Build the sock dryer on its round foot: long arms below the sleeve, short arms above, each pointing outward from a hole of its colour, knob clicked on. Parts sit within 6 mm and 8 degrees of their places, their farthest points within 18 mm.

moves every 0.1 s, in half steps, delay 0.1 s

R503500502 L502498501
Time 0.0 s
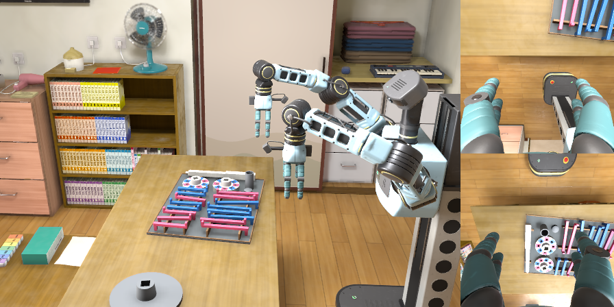C524 R532664694500600500492500400111t519434631i519566631m481566631r481434631e602634714 L546666581500600500508500600112t519566631i519434631m481434631r481566631e612635550

R503496502 L502496501
R503490502e497494498 L503490502e496490502
R503480502e497482498 L503480502e497480501
R503468502e498470499 L503468502e497468501
R503458502e497460498 L503456502e497458501
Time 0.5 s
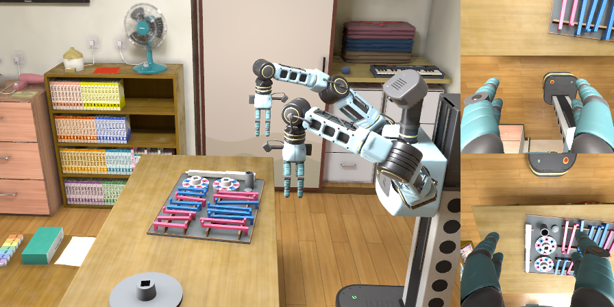C524 R532663694500600500492500400111t519434631i519566631m481566631r481434631e602633714 L546664581500600500508500600112t519566631i519434631m481434631r481566631e612633550

R502446501e496454495 L502446501e498450503
R502438501e494452491 L502436501e497444505
R503434502e494452491 L502434501e497442505
R504438500e495452492 L503436502e497442505
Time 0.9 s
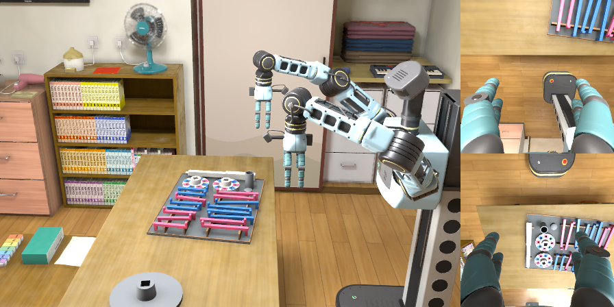C524 R532654694500600500492500400111t519434631i519566631m481566631r481434631e602625714 L546656581500600500508500600112t519566631i519434631m481434631r481566631e612625550

R504442500e496450495 L503440502e498444503
R503446502e498450496 L503444502e498446503
R503448502e497450498 L502448501e496448502
R503448502e497452498 L502446501e496448502
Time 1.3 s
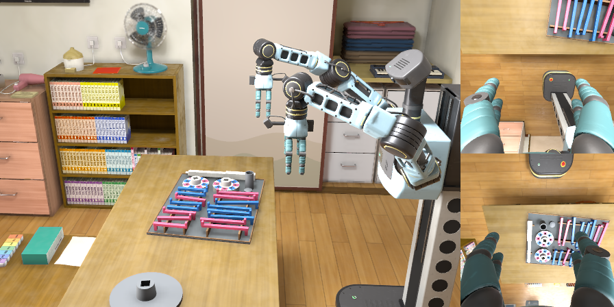C524 R532644694500600500492500400111t519434631i519566631m481566631r481434631e602616713 L546645581500600500508500600112t519566631i519434631m481434631r481566631e612616551

R503448502e497452498 L502448501e496448502
R503446502e498452496 L503446502e496448502
R503448502e497450498 L503448502e497448501
R504446500e497450498 L503444502e496446502
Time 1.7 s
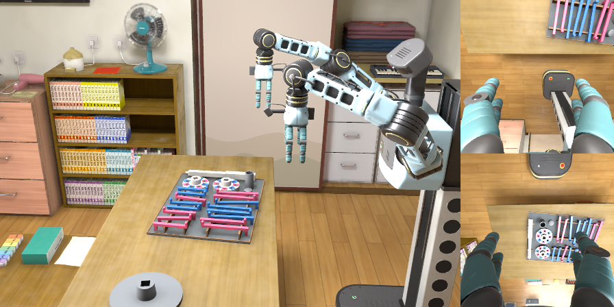C524 R532635695500600500492500400111t519434631i519566631m481566631r481434631e602607713 L546637581500600500508500600112t519566631i519434631m481434631r481566631e612607551

R503448502e498450499 L502446501e496446502
R503448502e497450498 L502446501e496446502
R503446502e497450498 L502446501e496446502
R503446502e497450498 L503444502e496446502
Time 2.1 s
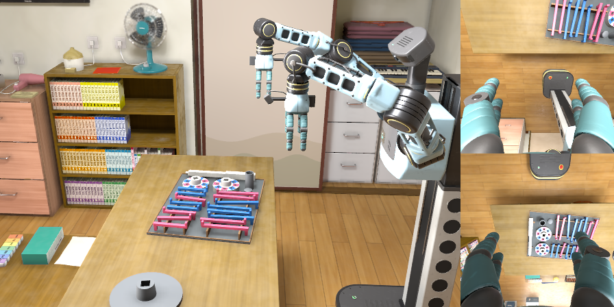C524 R532626694500600500492500400111t519434631i519566631m481566631r481434631e602598713 L546628581500600500508500600112t519566631i519434631m481434631r481566631e612598551

R503446502e497450498 L503446502e496446502
R503446502e498450496 L503444502e496446502
R503444502e496450495 L503444502e496446502
R504446500e497450498 L503444502e496446502
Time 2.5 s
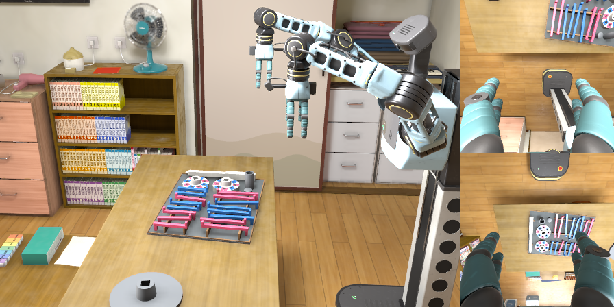C524 R532617694500600500492500400111t519434631i519566631m481566631r481434631e602589713 L546618581500600500508500600112t519566631i519434631m481434631r481566631e612589551

R504448500e497450498 L503446502e496446502
R503448502e498450499 L503446502e496446502
R503448502e498448499 L502448501e497446501
R503454502e500446504 L502454501e498448499
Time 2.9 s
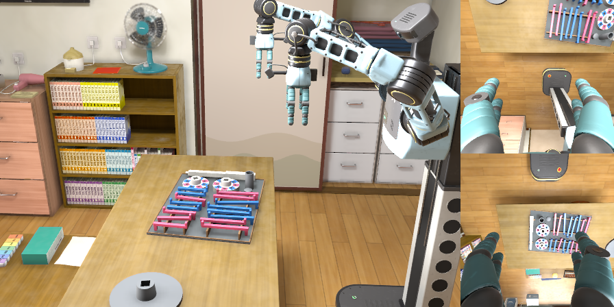C524 R532608694500600500492500400111t519434631i519566631m481566631r481434631e602580713 L546609581500600500508500600112t519566631i519434631m481434631r481566631e612579551

R503464502e500452507 L503464502e498456499
R503474502e500468504 L503474502e498470499
hold
hold
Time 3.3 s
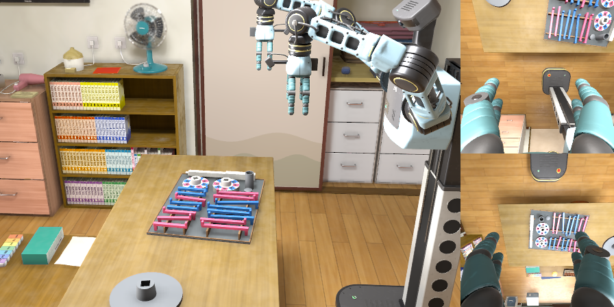C524 R532601694500600500492500400111t519434631i519566631m481566631r481434631e602571714 L546603581500600500508500600112t519566631i519434631m481434631r481566631e612572550

hold
hold
B500501498
B500503493
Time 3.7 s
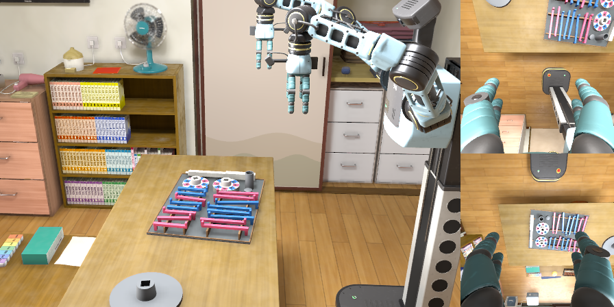C524 R532601694500600500492500400111t519434631i519566631m481566631r481434631e602570714 L546602581500600500508500600112t519566631i519434631m481434631r481566631e612571550

B500507485
B500512477
B501516469
B501519462
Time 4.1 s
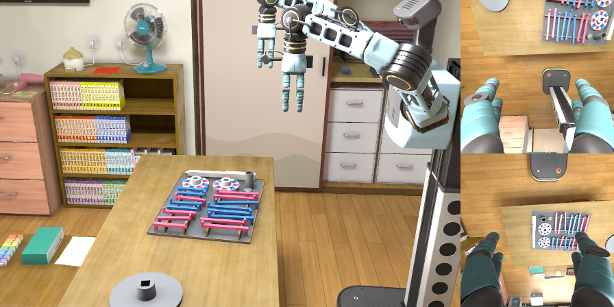C524 R534601698500600500487500401111t519434631i519566631m481566631r481434631e605570714 L542602584500600500513500599112t519566631i519434631m481434631r481566631e608571549

B501522455
B501526448
B502529442
B502531436
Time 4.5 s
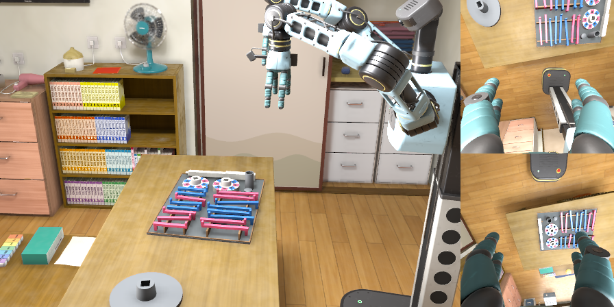C524 R541601706500600500473500404111t519434631i519566631m481566631r481434631e612570712 L533602593500600500528500596112t519566631i519434631m481434631r481566631e593571549

B502533432
B503535428
B503537424
B503539421
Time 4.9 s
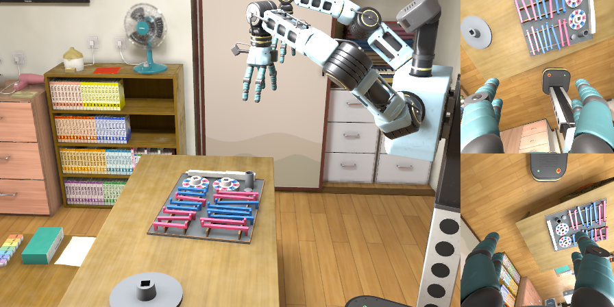C524 R553601717500600500453500412111t519434631i519566631m481566631r481434631e624570708 L521602607500600500547500588112t519566631i519434631m481434631r481566631e572571552

B503540419
B503541417
B503541417
B504540418
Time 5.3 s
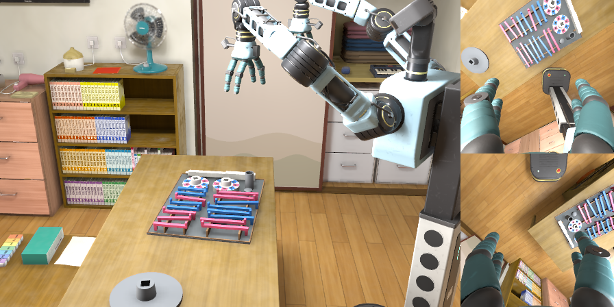C524 R570601726500600500433500426111t519434631i519566631m481566631r481434631e636570700 L511602628500600500567500574112t519566631i519434631m481434631r481566631e547571561

B504540419
B503539420
B503538423
B503536426
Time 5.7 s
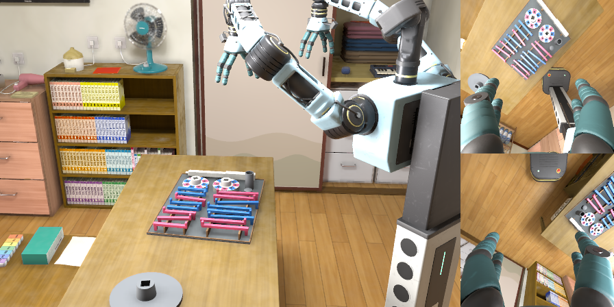C524 R587601730500600500417500445111t519434631i519566631m481566631r481434631e645571689 L507602649500600500583500555112t519566631i519434631m481434631r481566631e526571576

B502534430
R506500499 B502532435
B502529441
B502526446
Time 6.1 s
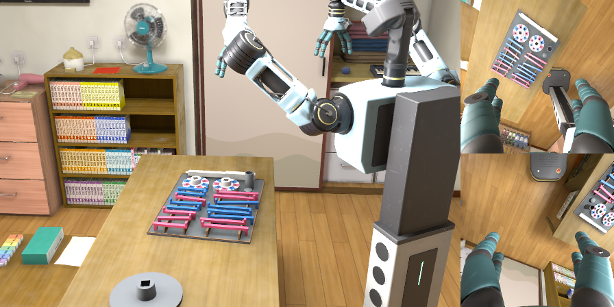C524 R603601730500600500407500463111t519434631i519566631m481566631r481434631e652570678 L508602668500600500593500537112t519566631i519434631m481434631r481566631e510571593

B501523453
B501520460
B500516467
B500513474
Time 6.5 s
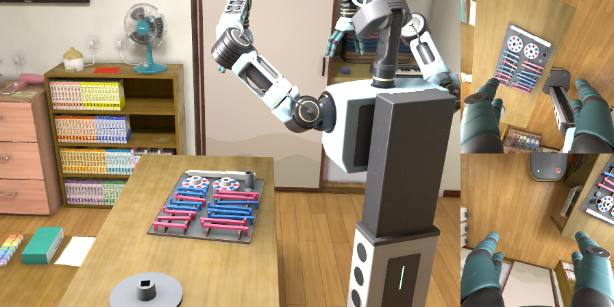C524 R613601729500600500403500476111t519434631i519566631m481566631r481434631e655570669 L510602680500600500597500524112t519566631i519434631m481434631r481566631e502571606

B500509482
B500505490
hold
hold
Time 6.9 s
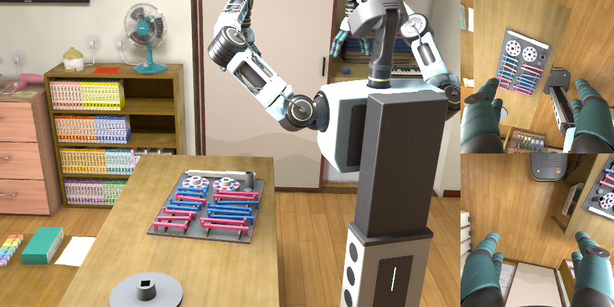C524 R617601728500600500402500481111t519434631i519566631m481566631r481434631e655570666 L512602684500600500598500519112t519566631i519434631m481434631r481566631e500571612

hold
hold
hold
hold
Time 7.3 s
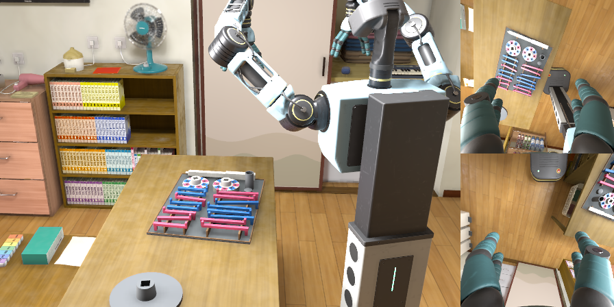C524 R617601728500600500402500481111t519434631i519566631m481566631r481434631e655570666 L512602684500600500598500519112t519566631i519434631m481434631r481566631e500571612

L503502499
L504510505501502498500
L503526514505506496500
L501542524510510492500
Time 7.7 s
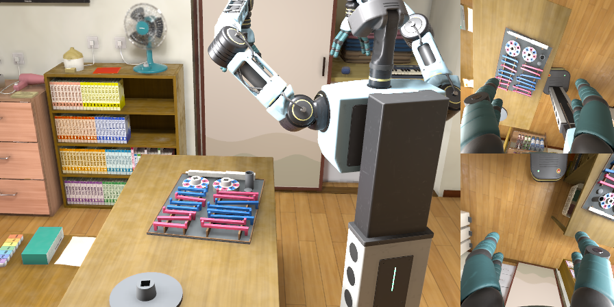C524 R617601728500600500402500481111t519434631i519566631m481566631r481434631e655570666 L512603684501600500598499519112t519566631i519434631m481434631r481566631e499571612

L501560533512514488500
L501578540516518486500
L503594544520520482500e463560508
L506606548526522481500e456572503
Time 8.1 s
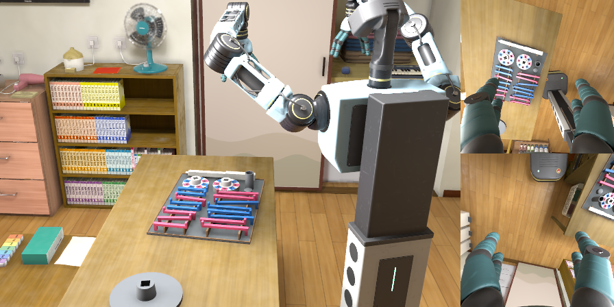C524 R617601728500600500402500481111t519434631i519566631m481566631r481434631e655570666 L512614691508600506599492510112t519566631i519434631m481434631r481566631e496576613

L506616548532522478500e453582497
L507622546537522478500e455586486
L507626542544522478500e455594475
L506624536550520479500e457600462
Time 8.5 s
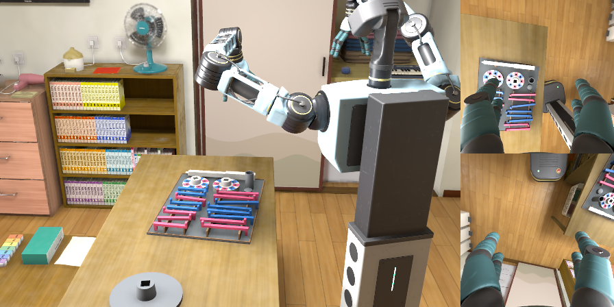C524 R617601728500600500402500481111t519434631i519566631m481566631r481434631e655570666 L513634700522595522598479494112t519566631i519434631m481434631r481566631e489589613

L502618532558516482500e461600448
L499602528565512486500e468596441
L498580529572508490500e478578437
L503550542579506497500e485564451
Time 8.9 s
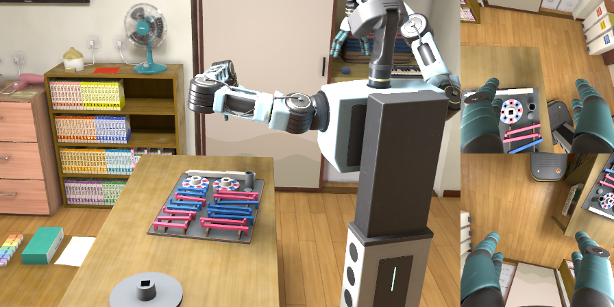C524 R617601728500600500402500481111t519434631i519566631m481566631r481434631e655570666 L514653707534581548594474477112t519566631i519434631m481434631r481566631e482605606

Re491508504 L515516561585506503500e494552475
Re492504502 L533484581591504504500e500546507
L553458598596502500500e508546537
Re501502503 L568440603599498495500e515556561
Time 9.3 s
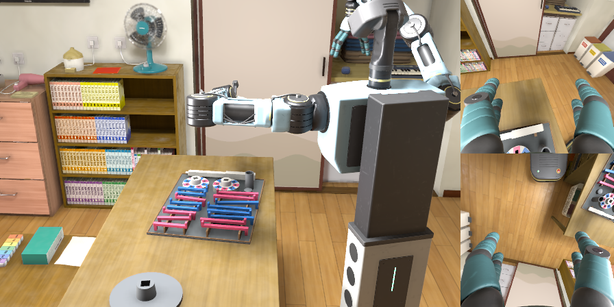C524 R617601728500600500402500481111t519434631i519566631m481566631r481434631e655571666 L516656718537549579593489464112t519566631i519434631m481434631r481566631e480615600

L569430594602488490500e523572573
L560420574606478488500e532586574
L542406547613464492500e543600571
L519384514621444509500e552604565
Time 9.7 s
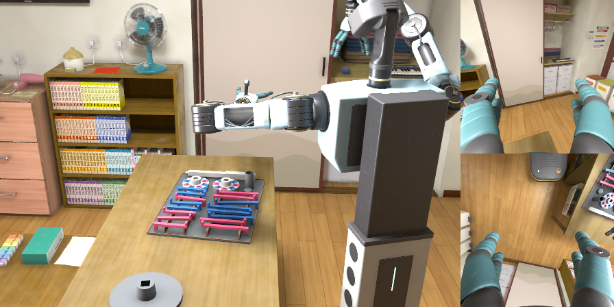C524 R617601728500600500402500481111t519434631i519566631m481566631r481434631e655570666 L527643735532495595595506468112t519566631i519434631m481434631r481566631e483625611

L502356478627420526500e562600564
L492338441624392539500e570588566
L479332412612368536500e578576569
L464342391590350513500
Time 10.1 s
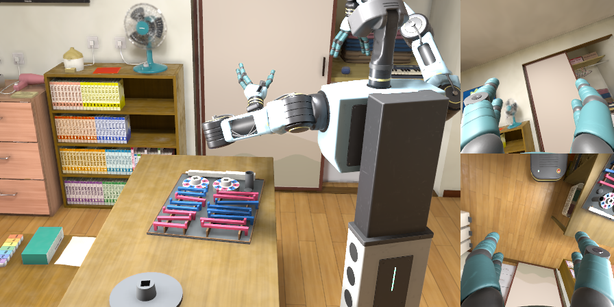C524 R617601728500600500402500481111t519434631i519566631m481566631r481434631e655570666 L527617731498433575593526526112t519566631i519434631m481434631r481566631e492641621

L432366385560340471500
L391416405520350409500e619536596
L377492453481392355500e634518603
L404570507456448323500e638500596
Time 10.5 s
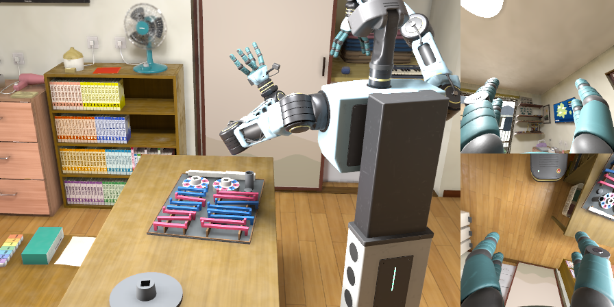C524 R617601728500600500402500481111t519434631i519566631m481566631r481434631e655570666 L511596713436426522538495592112t519566631i519434631m481434631r481566631e507650633

L463624545447498318500e633488581
L523648561447530322500e626480566
L562652559451544334500
L567644543461544354500
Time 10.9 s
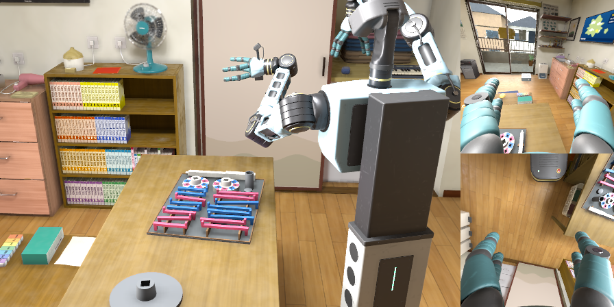C524 R617601728500600500402500481111t519434631i519566631m481566631r481434631e655570666 L503617720406523526525493597112t519566631i519434631m481434631r481566631e528649647

L540634522471530379500e575490520
L501628503477512404500e554500507
L469632486480498425500e538506502
L454636472480488441500e525512497
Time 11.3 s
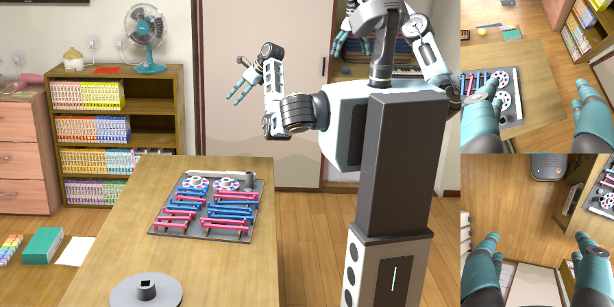C524 R617601728500600500402500481111t519434631i519566631m481566631r481434631e656570666 L509642724449581528533489594112t519566631i519434631m481434631r481566631e542648651

L455636463479484450500e518512494
L465634457479484457500e514514492
L478626456482488461500e511512493
L489618456481490465500e511512493
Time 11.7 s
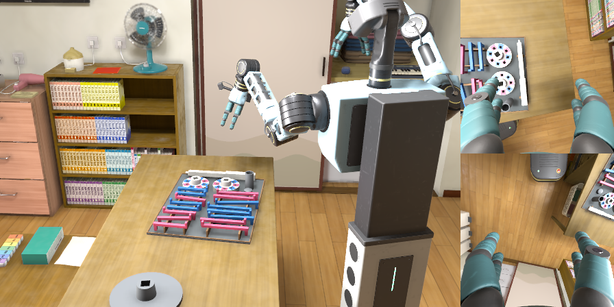C524 R617601728500600500402500481111t519434631i519566631m481566631r481434631e655570666 L502666719474596514523492597112t519566631i519434631m481434631r481566631e546650650

L497604458484490469500e510510495
L504592463486492473500e508508495
L508576467490494478500e508506495
L510562473492496483500e505504496
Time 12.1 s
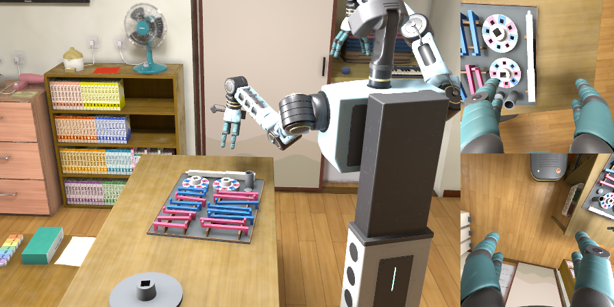C524 R617601728500600500402500481111t519434631i519566631m481566631r481434631e655570666 L502684712492600504517497599112t519566631i519434631m481434631r481566631e548653649

L509544477494496487500e504504498
L508528484495498492500
L504514490
L501504494498500499500
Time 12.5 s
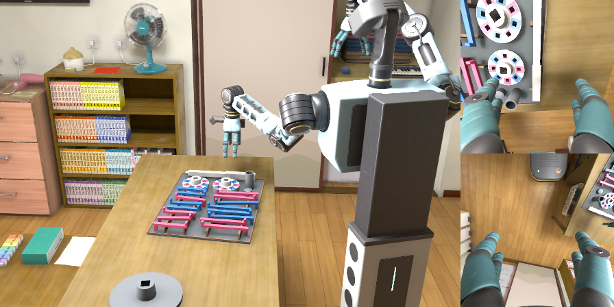C524 R617601728500600500402500481111t519434631i519566631m481566631r481434631e656570666 L504692708499600501515500599112t519566631i519434631m481434631r481566631e549654648

hold
L501498498
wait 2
L502506497t500492500i500508500m500508500r500492500
L500518496t500488500i500512500m500512500r500488500
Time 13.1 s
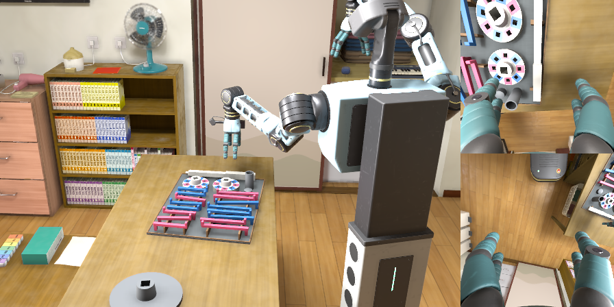C524 R617601728500600500402500481111t519434631i519566631m481566631r481434631e655570666 L504692708500600500515500599112t519566631i519434631m481434631r481566631e549654648

L502536497501498498500t500488500i500512500m500512500r500488500
L502552497t500489500i500511500m500511500r500489500
L502562497t500489500i500511500m500511500r500489500
L502564497t500489500i500511500m500511500r500489500
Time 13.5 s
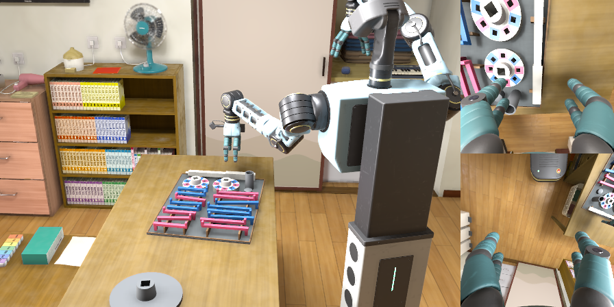C524 R617601728500600500402500481111t519434631i519566631m481566631r481434631e655570666 L504697708500600500514500599090t519553631i519446631m481446631r481553631e549655647

L501552498t500489500i500511500m500511500r500489500
L501538498t500489500i500511500m500511500r500489500
L501520498t500489500i500511500m500511500r500489500
Lt500489500i500511500m500511500r500489500
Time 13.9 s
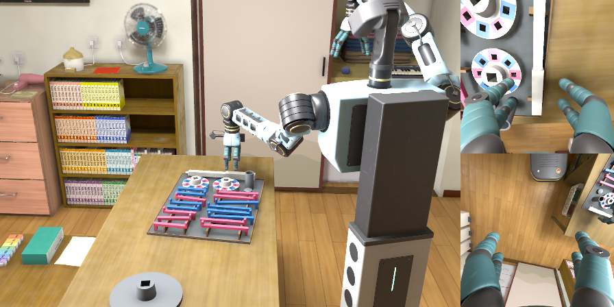C524 R617601728500600500402500481111t519434631i519566631m481566631r481434631e655570666 L504707708501600500514500599064t519539631i519459631m481459631r481541632e548657646

Lt500495500i500510500m500510500r500490500
Lt500496500i500505500m500505500r500495500
Lt500495499i500506499m500506499r500494499
Lt500484496i500521494m500521494r500479494
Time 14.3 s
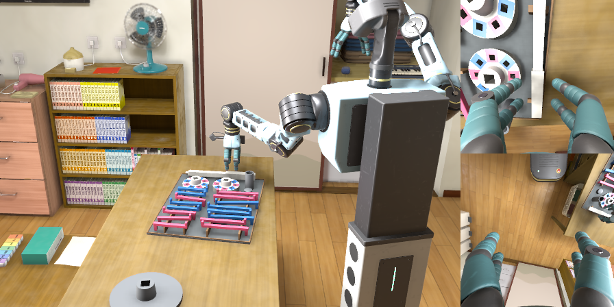C524 R617601728500600500402500481111t519434631i519566631m481566631r481434631e655570666 L504708708501600500514500599044t519530631i519470632m481470632r481530632e548657645

Lt500499500i500502500m500502500r500498500
Lt500504501
Li500491502m500491502r500509502
hold
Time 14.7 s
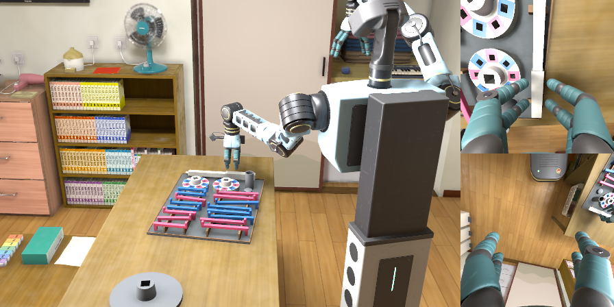C524 R617601728500600500402500481111t519434631i519566631m481566631r481434631e655570666 L504708708501600500514500599031t519524631i519477630m481477630r481523630e549657645

Lt500501500
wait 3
L500498496
hold
hold
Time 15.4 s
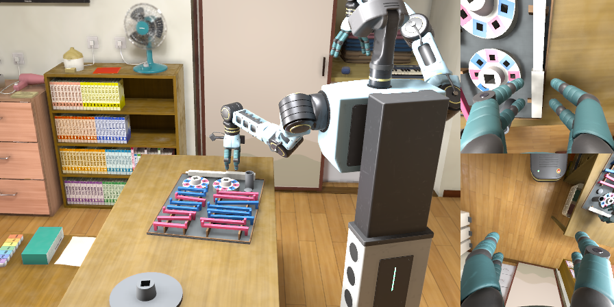C524 R617601728500600500402500481111t519434631i519566631m481566631r481434631e655570666 L504708708500600500514500599039t519528631i519472631m481472631r481528631e549657645

L502498497
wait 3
L504508498499502502500
L506520499
L506540499499502502500
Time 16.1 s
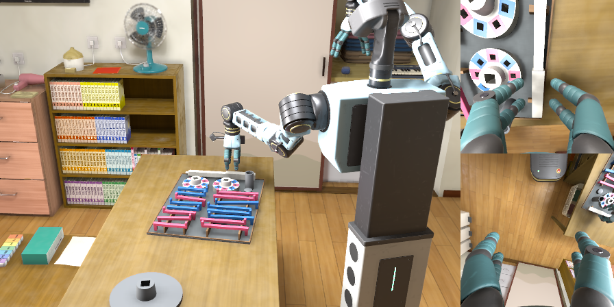C524 R617601728500600500402500481111t519434631i519566631m481566631r481434631e655570666 L504708708500600500514500599039t519528631i519472631m481472631r481528631e549658645

L503554499
L501552498500502500500
L501542498
hold
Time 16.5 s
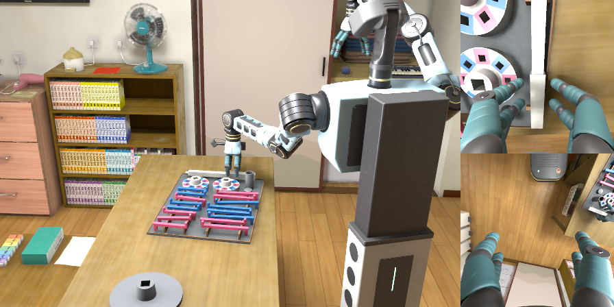C524 R617601728500600500402500481111t519434631i519566631m481566631r481434631e655570666 L505716708500600499515501599039t519528631i519472631m481472631r481528631e548659645

L502510497
hold
hold
hold
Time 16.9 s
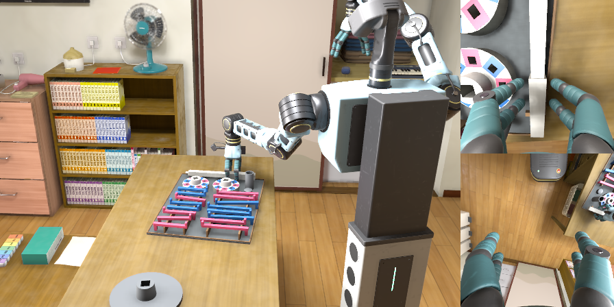C524 R617601728500600500402500481111t519434631i519566631m481566631r481434631e655570666 L505719708500600499516501599039t519528631i519472631m481472631r481528631e547659644

L499498497t500495500i500505500m500505500r500495500
hold
Lt500495500i500505500m500505500r500495500
Lt500495500i500505500m500505500r500495500
Lt500495500i500505500m500505500r500495500
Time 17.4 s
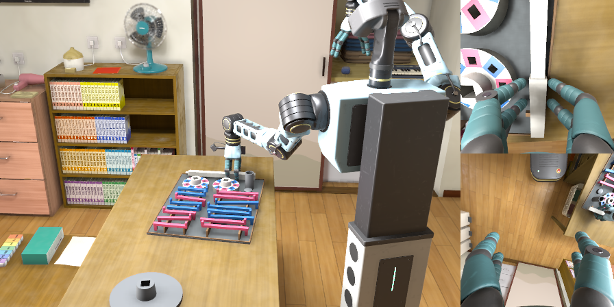C524 R617601728500600500402500481111t519434631i519566631m481566631r481434631e655570666 L505719708500600500515501599031t519523631i519476631m481476631r481524631e547659644

Lt500495500i500505500m500505500r500495500
Lt500494500i500505500m500505500r500495500
L501498498t500499500i500502500m500505500r500495500
Lt500493497i500510496m500510496r500490496
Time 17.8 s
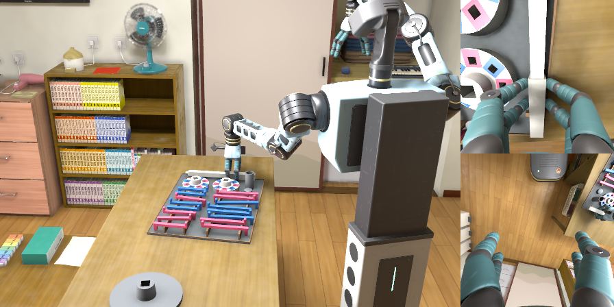C524 R617601728500600500402500481111t519434631i519566631m481566631r481434631e655570666 L505719708500600500515500599021t519518632i519481631m481481632r481518631e547659644

Lt500480491i500530485m500530485r500471485
Lt500469482i500544469m500544469r500457469
Lt500467479i500547464m500546464r500454464
Lt500468480i500546464r500455465
hold
Lt500469481
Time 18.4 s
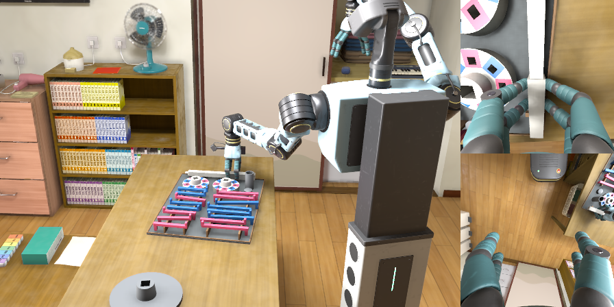C524 R617601728500600500402500481111t519434631i519566631m481566631r481434631e655570666 L505719708500600500515501599017t519515630i519483631m481483631r481516630e547659644

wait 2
L501490498
L501480498
L501460498
L501444494
L498422485500496504500
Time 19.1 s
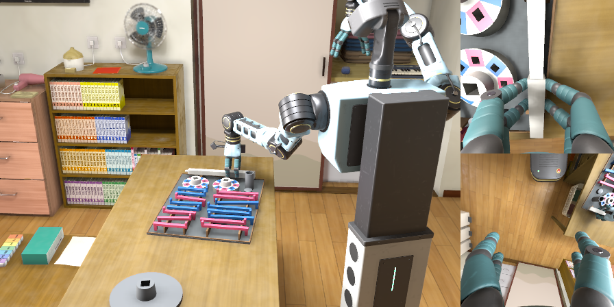C524 R617601728500600500402500481111t519434631i519566631m481566631r481434631e655570666 L505717708500600500515500599017t519515630i519483631m481483631r481516630e548659644

L494410468502492508500e524506496
L483400440502482515500e532518482
L473398411501474522500e533530469
L461402380498466529500e522546453
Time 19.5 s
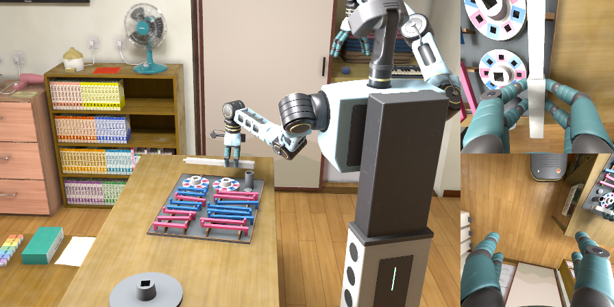C524 R617601728500600500402500481111t519434631i519566631m481566631r481434631e655570666 L503703704496600501511500599017t519515630i519483631m481483631r481516630e552660643

L456412361498460534500e506556440
L451426346495456539500e493560430
L450442340492454540500e491556427
L449464338489454540500e489552423
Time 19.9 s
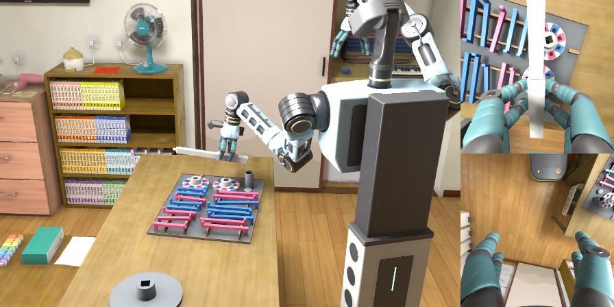C524 R617601728500600500402500481111t519434631i519566631m481566631r481434631e655570666 L495687682477597498489499599017t519515630i519483631m481483631r481516630e555669634

L447480338485452540500e491548419
L445490337483452539500t500470482m500546463e492542418
L443494336480452540500e499532425
L443498336477452538500
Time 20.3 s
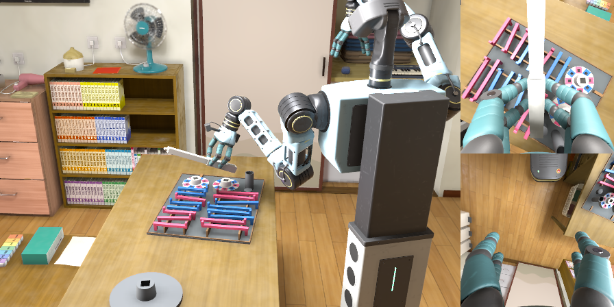C524 R617601728500600500402500481111t519434631i519566631m481566631r481434631e655571666 L486683655458589484463500593017t519515630i519483631m481483631r481516630e554677620

L443498336475450536500
L443500336474450535500
L442498338472452534500e492514444
L442500338468452532500e492510455
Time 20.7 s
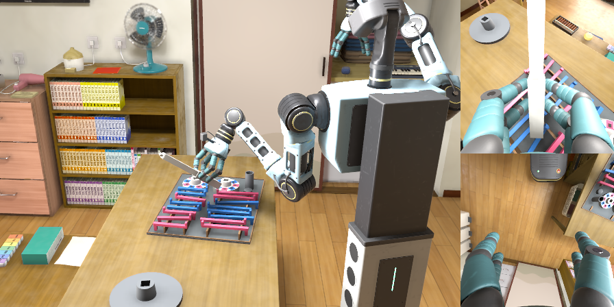C524 R617601728500600500402500481111t519434631i519566631m481566631r481434631e655571666 L476682627449576460439500579017t519515630i519483631m481483631r481516630e554681608

L443500336465452530500
L441500335464452527500
L441500335464452525500e465504474
L440500337463452522500e454502479
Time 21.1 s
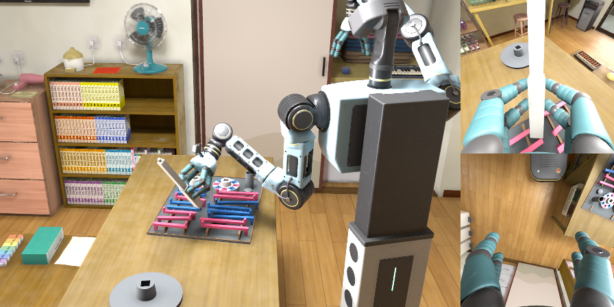C524 R617601728500600500402500481111t519434631i519566631m481566631r481434631e655571666 L466682599452557434419500559017t519515630i519483631m481483631r481516630e552683600

L440502337460452520500e441500473
L440502337459452517500e425498461
L439502336458454514500e412492453
L439506336459454510500e404482450
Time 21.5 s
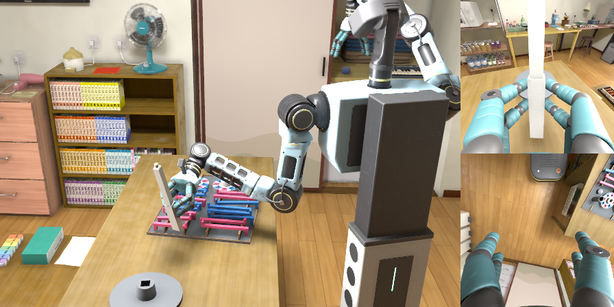C524 R617601728500600500402500481111t519434631i519566631m481566631r481434631e655571666 L456682572469535412406501534017t519515630i519483631m481483631r481516630e542683596

L442510338460454508500e394472451
L447522353464458506500e395464457
L456530372469466505500
L467528405477476500500
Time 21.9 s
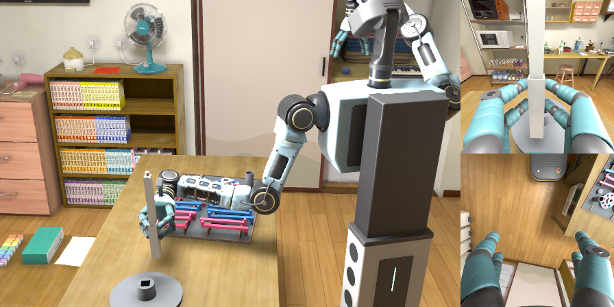C524 R617601728500600500402500481111t519434631i519566631m481566631r481434631e655571666 L446684545494512401400500506017t519515630i519483631m481483631r481516630e525679588

L479522435484484500500
L490516463
L497510482
L500506493
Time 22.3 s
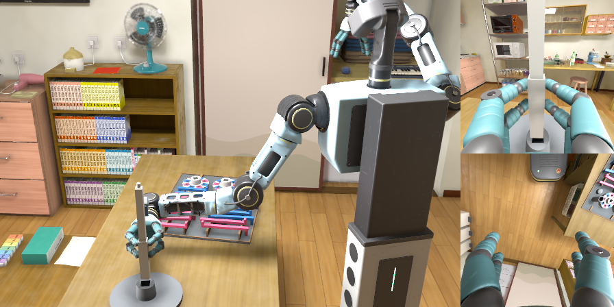C524 R617601728500600500402500481111t519434631i519566631m481566631r481434631e655571666 L441688532506500400400500494017t519515630i519483631m481483631r481516630e514674584

L501504498
Lt500470483i500546463m500546462
hold
hold
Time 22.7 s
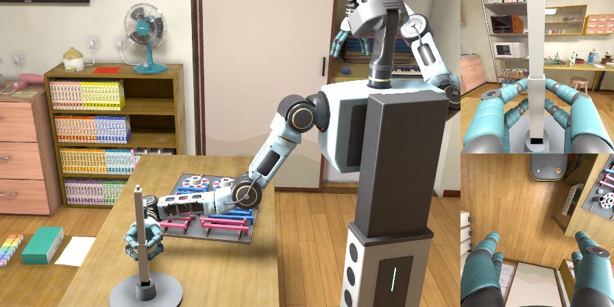C524 R617601728500600500402500481111t519434631i519566631m481566631r481434631e655571666 L441689531506500400400500494017t519515630i519483631m481483631r481516630e513673584

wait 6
L504498498
hold
hold
hold
L503500499500498500500
L503504502500496500500
L503508502500494500500
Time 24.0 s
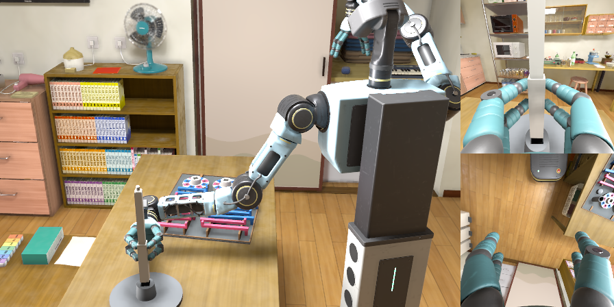C524 R617601728500600500402500481111t519434631i519566631m481566631r481434631e655571666 L441690531506500400400500494017t519516630i519483630m481483631r481516630e513673584

L502510501
L503512499
L503512499
L503510499
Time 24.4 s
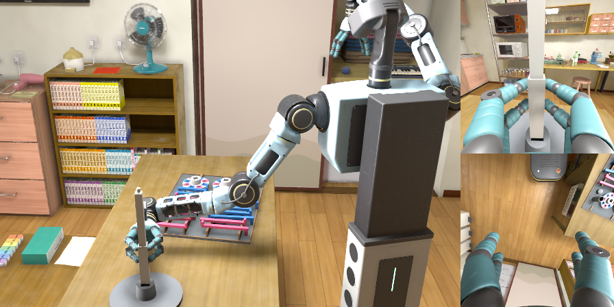C524 R617601728500600500402500481111t519434631i519566631m481566631r481434631e655571666 L441691532509500400400501491017t519516630i519483630m481483631r481516630e511672585

L503510499
L501510498
L501512498
L503514499
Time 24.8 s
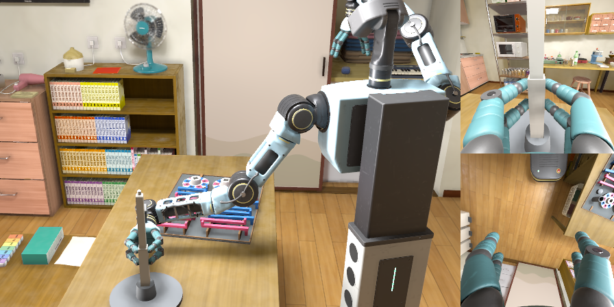C524 R617601728500600500402500481111t519434631i519566631m481566631r481434631e655571666 L441693532509500400400500491017t519515630i519483630m481483631r481516630e510672586

L503516499
L503516499
L503518499
L503518499
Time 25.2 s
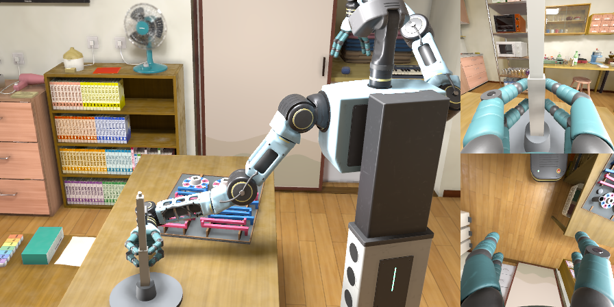C524 R617601728500600500402500481111t519434631i519566631m481566631r481434631e655571666 L441695532508499400400500492017t519515630i519483630m481483631r481516630e509671586

L501518498
L502518497
L504520498
L503520499
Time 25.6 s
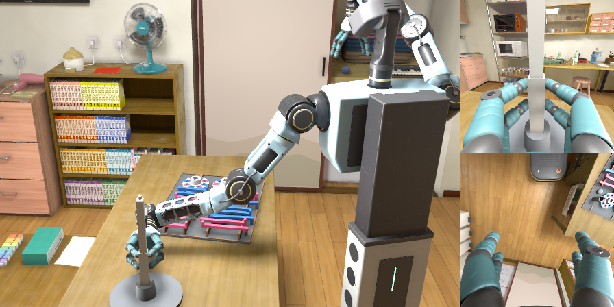C524 R617601728500600500402500481111t519434631i519566631m481566631r481434631e655571666 L441697532508499400400500492017t519515630i519483630m481483631r481516630e508670586

L503520499
L503520499
L503518499503500499500t500471484i500546462
L503518499
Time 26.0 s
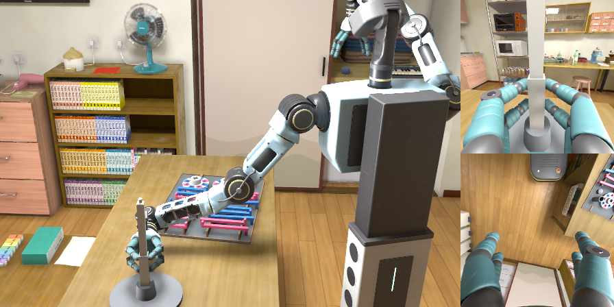C524 R617601728500600500402500481111t519434631i519566631m481566631r481434631e655571666 L441699532508499400400500492017t519515630i519483630m481483631r481516630e507669587

L503518499
L503520499
L503520499
L503518499
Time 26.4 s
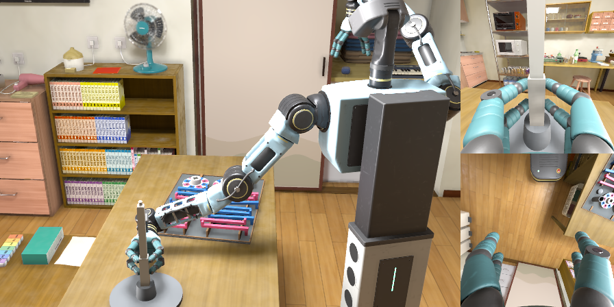C524 R617601728500600500402500481111t519434631i519566631m481566631r481434631e655571666 L441701532508499400400500492017t519516630i519483630m481483631r481516630e505668587

L503514499
L501500498500500500500
L501500498501500498500
hold
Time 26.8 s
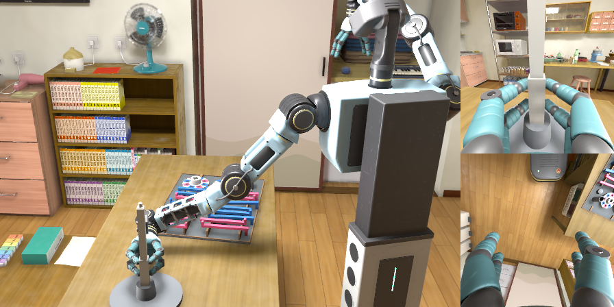C524 R618601728500600500402500481111t519434631i519566631m481566631r481434631e655571666 L441702532508499400400500492017t519516630i519483630m481483631r481516630e504667587

L503500499
hold
hold
L503498499
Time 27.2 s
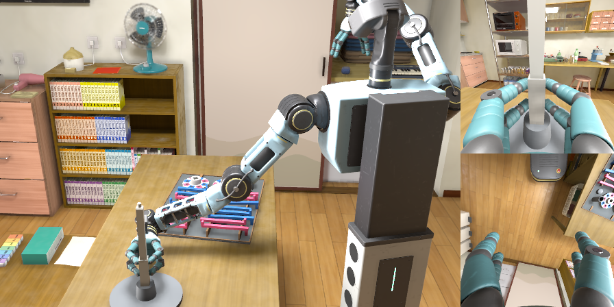C524 R617601728500600500402500481111t519434631i519566631m481566631r481434631e655571666 L441702532508499400400500492017t519516630i519483630m481483631r481516630e505668587

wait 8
Lt500483493i500530484m500530483r500471485
L504500500t500498499i500503499m500503499r500497499
Lt500502500i500498500m500498500r500502500
Lt500504500i500496500m500496500r500504500
Lt500509500i500491500m500491500r500509500
Lt500519500i500481500m500482500r500519500
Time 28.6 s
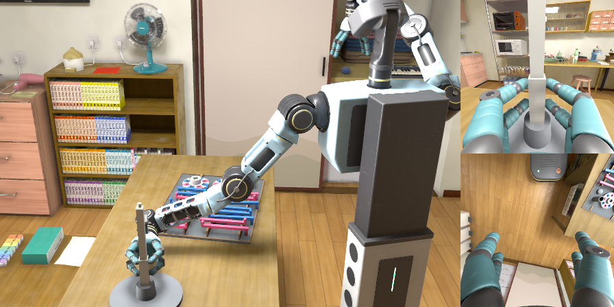C524 R617601728500600500402500481111t519434631i519566631m481566631r481434631e655571666 L441702532508500400400500492023t519519630i519480631m481481631r481519631e506668587

Lt500516500i500485500m500485500r500516500
Lt500510500i500490500r500510500
hold
hold
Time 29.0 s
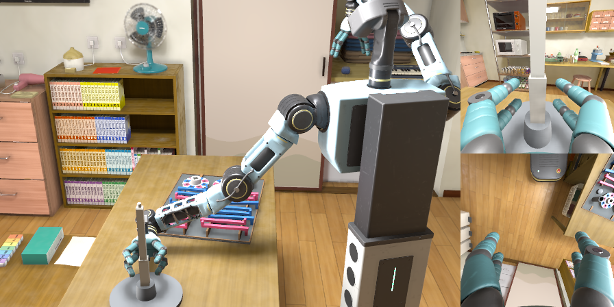C524 R617601728500600500402500481111t519434631i519566631m481566631r481434631e655571666 L441702532508500400400501492055t519536630i519465631m481466631r481535631e506668587

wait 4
L503496507502502501500
L506490525503504499500
L509482557504510500500
L513472597506520501500
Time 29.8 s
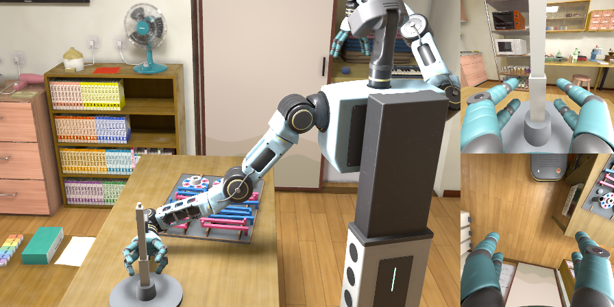C524 R617601728500600500402500481111t519434631i519566631m481566631r481434631e655571666 L442702533507500400400501493056t519536631i519464631m481464631r481536631e507670588

L519466634509528501500
L525468658510534499500e589542550
L529474668510538499500e586534548
L531484671513544498500e583526544
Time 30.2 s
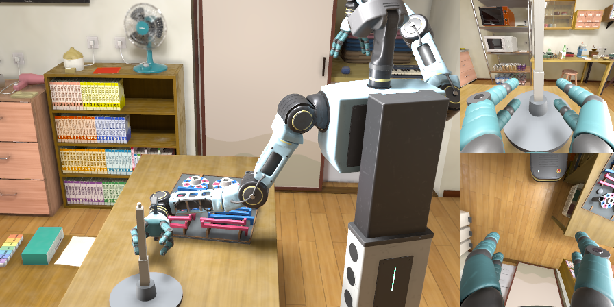C524 R617601728500600500402500481111t519434631i519566631m481566631r481434631e655571666 L443697553493505400400500507056t519536631i519464631m481464631r481536631e521678594

L532492670513546498500
L536494667514548497500
L535494665512548496500
L535494665513548494500
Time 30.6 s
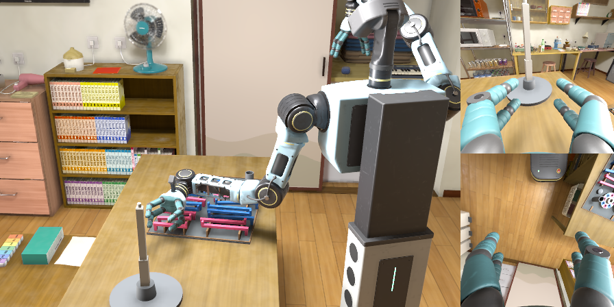C524 R617601728500600500402500481111t519434631i519566631m481566631r481434631e655571666 L448695582467513406406500533056t519536631i519464631m481464631r481536631e535682602

L535494665513550494500e553498532
L535496665514550492500e547496531
L533496664512550491500e540494531
L533496664511550490500e534492537
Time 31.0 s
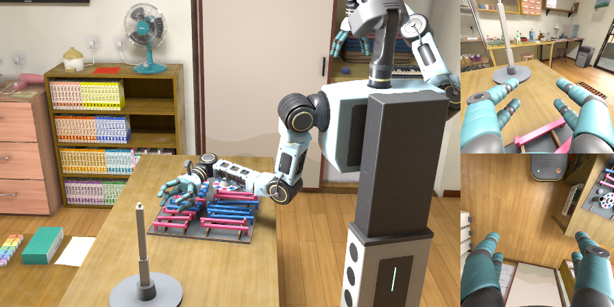C524 R617601728500600500402500481111t519434631i519566631m481566631r481434631e655571666 L453695611443522421419500558056t519536631i519464631m481464631r481536631e545682608

L533496664511550490500e528488538
L533496664509550489500e523486540
L533498664510550487500e517484541
L532498663510552487500
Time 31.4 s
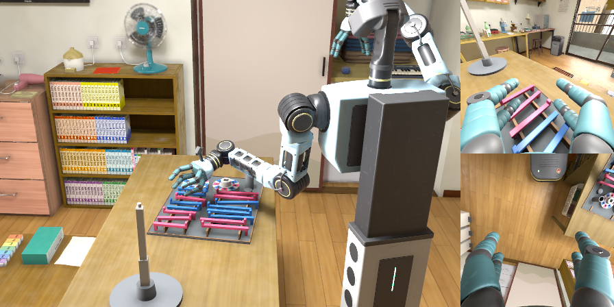C524 R617601728500600500402500481111t519434631i519566631m481566631r481434631e655571666 L458694639425530441438500579056t519536631i519464631m481464631r481536631e551680614

L532500663508552486500
L532506663506550487500
L530516654506548487500
L526528638505544489500
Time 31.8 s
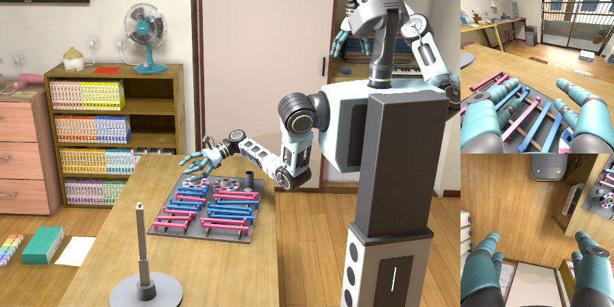C524 R617601728500600500402500481111t519434631i519566631m481566631r481434631e655571666 L463695667414538466463500593056t519536631i519464631m481464631r481536631e552677621

L521532611505536489500
L516530578502526492500
L510522548501518494500
L505514522502510497500
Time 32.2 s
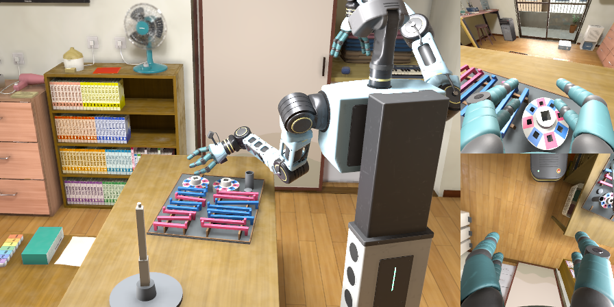C524 R617601728500600500402500481111t519434631i519566631m481566631r481434631e655570666 L467700688411544485484500599056t519536631i519464631m481464631r481536631e551673628

L502508508
hold
hold
hold
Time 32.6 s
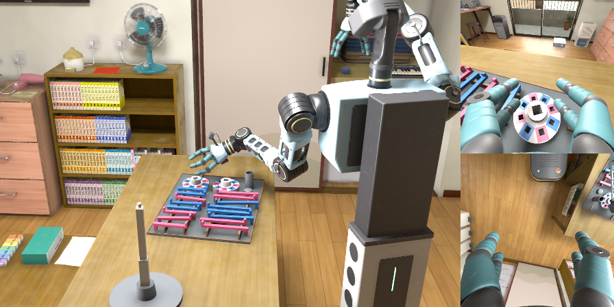C524 R617601728500600500402500481111t519434631i519566631m481566631r481434631e655570666 L467702691411545489488499599056t519536631i519464631m481464631r481536631e551673628

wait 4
L499500497
hold
hold
hold
L499508497
L498518496
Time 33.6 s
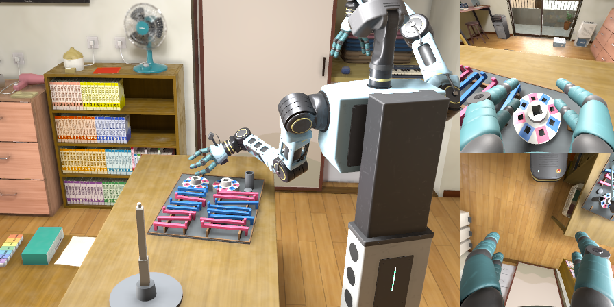C524 R617601728500600500402500481111t519434631i519566631m481566631r481434631e655570666 L467702691412545490488499599056t519536631i519464631m481464631r481536631e551673628

L498536496499500502500
L499550497
L499550497
L501538498
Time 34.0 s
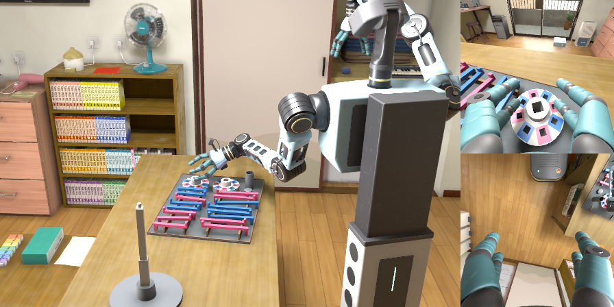C524 R617601728500600500402500481111t519434631i519566631m481566631r481434631e655570666 L467709691411545489488500599056t519536631i519464631m481464631r481536631e549673628

L501522498
hold
hold
hold
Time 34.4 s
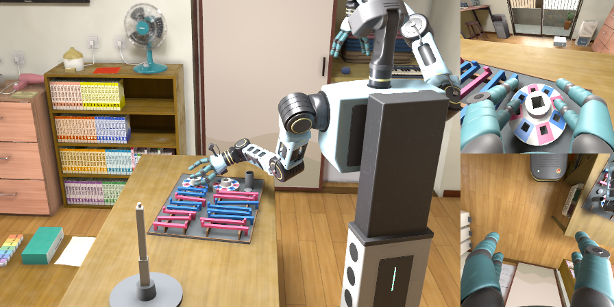C524 R617601728500600500402500481111t519434631i519566631m481566631r481434631e655570666 L467713691411545489488500599056t519536631i519464631m481464631r481536631e548673629

Li500499500m500507500r500491500
Lm500511502r500489502
Lm500520496r500480496
Lm500520495r500480495
Lm500520494r500480494
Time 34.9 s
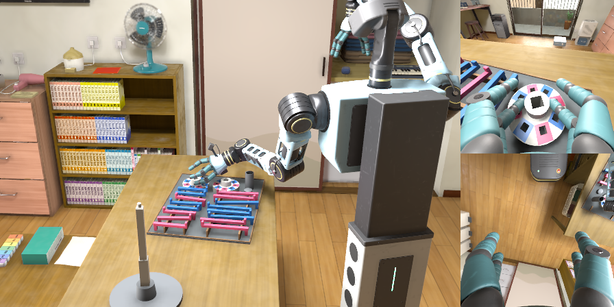C524 R617601728500600500402500481111t519434631i519566631m481566631r481434631e655570666 L467713691411545489488500599057t519536631i519463631m481474631r481525631e548673629

Lm500519494r500481494
Lr500481494
Lm500519494
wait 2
L501490498
L501480498
L501462498e502502497
L500444496
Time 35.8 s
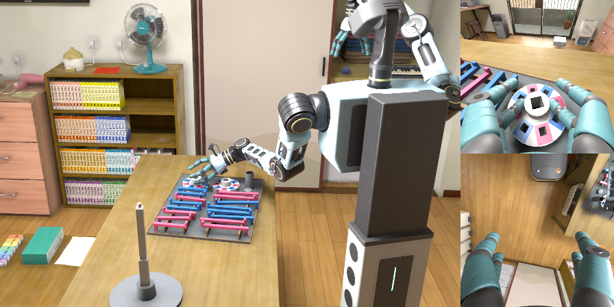C524 R617601728500600500402500481111t519434631i519566631m481566631r481434631e655570666 L467712691411545489488500599057t519536631i519463631m481475631r481525631e548673629

L500422484500496500500
L498408468500492500500
L493400439500484500500
L487398410500476500500
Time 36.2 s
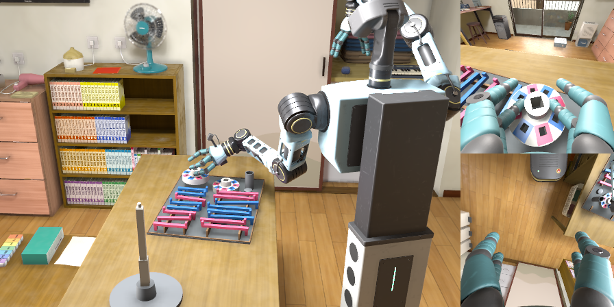C524 R617601728500600500402500481111t519434631i519566631m481566631r481434631e655571666 L467700689412545488487500599057t519536631i519463631m481475631r481525631e551674627

L483400379500466500500e499514476
L480402361499460502500e484516472
L477402350499458502500e478514475
L476404347499458502500
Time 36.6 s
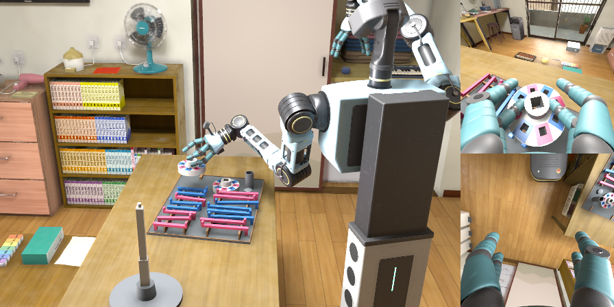C524 R617601728500600500402500481111t519434631i519566631m481566631r481434631e655571666 L464683671415546474471500596057t519536631i519463631m481475631r481525631e552676623

L477404345499456502500
L477404345497456501500
L477404345498454499500e469492516
L477406345498454499500
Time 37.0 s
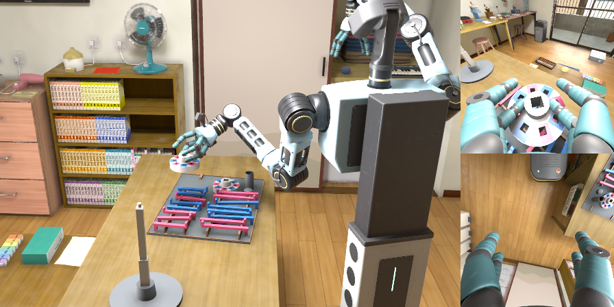C524 R617601728500600500402500481111t519434631i519566631m481566631r481434631e655571666 L460667645423546455449500586057t519536631i519463631m481475631r481525631e550677621

L477406345499456502500
L477406345499456502500
L477406343499456502500
L476412340499456502500
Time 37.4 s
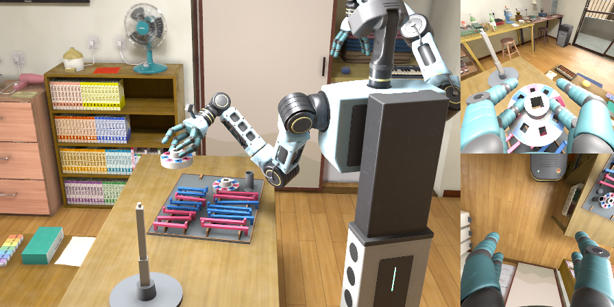C524 R617601728500600500402500481111t519434631i519566631m481566631r481434631e655571666 L456652619437546437429500571057t519536631i519463631m481475631r481525631e542675624

L475422337499454502500
L475436334499454502500
L474456332500452500500
L476472333498454499500
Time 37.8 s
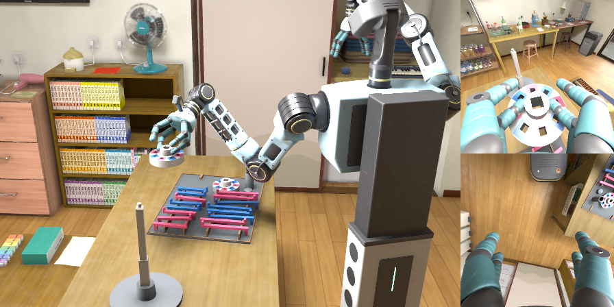C524 R617601728500600500402500481111t519434631i519566631m481566631r481434631e655571666 L451639592455546423414500550057t519536631i519463631m481475631r481525631e526670626

L479486346497458501500
L483492367499464502500e435480460
L488496401499474502500
L492498432499482502500
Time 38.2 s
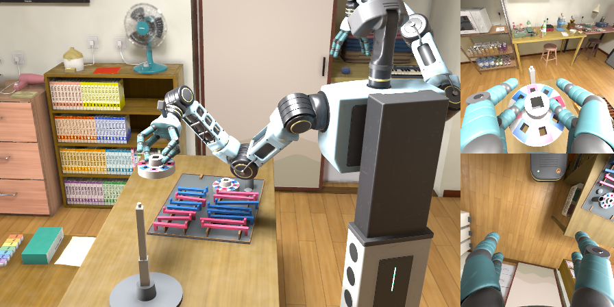C524 R617601728500600500402500481111t519434631i519566631m481566631r481434631e655571666 L448636566476546414404501527057t519536631i519463631m481475631r481525631e513666621

L497500463
L499502483
L501504494
hold
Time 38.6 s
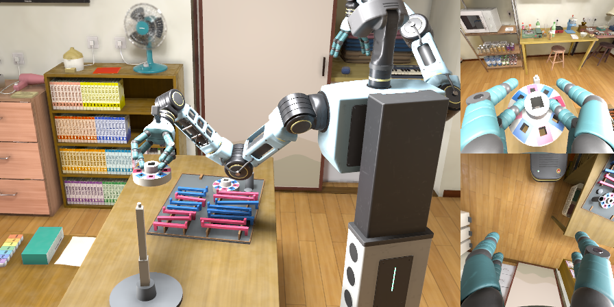C524 R617601728500600500402500481111t519434631i519566631m481566631r481434631e655571666 L446636557483545412402500520057t519536631i519463631m481475631r481525631e509665618

hold
hold
hold
hold
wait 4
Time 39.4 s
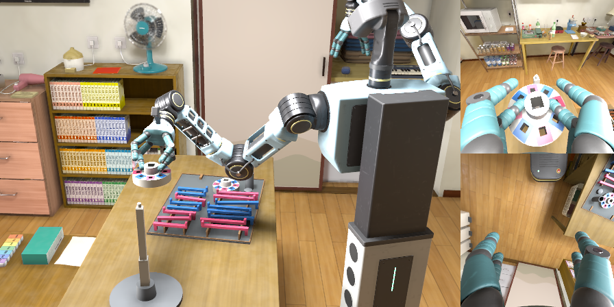C524 R617601728500600500402500481111t519434631i519566631m481566631r481434631e655571666 L446636557482545412402500520057t519536631i519463631m481475631r481525631e509665618

hold
hold
L506498499
hold
hold
L503498499
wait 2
L502498489
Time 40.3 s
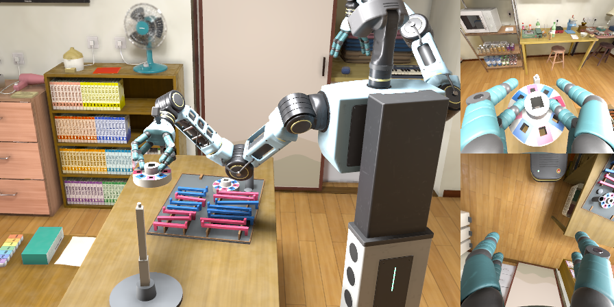C524 R617601728500600500402500481111t519434631i519566631m481566631r481434631e655571666 L446636557482545412402500520057t519536631i519463631m481475631r481525631e509665618

L499500478
L496502457
L492504436
L488506413502498501500
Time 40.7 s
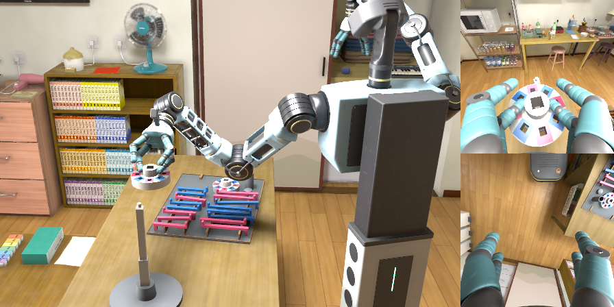C524 R617601728500600500402500481111t519434631i519566631m481566631r481434631e655571666 L446637553483545412402500520057t519536631i519463631m481475631r481525631e509665617

L484506399e471492463
L484506399e470490461
L487504410e475492464
L491502434
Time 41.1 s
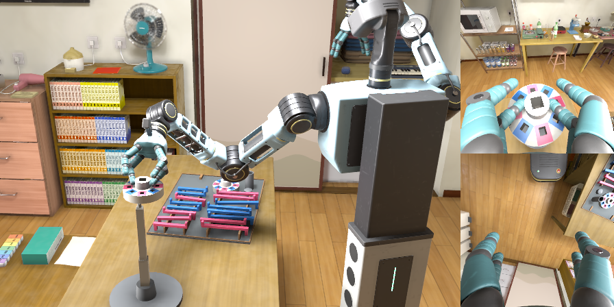C524 R617601728500600500402500481111t519434631i519566631m481566631r481434631e655571666 L443638537484546413402500518057t519536631i519463631m481475631r481525631e504663611

L497500456
L500498477
hold
hold
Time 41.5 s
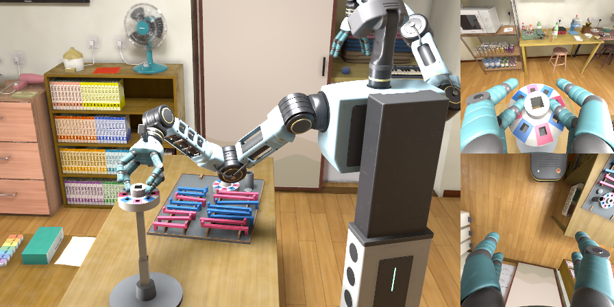C524 R617601728500600500402500481111t519434631i519566631m481566631r481434631e655571666 L442639530483546413402500519057t519536631i519463631m481475631r481525631e501662608

hold
L502500497
L502502497
L501506498
L503510499
L503512499
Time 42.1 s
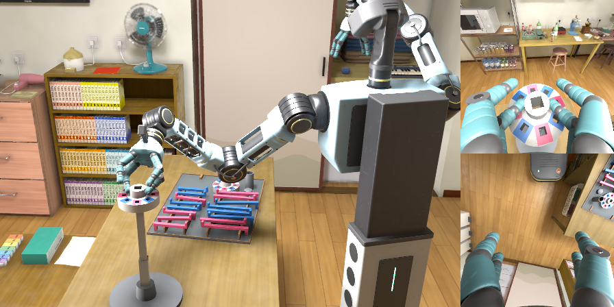C524 R617601728500600500402500481111t519434631i519566631m481566631r481434631e655571666 L441639529483545413402500519057t519536631i519463631m481475631r481525631e501662608

L504512498
L504510498
L504510498
L503510499
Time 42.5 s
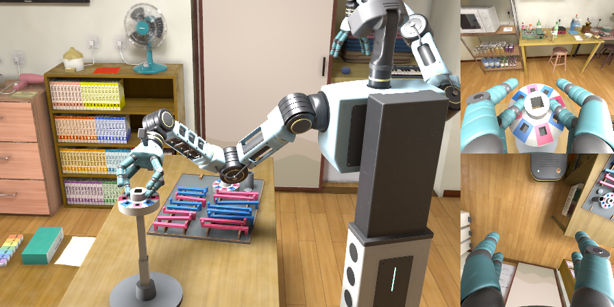C524 R617601728500600500402500481111t519434631i519566631m481566631r481434631e655571666 L441642529483545413402500519057t519536631i519463631m481475631r481525631e503663608

L503510499
L503510499
hold
hold
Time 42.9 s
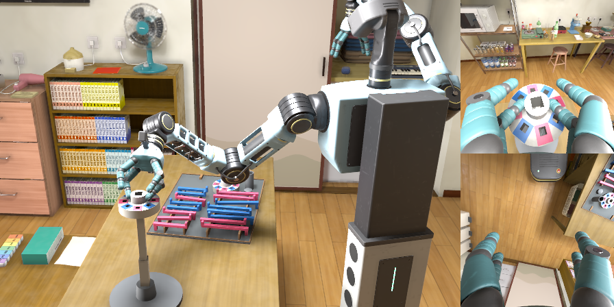C524 R617601728500600500402500481111t519434631i519566631m481566631r481434631e655571666 L442644529483545413402500519057t519536631i519463631m481475631r481525631e504664609

hold
hold
L501506498
L501516498
L504532498
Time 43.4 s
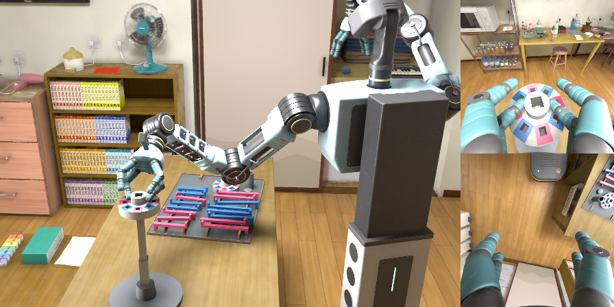C524 R617601728500600500402500481111t519434631i519566631m481566631r481434631e655571666 L441644529483545413402500519057t519536631i519463631m481475631r481525631e504664609

L504546498
L504564498
L503578499e535526500
L503588499e539528498
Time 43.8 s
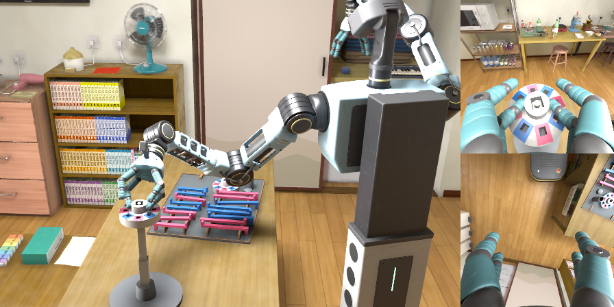C524 R617601728500600500402500481111t519434631i519566631m481566631r481434631e655571666 L441652529483545412402500519057t519536631i519463631m481475631r481525631e507667610

L503590499e537526497
L504590498e534524498
L504588498e530520497
L504580498e526516495
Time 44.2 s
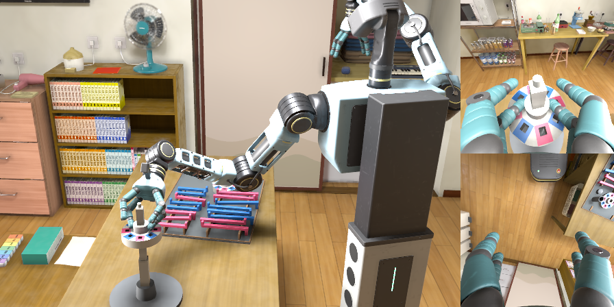C524 R617601728500600500402500481111t519434631i519566631m481566631r481434631e655571666 L441667529483545412402500519057t519536631i519463631m481475631r481525631e514671609

L503568499
L503548499
L503532499
L503516499
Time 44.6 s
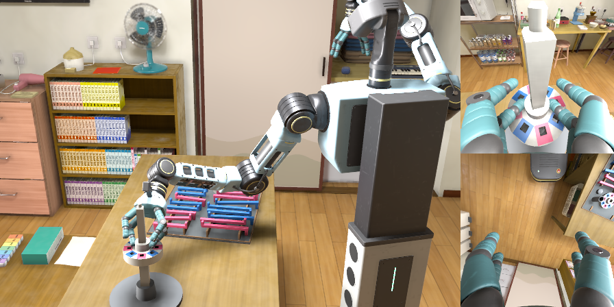C524 R617601728500600500402500481111t519434631i519566631m481566631r481434631e655571666 L441679529483545412402500519057t519536631i519463631m481475631r481525631e518674608

hold
hold
hold
hold
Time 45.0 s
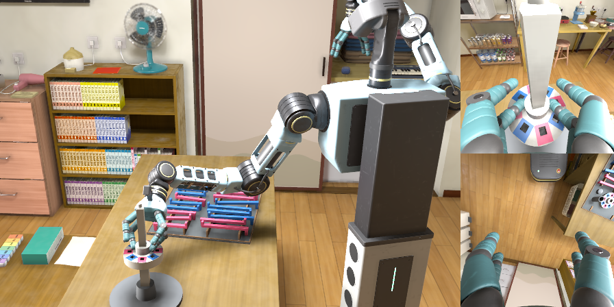C524 R617601728500600500402500481111t519434631i519566631m481566631r481434631e655571666 L442681529483545412402500519057t519536631i519463631m481475631r481525631e518674608

Lm500510497r500490497
L501500498m500501500r500501500
Lt500502500i500498500m500498500r500502500
Lt500505500i500495500m500496500r500504500
Lm500488500r500511500
Lt500501500i500499500m500487500r500513500
Lm500491500r500510500
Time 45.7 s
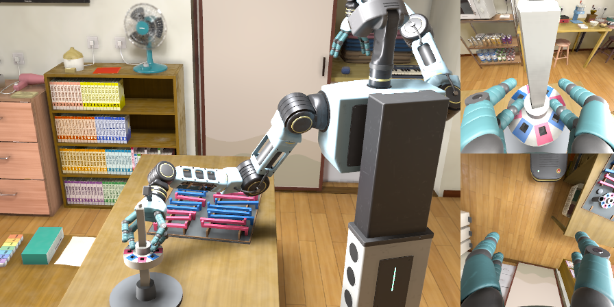C524 R617601728500600500402500481111t519434631i519566631m481566631r481434631e655571666 L441682529483546413402500519064t519540631i519460631m481470631r481529631e518674608

hold
hold
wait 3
L504494505
L507486516
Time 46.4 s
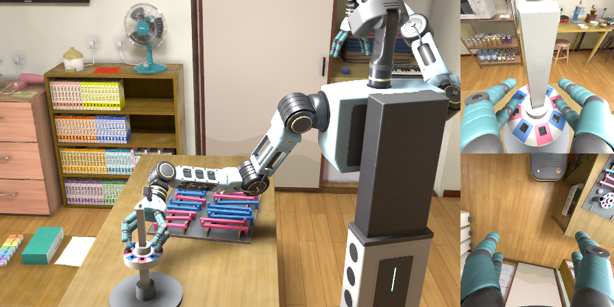C524 R617601728500600500402500481111t519434631i519566631m481566631r481434631e655571666 L441682529483545413402500519063t519539631i519461631m481461631r481539631e518674608

L510472537
L515454561
L515446570
L517448569
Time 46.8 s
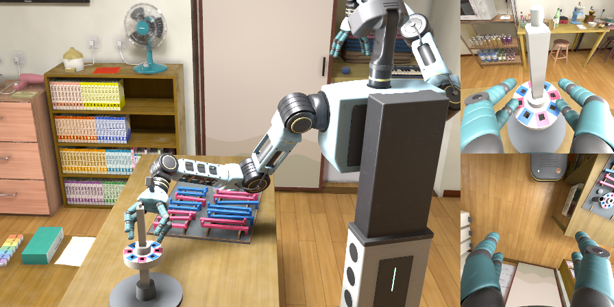C524 R617601728500600500402500481111t519434631i519566631m481566631r481434631e655571666 L443676537483546413402500519063t519539631i519461631m481461631r481539631e519674612

L514462551
L507478528
L504490509
hold
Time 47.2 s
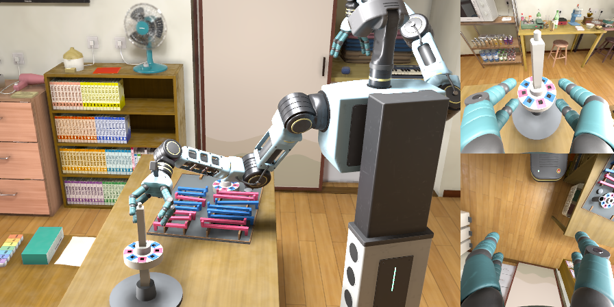C524 R617601728500600500402500481111t519434631i519566631m481566631r481434631e655570666 L444671545483546413402500519063t519539631i519461631m481461631r481539631e521672617

hold
hold
L502498513504494500500t500494500i500506500m500506500r500494500
L501498529508488498500t500487500i500512500m500512500r500488500
L502498558517476499500i500512500m500512500r500488500e468472525
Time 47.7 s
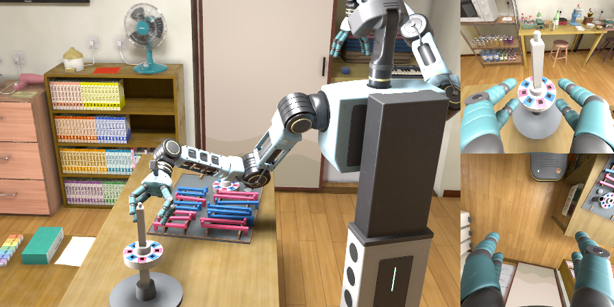C524 R617601728500600500402500481111t519434631i519566631m481566631r481434631e655570666 L444670545484546413402500518061t519538631i519461631m481462631r481538631e521672618

L503496586524464499500t500488500i500512500m500512500r500488500
L510494618535450500500t500489500i500512500m500512500r500488500
L517494637543440503500t500497500i500505499m500505499r500494499e444408569
L528500646547434508500t500486495i500522492m500522492r500477492e456384588
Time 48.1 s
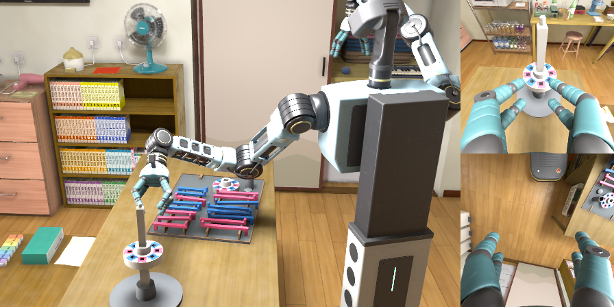C524 R617601728500600500402500481111t519434631i519566631m481566631r481434631e655571666 L445671559500557418400499500032t519523631i519475631m481476631r481524631e514665624

L538508648548430510500t500498500i500504499m500504499r500496499e474366599
L550526643547430515500t500486495i500521492m500521492r500479491e498360599
L561542641547430519500t500503503i500495504m500494504r500506504e519378587
L571562633544430524500t500492498i500512496m500512496r500488496e543416571
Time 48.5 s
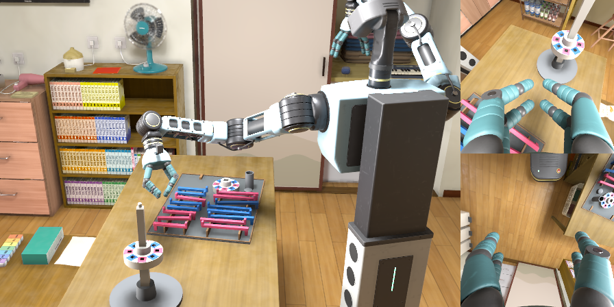C524 R617601728500600500402500481111t519434631i519566631m481566631r481434631e655571666 L451673584524577441408499461010t519515629i519488628m481489628r481511628e510645639

L582574627540430527500t500507504i500490505m500490505r500511505
L591582619537432532500t500505502i500492503m500492503
L601586611533432534500
L611588603529434537500
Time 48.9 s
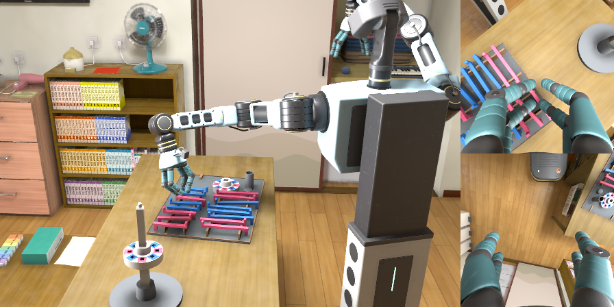C524 R617601728500600500402500481111t519434631i519566631m481566631r481434631e655571666 L464685607527592472430499428011t519515631i519488630m481488630r481512630e519634651

L614584593525436536500
L601568573519446530500
L583552553513458524500
L564540537507468519500e589484503
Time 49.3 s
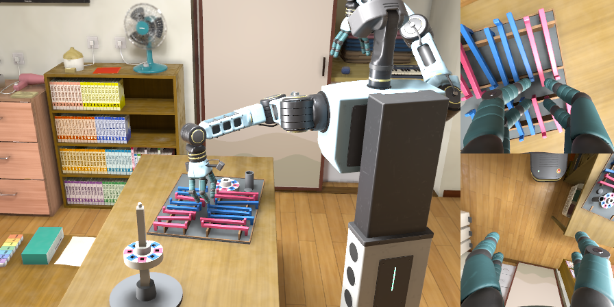C524 R617601728500600500402500481111t519434631i519566631m481566631r481434631e655571666 L481700624513599494461499408019t519518631i519483631m481483631r481518631e543633658

L554534531507474516500e570462505
L547528526506478513500e541434509
L540524522503484511500e522418511
L527516514500490507500e500432507
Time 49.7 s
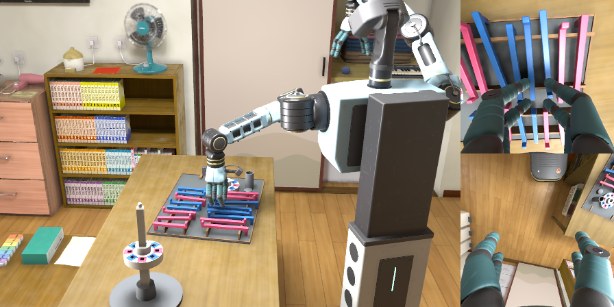C524 R617601728500600500402500481111t519434631i519566631m481566631r481434631e655571666 L491706630503600500478500403019t519518631i519483631m481483631r481518631e556628659

L515510507e495458504
Le492478502
hold
hold
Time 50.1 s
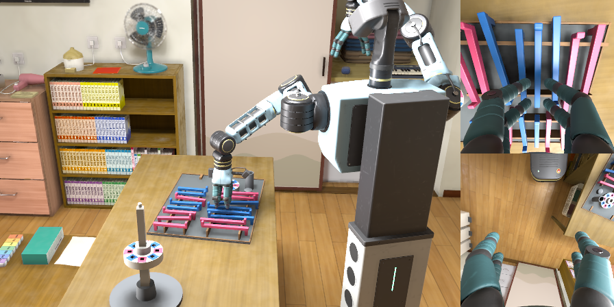C524 R617601728500600500402500481111t519434631i519566631m481566631r481434631e655570666 L494709632500600500482500402019t519518631i519483631m481483631r481518631e556619660

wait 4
L499500497
hold
hold
hold
L500506496
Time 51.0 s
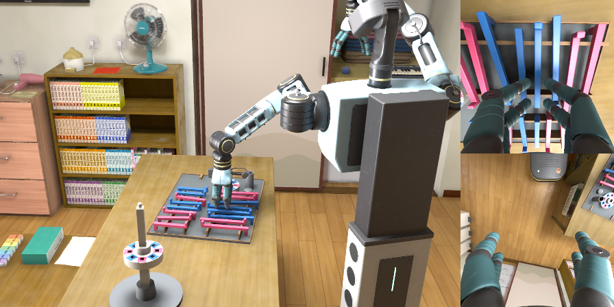C524 R617601728500600500402500481111t519434631i519566631m481566631r481434631e655570666 L494709632500600500482500402019t519518631i519483631m481483631r481518631e556618660

L502516492e487498502
L502530492e471496501
L503540495e464494501
L501540498e467498501
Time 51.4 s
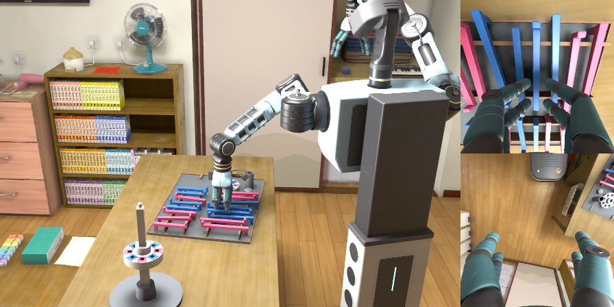C524 R617601728500600500402500481111t519434631i519566631m481566631r481434631e655570666 L494711631500600500482500402019t519518631i519483631m481483631r481518631e554618660

L501532498e474498500
hold
L501506498
hold
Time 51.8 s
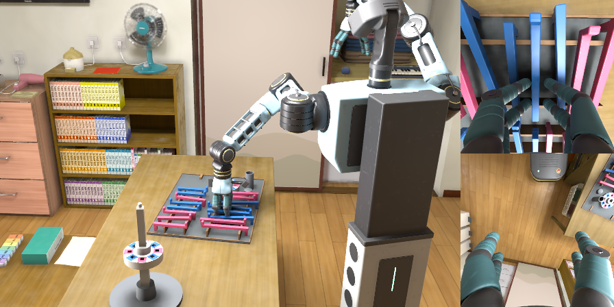C524 R617601728500600500402500481111t519434631i519566631m481566631r481434631e655570666 L494717631500600500482500402019t519518631i519483631m481483631r481518631e549618660

hold
hold
Lt500495500i500505500m500505500r500495500
hold
Lt500494500i500505500m500505500r500494500
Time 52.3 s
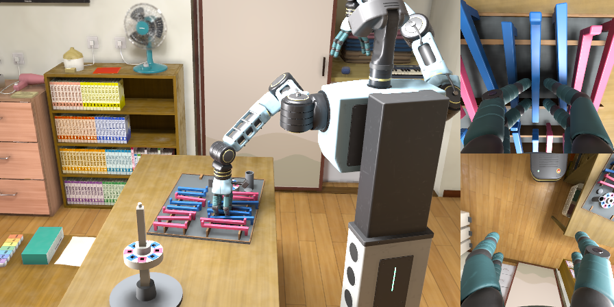C524 R617601728500600500402500481111t519434631i519566631m481566631r481434631e655570666 L494718631500600500482500402015t519516631i519484631m481484631r481516631e549618660

Lt500494500i500505500m500505500r500494500
Lt500499500i500503500m500505500r500494500
Lt500491496i500514494m500514494r500487494
Lt500483491i500527485m500527485r500474485
Lt500476485i500536475m500535475r500465475
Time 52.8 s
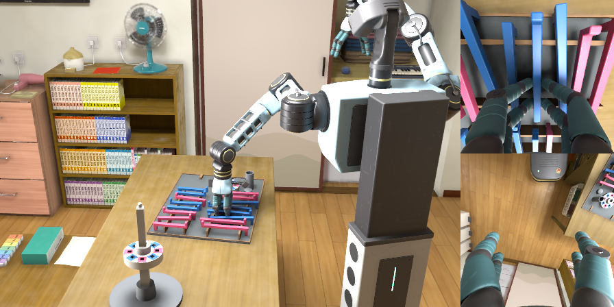C524 R617601728500600500402500481111t519434631i519566631m481566631r481434631e655570666 L494717631500600500482500402008t519512631i519487632m481488632r481512632e549618660

Lt500477486i500535476
Lt500478487
Lr500467477
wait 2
L501492498
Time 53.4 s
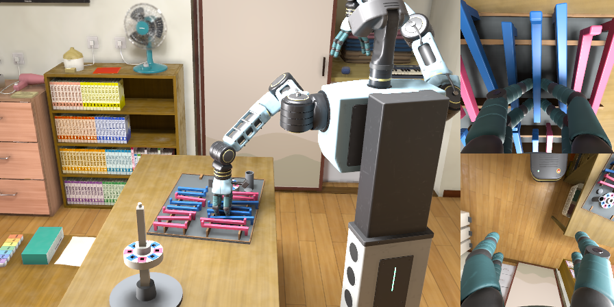C524 R617601728500600500402500481111t519434631i519566631m481566631r481434631e655570666 L494717631500600500482500402005t519510630i519489631m481489631r481510631e549618660

L500482496501498498500
L496464488501496498500
L491446473500492500500
L479426447502482501500
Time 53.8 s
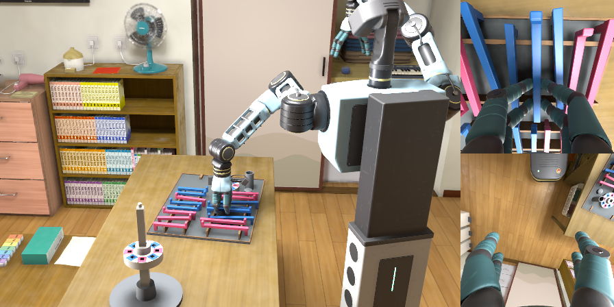C524 R617601728500600500402500481111t519434631i519566631m481566631r481434631e655570666 L494714630500600500483500401005t519510630i519489631m481489631r481510631e549616660

L466414418502472501500
L454408392501462498500
L445406372501458498500
L441406363500454500500
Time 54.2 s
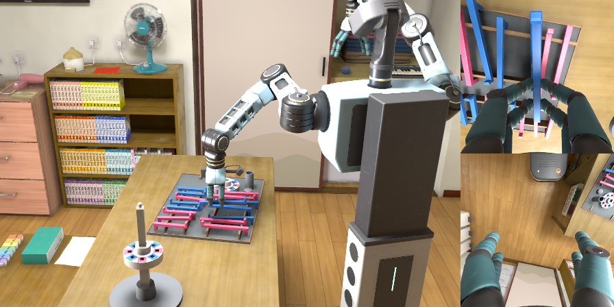C524 R617601728500600500402500481111t519434631i519566631m481566631r481434631e655570666 L488699617500600501500501400005t519510630i519489631m481489631r481510631e541610660

L440406357500452500500
L439410355500450500500t499479488
L438414352500450500500
L437426346499448502500
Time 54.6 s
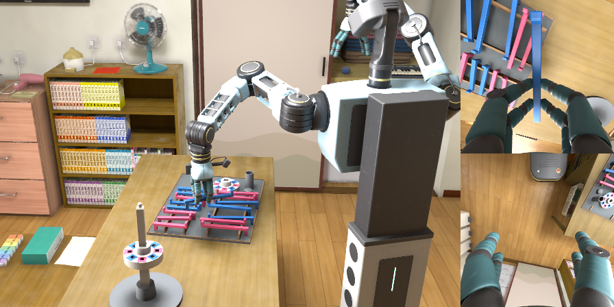C524 R617601728500600500402500481111t519434631i519566631m481566631r481434631e655570666 L477684593500600502527502404005t519510630i519489631m481489631r481510631e520606653

L436440344497448501500
L436462341497446501500
L436484344499448502500
L441508358499452502500
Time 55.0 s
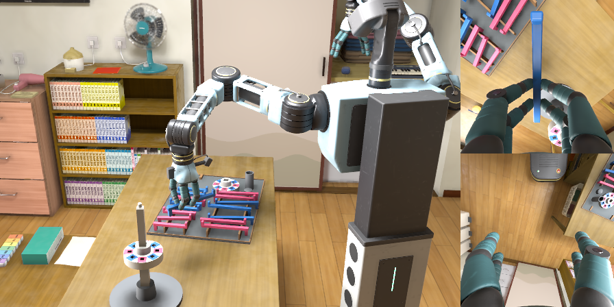C524 R617601728500600500402500481111t519434631i519566631m481566631r481434631e655570666 L466675568500600502555502417005t518510630i519489631m481489631r481510631e498605637

L450524378499460502500
L464528410499470502500
L477522439498480503500
L488516467
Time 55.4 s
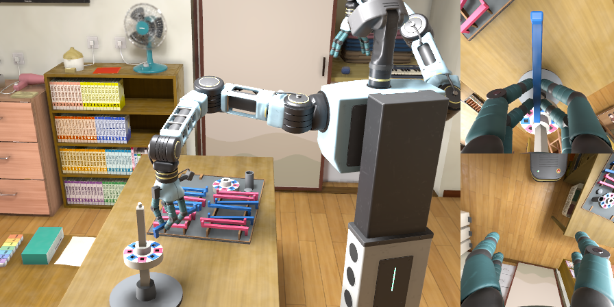C524 R617601728500600500402500481111t519434631i519566631m481566631r481434631e655571666 L457678549500600503572502431005t518510630i519489631m481489631r481510631e485608618

L495510485
L500506496499498502500
L501504498
Lt500479489m500534476
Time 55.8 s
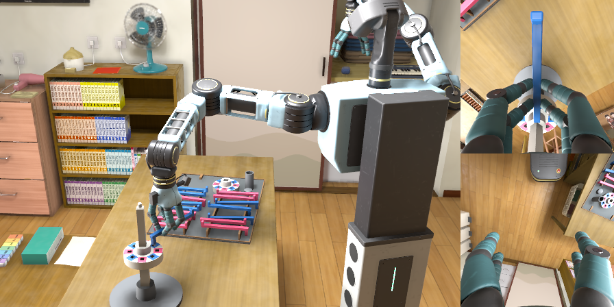C524 R617601728500600500402500481111t519434631i519566631m481566631r481434631e655571666 L456680546499600502574502433005t518510630i519489631m481489631r481510631e484609614

hold
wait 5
L503500499
L503502502499500502500
L503504502498500503500
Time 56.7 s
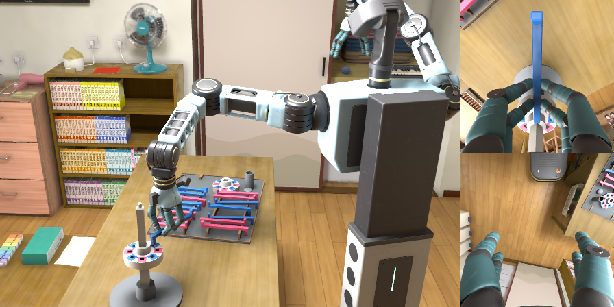C524 R617601728500600500402500481111t519434631i519566631m481566631r481434631e655571666 L456681546499600502575502433005t518510630i519489631m481489631r481510631e484609614

L503506502
L502510501
L501512498
L501512498
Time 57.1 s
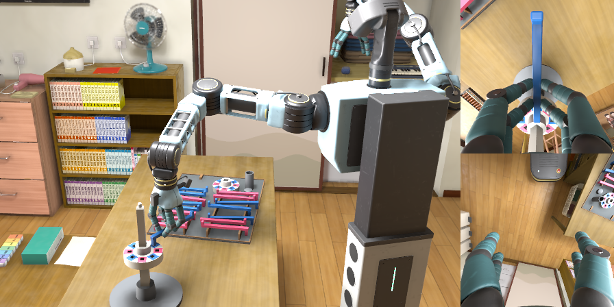C524 R617601728500600500402500481111t519434631i519566631m481566631r481434631e655571666 L456682547497600501575502433005t518510630i519489631m481489631r481510631e484609615

L501512498
L503510499
L503512499
L504512498
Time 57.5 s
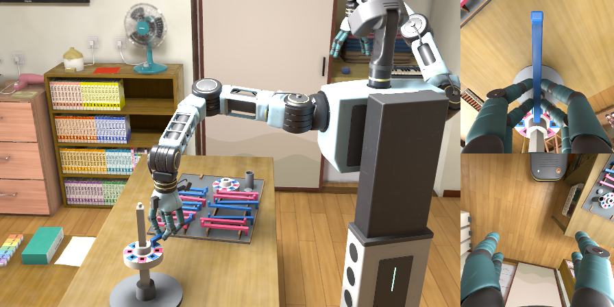C524 R617601728500600500402500481111t519434631i519566631m481566631r481434631e655571666 L456684547497600501575503433005t518510630i519489631m481489631r481510631e484609615

L504512498
L503508499
L503504499
hold
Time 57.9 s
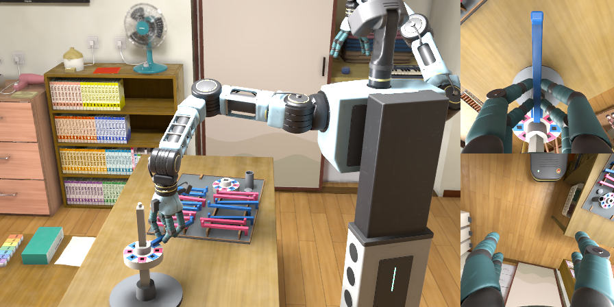C524 R617601728500600500402500481111t519434631i519566631m481566631r481434631e655571666 L456686547497600501575503433005t518510630i519489631m481489631r481510631e484610614

Lt500480490m499535475r499466476
hold
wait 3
L504498500
hold
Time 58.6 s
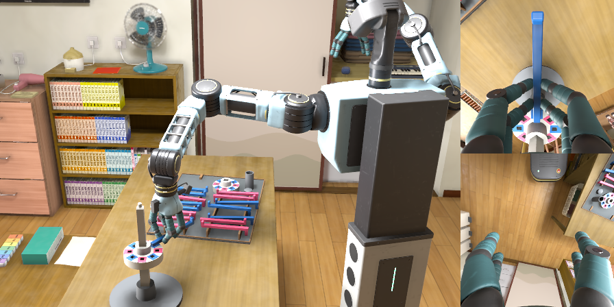C524 R617601728500600500402500481111t519434631i519566631m481566631r481434631e655571666 L456687547497600501575503433005t519511630i519489631m481489631r481510631e484610614

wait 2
Lt500489495i500519490m500519489r500481490
Lt500500499i500499500m500499500r500499500
Lt500502500i500498500m500498500r500502500
Lt500504500i500496500m500496500r500504500
Lt500504500i500497500m500497500r500504500
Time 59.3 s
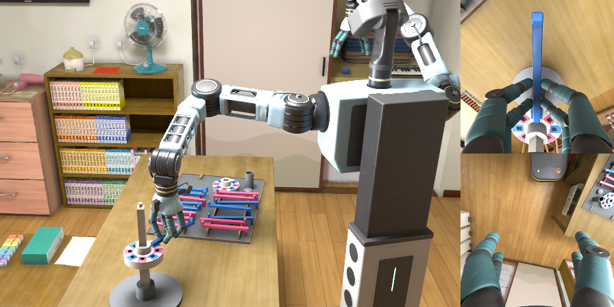C524 R617601728500600500402500481111t519434631i519566631m481566631r481434631e655571666 L456687547497600501575503433010t519513630i519486631m481486631r481513631e484610614

hold
Li500498500m500498500r500503500
Lt500501501i500498500m500498500
Lt500501501r500502500
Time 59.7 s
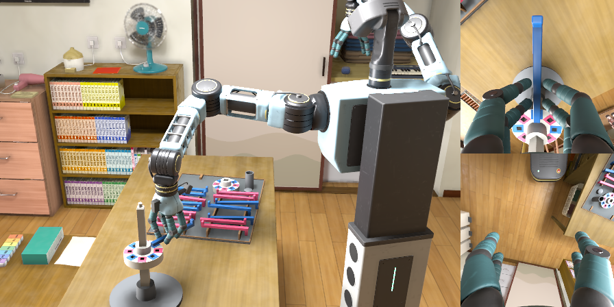C524 R617601728500600500402500481111t519434631i519566631m481566631r481434631e655571666 L456687547497600501575503433017t519516630i519483631m481483631r481517631e484610614

hold
L504496498t500501500
L504490498
L502478504500502500500
L499462513500506500500
L497448536500512500500
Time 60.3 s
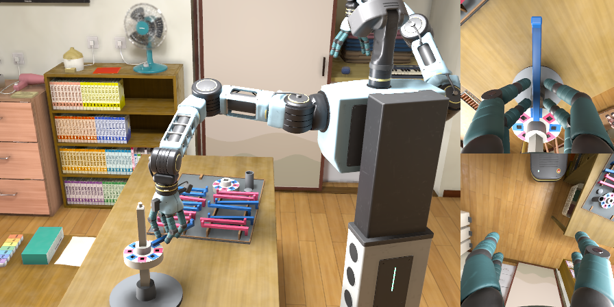C524 R617601728500600500402500481111t519434631i519566631m481566631r481434631e655571666 L457685547497600501574502433019t519518631i519482631m481482631r481518631e484609615

L494440564500520500500
L496448594500530500500
L503466621501540498500e558490597
L513492639501546498500e573492603
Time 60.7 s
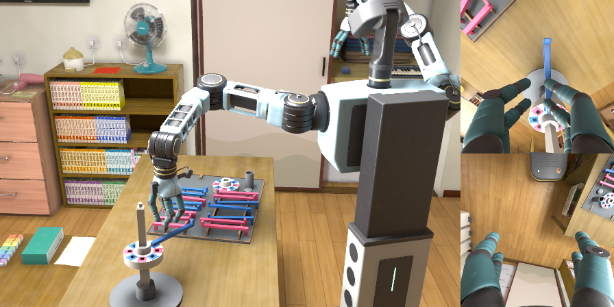C524 R617601728500600500402500481111t519434631i519566631m481566631r481434631e655571666 L455677556497600500567502426019t519518631i519482631m481482631r481518631e488607624

L524522644501550498500
L540548642501552498500
L555568632499554497500
L569580624499554497500
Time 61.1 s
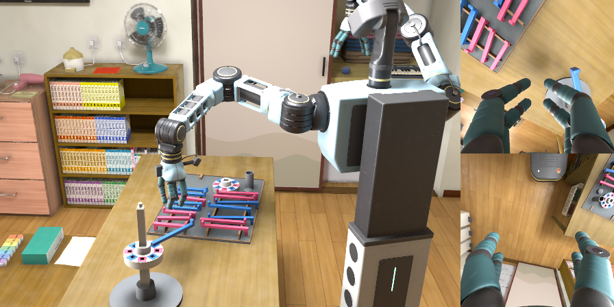C524 R617601728500600500402500481111t519434631i519566631m481566631r481434631e655571666 L458678580498600501544502410019t519518631i519482631m481482631r481518631e501606641

L583584614499552497500
L595584605501550498500
L606582595501548498500
L609576583501546498500
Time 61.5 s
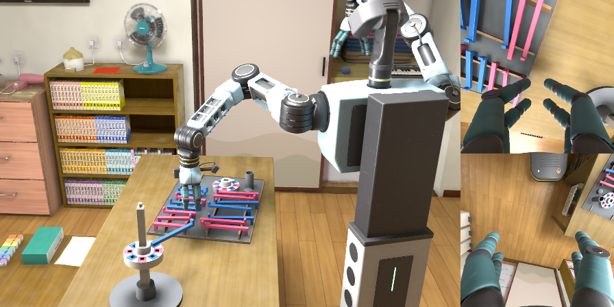C524 R617601728500600500402500481111t519434631i519566631m481566631r481434631e655571666 L471693601499600500514501401019t519518631i519482631m481482631r481518631e518608653

L606568568501540498500
L591554551500532500500
L567538532500522500500
L543524517501514498500
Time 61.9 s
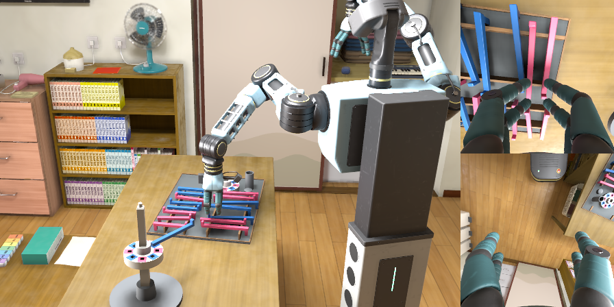C524 R617601728500600500402500481111t519434631i519566631m481566631r481434631e655570666 L489705614499600501490500401019t519518631i519482631m481482631r481518631e535610659

L521514508
L508508502
hold
L501500498500500500500
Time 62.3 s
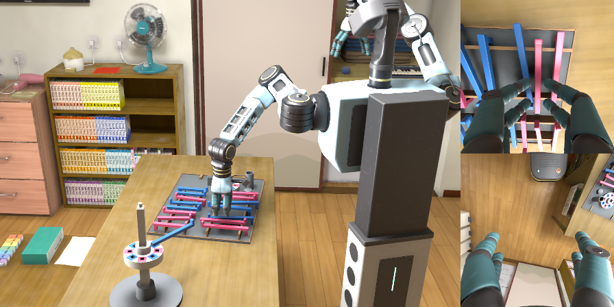C524 R617601728500600500402500481111t519434631i519566631m481566631r481434631e655570666 L494708616500600501484501401019t519518631i519482631m481482631r481518631e540611660

hold
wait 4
L499500497
hold
hold
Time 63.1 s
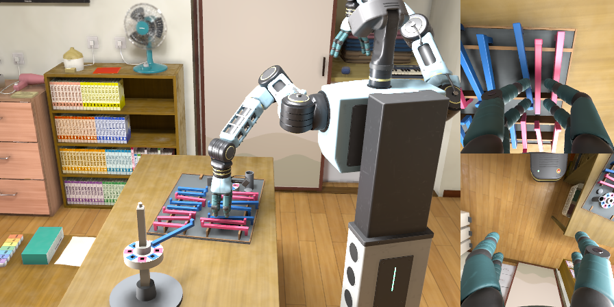C524 R617601728500600500402500481111t519434631i519566631m481566631r481434631e655570666 L494708616500600501484501401019t519518631i519482631m481482631r481518631e540611660

hold
L499500497
L500502496
L500508493498500499500
L500518493
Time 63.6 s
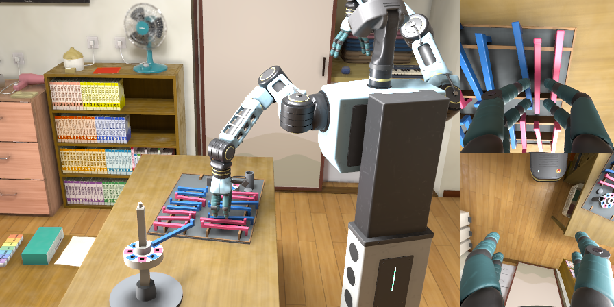C524 R617601728500600500402500481111t519434631i519566631m481566631r481434631e655570666 L493709616500600501484501401019t519518631i519482631m481482631r481518631e539612660

L500532493
L500542496
L501540498
L501530498
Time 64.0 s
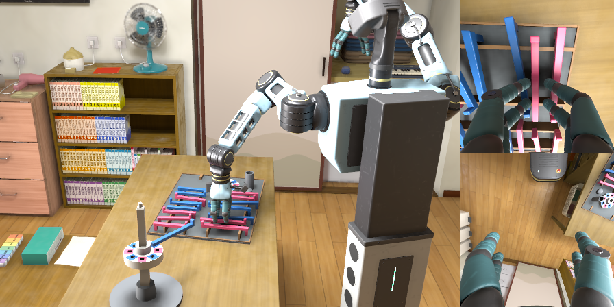C524 R617601728500600500402500481111t519434631i519566631m481566631r481434631e655570666 L493714615500600500484500401019t519518631i519483631m481483630r481518631e538615659

L502526497
Li500497501m500497503
hold
Li500494502m500496505
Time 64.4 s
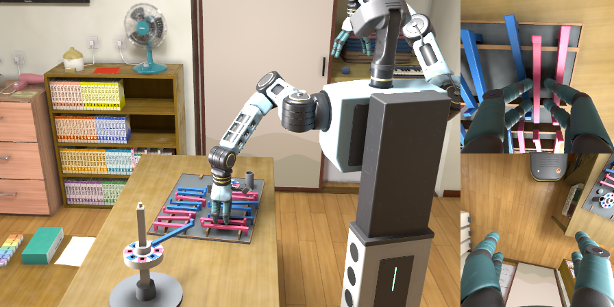C524 R618601728500600500402500481111t519434631i519566631m481566631r481434631e655570666 L493715616499600502484501401015t519518631i519486630m481485628r481518631e537616659

Lm500495505
Li500493503
Li500492503m500494506
Li500491503
Lm500493506
L500522496i500491502m500493506
Li500490502
L500520496i500490502m500492506
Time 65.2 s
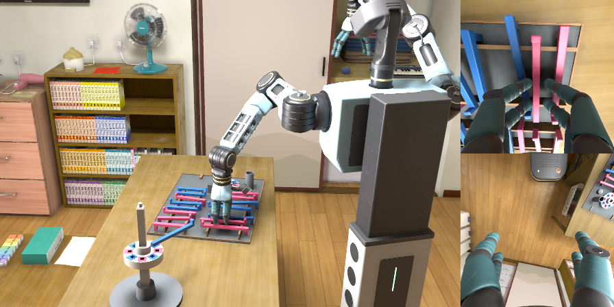C524 R618601728500600500402500481111t519434631i519566631m481566631r481434631e655571666 L493714615498600502484502401017t519518631i519485631m481484630r481518631e537616659

L500516496i500490502
L499508497i500490502m500492506
L499496497m500491505
L501484498
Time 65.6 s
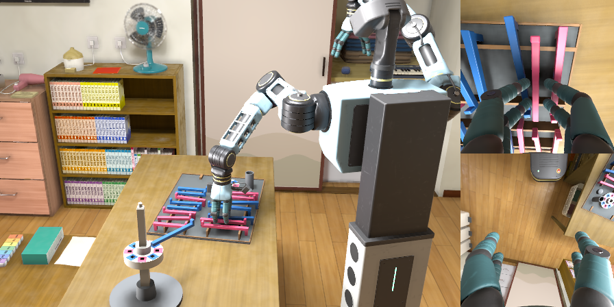C524 R618601728500600500402500481111t519434631i519566631m481566631r481434631e655571666 L493714615499600502484501401022t519518631i519479632m481484632r481518631e537616659

L501476498i500501500
L501472498i500506499m500495500
L502476497i500507499m500503497
Li500505499m500506496
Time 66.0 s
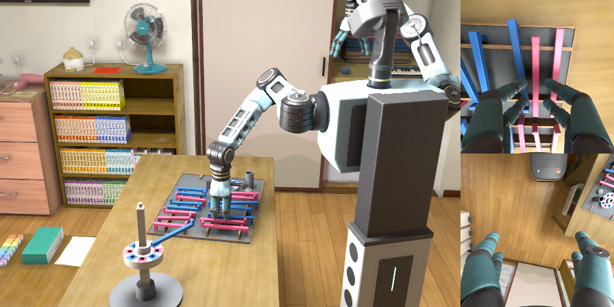C524 R617601728500600500402500481111t519434631i519566631m481566631r481434631e655571666 L493710615500600500484500401023t519518631i519478632m481476635r481518631e538613659

Li500503499
L501498498m500503498
hold
hold
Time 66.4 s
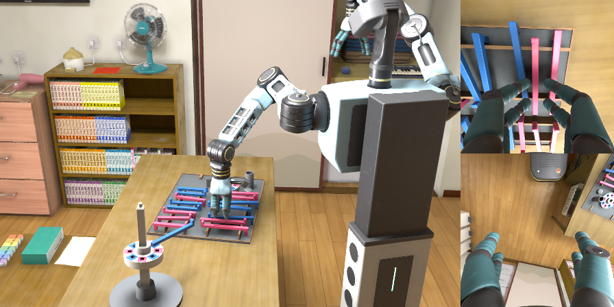C524 R617601728500600500402500481111t519434631i519566631m481566631r481434631e655571666 L493709615500600500484500401020t519518631i519482631m481482632r481518631e539612660

L502506501
L502516504
L502532504
L501542503
L500540500
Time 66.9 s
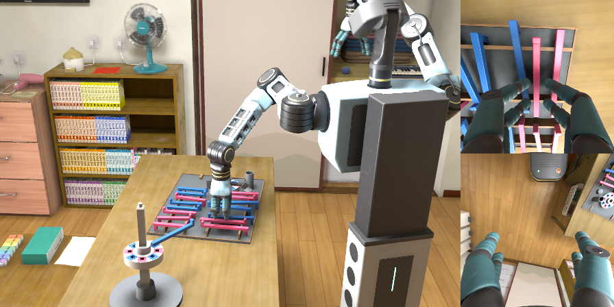C524 R617601728500600500402500481111t519434631i519566631m481566631r481434631e655570666 L493711616500600500484500401019t519518631i519482631m481482631r481518631e539614660

L501530498
L500528496500498500500
L500526496
Li500497502m500497502
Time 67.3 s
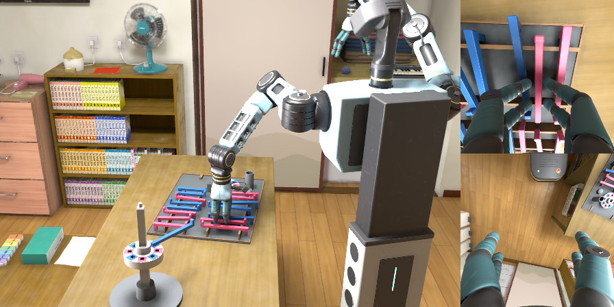C524 R618601728500600500402500481111t519434631i519566631m481566631r481434631e655570666 L493714617500600501484501401017t519518631i519484629m481484629r481518631e537616659

Li500496503m500496503
Li500496504
Li500495504m500495504
Lm500494504
Li500494505m500494504
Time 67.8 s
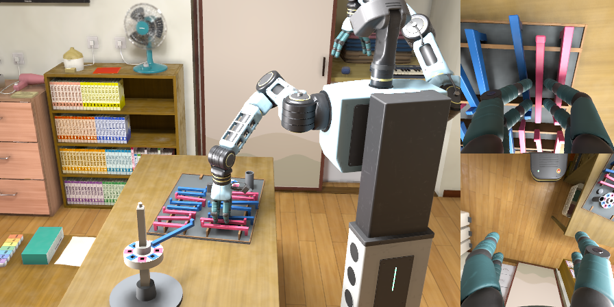C524 R618601728500600500402500481111t519434631i519566631m481566631r481434631e655571666 L494714617500600502485502401017t519518631i519485629m481485629r481518631e537616659

L499524494i500494505m500493504
Li500493505m500493504
L499524494m500493504
Li500493504m500493504
L499518497i500493504m500493504
L499510497i500493504m500492503
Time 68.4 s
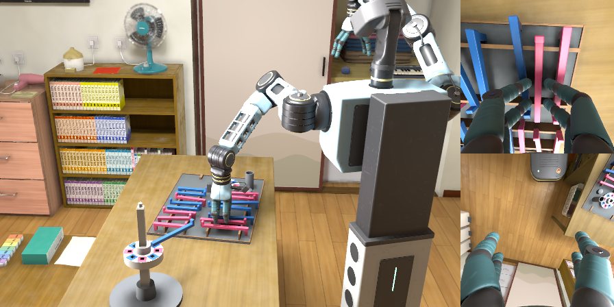C524 R618601728500600500402500481111t519434631i519566631m481566631r481434631e655571666 L493714616500600502485502401018t519518631i519484631m481484631r481518631e537616659

L499498497i500492503
L499484497496502500500
L501474498
L502470497i500499500m500500499
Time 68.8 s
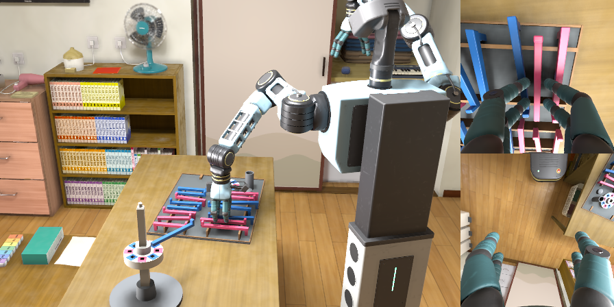C524 R617601728500600500402500481111t519434631i519566631m481566631r481434631e655571666 L493713616500600501484501401022t519518631i519479633m481479633r481518631e538615659

L504476498i500504498m500504498
L502486497i500505497m500505498
Lm500504498
hold
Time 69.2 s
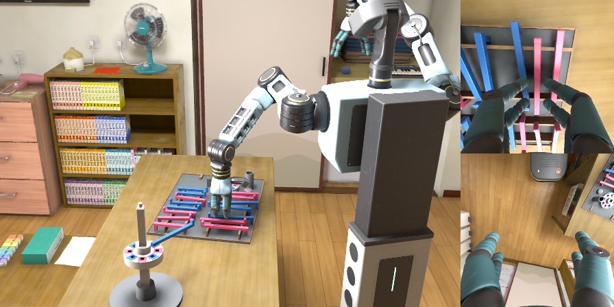C524 R617600728500600500402500481111t519434631i519566631m481566631r481434631e655571666 L493709616500600500484500401022t519518631i519480633m481480632r481518631e539612660

Li500501499
hold
hold
L502494497500506500500
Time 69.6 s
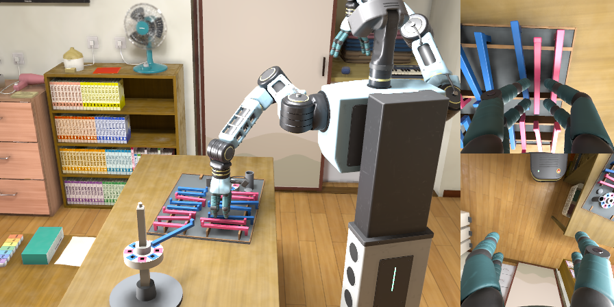C524 R617601728500600500402500481111t519434631i519566631m481566631r481434631e655571666 L493709616500600500484500401019t519518631i519482631m481482631r481518631e539612660

L502488497500516500500
L503478495500534500500
L504470493500552500500
L505470491500570500500
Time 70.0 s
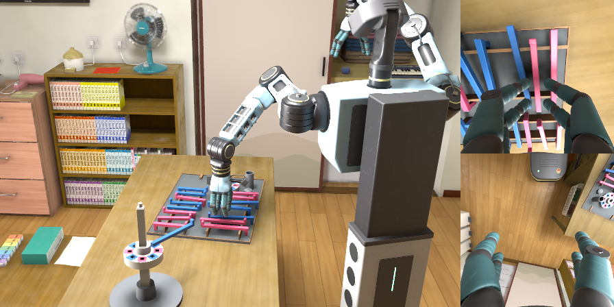C524 R617601728500600500402500481111t519434631i519566631m481566631r481434631e655570666 L493707616500600500472500404019t519518631i519482631m481482631r481518631e540612660

L505476491502584501500
L506484490500594500500
L506492487500598500500
L505496489500600500500
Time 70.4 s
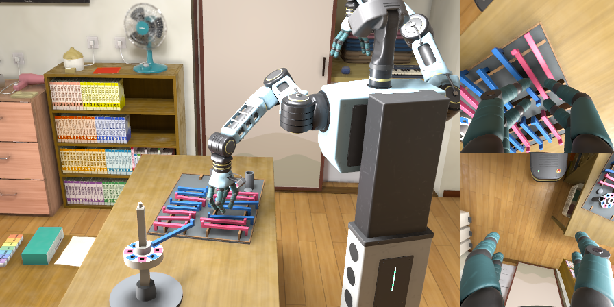C524 R617601728500600500402500481111t519434631i519566631m481566631r481434631e655570666 L494703614500600500430500429019t519518631i519482631m481482631r481518631e544613660

L505498489502600501500
L506498487500600500500e513522501
L506498487500600500500e503510499
L507498488500598500500e503506499
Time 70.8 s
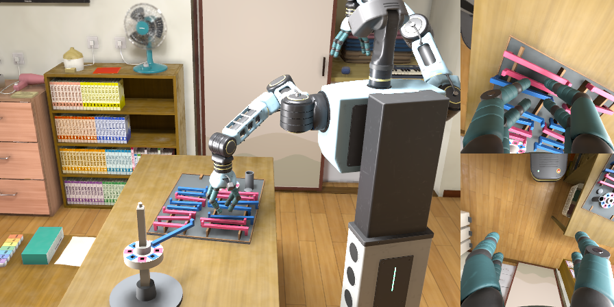C524 R617601728500600500402500481111t519434631i519566631m481566631r481434631e655571666 L495702612500600500402500480019t519518631i519482631m481482631r481518631e547619660

L507498488502600501500e500502500
L507500488502600501500e498504499
L506500487500600500500e503512499
L505500489499600502500e501506498
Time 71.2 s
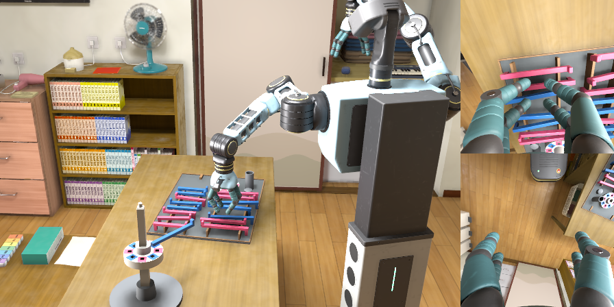C524 R617601728500600500402500481111t519434631i519566631m481566631r481434631e655571666 L496702611500600500407500537019t519518631i519482631m481482631r481518631e546620660

L505500489499600502500e503504499
L506498490500598500500e506510499
L507500488500598500500e500502500
L506504487500598500500e501514498
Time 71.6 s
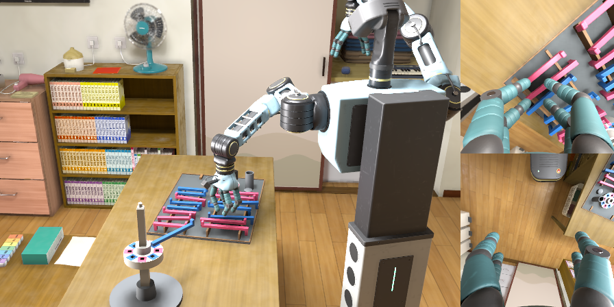C524 R617601728500600500402500481111t519434631i519566631m481566631r481434631e655571666 L497702609500600500443500582019t519518631i519482631m481482631r481518631e547621660

L506512487502598501500e502526497
L505522489500588500500e510540495
L505530491500576500500e511542493
L504530493500556500500e511538493
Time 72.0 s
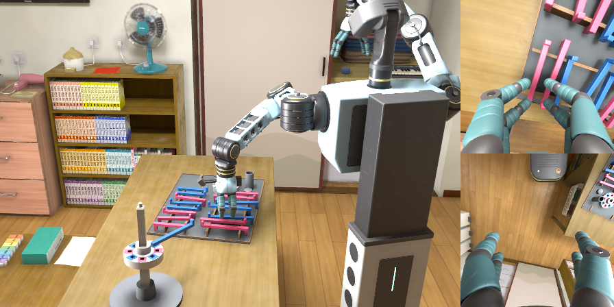C524 R617601728500600500402500481111t519434631i519566631m481566631r481434631e655571666 L497705607500600500494500600019t519518631i519482631m481482631r481518631e547625660

L504524493500538500500
L503516495
L501510498502508501500
hold
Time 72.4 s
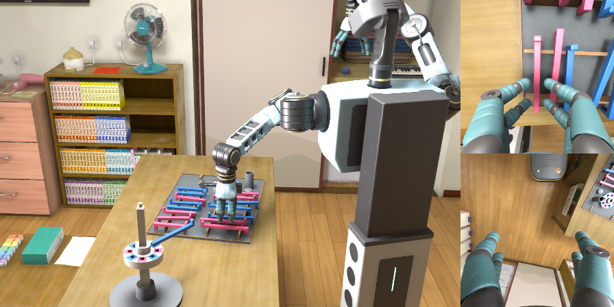C524 R617601728500600500402500481111t519434631i519566631m481566631r481434631e655570666 L498709607500600500516500599019t519518631i519482631m481482631r481518631e548631658

hold
hold
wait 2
L499506494
L498516492
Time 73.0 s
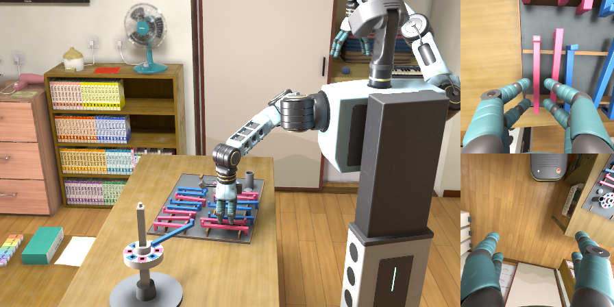C524 R617601728500600500402500481111t519434631i519566631m481566631r481434631e655570666 L498709607500600500516500599019t519518631i519482631m481482631r481518631e548631658

L498530492
L500540493
L500540496
L501530498
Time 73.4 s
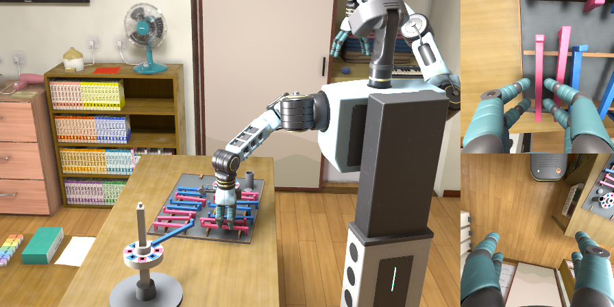C524 R617601728500600500402500481111t519434631i519566631m481566631r481434631e655570666 L497714606500600500516500599019t519518631i519482631m481482631r481518631e547634657

L501518498
hold
hold
hold
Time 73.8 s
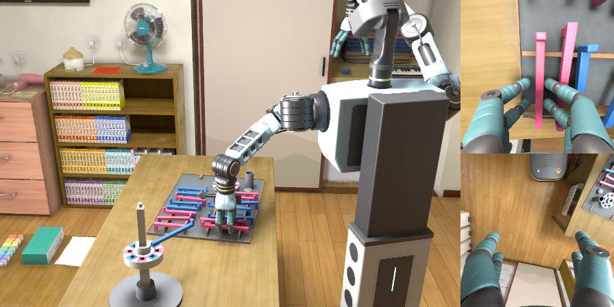C524 R617601728500600500402500481111t519434631i519566631m481566631r481434631e655570666 L497718606500600500516500599019t519518631i519482631m481482631r481518631e547636657

Lt500495500i500504500m500505500r500494500
hold
Lt500495500i500504500
Lt500495500i500504500m500505500r500494500
Lt500495500i500504500m500505500r500494500
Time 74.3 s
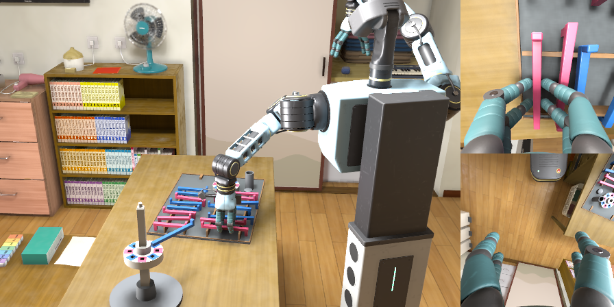C524 R617601728500600500402500481111t519434631i519566631m481566631r481434631e655570666 L497718606500600500516500599011t519513631i519486631m481486631r481513631e547636657

Lt500499500i500501500m500501500r500498499
Lt500491496i500514494m500515493r500485493
Lt500483490i500527485m500528484r500472483
Lt500477485i500535476m500536475r500465475
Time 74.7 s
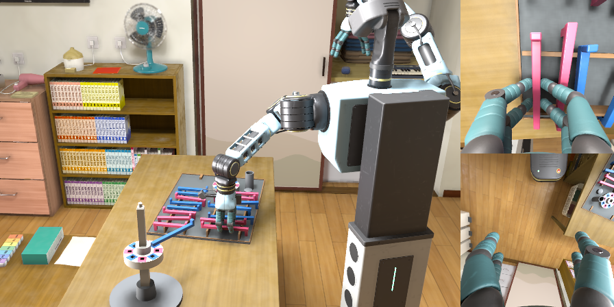C524 R617601728500600500402500481111t519434631i519566631m481566631r481434631e655570666 L497718606500600500516500599007t519510631i519487631m481488631r481511631e547636657

Lt500478487i500534478m500535477
Lr500466477
hold
Lt500479488
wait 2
L501492498
L501482498
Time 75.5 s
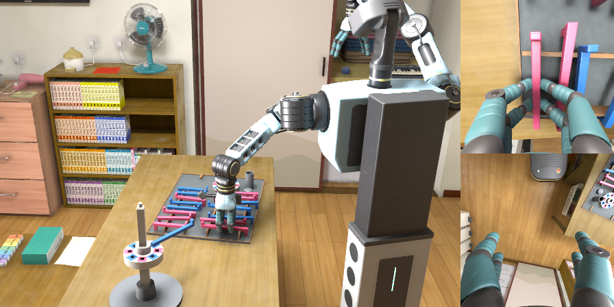C524 R617601728500600500402500481111t519434631i519566631m481566631r481434631e655570666 L497718606500600500516500599005t519509630i519488630m481488631r481510631e547636657

L501466498
L502450497
L498432492498496499500e495460511
L493416481498492499500
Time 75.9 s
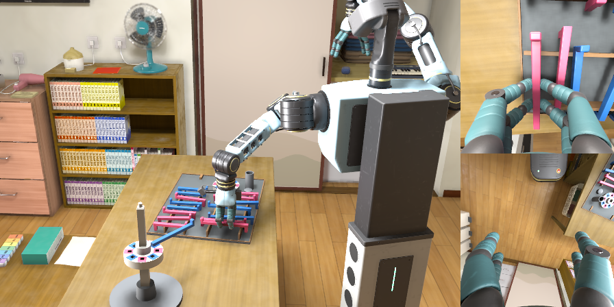C524 R617601728500600500402500481111t519434631i519566631m481566631r481434631e655570666 L497713606500600500516500599005t519509630i519488630m481488631r481510631e547634657

L481408462500482500500
L470404442500472500500
L457402417500458500500
L448402398500448500500
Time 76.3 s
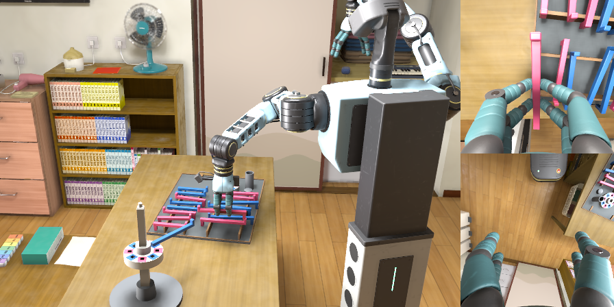C524 R617601728500600500402500481111t519434631i519566631m481566631r481434631e655570666 L494698601500600500508500600005t519509630i519488630m481488631r481510631e541628659

L442402385498442499500
L439400378498440499500
L437400377497440501500
L438398375497440501500t500480489i500534478m500535476
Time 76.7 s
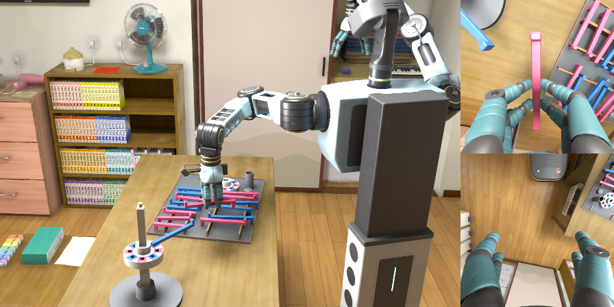C524 R617601728500600500402500481111t519434631i519566631m481566631r481434631e655570666 L485682583500600500477500597005t519509630i519488630m481488631r481510631e517625652

L440398376497440501500
L440398376497438501500e396448394
Re497504501 L440398376497438501500e411434389
L440400376497438501500e427430385
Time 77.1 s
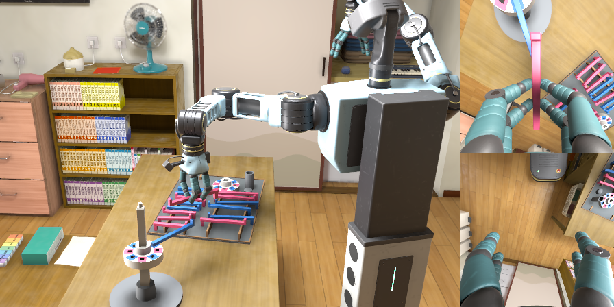C524 R617601728500600500402500481111t519434631i519566631m481566631r481434631e655571666 L474665563501600500445501583005t519509630i519488630m481488631r481510631e496619635

L440400376497438501500e440432376
L440404376497438501500e453436373
L440414376497438501500e465444366
L441430375497438501500e475464361
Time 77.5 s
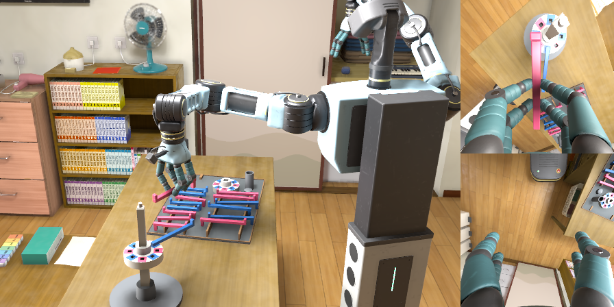C524 R617601728500600500402500481111t519434631i519566631m481566631r481434631e655571666 L463648543501600499419501558005t519509630i519488630m481488631r481510631e484607615

L441460375497438501500
L440494376497440501500
L442534385499444502500
L449562396499448502500
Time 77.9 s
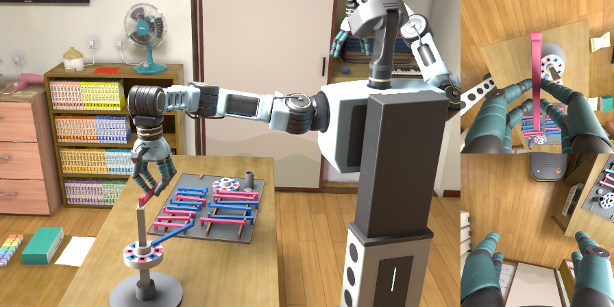C524 R617601728500600500402500481111t519434631i519566631m481566631r481434631e655571666 L452639523502600499403503526005t519509630i519488630m481488631r481510631e481605590

L460584417499458502500
L470594437499468502500
L482596461500480504500
L492596479
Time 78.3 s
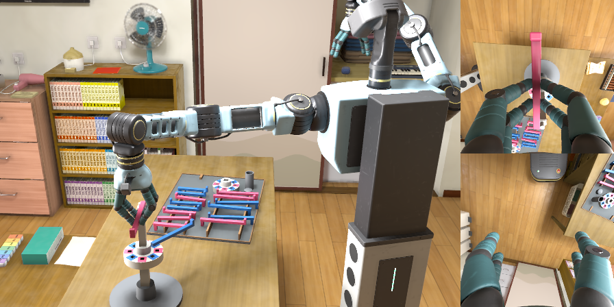C524 R617601728500600500402500481111t519434631i519566631m481566631r481434631e655571666 L444651508504600499400504500005t519509630i519488630m481488631r481510631e483614570

L496596491
L499592497
L501582498
L501570498
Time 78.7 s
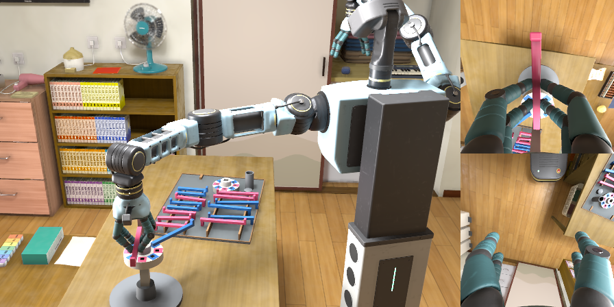C524 R617601728500600500402500481111t519434631i519566631m481566631r481434631e655571666 L443668505502600500400502495005t519509630i519488630m481488631r481510631e484616569

L501550498
L503534499
L503520499
L503512499
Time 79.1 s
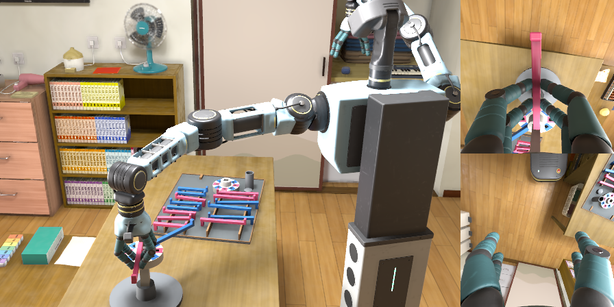C524 R617601728500600500402500481111t519434631i519566631m481566631r481434631e655571666 L443678505502600500400502496005t519509630i519488630m481488631r481510631e484618569

hold
L504504498t500481490i500534477m500535475
hold
hold
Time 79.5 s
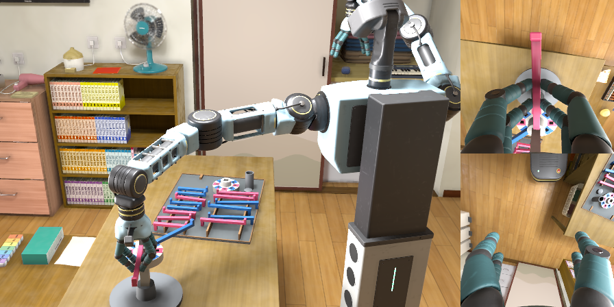C524 R617601728500600500402500481111t519434631i519566631m481566631r481434631e655571666 L443680505502600499400502496005t519509630i519488630m481488631r481510631e484618569

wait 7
L503498499
hold
hold
L506500499500498500500
L507504500498498499500
L507508500
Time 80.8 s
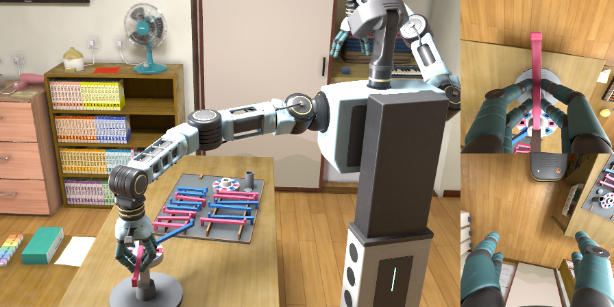C524 R617601728500600500402500481111t519434631i519566631m481566631r481434631e655571666 L443680505502600499400502495005t519510630i519488630m481488631r481510631e484618569

L504510500
L503510499
L501512498
L501512498
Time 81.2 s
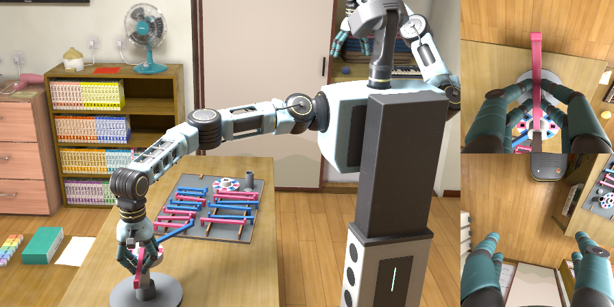C524 R617601728500600500402500481111t519434631i519566631m481566631r481434631e655571666 L443681505502600499400502495005t519510630i519488630m481488631r481510631e483618570

L503512499
L503512499
L503512499
L504512498
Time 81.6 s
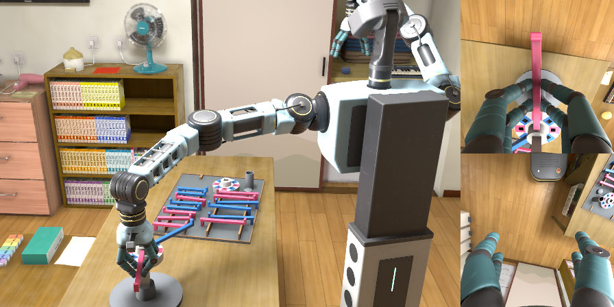C524 R617601728500600500402500481111t519434631i519566631m481566631r481434631e655571666 L443684505502600499400502495005t519510630i519488630m481489631r481510631e484618569

L504512498
L504510498
hold
hold
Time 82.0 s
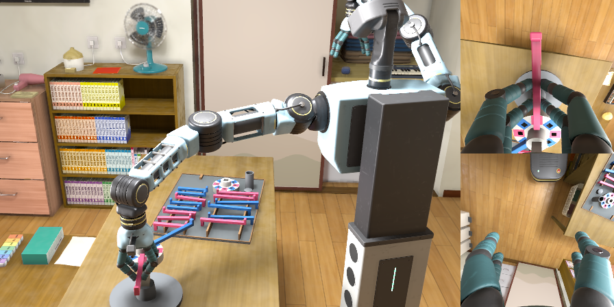C524 R617601728500600500402500481111t519434631i519566631m481566631r481434631e655571666 L443686505502600499400502495005t519510630i519488630m481489631r481510631e484619569

hold
hold
hold
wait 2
Lt500485493i500528483m500530481r500472483e501510498
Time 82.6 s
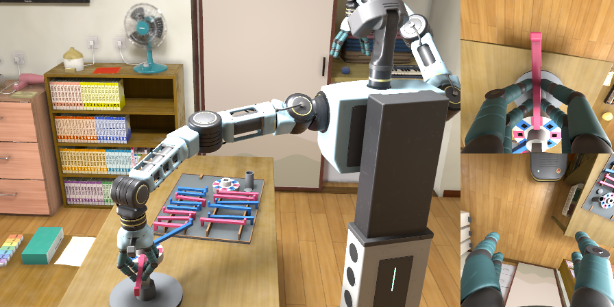C524 R617601728500600500402500481111t519434631i519566631m481566631r481434631e655571666 L443686505502600499400502495005t519510630i519488630m481489631r481510631e484619569

Lt500494498i500512495m500512495r500488495
Lt500501500i500499500m500499500r500501500
L503498499500500500500t500503500i500497500m500497500r500503500
Lt500504500i500496500m500496500r500504500
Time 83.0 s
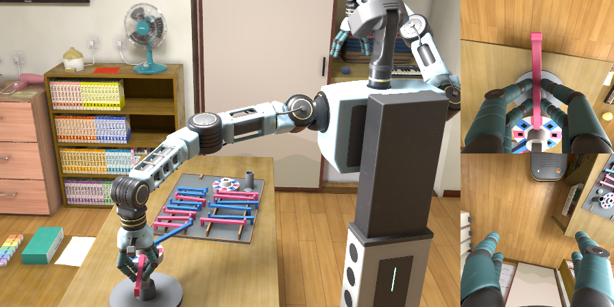C524 R617601728500600500402500481111t519434631i519566631m481566631r481434631e655571666 L443686505502600499400502495009t519511630i519486631m481487631r481512631e484620569

hold
hold
Lt500502500r500503500
Lt500502500m500499500
Lt500502500m500499500
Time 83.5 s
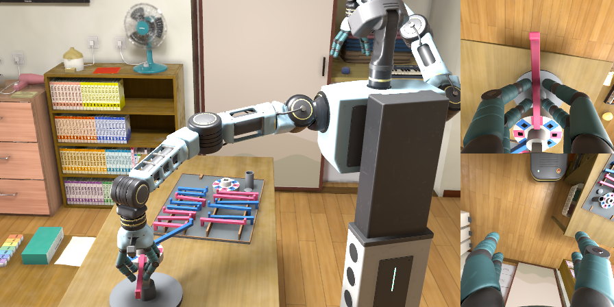C524 R617601728500600500402500481111t519434631i519566631m481566631r481434631e655571666 L443686505502600499400502494016t519515630i519483630m481484631r481516631e484620569

Li500499501m500499500
L503492499t500501501m500499500r500501500
L501484498
L501468498
L503452499
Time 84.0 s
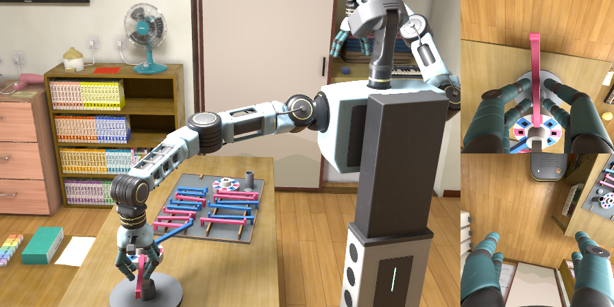C524 R617601728500600500402500481111t519434631i519566631m481566631r481434631e655571666 L443685505502600499400502494019t519517631i519482631m481483631r481517631e484620569

L502432501
L503418499
L503408499
L503404499
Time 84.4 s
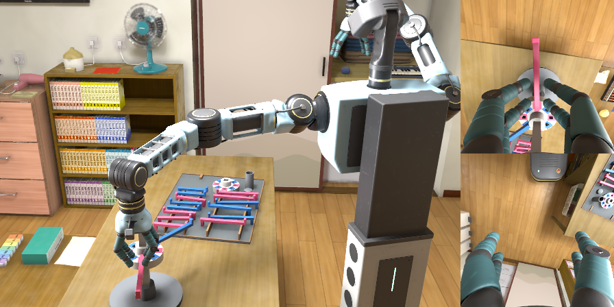C524 R617601728500600500402500481111t519434631i519566631m481566631r481434631e655571666 L443673505502600499400502494019t519517631i519482631m481482631r481518631e483617570

L503404502
L504404505
L510406518502508501500
L520412536502514501500
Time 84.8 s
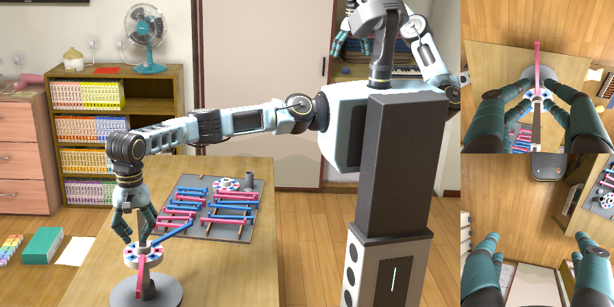C524 R617601728500600500402500481111t519434631i519566631m481566631r481434631e655571666 L443657506502600498400502495019t519517631i519482631m481482631r481518631e483615569

L533424565502526501500e487408598
L549440593500536500500e492384631
L562460620501548498500
L571482640500556496500
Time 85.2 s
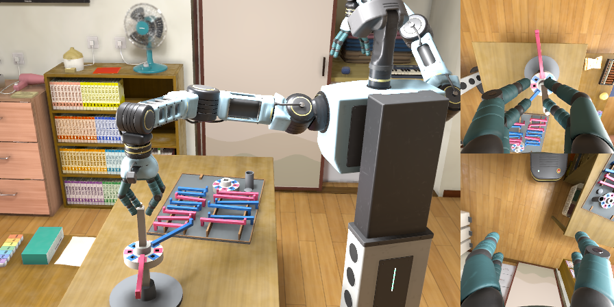C524 R617601728500600500402500481111t519434631i519566631m481566631r481434631e655571666 L448644517500600498400500510019t519517631i519482631m481482631r481518631e481603582

L574500651501560494500
L576512652501562494500
L576526652503562495500
L575540649502562497500
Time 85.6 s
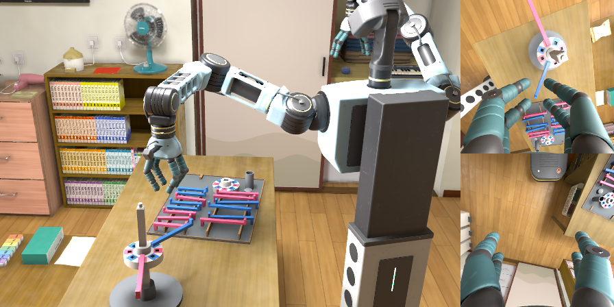C524 R617601728500600500402500481111t519434631i519566631m481566631r481434631e655571666 L460644542500600498410501543019t519517631i519482631m481482631r481518631e487589610

L574556646502560497500
L573570641502558497500e594498619
L572580638502556497500e600506606
L570586634502556497500e606510595
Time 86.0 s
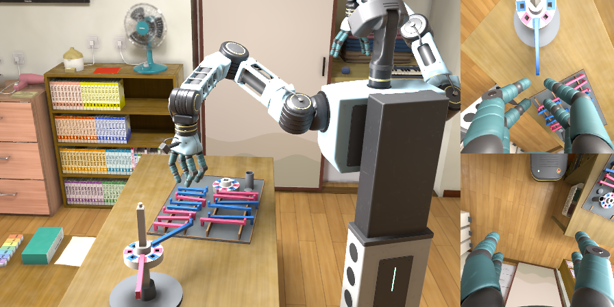C524 R617601728500600500402500481111t519434631i519566631m481566631r481434631e655571666 L472654567499600498430501571019t519517631i519482631m481482631r481518631e502586633

L570588634502554497500
L568586633501554498500
L570586634503554499500
L571586633503556499500
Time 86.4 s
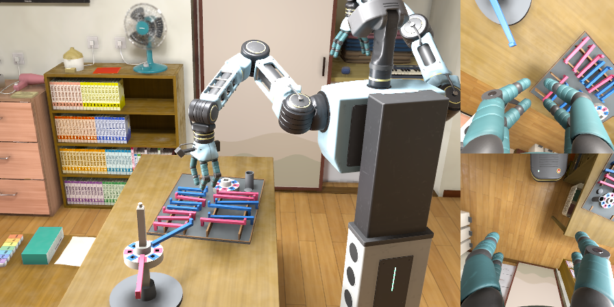C524 R617601728500600500402500481111t519434631i519566631m481566631r481434631e655571666 L483669590500600498455502589019t519517631i519482631m481482631r481518631e521588648

L569586632503556499500
L569588632501554498500e619514524
L569588632501554498500e595486502
L568590631503554499500e559464487
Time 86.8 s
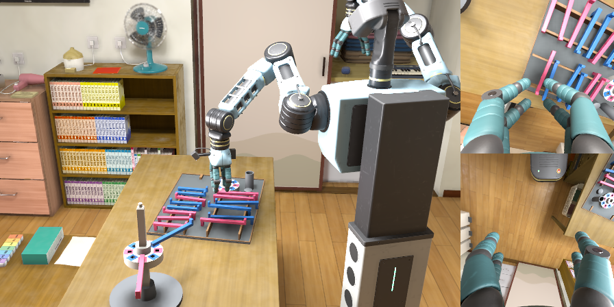C524 R617601728500600500402500481111t519434631i519566631m481566631r481434631e655571666 L494684612500600498486502599019t519517631i519482631m481482631r481518631e542591656

L561588622503550499500e537478490
L553588610503544499500e527508502
L542582584504532498500e508524510
L530572558504522498500e485524509
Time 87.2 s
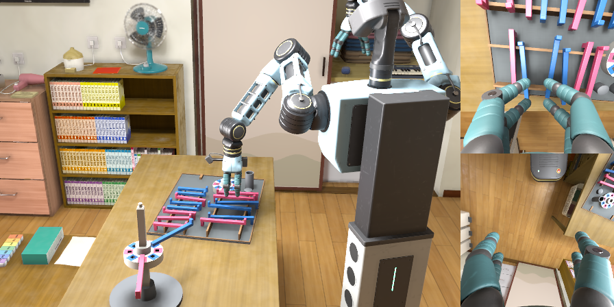C524 R617601728500600500402500481111t519434631i519566631m481566631r481434631e655570666 L503699632500600498514502599019t519517631i519482631m481482631r481518631e552588655

L518554532503512499500e477518507
L508536514
L502522504
L501512498
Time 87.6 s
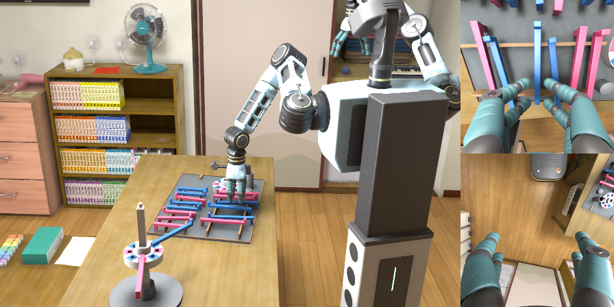C524 R617601728500600500402500481111t519434631i519566631m481566631r481434631e655570666 L506708638500600499521501598019t519517631i519482631m481482631r481518631e549592656

L501506498
hold
hold
hold
hold
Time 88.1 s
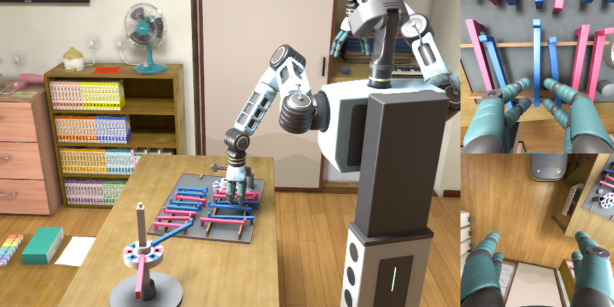C524 R617601728500600500402500481111t519434631i519566631m481566631r481434631e655570666 L506709638500600499521501598019t519517631i519482631m481482631r481518631e549593657

hold
hold
hold
L499500497
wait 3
L499500497502500501500
L499502494
L498508492
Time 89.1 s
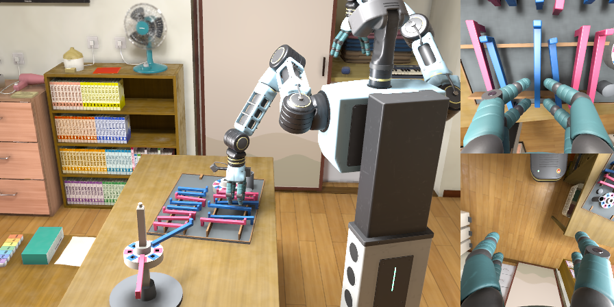C524 R617601728500600500402500481111t519434631i519566631m481566631r481434631e655570666 L506709638500600500521500598019t519517631i519482631m481482631r481518631e548593657

L498516492
L499528494
L500538496
L501538498
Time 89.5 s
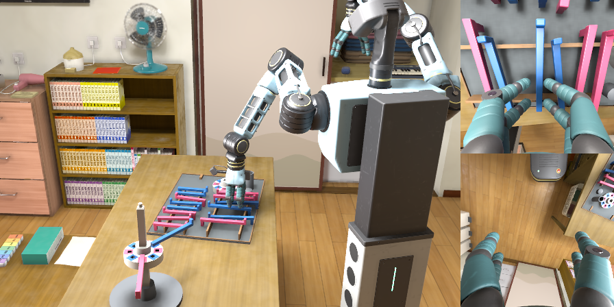C524 R617601728500600500402500481111t519434631i519566631m481566631r481434631e655570666 L506713637500600500521500598019t519517631i519482631m481482631r481518631e547596658

L501530498
L501516498502500501500
hold
L502502497
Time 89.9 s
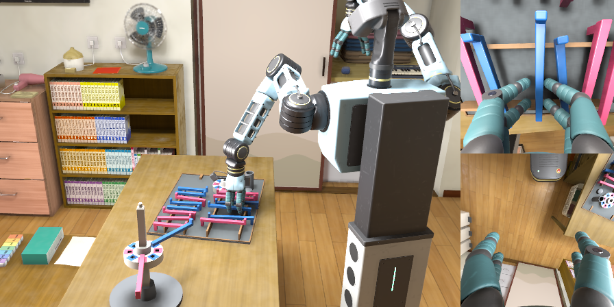C524 R617601728500600500402500481111t519434631i519566631m481566631r481434631e655570666 L506717637500600500521500598019t519517631i519482631m481482631r481518631e546601659

L502500497
hold
hold
Lt500494500i500506500m500505500r500495500
hold
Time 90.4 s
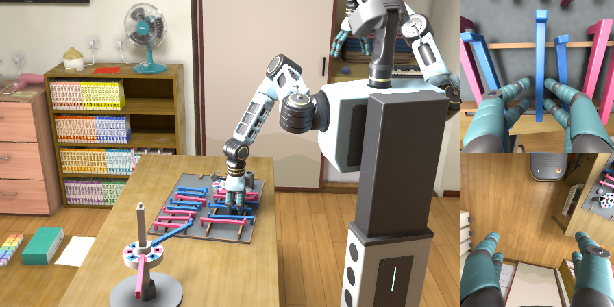C524 R617601728500600500402500481111t519434631i519566631m481566631r481434631e655570666 L506718637500600500521500598019t519517631i519482631m481482631r481518631e546602659

Lt500494500i500506500r500495500
Lt500494500i500506500m500505500r500495500
Lt500499499i500501499m500505500r500495500
Lt500494498i500508497m500506498r500493498
Lt500485493i500522489m500520490r500480490
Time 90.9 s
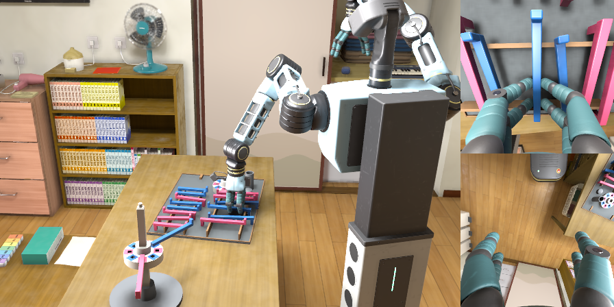C524 R617601728500600500402500481111t519434631i519566631m481566631r481434631e655570666 L506718637500600500521500598009t519512632i519487632m481487632r481512632e546601659

Lt500477487i500534479m500531480r500469480
Lt500475485i500537475m500535476r500465476
Lm500534477r500466477
Lr500467477
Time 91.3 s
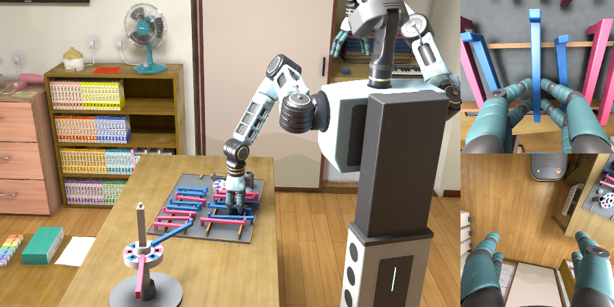C524 R617601728500600500402500481111t519434631i519566631m481566631r481434631e655570666 L506718637500600500521500598005t519509631i519488631m481489631r481510631e546601659

Lt500477487
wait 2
L501492498
L499480497
L497462486500494500500
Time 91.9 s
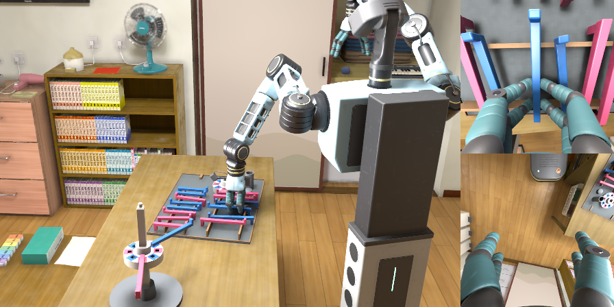C524 R617601728500600500402500481111t519434631i519566631m481566631r481434631e655570666 L506717637500600500521500598005t519509630i519488631m481489631r481510631e546601659

L491444473500484500500e489452487
L481426446500466500500
L469412420500450500500
L458404392498434499500
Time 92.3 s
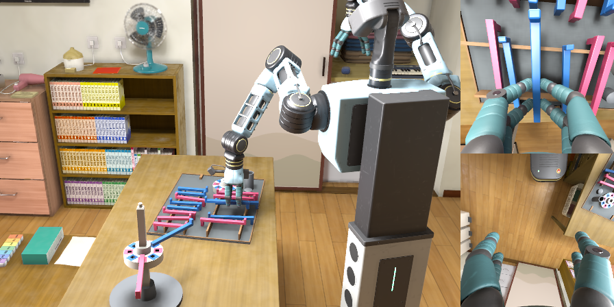C524 R617601728500600500402500481111t519434631i519566631m481566631r481434631e655570666 L503707632499600500509500600005t519509630i519488631m481489631r481510631e545594657

L452400372498424499500
L447400360498416499500
L448400355498412499500
L446402354498410499500
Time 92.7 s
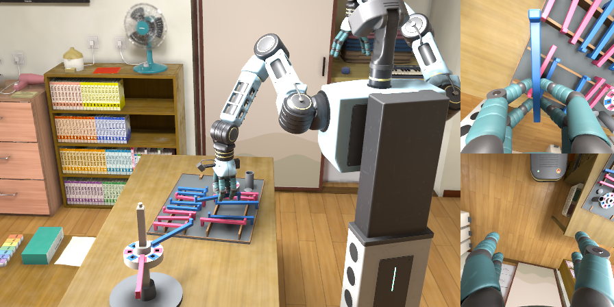C524 R617601728500600500402500481111t519434631i519566631m481566631r481434631e655570666 L495690611500600501466499594005t519509630i519488631m481489631r481510631e535584651

L446400354498410499500
L444400353496410500500
L445398352496410500500
L445398352496410500500
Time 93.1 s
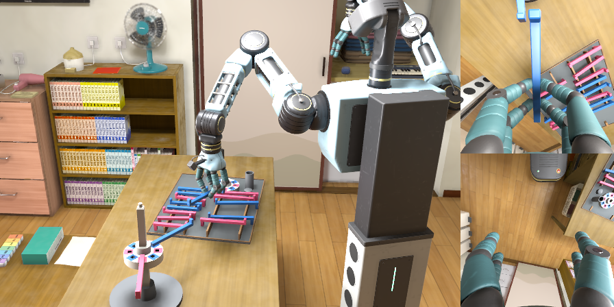C524 R617601728500600500402500481111t519434631i519566631m481566631r481434631e655570666 L485674587501600501423500564005t519509630i519488631m481489631r481510631e520580644

L445398352497410498500
L445402352497410498500
L444408351497410498500
L445430349496408500500
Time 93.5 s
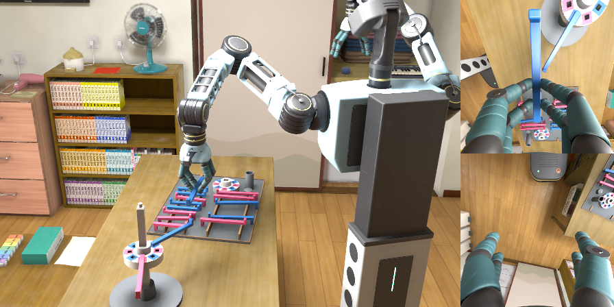C524 R617601728500600500402500481111t519434631i519566631m481566631r481434631e655570666 L475657563502600501401501517005t519509630i519488631m481489631r481510631e504581632

L443456348497408501500
L443496348497408501500
L443530352498410499500
L449564365498418499500
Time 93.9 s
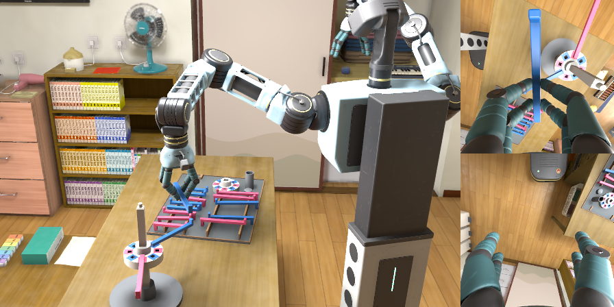C524 R617601728500600500402500481111t519434631i519566631m481566631r481434631e655570666 L465651538502600501407503464005t519509630i519488631m481489631r481510631e489587612

L456586384497428501500
L469596413496446502500
L480598441498464503500
L489588468498480503500
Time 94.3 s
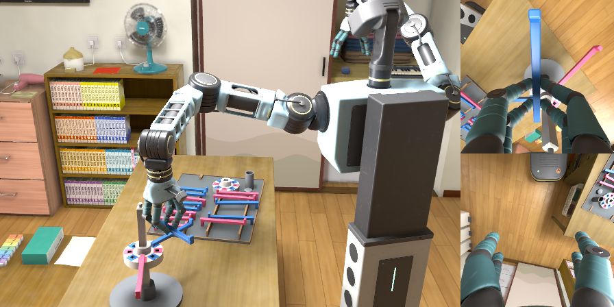C524 R617601728500600500402500481111t519434631i519566631m481566631r481434631e655571666 L458665520503600502428504431005t519509630i519488631m481489631r481510631e482598591

L495576485
L499556494t500478488i500537474m500534476
L500538496
L500522496
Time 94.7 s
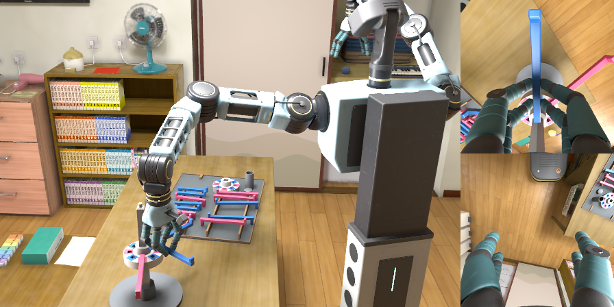C524 R617601728500600500402500481111t519434631i519566631m481566631r481434631e655571666 L457677517502600502432503426005t519509631i519488631m481489631r481510631e481604586

L501514498
hold
L503504499
hold
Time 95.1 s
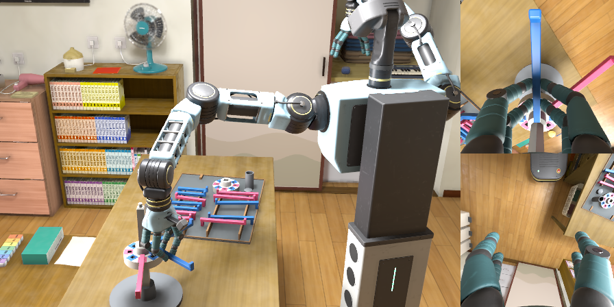C524 R617601728500600500402500481111t519434631i519566631m481566631r481434631e655571666 L457680517502600501432502426005t519509631i519488631m481489631r481510631e481604585

hold
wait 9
L506500499
L507504497500498500500
L508508498500496500500
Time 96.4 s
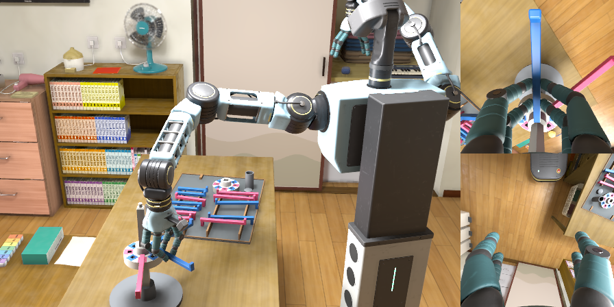C524 R617601728500600500402500481111t519434631i519566631m481566631r481434631e655571666 L457680517502600501432502426005t519509631i519488631m481489631r481510631e481604585

L506510499
L504512498
L503512499
L503512499
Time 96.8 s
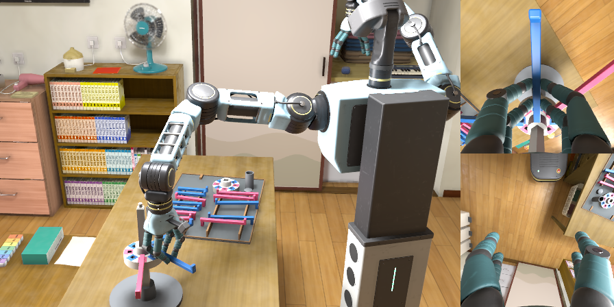C524 R617601728500600500402500481111t519434631i519566631m481566631r481434631e655571666 L458682517502600501434502425005t519509631i519488631m481489631r481510631e481605585

L503512499
L503512499
L501512498
L501512498
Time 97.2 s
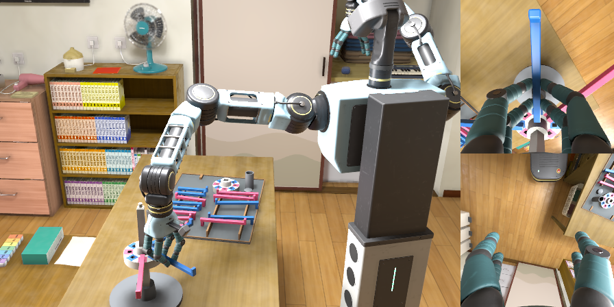C524 R617601728500600500402500481111t519434631i519566631m481566631r481434631e655571666 L458685517502600501434502425005t519509631i519488631m481489631r481510631e481605584

L502512497
L503508499
L503504499
hold
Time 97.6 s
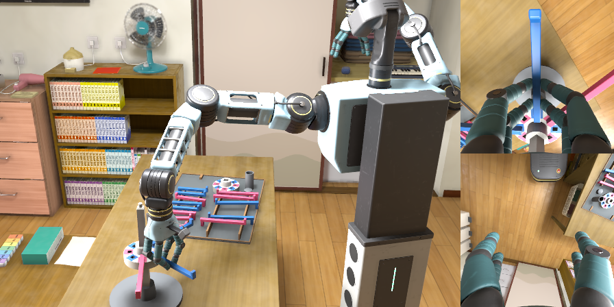C524 R617601728500600500402500481111t519434631i519566631m481566631r481434631e655571666 L458687517502600501434502425005t519509631i519488631m481489631r481510631e481606584

hold
Lt500484492i500529483m500528483r500474485
Lt500494498i500511496m500510496r500490496
Lt500501500i500499500m500499500r500501500
Lt500503500i500497500m500497500r500503500
Lt500505500i500495500m500495500r500505500
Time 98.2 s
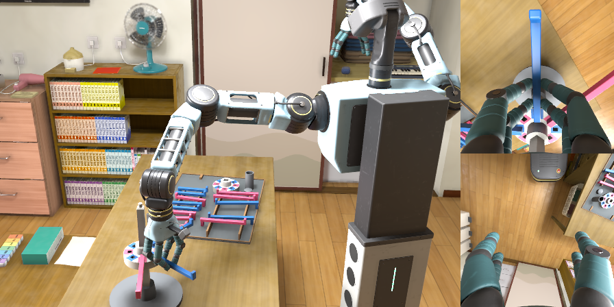C524 R617601728500600500402500481111t519434631i519566631m481566631r481434631e655571666 L458687517502600501434502425009t519511631i519486632m481487631r481512631e481606584

Lt500506499i500495499m500494499r500506499
Lt500505500i500497499m500496500r500504500
Lm500498500
hold
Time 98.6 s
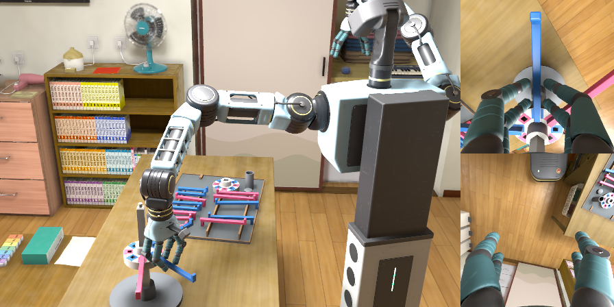C524 R617601728500600500402500481111t519434631i519566631m481566631r481434631e655571666 L458687517502600501434502425020t519518631i519482631m481482631r481518631e481606584

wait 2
L504492498
L503484499
L501466498
L501450498
L502432497
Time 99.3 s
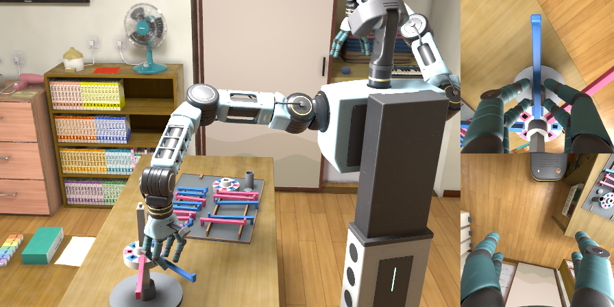C524 R617601728500600500402500481111t519434631i519566631m481566631r481434631e655571666 L458684517502600501434502425020t519518631i519482631m481482631r481518631e481605584

L503418499
L506408506500504500500
L510406518500510500500
L519410542500524500500
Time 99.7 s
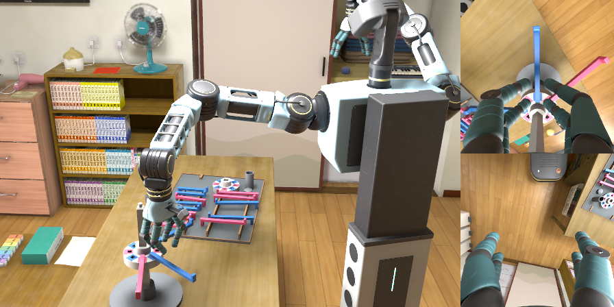C524 R617601728500600500402500481111t519434631i519566631m481566631r481434631e655571666 L458672517502600501433502426020t519518631i519482631m481482631r481518631e481602587

L529418567500538500500
L540434599500554500500
L550452625503568499500
L559472642501576498500
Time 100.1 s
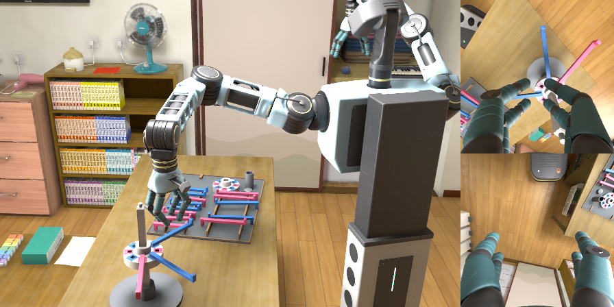C524 R617601728500600500402500481111t519434631i519566631m481566631r481434631e655571666 L461657527501600500420501439020t519518631i519482631m481482631r481518631e484594599

L561490650501582498500
L562512651501584498500
L562530651502584497500
L562550648502582497500
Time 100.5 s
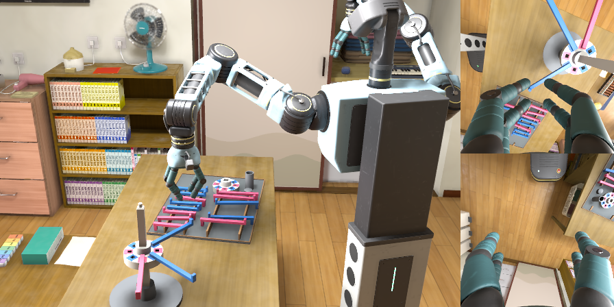C524 R617601728500600500402500481111t519434631i519566631m481566631r481434631e655570666 L471655552500600499402500481020t519518631i519482631m481482631r481518631e495584622

L561564645502580497500e606488598
L559576642501578498500e606496584
L558582639501576498500
L558586639503576499500
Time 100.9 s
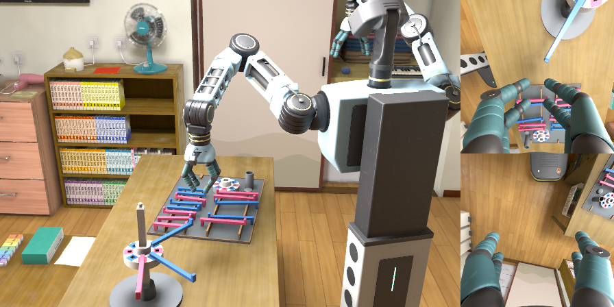C524 R617601728500600500402500481111t519434631i519566631m481566631r481434631e655571666 L480664577501600499404501527020t519518631i519482631m481482631r481518631e513581640

L559586637503576499500
L559586637503576499500
L557584636503576499500
L556586638503576499500
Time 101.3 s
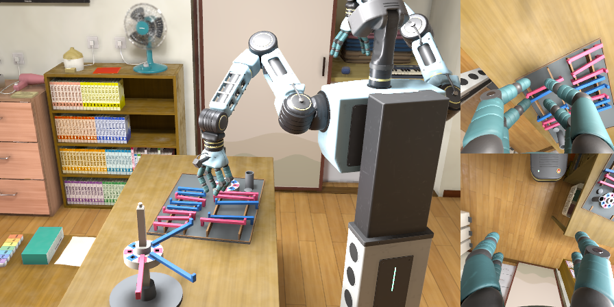C524 R617601728500600500402500481111t519434631i519566631m481566631r481434631e655570666 L489679600500600499425501566020t519518631i519482631m481482631r481518631e530581649

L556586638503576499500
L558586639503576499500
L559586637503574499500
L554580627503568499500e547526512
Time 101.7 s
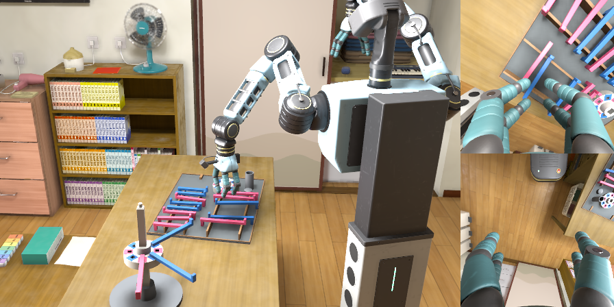C524 R617601728500600500402500481111t519434631i519566631m481566631r481434631e655570666 L498694624500600498461502592020t519518631i519482631m481482631r481518631e545586654

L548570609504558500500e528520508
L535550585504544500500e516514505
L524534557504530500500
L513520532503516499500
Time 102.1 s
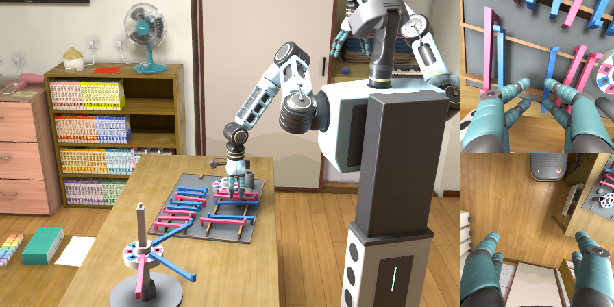C524 R617601728500600500402500481111t519434631i519566631m481566631r481434631e655570666 L506706643500600499495501600020t519518631i519482631m481482631r481518631e552591656

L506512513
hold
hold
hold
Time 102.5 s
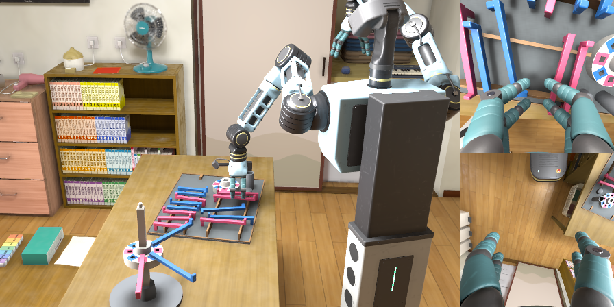C524 R617601728500600500402500481111t519434631i519566631m481566631r481434631e655570666 L508709647500600500502500600020t519518631i519482631m481482631r481518631e553593656

hold
hold
L501498487500502500500
L500498469
L499496441500504500500
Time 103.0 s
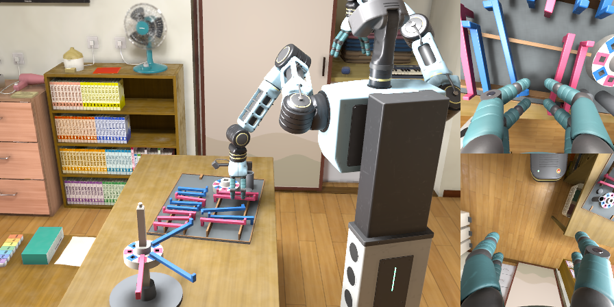C524 R617601728500600500402500481111t519434631i519566631m481566631r481434631e655570666 L508709647500600500502500600020t519518631i519482631m481482631r481518631e553593657

L496496415500506500500
L494496398500508500500
L494498395500508500500e463524508
L496500415500508500500
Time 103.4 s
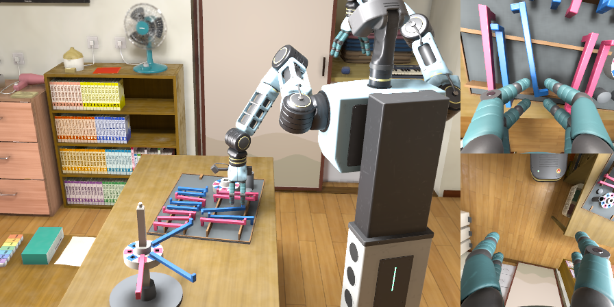C524 R617601728500600500402500481111t519434631i519566631m481566631r481434631e655570666 L507708635500600500506500600020t519518631i519482631m481482631r481518631e550594657

L498502438
L499502464
L500504484
hold
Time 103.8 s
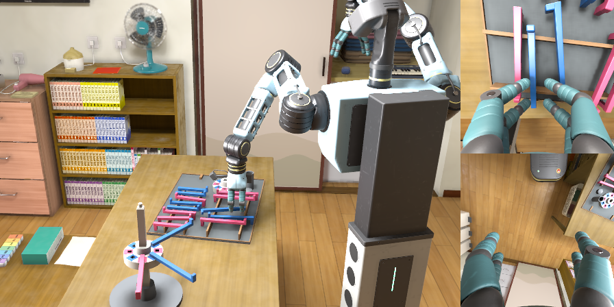C524 R617601728500600500402500481111t519434631i519566631m481566631r481434631e655570666 L506709623500600500509500600020t519518631i519482631m481482631r481518631e545598658

hold
hold
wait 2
L497502498
L489504498
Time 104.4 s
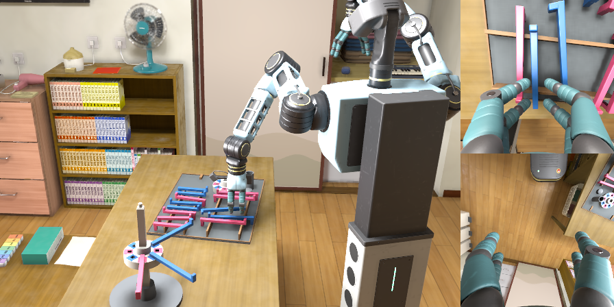C524 R617601728500600500402500481111t519434631i519566631m481566631r481434631e655570666 L506709623500600500509500600020t519518631i519482631m481482631r481518631e545599658

L485508498501498503500
L484516500
L488528500
L494540499500498500500
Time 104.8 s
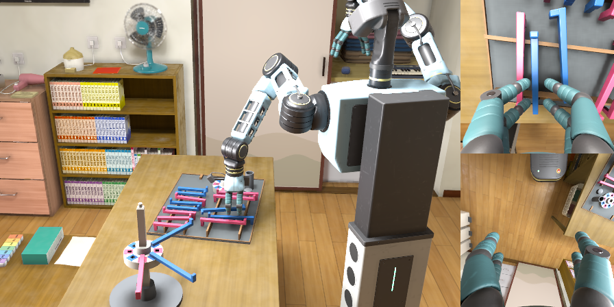C524 R617601728500600500402500481111t519434631i519566631m481566631r481434631e655570666 L504711623499600500508500600020t519518631i519482631m481482631r481518631e543601659

L498538499e482528503
L501530498e487522502
L501516498
hold
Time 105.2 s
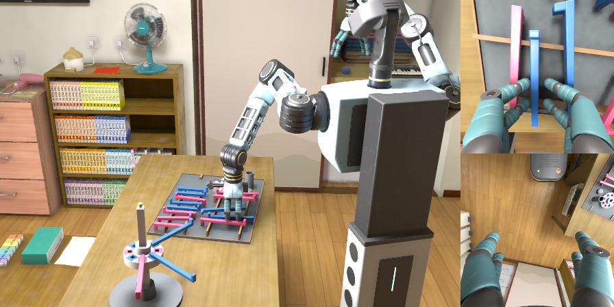C524 R617601728500600500402500481111t519434631i519566631m481566631r481434631e655571666 L503717623500600500507500600020t519518631i519482631m481482631r481518631e540606659

hold
hold
Lt500495500i500504500m500504500r500495500
hold
Lt500495500m500504500r500495500
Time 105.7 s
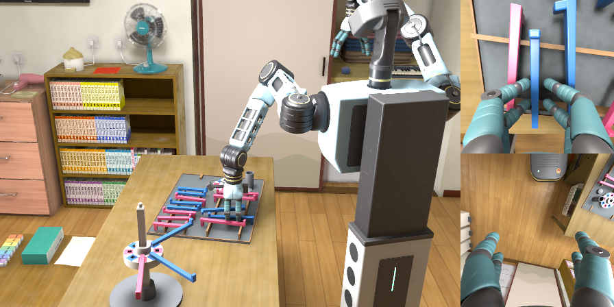C524 R617601728500600500402500481111t519434631i519566631m481566631r481434631e655571666 L503718623500600500507500600016t519516631i519483631m481483631r481516631e540607659

Lt500495500i500504500m500504500r500495500
Lt500495500i500504500m500504500r500495500
Lt500499500i500501500m500502500r500495500
Lt500492496i500513494m500513494r500487494
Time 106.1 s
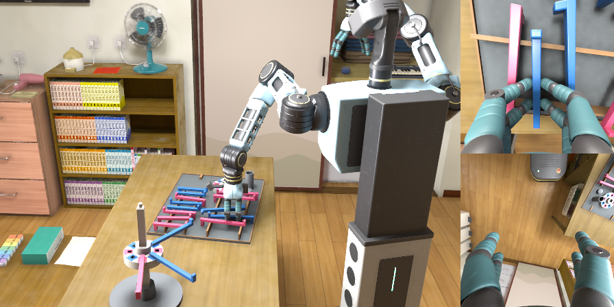C524 R617601728500600500402500481111t519434631i519566631m481566631r481434631e655571666 L503718623500600500507500600009t519511631i519486631m481486631r481512632e540607659

Lt500483491i500526486m500526486r500475485
Lt500477486i500535477m500536476r500466476
Li500534478m500535477
Lt500479488r500468478
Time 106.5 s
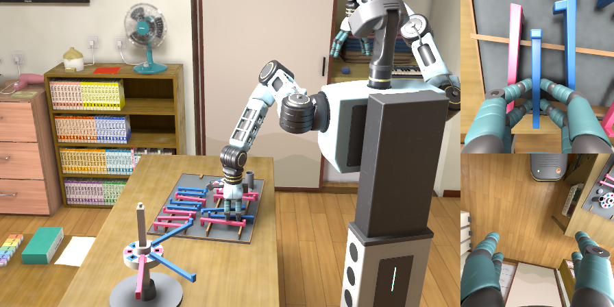C524 R617601728500600500402500481111t519434631i519566631m481566631r481434631e655571666 L503718623500600500507500600005t519509630i519488630m481488630r481509630e540607659

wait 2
L501492498
L501482498
L501462498
L500444496
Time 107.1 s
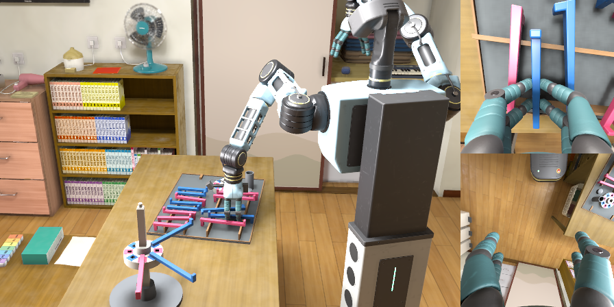C524 R617601728500600500402500481111t519434631i519566631m481566631r481434631e655571666 L503717623500600500507500600005t519509630i519488630m481488630r481509630e540606659

L495426490500498500500e512436488
L485412479500494500500e504428482
L468404460500488500500e488430478
L452400440500482500500e471438475
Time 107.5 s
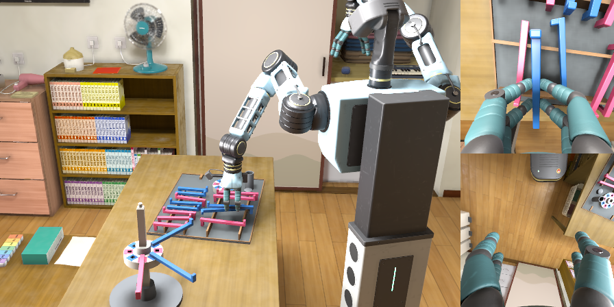C524 R617601728500600500402500481111t519434631i519566631m481566631r481434631e655570666 L502705622499600500507500600005t519509630i519488630m481488630r481509630e542596657

L432398419498476499500
L421398403498472499500
L413398393498468499500
L411400389497466501500
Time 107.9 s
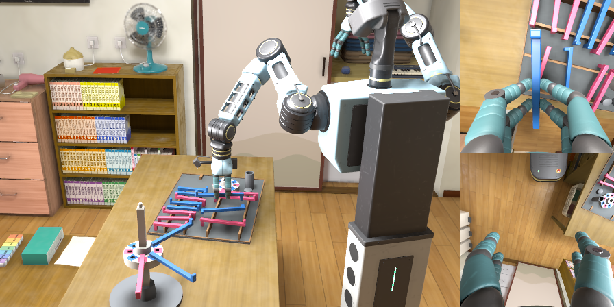C524 R617601728500600500402500481111t519434631i519566631m481566631r481434631e655570666 L492688610500600500494500600005t519509630i519488630m481488630r481509630e535587653

L409404388497466501500
L411412389497468501500
L419428399497470501500
L432448412497474501500
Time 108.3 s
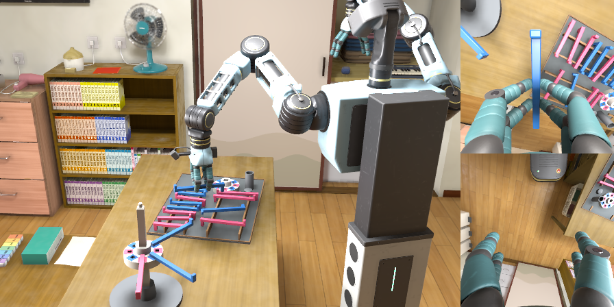C524 R617601728500600500402500481111t519434631i519566631m481566631r481434631e655570666 L476672592500600500475500597005t519509630i519488630m481488630r481509630e519584645

L449468434496480502500
L466484456
L482492475499494502500
Lt500480490
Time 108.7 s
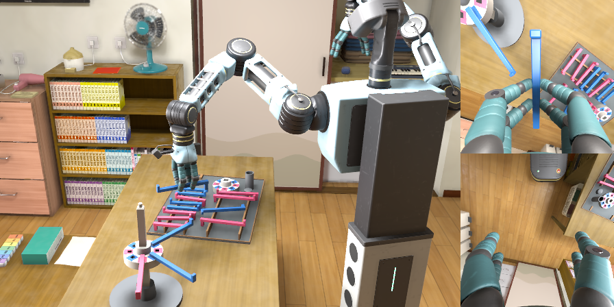C524 R617601728500600500402500481111t519434631i519566631m481566631r481434631e655571666 L466665580500600499463501593005t519509630i519488630m481488630r481509630e509585639

hold
hold
L501500498499500502500
hold
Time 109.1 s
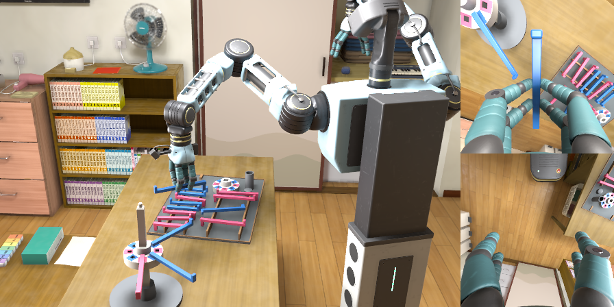C524 R617601728500600500402500481111t519434631i519566631m481566631r481434631e655571666 L465665579500600499462501592005t519509630i519488630m481488630r481509630e507585637

hold
hold
B496501500
B484505499
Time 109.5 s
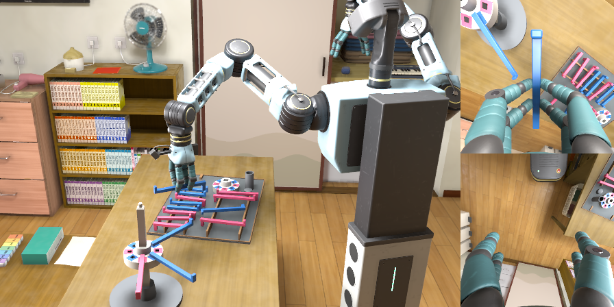C524 R617601728500600500402500481111t519434631i519566631m481566631r481434631e655571666 L465665579499600499462501593005t519509630i519488630m481488630r481509630e507585638

L503498495 B469509498
B458512497
B454513497
B459512498
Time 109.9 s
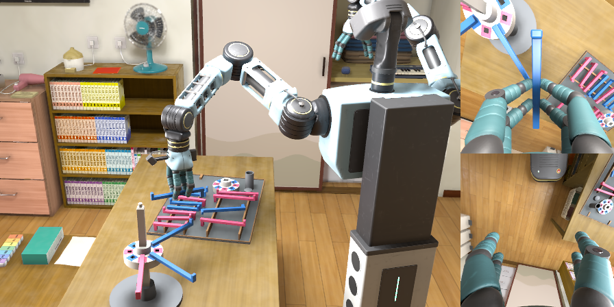C524 R617600713500600500402500481111t519434631i519566631m481566631r481434631e655570653 L464665565499600499463501593005t519509630i519488630m481488630r481509630e506585626

B472508498
B488503499
hold
hold
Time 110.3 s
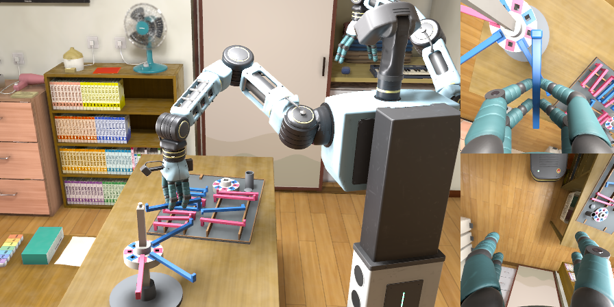C524 R616600701500600500402500482111t519434631i519566631m481566631r481434631e654571640 L463665554499600499463501593005t519509630i519488630m481488630r481509630e506585614

hold
hold
hold
hold
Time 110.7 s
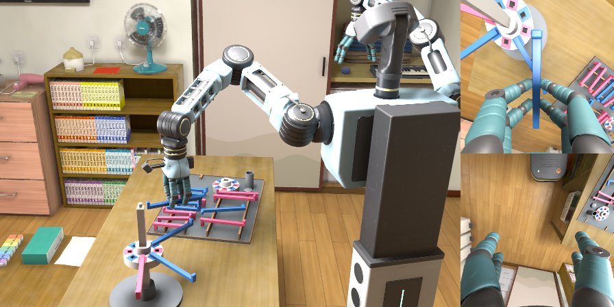C524 R616601703500600500402500482111t519434631i519566631m481566631r481434631e654570641 L463665556499600499463501593005t519509630i519488630m481488630r481509630e506585614

hold
hold
hold
hold
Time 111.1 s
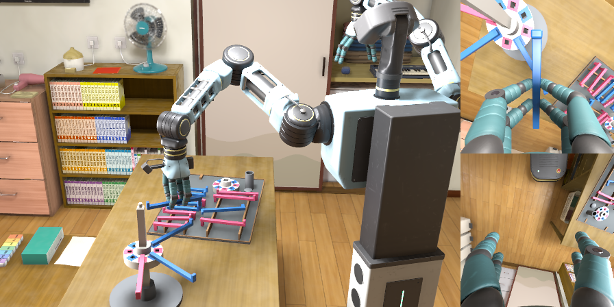C524 R616601703500600500402500482111t519434631i519566631m481566631r481434631e654571641 L463665556499600498463501593005t519509630i519488630m481488630r481509630e506585614

hold
L485498502500498500500
L463498510500496500500
L427498519500492500500
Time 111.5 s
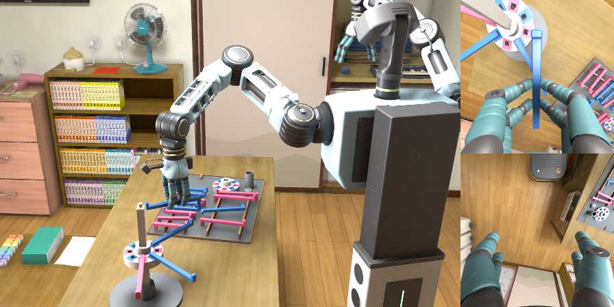C524 R616600703500600500402500482111t519434631i519566631m481566631r481434631e654570641 L462665556500600499462501593005t519509630i519488630m481488630r481509630e506585614

L395498522500488500500
R502500497 L365498521500484500500
L352498512499480502500
L356496498501478503500
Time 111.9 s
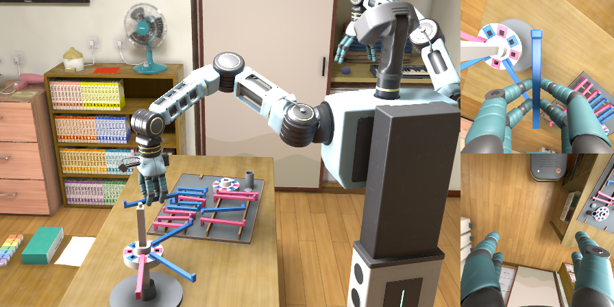C524 R616601703500600500402500482111t519434631i519566631m481566631r481434631e654571641 L443665559501600498456502590005t519509630i519488630m481488630r481509630e499589610

L372494480501476503500
L396494455501476503500
L419494434501476503500
L448496409501476503500
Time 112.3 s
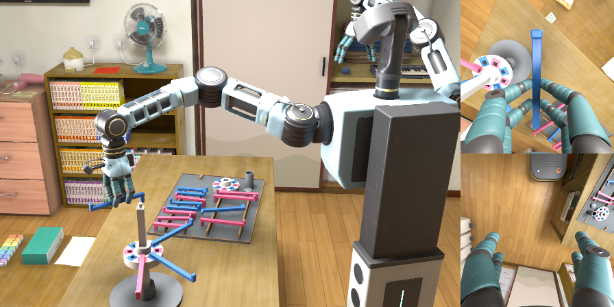C524 R616601703500600500402500482111t519434631i519566631m481566631r481434631e654570641 L422664556501600498444502583005t519509630i519488630m481488630r481509630e487596597

L472498389501476503500
L500506366499476502500
L521516351499476502500
L538534350499478502500
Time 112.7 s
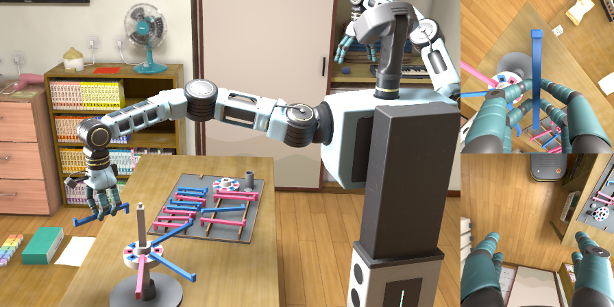C524 R616601703500600500402500482111t519434631i519566631m481566631r481434631e654571641 L417665537502600498433502574005t519509630i519488630m481488630r481509630e480601581

L545548361499482502500
L542558392499488502500
L534558425499492502500
L521548459t500480490m500535476
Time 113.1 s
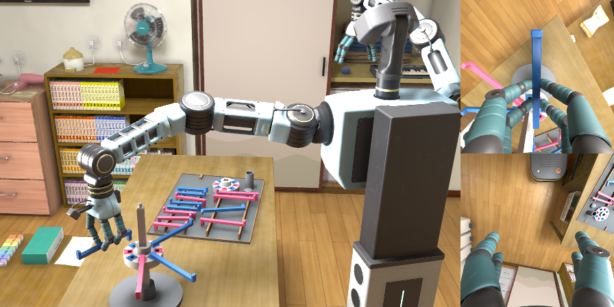C524 R616601703500600500402500482111t519434631i519566631m481566631r481434631e654571641 L423673515501600499426502567005t519509630i519488630m481488630r481509630e478606568

L511534481
L506520494
L504512498
hold
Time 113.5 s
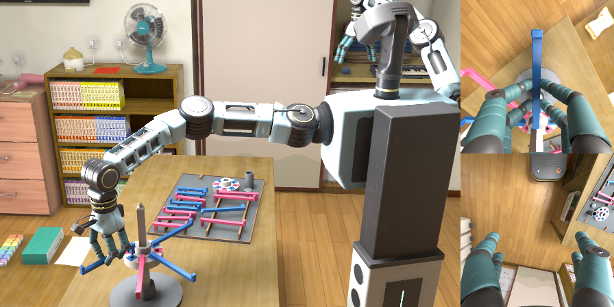C524 R616601703500600500402500482111t519434631i519566631m481566631r481434631e654571641 L425679512501600498425502566005t519510630i519488630m481488630r481509630e478608565

L501502498
hold
hold
hold
hold
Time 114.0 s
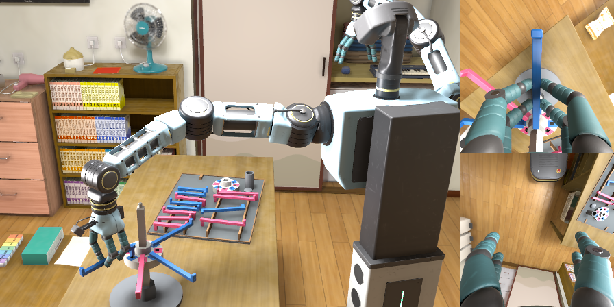C524 R616601703500600500402500482111t519434631i519566631m481566631r481434631e654571641 L425680512501600498425502566005t519510630i519488630m481488630r481509630e478608565

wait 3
L504500500500498500500
L506504499498496499500
L506508499
L506510499
L504510498
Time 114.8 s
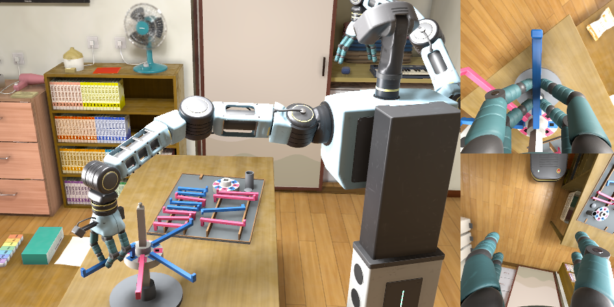C524 R616601703500600500402500482111t519434631i519566631m481566631r481434631e654571641 L425681512501600497424503565005t519510630i519488630m481488630r481509630e478608565

L503510499
L503512499
L503512499
L504512498
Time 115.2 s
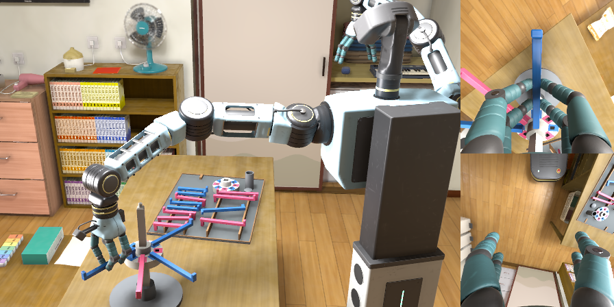C524 R616601703500600500402500482111t519434631i519566631m481566631r481434631e654571641 L425683512501600497424503565005t519510630i519488630m481488630r481509630e478609565

L504510498
L503512499
L503512499
L503510499
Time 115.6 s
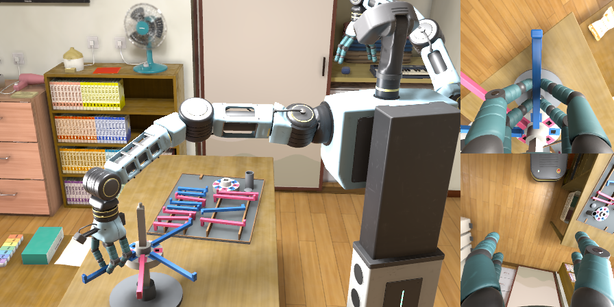C524 R616601703500600500402500482111t519434631i519566631m481566631r481434631e654571641 L425685512501600497424503565005t519510630i519488630m481488630r481509630e478609564

hold
hold
hold
Lt500485493i500527485m500528484r500474485
Lt500495498i500510496m500510496r500491496
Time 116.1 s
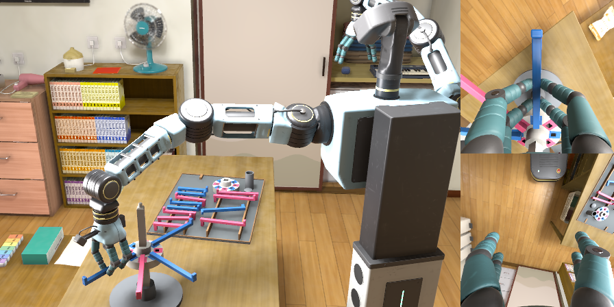C524 R616601703500600500402500482111t519434631i519566631m481566631r481434631e654571641 L425686512501600497424503565005t519510630i519488630m481488630r481509630e478609564

Lt500501500i500499500m500499500r500501500
Lt500503500i500497500m500497500r500503500
Lt500505500i500495500m500495500r500504500
Lt500508500i500492500m500492500r500509500
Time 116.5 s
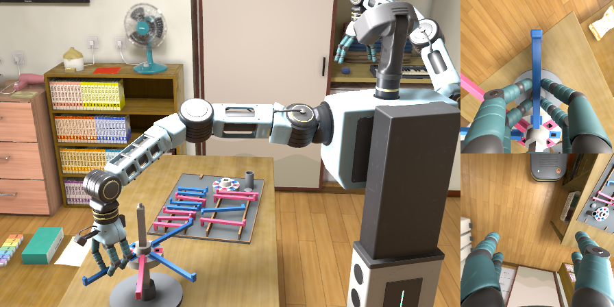C524 R616601703500600500402500482111t519434631i519566631m481566631r481434631e654571641 L425686512501600497424503565011t519512631i519485631m481485631r481512631e478609564

Lt500507500i500494500m500494500
Li500497500m500497500r500505500
Lr500502500
hold
L502496497
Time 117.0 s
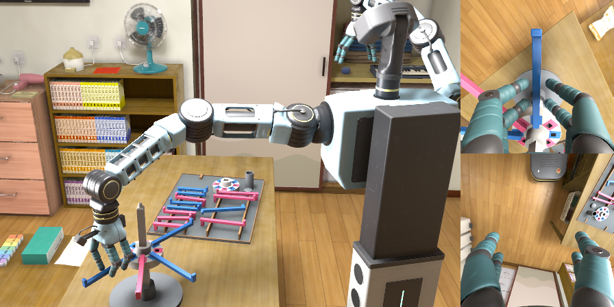C524 R616601703500600500402500482111t519434631i519566631m481566631r481434631e654571641 L425686512501600497424503565024t519520631i519479631m481480631r481520631e478609564

L501492498
L502484501
L497468512
L490452527500502500500
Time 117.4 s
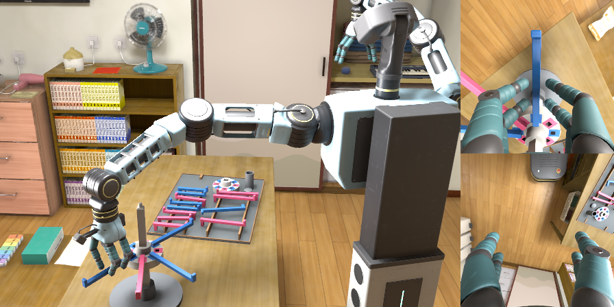C524 R616601703500600500402500482111t519434631i519566631m481566631r481434631e654571641 L425685512501600497424503565024t519520631i519479631m481480631r481520631e478609564

L475442560500506500500
L464440590500510500500
L454452622502514501500
L450466643503516499500
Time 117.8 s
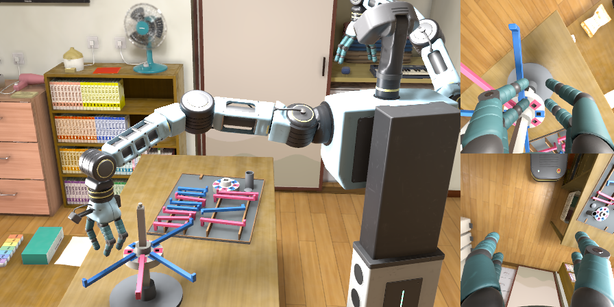C524 R616601703500600500402500482111t519434631i519566631m481566631r481434631e654571641 L420676523501600497426503568024t519520631i519479631m481480631r481520631e478606570

L452480656503518499500
L457488662502518501500
L467494661502518501500e512506564
L479496656502520501500
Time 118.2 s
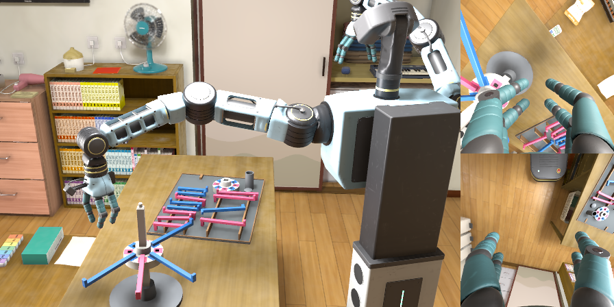C524 R616601703500600500402500482111t519434631i519566631m481566631r481434631e654571641 L412673549501600497434503575024t519520631i519479631m481480631r481520631e480603580

L490496651503520499500
L501496644503520499500
L514496638503520499500
L526496631502520501500
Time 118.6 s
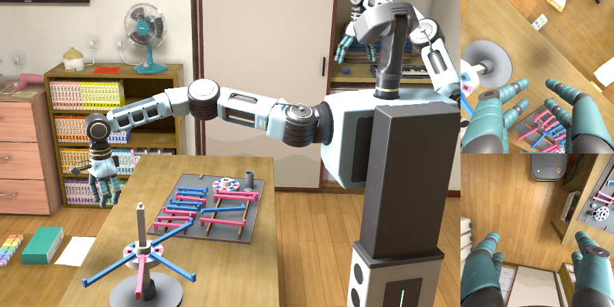C524 R616601703500600500402500482111t519434631i519566631m481566631r481434631e654570641 L410672575501600498443502582024t519520631i519479631m481480631r481520631e483604591

L539496625502520501500
L550496617503520499500
L561498610503520499500
L573498603501520498500
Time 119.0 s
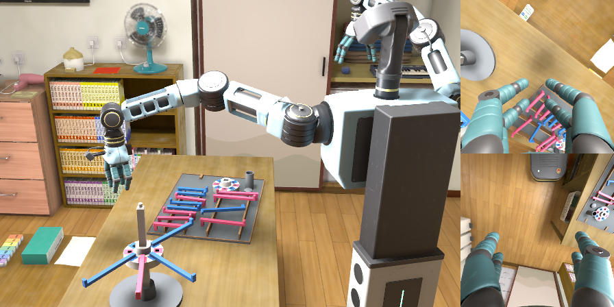C524 R616601703500600500402500482111t519434631i519566631m481566631r481434631e654570641 L416672597500600498453501588024t519520631i519479631m481480631r481520631e490601604

L584504596500520500500
L597510590500520500500
L609526583501520498500
L619542578501520498500
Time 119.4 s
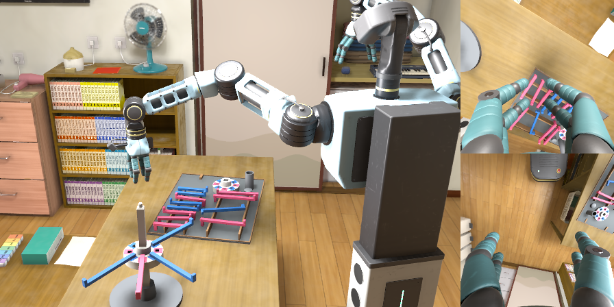C524 R616601703500600500402500482111t519434631i519566631m481566631r481434631e654570641 L430674614499600499464501593024t519520631i519479631m481480631r481520631e502597617

L629560569501518498500
L637572560501518498500
L642578552501518498500
L644578544501518498500
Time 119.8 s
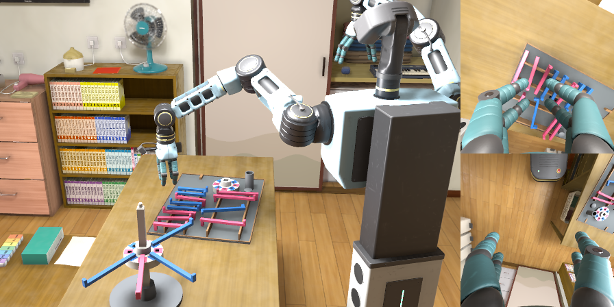C524 R616601703500600500402500482111t519434631i519566631m481566631r481434631e654570641 L452684626500600499474500597024t519520631i519479631m481480631r481520631e519595627

L649578537501516498500
L649574533499516497500
L644568525499514497500
L634562519501514498500
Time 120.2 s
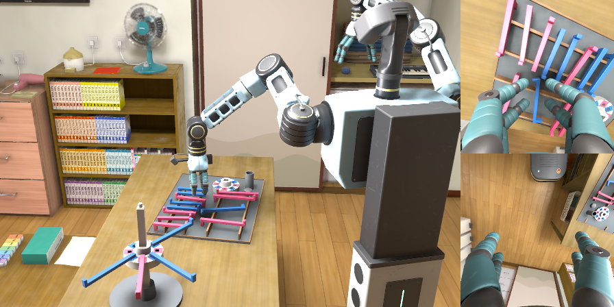C524 R616601703500600500402500482111t519434631i519566631m481566631r481434631e654570640 L477698633500600500484500599024t519520631i519479631m481480631r481520631e535596632

L608546512500510500500
L576532507500508500500
L540518503
L519512500
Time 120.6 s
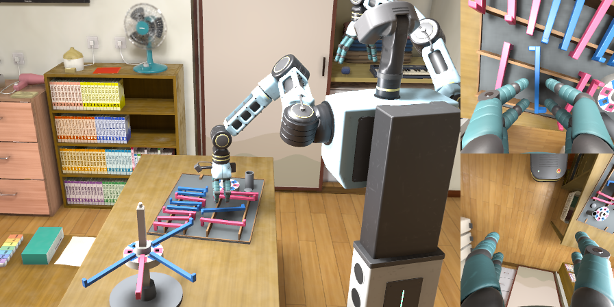C524 R617601703500600500402500482111t519434631i519566631m481566631r481434631e654570641 L494705635499600500490500599024t519520631i519479631m481480631r481520631e548597634

hold
L501502498
hold
hold
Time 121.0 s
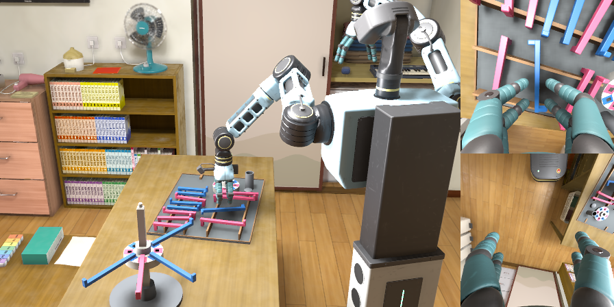C524 R616601703500600500402500482111t519434631i519566631m481566631r481434631e654570641 L495707635500600500490500600024t519520631i519479631m481480631r481520631e549597634

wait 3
L498500499
hold
hold
L501498498
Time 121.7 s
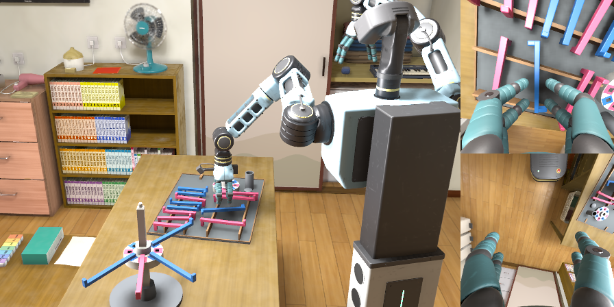C524 R616601703500600500402500482111t519434631i519566631m481566631r481434631e654570641 L495707635500600500490500600024t519520631i519479631m481480631r481520631e549597634

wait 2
L499500497500500496500
L498502496502500492500
L496510495502500489500
L496518495502500489500e464510501
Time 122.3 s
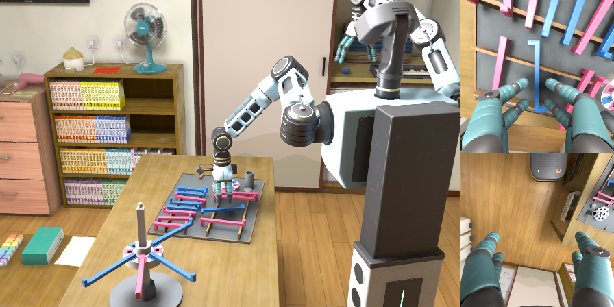C524 R617601703500600500402500482111t519434631i519566631m481566631r481434631e654570641 L495707635503600500490500600024t519520631i519479631m481480631r481520631e547597634

L495532497
L498544496
L499542497
L501532498
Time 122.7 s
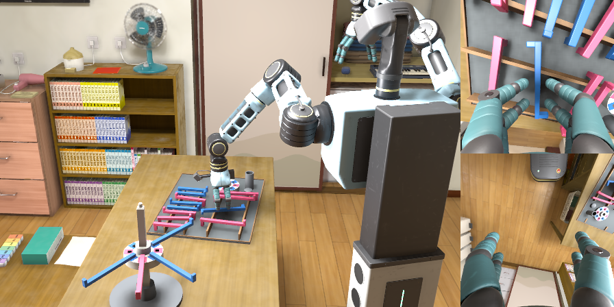C524 R616601703500600500402500482111t519434631i519566631m481566631r481434631e654571641 L494713635507600500491500600024t519520631i519479631m481480631r481520631e542600634

L503518499
hold
hold
hold
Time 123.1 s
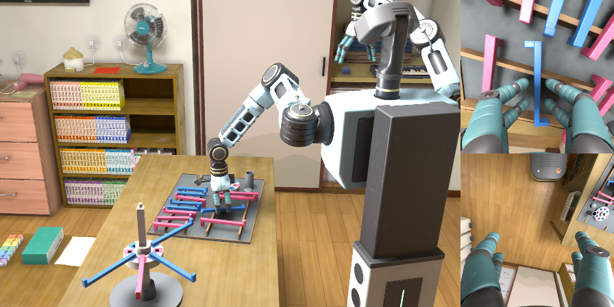C524 R616601703500600500402500482111t519434631i519566631m481566631r481434631e654571640 L494716635507600501491500600024t519520630i519479631m481480631r481520631e540603635

Lt500497500i500504500m500504500r500495500
hold
Lt500496500m500504500r500495500
Lt500497500i500504500m500504500r500495500
Lt500496500i500504500m500504500r500495500
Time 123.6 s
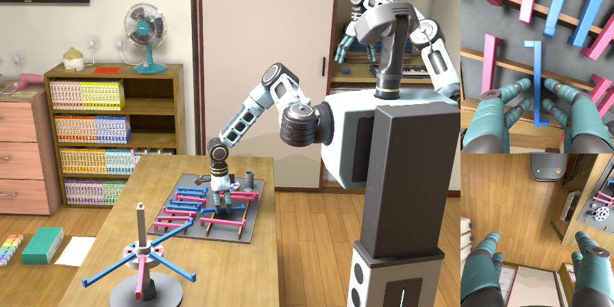C524 R616601703500600500402500482111t519434631i519566631m481566631r481434631e654571641 L494716635507600501491500600018t519517630i519483631m481483631r481516631e540603635

Lm500504500r500495500
Lt500496500i500504500m500504500r500495500
Li500504500m500504500r500495500
Lt500496501m500499501r500500499
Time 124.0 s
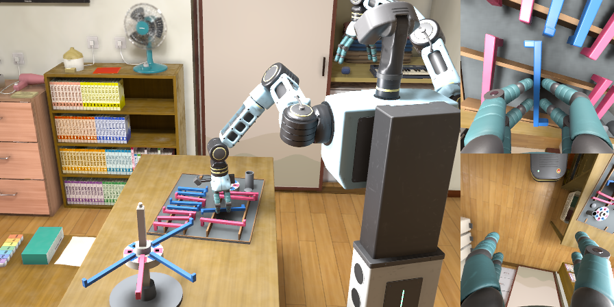C524 R616601703500600500402500482111t519434631i519566631m481566631r481434631e654571641 L494716635507600501491500600011t519514630i519487631m481487631r481511631e540603635

Lt500496501i500499501m500499500
Lt500499499i500503499m500505498r500495498
Lt500494497i500512495m500514494r500485495
Lt500489494i500521489m500521490r500478490
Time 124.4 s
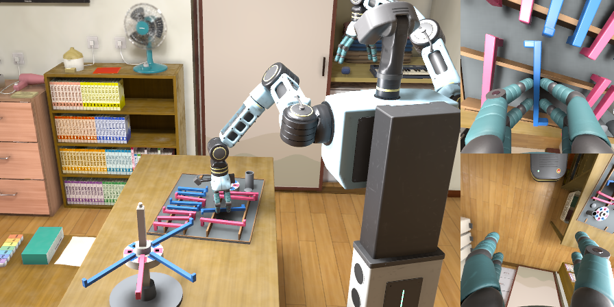C524 R617601703500600500402500482111t519434631i519566631m481566631r481434631e654571641 L494716635506600501491500600008t519511631i519487631m481486631r481511631e541603635

Lt500487494i500523488m500523489r500477488
Lt500488494i500521489
Lm500522489
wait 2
L501492491496502500500
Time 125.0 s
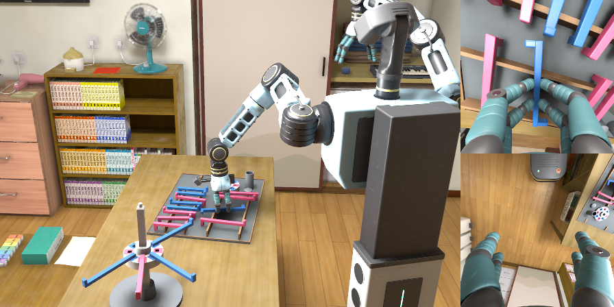C524 R616601703500600500402500482111t519434631i519566631m481566631r481434631e654571641 L494716635507600501491500600004t519510630i519490630m481488631r481509631e540603635

L501484479489504498500
L501468463479506499500
L504454451468508499500
L507444443455512501500
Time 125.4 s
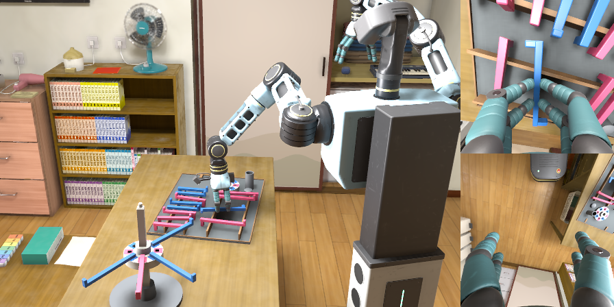C524 R616601703500600500402500482111t519434631i519566631m481566631r481434631e654571641 L494713631507599493493508599004t519510630i519490630m481488631r481509631e542603635

L508438441443514501500
L510446452436514501500
L511458467432514503500
L513476489431516505500
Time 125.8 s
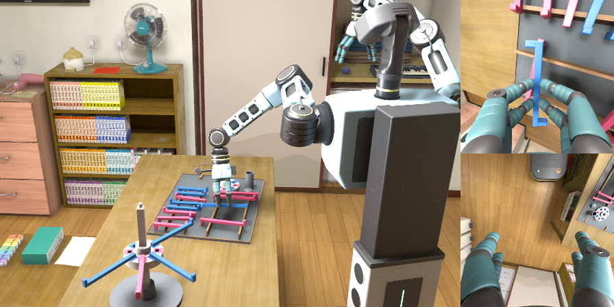C524 R617601703500600500402500482111t519434631i519566631m481566631r481434631e654571641 L495703622506592462500538593004t519510630i519490630m481488631r481509631e551605635

L515490509431516505500
L518506532433516506500
L519516549435516507500
L517528560444514508500
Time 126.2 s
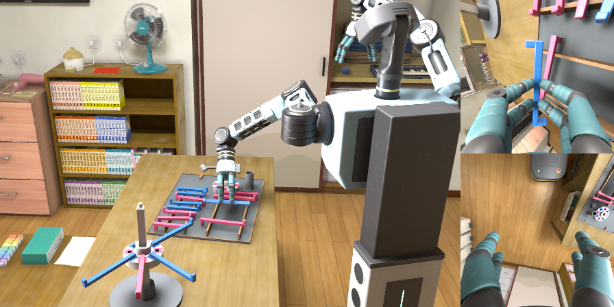C524 R617601703500600500402500482111t519434631i519566631m481566631r481434631e654571640 L498702623498571429506571570004t519510630i519490630m481488631r481509631e556617635

L515534561453512508500
L511532547465508507500
L509524531476506504500
L505516515
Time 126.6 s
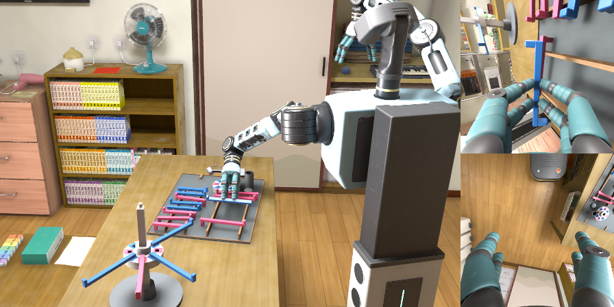C524 R616601703500600500402500482111t519434631i519566631m481566631r481434631e654570640 L500706633490549413507587548004t519510630i519490630m481488631r481509631e548634633

L503510507
L502506501500500500500
hold
hold
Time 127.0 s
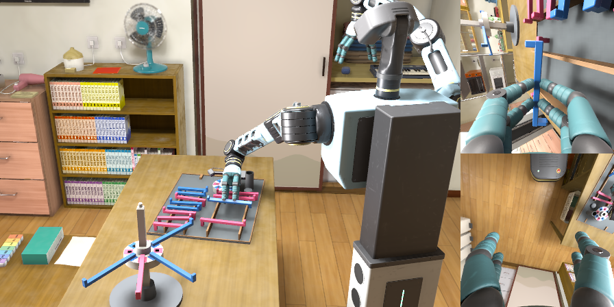C524 R617601703500600500402500482111t519434631i519566631m481566631r481434631e654570640 L500708635489545412507589545004t519510630i519490630m481488631r481509631e543639632

L500500496m500521490r500477487
hold
hold
hold
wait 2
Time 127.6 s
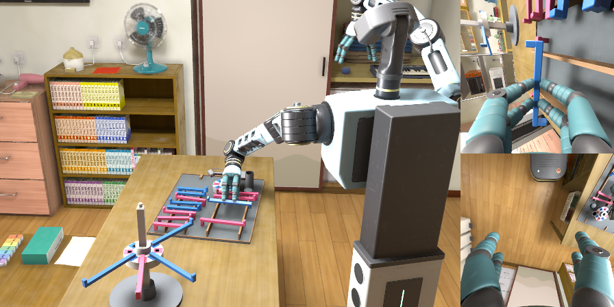C524 R617601703500600500402500482111t519434631i519566631m481566631r481434631e654571640 L500708634489546412507589545004t519510630i519490630m481488631r481508631e543639631

L503506499
L503514499
L503530499
L502540497
L502540497
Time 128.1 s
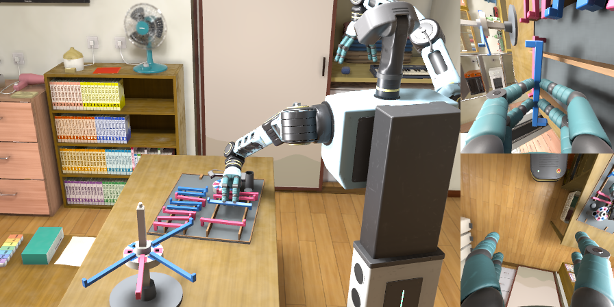C524 R617601703500600500402500482111t519434631i519566631m481566631r481434631e654571640 L500711635489546412507589545004t519510630i519490630m481488631r481508631e540642630

L500530496
L500516496
hold
hold
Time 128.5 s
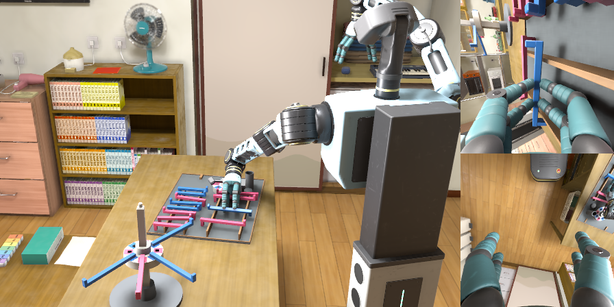C524 R616601703500600500402500482111t519434631i519566631m481566631r481434631e654571640 L500717635489545412507589545004t519510630i519490630m481488631r481508631e533648626

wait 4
L503498495t500492497i500516493m500516493r500482491
Lt500497499i500506498m500506498r500494497
Lt500501500i500499500m500499500r500501500
Lt500503500i500497500m500497500r500503500
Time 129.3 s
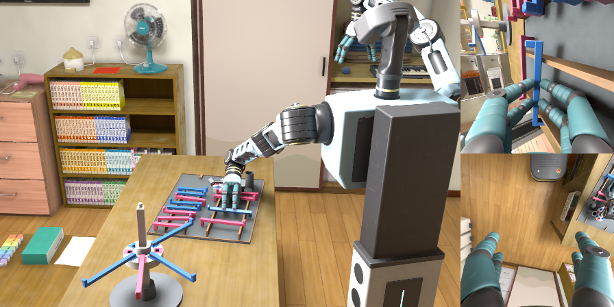C524 R616601703500600500402500482111t519434631i519566631m481566631r481434631e654571640 L500717635489546412507589545006t519510630i519489631m481487631r481509631e532649626

Lt500505500i500495500m500495500r500505500
Lt500510501i500491500m500491500r500512500
Lt500508501m500493500r500510500
Li500495500m500496500r500507500
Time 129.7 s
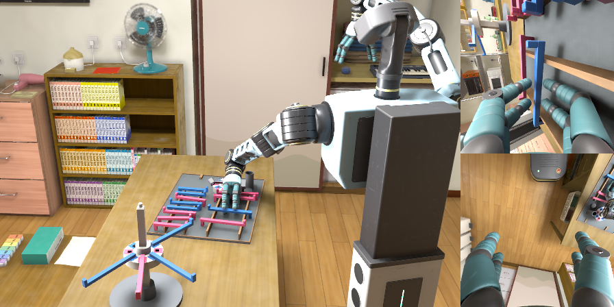C524 R616601703500600500402500482111t519434631i519566631m481566631r481434631e654571640 L500717635489546412507589545019t519518631i519482631m481481631r481517631e533649626

hold
L502498497
L503496499e466516479
L503494499e453524469
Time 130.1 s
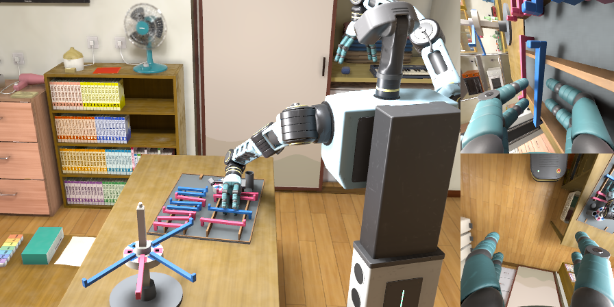C524 R617601703500600500402500482111t519434631i519566631m481566631r481434631e654571640 L500717635489546412507589545025t519521631i519479631m481479631r481521631e532649625

L501492498e460520473
hold
hold
hold
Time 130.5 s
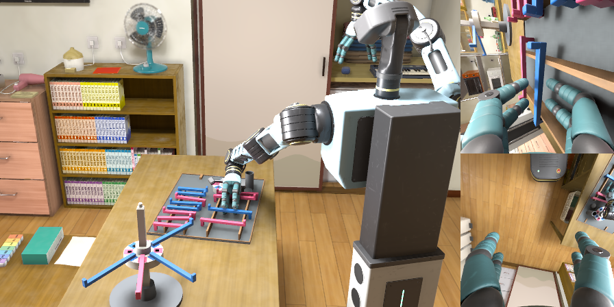C524 R616601703500600500402500482111t519434631i519566631m481566631r481434631e654570640 L500717636489546412507589545025t519521631i519479631m481479631r481521631e526652621

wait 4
L503498495
L503500495e521488515
L501500494503500499500e537478527
L501498491e546472533
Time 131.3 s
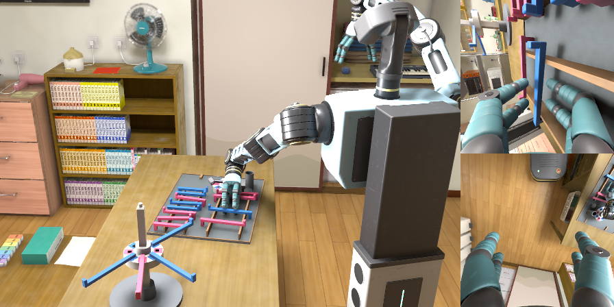C524 R616601703500600500402500482111t519434631i519566631m481566631r481434631e654570640 L500717636489546412507589545025t519521631i519479631m481479631r481521631e527652622

L502496489e538474526
Le524484515
hold
hold
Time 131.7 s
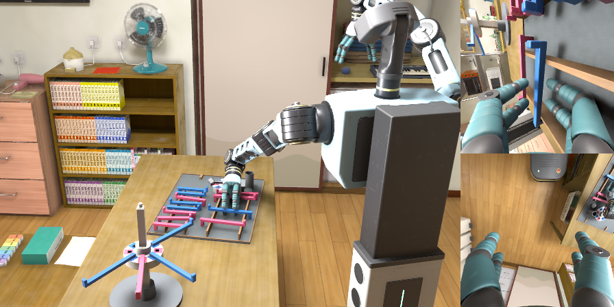C524 R617601703500600500402500482111t519434631i519566631m481566631r481434631e654570640 L500717635489547412507589546025t519521631i519479631m481479631r481521631e533647626

hold
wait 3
L501496494
L502496492
hold
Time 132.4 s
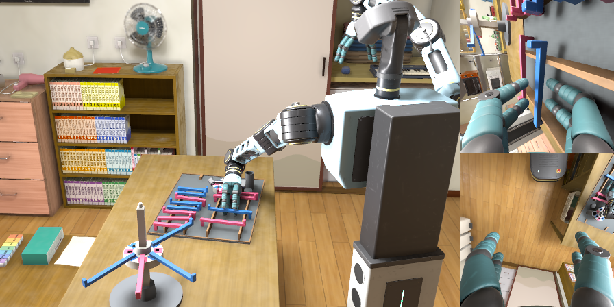C524 R616601703500600500402500482111t519434631i519566631m481566631r481434631e654570640 L500717635489547412507588546025t519521631i519479631m481479631r481521631e534647627

hold
L502496497
hold
hold
L502498497504500500500
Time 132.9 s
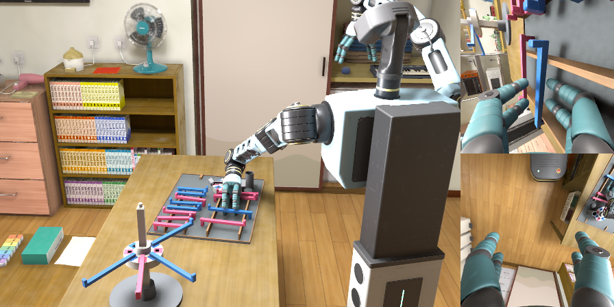C524 R616601703500600500402500482111t519434631i519566631m481566631r481434631e654570640 L500717634489547412507588546025t519521631i519479631m481479631r481521631e535646627

L502496497510500499500
L502496497518500497500
L501496494528502496500
L501496494539502493500
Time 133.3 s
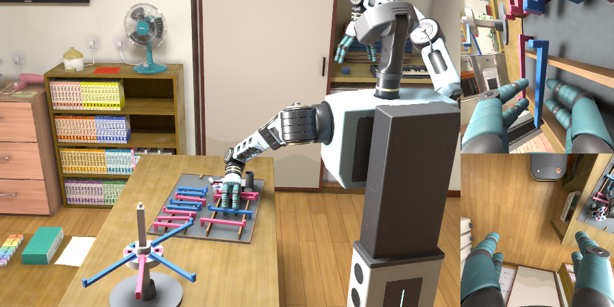C524 R616601703500600500402500482111t519434631i519566631m481566631r481434631e654570640 L500717634490551415508586550025t519521631i519479631m481479631r481521631e539643630

L501494494546504493500
L500492493552504492500
L500494493554504493500
L498494492554504493500
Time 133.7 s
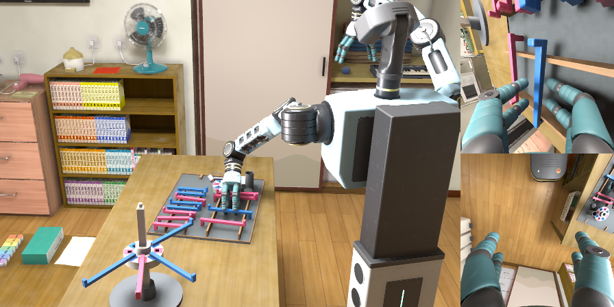C524 R617601703500600500402500482111t519434631i519566631m481566631r481434631e654570640 L501717634491571430512570570026t519521631i519479631m481479631r481521631e551629634

L498494492554504493500
L498496492554504493500
L498496492554502493500
L498498492554502493500
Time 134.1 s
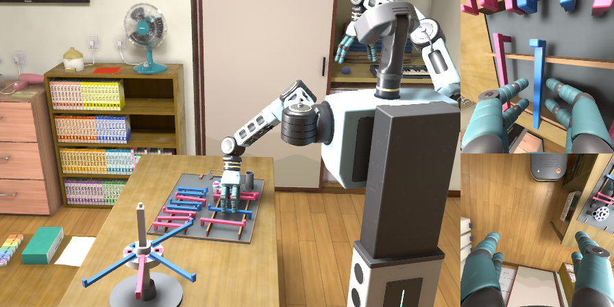C524 R617601703500600500402500482111t519434631i519566631m481566631r481434631e654570640 L500717634494590456517544588026t519521631i519479631m481479631r481521631e555616635

L498498492552502492500
L501498491546502493500e448440494
L500496493539502493500e459462494
L500498493528502496500e479480496
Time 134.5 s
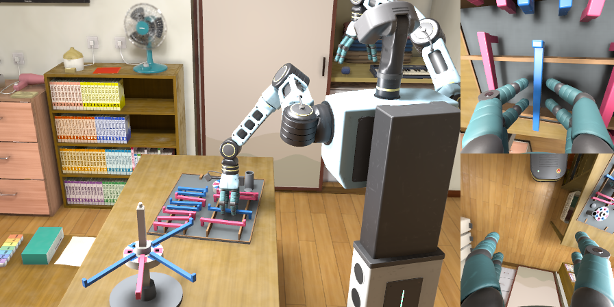C524 R617601703500600500402500482111t519434631i519566631m481566631r481434631e654570641 L500717633498599486519515597026t519521631i519479631m481479631r481521631e548602635

L500498496520502498500
hold
hold
L501500498503500499500
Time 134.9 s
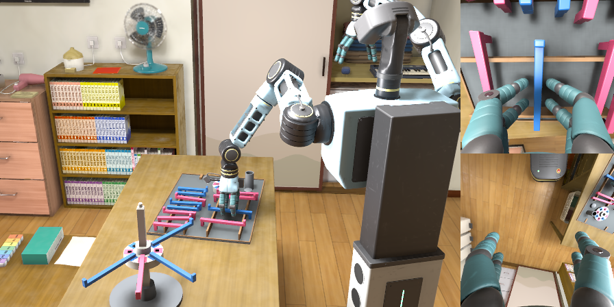C524 R616601703500600500402500482111t519434631i519566631m481566631r481434631e654570641 L500717633500600499520501598026t519521631i519479631m481479631r481521631e544599634

hold
hold
hold
hold
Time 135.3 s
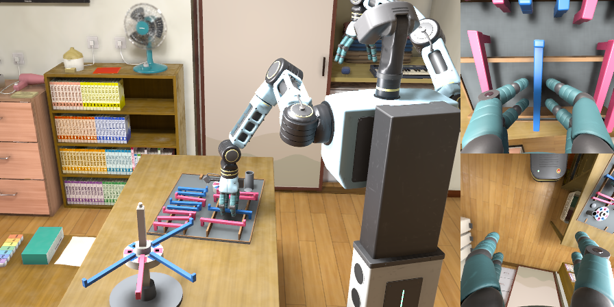C524 R616601703500600500402500482111t519434631i519566631m481566631r481434631e654570641 L500717633500600500520500598026t519521631i519479631m481479631r481521631e543599634

hold
hold
L500500500
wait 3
L499498497500502500500t500498499i500503499m500504499r500497499
Lt500493498i500510497m500511497r500489497
L501500498499504502500t500497499i500504499m500505499r500496499
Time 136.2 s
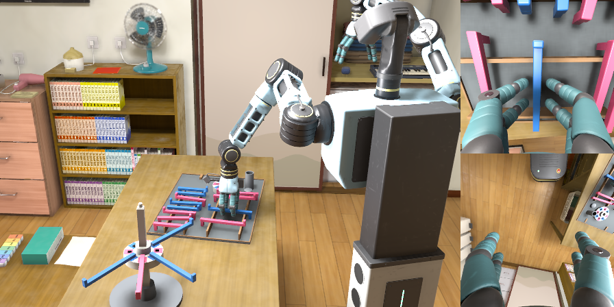C524 R616601703500600500402500482111t519434631i519566631m481566631r481434631e654570641 L500717633500600500521500598025t519521631i519479631m481479631r481521631e543599634

L501500498t500493498i500510497m500511496r500489496
Lt500500501i500500501m500501500r500499500
L501498498500500500500t500495499i500508498m500509498r500491498
Lt500503502i500494503m500494503r500506503
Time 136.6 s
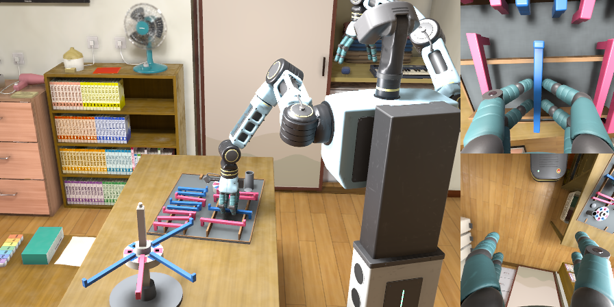C524 R616601703500600500402500482111t519434631i519566631m481566631r481434631e654570641 L500718633499600500522500598011t519514629i519487629m481487629r481513629e544600634

Li500495502m500493502
Lt500504501i500493502m500492502r500508502
Li500497501m500496501r500503501
Lt500495500i500504500m500505500r500495500
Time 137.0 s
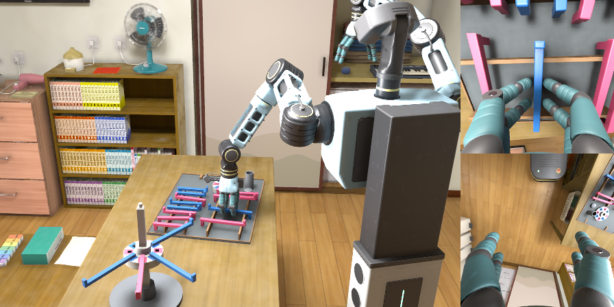C524 R616601703500600500402500482111t519434631i519566631m481566631r481434631e654570641 L500717633499600500522500598018t519517631i519483631m481482631r481518631e544599634

Lt500495500
Li500505500m500506499r500494499
Lt500495500i500505500m500506500r500494500
Lt500495500i500505500m500505500r500494500
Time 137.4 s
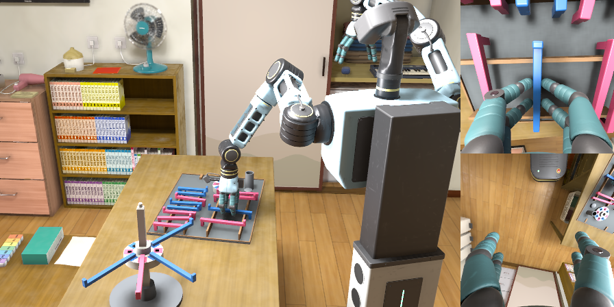C524 R616601703500600500402500482111t519434631i519566631m481566631r481434631e654570641 L500717633499600500522500598011t519513631i519486631m481486631r481514631e544599634

Lt500499500i500501500m500501500r500499500
Lt500491496i500515493m500515493r500486493
Lt500483490i500528483m500528483r500473483
Lt500477486i500536476m500536476r500465476
hold
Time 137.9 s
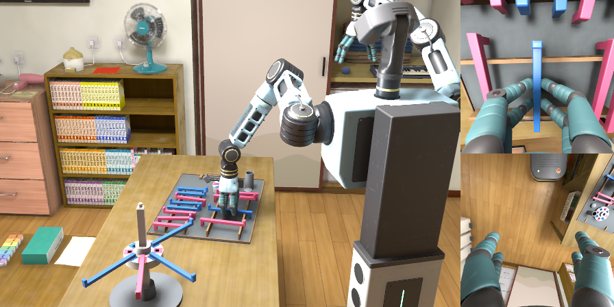C524 R616601703500600500402500482111t519434631i519566631m481566631r481434631e654570641 L500717633499600500522500598006t519511631i519488631m481488631r481511631e544599634

Li500534477m500534477
Lt500479488
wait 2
L501492498
L500482496
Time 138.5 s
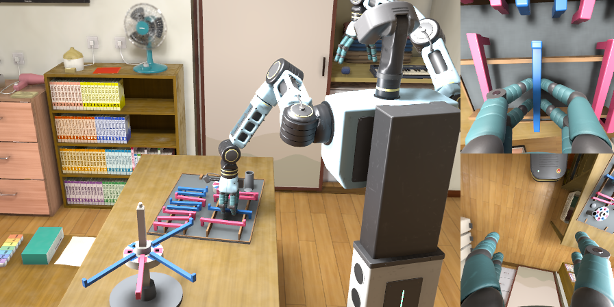C524 R616601703500600500402500482111t519434631i519566631m481566631r481434631e654570641 L500717633499600500522500598005t519510630i519489631m481489631r481510630e544599634

L495466490
L485450479500502500500
L466430460500506500500
L446416439500510500500
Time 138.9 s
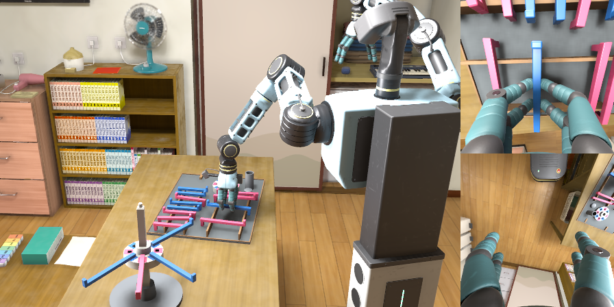C524 R617601703500600500402500482111t519434631i519566631m481566631r481434631e654570640 L498711632499600500523500597005t519510630i519489631m481489631r481510630e545596633

L426410417498514499500
L414408403498516499500
L405408395498518499500
L402410388497518501500
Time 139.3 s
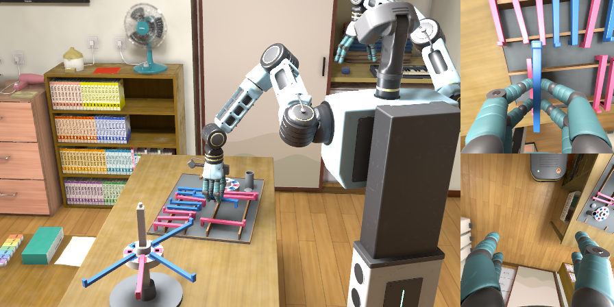C524 R616601703500600500402500482111t519434631i519566631m481566631r481434631e654570641 L486696618500600500530500595005t519510630i519489631m481489631r481510630e539587630

L400410387497518501500
L400410387499518502500
L398410386499520502500
L398412383496520502500
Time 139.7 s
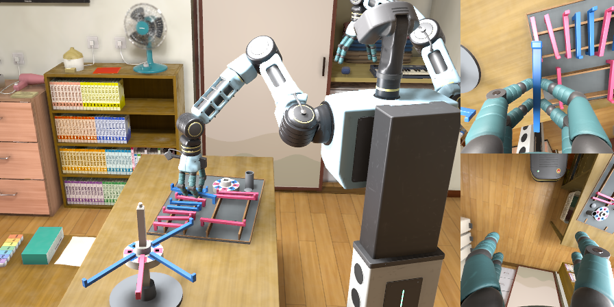C524 R616601703500600500402500482111t519434631i519566631m481566631r481434631e654570641 L468681600500600500540500592005t519510630i519489631m481489631r481510630e527580623

L396420382496520502500
L393432380496520502500
L392456378497520501500
L390482377499520502500
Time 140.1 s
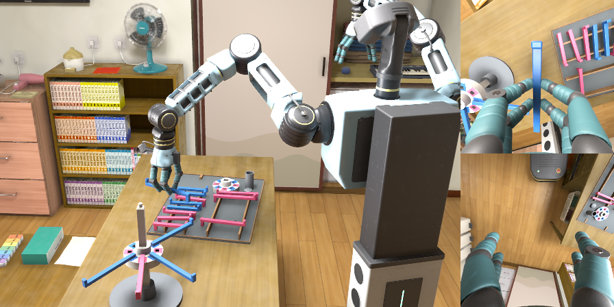C524 R616601703500600500402500482111t519434631i519566631m481566631r481434631e654570641 L450668581499600499551501586005t519510630i519489631m481489631r481510630e513577614

L390514377498520503500
L394538379498520503500
L405552390498518503500
L418554408498516503500
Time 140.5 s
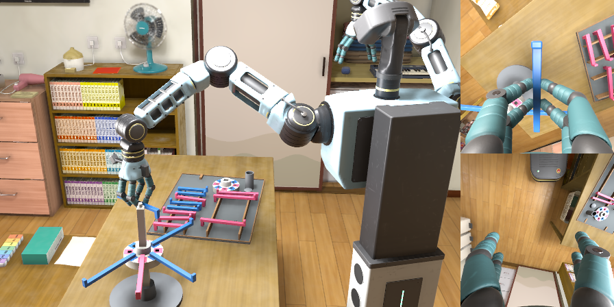C524 R616601703500600500402500482111t519434631i519566631m481566631r481434631e654570641 L432671561500600499560501580005t519510630i519489631m481489631r481510630e494582598

L441546431498512503500t500480489m500535476r500467478
L460532454500508504500
L478518475500504504500
L490510489
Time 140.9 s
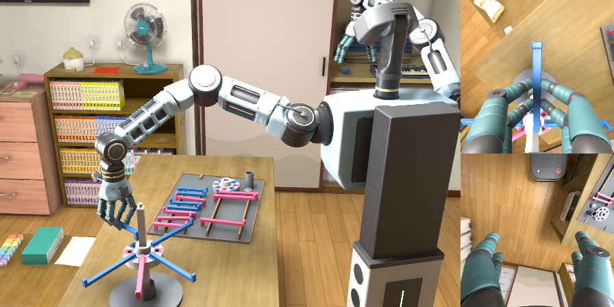C524 R616601703500600500402500482111t519434631i519566631m481566631r481434631e654571641 L422678550499600499565501576005t519510630i519489631m481489631r481510630e484592585

L498506496
L501504498
hold
hold
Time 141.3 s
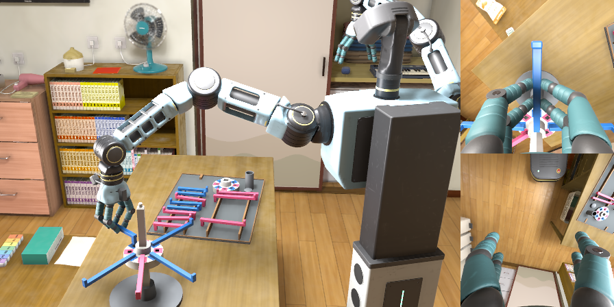C524 R616601703500600500402500482111t519434631i519566631m481566631r481434631e654571641 L421680549498600498566502575005t519510630i519489631m481489631r481510630e483594584

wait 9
L504500498
L505504496
L504506493501498503500
L503510495
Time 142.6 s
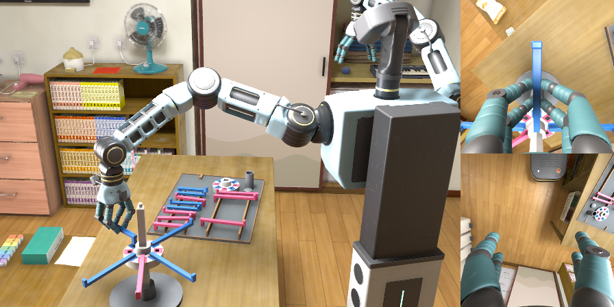C524 R616601703500600500402500482111t519434631i519566631m481566631r481434631e654571641 L421680549498600498566502575005t519510630i519489631m481489631r481510630e483594584

L502510497
L504512498
L504510498
L504512498
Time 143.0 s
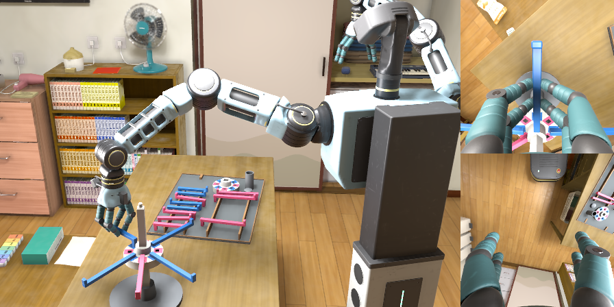C524 R616601703500600500402500482111t519434631i519566631m481566631r481434631e654571641 L421682548497600499565503576005t519510630i519489631m481489631r481510631e483594583

L504510498
L503512499
L503512499500502500500
L504512500e494514501
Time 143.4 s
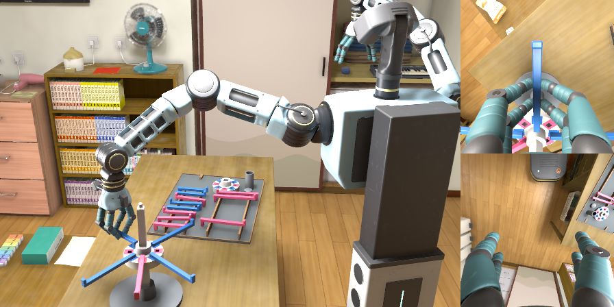C524 R616601703500600500402500482111t519434631i519566631m481566631r481434631e654571641 L421684548497600499565503576005t519510630i519489631m481489631r481510630e483595583

L504508500500502500500
hold
hold
hold
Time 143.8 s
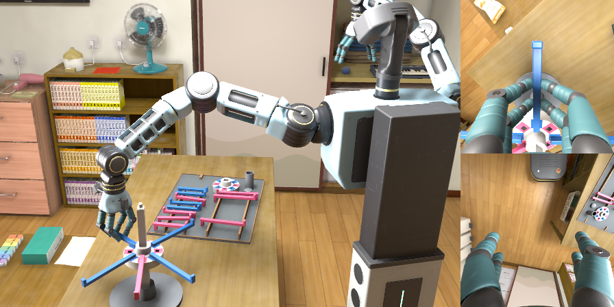C524 R616601703500600500402500482111t519434631i519566631m481566631r481434631e654571641 L421686549497600498566503575005t519510630i519489631m481489631r481510630e482596583

Lt500485493i500527484m500528483r500474485
Lt500495498i500510496m500510496r500491496
Lt500501500i500499500m500499500r500501500
Lt500503500i500497500m500497500r500503500
Lt500504500i500496500m500496500r500504500
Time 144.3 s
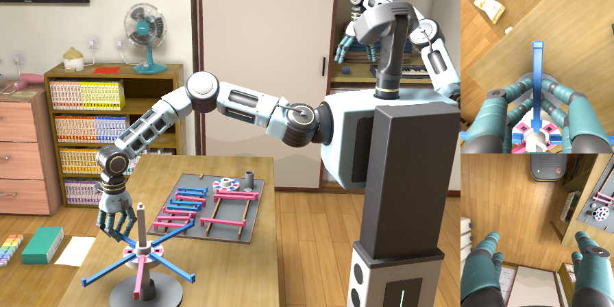C524 R616601703500600500402500482111t519434631i519566631m481566631r481434631e654571641 L422686549497600498566503575009t519512630i519487631m481487631r481512631e482596583

hold
Li500497500m500497500r500503500
Lt500501500
Lt500501500i500498500r500502500
Lt500502501m500499500
hold
L504494498r500501500
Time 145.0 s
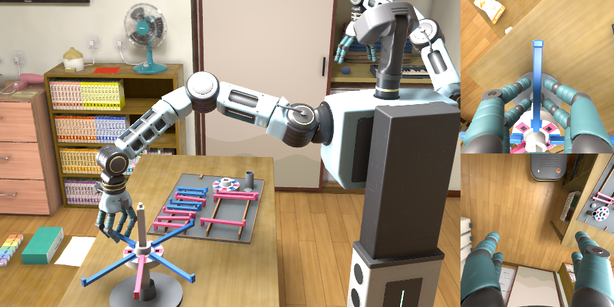C524 R616601703500600500402500482111t519434631i519566631m481566631r481434631e654571641 L422686549497600499566503575018t519517631i519483631m481483631r481517631e482596583

L503488499
L509476505
L517468518500498500500
L534466540500494500500
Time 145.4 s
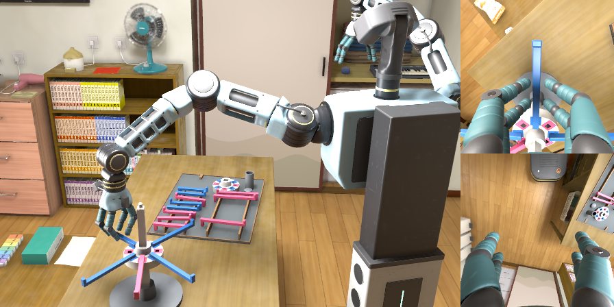C524 R616601703500600500402500482111t519434631i519566631m481566631r481434631e654571641 L422684549497600499566503575019t519518631i519482631m481483631r481518631e483595584

L550472564501490498500
L569482589501486498500
L586490609501482498500
L595496621501482498500
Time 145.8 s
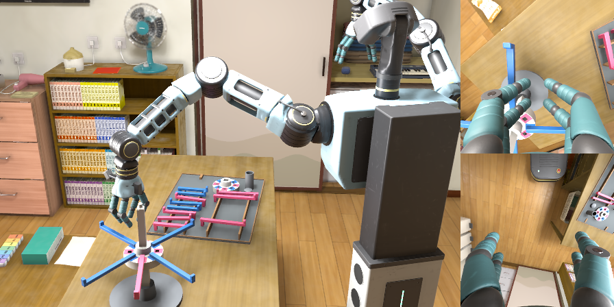C524 R616601703500600500402500482111t519434631i519566631m481566631r481434631e654571641 L430680561497600499561503579019t519518631i519482631m481482631r481518631e488588593

L600496627501480498500
L602498628501480498500
L604498629502480497500e602482586
L604498629502480497500e608490580
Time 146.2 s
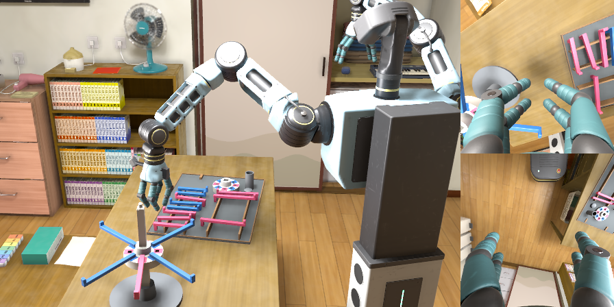C524 R616601703500600500402500482111t519434631i519566631m481566631r481434631e654571641 L447680582497600499552503586019t519518631i519482631m481482631r481518631e503581608

L604498629502480497500e613494572
L603498631502480497500e616498559
L603500631502480497500e617502550
L604506629502480497500e615510542
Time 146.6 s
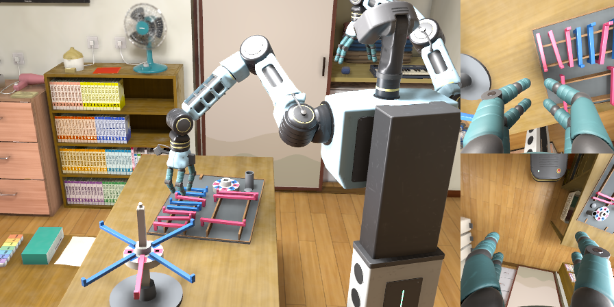C524 R616601703500600500402500482111t519434631i519566631m481566631r481434631e654570641 L464679605498600499541502591019t519518631i519482631m481482631r481518631e522579621

L604516629501478498500e609520536
L602532628501478498500
L599550629501480498500
L599566626502482497500
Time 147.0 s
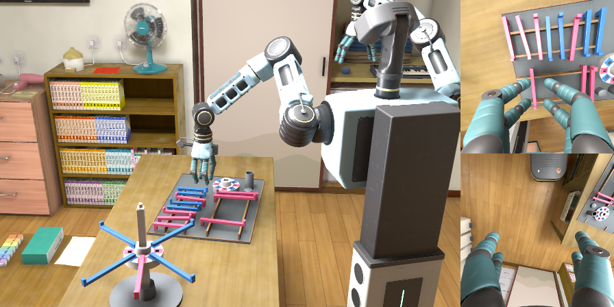C524 R616601703500600500402500482111t519434631i519566631m481566631r481434631e654570641 L480683626498600499530502595019t519518631i519482631m481482631r481518631e541582627

L596578622502482497500
L596584620504480498500
L592586617504480498500e539562517
L587580607504484498500e522552514
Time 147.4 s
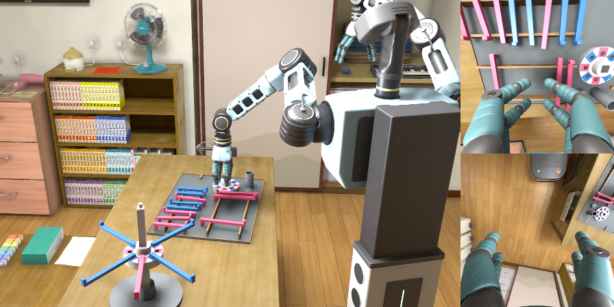C524 R616601703500600500402500482111t519434631i519566631m481566631r481434631e654570640 L496696647499600499519502598019t519518631i519482631m481482631r481518631e553591631

L576568594503486499500e507544511
L556550569503490499500e498528508
L538534549503492499500e491522506
L521520527
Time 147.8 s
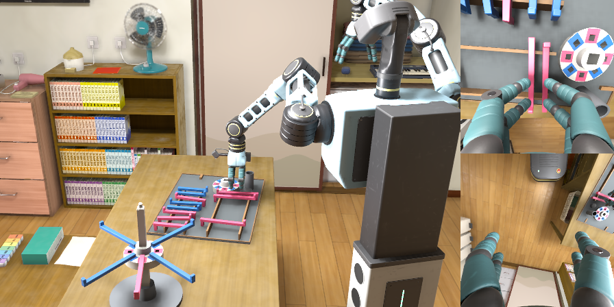C524 R617601703500600500402500482111t519434631i519566631m481566631r481434631e654570640 L508707662499600499512501599019t519518631i519482631m481482631r481518631e556599633

L510512511
L503506502
hold
hold
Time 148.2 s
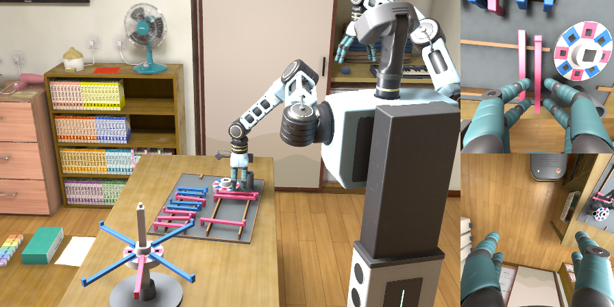C524 R617601703500600500402500482111t519434631i519566631m481566631r481434631e654570640 L510709665500600500510500599019t519518631i519482631m481482631r481518631e556600634

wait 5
L498500499
hold
hold
hold
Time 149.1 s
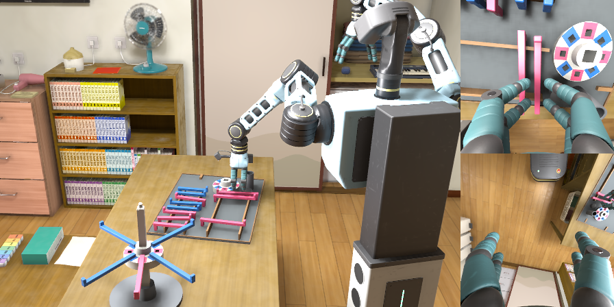C524 R617601703500600500402500482111t519434631i519566631m481566631r481434631e654570640 L509709665500600500510500599019t519518631i519482631m481482631r481518631e555601634

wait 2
L499502502
L500508504
L500514504
L500528504
L500538500502498501500
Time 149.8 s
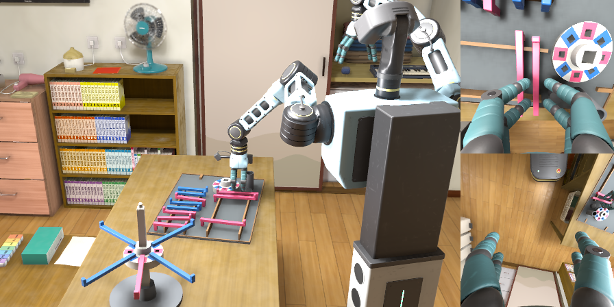C524 R617601703500600500402500482111t519434631i519566631m481566631r481434631e654570640 L509710666500600500511500599019t519518631i519482631m481482631r481518631e555602634

L500536500
L499528497
L501516498
hold
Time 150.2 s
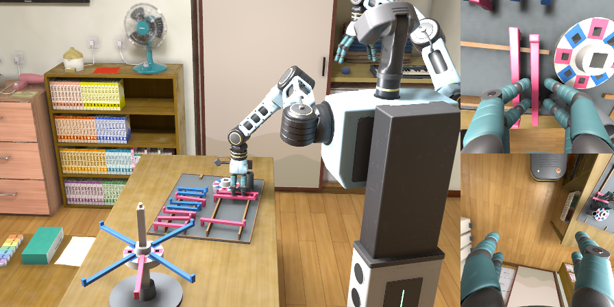C524 R616601703500600500402500482111t519434631i519566631m481566631r481434631e654570640 L509716666499600500510500600019t519518631i519482631m481482631r481518631e553606635

hold
hold
Lt500494500i500505500m500505500r500495500
hold
Lt500494500m500505500
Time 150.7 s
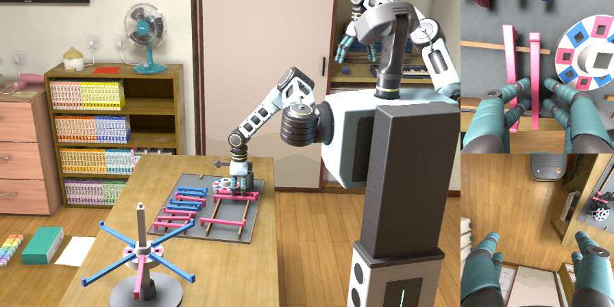C524 R617601703500600500402500482111t519434631i519566631m481566631r481434631e654570640 L509717666499600500510500600018t519517631i519483631m481483631r481517631e553607635

Lt500494500i500505500m500505500r500495500
Lt500499500i500500501m500505500r500495500
Lt500498499i500502499m500502499r500499499
Lt500489495i500516493m500516493r500486494
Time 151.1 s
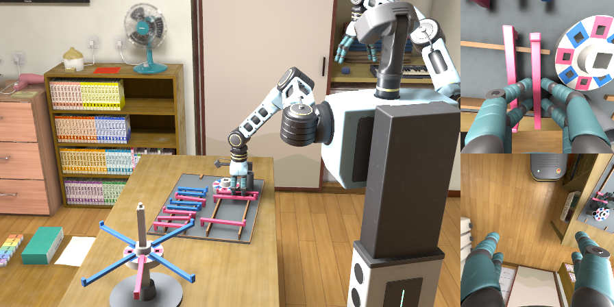C524 R617601703500600500402500482111t519434631i519566631m481566631r481434631e654570640 L509717666499600500510500600009t519511632i519486632m481487632r481513631e553607635

Lt500480489i500529483m500528483r500473484
Lt500475485i500536476m500535476r500465477
Lt500477486
Lr500467478
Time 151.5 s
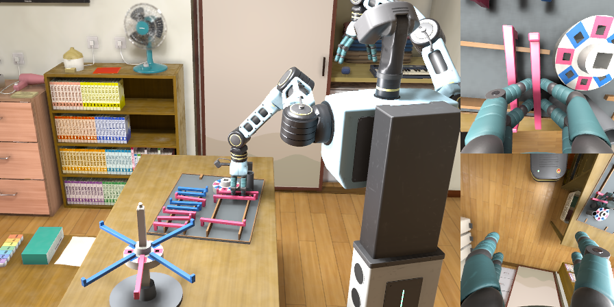C524 R617601703500600500402500482111t519434631i519566631m481566631r481434631e654570640 L509717666499600500510500600005t519509630i519488631m481489631r481511630e553607635

Lt500478487
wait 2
L501490498
L499480497
L497460486500492500500
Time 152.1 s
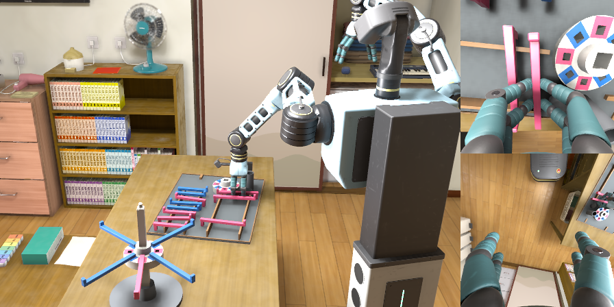C524 R617601703500600500402500482111t519434631i519566631m481566631r481434631e654570640 L509717666499600500510500600005t519509630i519488631m481489631r481511630e553606635

L492444471500482500500
L484424446498464499500
L476410420498446499500
L466400390498424499500e502408471
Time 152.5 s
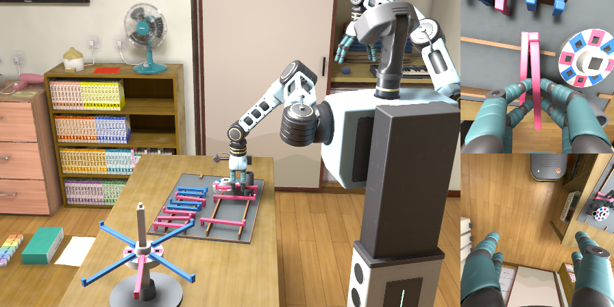C524 R617601703500600500402500482111t519434631i519566631m481566631r481434631e654570640 L508709662499600500500500600005t519509630i519488631m481489631r481511630e555600634

L461396368498410499500e492402463
L457396356498402499500
L457396352499398497500e484412453
L458396350499398497500e484422453
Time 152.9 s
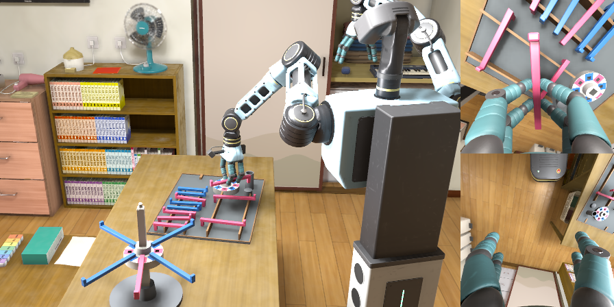C524 R617601703500600500402500482111t519434631i519566631m481566631r481434631e654570641 L501692642499600501454499589005t519509630i519488631m481489631r481511630e555583628

L458398350497396498500e487434457
L458406350497396498500e488454467
L458418350497396498500
L458438350498396499500
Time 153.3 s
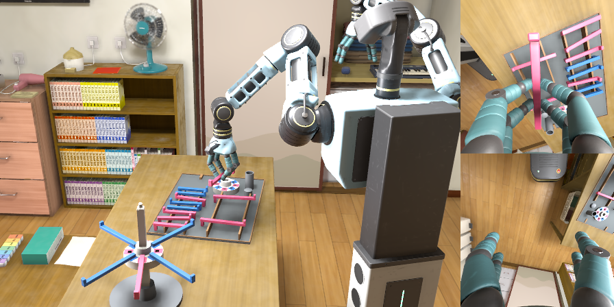C524 R616601703500600500402500482111t519434631i519566631m481566631r481434631e654570641 L494674618500600501412500547005t519509630i519488631m481489631r481511630e552571620

L456456349498396499500
L455476351498396499500
L454488350497396498500
L455496348497396498500t500479488i500535476
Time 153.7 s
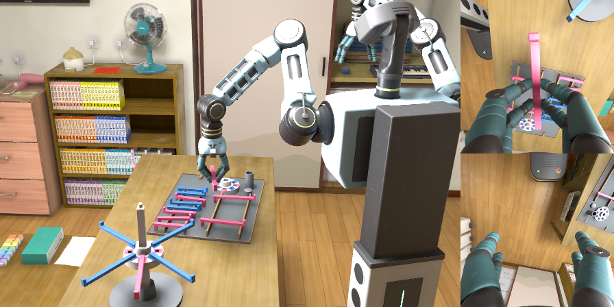C524 R617601703500600500402500482111t519434631i519566631m481566631r481434631e654570641 L486666593501600502401501489005t519509630i519488631m481489631r481511630e543567617

L455500348496396500500
L457504347497396501500
L457510347497396501500e370530448
L457526347497396501500e368538433
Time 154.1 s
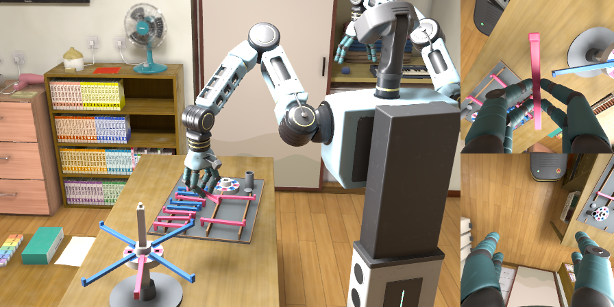C524 R616601703500600500402500482111t519434631i519566631m481566631r481434631e654570641 L478666568502600503425503434005t519509630i519488631m481489631r481511630e522570613

L458542350497400501500
L461556364497408501500
L467560381497420501500
L477550411497440501500
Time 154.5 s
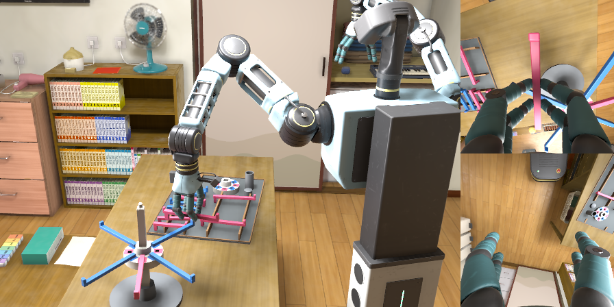C524 R616601703500600500402500482111t519434631i519566631m481566631r481434631e654571641 L471672544501600503473503404005t519509630i519488631m481489631r481511630e500577600

L487534438496460502500
L493520465496478502500
L499512483
L500508493
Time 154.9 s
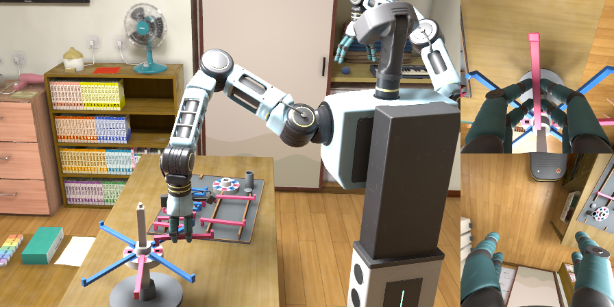C524 R616601703500600500402500482111t519434631i519566631m481566631r481434631e654571641 L468679532500600502501502400005t519509630i519488631m481489631r481511630e490583591

hold
hold
hold
hold
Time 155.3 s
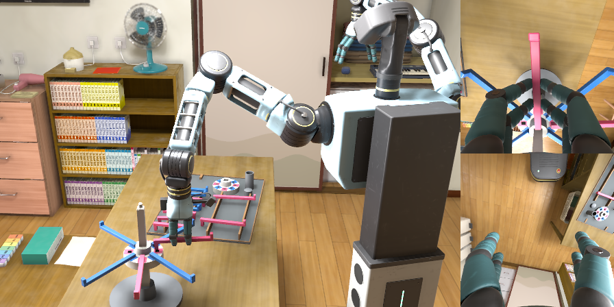C524 R616601703500600500402500482111t519434631i519566631m481566631r481434631e654571641 L467680532500600502503502400005t519509630i519488631m481489631r481511630e490584591

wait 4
L503502499
L503506499
L504508500502502501500
L504510498
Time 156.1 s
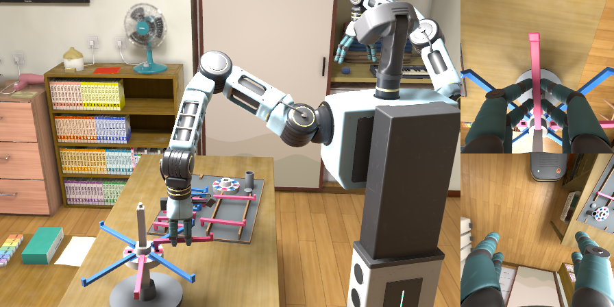C524 R616601703500600500402500482111t519434631i519566631m481566631r481434631e654571641 L467681532500600502503502400005t519509630i519488631m481489631r481511630e490584591

L504512498
L503512499500500500500
L503512499t499479489m500534476r500467477
L503512499
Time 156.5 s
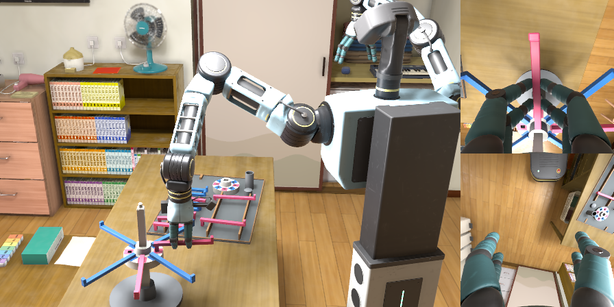C524 R616601703500600500402500482111t519434631i519566631m481566631r481434631e654571641 L467683532499600502502502400005t519509630i519488631m481489631r481511630e489585590

L501512498
L501512498
L501512498
L501512498
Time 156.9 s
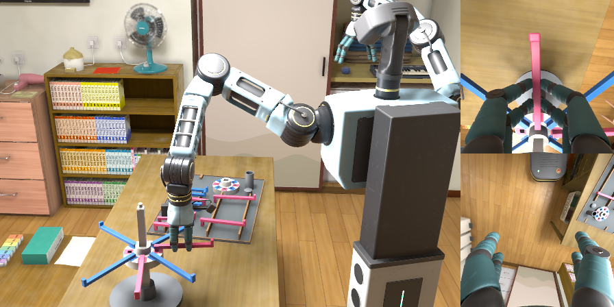C524 R616601703500600500402500482111t519434631i519566631m481566631r481434631e654571641 L467685532500600502502502400005t518510630i519488630m481489631r481511630e488585589

hold
L503504499
hold
hold
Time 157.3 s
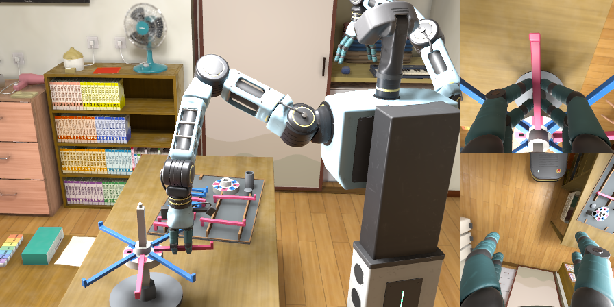C524 R616601703500600500402500482111t519434631i519566631m481566631r481434631e654571641 L467687532499600502502502400005t518510630i519488630m481489631r481511630e488586588

hold
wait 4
L504500498t500489495i500520490m500519490r500482491
Lt500499500i500499500m500501500r500501500
Lt500502500i500498500m500498500r500502500
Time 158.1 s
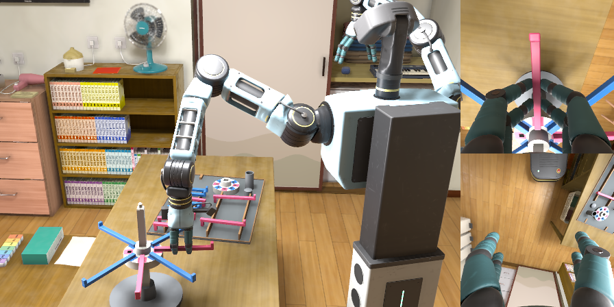C524 R616601703500600500402500482111t519434631i519566631m481566631r481434631e654571641 L468687532499600502502502400006t518510630i519488631m481489631r481511630e488586588

L503498499t500504500i500496500m500496500r500504500
Lt500504500i500497500m500496500r500504500
Lt500503500
Lt500503500i500499500m500497500
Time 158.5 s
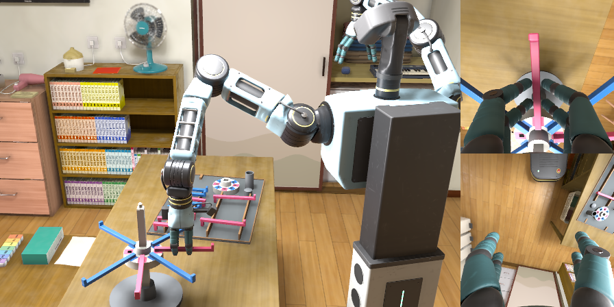C524 R616601703500600500402500482111t519434631i519566631m481566631r481434631e654571641 L468687532499600502502502400014t518514631i519484631m481485631r481515631e488586588

Li500499500
Lt500502500
Lr500501500
L504496498
L504490498t500501500
L505476503
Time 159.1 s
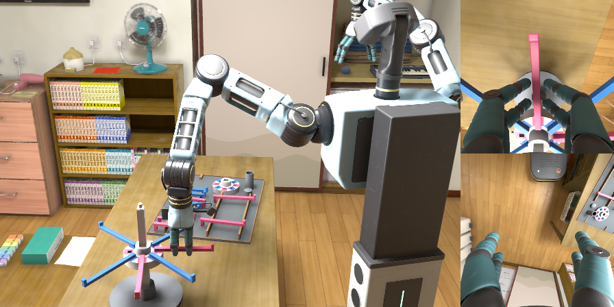C524 R616601703500600500402500482111t519434631i519566631m481566631r481434631e654571641 L468687532499600502502502400018t518517631i519483631m481483631r481517631e488586588

L510460511500502500500
L522448530500506500500
L534442551500512500500
L551448578498518499500
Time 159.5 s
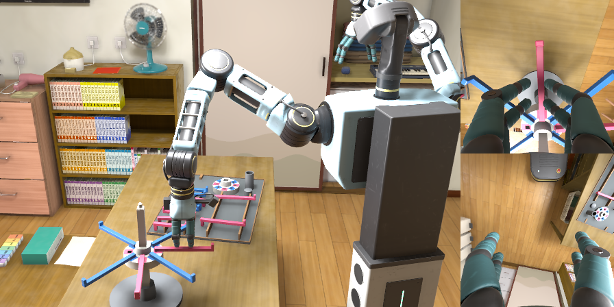C524 R616601703500600500402500482111t519434631i519566631m481566631r481434631e654571641 L470680535499600502500502400019t518518631i519483631m481483631r481518631e491583592

L567464605498522499500
L576490617499526497500
L574518616501526498500
L566544599501522498500
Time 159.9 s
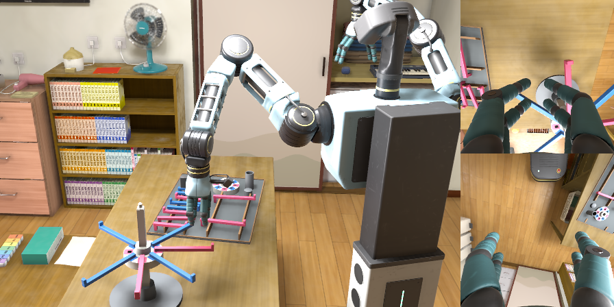C524 R616601703500600500402500482111t519434631i519566631m481566631r481434631e654571641 L480675552499600500487500401019t518518631i519483631m481483631r481518631e505576606

L552566576501516498500
L536580548501512498500
L521588527
L510590511
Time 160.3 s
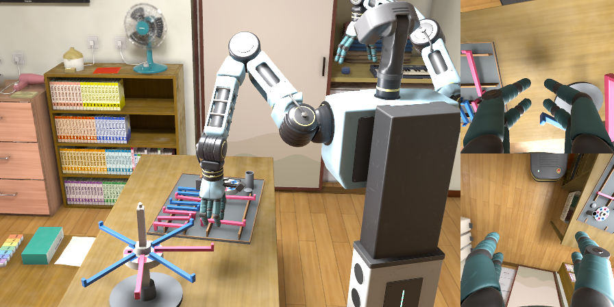C524 R617601703500600500402500482111t519434631i519566631m481566631r481434631e654571641 L488686565500600500478500402019t518518631i519483631m481483631r481518631e512575611

L505590503
L504584500
L503574499
L504558498
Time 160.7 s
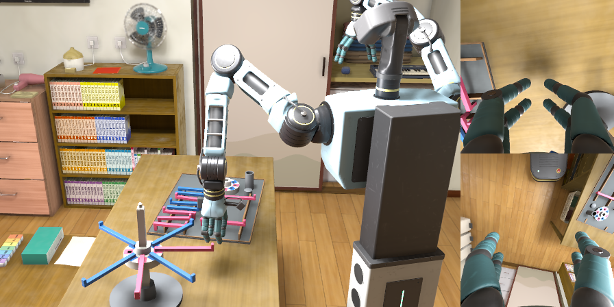C524 R616601703500600500402500482111t519434631i519566631m481566631r481434631e654571641 L489702566501600500477501403019t518518631i519483631m481483631r481518631e501582607

L504540498
L503522499
hold
L501502498
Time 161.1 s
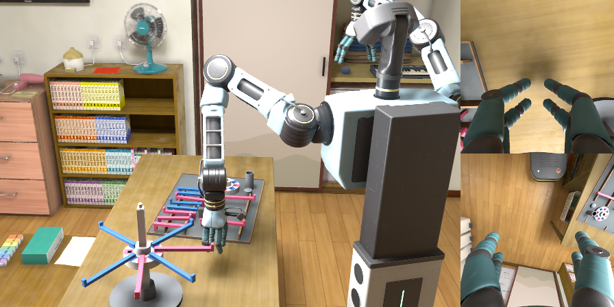C524 R616601703500600500402500482111t519434631i519566631m481566631r481434631e654571641 L489709566500600501477501403019t518518631i519483631m481483631r481518631e495589605

hold
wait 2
B503499500
B510497500
B520495500
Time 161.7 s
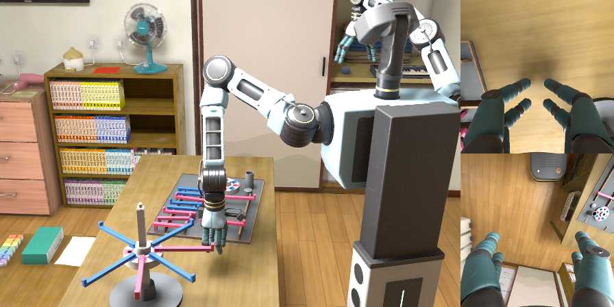C524 R616601703500600500402500482111t519434631i519566631m481566631r481434631e654571641 L489709566500600501477501403019t518518631i519483631m481483631r481518631e495589606

B531492500
B540490500
B546488500
B550487499
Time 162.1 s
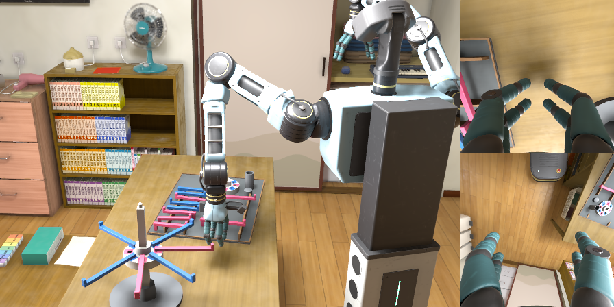C524 R617600715500600500402500482111t519434631i519566631m481566631r481434631e655571654 L490709578500600501477501403019t518518631i519483631m481483631r481518631e496589618

B551487499
B549487500
B544488500
B538490500
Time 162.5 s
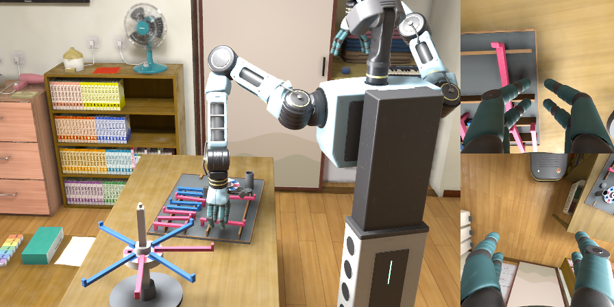C524 R619601739500600500402500482111t519434631i519566631m481566631r481434631e657571676 L491709602500600501477501403019t518518631i519483631m481483631r481518631e498589641

B530493500
B520495500
B509497500
hold
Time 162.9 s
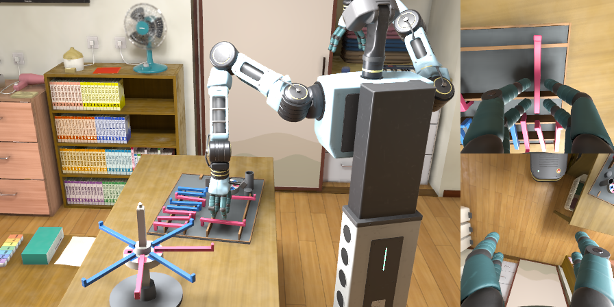C524 R620601753500600500402500482111t519434631i519566631m481566631r481434631e658570690 L492709616500600500477500403019t518518631i519483631m481483631r481518631e498589655

hold
hold
hold
hold
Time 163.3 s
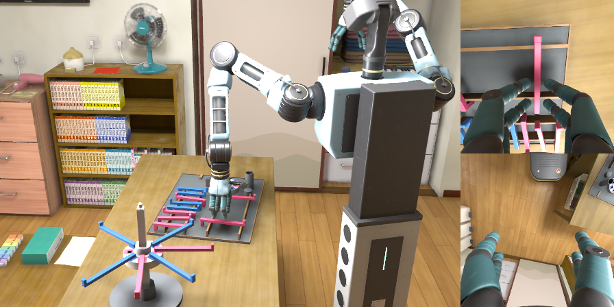C524 R620600752500600500402500482111t519434631i519566631m481566631r481434631e658570690 L493709615500600501477501403019t518518631i519483631m481483631r481518631e499589655

hold
hold
hold
hold
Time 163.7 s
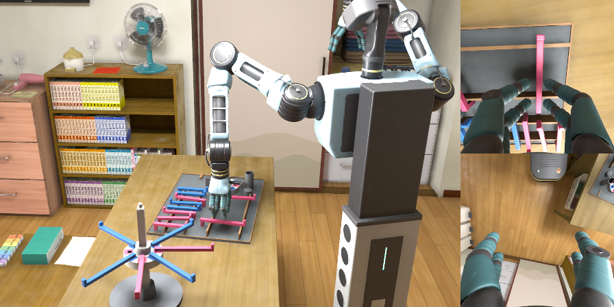C524 R620601753500600500402500482111t519434631i519566631m481566631r481434631e658571690 L492709616500600501477501403019t518518631i519483631m481483631r481518631e499589655

hold
R503502499
hold
hold
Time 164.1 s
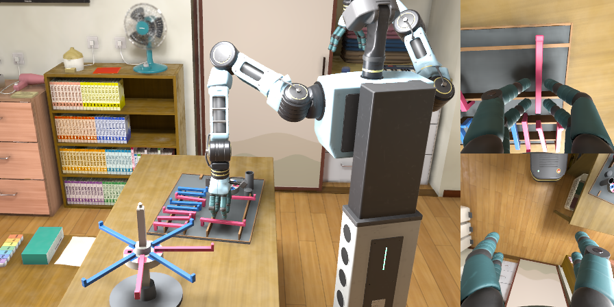C524 R620601753500600500402500482111t519434631i519566631m481566631r481434631e658571691 L492709616500600501477501403019t518518631i519483631m481483631r481518631e499589655

hold
L499506497
L497516498
L495530497
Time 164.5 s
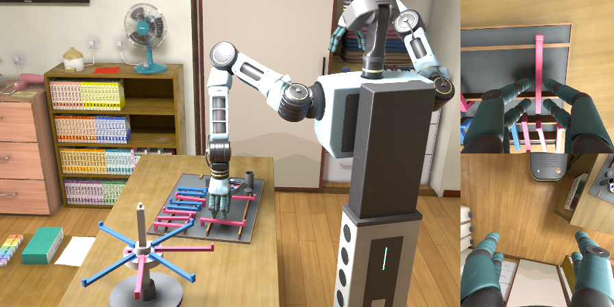C524 R620601753500600500402500482111t519434631i519566631m481566631r481434631e658571691 L492710616500600501477501403019t518518631i519483631m481483631r481518631e499590655

L498540496499500502500
L499540497
L501530498
L503516499
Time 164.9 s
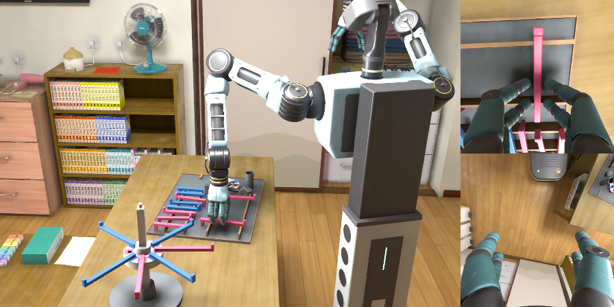C524 R620601753500600500402500482111t519434631i519566631m481566631r481434631e658571691 L491716615500600500477500403019t518518631i519483631m481483631r481518631e496595654

L503506499500500500500
hold
hold
hold
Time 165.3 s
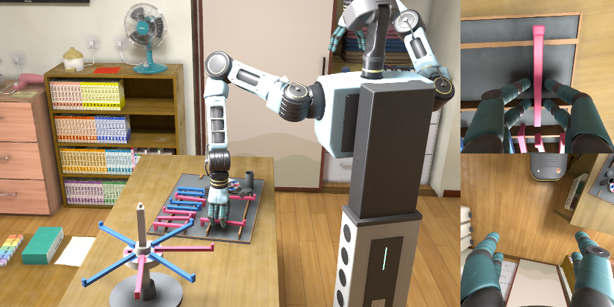C524 R620601753500600500402500482111t519434631i519566631m481566631r481434631e658571691 L492718616500600500477500403019t518518631i519483631m481483631r481518631e495597654

Lt500496500i500505500m500505500r500496500
hold
Lt500496500m500505500
Lt500496500i500505500m500505500r500496500
Lt500496500i500505500m500505500r500496500
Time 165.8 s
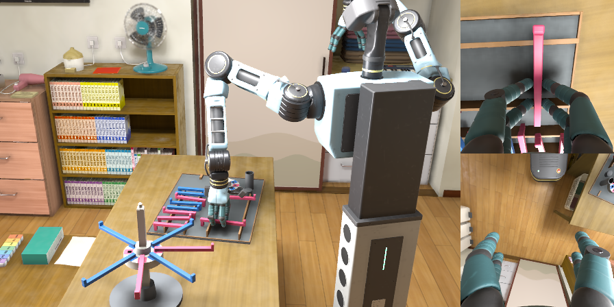C524 R620601753500600500402500482111t519434631i519566631m481566631r481434631e658571691 L491718616500600500477500403011t518514631i519487631m481487631r481514631e495597654

Lt501500500i500501500m500501500r500501500
Lt500492496i500514493m500514493r500487494
Lt500483491i500527484m500527484r500474485
Lt500476486i500534476m500534476r500465477
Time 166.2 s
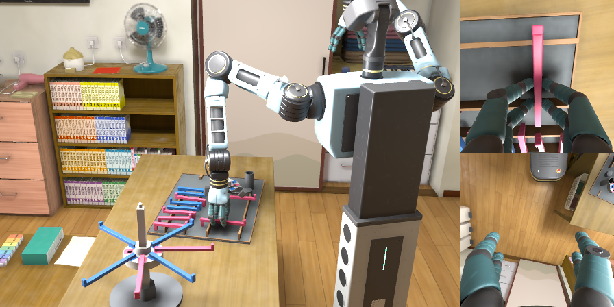C524 R620601753500600500402500482111t519434631i519566631m481566631r481434631e658571691 L491718616500600500477500403007t519512631i519489631m481490631r481513630e495597654

Lt500477487i500533477m500533477r500466478
Lt500478488i500533478m500532478r500467479
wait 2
L501492498
L502484497
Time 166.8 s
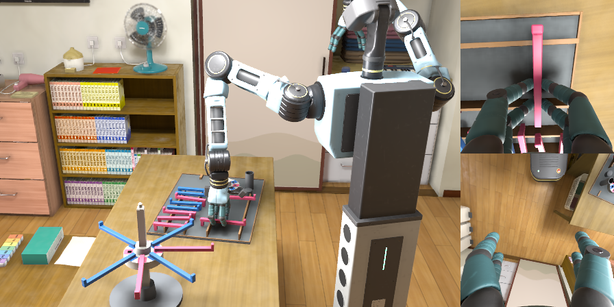C524 R620601753500600500402500482111t519434631i519566631m481566631r481434631e658571691 L491718616500600500477500403005t519511630i519490630m481490630r481512630e495597654

L496466491500494500500
L490450482500486500500
L474432465500470500500
L457418448500454500500
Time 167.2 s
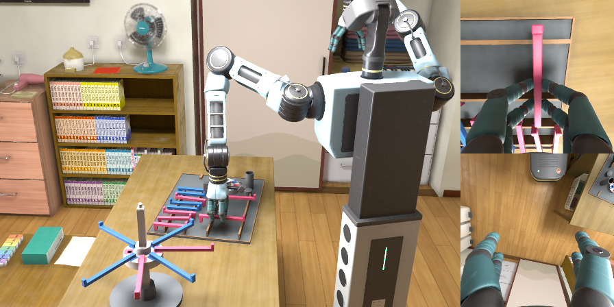C524 R620601753500600500402500482111t519434631i519566631m481566631r481434631e658571691 L490712614500600500481500402005t519511630i519490630m481490630r481512630e496593654

L440408426500436500500
L426404406500422500500
L417400395500412500500
L413400390500406500500
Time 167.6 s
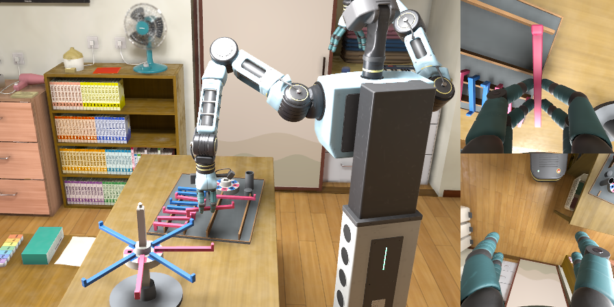C524 R620601753500600500402500482111t519434631i519566631m481566631r481434631e658571691 L479696602500600501519501402005t519511630i519490630m481490630r481512630e497586651

L412402387500404500500
L412408387500404500500
L410420386499404502500
L410436386499404502500
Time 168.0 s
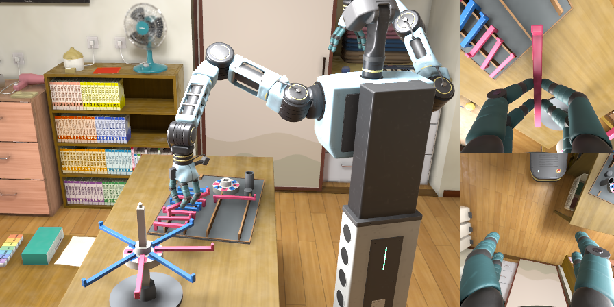C524 R620601753500600500402500482111t519434631i519566631m481566631r481434631e658571691 L464680583500600501568501427005t519511630i519490630m481490630r481512630e493589645

L412462387501404503500
L414486391501408503500
L424510402498416503500
L435526418498430503500
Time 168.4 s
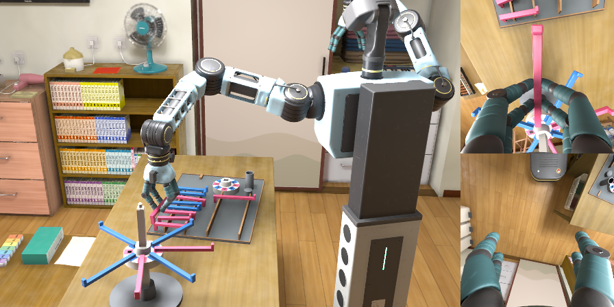C524 R620601753500600500402500482111t519434631i519566631m481566631r481434631e658571691 L449674565500600501596501473005t519511630i519490630m481490630r481512630e485598631

L452528440498448503500
L468522460500464504500
L484514476
L495510490
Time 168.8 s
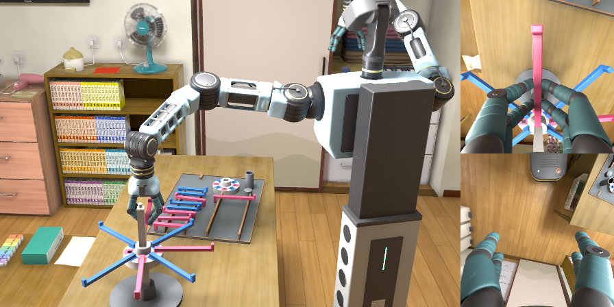C524 R620601753500600500402500482111t519434631i519566631m481566631r481434631e658571691 L440679555499600500600501502005t519511630i519490630m481490630r481512630e482605618

L500506496
L501504498
hold
hold
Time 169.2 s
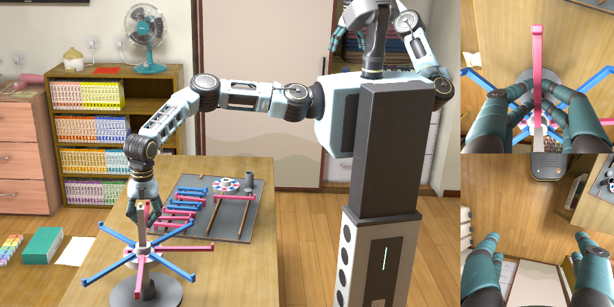C524 R620601753500600500402500482111t519434631i519566631m481566631r481434631e658571691 L440680555498600500600502504005t519511630i519490630m481490630r481512630e482606617

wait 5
L502500497500498500500
L503504495
L503508495500496500500
L504510498
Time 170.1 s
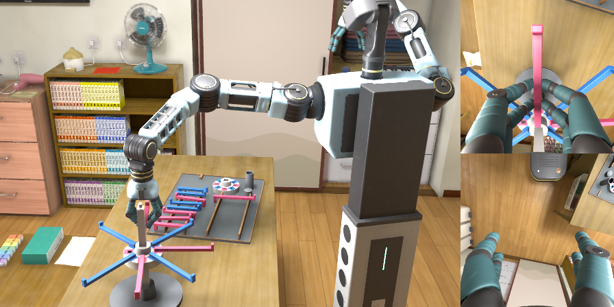C524 R620601753500600500402500482111t519434631i519566631m481566631r481434631e658571691 L440680554498600500600502505005t519511630i519490630m481490630r481512630e482607616

L503512499
L504512498
L502512497
L504512498
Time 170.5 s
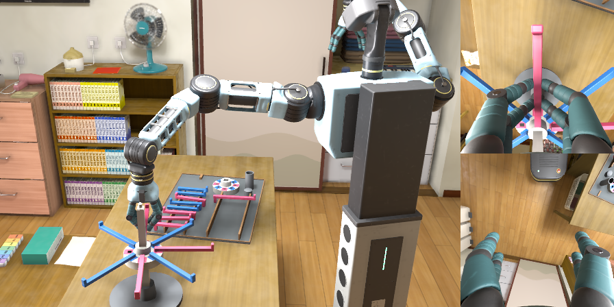C524 R620601753500600500402500482111t519434631i519566631m481566631r481434631e658571691 L440683554498600500600502506005t519511630i519490630m481490630r481512630e482607616

L503512499t500479489i500533477
L503510499
L501510498
L501510498
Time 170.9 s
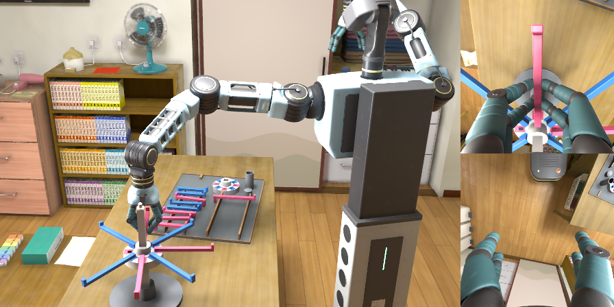C524 R620601753500600500402500482111t519434631i519566631m481566631r481434631e658571691 L440685554498600500600502506005t519511630i519490630m481490630r481512630e482608615

L503510499
hold
L503502499
hold
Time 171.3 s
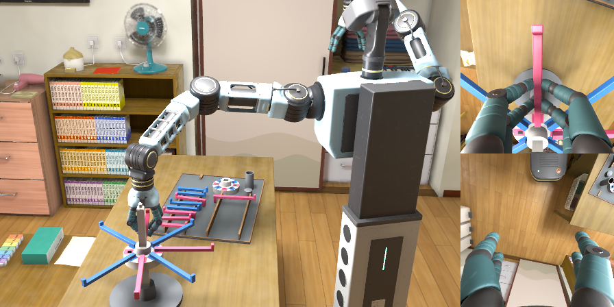C524 R620601753500600500402500482111t519434631i519566631m481566631r481434631e658571691 L440687554498600500600502506005t519511630i519490630m481490630r481512630e482608615

hold
hold
Lt500489496i500518491m500518491r500482492
Lt500499500i500499500m500501500r500500499
Lt500502500i500498500m500498500r500502500
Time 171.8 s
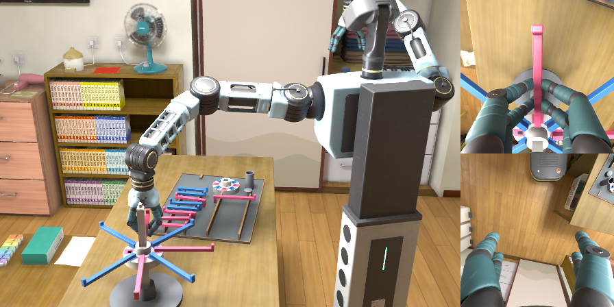C524 R620601753500600500402500482111t519434631i519566631m481566631r481434631e658571691 L440687554498600500600502506006t519511630i519490630m481490630r481512630e482608615

Lt500503500i500497500m500497500r500503500
hold
hold
Li500497500m500497500
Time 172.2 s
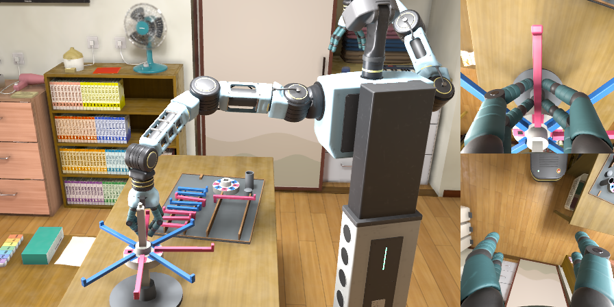C524 R620601753500600500402500482111t519434631i519566631m481566631r481434631e658571691 L440687554498600500600502506012t519515630i519486631m481487631r481515630e482608615

Lt500501500i500497500m500496500r500501500
Lt500502500i500497500
Lt500502501r500502501
L501494498
L501488498
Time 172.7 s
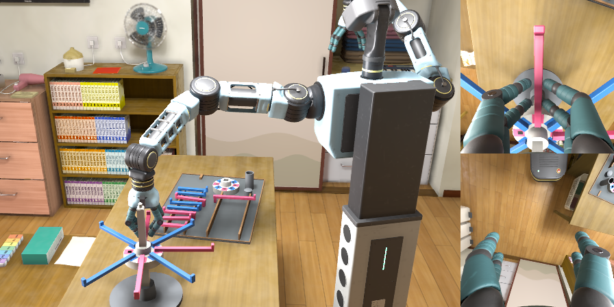C524 R620601753500600500402500482111t519434631i519566631m481566631r481434631e658571691 L440687554498600500600502506017t519517630i519483631m481483631r481516630e482608615

L505474503500504500500t500501500m500499500
L512458515500508500500
L524446533500516500500
L537438558500528500500i500499500
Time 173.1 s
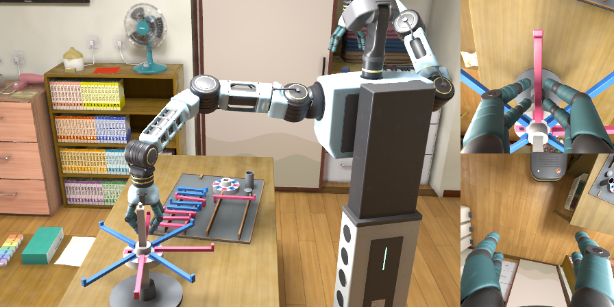C524 R620601753500600500402500482111t519434631i519566631m481566631r481434631e658571691 L440683555498600500600502504019t519518631i519483631m481483631r481517631e482607617

L553444586500542500500
L568456612501556498500
L577474631501564498500
L583486640500568496500
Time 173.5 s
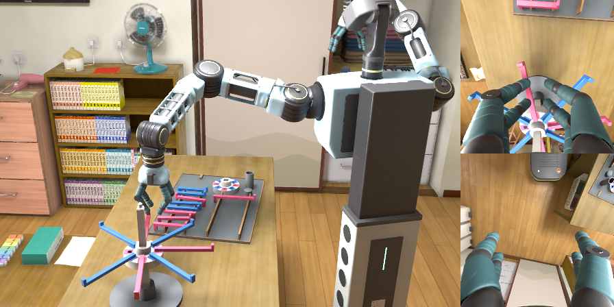C524 R620601753500600500402500482111t519434631i519566631m481566631r481434631e658571691 L448674568497600500598503483020t519518631i519482631m481482631r481517631e485598632

L585496644500570496500
L587504645500572496500
L588518643500572496500
L587534642500572496500
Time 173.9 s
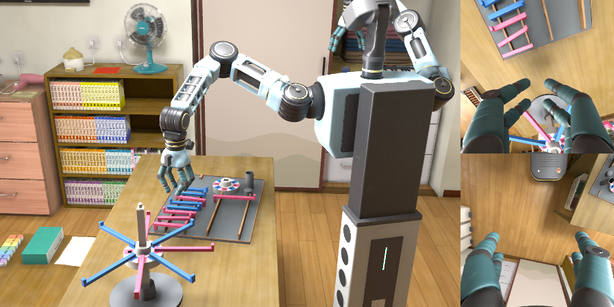C524 R620601753500600500402500482111t519434631i519566631m481566631r481434631e658571691 L461673592498600500584502446020t519518631i519482631m481482631r481517631e498588653

L586552639500570496500
L582568637501568498500
L582580635501566498500
L581584632501566498500
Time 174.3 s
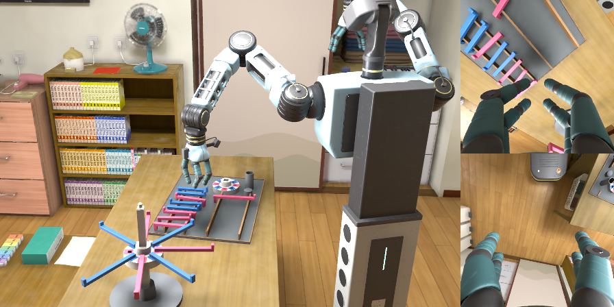C524 R620601753500600500402500482111t519434631i519566631m481566631r481434631e658571691 L475681616499600500555501417020t519518631i519482631m481482631r481517631e514583667

L580586629499564497500
L580586629501564498500
L576582624501562498500
L569574613501556498500
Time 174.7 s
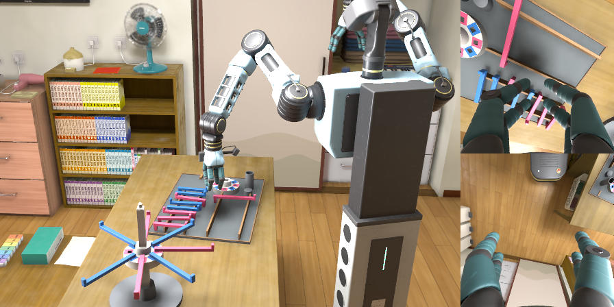C524 R620601753500600500402500482111t519434631i519566631m481566631r481434631e658571690 L488695639499600500520500402020t519518631i519482631m481482631r481517631e527585675

L557560591501544498500
L542544566501532498500
L527528540503520499500
L514516520
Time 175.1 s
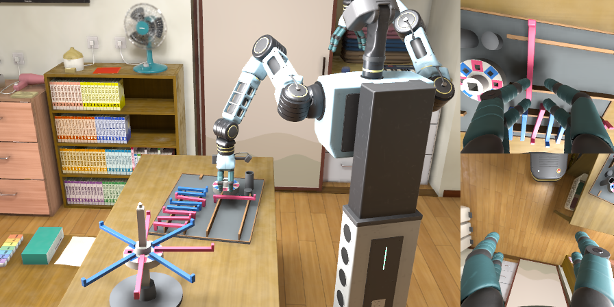C524 R620601753500600500402500482111t519434631i519566631m481566631r481434631e658571690 L498706655500600499492499400020t519518631i519482631m481482631r481517631e536590680

L506510506
L502504501
hold
hold
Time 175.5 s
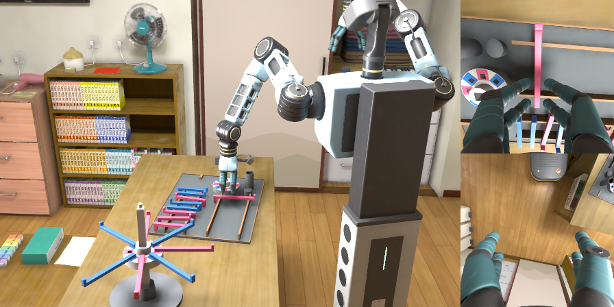C524 R620601753500600500402500482111t519434631i519566631m481566631r481434631e658570690 L499709658500600500488500401020t519518631i519482631m481482631r481517631e537591681

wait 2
L501506498
L502516497500502500500
L502530497e498536511
L502542497e506554518
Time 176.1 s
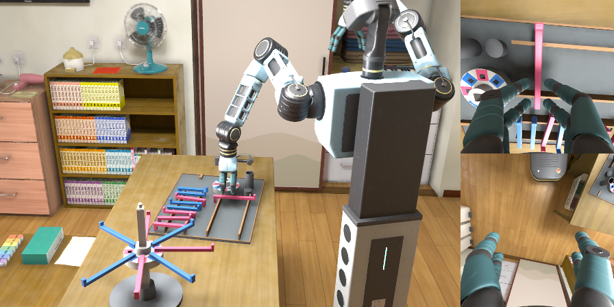C524 R620601753500600500402500482111t519434631i519566631m481566631r481434631e658571690 L499710658500600500488500401020t519518631i519482631m481482631r481517631e537592681

L501540498e515558518
L503532499e515550514
hold
hold
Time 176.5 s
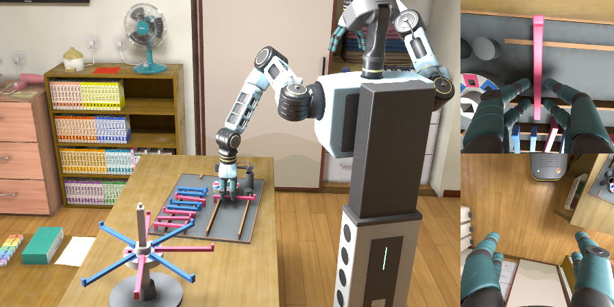C524 R620601753500600500402500482111t519434631i519566631m481566631r481434631e658571690 L499717658500600500487500401020t519518631i519482631m481482631r481517631e538601683

L501500498
hold
hold
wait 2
Lt500495500i500504500m500504500r500495500
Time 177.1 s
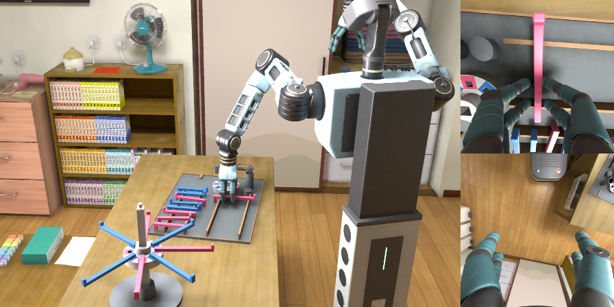C524 R620601753500600500402500482111t519434631i519566631m481566631r481434631e658571690 L500717658500600500487500401020t519518631i519482631m481482631r481517631e539602684

Le508506502
Lt500495500r500495500
Lt500495500i500504500m500504500r500495500e508508502
Lt500495500i500504500m500504500r500495500
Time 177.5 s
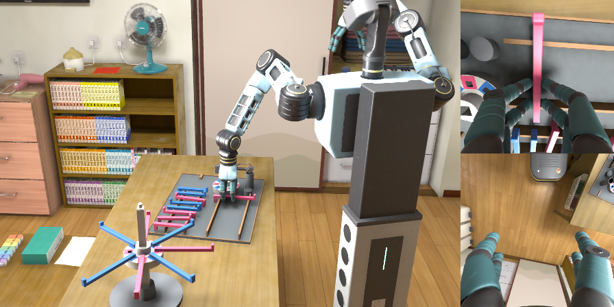C524 R620601753500600500402500482111t519434631i519566631m481566631r481434631e658571690 L500717658500600500487500401011t519513631i519485631m481486631r481513631e539603684

Lt500499500i500501500m500499500r500497500
Lt500492496i500513495m500513495r500486494
Lt500483490i500526485m500526485r500474484
Lt500477486i500535477m500536477r500466476
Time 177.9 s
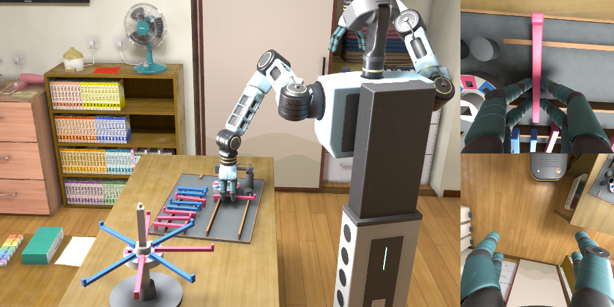C524 R620601753500600500402500482111t519434631i519566631m481566631r481434631e658570690 L500717658500600500487500401007t519510631i519487631m481487631r481510631e540603684

hold
Lt500479488
Lr500468478
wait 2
L501492498
L500482496500502500500
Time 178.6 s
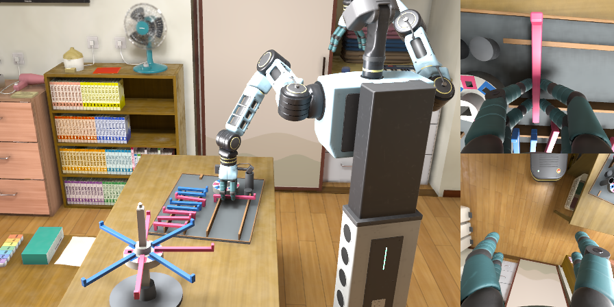C524 R620601753500600500402500482111t519434631i519566631m481566631r481434631e658570690 L500717658500600500487500401005t519509630i519488630m481488630r481509630e540603684

L495462490500508500500
L485444482501518498500
L467424466501536498500
L451410446500556500500
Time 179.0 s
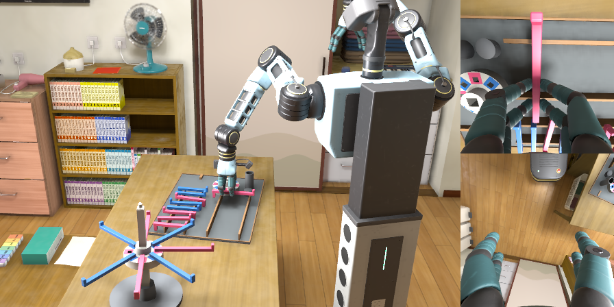C524 R620601753500600500402500482111t519434631i519566631m481566631r481434631e658570690 L498711656500600500481500402005t519509630i519488630m481488630r481509630e541600684

L432402428500576500500
L418398415500590500500
L411398408500600500500
L409400404500604500500
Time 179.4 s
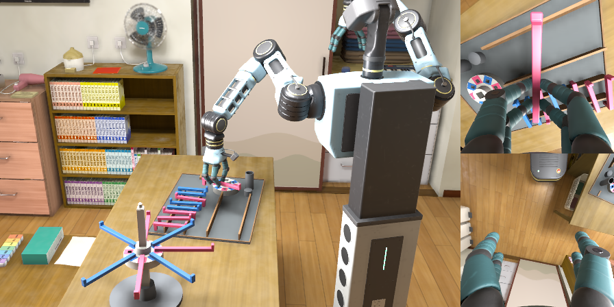C524 R620601753500600500402500482111t519434631i519566631m481566631r481434631e658570690 L486694645501600501441501420005t519509630i519488630m481488630r481509630e536594681

L408408401500604500500
L410418402500602500500
L419438410499592502500
L430458422499580502500e432484451
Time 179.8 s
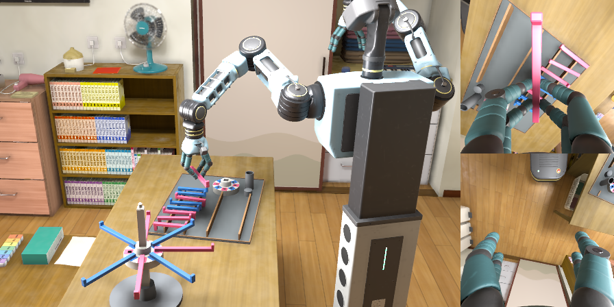C524 R620601753500600500402500482111t519434631i519566631m481566631r481434631e658570690 L470679629502600501406502467005t519509630i519488630m481488630r481509630e522590675

L448476443499560502500
L466488460499542502500
L483494478
L495498490499510502500t500480489i500534477m500534477
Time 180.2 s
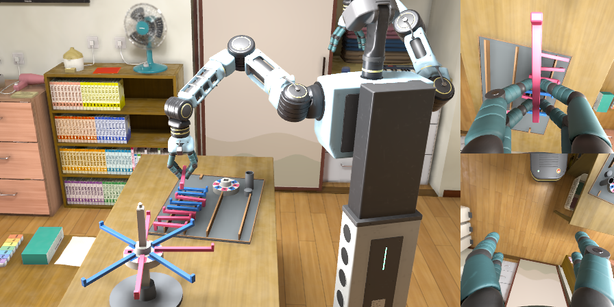C524 R620601753500600500402500482111t519434631i519566631m481566631r481434631e658571690 L462675620502600500400502501005t519509630i519488630m481488630r481509630e512588667

hold
L501498498
hold
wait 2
B499500500
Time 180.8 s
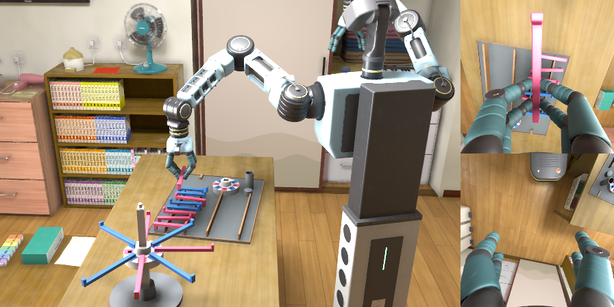C524 R620601753500600500402500482111t519434631i519566631m481566631r481434631e658571690 L461675619502600500400502503005t519509630i519488630m481488630r481509630e511588666

B492502500
B480505500
B466508500
B455511501
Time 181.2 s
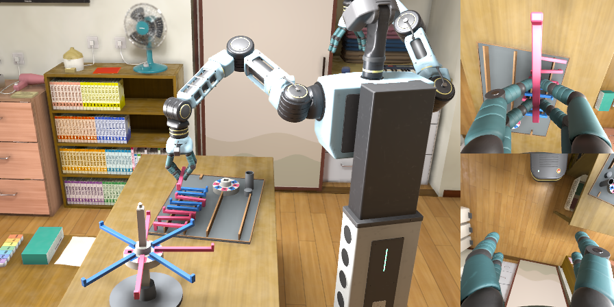C524 R620602751500600499402500482111t519434631i519566631m481566631r481434631e658570686 L461675617502600499400502503005t519509630i519488630m481488630r481509630e510588662

B447513501
B442514501
B442514501
B446514501
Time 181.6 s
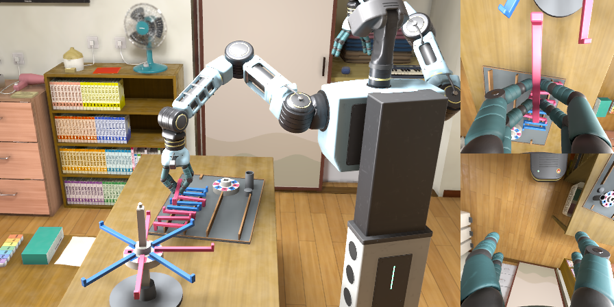C524 R618600725500600500402500482111t519434631i519566631m481566631r481434631e657570664 L460675592502600500400502503005t519509630i519488630m481488630r481509630e509587639

B454512501
B464509501
B477505500
B490502500
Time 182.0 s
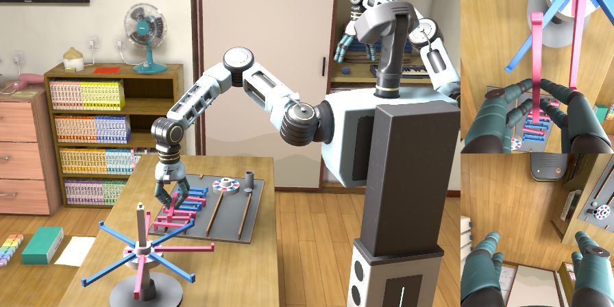C524 R616600704500600500402500481111t519434631i519566631m481566631r481434631e654571643 L458675570502600500400502503005t519509630i519488630m481488630r481509630e508588618

hold
hold
hold
Lt500481490m500535476
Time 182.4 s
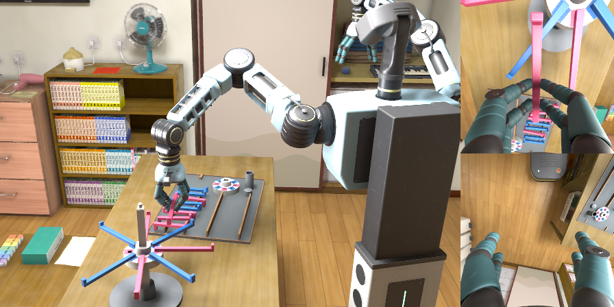C524 R617601703500600500402500481111t519434631i519566631m481566631r481434631e654571641 L458675569502600500400502503005t519509630i519488630m481488630r481509630e508588616

hold
hold
hold
hold
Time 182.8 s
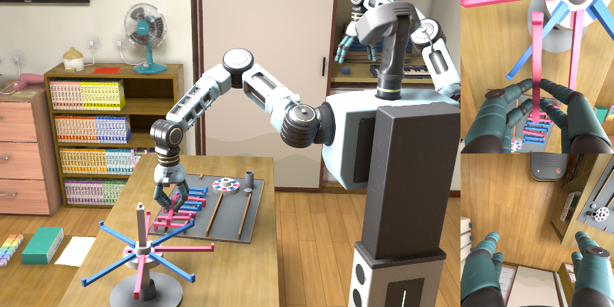C524 R616601702500600500402500481111t519434631i519566631m481566631r481434631e655571640 L458675568502600500400502503005t519509630i519488630m481488630r481509630e507588616

hold
hold
hold
hold
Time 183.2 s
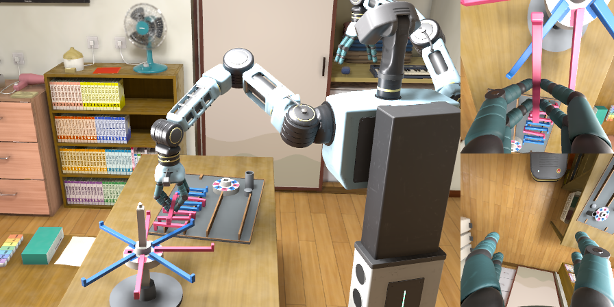C524 R616601703500600500402500481111t519434631i519566631m481566631r481434631e654571640 L458675569502600500400502503005t519509630i519488630m481488630r481509630e507588616

L489492498500508500500
L471484498500518500500
L438474495500536500500
L410466490500554500500
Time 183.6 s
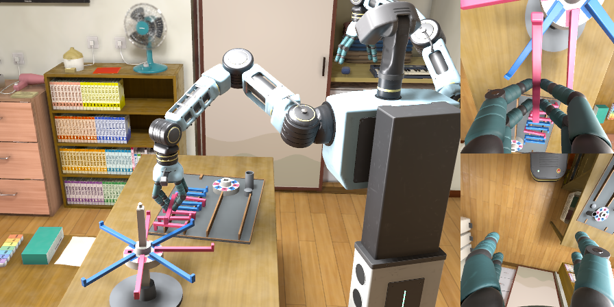C524 R617601703500600500402500481111t519434631i519566631m481566631r481434631e654571640 L456674568502600500400502507005t519509630i519488630m481488630r481509630e507588615

L386466475499576502500
L378472458499590502500
L384482436501598503500
L400488415501602503500
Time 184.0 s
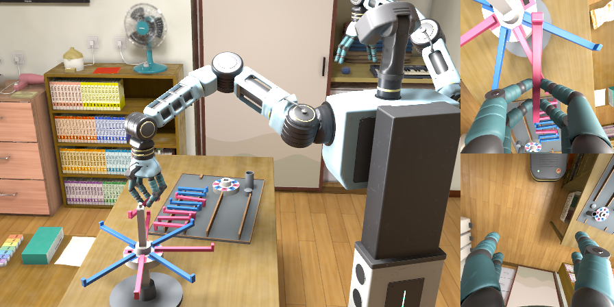C524 R616601703500600500402500481111t519434631i519566631m481566631r481434631e655571640 L439669565502600499410503544005t519509630i519488630m481488630r481509630e497589606

L420494393501604503500
L440500376501602503500
L462514371501594503500
L480528375501580503500
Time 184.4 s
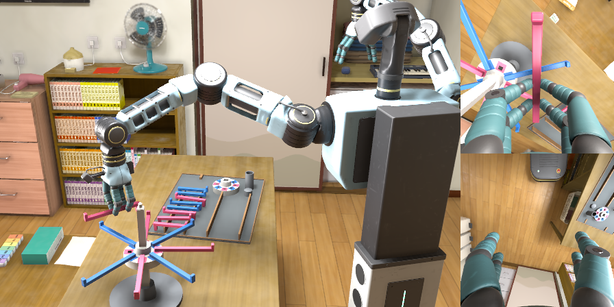C524 R616601703500600500402500481111t519434631i519566631m481566631r481434631e655571640 L423668549501600498451502587005t519509630i519488630m481488630r481509630e486592588

L493544400498562503500
L502550428498542503500
L503546460499524502500
L504532482
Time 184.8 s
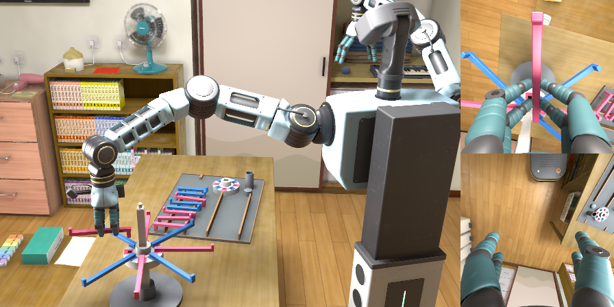C524 R617601702500600500402500481111t519434631i519566631m481566631r481434631e655571641 L420674532500600498488502599005t519509630i519488630m481488630r481509630e481598574

L502520492
L503512495
hold
L503504499
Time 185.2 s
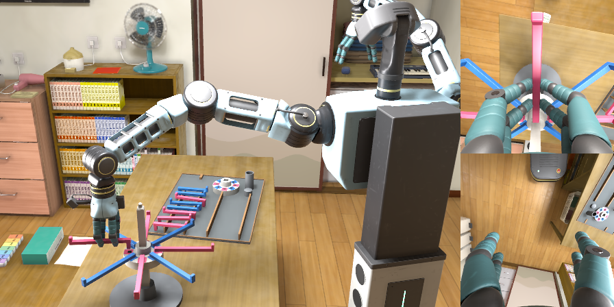C524 R617601703500600500402500481111t519434631i519566631m481566631r481434631e655571641 L420679529500600498493502600005t519509630i519488630m481488630r481509630e480600571

hold
L503500499
hold
hold
hold
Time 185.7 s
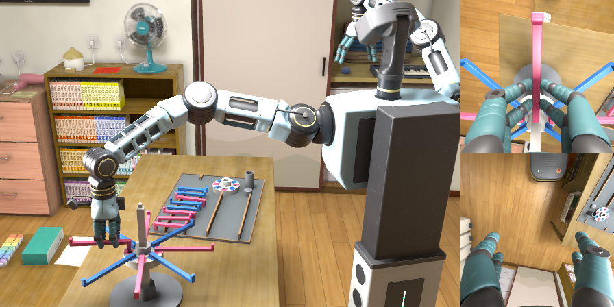C524 R617601703500600500402500481111t519434631i519566631m481566631r481434631e655571641 L420680529500600498493502600005t519509630i519488630m481488630r481509630e480600571

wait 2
L503500499t500482491i500534476
L503504499499502502500
L504506500
L504508500
L503510499
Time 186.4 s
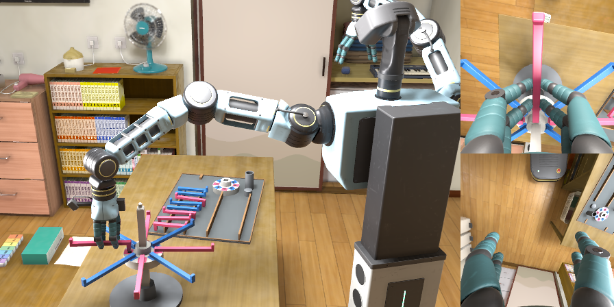C524 R617601703500600500402500481111t519434631i519566631m481566631r481434631e655571641 L420680529499600497493502600005t519510630i519488630m481488630r481509630e480600572

L504512498
L502512497
L503512499
L503510499
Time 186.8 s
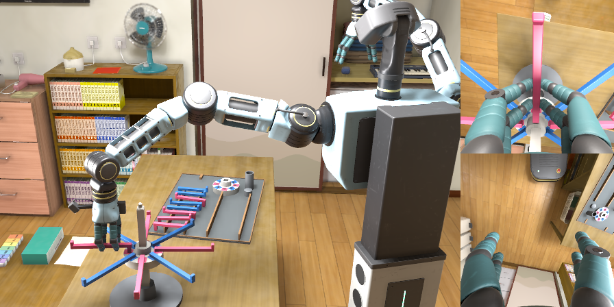C524 R617601703500600500402500481111t519434631i519566631m481566631r481434631e655571641 L420683529499600497494503600005t518510630i519488630m481488630r481509631e480601571

L503510499
L504510498
L502512497
L502510497
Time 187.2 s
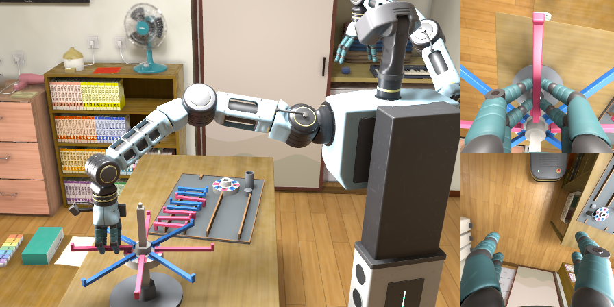C524 R617601703500600500402500481111t519434631i519566631m481566631r481434631e655571641 L420685530499600497494503600005t518510630i519488630m481488630r481509630e480601571

hold
L503500499
hold
hold
hold
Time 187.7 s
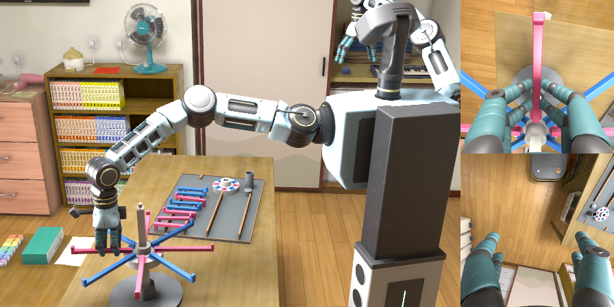C524 R617601703500600500402500481111t519434631i519566631m481566631r481434631e655571641 L420686529499600497494503600005t518510630i519488630m481488630r481509630e480602570

Lt500490496i500519491m500520490r500482491
Lt500501500i500500501m500499500r500499500
Lt500502500i500498500m500498500r500502500
Lt500504500i500496500m500496500r500504500
Lt500511500i500490500m500490500r500512500
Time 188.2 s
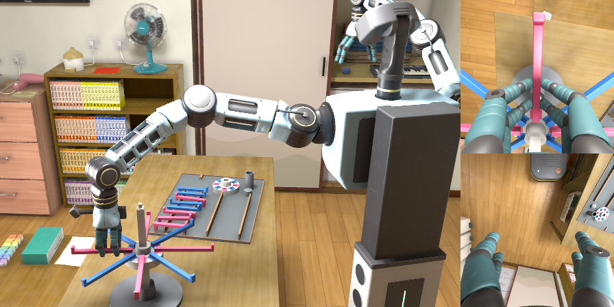C524 R617601703500600500402500481111t519434631i519566631m481566631r481434631e655571641 L420686530499600497494503600009t518512631i519487631m481486631r481511631e480602570

Lt500513500i500487500m500487500r500515500
Lt500509500i500492500m500492500r500511500
Lm500497500r500505500
hold
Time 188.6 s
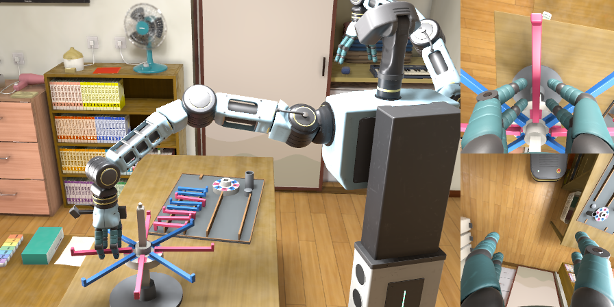C524 R617601703500600500402500481111t519434631i519566631m481566631r481434631e655571641 L420686530499600497494503600032t519524631i519476631m481475631r481524631e480602570

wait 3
L503494499
L503488499
L504476505
L508460514502502501500
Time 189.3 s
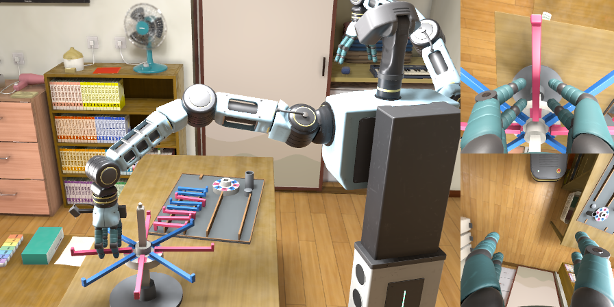C524 R617601703500600500402500481111t519434631i519566631m481566631r481434631e655571641 L420685530499600497494503600032t519524631i519476631m481475631r481525631e480602571

L513446536502508501500
L520438566500512500500
L531444599500518500500
L540458626501524498500
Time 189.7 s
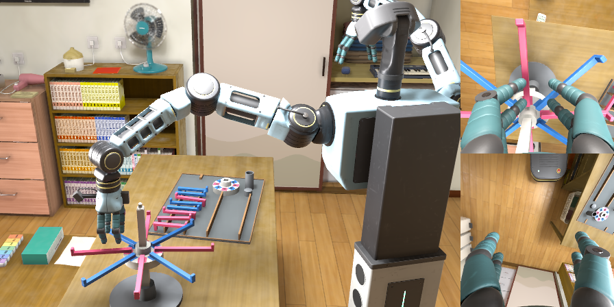C524 R617601702500600500402500481111t519434631i519566631m481566631r481434631e655571641 L422677537498600498498502600032t519524631i519476631m481475631r481525631e482596577

L549472645501528498500
L556486654501530498500
L560494654501530498500
L565498655501530498500
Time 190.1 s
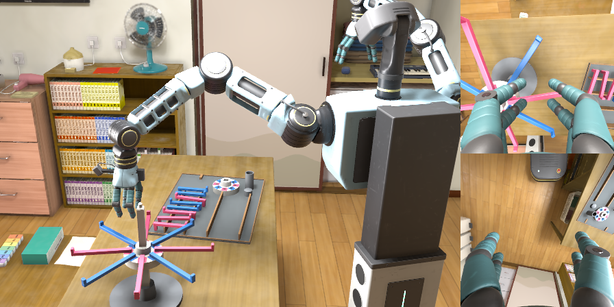C524 R617601703500600500402500481111t519434631i519566631m481566631r481434631e655571641 L430672561497600498514502599032t519524631i519476631m481475631r481525631e491585593

L569498652501530498500e577478585
L571498652502530497500
L573498648502530497500
L577498646501530498500
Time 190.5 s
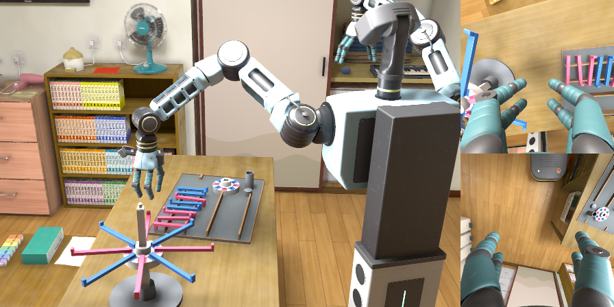C524 R617601703500600500402500481111t519434631i519566631m481566631r481434631e654571640 L441672587498600499531502595032t519524631i519476631m481475631r481525631e504580607

L581498643501530498500
L585498641501530498500
L588498640501530498500
L590500640501530498500
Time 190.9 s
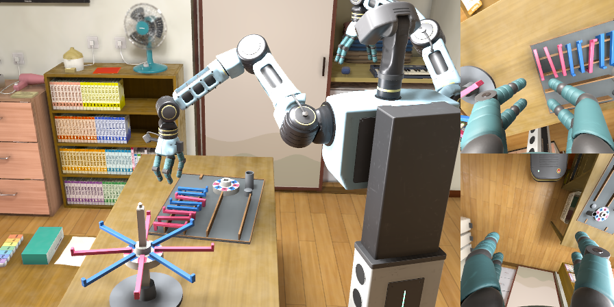C524 R617601703500600500402500481111t519434631i519566631m481566631r481434631e654571640 L454672611498600499547502588032t519524631i519476631m481475631r481525631e519578617

L594500637502530497500
L598500635502530497500
L600502632501530498500
L604508629501530498500
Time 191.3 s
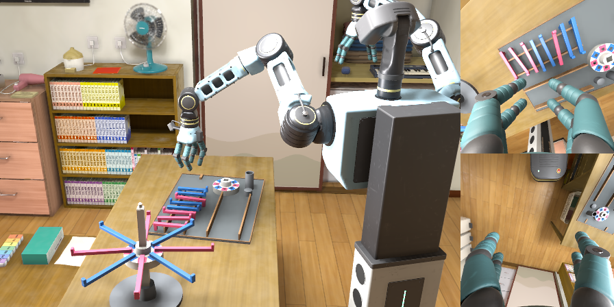C524 R617601703500600500402500481111t519434631i519566631m481566631r481434631e654571640 L469672635498600499562502579032t519524631i519476631m481475631r481525631e534578623

L608520627501530498500
L609536625501530498500
L611554622501530498500
L611570617502528497500
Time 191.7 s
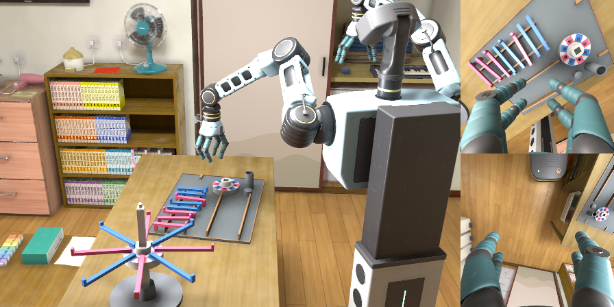C524 R617601703500600500402500481111t519434631i519566631m481566631r481434631e654571640 L487676656498600499575502566032t519524631i519476631m481475631r481525631e547582627

L611580610504528498500
L611586606504528498500
L608582599503526499500
L600576589501524498500
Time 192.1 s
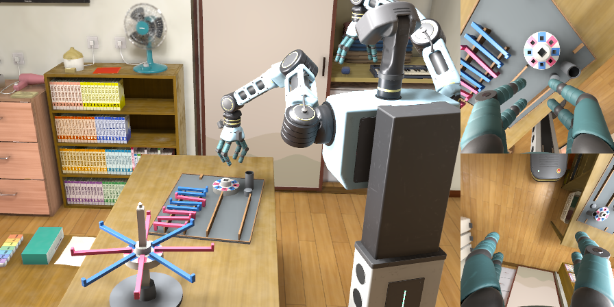C524 R617601703500600500402500481111t519434631i519566631m481566631r481434631e655571640 L505689675499600499585502553032t519524631i519476631m481475631r481525631e554592631

L583562572503518499500
L561546549504514498500
L538528530
L518516513
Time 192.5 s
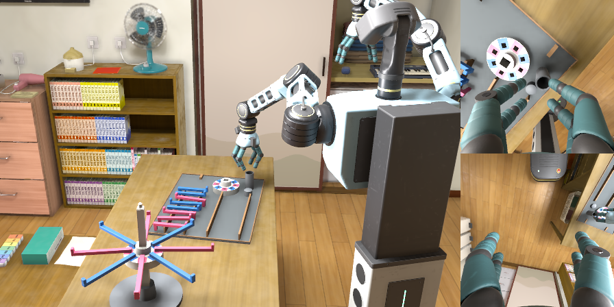C524 R617601703500600500402500481111t519434631i519566631m481566631r481434631e655571640 L519699687499600499590501544032t519524631i519476631m481475631r481525631e557603634

L507508504
hold
hold
hold
hold
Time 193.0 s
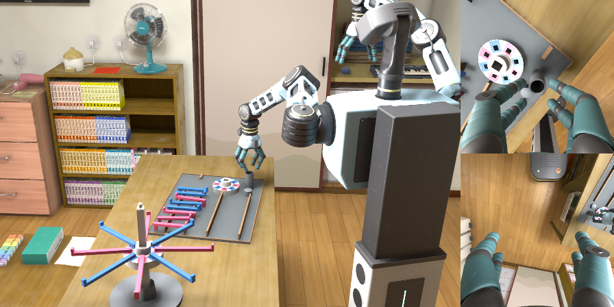C524 R617601703500600500402500481111t519434631i519566631m481566631r481434631e655571640 L520701688500600500590500543032t519524631i519476631m481475631r481525631e557605634

hold
hold
hold
L498498496
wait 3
L500506496
L500516496500502500500
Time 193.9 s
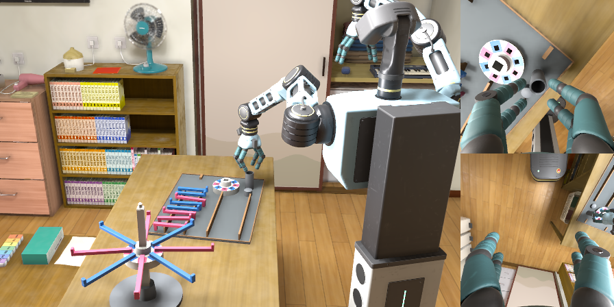C524 R617601703500600500402500481111t519434631i519566631m481566631r481434631e655571640 L520701688500600500590500543032t519524631i519476631m481475631r481525631e557605634

L502530497
L501540498
L501540498
L499532497500500500500
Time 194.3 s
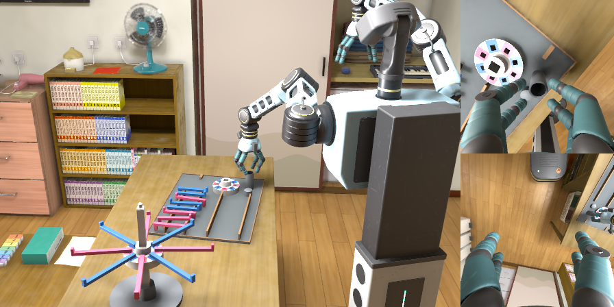C524 R617601703500600500402500481111t519434631i519566631m481566631r481434631e655571640 L520705688500600500591500542032t519524631i519476631m481475631r481525631e556608634

hold
hold
hold
hold
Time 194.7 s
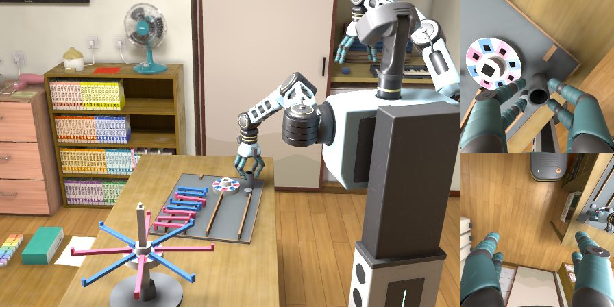C524 R617601703500600500402500481111t519434631i519566631m481566631r481434631e655571640 L520709688500600500591500542032t519524631i519476631m481475631r481525631e555611635

Lt500496501i500504501m500504501r500495500
hold
Lt500496500i500504500m500504500r500495500
Lt500494500i500505500m500505500r500495500
Lt500494500i500506500m500506500r500495500
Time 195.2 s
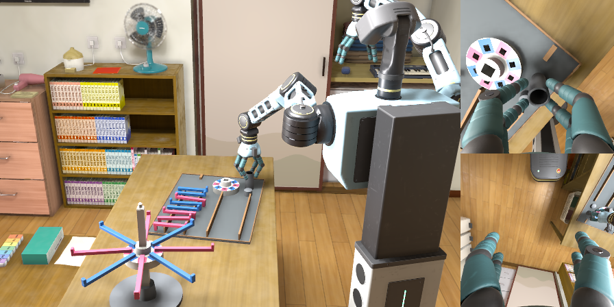C524 R617601703500600500402500481111t519434631i519566631m481566631r481434631e655571640 L520709688500600500591500542025t518520631i519479631m481479631r481520631e555611635

Lt500495500r500495500
Lt500494500i500505500m500505500r500495500
Lt500494500i500506500m500506500r500495500
Lt500499500i500501500m500502500r500499500
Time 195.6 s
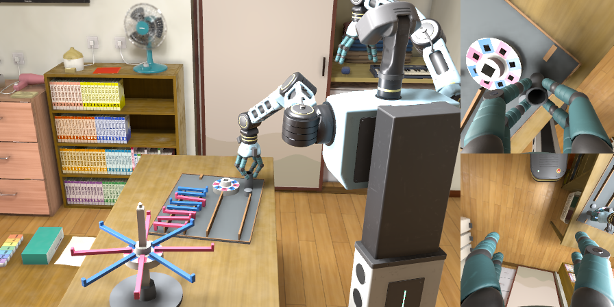C524 R617601703500600500402500481111t519434631i519566631m481566631r481434631e655571640 L520709688500600500591500542013t519514632i519484631m481484632r481515631e555611635

Lt500494497i500510496m500510496r500490496
Lt500489494i500519491m500519491r500482491
Lt500484492i500524487m500525487r500476487
Lm500523488
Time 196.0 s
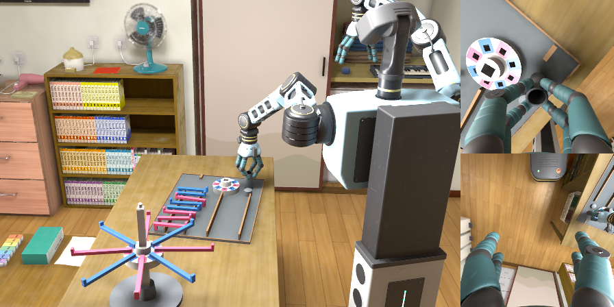C524 R617601703500600500402500481111t519434631i519566631m481566631r481434631e655571640 L520709688500600500591500542007t519511630i519488630m481487631r481513631e555611635

Lt499487494i500521489r500478489
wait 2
L501492498
L500482496
L491462488500498500500
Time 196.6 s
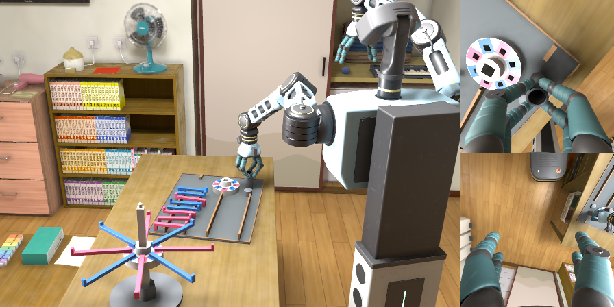C524 R617601703500600500402500481111t519434631i519566631m481566631r481434631e655571640 L520709688500600500591500542005t520510629i519489630m481488630r481512630e555611635

L481444474500496500500
L459424452500492500500
L441410428499490502500
L420404404499486502500
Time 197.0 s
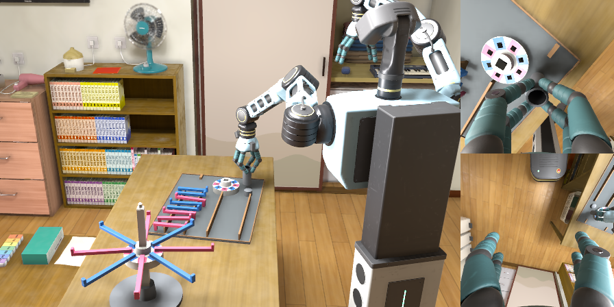C524 R617601703500600500402500481111t519434631i519566631m481566631r481434631e655571640 L517701685500600500590500544005t520510629i519489630m481488630r481512630e556603634

L409404388497484501500
L405404379498484499500
L407406373498484499500
L409404369497482501500
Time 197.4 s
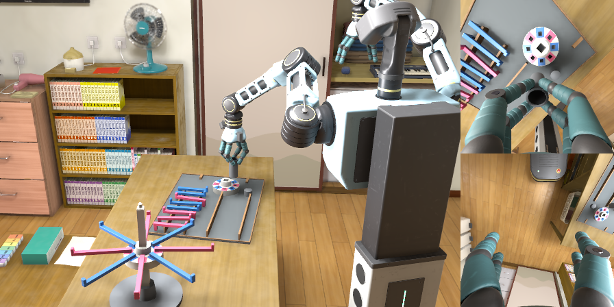C524 R617601703500600500402500481111t519434631i519566631m481566631r481434631e655571640 L502685668499600500586501552005t520510629i519489630m481488630r481512630e555588630

L413406367497482501500
L415404366497482501500
L419404364497482501500
L423404361497482501500
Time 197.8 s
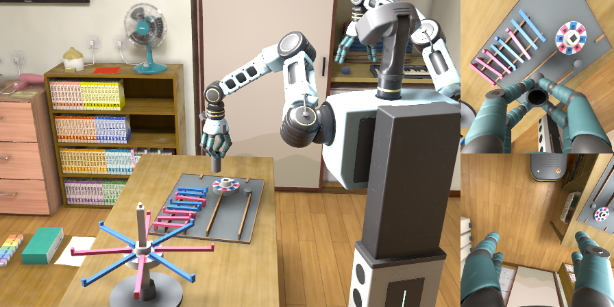C524 R617601703500600500402500481111t519434631i519566631m481566631r481434631e655571640 L487669646499600500580500560005t520510629i519489630m481488630r481512630e550576623

L427404359497482501500
L428404357497482501500
L432404355497482501500
L435408353497482501500
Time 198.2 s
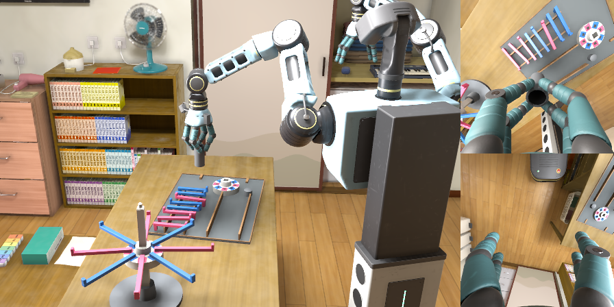C524 R617601703500600500402500481111t519434631i519566631m481566631r481434631e654571640 L474653623499600500573501568005t520510629i519489630m481488630r481512630e544566615

L440412349497480501500
L443424343497480501500
L444440339496480502500
L449460335496480502500
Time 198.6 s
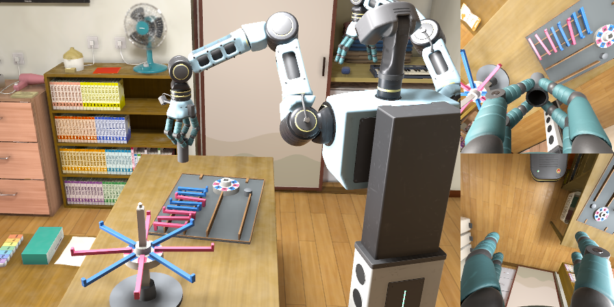C524 R617601703500600500402500481111t519434631i519566631m481566631r481434631e654571640 L463638599499600500565500576005t520510629i519489630m481488630r481512630e536560606

L451476331497480501500
L456488330497480501500
L460496328497480501500
L467498325494480501500
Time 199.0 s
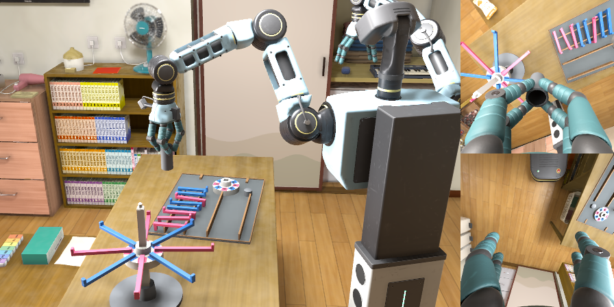C524 R617601703500600500402500481111t519434631i519566631m481566631r481434631e654571640 L454633571499600500556500583005t520510629i519489630m481488630r481512630e524557595

L472498328494482501500
L478498341496484502500
L484498361496486502500e446518439
L489498395496488502500e454522465
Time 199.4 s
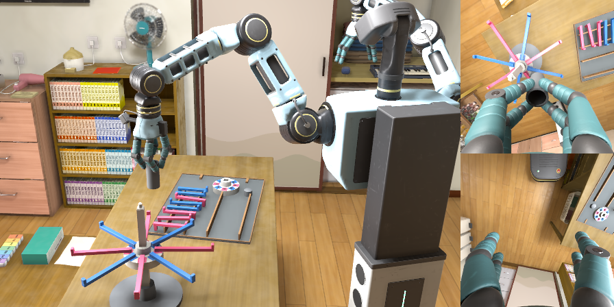C524 R616601702500600500402500481111t519434631i519566631m481566631r481434631e654571641 L449633543499600499547501588005t520510629i519489630m481488630r481512630e513558581

L494498429e467520482
L498500461497496501500
L500502481497498501500
L502504492
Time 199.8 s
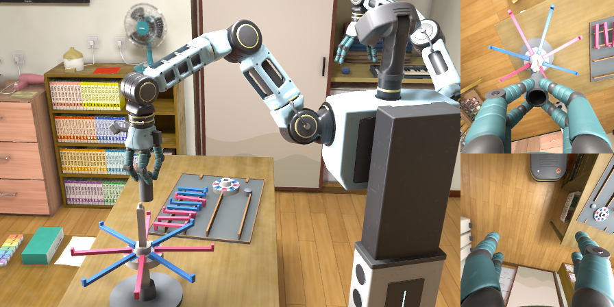C524 R616601702500600500402500481111t519434631i519566631m481566631r481434631e654571641 L447633529499600499542502591005t520510629i519489630m481488630r481512630e506560576

hold
hold
hold
hold
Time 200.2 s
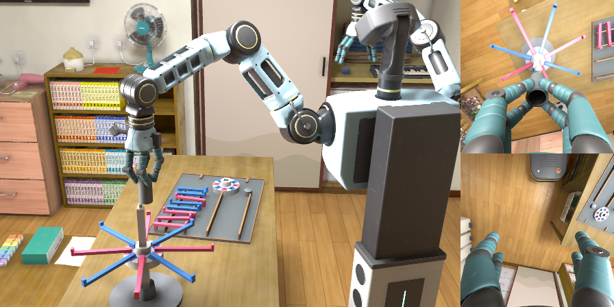C524 R617601703500600500402500481111t519434631i519566631m481566631r481434631e654571641 L447634529499600498542503591005t520510629i519489630m481488630r481512630e506561576

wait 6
L506500499
hold
hold
hold
hold
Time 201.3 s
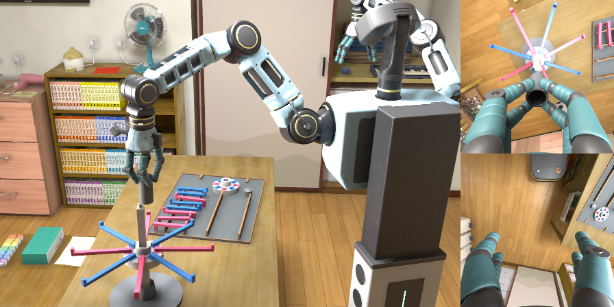C524 R617601703500600500402500481111t519434631i519566631m481566631r481434631e654571641 L447634529499600498542503591005t520510629i519489630m481488630r481512630e506561576

L500498500
L497500501
L494500501
L493502503
L492502502
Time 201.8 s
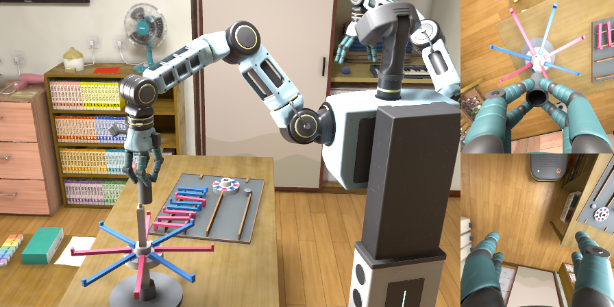C524 R617601703500600500402500481111t519434631i519566631m481566631r481434631e654571641 L446634529499600498542503591005t520510629i519489630m481488630r481512630e506561576

L492502502
L492502502
L493502503
L493502503
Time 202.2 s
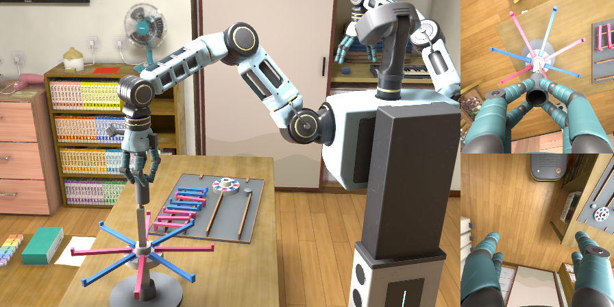C524 R617601703500600500402500481111t519434631i519566631m481566631r481434631e654571641 L444635530499600498542503591005t520510629i519489630m481488630r481512630e505562576

L493502503
L494504501
L497506501
L500508500
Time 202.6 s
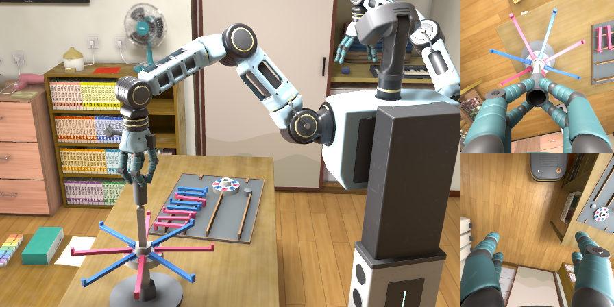C524 R617601703500600500402500481111t519434631i519566631m481566631r481434631e654571641 L443636531499600498542503591005t520510629i519489630m481488630r481512630e504563576

L503510499
L504510498
L504512498
L502512497
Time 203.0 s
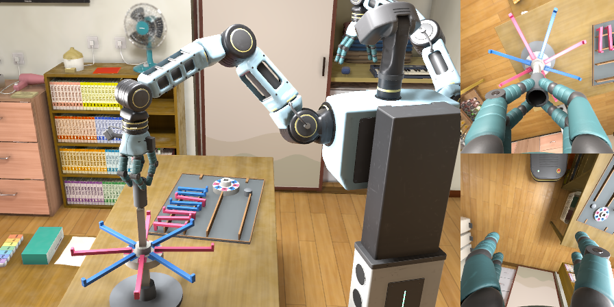C524 R617601703500600500402500481111t519434631i519566631m481566631r481434631e654571641 L443638531499600498542503591005t520510629i519489630m481488630r481512630e503563576

L501512498
L501510498
L503510499
L504508498
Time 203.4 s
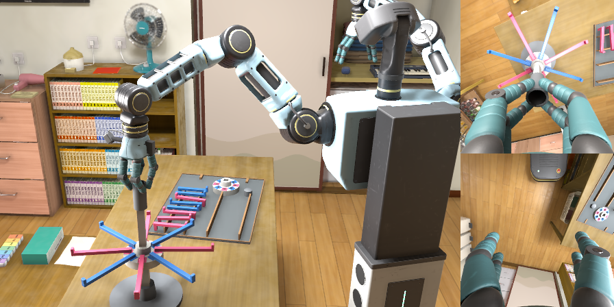C524 R617601703500600500402500481111t519434631i519566631m481566631r481434631e654571641 L443640531499600498542503591005t520510629i519489630m481488630r481512630e503564575

hold
hold
hold
L503504499
L503512499
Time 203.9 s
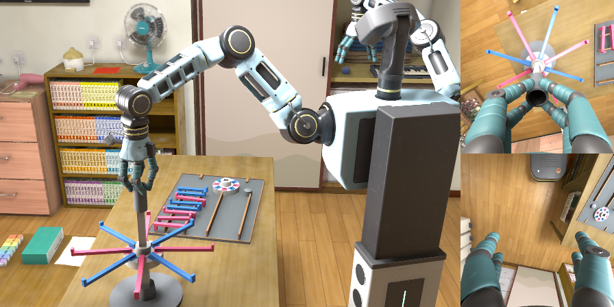C524 R617601703500600500402500481111t519434631i519566631m481566631r481434631e654571641 L443641531499600498542503591005t520510629i519489630m481488630r481512630e502564575

L501528498
L501542498
L501560498
L502572497
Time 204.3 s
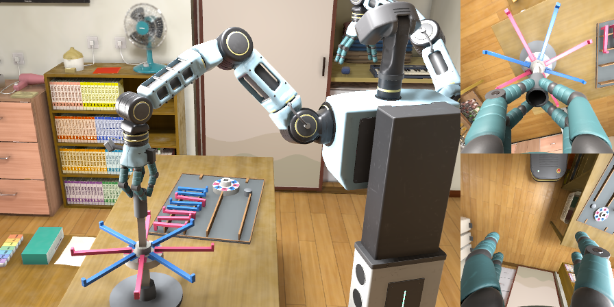C524 R617601703500600500402500481111t519434631i519566631m481566631r481434631e654571641 L443646531499600498542503591005t520510629i519489630m481488630r481512630e501565575

L502578497
L501580498
L501572498
L503562499
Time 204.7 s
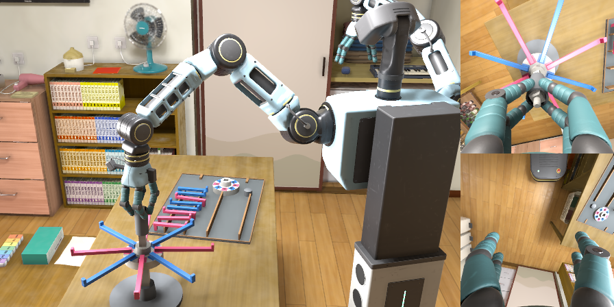C524 R616601703500600500402500481111t519434631i519566631m481566631r481434631e654571641 L442660531499600498542502591005t520510629i519489630m481488630r481512630e497568573

L504544498
L503528499
L501514498
hold
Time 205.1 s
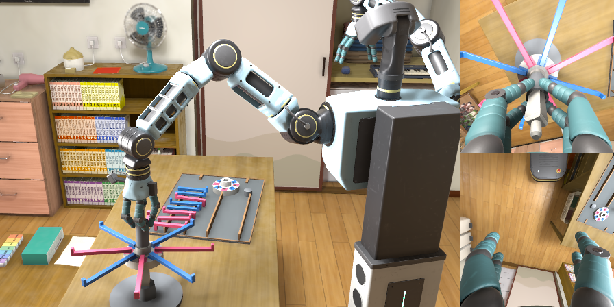C524 R616601703500600500402500481111t519434631i519566631m481566631r481434631e654571641 L442667530499600498542503591005t520510629i519489630m481488630r481512630e494571571

hold
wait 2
Lt499491496i500517491m500518491r500482491
Lt499502499i500504497m500505497r500495497
Lt499514501i500489500m500489500r500510500
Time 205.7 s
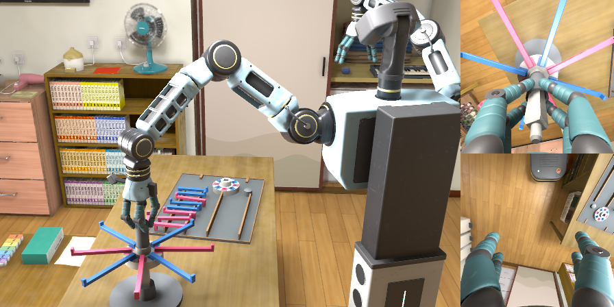C524 R617601703500600500402500481111t519434631i519566631m481566631r481434631e654571641 L442668530499600498542503591005t520510629i519489630m481488630r481512630e494572571

Lt499518502i500483502m500484501r500516501
Lt499518502i500482502m500483501r500517501
Lt500509501i500488501m500489501r500511501
Lt500503500i500495500m500496500r500504500
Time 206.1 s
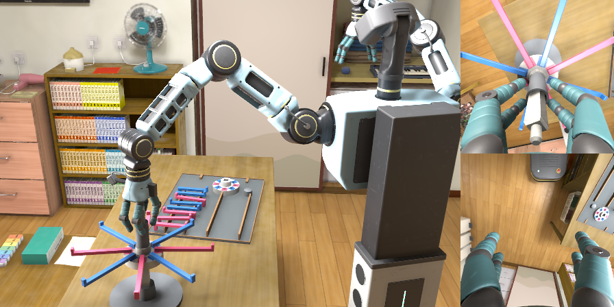C524 R616601703500600500402500481111t519434631i519566631m481566631r481434631e654571641 L442668530499600498542503591039t519528631i519473631m481473631r481527631e494572571

Lt500499500i500499500
Li500501500
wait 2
L504498498
L504494498
L504488498
L503476499
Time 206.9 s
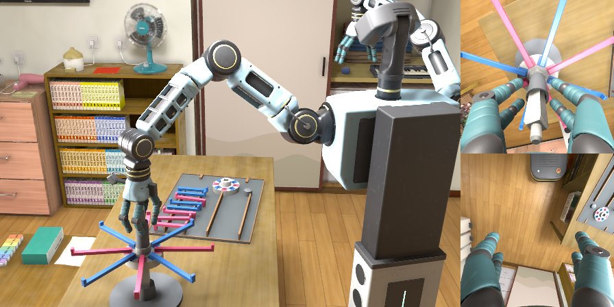C524 R617601703500600500402500481111t519434631i519566631m481566631r481434631e654571641 L442668530499600498542503591041t519528631i519471631m481471631r481529631e494572571

L503460499
L504440505
L507422511
L513410532
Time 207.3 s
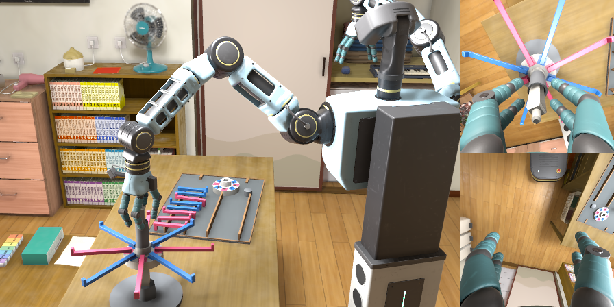C524 R616601703500600500402500481111t519434631i519566631m481566631r481434631e654571641 L442662531499600498542503591041t519528631i519471631m481471631r481529631e496569572

L524406557500502500500
L535408589500504500500
L544414616501506498500
L550430636503506499500e587472591
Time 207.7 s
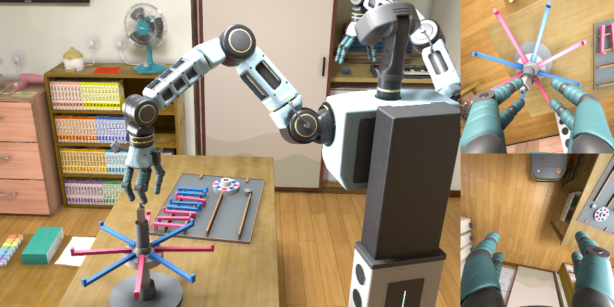C524 R617601702500600500402500481111t519434631i519566631m481566631r481434631e654571641 L445647539498600497543503590041t519528631i519471631m481471631r481529631e505562580

L556450647504508498500
L557480652502508497500
L557512652502508497500
L556542649501508498500
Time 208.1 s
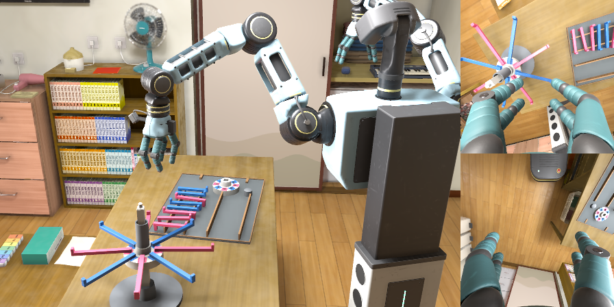C524 R617601703500600500402500481111t519434631i519566631m481566631r481434631e654571641 L454637563498600498547503588041t519528631i519471631m481471631r481529631e520558595

L556564647503506499500
L555576644503506499500
L554582641504506498500
L554586638504508498500
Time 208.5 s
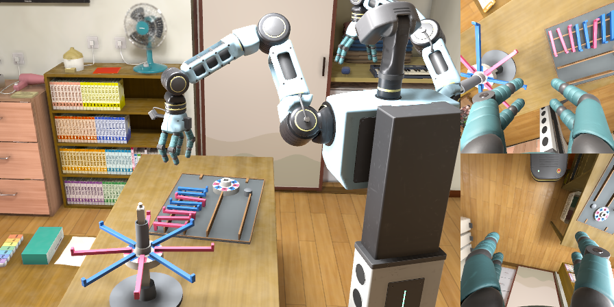C524 R617601703500600500402500481111t519434631i519566631m481566631r481434631e654571640 L462646589498600498550503586041t519528631i519471631m481471631r481529631e532562607

L554588638
L553588640503506499500
L553588640503506499500
L553588640503508499500
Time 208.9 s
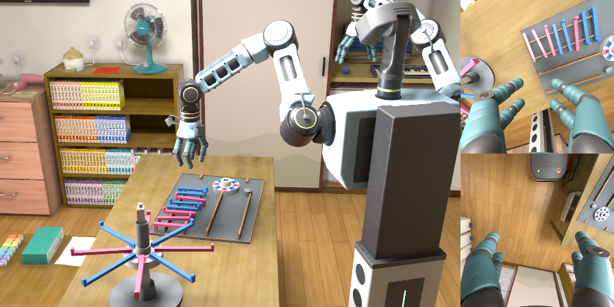C524 R617601703500600500402500481111t519434631i519566631m481566631r481434631e654571640 L471661612499600498554502584041t519528631i519471631m481471631r481529631e538569617

L553588640503508499500
L553588640503508499500
L553588640506506499500
L554590641506506499500
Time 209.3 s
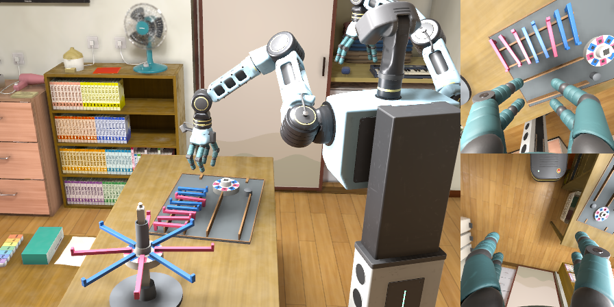C524 R617601703500600500402500481111t519434631i519566631m481566631r481434631e655571640 L479675636499600498557503582041t519528631i519471631m481471631r481529631e543579625

L553588640506506499500
L553588640503506499500
L553588640503506499500
L550584634504506500500
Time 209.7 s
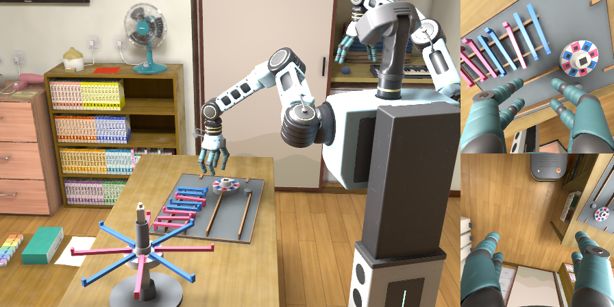C524 R617601703500600500402500481111t519434631i519566631m481566631r481434631e655570640 L487690660499600498560502580041t519528631i519471631m481471631r481529631e545593632

L546576620504506500500
L538560596504506500500e487596511
L526544568e485576505
L517528541e487556502
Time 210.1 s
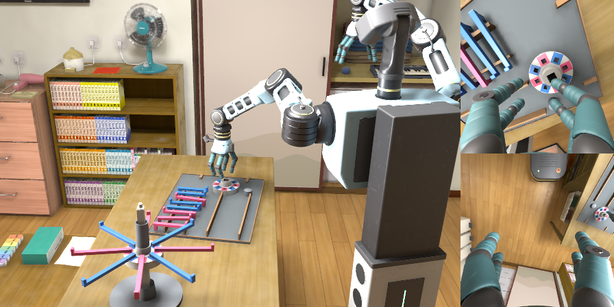C524 R617601703500600500402500481111t519434631i519566631m481566631r481434631e655570640 L495703681499600498563502577041t519528631i519471631m481471631r481529631e543609635

L509516520
L503508507
hold
hold
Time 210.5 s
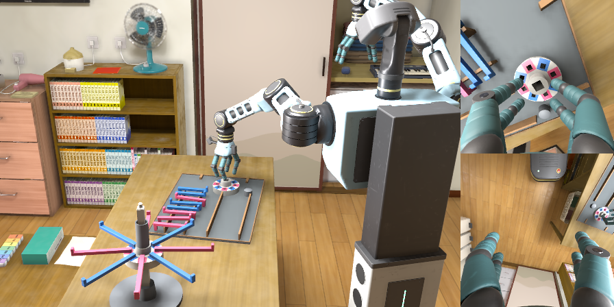C524 R617601703500600500402500481111t519434631i519566631m481566631r481434631e655570640 L497707686499600499564501577041t519528631i519471631m481471631r481529631e542616635

hold
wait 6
L502504497
L503514495501500498500
L503530495
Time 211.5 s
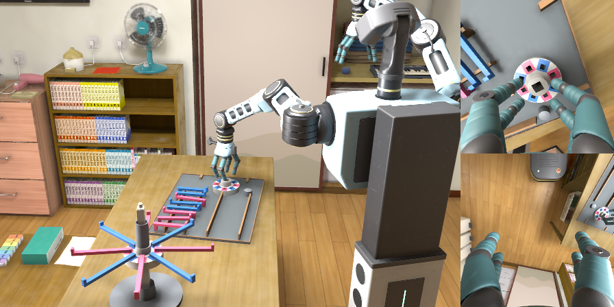C524 R617601703500600500402500481111t519434631i519566631m481566631r481434631e655571640 L497708687499600500564500577041t519528631i519471631m481471631r481529631e542616635

L502540497
L501540498e490542494
L501530498e493538496
hold
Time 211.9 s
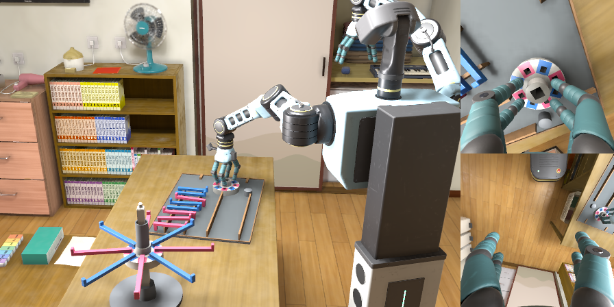C524 R617601703500600500402500481111t519434631i519566631m481566631r481434631e655571640 L497714686500600500564500577041t519528631i519471631m481471631r481529631e540621635

L502506497
hold
hold
Lt500495500i500505500m500505500r500495500
hold
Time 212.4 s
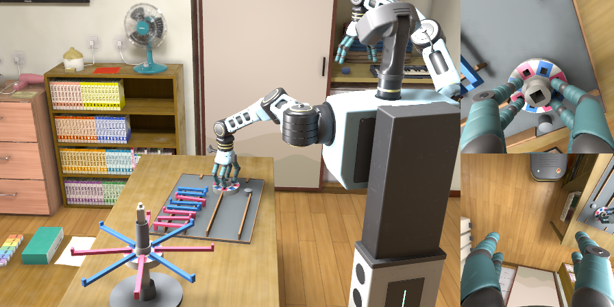C524 R617601703500600500402500481111t519434631i519566631m481566631r481434631e655571640 L497716686500600500564500577041t519528631i519471631m481471631r481529631e540623635

Lt500495500i500505500
Lt500495500i500505500m500505500r500495500
Lt500495500i500505500m500505500r500495500
Lt500495500i500505500
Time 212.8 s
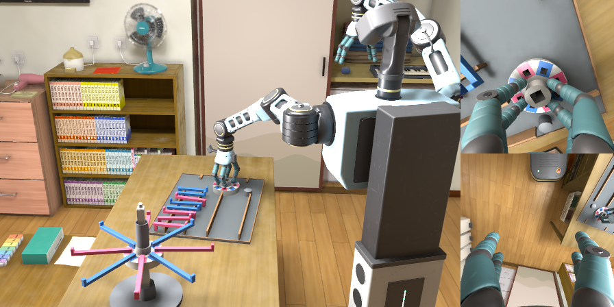C524 R617601703500600500402500481111t519434631i519566631m481566631r481434631e655571640 L497716686500600500564500577028t519522631i519477631m481477631r481523631e540623635

Lt500495500i500505500m500504500r500495500
Lt500495500i500505500m500504500r500495500
Lt500500499i500501500m500499500r500495500
Lt500492497i500512496m500511496r500489496
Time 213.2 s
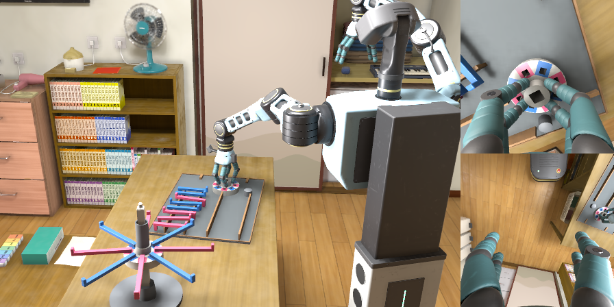C524 R617601703500600500402500481111t519434631i519566631m481566631r481434631e655571640 L497716687500600500564500577020t519517632i519481632m481480631r481519631e540623635

Lt500485493i500523489m500523490r500478490
Lt500482492i500528486m500528487r500475487
Lt500486495i500522490m500522491r500480491
Lt499487495
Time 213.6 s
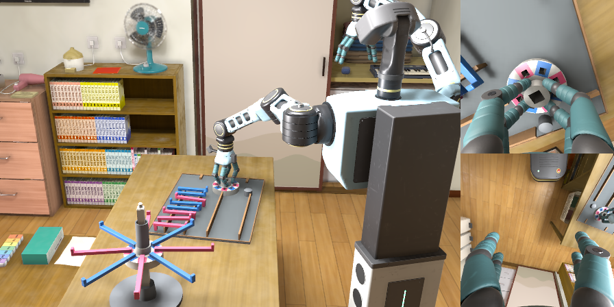C524 R617601703500600500402500481111t519434631i519566631m481566631r481434631e655571640 L497716686500600500564500577015t519515630i519484630m481482630r481516630e540623635

hold
hold
L502490497
L500480496
L501464487
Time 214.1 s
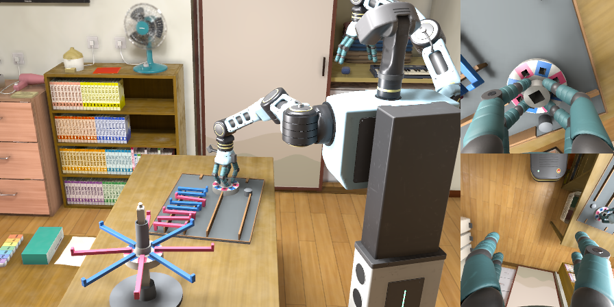C524 R617601703500600500402500481111t519434631i519566631m481566631r481434631e655571640 L497716686500600500564500577015t519515630i519483630m481482630r481516630e540623635

L501446472
L502428443
L501414414499498502500t500485494i500524488m500524489r500478489
L499406382499496502500t500484493i500527487m500527487r500475488
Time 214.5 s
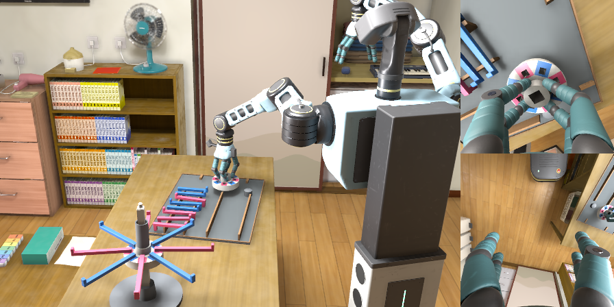C524 R617601703500600500402500481111t519434631i519566631m481566631r481434631e655571640 L497707681500600501564499577015t519515630i519483630m481482630r481516630e545615635

L496406361497494501500t499482491i500530484m500530484r500472485
L490406351498494499500t499482492m500529485e537400474
L488408347498494499500e518396467
L484410347e502392459
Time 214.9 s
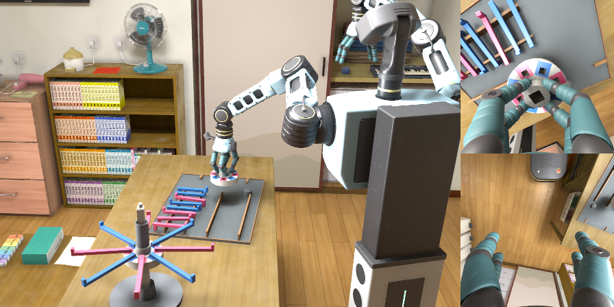C524 R617601703500600500402500481111t519434631i519566631m481566631r481434631e654571640 L496691659499600502561499579014t519515630i519484630m481483630r481516630e555597632

L481410348496496500500e488392450
L477410350496494500500e486406447
L474408351
L469408352498494499500
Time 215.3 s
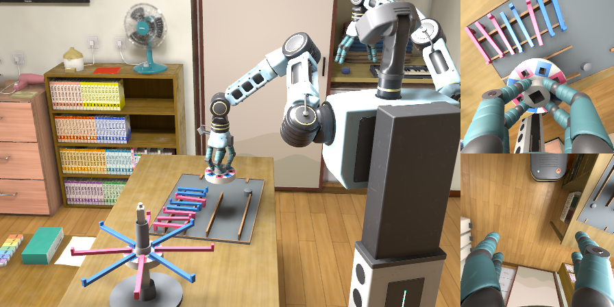C524 R617601703500600500402500481111t519434631i519566631m481566631r481434631e655570640 L492676633499600501559500581014t519515630i519484630m481483630r481516630e554578624

L464408351498494499500
L461408354497494498500
L458410355496494500500
L452410356496494500500
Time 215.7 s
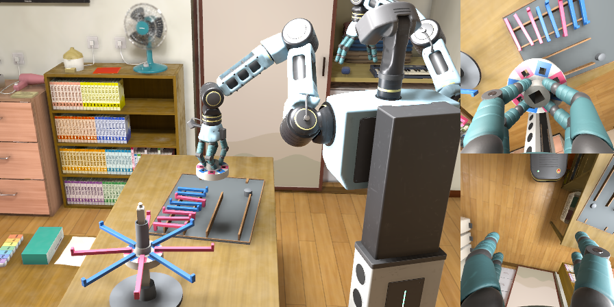C524 R617601703500600500402500481111t519434631i519566631m481566631r481434631e654571640 L485660609499600501557499582014t519515630i519484630m481483630r481516630e552566615

L448410355497494501500
L442410357497494501500
L440414357497494501500
L433422356497494501500
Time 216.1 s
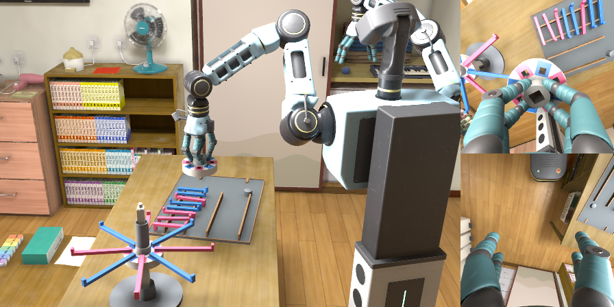C524 R617601703500600500402500481111t519434631i519566631m481566631r481434631e654571640 L476645585499600501554499584014t519515630i519484630m481483630r481516630e544559606

L427434355496494502500e412488453
L421452353494494501500
L417468353494494501500
L411488354496494502500
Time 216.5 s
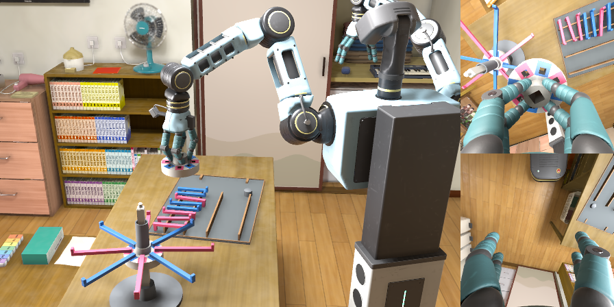C524 R617601703500600500402500481111t519434631i519566631m481566631r481434631e654571641 L464635562499600501551500586014t519515630i519484630m481483630r481516630e530555596

L409504358496494502500t499483493i501529484m501529484r501472485
L416520373496494502500
L427528394
L447528423496496502500
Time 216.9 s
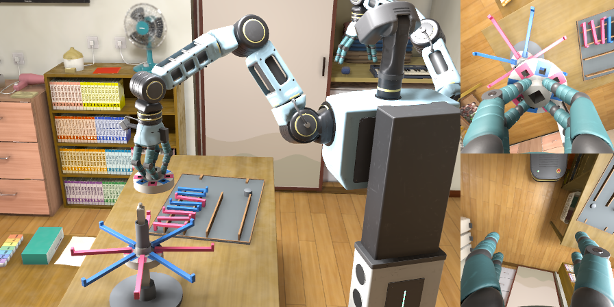C524 R616601702500600500402500481111t519434631i519566631m481566631r481434631e654571641 L449636540499600500548500588015t519515630i519484630m481483630r481516630e512558582

L464520448
L481514470
L492508486
hold
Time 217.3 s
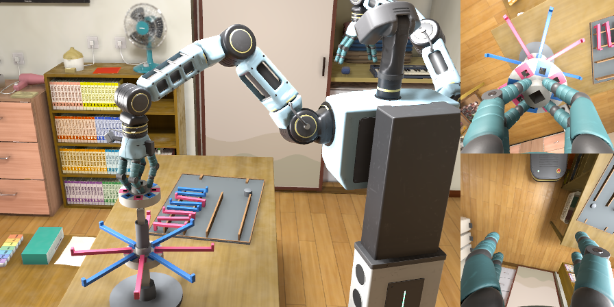C524 R617601703500600500402500481111t519434631i519566631m481566631r481434631e654571641 L442640531499600499547501588015t519515630i519484630m481483630r481516630e503563574

L502502497
L502500497
hold
hold
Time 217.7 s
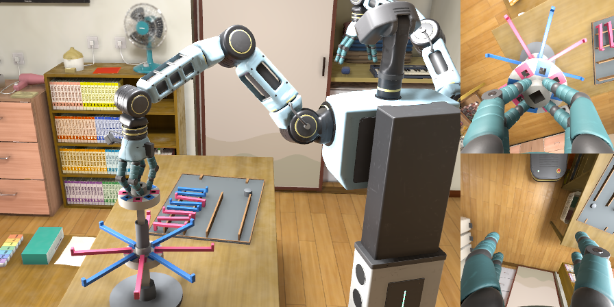C524 R616601703500600500402500481111t519434631i519566631m481566631r481434631e654571641 L442641531499600499547502588015t519515630i519484630m481483630r481516630e503563574

hold
Li501529484m501529485r501472485
Li501529484m501529485r501472485
Li501529484m501529485r501472485
Li501529484m501529484r501472485
Li501529484m501529484r501472485
Li501529484m501529484r501472485
Li501529484m501529484r501472485
Li501529484m502529484r502472485
Li502529484m502529484r502472485
Li502529484m502529484r502472485
L503498499i502529484m502529484r502472485
Li502529484m502529484r502472485
Li502529484m502529484r502472485
Li502529484m502529484r502472485
L504498498i502529484m502529484r502472485
Lt498483493i502529484m502529484r502472485
Li502529484m502529484r502472485
L504500498501500498500i502529484m502529484r502472485
L504506498t499483493i502529484m502529484r502472485
L504510498i502529484m502529484r502472485
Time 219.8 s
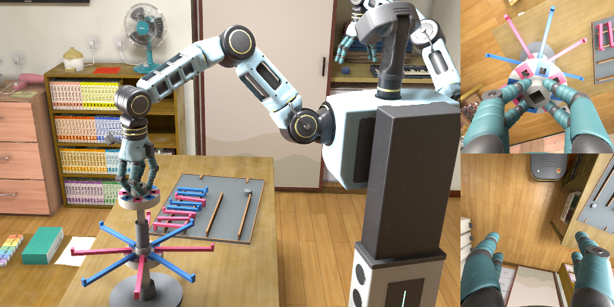C524 R617601703500600500402500481111t519434631i519566631m481566631r481434631e654571641 L442641531499600499547501588015t519515630i519484630m481483630r481516630e503563574

L504512498i502529484m502529484r502472485
L504512498i502529484m502529484r502472485
L504510498i502529484m502529484r502472485
L504510498i502529484m502529484r502472485
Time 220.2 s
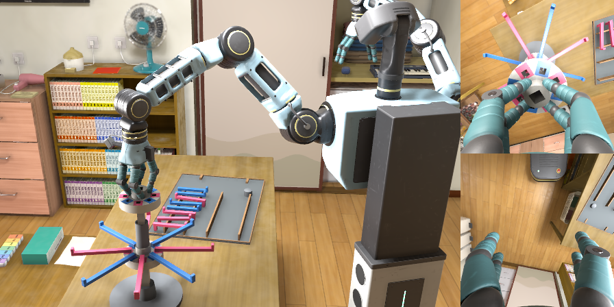C524 R616601703500600500402500481111t519434631i519566631m481566631r481434631e654571641 L442643531499600499547501588015t519515630i519484630m481483630r481516630e502564573

L501510498i502529484m502529484r502472485
L501512498i502529484m502529484r502472485
L501512498i502529484m502529484r502472485
L504512498i502529484m502529484r502472485
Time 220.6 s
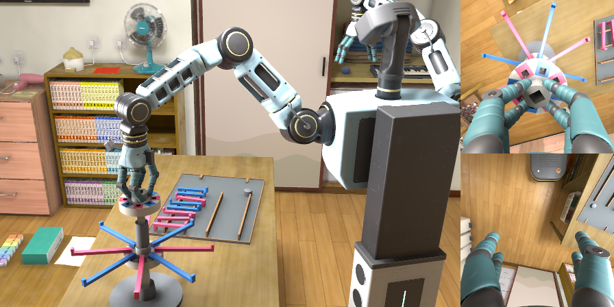C524 R617601703500600500402500481111t519434631i519566631m481566631r481434631e654571641 L442646531499600499547501588015t519515630i519484630m481483630r481516630e501564573

L504510498i502529484m502529484r502472485
L504510498i502529484m502529484r502472485
L503510499i502529484m502529484r502472485
L503512499i502529484m502529484r502472485
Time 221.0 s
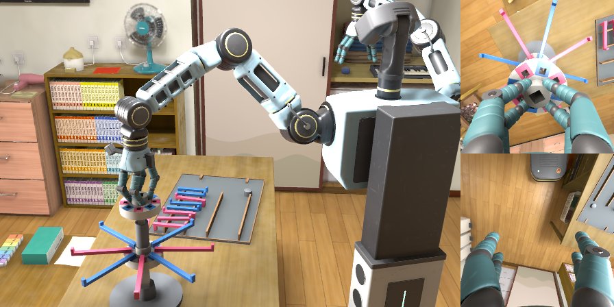C524 R617601703500600500402500481111t519434631i519566631m481566631r481434631e654571641 L442648531499600499547501588015t519515630i519484630m481483630r481516630e501565573

L503512499i502529484m502529484r502472485
L504512498i502529484m502529484r502472485
L504512498i502529484m502529484r502472485
L504510498i502529484m502529484r502472485
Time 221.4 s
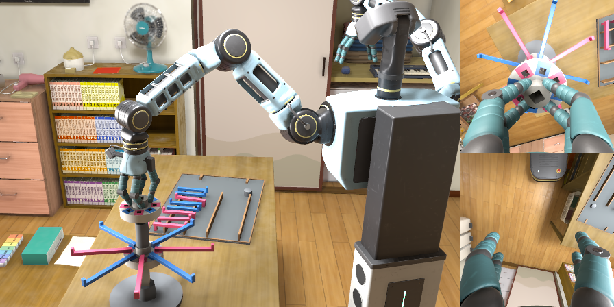C524 R617601703500600500402500481111t519434631i519566631m481566631r481434631e654571641 L442650531499600499547501588015t519515630i519484630m481483630r481516630e500565572

L503510499i502529484m502529484r502472485
L503510499i502529484m502529484r502472485
L501512498i502529484m502529484r502472485
L502512497i502529484m502529484r502472485
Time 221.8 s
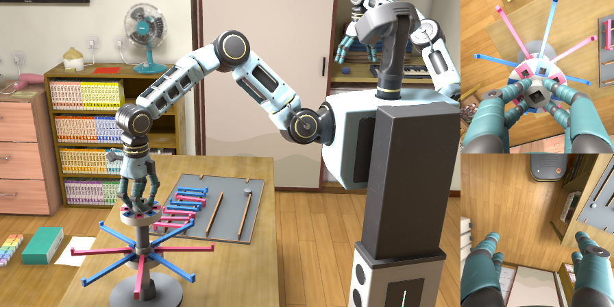C524 R617601703500600500402500481111t519434631i519566631m481566631r481434631e654571641 L442652531499600499547501588015t519515630i519484630m481483630r481516630e499566572

L502512497i502529484m502529484r502472485
L503510499i502529484m502529484r502472485
L503510499i502529484m502529484r502472484
L503510499i502529484m502529484r502472484
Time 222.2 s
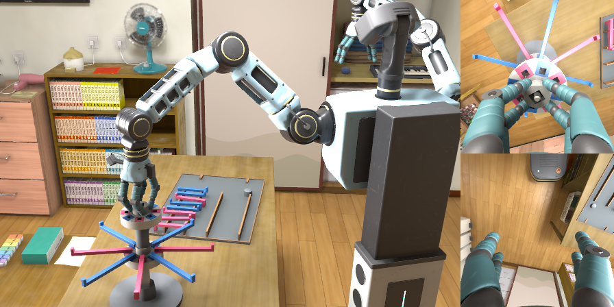C524 R617601703500600500402500481111t519434631i519566631m481566631r481434631e654571641 L442655531499600499547501588015t519515630i519484630m481483630r481516630e499567572

L504512498i502529484m502529484r502472484
L503510499i502529484m502529484r502472485
Li502529484m502529484r502472485
Li502529484m502529484r502472485
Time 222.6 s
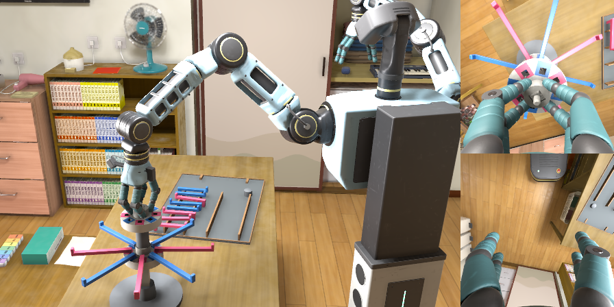C524 R617601703500600500402500481111t519434631i519566631m481566631r481434631e654571641 L442657531499600499547501588015t519515630i519484630m481483630r481516630e498567571

Li502529484m502529484r502472485
Li502529484m502529484r502472485
Li502529484m502529484r502472484
L501498498i502529484m502529484r502472484
Li502529484m502529484r502472485
Li502529484m502529484r502472485
Li502529484m502529484r502472485
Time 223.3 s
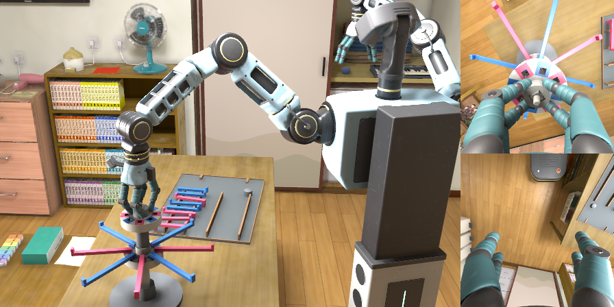C524 R616601703500600500402500481111t519434631i519566631m481566631r481434631e654571641 L442657531499600499547501588015t519515630i519484630m481483630r481516630e498567571

Li502529484m502529484r502472485
Li502529484m502529484r502472485
Li502529484m502529484r502472485
Li502529484m502529484r502472485
Lt499484494i502528485m502528485r502473486
Lt499492497i501514494m501514494r501486494
L504500498t500501500i500499500m500499500r500501500
Lt500502500i500498500m500498500r500502500
Lt500504500i500496500m500496500r500504500
Lt500511500i500490500m500490500r500510500
Lt499513500i500488500m500488500r500512500
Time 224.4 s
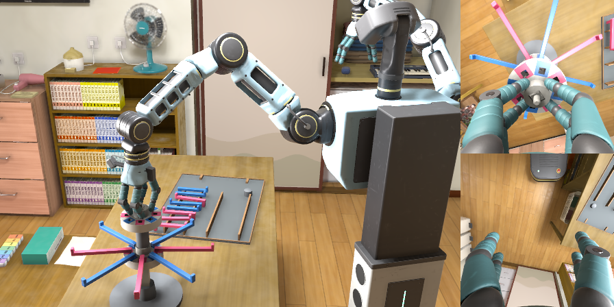C524 R617601703500600500402500481111t519434631i519566631m481566631r481434631e654571641 L442657531499600499547501588022t519519630i519480631m481480630r481520630e498567571

L503500499t500509500m500492500r500509500
Lt500503500i500496500m500497500r500503500
hold
Lt500499501m500501501r500499501
hold
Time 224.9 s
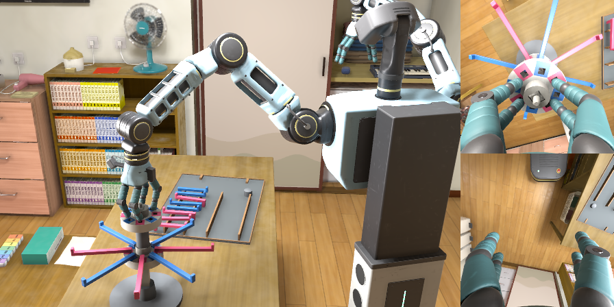C524 R617601703500600500402500481111t519434631i519566631m481566631r481434631e654571641 L442657531499600499547501588042t519529631i519471631m481471631r481529631e498567571

hold
L502494497
L502490497
L504480498
L503468499
L503462499
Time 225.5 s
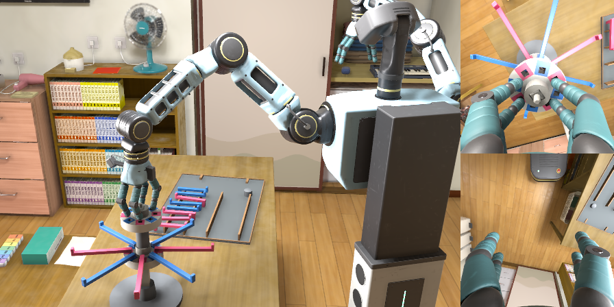C524 R617601703500600500402500481111t519434631i519566631m481566631r481434631e654571641 L442656531499600499547501588041t519528631i519471631m481471631r481528631e498567571

L503464499
L502474497
L502486497501500498500
hold
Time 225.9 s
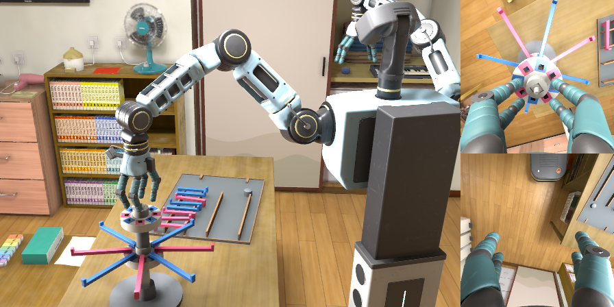C524 R617601703500600500402500481111t519434631i519566631m481566631r481434631e654571641 L442650531499600499547501588041t519528631i519471631m481471631r481528631e500565572

hold
hold
hold
L505494510t500494500i500506501m500508500r500494500
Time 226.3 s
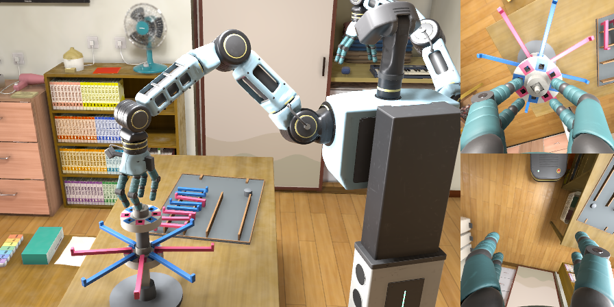C524 R616601703500600500402500481111t519434631i519566631m481566631r481434631e654571641 L442650531500600499547500588041t519528631i519471631m481471631r481528631e500565572

L506486525500498500500i500511501m500511500
L510478553500494500500t500494500m500506500r500494500
L515472579500490500500t500494500i500506500m500506500r500494500
L519484610502488501500t500498499i500502499m500503499r500498499
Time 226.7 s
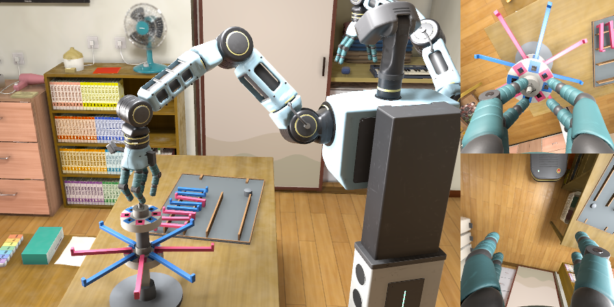C524 R616601702500600500402500481111t519434631i519566631m481566631r481434631e654571641 L443647536500600499545501589026t519522631i519480632m481479631r481523631e502564575

L522502633502486501500t500493498i500510497m500512497r500489497
L523532646503484499500t500499499i500502499m500502499r500498499
L523556650501482498500t500492498i500513496m500512496r500488496
L524574648501482498500t500501501i500497501m500496501r500502501
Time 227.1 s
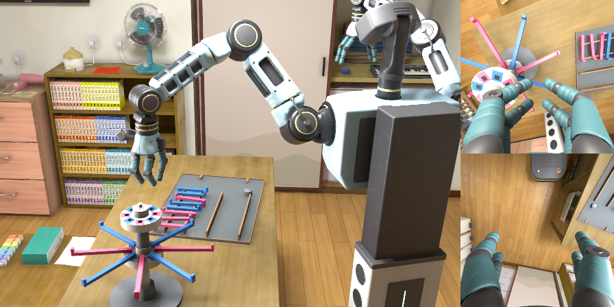C524 R617601703500600500402500481111t519434631i519566631m481566631r481434631e654571641 L446649559499600499537501593016t519517630i519485630m481486630r481516630e509562588

L524582648503482499500
L525586647503484499500
L524588644503484499500
L525590639503484499500
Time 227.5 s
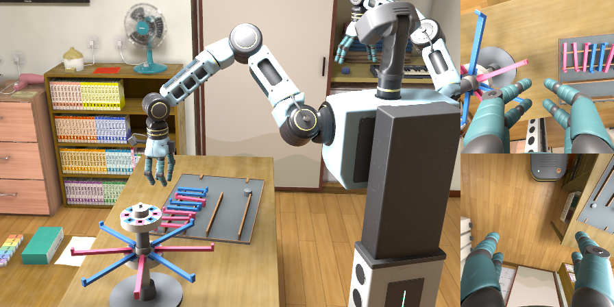C524 R616601703500600500402500481111t519434631i519566631m481566631r481434631e655571640 L450663584500600499528501596018t519518631i519483631m481483631r481517631e512567601

L521592630504486500500
L519594608503488502500
L514594581503490502500e490560543
L509596550
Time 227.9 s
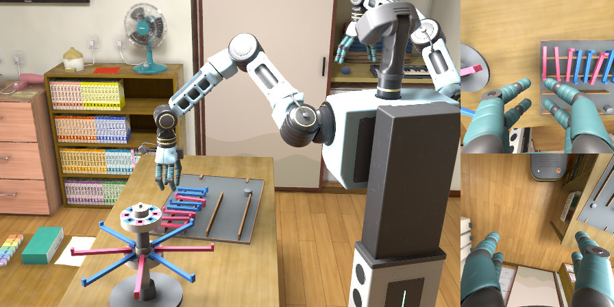C524 R617601703500600500402500481111t519434631i519566631m481566631r481434631e655571640 L453679605500600499520501598019t519518631i519483631m481483631r481518631e513575611

L505596526
L504594509
L502592501
L501582498
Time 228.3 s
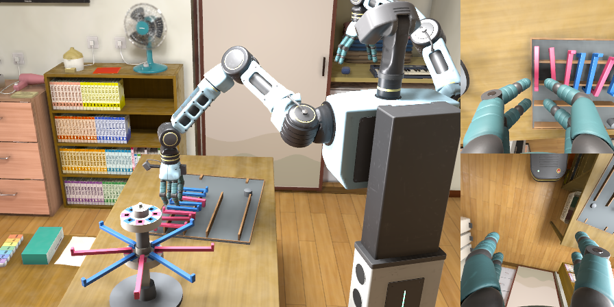C524 R616601703500600500402500481111t519434631i519566631m481566631r481434631e655570640 L454695610500600500518500598019t519518631i519483631m481483631r481518631e509585615

L502570497
L501550498
L501532498
L503518499
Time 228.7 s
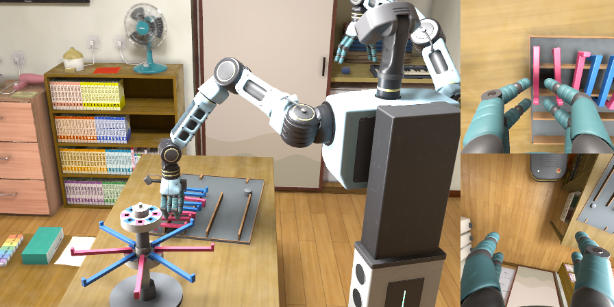C524 R616601703500600500402500481111t519434631i519566631m481566631r481434631e655570640 L454707610500600500518500598019t519518631i519483631m481483631r481518631e504593615

L502510497
hold
hold
hold
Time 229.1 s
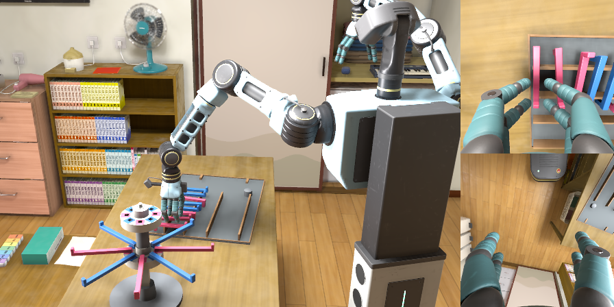C524 R617601703500600500402500481111t519434631i519566631m481566631r481434631e655570640 L454709610500600500518500598019t519518631i519483631m481483631r481518631e502595615

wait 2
L501504498
L499514497
L498530496
L499540497
L499538497
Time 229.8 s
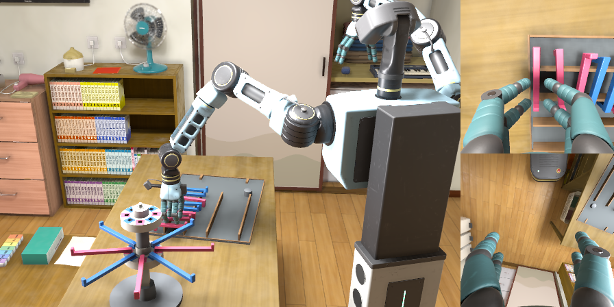C524 R617601703500600500402500481111t519434631i519566631m481566631r481434631e655570640 L453711610500600500518500598019t519518631i519483631m481483631r481518631e501597615

L501530498
hold
L504506498
hold
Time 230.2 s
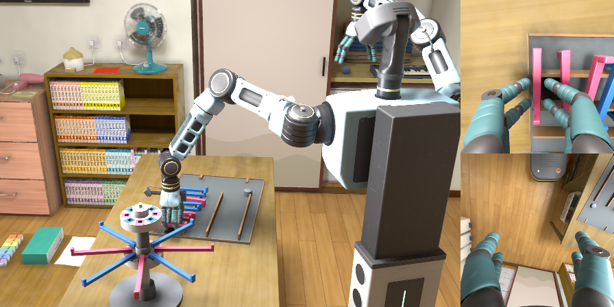C524 R616601703500600500402500481111t519434631i519566631m481566631r481434631e655570640 L453717610500600500518500598019t519518631i519483631m481483631r481518631e499601614

hold
hold
Lt500495500i500504500m500504500r500496500
hold
Lt500495500i500505500m500504500r500496500
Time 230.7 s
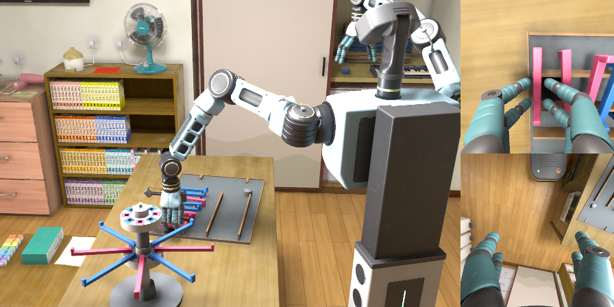C524 R617601703500600500402500481111t519434631i519566631m481566631r481434631e655570640 L453718610500600500518500598018t519517631i519483631m481483631r481517631e499601614

Lt500495500i500505500m500504500r500496500
Lt500495500i500505500m500504500r500496500
Lt499500500i500499500m500504500r500496500
L501498498498500499500t500495498i500508497m500507498r500493498
Lt500486493i500522489m500521490r500480490
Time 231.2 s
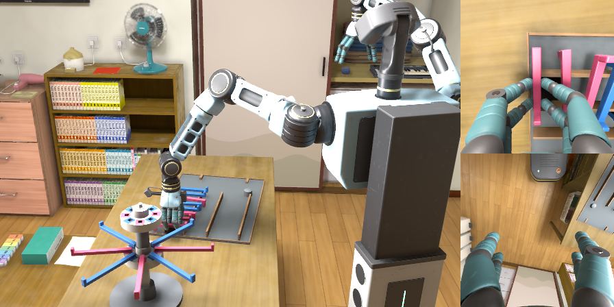C524 R617601703500600500402500481111t519434631i519566631m481566631r481434631e655570640 L453717610500600500518500598009t519512632i519487632m481487631r481513631e499601614

Lt500477487i500534479m500532479r500469480
Lt500476486i500535476m500534476r500466477
Lm500533477r500467478
Lt500478487
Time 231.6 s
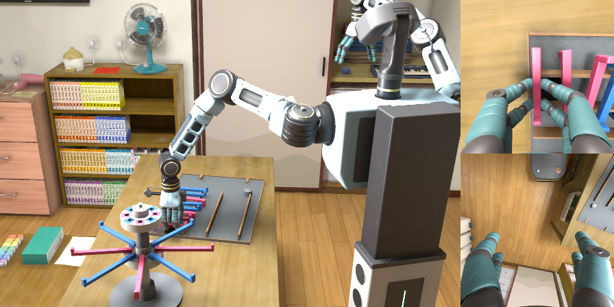C524 R616601703500600500402500481111t519434631i519566631m481566631r481434631e655570640 L453718610501600500518500598005t519510630i519489631m481489631r481511630e500602614

hold
L503498499
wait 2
L503490499
L501480498
L502462497
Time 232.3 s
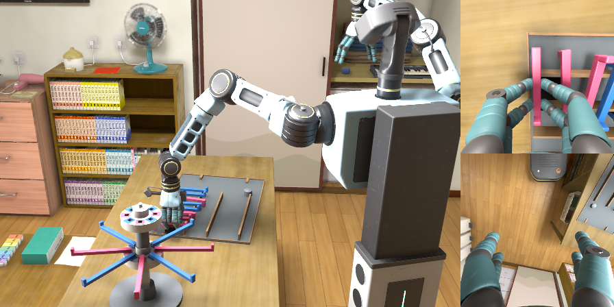C524 R616601703500600500402500481111t519434631i519566631m481566631r481434631e655570640 L453717610500600500518500598005t519510630i519489631m481489631r481511630e500602615

L504444498
L503424499
L504408498
L505400489
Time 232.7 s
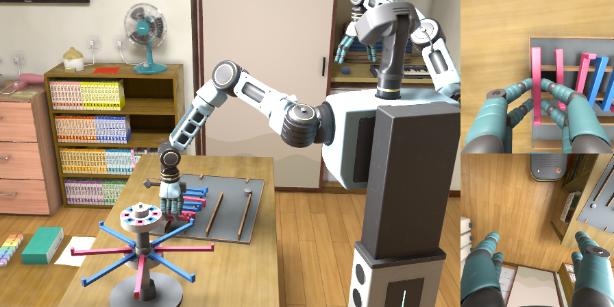C524 R616601703500600500402500481111t519434631i519566631m481566631r481434631e655570640 L453707610500600500518500598005t519510630i519489631m481489631r481511630e502595615

L507396474500498500500
L512396449500496500500
L515396425500494500500
L519394399498492499500
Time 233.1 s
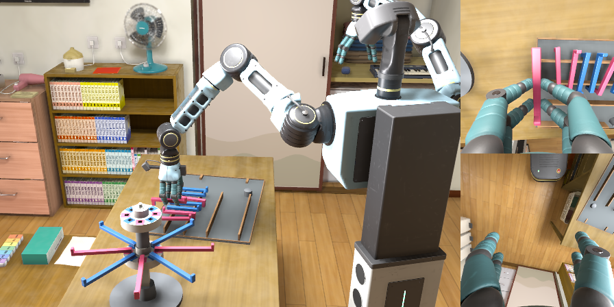C524 R617601703500600500402500481111t519434631i519566631m481566631r481434631e655570640 L454690605500600500517500599005t519510630i519489631m481489631r481511630e508583613

L524394381497490501500e533434466
L527396369497488501500e531440465
L529398365498488499500
L527398364498488499500
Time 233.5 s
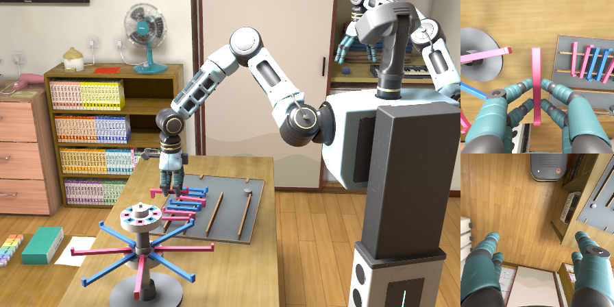C524 R617601703500600500402500481111t519434631i519566631m481566631r481434631e655570640 L457672585499600500511500599005t519510630i519489631m481489631r481511630e513570606

L527398364497490498500
L527402364496490500500
L528408362496490500500
L527428364497488498500t500479489m500533477
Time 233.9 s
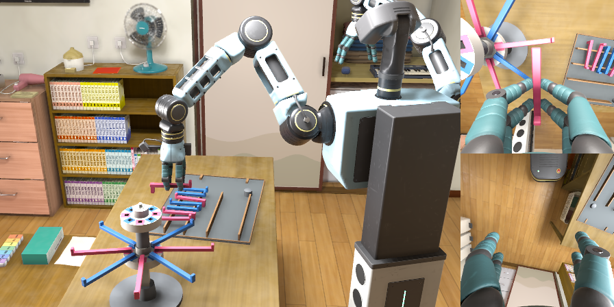C524 R617601703500600500402500481111t519434631i519566631m481566631r481434631e655570640 L461655562499600499505501600005t519510630i519489631m481489631r481511630e517562599

L526450366497488498500
L524482376497490498500
L521508393496492500500
L516520421497494501500
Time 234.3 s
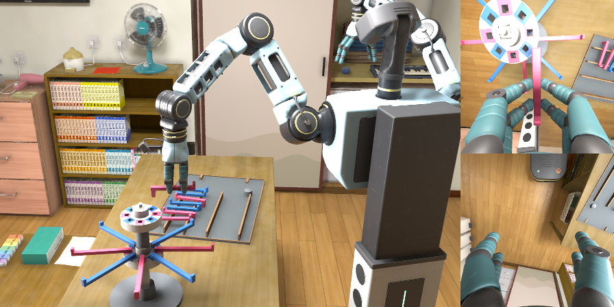C524 R617601702500600500402500481111t519434631i519566631m481566631r481434631e655571641 L465648541499600499498501600005t519510630i519489631m481489631r481511630e515558590

L512520446
L507516469
L504510486
L501506494
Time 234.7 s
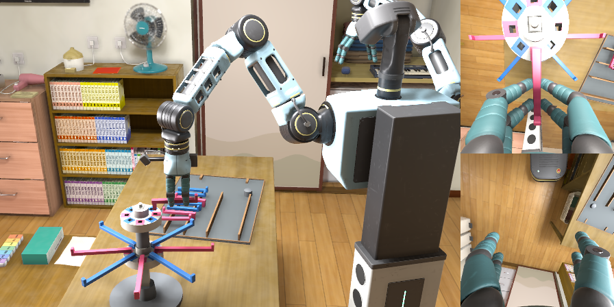C524 R617601702500600500402500481111t519434631i519566631m481566631r481434631e654571641 L467651532499600498496502600005t519510630i519489631m481489631r481511630e511558583

L502504497
hold
hold
hold
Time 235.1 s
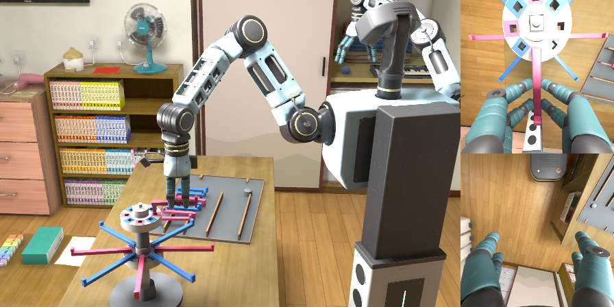C524 R617601703500600500402500481111t519434631i519566631m481566631r481434631e655571641 L467652532499600498496502600005t519510630i519489631m481489631r481511630e511559583

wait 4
L503500499500498500500
L502502501
L502502501498496499500
L502504504498494499500
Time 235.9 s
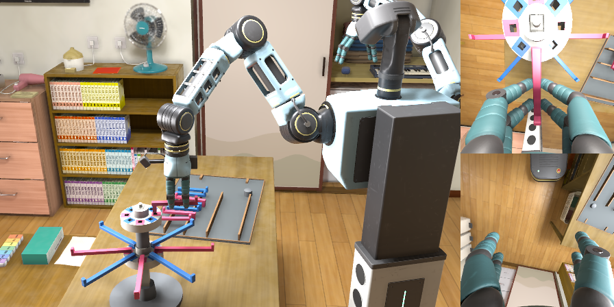C524 R617601703500600500402500481111t519434631i519566631m481566631r481434631e655571641 L467653532499600498495502600005t519510630i519489631m481489631r481511630e511559583

L503504502
L502508501
L503510499
L501512498
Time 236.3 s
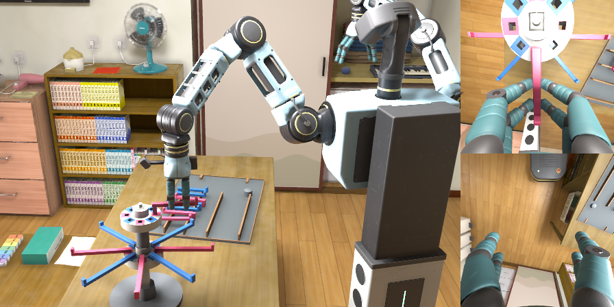C524 R617601703500600500402500481111t519434631i519566631m481566631r481434631e655571641 L467654533500600497493503600005t519510630i519489631m481489631r481511630e510560584

L504512498
L504512498
L504512498
L502512497500502500500
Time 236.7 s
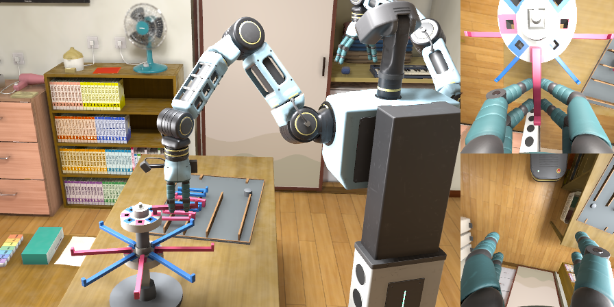C524 R617601703500600500402500481111t519434631i519566631m481566631r481434631e655571641 L467656533500600497493503600005t519510630i519489631m481489631r481511630e509560583

L502512497
L501512494500504500500
hold
L502504497m500534476r500467477
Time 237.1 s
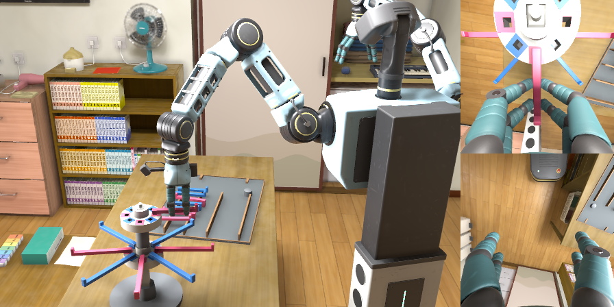C524 R617601703500600500402500481111t519434631i519566631m481566631r481434631e655571641 L467658532500600497494503600005t519510630i519489631m481489631r481511630e508560582

hold
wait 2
Lt500489495i500519491m500519490r500482491
Lt500501500i500501500m500501500r500500501
Lt500502500i500498500m500498500r500502500
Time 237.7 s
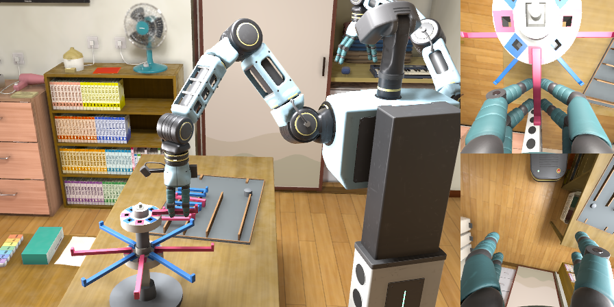C524 R617601703500600500402500481111t519434631i519566631m481566631r481434631e655571641 L467659532500600497495503600006t519511630i519488631m481489631r481511630e508561582

Lt500504500i500496500m500496500r500504500
Li500496499m500496499r500503499
hold
Lt500502500i500498500r500502500
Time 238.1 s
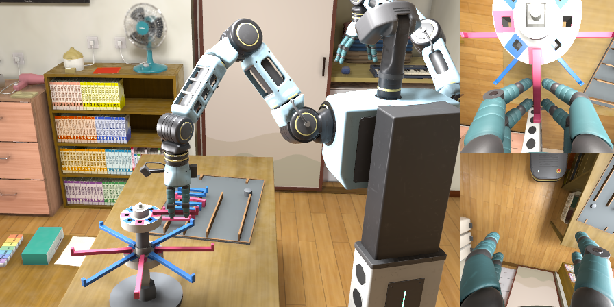C524 R617601703500600500402500481111t519434631i519566631m481566631r481434631e655571641 L467659532500600497495503600014t519515630i519484631m481485631r481515631e508561582

Lt500502500m500498500
Lm500498501r500502501
Lt500502501
L504496498i500499500
L504492498
L502482504
L502472515502502501500
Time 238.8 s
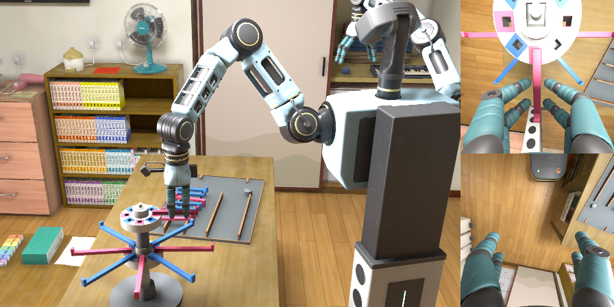C524 R617601703500600500402500481111t519434631i519566631m481566631r481434631e655571641 L467658532500600497495503600019t519518631i519483631m481482631r481517631e508560582

L501468536
L502470565500504500500e533498553
L502478597500504500500e544502569
L500486627500506500500e552506579
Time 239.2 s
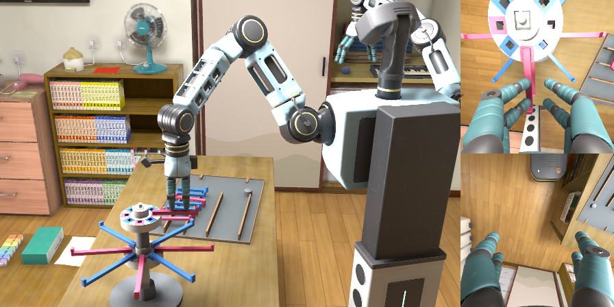C524 R617601702500600500402500481111t519434631i519566631m481566631r481434631e655571641 L467654538500600497496503600020t519518631i519482631m481482631r481517631e512559586

L500496645503506499500e560510579
L501502655503508499500
L501514660503508499500
L501528663503508499500
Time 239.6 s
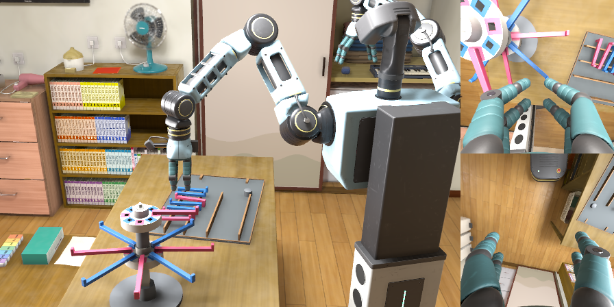C524 R617601703500600500402500481111t519434631i519566631m481566631r481434631e654571641 L466653561500600497500503600020t519518631i519482631m481482631r481517631e522561600

L501546660503506499500
L500560657504506500500
L500574653504506500500
L500580650504508500500
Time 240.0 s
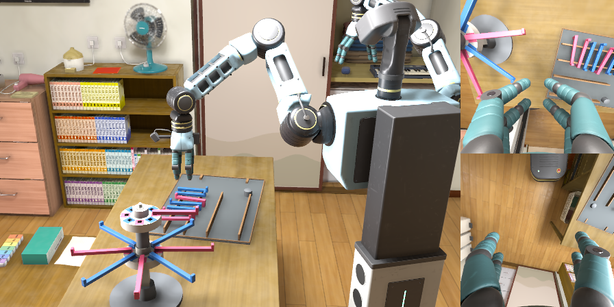C524 R617601703500600500402500481111t519434631i519566631m481566631r481434631e654571640 L466659588500600497504503600020t519518631i519482631m481482631r481517631e529566611

L500584650504508500500
L500586650504506500500
L501586651504506500500
L501588651504506500500
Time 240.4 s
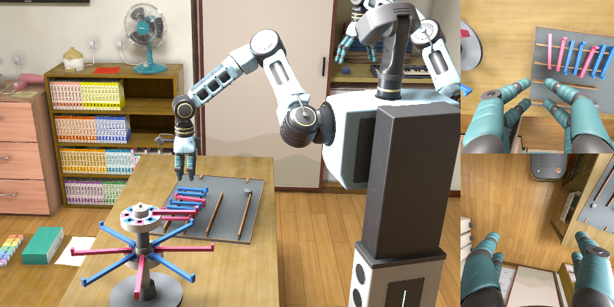C524 R617601703500600500402500481111t519434631i519566631m481566631r481434631e654571640 L465673614500600497508503600020t519518631i519482631m481482631r481517631e529576620

L500586650504506500500
L500586650504506500500
L498586649504506500500
L500586650505508503500e484626530
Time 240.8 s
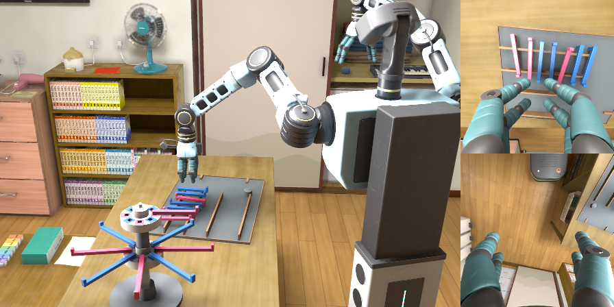C524 R617601703500600500402500481111t519434631i519566631m481566631r481434631e655571640 L465688639501600497512503599020t519518631i519482631m481482631r481517631e527591628

L500582641505506503500e484630518
Re495504504 L500574627505506503500e475634503
L501560602504504500500e462614489
L503542572504504500500e466586484
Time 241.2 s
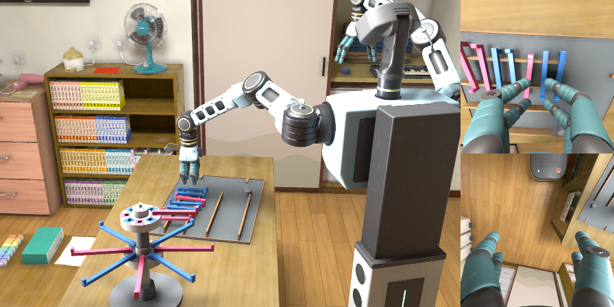C524 R617601703500600500402500481111t519434631i519566631m481566631r481434631e655570640 L465702663500600498515502599020t519518631i519482631m481482631r481517631e525612631

L502526543
L502514520
L500506507
hold
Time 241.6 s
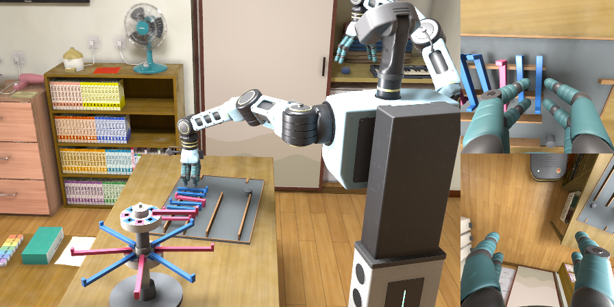C524 R616601703500600500402500481111t519434631i519566631m481566631r481434631e655570640 L465709673500600499517501599020t519518631i519482631m481482631r481517631e520623629

hold
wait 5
L502496497
hold
hold
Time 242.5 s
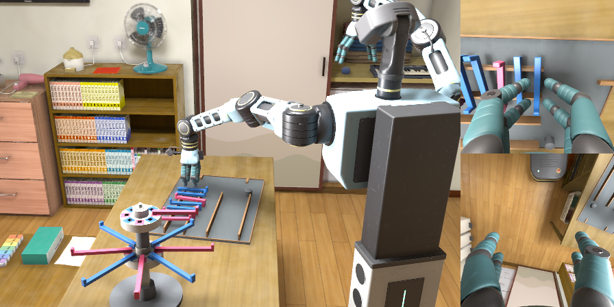C524 R617601703500600500402500481111t519434631i519566631m481566631r481434631e655571640 L465709674500600500517500599020t519518631i519482631m481482631r481517631e520624629

hold
L506504499500502500500
L507512500500504500500
L507528500500504500500
L506538499
L504538498
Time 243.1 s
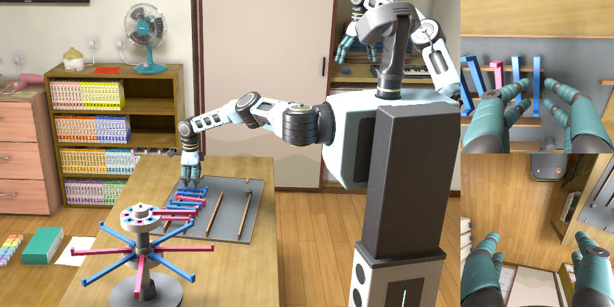C524 R617601703500600500402500481111t519434631i519566631m481566631r481434631e655570640 L465711674500600500518500598020t519518631i519482631m481482631r481517631e519625628

L504528498
L502514497
hold
hold
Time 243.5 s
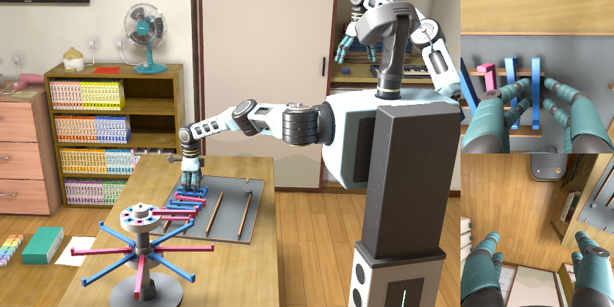C524 R616601703500600500402500481111t519434631i519566631m481566631r481434631e655570640 L465717674500600499519501598020t519518631i519482631m481482631r481517631e517630626

hold
Lt500494500i500504501m500505500r500494500
hold
Lt500494500i500504500m500505500r500494500
Lt500494500i500506500m500505500r500494500
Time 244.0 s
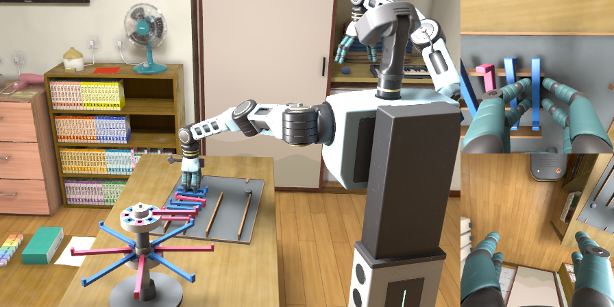C524 R617601703500600500402500481111t519434631i519566631m481566631r481434631e655571640 L465717674500600500519500598014t519514631i519484631m481485631r481514631e517630626

Lt500494500i500506500m500501500r500499500
Lt500495498i500508497m500508497r500492497
Lt500486492i500522488m500522488r500478488
Lt500478486i500534478m500534479r500467478
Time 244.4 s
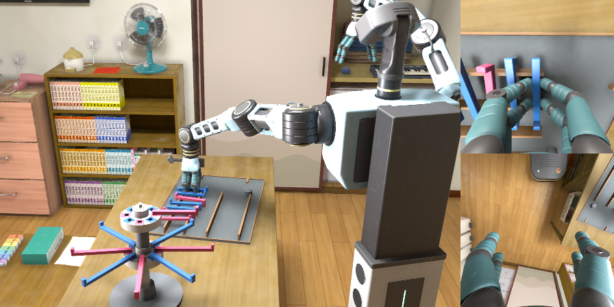C524 R617601703500600500402500481111t519434631i519566631m481566631r481434631e655571640 L465717674500600500519500598008t519511632i519486632m481486632r481512632e517630626

Lt500476485i500536475m500535476r500465475
Lt500477486i500535476m500535477r500466476
Lt500478487r500466477
Li500535477
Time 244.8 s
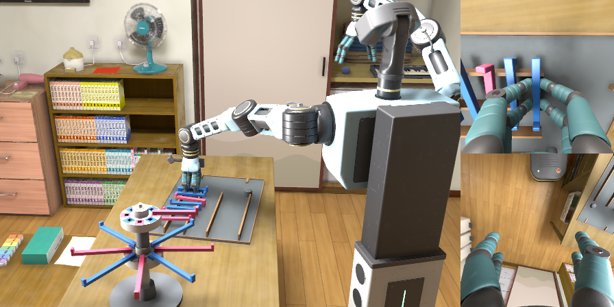C524 R617601703500600500402500481111t519434631i519566631m481566631r481434631e655571640 L465717674500600500519500598005t519509630i519488631m481488631r481510630e517630626

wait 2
L504490498
L503480495
L499460486500494500500
L494442468500484500500
L485422439500466500500
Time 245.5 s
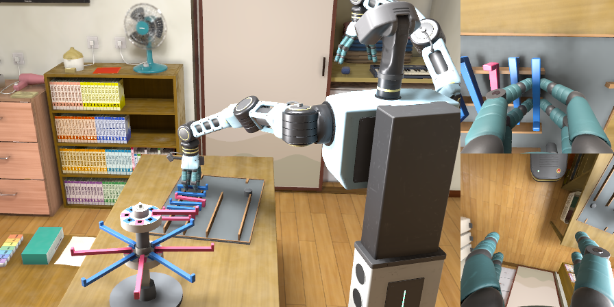C524 R616601703500600500402500481111t519434631i519566631m481566631r481434631e655571640 L465714673500600500517500599005t519509630i519488631m481488631r481510630e518628628

L478408409499450502500
L470400381497434501500
L464400360498422499500
L458402350498416499500
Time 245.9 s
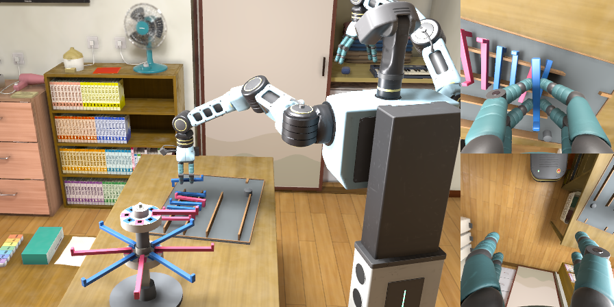C524 R617601703500600500402500481111t519434631i519566631m481566631r481434631e655570640 L460699658500600500487500599005t519509630i519488631m481488631r481510630e524612631

L457404347498414499500
L456404346498414499500
L457402347497412498500
L459402346497412498500
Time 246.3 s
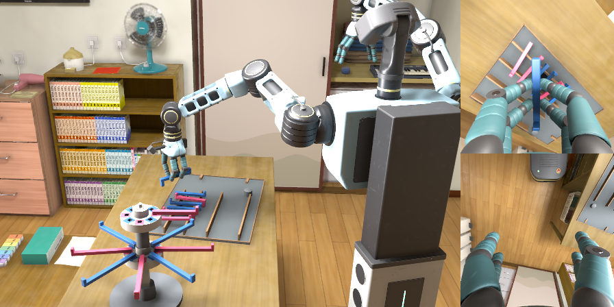C524 R617601703500600500402500481111t519434631i519566631m481566631r481434631e655571640 L453683633500600500442500581005t519509630i519488631m481488631r481510630e524599629

L457404345497412498500
L456404346498412499500
L456406346498412499500i500535476
L457406345498412499500
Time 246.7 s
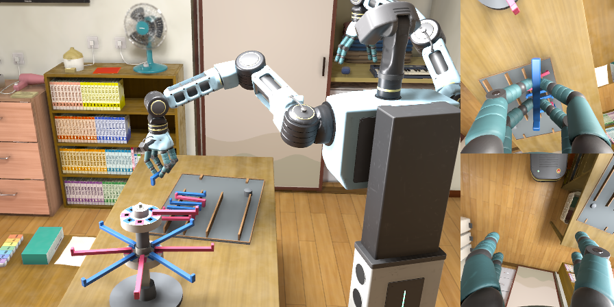C524 R617601703500600500402500481111t519434631i519566631m481566631r481434631e655571640 L445666607501600500409501542005t519509630i519488631m481488631r481510630e517591624

L457408345498412499500
L456412342498410499500
L456422339498408499500
L453444335498408499500
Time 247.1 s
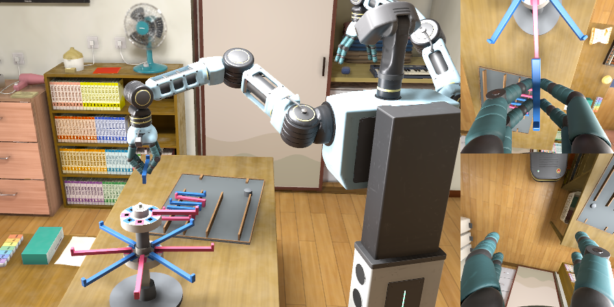C524 R617601703500600500402500481111t519434631i519566631m481566631r481434631e655571640 L437651582502600501400502491005t519509630i519488631m481488631r481510630e506587614

L455468336498408499500
L458498350498414499500
L464518370500426500500
L473526402499444502500
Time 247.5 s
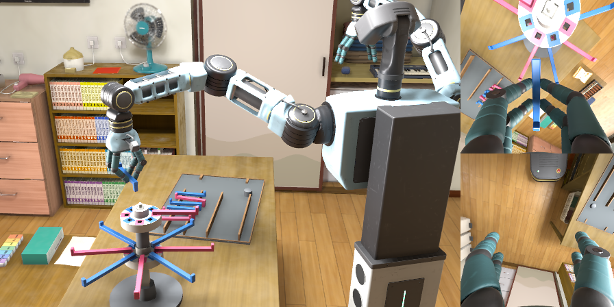C524 R616601702500600500402500481111t519434631i519566631m481566631r481434631e655571640 L429647556502600502418503443005t519509630i519488631m481488631r481510630e493588599

L482522433499462502500
L492516463
L499510483
L501506494
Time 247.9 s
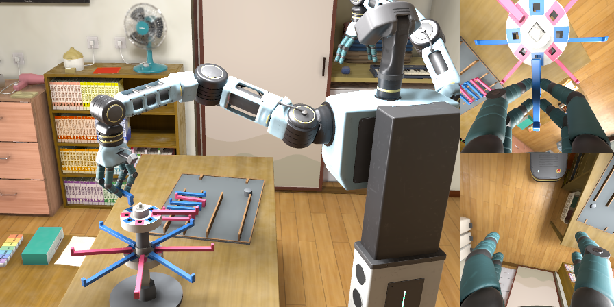C524 R617601703500600500402500481111t519434631i519566631m481566631r481434631e655571641 L426651545502600502432503427005t519509630i519488631m481488631r481510630e486592589

hold
Lt500479488i500535475m500535476
L502500497
hold
hold
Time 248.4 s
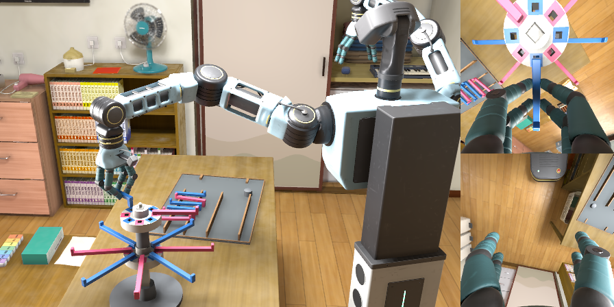C524 R616601703500600500402500481111t519434631i519566631m481566631r481434631e655571641 L426651544501600502432502427005t519509630i519488631m481488631r481510630e486593589

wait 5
L504502498500498500500
L506508499500496500500
L506510499
L506512499
L504512498
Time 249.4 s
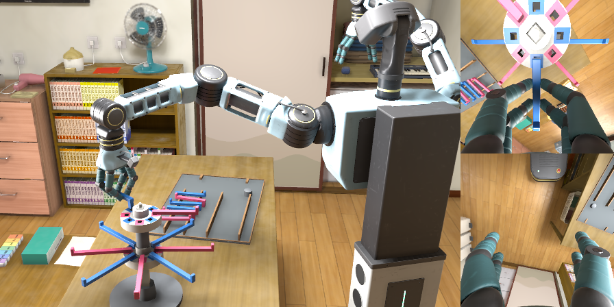C524 R617601703500600500402500481111t519434631i519566631m481566631r481434631e655571641 L426653544501600502433502426005t519509630i519488631m481488631r481510631e486593589

L504512498
L504510498
L503510499
L503510499
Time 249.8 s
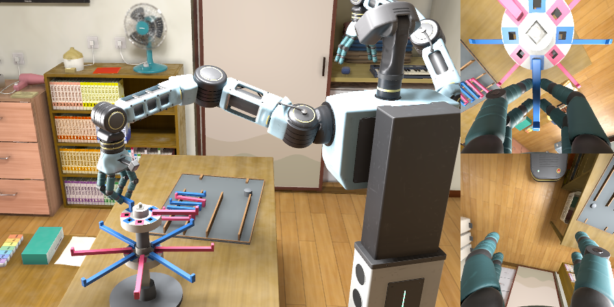C524 R617601703500600500402500481111t519434631i519566631m481566631r481434631e655571641 L426655544501600502433502425005t519509630i519488631m481488631r481510631e486594589

L503512499
L501512498
L502512497
hold
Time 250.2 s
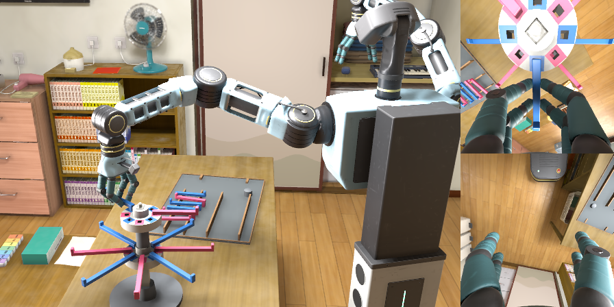C524 R617601703500600500402500481111t519434631i519566631m481566631r481434631e655571641 L426657544501600502433502425005t519509630i519488631m481488631r481510631e486594589

hold
L503500499
hold
hold
hold
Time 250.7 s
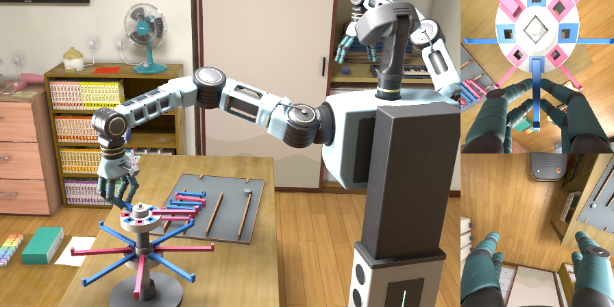C524 R617601703500600500402500481111t519434631i519566631m481566631r481434631e655571641 L426658544501600502433502425005t519509630i519488631m481488631r481510630e486595589

hold
Lt500482490i500531480m500531481r500471482
Lt500492497i500514494m500514494r500487494
Lt500501500i500499500m500499500r500501500
Lt500503500i500497500m500497500r500503500
Lt500504500i500496500m500495500r500504500
Lt500504500i500496500
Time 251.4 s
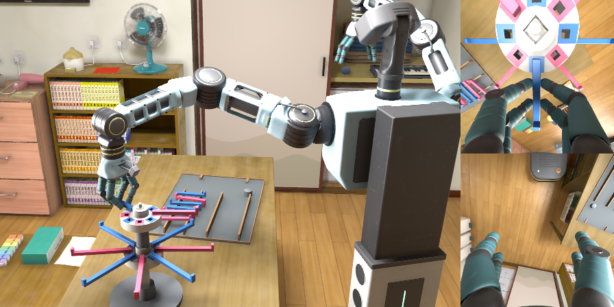C524 R617601703500600500402500481111t519434631i519566631m481566631r481434631e655571641 L426658544501600502433502425010t519512631i519486631m481486631r481512631e486595589

Lr500503500
Lt500503500i500499500m500499500r500503500
hold
Lr500502500
hold
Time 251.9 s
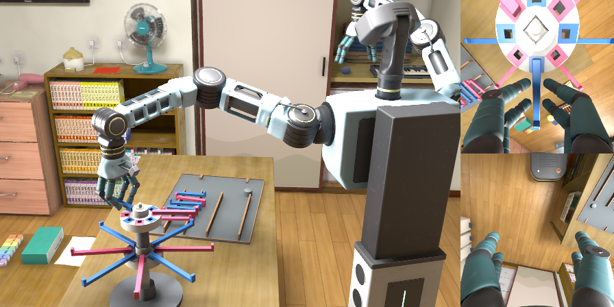C524 R617601703500600500402500481111t519434631i519566631m481566631r481434631e655571641 L426658544501600502433502425018t519517631i519483631m481483631r481517631e486595589

L504492498t500501500m500499500
L503484499
L506466506500498500500
L510450518500494500500
L520442540500488500500
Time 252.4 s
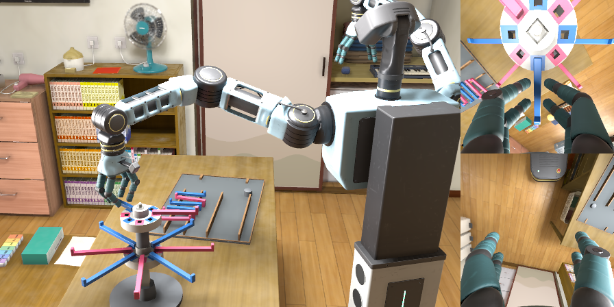C524 R616601703500600500402500481111t519434631i519566631m481566631r481434631e655571641 L426655545501600502434502425019t519518631i519483631m481482631r481517631e486594590

L529446564500482500500
L538470591500476500500
L544502612500472500500
L550538625498468499500
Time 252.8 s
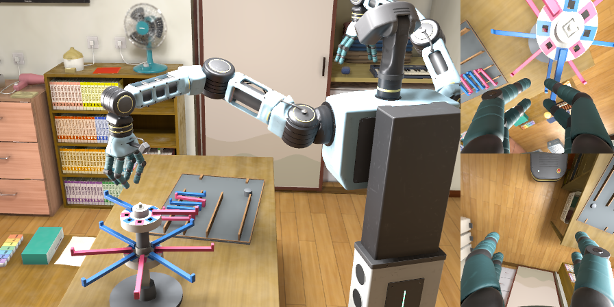C524 R617601703500600500402500481111t519434631i519566631m481566631r481434631e654571641 L431648557500600502442502418019t519518631i519483631m481482631r481517631e491590598

L553566628498466499500
L554586629501466498500
L554596629501466498500
L554598629501466498500
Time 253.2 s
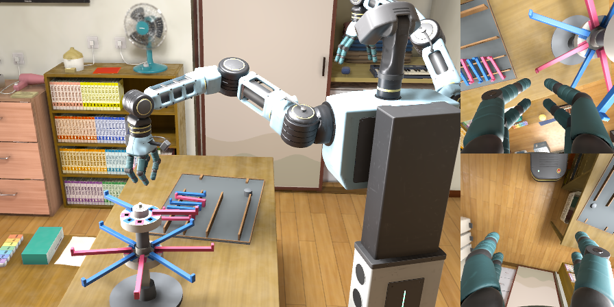C524 R617601703500600500402500481111t519434631i519566631m481566631r481434631e654571641 L439659579500600501459501409019t519518631i519483631m481482631r481517631e503594615

L554600629500466500500
L554600629500466500500
L554600629500466500500
L550600617500468500500e559542534
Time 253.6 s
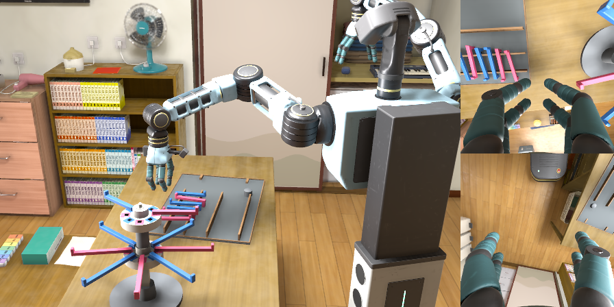C524 R617601703500600500402500481111t519434631i519566631m481566631r481434631e655571640 L448676601500600500479500402019t519518631i519483631m481482631r481517631e516602626

L544600604500472500500e542544523
L534598579501480498500e528546515
L525596555503486499500
L514588530502492501500
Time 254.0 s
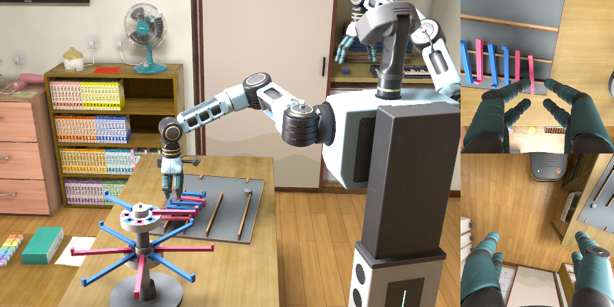C524 R617601703500600500402500481111t519434631i519566631m481566631r481434631e655571640 L455694618500600499494499400019t519518631i519483631m481482631r481517631e524610631

L507578511502496501500
L503558502
L501540498
L501522498
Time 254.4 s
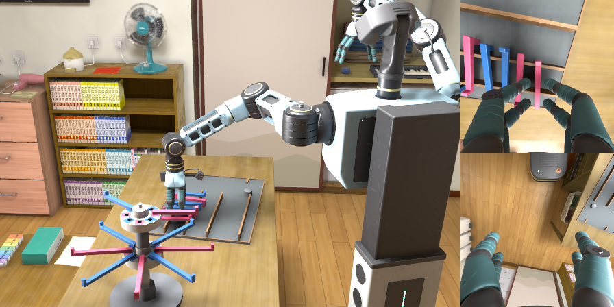C524 R616601703500600500402500481111t519434631i519566631m481566631r481434631e655570640 L456706621500600500497500400019t519518631i519483631m481482631r481517631e524617631

L503512499
hold
hold
hold
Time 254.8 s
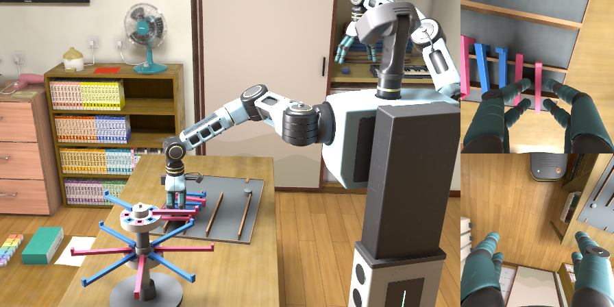C524 R617601703500600500402500481111t519434631i519566631m481566631r481434631e655570640 L456709621500600500497500400019t519518631i519483631m481482631r481517631e523619631

hold
L501498498
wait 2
L503506495
L501516494
L501530494
L501540494
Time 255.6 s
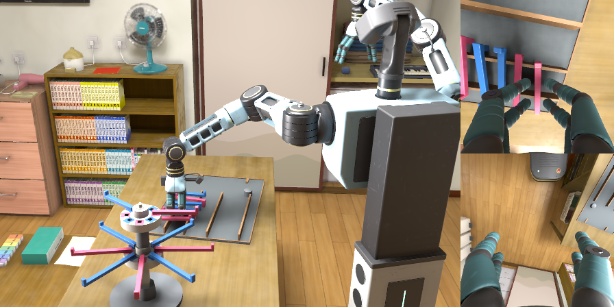C524 R617601703500600500402500481111t519434631i519566631m481566631r481434631e655570640 L456710621500600500496500400019t519518631i519483631m481482631r481517631e523620631

L502538497
L503530499
L503516499
hold
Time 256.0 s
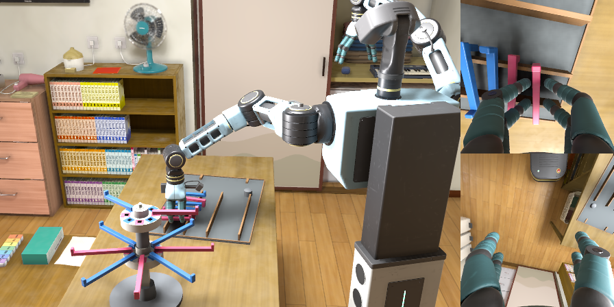C524 R616601703500600500402500481111t519434631i519566631m481566631r481434631e655570640 L456717620500600500496500400019t519518631i519483631m481482631r481517631e522624630

hold
hold
Lt500496500i500505500m500505500r500495500
hold
Lt500496500i500505500
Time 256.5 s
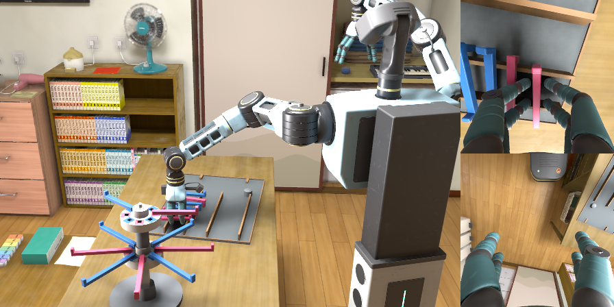C524 R617601703500600500402500481111t519434631i519566631m481566631r481434631e655570640 L456718621500600500496500400018t519517631i519483631m481483631r481517631e521624630

Lt500496500i500505500m500505500r500495500
Lt500496500i500505500m500505500r500495500
Lt499500500i500502499m500501499r500499499
Lt500492496i500515493m500514493r500486493
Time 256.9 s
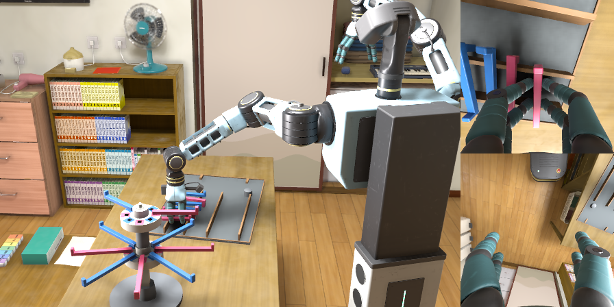C524 R617601703500600500402500481111t519434631i519566631m481566631r481434631e655570640 L456718621500600500496500400009t519513631i519488632m481487632r481512632e521624630

Lt500483491i500528483m500527484r500473484
Lt500476487i500535476m500535477r500465477
Lt500478488i500534477m500533478
Lr500467478
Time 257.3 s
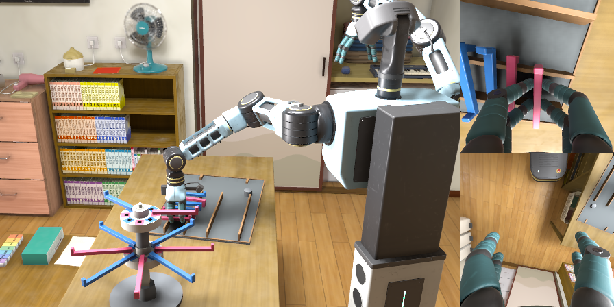C524 R616601703500600500402500481111t519434631i519566631m481566631r481434631e655570640 L456718621500600500496500400005t518511630i519490630m481489630r481510630e521624630

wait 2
L501490498
L501480498
L503462499
L503446499
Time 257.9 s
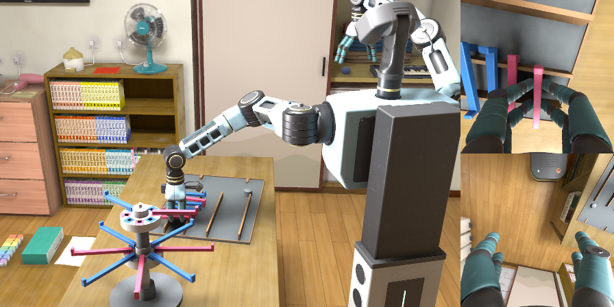C524 R616601703500600500402500481111t519434631i519566631m481566631r481434631e655570640 L456716620500600500497500400005t519511630i519490630m481489630r481510630e522624630

L503426499
L503412495
L507402485500504500500
L513398471500510500500
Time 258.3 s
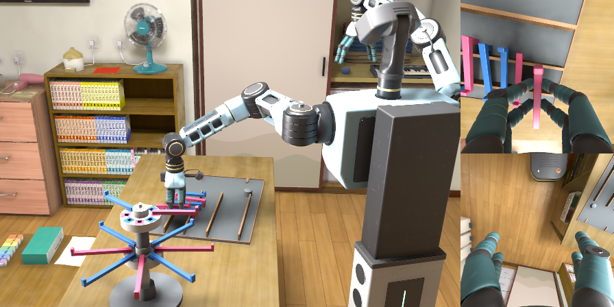C524 R617601703500600500402500481111t519434631i519566631m481566631r481434631e655570640 L456704620500600500496500400005t519511630i519490630m481489630r481510630e524617631

L522398441500520500500
L530398413500530500500
L536400384499540497500
L537404363499546497500
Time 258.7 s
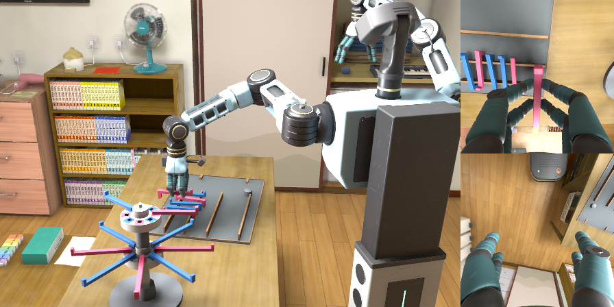C524 R617601703500600500402500481111t519434631i519566631m481566631r481434631e655570640 L459686610499600501484501401005t519511630i519490630m481489630r481510630e528607632

L534406352499552497500
L529406346498554499500e464440471
L520406345498554499500e448438459
L513406344498554499500
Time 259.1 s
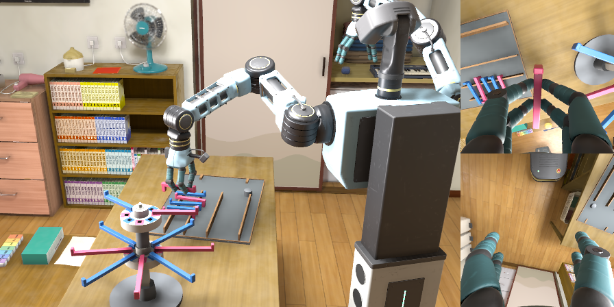C524 R617601703500600500402500481111t519434631i519566631m481566631r481434631e655570640 L464670586500600501456501410005t519511630i519490630m481489630r481510630e525596629

L503408342498556499500
L496408343498556499500
L486408343498556499500
L477410345498556499500
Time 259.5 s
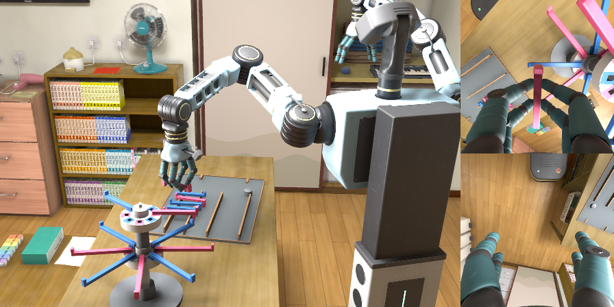C524 R617601703500600500402500481111t519434631i519566631m481566631r481434631e655570640 L464654560500600502430502429005t519511630i519490630m481489630r481510630e513586618

L467416344498556499500
L457428340497558498500
L447450338497558498500
L438476340497558501500
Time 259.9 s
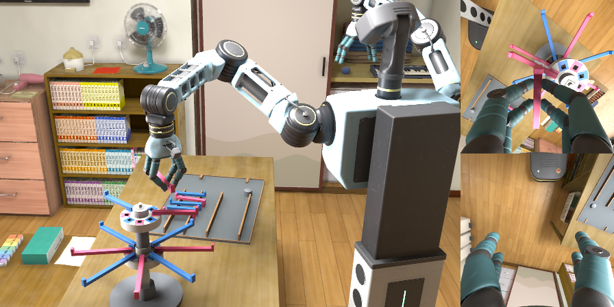C524 R617601703500600500402500481111t519434631i519566631m481566631r481434631e655571641 L457641534502600502410503456005t519511630i519490630m481489630r481510630e499578600

L438510356497554501500
L440538379497546501500
L454556411497534501500
L467560442498524503500
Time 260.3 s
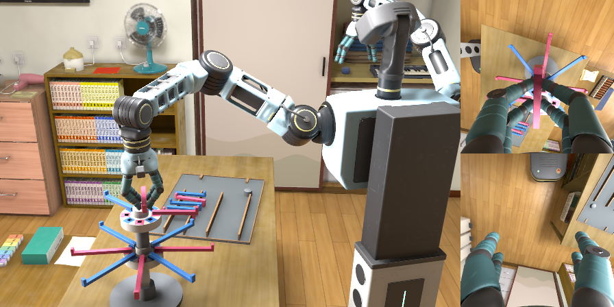C524 R616601702500600500402500481111t519434631i519566631m481566631r481434631e655571641 L447642511504600501401504484005t519511630i519490630m481489630r481510630e488581576

L482550468
L493534484
L500522493
L500514496
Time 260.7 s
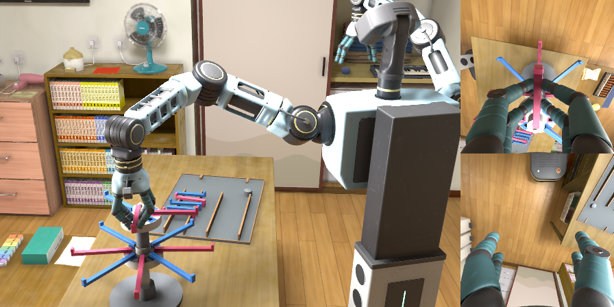C524 R617601703500600500402500481111t519434631i519566631m481566631r481434631e655571641 L444650506503600500400503491005t519511630i519490630m481489630r481510630e485586568

L501508498
hold
hold
hold
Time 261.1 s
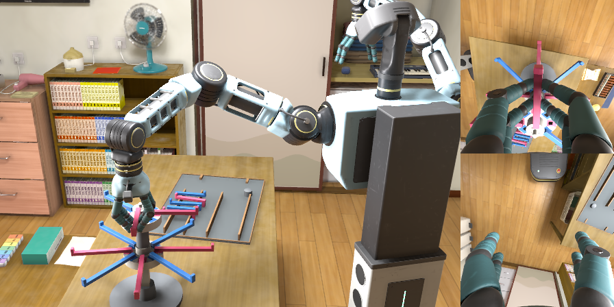C524 R617601703500600500402500481111t519434631i519566631m481566631r481434631e655571641 L443652506502600500400502491005t519511630i519490630m481489630r481510630e485586568

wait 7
L503500499
hold
hold
hold
L504502498
L505506496
L505510496
L504510498
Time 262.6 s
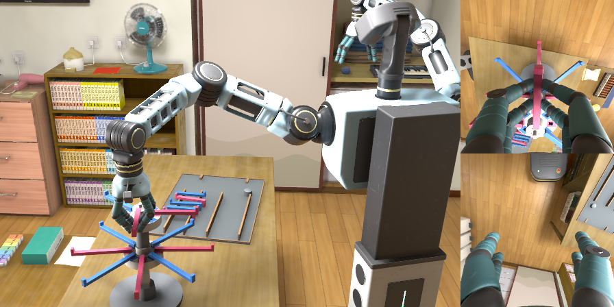C524 R617601703500600500402500481111t519434631i519566631m481566631r481434631e655571641 L444653506502600500400502491005t519511630i519490630m481489630r481510630e485586568

L503512499
L503512499
L504512498
L504510498
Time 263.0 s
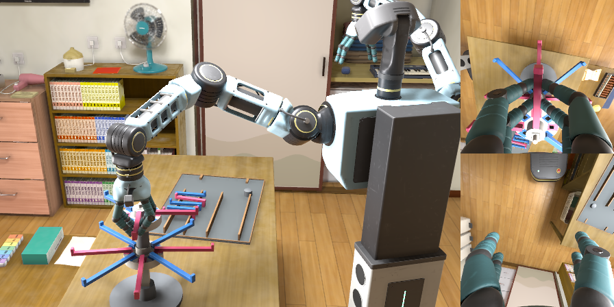C524 R617601703500600500402500481111t519434631i519566631m481566631r481434631e655571641 L444655506502600500400502491005t519511630i519490630m481489630r481510630e485587568

L504512498
L504512498
L501512498
L501512498
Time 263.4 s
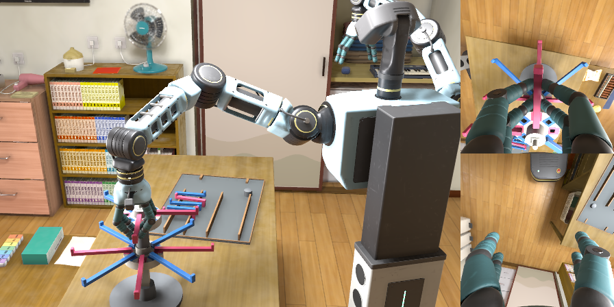C524 R617601703500600500402500481111t519434631i519566631m481566631r481434631e655571641 L444657506502600500400502491005t519511630i519490630m481489630r481510630e484587568

L501510498
hold
hold
hold
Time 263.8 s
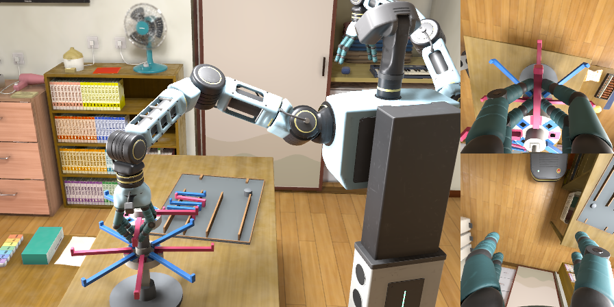C524 R617601703500600500402500481111t519434631i519566631m481566631r481434631e655571641 L444659506502600500400502491005t519511630i519490630m481489630r481510630e484588568

Lt500484492i499527484m499526485r499474485
Lt500494498i500510496m500509496r500491496
L504498498t500501500i500499500m500499500r500501500
Lt500503500i500497500m500497500r500503500
Lt500503500i500497500m500497500r500503500
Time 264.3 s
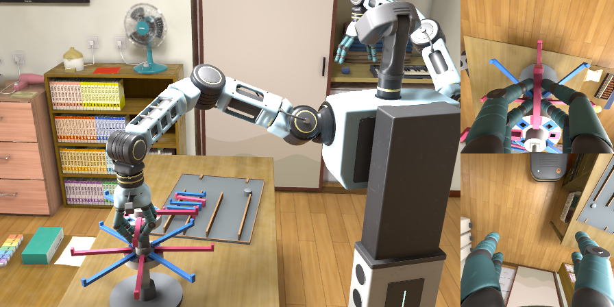C524 R617601703500600500402500481111t519434631i519566631m481566631r481434631e655571641 L444659506502600500400502491009t518513630i519488631m481487630r481512631e484588568

hold
hold
Lt500501500i500497500m500498500r500503500
Lt500502501i500497500
Li500497500m500498501
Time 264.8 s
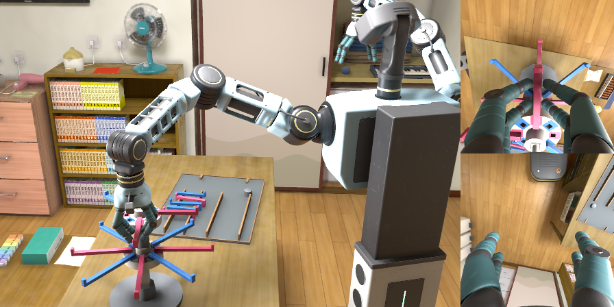C524 R617601703500600500402500481111t519434631i519566631m481566631r481434631e655571641 L444659506502600500400502491015t519516630i519485631m481484630r481515630e484588568

Lr500502501
L503492499t500501500
L502482501500502500500
L503464511500506500500
L505446526500510500500
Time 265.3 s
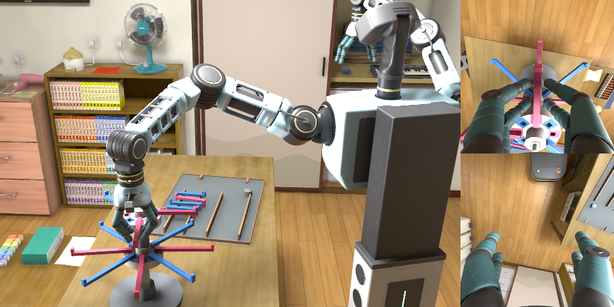C524 R617601702500600500402500481111t519434631i519566631m481566631r481434631e655571641 L444658506502600500400502492019t518517631i519483631m481483631r481518631e484587568

L510428556500518500500
L515416587500528500500
L517418621500540500500
L521432646501550498500
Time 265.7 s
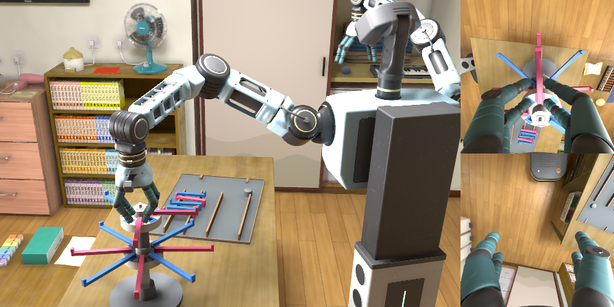C524 R616601702500600500402500481111t519434631i519566631m481566631r481434631e655571641 L445647514502600499400502501019t518518631i519483631m481483631r481518631e488581576

L523464662501554498500
L525498666501556498500
L524534665503556499500
L524558660503554499500
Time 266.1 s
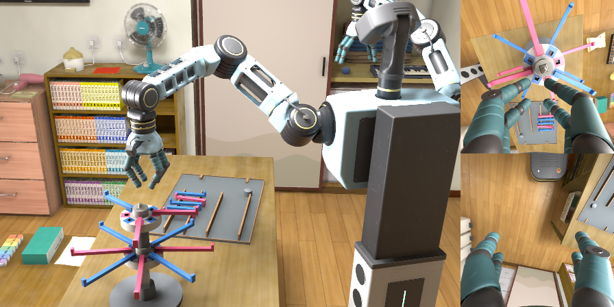C524 R617601703500600500402500481111t519434631i519566631m481566631r481434631e655571641 L448640540501600498405502530019t518518631i519483631m481483631r481518631e500573595

L523576657504554498500
L524584656501552498500
L524588653503552499500
L524588653503552499500
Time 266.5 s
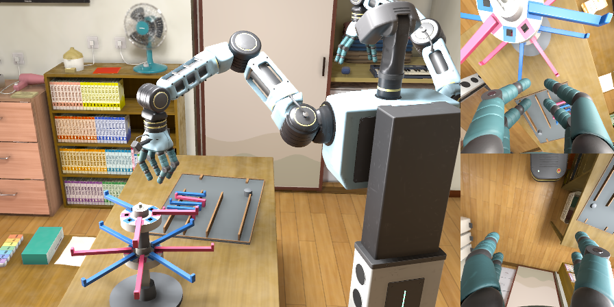C524 R617601703500600500402500481111t519434631i519566631m481566631r481434631e655570640 L451651567501600498419502558019t518518631i519483631m481483631r481518631e511574609

L524590653503552499500
L524590653503552499500
L524590653503552499500
L524590653504552500500
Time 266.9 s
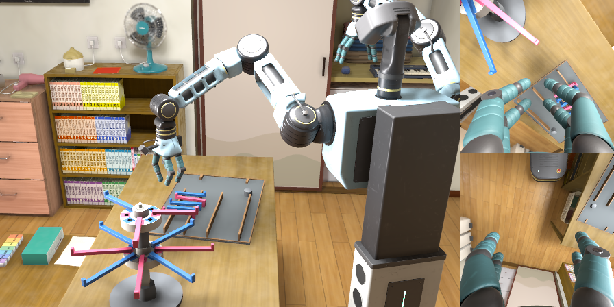C524 R617601703500600500402500481111t519434631i519566631m481566631r481434631e655570640 L455666593501600498440502580019t518518631i519483631m481483631r481518631e519579618

L523590655504552500500
L524590656504550500500
L524590656504550500500
L523590655504550500500
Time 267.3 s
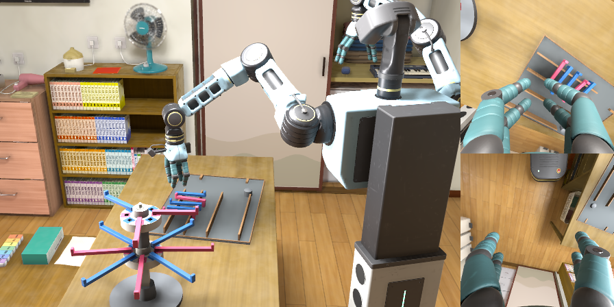C524 R617601703500600500402500481111t519434631i519566631m481566631r481434631e655570640 L458682619501600498466502594019t518518631i519483631m481483631r481518631e523587625

L523590655504552500500
L522588652504550500500e503600525
L521582642503548502500e504608521
L520572625504542500500e500606512
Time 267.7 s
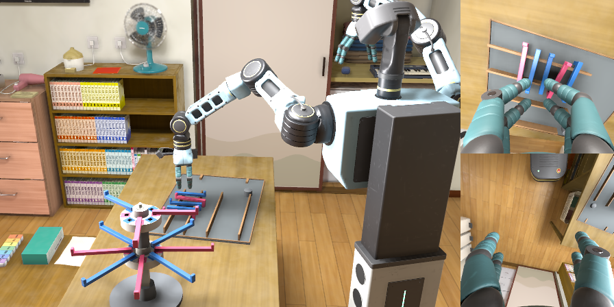C524 R617601703500600500402500481111t519434631i519566631m481566631r481434631e655570640 L461697645501600498496502600019t518518631i519483631m481483631r481518631e524601630

L517556595504532500500e496590502
L513538562504522500500
L508522533
L503512514
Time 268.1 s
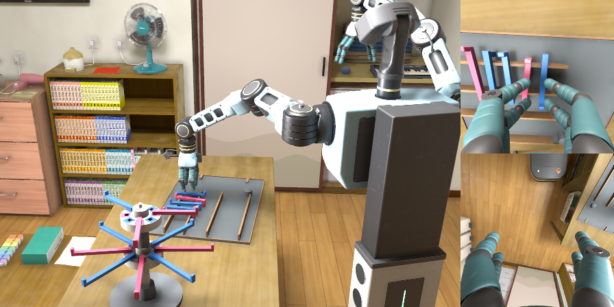C524 R616601703500600500402500481111t519434631i519566631m481566631r481434631e655570640 L464708663501600499516501599019t518518631i519483631m481483631r481518631e524616631

hold
hold
hold
hold
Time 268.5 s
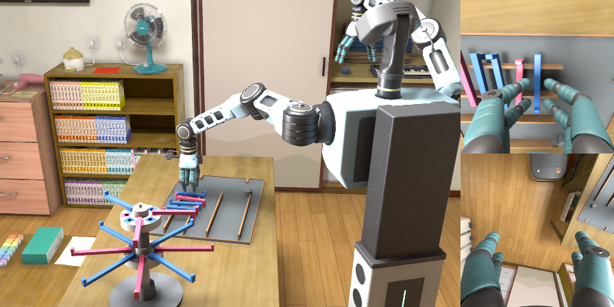C524 R617601703500600500402500481111t519434631i519566631m481566631r481434631e655570640 L464709665500600500518500598019t518518631i519483631m481483631r481518631e523618631

hold
L502504501
L500514504
L500528504500502500500
L501538503
L501536498
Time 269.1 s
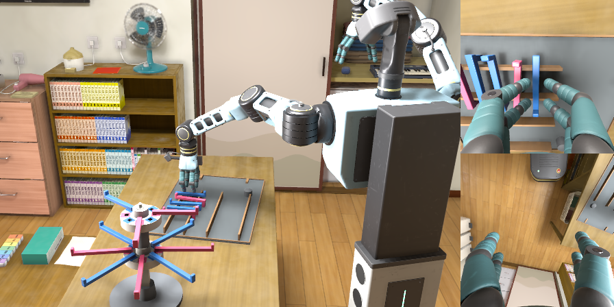C524 R617601703500600500402500481111t519434631i519566631m481566631r481434631e655570640 L464712665500600500519500598019t519518631i519483631m481483631r481518631e522620630

L501528498
L502516497
hold
hold
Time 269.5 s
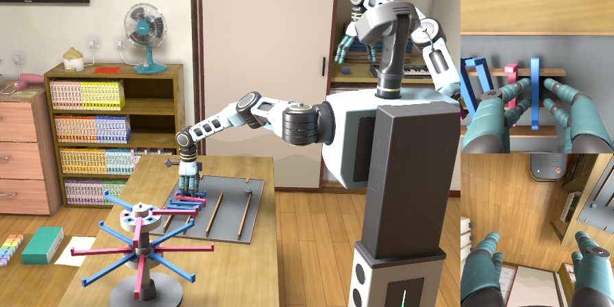C524 R616601703500600500402500481111t519434631i519566631m481566631r481434631e655570640 L464717666500600500519500598019t518518631i519483631m481483631r481518631e520625629

hold
Lt500496500i500505500m500506500r500494500
hold
Lt500496500i500505500m500506500r500494500
Lt500496500i500505500m500506499r500494499
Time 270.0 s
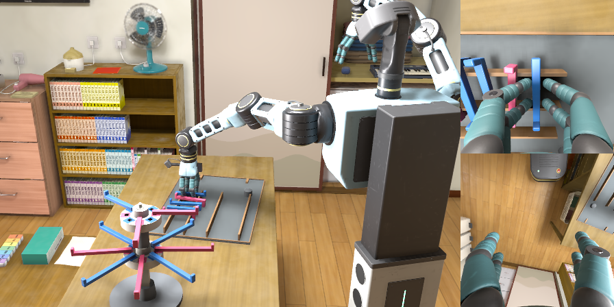C524 R617601703500600500402500481111t519434631i519566631m481566631r481434631e655570640 L464718665500600500519500598013t518515631i519485631m481486631r481514631e520625629

Lt500496500i500505500m500501499r500499499
Lt500497499i500506498m500507497r500492497
Lt500488494i500520490m500521489r500478489
Lt500480489i500531480m500533480r500467480
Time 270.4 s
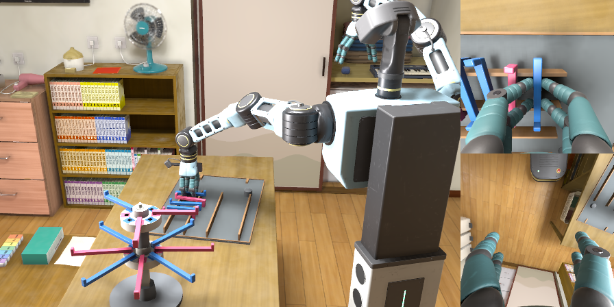C524 R617601703500600500402500481111t519434631i519566631m481566631r481434631e655570640 L464718665500600500519500598008t518513631i519488632m481488631r481512631e520625629

Lt500477487i500534476m500536476r500464476
Lt500479488
Li500533477
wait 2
L503490499
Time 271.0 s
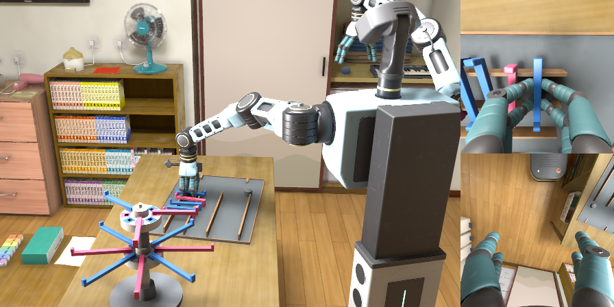C524 R617601703500600500402500481111t519434631i519566631m481566631r481434631e655570640 L464718665500600500519500598005t518511630i519490630m481489631r481511631e520625629

L503480499
L503462499
L503444495
L502424485499496502500
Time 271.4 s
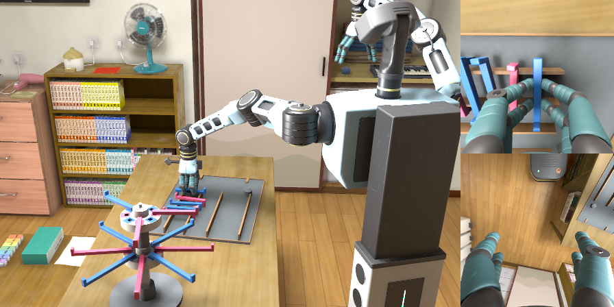C524 R616601703500600500402500481111t519434631i519566631m481566631r481434631e655570640 L464714666500600500519500598005t518511630i519490630m481489631r481511631e521623630

L500410469499492502500
L501400442500486500500
L498398412500478500500
L496398380498470499500
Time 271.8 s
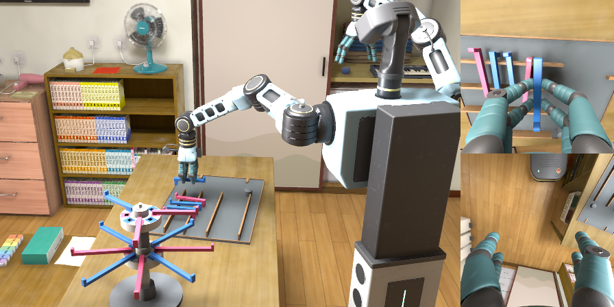C524 R617601703500600500402500481111t519434631i519566631m481566631r481434631e655570640 L463699660500600500514500599005t518511630i519490630m481489631r481511631e526611632

L494400360498466499500
L494402349497462501500
L495404344497460501500
L496406343497460498500
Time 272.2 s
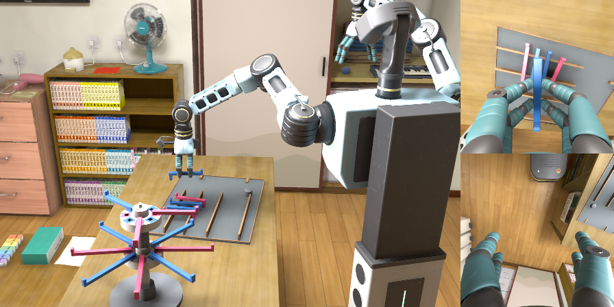C524 R617601703500600500402500481111t519434631i519566631m481566631r481434631e655570640 L462683637499600500494499600005t518511630i519490630m481489631r481511631e530595630

L494406341497460498500
L493408343497460498500
L493408343498460499500
L493408343498462499500
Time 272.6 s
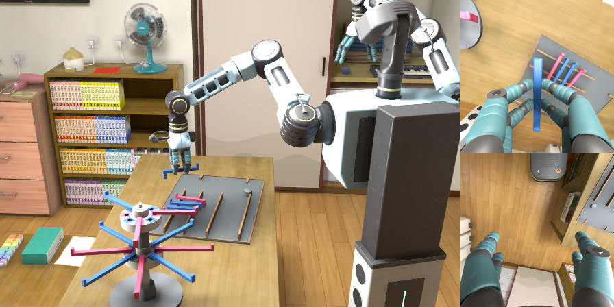C524 R617601703500600500402500481111t519434631i519566631m481566631r481434631e655570640 L460667611499600500471500596005t518511630i519490630m481489631r481511631e530584626

L494410341496462500500
L493416339496460500500
L493424336497458498500
L493444332498458499500
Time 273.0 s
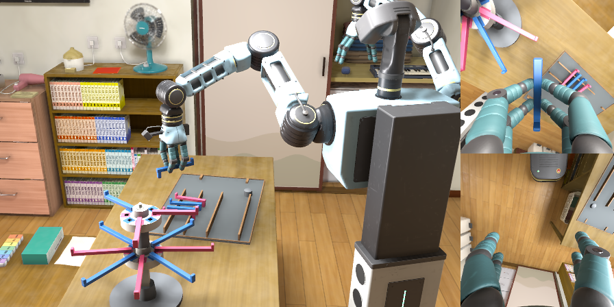C524 R617601703500600500402500481111t519434631i519566631m481566631r481434631e655570640 L459652584500600499450500587005t518511630i519490630m481489631r481511631e525576619

L493466332497458498500
L494496346496462500500
L494516368496466500500
L495524401497476501500
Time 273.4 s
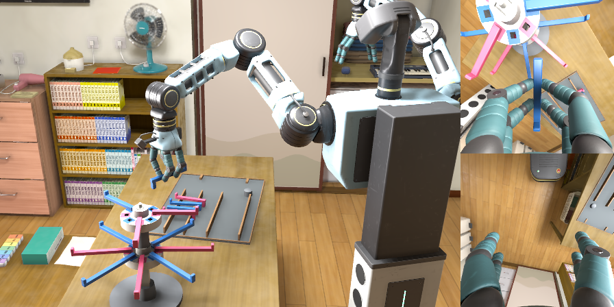C524 R617601702500600500402500481111t519434631i519566631m481566631r481434631e655570640 L457647558501600499431501573005t518511630i519490630m481489631r481511631e513572609

L497522432497484501500
L500516462
L502510482497496501500
hold
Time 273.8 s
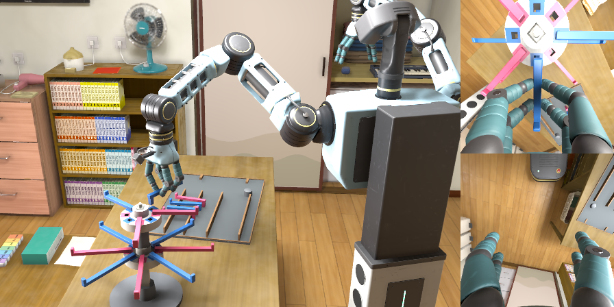C524 R616601702500600500402500481111t519434631i519566631m481566631r481434631e655570641 L456651547501600498425502566005t518511630i519490630m481489631r481511631e505574602

L502502497
hold
hold
hold
hold
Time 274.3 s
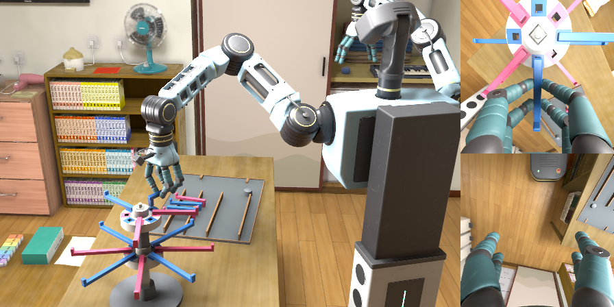C524 R617601703500600500402500481111t519434631i519566631m481566631r481434631e655570641 L456652546501600498425502566005t518511630i519490630m481489631r481511631e504574602

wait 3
L504502498
L504506498
L504510498
L503512499499498502500
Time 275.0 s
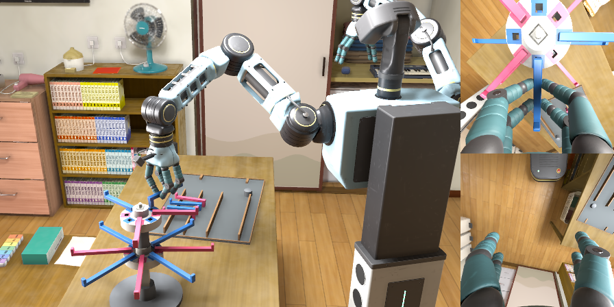C524 R617601703500600500402500481111t519434631i519566631m481566631r481434631e655570641 L456653546501600498425502566005t518511630i519490630m481489631r481511631e504574602

L503512499
L503512499
L503512499i500534476
L504512498
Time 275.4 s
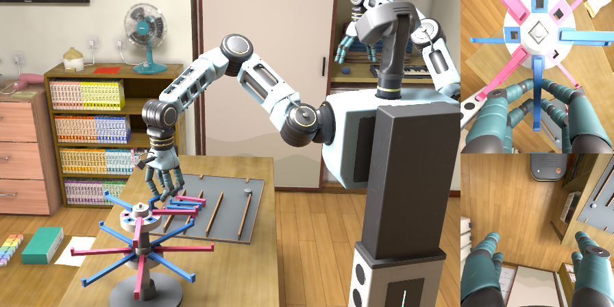C524 R617601703500600500402500481111t519434631i519566631m481566631r481434631e655570641 L456655547501600497424502565005t518511630i519490630m481489631r481511631e504575602

L504512498
L504512498
L503512499
L501512498
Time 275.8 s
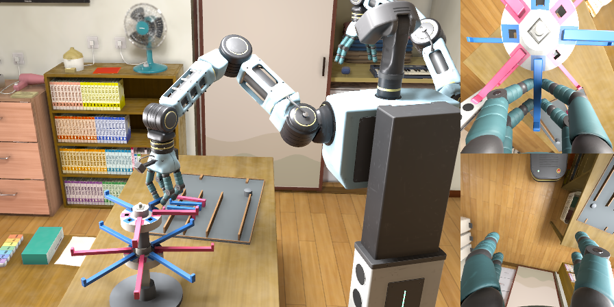C524 R617601703500600500402500481111t519434631i519566631m481566631r481434631e655570641 L456657546501600497424502565005t518511630i519490630m481489631r481511631e503575602

L501510498
hold
L503502499
hold
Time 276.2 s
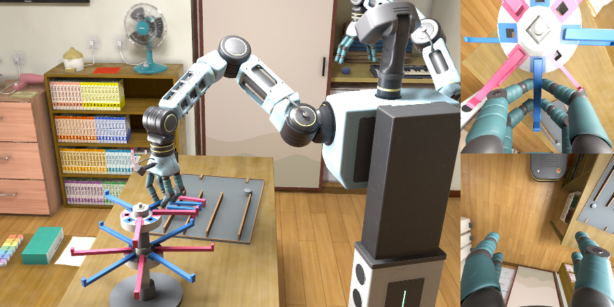C524 R617601703500600500402500481111t519434631i519566631m481566631r481434631e655570641 L456659546501600497424502565005t518511630i519490630m481489631r481511631e502576602

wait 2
Lt500489495i500519490m500519490r500481490
Lt499500500i500499500m500501500r500501500
Lt500502500i500498500m500498500r500502500
Lt500504500i500496500m500496500r500504500
hold
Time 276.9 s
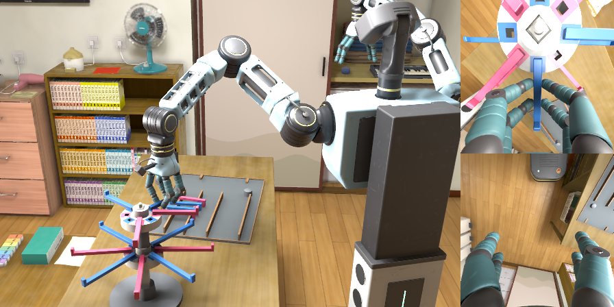C524 R617601703500600500402500481111t519434631i519566631m481566631r481434631e655570641 L456659547501600497424502565010t518513630i519487631m481487631r481513631e502576602

hold
Li500497500m500497500r500503500
Lt500501501
Lt500501501
Lt500501501
L502494497t500501500i500499500m500499500
L504488498t500501500
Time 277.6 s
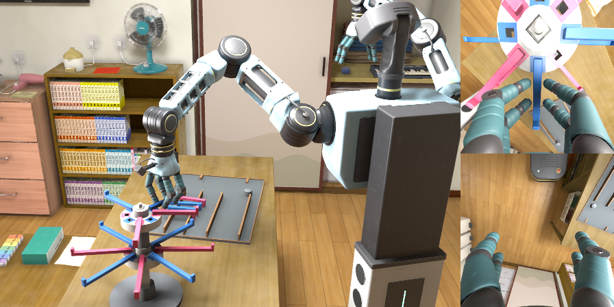C524 R617601703500600500402500481111t519434631i519566631m481566631r481434631e655570641 L456659547501600497424502565017t518517631i519483631m481483631r481518631e502576602

L500474504502498501500
L495456516502492501500
L484444537500480500500
L475442564500466500500
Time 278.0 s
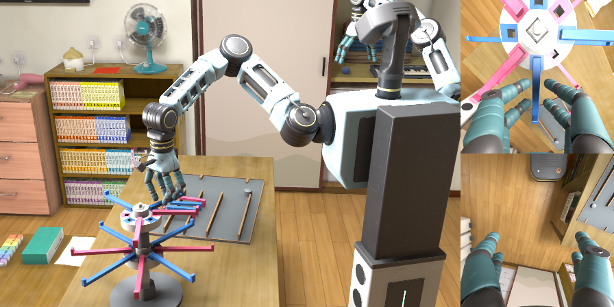C524 R616601703500600500402500481111t519434631i519566631m481566631r481434631e655570641 L456655548500600498423502564019t518518631i519482631m481482631r481518631e504575602

L466460594501452498500
L460490619502438501500
L461528636502430501500
L466560643502424501500
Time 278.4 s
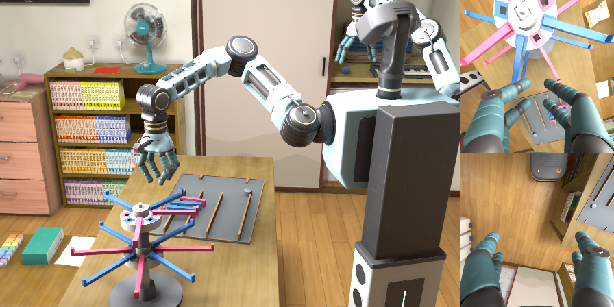C524 R617601703500600500402500481111t519434631i519566631m481566631r481434631e655570641 L450648562501600498410502543019t518518631i519482631m481482631r481518631e508578610

L473582648503424502500
L483592647503422502500
L493598646503422502500
L503600645503422502500
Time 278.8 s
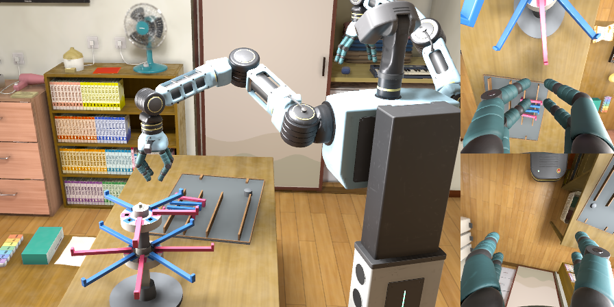C524 R616601703500600500402500481111t519434631i519566631m481566631r481434631e655570640 L445660586501600498400501500019t518518631i519482631m481482631r481518631e512589620

L512600646503422502500
L519600645503422502500
L529602644503422502500
L539602643503422502500
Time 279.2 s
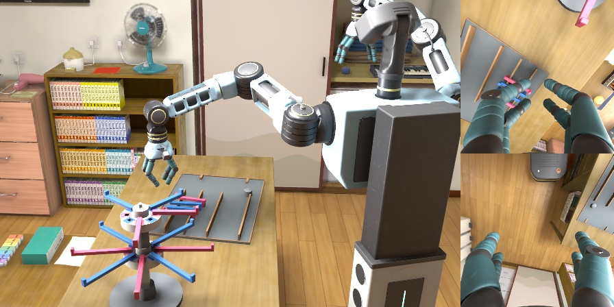C524 R617601703500600500402500481111t519434631i519566631m481566631r481434631e655570640 L446677611501600499410500456019t518518631i519482631m481482631r481518631e517601627

L547600641502424501500
L554600641502424501500
L559594633502428501500
L561584619503436502500
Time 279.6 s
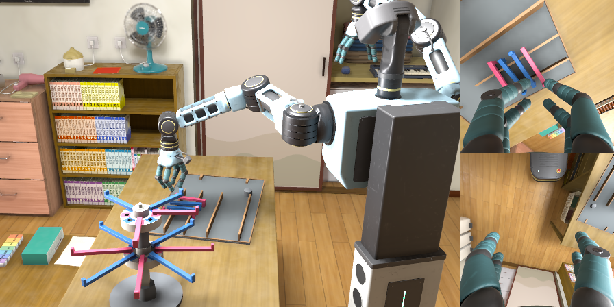C524 R617601703500600500402500481111t519434631i519566631m481566631r481434631e655570640 L452694636501600499438499421019t518518631i519482631m481482631r481518631e524613631

L553566593503448502500
L539546566503462502500
L525528539502478501500
L515516518502490501500
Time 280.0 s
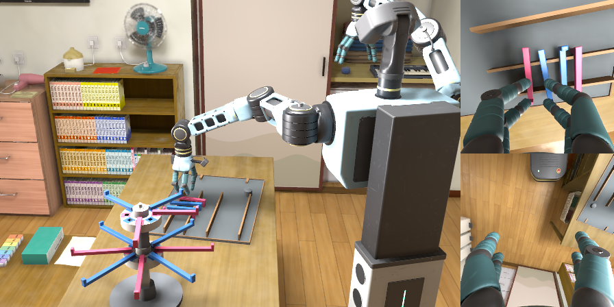C524 R617601703500600500402500481111t519434631i519566631m481566631r481434631e655570640 L461707653500600499467499406019t518518631i519482631m481482631r481518631e529621632

L506508506
hold
hold
hold
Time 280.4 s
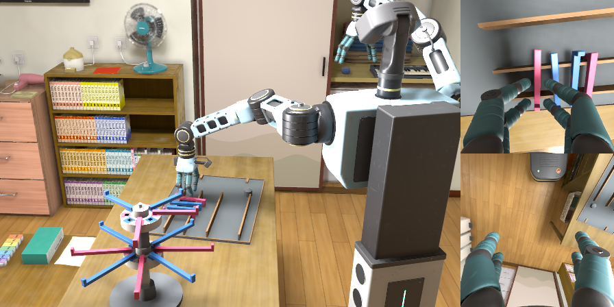C524 R617601703500600500402500481111t519434631i519566631m481566631r481434631e655570640 L463709656500600500471500404019t518518631i519482631m481482631r481518631e529623632

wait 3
L502504501
L502514504
L502528504
L502538504
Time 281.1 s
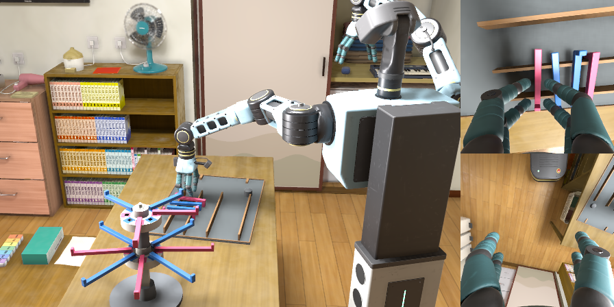C524 R617601703500600500402500481111t519434631i519566631m481566631r481434631e655570640 L463710656500600500471500404019t518518631i519482631m481482631r481518631e529624632

L502536501
L503528499
L503516499
hold
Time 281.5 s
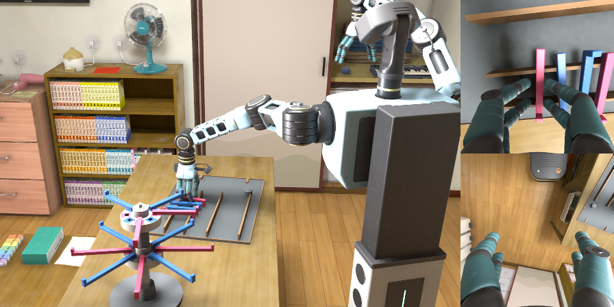C524 R616601703500600500402500481111t519434631i519566631m481566631r481434631e655570640 L463716657500600500471500404019t518518631i519482631m481482631r481518631e527628631

hold
hold
Lt500496500i500504500m500505500r500495500
hold
Lt500496500i500504500m500505500r500495500
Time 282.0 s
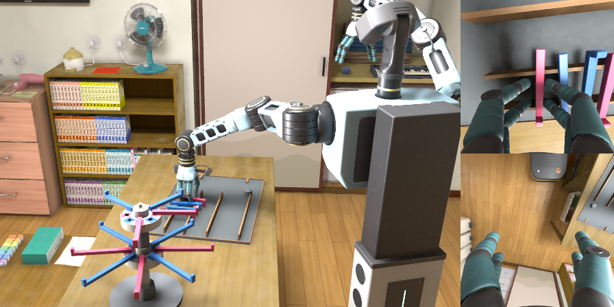C524 R617601703500600500402500481111t519434631i519566631m481566631r481434631e655570640 L463718657500600500471500404018t518517631i519483631m481483631r481517631e527628631

Lt500496500i500504500m500505500r500495500
Lt500496500i500504500m500505500r500495500
Lt500498500i500504500m500500499r500499500
Lt500492497i500513495m500514494r500486494
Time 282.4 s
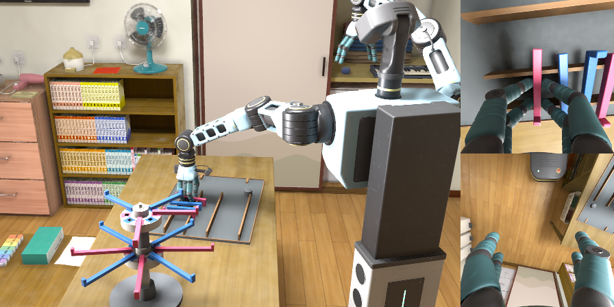C524 R617601703500600500402500481111t519434631i519566631m481566631r481434631e655570640 L463717657500600500471500404009t518512631i519487631m481487632r481513632e527628631

L501498498t500483492i500525486m500527485r500473485
Lt500477486i500534476m500536476r500464475
Li500533477r500465476
Li500532478m500534477
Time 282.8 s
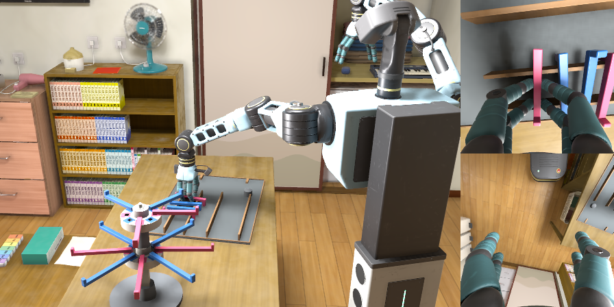C524 R617601703500600500402500481111t519434631i519566631m481566631r481434631e655570640 L463717657500600500471500404005t518511630i519489630m481489631r481511631e527628631

Lt500479488r500466477
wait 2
L502490497
L502482497
L500466488501502498500
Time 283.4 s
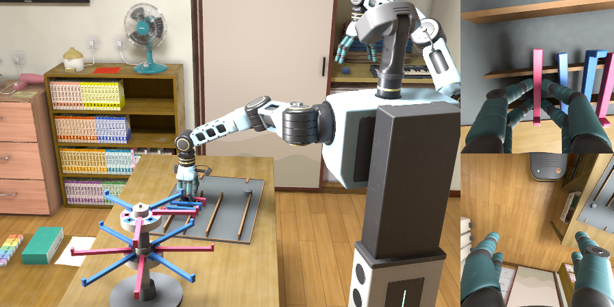C524 R617601703500600500402500481111t519434631i519566631m481566631r481434631e655570640 L463717657500600500471500404005t518511630i519489630m481489631r481511631e527628631

L497450477500508500500
L492430455500516500500
L487418429500524500500
L481408401500532500500
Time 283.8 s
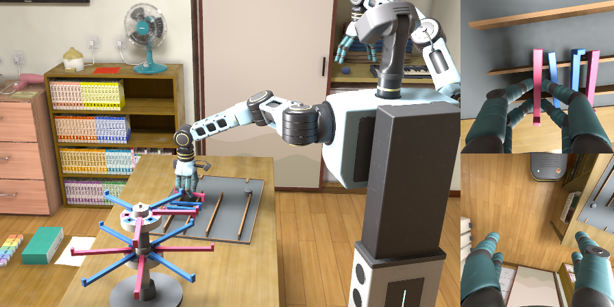C524 R617601703500600500402500481111t519434631i519566631m481566631r481434631e655570640 L462710654500600500467500405005t518511630i519489630m481489631r481511631e529623632

L478404379500540500500e493428500
L475404365499544497500
L474404359499546497500
L473404357498548499500
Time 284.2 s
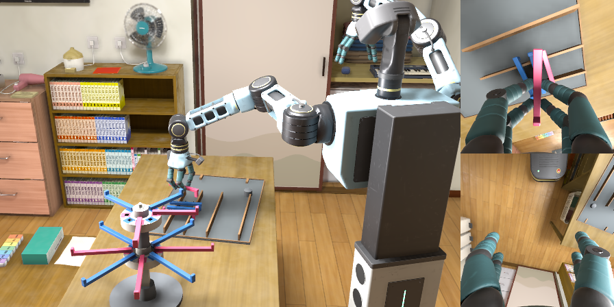C524 R617601703500600500402500481111t519434631i519566631m481566631r481434631e655570640 L458694636500600501448501414005t518511630i519489630m481489631r481511631e529611633

L473404357498548499500
L473404357498548499500
L473406357498548499500
L473406357500548500500
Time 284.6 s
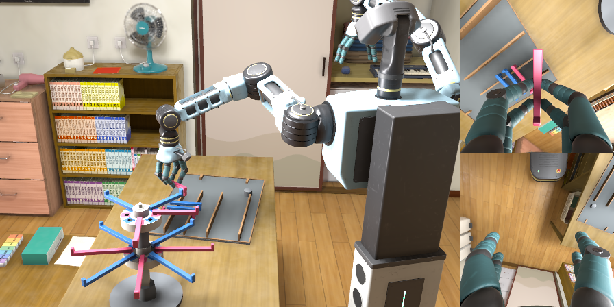C524 R617601703500600500402500481111t519434631i519566631m481566631r481434631e655570640 L453678612501600501427501432005t518511630i519489630m481489631r481511631e523600629

L473406357500548500500
L474406355498548499500
L474408355498548499500
L473412357498548499500
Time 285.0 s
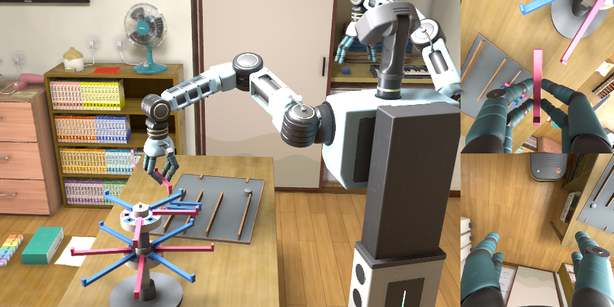C524 R616601703500600500402500481111t519434631i519566631m481566631r481434631e655570640 L448663588501600502411502455005t518511630i519489630m481489631r481511631e513591622

L474420359498546499500
L477440373498542499500
L481464392497536501500
L487492422497526501500
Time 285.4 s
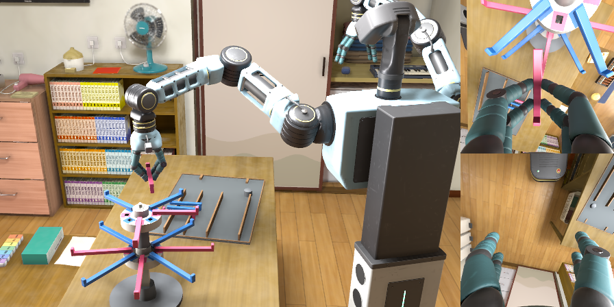C524 R617601703500600500402500481111t519434631i519566631m481566631r481434631e655571640 L443649565503600501402503480005t518511630i519489630m481489631r481511631e503584609

L491512450499516502500
L496520472499508502500
L500518488
L503514495
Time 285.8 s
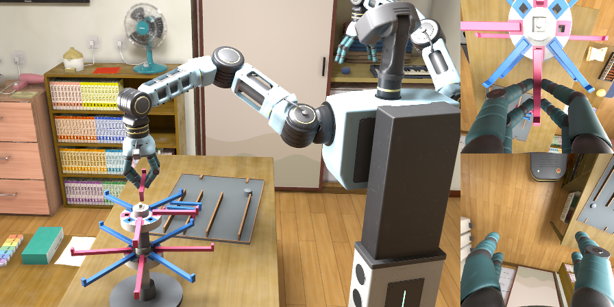C524 R617601703500600500402500481111t519434631i519566631m481566631r481434631e655571641 L441650555502600500400502493005t518511630i519489630m481489631r481511631e498584603

L502510497
hold
L501502498
L503500499
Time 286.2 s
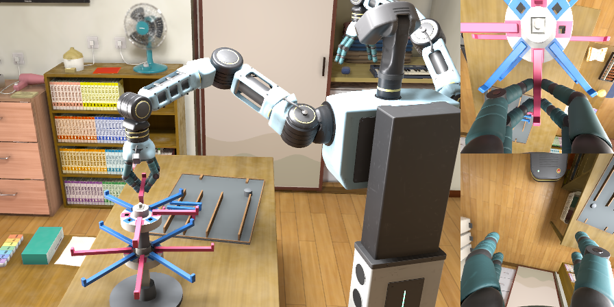C524 R617601703500600500402500481111t519434631i519566631m481566631r481434631e655571641 L441652554502600500400502493005t518511630i519489630m481489631r481511631e497584603

hold
hold
Lt500480489r500466476
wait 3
L503500499
L504504500500502500500
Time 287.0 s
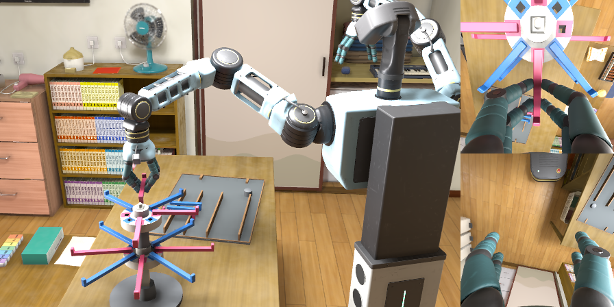C524 R617601703500600500402500481111t519434631i519566631m481566631r481434631e655571641 L441652554502600500400502493005t518511630i519489630m481489631r481510631e497584603

L504508500
L504510498
L504510498
L504510498
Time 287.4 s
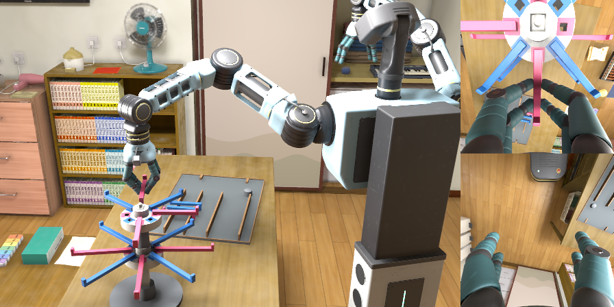C524 R617601703500600500402500481111t519434631i519566631m481566631r481434631e655571641 L441654555502600500400502494005t518511630i519489630m481489631r481510631e497585603

L504512498
L503512499
L503512499
L501510498
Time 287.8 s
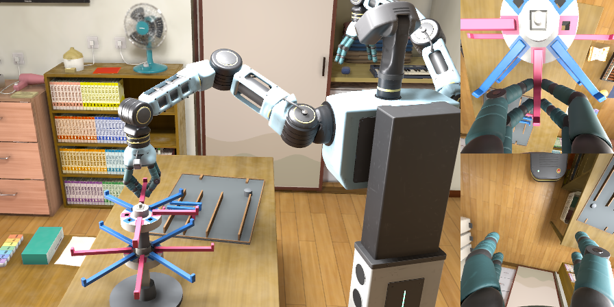C524 R617601703500600500402500481111t519434631i519566631m481566631r481434631e655571641 L441656555502600500400502494005t518511630i519489630m481489631r481510631e497585603

L502510497
L502510497
L504510498
L503506499
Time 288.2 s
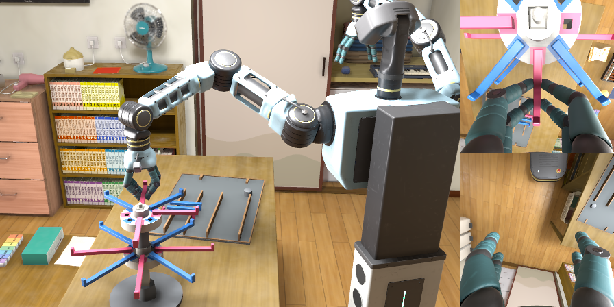C524 R617601703500600500402500481111t519434631i519566631m481566631r481434631e655571641 L441658554502600500400502494005t518511630i519489630m481489631r481510631e496586603

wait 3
Lt500489495i500518490m500519490r500481490
Lt500501500i500501500m500501500r500501500
Lt500502500i500498500m500498500r500502500
Lt500504500i500496500m500496500r500504500
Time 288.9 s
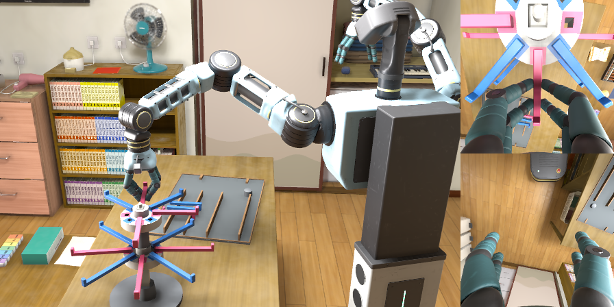C524 R617601703500600500402500481111t519434631i519566631m481566631r481434631e655571641 L441659555502600500400502494007t518512630i519489630m481488631r481511631e496586603

hold
hold
Li500498500m500497500r500503500
Lt500501501i500498500
Lt500502501
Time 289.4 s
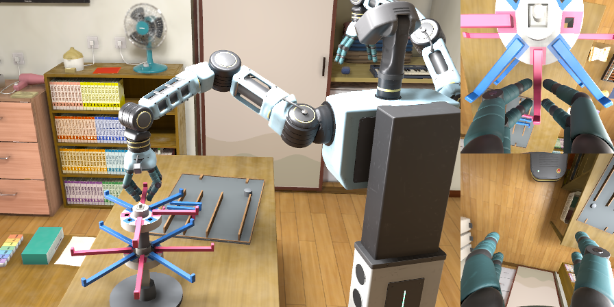C524 R617601703500600500402500481111t519434631i519566631m481566631r481434631e655571641 L441659555502600500400502494015t518516630i519484630m481484631r481516631e496586603

Li500498501
L504494498
L504486498
L506472501500498500500
L514456508500494500500
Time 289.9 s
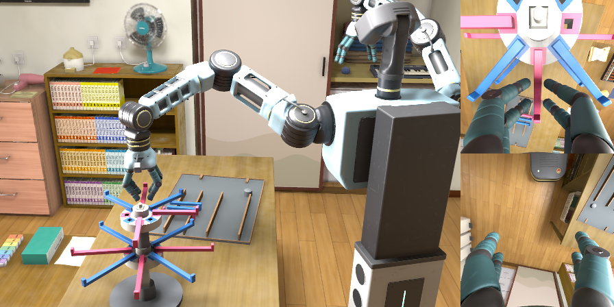C524 R616601703500600500402500481111t519434631i519566631m481566631r481434631e655571641 L441658555502600500400502494019t518517631i519482631m481483631r481517631e496586603

L527446521500488500500
L544442536500478500500
L558460554500468500500
L569490571500458500500
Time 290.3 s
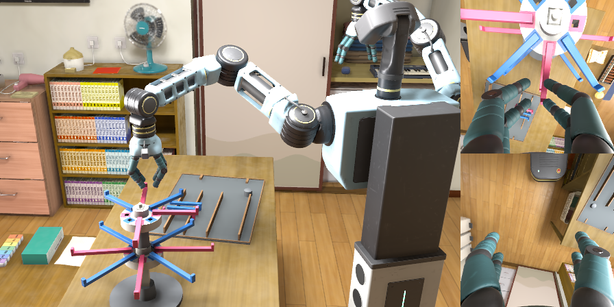C524 R616601702500600500402500481111t519434631i519566631m481566631r481434631e655571641 L446649559502600500401502485019t518517631i519482631m481483631r481517631e501583607

L572526582500452500500
L568558588500450500500
L561580591501448498500
L554592592501448498500
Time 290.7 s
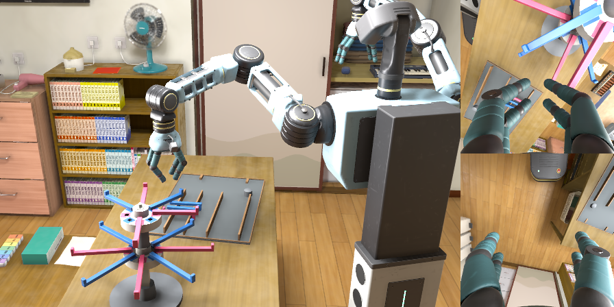C524 R617601703500600500402500481111t519434631i519566631m481566631r481434631e655571641 L457654573501600500409500459019t518517631i519482631m481483631r481517631e513585619

L546598594501448498500
L538598596500448500500e557550542
L527600598500448500500e549550535
L517598602500448500500
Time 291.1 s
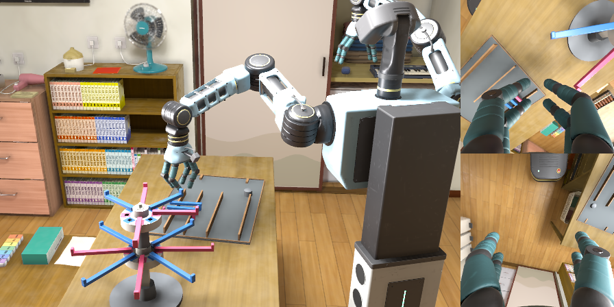C524 R617601703500600500402500481111t519434631i519566631m481566631r481434631e655570640 L464671589501600500426500433019t518517631i519482631m481483631r481517631e524594628

L509600604502448501500
L499600605502448501500
L490600609502448501500
L480598610502448501500
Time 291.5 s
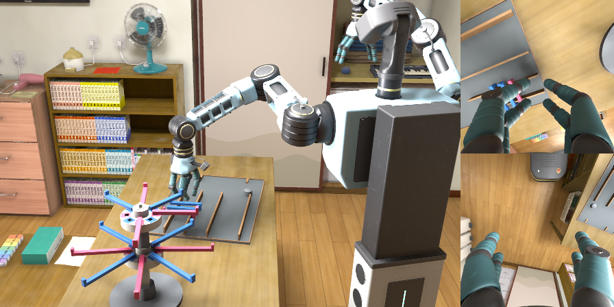C524 R617601703500600500402500481111t519434631i519566631m481566631r481434631e655570640 L465688607501600499449500414019t518517631i519482631m481483631r481517631e530603632

L475592606502452501500
L472582595502458501500
L475564576502466501500
L478544555503476502500
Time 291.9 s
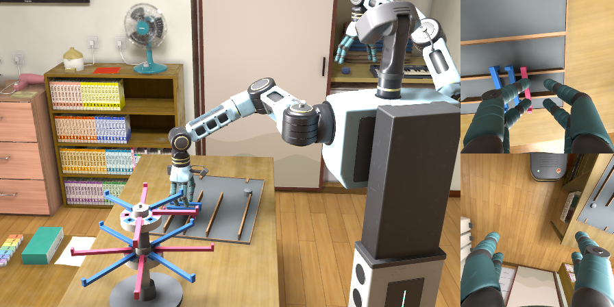C524 R617601703500600500402500481111t519434631i519566631m481566631r481434631e655570640 L461704625501600499475499403019t518517631i519482631m481483631r481517631e529614633

L486526534503486502500
L492514516
L497506505
hold
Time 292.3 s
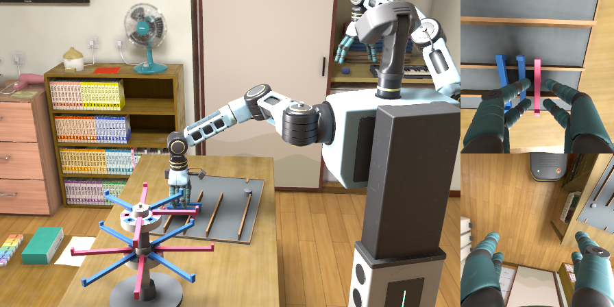C524 R617601703500600500402500481111t519434631i519566631m481566631r481434631e655570640 L458709631501600500483500401019t518517631i519482631m481483631r481517631e526619632

hold
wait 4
L500500496499498502500
L500502493
L498508492
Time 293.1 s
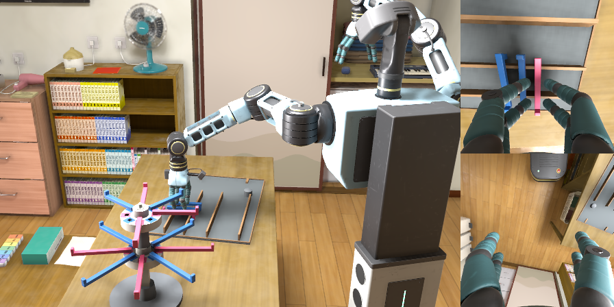C524 R617601703500600500402500481111t519434631i519566631m481566631r481434631e655570640 L458709631501600500483500401019t518517631i519482631m481483631r481517631e526619632

L498516492
L498528492
L499538494
L501536498
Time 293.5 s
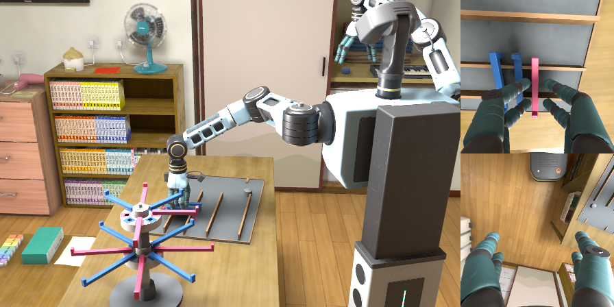C524 R617601703500600500402500481111t519434631i519566631m481566631r481434631e655570640 L457712629500600500484500401019t518517631i519482631m481483631r481517631e525621631

L501528498
L503516499
hold
hold
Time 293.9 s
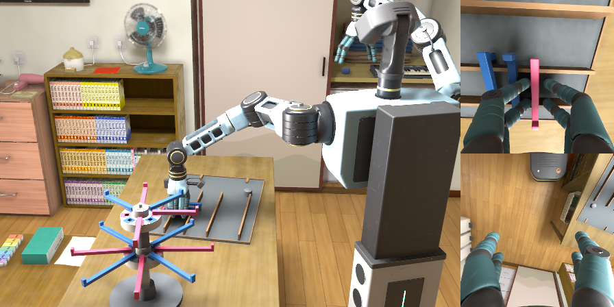C524 R616601703500600500402500481111t519434631i519566631m481566631r481434631e655570640 L457717629500600500484500401019t518517631i519482631m481483631r481517631e524625630

hold
Lt500496500i500506500m500505500r500495500
hold
Lt500495500i500506500
Lt500495500i500506500m500505500r500495500
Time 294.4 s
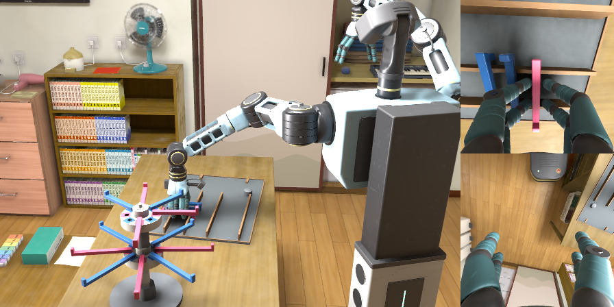C524 R617601703500600500402500481111t519434631i519566631m481566631r481434631e655570640 L457718629500600500484500401013t518515631i519486631m481485631r481515631e524625630

Lt500498500i500503500m500505500r500495500
Lt500496498i500508496m500507497r500493497
Lt500487493i500522488m500520489r500480489
L501498498t500478488i500533478m500532479r500468479
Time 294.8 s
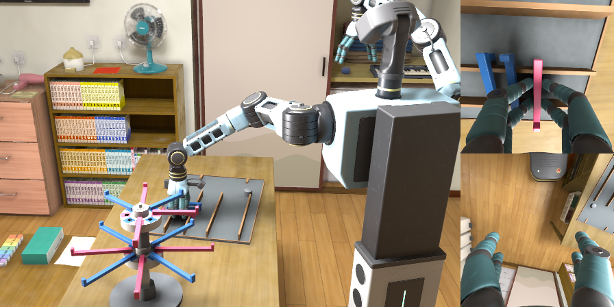C524 R617601703500600500402500481111t519434631i519566631m481566631r481434631e655570640 L457718629500600500484500401008t518513631i519488631m481488631r481512631e524625630

Lt500477487i500535476m500534477r500466477
hold
Li500534477
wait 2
L503490499
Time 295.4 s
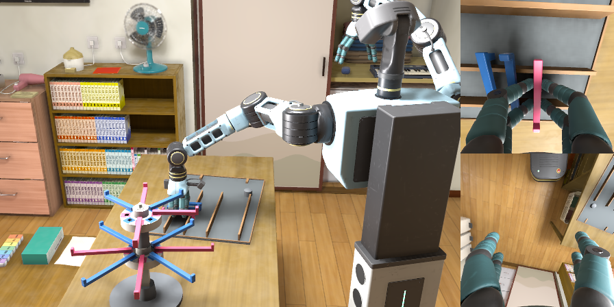C524 R617601703500600500402500481111t519434631i519566631m481566631r481434631e655570640 L457718629500600500484500401005t518511630i519490631m481489630r481511630e524625630

L504482498
L504466498
L502450497
L501430498
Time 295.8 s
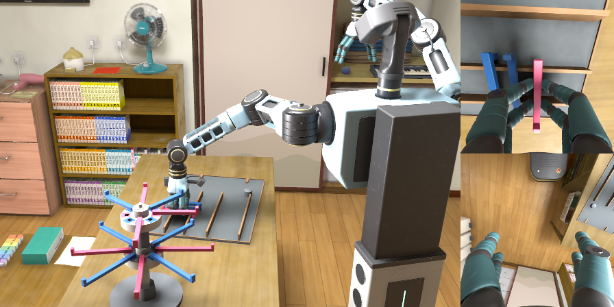C524 R616601703500600500402500481111t519434631i519566631m481566631r481434631e655570640 L457714629500600500484500401005t518511630i519490631m481489630r481511630e524623631

L501414498
L503406499
L503402499
L502402497
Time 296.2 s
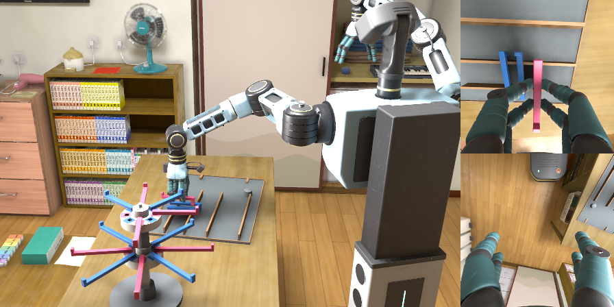C524 R617601703500600500402500481111t519434631i519566631m481566631r481434631e655570640 L457700629500600500484500401005t518511630i519490631m481489630r481511630e527616632

L500400493
L495402478
L488402458500498500500
L477402430500496500500
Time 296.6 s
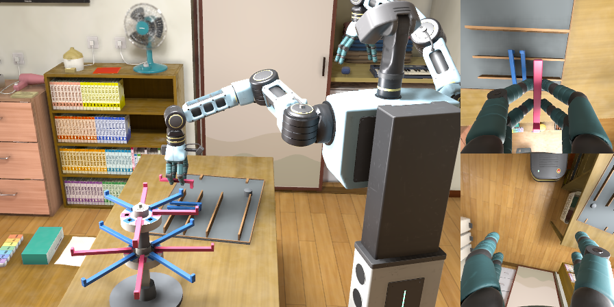C524 R617601703500600500402500481111t519434631i519566631m481566631r481434631e655570640 L456684627500600500484500401005t518511630i519490631m481489630r481511630e530607633

L469402401500492500500e462446477
L461404380500492500500
L458408366500490500500
L455410360500490500500
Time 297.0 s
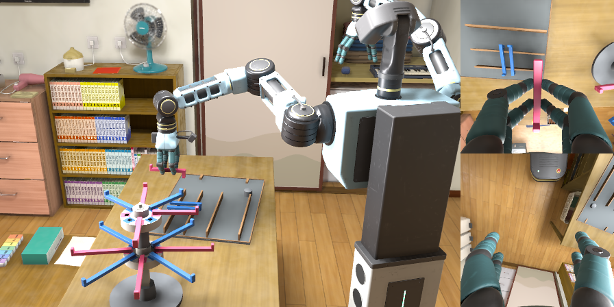C524 R617601703500600500402500481111t519434631i519566631m481566631r481434631e655570640 L451667611499600501488501401005t518511630i519490631m481489630r481511630e525598629

L454412357500490500500
L454412357500490500500
L452412356500490500500
L453416354500490500500
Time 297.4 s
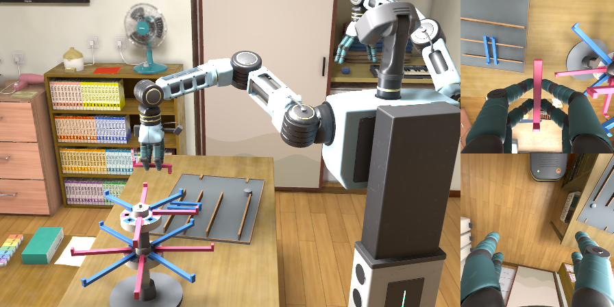C524 R616601703500600500402500481111t519434631i519566631m481566631r481434631e655570640 L442652588500600502494502400005t518511630i519490631m481489630r481511630e513590621

L453424351499490502500
L450438348499490502500
L449454347499490502500
L448478344499490502500
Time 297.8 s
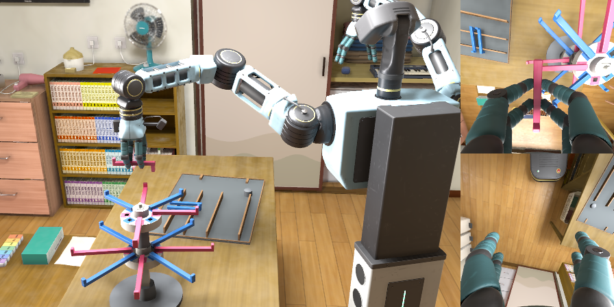C524 R617601703500600500402500481111t519434631i519566631m481566631r481434631e655571640 L434639563500600502500502400005t518511630i519490631m481489630r481511630e499586606

L450502348499490502500
L456526365499492502500t501479489
L464546386499492502500
L473556418
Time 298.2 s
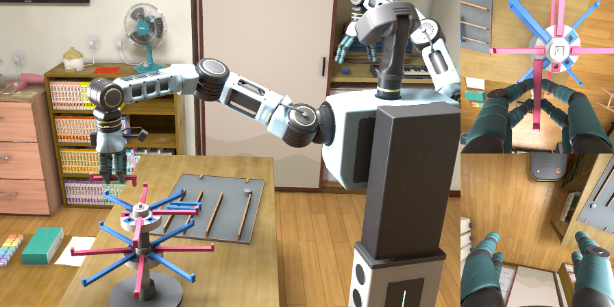C524 R616601702500600500402500481111t519434631i519566631m481566631r481434631e655571641 L425640538500600502505502400005t518511630i519490631m481489630r481511630e487588585

L481558446
L490546470
L497532489
L500518496
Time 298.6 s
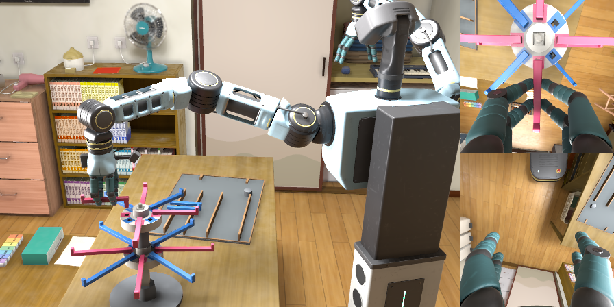C524 R616601703500600500402500481111t519434631i519566631m481566631r481434631e655571641 L422649529500600502507502400005t519511630i519490631m481489630r481511630e483593575

L501510498
L501506498
hold
hold
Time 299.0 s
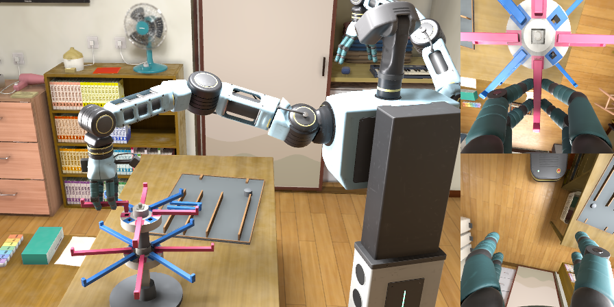C524 R617601703500600500402500481111t519434631i519566631m481566631r481434631e655571641 L422652529499600502507502400005t519511630i519490631m481489630r481511630e482594575

hold
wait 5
L503502499
L503506499
L503510499501500498500
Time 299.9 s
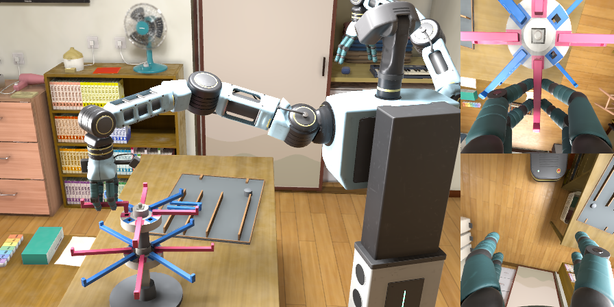C524 R617601703500600500402500481111t519434631i519566631m481566631r481434631e655571641 L422652529499600502507502400005t519511630i519490631m481489630r481511630e482594575

L503512499
L503512499
L503512499
L504512498
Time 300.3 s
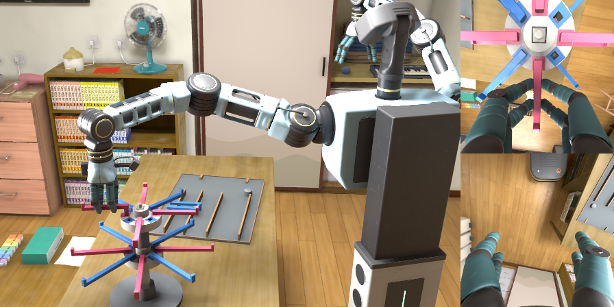C524 R616601703500600500402500481111t519434631i519566631m481566631r481434631e655571641 L421654529500600502507502400005t519511630i519490631m481489630r481511630e482595575

L502510497
L502512497
L503512499
L503512499
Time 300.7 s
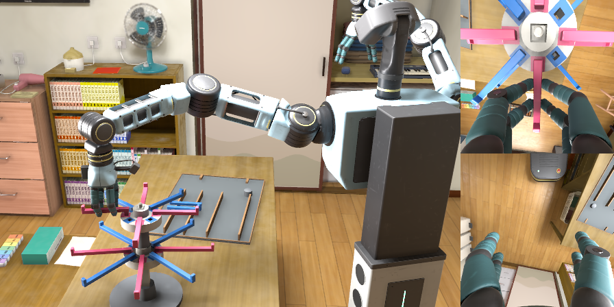C524 R617601703500600500402500481111t519434631i519566631m481566631r481434631e655571641 L421656529500600502507502400005t519511630i519490631m481489630r481511630e482596575

L503510499
L504508498
hold
hold
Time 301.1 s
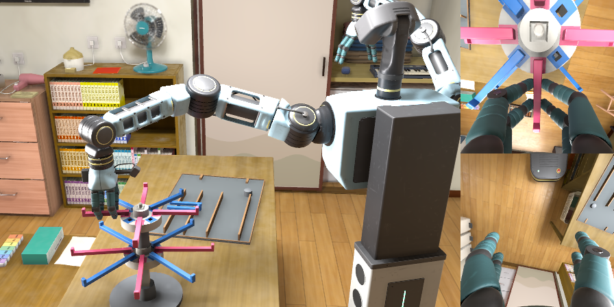C524 R617601703500600500402500481111t519434631i519566631m481566631r481434631e655571641 L421658529500600502507502400005t519511630i519490631m481489630r481511630e482596575

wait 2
Lt500488495i500521489m500520489r500480489
Lt500499499i500502499m500502499r500498499
Lt500502500i500498500m500498500r500502500
Lt500504500i500496500m500496500r500504500
hold
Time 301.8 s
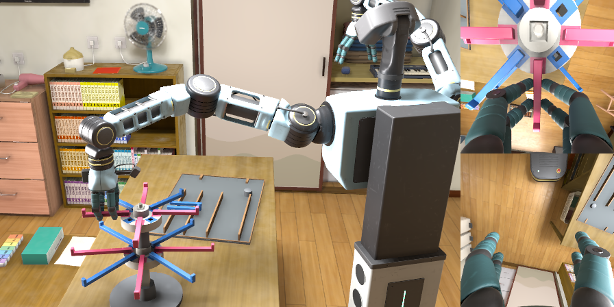C524 R617601703500600500402500481111t519434631i519566631m481566631r481434631e655571641 L422659529500600502507502400010t519513630i519487631m481487631r481513631e482596575

hold
Li500497500m500498500r500502500
Lt500501500i500497500m500498500r500502500
Lt500502501
Lm500498500r500502500
L501496498
L501490498
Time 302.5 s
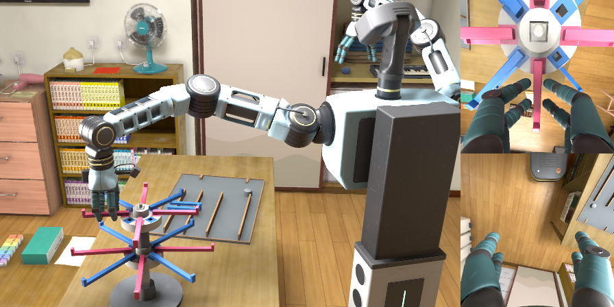C524 R617601703500600500402500481111t519434631i519566631m481566631r481434631e655571641 L422659529500600502507502400018t519517631i519483631m481483631r481517631e482596575

L502478504
L501460514
L500446535
L498440564500502500500
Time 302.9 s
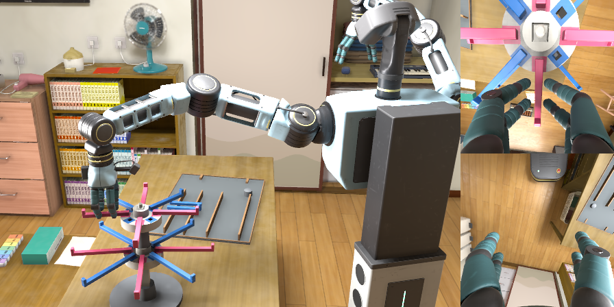C524 R616601702500600500402500481111t519434631i519566631m481566631r481434631e655571641 L421656530500600502507502400019t519518631i519483631m481482631r481518631e482595575

L497444597500504500500
L497456627500506500500
L501470648500508500500
L506486659500508500500
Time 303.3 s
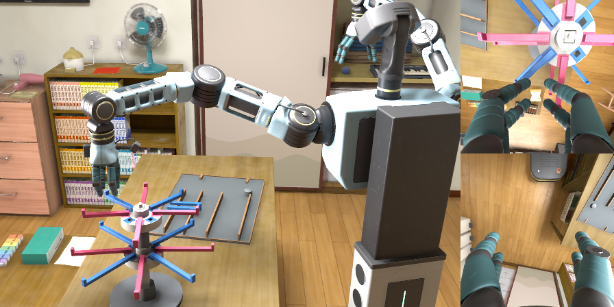C524 R617601703500600500402500481111t519434631i519566631m481566631r481434631e655571641 L420646544500600501505501400019t519518631i519483631m481482631r481518631e485591584

L515502659500508500500
L525518658503508499500
L532534655503508499500
L539552651501508498500
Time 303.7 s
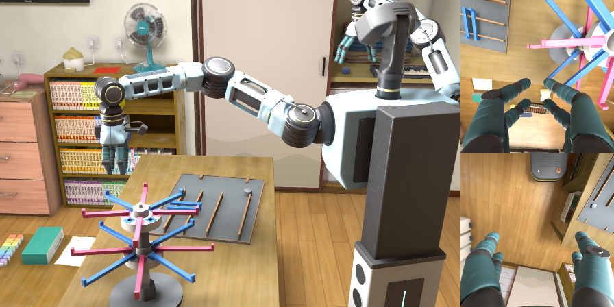C524 R617601703500600500402500481111t519434631i519566631m481566631r481434631e655571641 L422646572500600501501501400019t519518631i519483631m481482631r481518631e493590600

L545568645501508498500e556522577
L552578642500508500500e557526572
L559584637500508500500
L565586631500508500500
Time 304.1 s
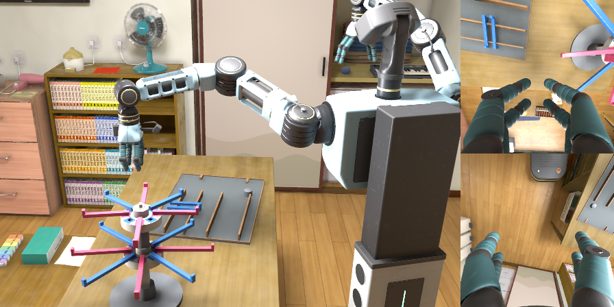C524 R617601703500600500402500481111t519434631i519566631m481566631r481434631e655570640 L428657597500600501496501400019t519518631i519483631m481482631r481518631e503593614

L572586628
L577584627501506498500
L584584624501508498500
L588586620501508498500
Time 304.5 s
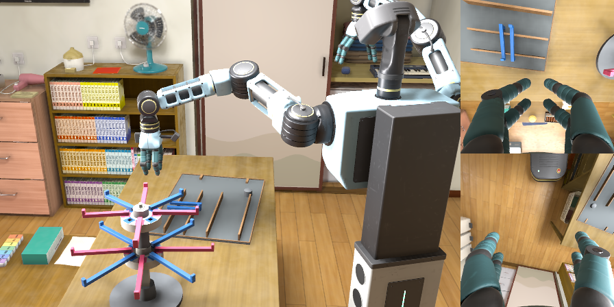C524 R617601703500600500402500481111t519434631i519566631m481566631r481434631e655570640 L440672620500600500492500400019t519518631i519483631m481482631r481518631e514599625

L587588610500508500500
L583590598
L571590576502504501500
L552592553
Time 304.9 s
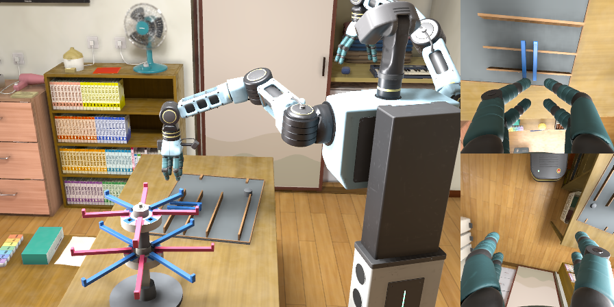C524 R617601703500600500402500481111t519434631i519566631m481566631r481434631e655570640 L454687640500600500488500401019t519518631i519483631m481482631r481518631e526607632

L533586530503502499500
L518578513
L507560504
L503542499
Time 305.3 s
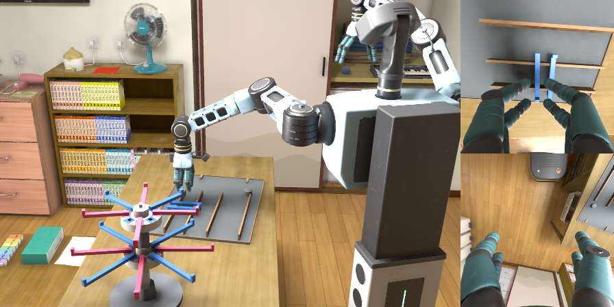C524 R617601703500600500402500481111t519434631i519566631m481566631r481434631e655570640 L461702647500600500486500401019t519518631i519483631m481482631r481518631e529615633

L501526498
L502514497
L503508499
hold
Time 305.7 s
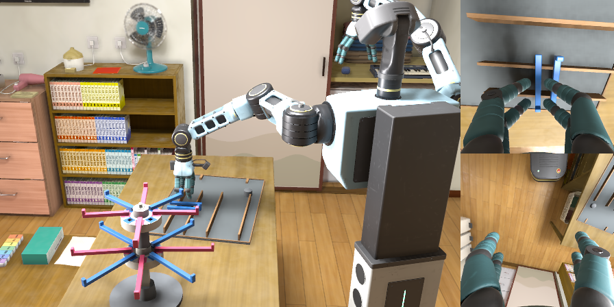C524 R617601703500600500402500481111t519434631i519566631m481566631r481434631e655570640 L461708647500600501486501401019t519518631i519483631m481482631r481518631e528619632

hold
L501498498
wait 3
L503504499499500502500
L502514501
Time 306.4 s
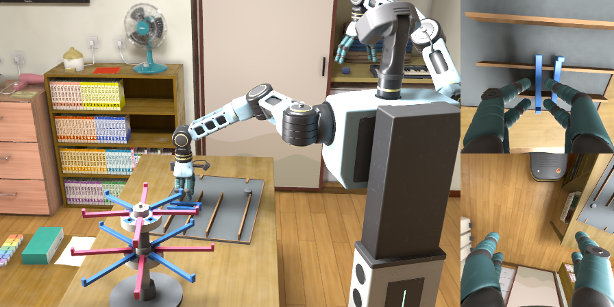C524 R617601703500600500402500481111t519434631i519566631m481566631r481434631e655570640 L461709647500600501486501401019t519518631i519483631m481482631r481518631e528619632

L502528501
L503540499
L503538499
L502530497
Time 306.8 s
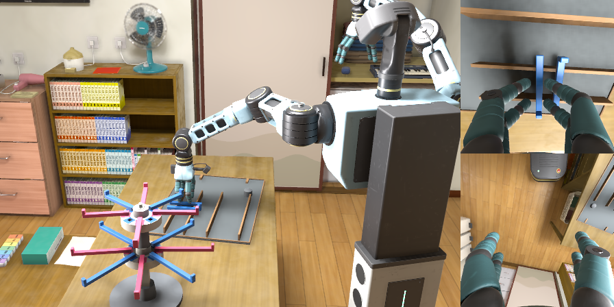C524 R617601703500600500402500481111t519434631i519566631m481566631r481434631e655570640 L461713648500600500486500401019t519518631i519483631m481482631r481518631e527622632

L501516498500500500500
hold
hold
hold
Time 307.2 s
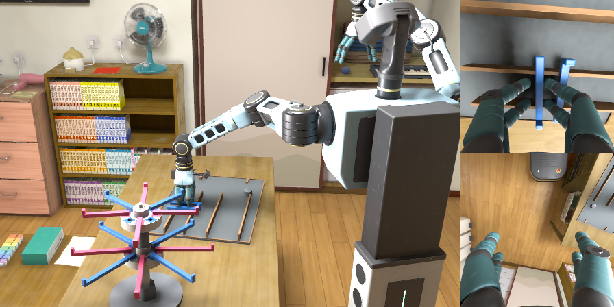C524 R617601703500600500402500481111t519434631i519566631m481566631r481434631e655570640 L461717648500600500486500401019t519518631i519483631m481482631r481518631e526625631

Lt500495500i500505500m500504500r500496500
hold
Lt500495500
Lt500495500i500505500m500504500r500496500
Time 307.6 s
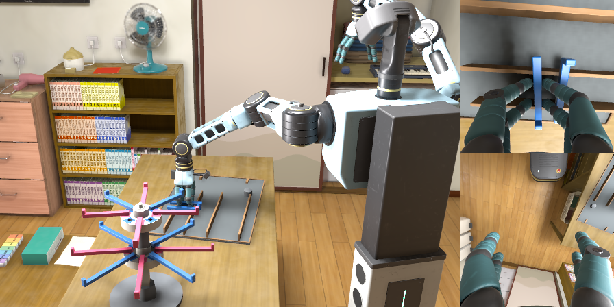C524 R617601703500600500402500481111t519434631i519566631m481566631r481434631e655570640 L461717648500600500486500401011t519514631i519486631m481485631r481515631e526625631

Lt500495500i500502500m500504500r500496500
Lt500501500i500500499
Lt500495498i500508497m500505498r500495498
Lt500486493i500522489m500519491r500481491
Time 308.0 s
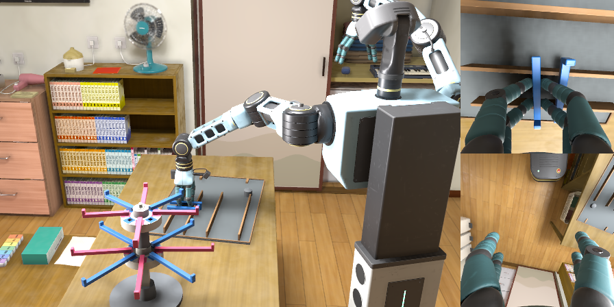C524 R617601703500600500402500481111t519434631i519566631m481566631r481434631e655570640 L461717648500600500486500401010t519512632i519486631m481487631r481513631e526625631

Lt500477487i500533480m500530481r500470481
Lt500475486i500536477m500534478r500467478
Lt500477487
hold
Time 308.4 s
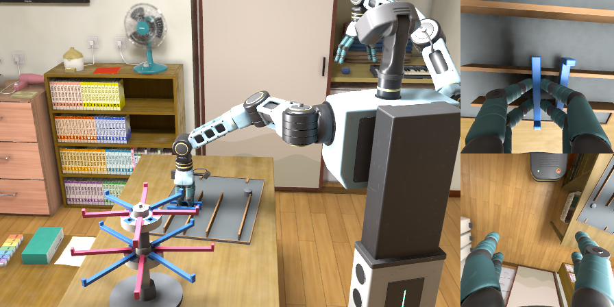C524 R617601703500600500402500481111t519434631i519566631m481566631r481434631e655570640 L461717648500600500486500401005t519510630i519488631m481489630r481511630e526625631

Li500535477
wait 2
L503492499
L502482497
L492464490500498500500
L478448482500496500500
L452430464500492500500
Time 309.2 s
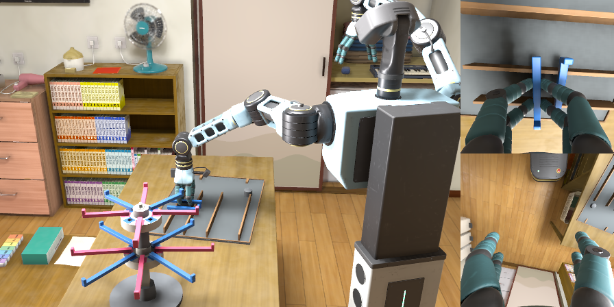C524 R617601703500600500402500481111t519434631i519566631m481566631r481434631e655570640 L461715647500600500487500401005t519510630i519488631m481489630r481511630e526623632

L427418446500486500500e449460483
L405410425500480500500
L394410412500478500500
L392412401500476500500
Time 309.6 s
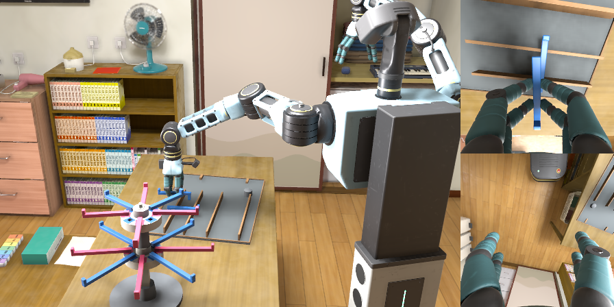C524 R617601703500600500402500481111t519434631i519566631m481566631r481434631e655570640 L450702640500600500494500400005t519510630i519488631m481489630r481511630e519617629

L394412393500474500500
L402410388500474500500
L409408384501474503500
L420404378501472503500
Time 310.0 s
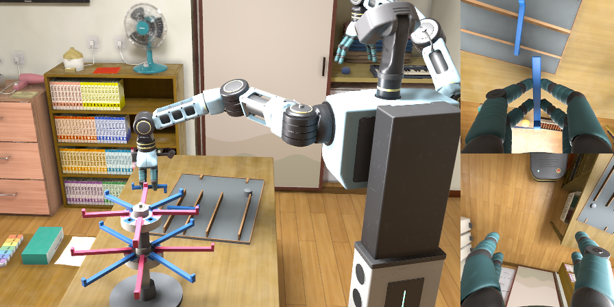C524 R616601703500600500402500481111t519434631i519566631m481566631r481434631e655570640 L431687623501600500508500400005t519510630i519488631m481489630r481511630e505612621

L427404373501472503500
L439402369500472500500
L449402365500472500500
L460402363500470500500
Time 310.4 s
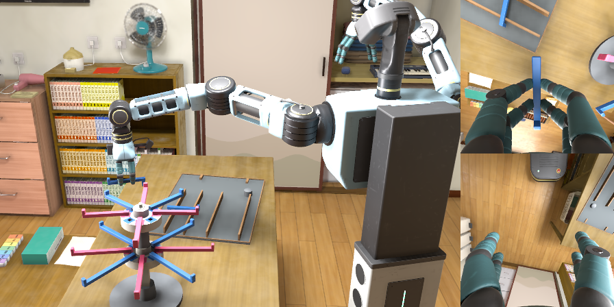C524 R617601703500600500402500481111t519434631i519566631m481566631r481434631e655570640 L418671602500600501524501403005t519510630i519488631m481489630r481511630e493606609

L471404360499470502500
L482404357499472502500
L493406355501472503500
L507410352501472503500
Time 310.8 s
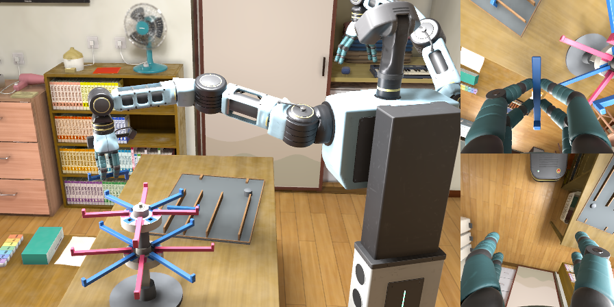C524 R616601703500600500402500481111t519434631i519566631m481566631r481434631e655570640 L411655579500600501541501409005t519510630i519488631m481489630r481511630e486600595

L518418349499470502500
L529434346499470502500
L540450344500472500500
L551474341500472500500
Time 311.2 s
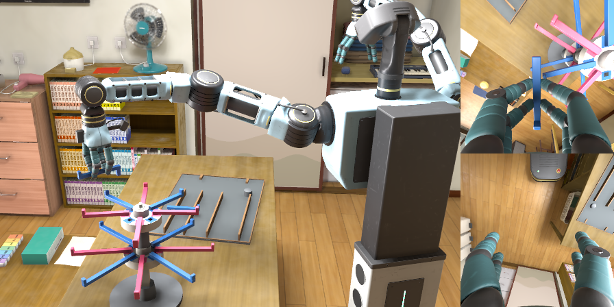C524 R617601703500600500402500481111t519434631i519566631m481566631r481434631e655571641 L413641553499600501556502417005t519510630i519488631m481489630r481511630e483594582

L558498343499472502500
L561524359499474502500
L558542378499480502500
L547552412497484501500
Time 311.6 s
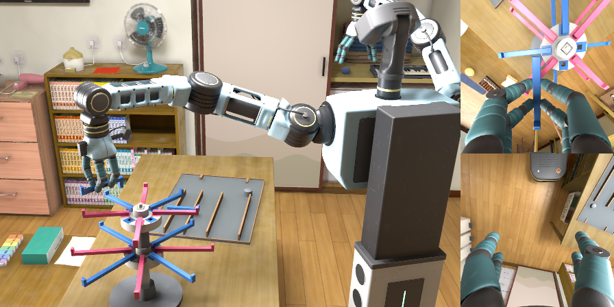C524 R617601702500600500402500481111t519434631i519566631m481566631r481434631e655571641 L421639527499600502568502427005t519510630i519488631m481489630r481511630e482594572

L535554439
L520544468
L511532486
L506518494500498500500
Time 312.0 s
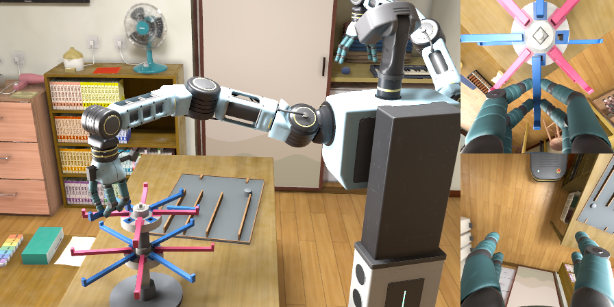C524 R617601702500600500402500481111t519434631i519566631m481566631r481434631e655571641 L427648515498600501573502432005t519510630i519488631m481489630r481511630e481596570

L503512499
L501506498
hold
L501500498
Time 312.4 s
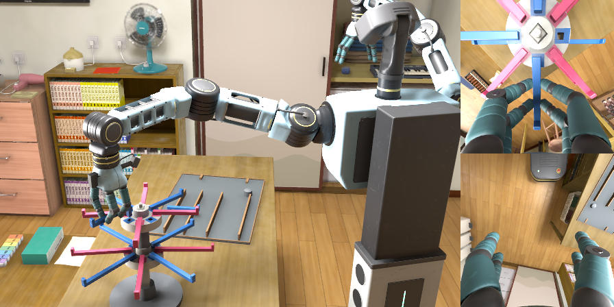C524 R617601703500600500402500481111t519434631i519566631m481566631r481434631e655571641 L428651514499600501574502433005t519510630i519488631m481489630r481511630e481597570

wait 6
L504500498
L507504497
L508508495
L507512497
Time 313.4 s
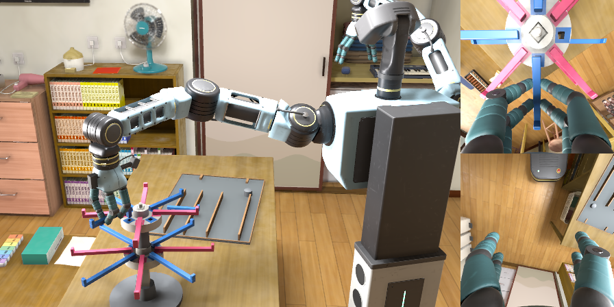C524 R617601703500600500402500481111t519434631i519566631m481566631r481434631e655571641 L428652514498600501574502433005t519510630i519488631m481489630r481511630e481597570

L506512499t500478488m500533477
L504512498
L504510498
L503512499
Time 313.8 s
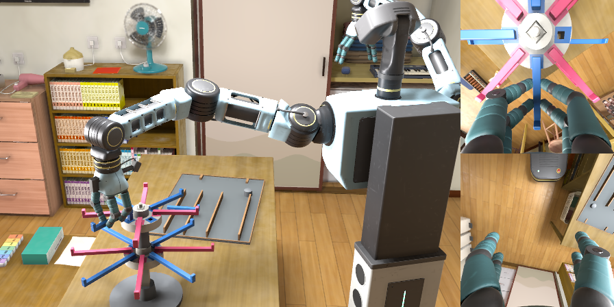C524 R617601703500600500402500481111t519434631i519566631m481566631r481434631e655571641 L428654514498600501574502433005t519510630i519488631m481489630r481511630e481597570

L503512499
L503512499
L504510498
L504512498
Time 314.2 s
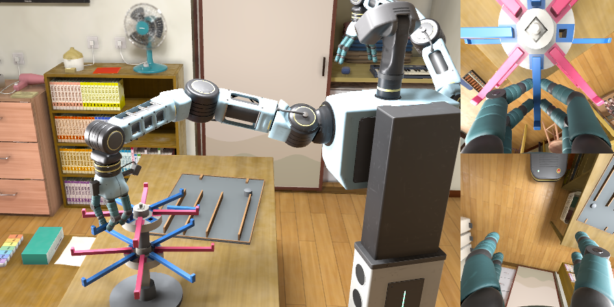C524 R616601703500600500402500481111t519434631i519566631m481566631r481434631e655571641 L428656514498600501574502433005t519510630i519488631m481489630r481511630e481598570

L504510498
hold
hold
hold
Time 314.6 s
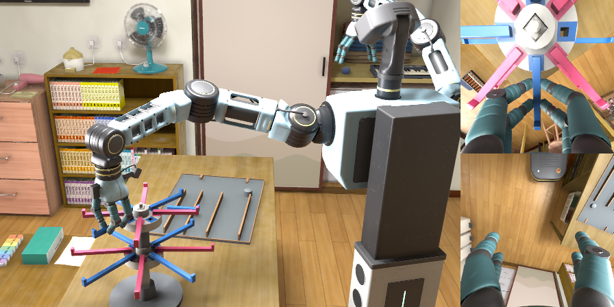C524 R616601703500600500402500481111t519434631i519566631m481566631r481434631e655571641 L428658514498600501574502433005t519510630i519488631m481489630r481511630e481598570

Lt500481491i500531482m500529482r500472483
Lt500492497i500514494m500513494r500487494
Lt500501500i500499500m500499500r500501500
Lt500503500i500497500m500497500r500503500
Lt500504500i500496500m500496500r500504500
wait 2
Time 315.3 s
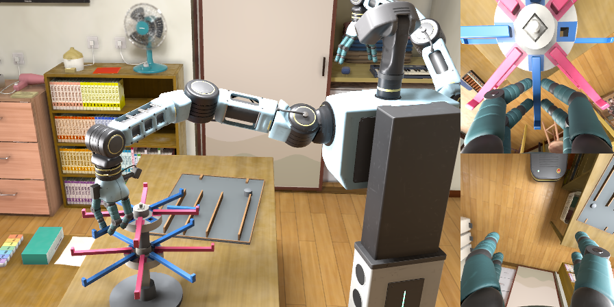C524 R617601703500600500402500481111t519434631i519566631m481566631r481434631e655571641 L428658514498600501574502433012t519513631i519485631m481486630r481514630e481598570

Lt500502500
Lt500503500i500499500m500498501r500502501
Li500499500
Li500499500
L503492499
L502486501499502502500m500499500r500501500
L496470510
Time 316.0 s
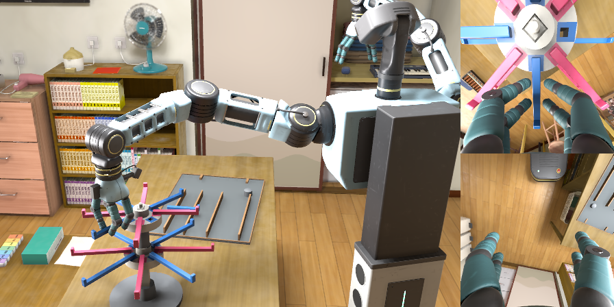C524 R617601703500600500402500481111t519434631i519566631m481566631r481434631e655571641 L428658514499600501574502433019t519517631i519483631m481483631r481517631e481598570

L489454522500506500500
L472442549500510500500
L458440580500516500500
L445450612500522500500
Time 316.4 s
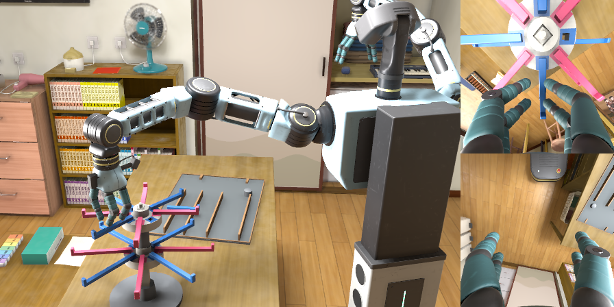C524 R617601702500600500402500481111t519434631i519566631m481566631r481434631e655571641 L426652518498600501572502431019t519518631i519483631m481482631r481518631e481596571

L440464637500526500500
L442478652503528499500
L449490656502530501500
L462504657502532501500
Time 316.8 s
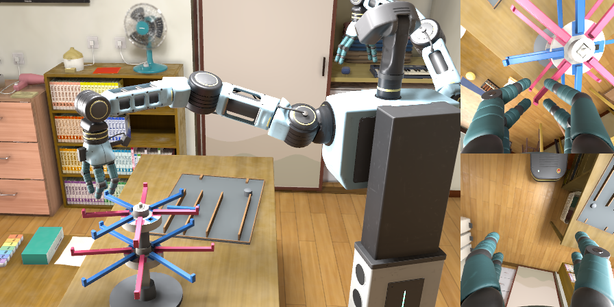C524 R617601703500600500402500481111t519434631i519566631m481566631r481434631e655571641 L416645539499600500561501421019t519518631i519483631m481482631r481518631e483594578

L476516654502532501500
L491536652501534498500
L502554649501532498500
L517574644501532498500
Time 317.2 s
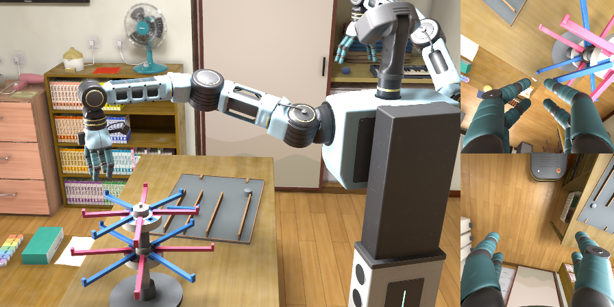C524 R617601703500600500402500481111t519434631i519566631m481566631r481434631e655570641 L411647566499600500546501411019t519518631i519483631m481482631r481518631e485596588

L529586640502532501500
L546592636502532501500
L559594633503532499500
L572594628501532498500
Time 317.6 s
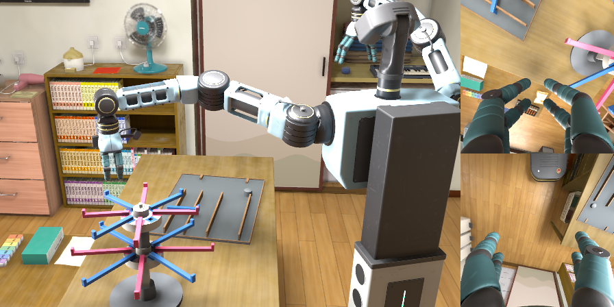C524 R616601703500600500402500481111t519434631i519566631m481566631r481434631e655570640 L414661590499600500528501404019t519518631i519483631m481482631r481518631e490600602

L582592623501532498500
L593590616500530500500
L602588609498530499500
L611586603498528499500
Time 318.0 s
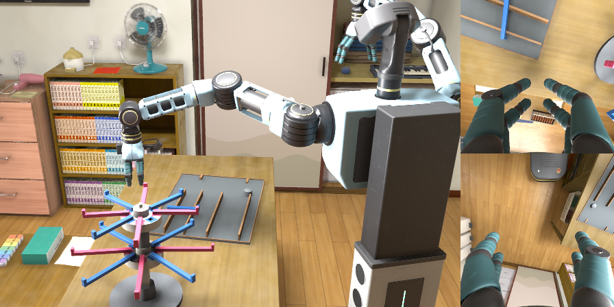C524 R616601703500600500402500481111t519434631i519566631m481566631r481434631e655570640 L427677612499600501510501400019t519518631i519483631m481482631r481518631e502605617

L616586597499528497500
L617586588501526498500e581520547
L612588578501522498500
L591582558500518500500
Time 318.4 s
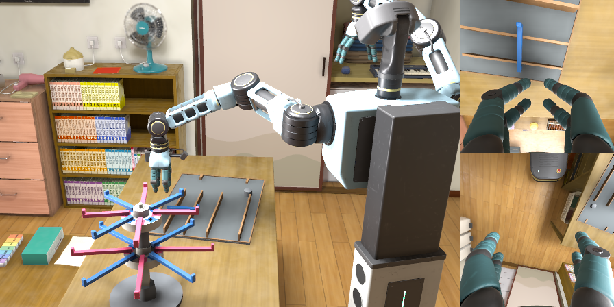C524 R617601703500600500402500481111t519434631i519566631m481566631r481434631e655570640 L446693630500600500493500400019t519518631i519483631m481482631r481518631e517609628

L568574539500512500500
L540556522500508500500
L520538510
L506522501
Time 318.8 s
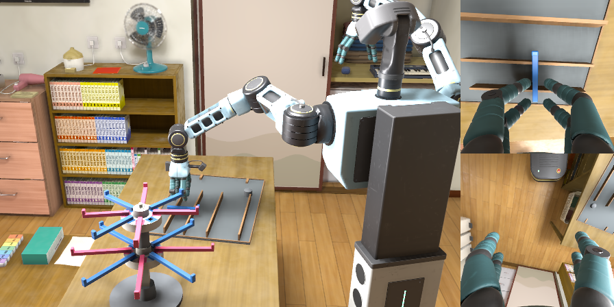C524 R617601703500600500402500481111t519434631i519566631m481566631r481434631e655570640 L458706638500600500485500401019t519518631i519483631m481482631r481518631e525613632

L504512498
hold
L501500498
hold
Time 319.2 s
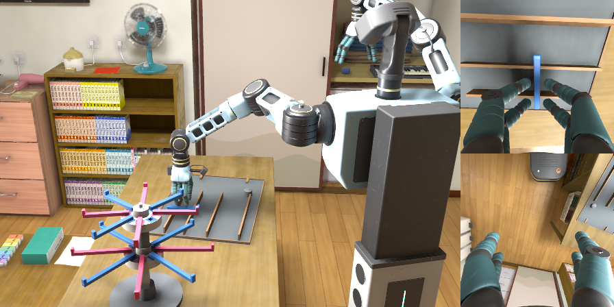C524 R616601703500600500402500481111t519434631i519566631m481566631r481434631e655570640 L459709638500600500484500401019t519518631i519483631m481482631r481518631e525615632

hold
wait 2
L501504498
L500514500501498498500
L500528500
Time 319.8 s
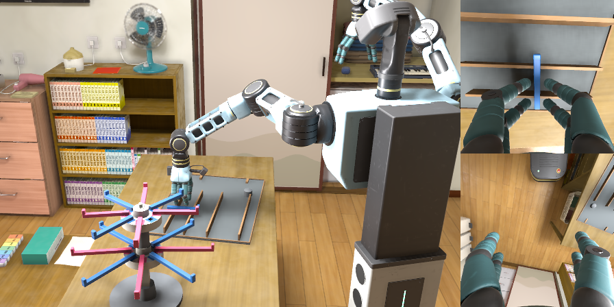C524 R617601703500600500402500481111t519434631i519566631m481566631r481434631e655570640 L459710638500600500484500401019t519518631i519483631m481482631r481518631e525615632

L501538498
L501538498
L503530499
L503516499
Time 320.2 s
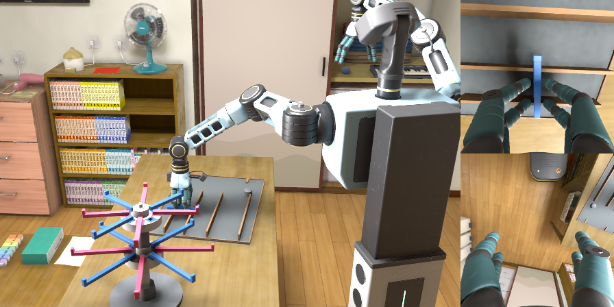C524 R616601703500600500402500481111t519434631i519566631m481566631r481434631e655570640 L459716638501600500485500401019t519518631i519483631m481482631r481518631e523619631

hold
hold
hold
Lt500496500i500505500m500505500r500495500
hold
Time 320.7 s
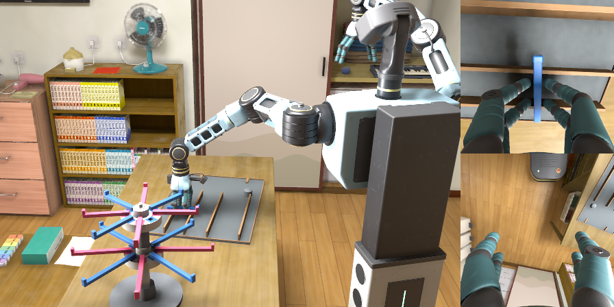C524 R617601703500600500402500481111t519434631i519566631m481566631r481434631e655570640 L459718639501600500485500401019t519518631i519483631m481482631r481518631e522621630

Lt500496500i500505500m500505500
Lt500496500i500505500m500505500r500495500
Lt500496500i500505500m500505500r500495500
Lt500497499i500506498m500506498r500494498
Lt500488494i500520490m500520490r500480490
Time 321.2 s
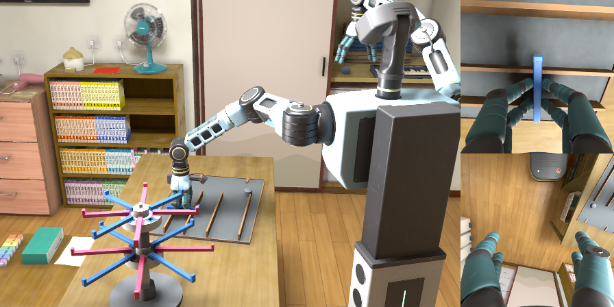C524 R617601703500600500402500481111t519434631i519566631m481566631r481434631e655570640 L459717639501600500485500401009t519513631i519488632m481487632r481513632e522621630

Lt500480489i500532480m500532480r500469480
Lt500477487i500534476m500535476r500466476
Lt500479488r500467477
Lr500467478
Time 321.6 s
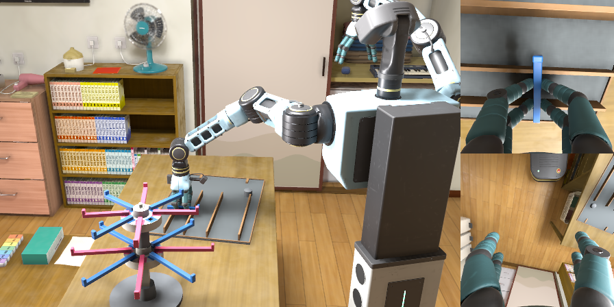C524 R617601703500600500402500481111t519434631i519566631m481566631r481434631e655570640 L459718639501600500485500401005t519511630i519489631m481489631r481511630e522621630

Lm500534477
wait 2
L501490498
L501482498
L504464498
L504448498
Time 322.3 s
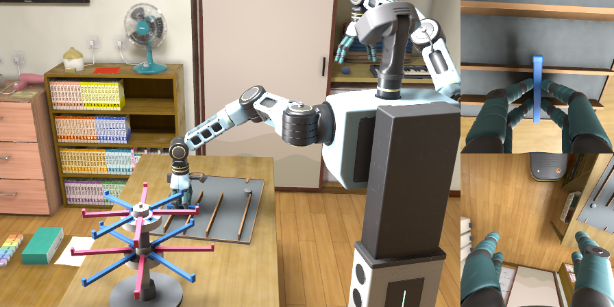C524 R616601703500600500402500481111t519434631i519566631m481566631r481434631e655570640 L459716639501600500485500401005t519511630i519489631m481489631r481511630e523620631

L503428499
L502416497
L506406490
L512404477500502500500
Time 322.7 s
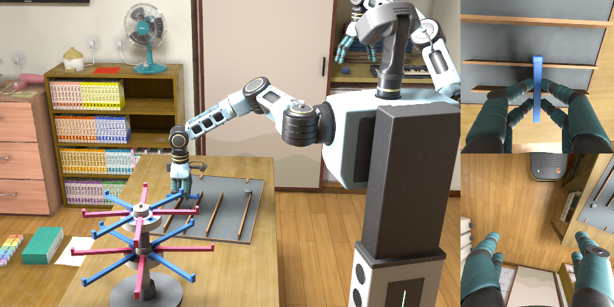C524 R617601703500600500402500481111t519434631i519566631m481566631r481434631e655570640 L459704638500600500485501401005t519511630i519489631m481489631r481510630e525613632

L522402453500506500500
L533402427500510500500e535422496
L544402398500514500500
L548404375500516500500
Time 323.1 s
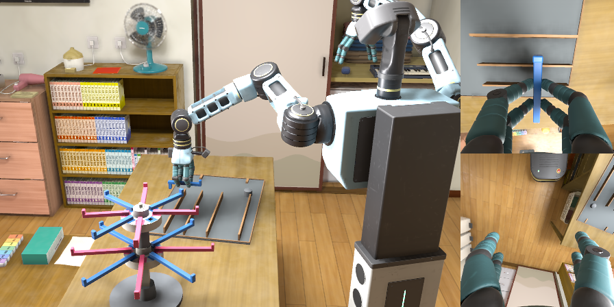C524 R617601703500600500402500481111t519434631i519566631m481566631r481434631e655570640 L462688630500600501481501402005t519511630i519489631m481489631r481510630e531602632

L548408360498518499500
L544410356498518499500
L538410354499518497500
L532410353499520497500e491432461
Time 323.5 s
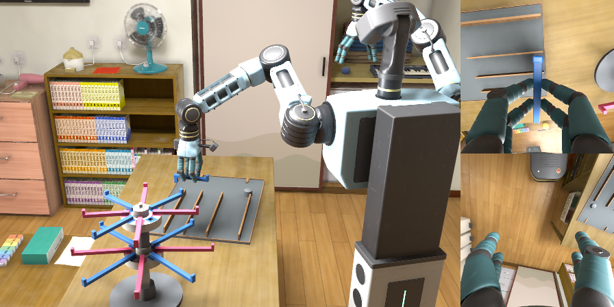C524 R617601703500600500402500481111t519434631i519566631m481566631r481434631e655570640 L470672607499600502471501404005t519511630i519490631m481489631r481510630e536588629

L524410350498520499500e479434457
L518412349498520499500e468438452
L510410349498520499500e460444447
L501412348497520498500e450448439
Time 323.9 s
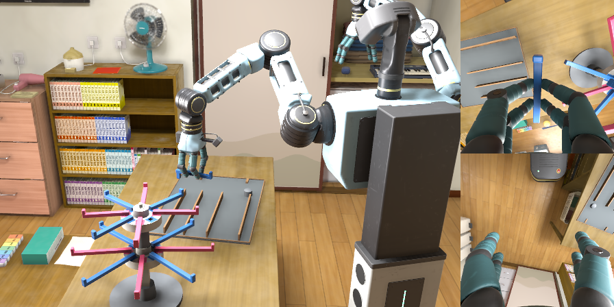C524 R617601703500600500402500481111t519434631i519566631m481566631r481434631e655570640 L473656583500600503460502408005t519511630i519490631m481489631r481510630e534576621

L494416346497520498500
L486422343497520498500
L478436341498520499500
L470452339498520499500
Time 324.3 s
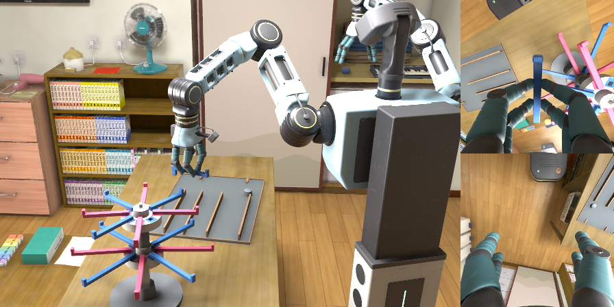C524 R617601703500600500402500481111t519434631i519566631m481566631r481434631e654571641 L471642557501600503450503414005t519511630i519490631m481489631r481510630e524566609

L461476338497520501500
L454498341497520501500
L453526359497518501500
L457544380497516501500e422534410
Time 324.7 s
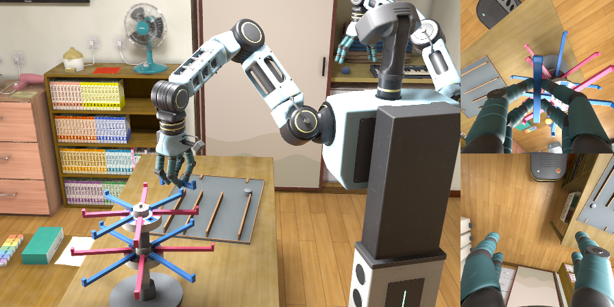C524 R617601702500600500402500481111t519434631i519566631m481566631r481434631e654571641 L464639531502600503440504420005t519511630i519490631m481489631r481510630e509563591

L466556414497512501500e435540437
L477558441
L488546469496504502500t500480490m500534476
L496532483e479522496
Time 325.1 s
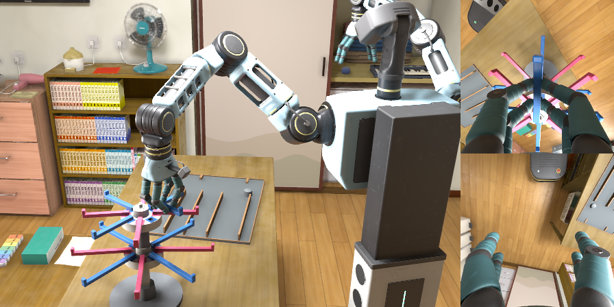C524 R616601702500600500402500481111t519434631i519566631m481566631r481434631e654571641 L459648517503600503435504424005t519511630i519490631m481489631r481510630e498568577

L501520494e484520507
L502512497e487520511
L501508498
hold
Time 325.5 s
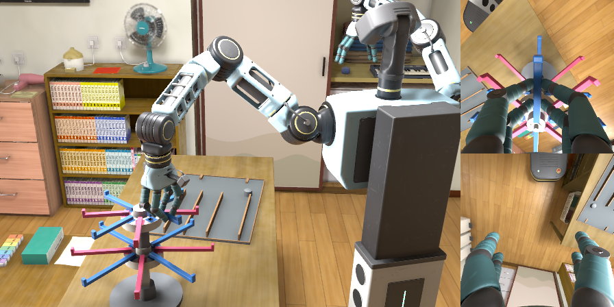C524 R617601703500600500402500481111t519434631i519566631m481566631r481434631e654571641 L458652516502600502435502424005t519511630i519490631m481489631r481511630e495572577

hold
hold
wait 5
L503502499
L504506500
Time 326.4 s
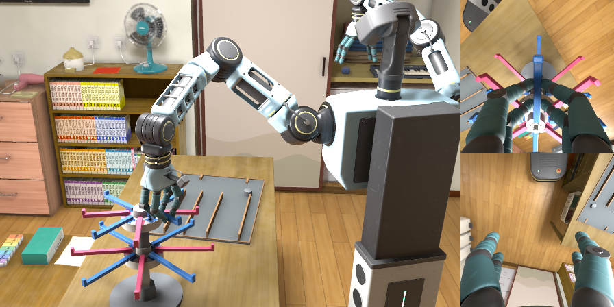C524 R617601703500600500402500481111t519434631i519566631m481566631r481434631e654571641 L458652516502600502435502424005t519511630i519490631m481489631r481511630e494572577

L504510500501498498500
L504512500
L503512499
L503512499
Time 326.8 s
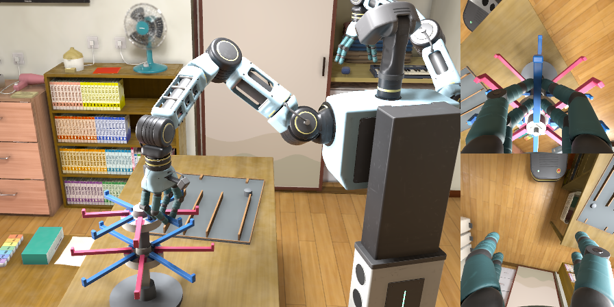C524 R617601703500600500402500481111t519434631i519566631m481566631r481434631e654571641 L458654517502600502435503424005t519511630i519490631m481489631r481511630e494573577

L504512498
L504512498
L504512498
L503512499
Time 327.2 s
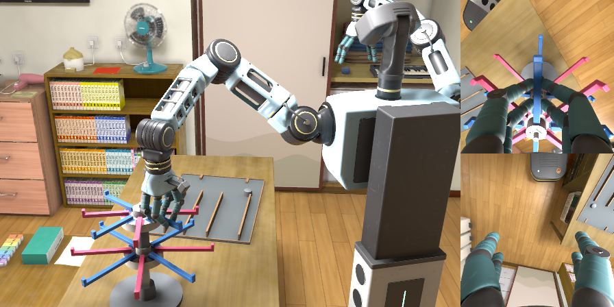C524 R617601703500600500402500481111t519434631i519566631m481566631r481434631e654571641 L458656517502600502436503424005t519511630i519490631m481489631r481511630e493574577

L503512499
L503512499
L501510498
hold
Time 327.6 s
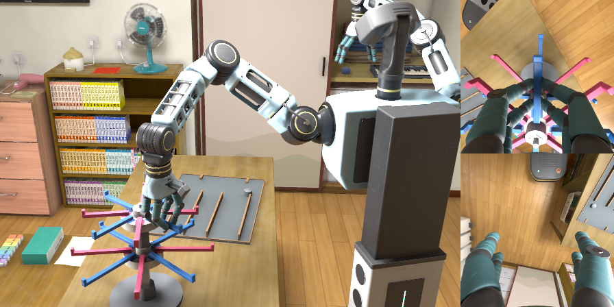C524 R617601703500600500402500481111t519434631i519566631m481566631r481434631e654571641 L459658517502600502436503424005t519511630i519490631m481489631r481511630e493574576

hold
hold
Lt500488495i500522488m500523488r500479489
Lt500498499i500504498m500504498r500496498
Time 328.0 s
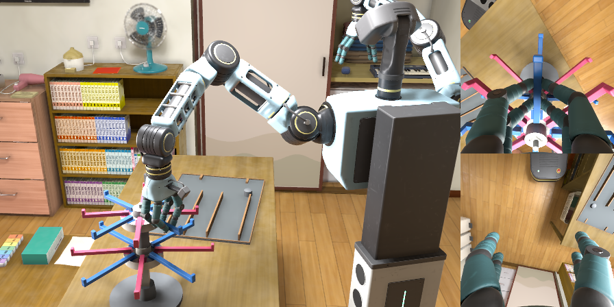C524 R617601703500600500402500481111t519434631i519566631m481566631r481434631e654571641 L458659517502600502435503424005t519511630i519490631m481489631r481511630e493574576

Lt500502500i500498500m500498500r500502500
Lt500503500i500496500m500496500r500503500
Lt500508500i500491500m500491500r500508500
Lt500519501i500481500m500481500r500519500
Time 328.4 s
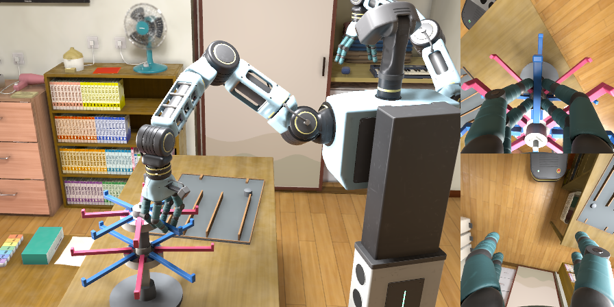C524 R617601703500600500402500481111t519434631i519566631m481566631r481434631e654571641 L458659517502600502435503424012t519514630i519486631m481486631r481514631e493574576

L504498498t500515501i500485500m500485500r500516500
Lt500509500m500490500r500511500
Lm500497500r500504500
Li500499500r500501500
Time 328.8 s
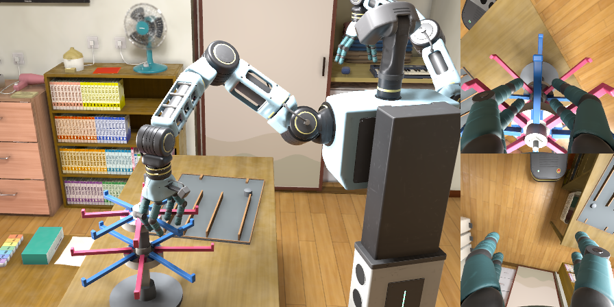C524 R617601703500600500402500481111t519434631i519566631m481566631r481434631e654571641 L458659517502600502435503424043t519530631i519471631m481471631r481530631e493574576

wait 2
L503496499
L503490499
L502478504
L502462513
L502448534
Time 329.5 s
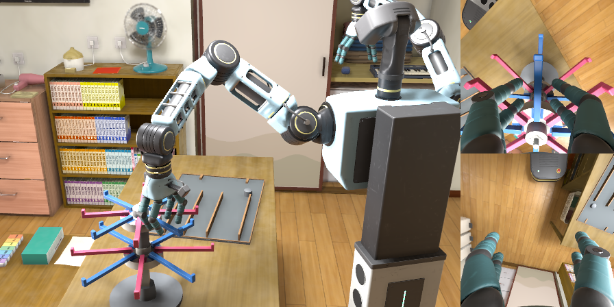C524 R617601703500600500402500481111t519434631i519566631m481566631r481434631e654571641 L458658517502600502436503424043t519530631i519470631m481471631r481530631e493574577

L505440564
L506442597
L509456630500498500500
L512470653
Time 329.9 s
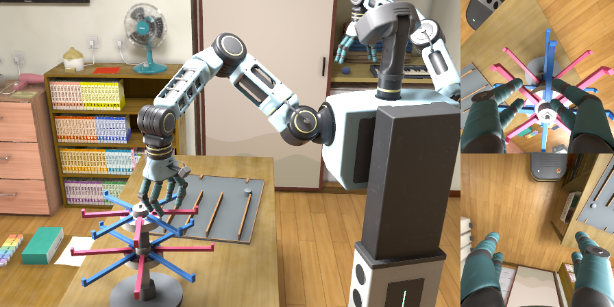C524 R617601702500600500402500481111t519434631i519566631m481566631r481434631e654571641 L459648526502600502436502424043t519530631i519470631m481470631r481530631e499570585

L517486663502498501500
L521494665502498501500
L528504665503496499500
L531512664e595520586
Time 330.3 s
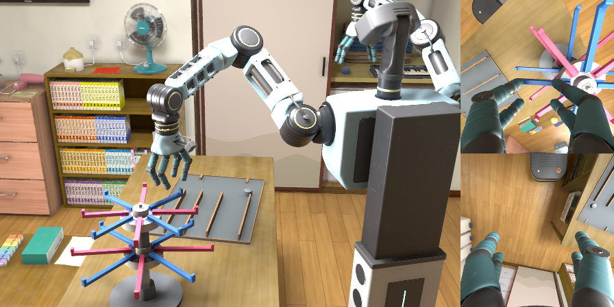C524 R617601703500600500402500481111t519434631i519566631m481566631r481434631e654571641 L460645553501600501437501423043t519530631i519470631m481470631r481530631e512569604

L536528663e596526577
L540544661501498498500e594534569
L544562654e589540562
L546576650503496499500
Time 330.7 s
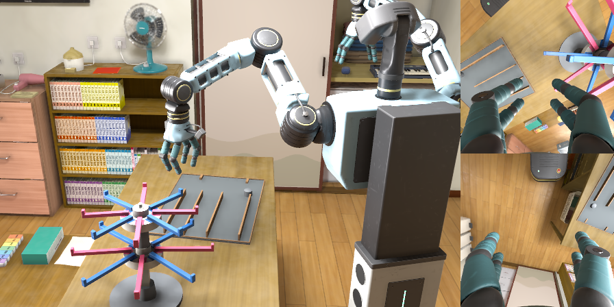C524 R617601703500600500402500481111t519434631i519566631m481566631r481434631e654571640 L466649581501600501438501422043t519530631i519470631m481470631r481530631e528574618

L551584646
L555588644503496499500
L559590642
L563592639502498501500e564546523
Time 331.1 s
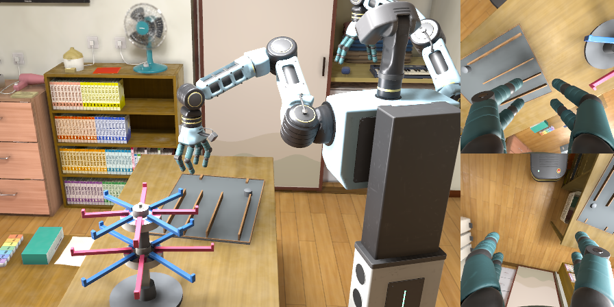C524 R617601703500600500402500481111t519434631i519566631m481566631r481434631e655571640 L473662606501600500439501421043t519530631i519470631m481470631r481530631e542583627

L565592638502498501500e547518508
L568590638e537512504
L571588637503496499500e534522506
L576588636e525528508
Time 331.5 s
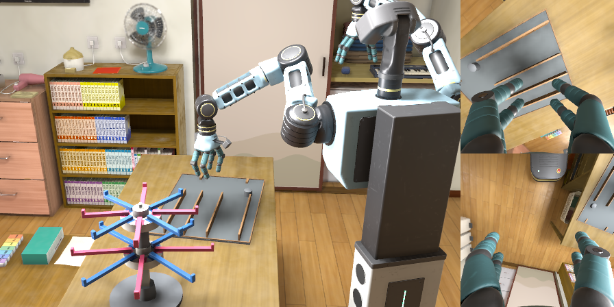C524 R617601703500600500402500481111t519434631i519566631m481566631r481434631e655570640 L484678629501600499440500420043t519530631i519470631m481470631r481530631e552588630

L580588633e522538511
L583588633504498500500e512540512
L586586632e512554515
L587584626502496501500e503556514
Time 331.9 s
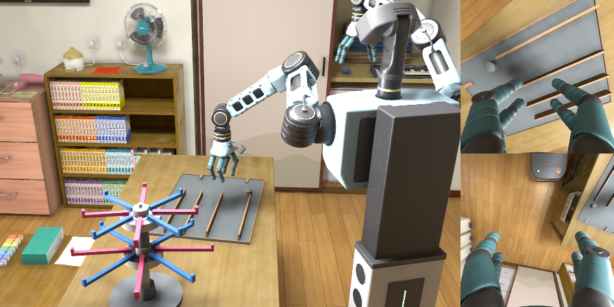C524 R617601703500600500402500481111t519434631i519566631m481566631r481434631e655571640 L496693652501600499441500419043t519530631i519470631m481470631r481530631e556594632

L583576614e502560513
L571564595
L552546569
L535530543
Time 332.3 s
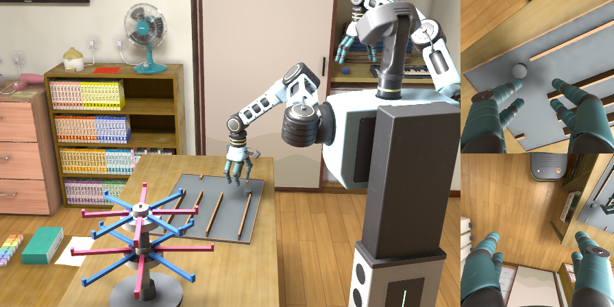C524 R617601703500600500402500481111t519434631i519566631m481566631r481434631e655570640 L510706672500600498443499418043t519530631i519470631m481470631r481530631e557604634

L520518521
L508510510
hold
L500500500
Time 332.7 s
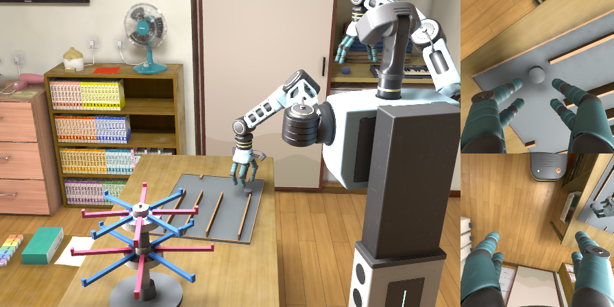C524 R617601703500600500402500481111t519434631i519566631m481566631r481434631e655570640 L514711677500600499443499418043t519530631i519470631m481470631r481530631e557609634

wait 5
L499498497
hold
hold
L499508497502498501500
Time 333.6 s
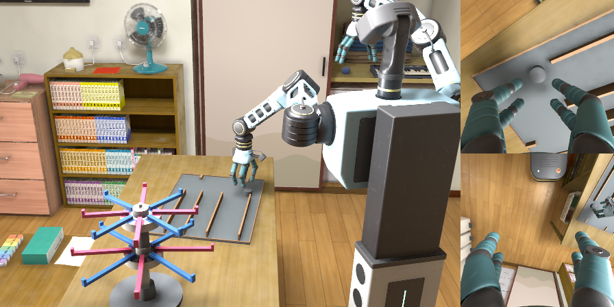C524 R617601703500600500402500481111t519434631i519566631m481566631r481434631e655570640 L514711678500600500443500418043t519530631i519470631m481470631r481530631e557609634

L499518497
L499538497
L499550497
L499548497
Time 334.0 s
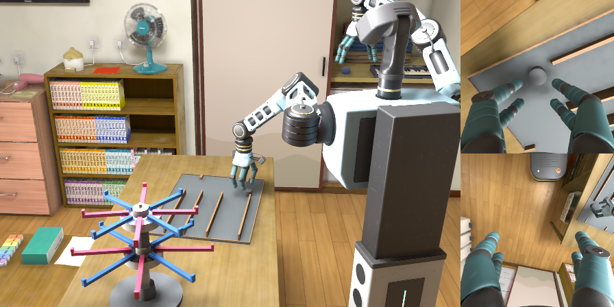C524 R617601703500600500402500481111t519434631i519566631m481566631r481434631e655570640 L514715678500600500444500417043t519530631i519470631m481470631r481530631e556611635

L500538496
hold
L502508497
hold
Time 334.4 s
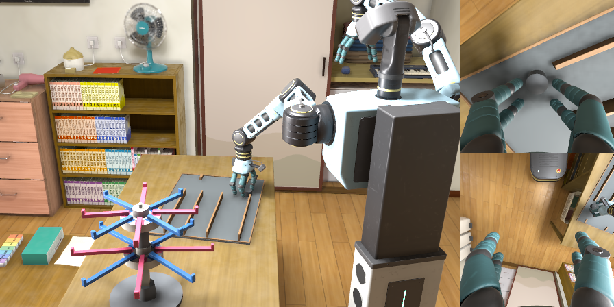C524 R617601703500600500402500481111t519434631i519566631m481566631r481434631e655570640 L514721677500600500444500417043t519530631i519470631m481470631r481530631e555616635

L501500498
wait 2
Lt500489500i500512500m500512500r500488500
hold
Lt500489500i500512500m500512500r500488500
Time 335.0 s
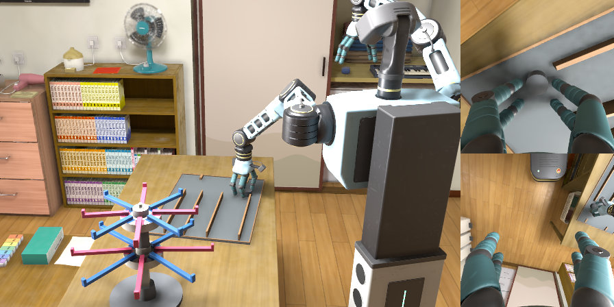C524 R617601703500600500402500481111t519434631i519566631m481566631r481434631e655570640 L514722677500600500444500417040t519528631i519472631m481472631r481528631e554616635

Lt500498499i500505498m500505498r500495498
Lt500484493i500528487m500525488r500476488
Lt500470483i500545469m500540471r500460472
Lt500464477i500550458m500543462r500457463
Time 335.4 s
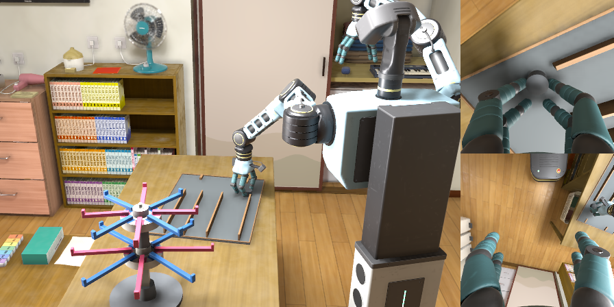C524 R617601703500600500402500481111t519434631i519566631m481566631r481434631e655570640 L514721677500600500444500417026t519521630i519479631m481486629r481514629e554616635

Lt500465479i500550459m500532471r500468472
Lt500464479i500552457m500534470r500466471
hold
hold
L501490498
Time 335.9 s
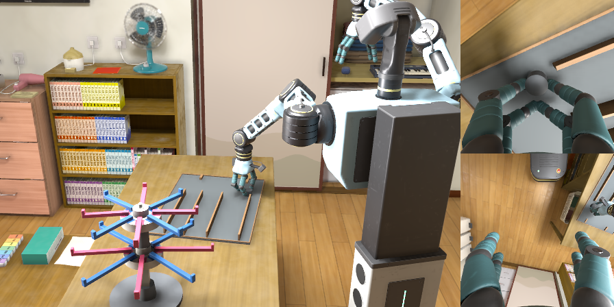C524 R617601703500600500402500481111t519434631i519566631m481566631r481434631e655570640 L514722677500600500444500417024t519519629i519479631m481496625r481505625e554616635

L499480497
L494462487
L487444471
L473424444
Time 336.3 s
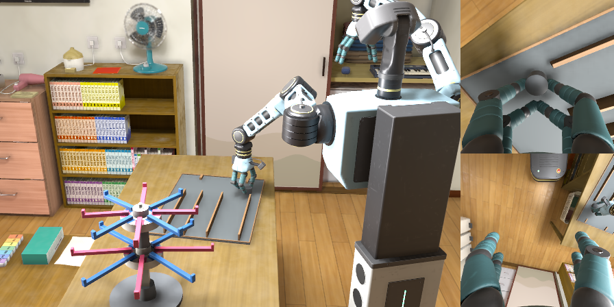C524 R617601703500600500402500481111t519434631i519566631m481566631r481434631e655570640 L513718677500600501444500417024t519519629i519479631m481495625r481505625e555614635

L458410416e503410488
L443404390
L436404371
L430406361
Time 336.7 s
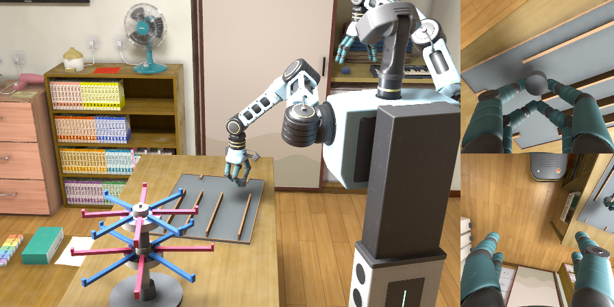C524 R617601703500600500402500481111t519434631i519566631m481566631r481434631e655570640 L506703663500600501444501417024t519519629i519479631m481495625r481505625e556600633

L428406357
L428406357498500499500
L428406357
L428406357
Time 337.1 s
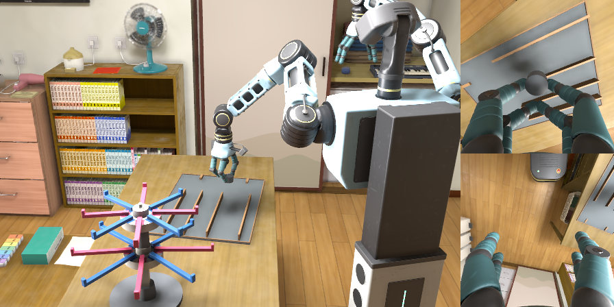C524 R617601703500600500402500481111t519434631i519566631m481566631r481434631e655571640 L494687639500600502443501418024t519519629i519479631m481495625r481505625e552584628

L429406356e452434456
L429406356
L429406356
L429406356
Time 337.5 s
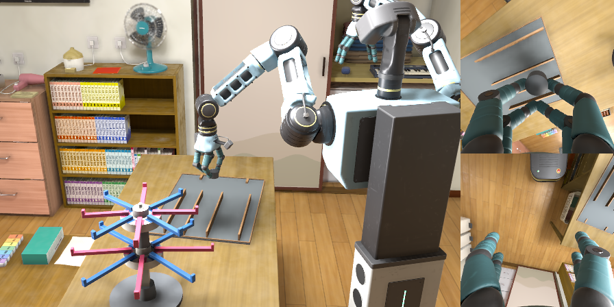C524 R617601703500600500402500481111t519434631i519566631m481566631r481434631e655571640 L481671616500600502443502418024t519519629i519479631m481495625r481505625e544572620

L429408356
L427408355499500502500
L427408355
L427412352e429474436
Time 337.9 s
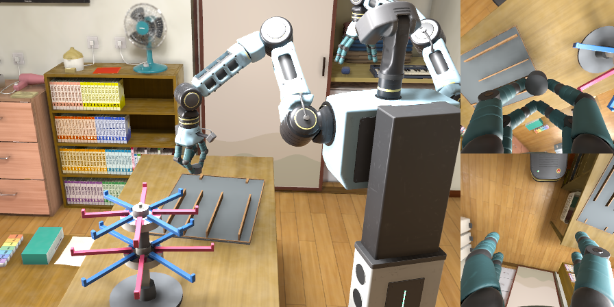C524 R617601703500600500402500481111t519434631i519566631m481566631r481434631e655571640 L469656592500600503443502418024t519519629i519479631m481495625r481505625e534565612

L425418351497498501500e423480430
L424432348i500552456m500534469r500466470
L423450343
L421474341
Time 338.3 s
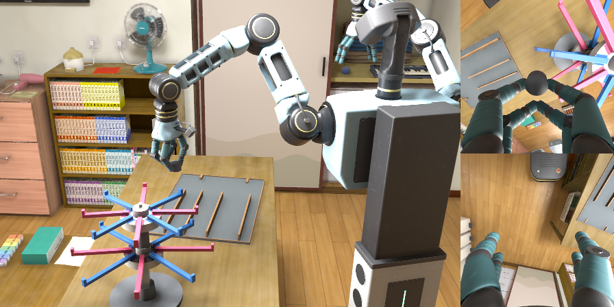C524 R617601703500600500402500481111t519434631i519566631m481566631r481434631e654571640 L456643568500600503444503417024t519519629i519479631m481495625r481505625e522560599

L425496344
L431516357e405542421
L441528377e415550432
L458528408e434550455
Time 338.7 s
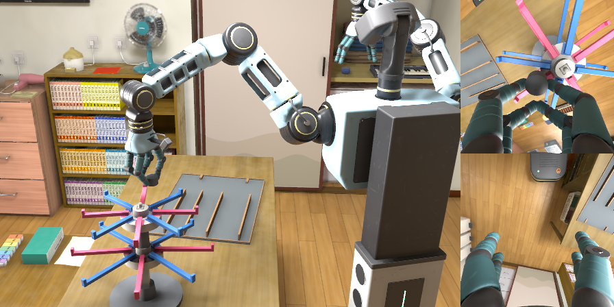C524 R616601702500600500402500481111t519434631i519566631m481566631r481434631e654571641 L443642543501600503444503417024t519519629i519479631m481495625r481505625e505564584

L472524438e452544475
L486514466e470530491
L494510482499500502500e484518500
hold
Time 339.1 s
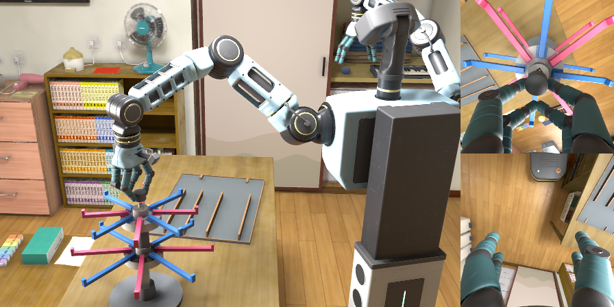C524 R616601703500600500402500481111t519434631i519566631m481566631r481434631e654571641 L438646534501600502444502417024t519519629i519479631m481495625r481504625e496571578

hold
L502500497
hold
hold
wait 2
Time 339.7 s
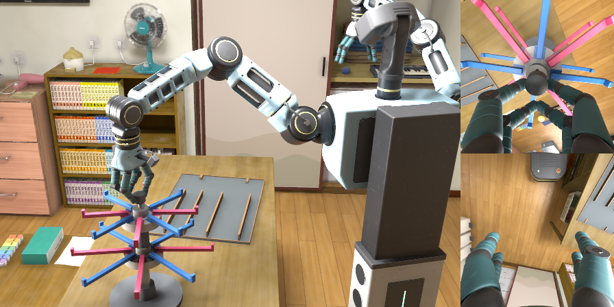C524 R617601703500600500402500481111t519434631i519566631m481566631r481434631e654571641 L438647533500600502444502417024t519519629i519479631m481495625r481504625e495572578

Lt500465480i500552455
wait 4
L506500499
hold
hold
hold
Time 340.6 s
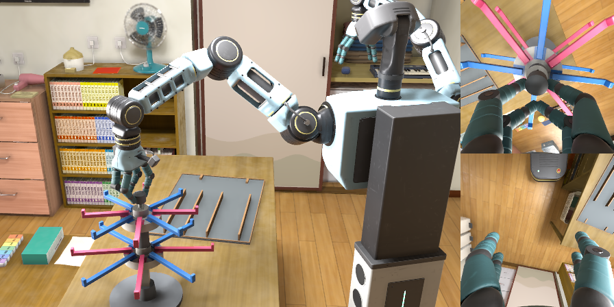C524 R617601703500600500402500481111t519434631i519566631m481566631r481434631e654571641 L438647533500600502444502417024t519519629i519479631m481495625r481504625e495572578

hold
L503500499
L506502499501500503500
L506506499
L506508499
L503510499
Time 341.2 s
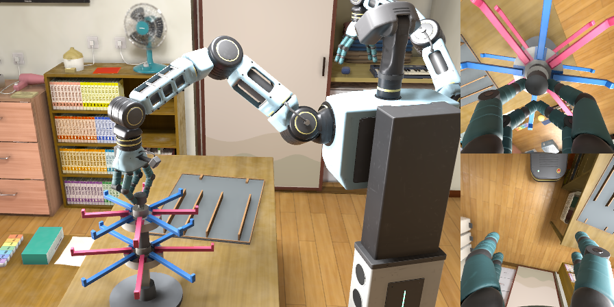C524 R617601703500600500402500481111t519434631i519566631m481566631r481434631e654571641 L438648533499600502444501417024t519519629i519479631m481495625r481504625e495572579

L503510499
L503508499
hold
hold
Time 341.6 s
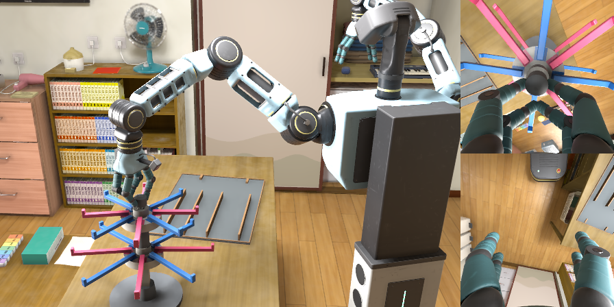C524 R616601703500600500402500481111t519434631i519566631m481566631r481434631e654571641 L438650533499600502444501417024t519519629i519479631m481495625r481504625e495572579

hold
hold
L498500496
L494504494
L494508494
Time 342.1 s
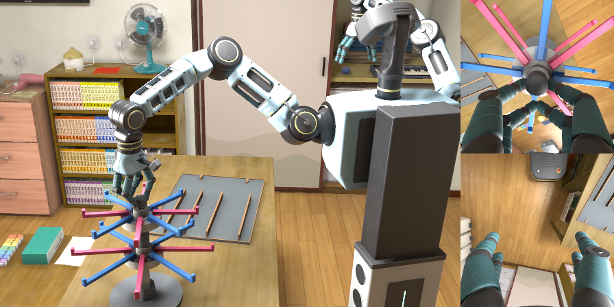C524 R617601703500600500402500481111t519434631i519566631m481566631r481434631e655571641 L438650533499600502444501417024t519519629i519479631m481495625r481504625e495572579

L498512496
L499514497
L501516498
L501520498
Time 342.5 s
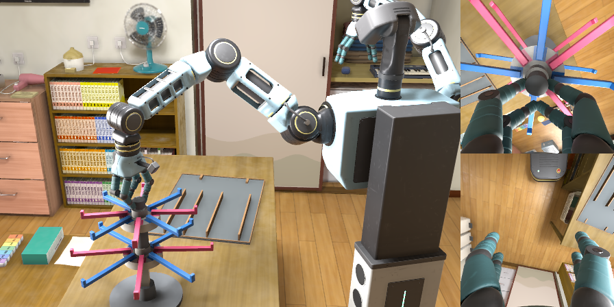C524 R617601703500600500402500481111t519434631i519566631m481566631r481434631e654571641 L437651533499600502444501417024t519519629i519479631m481495625r481504625e494573578

L501526498t500465481i500552454
L501530498t500464478i500552457
L499532497
hold
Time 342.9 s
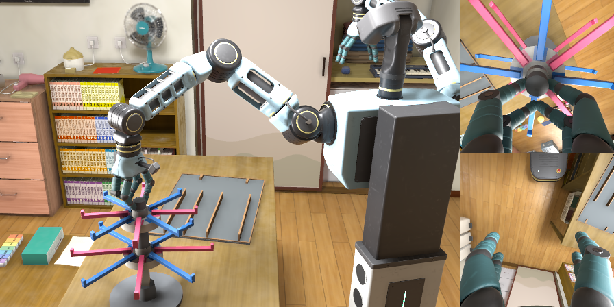C524 R618601703500600500402500481111t519434631i519566631m481566631r481434631e654571641 L438652533499600501444501417023t519519629i519480630m481495625r481504625e493574578

hold
hold
L497516498
L497504498
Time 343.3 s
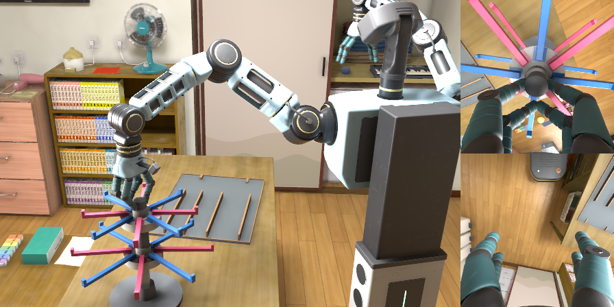C524 R618601703500600500402500481111t519434631i519566631m481566631r481434631e654571641 L438652533500600501444501417023t519519628i519479631m481495625r481504625e493574578

L498496496
L499492497
L501492498
hold
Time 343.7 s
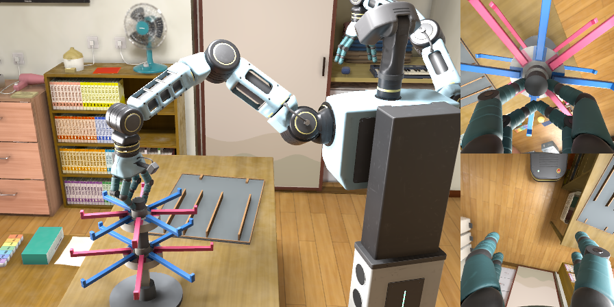C524 R616601702500600500402500481111t519434631i519566631m481566631r481434631e654571641 L437652533500600502444502417024t519518628i519479631m481495625r481504625e493574578

hold
hold
hold
L504498498
hold
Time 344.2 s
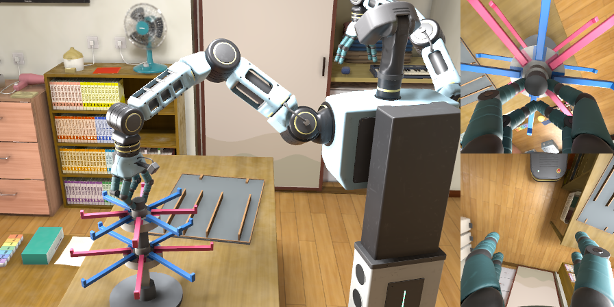C524 R616601703500600500402500481111t519434631i519566631m481566631r481434631e655571641 L437652533499600503444502417024t519518628i519479631m481495625r481504625e494573578

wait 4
Lm500533469r500467470
Lm500532469r500468470
Lt500466481i500551459m500531471r500470472
Lt500482493i500530486m500515489r500485489
L501494498t500501500i500499500m500496500r500504500
Lt500502500i500497500m500494500r500506500
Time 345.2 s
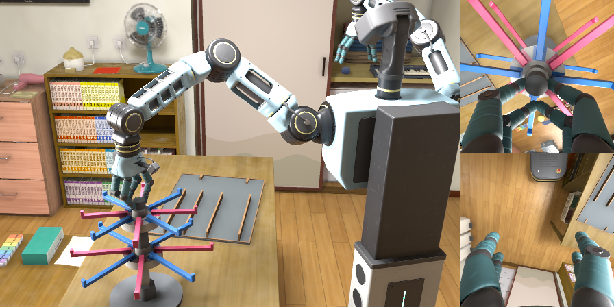C524 R617601703500600500402500481111t519434631i519566631m481566631r481434631e655571641 L437652533499600502444502417025t519519629i519478631m481495625r481505625e494573578

Lt500504500i500496500m500492501r500508501
L504496498t500509501i500493500m500482504r500518504
Lt500511502m500481505r500519505
Lt500507501i500496499m500484504r500517504
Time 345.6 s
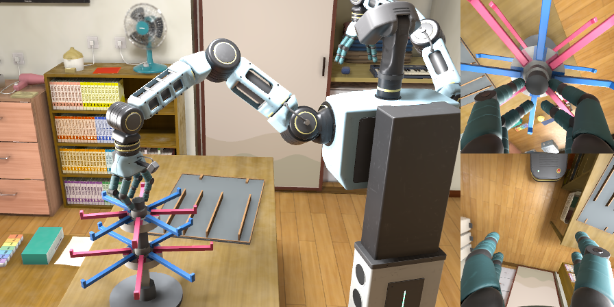C524 R617601703500600500402500481111t519434631i519566631m481566631r481434631e655571641 L437651533499600502444501417037t519526630i519473631m481483627r481517627e494573578

Lt500501501i500499500m500490503r500510503
hold
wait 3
L503494499
L503490499
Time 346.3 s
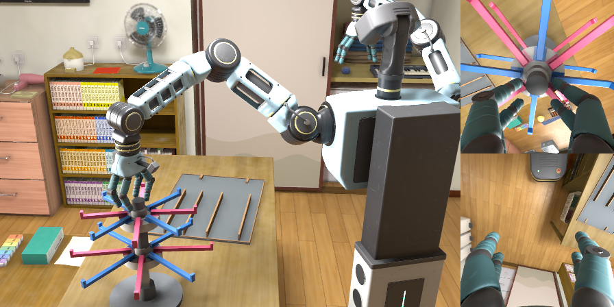C524 R617601703500600500402500481111t519434631i519566631m481566631r481434631e654571641 L437651533499600502444501417043t519529631i519470631m481470631r481530631e494573578

L507478500m500501500r500499500
L515464502
L533448508
L553434514
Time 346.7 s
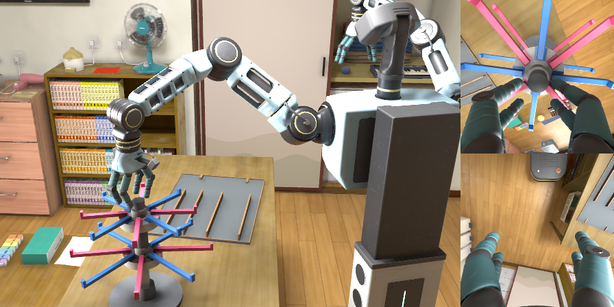C524 R616601703500600500402500481111t519434631i519566631m481566631r481434631e654571641 L438648533499600502444501417043t519529631i519470631m481470631r481530631e495572579

L578432522
L602438529
L608454534
L605468531
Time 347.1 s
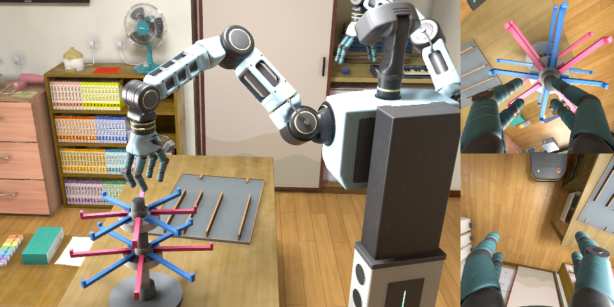C524 R617601703500600500402500481111t519434631i519566631m481566631r481434631e655571641 L449638537498600502444501417043t519529631i519470631m481471631r481530631e504565586

L583482525
L560492518e543486526
L535498508
L520500503
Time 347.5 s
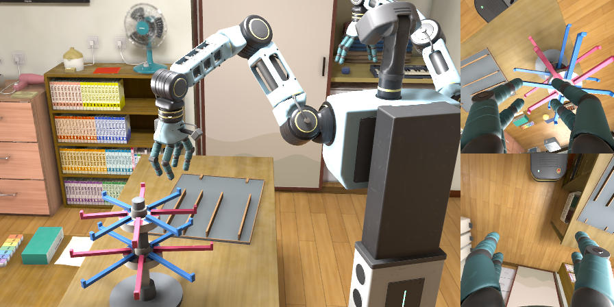C524 R617601703500600500402500481111t519434631i519566631m481566631r481434631e654571641 L464633542498600502444501417043t519529631i519470631m481471631r481530631e515560594

hold
hold
hold
hold
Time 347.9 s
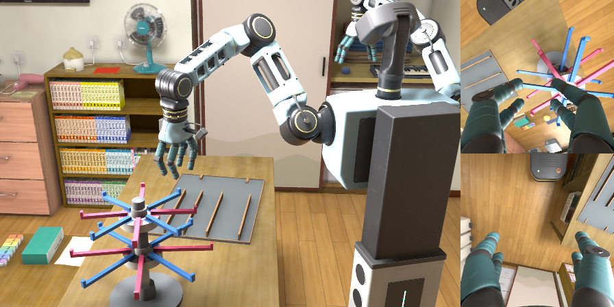C524 R616601702500600500402500481111t519434631i519566631m481566631r481434631e654571641 L466634542499600502444501417043t519529631i519470631m481471631r481530631e517560595

hold
hold
hold
hold
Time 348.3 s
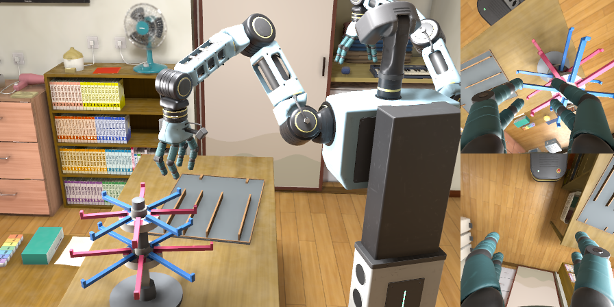C524 R617601703500600500402500481111t519434631i519566631m481566631r481434631e654571641 L466634542499600502444501417043t519529631i519470631m481471631r481530631e517560595

hold
hold
hold
hold
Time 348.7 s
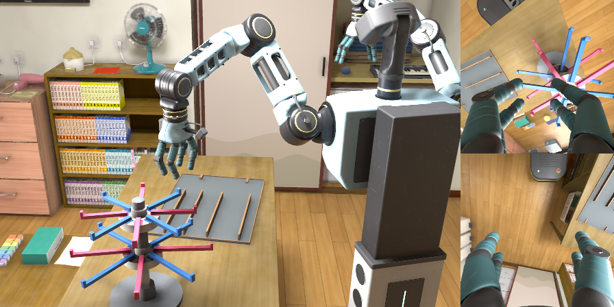C524 R617601703500600500402500481111t519434631i519566631m481566631r481434631e654571641 L466634542499600502444501417043t519529631i519470631m481471631r481530631e517560595

done
